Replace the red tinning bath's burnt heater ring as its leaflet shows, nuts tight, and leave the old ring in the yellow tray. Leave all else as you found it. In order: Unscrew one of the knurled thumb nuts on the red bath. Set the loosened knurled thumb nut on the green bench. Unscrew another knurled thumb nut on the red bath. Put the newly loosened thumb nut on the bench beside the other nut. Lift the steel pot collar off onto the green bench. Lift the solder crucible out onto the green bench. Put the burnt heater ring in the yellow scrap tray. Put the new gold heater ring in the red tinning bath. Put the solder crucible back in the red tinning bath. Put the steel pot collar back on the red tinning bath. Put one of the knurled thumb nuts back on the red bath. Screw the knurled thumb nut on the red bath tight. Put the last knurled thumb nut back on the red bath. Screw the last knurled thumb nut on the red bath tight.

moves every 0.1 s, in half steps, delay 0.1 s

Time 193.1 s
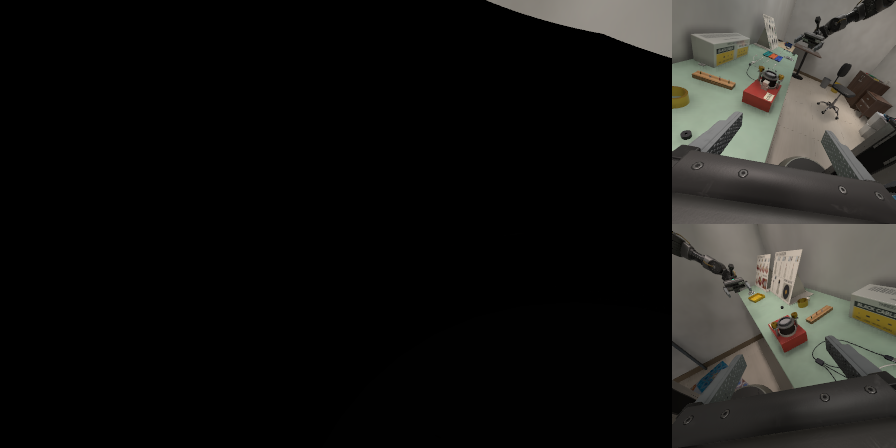C526 R534556325507534594599505491110e485482241 L492568465532529410408487463110e423494524

hold
B500500504
B502500516
B504500531
R502500504 L500502504 B505500545
R501500506 L498502505 B506500557
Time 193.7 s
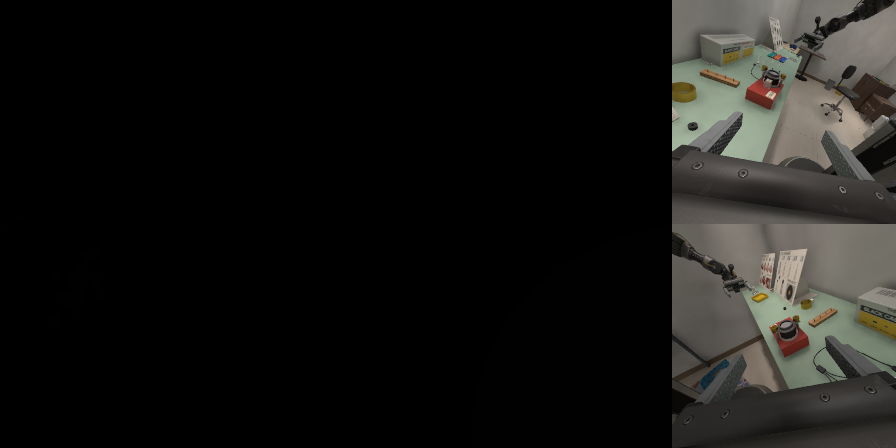C526 R537556333501534594600505497110e492482245 L487567470538529412411487457110e417494525

B507500566
R499498503 B507501571
B507501571
B508501569
B507500563
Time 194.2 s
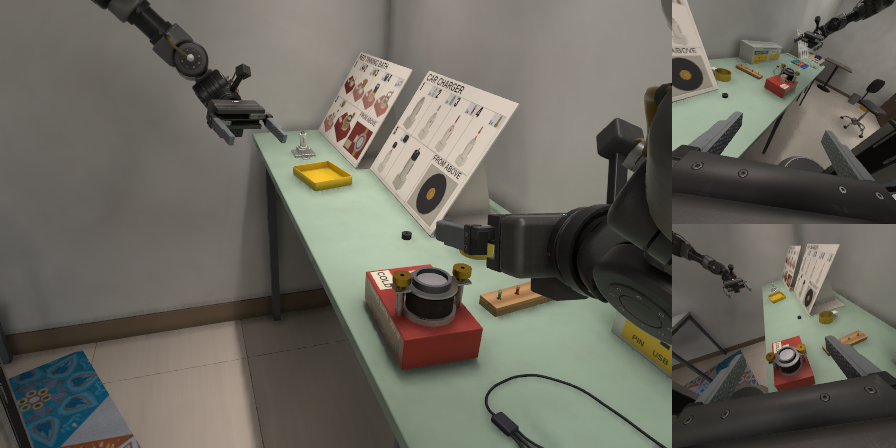C526 R547556370477534591597505522110e525482272 L463568490559529425425487436110e383494525

B506500554
B505500542
B503500529
R500500496 B501500514
L504498498
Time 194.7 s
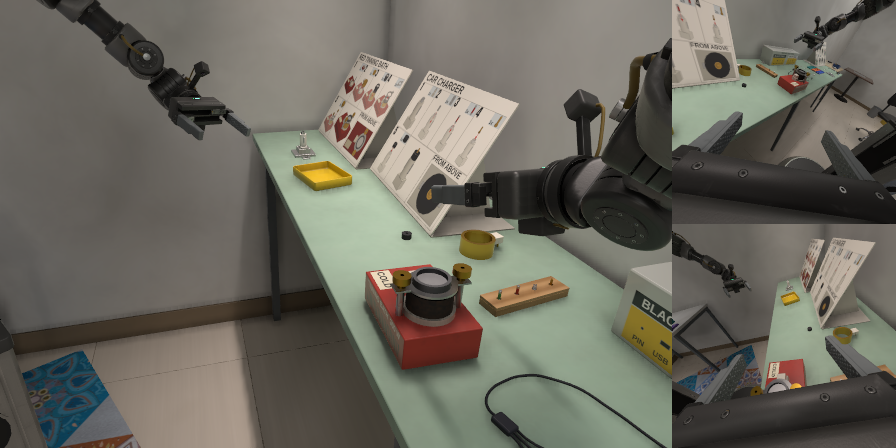C526 R549556394463534586592505538110e545482296 L446568499571529435436487424110e359494519

R502500495
hold
hold
hold
hold
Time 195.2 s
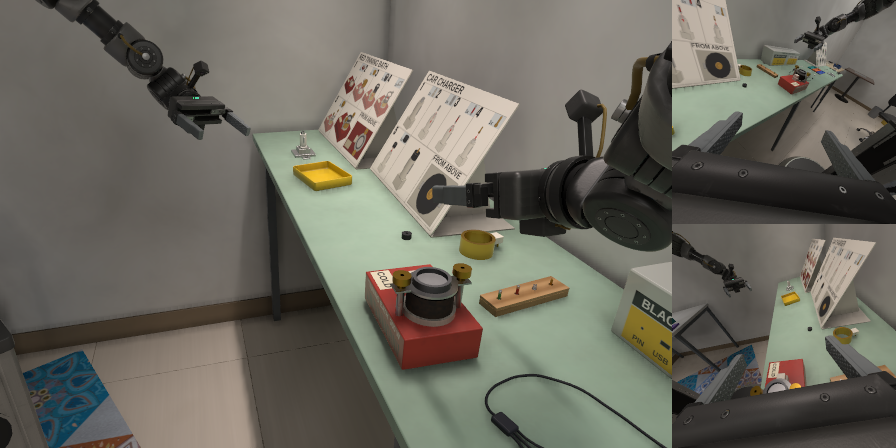C526 R549556394463534586592505538110e545482297 L447568499571529435436487424110e358494519

L499500498
hold
hold
hold
R484504499483508515460
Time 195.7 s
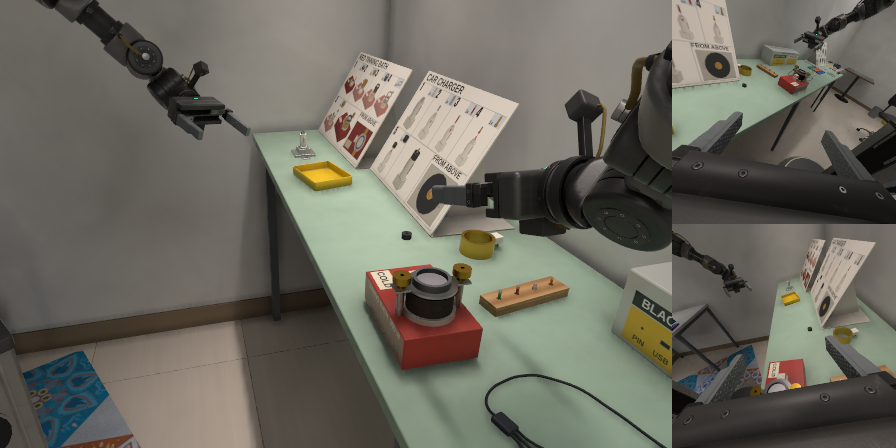C526 R549556394463534586592505538110e545482297 L447568499571529435436487424110e358494519

R470510498464516535460
R462510497448526547460
R463508494440534554500
R467508492436542555500
R472508494438548555500
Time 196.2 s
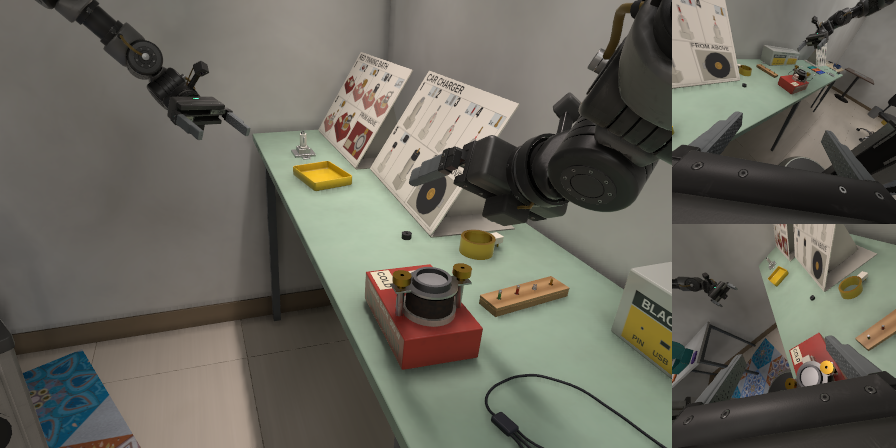C526 R541558393465553577587549506105e546478295 L447568499571529435436487424110e358494519

R476506492441554551460
R478504493441560546460
R478506493443564543472
R478506493447568541500
R481506494450572537500
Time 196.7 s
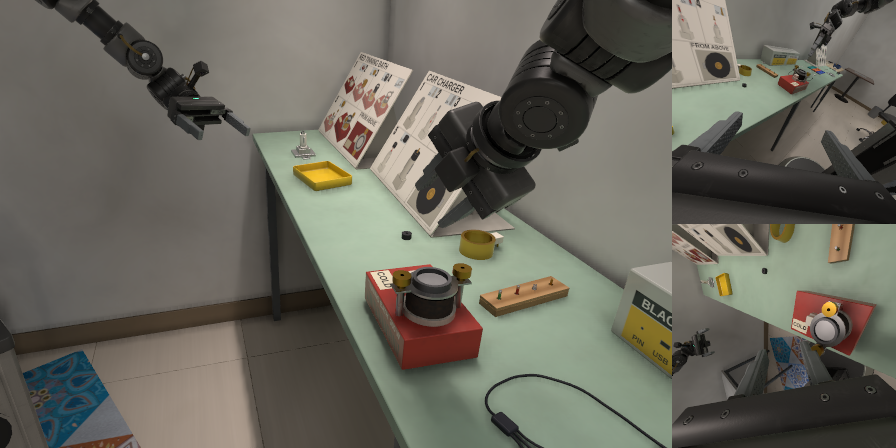C526 R535560391473576559543565437042e547475296 L447568499571529435436487424110e358494519

R483504493452576534500
R483506493455580530500
R485506492458582528500
R486506494461584525500
R486506494462586522500
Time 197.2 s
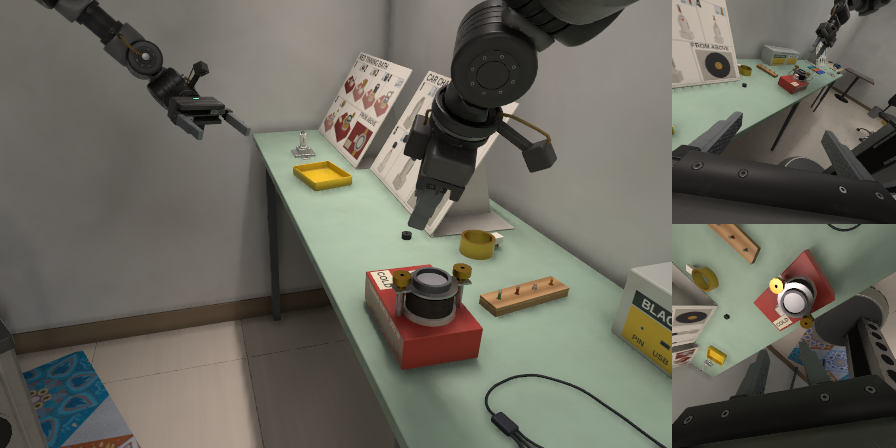C526 R531561389484590540468534411042e549481301 L447568499571529435436487424110e358494519

R486508494464588518500
R486508494467590515500e518530565
R486510494469592514500e528510576
R487510493472592510500e538488586
R487512493472588508500e538480591
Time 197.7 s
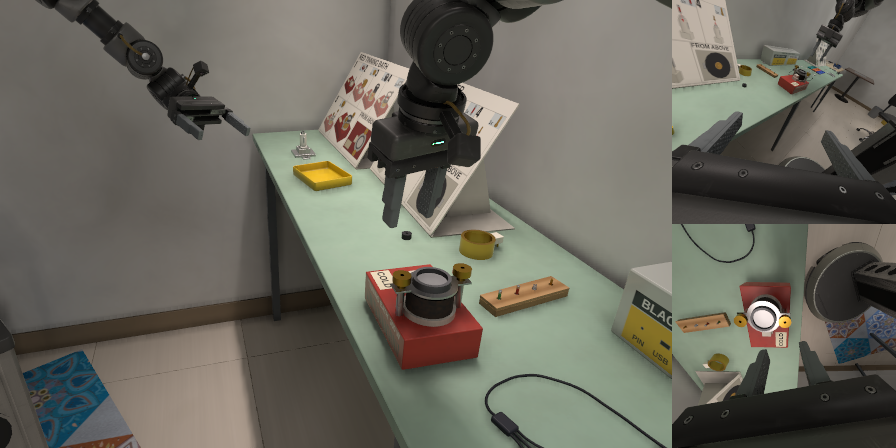C526 R527563388494597522412505453042e553488317 L447568499571529435436487424110e358494519

R489512492475586504500e533478591
R490520494477588503500e528476594
R492526493479582502500e521478584
R495534496487552500500e511486560
R498538496495520498500e503498528
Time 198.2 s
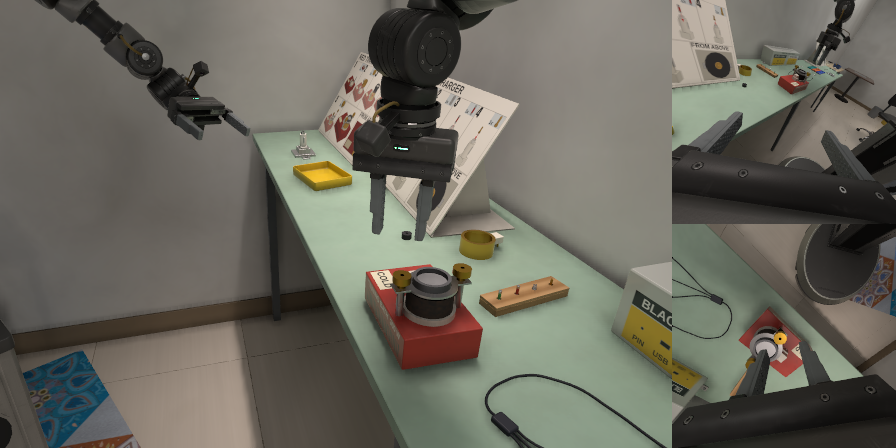C526 R525568386500600502405499530042e561482340 L447568499571529435436487424110e358494519

R501528497e500502509
R499512498e499502503
Re499502498
hold
hold
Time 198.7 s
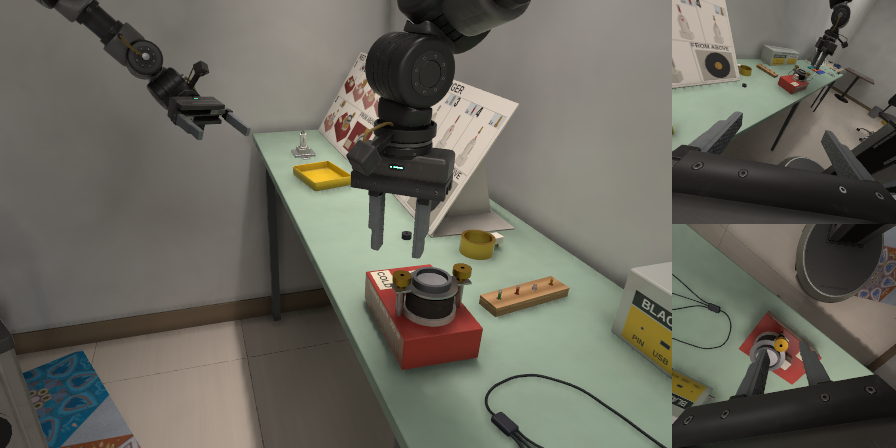C526 R524573386501600500408501538042e562482343 L447568499571529435436487424110e358494519

hold
R511514503
R519528506
R514540506
R505542502
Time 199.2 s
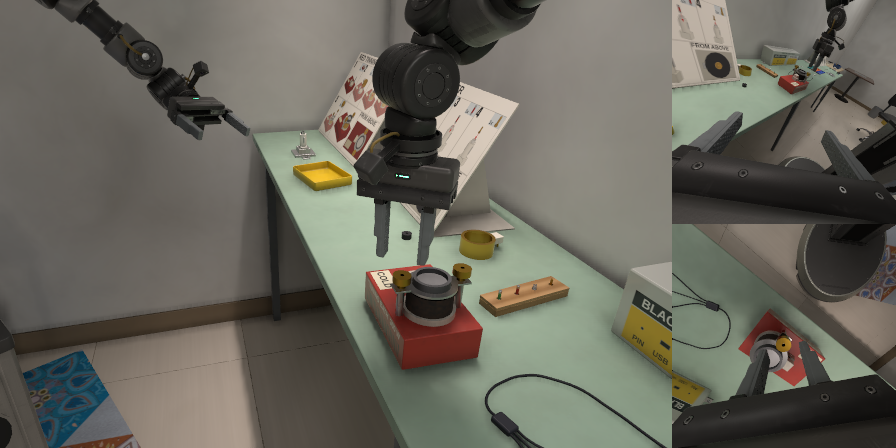C526 R527577387501600500408501538042e561483343 L447568499571529435436487424110e358494519

R500536500500500500500
R500526500
hold
R500504500
hold
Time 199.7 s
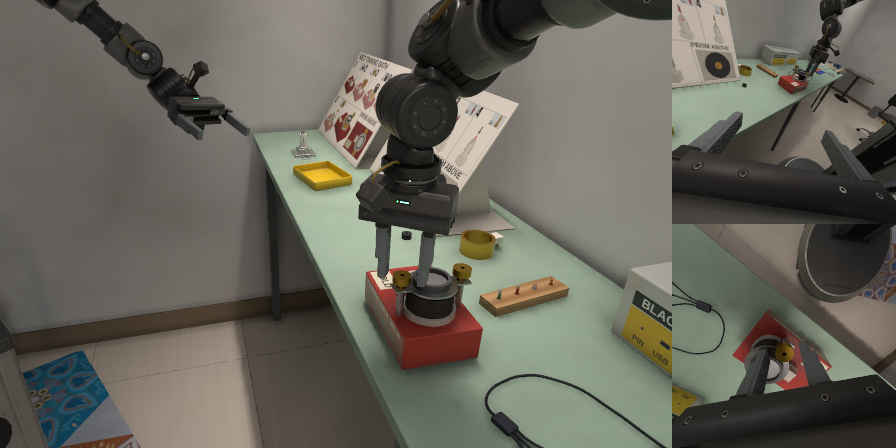C526 R527585387501600500408501538042e559488342 L447568499571529435436487424110e358494519

hold
R500500500500500500471
hold
hold
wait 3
R500498500500492500500
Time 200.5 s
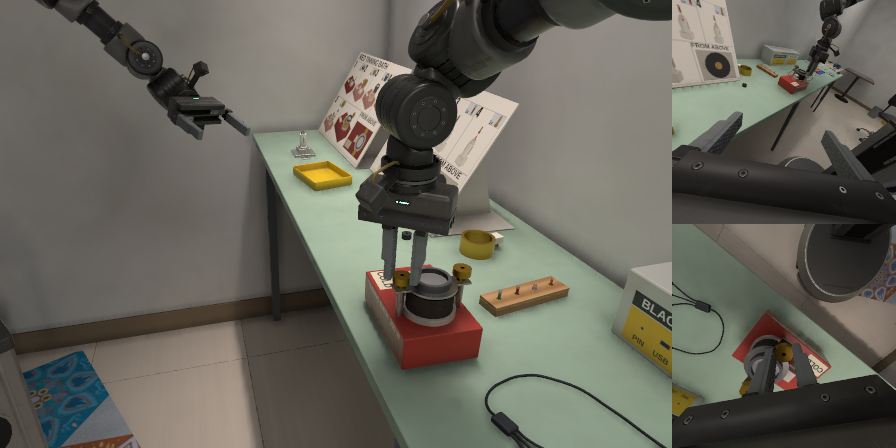C526 R527585387501600500408501538024e559488342 L447568499571529435436487424110e358494519

R500498500500454500500
R500498500500414500500
R500498500500394500500e506488508
R500498500500388500500
R500498500500388500500
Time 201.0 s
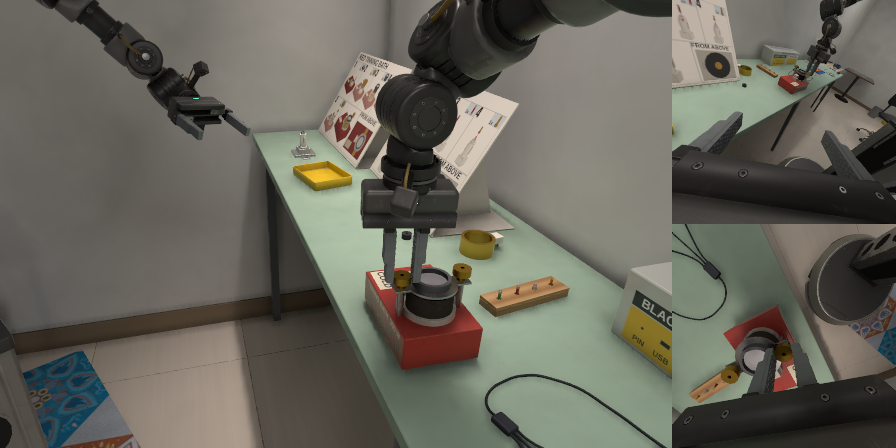C526 R527585387501600500401501487024e560487343 L447568499571529435436487424110e358494519

R500498500500388500500
R500498500500388500500e505488509
R500498500500388500500
R500498500500388500500
R500498500500388500500
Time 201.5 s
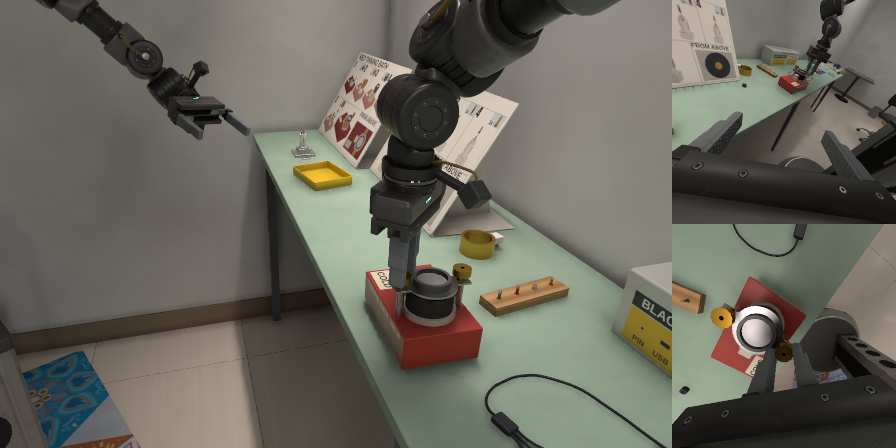C526 R527585387500600501460501408024e561484344 L447568499571529435436487424110e358494519

R500498500500388500500e505488513
R500498500500388500500
R500498500500386500500
R500498500500386500500
R499498498500388500500e505486513
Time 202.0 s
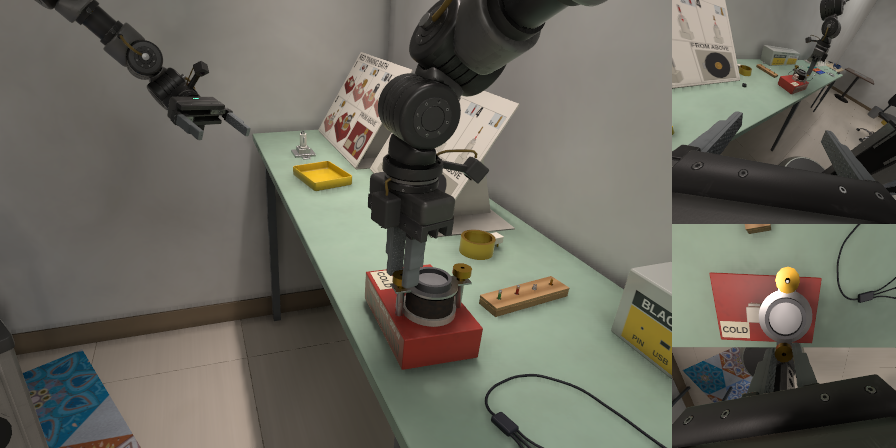C526 R527584387499600500559501419024e562482347 L447568499571529435436487424110e358494519

R499498498500388500500
R499498498500388500500
R499498498500386500500
R499498498500388500500e503488514
R499498498500390500500
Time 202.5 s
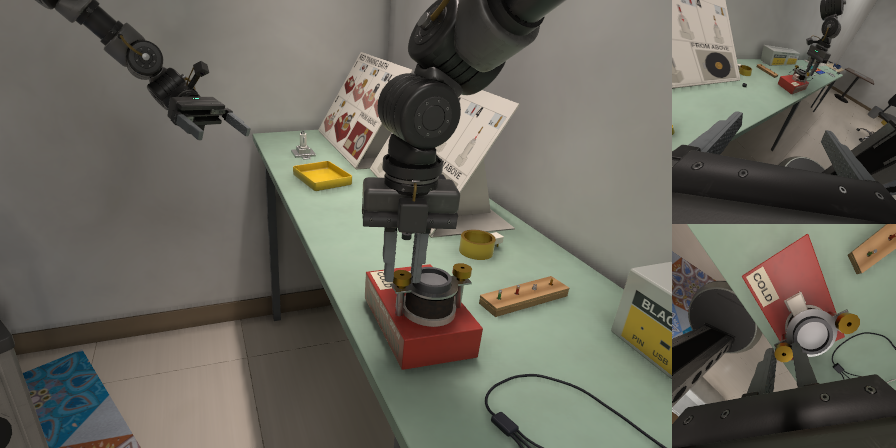C526 R527584387499600500600501510024e563479350 L447568499571529435436487424110e358494519

R499498498500386500500
R499498498500386500500
R499498498500388500500e504488516
R500498500500394500500
R500498500500434500500
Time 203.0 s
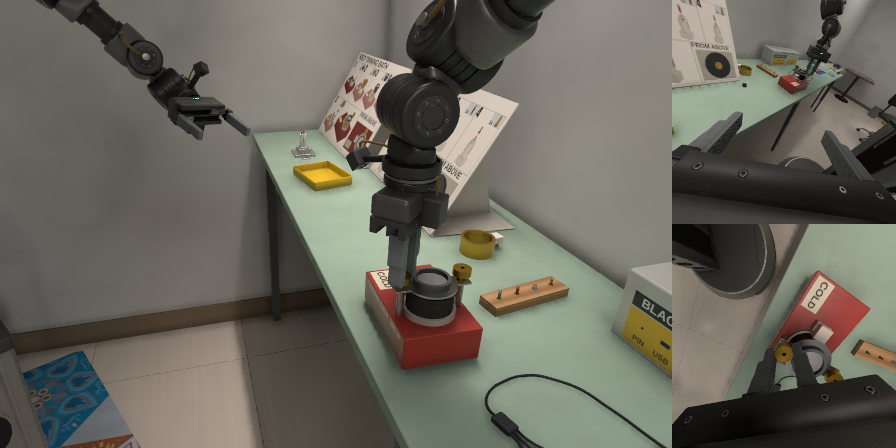C526 R527584387500600499543501590024e564477353 L447568499571529435436487424110e358494519

R500498500500476500500
hold
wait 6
R499496498500500500510
R499496498500500500509
hold
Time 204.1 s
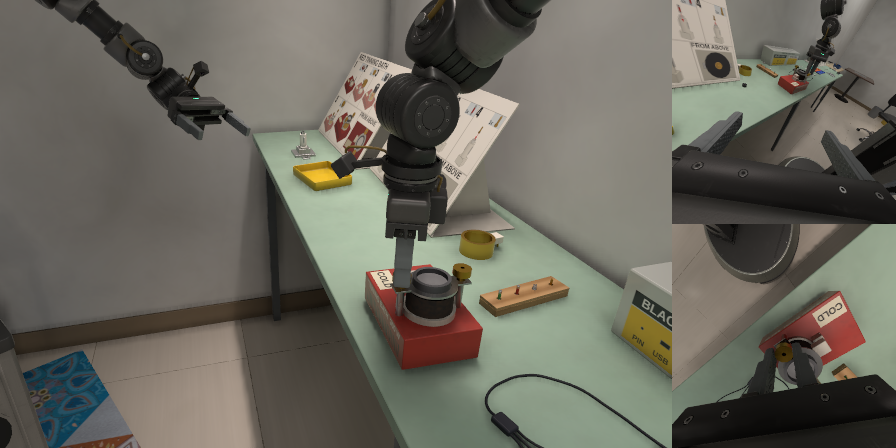C526 R527584387500600499515501599024e564476354 L447568499571529435436487424110e358494519

hold
R500500500500526500500
R500502500500570500500
R500502500500602500500e499506489
R500500500500612500500
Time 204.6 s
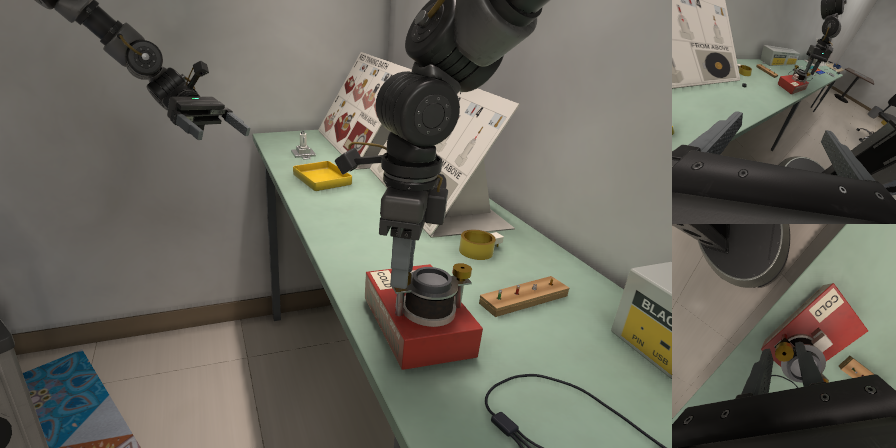C526 R527584387500600499537501593033e564476353 L447568499571529435436487424110e358494519

R500498500500612500500
R499500498500614500500
R500500500500612500500
R500500500500614500500e498506492
R501500502500614500500
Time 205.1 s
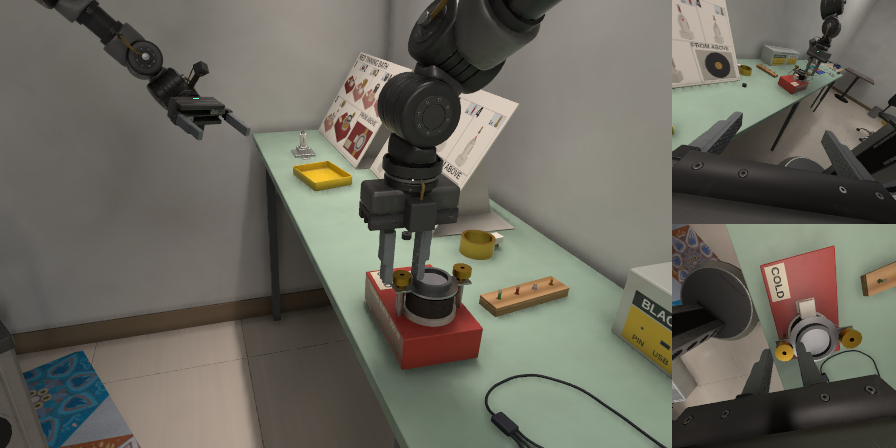C526 R527584387499600500599501515033e563479349 L447568499571529435436487424110e358494519

R500500500500614500500
R500500500499612498500
R500500500499614498500
R500500500500614500500e497506495
R500500500500614500500
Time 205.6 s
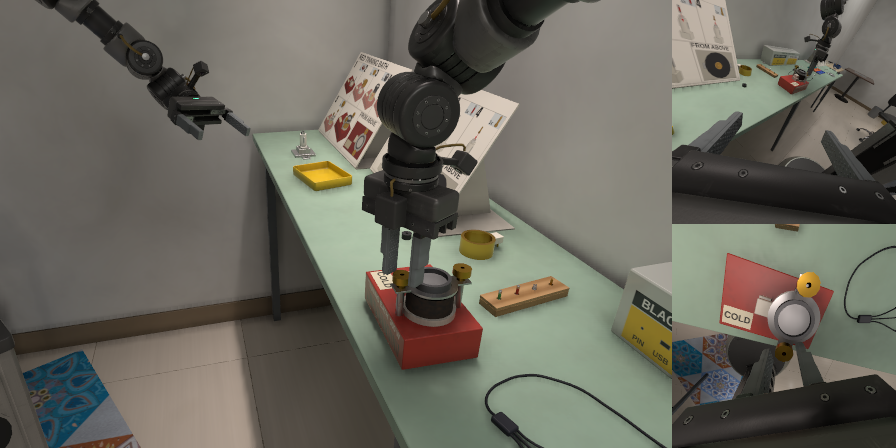C526 R527584387500600500563500422033e562482347 L447568499571529435436487424110e358494519

R500500500500612500500
R499500498500614500500
R500498500500612500500e497508495
R500500500500614500500
R501500502500614500500
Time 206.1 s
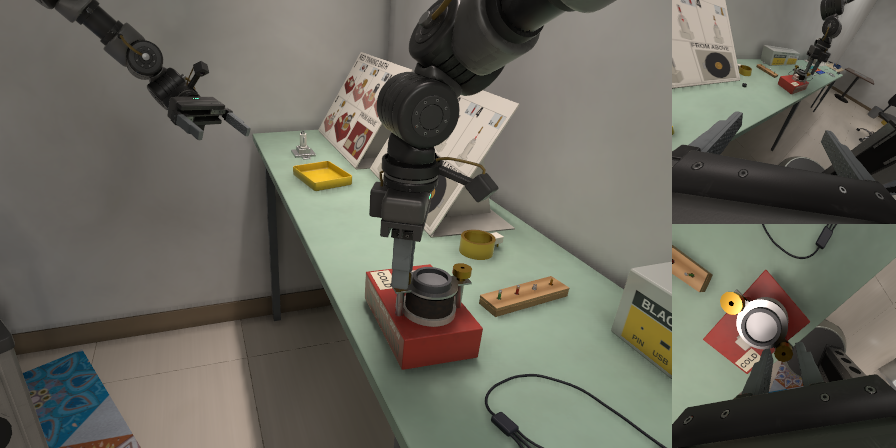C526 R527584387500600500464500407033e561484344 L447568499571529435436487424110e358494519

R500500500500614500500e498504496
R499500498500612500500
R500500500500612500500
R500500500500614500500
R500500500500614500500
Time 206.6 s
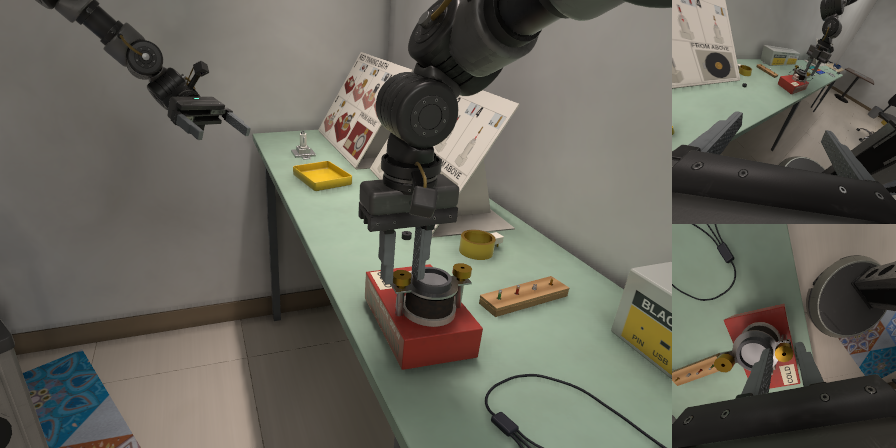C526 R527584387501600500401501484033e560486343 L447568499571529435436487424110e358494519

R499500498500614500500e498506496
R499500498500614500500
R500498500500588500500
R500500500500544500500
hold
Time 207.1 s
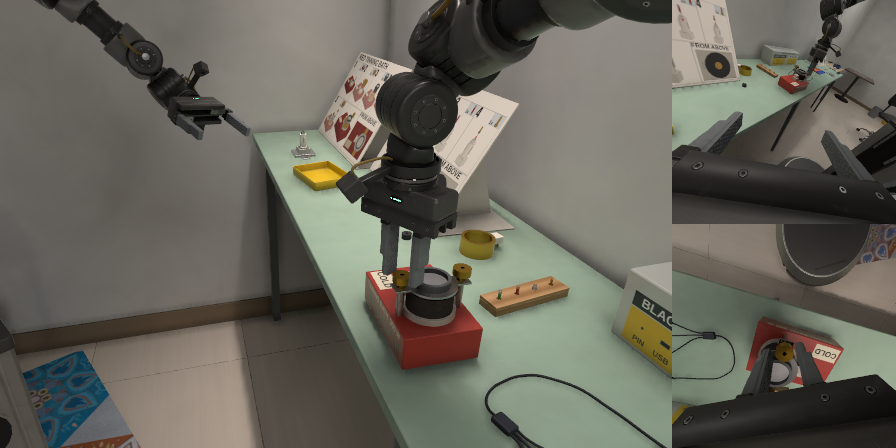C526 R527584387501600499432501574033e559488342 L447568499571529435436487424110e358494519

hold
R500500500500500500481
hold
hold
hold
hold
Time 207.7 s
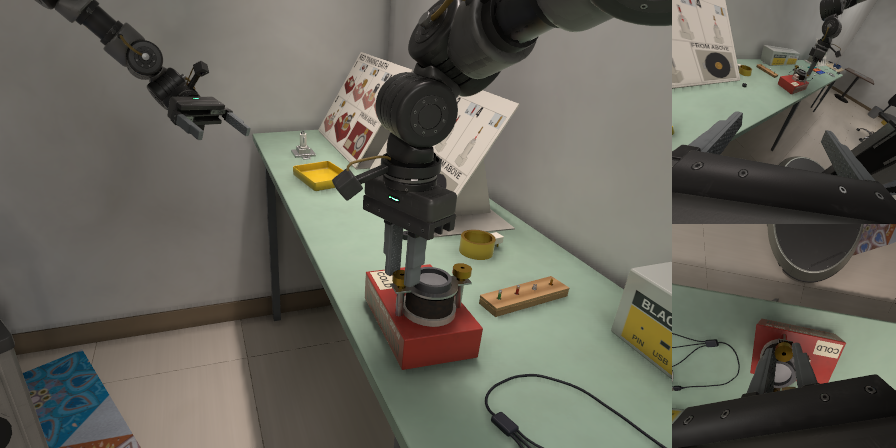C526 R527584387501600500436501577024e559489342 L447568499571529435436487424110e358494519

hold
R500498500500474500500
R500498500500430500500
R500498500500398500500e505488506
R500498500500390500500
R500498500500386500500
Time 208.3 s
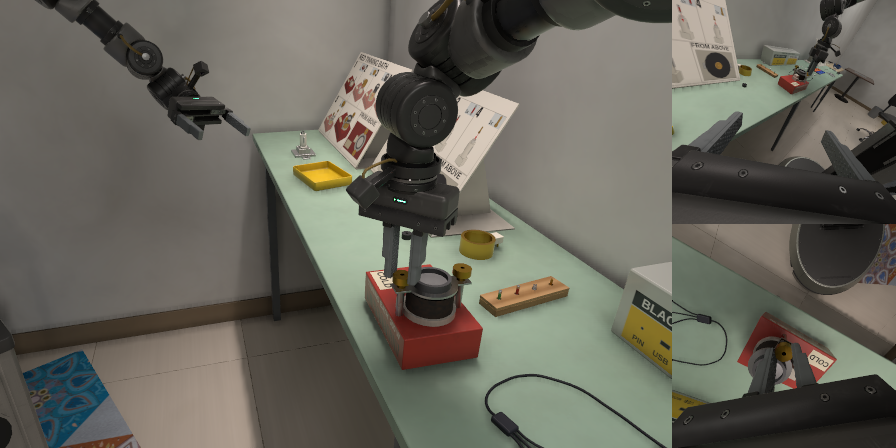C526 R527584387501600500410501543022e559488342 L447568499571529435436487424110e358494519

R500498500500388500500
R500498500500388500500e506488508
R500498500500386500500
R500498500500384500500
R500498500500386500500
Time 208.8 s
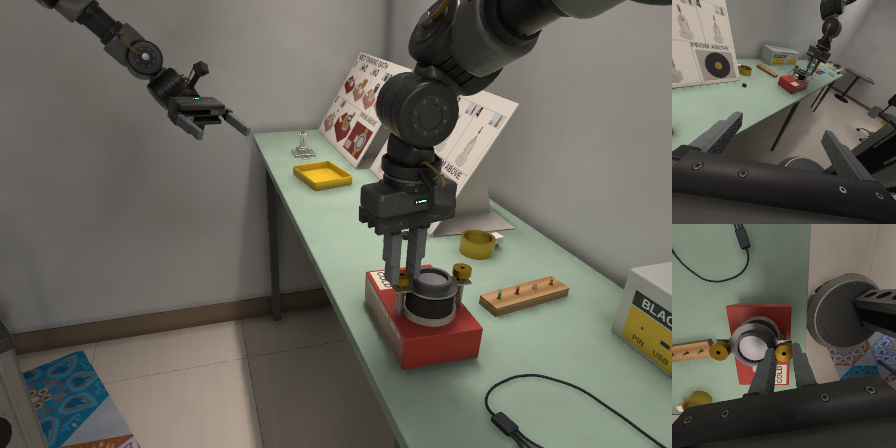C526 R527584387500600500417500444022e561485344 L447568499571529435436487424110e358494519

R500498500500388500500e505488509
R500498500500386500500
R500498500500386500500
R500498500500384500500e505488509
R500498500500386500500
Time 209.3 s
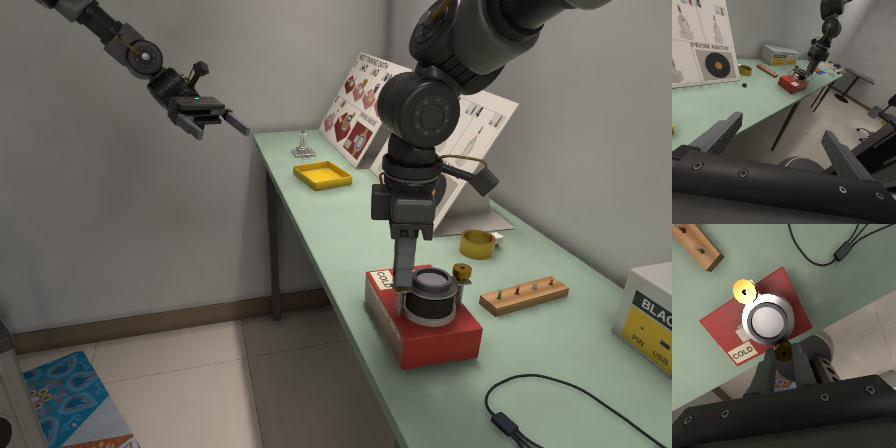C526 R527584387500600500507500400022e561483345 L447568499571529435436487424110e358494519

R500498500500386500500
R500498500500386500500
R500498500500384500500e504490512
R500498500500388500500
R499498498500388500500e505486513
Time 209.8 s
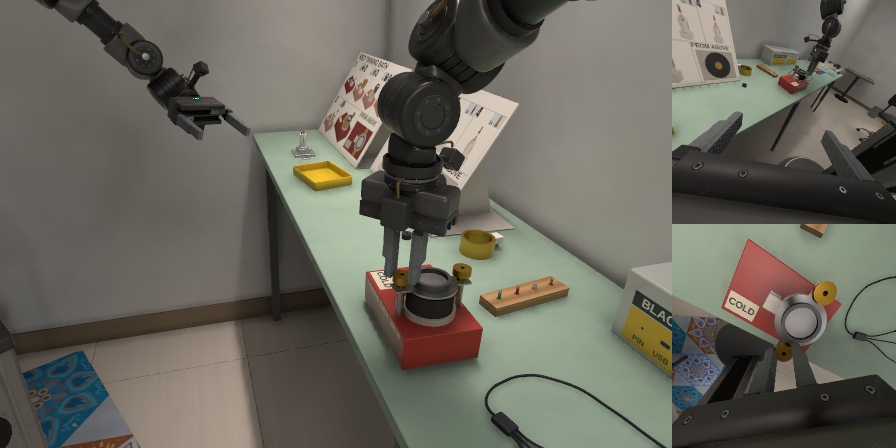C526 R527584387499600500590500457022e562481348 L447568499571529435436487424110e358494519

R499498498500386500500
R499498498500386500500
R500498500500386500500
R500498500500388500500e503488514
R500498500500386500500
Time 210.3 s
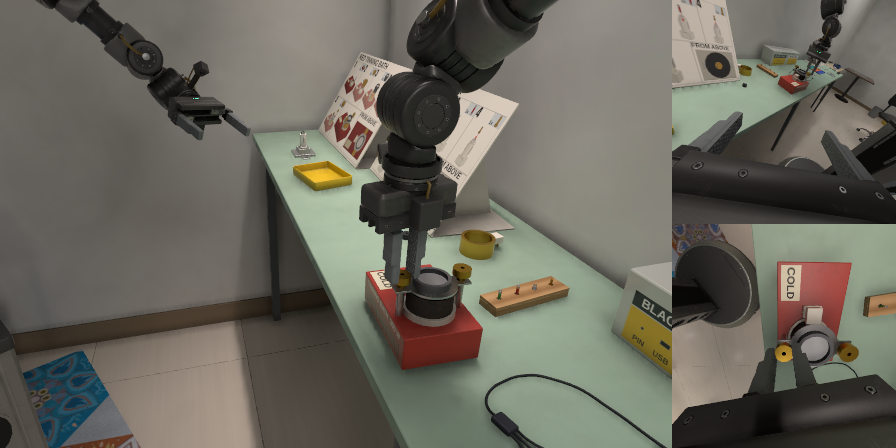C526 R527584387500600500583500556022e563478351 L447568499571529435436487424110e358494519

R499498498500386500500
R499498498500412500500
R499498498500454500500
hold
hold
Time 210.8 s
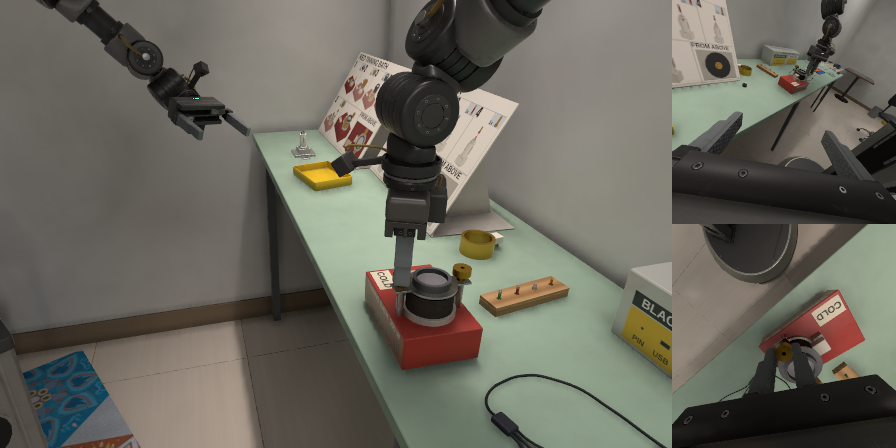C526 R527584387500600500515500599022e564476354 L447568499571529435436487424110e358494519

R499500498500500500510
hold
hold
hold
R501498502500508500500e501496506
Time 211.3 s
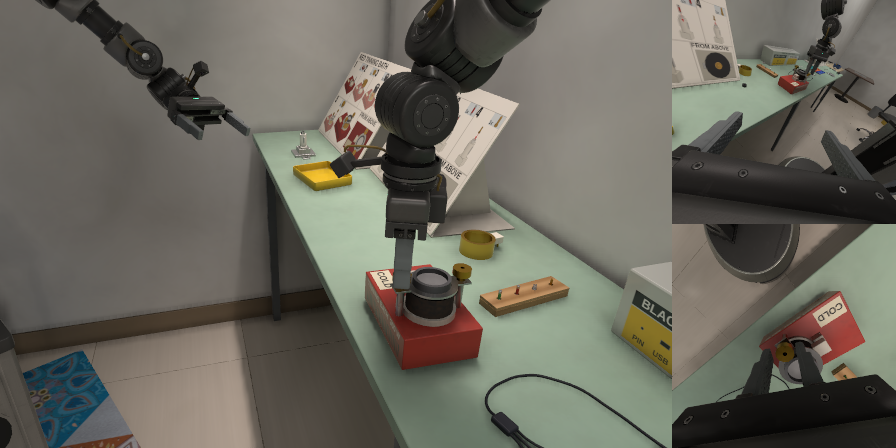C526 R527584387500600500514500599032e564476353 L447568499571529435436487424110e358494519

R501498502500548500500e501498502
R500500500500590500500
R499500498500608500500
R500500500500612500500
R500500500500614500500
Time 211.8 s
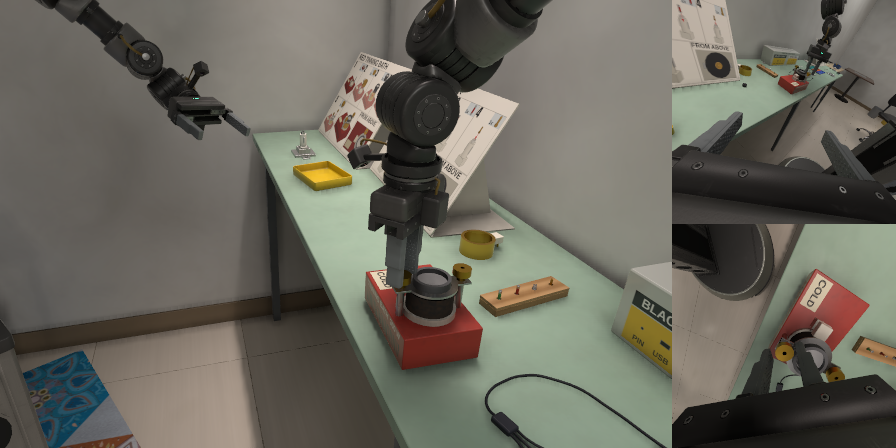C526 R527584387500600500563500578032e563477352 L447568499571529435436487424110e358494519

R500500500500614500500e499506489
R500500500500614500500
R500500500500614500500
R500500500500614500500
R500500500500614500500e498506492
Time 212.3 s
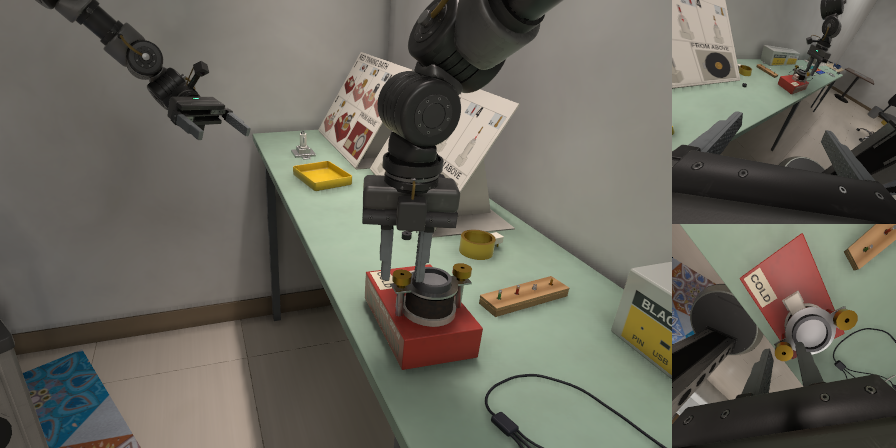C526 R527584387499600500599501484032e563480349 L447568499571529435436487424110e358494519

R500500500500614500500
R500500500500612500500
R499500498500614500500
R500500500500614500500e497508495
R500500500500614500500
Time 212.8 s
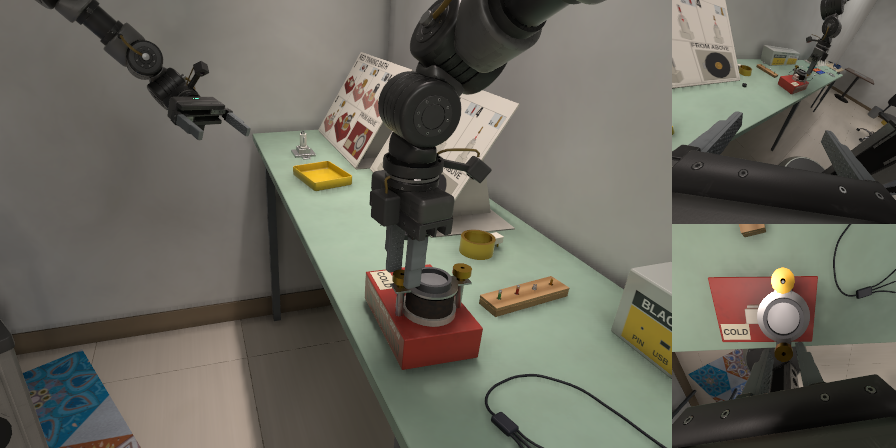C526 R527584387499600501536501407032e562482345 L447568499571529435436487424110e358494519

R501500502500612500500
R500500500500614500500
R500500500500614500500e495508496
R500500500500614500500
R500500500498614501500
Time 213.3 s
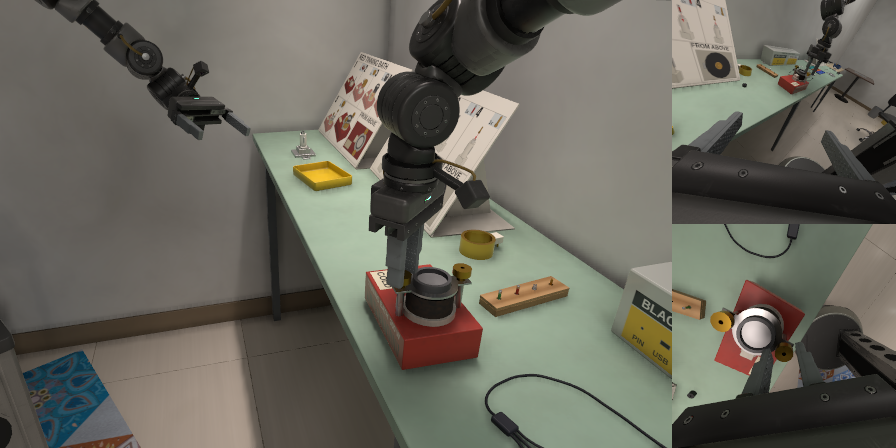C526 R527584387500600501437501422032e561484344 L447568499571529435436487424110e358494519

R499500498498614501500
R500498500500614500500e497504499
R499500498500612500500
R498500501500612500500
R499500498500614500500
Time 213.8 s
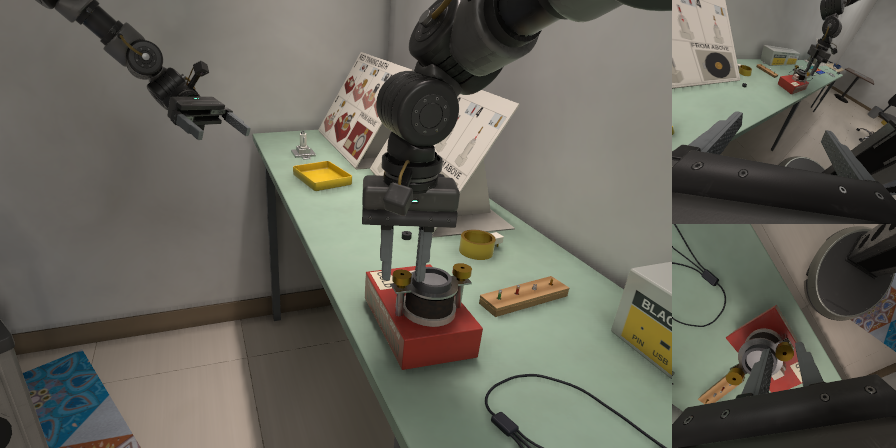C526 R527584387501600500401501516032e560486343 L447568499571529435436487424110e358494519

R500500500500606500500e498504496
R500500500500568500500
hold
hold
R500500500500500500481
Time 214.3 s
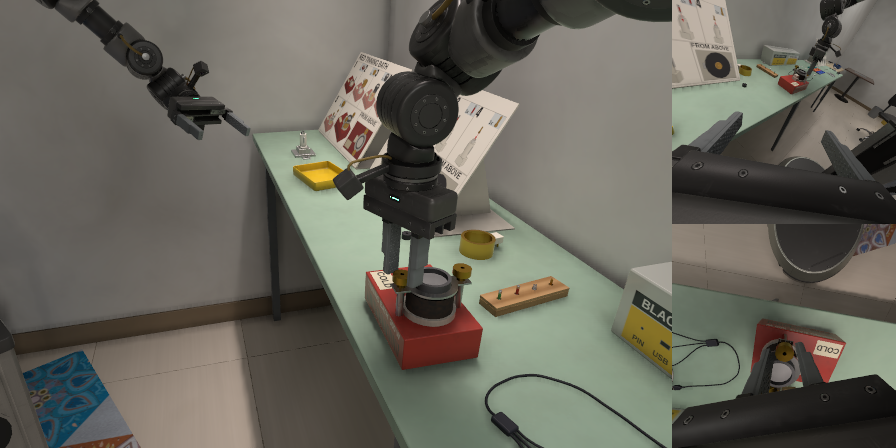C526 R527584387500600500436501577032e559488342 L447568499571529435436487424110e358494519

hold
hold
hold
hold
hold
R500500500500492500500
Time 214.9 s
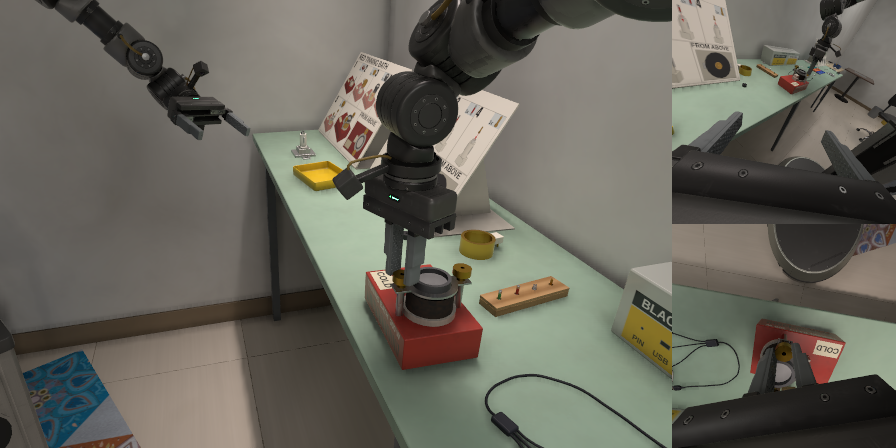C526 R527584387500600500436501577022e559488342 L447568499571529435436487424110e358494519

R500500500500454500500
R500500500500412500500
R500500500500390500500
R500500500500386500500e505490506
R500500500500388500500
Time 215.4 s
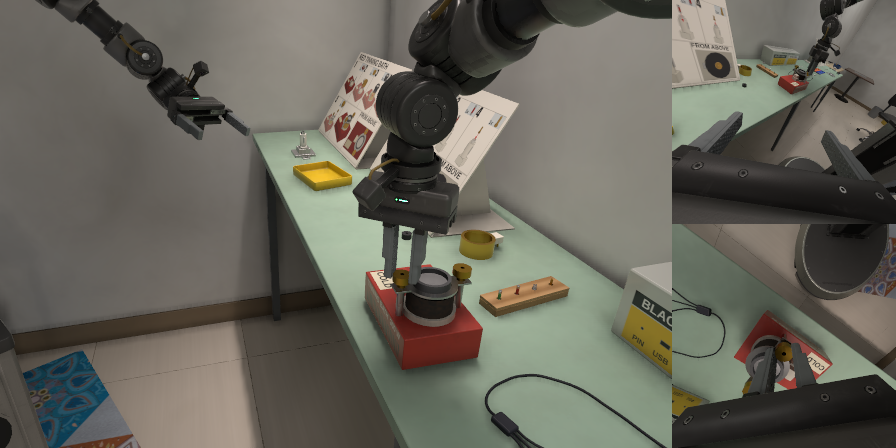C526 R527584387500600500406501533022e559487342 L447568499571529435436487424110e359494519

R500500500500388500500
R500500500500386500500
R500500500500386500500e506488508
R500500500500388500500
R500500500500386500500
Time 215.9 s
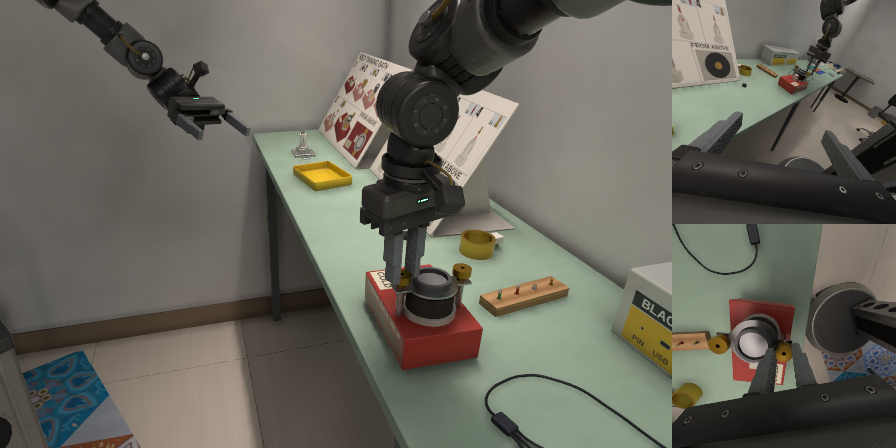C526 R527584387500600500424500435022e561485344 L447568499571529435436487424110e358494519

R500500500500386500500
R500500500500386500500e505488509
R500500500500388500500
R500500500500388500500
R500500500500386500500
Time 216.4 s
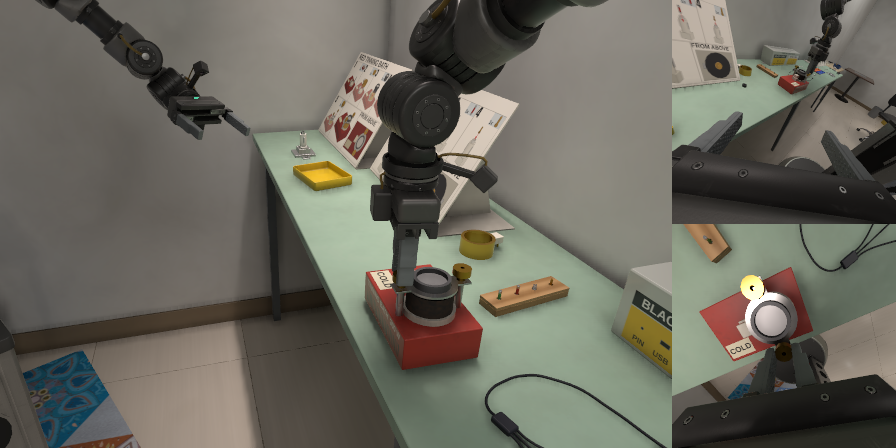C526 R527584387500600500518500402022e562482346 L447568499571529435436487424110e358494519

R500500500500384500500e505488513
R500500500500386500500
R500500500500386500500
R499500498500388500500
R499500498500386500500
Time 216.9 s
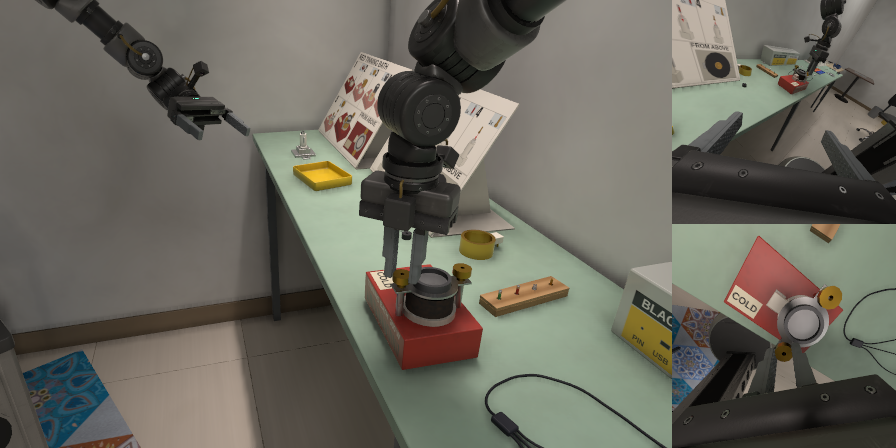C526 R527584387499600500594500466022e563480348 L447568499571529435436487424110e358494519

R499500498500386500500e505488513
R499500498500386500500
R500500500500388500500
R500500500500388500500
R500500500500384500500e504486516
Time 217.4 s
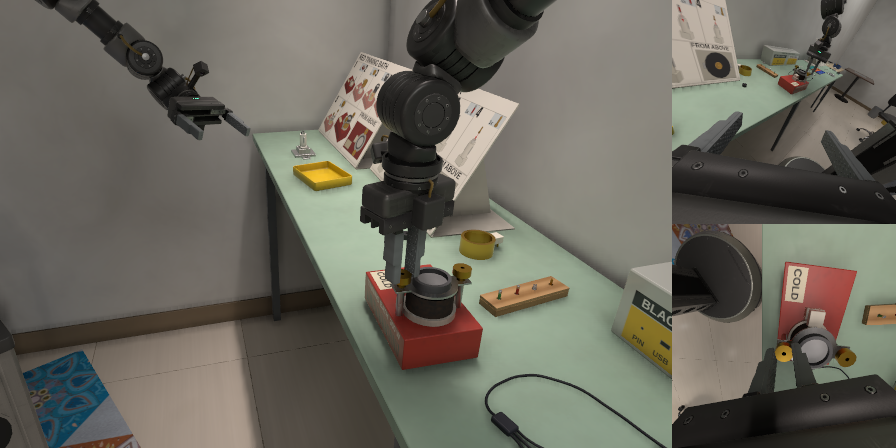C526 R527584387500600500577500564022e563478351 L447568499571529435436487424110e358494519

R500500500500394500500
R500500500500434500500
hold
R499500498500496500500
hold
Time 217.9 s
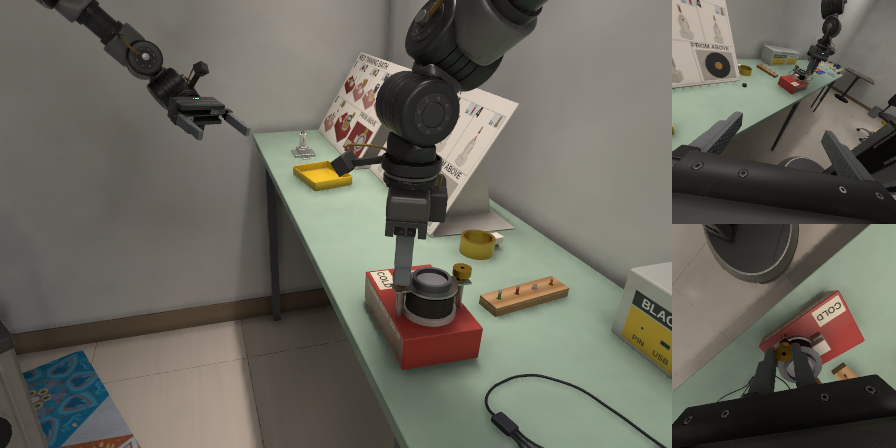C526 R527584387500600500515500599022e564476354 L447568499571529435436487424110e358494519

hold
R500500500500500500510
hold
hold
hold
R500500500500508500500
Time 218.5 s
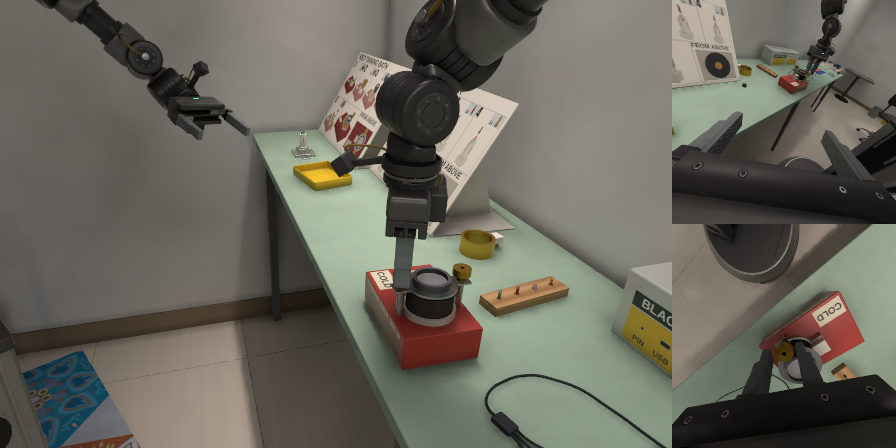C526 R527584387500600500515500599032e564476354 L447568499571529435436487424110e358494519

R500500500500546500500
R500498500500588500500
R499498498500610500500
R500500500500614500500e499508489
R500502500500614500500
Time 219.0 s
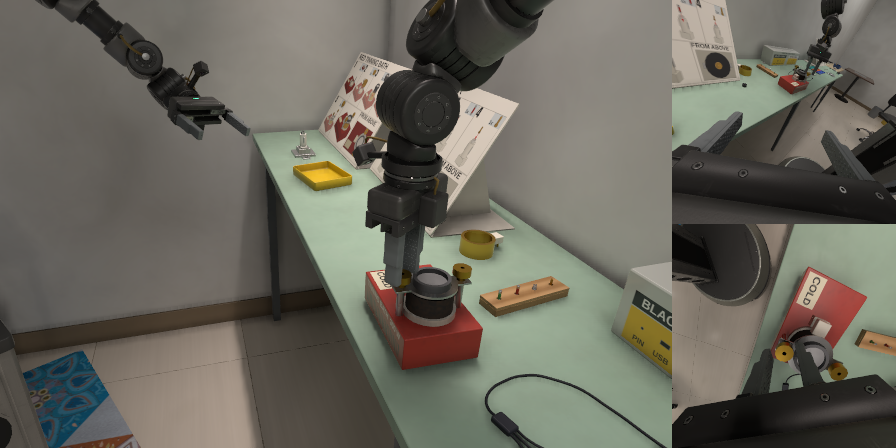C526 R527584387500600500563500578032e563477352 L447568499571529435436487424110e358494519

R500500500500614500500
R500500500500614500500e499506489
R500500500500614500500
R500500500500614500500
R500500500500614500500
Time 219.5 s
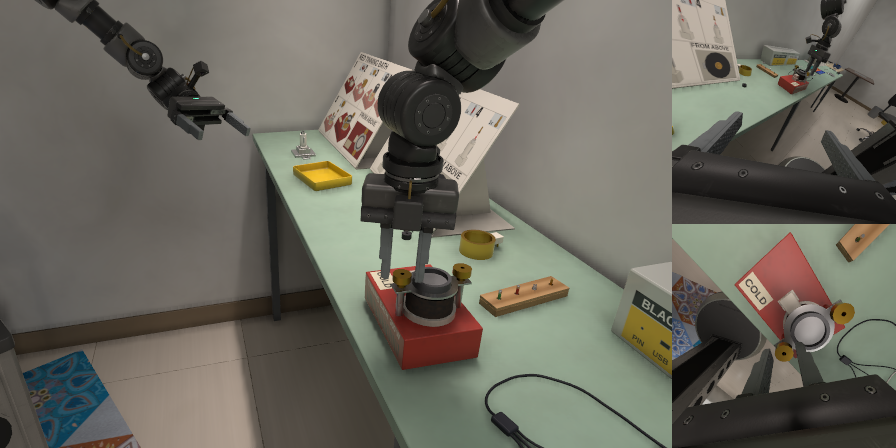C526 R527584387499600500599501484032e563479349 L447568499571529435436487424110e358494519

R500500500500614500500
R500500500500612500500e497506495
R500500500500612500500
R500500500500614500500
R499500498500614500500
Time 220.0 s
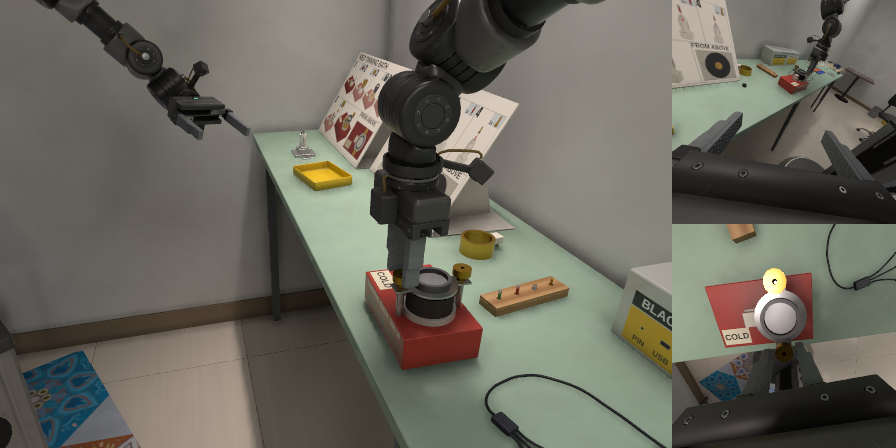C526 R527584387500600501525501403032e562482346 L447568499571529435436487424110e358494519

R500500500500612500500e496506497
R500500500500612500500
R500500500500614500500
R500500500498614501500
R500498500500614500500
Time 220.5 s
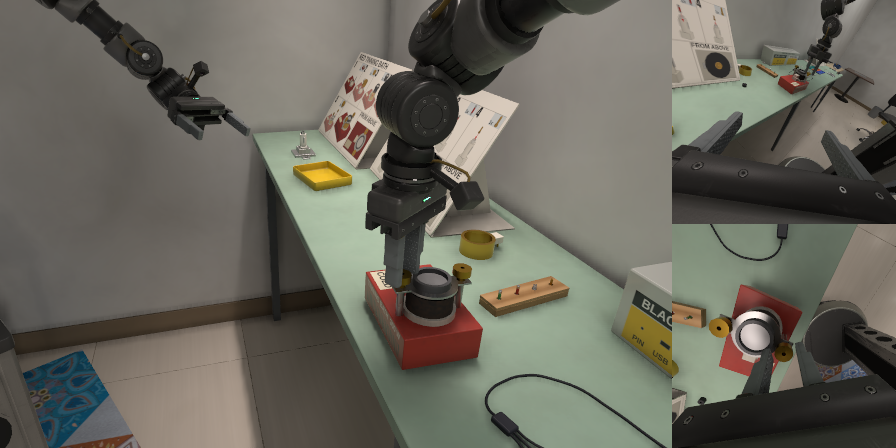C526 R527584387501600501429501430032e561484344 L447568499571529435436487424110e358494519

R500500500500614500500e499504498
R500500500500614500500
R500500500500612500500
R499500498500612500500
R500500500500614500500
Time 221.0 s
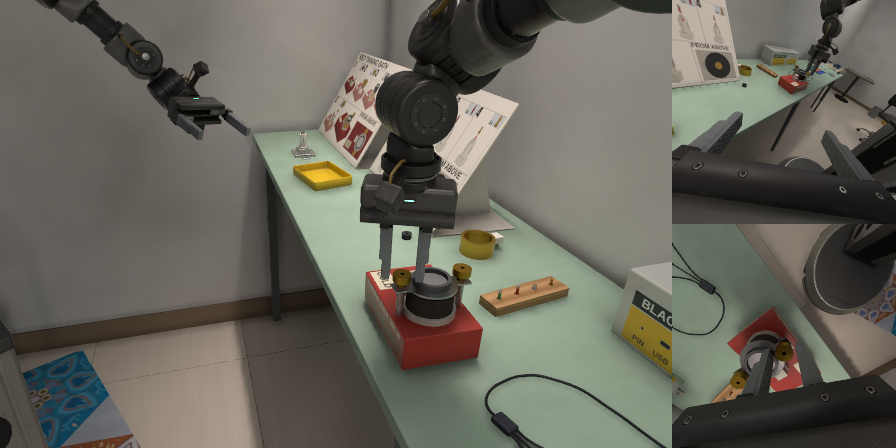C526 R527584387501600500404501526032e560487343 L447568499571529435436487424110e358494519

R500500500500606500500e498504496
R500500500500566500500
R500500500500526500500
hold
R500498500500500500481
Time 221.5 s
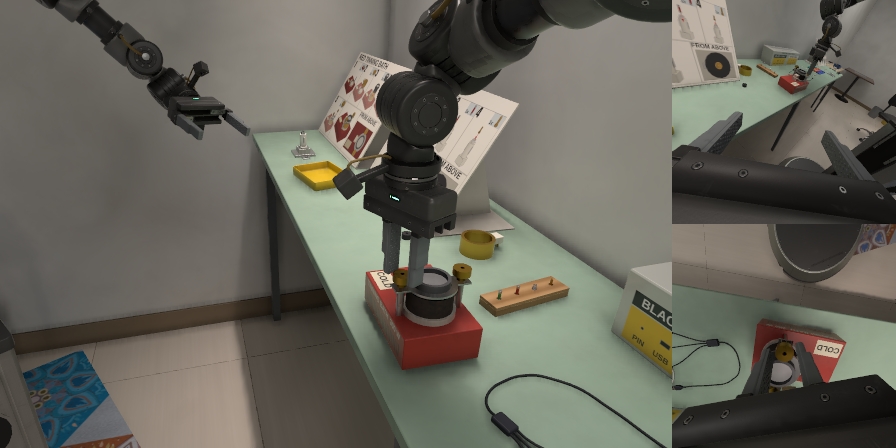C526 R527584387501600499437501577032e559488342 L447568499571529435436487424110e358494519

R500498500
hold
hold
R500500500500492500500
R500500500500452500500
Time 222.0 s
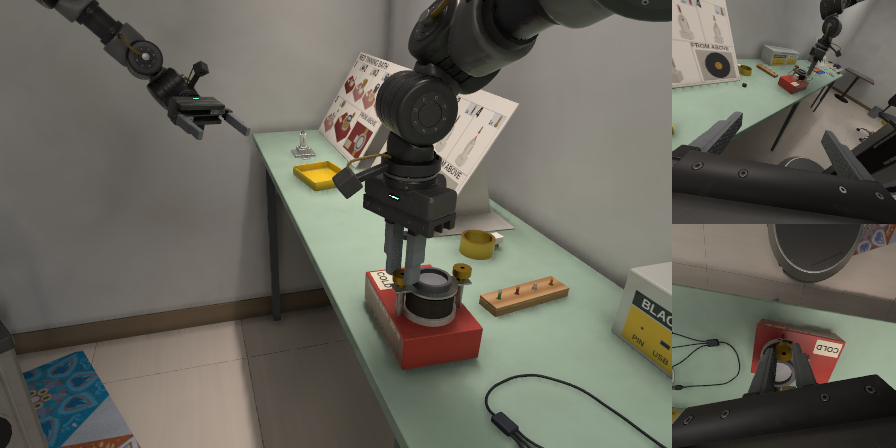C526 R527584387501600499436501577022e559488342 L447568499571529435436487424110e358494519

R500500500500410500500
R500500500500390500500e505490506
R500500500500386500500
R500500500500386500500
R500500500500386500500
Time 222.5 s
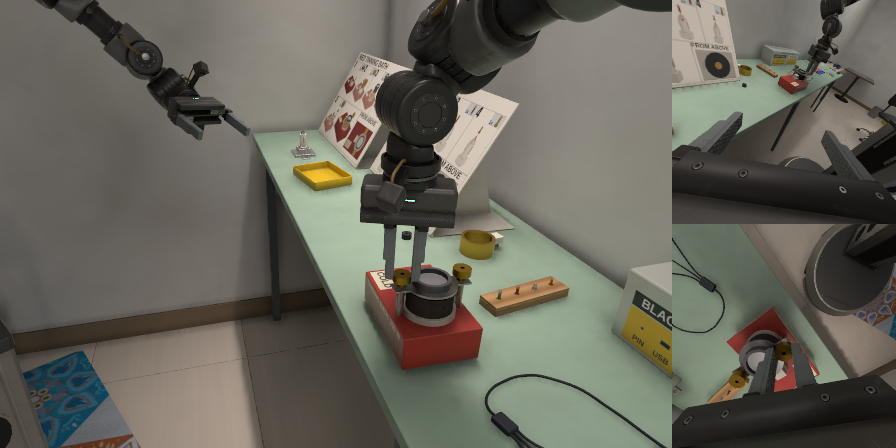C526 R527584387501600500400501503022e560486343 L447568499571529435436487424110e358494519

R500500500500386500500e505490509
R500500500500386500500
R500500500500388500500
R500500500500386500500
R500500500500384500500e505488509
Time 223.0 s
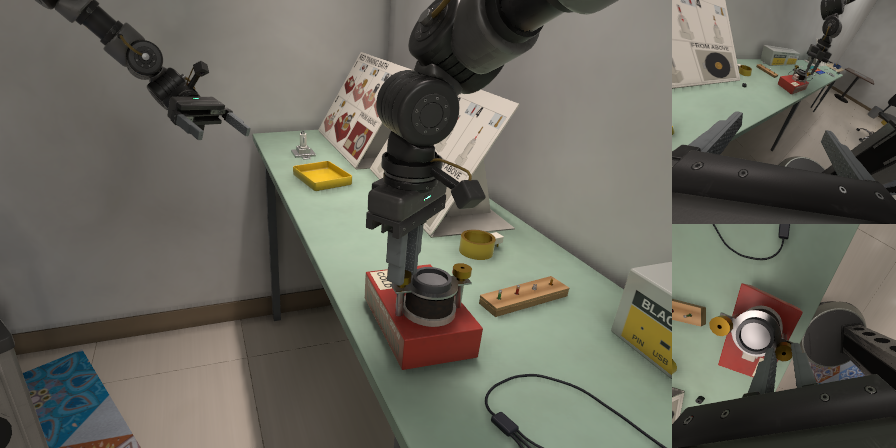C526 R527584387500600501448501415022e561484344 L447568499571529435436487424110e358494519

R500500500500386500500
R500500500500388500500
R500500500500388500500
R500500500500386500500e504490512
R500500500500388500500
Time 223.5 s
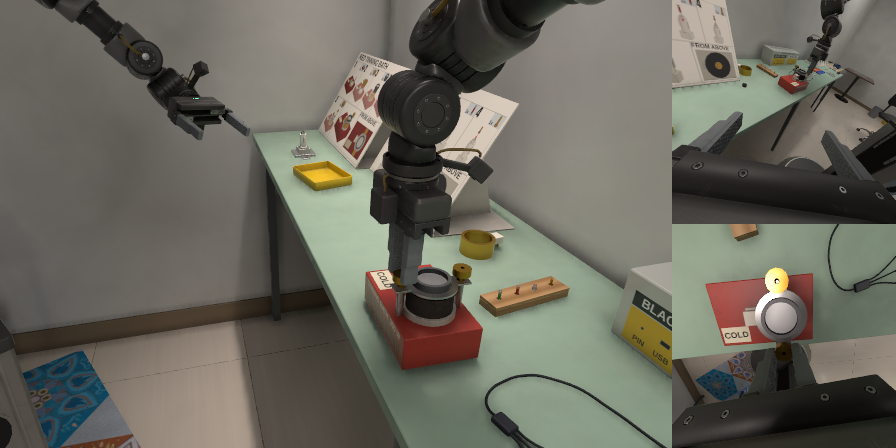C526 R527584387499600500547501412022e562482346 L447568499571529435436487424110e358494519

R500500500500386500500
R500500500500386500500e504490512
R500500500500386500500
R500500500500386500500
R500500500500386500500e504490512
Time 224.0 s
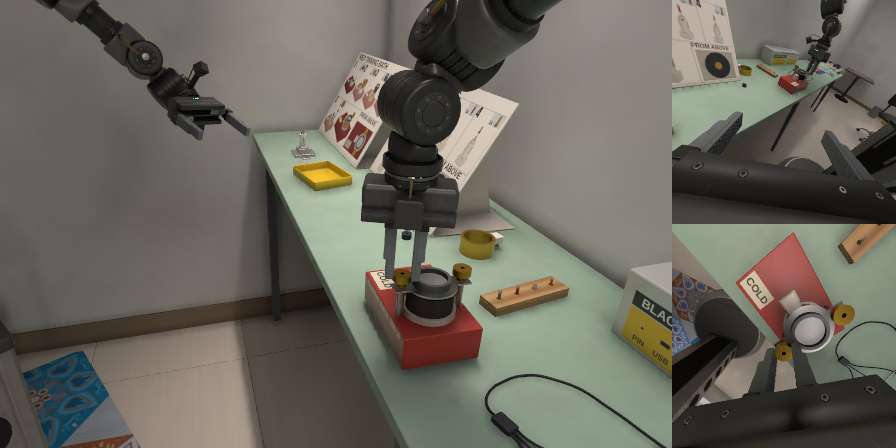C526 R527584387499600500600501497022e563479349 L447568499571529435436487424110e358494519

R500500500500386500500
R500500500500388500500
R500500500500388500500e503488514
R500500500500386500500
R500500500500394500500
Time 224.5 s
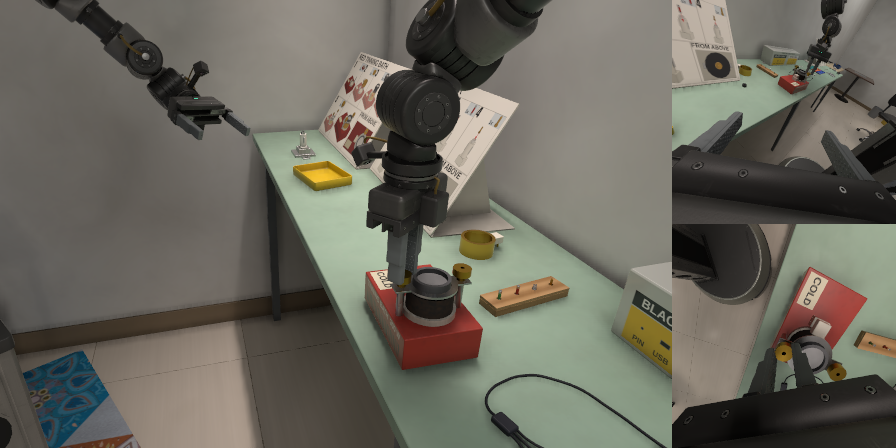C526 R527583387500600499553501585022e563477352 L447568499571529435436487424110e358494519

R500500500500432500500
R500500500500474500500
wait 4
R500502500
hold
hold
R500502500500500500510
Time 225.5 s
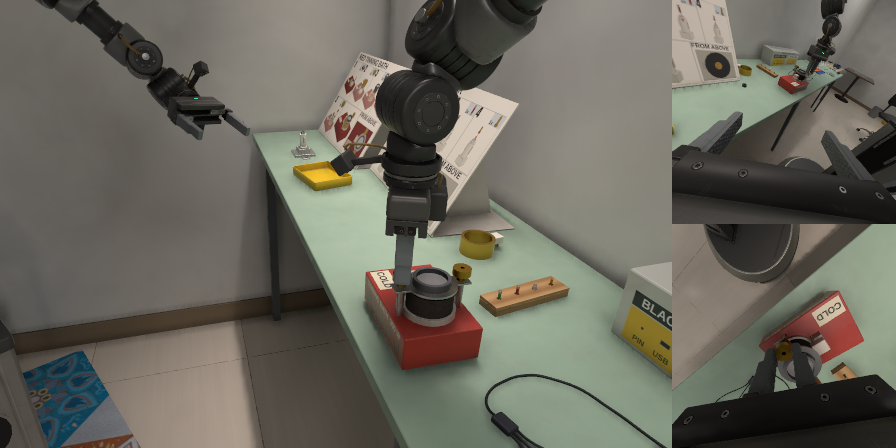C526 R527583387500600499515501599022e564476354 L447568499571529435436487424110e358494519

hold
hold
hold
R499500498500526500500
R499500498500570500500
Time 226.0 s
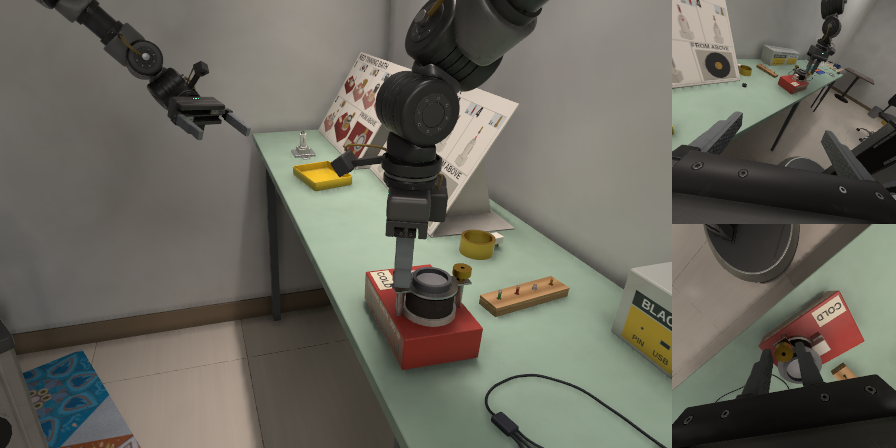C526 R527584387500600499516501599032e564476354 L447568499571529435436487424110e358494519

R500500500500602500500e500506491
R500500500500614500500
R500500500500614500500
R500500500500612500500
R500500500500614500500e498508488
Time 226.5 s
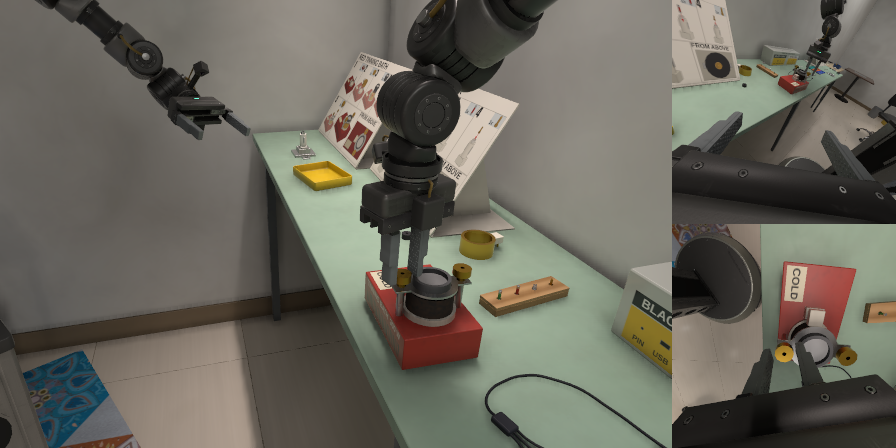C526 R527584387499600499589501545032e563478351 L447568499571529435436487424110e358494519

R500500500500614500500
R501500502500614500500
R500500500500614500500e497508490
R499500498500612500500
R500498500500614500500
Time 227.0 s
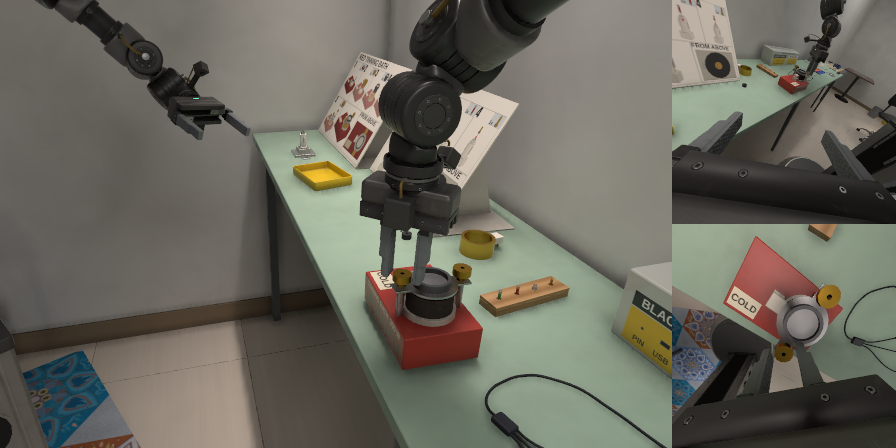C526 R527584387499600500584501445032e562480348 L447568499571529435436487424110e358494519

R500500500499612498500
R500500500499614498500e498506496
R498500501500614500500
R500500500500614500500
R500500500500612500500
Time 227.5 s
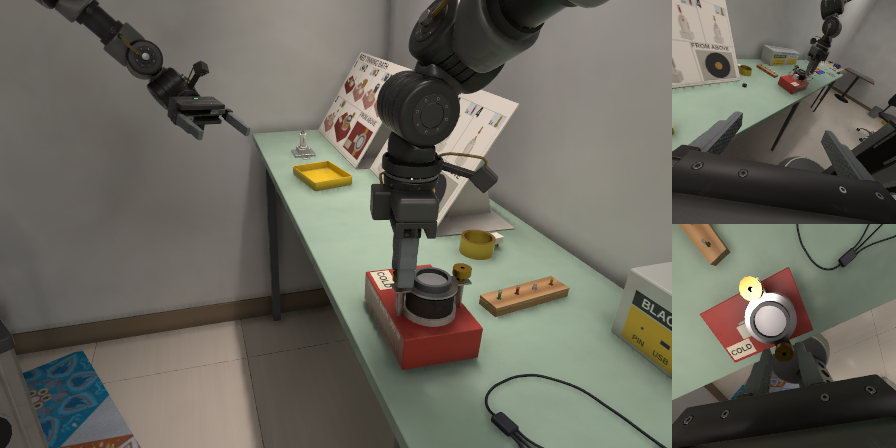C526 R527584387500600501494501400032e562483345 L447568499571529435436487424110e358494519

R500500500500612500500e497506495
R500500500500614500500
R500500500500616500500
R499500498500612500500
R500500500500612500500e499506498
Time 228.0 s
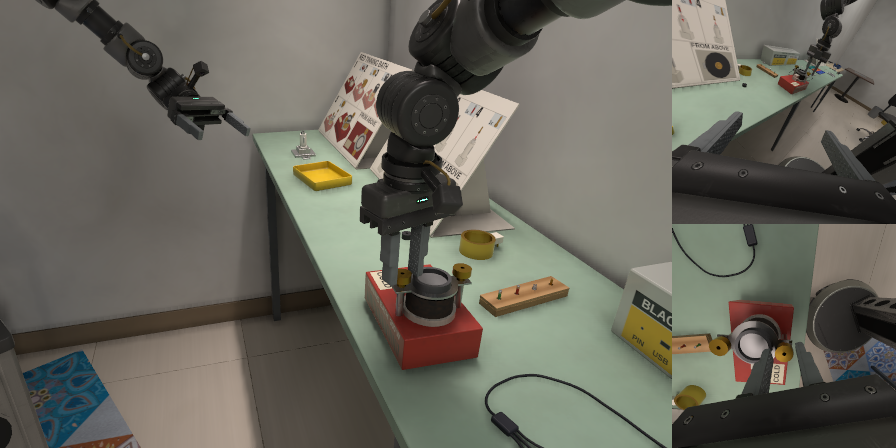C526 R527584387501600500411501455032e560485343 L447568499571529435436487424110e359494519

R499500498500612500500
R500500500500612500500
R500500500500614500500
R500500500500614500500e497504499
R499500498500590500500
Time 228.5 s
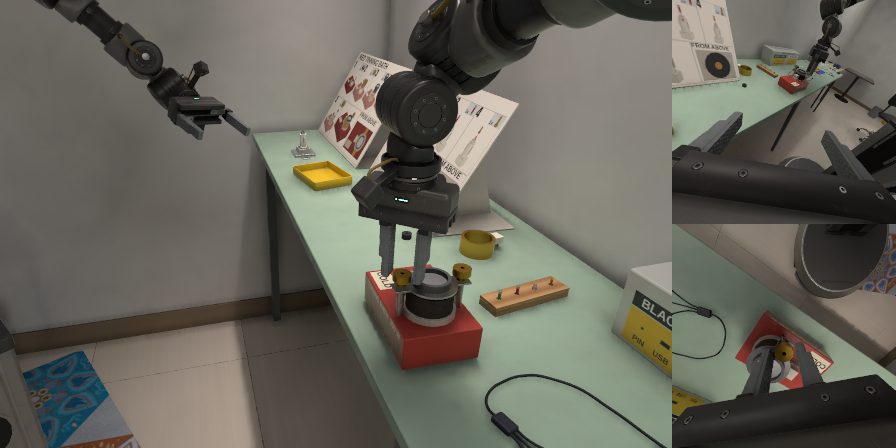C526 R527584387501600500416501554032e559488342 L447568499571529435436487424110e358494519

R500500500500544500500
R500500500
hold
R500498500500500500481
hold
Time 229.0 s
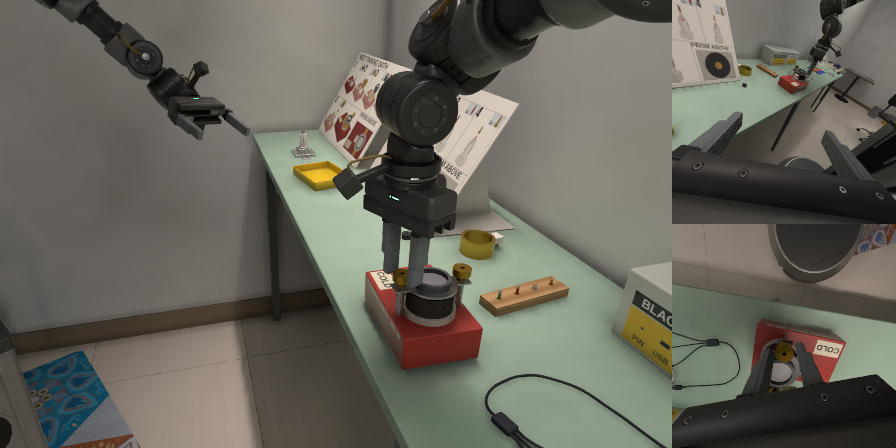C526 R527584387501600499436501577032e559488342 L447568499571529435436487424110e358494519

R500500500
hold
R500500500500476500500
R500500500500434500500
R500500500500406500500
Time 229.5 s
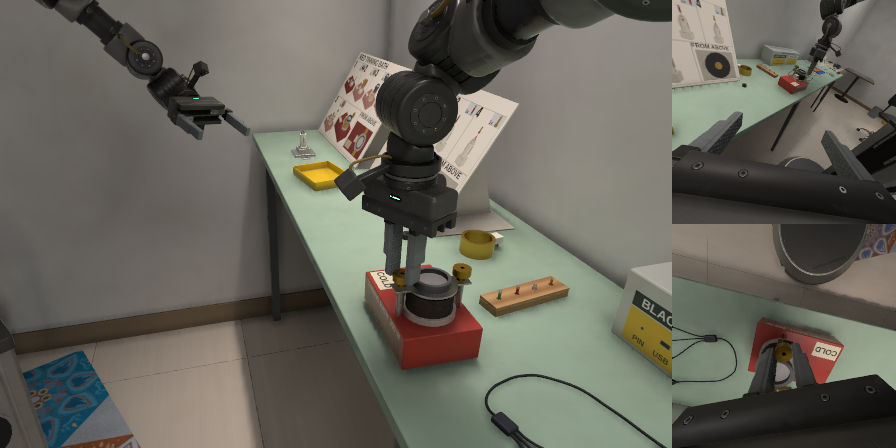C526 R527584387501600500427501568022e559488342 L447568499571529435436487424110e358494519

R500500500500396500500
R500500500500396500500e505490506
R500500500500392500500
R500500500500392500500
R500500500500396500500
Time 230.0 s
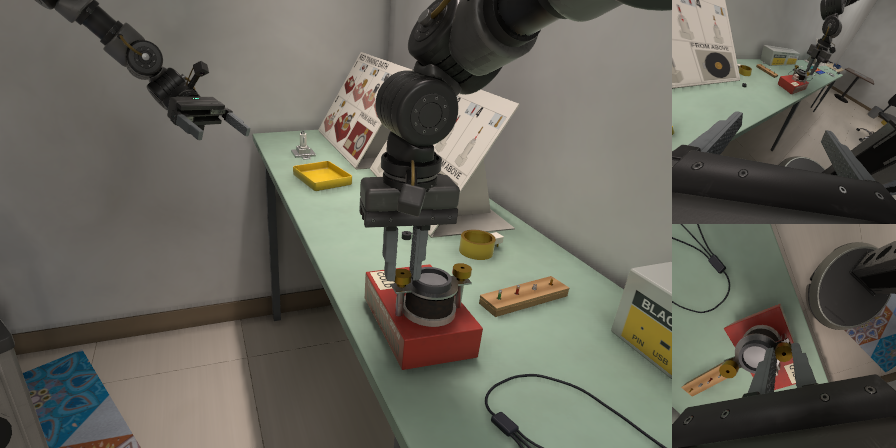C526 R527584387501600500402501479022e560486343 L447568499571529435436487424110e358494519

R500500500500394500500e505488509
R500500500500394500500
R500500500500396500500
R500500500500396500500
R500500500500392500500
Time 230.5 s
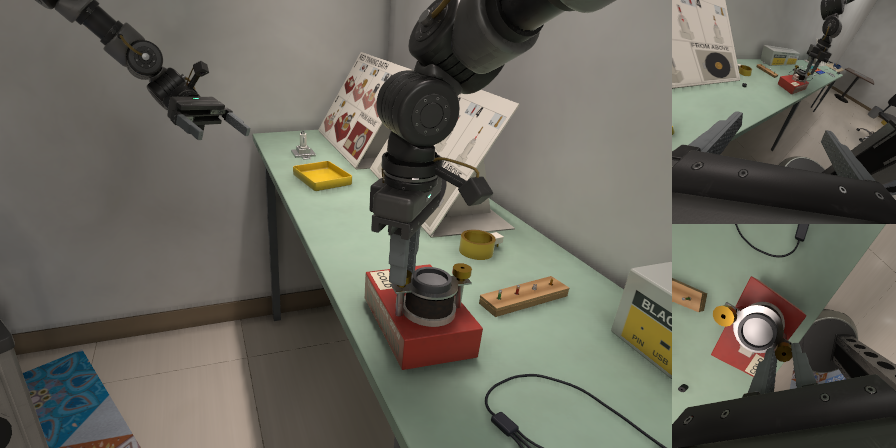C526 R527584387500600501462501408022e561484344 L447568499571529435436487424110e358494519

R500500500500394500500e506488511
R500498500500396500500
R500498500500394500500
R500498500500392500500
R500498500500394500500
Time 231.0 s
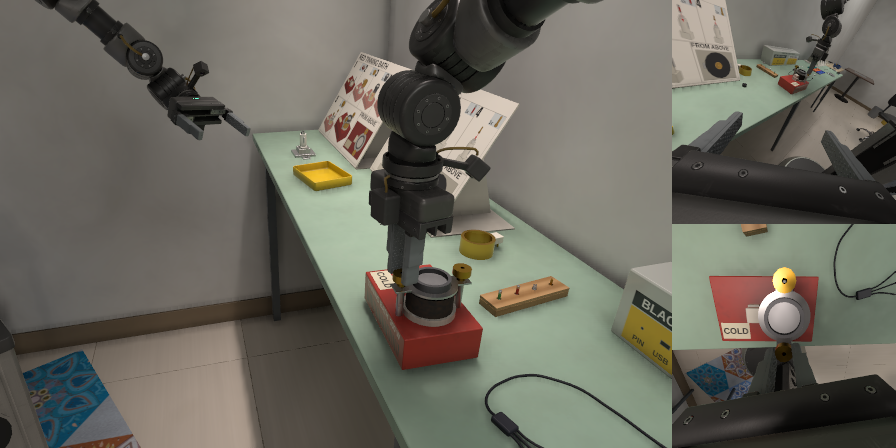C526 R527584387499600500555500417022e562482346 L447568499571529435436487424110e358494519

R500498500500394500500e504488512
R500498500500394500500
R500498500500394500500
R500498500500394500500
R500498500500394500500e505488513
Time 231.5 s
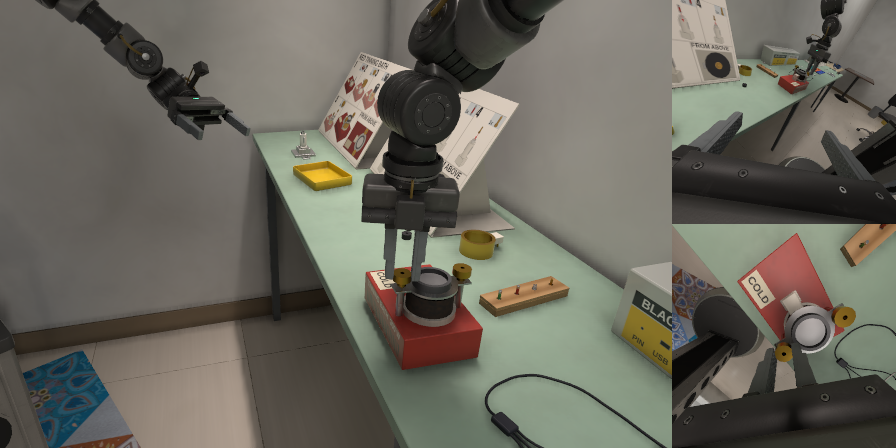C526 R527583387500600500600500500022e563480349 L447568499571529435436487424110e358494519

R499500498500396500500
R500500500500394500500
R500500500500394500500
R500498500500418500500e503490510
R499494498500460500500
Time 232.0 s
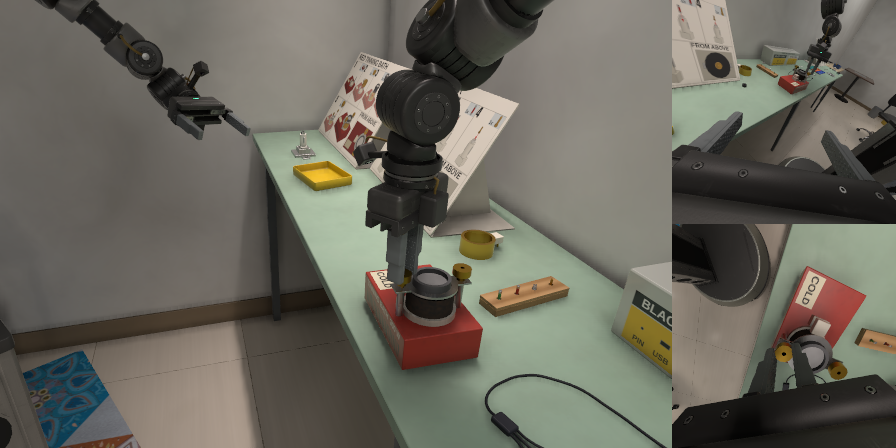C526 R527583387500600500558500582022e563477352 L447568499571529435436487424110e358494519

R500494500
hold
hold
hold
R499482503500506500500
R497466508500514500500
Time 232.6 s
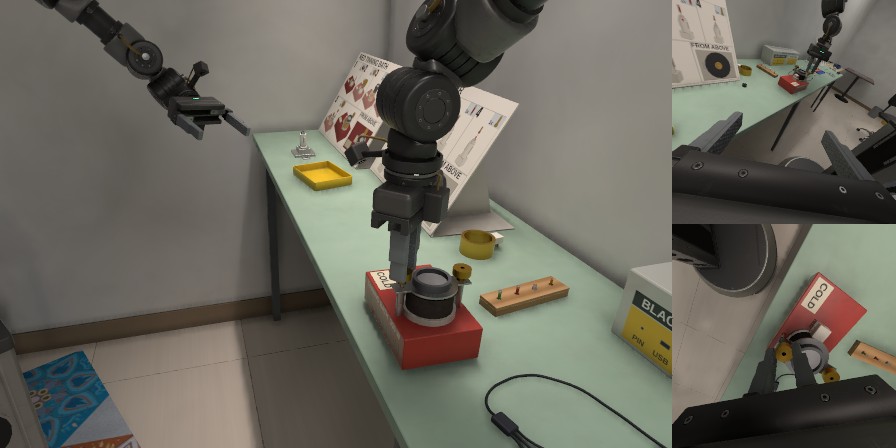C526 R527583387500600500549500587022e564476352 L447568499571529435436487424110e358494519

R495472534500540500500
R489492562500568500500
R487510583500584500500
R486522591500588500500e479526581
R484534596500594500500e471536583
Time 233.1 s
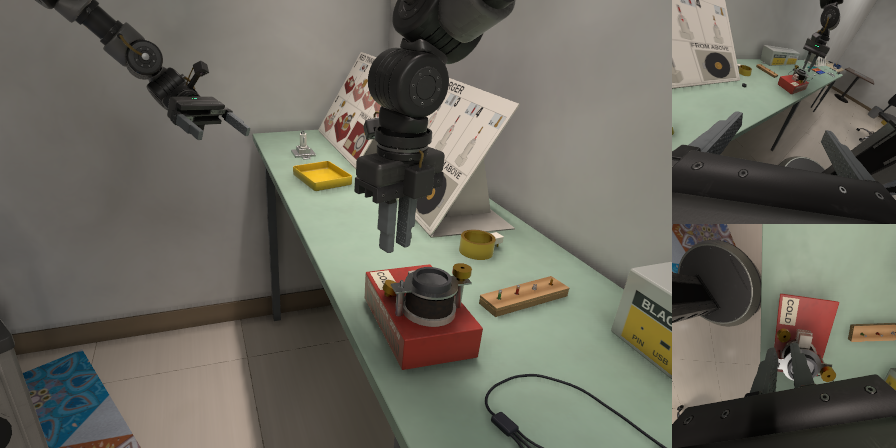C526 R525579398500600500582500557019e563476362 L447568499571529435436487424110e358494519

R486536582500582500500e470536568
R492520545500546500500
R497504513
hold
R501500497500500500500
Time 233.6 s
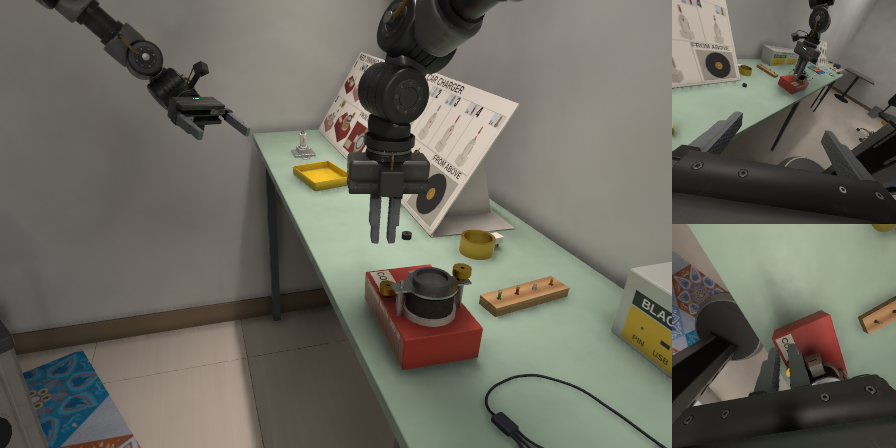C526 R523585414499600499600501506013e558482376 L447568499571529435436487424110e358494519

R501500497500506500520
R499498489500526500500
R500496478500550500500
R500498473500572500500
R501498475499586498500
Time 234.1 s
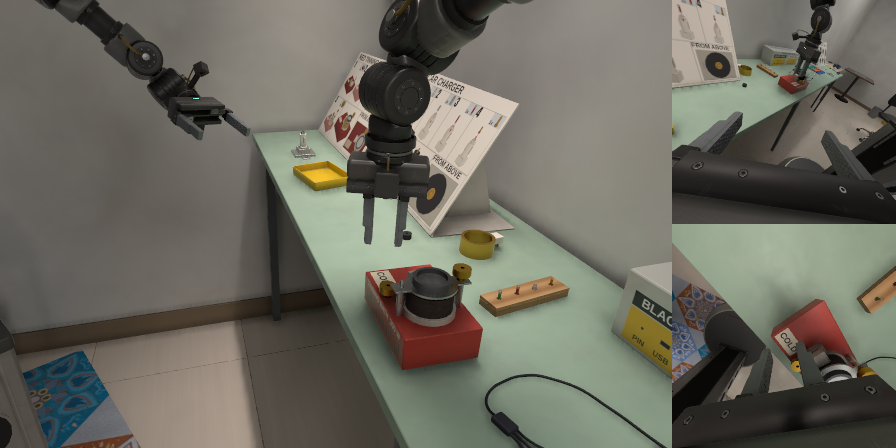C526 R523584411499600499598501480033e558483373 L447568499571529435436487424110e358494519

R501498477499592498500
R501498479499594498500
R500500482500592500500e501508477
R500500482500594500500e501506477
R501498479500594500500e501508475
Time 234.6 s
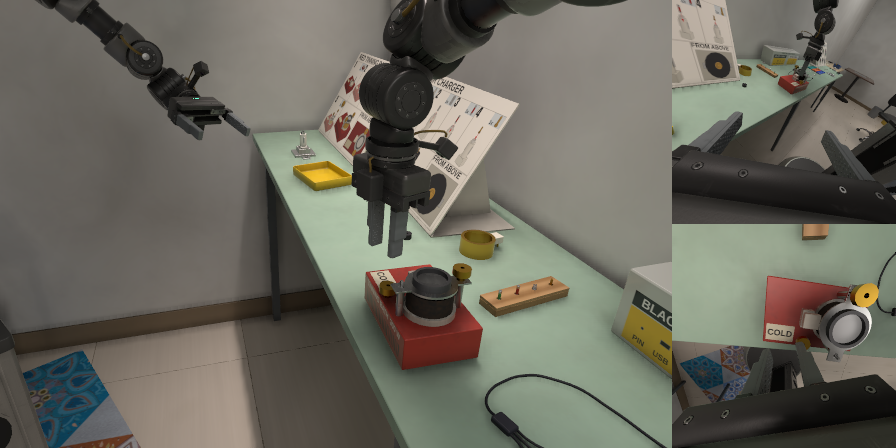C526 R523584406499600500550500414033e559486365 L447568499571529435436487424110e358494519

R501498479499594498500e501510475
R500498478499592498500e501510475
R500498478500588500500e501506472
R500498478500572500500
R501496479500552500500
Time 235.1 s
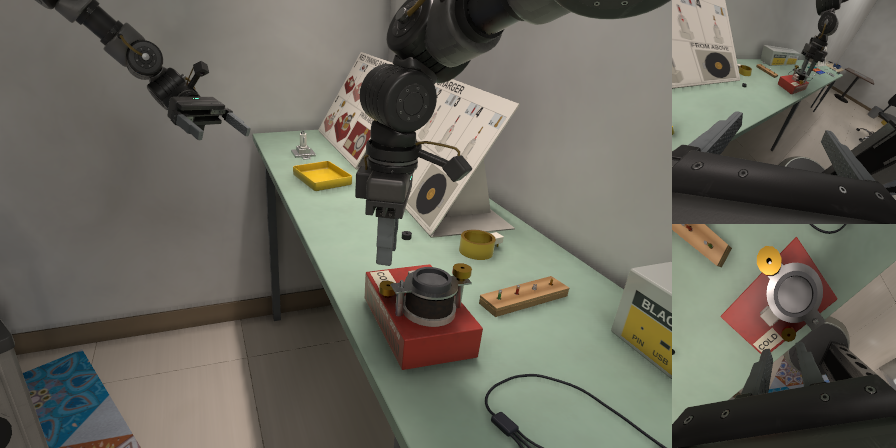C526 R523584400500600500470500405033e559488358 L447568499571529435436487424110e358494519

R500498487500526500500
R500502496
hold
R500500500500500500500
hold
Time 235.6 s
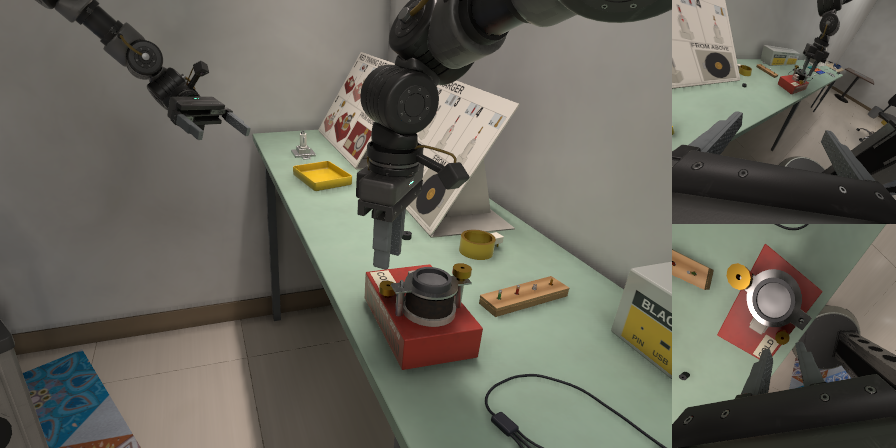C526 R523584398500600500454500411033e559489355 L447568499571529435436487424110e358494519

hold
R500510500
R499520503
R500528504
R501532502
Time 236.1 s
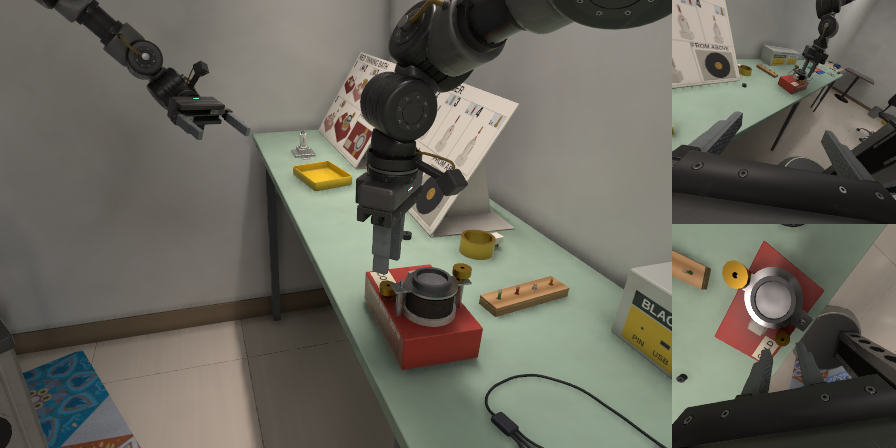C526 R523586398500600500454500411033e558490355 L447568499571529435436487424110e358494519

R500534500
R500534500
R500530500
R500522500
R500512500
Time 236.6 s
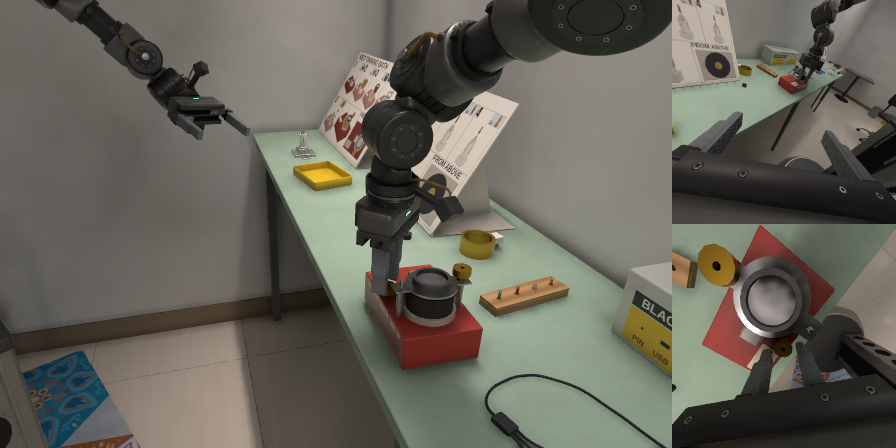C526 R523595398500600500454500411033e556495355 L447568499571529435436487424110e358494519

hold
R500500500
hold
R499500498500500500467
hold
R500500500
hold
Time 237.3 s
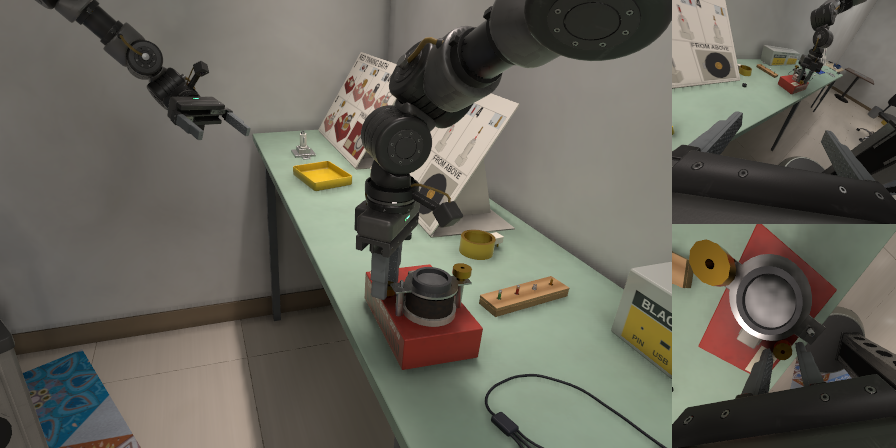C526 R523596398500600500454500411026e555496355 L447568499571529435436487424110e358494519

R500496500
R500484500
R500470500
R500456500
R499450503
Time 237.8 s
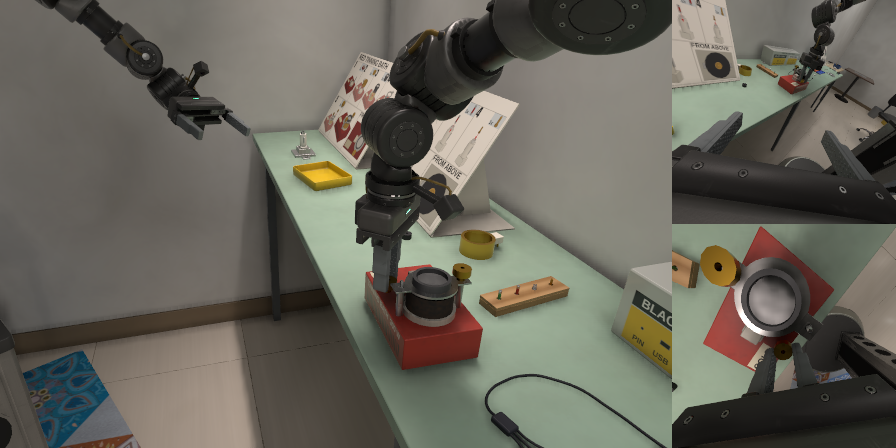C526 R523593398500600500454500411024e556494355 L447568499571529435436487424110e358494519

R498460519500504500500
R495478543500510500500
R492502572500514500500e486504573
R489522591499516498500
R490540598499516498500
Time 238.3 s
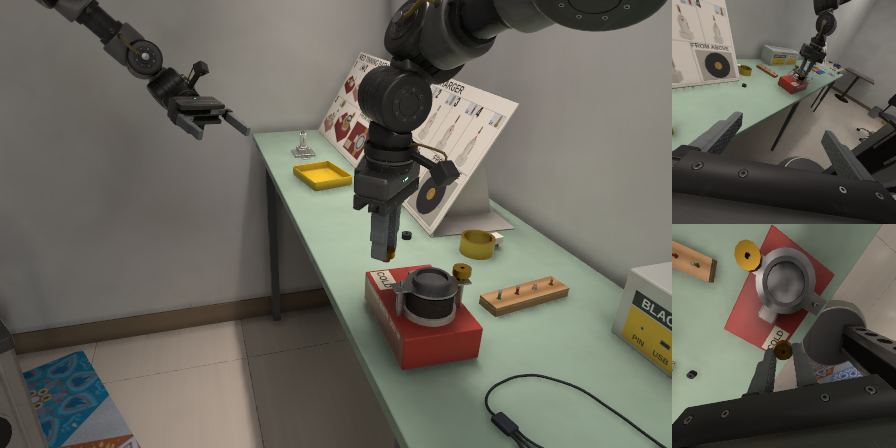C526 R522585407500600500449500414024e557491363 L447568498571529435436487424110e358494519

R489552591500516500500
R491564574500514500500
R493574556502512499500
R498566530502508499500
R499550512
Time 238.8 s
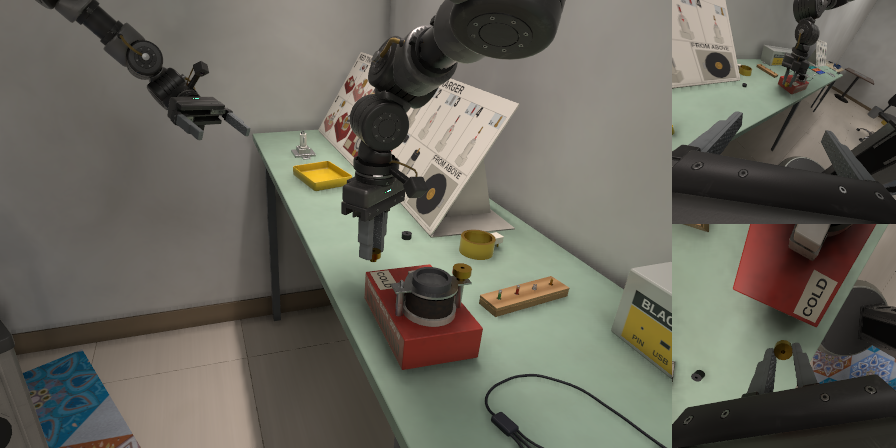C526 R520600428500600499438499422024e545500382 L447568499571529435436487424110e358494519

R500536500
R501526497
R501516497
R500508500
hold
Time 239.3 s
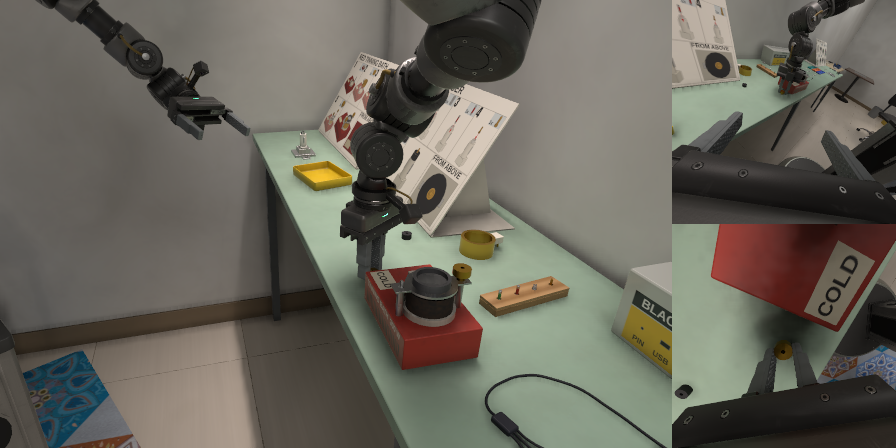C526 R520609430500600500437500423024e541505384 L447568499571529435436487424110e358494519

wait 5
R500502500
hold
hold
R500502500500500500518
hold
hold
hold
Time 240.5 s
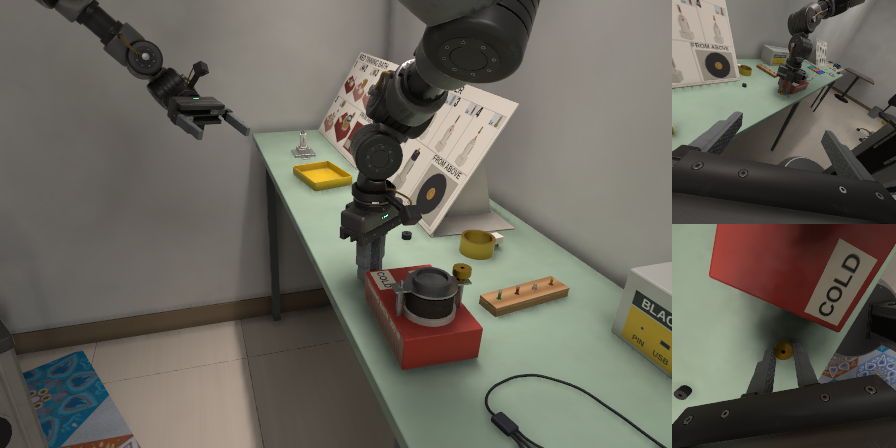C526 R520610430500600500437500423032e541506384 L447568499571529435436487424110e359494519

hold
hold
R499488498
R499470498
R504446495500508500500e527470491
R511424487500522500500e537462481
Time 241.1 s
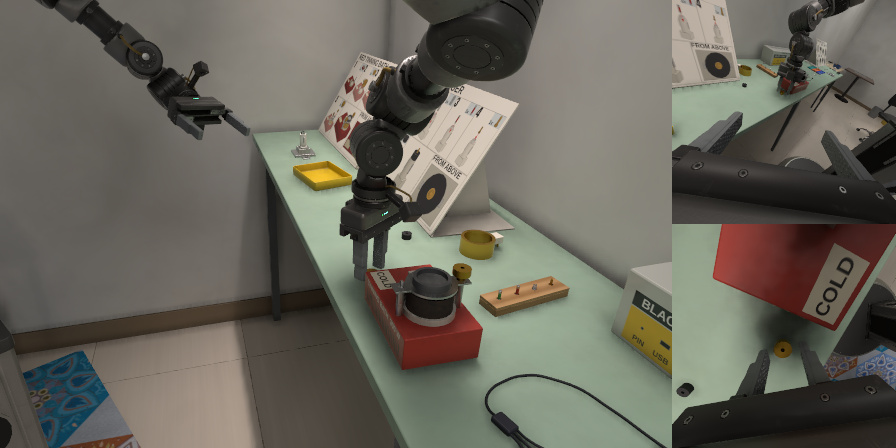C526 R520607430500600500436500423042e542504383 L447568499571529435436487424110e359494519

R522414473500538500500e544460464
R532416457500552500500e545462447
R542424442500564500500e547456435
R549432434498572501500e548446432
R555442429499578503500e544444428
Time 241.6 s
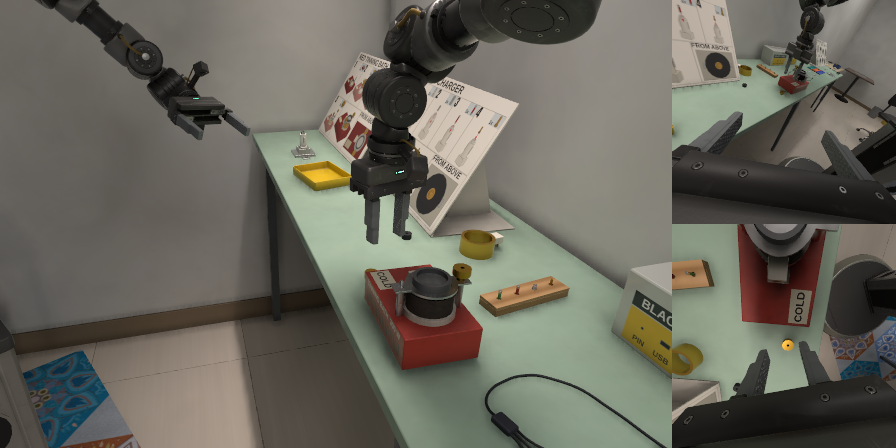C526 R526586421501600501412501452042e553494372 L447568499571529435436487424110e358494519

R556450426498582501500e540442421
R557458423498584501500e531448416
R558464420500586500500
R553476425500584500500
R547488438500574500500
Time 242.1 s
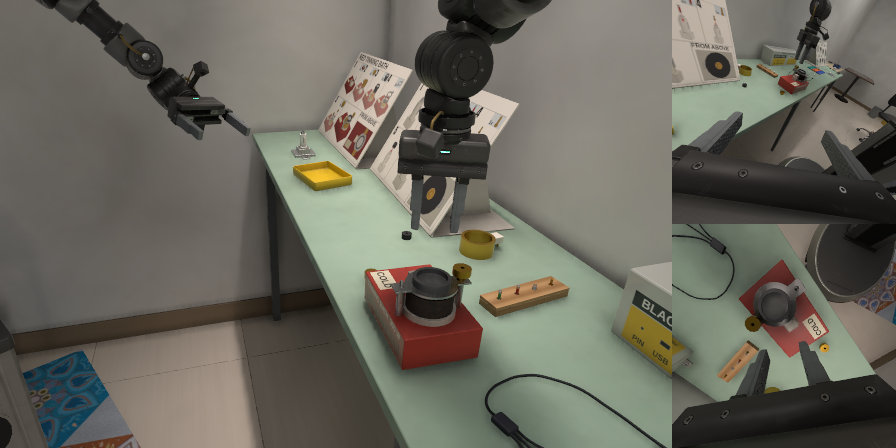C526 R541573401500600500403500525042e562480350 L447568499571529435436487424110e358494519

R531508459498552501500
R513528482498526501500
R504530498
R499518503
R499506503502498499500
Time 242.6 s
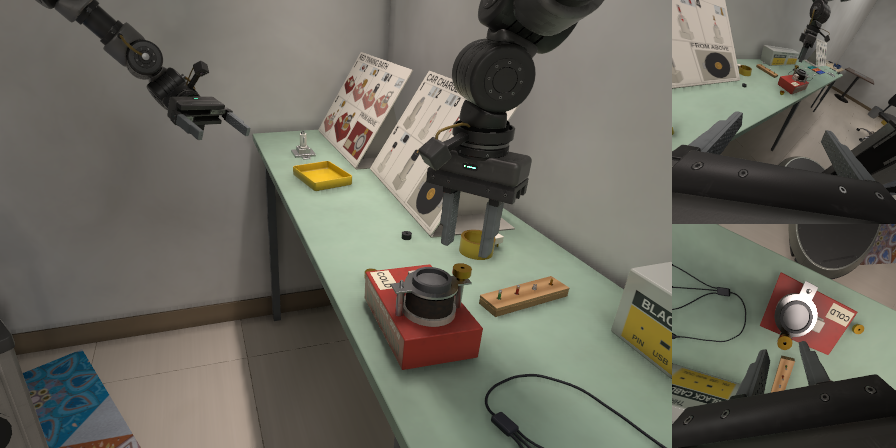C526 R548576392500600499421500561042e562480340 L447568499571529435436487424110e358494519

hold
hold
hold
hold
R500518500
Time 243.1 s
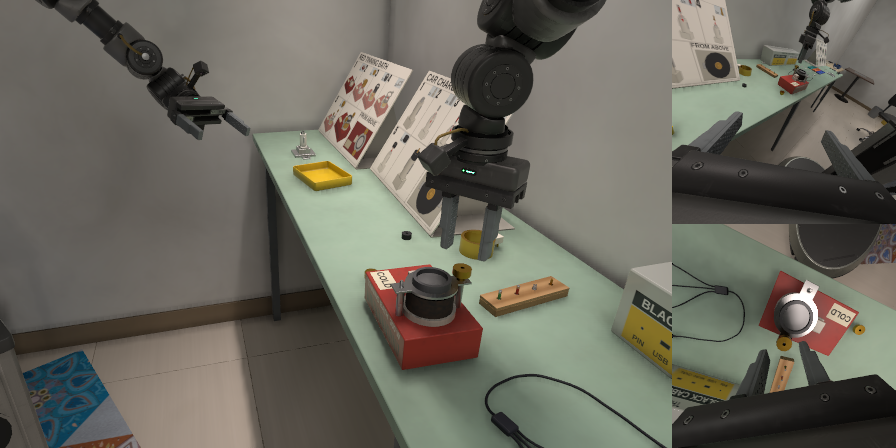C526 R548577392500600500421500561042e562481339 L447568499571529435436487424110e358494519

R500536500
R499538498
R500528500
R500514500
hold
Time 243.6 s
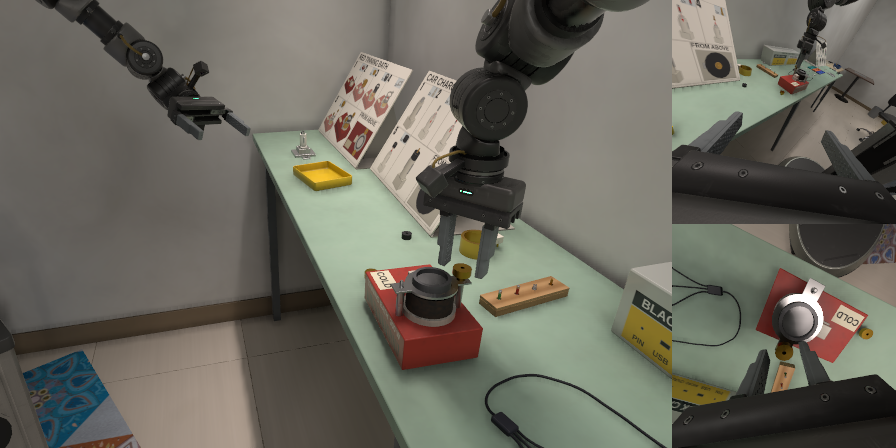C526 R548584392500600500420500561042e560485340 L447568499571529435436487424110e358494519

hold
hold
hold
R500500500500500500471
hold
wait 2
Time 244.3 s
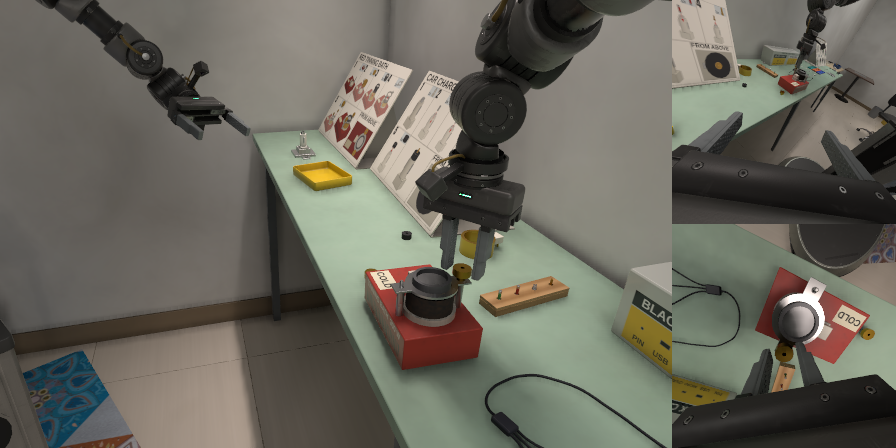C526 R548584392500600500420500561026e560485340 L447568499571529435436487424110e358494519

hold
hold
R500500500500476500500
R500500500500432500500e505488506
R500500500500400500500
R500500500500390500500
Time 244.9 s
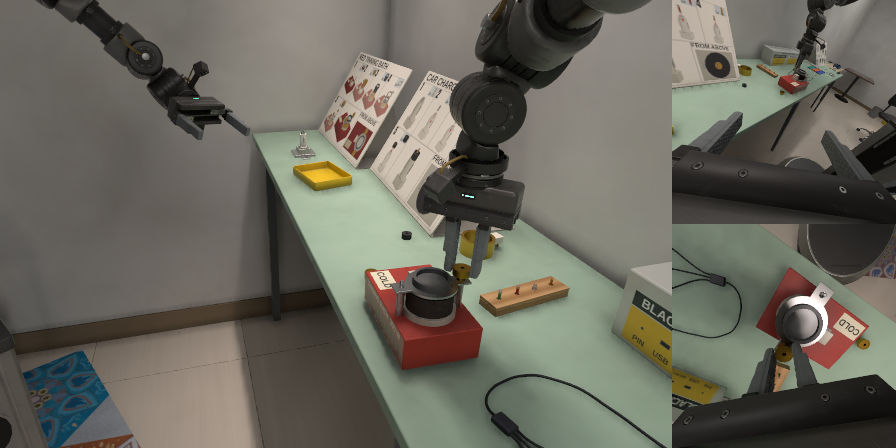C526 R548584392500600500409500541024e561484341 L447568499571529435436487424110e358494519

R500500500500388500500
R500500500500388500500e506484512
R500500500500386500500
R500500500500388500500
R498500501500388500500
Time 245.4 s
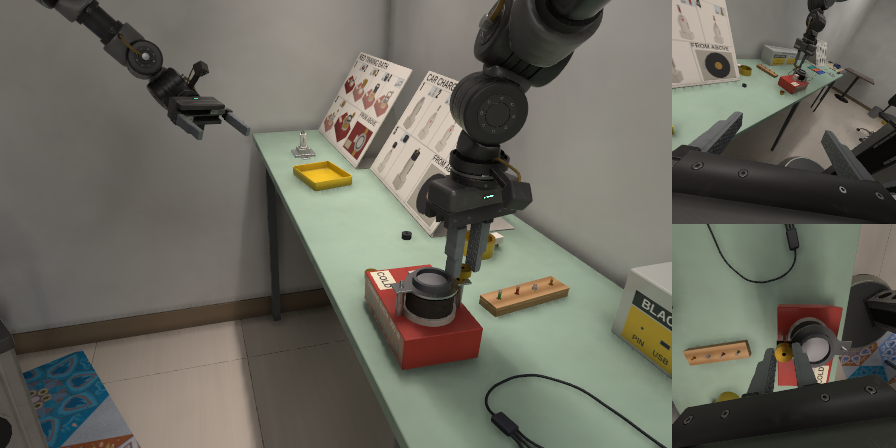C526 R548584392500600500417500444024e562480343 L447568499571529435436487424110e358494519

R498500501500390500500e505486513
R497500499500386500500
R497500499500388500500
R497500499500388500500
R497500499500388500500e505486513
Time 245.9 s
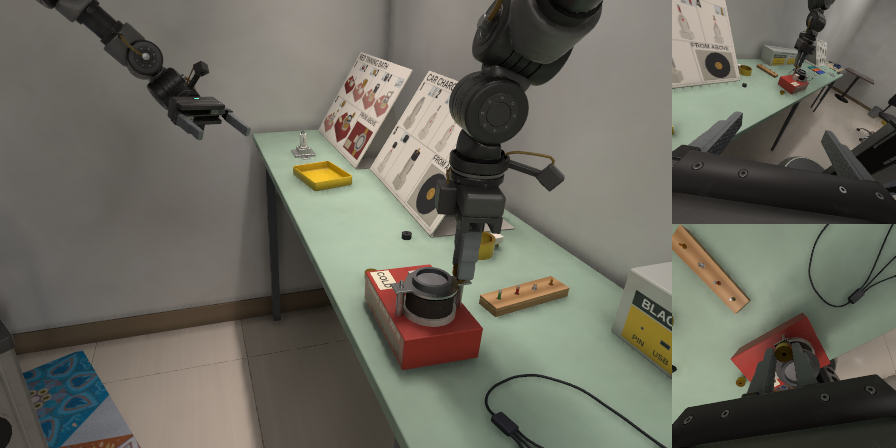C526 R548584392500600500506500400024e563477346 L447568499571529435436487424110e359494519

R499500498500388500500
R499500498500388500500
R499500498500388500500
R499500498500390500500e504484516
R499500498500388500500
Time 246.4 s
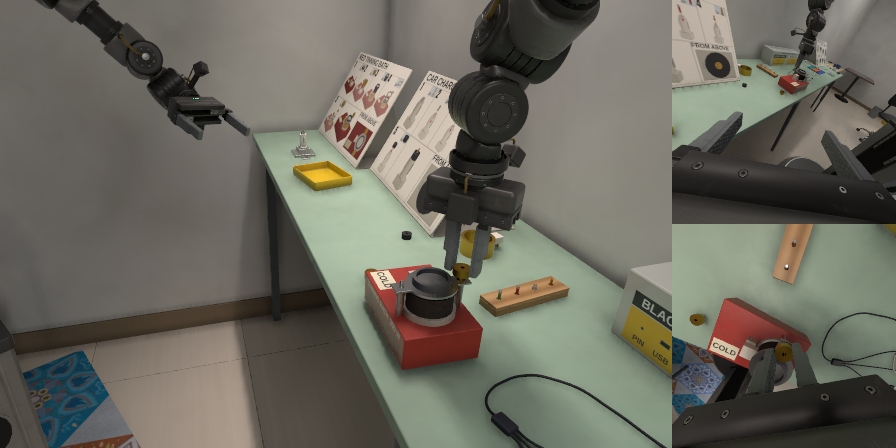C526 R548584392500600500589500454024e564474349 L447568499571529435436487424110e358494519

R499500498500388500500
R499500498500386500500e500498504
R499500498500388500500
R499500498500388500500e500502496
R499500498500388500500
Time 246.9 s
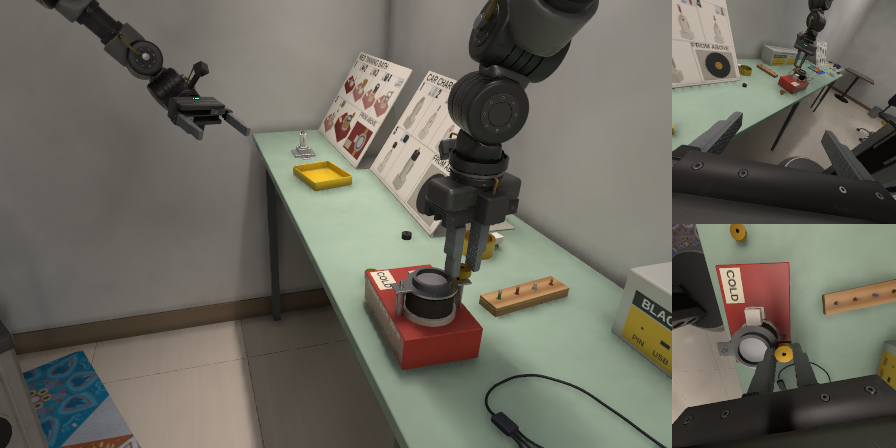C526 R548584392500600500585500552024e565471351 L447568499571529435436487424110e358494519

R499500498500412500500
R499500498500456500500
hold
R500500500500498500500
hold
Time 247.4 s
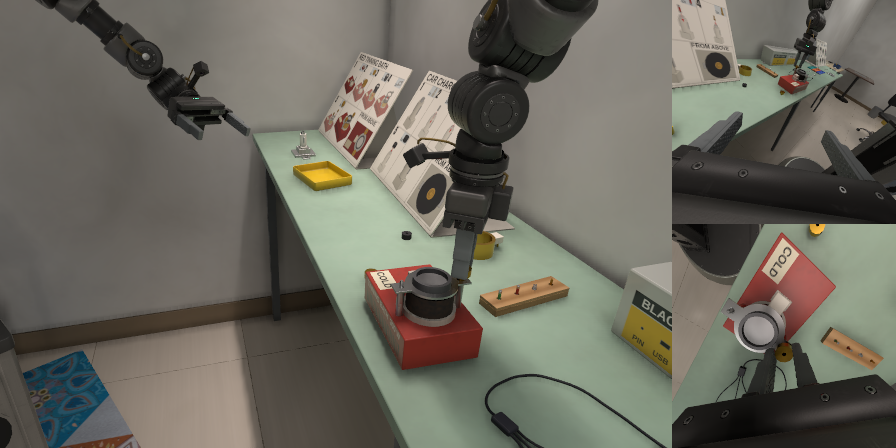C526 R548584392500600500540500592024e565471352 L447568499571529435436487424110e358494519

hold
R499500498500500500510
R499500498500500500508
hold
hold
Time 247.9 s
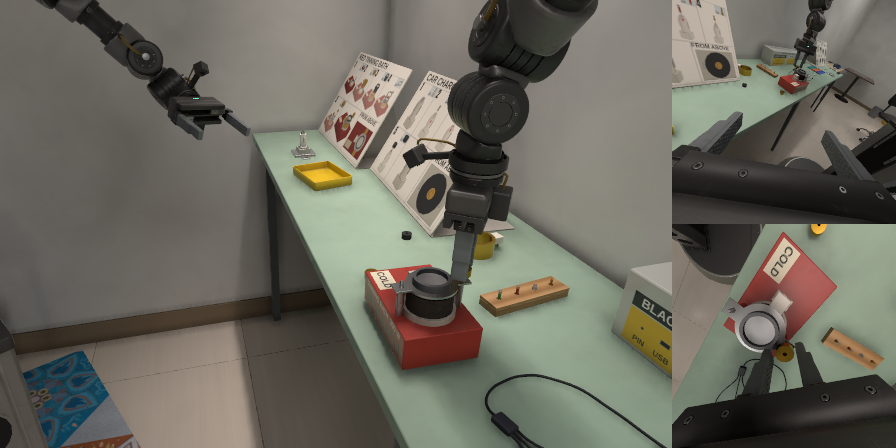C526 R548584392500600500540500592032e565471352 L447568499571529435436487424110e358494519

R501498502500526500500
R501500502500570500500
R500500500500602500500
R502500499500610500500
R502500499499612498500
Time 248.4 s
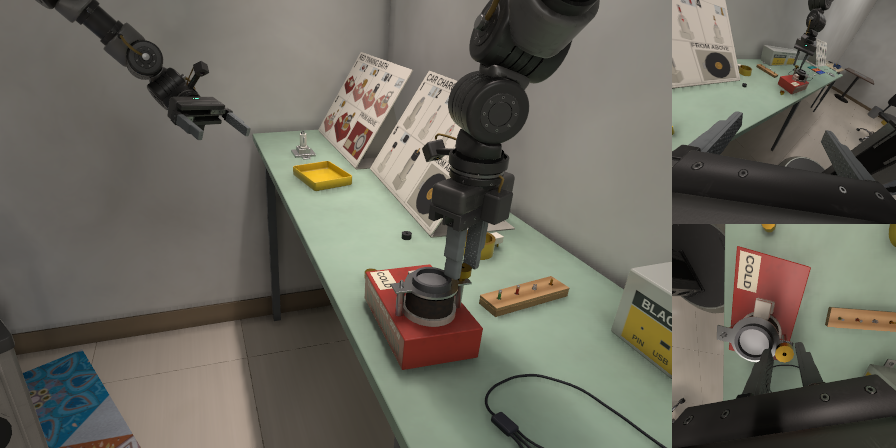C526 R548584392499600500581501558032e565472350 L447568499571529435436487424110e358494519

R500500500499614498500
R500500500500614500500
R500500500500612500500e497510490
R500500500500614500500
R500500500500612500500
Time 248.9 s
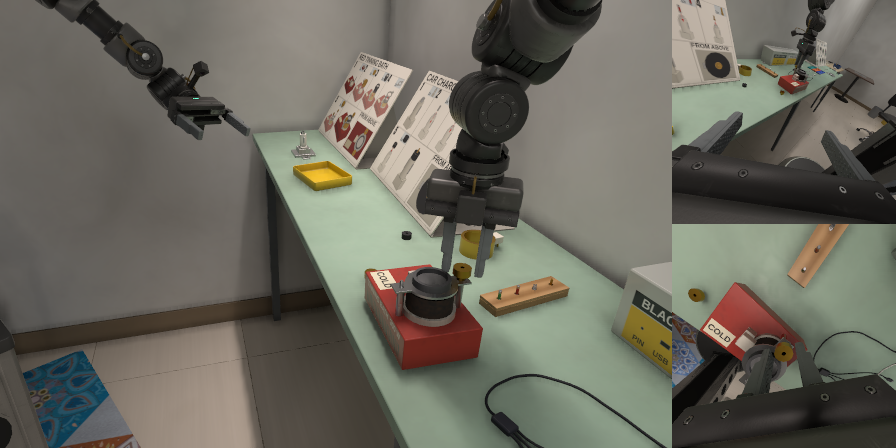C526 R548584392500600500595500469032e564476346 L447568499571529435436487424110e358494519

R499500498500612500500
R499500498499612498500
R500500500500612500500e497508495
R501500502500614500500
R500500500500612500500
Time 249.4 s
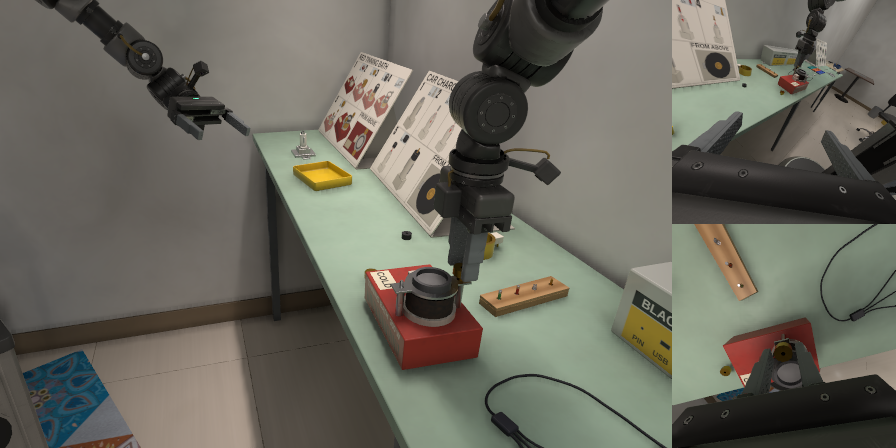C526 R548584392500600500511500401032e562480343 L447568499571529435436487424110e358494519

R500500500500612500500
R500500500500612500500
R500500500500612500500e495510496
R500500500500614500500
R500498500500612500500
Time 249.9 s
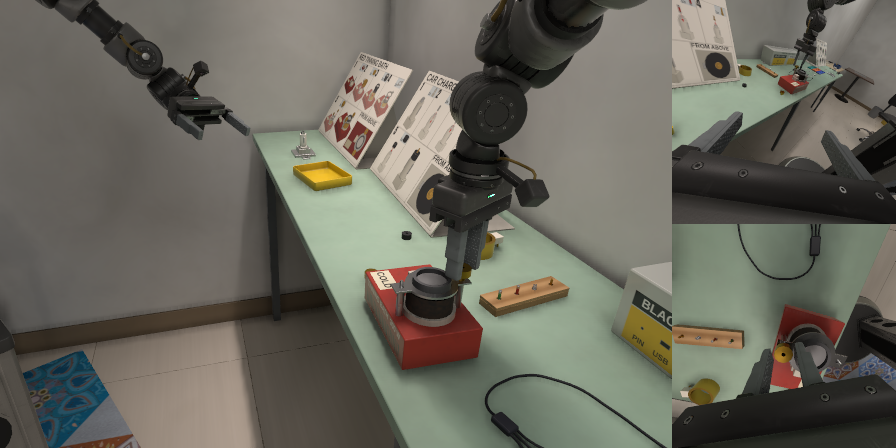C526 R548584392500600500420500440032e561483341 L447568499571529435436487424110e358494519

R499500498500614500500
R500500500500612500500
R499500498498612501500e496508497
R498500501500614500500
R498500501500614500500
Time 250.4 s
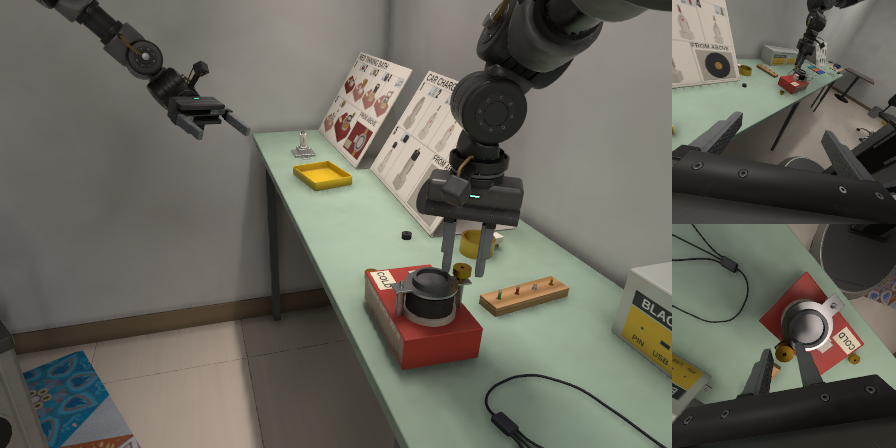C526 R548584392500600500408500539032e560486339 L447568499571529435436487424110e358494519

R500500500500612500500
R500500500500586500500
R500500500500542500500e500500500
hold
hold
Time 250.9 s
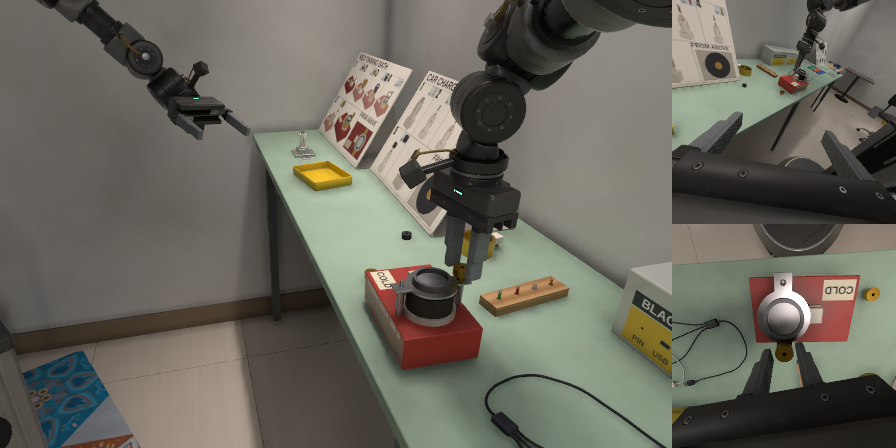C526 R548584392500600500456500590032e558489338 L447568499571529435436487424110e359494519

R500500500500500500481
hold
hold
hold
R500500500500474500500
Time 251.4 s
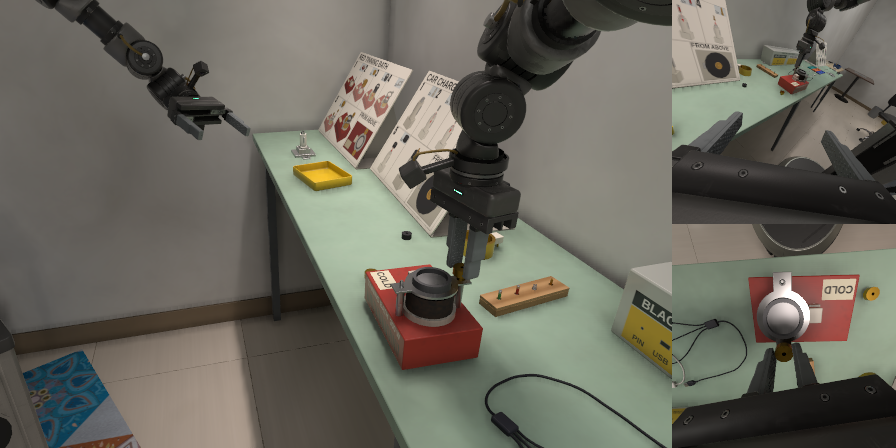C526 R548584392500600500456500590024e558489338 L447568499571529435436487424110e359494519

R500500500500430500500
R500500500500398500500
R500500500500388500500
R500500500500388500500e508484507
R500500500500386500500
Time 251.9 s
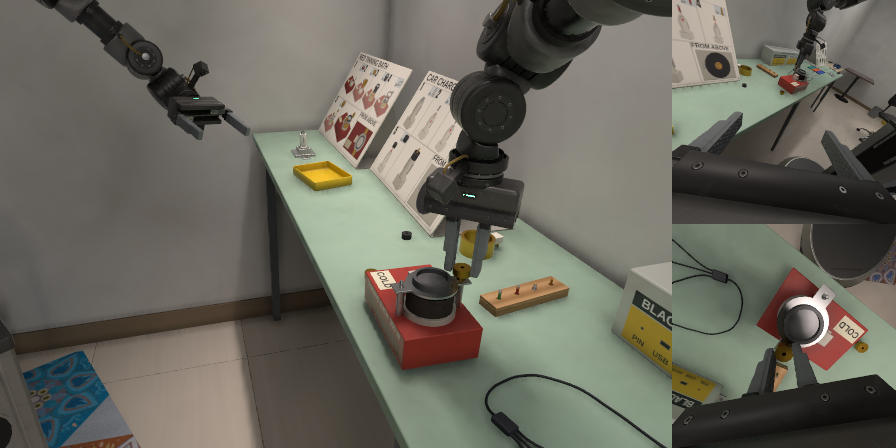C526 R548584392500600500407500536024e559487339 L447568499571529435436487424110e359494519

R500500500500386500500
R500500500500386500500
R499500498500388500500
R499500498500388500500e507484510
R499500498500386500500
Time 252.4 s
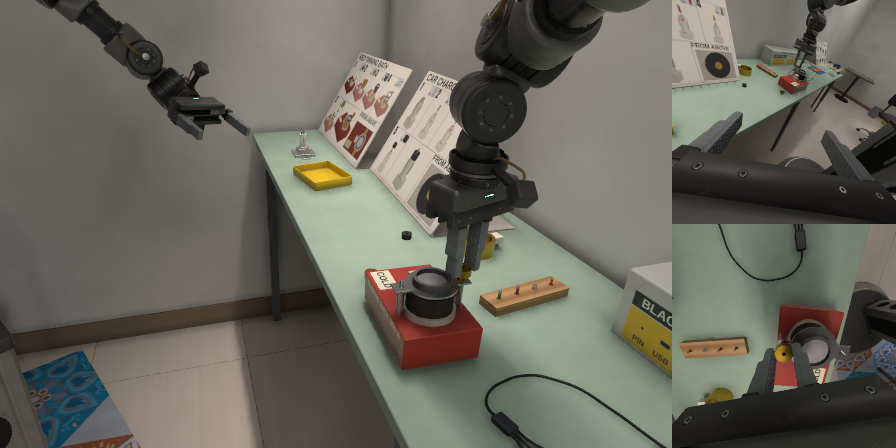C526 R548584392500600500422500437024e561484341 L447568499571529435436487424110e358494519

R500500500500386500500
R500500500500386500500
R500500500500386500500
R499500498500388500500e506484511
R499500498500386500500
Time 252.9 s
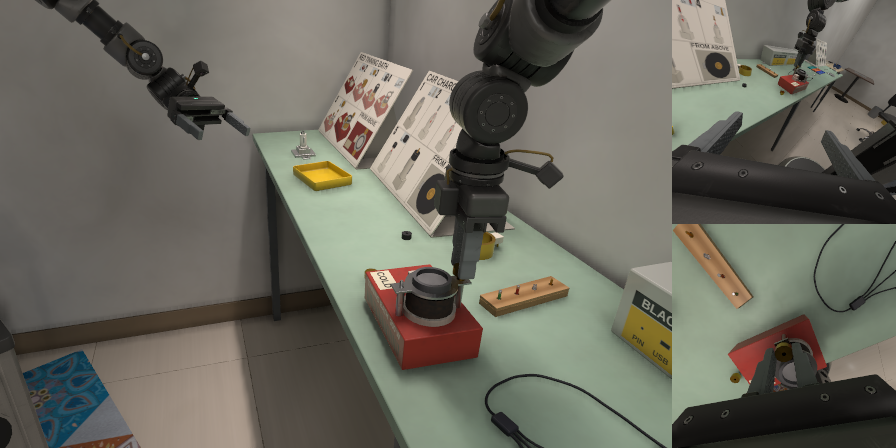C526 R548584392500600500515500401024e562481343 L447568499571529435436487424110e358494519

R499500498500386500500
R499500498500386500500
R499500498500386500500
R499500498500386500500e506482515
R499500498500388500500
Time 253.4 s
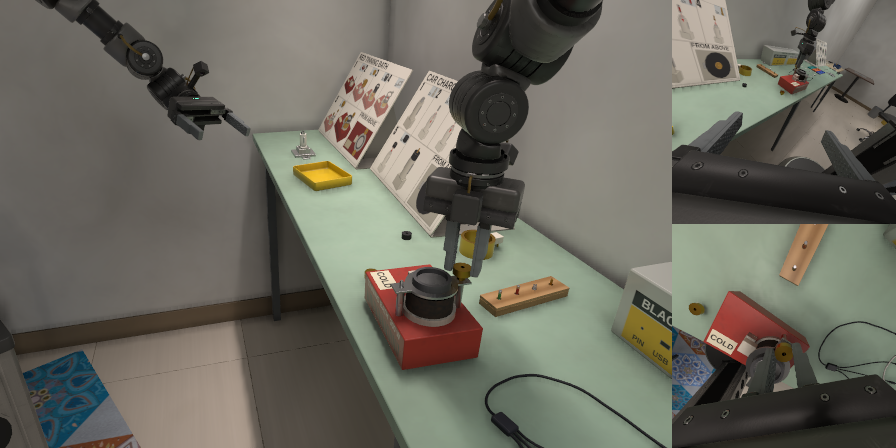C526 R548584392500600500594500465024e563477345 L447568499571529435436487424110e358494519

R499500498500388500500
R499500498500386500500
R499500498500386500500
R499500498500386500500
R499500498500386500500e505482518
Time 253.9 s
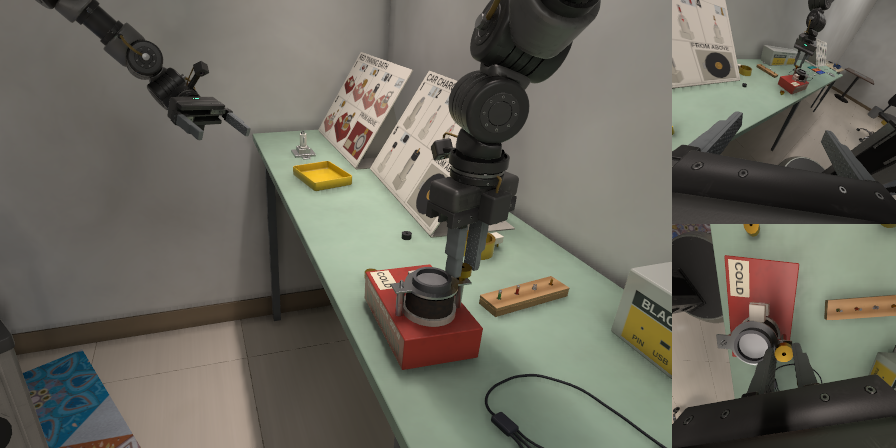C526 R548584392500600500578500563024e564473349 L447568499571529435436487424110e359494519

R499500498500410500500
R499500498500456500500
hold
hold
R499500498500500500510
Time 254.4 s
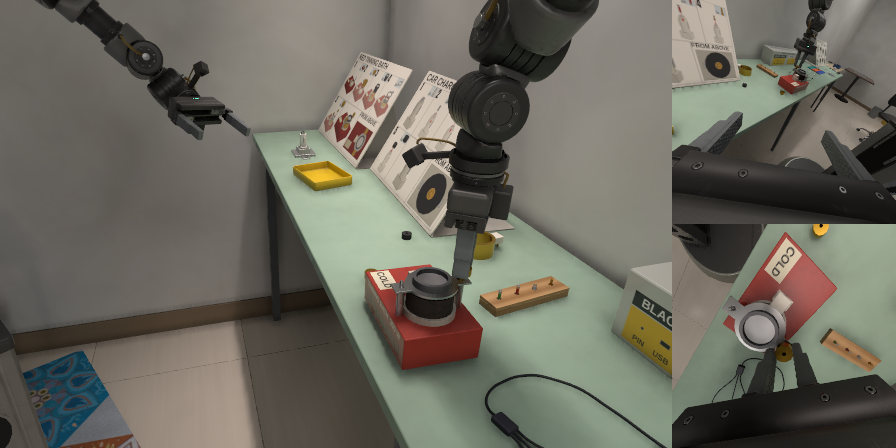C526 R548584392500600500537500593024e565471351 L447568499571529435436487424110e358494519

R499500498500500500508
hold
hold
R501498502500508500500
R501500502500548500500
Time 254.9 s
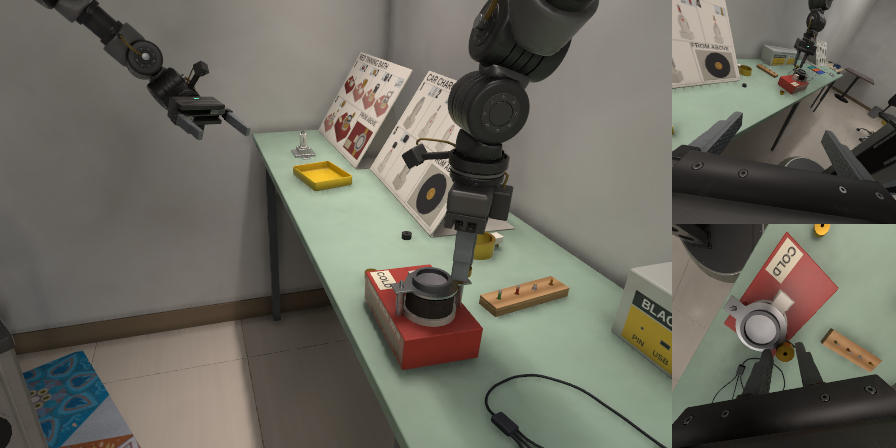C526 R548584392500600500537500593032e565471351 L447568499571529435436487424110e358494519

R500500500500590500500
R500500500500610500500
R500500500500612500500
R500500500499612498500e497510490
R500500500499612498500
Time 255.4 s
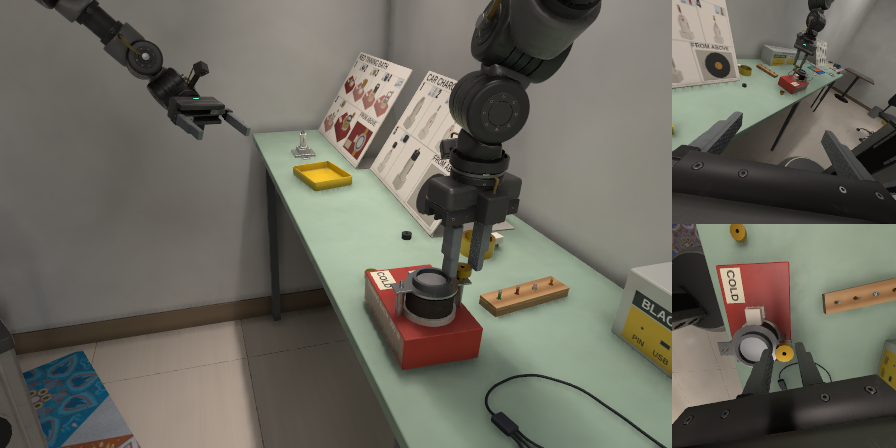C526 R548584392499600500591501542032e564474348 L447568499571529435436487424110e358494519

R501500502500614500500
R500500500500614500500
R500500500500612500500
R500500500500614500500e498508492
R499500498500614500500
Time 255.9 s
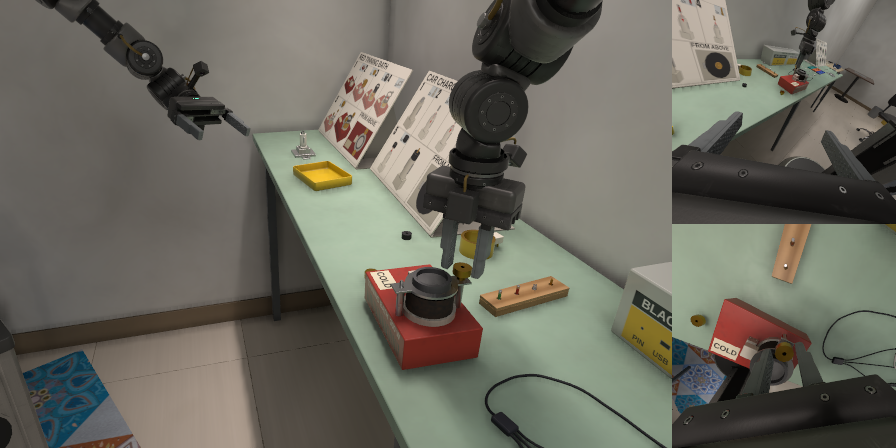C526 R548584392500600500576500435032e563478345 L447568499571529435436487424110e359494519

R500498500499612498500
R500500500499612498500
R500500500500614500500
R500500500500614500500
R500500500500614500500e497506495
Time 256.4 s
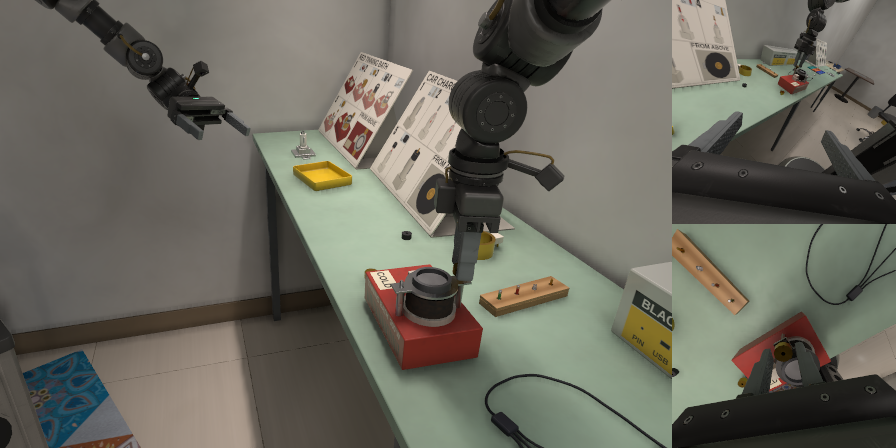C526 R548584392500600500482500402032e562481343 L447568499571529435436487424110e358494519

R500500500500614500500
R501500502500612500500
R500500500500614500500
R499500498500612500500
R499500498500612500500
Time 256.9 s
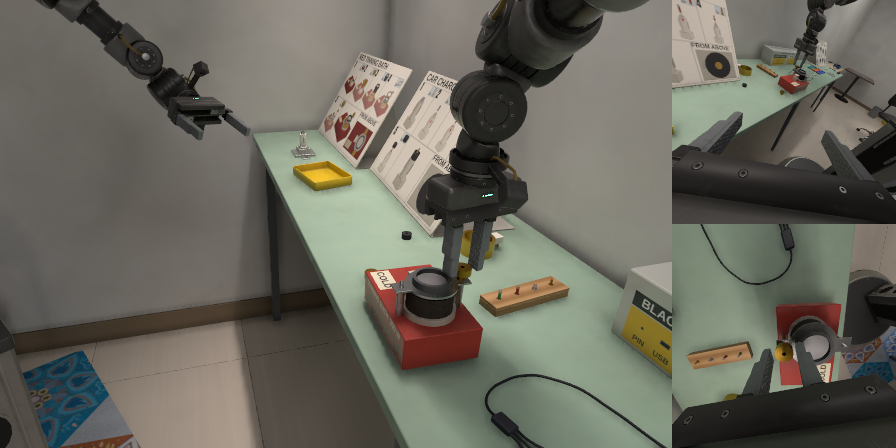C526 R548584392500600500406500467032e561484341 L447568499571529435436487424110e358494519

R500500500500614500500e496508497
R500500500500614500500
R499500503500614500500
R500500500500614500500
R500500500500606500500
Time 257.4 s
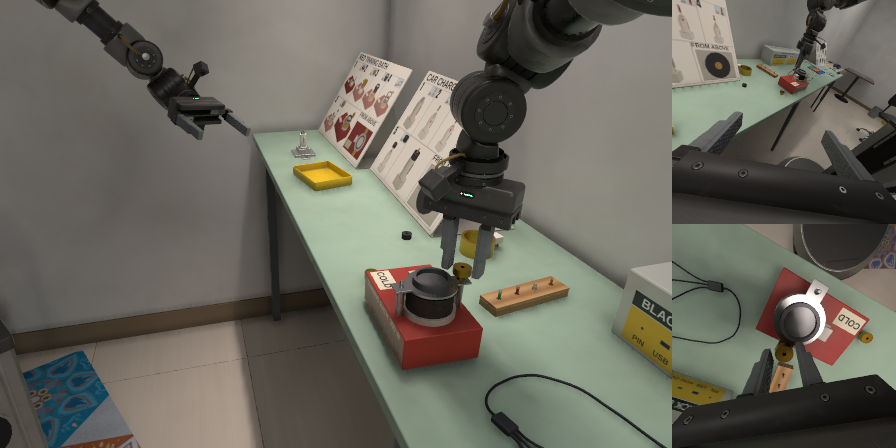C526 R548584392500600500424500565032e559487339 L447568499571529435436487424110e358494519

R499500498500566500500
R500500500500526500500
R500500500
R500500500500500500481
hold
hold
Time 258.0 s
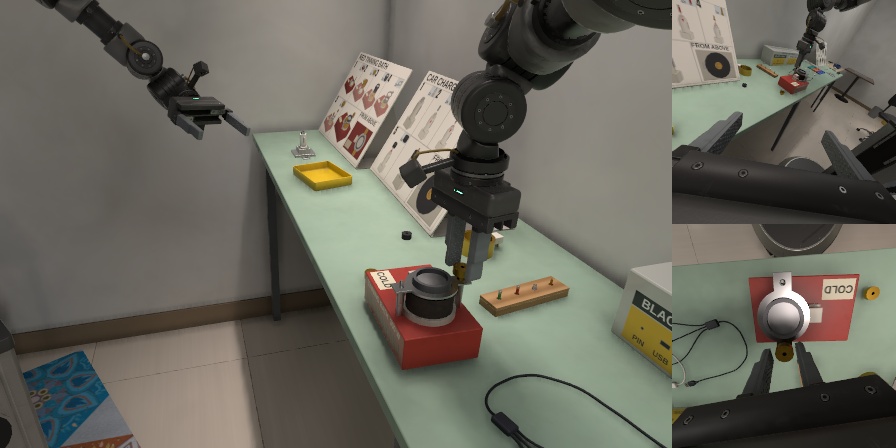C526 R548584392500600500456500590032e558489338 L447568499571529435436487424110e358494519

hold
hold
hold
hold
hold
R500500500500492500500
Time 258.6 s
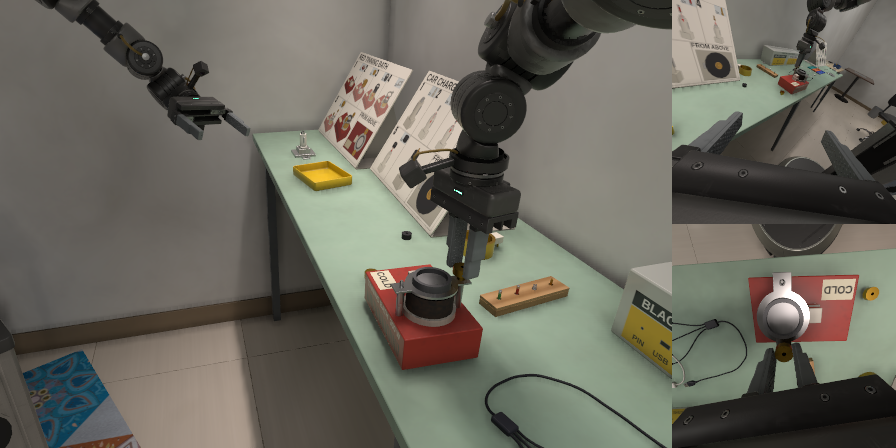C526 R548584392500600500456500590024e558489338 L447568499571529435436487424110e358494519

R500498500500452500500e505488506
R500498500500410500500
R500498500500392500500
R500498500500390500500
R500498500500386500500
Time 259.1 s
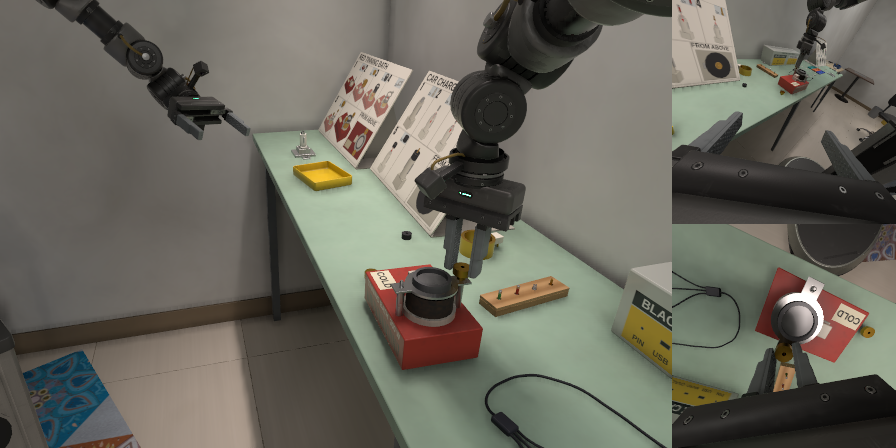C526 R548584392500600500416500554024e559487339 L447568499571529435436487424110e359494519

R500498500500386500500e508484507
R500498500500386500500
R500498500500386500500
R500498500500386500500
R500498500500386500500e507484510
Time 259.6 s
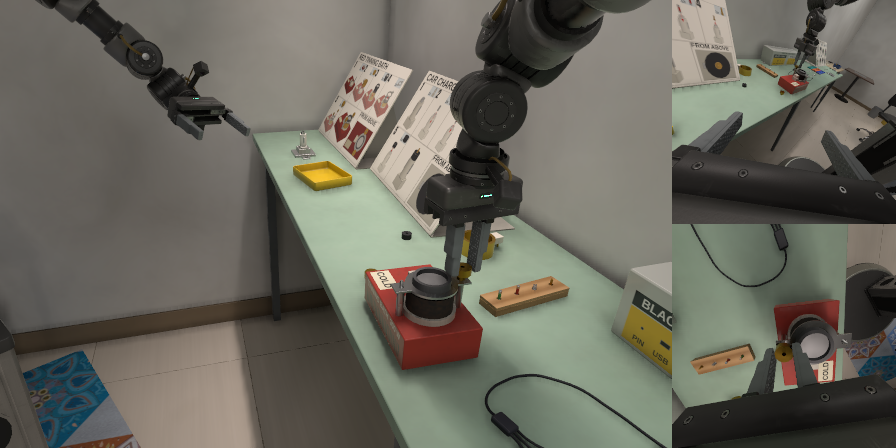C526 R548584392500600500411500454024e561484341 L447568499571529435436487424110e358494519

R500498500500386500500
R499498498500386500500
R499498498500388500500
R499498498500386500500e506484511
R499498498500388500500
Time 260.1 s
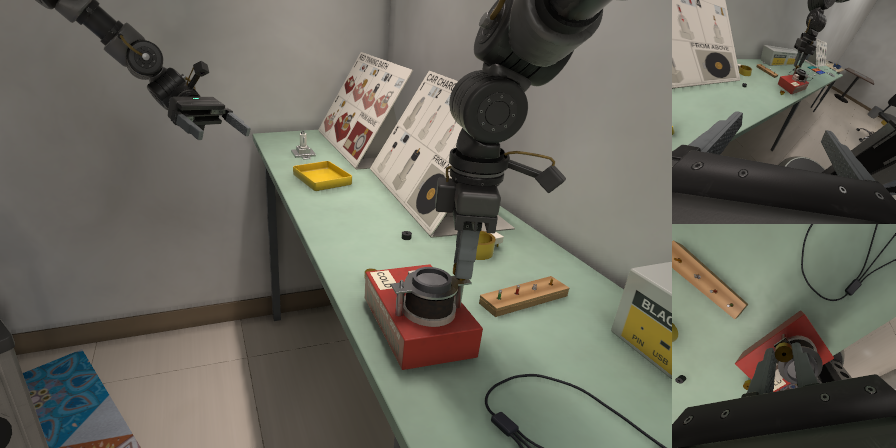C526 R548584392500600500495500400024e562481343 L447568499571529435436487424110e358494519

R499498498500386500500
R499498498500388500500
R499498498500386500500
R499498498500386500500e505484513
R499498498500386500500
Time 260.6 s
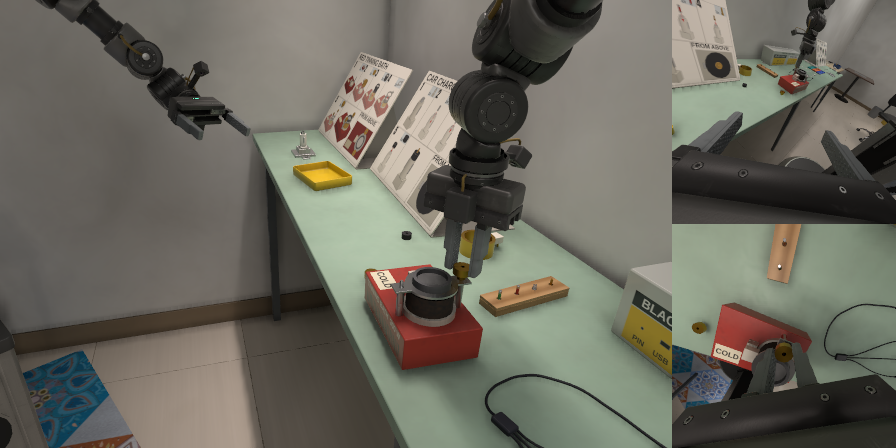C526 R548584392500600500584500445024e563478345 L447568499571529435436487424110e358494519

R499498498500388500500
R499498498500386500500
R499498498500386500500e505484513
R499500498500386500500
R499498498500386500500
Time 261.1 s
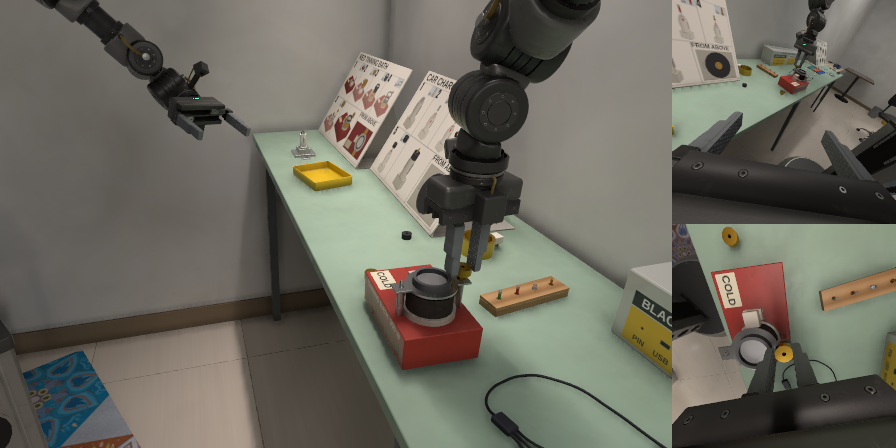C526 R548584392500600500589500545024e564474348 L447568499571529435436487424110e359494519

R499498498500394500500
R499498498500432500500
R499500498500474500500
hold
hold
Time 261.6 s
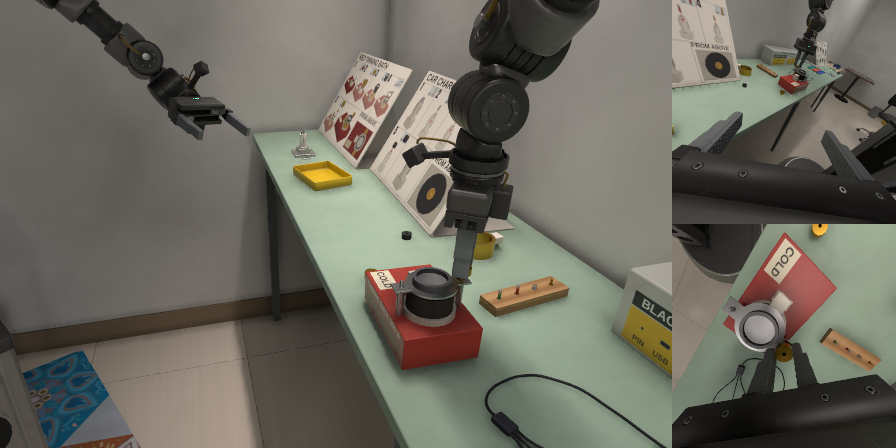C526 R548584392500600500537500593024e565471351 L447568499571529435436487424110e358494519

R499500498500500500510
R499500498500500500508
hold
R500498500
R501498502500508500500
R501500502500546500500e500500500
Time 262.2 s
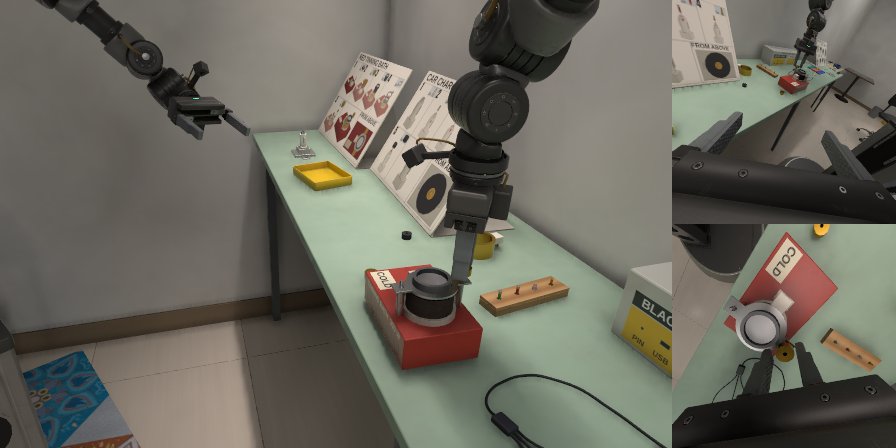C526 R548584392500600500537500593032e565471351 L447568499571529435436487424110e358494519

R500500500500588500500
R500500500500610500500
R500500500500614500500
R500500500500612500500
R500500500500614500500
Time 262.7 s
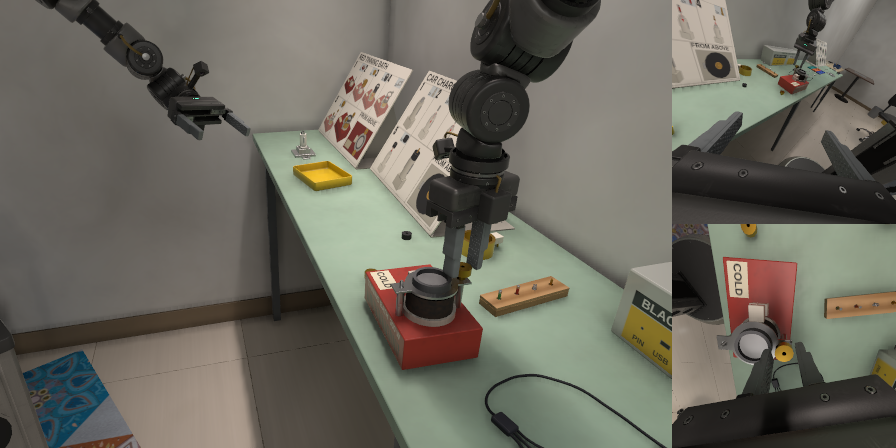C526 R548584392500600500585500552032e564474348 L447568499571529435436487424110e358494519

R500500500500616500500e497510490
R500500500500614500500
R500500500500614500500
R499500498499614498500
R499500498500612500500
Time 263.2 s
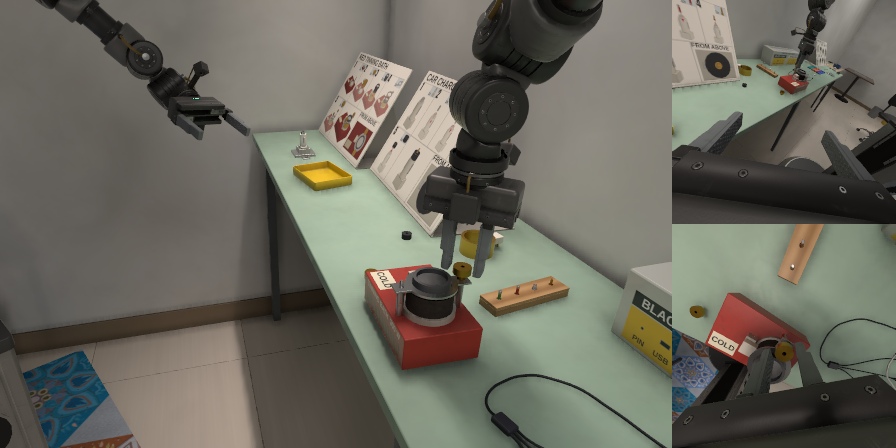C526 R548584392500600500582500443032e563477345 L447568499571529435436487424110e358494519

R500500500500614500500e497508495
R500500500500614500500
R499500503500614500500
R500500500500614500500
R500500500500614500500
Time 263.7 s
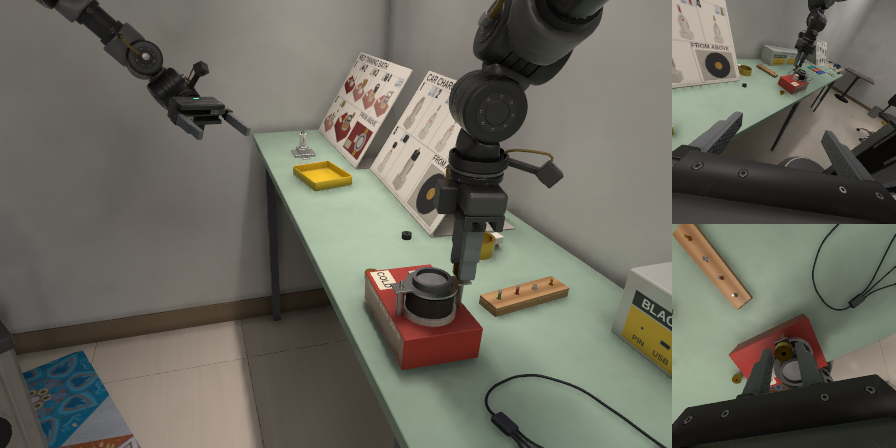C526 R548584392500600500492500400032e562481343 L447568499571529435436487424110e358494519

R499500498500614500500
R500500500500614500500e496508497
R500500500500614500500
R500500500500612500500
R500500500500614500500
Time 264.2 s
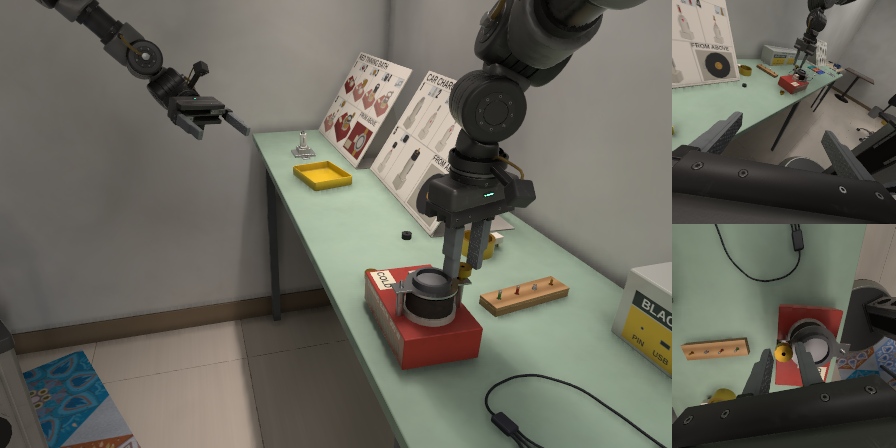C526 R548584392500600500410500457032e561484341 L447568499571529435436487424110e358494519

R500498500500614500500
R499500498501614502500e495508496
R500500500501612502500
R500500500500614500500
R500500500500606500500
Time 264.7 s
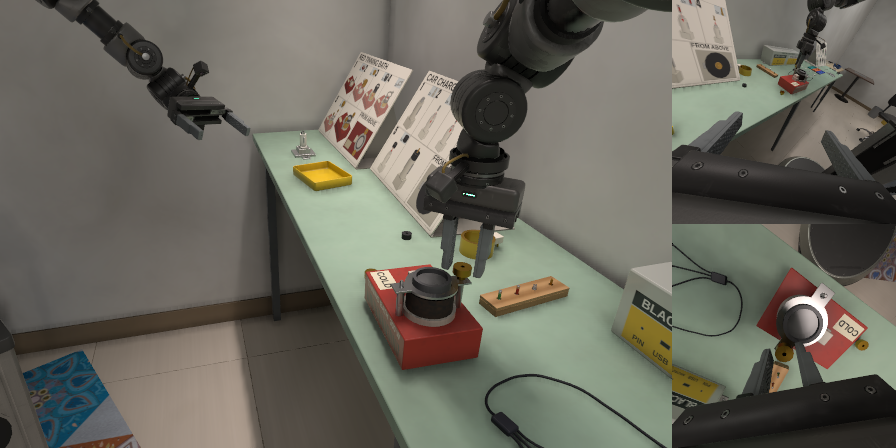C526 R548584392500600500418500557032e559487339 L447568499571529435436487424110e359494519

R500500500500568500500
R500500500500524500500
hold
R500500500500500500481
hold
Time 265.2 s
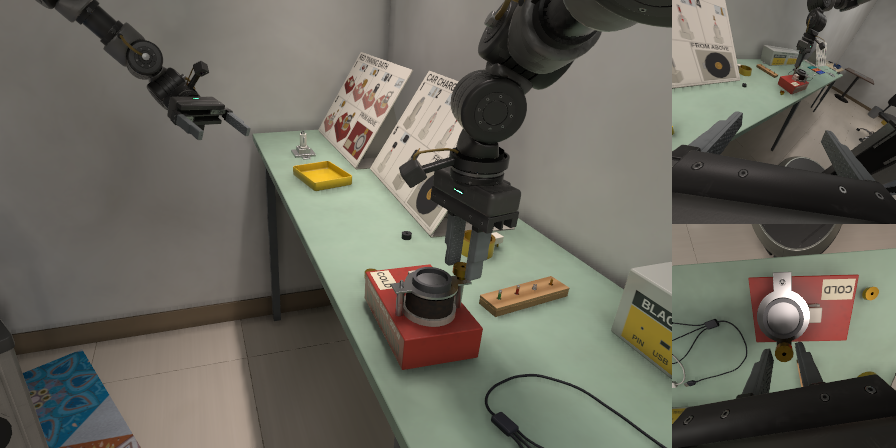C526 R548584392500600500456500590032e558489338 L447568499571529435436487424110e359494519

hold
hold
R499500498500492500500
R500500500500452500500
R500500500500410500500e508486507
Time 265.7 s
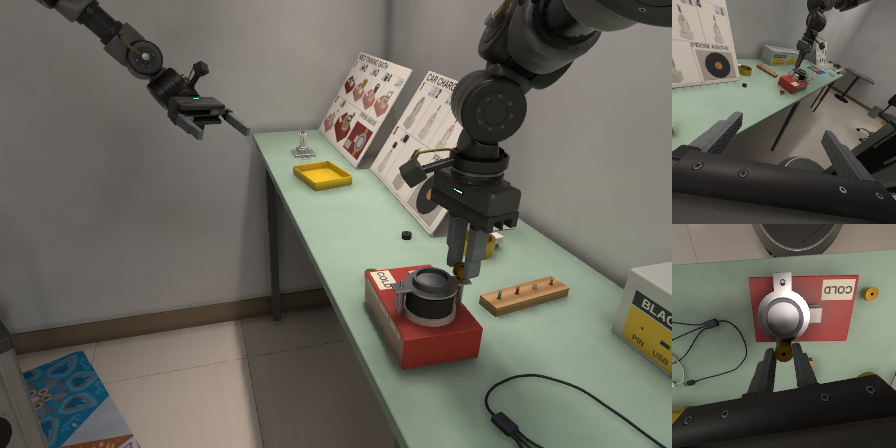C526 R548584392500600500454500589024e558489338 L447568499571529435436487424110e359494519

R500500500500390500500
R500500500500386500500
R500500500500386500500
R499500498500388500500
R499500498500388500500e507484510
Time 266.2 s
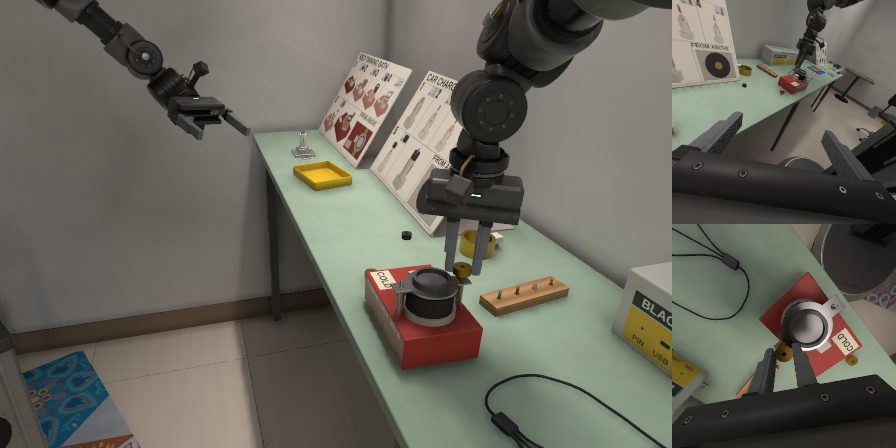C526 R548584392500600500401500515024e560486339 L447568499571529435436487424110e358494519

R499500498500386500500
R500500500500386500500
R500500500500388500500
R500500500500386500500
R500500500500386500500
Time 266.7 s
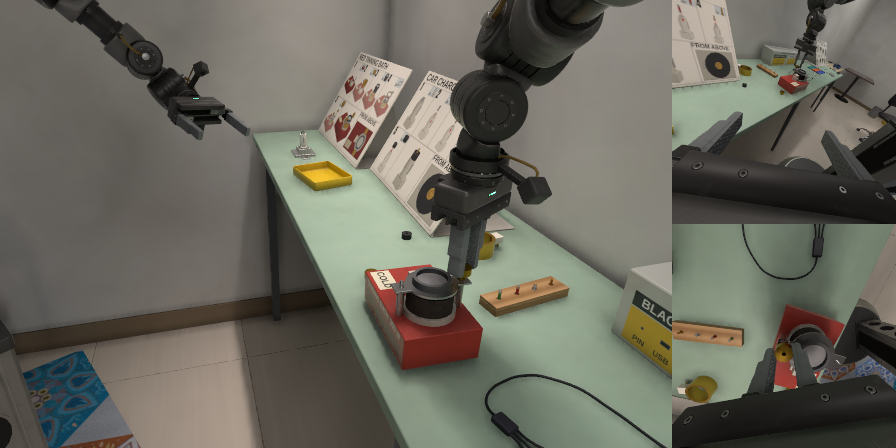C526 R548584392500600500437500423024e561483341 L447568499571529435436487424110e358494519

R499500498500386500500e506484511
R499500498500388500500
R499500498500388500500
R499500498500386500500
R499500498500384500500e506484511
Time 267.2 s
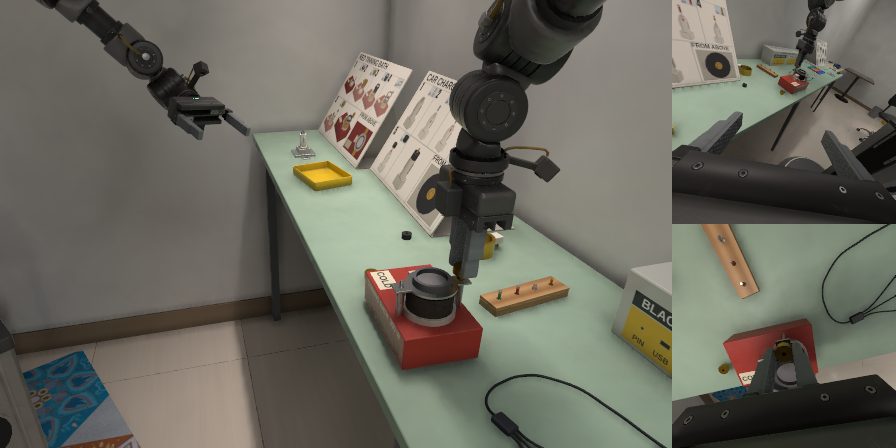C526 R548584392500600500535500406024e563479344 L447568499571529435436487424110e359494519

R499500498500388500500
R499500498500386500500
R499500498500386500500
R499500498500386500500
R499500498500388500500e506482515
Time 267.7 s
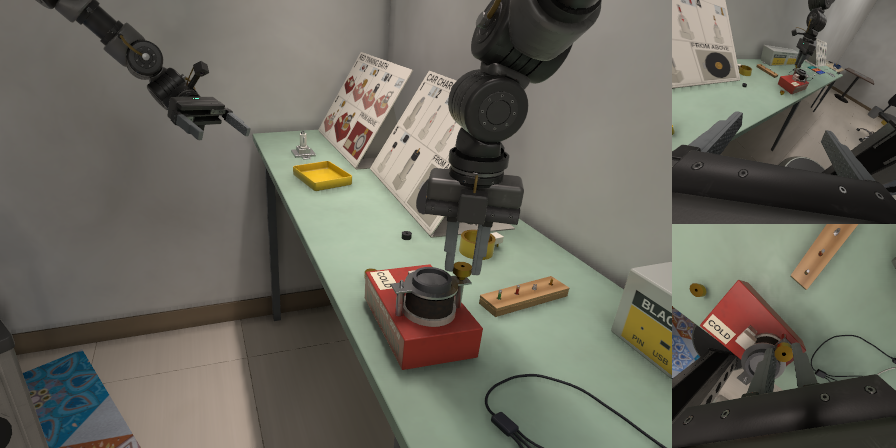C526 R548584392500600500599500485024e564476346 L447568499571529435436487424110e359494519

R499500498500386500500
R499500498500386500500
R499500498500386500500
R499500498500394500500
R499500498500434500500
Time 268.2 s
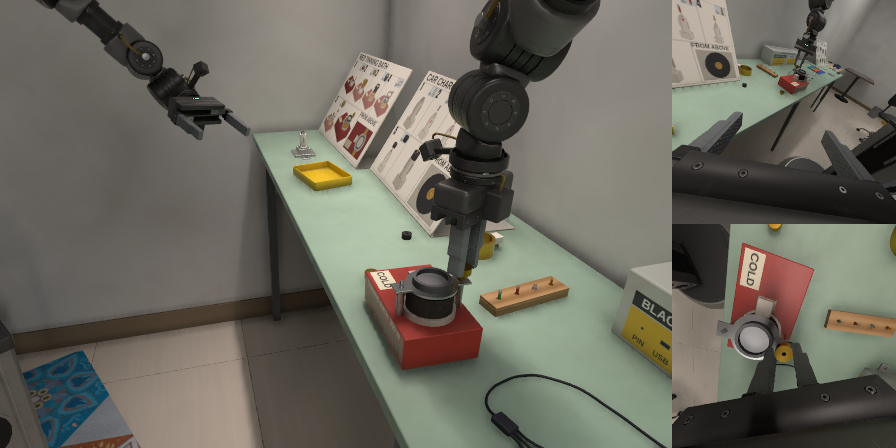C526 R548584392500600500563500578024e565472350 L447568499571529435436487424110e358494519

R499500498500474500500
hold
hold
R499500498500502500510
R499500498500502500508
hold
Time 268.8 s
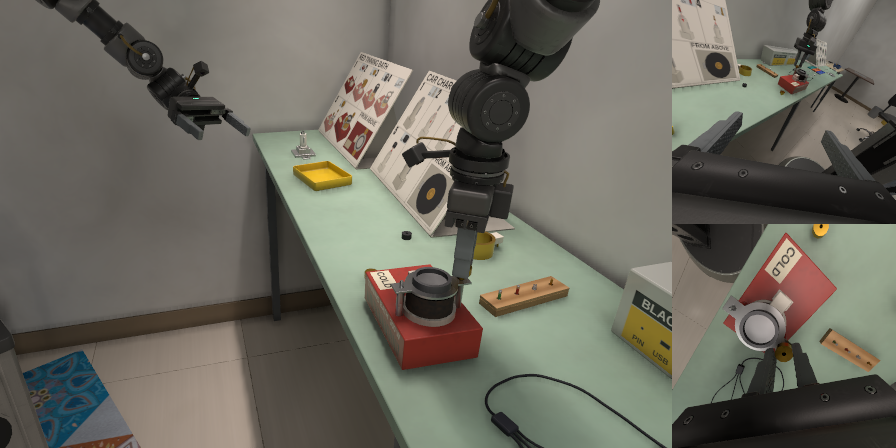C526 R548584392500600500537500593024e565471351 L447568499571529435436487424110e358494519

hold
R501498502500508500500
R501498502500546500500
R501500502500590500500e497510495
R500500500500610500500
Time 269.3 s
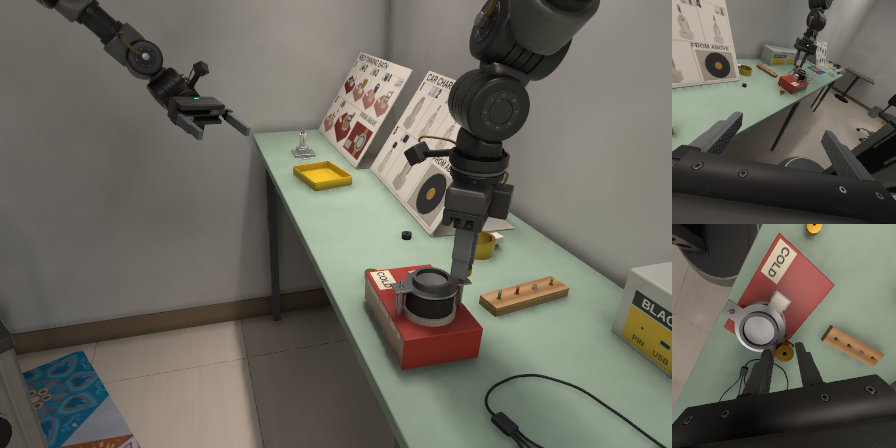C526 R548584392500600500543500590032e565472350 L447568499571529435436487424110e358494519

R500500500500614500500
R500500500500612500500
R500500500500612500500
R500500500500612500500e497510490
R500500500500614500500
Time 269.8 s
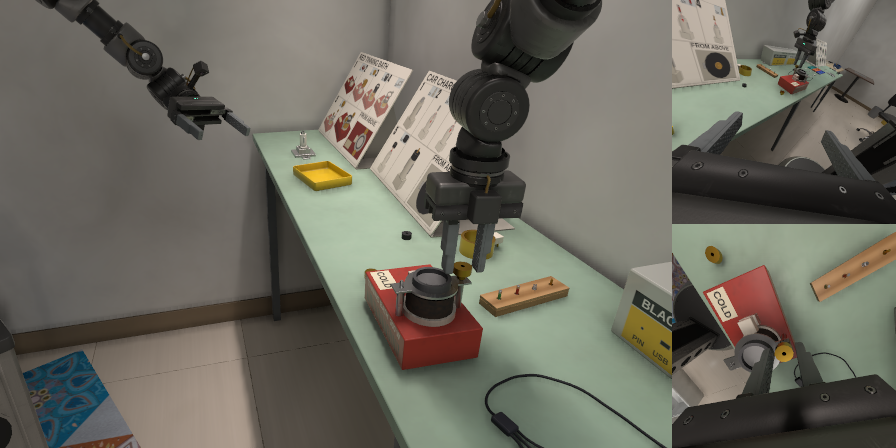C526 R548584392500600500600500503032e564476347 L447568499571529435436487424110e358494519

R500500500500614500500
R499500498500614500500
R499500498500612500500e496510493
R500500500500614500500
R500500500500614500500
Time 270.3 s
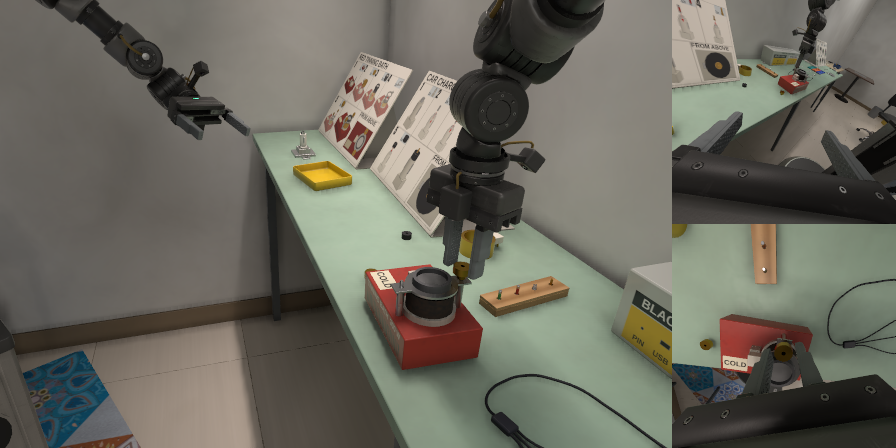C526 R548584392500600500552500415032e563479344 L447568499571529435436487424110e358494519

R500500500500614500500
R500500500498612501500
R500500500500614500500e496508497
R500500500500612500500
R500500500500612500500
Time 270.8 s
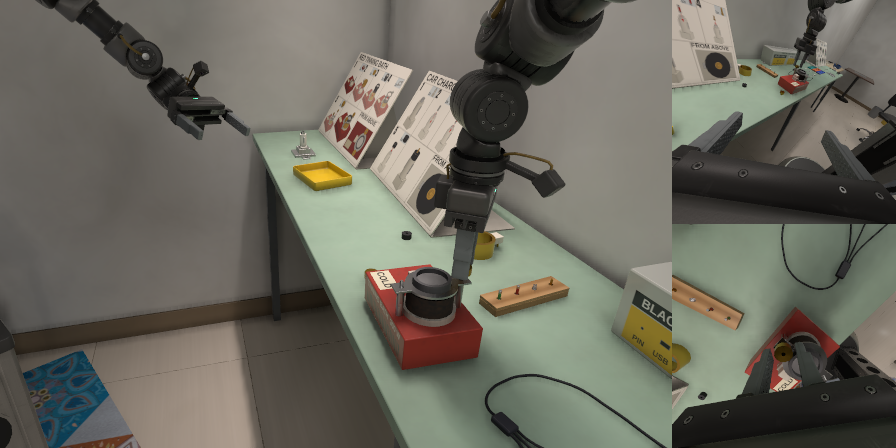C526 R548584392500600500452500412032e562482342 L447568499571529435436487424110e359494519

R500500500500614500500
R500500500500614500500
R500500500500614500500
R500500500500614500500e496508497
R498500501500612500500
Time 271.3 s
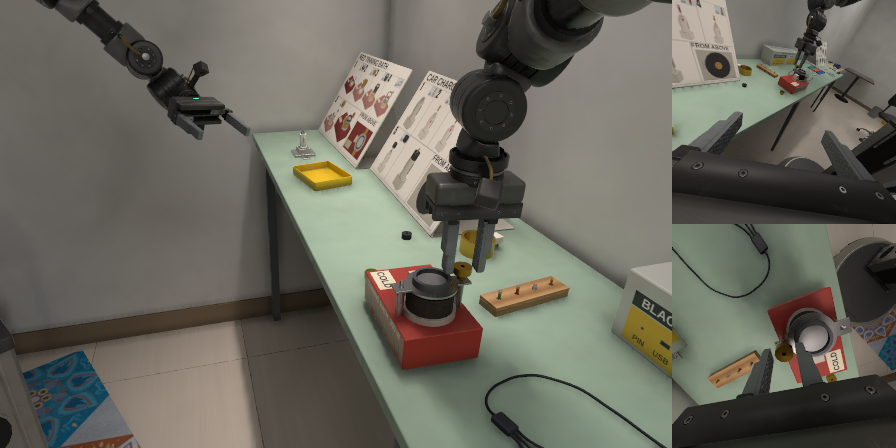C526 R548584392500600500400500498032e560486339 L447568499571529435436487424110e359494519

R498500501500612500500
R499500498501614502500
R500498500500606500500
R500500500500568500500
hold
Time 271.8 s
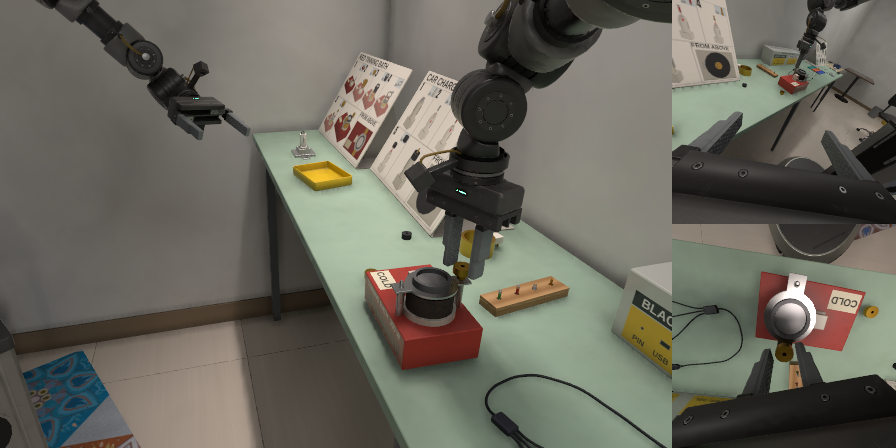C526 R548584392500600500446500584032e558489338 L447568499571529435436487424110e359494519

R500500500
R500498500500500500481
Re504494503
hold
hold
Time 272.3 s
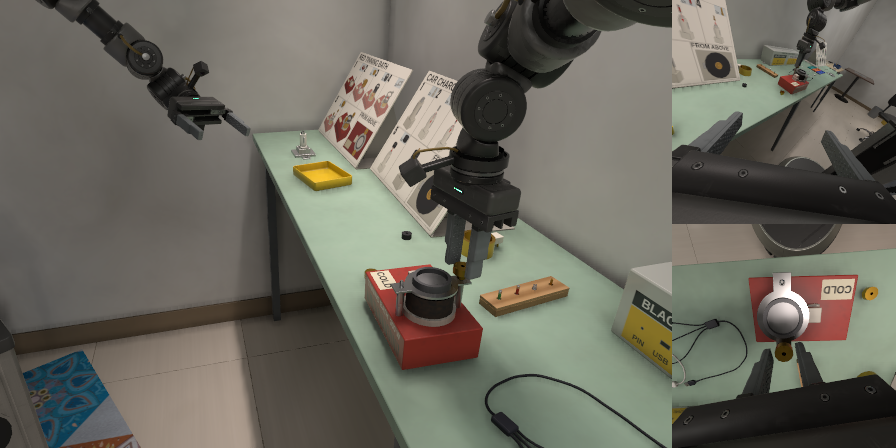C526 R548584392500600500456500590031e558489338 L447568499571529435436487424110e359494519

hold
hold
R500500500500492500500
R500500500500456500500
R500500500500418500500
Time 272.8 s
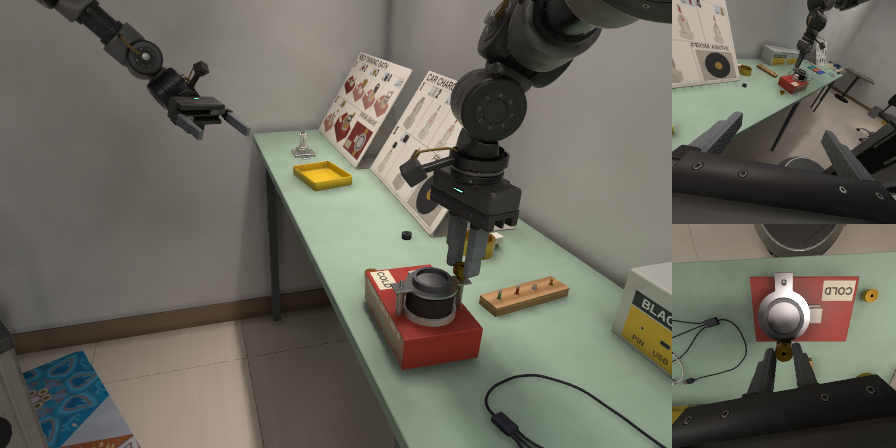C526 R548584392500600500450500587024e559488338 L447568499571529435436487424110e358494519

R500500500500398500500
R500500500500394500500e506486508
R500500500500394500500
R500500500500394500500
R500500500500394500500
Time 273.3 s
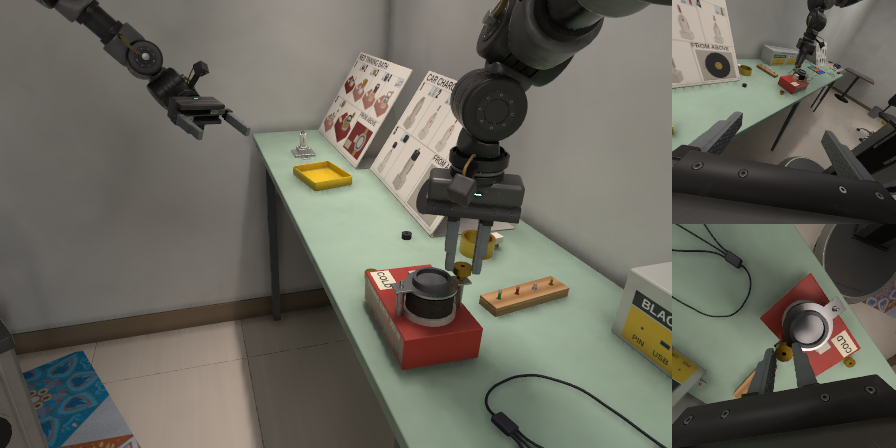C526 R548584392500600500401500512024e560486339 L447568499571529435436487424110e359494519

R500500500500394500500
R500500500500394500500e507486510
R500500500500392500500
R500500500500394500500
R500500500500394500500
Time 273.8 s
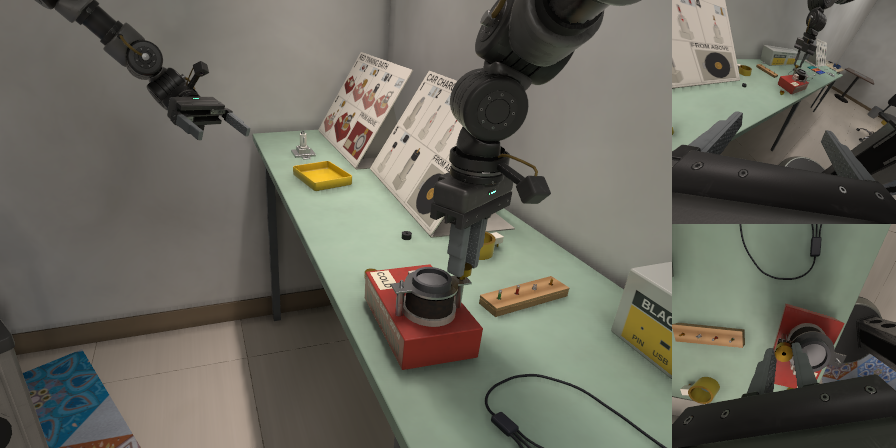C526 R548584392500600500435500424024e561483341 L447568499571529435436487424110e358494519

R499500498500396500500
R499500498500396500500e506484511
R499500498500392500500
R499498498500392500500
R499498498500394500500
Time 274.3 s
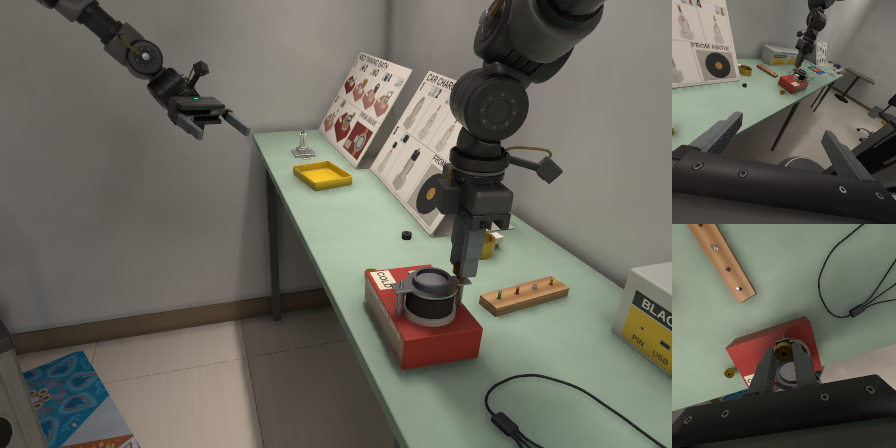C526 R548583392500600500516500401024e562479343 L447568499571529435436487424110e358494519

R499498498500394500500
R499498498500392500500
R499498498500394500500e506484511
R499498498500394500500
R499498498500394500500
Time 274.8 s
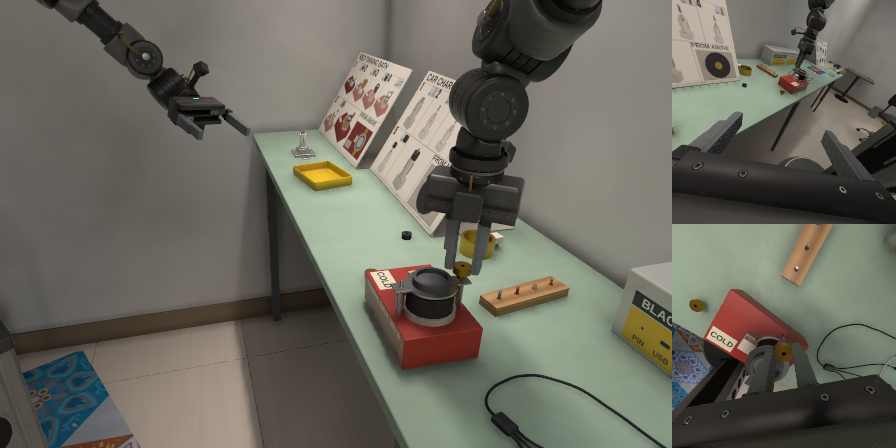C526 R548583392500600500595500467024e564477346 L447568499571529435436487424110e358494519

R500500500500394500500
R500500500500394500500e505484513
R500498500500394500500
R500498500500400500500
R500496500500438500500
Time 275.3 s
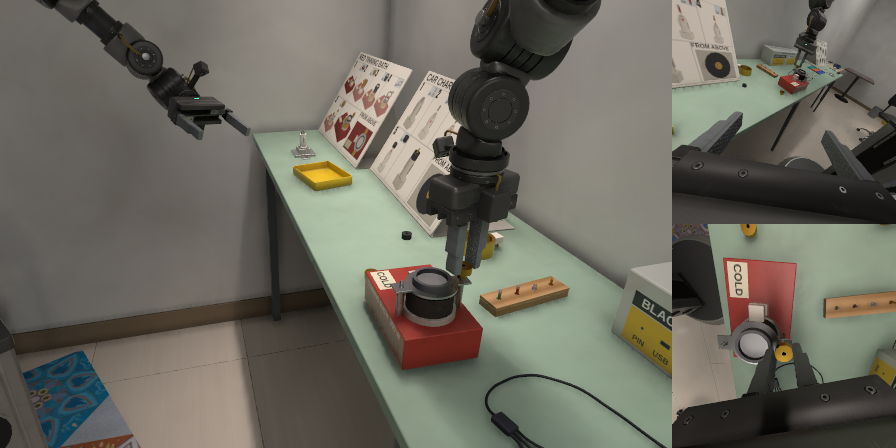C526 R548583392500600500585500552024e565473348 L447568499571529435436487424110e358494519

R500494500500478500500
hold
R500498500500500500500
R500500500
hold
R500498500
R498482501500506500500
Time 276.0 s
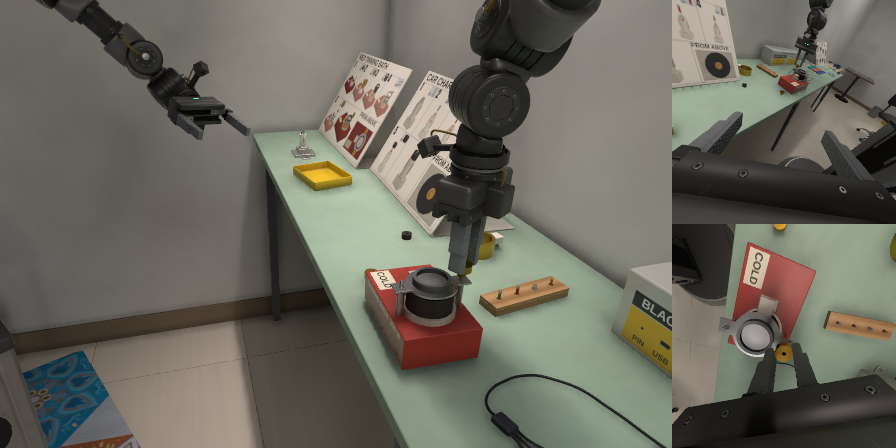C526 R548583392500600500568500574024e565472349 L447568499571529435436487424110e358494519

R497468504500518500500
R495472516500546500500
R491486530500572500500
R486498539498586501500
R486504543500590500500e493518539
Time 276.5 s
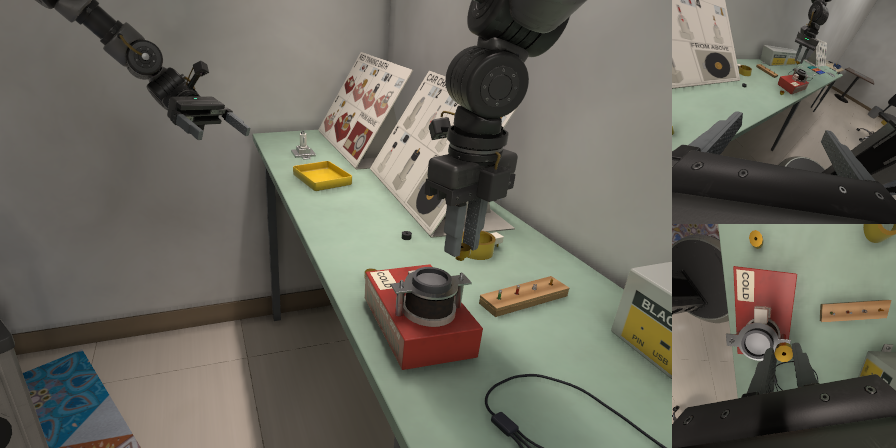C526 R547577395500600500587500549024e565471350 L447568499571529435436487424110e358494519

R487508545500590500500e493518542
R487510545500590500500e492520540
R485512544500590500500
R485516544500590500500
R485518546502590499500
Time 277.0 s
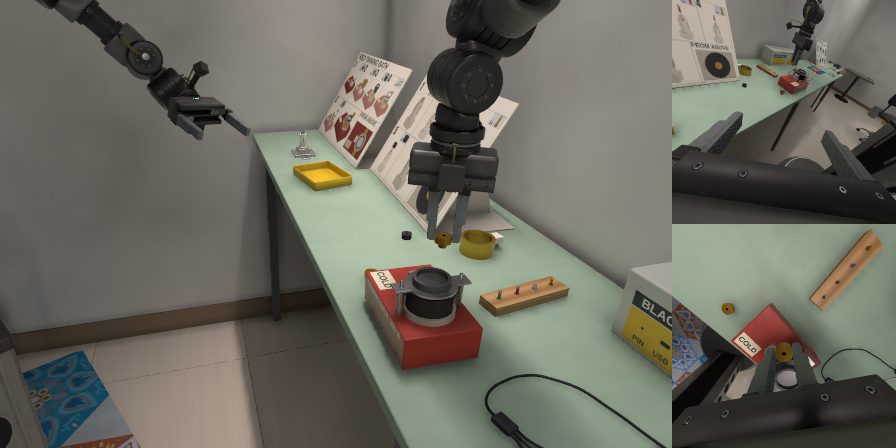C526 R543580407500600500595500469024e563476360 L447568499571529435436487424110e358494519

R485520546499590498500
R485522546500592500500
R485524546500590500500
R485526546502590499500
R485530546502590499500e473534539
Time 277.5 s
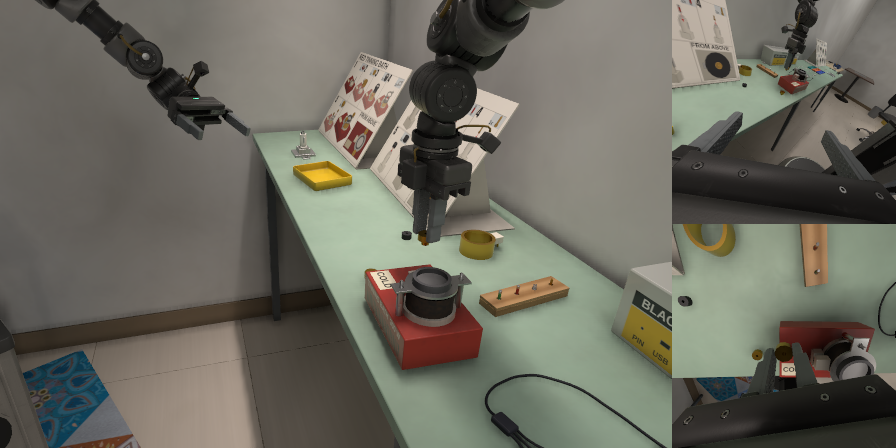C526 R540585418500600500547500412024e558485370 L447568499571529435436487424110e358494519

R486536543500590500500
R487544540500590500500
R487556536500586500500
R491566530500576500500
R496560518501548497500
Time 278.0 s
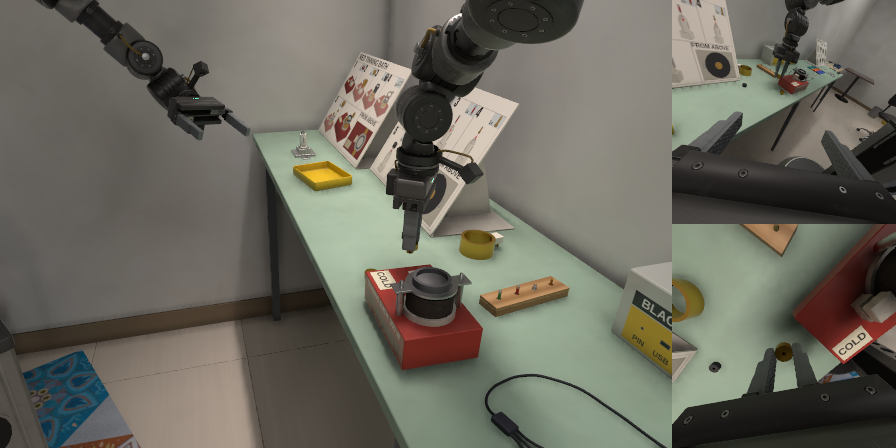C526 R536597431499600500459500409024e549497379 L447568499571529435436487424110e358494519

R499546507501522497500
R500532500
R499524498
R500514500
R500506500
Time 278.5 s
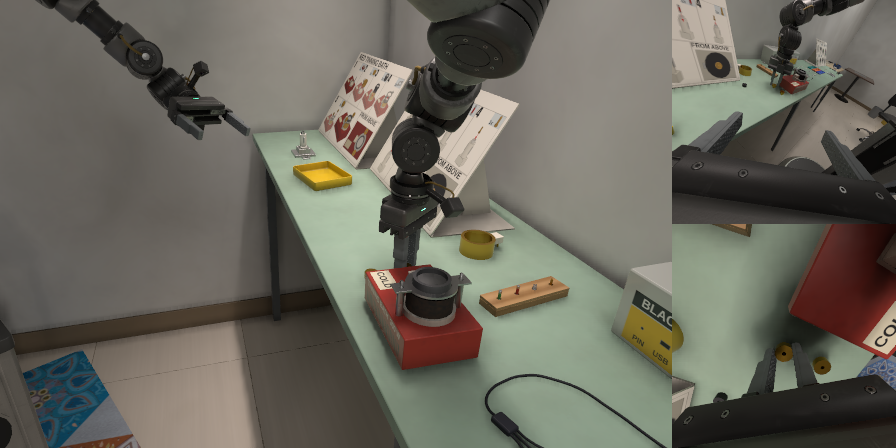C526 R535608433500600500439500420024e542504383 L447568499571529435436487424110e358494519

hold
hold
R500502500500502500518
hold
hold
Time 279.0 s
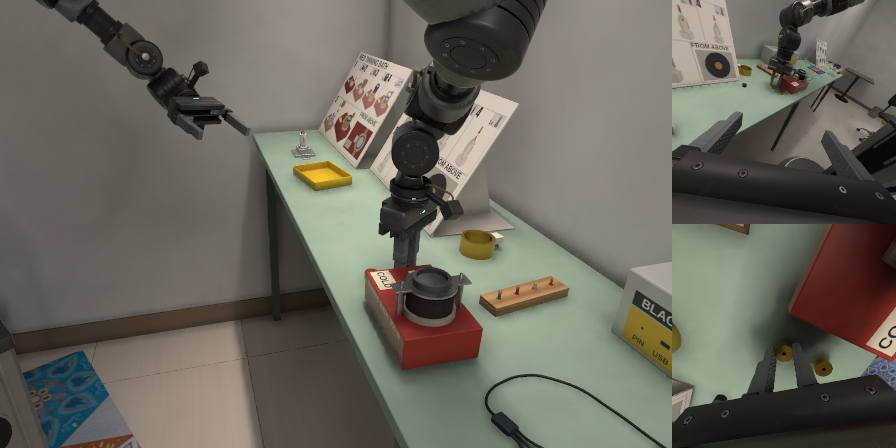C526 R535609433500600500439500421025e542505383 L447568499571529435436487424110e359494519

R500502500
hold
hold
R500490500500500500540
R500472500500500500540
R502448495500494500532
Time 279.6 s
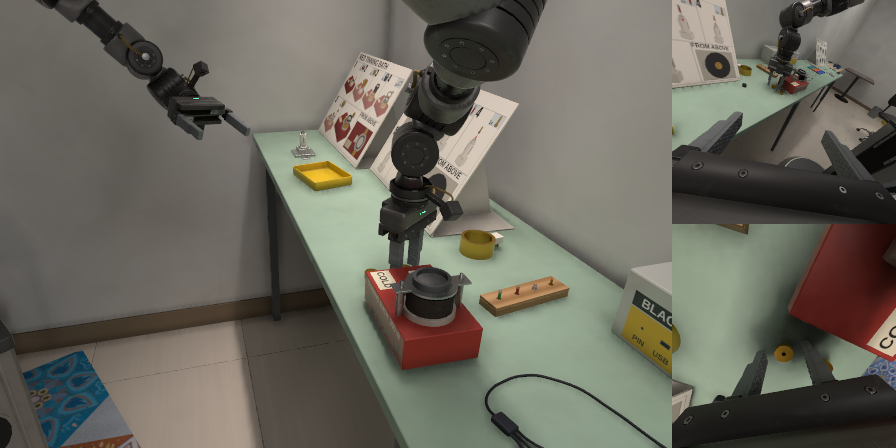C526 R535609433500600500439500421056e542505383 L447568499571529435436487424110e358494519

R501428484501486502500
R501420468501478502500
R505420448500468500500e549448452
R504430430498460501500
R505438419498456501500
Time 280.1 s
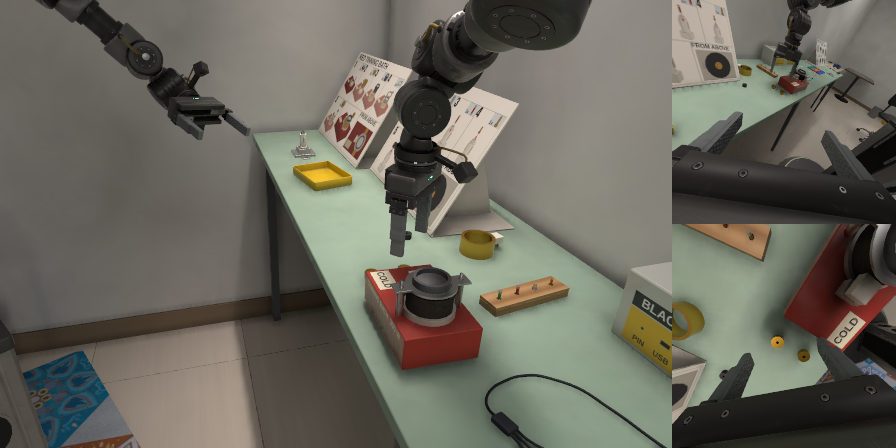C526 R536591427500600501452501412088e552495374 L447568499571529435436487424110e359494519

R505448414498452501500
R504454408498450501500
R505462405498448501500
R504470403498446501500
R504484417500452500500
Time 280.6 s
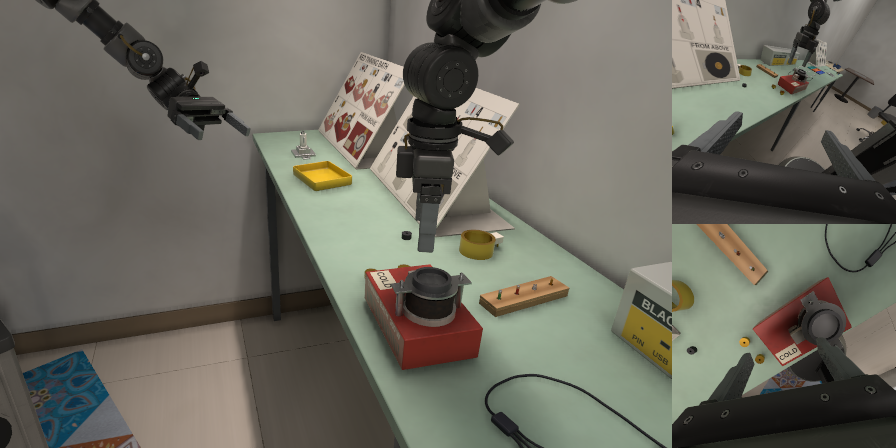C526 R537577404501600500494500400088e561484354 L447568499571529435436487424110e359494519

R504498435500460500500
R501516459498472501500
R501528484
R501528497
R500516500
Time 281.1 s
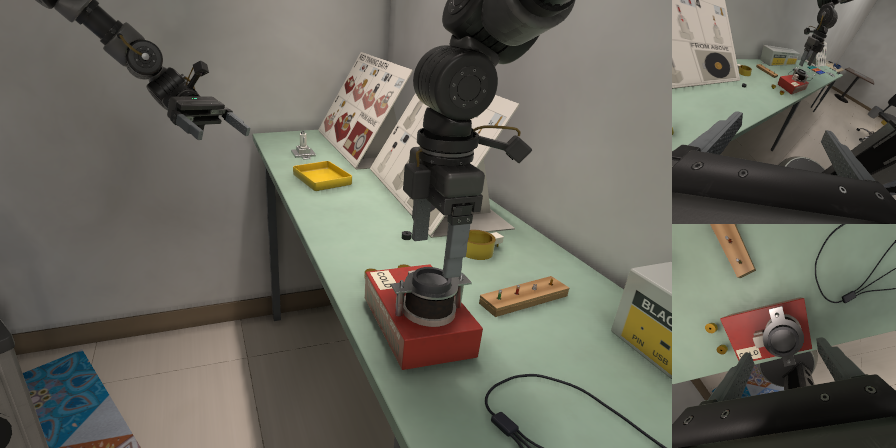C526 R537578389500600500525500403088e561482340 L447568499571529435436487424110e358494519

R500506500
hold
R500500500
hold
hold
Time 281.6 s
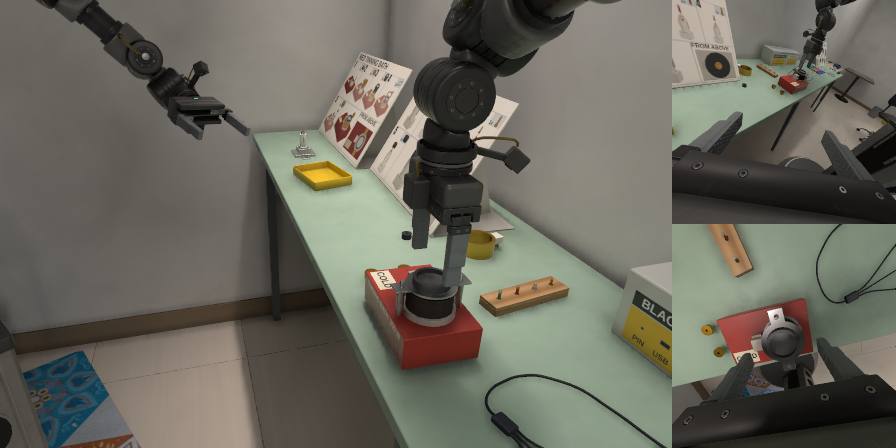C526 R537580389500600500525500403088e561483340 L447568499571529435436487424110e359494519

hold
R500508500
R500516500
R498528501
R499532503
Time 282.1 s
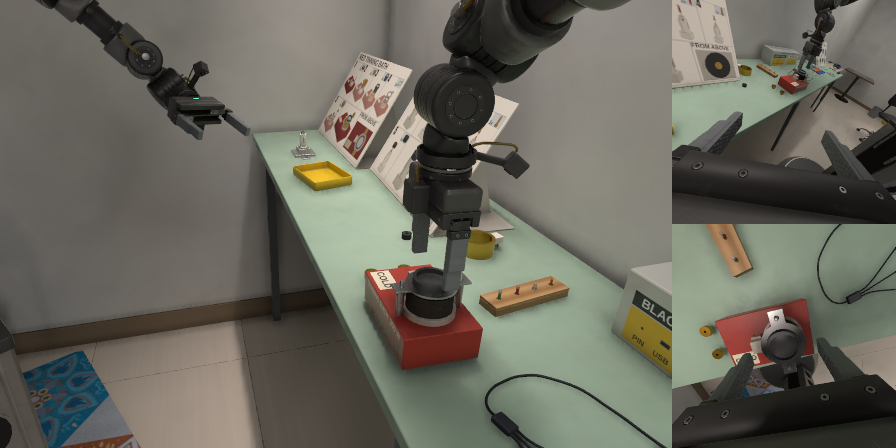C526 R538583389500600499525499403088e561484341 L447568499571529435436487424110e359494519

R500530500
R500520500
R500510500
hold
hold
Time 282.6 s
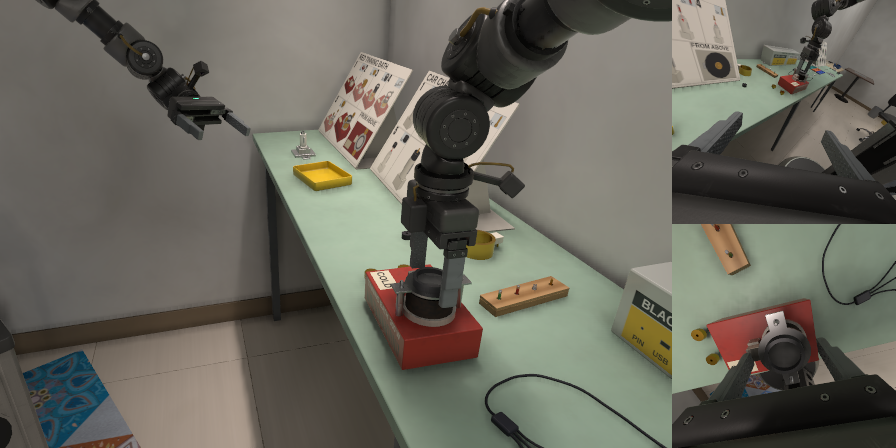C526 R537588390500600500525499403088e559488341 L447568499571529435436487424110e359494519

hold
R500500500500500500460
R500500500500500500460
R500500500500500500460
R499500498500500500460
R500500500500500500490
R500500500500500500490
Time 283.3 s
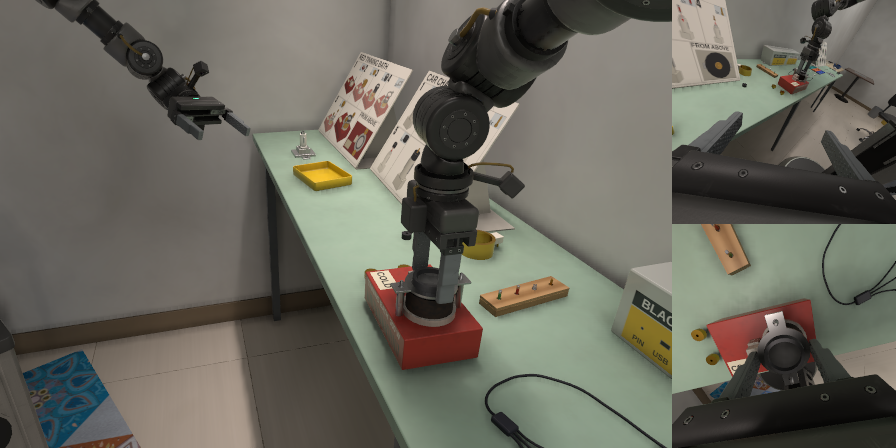C526 R537588390500600500525499403069e559488341 L447568499571529435436487424110e359494519

R500490500500500500490
R500470500
R496460509
R486460525e510482528
R475472551499500498500e504496561
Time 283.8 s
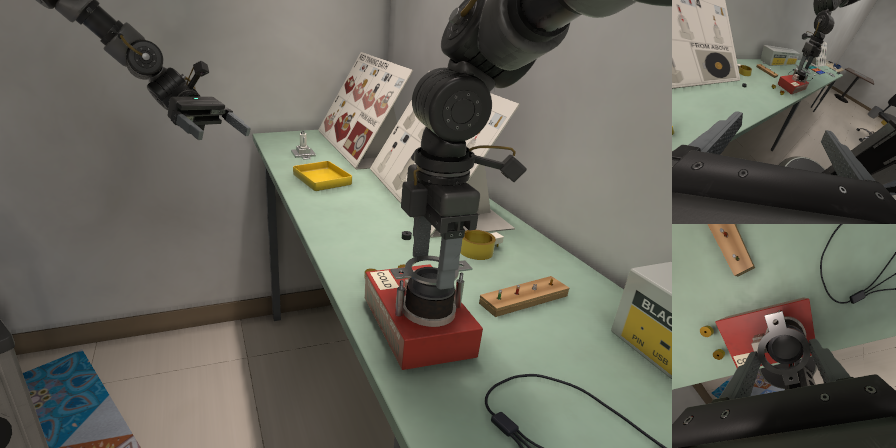C526 R537582391500600500525500403069e560485341 L447568499571529435436487424110e359494519

R464488579e493514591
R458504596499502498500e482524608
R459512603e475526612
R460520602e467524610
R461526599e460526602
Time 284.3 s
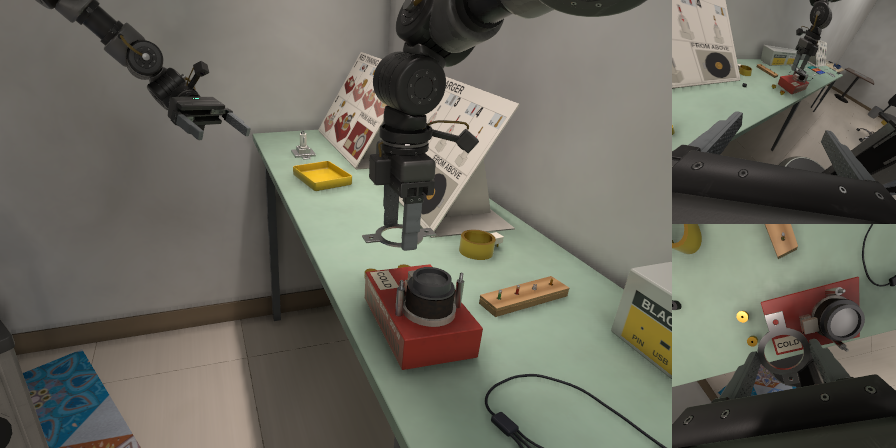C526 R527582414502600499524499403069e558488364 L447568499571529435436487424110e358494519

R465530597
R466536596
R469544593
R471552592503498501500
R475560583
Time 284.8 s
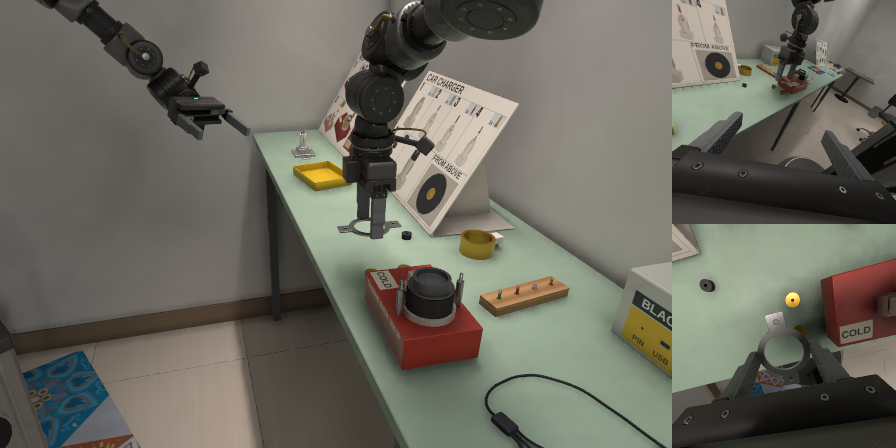C526 R518592439501600499524499403069e545496389 L447568499571529435436487424110e358494519

R480570566501498502500
R488570547
R496560522
R501544506
R502532499
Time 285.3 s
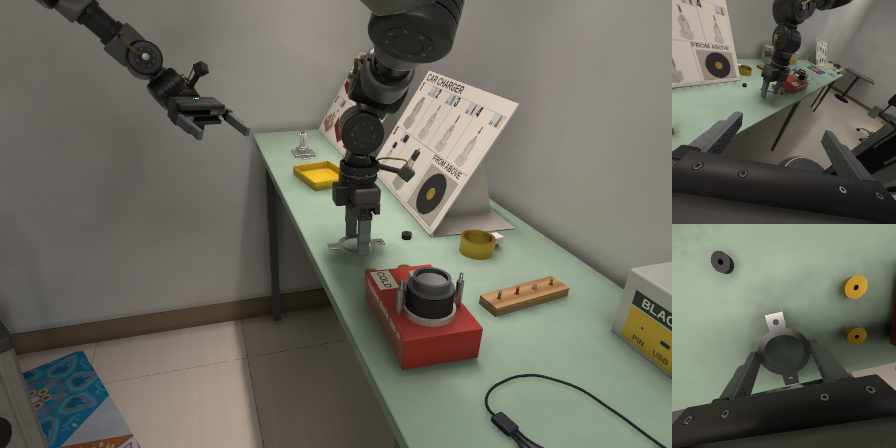C526 R515609453500600499525499403069e528504404 L446568499571529435436487424110e358494519

R501520497
R499510498
R500504500
hold
hold
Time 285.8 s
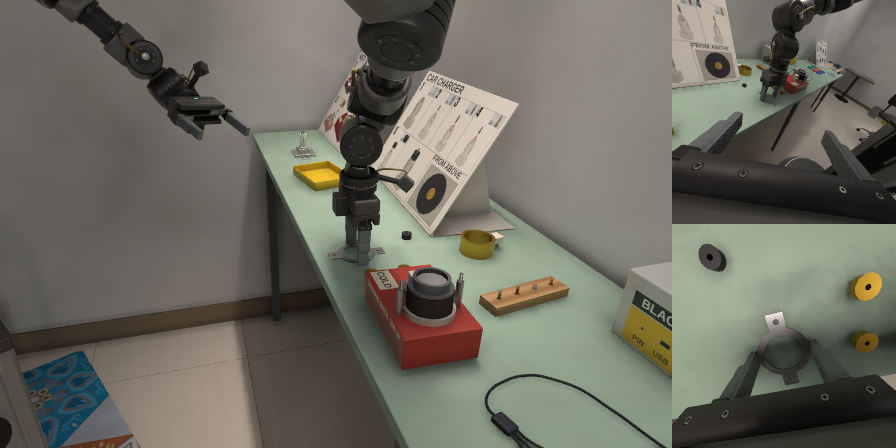C526 R515612453500600500525500403069e525506405 L446568499571529435436487424110e358494519

hold
R500504500500500500519
hold
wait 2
R500504500
hold
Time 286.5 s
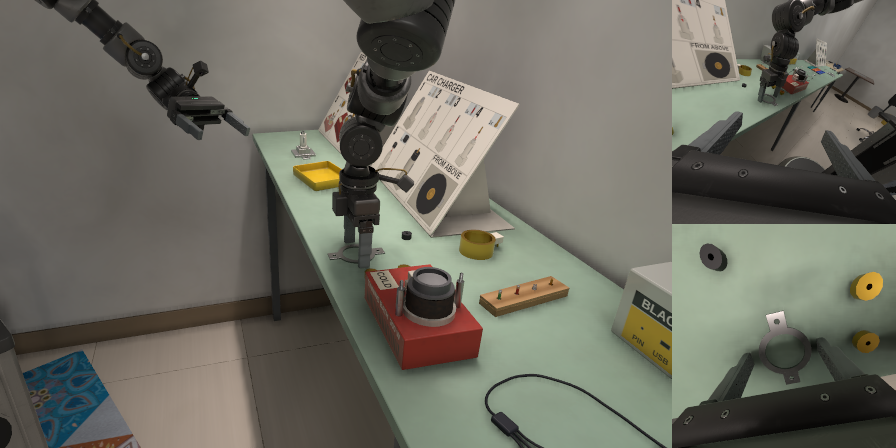C526 R515612453500600500525500403088e525506405 L446568499571529435436487424110e358494519

R501492497500500500486
R501472497
R503450494504498498500
R508434485507492496500
R513430469508486494500
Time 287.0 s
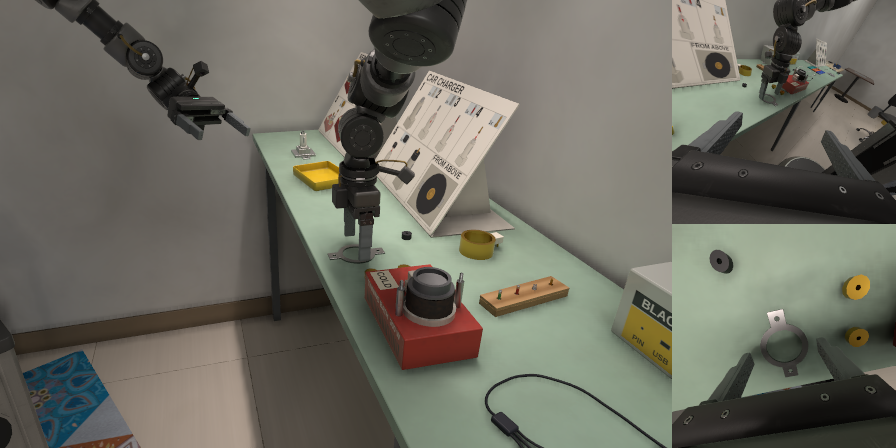C526 R515607452501600501526501403088e530504402 L447568499571529435436487424110e358494519

R519432454512482492500
R525436440515476490500e574462426
R529442426518474486500e574460412
R531448416519472484500
R534452410518470482500
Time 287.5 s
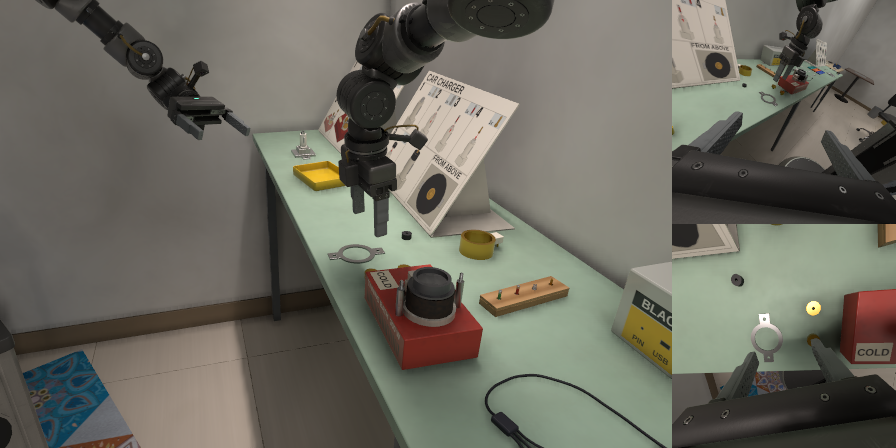C526 R520589439509599514543509410074e548494385 L447568499571529435436487424110e359494519

R536458409517470480500
R535464407518470479500
R532470414517474480500
R528476427513478482500
R523482441510482484500
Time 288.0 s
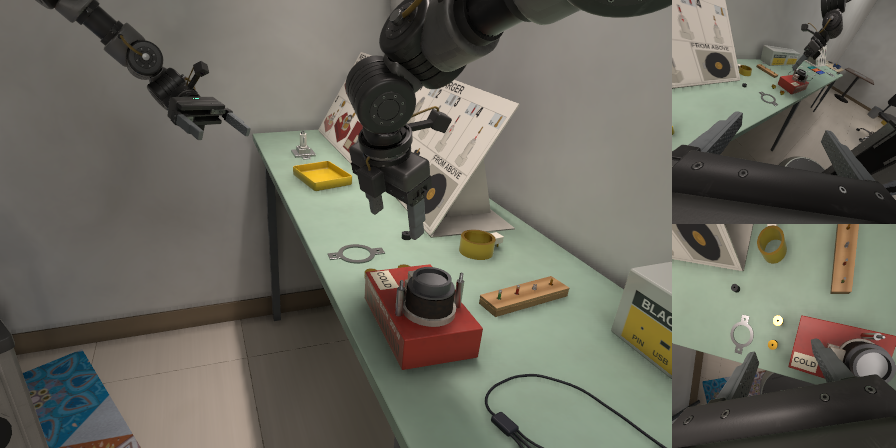C526 R529578416520592534567513427074e560487351 L447568499571529435436487424110e359494519

R519486450511484486500
R516488453509486486500
R517488455509486486500
R518490457509486486500
R518490457509486486500
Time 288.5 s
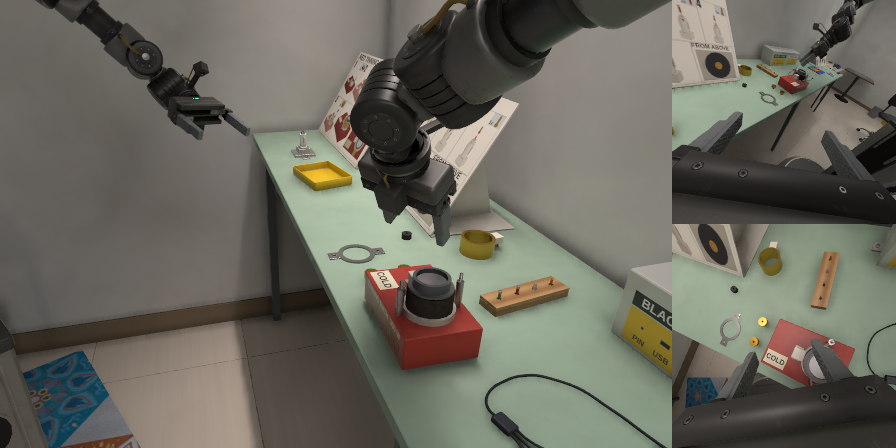C526 R534574403526586544578508438074e557485325 L447568499571529435436487424110e358494519

R518494457510486484500
R518500457510486481500
R515512468507488483500
R507528483e492516497
R501530497
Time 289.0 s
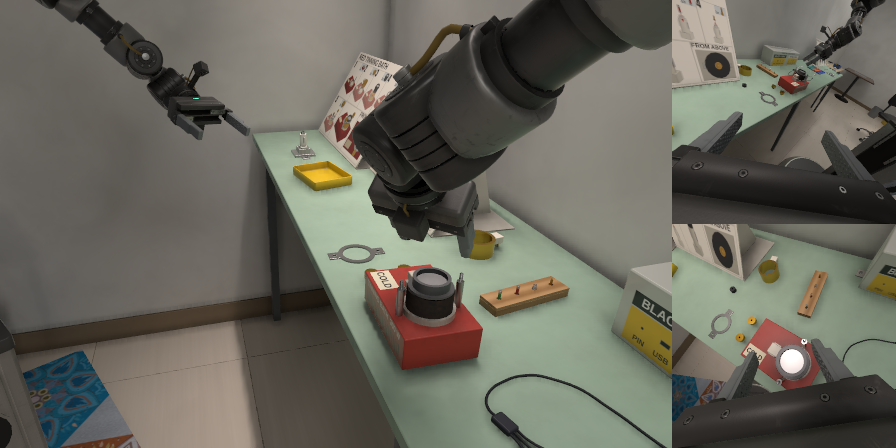C526 R538574392532579553586500448074e552485310 L447568499571529435436487424110e358494519

R500518504
R499508503
hold
hold
hold
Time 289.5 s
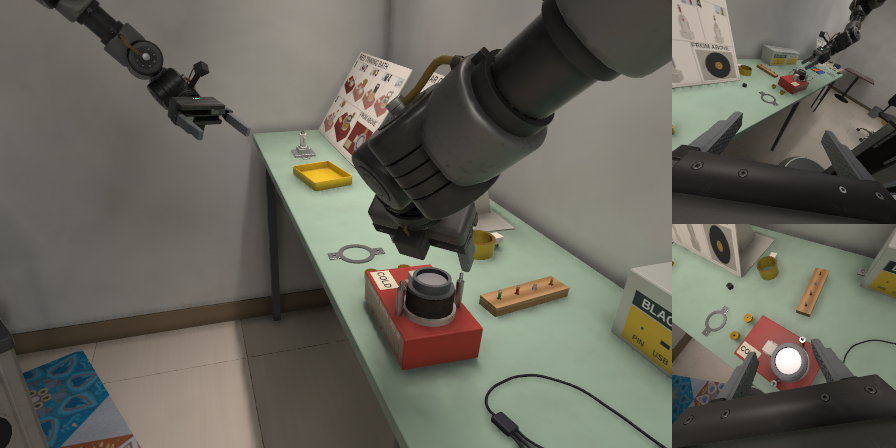C526 R538578391532578554586500449074e551487312 L447568499571529435436487424110e359494519

hold
R502508499
R502516499
R500526500
R500532500
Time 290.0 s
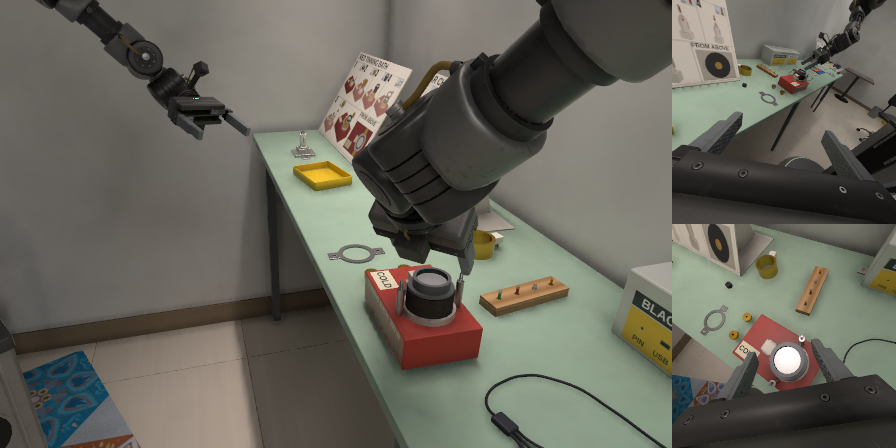C526 R539579391532578554586500449074e551488312 L447568499571529435436487424110e359494519

R500528500
R500520500
R500510500
hold
R499500498
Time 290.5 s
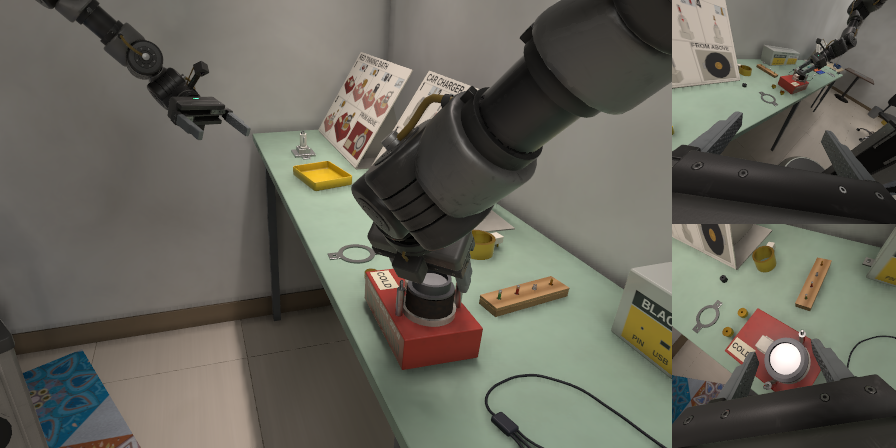C526 R539586391532578554586500449074e550492314 L447568499571529435436487424110e359494519

hold
R500500500500500500460
R500500500500500500460
R500500500502500499460
R500500500500500500460
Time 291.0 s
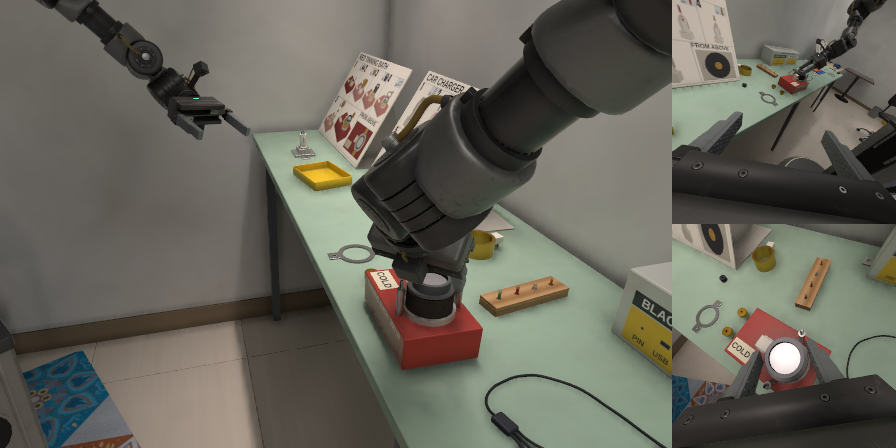C526 R539586391532578554586500449054e550492314 L447568499571529435436487424110e359494519

R500500500500500500490
R500500500500500500490
R500498500500500500490
R500486500
R500470500
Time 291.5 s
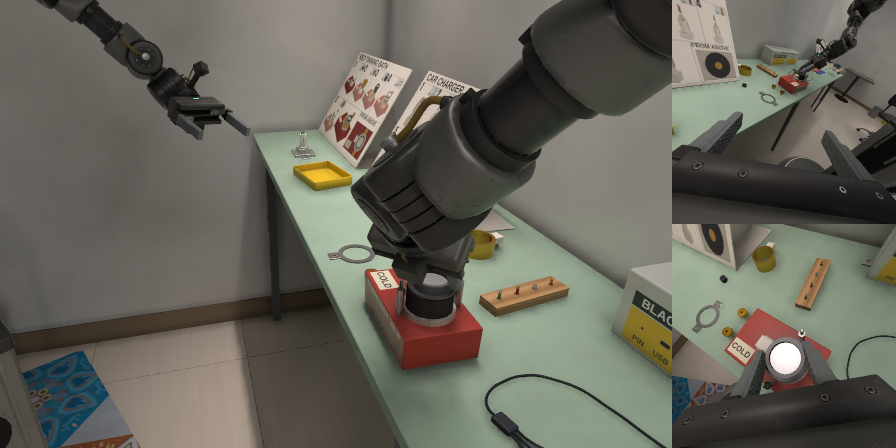C526 R539586391532578554586500449051e550492314 L447568499571529435436487424110e359494519

R501454502
R498444501
R497442499
R498444492499500498500
R499460462493506499500
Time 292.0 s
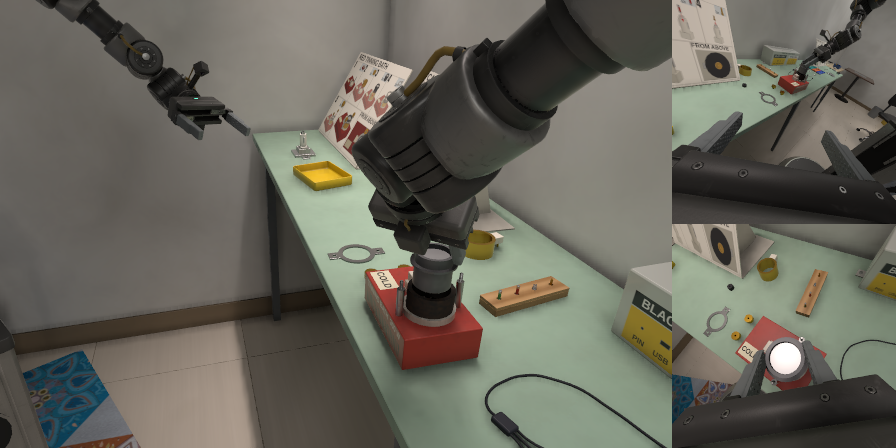C526 R538575391532578554586500449051e551486310 L447568499571529435436487424110e359494519

R498484427486512498500
R499512406487516497500e486492469
R503534402494518497500
R510558414504516498500
R512574431509514500500
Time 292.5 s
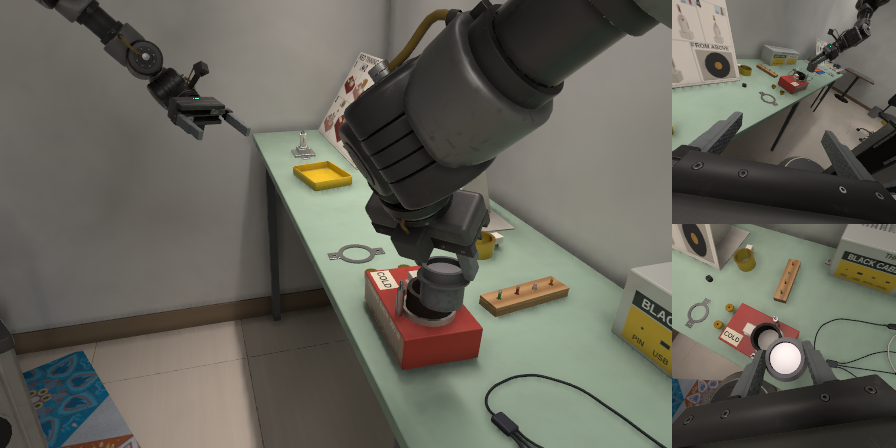C526 R538574373539581543580494440051e549481302 L447568499571529435436487424110e358494519

R511584452510512502500
R509588466510510502500
R505570484
R501550493502502499500
R497532499
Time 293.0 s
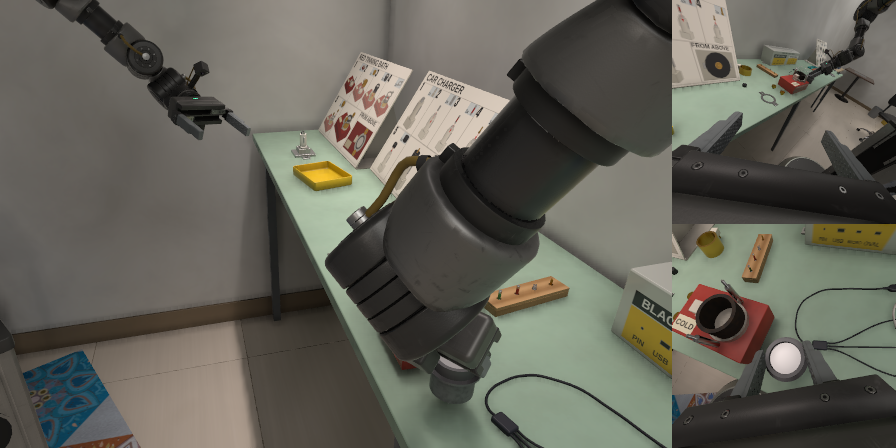C526 R541595361542578546574500433051e544493303 L447568499571529435436487424110e358494519

R497522499
R499510498
R498504501
hold
hold
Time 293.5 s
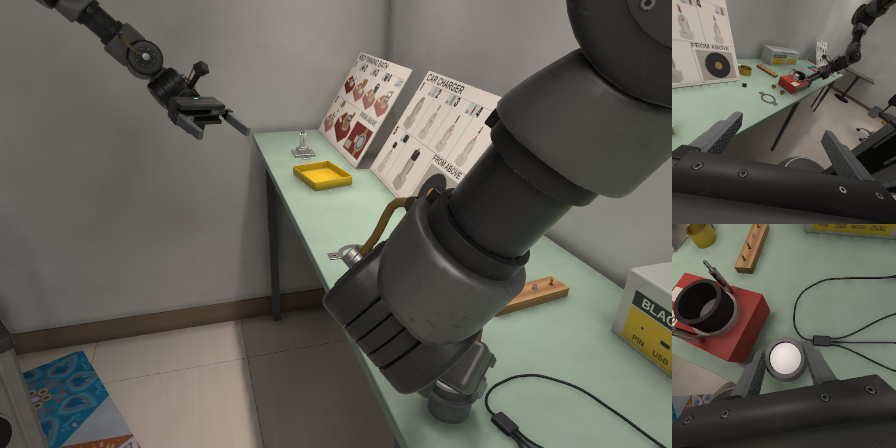C526 R541601361542578546574500432051e542497305 L447568499571529435436487424110e358494519

hold
R500502500500500500523
hold
hold
hold
R500496500500500500507
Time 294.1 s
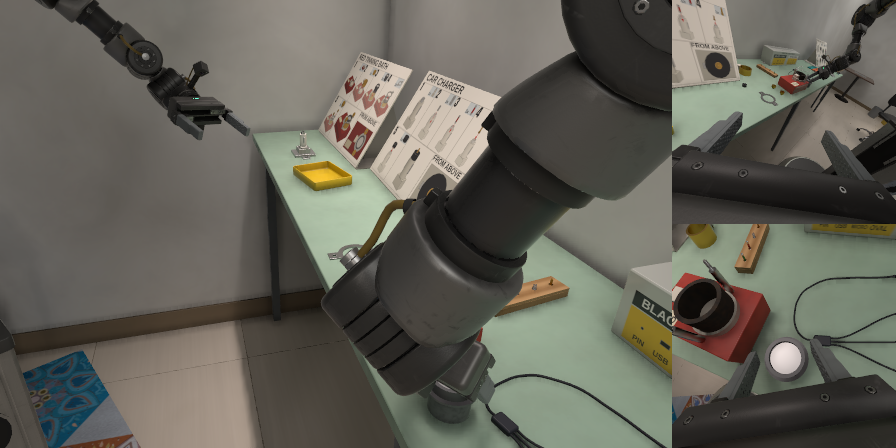C526 R541601361543578546574500432074e542497305 L447568499571529435436487424110e358494519

R500480500
R501458502e512472492
R498436517500496500500e519458488
R495420534500492500500e519450485
R495420559500490500500
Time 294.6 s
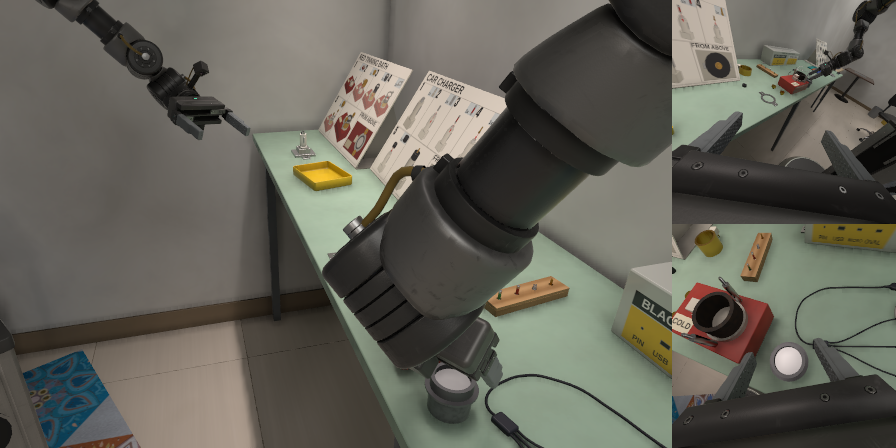C526 R541593362542578547574500433081e544492304 L447568499571529435436487424110e358494519

R493430578500488500500
R491444592501484502500
R492456594501484502500
R493476582500486500500
R494492566502488499500
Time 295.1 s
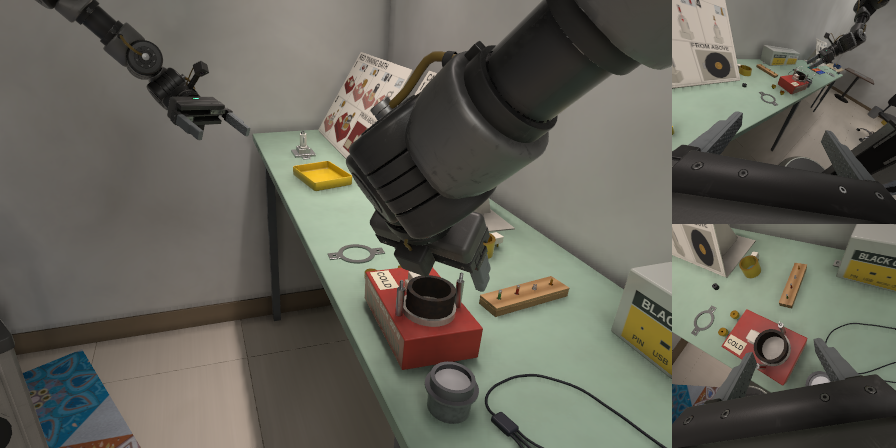C526 R539576382536578551582500442081e549485306 L447568499571529435436487424110e359494519

R495514534
R498528510500498500500
R500524500
R501512497
R500504500
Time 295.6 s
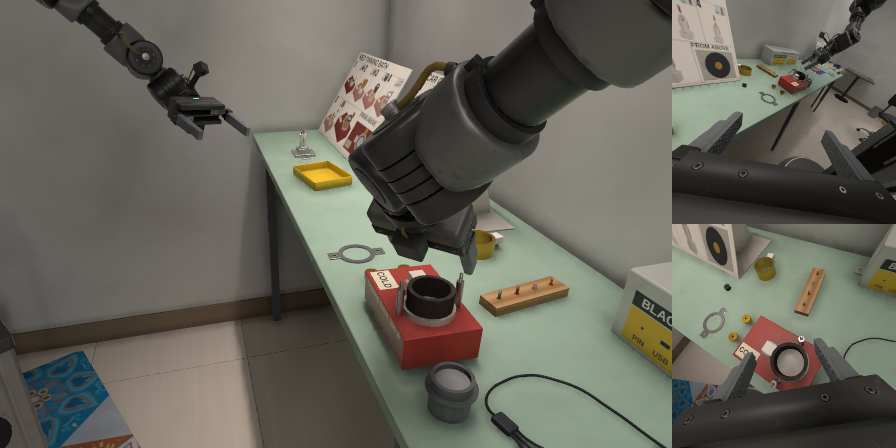C526 R539579391534578553585500447081e551489312 L447568499571529435436487424110e359494519

hold
hold
hold
R497510499e503504510
R497522499
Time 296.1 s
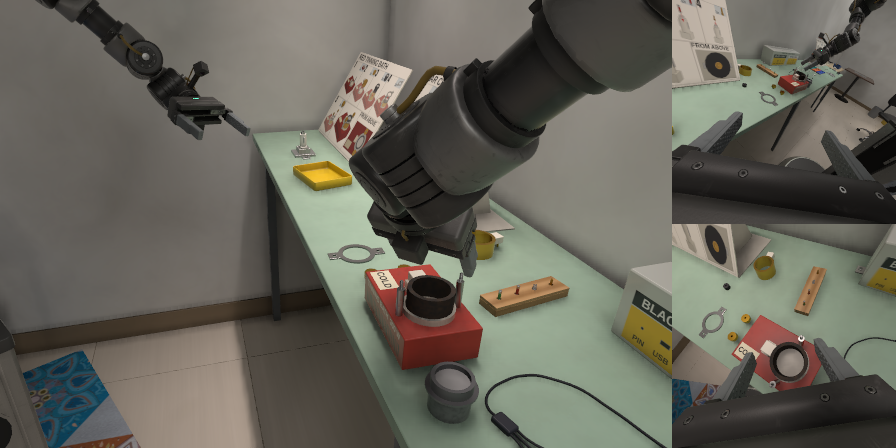C526 R539580391534578553585500447081e551489312 L447568499571529435436487424110e359494519

R498536501
R500544500
R499538498
R501526497
R499514498
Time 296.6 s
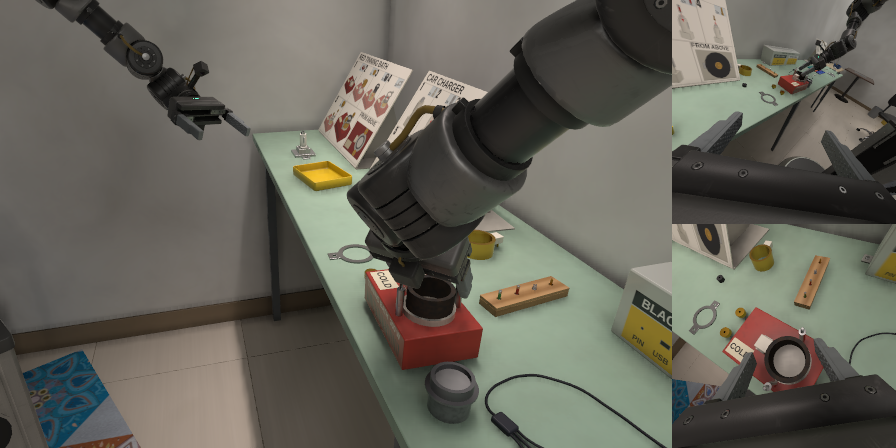C526 R538589391534578553585500447081e549494316 L447568499571529435436487424110e358494519

hold
hold
hold
R500500500500500500460
R500500500500500500460
R500500500500500500460
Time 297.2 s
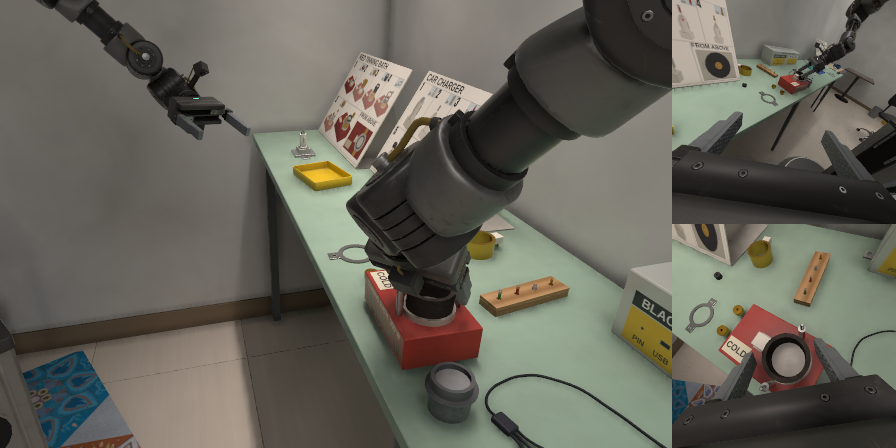C526 R538590391534578553585500447081e549495316 L447568499571529435436487424110e359494519

R500500500500500500460
R500500500500500500490
R500500500500500500490
R500492500500500500490
R500478500
R500462500
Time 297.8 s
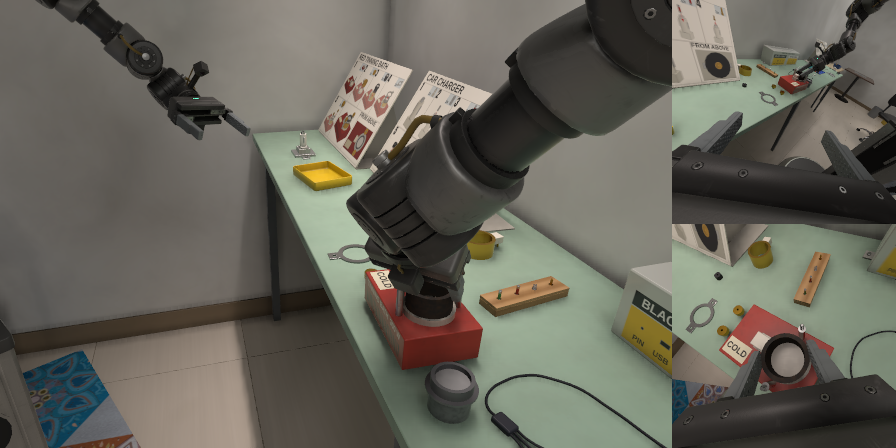C526 R538590391534578553585500447061e549495316 L447568499571529435436487424110e359494519

R500454500
R500448500
R501444502
R503440514
R505442540
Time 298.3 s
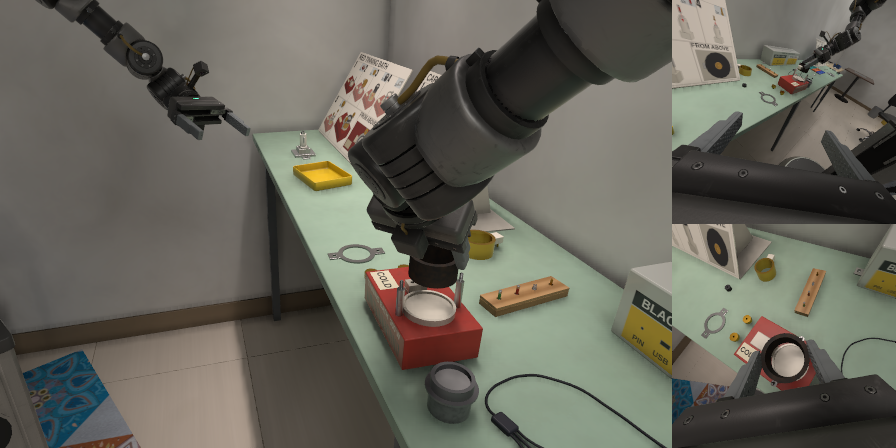C526 R538576391533578553585500447061e551488312 L447568499571529435436487424110e359494519

R511454569e527482543
R514478592
R517498606
R517508606
R517512606
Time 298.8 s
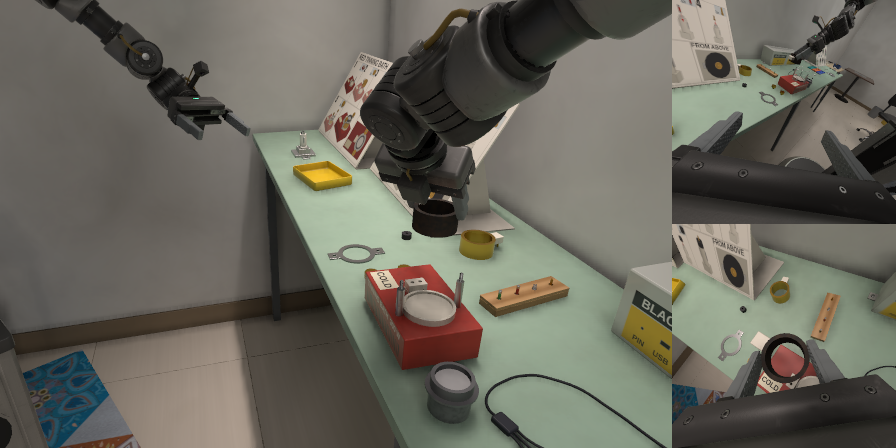C526 R542570413534578553585500447061e557486324 L447568499571529435436487424110e358494519

R515512603
R514512601
R513510599
R511506582e496506574
R509502556e496500554
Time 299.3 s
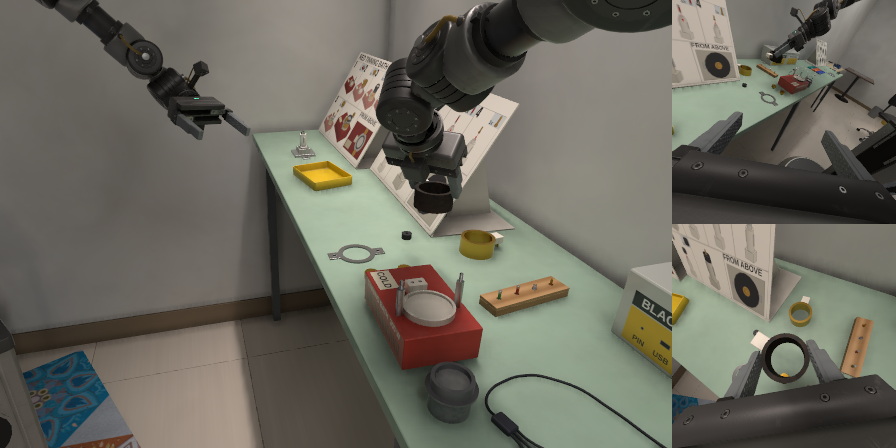C526 R546573440534578553585500447061e558490350 L447568499571529435436487424110e358494519

R504498534
hold
hold
hold
hold
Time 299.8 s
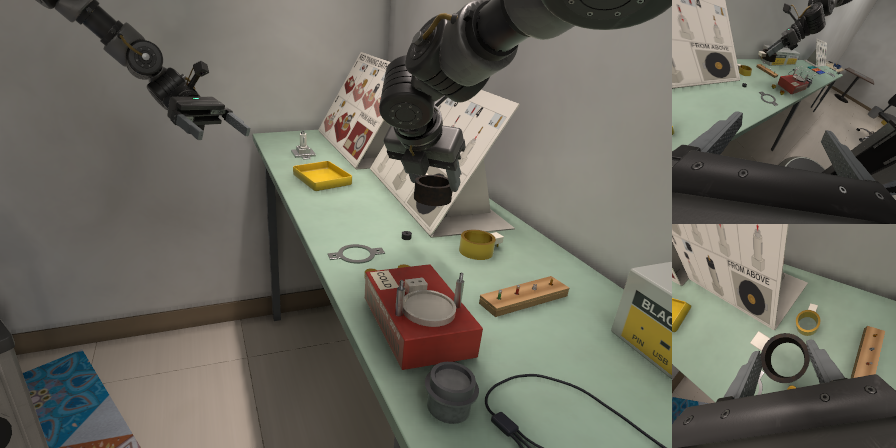C526 R547573446534578553585500447061e558490357 L447568499571529435436487424110e359494519

B501500503
B504500513
B508500528
R500498504 L497500504 B511500542
R499498507 B515501553
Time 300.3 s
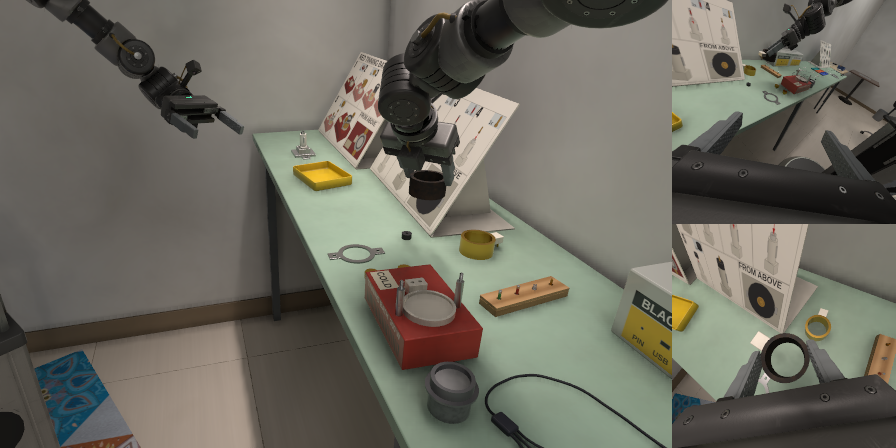C526 R545573455530578555588500452061e560490364 L442567502574529439440487421110e354494518

B518501562
R497500504 L496500502 B520501569
B520501573
R497498499 B521502575
B520501571
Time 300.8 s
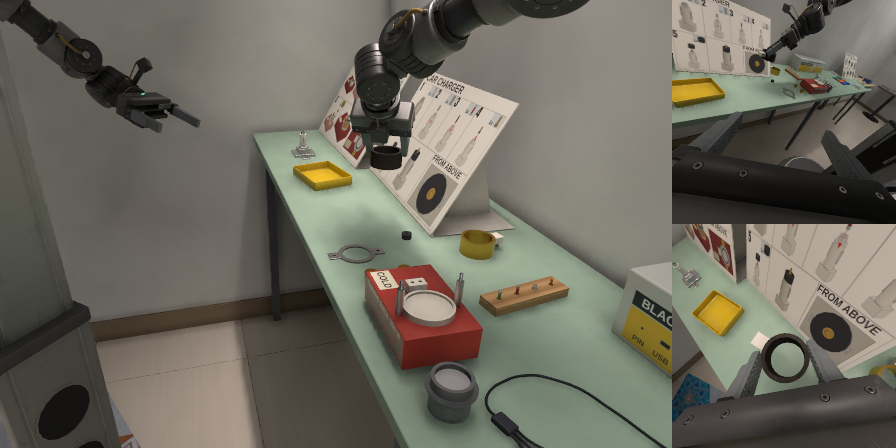C526 R528573494516578561597500475061e565490408 L416568514587529460462487409110e329494508

B519501566
B517501559
B514501548
R490498503 B510501534
L492504502 B506500521
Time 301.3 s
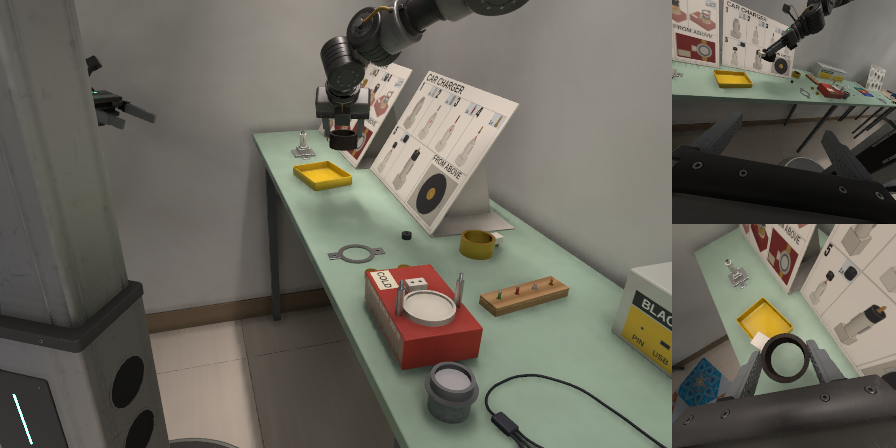C526 R506573524502578563600500497061e559491451 L393567518593529479483487402110e307494492

R498498496
R505500493 L505500497
L507500496
hold
R496502505
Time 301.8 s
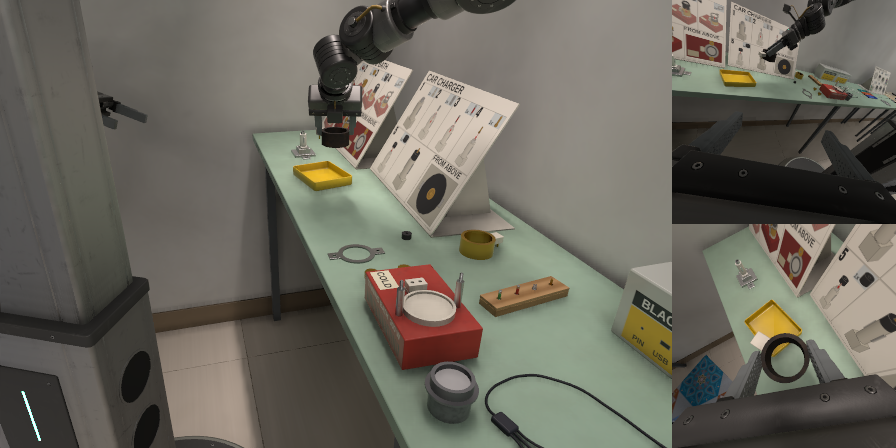C526 R504573526501578563600500499061e557490457 L391567518594529482485487402110e304494489

hold
hold
hold
hold
hold
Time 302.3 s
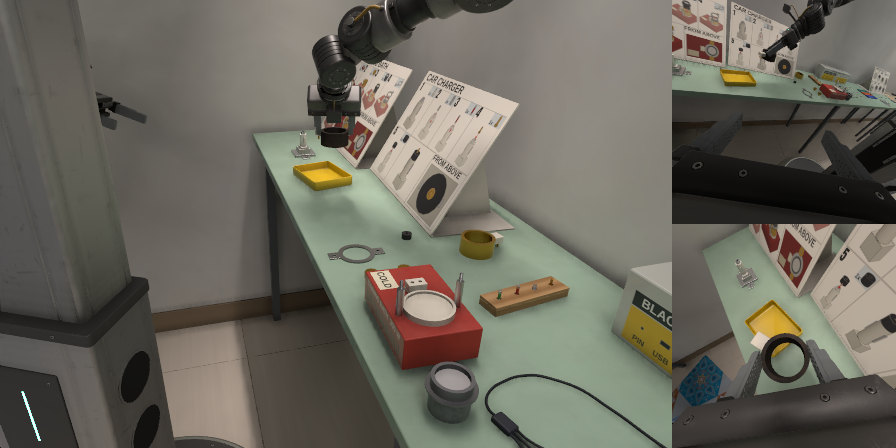C526 R503573526501578563600500499061e558491457 L390567518594529482485487402110e304494489

R492506520500502500500
R485514541500506500500
R480522562500512500500
R479526576500518500500
R481530584500524500500
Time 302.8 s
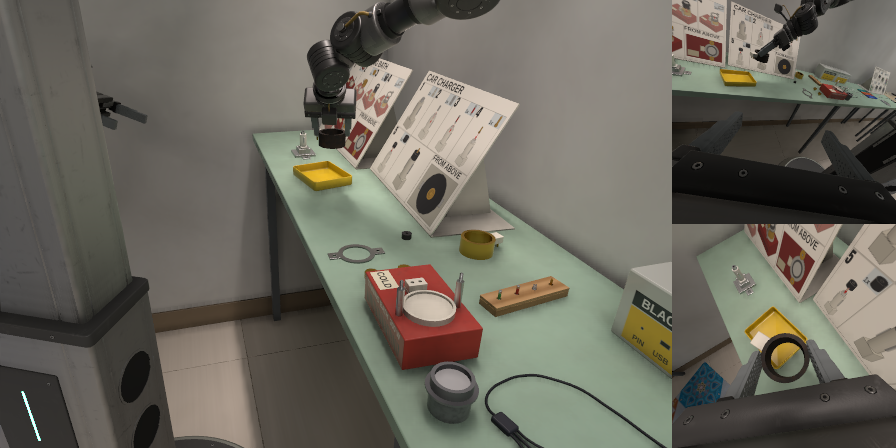C526 R501576536504578563600500493061e552493461 L390567518594529482485487402110e304494489

R481538582499526498500
R483552563499522498500
R486562543502518499500
R493558522
R498544505502504499500
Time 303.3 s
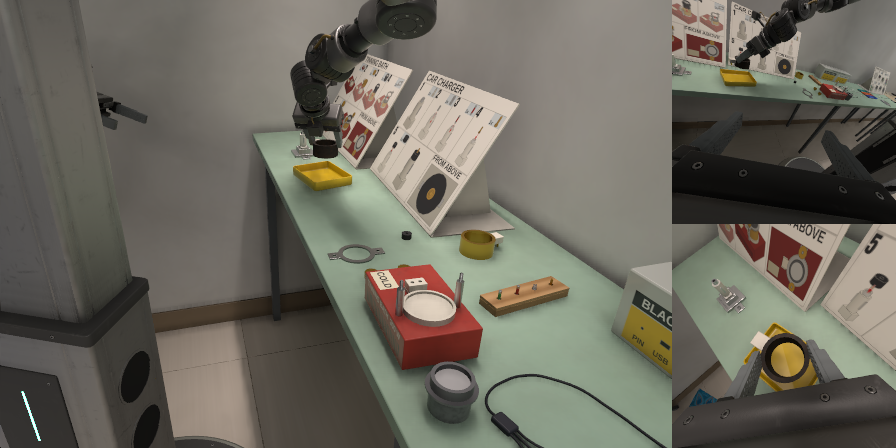C526 R497589553516578561597500474061e531502472 L390567519594529482485487402110e304494490

R502526499
R499512498
R498502501
hold
hold
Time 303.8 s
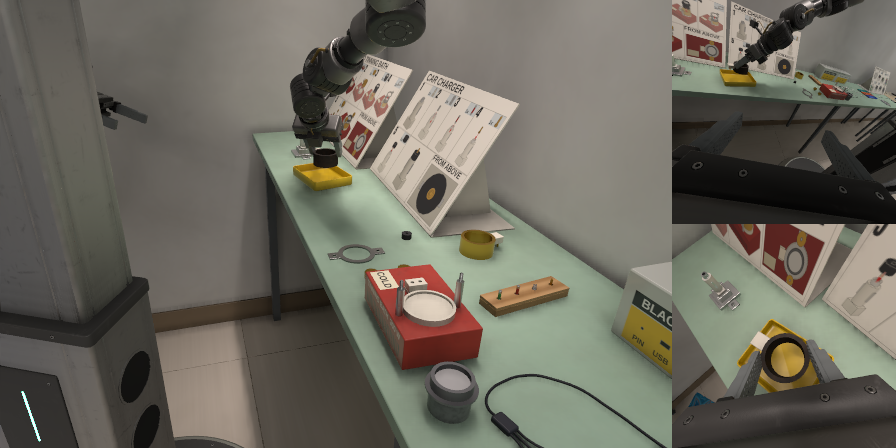C526 R498594553517577561596500473061e526505472 L390567518594529482485487402110e304494490

hold
hold
R498502501
R496502502
hold
hold
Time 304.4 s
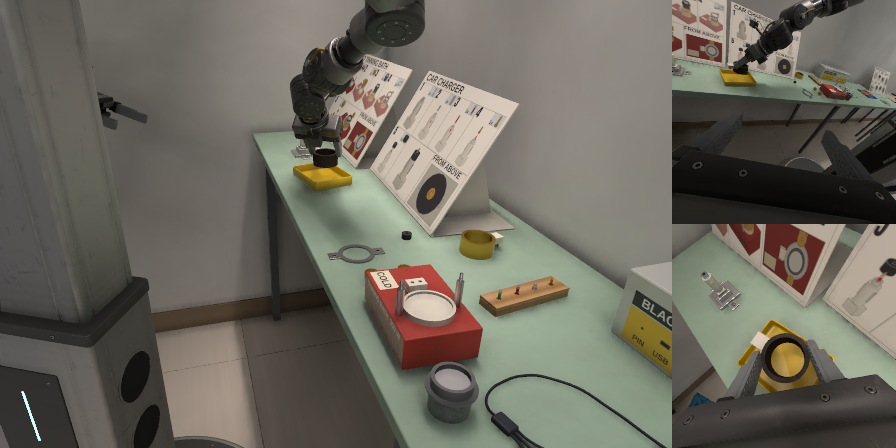C526 R497594553517577561596500473061e526505472 L390567518594529482485487402110e304494489

hold
R496510497
R495520496
R495534496
R496542497
R497540499
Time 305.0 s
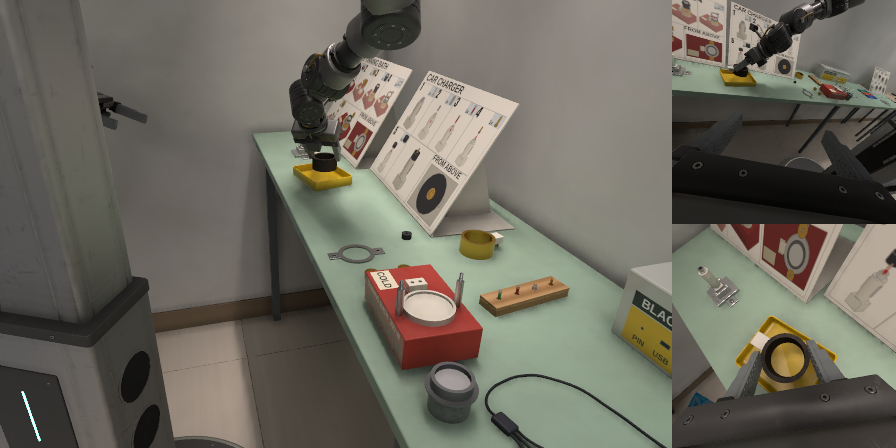C526 R497598552517577561596500473061e523507472 L390567518594529482485487402110e304494489

R497530499
R500516500
R497506499
hold
hold
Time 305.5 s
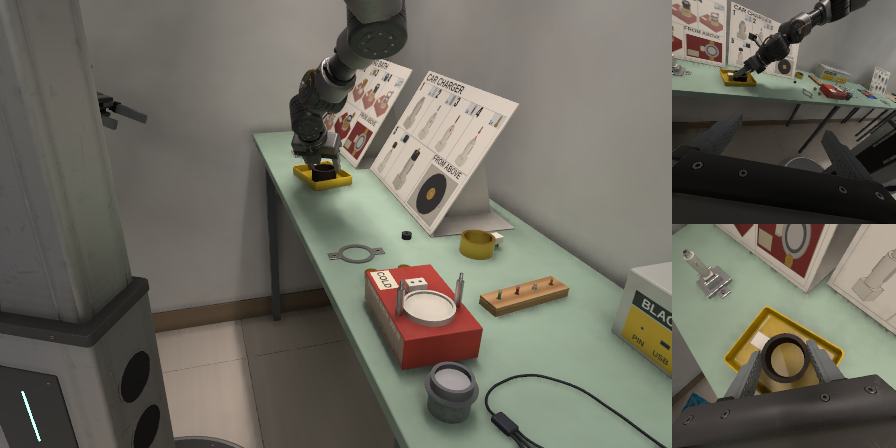C526 R497604552517577561596500473061e519510471 L390567518594529482485487402110e304494489

hold
R498502501500500500515
hold
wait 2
R498498501
R498480501
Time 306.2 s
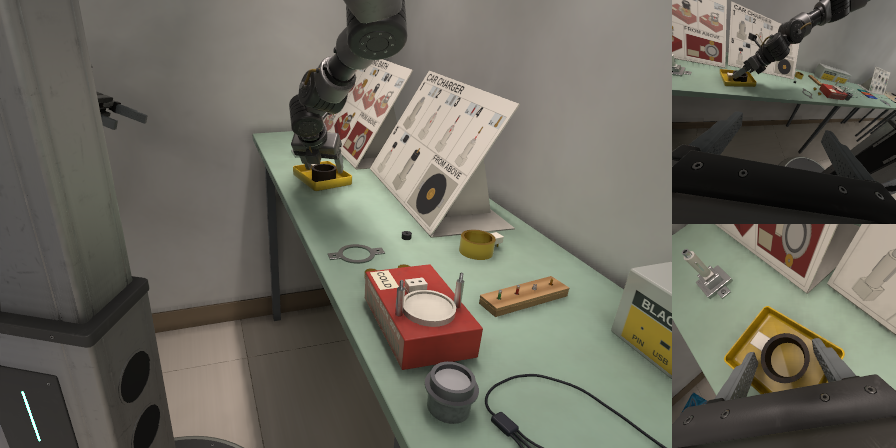C526 R497604552517577561596500473076e519510471 L390567518594529482485487402110e304494489

R499458498
R502440483502500499500
R506430463504500498500
R509442435505502497500
R513462412508502498500
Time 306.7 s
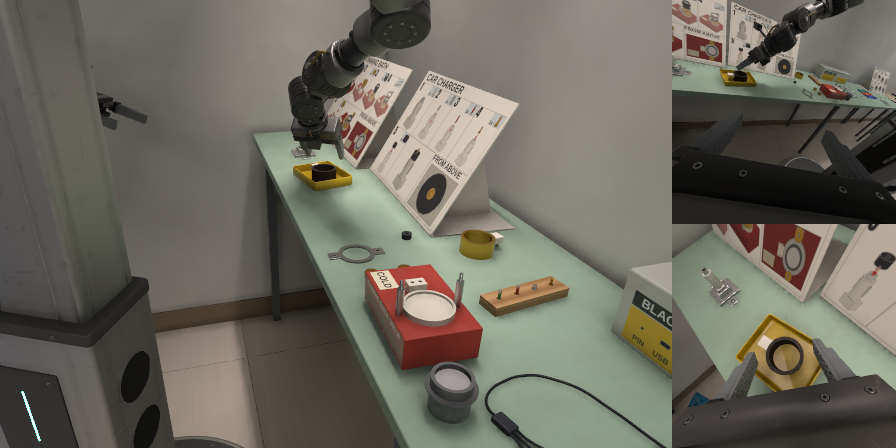C526 R497592548518576562596500473076e530505470 L390567519594529482485487402110e304494489

R515480398508500498500
R515488395508500498500
R515492398506502499500
R511492409504502498500e534468496
R508494433e520468508
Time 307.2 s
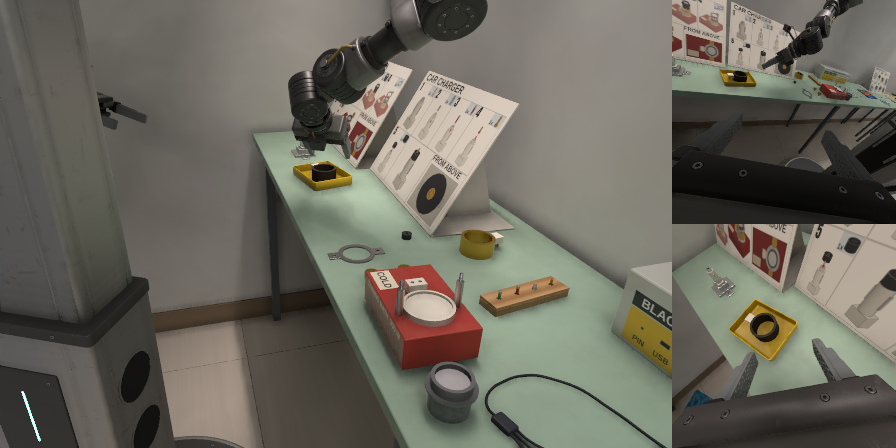C526 R501585523519572567596500472076e547500461 L390567518594529482485487402110e304494489

R507494456502500499500e511476508
R504496478
hold
hold
hold
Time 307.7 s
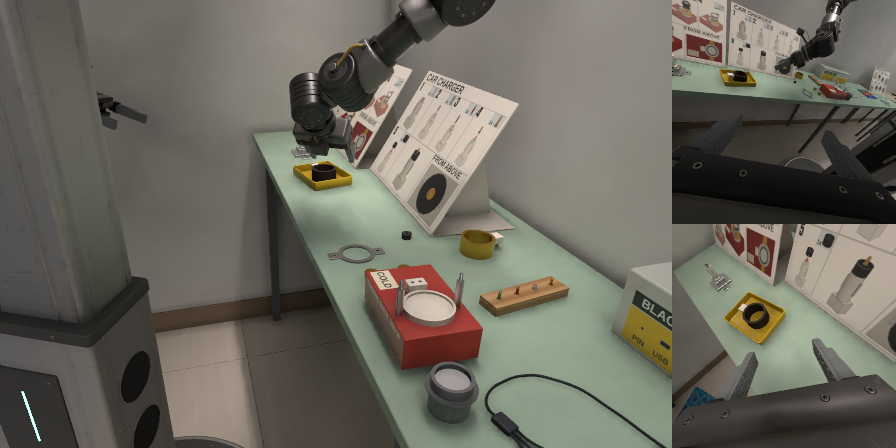C526 R503584512520571568596500472076e549496462 L390567518594529482485487402110e304494490

hold
hold
R495502503
hold
R496502502
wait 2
B497500496
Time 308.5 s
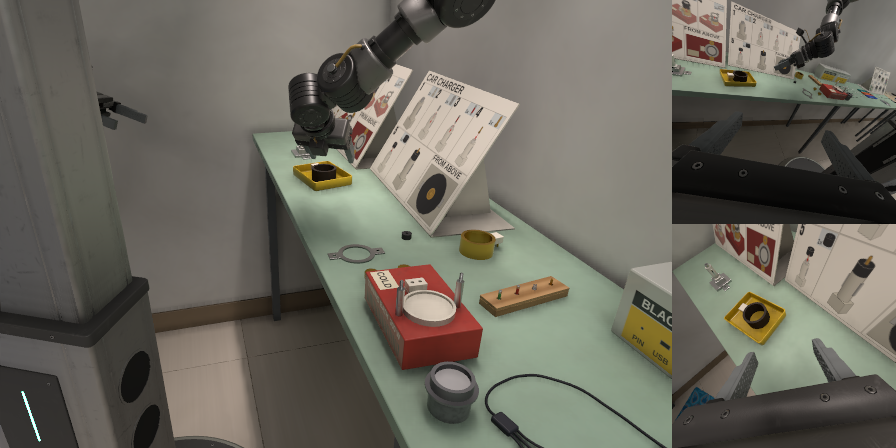C526 R502584512520571568596500472076e549496462 L390567518594529482485487402110e304494490

B489500483
B478501465
R501496493 L500496496 B468502448
L503494492 B461502438
R501496493502500499500 B458502435
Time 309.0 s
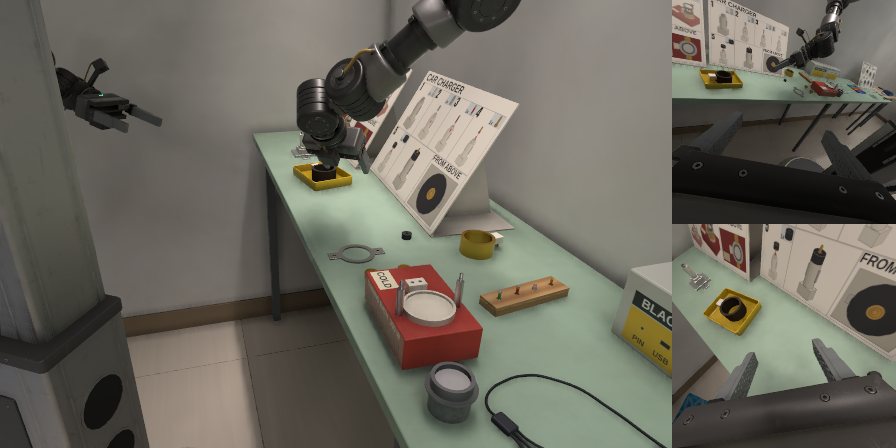C526 R512584492528571565592500461076e552496442 L401567512591529471474487404110e311494492

B459502436
B464502442
B473501455
B483501473
R497500506 L497504506
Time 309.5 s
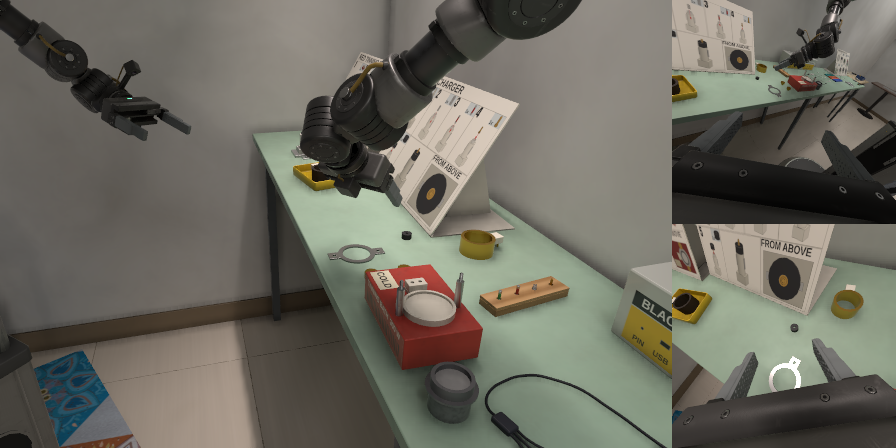C526 R524584453540570559582500443076e553495395 L419567494583529453455487412110e327494494

R494502510 L492506506
R496504509 L495506507
hold
hold
hold
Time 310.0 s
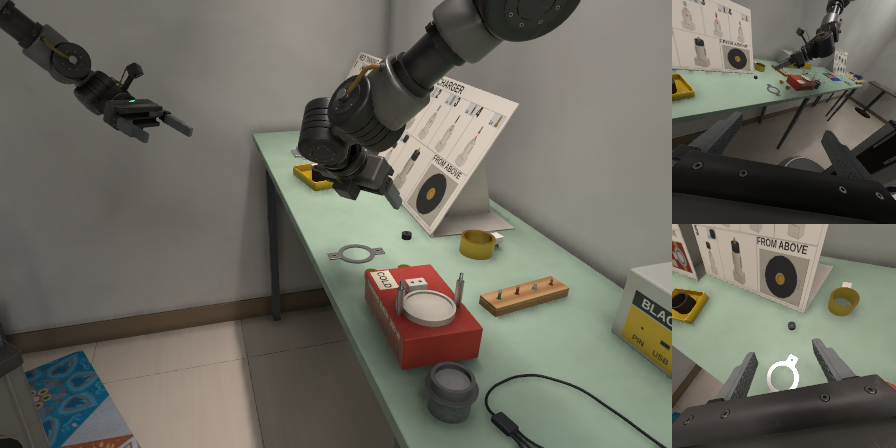C526 R523584453541571558582500443076e552496391 L419568495583529453455487412110e329494494

hold
hold
hold
hold
R521498501498500501505
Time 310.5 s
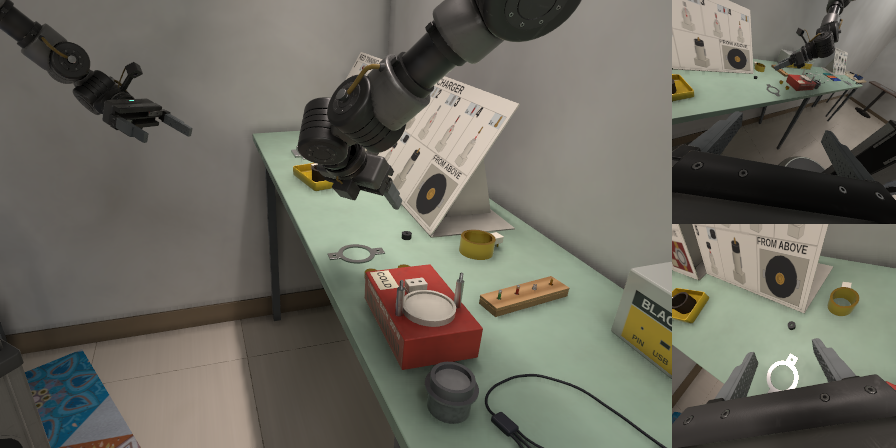C526 R523584453541571558582500443076e552496391 L418568495583529453455487412110e328494494

R543498505496498502500
R565500509493496504500
R578500511488496506500
R591496511484496508500
R599494512481494512500
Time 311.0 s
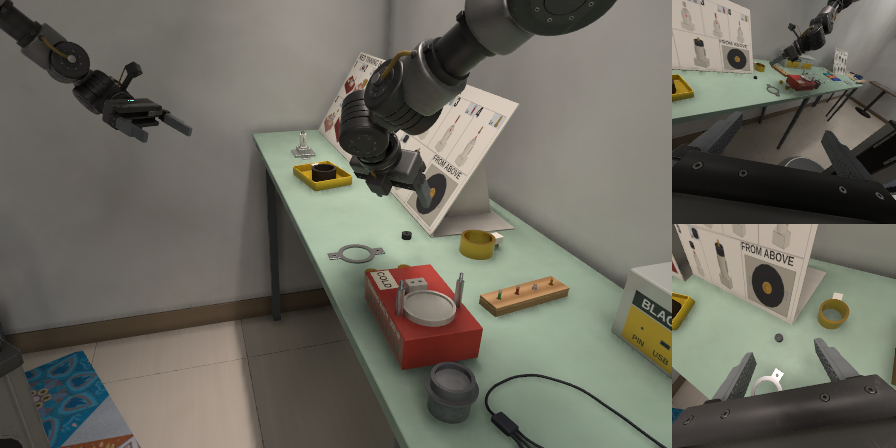C526 R538584455537576554584499445081e557493382 L419568495583529453455487412110e328494494

R600494511478492514500e523452497
R602496510476492515500e518452513
R599504509473490514500
R590516509474490516500
R570534509478492514500
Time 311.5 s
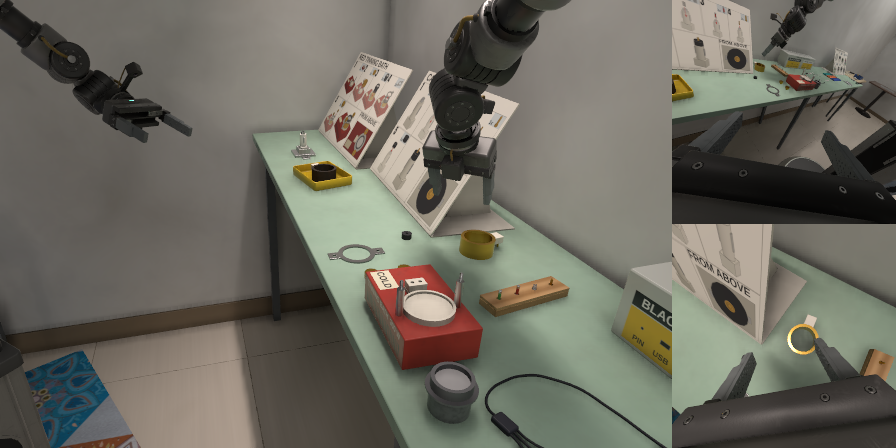C526 R565584458523589539588498452081e562483382 L419568494583529453455487412110e328494494

R545554504483494511500
R523556501491496505500
R507544501
R500526500
R499512498
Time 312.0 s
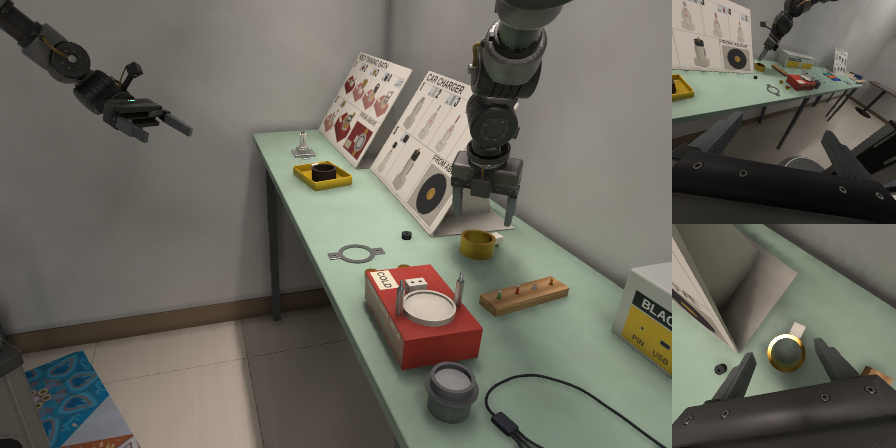C526 R574596459515594531590500456081e556488391 L419568495583529453455487412110e328494494

hold
hold
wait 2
R500498500
R503498496
R503498496
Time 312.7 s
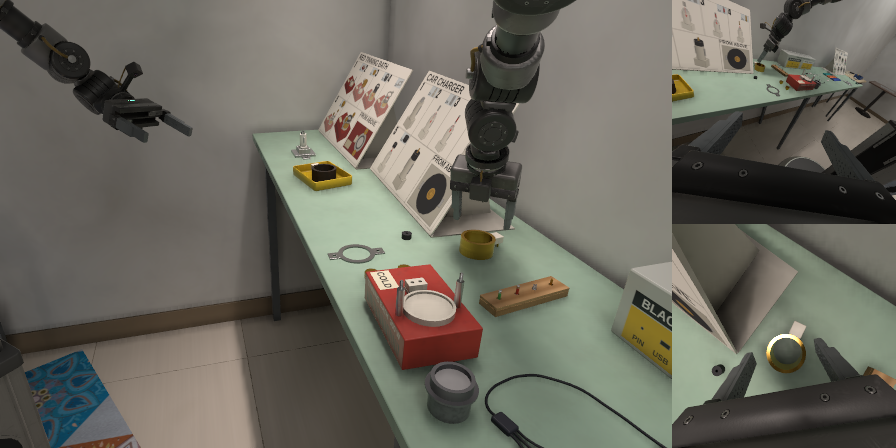C526 R574597459516594531590499456081e556489392 L419568495583529453455487412110e328494494

hold
hold
R498508501
R494520501500498500500
R494534501
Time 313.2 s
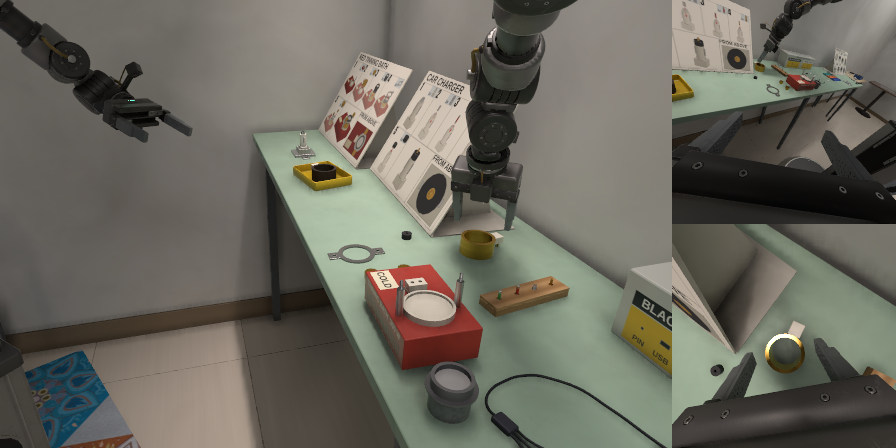C526 R574598458516594531590499456081e556489392 L419568495583529453455487412110e328494494

R497542499
R499538498
R499526498
R500514500
R500504500
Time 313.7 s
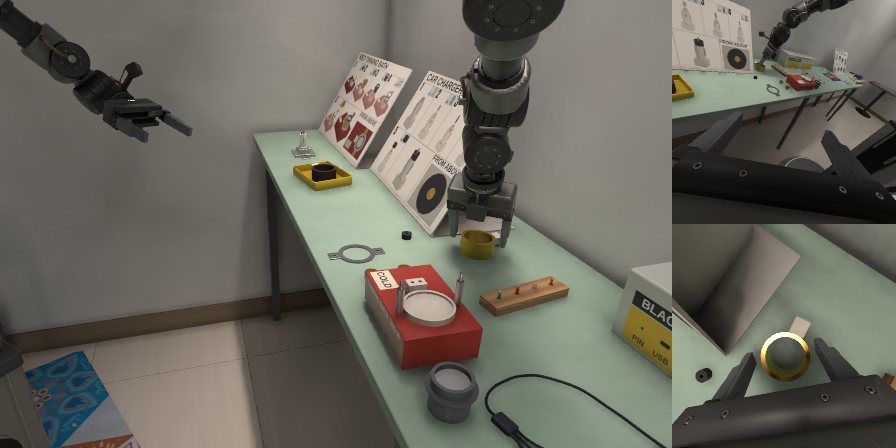C526 R573606458515594531590500456081e550496395 L419568495583529453455487412110e328494494

hold
hold
R500500500500500500460
R500500500500500500460
R500500500500500500460
R500500500500500500460
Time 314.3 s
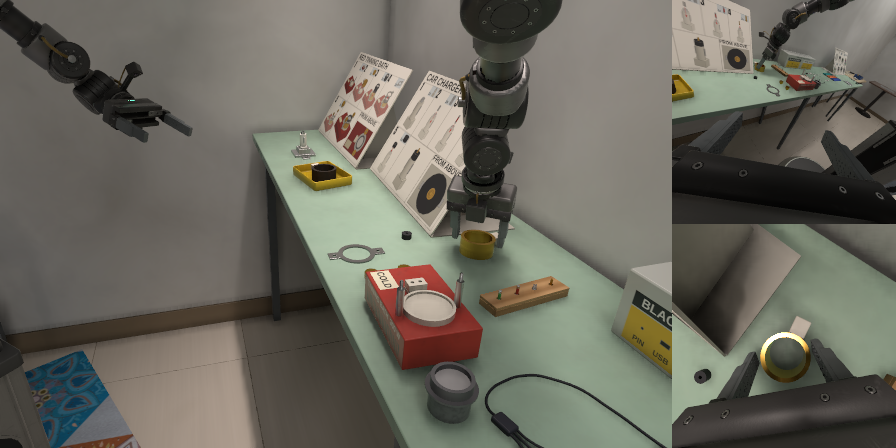C526 R573607458516594531590499456066e550496395 L419568495583529453455487412110e328494494

R500498500500500500490
R500486500500500500490
R502470499500500500490
R502462499
R500460500
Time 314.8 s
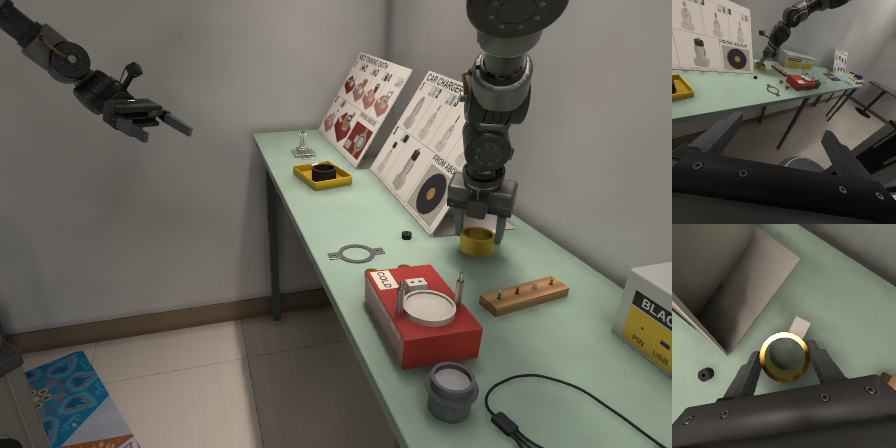C526 R573605458515594531590500456062e552494394 L419568495583529453455487412110e328494494

R500454500
R498446501
R498442501
R500442500
R500438500
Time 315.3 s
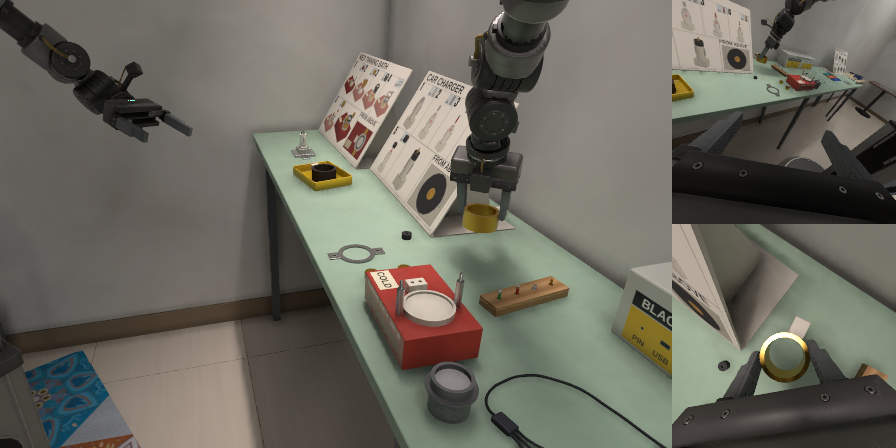C526 R573591458516594531590500456062e559485389 L419568495583529453455487412110e328494494

R496438493500494500500
R484434470500478500500
R468432442498460501500
R457442421498450501500e535444416
R451458410501448502500e528456411
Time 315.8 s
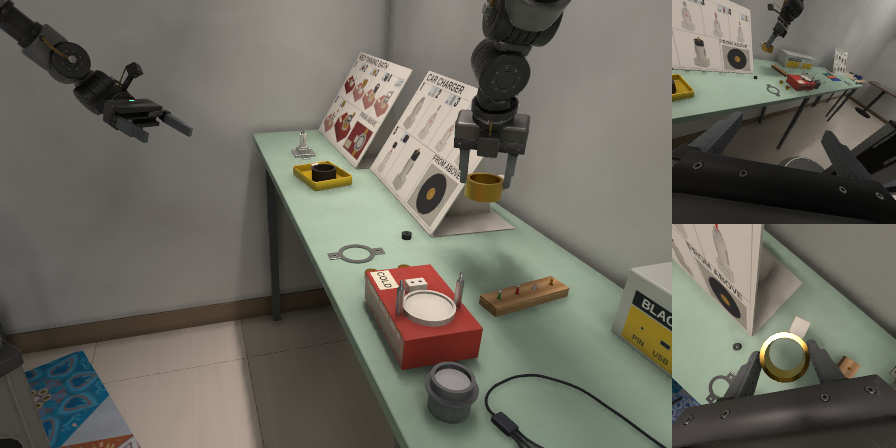C526 R570574453511594533596499471062e567473378 L419568495583529453455487412110e328494494

R447470406501446502500e521466410
R446478404499446503500e513474412
R445484402498446501500e509476417
R443488399500446500500
R443492399501446502500
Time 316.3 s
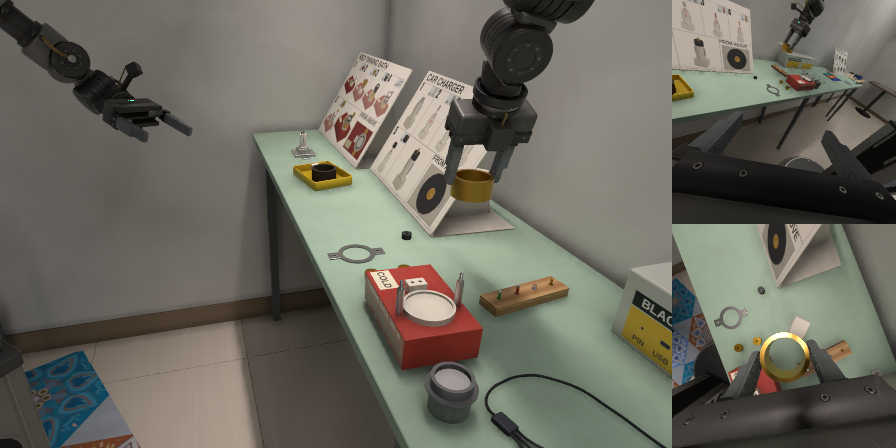C526 R556566428495594534598499519062e572464355 L419568495583529453455487412110e328494494

R445496398499444503500
R447502397498444501500
R448508401500444500500
R451520410500446500500
R461530428498454501500
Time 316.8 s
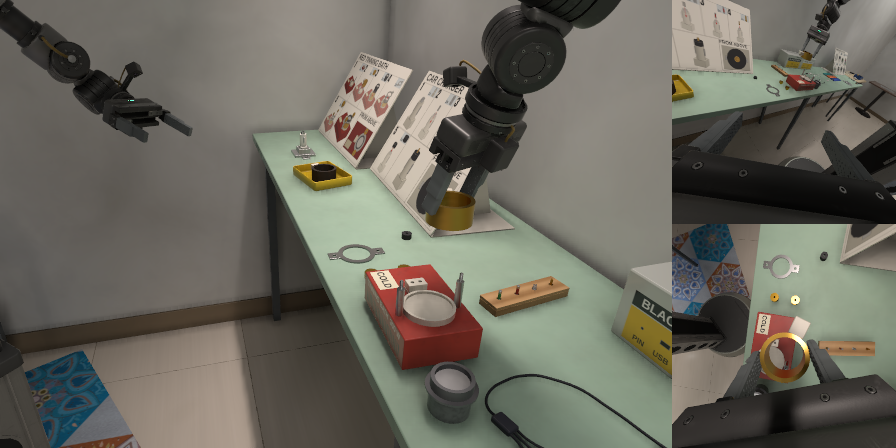C526 R542565401479594527577499564062e570461336 L419568495583529453455487412110e328494494

R478538457498472501500
R493540483500488500500e501514520
R499528498
R501510502
R500502500
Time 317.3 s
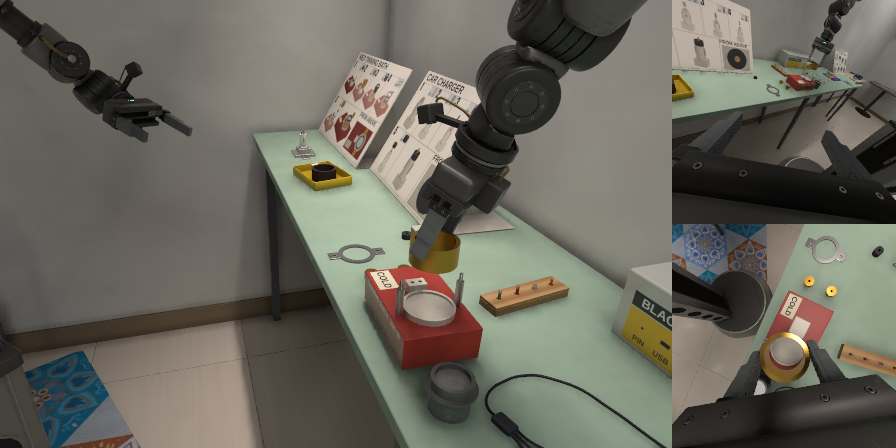C526 R536574391473594521560499580062e570464336 L419568495583529453455487412110e328494494

hold
hold
hold
R502506499
R502516495500498500500
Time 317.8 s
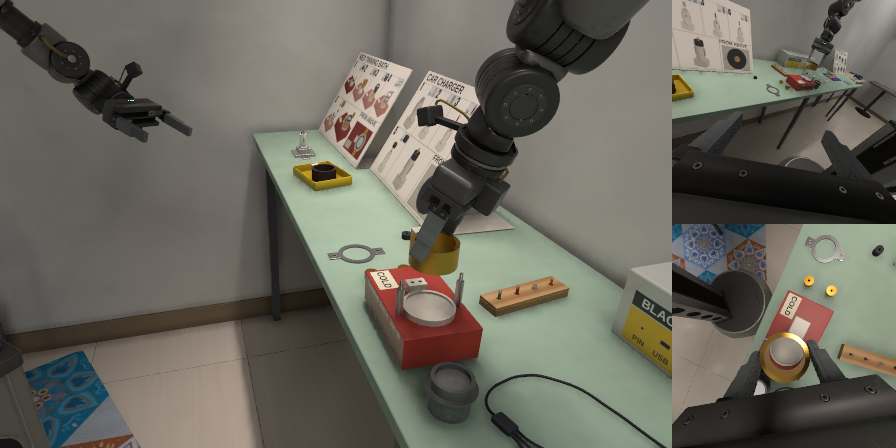C526 R536574391473594521560499580062e570464336 L419568495583529453455487412110e328494494

R500530496
R499538498
R500542500
R502540499
R501530497
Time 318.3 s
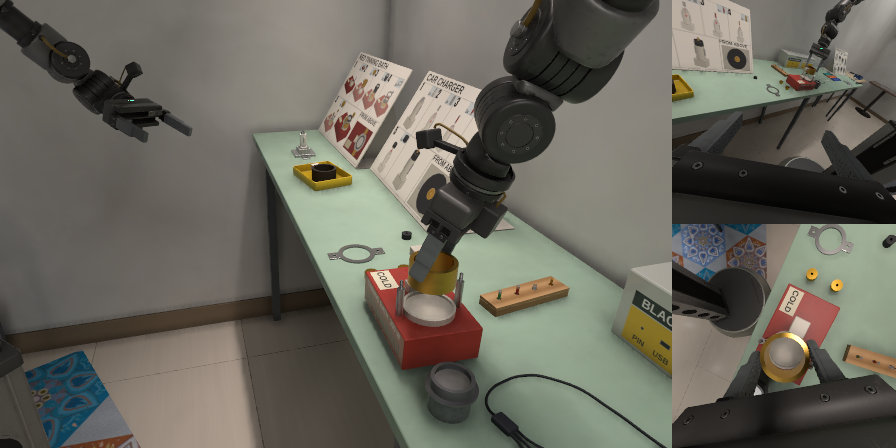C526 R536583391473594521559499581062e569468340 L419568495583529453455487412110e328494494

R499520498
R500516500
R500514500
R500514500
R500514500
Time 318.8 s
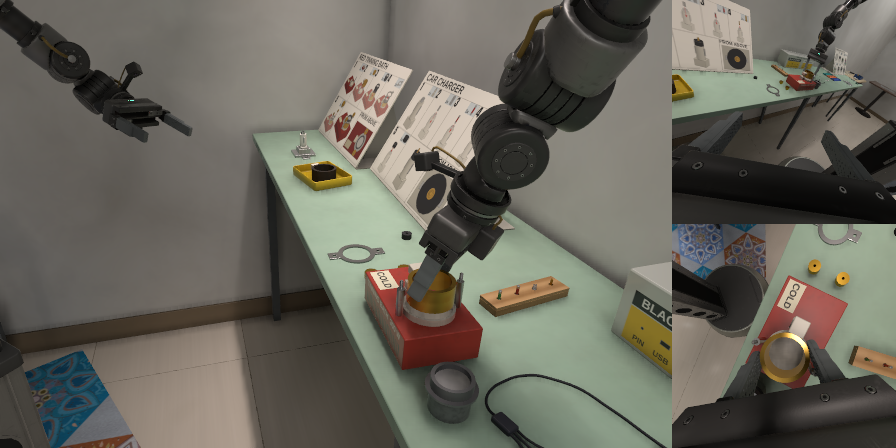C526 R536589390473594521559499581062e569472342 L419568495583529453455487412110e328494494

R500510500
hold
R500502500
hold
R500500500
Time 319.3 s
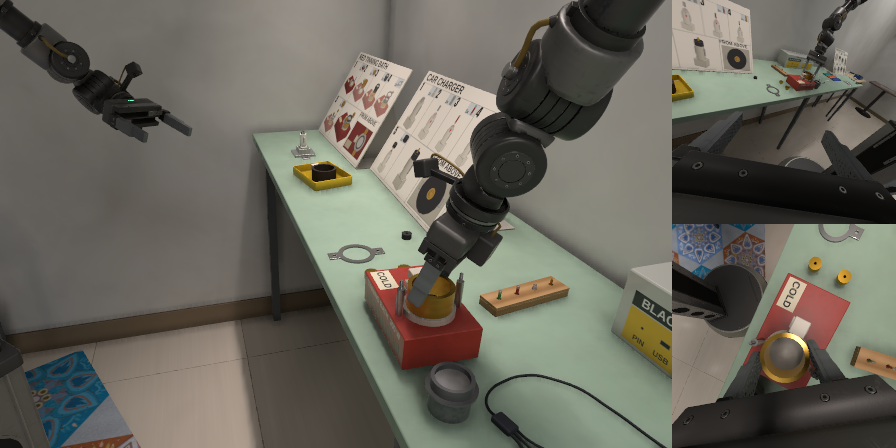C526 R536591391473594521559499581062e569473343 L419568495583529453455487412110e328494494

R500498500
R500494500
hold
hold
R499500498
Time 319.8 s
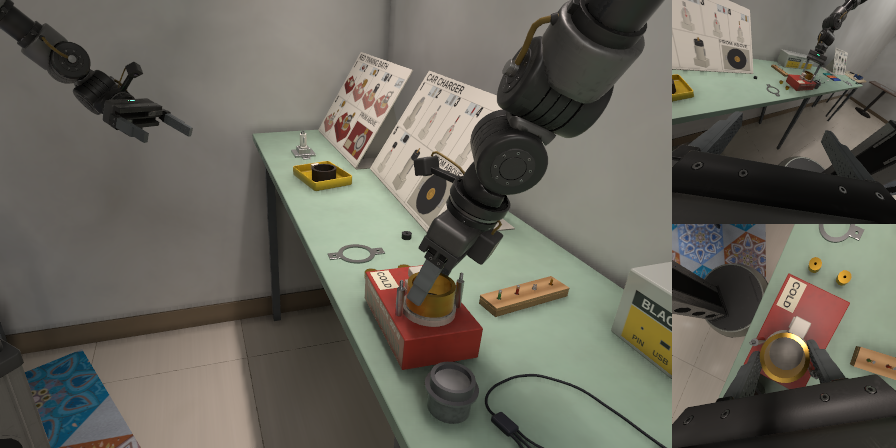C526 R536590391473594521559499581062e569473343 L419568495583529453455487412110e328494494

R499502498
R500504500
R498504501
hold
R500500500
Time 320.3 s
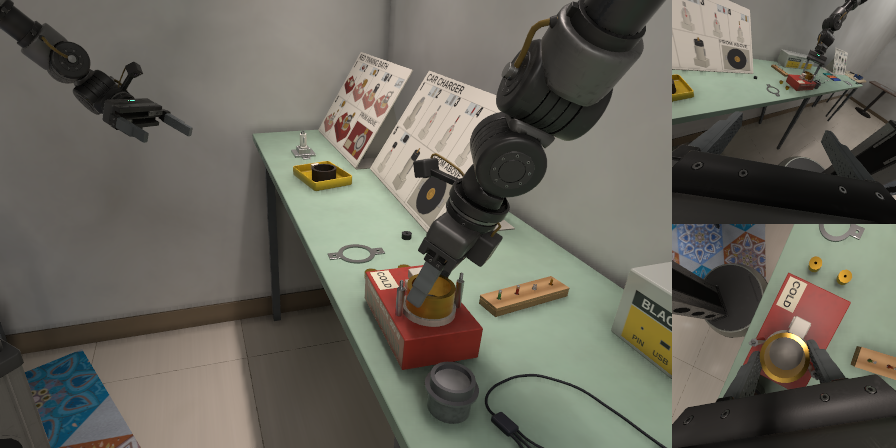C526 R536591391473594521559499581062e569473343 L419568495583529453455487412110e328494494

hold
hold
R500502500
R500504500
hold
hold
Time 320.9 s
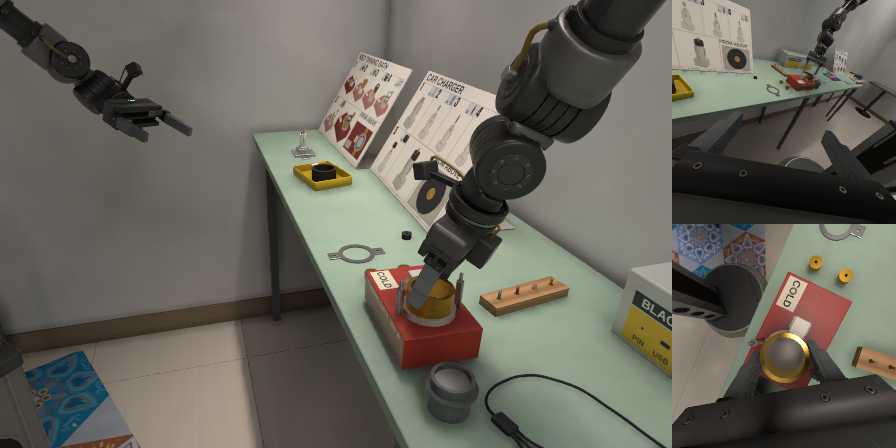C526 R536592391473594521559499581062e569474344 L419568495583529453455487412110e328494494

hold
hold
R500502500500500500519
hold
hold
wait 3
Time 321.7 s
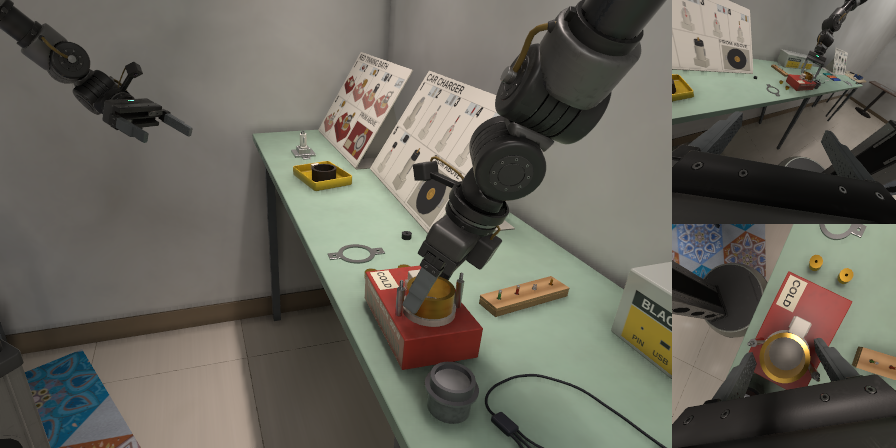C526 R536592391473594521559499581081e569474344 L419568495583529453455487412110e328494494

R499490498
R499472498
R500458500501504502493
R499450498503510501500
R503452487507528501500
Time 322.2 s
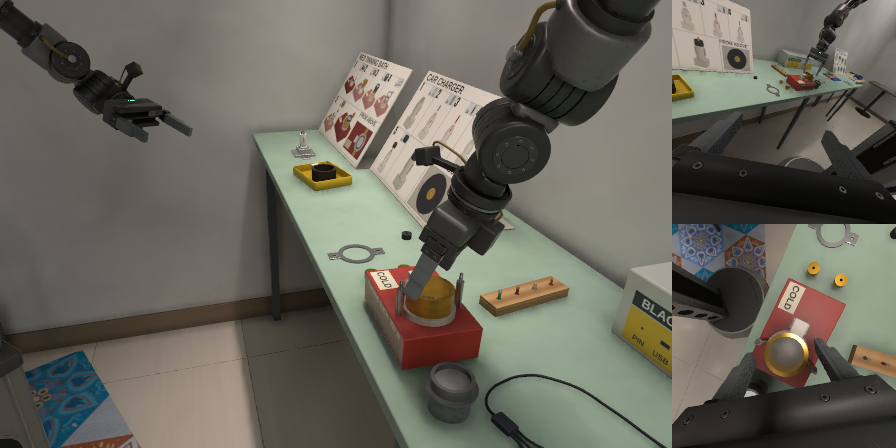C526 R536585390473594522561499579081e569471341 L419568495583529453455487412110e328494494

R503464471513554503500
R504478460515570503500
R507488456517570502500
R507494458516566501500
R508500462514560502500
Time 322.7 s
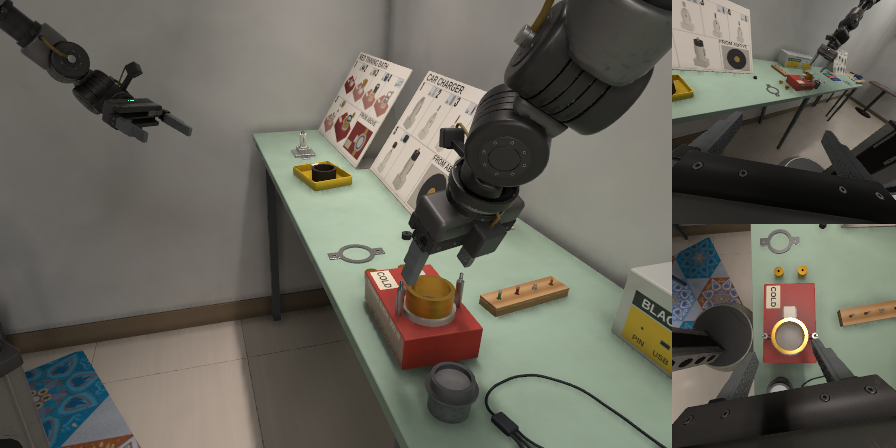C526 R537578382488590543592494539074e566465322 L419567494583529453455487412110e328494494

R507502465514556502500
R507504465514552502500
R506508463512552501500
R508510462512552501500
R507512461512552501500
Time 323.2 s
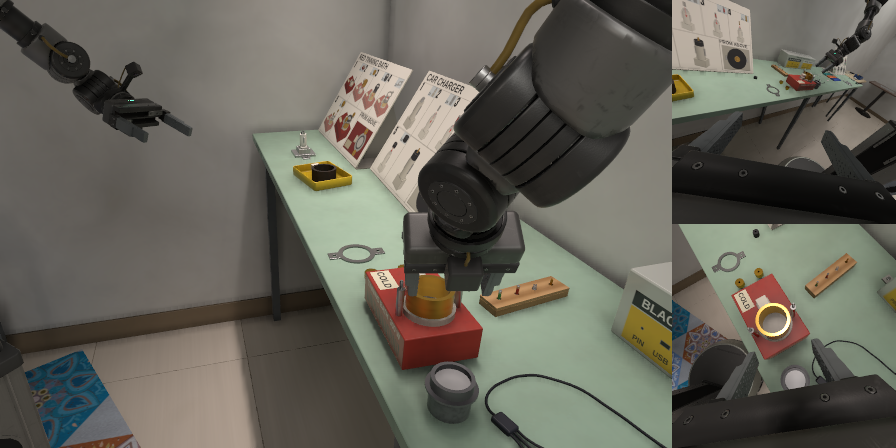C526 R539579372512584553599493488074e563468317 L419568495583529453455487412110e328494494

R507516461513554500500
R505528461514558502500
R506542463514558502500e463590499
R505550470511546499500e461580493
R501550484504524500500
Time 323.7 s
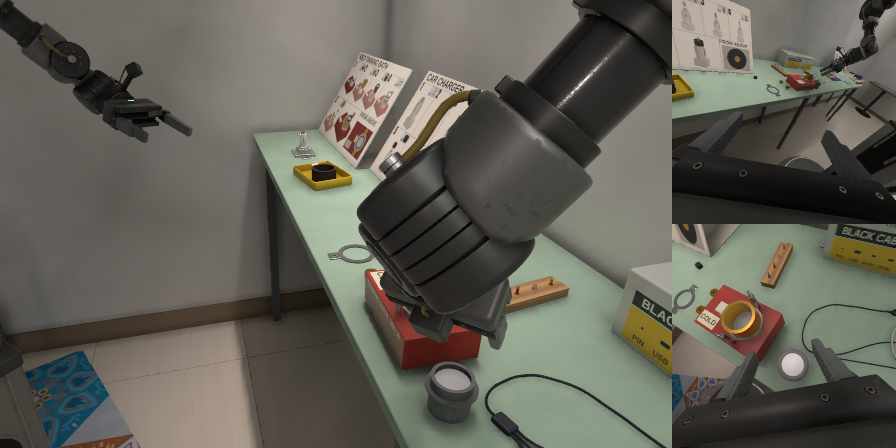C526 R541587362537578550581500441074e557485318 L419568495583529453455487412110e328494494

R499538498
R501520502
hold
hold
R498500501
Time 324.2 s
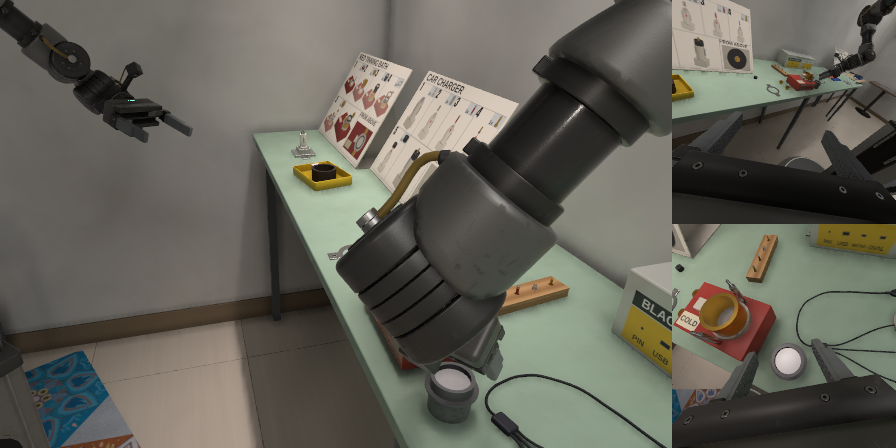C526 R541593361540578548577500436074e553493318 L419568495583529453455487412110e328494494

hold
hold
hold
R500508500
R499518498
R499528498
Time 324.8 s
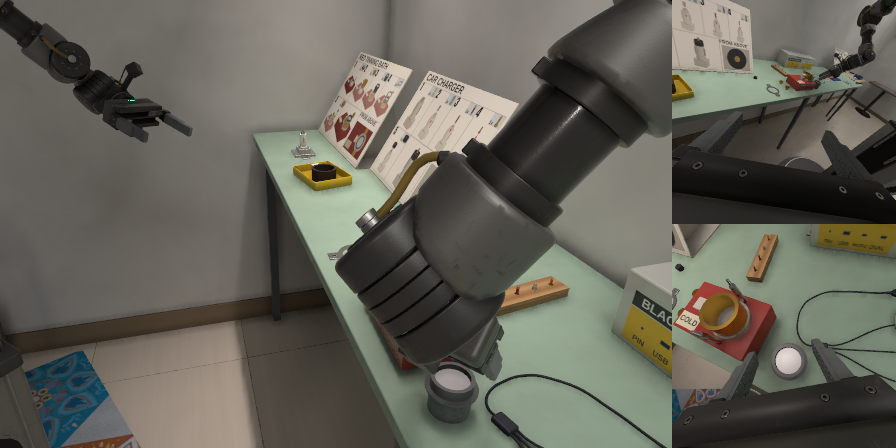C526 R541594361540578548577500436074e553494318 L419568495583529453455487412110e328494494

R499532498
R500530500
R500520500
R500510500
hold
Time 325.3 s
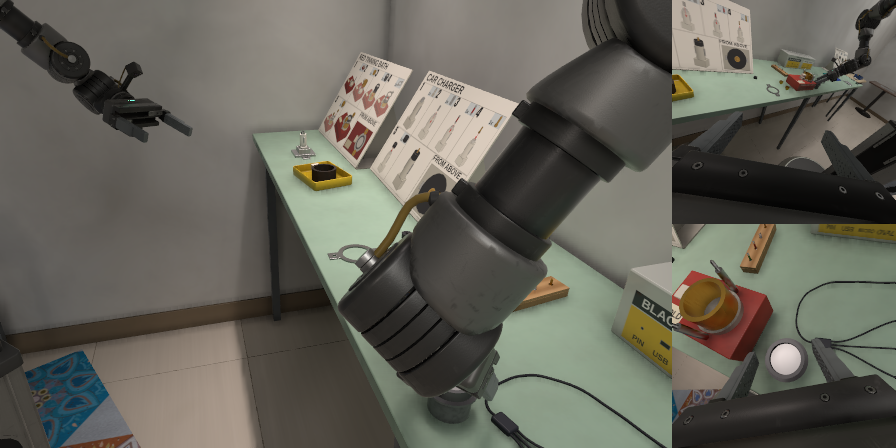C526 R541601361540578549577500436074e551499320 L419568495583529453455487412110e328494494

hold
R500500500500500500460
R500500500500500500460
R500500500500500500460
R500500500500500500460
R500500500500500500460
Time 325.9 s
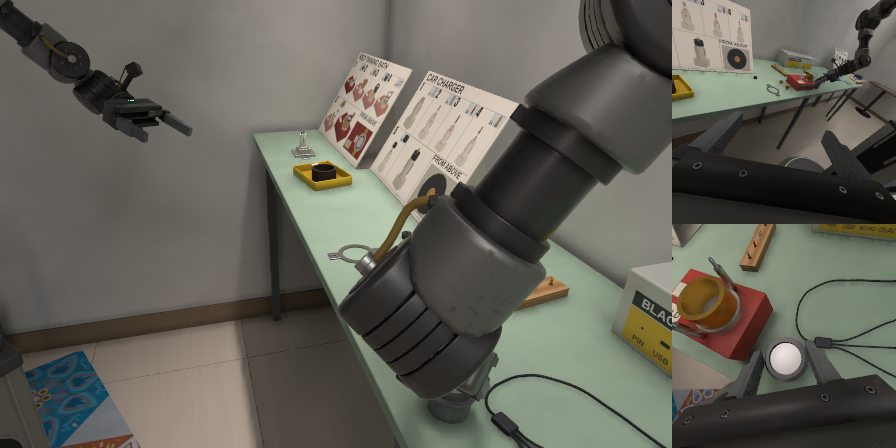C526 R541601361540578548577500436051e551499320 L419568495583529453455487412110e328494494

R500500500500500500490
R500496500499500498490
R500476500499500498490
R499448503
R497420515498498501500
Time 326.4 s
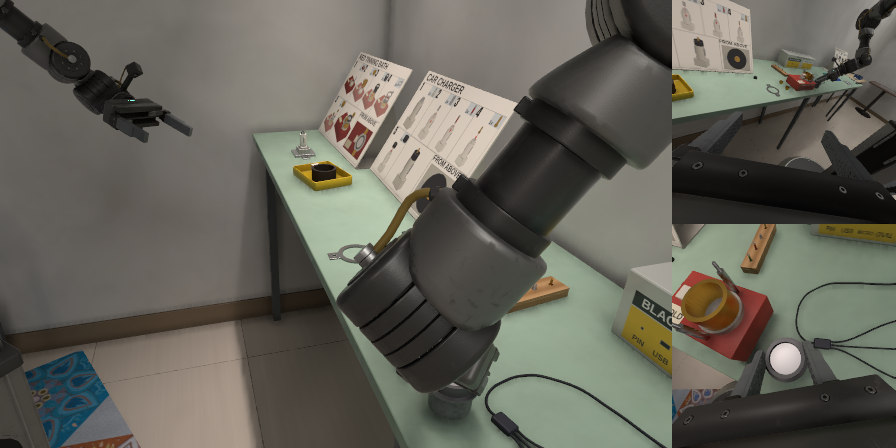C526 R541598361540578548577499436051e551498320 L419568495583529453455487412110e328494494

R494402532497494499500
R494398553497490499500
R492410567497488499500
R491424583500488500500e522464516
R492436594503488501500
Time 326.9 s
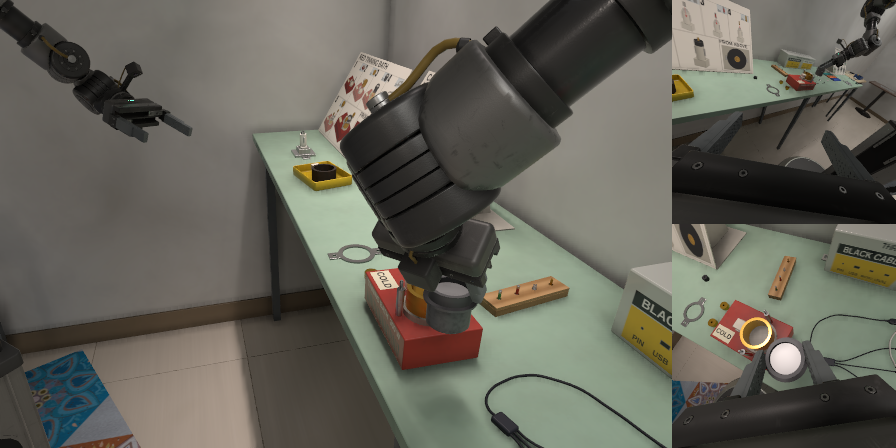C526 R540577371537580548581497441051e558483316 L419568495583529453455487412110e328494494

R493458591505488502500
R494482575507490501500
R497508547506494499500
R499526516
R498522501
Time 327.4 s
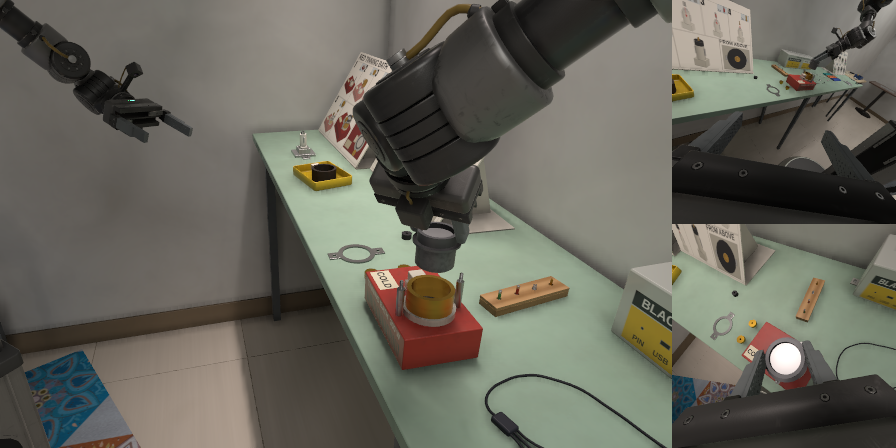C526 R539570392533578554586499449051e561481323 L419568495583529453455487412110e329494494

R498508496
R499500498
hold
hold
hold
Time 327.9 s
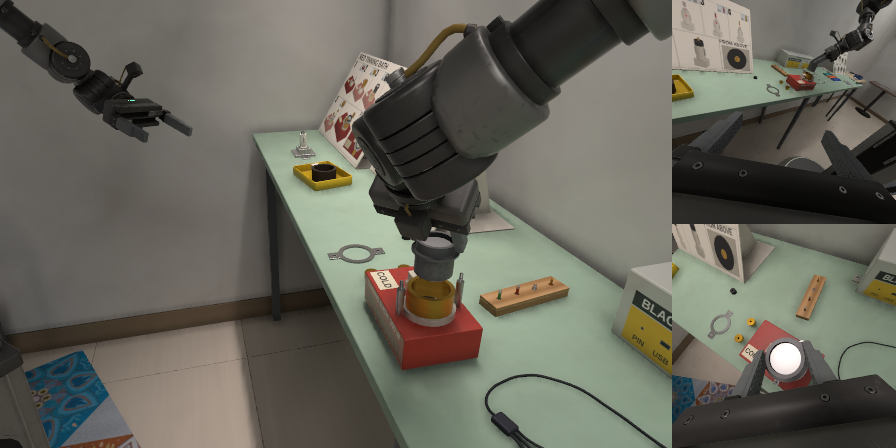C526 R539572391533578554586499449051e561483324 L419568495583529453455487412110e329494494

R499510498
R499522498
R497522499
R498514501
R498512501
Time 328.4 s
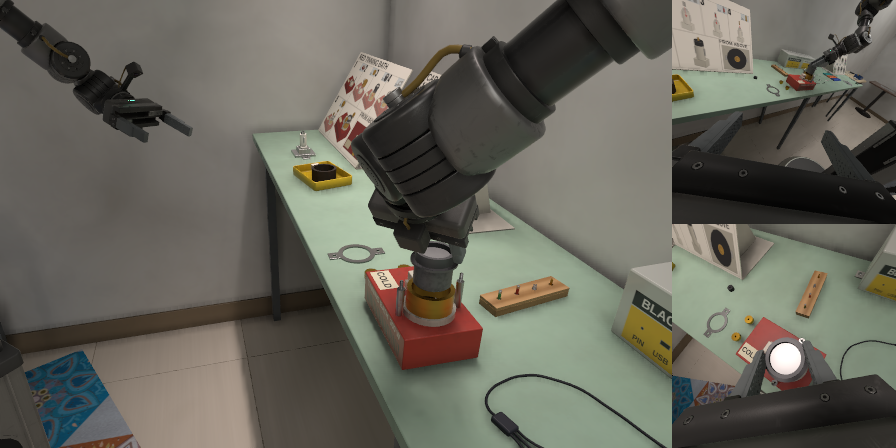C526 R538577391533578554586500449051e560486325 L419568495583529453455487412110e329494494

R499512498
R499506498
hold
hold
R500510500
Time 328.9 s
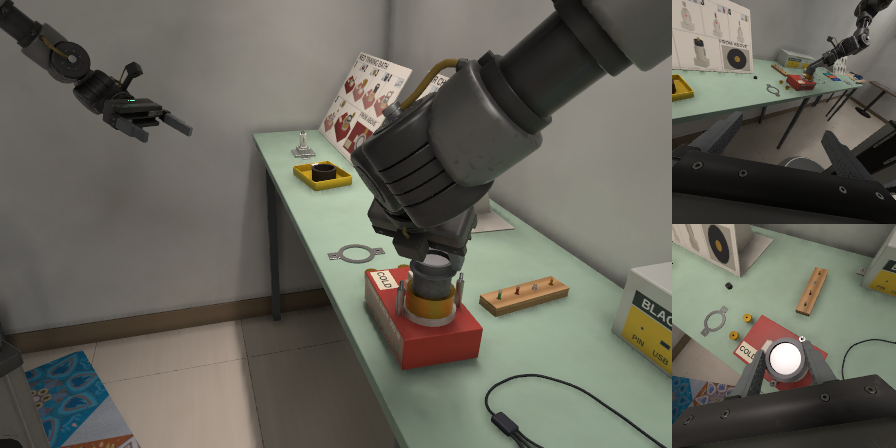C526 R538579391533578554586500449051e560488326 L419568495583529453455487412110e329494494

R500524500
R497528499
R499524498
R499518498
R499512498
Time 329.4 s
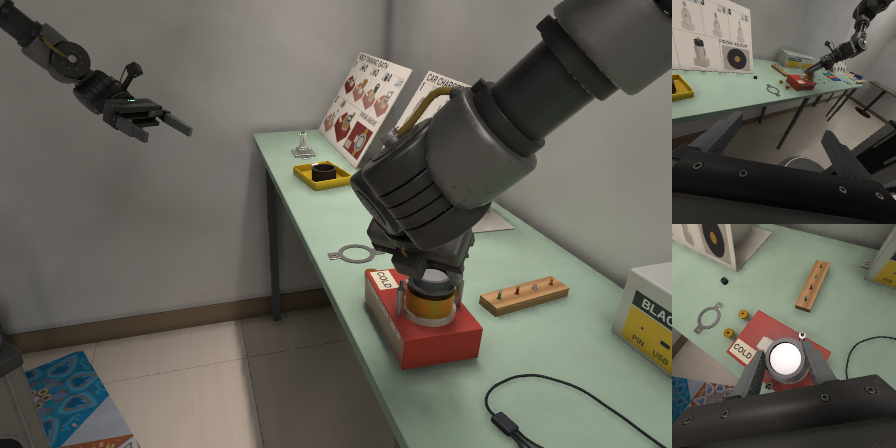C526 R539585391533578554586500449051e558491327 L419568495583529453455487412110e329494494

R499504498
hold
hold
hold
R500504500500500500524
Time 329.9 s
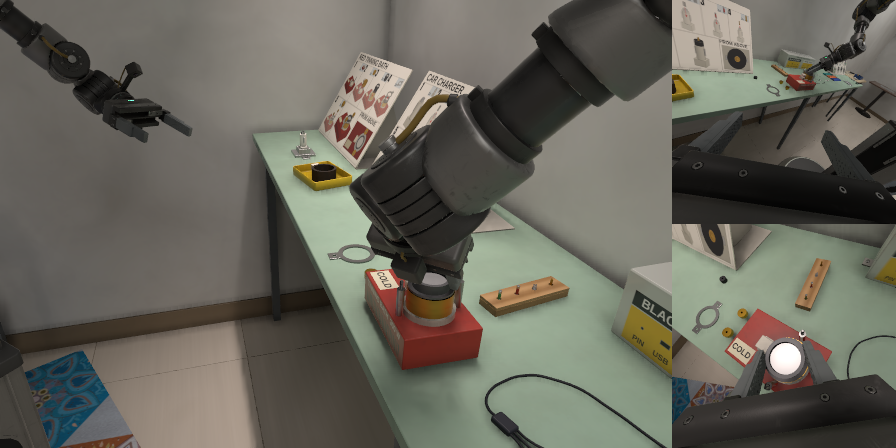C526 R538586391533578554586500448051e558492328 L419568495583529453455487412110e329494494

hold
hold
hold
hold
hold
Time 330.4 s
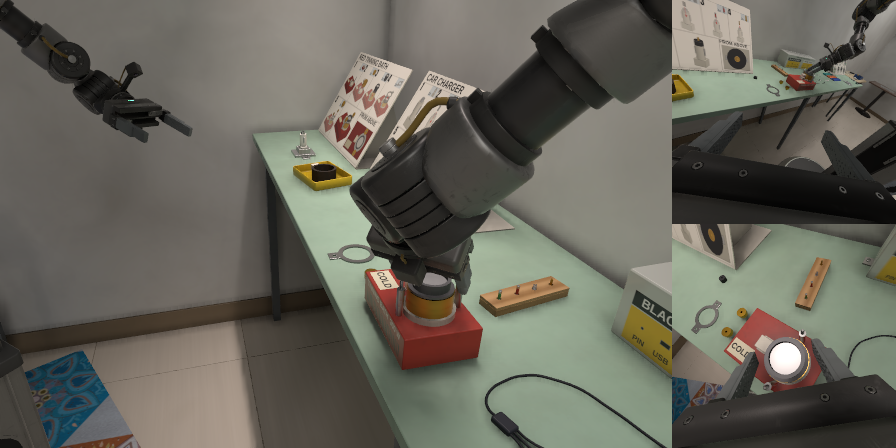C526 R538587391533578554586500449075e558492328 L419568495583529453455487412110e329494494

R500488500500500500513
R500470500
R496462509498502505500
R488466524495508512500
R485476537492514515500e519478528
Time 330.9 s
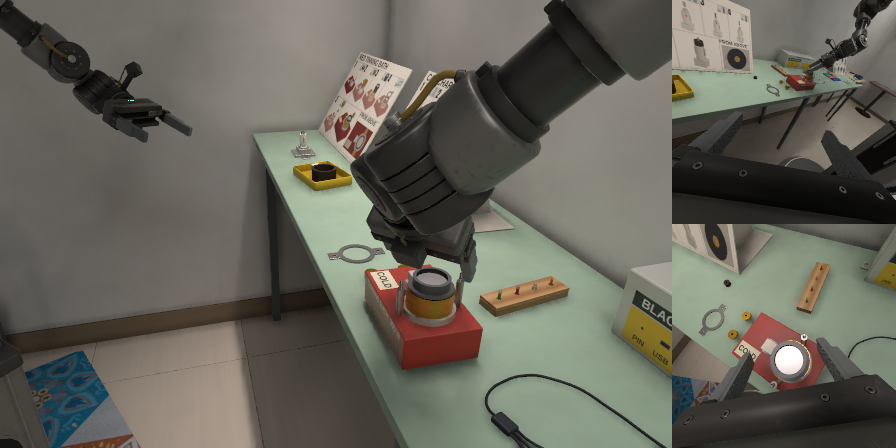C526 R538581393531579553585502447088e559489327 L419568494583529453455487412110e329494494

R483486545492514515500
R483494545492514515500
R484498540492512515500
R486500534493510513500
R487500531494510510500
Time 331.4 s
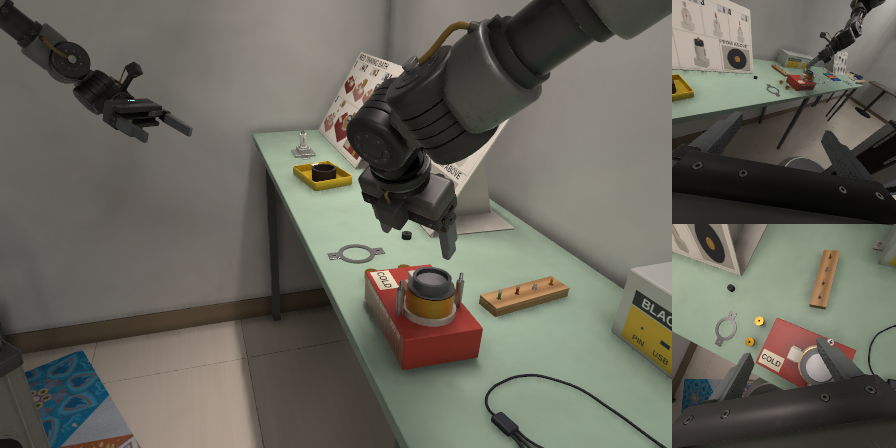C526 R534578403527585545578508438088e563485336 L419568495583529453455487412110e328494494

R486502530494510510500
R487502531494510510500
R485504532492510511500
R486506534492510511500
R484506540490512512500
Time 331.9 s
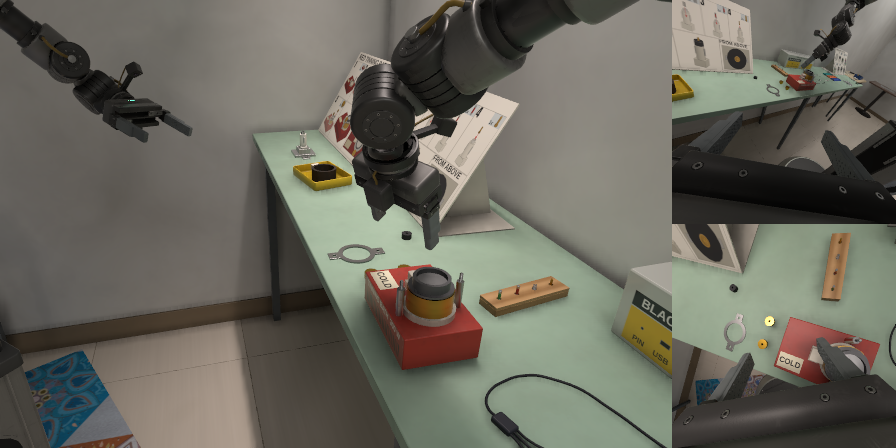C526 R530579412522590537570512430088e565485349 L419568495583529453455487412110e328494494

R481508546489516513500
R478512561487520514500
R470518576484524517500e471514627
R465524585481528519500
R464528591477532521500
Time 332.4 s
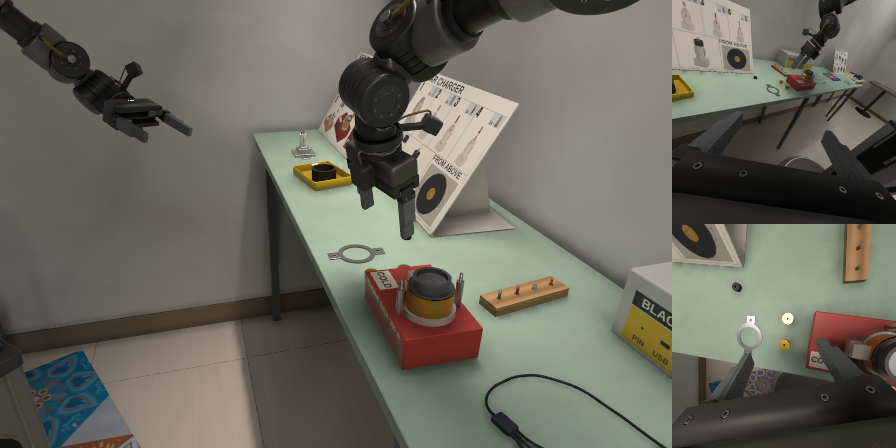C526 R524582428515596524555512418088e562488374 L419568494583529453455487412110e328494494

R464536586479530520500
R464542582480530517500
R470552568481526515500
R476564553483522511500
R487566531489516506500
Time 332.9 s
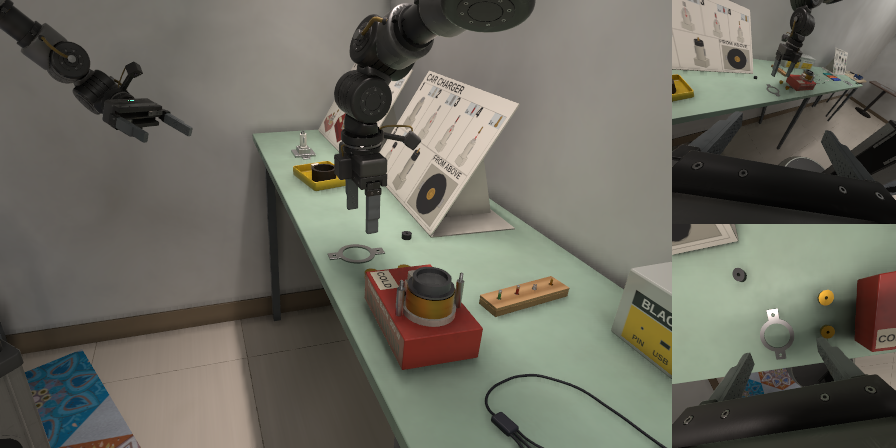C526 R516594449502600503530502405088e547494401 L419568495583529453455487412110e328494494

R496552513
R501536502500502500500
R501518497
hold
hold
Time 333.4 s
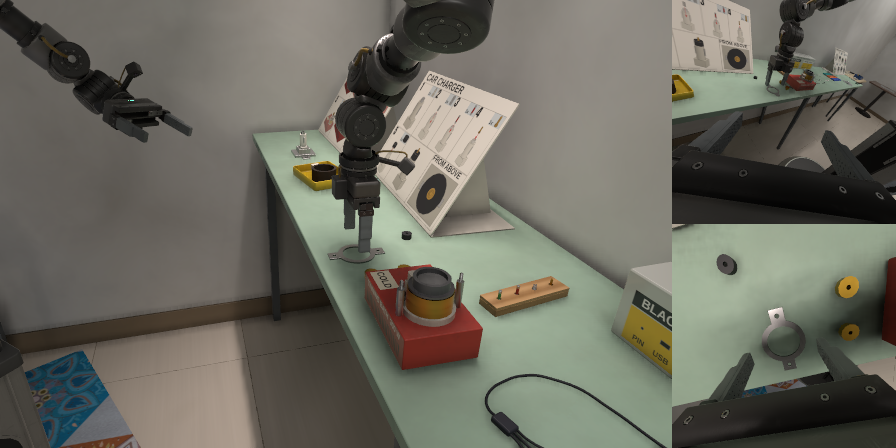C526 R515604452500600499525499403088e537501407 L419568494583529453455487412110e328494494

hold
R501508502
R503518501
R503528501
R500532500
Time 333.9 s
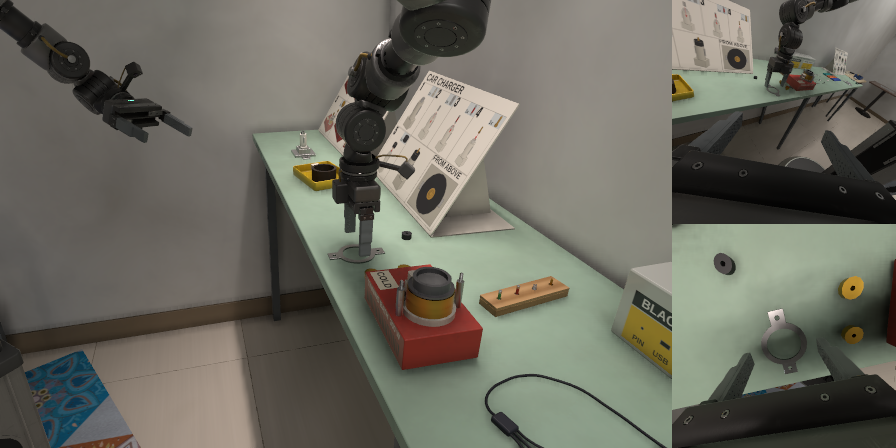C526 R515606452501600499525499403088e537502407 L419568495583529453455487412110e328494494

R500528500
R500520500
R500510500
hold
R500502500
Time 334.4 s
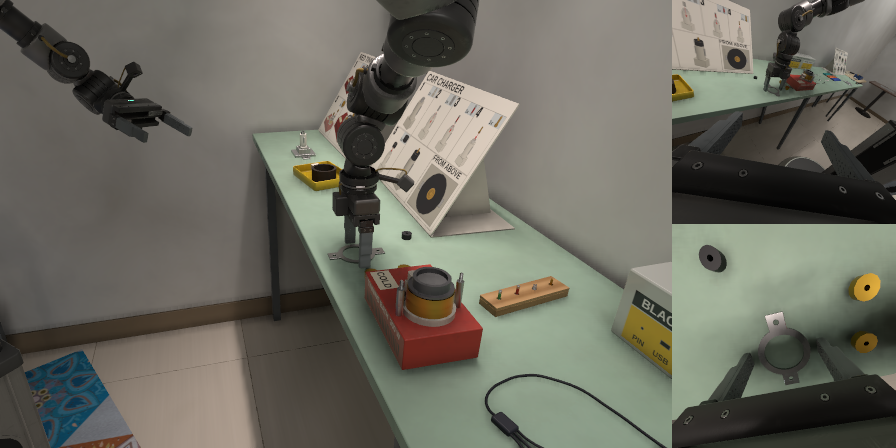C526 R515612452501600500525499403088e533505408 L419568495583529453455487412110e328494494

hold
R500502500500500500460
R500502500500500500460
R500502500500500500460
hold
R502502499497500499460
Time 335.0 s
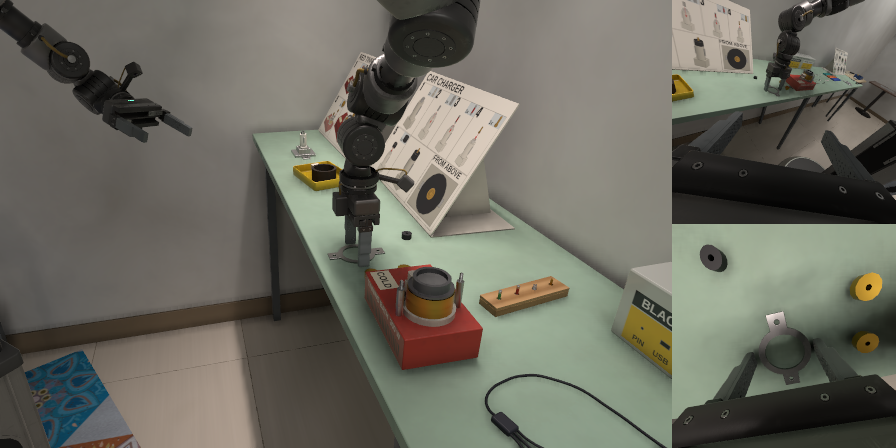C526 R515612453500600501525501403072e534505407 L419568495583529453455487412110e328494494

R500502500498500501490
R500498500500500500490
R500482500500500500490
R501458497
R507432483
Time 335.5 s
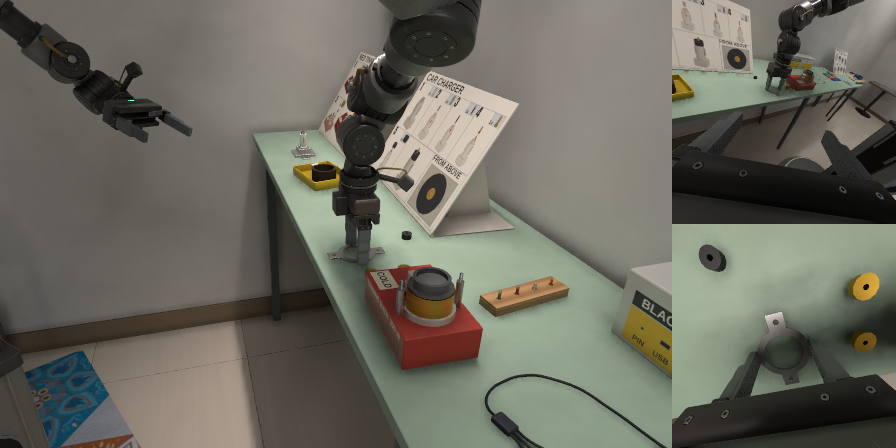C526 R515612452500600500525500403069e534504407 L419568495583529453455487412110e328494494

R513418464e560454471
R524420442e567452456
R529430422
R532442409
R534448406
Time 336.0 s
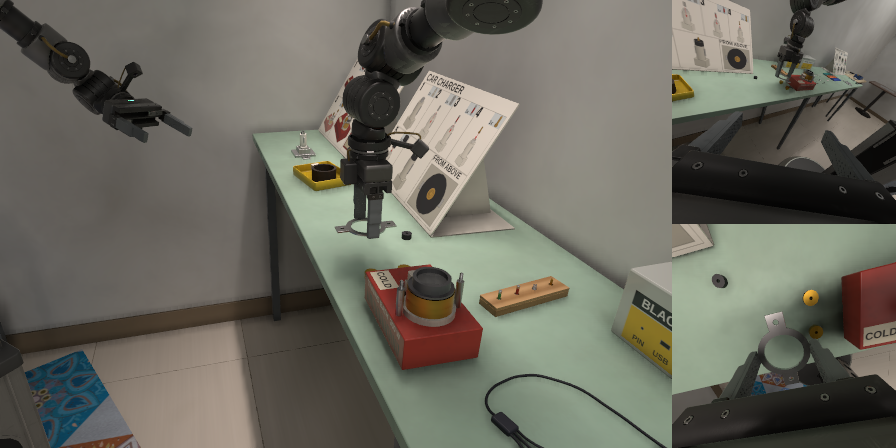C526 R518594444501600500525500403069e550494397 L419568495583529453455487412110e329494494

R535458403
R536464400
R537470397
R539472397
R539478397
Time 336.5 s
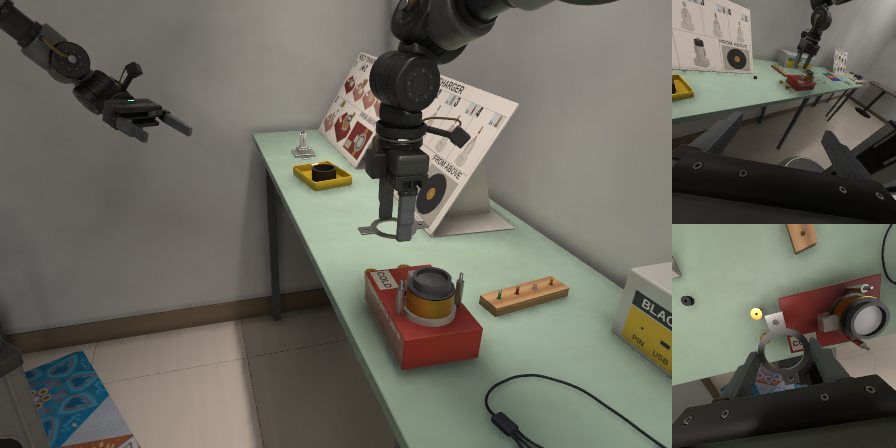C526 R528581416500600500525500403069e563485373 L419568495583529453455487412110e328494494

R535484398
R531494412
R524504433500502500500
R514520461
R506530486
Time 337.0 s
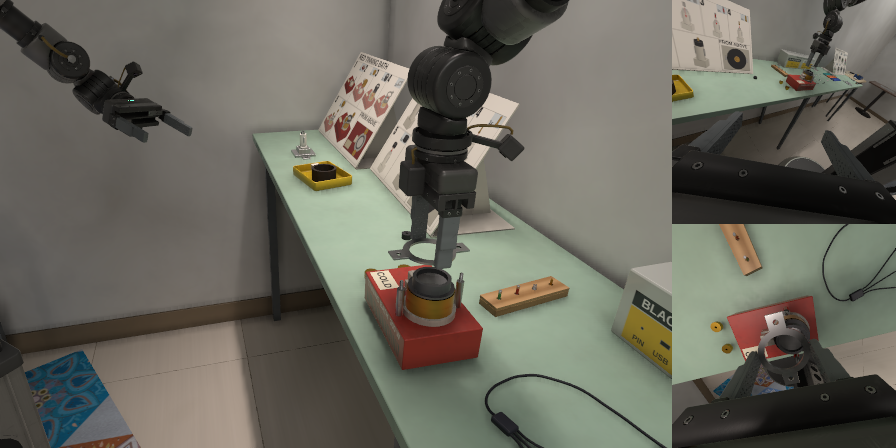C526 R537578392500600500525500403069e568478348 L419567494583529453455487412110e328494494

R502524499
R498512501
hold
hold
hold
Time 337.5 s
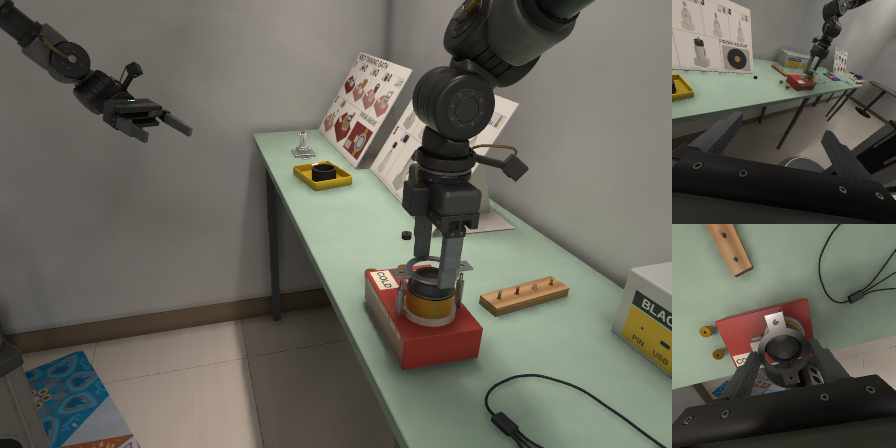C526 R537583390500600500524500403069e567480347 L419568495583529453455487412110e328494494

R502504499
R504510500
R502512499
R500510500
R500506500
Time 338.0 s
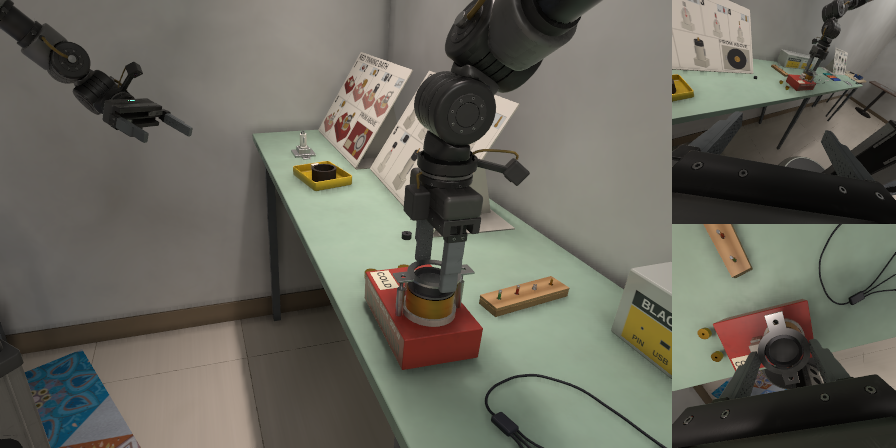C526 R538584390500600500524500403069e567481347 L419568495583529453455487412110e328494494

hold
hold
hold
R500498500
R500494500
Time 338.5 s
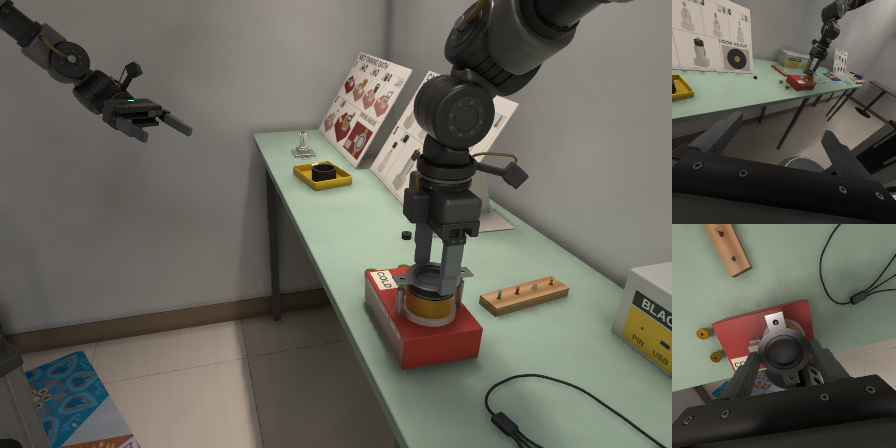C526 R538585390500600500524500403069e567481347 L419568495583529453455487412110e328494494

R499494498
R497496499500498500500
R497500499e502496508
R498504501
hold
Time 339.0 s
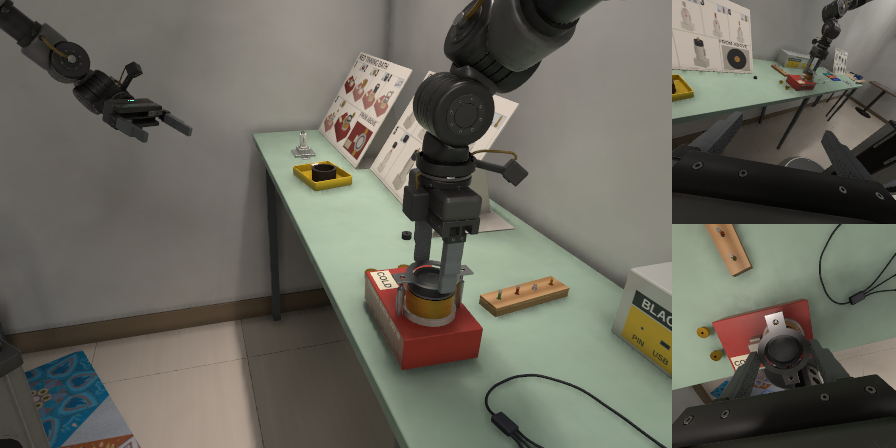C526 R538584389500600500525500403069e567480347 L419568494583529453455487412110e328494494

R500504500
hold
hold
hold
R500504500
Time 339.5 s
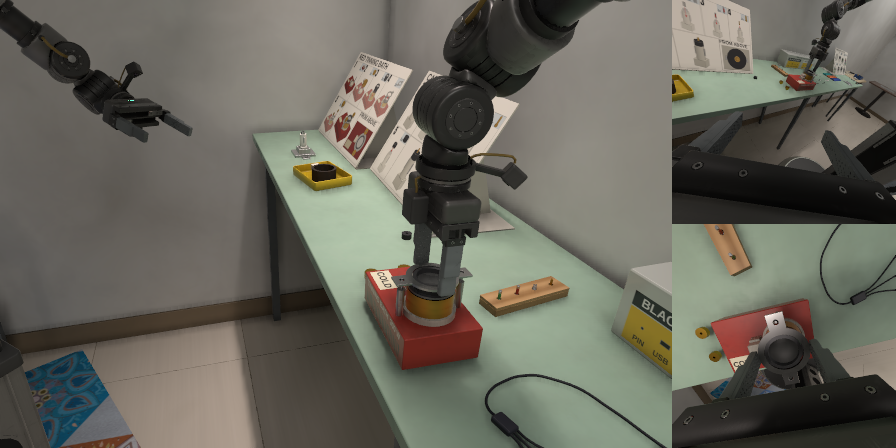C526 R538585389500600500525500403069e567481348 L419568495583529453455487412110e328494494

R500510500
R500514500
R500514500
hold
hold
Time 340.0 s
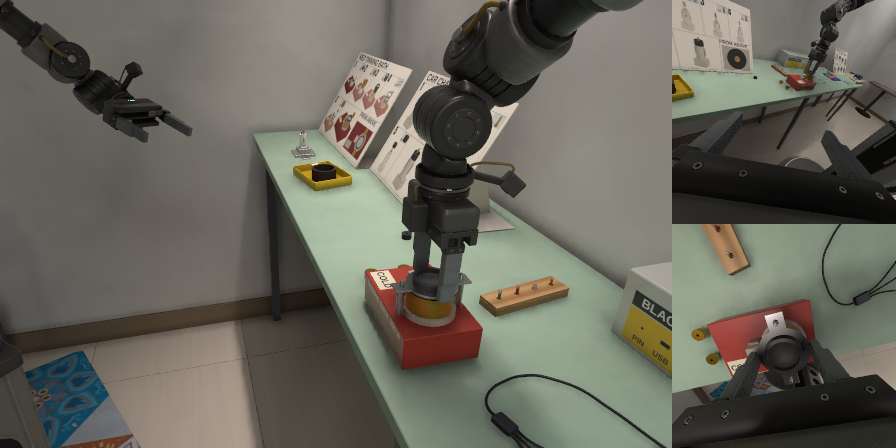C526 R538588390500600500525500403069e567482348 L419568495583529453455487412110e328494494

hold
R500500500500500500519
hold
hold
hold
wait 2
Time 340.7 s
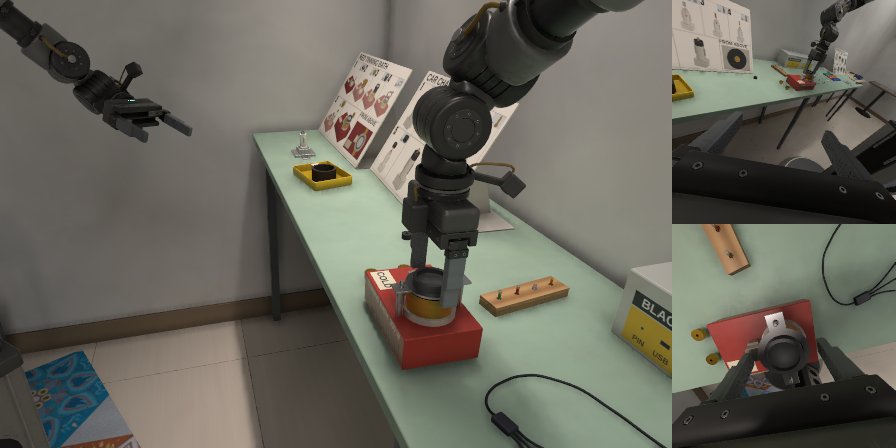C526 R538588390500600500525500403088e567482348 L419568495583529453455487412110e328494494

R500490500
R500472500
R498458514500492500460
R496456540500474500460
R495470568500458500460
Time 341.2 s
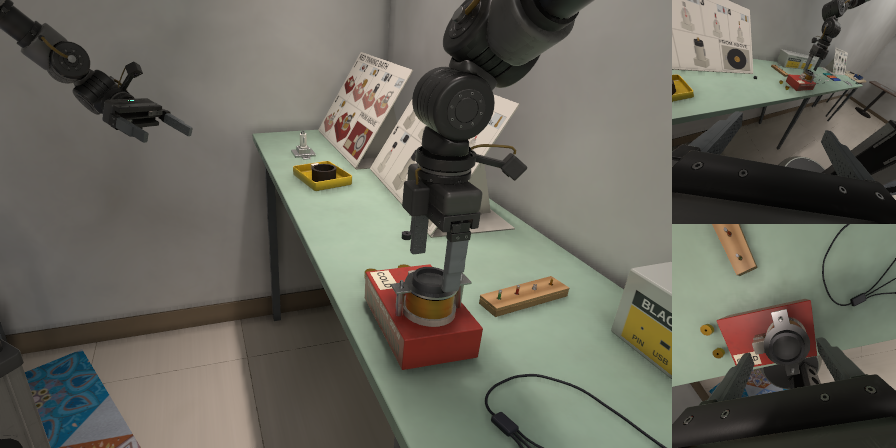C526 R537582392500600500529500404087e567480348 L419567494583529453455487412110e328494494

R494486593499450498461
R495504604497448499500
R495516604498446501500
R493528600500448500500
R492540594502450499500e468522591
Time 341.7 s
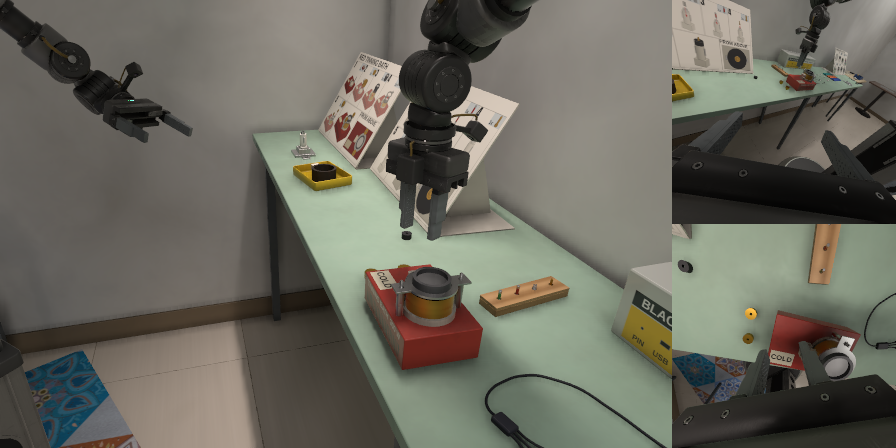C526 R536582417500600499570499428042e565482369 L419568495583529453455487412110e328494494

R495554581502456499500e464526579
R497570560502464499500e462534562
R497570533500476500500e467538537
R500556513502488499500e476532519
R500536500
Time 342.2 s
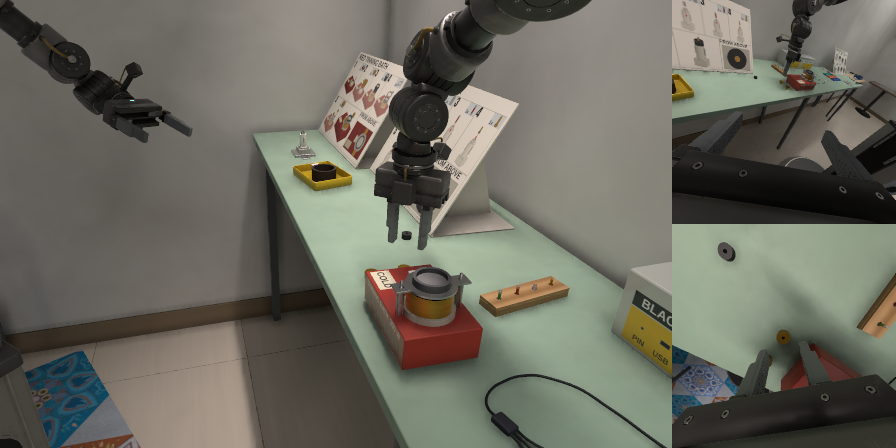C526 R535597433500600499589499454042e556490388 L419568495583529453455487412110e328494494

R500518496
hold
R500502500
hold
hold
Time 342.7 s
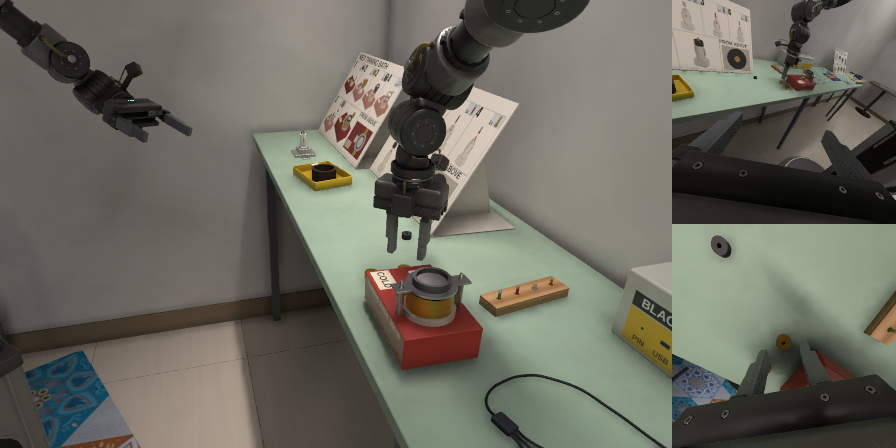C526 R535601433501600500589499455042e555493389 L419568495583529453455487412110e328494494

hold
R500508500
R500516500
R500526500
R500532500
R500528500
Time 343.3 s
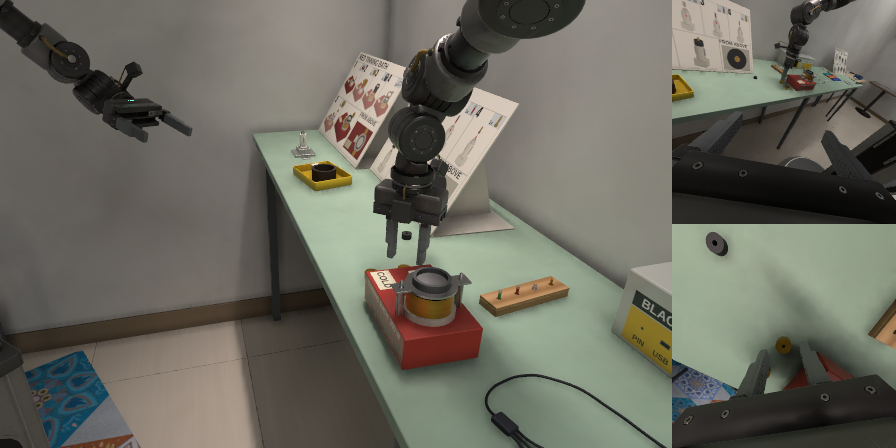C526 R535604433501600500589499455042e553495389 L419568495583529453455487412110e328494494

R500520500
R500510500
R500504500500500500500
hold
hold
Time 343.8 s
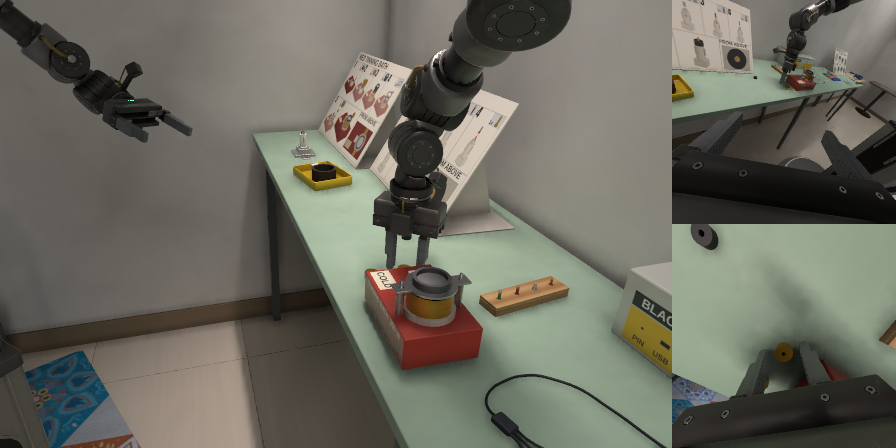C526 R535609433501600500589499455042e551498390 L419568495583529453455487412110e328494494

R500498500500500500460
R500498500500500500460
R500500500500500500464
R500500500
R500496500
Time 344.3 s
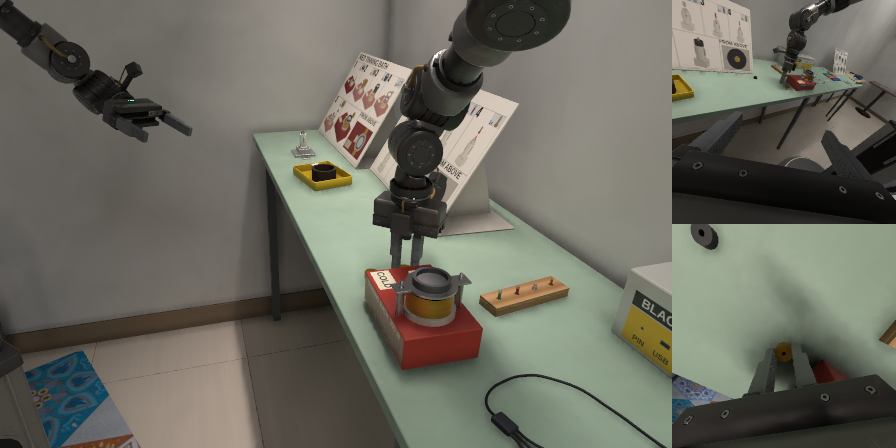C526 R535609433501600500589499455022e551498390 L419568495583529453455487412110e328494494

R500476500500498500500
R503452496500494500500
R506428481500478500500
R512414462500458500500
R519414441498440501500
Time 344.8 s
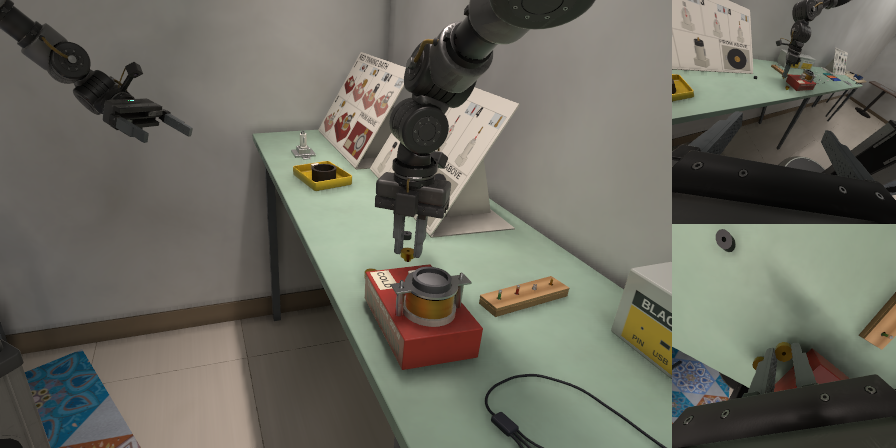C526 R536597431501600501594499465022e556492387 L419568495583529453455487412110e328494494

R522424425498430501500
R527436416498422501500
R529444408498416501500
R530454406498412501500
R528464407500412500500
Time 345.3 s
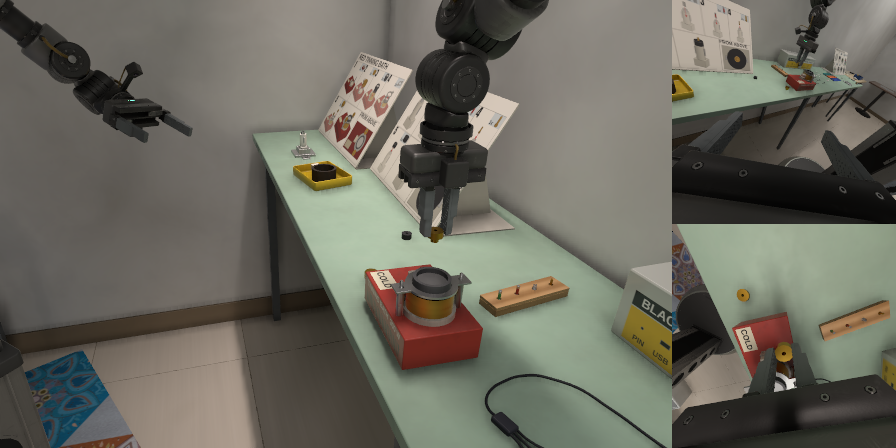C526 R543579410501600501594499533022e568476369 L419568495583529453455487412110e328494494

R527476414500414500500e513460417
R523492427498424501500
R512514458498452501500
R503530485500480500500
R502524499
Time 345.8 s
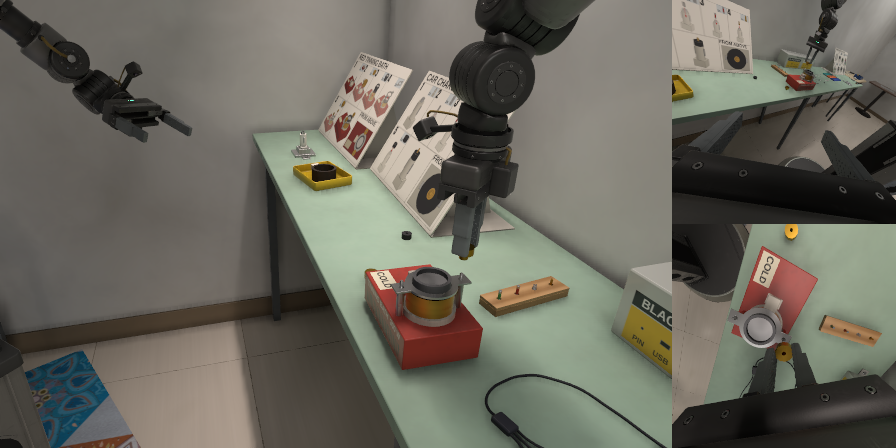C526 R548577392500600501557499582022e571468350 L419567494583529453455487412110e328494494

R501510502
R500502500500500500500
hold
hold
hold
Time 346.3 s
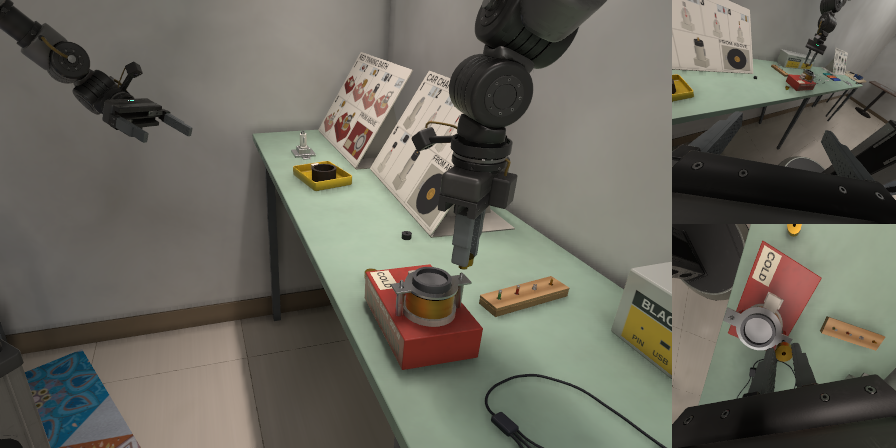C526 R548579392500600501557499582022e570470350 L419568494583529453455487412110e328494494

R500512500
R500522500
R500522500
R500516500
R500508500
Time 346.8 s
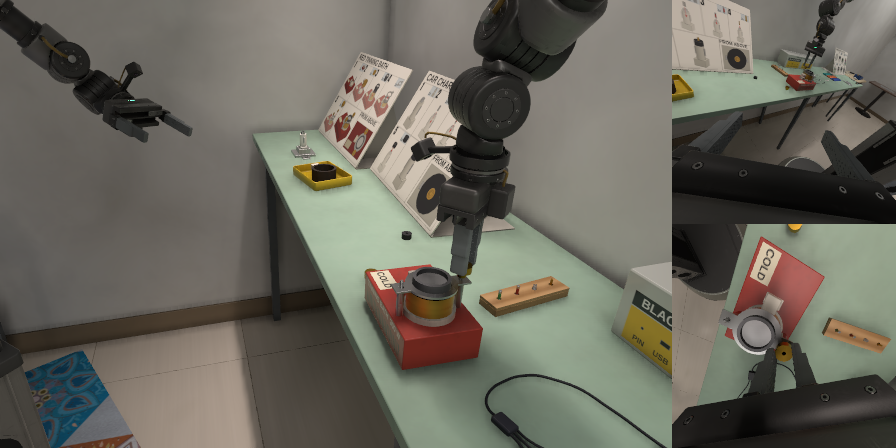C526 R548583392500600501557500582022e570471351 L419568495583529453455487412110e328494494

hold
hold
R500506500500544500500
R500506500500588500500
R502506499500606500500
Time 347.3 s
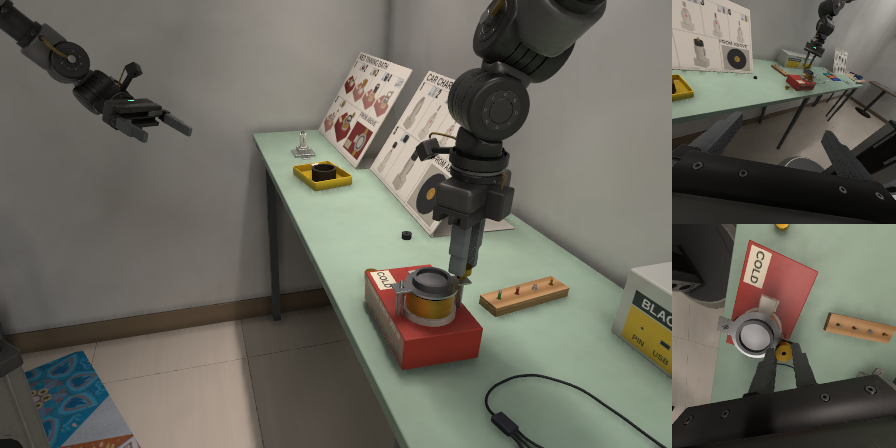C526 R548583392500600500573500569022e570472351 L419568495583529453455487412110e328494494

R502506499500608500500e498506496
R502506499500608500500
R502506499500608500500
R502506499500606500500
R502506499500608500500
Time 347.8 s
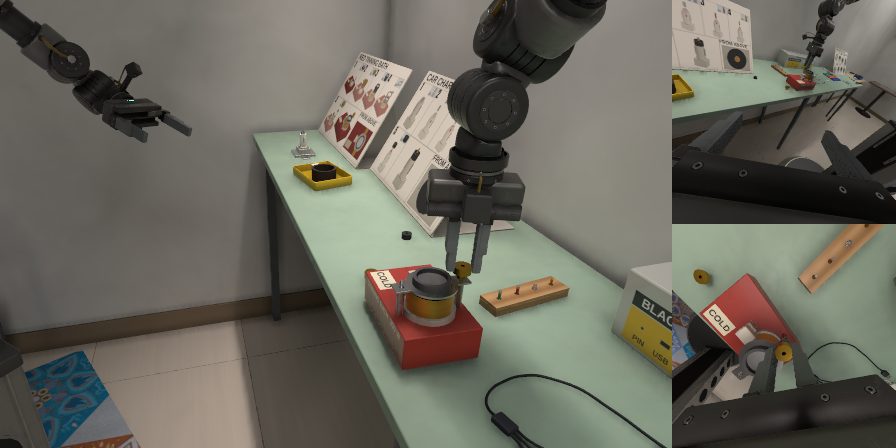C526 R548583392500600500599500488022e569474350 L418568495583529453455487412110e329494494

R502506499500608500500
R502506499500610500500e498506501
R502506499500610500500
R502506499500608500500
R502506499500606500500
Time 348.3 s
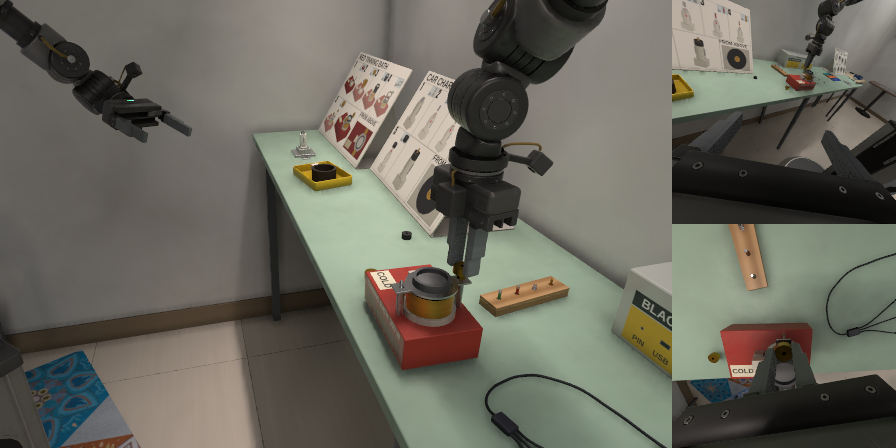C526 R548583392500600500545500410022e569475348 L418568495583529453455487412110e328494494

R502506499500608500500
R502506499500610500500
R502506499500608500500e497506499
R502506499500608500500
R502506499500610500500
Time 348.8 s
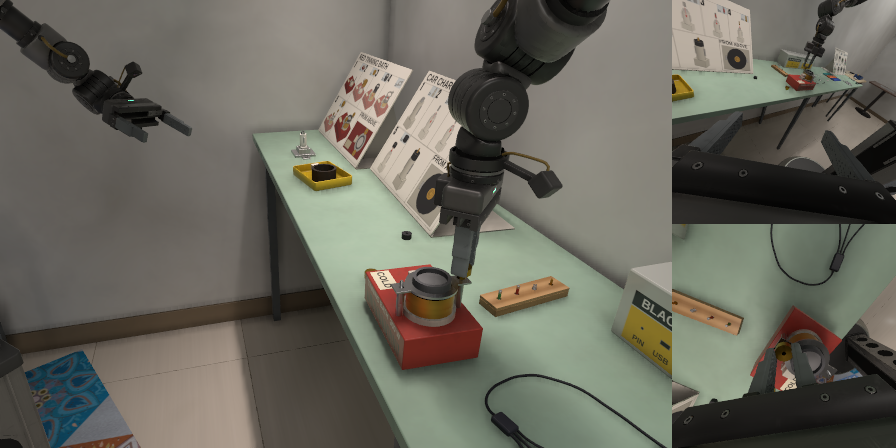C526 R548583392500600500443500418022e568477347 L418568495583529453455487412110e328494494

R502506499500608500500
R500506500500608500500
R500506500500608500500e497508499
R500506500500608500500
R500506500500608500500
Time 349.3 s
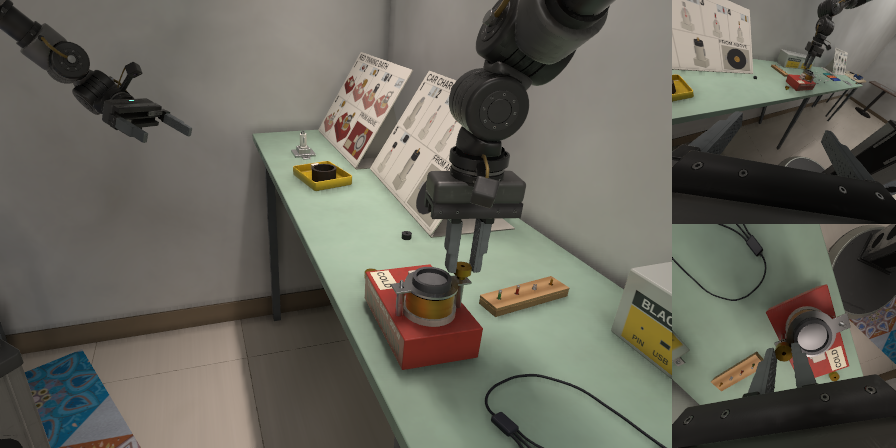C526 R548584392500600500400500503022e567479345 L419568494583529453455487412110e328494494

R500506500500608500500
R500506500500610500500
R500506500500602500500e498502496
R500506500500564500500
R500506500500524500500
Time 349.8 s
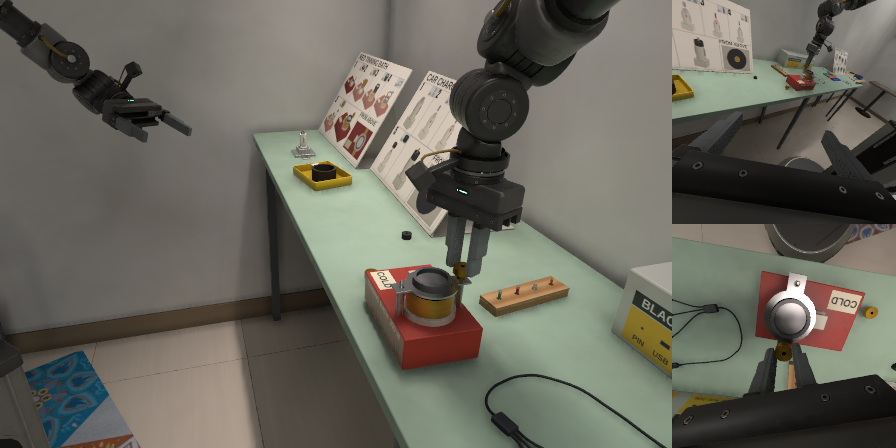C526 R548584392500600500443500582022e567480344 L418567495583529453455487412110e328494494

hold
hold
R500506500500500500510
hold
hold
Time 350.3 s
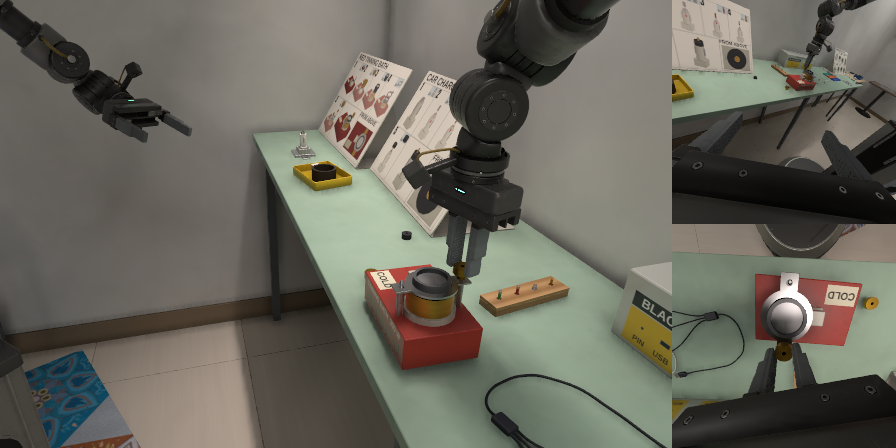C526 R548584392500600500446500584029e567480344 L419568494583529453455487412110e329494494

hold
R500498500500492500500
R499498498500454500500
R500498500500412500500
R500500500501390502500
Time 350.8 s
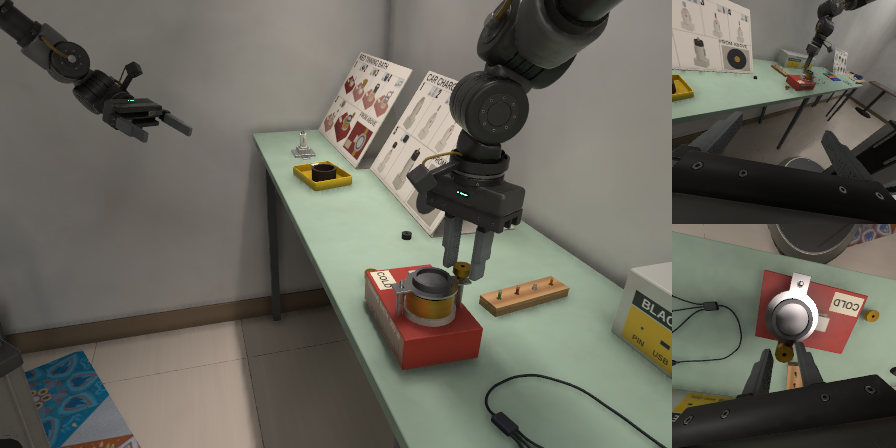C526 R548584392500600500429500570032e567481344 L419568495583529453455487412110e328494494

R500500500501386502500
R500500500500386500500e505490509
R500498500500386500500
R500498500500386500500
R500500500500388500500
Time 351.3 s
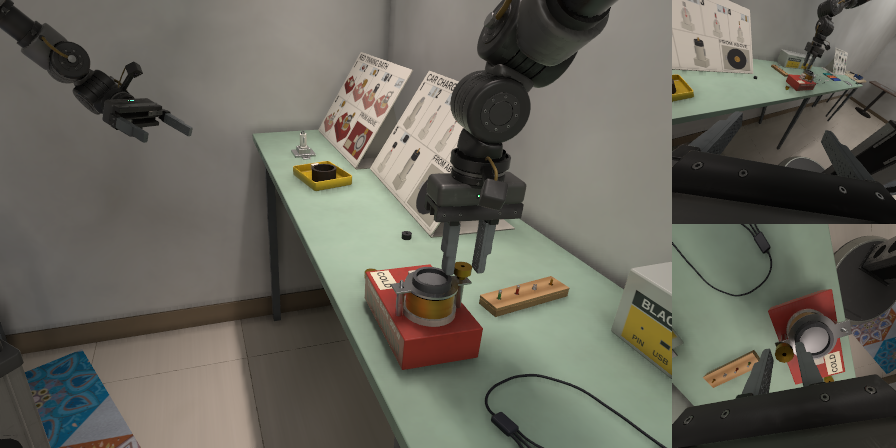C526 R548584392499600499404499473032e567479346 L419568495583529453455487412110e328494494

R500500500502388499500
R500500500502386499500
R500500500500386500500e504492512
R500500500499386498500
R500500500500386500500
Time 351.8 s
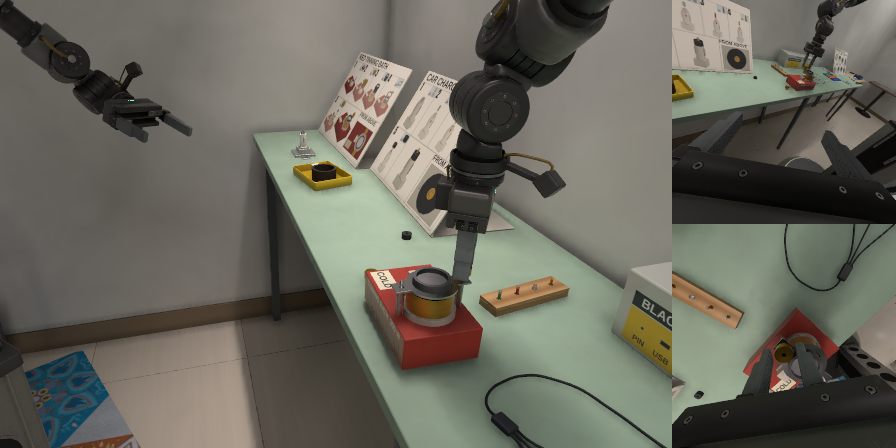C526 R548584392500600499475499403032e568477347 L419568494583529453455487412110e328494494

R498500501500388500500
R500500500500388500500
R500498500500388500500e504490507
R500500500500388500500
R500500500500386500500
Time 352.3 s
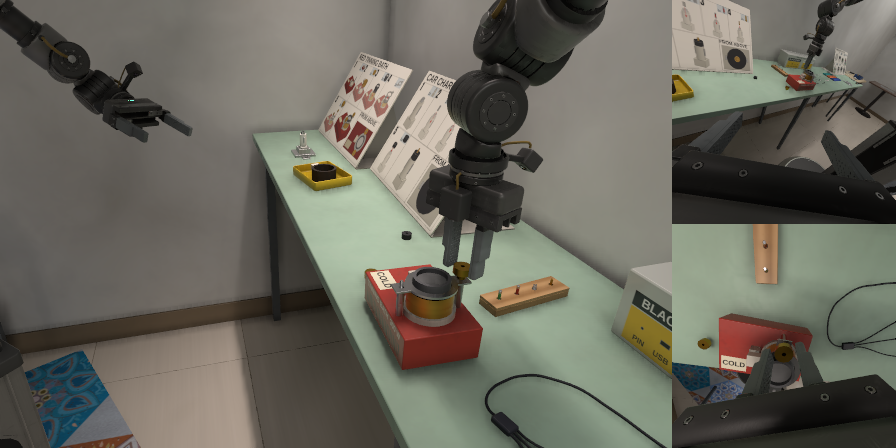C526 R548584392500600499571499429032e569476349 L419568494583529453455487412110e328494494

R500500500500388500500
R500498500500388500500e503488505
R500498500500386500500
R500500500500386500500
R500500500500388500500
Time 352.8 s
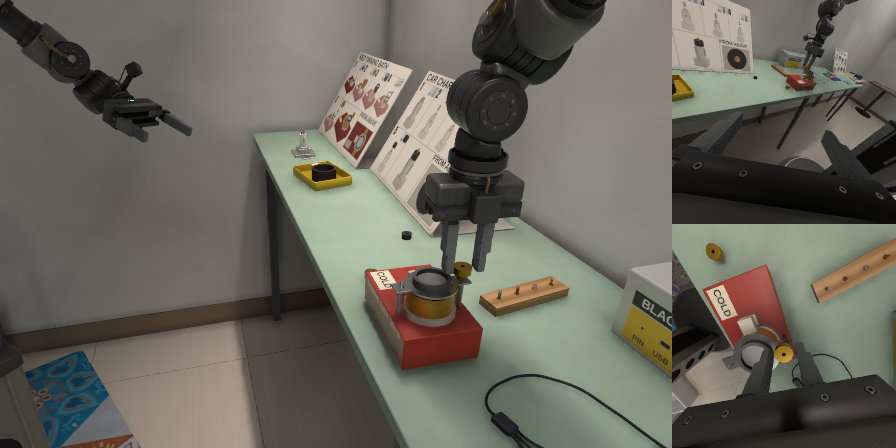C526 R548584392501600500597499526032e569474351 L419568495583529453455487412110e329494494

R500500500500386500500e504490507
R499500498501384502500
R498498501501394502500
R500498500500432500500
R500500500
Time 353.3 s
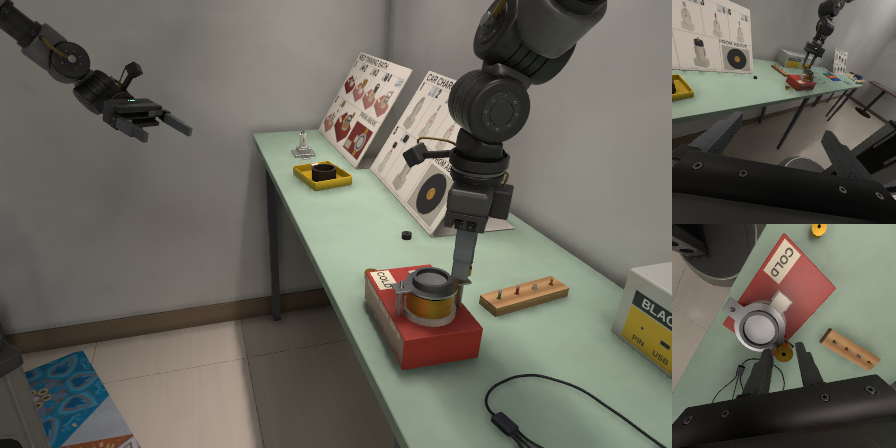C526 R548584392500600501532499595032e570472352 L419568495583529453455487412110e328494494

R499502498500496500500
R499500498500500500481
R500500500
hold
hold
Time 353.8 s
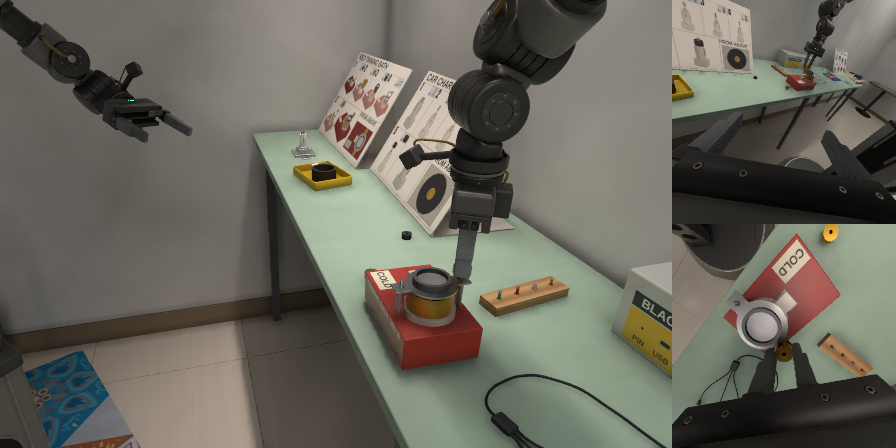C526 R548584392500600501527499596023e570472352 L419568495583529453455487412110e328494494

R500500500500508500500
R500500500500546500500
R500500500500588500500
R500500500500610500500e499504498
R500500500500614500500
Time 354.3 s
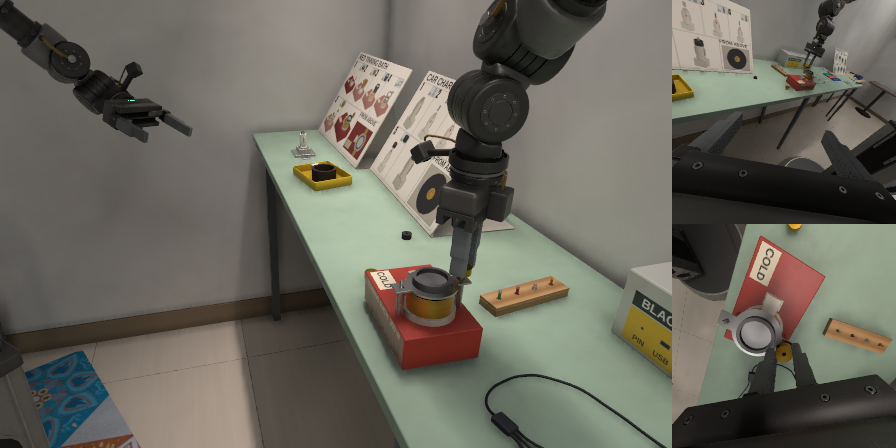C526 R548584392500600501565499576022e570473351 L419568495583529453455487412110e328494494

R500500500500614500500
R500500500500614500500
R500500500500614500500
R500500500500614500500
R500500500500614500500e497506499
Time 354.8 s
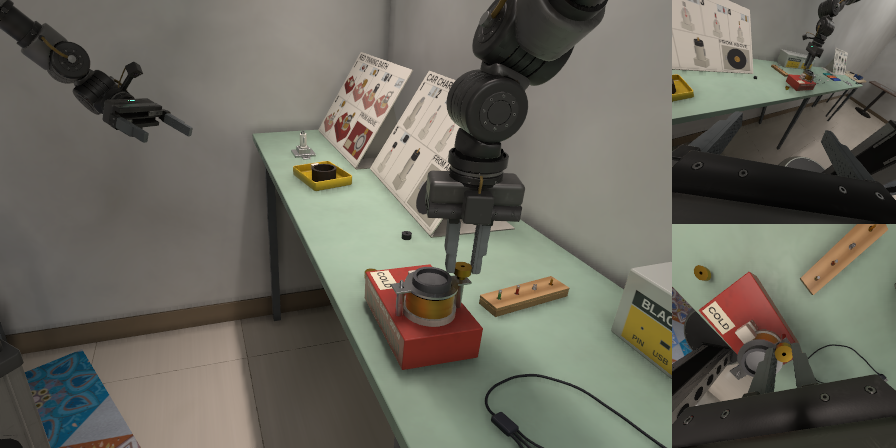C526 R548584392501600500600499492022e569474350 L419568495583529453455487412110e328494494

R500500500500612500500
R500500500500614500500
R500500500500614500500
R500500500500614500500e499504498
R500500500500614500500
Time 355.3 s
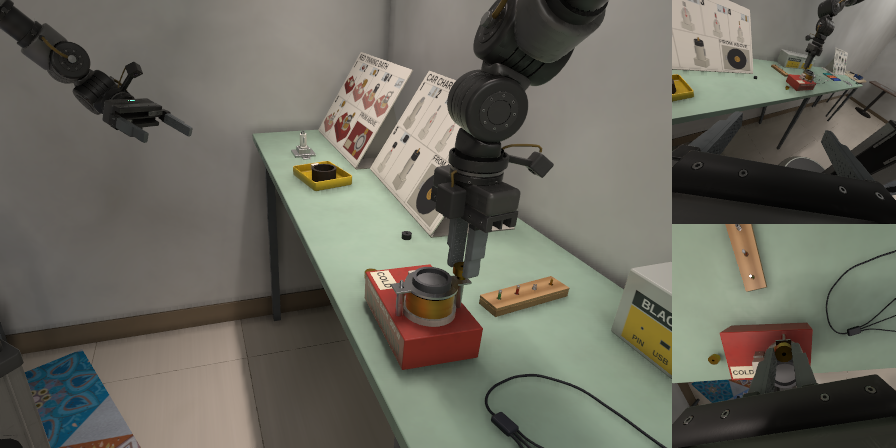C526 R548584392500600499534499406022e568476348 L419568495583529453455487412110e328494494

R500500500500614500500
R500500500500612500500
R498500501500614500500
R498500501500612500500e498504496
R498500501500614500500
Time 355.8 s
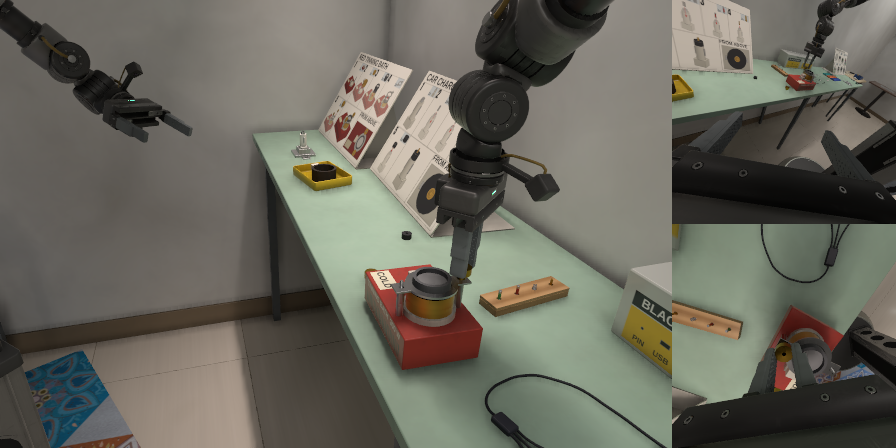C526 R548584392500600499435499424022e568478347 L419568495583529453455487412110e328494494

R498500501500614500500
R498500501500614500500
R498500501500612500500e498504496
R498500501500612500500
R498500501500614500500
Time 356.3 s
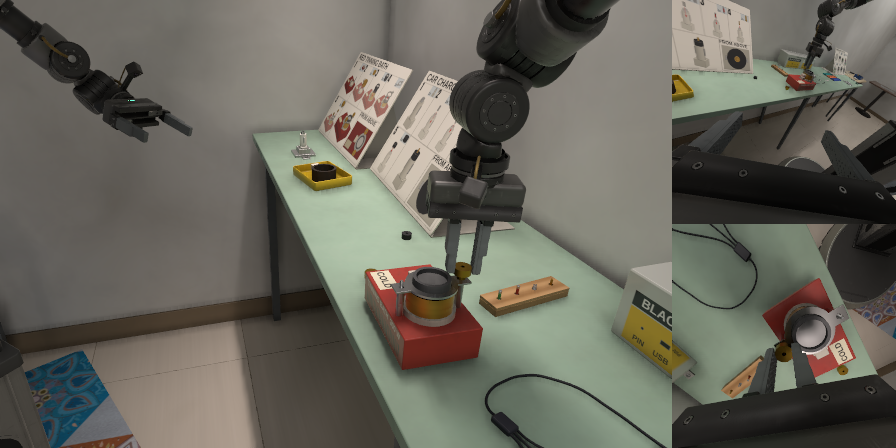C526 R548584392499600500400499508022e567479345 L419568494583529453455487412110e328494494

R500500500500614500500
R500500500500604500500
R500500500500566500500
R500500500500526500500
hold
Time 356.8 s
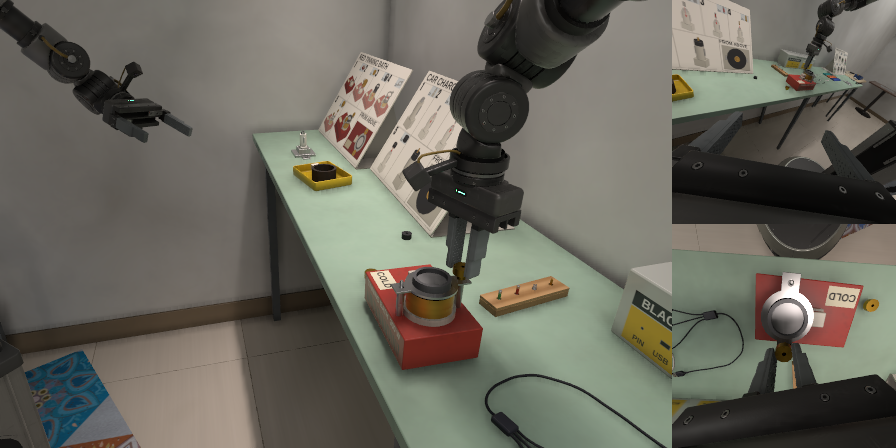C526 R548584392500600500446500584022e566481343 L419568495583529453455487412110e328494494

hold
R500500500500500500510
hold
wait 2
R500500500500492500500e503494505
R500500500500452500500e504492507
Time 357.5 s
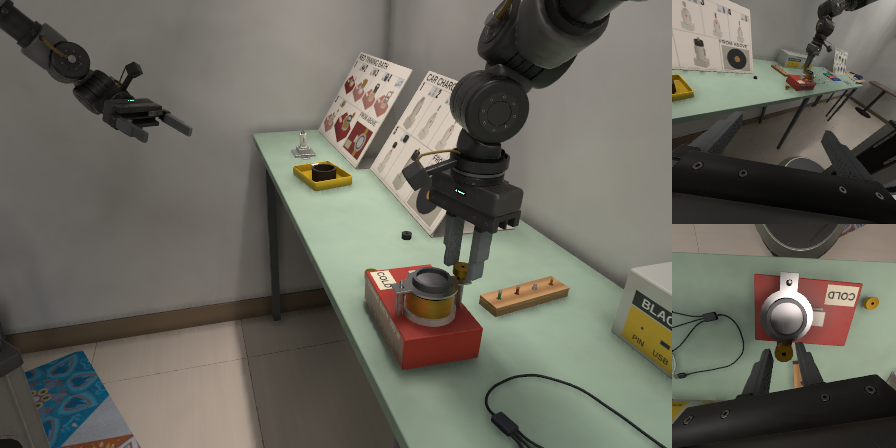C526 R548584392500600500447500585032e566481343 L419568495583529453455487412110e328494494

R498498501500412500500
R498500501500390500500
R500500500500386500500
R500500500500386500500
R500500500500386500500e505490509
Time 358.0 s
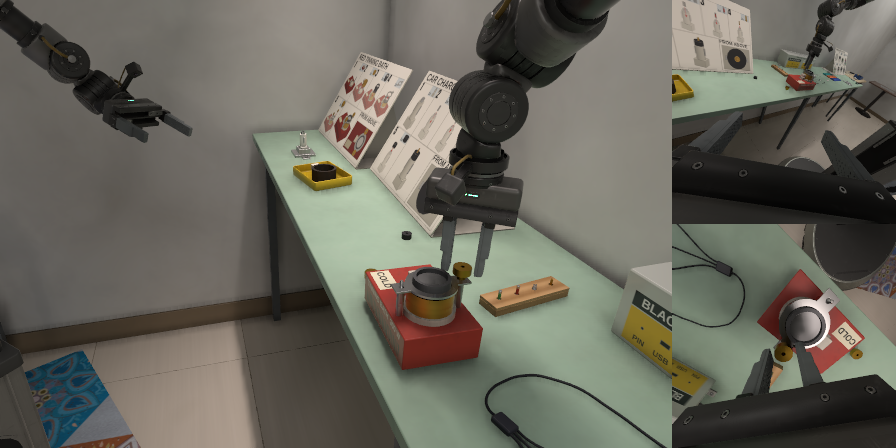C526 R548584392500600500407500536032e567480345 L419568495583529453455487412110e328494494

R500500500500388500500
R500500500500386500500
R499500498500388500500
R500500500500388500500
R500500500500386500500e503490510
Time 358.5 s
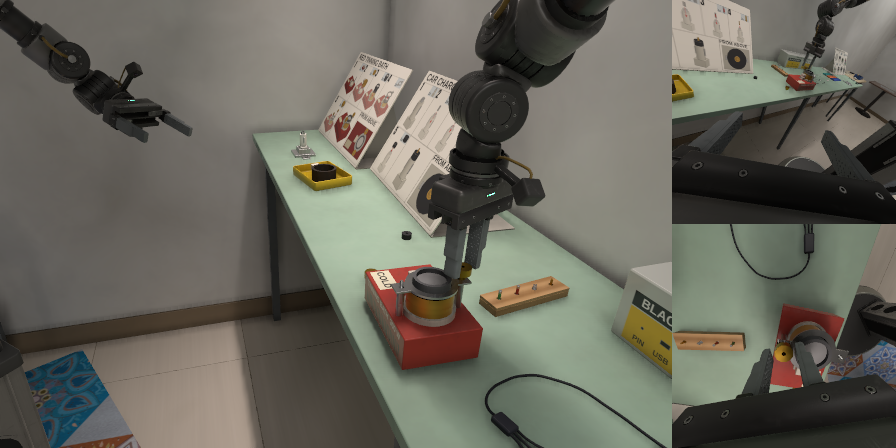C526 R548584392500600500429499429032e568478347 L419568495583529453455487412110e328494494

R500500500500386500500
R500498500500388500500
R500500500500388500500
R500500500502386499500
R502500499502386499500
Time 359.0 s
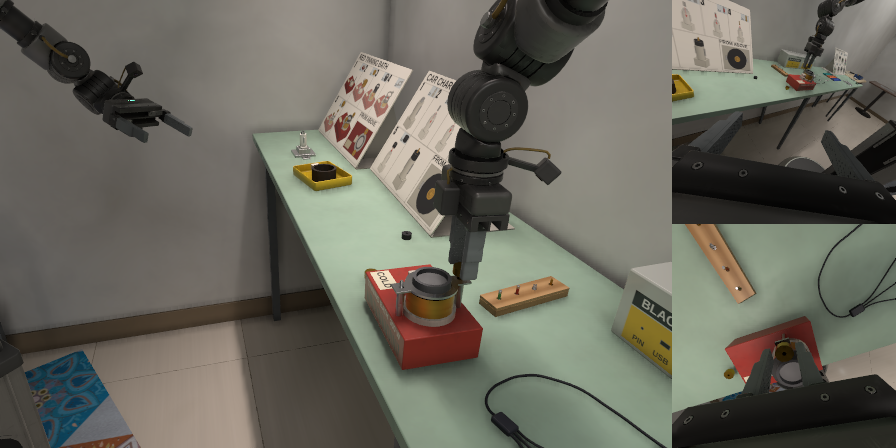C526 R548584392500600499526499403032e568476348 L419568495583529453455487412110e329494494

R502498499500386500500e504490507
R500500500500386500500
R498500501500388500500
R500500500500388500500
R500498500500386500500e503490510
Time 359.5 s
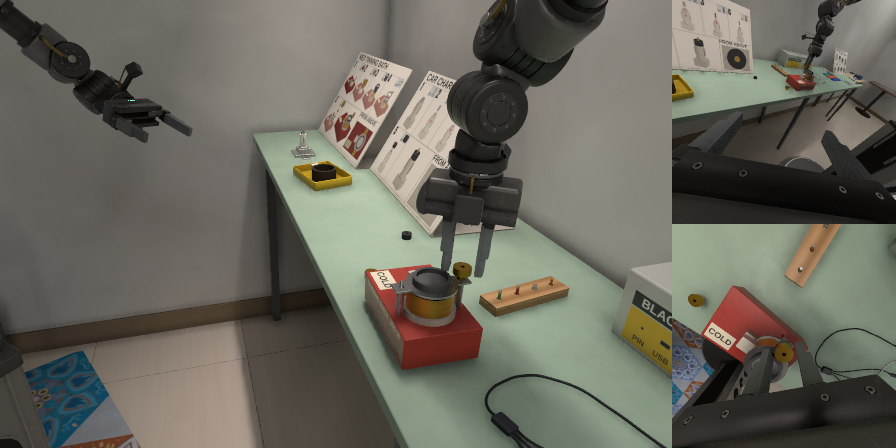C526 R548584392500600500596500474032e569475350 L419568495583529453455487412110e328494494

R500500500500386500500
R500500500500386500500
R499500498500386500500
R500500500500388500500
R500500500500392500500e503488510
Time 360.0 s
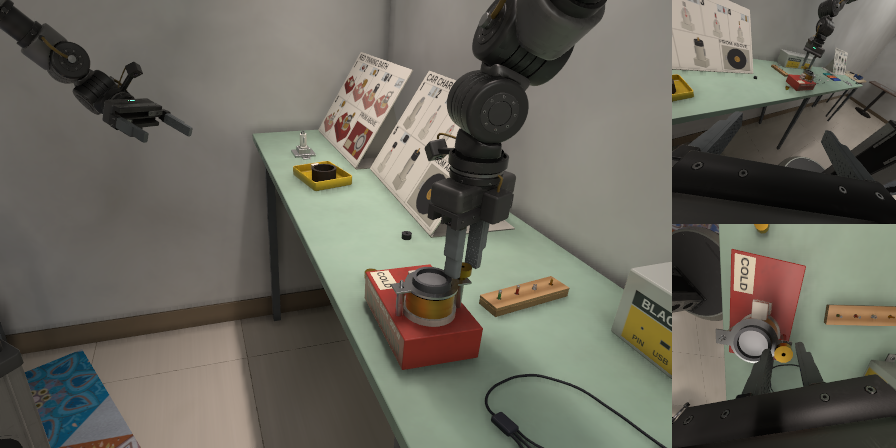C526 R548584392500600500571499570032e570473351 L419568495583529453455487412110e328494494

R500500500500434500500
R500498500500474500500
hold
R500500500500500500481
hold
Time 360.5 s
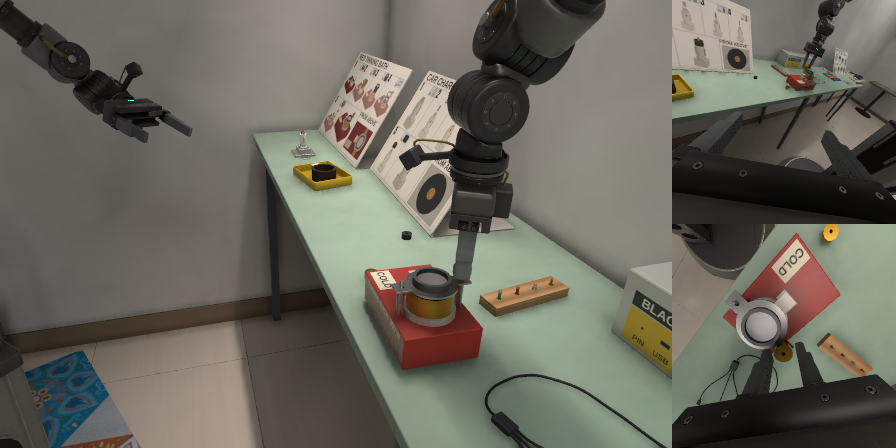C526 R548584392500600500527500596032e570471353 L419568495583529453455487412110e329494494

hold
hold
R498500501500508500500
R500500500500548500500
R500500500500588500500
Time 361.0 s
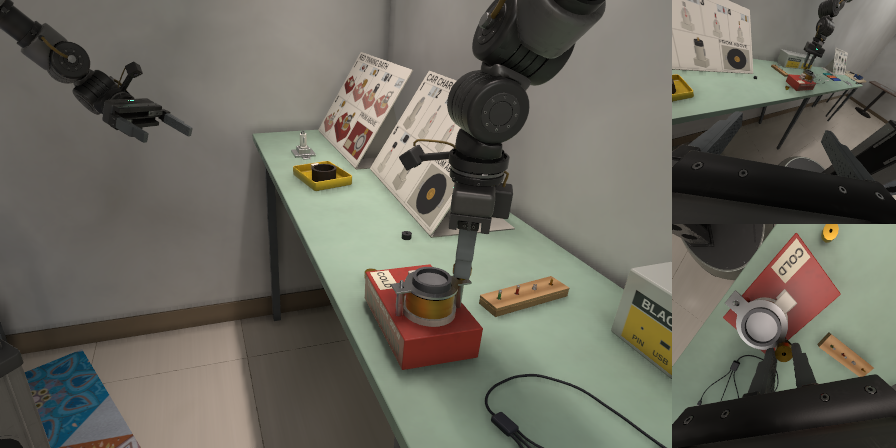C526 R548584392500600500529500596022e570471353 L419568494583529453455487412110e329494494

R500500500500608500500
R500500500500614500500
R500500500500614500500e500504496
R500500500500614500500
R500500500500614500500
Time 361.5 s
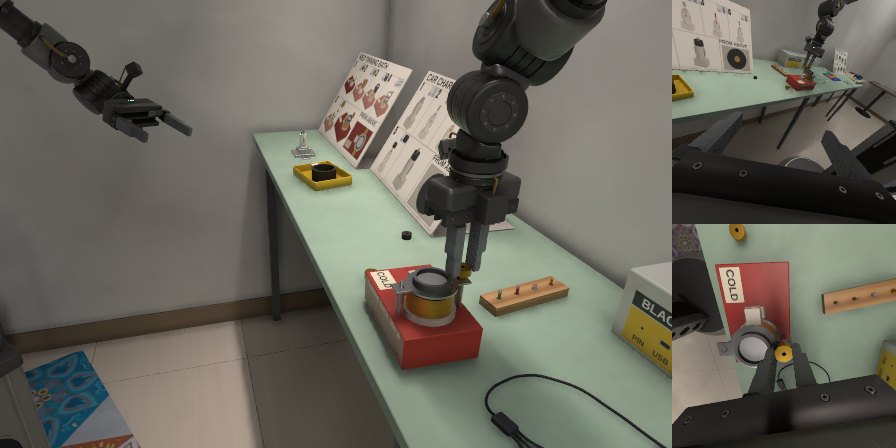C526 R548584392500600500594500534022e569474351 L419568494583529453455487412110e328494494

R500500500502614499500
R500500500502616499500
R500500500500614500500e497506499
R500500500500614500500
R500500500500614500500
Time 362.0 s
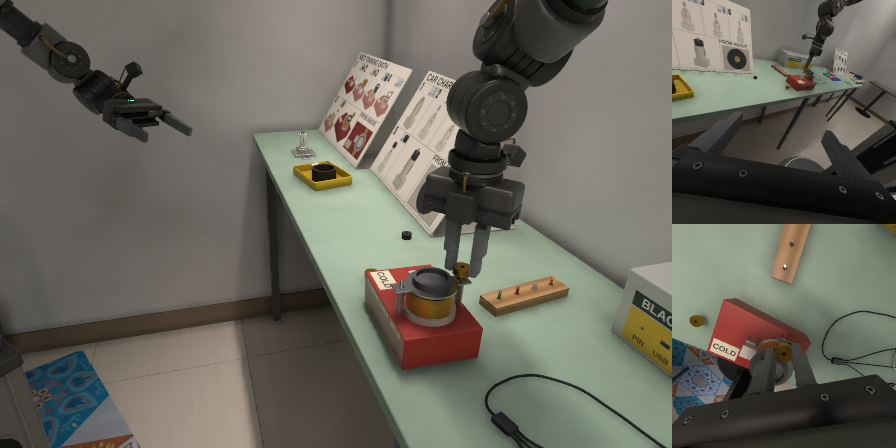C526 R548584392501600500576499435022e569476349 L419568495583529453455487412110e328494494

R500500500500614500500
R500500500500612500500
R500500500500614500500e499502498
R500500500500614500500
R500500500500614500500
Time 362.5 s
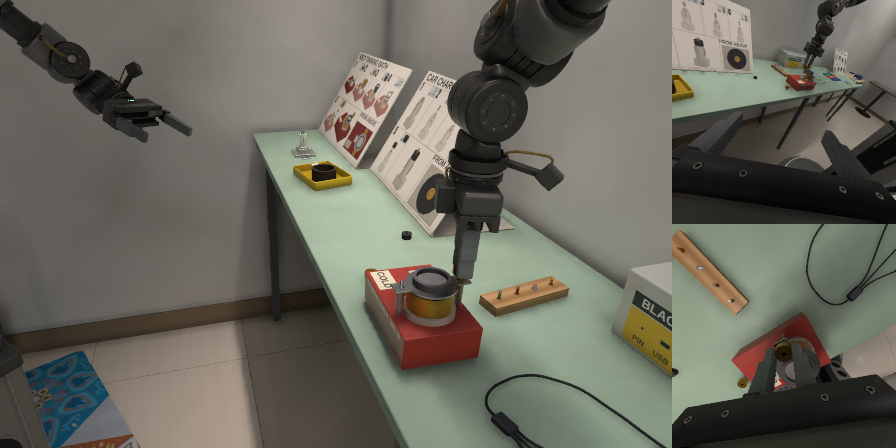C526 R548584392500600499482499402022e568477348 L419568495583529453455487412110e328494494

R500500500500614500500
R500500500500614500500
R500500500500614500500
R500500500500612500500e499502498
R500500500500612500500
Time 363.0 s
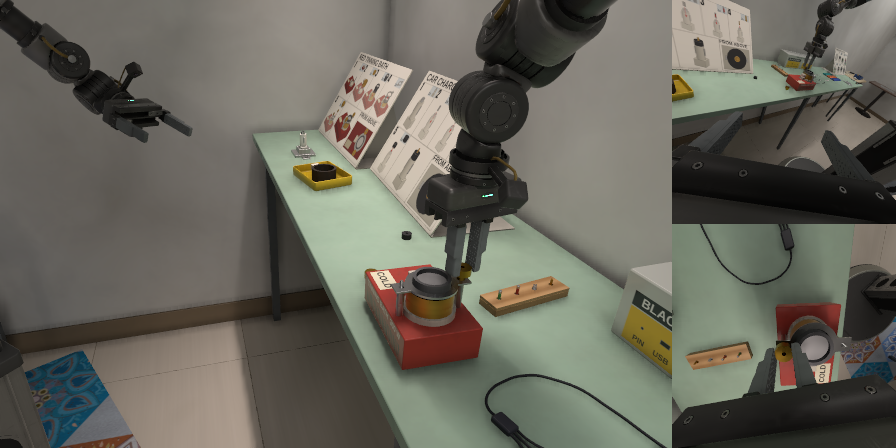C526 R548584392500600500406499467022e567479346 L419568495583529453455487412110e329494494

R500500500500614500500
R500500500500614500500
R500500500500612500500
R500500500500606500500
R500500500500566500500e500500500
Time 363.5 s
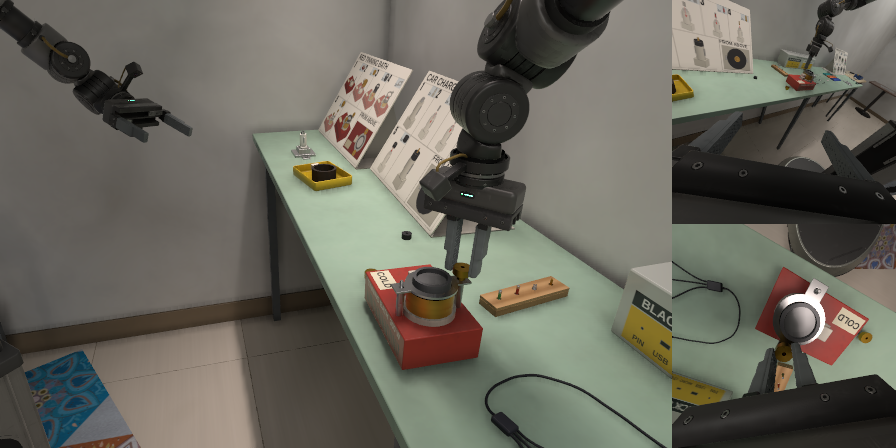C526 R548584392499600500418499557022e567481344 L419568495583529453455487412110e328494494

R500500500500526500500
hold
hold
R498500501500500500510
hold
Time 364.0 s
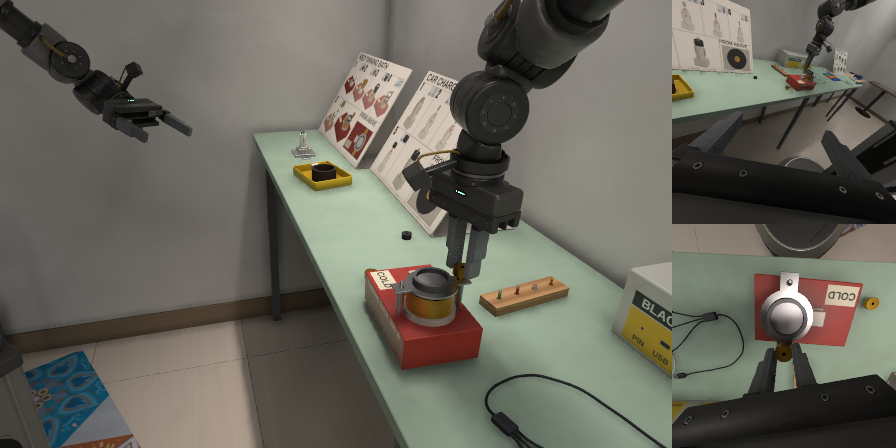C526 R548584392499600500447500585022e567481344 L419568495583529453455487412110e328494494

hold
R500500500
R500500500500492500500
R500500500500452500500
R500500500500412500500
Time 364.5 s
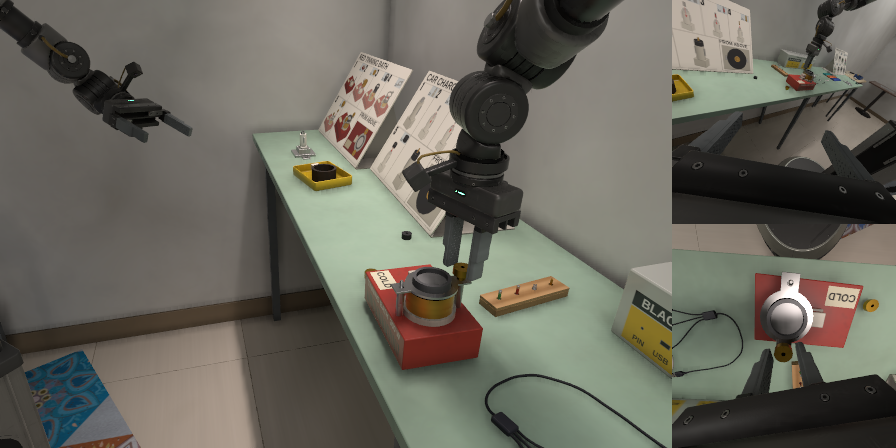C526 R548584392499600500442499581032e567481344 L419568495583529453455487412110e328494494

R500500500500392500500
R500498500500388500500
R500498500500386500500e505490509
R500500500500386500500
R500500500500386500500
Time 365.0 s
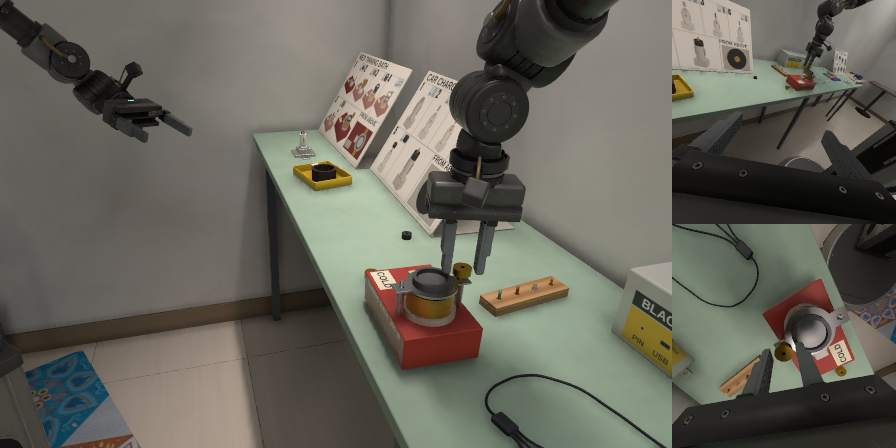C526 R548584392499600500400499505032e567480345 L419568495583529453455487412110e328494494

R499500498500386500500
R500500500500386500500
R500500500500386500500e503490510
R500500500500386500500
R500500500500386500500
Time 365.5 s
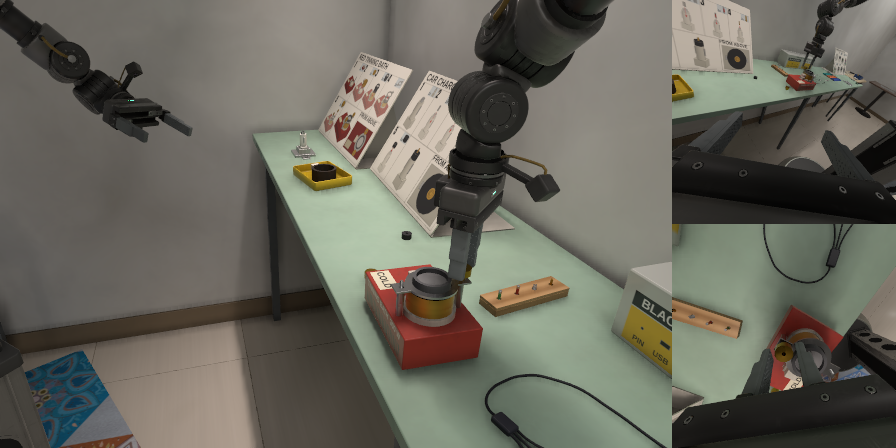C526 R548584392500600499455499411032e568478347 L419568495583529453455487412110e328494494

R500500500500386500500
R500498500502386499500
R501500497502388499500e504490507
R502500499500388500500
R501498502500388500500
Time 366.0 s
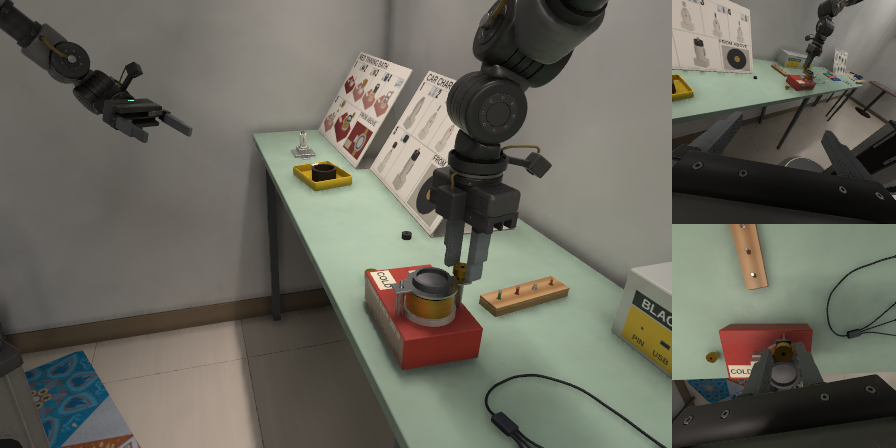C526 R548584392501600500555499416032e569476349 L419568494583529453455487412110e328494494

R500500500500388500500
R500500500500388500500
R500500500500386500500
R500500500500388500500e502490508
R500500500500386500500
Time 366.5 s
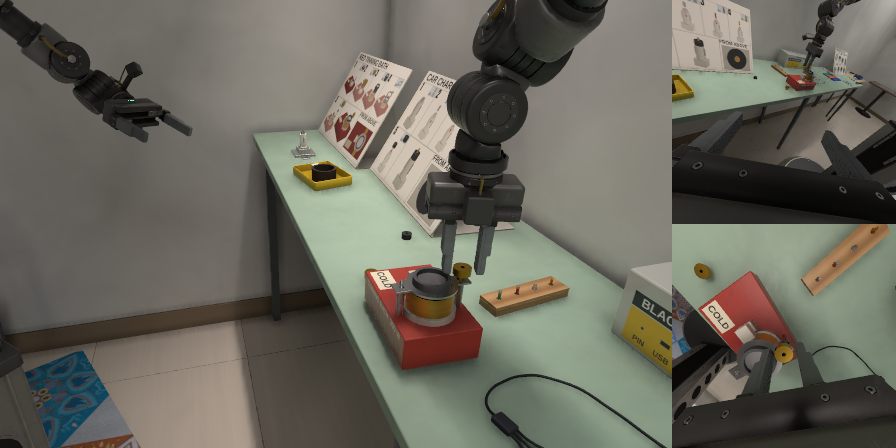C526 R548584392501600500600499505032e569475350 L419568495583529453455487412110e328494494

R500500500500386500500
R499500498500386500500
R498498501500386500500e504490507
R499500498500396500500
R500500500500434500500
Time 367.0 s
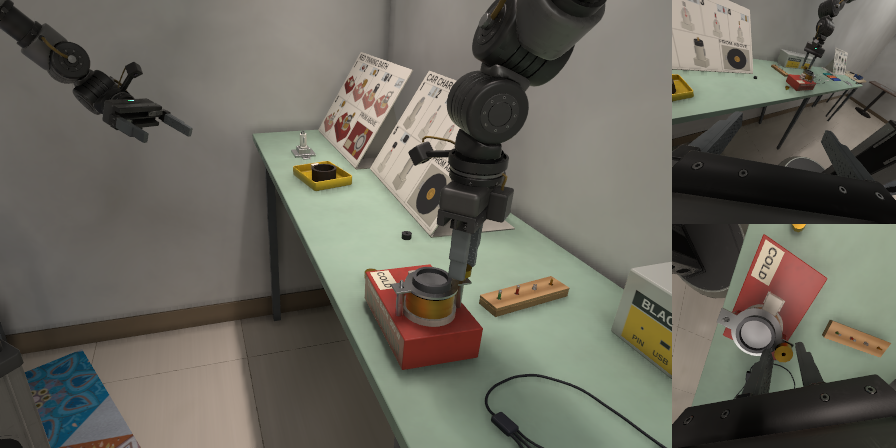C526 R548584392500600501545499589032e570472352 L419568494583529453455487412110e328494494

hold
hold
R500500500500500500481
hold
hold
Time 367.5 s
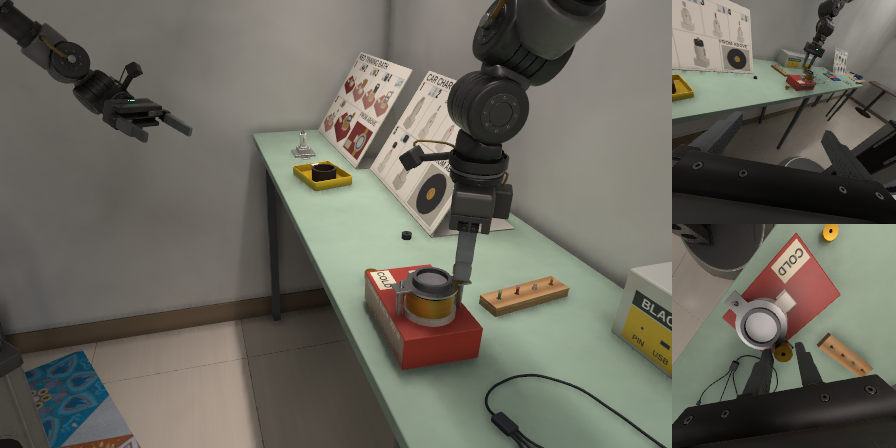C526 R548584392500600501527499596024e570472352 L419568495583529453455487412110e328494494

hold
R500500500500508500500
R500500500500548500500
R500500500500590500500
R500500500500610500500e498504496
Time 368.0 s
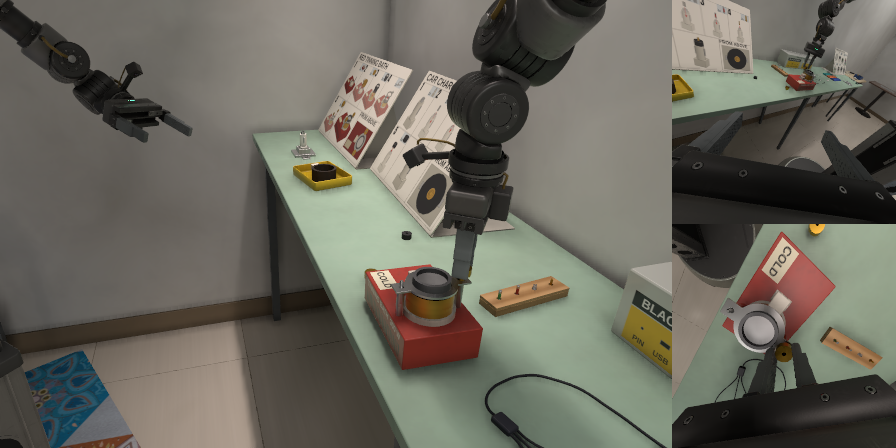C526 R548584392500600500549499587022e570472352 L419568495583529453455487412110e328494494

R500500500500610500500
R500500500500614500500
R500500500500614500500
R500500500500614500500
R500500500500614500500e498504496
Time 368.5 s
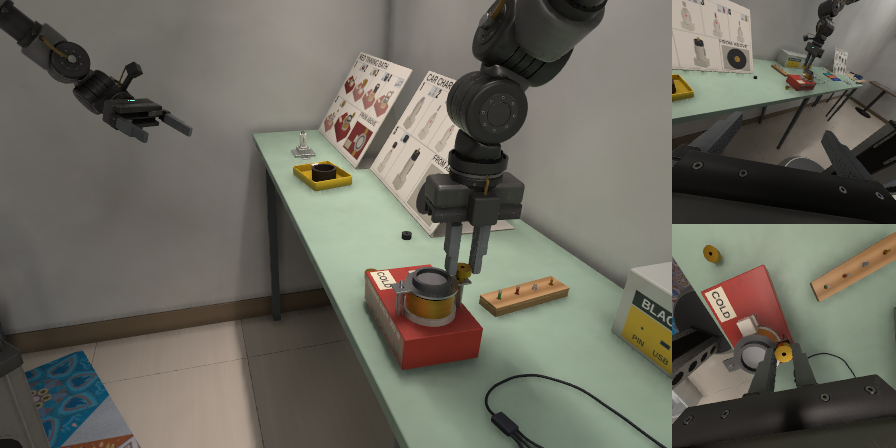C526 R548584392501600500600499503022e569474350 L419568495583529453455487412110e329494494

R500500500500614500500
R500500500500614500500
R500500500500612500500
R500500500500614500500
R500500500500614500500e499504498
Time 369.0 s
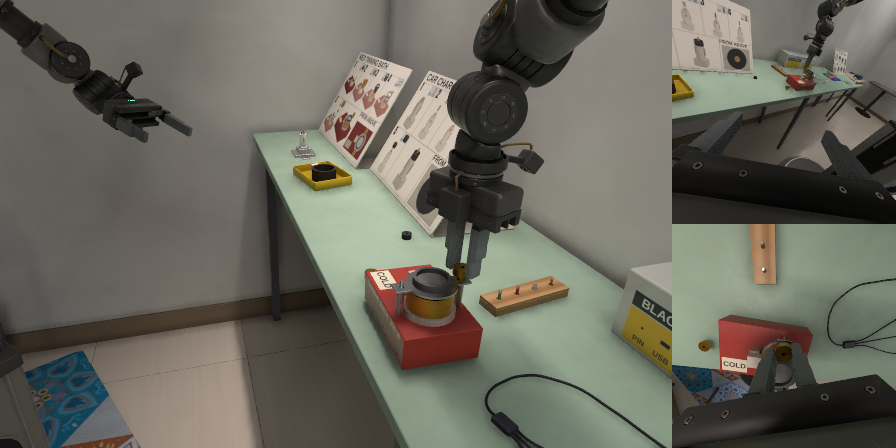C526 R548584392500600499552499415022e568476349 L419568495583529453455487412110e329494494

R500500500500614500500
R500500500500614500500
R500500500500612500500
R500500500500612500500
R500500500500612500500e499502498
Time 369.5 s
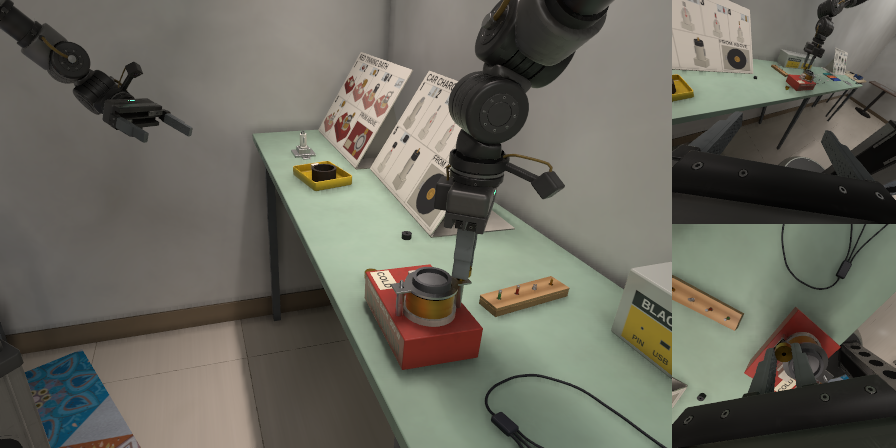C526 R548584392500600499452499412022e568478347 L419568495583529453455487412110e328494494

R500500500500612500500
R500500500500614500500
R500500500500614500500
R500500500500614500500
R500500500500614500500
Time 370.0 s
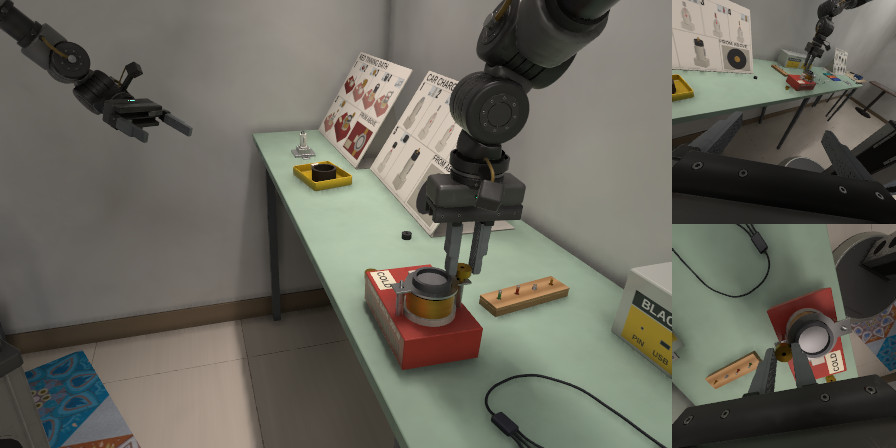C526 R548584392499600500400499497022e567479345 L419568495583529453455487412110e328494494

R500500500500614500500e499502498
R500500500500614500500
R500500500500604500500
R500500500500566500500
R500500500500524500500
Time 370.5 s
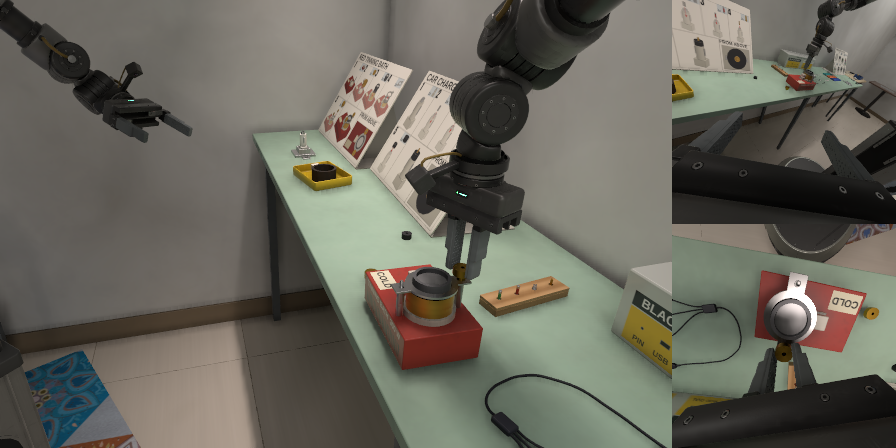C526 R548584392500600500438499578022e567481344 L419568495583529453455487412110e328494494

hold
hold
R500500500500500500510
hold
hold
hold
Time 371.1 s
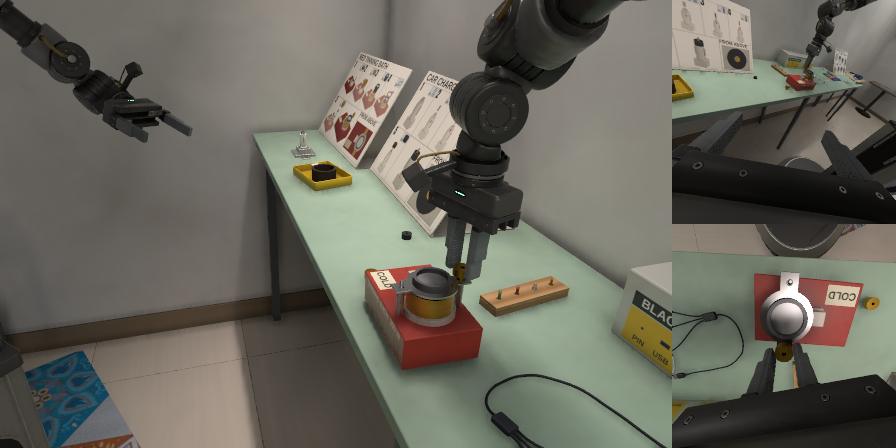C526 R548584392500600500446499584025e567481344 L419568495583529453455487412110e328494494

R498500501500476500500
R498500501500430500500
R500498500500398500500
R500498500500388500500
R500500500500386500500e504490512
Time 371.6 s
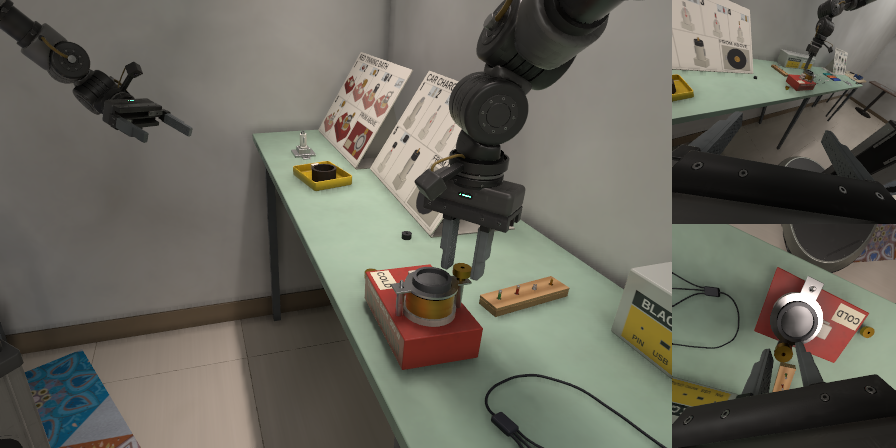C526 R548584392500600500416499554032e567481344 L419568495583529453455487412110e328494494

R500500500500386500500
R500500500500386500500
R499500498500386500500
R500500500500386500500
R500500500499386498500
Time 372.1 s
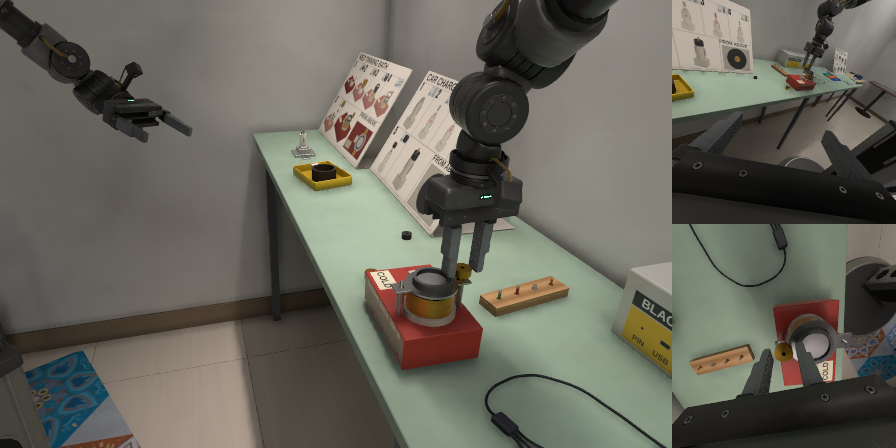C526 R548584392499600500411499454032e567479346 L419568495583529453455487412110e328494494

R500500500499386498500e504490512
R500500500500386500500
R500498500500386500500
R500500500500388500500
R500500500500386500500
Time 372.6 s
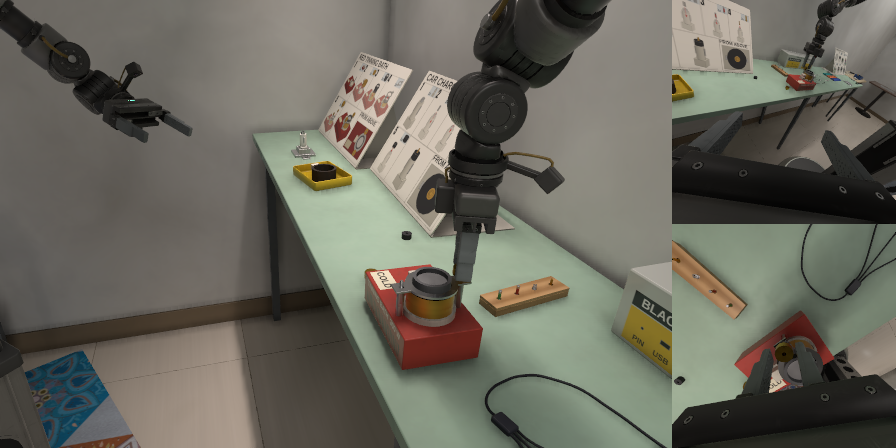C526 R548584392500600499495499400032e568477348 L419568495583529453455487412110e329494494

R500500500500386500500e504490507
R500500500500386500500
R500498500500386500500
R500500500500386500500
R502500499500388500500
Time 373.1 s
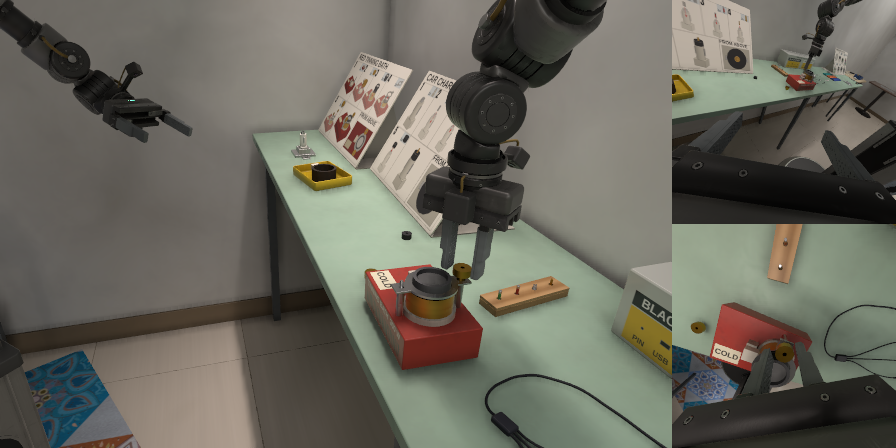C526 R548584392501600500584499446032e569475350 L419568495583529453455487412110e329494494

R500500500500386500500e504490507
R500500500500386500500
R500500500500386500500
R500500500500386500500
R500498500500388500500
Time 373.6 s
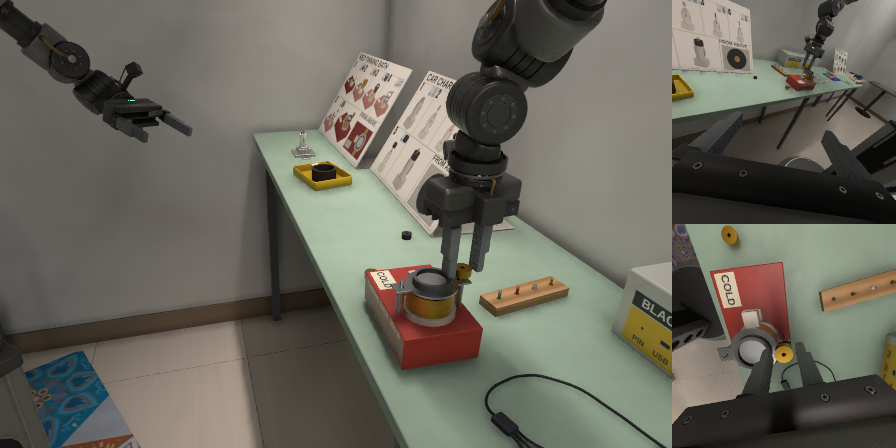C526 R548584392501600500593499536032e569474351 L419568494583529453455487412110e328494494

R500498500500386500500e503488510
R500500500500412500500
R498500501500456500500
hold
hold
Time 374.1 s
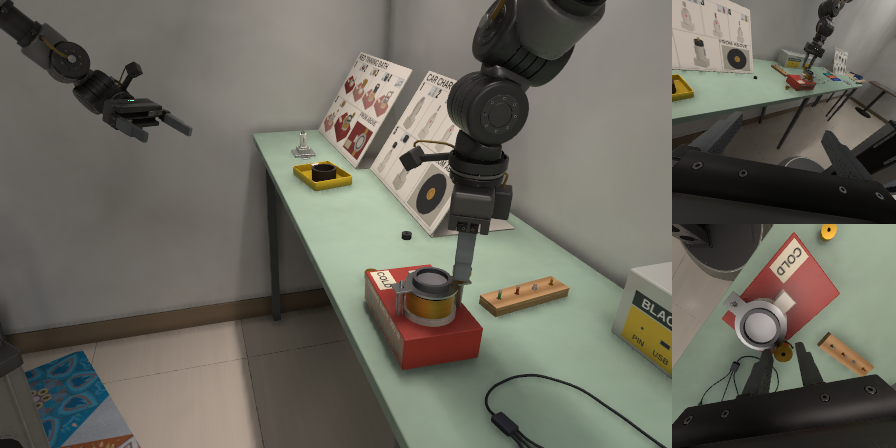C526 R548584392500600501528499596032e570472353 L419568495583529453455487412110e329494494

R499500498500500500481
hold
hold
hold
R500500500500524500500
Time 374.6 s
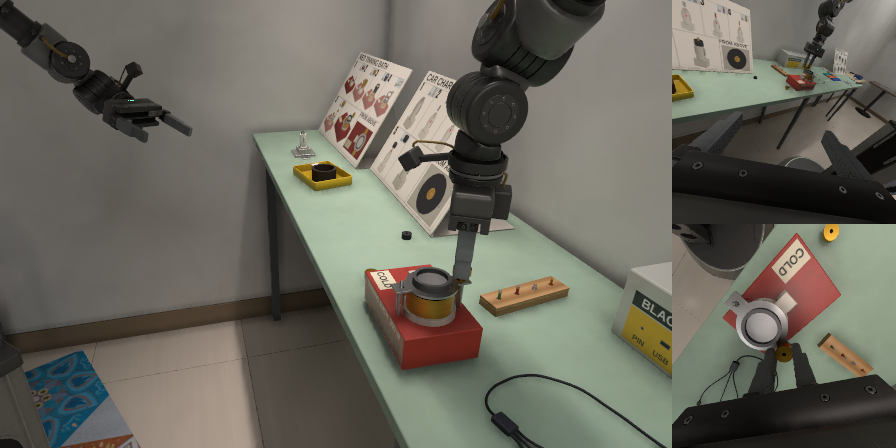C526 R548584392500600501527499596022e570472352 L419568495583529453455487412110e329494494

R500500500500568500500
R500500500501598502500
R500500500501608502500
R500500500500608500500e499504498
R500500500500608500500
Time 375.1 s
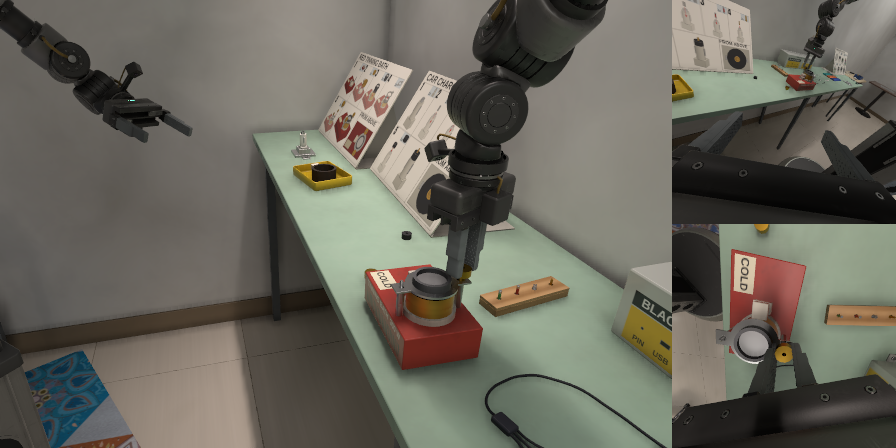C526 R548584392500600501584499555022e569473351 L419568495583529453455487412110e329494494

R500500500500610500500
R500500500500608500500
R500500500500608500500
R500500500500608500500
R500500500500608500500e499504498
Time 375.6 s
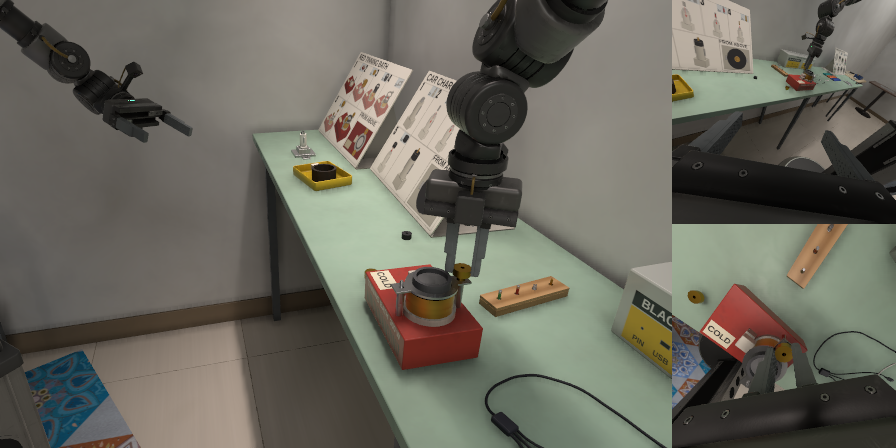C526 R548584392501600500591499459022e569475349 L419568495583529453455487412110e329494494

R500500500500608500500
R500500500500608500500
R500500500500610500500
R498500501500610500500
R498500501500610500500e499502498
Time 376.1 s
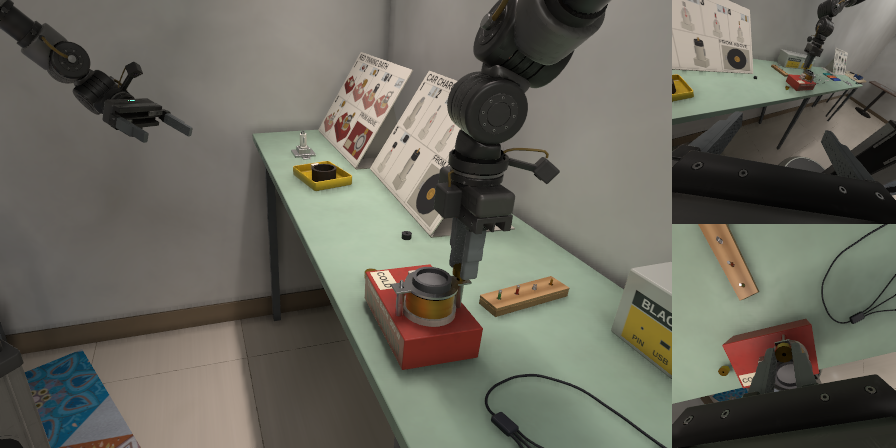C526 R548584392500600499514499401022e568477348 L419568494583529453455487412110e328494494

R498500501500610500500
R498500501500608500500
R498500501500608500500
R498500501500608500500
R498500501500588500500
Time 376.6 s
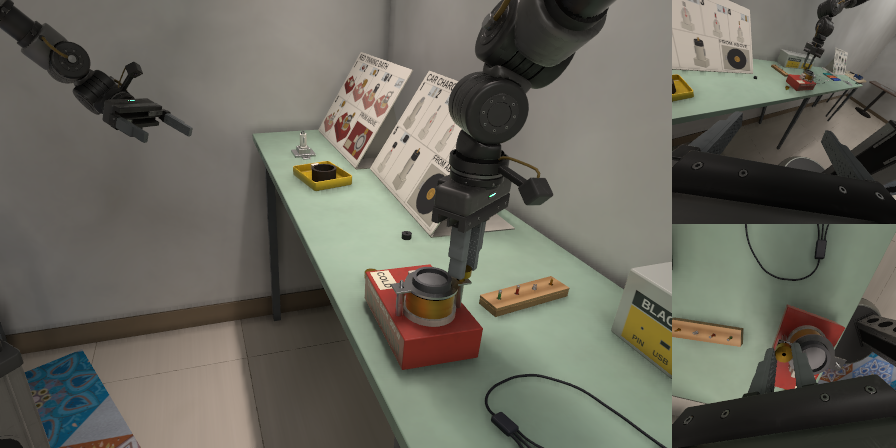C526 R548584392500600499425499434022e568478347 L419568494583529453455487412110e329494494

R498500501500544500500
hold
hold
R498500501500544500500e501498502
R498500501500588500500
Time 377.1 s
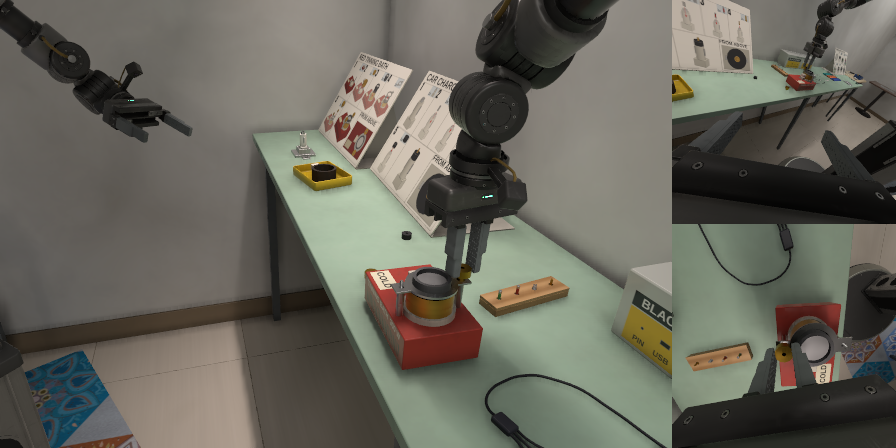C526 R548584392500600499408499461022e567479346 L419568494583529453455487412110e329494494

R498500501500604500500
R498500501500606500500
R500500500501608502500
R499500498501602502500
R500500500500564500500e500500500
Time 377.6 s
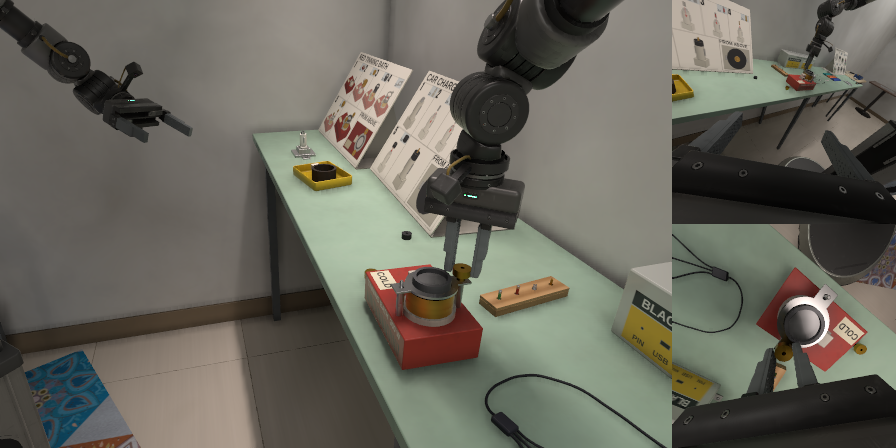C526 R548584392499600500414499551024e567481345 L419568495583529453455487412110e329494494

R498500501500524500500
hold
hold
R500500500500532500500
R500500500500558500500
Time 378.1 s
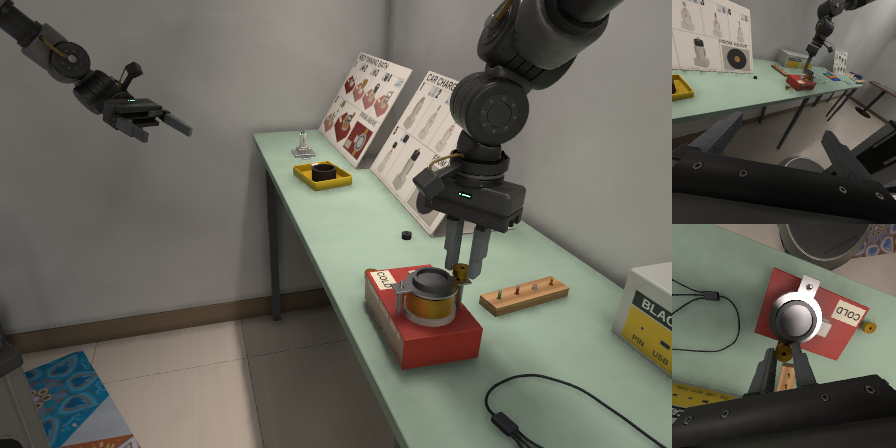C526 R548584392499600500425500567022e567481344 L419568495583529453455487412110e329494494

R500500500500546500500
hold
hold
hold
R500500500500504500517
hold
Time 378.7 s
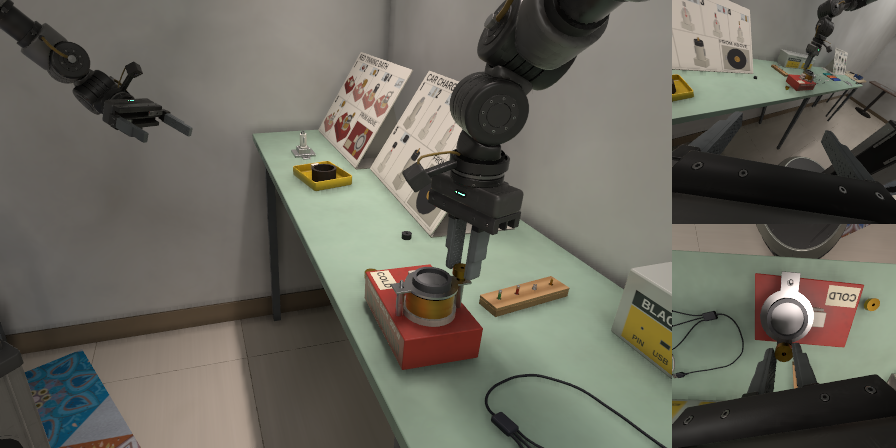C526 R548584392499600500446500584023e566481344 L419568495583529453455487412110e329494494

hold
hold
hold
hold
R500488500
R500470500500498500500
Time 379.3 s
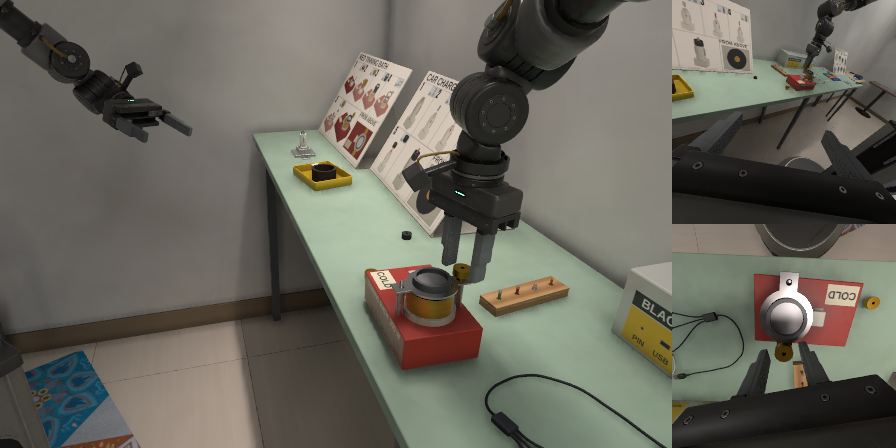C526 R548584392499600500447500585040e566481344 L419568495583529453455487412110e329494494

R492460511500482500500
R478462527500452500500
R465474545500426500500
R458490558500414500500e499512568
R453502565500408500500
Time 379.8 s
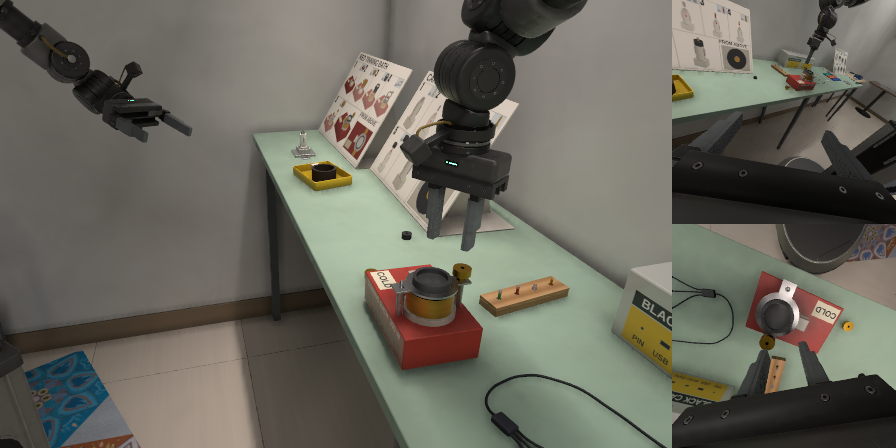C526 R543576399499600500418499557040e567479348 L419568494583529453455487412110e329494494

R452510568500406500500
R449518567500406500500
R449524567500408500500
R447534568499406498500
R450544564499406498500e465528588
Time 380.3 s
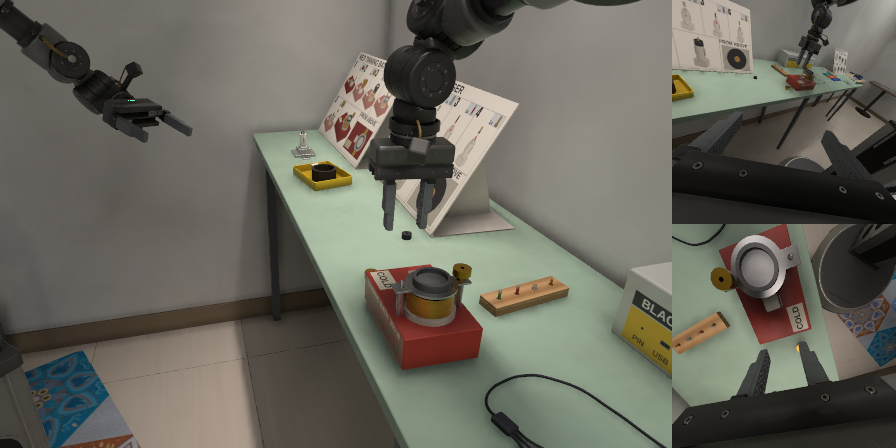C526 R530580417499600500403499475040e564486370 L419568494583529453455487412110e329494494

R456558559500412500500
R466574547500424500500
R478574527502448499500
R492560511502476499500
R500540500
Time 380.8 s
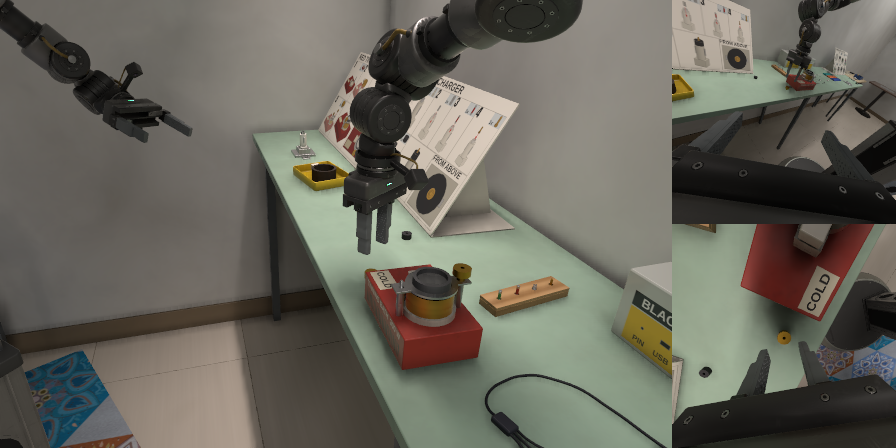C526 R520597430500600499439499421040e553496388 L419568495583529453455487412110e328494494

R501518497
R499506498501500502500
hold
hold
hold
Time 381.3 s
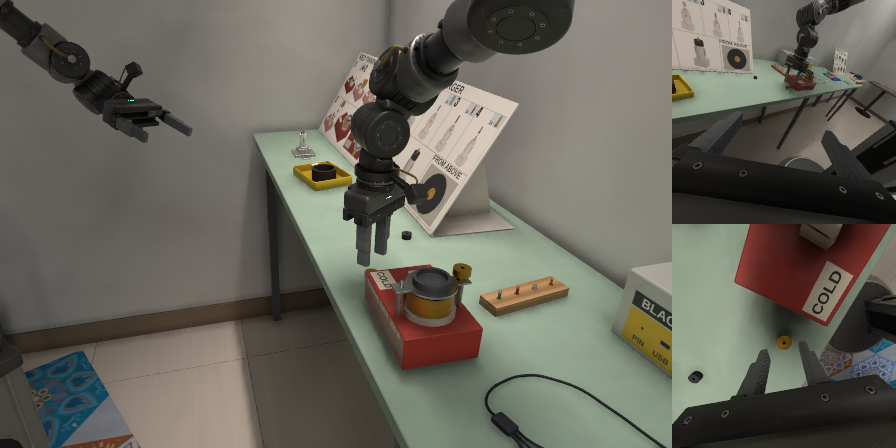C526 R520601429499600499439499420040e551499388 L419568495583529453455487412110e328494494

R501506497
R503516496
R501526497
R500532500
R499528498
R500520500
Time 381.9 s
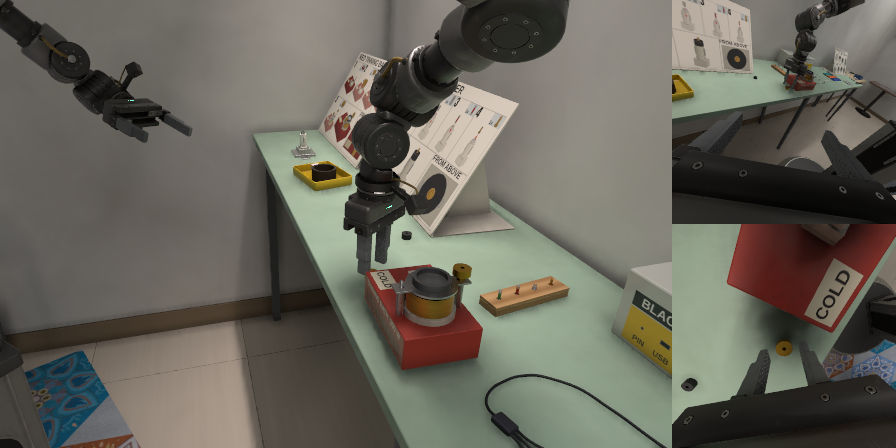C526 R521606429499600499439499421040e550501388 L419568495583529453455487412110e328494494

R500510500
hold
hold
R500500500502500499460
hold
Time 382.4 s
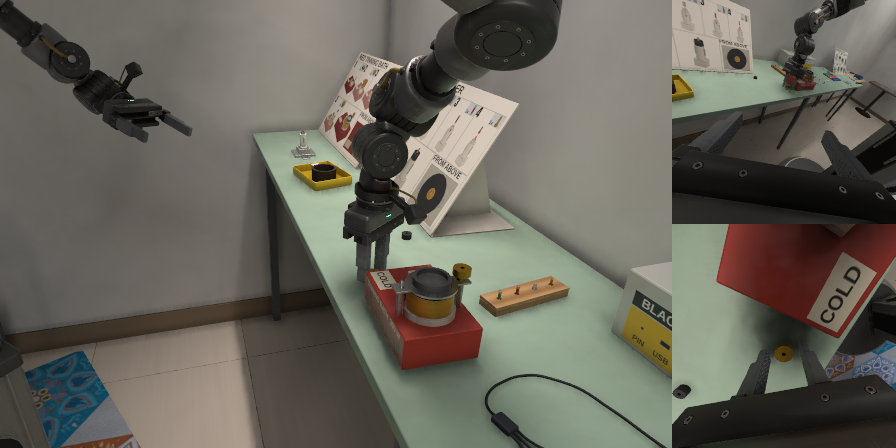C526 R521609429499600499439499421040e549503388 L419568495583529453455487412110e328494494

hold
hold
R502496499
R502476499498496501500
R501452497500486500500e521470505
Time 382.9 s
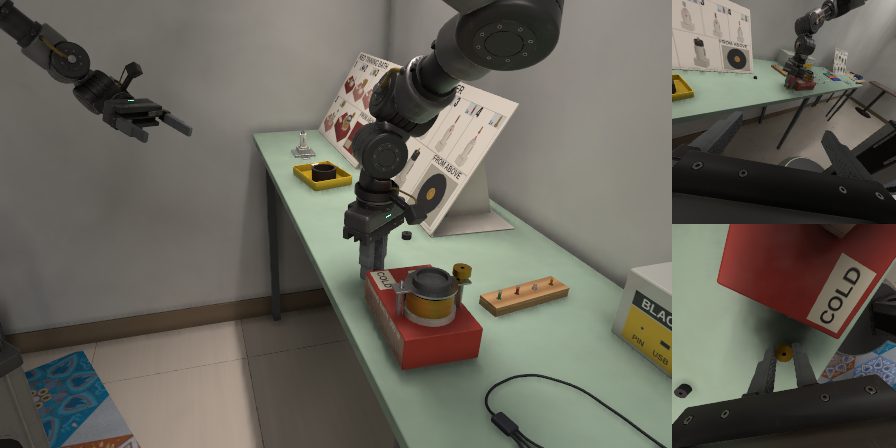C526 R521608429500600500439500420024e549503387 L419568495583529453455487412110e328494494

R501434488500458500500
R502430474500430500500
R507434465498414501500
R506448459497410499500
R507458458499408498500
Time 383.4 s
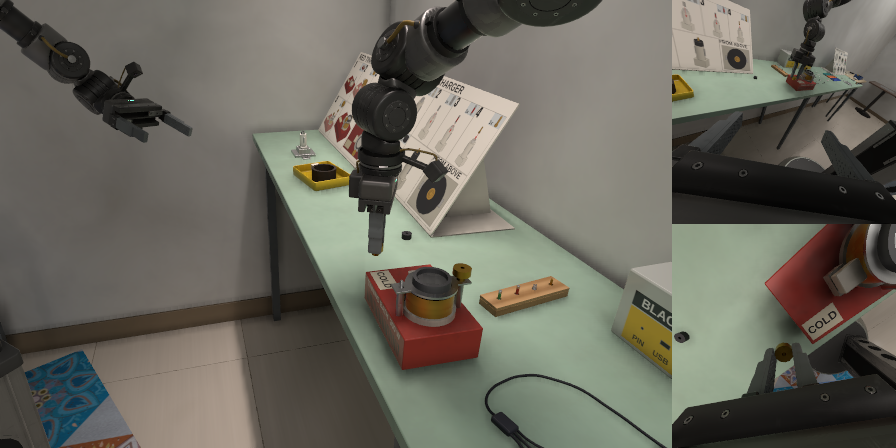C526 R522592423500600500489500401024e557491386 L419568495583529453455487412110e328494494

R506464459500410500500e524460481
R506468459498410501500
R507470458498408501500
R507474456500408500500
R507476456500410500500
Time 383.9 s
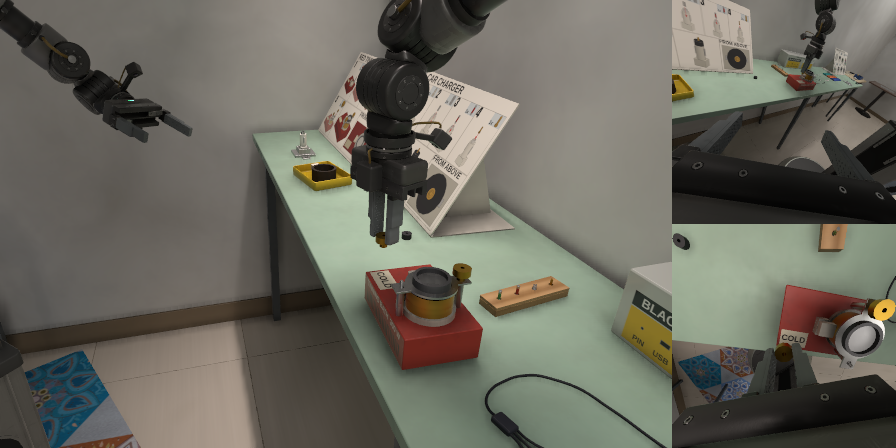C526 R523583412501600500567499426024e563482380 L419568495583529453455487412110e329494494

R507478458500410500500
R507480458500408500500e516474469
R505482457500406500500
R506484459500410500500
R507486456498408501500
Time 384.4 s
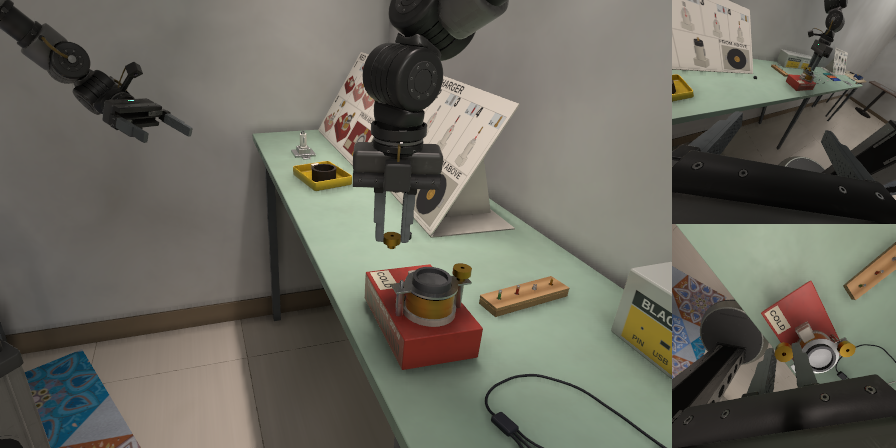C526 R525577401501600501600499502024e567475371 L419568495583529453455487412110e328494494

R507488458498410501500
R506490459500408500500
R507492461500408500500e508484462
R506496463500410500500e504486469
R505504470500418500500
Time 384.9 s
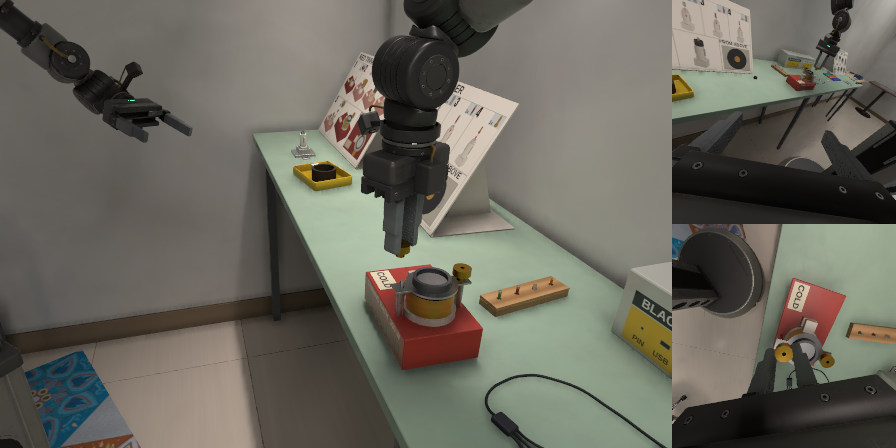C526 R527574390500600501566499576024e570472360 L419568495583529453455487412110e328494494

R502518483500448500500
R501530493500478500500
R500524500
R499512503
R500502500
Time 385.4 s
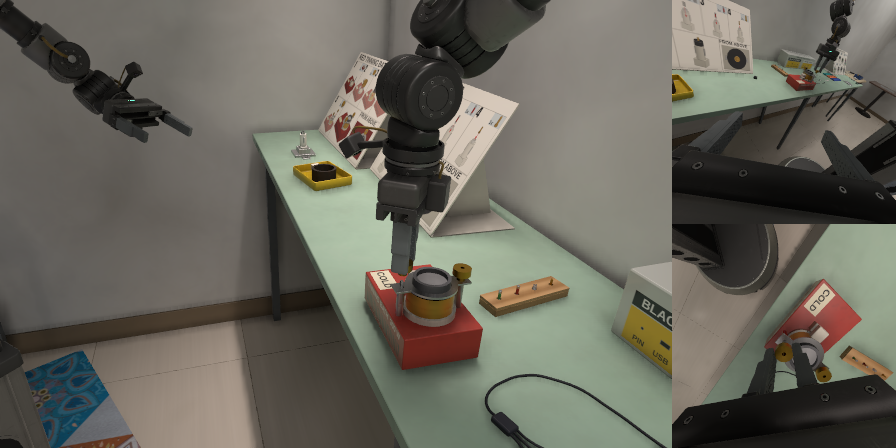C526 R527579387500600501538499593024e569473357 L419568495583529453455487412110e328494494

hold
hold
R500500500
hold
R499506503
R499514503
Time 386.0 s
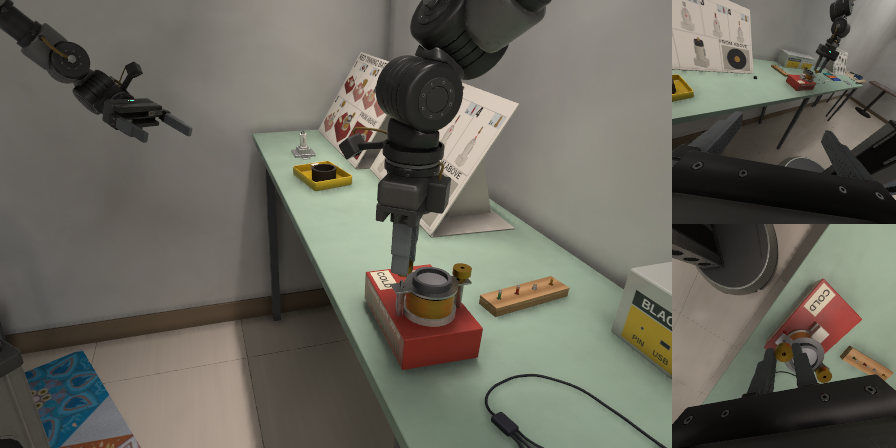C526 R527580387500600501538499592024e569474356 L419568495583529453455487412110e328494494

R498516501
R498514501
R500512500
R500510500
hold
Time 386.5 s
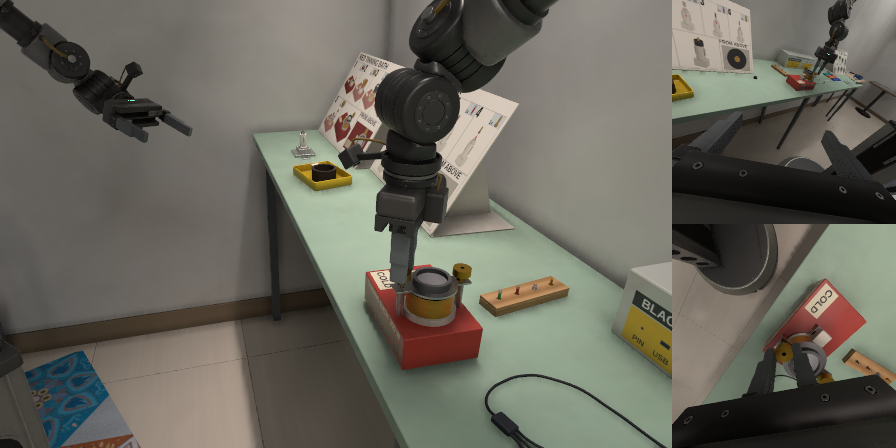C526 R527583387500600500538499592024e569476357 L419568495583529453455487412110e328494494

hold
R500502500500542500500
R500502500500586500500
R500502500500606500500
R500502500500608500500e499504498
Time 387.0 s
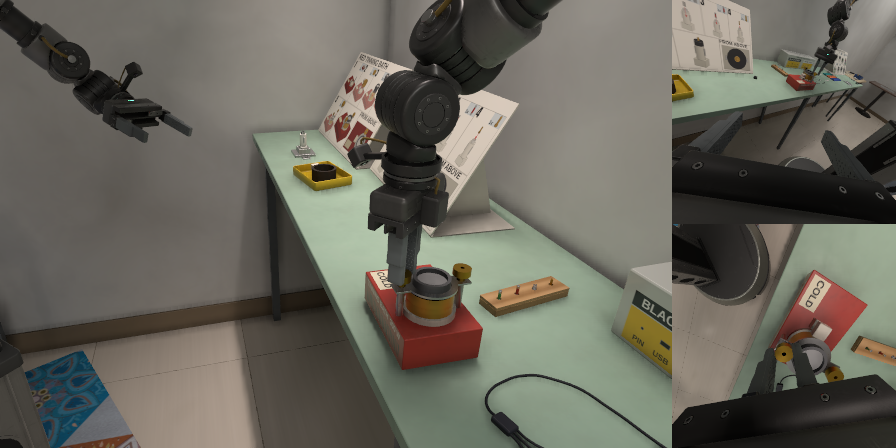C526 R527584387500600500563500577024e569477357 L419568495583529453455487412110e328494494

R500502500500608500500
R500502500500608500500
R500502500500608500500
R500502500500608500500e499504498
R500502500500608500500
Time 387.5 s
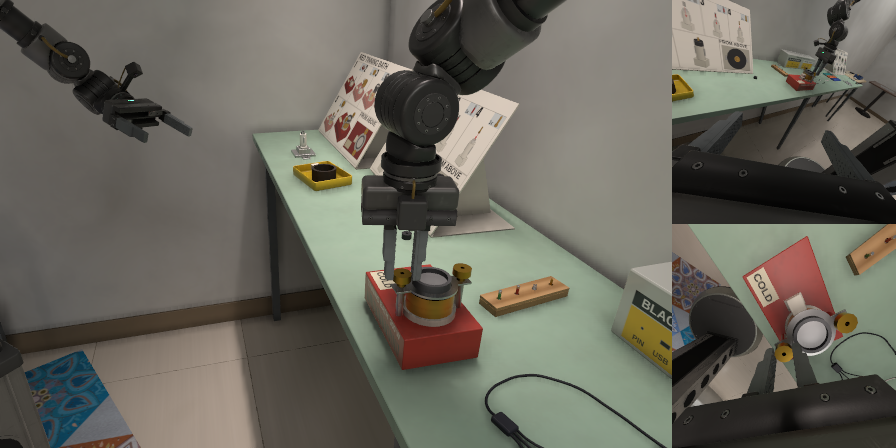C526 R527584387501600500600499490024e568478355 L419568495583529453455487412110e328494494

R500502500500608500500
R500502500500608500500
R498502501500608500500e499504498
R498502501500608500500
R498502501500606500500
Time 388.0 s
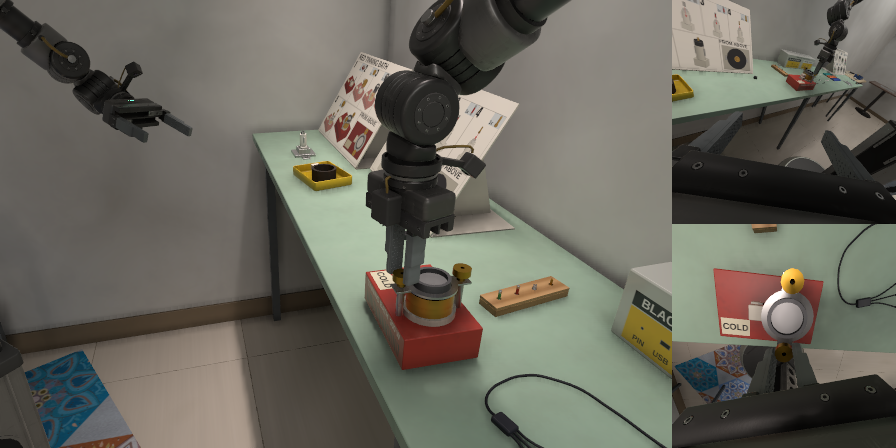C526 R527584387500600500547499411024e568479354 L419568494583529453455487412110e328494494

R498502501500608500500
R498502501500606500500e499504498
R498502501500606500500
R498502501500610500500
R498502501500608500500
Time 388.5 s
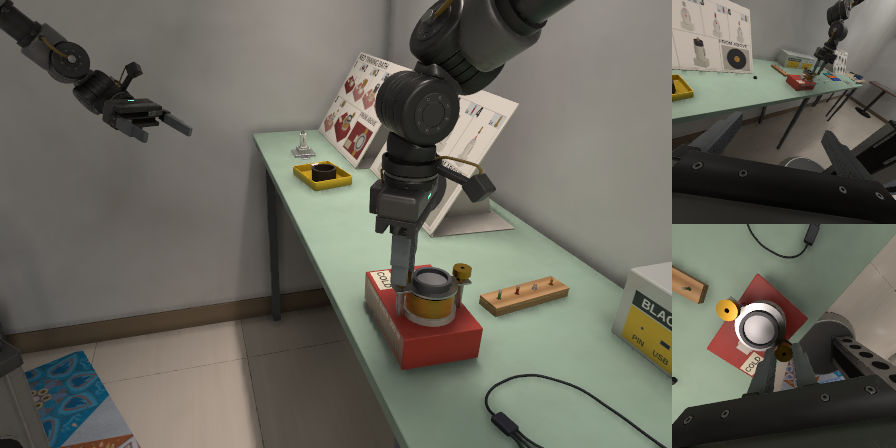C526 R527584387500600499453499412024e567480353 L419568494583529453455487412110e328494494

R498502501501608502500e499502494
R498502501501608502500
R498502501500608500500
R498502501500608500500
R498502501500608500500
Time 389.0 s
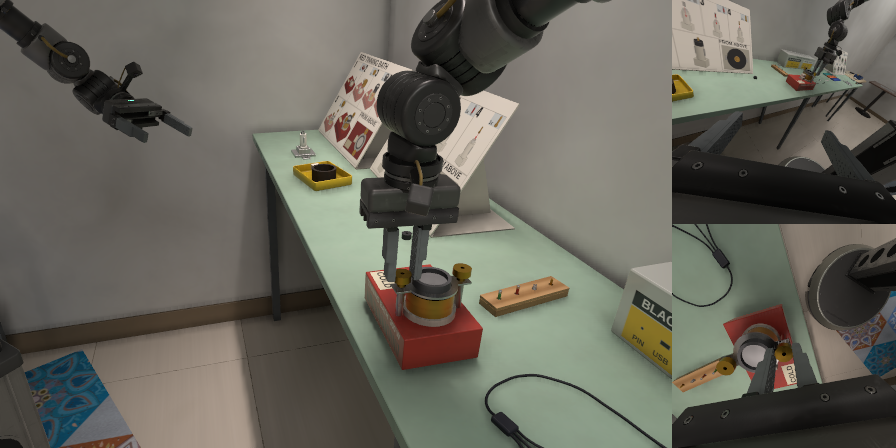C526 R527584387500600499400500490024e567481351 L419568494583529453455487412110e328494494

R498502501500610500500e498502496
R498502501500602500500
R498502501500564500500
R498502501500524500500
hold
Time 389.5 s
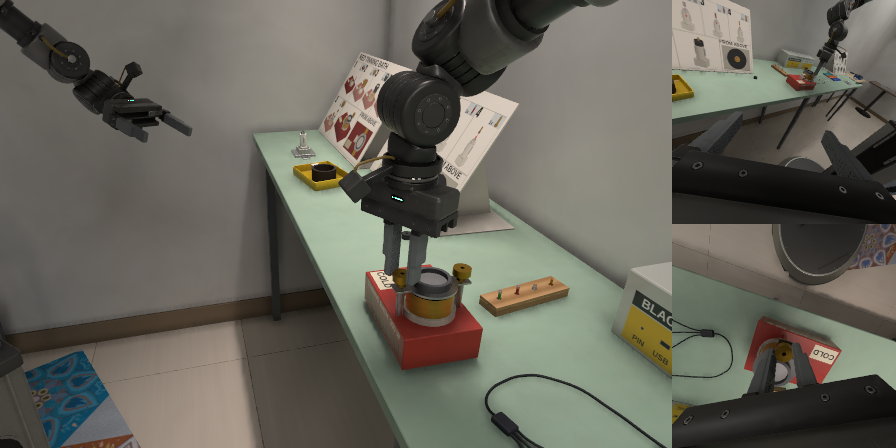C526 R527584387499600500427500568024e566482350 L419568495583529453455487412110e329494494

hold
R498502501500500500510
R498502501500500500509
hold
hold
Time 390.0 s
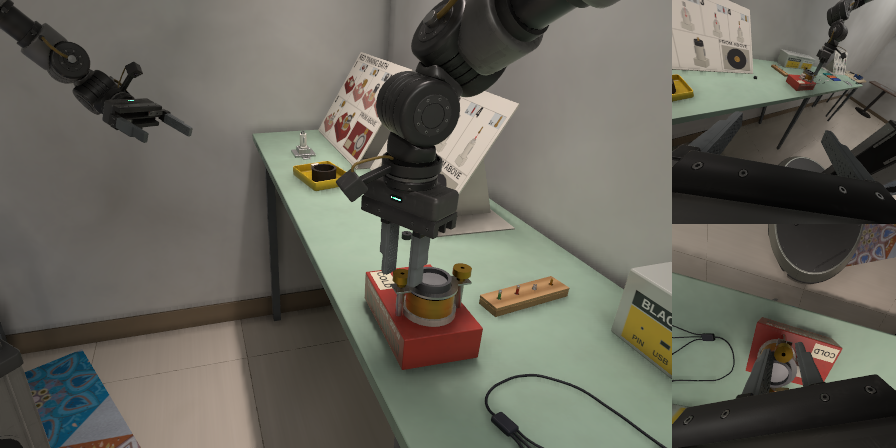C526 R527584387499600500429500570033e566482350 L419568494583529453455487412110e329494494

R500500500500492500500
R502500499500452500500
R502500499500410500500
R500500500500390500500e504494507
R500500500500388500500
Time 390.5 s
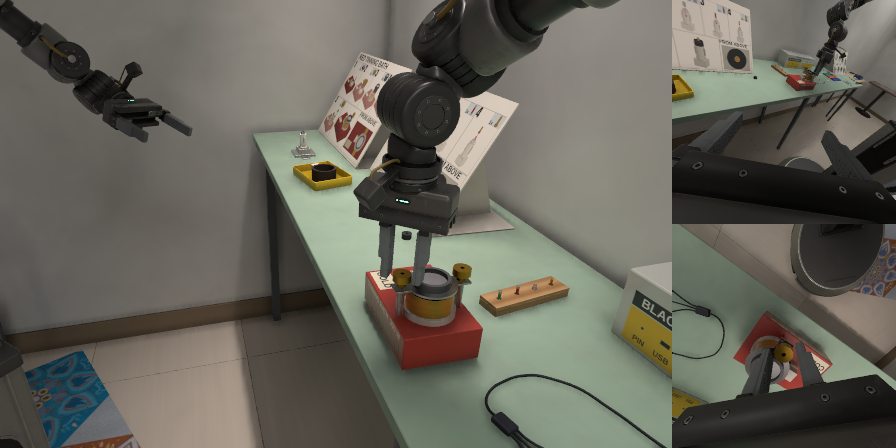C526 R527584387499600500410500543033e566482350 L419568495583529453455487412110e328494494

R500498500500388500500
R500498500500386500500
R500500500500386500500e502494512
R500500500500388500500
R500500500500388500500
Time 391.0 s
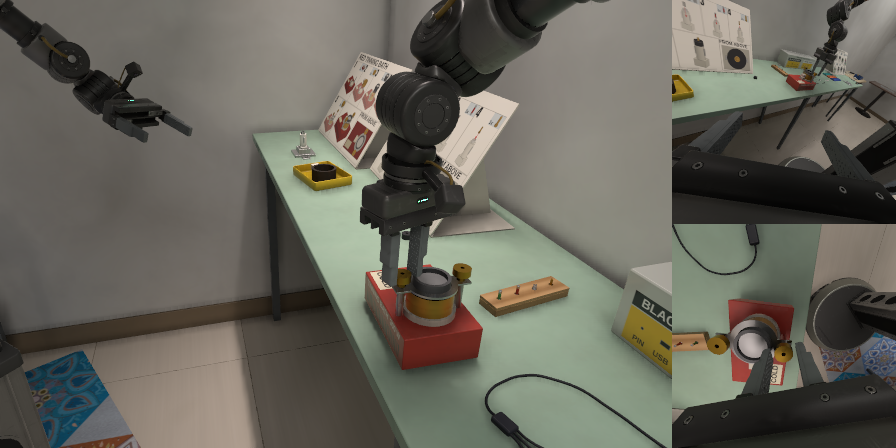C526 R527584387500600499424499435033e567481352 L419568494583529453455487412110e328494494

R500500500500388500500
R500500500500386500500e503494510
R500500500500388500500
R500498500500386500500
R499498498500386500500
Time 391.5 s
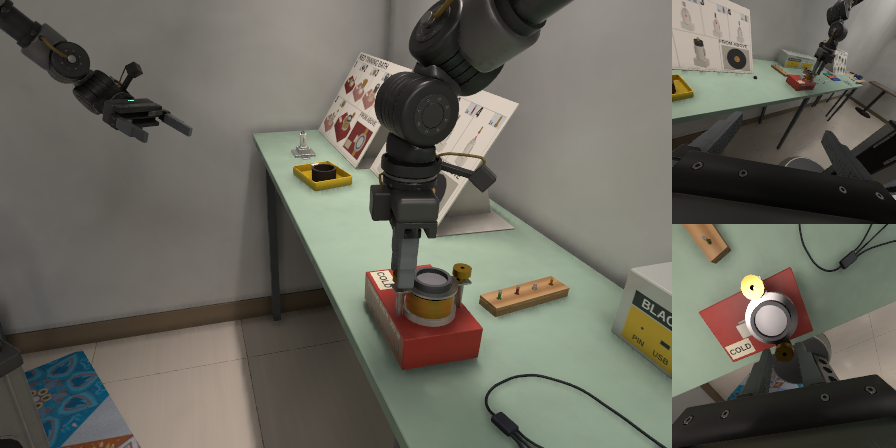C526 R527584387500600499517499402033e568480354 L419568494583529453455487412110e328494494

R500500500500386500500e501492506
R500500500500386500500
R500500500500386500500
R500500500500386500500
R500500500500388500500e503492505
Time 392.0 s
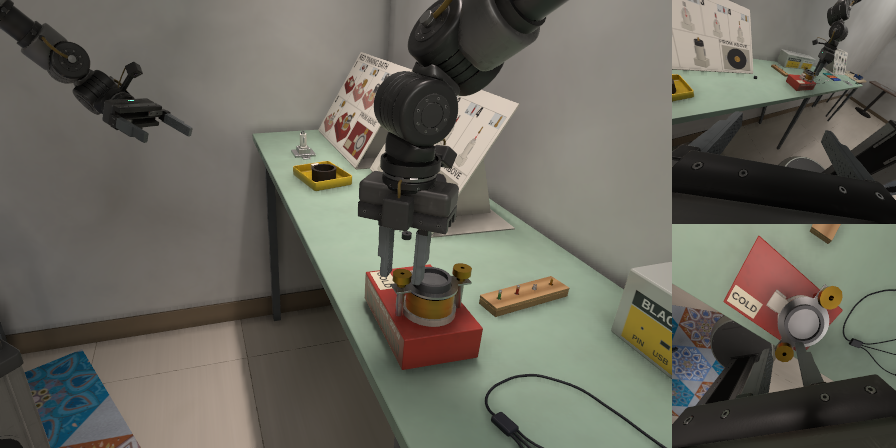C526 R527584387501600500590499457033e568479355 L419568495583529453455487412110e329494494

R500500500500388500500
R500498500500388500500
R500498500500386500500
R500500500501388502500e501492506
R500500500501386502500
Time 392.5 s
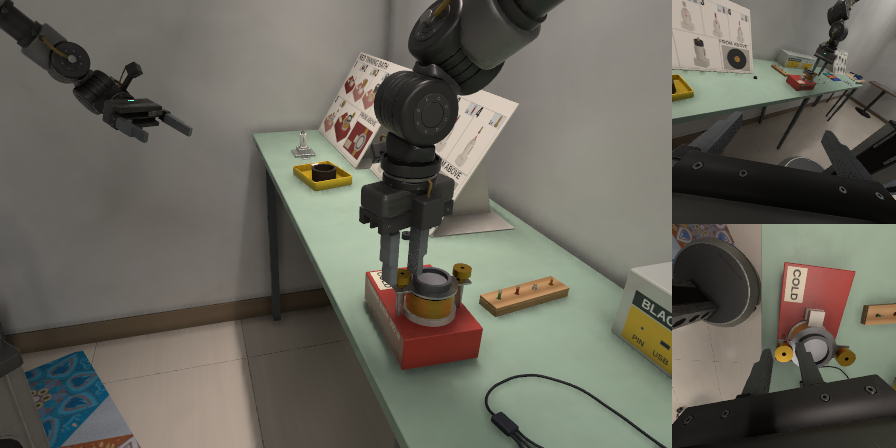C526 R527584387501600500576499564033e568477356 L419568495583529453455487412110e329494494

R500500500500386500500
R500500500500392500500
R498500501500434500500
R500498500500476500500
hold
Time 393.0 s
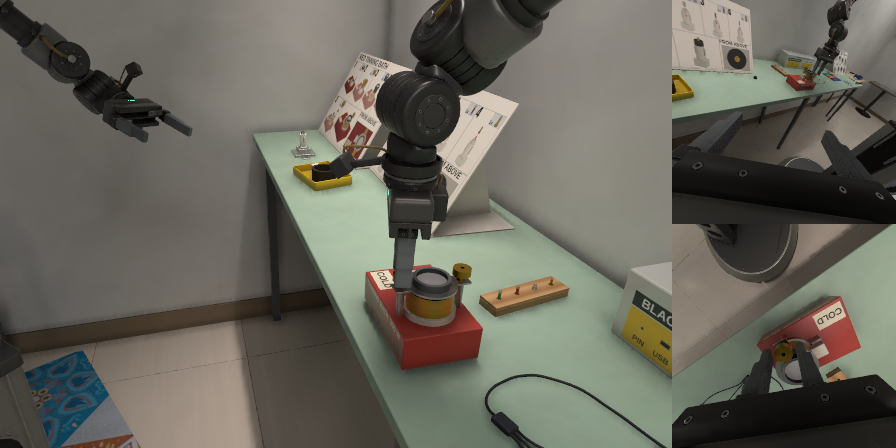C526 R527584387500600501505499600033e569476357 L419568495583529453455487412110e328494494

R500500500500500500481
hold
hold
hold
R500500500500508500500
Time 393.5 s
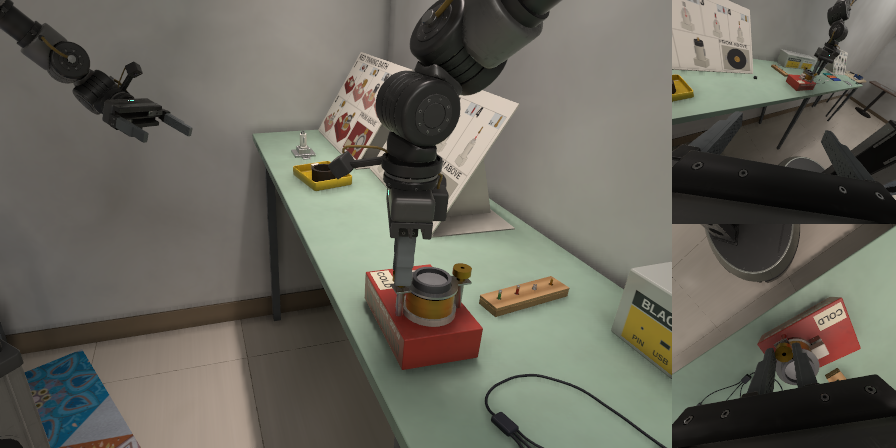C526 R527584387500600500504500600024e569476357 L419568494583529453455487412110e328494494

R500500500500548500500e499500503
R500500500500590500500
R500500500500608500500
R500500500500614500500
R500500500500614500500e499504498
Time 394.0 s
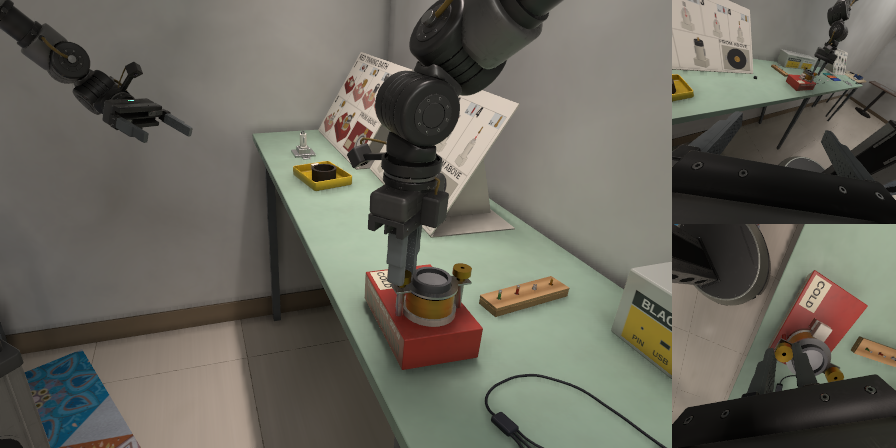C526 R527584387500600500555500583024e569477357 L419568495583529453455487412110e328494494

R500500500500612500500
R500500500500614500500
R500500500500612500500
R500500500500614500500
R500500500500614500500e498502501
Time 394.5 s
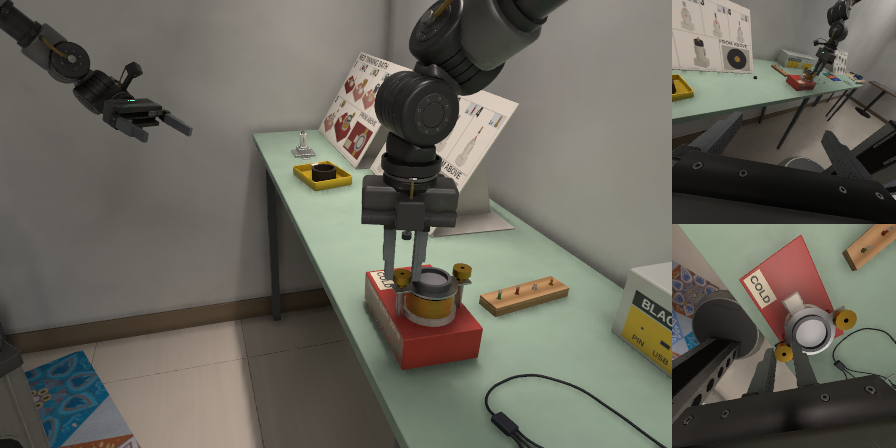C526 R527584387500600500599500484024e568478355 L419568495583529453455487412110e328494494

R500500500500614500500
R500500500500614500500
R497500499500614500500
R497500499500612500500
R497500499500612500500e499502498
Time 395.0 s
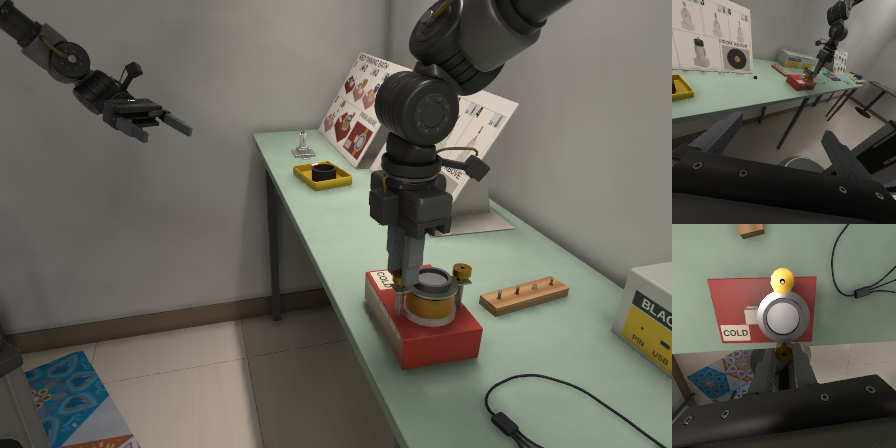C526 R527584387501600500535499406024e568480354 L419568495583529453455487412110e328494494

R498500501500614500500
R498500501500614500500
R498500501500616500500
R498500501500614500500e500502496
R498500501501612502500
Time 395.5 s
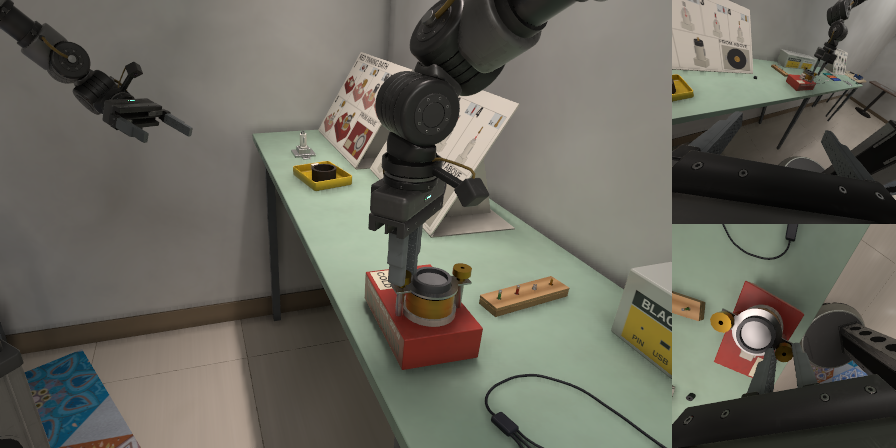C526 R527584387500600499437499423024e567481352 L419568494583529453455487412110e329494494

R498500501500614500500
R498500501500614500500
R498500501500612500500e500502496
R498500501502614499500
R499500503502614499500
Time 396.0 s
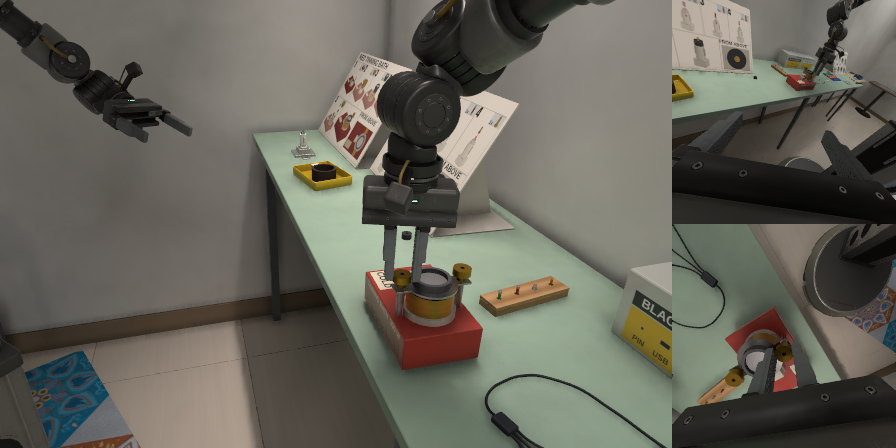C526 R527584387499600499401500516024e567482351 L419568494583529453455487412110e329494494

R499500503500604500500
R499500503500566500500
R499500503500526500500
hold
hold
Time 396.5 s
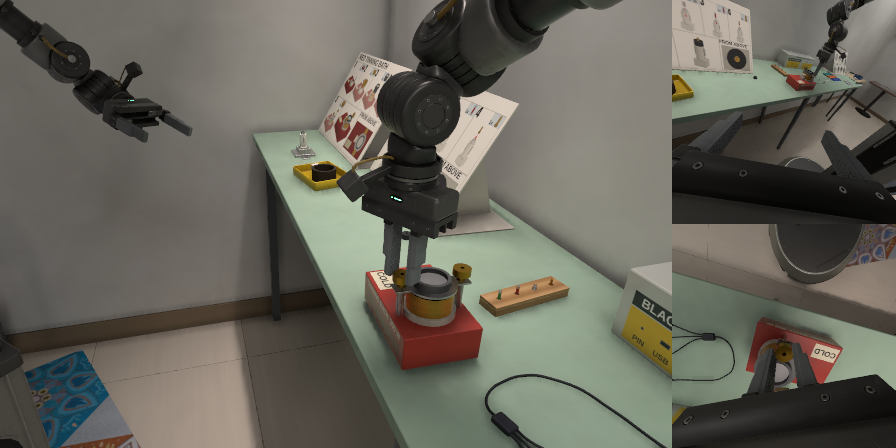C526 R527584387499600500429500570024e566483349 L419568494583529453455487412110e328494494

R499500503500500500510
R499500503500500500508
hold
R500500500
R501500497500490500500
R501500497500452500500e503494505
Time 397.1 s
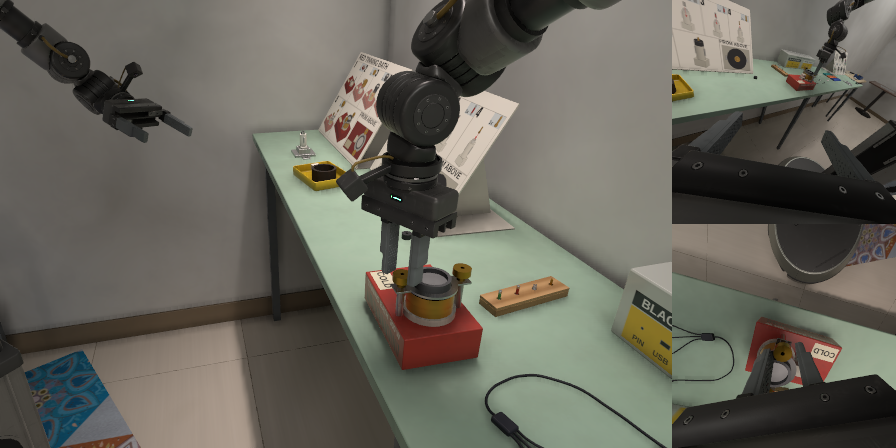C526 R527584387499600500428500570032e566483350 L419568495583529453455487412110e328494494

R500500500500412500500
R500500500500390500500
R500500500500388500500
R500500500500388500500e503492510
R499500498500386500500
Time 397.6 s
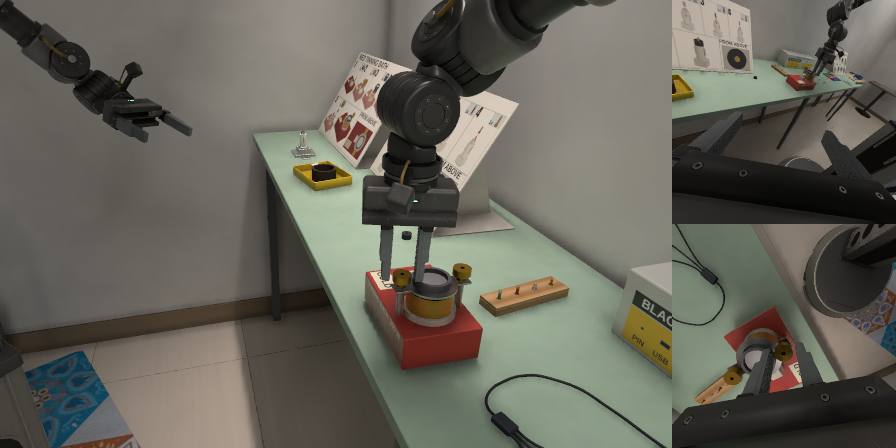C526 R527584387499600500400499503032e567482351 L419568495583529453455487412110e328494494

R500500500500386500500
R500500500500386500500
R500498500500386500500
R500498500500388500500e503492510
R500500500500386500500
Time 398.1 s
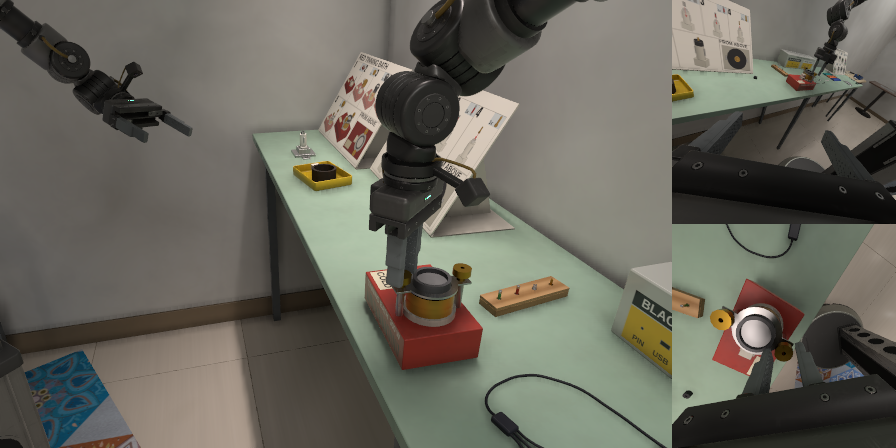C526 R527584387500600499457499410032e567481352 L419568495583529453455487412110e329494494

R500500500500388500500
R500500500500386500500
R500500500500386500500e502494508
R500500500500388500500
R500500500500386500500
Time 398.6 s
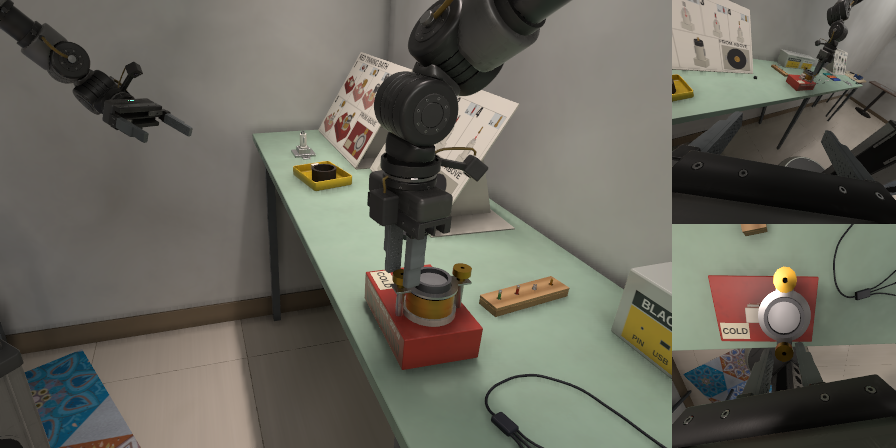C526 R527584387500600499556499417032e568480354 L419568494583529453455487412110e329494494

R500500500500386500500
R500500500500388500500e503492505
R500500500500386500500
R500500500500384500500
R500500500500386500500e502492504
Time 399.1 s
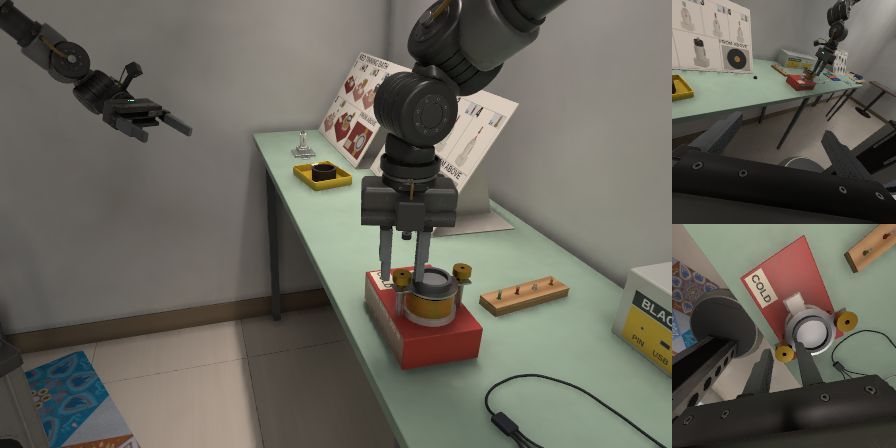C526 R527584387501600500600499507032e568478356 L419568495583529453455487412110e329494494

R500500500500388500500
R498498501501386502500
R500498500500386500500
R500500500500386500500e503492510
R499500498500394500500
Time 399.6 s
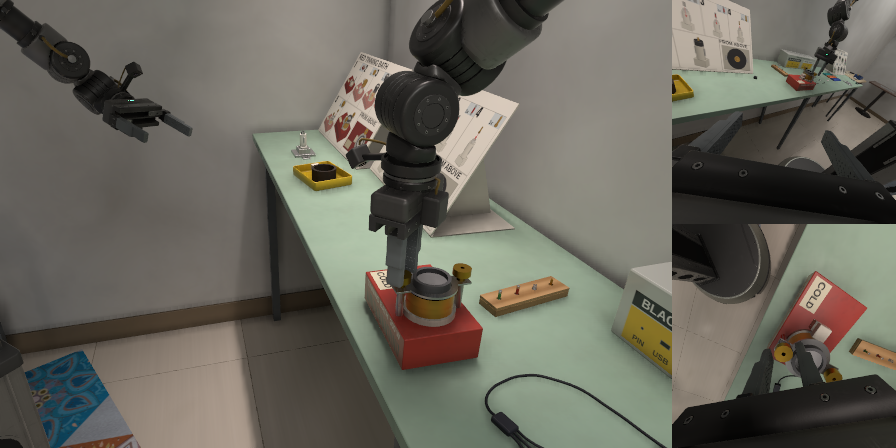C526 R527584387500600501553499585032e568477357 L419568495583529453455487412110e329494494

R500500500500432500500
hold
hold
R500500500500500500481
hold
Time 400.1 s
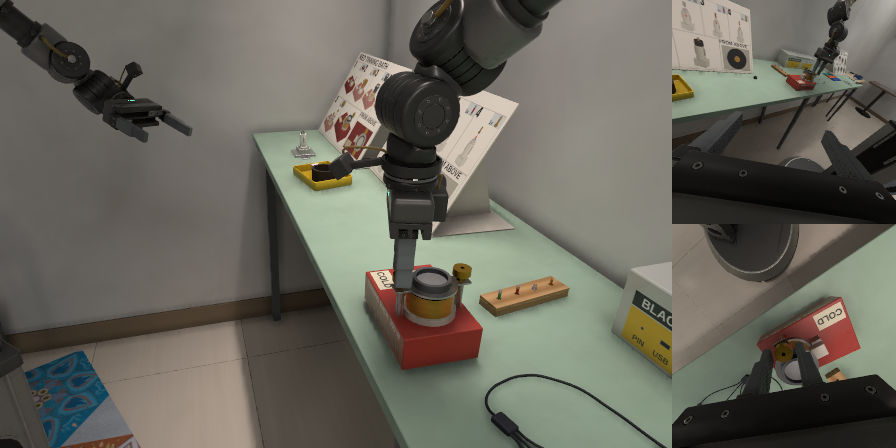C526 R527584387500600501505499600032e569476358 L419568495583529453455487412110e328494494

hold
hold
R498500501500508500500
R498500501500548500500
R500500500500588500500
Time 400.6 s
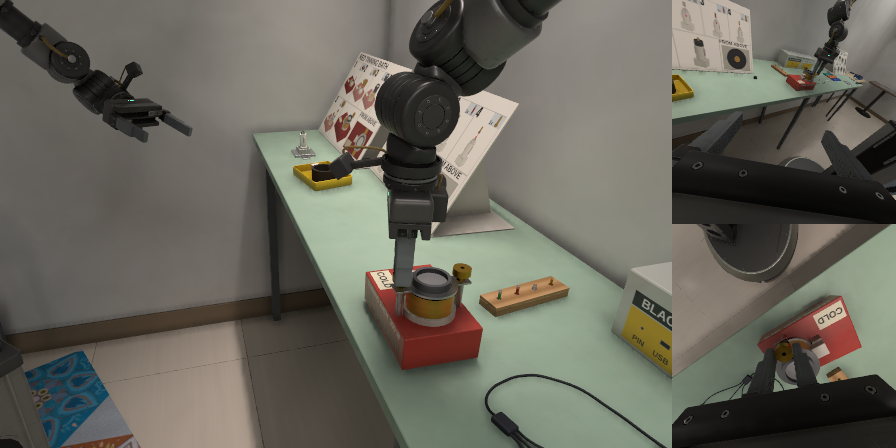C526 R527584387500600501510499599024e569476358 L419568494583529453455487412110e328494494

R500500500500610500500e500502496
R500500500500614500500
R500500500500616500500
R500500500500614500500
R500500500500614500500e500504496
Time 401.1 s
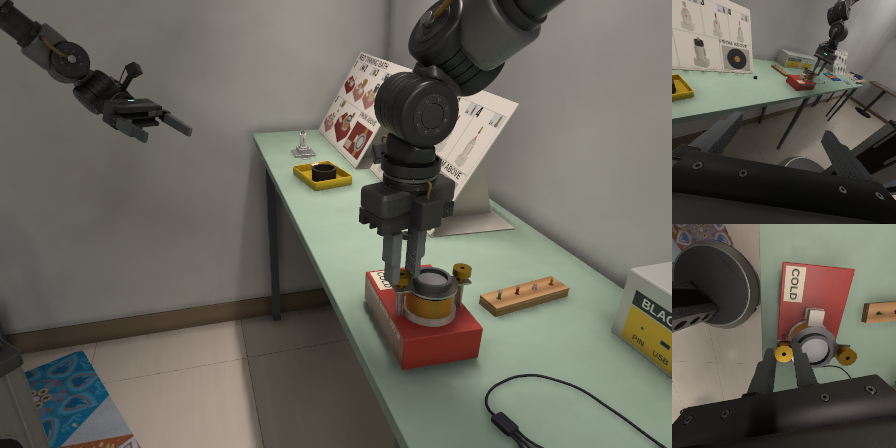C526 R527584387501600500589499545024e568477357 L419568495583529453455487412110e328494494

R500500500500614500500
R500500500500614500500
R500500500500614500500
R500500500502614499500e499502498
R500500500502614499500
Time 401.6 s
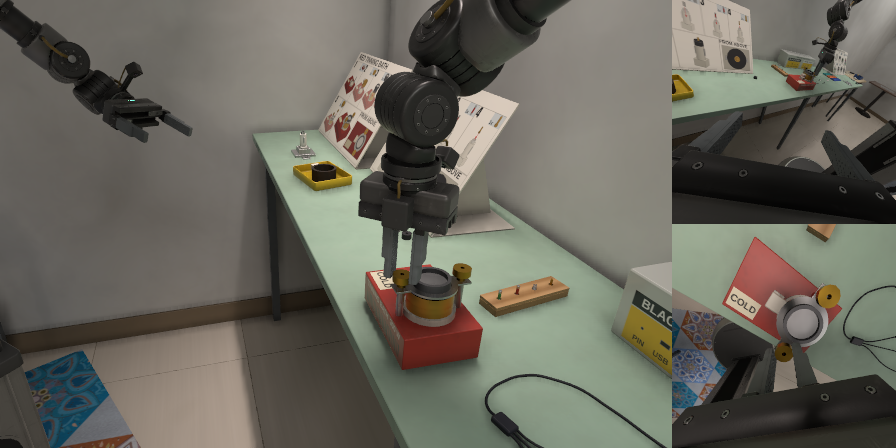C526 R527584387501600500583499445024e568479355 L419568494583529453455487412110e328494494

R498500501500614500500
R498500501500612500500
R498500501500612500500
R498500501500614500500e500502496
R498500501500614500500
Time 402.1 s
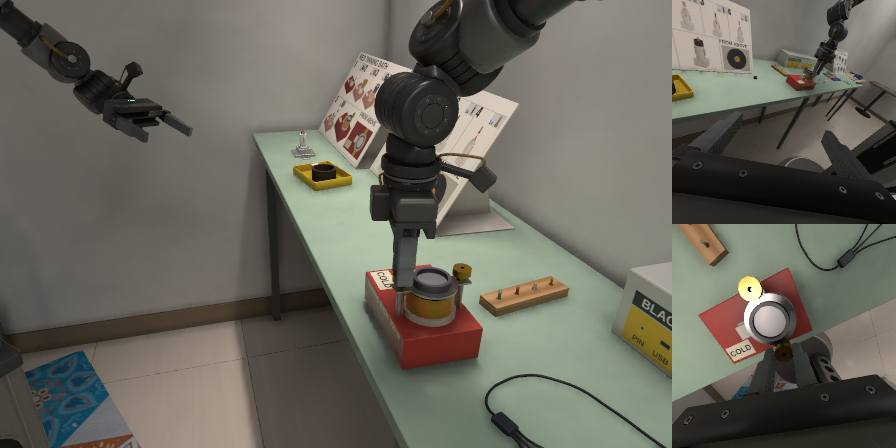C526 R527584387500600499494499400024e567480354 L419568494583529453455487412110e328494494

R498500501500614500500
R498500501500614500500
R498500501501612502500e499500494
R498500501500612500500
R498500501500612500500
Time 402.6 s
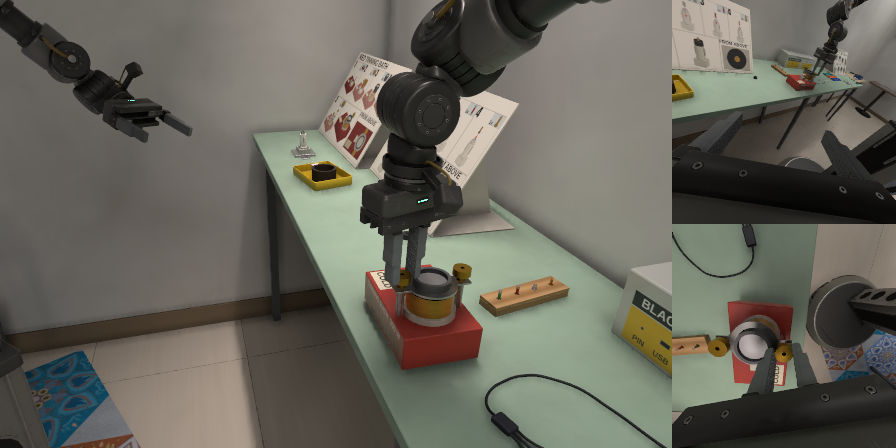C526 R527584387500600499411499455024e567481352 L419568494583529453455487412110e329494494

R498500501500612500500
R498500501502614499500e499502494
R498500501502616499500
R498500501500606500500
R498500501500568500500
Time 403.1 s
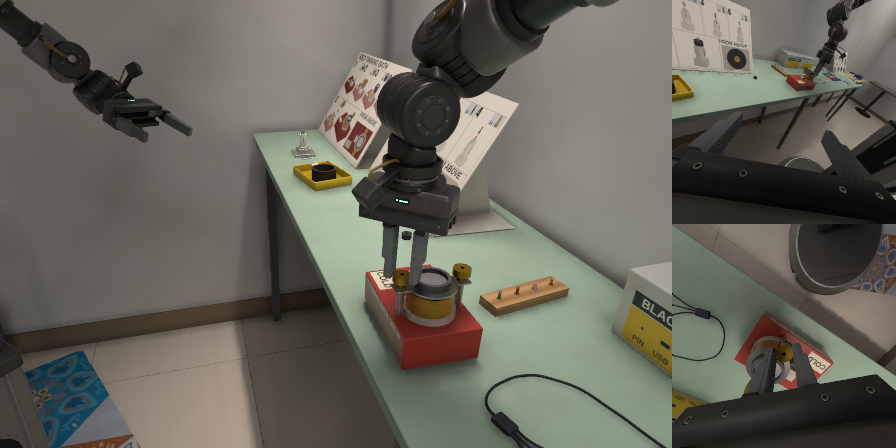C526 R527584387500600500416500555024e567482350 L419568494583529453455487412110e329494494

R498500501500524500500
hold
hold
R498500501500498500510
R498500501500498500508
hold
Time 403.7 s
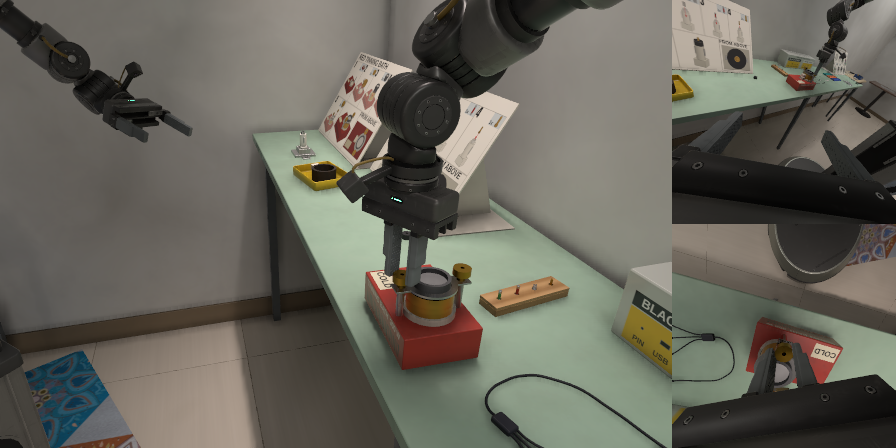C526 R527584387499600500429500570024e566483349 L419568494583529453455487412110e329494494

hold
R502500499500492500500
R502500499500454500500
R502498499500412500500
R500498500500390500500e503494510
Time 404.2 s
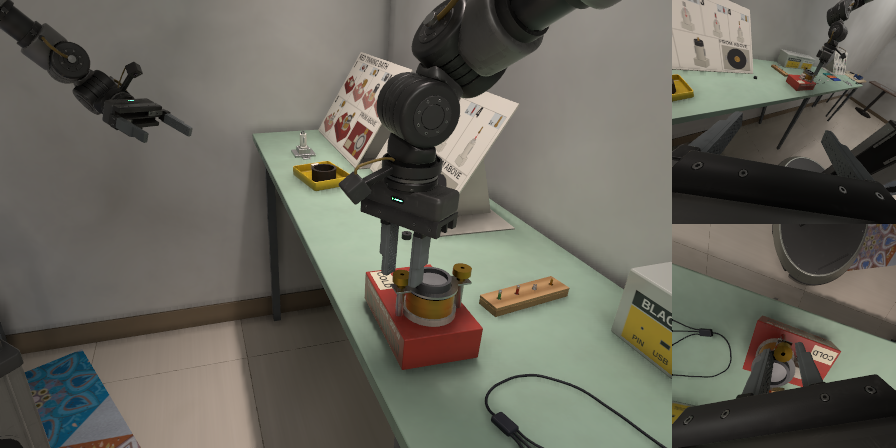C526 R527584387499600500420499560032e566483350 L419568495583529453455487412110e329494494

R500500500500386500500
R498500501500386500500
R500500500500386500500e503494510
R500500500500386500500
R500500500500386500500
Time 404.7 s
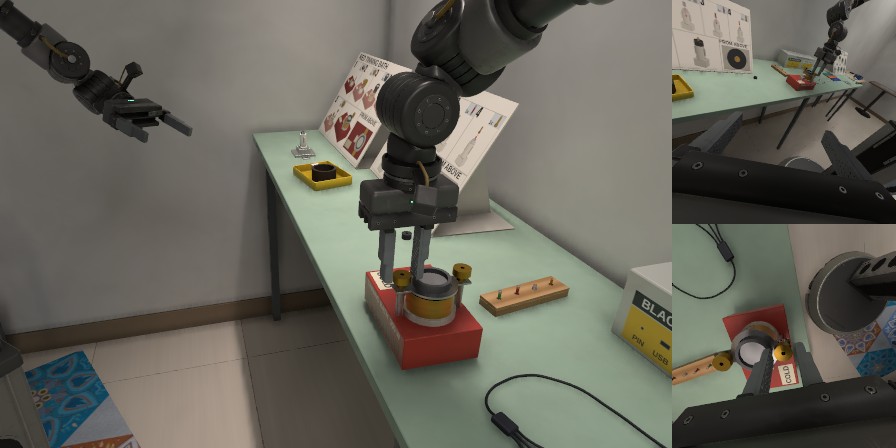C526 R527584387499600500408499462032e567481352 L419568495583529453455487412110e328494494

R500500500500388500500
R500500500500388500500e502494508
R500500500500386500500
R500500500500386500500
R500500500500386500500
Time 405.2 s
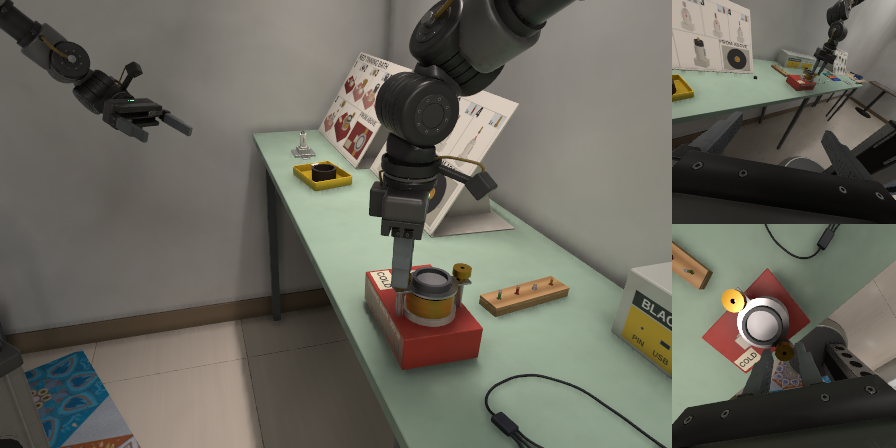C526 R527584387500600499487499401032e567480354 L419568495583529453455487412110e328494494

R500498500502388499500e502492508
R499500498502388499500
R500500500500386500500
R500500500500386500500
R500500500500388500500
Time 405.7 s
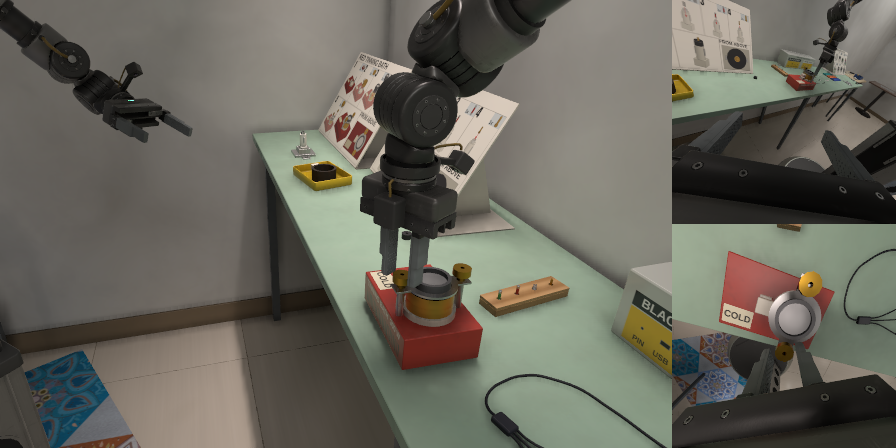C526 R527584387501600500579499439032e568479355 L419568494583529453455487412110e328494494

R499500498500386500500e502492508
R500500500500386500500
R501498502500386500500
R500500500500388500500
R500500500500386500500
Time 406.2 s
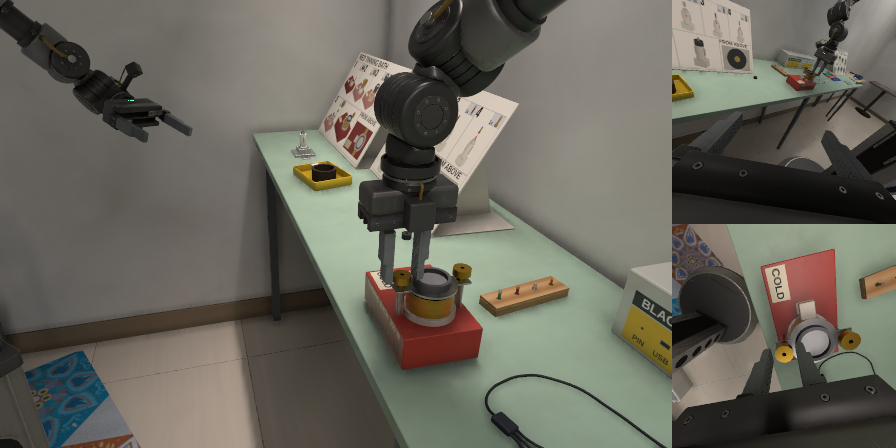C526 R527584387501600500593499537032e568478356 L419568495583529453455487412110e328494494

R499500498500384500500e503492510
R500500500500386500500
R500500500500394500500
R500498500500432500500
hold
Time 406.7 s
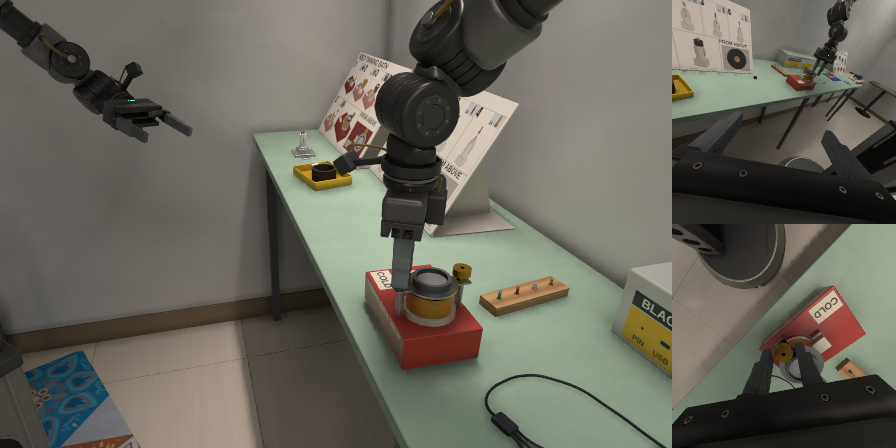C526 R527584387500600501515499599032e569476358 L419568494583529453455487412110e328494494

R499500498
R499500498500500500481
R500500500
hold
hold
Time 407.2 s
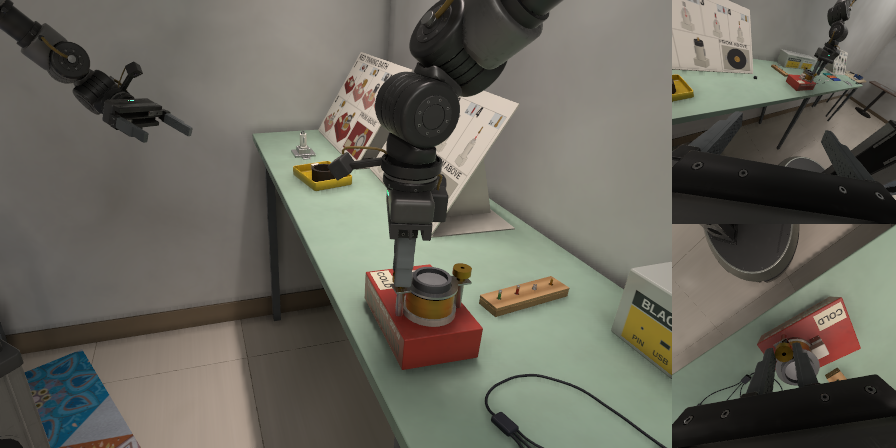C526 R527584387500600501505499600024e569476358 L419568495583529453455487412110e328494494

R500500500500508500500
R500500500500546500500
R500500500500588500500
R500500500500608500500e499502498
R500500500500612500500
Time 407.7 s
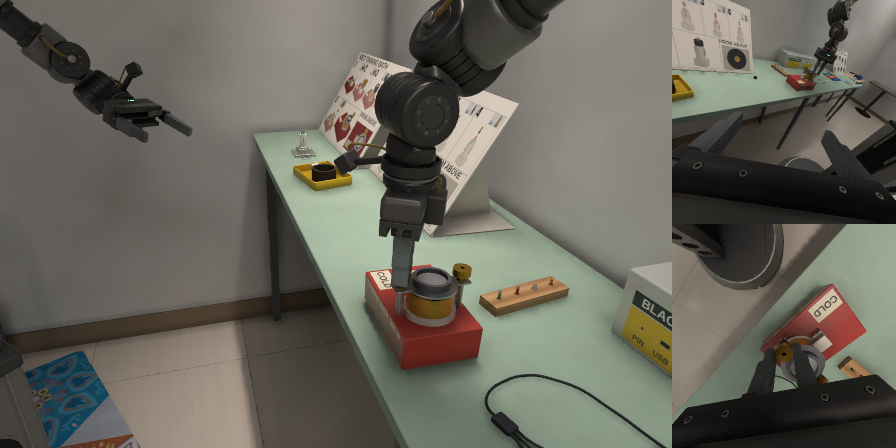C526 R527584387500600501528499596024e569477357 L419568495583529453455487412110e328494494

R500500500500612500500
R500500500500614500500
R500500500500614500500e498504496
R500500500501616502500
R500500500501614502500
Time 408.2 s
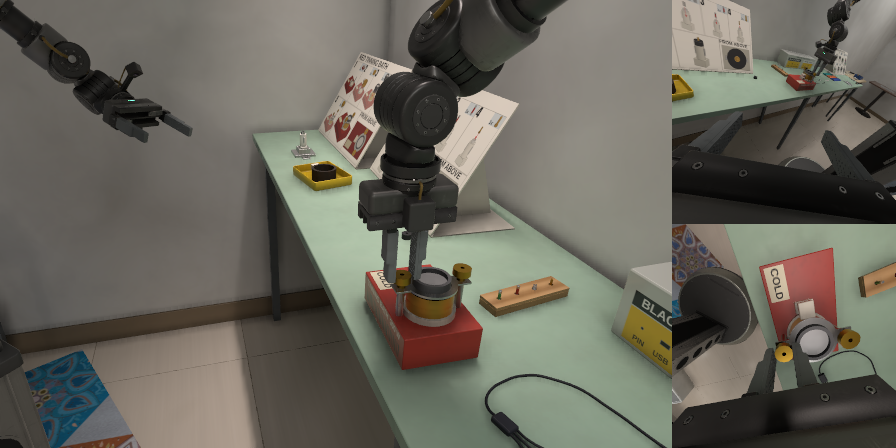C526 R527584387501600500599499515024e568478356 L419568495583529453455487412110e328494494

R500500500500612500500e499504498
R499500498500614500500
R499500498500614500500
R497500499500614500500
R497500499500612500500e499502498
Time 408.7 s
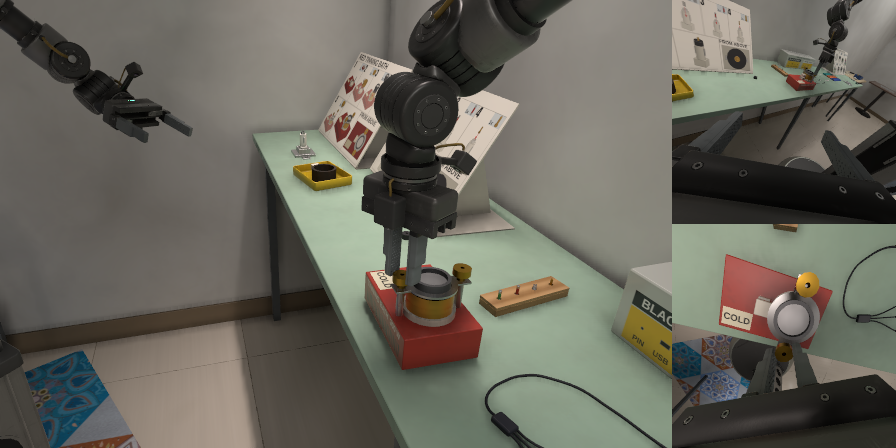C526 R527584387501600500562499422024e568479354 L419568495583529453455487412110e329494494

R497500499500614500500
R498500501500612500500
R498500501500614500500
R498500501501614502500e500500496
R498500501501614502500
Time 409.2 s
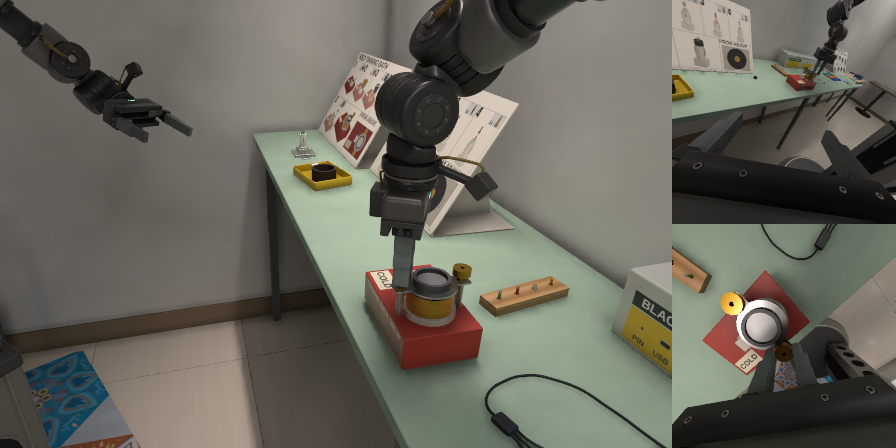C526 R527584387500600499464499407024e567481353 L419568495583529453455487412110e329494494

R498500501500614500500
R498500501500614500500
R498500501500614500500
R498500501500614500500
R498500501500612500500e498502496
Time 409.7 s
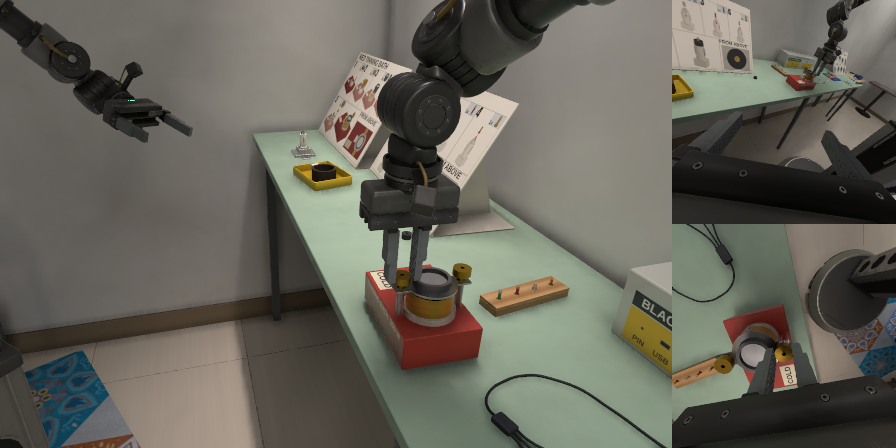C526 R527584387499600499401499486024e567482351 L419568494583529453455487412110e328494494

R499500503500612500500
R499500503500606500500
R499500503500566500500
R499500503502526499500
hold
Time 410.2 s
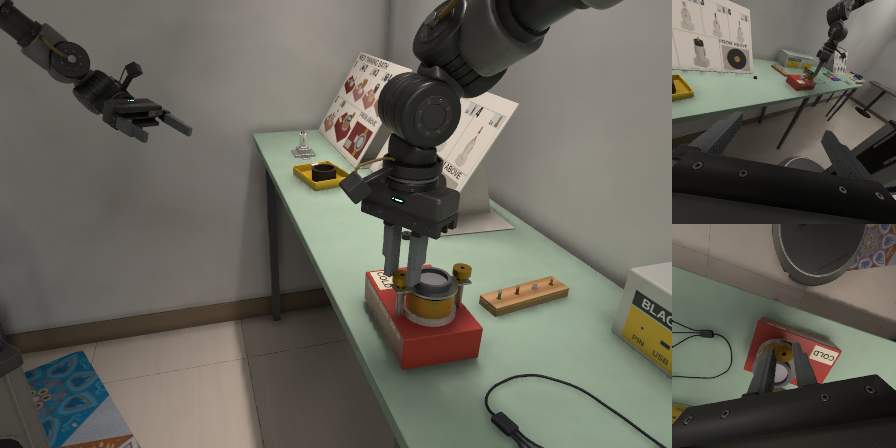C526 R527584387499600500427499569024e566483349 L419568494583529453455487412110e329494494

hold
R499500503500500500510
R499500503500500500508
hold
R500500500
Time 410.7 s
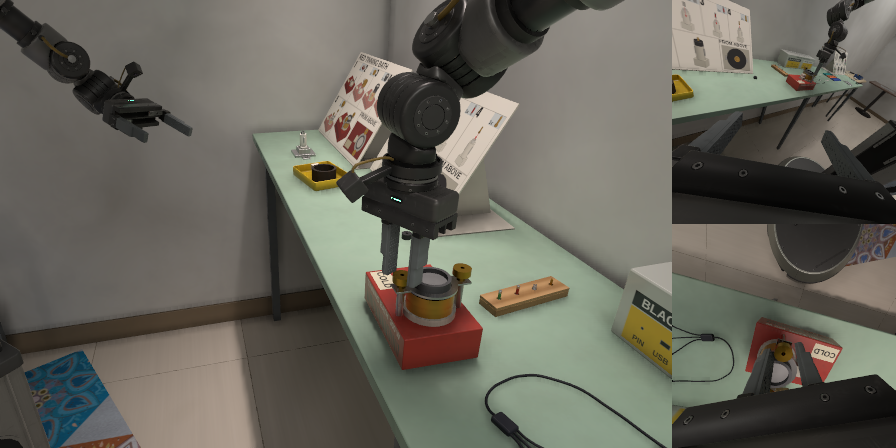C526 R527584387499600500429499571034e566483349 L419568494583529453455487412110e329494494

R501500497500490500500
R501500497500452500500
R499500498500412500500e502494512
R500500500500390500500
R501500502500388500500
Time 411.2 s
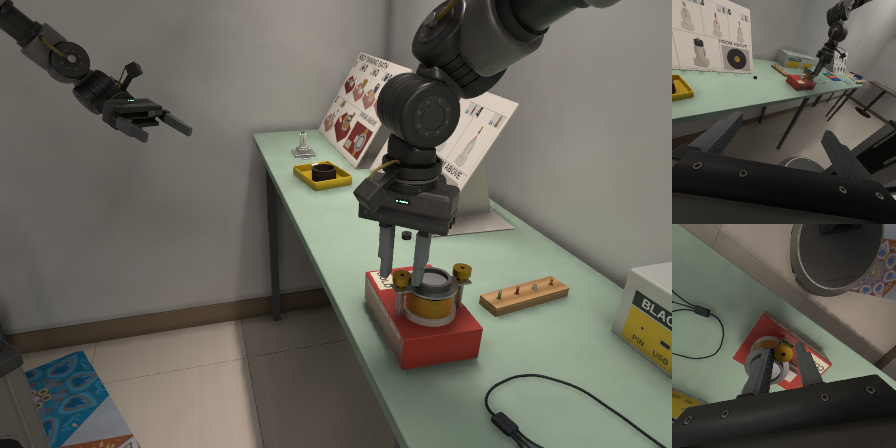C526 R527584387499600500406499533032e567482350 L419568494583529453455487412110e328494494

R500500500500388500500
R500500500500386500500
R500500500500386500500e502494512
R500500500500386500500
R500500500500388500500
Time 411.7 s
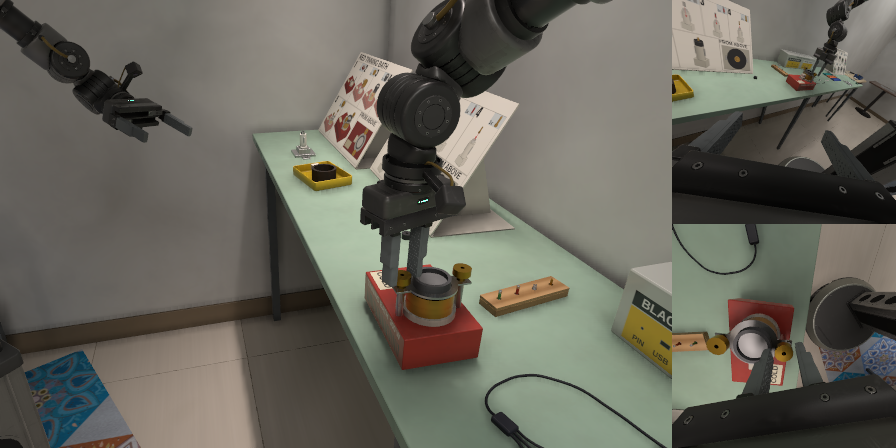C526 R527584387499600499418499443032e567481352 L419568494583529453455487412110e328494494

R500500500500386500500
R500498500502386499500e503492510
R499498498502388499500
R499500498500386500500
R500500500500386500500
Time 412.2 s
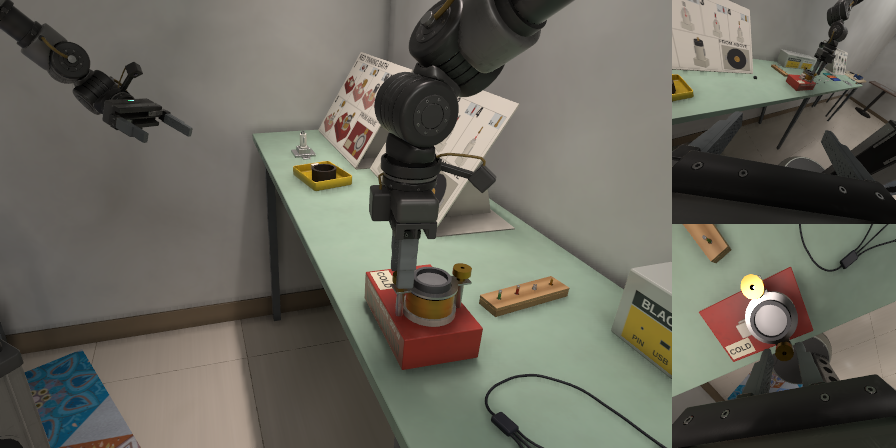C526 R527584387500600500518500402032e568480354 L419568494583529453455487412110e328494494

R503500501500388500500
R502500499500386500500e502492508
R500500500500388500500
R498500501500386500500
R500500500500386500500
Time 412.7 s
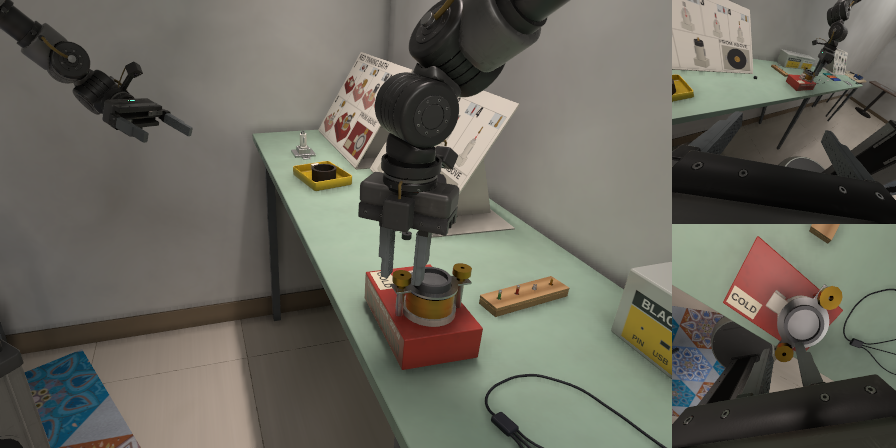C526 R527584387500600500594500466032e568479355 L419568495583529453455487412110e328494494

R500500500500386500500
R500500500500388500500e504492507
R500500500500386500500
R500500500500386500500
R499500498500384500500e503492505
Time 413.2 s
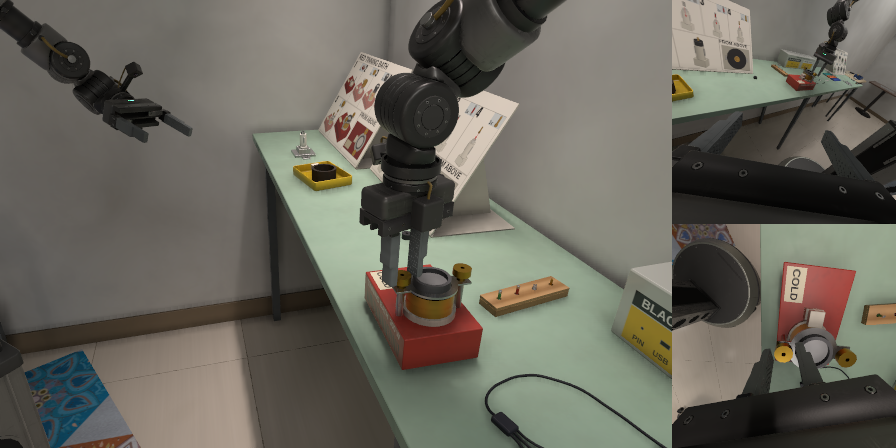C526 R527584387501600500577499564032e568477357 L419568494583529453455487412110e328494494

R497498499501386502500
R498498501501394502500
R500500500500434500500
R502500499500474500500
R500500500
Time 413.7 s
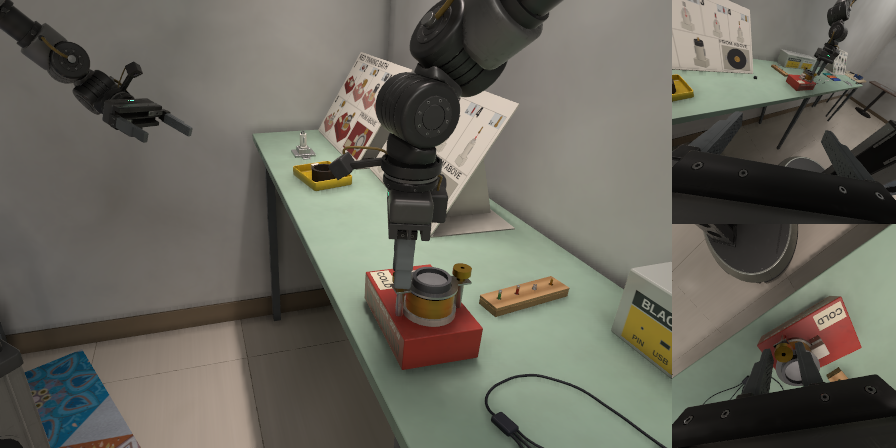C526 R527584387500600501507499600032e569476358 L419568495583529453455487412110e328494494

R500500500500500500481
hold
hold
hold
R500500500500508500500
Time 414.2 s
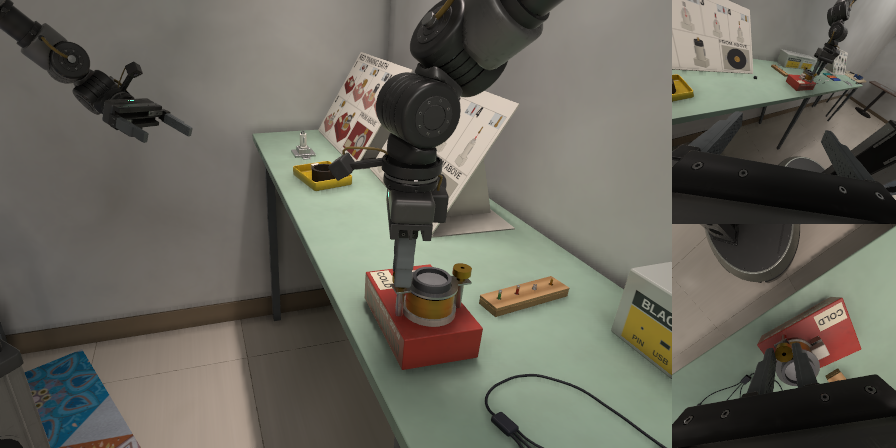C526 R527584387499600501504500600024e569476358 L419568494583529453455487412110e328494494

R500500500500546500500
R500500500500586500500e499502498
R500500500500604500500
R500500500500608500500
R500500500500610500500
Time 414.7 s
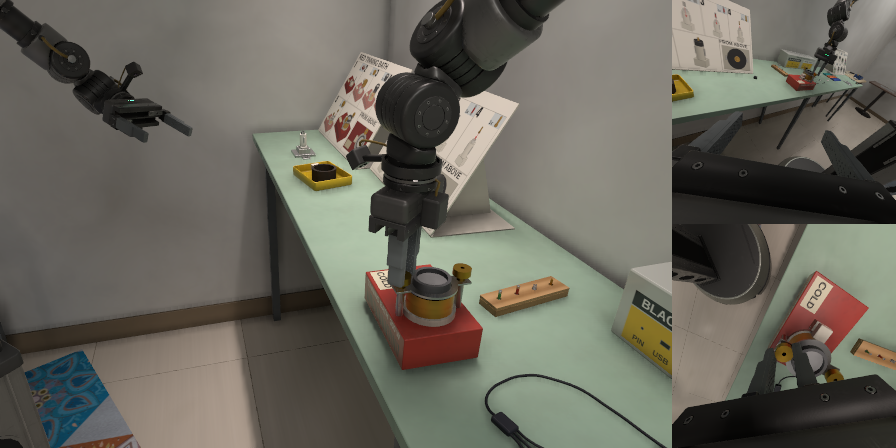C526 R527584387500600501562500579024e569477357 L419568495583529453455487412110e328494494

R500500500500610500500
R500500500500610500500e498504501
R500500500500608500500
R500500500500610500500
R500500500500610500500
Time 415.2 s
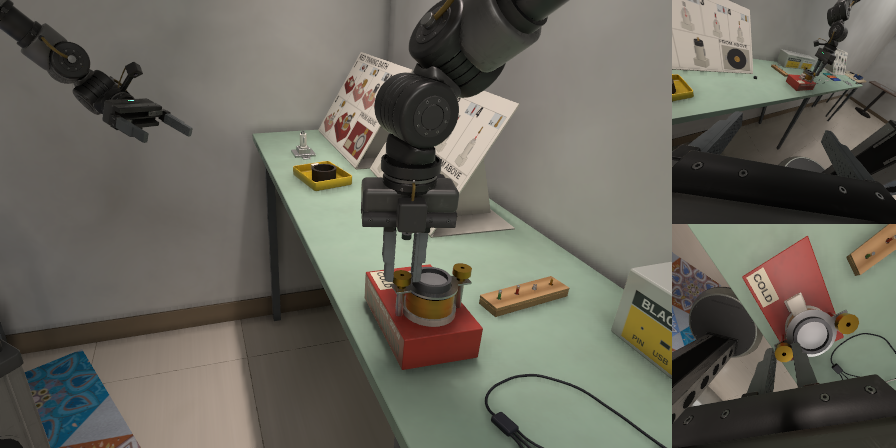C526 R527584387501600500599499490024e568478356 L419568495583529453455487412110e328494494

R499500498500610500500
R499500498500610500500e498502501
R499500498500610500500
R497500499500608500500
R497500499500608500500
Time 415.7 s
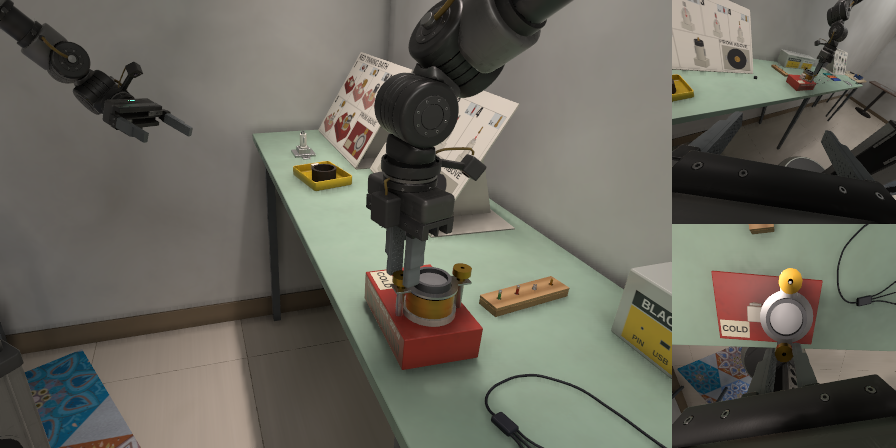C526 R527584387501600500544499410024e568479354 L419568495583529453455487412110e328494494

R497500499500610500500
R498500501500610500500e498502496
R498500501501608502500
R498500501501610502500
R498500501500604500500
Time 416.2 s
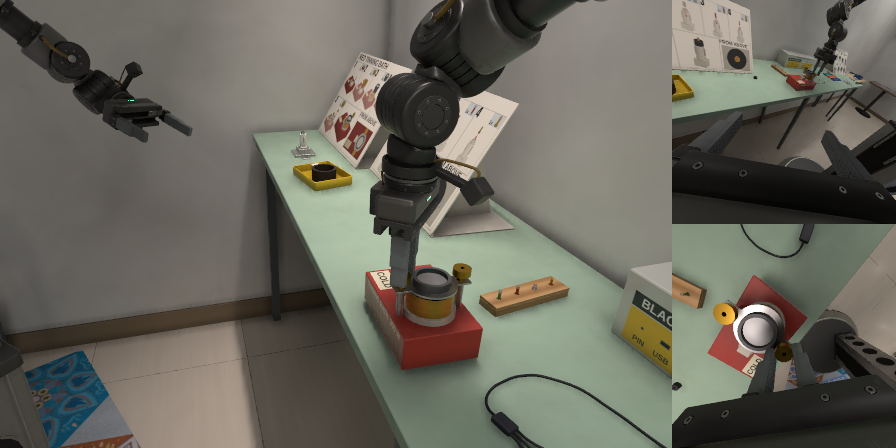C526 R527584387500600499448499414024e567481353 L419568495583529453455487412110e329494494

R498500501500566500500
hold
hold
hold
R498500501500544500500e502498504
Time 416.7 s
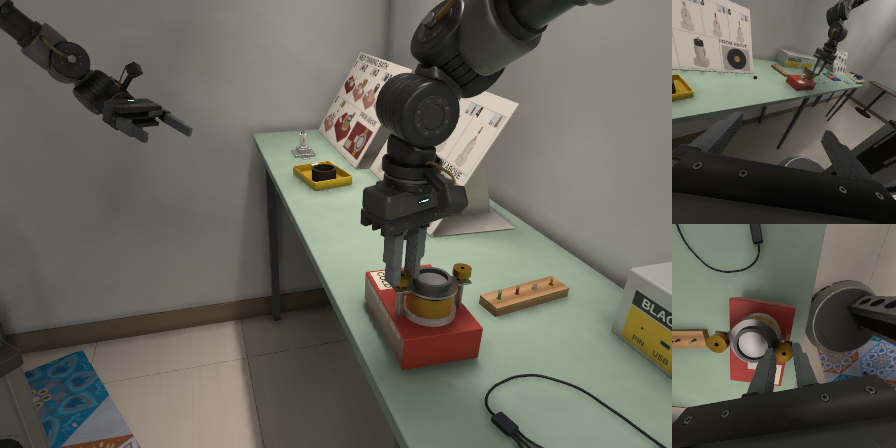C526 R527584387500600499420499440024e567482351 L419568494583529453455487412110e329494494

R498500501500586500500
R500500500500604500500
R499500498500604500500
R499500498500606500500e499502494
R499500498501596502500
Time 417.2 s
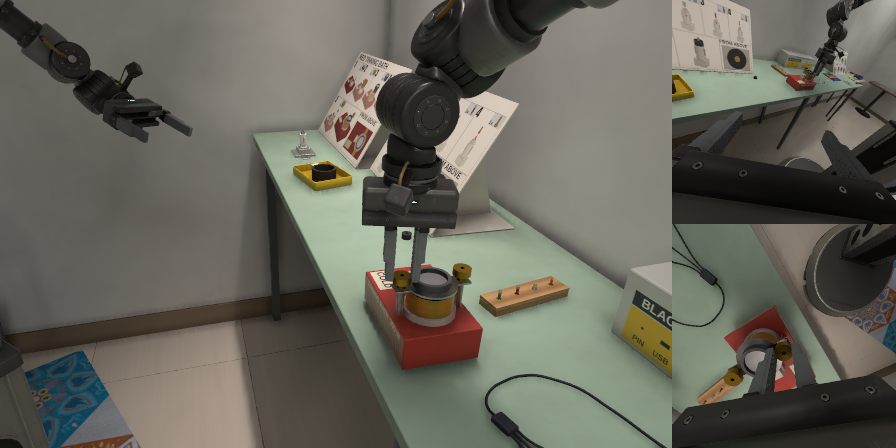C526 R527584387500600500401500514022e567482351 L419568495583529453455487412110e328494494

R497500499501562502500
R498500501500528500500
R498500501
hold
R498500501500506500500
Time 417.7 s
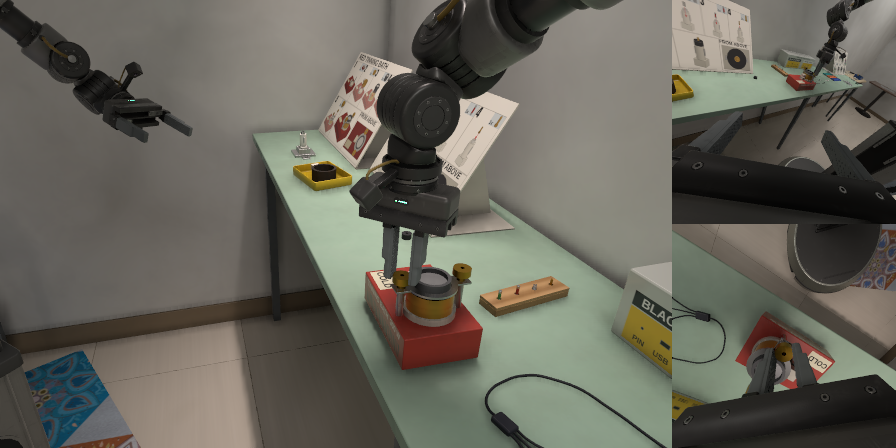C526 R527584387500600500413500549023e566483350 L419568494583529453455487412110e329494494

R498500501500532500500
R498500501500556500500
R498500501501546502500
hold
hold
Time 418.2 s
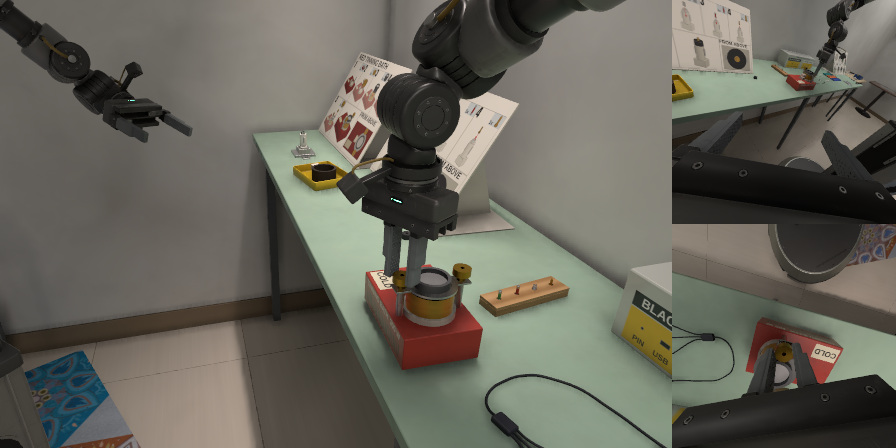C526 R527584387499600500430499571024e566483349 L419568494583529453455487412110e329494494

R498500501500500500510
R498500501500500500508
hold
hold
R500500500500494500500
R502500499500456500500e504494507
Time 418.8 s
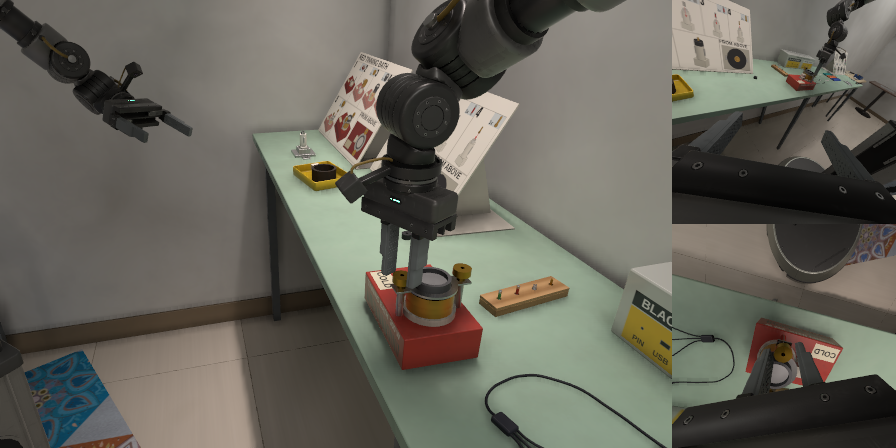C526 R527584387499600500430499571032e566483349 L419568495583529453455487412110e329494494

R502500499500416500500
R500500500500398500500
R500500500500394500500
R499500498500394500500
R499500498500392500500e503492510
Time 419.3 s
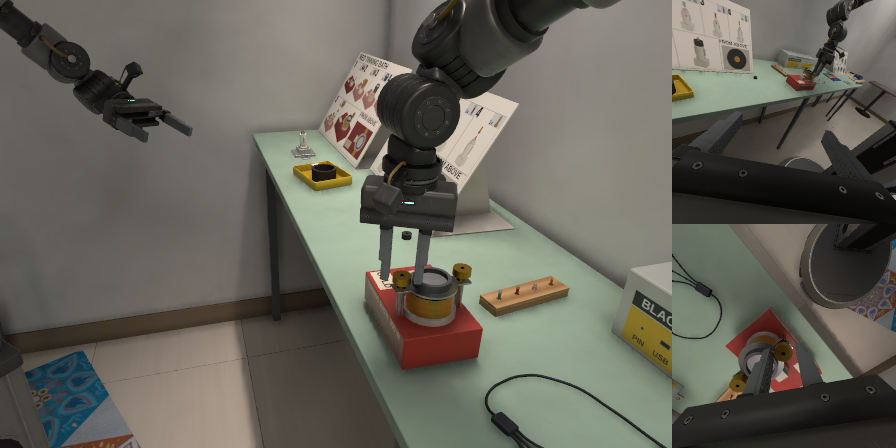C526 R527584387499600500400499510032e567482350 L419568495583529453455487412110e328494494

R500500500500394500500
R501498502500394500500
R500500500500394500500
R500500500500394500500
R500500500500392500500e503494510
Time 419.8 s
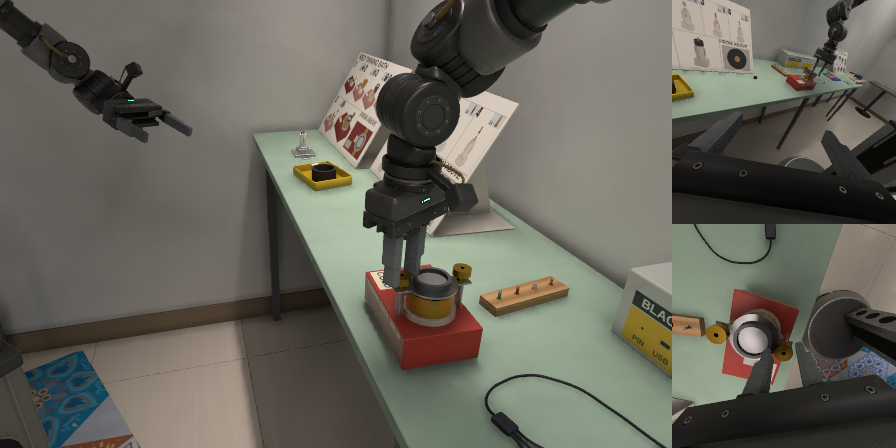C526 R527584387499600499429499429032e567481352 L419568495583529453455487412110e328494494

R500500500502400499500
R500500500502438499500
R502500499500476500500
hold
R500498500500502500481
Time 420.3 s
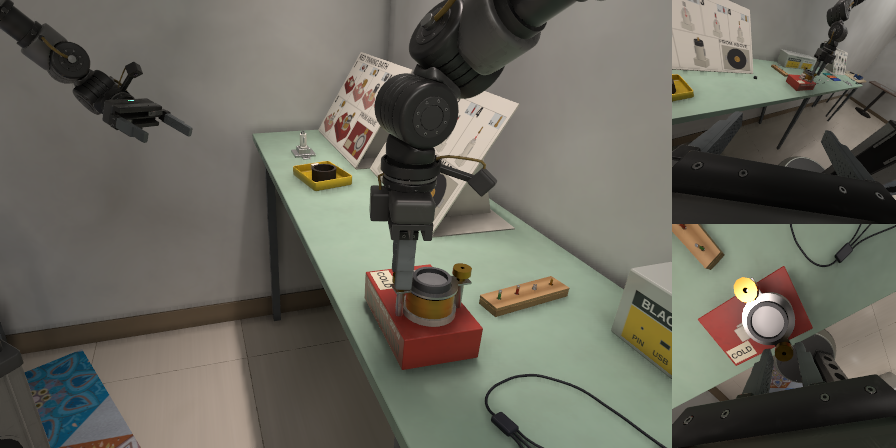C526 R527584387500600499500499400032e567480353 L419568495583529453455487412110e328494494

hold
hold
hold
R500500500500506500500
R500500500500532500500
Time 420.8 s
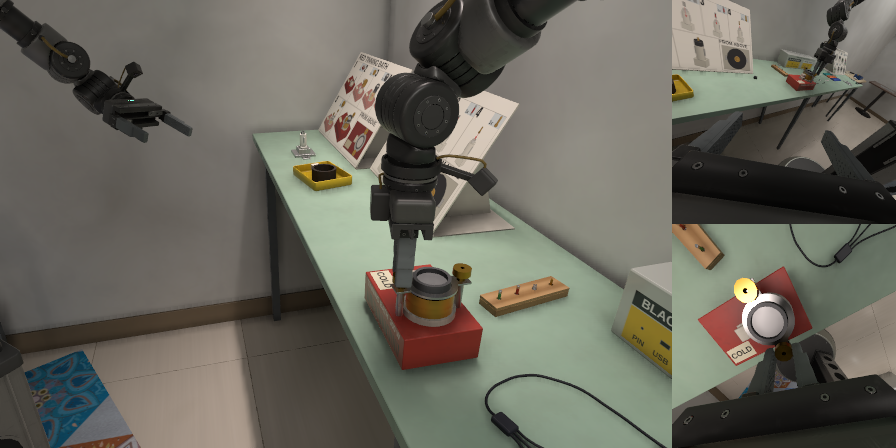C526 R527584387500600499499499400024e567480353 L419568494583529453455487412110e328494494

R500500500500558500500
R500500500500546500500
hold
R500500500500504500500
hold
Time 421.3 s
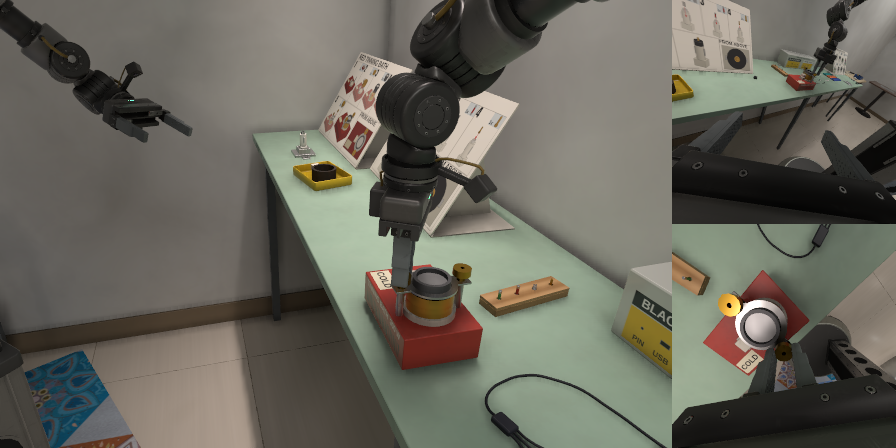C526 R527584387500600500470500404022e567481352 L419568494583529453455487412110e328494494

hold
R500500500500532500500
R500500500500558500500e500498504
R500500500500546500500
R500500500500520500500
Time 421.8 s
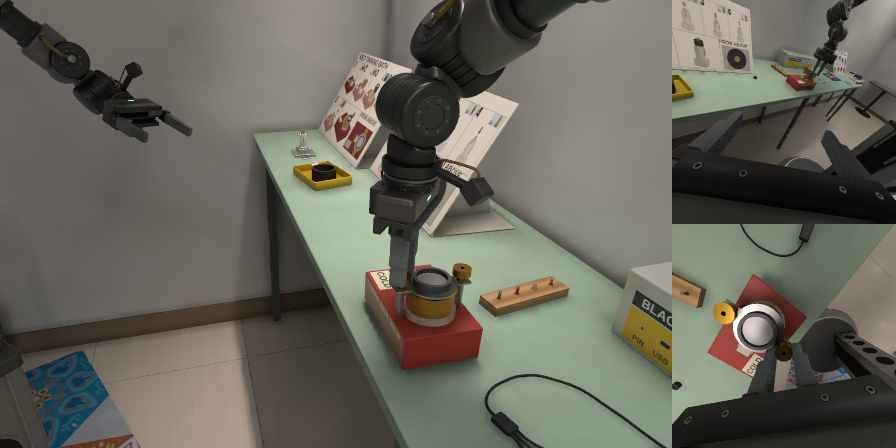C526 R527584387500600500452500412024e567481352 L419568494583529453455487412110e328494494

hold
hold
R500500500500502500517
hold
hold
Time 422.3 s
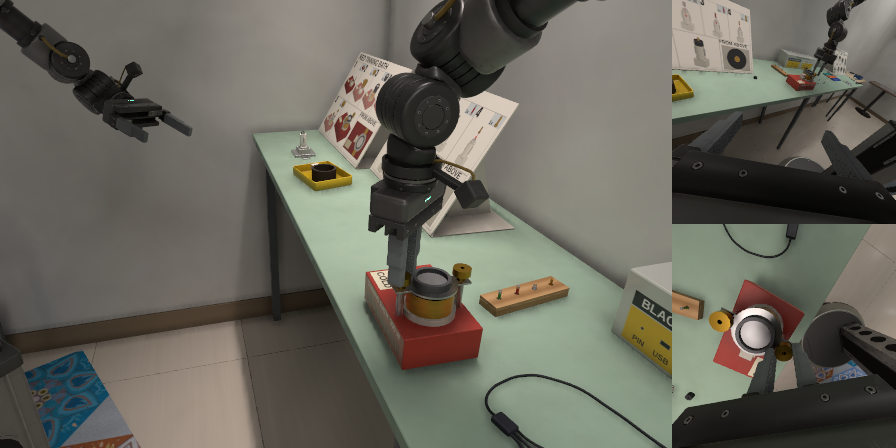C526 R527584387500600500445500416024e567481353 L419568494583529453455487412110e328494494

hold
R500496500
R500476500502496499500
R502454504506486495500
R510446515515458485500
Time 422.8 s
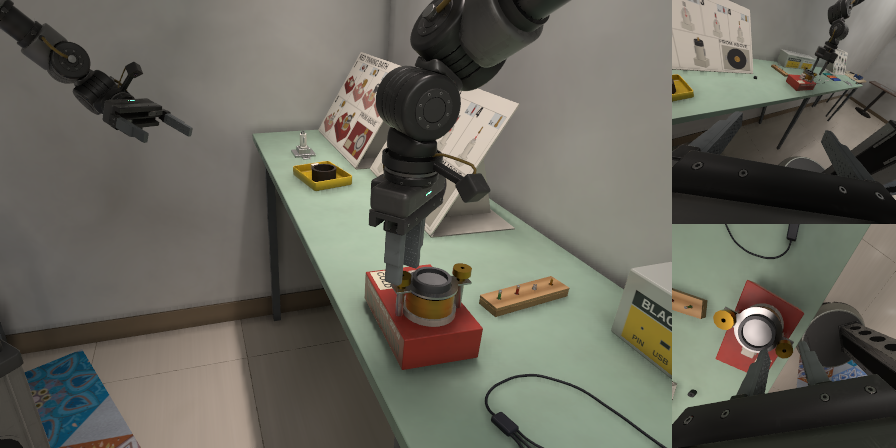C526 R527581387500600501447501415041e568480352 L419568495583529453455487412110e328494494

R517450525523432475500
R519460528525426469500
R518472527522434468500
R517480525516442469500
R516484523512450471500
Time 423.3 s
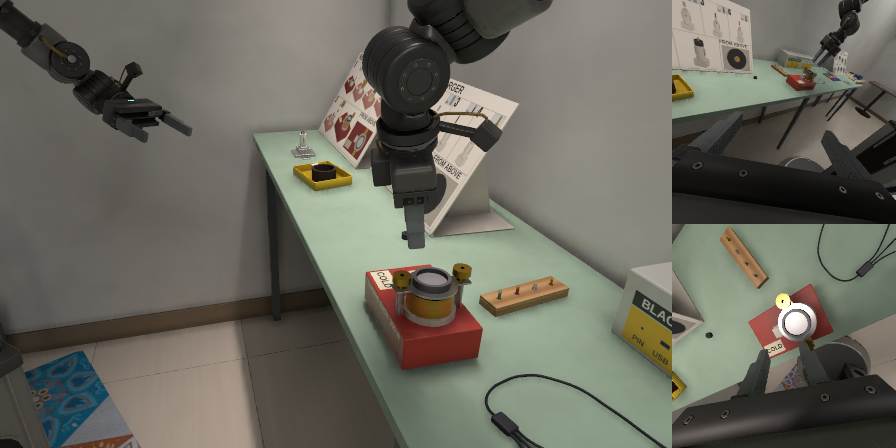C526 R531570393517596524503524403041e568475343 L419568494583529453455487412110e328494494

R513488520511458474500
R511488517509466478500
R510490515507472478500
R511490517506474481540
R512492514506476481540
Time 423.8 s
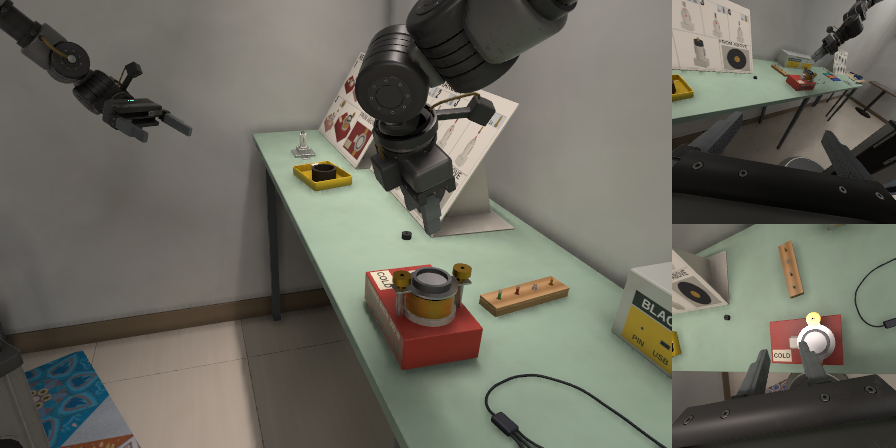C526 R534567398527589538541525412041e566476331 L419568494583529453455487412110e328494494

R510490515505476479540
R510492515504476478540
R511490517504476478540
R515488519504472473535
R517484525506468468500e483540498
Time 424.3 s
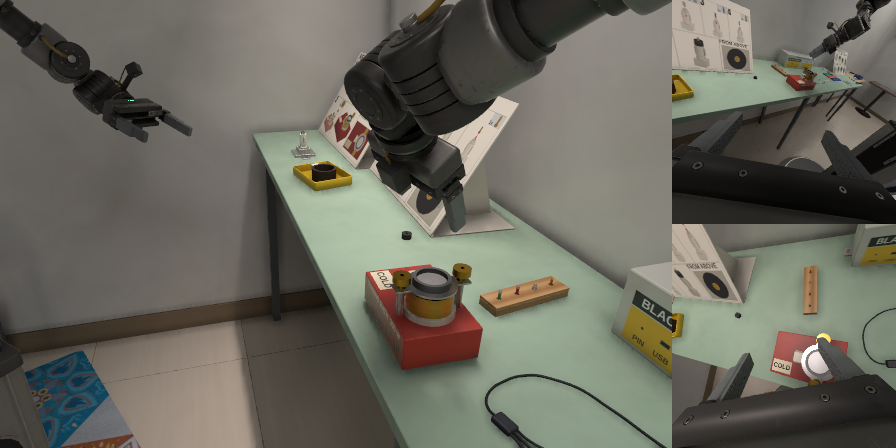C526 R537565402534581547564518425097e562482326 L419568494583529453455487412110e328494494

R521482527505468466500
R522478529503470467500
R516482523501480475500
R507492510501492488500
R502498504
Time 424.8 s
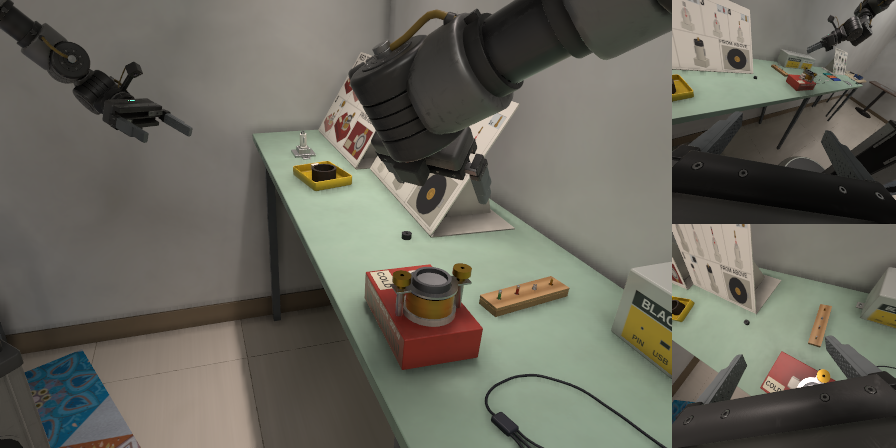C526 R542560408540571557582501442110e559489326 L419568495583529453455487412110e328494494

hold
hold
hold
hold
hold
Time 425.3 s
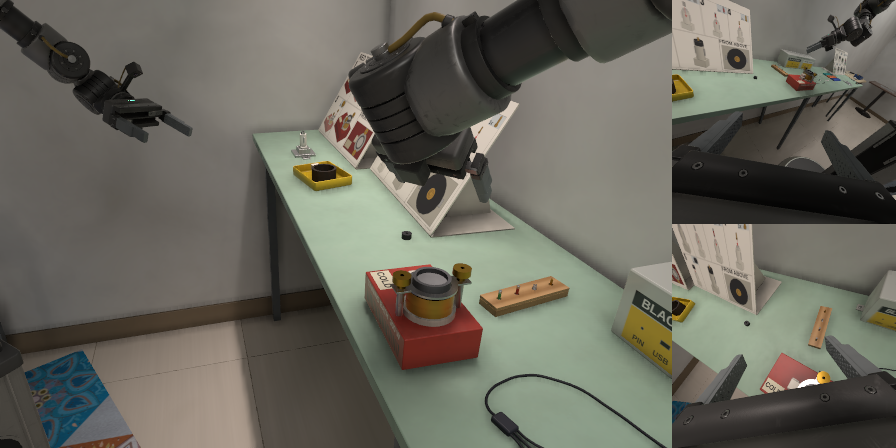C526 R542560408541571558582500443110e559490326 L419568494583529453455487412110e328494494

hold
hold
hold
hold
hold
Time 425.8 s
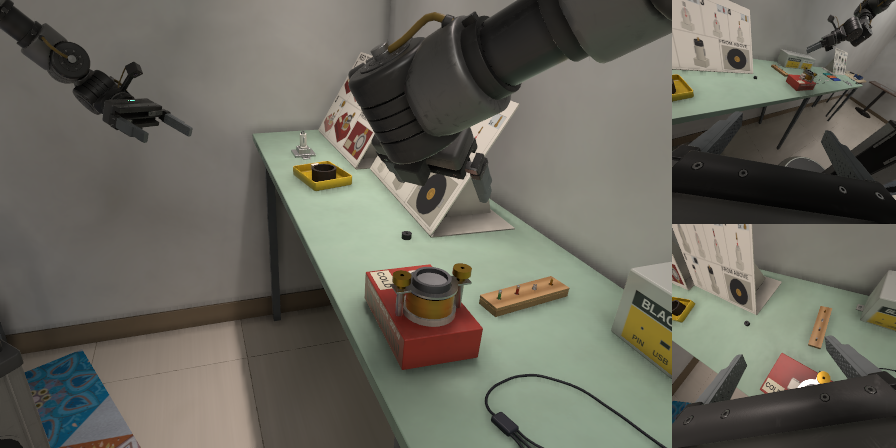C526 R542560408541571558582500443110e559490326 L419568494583529453455487412110e328494494

done
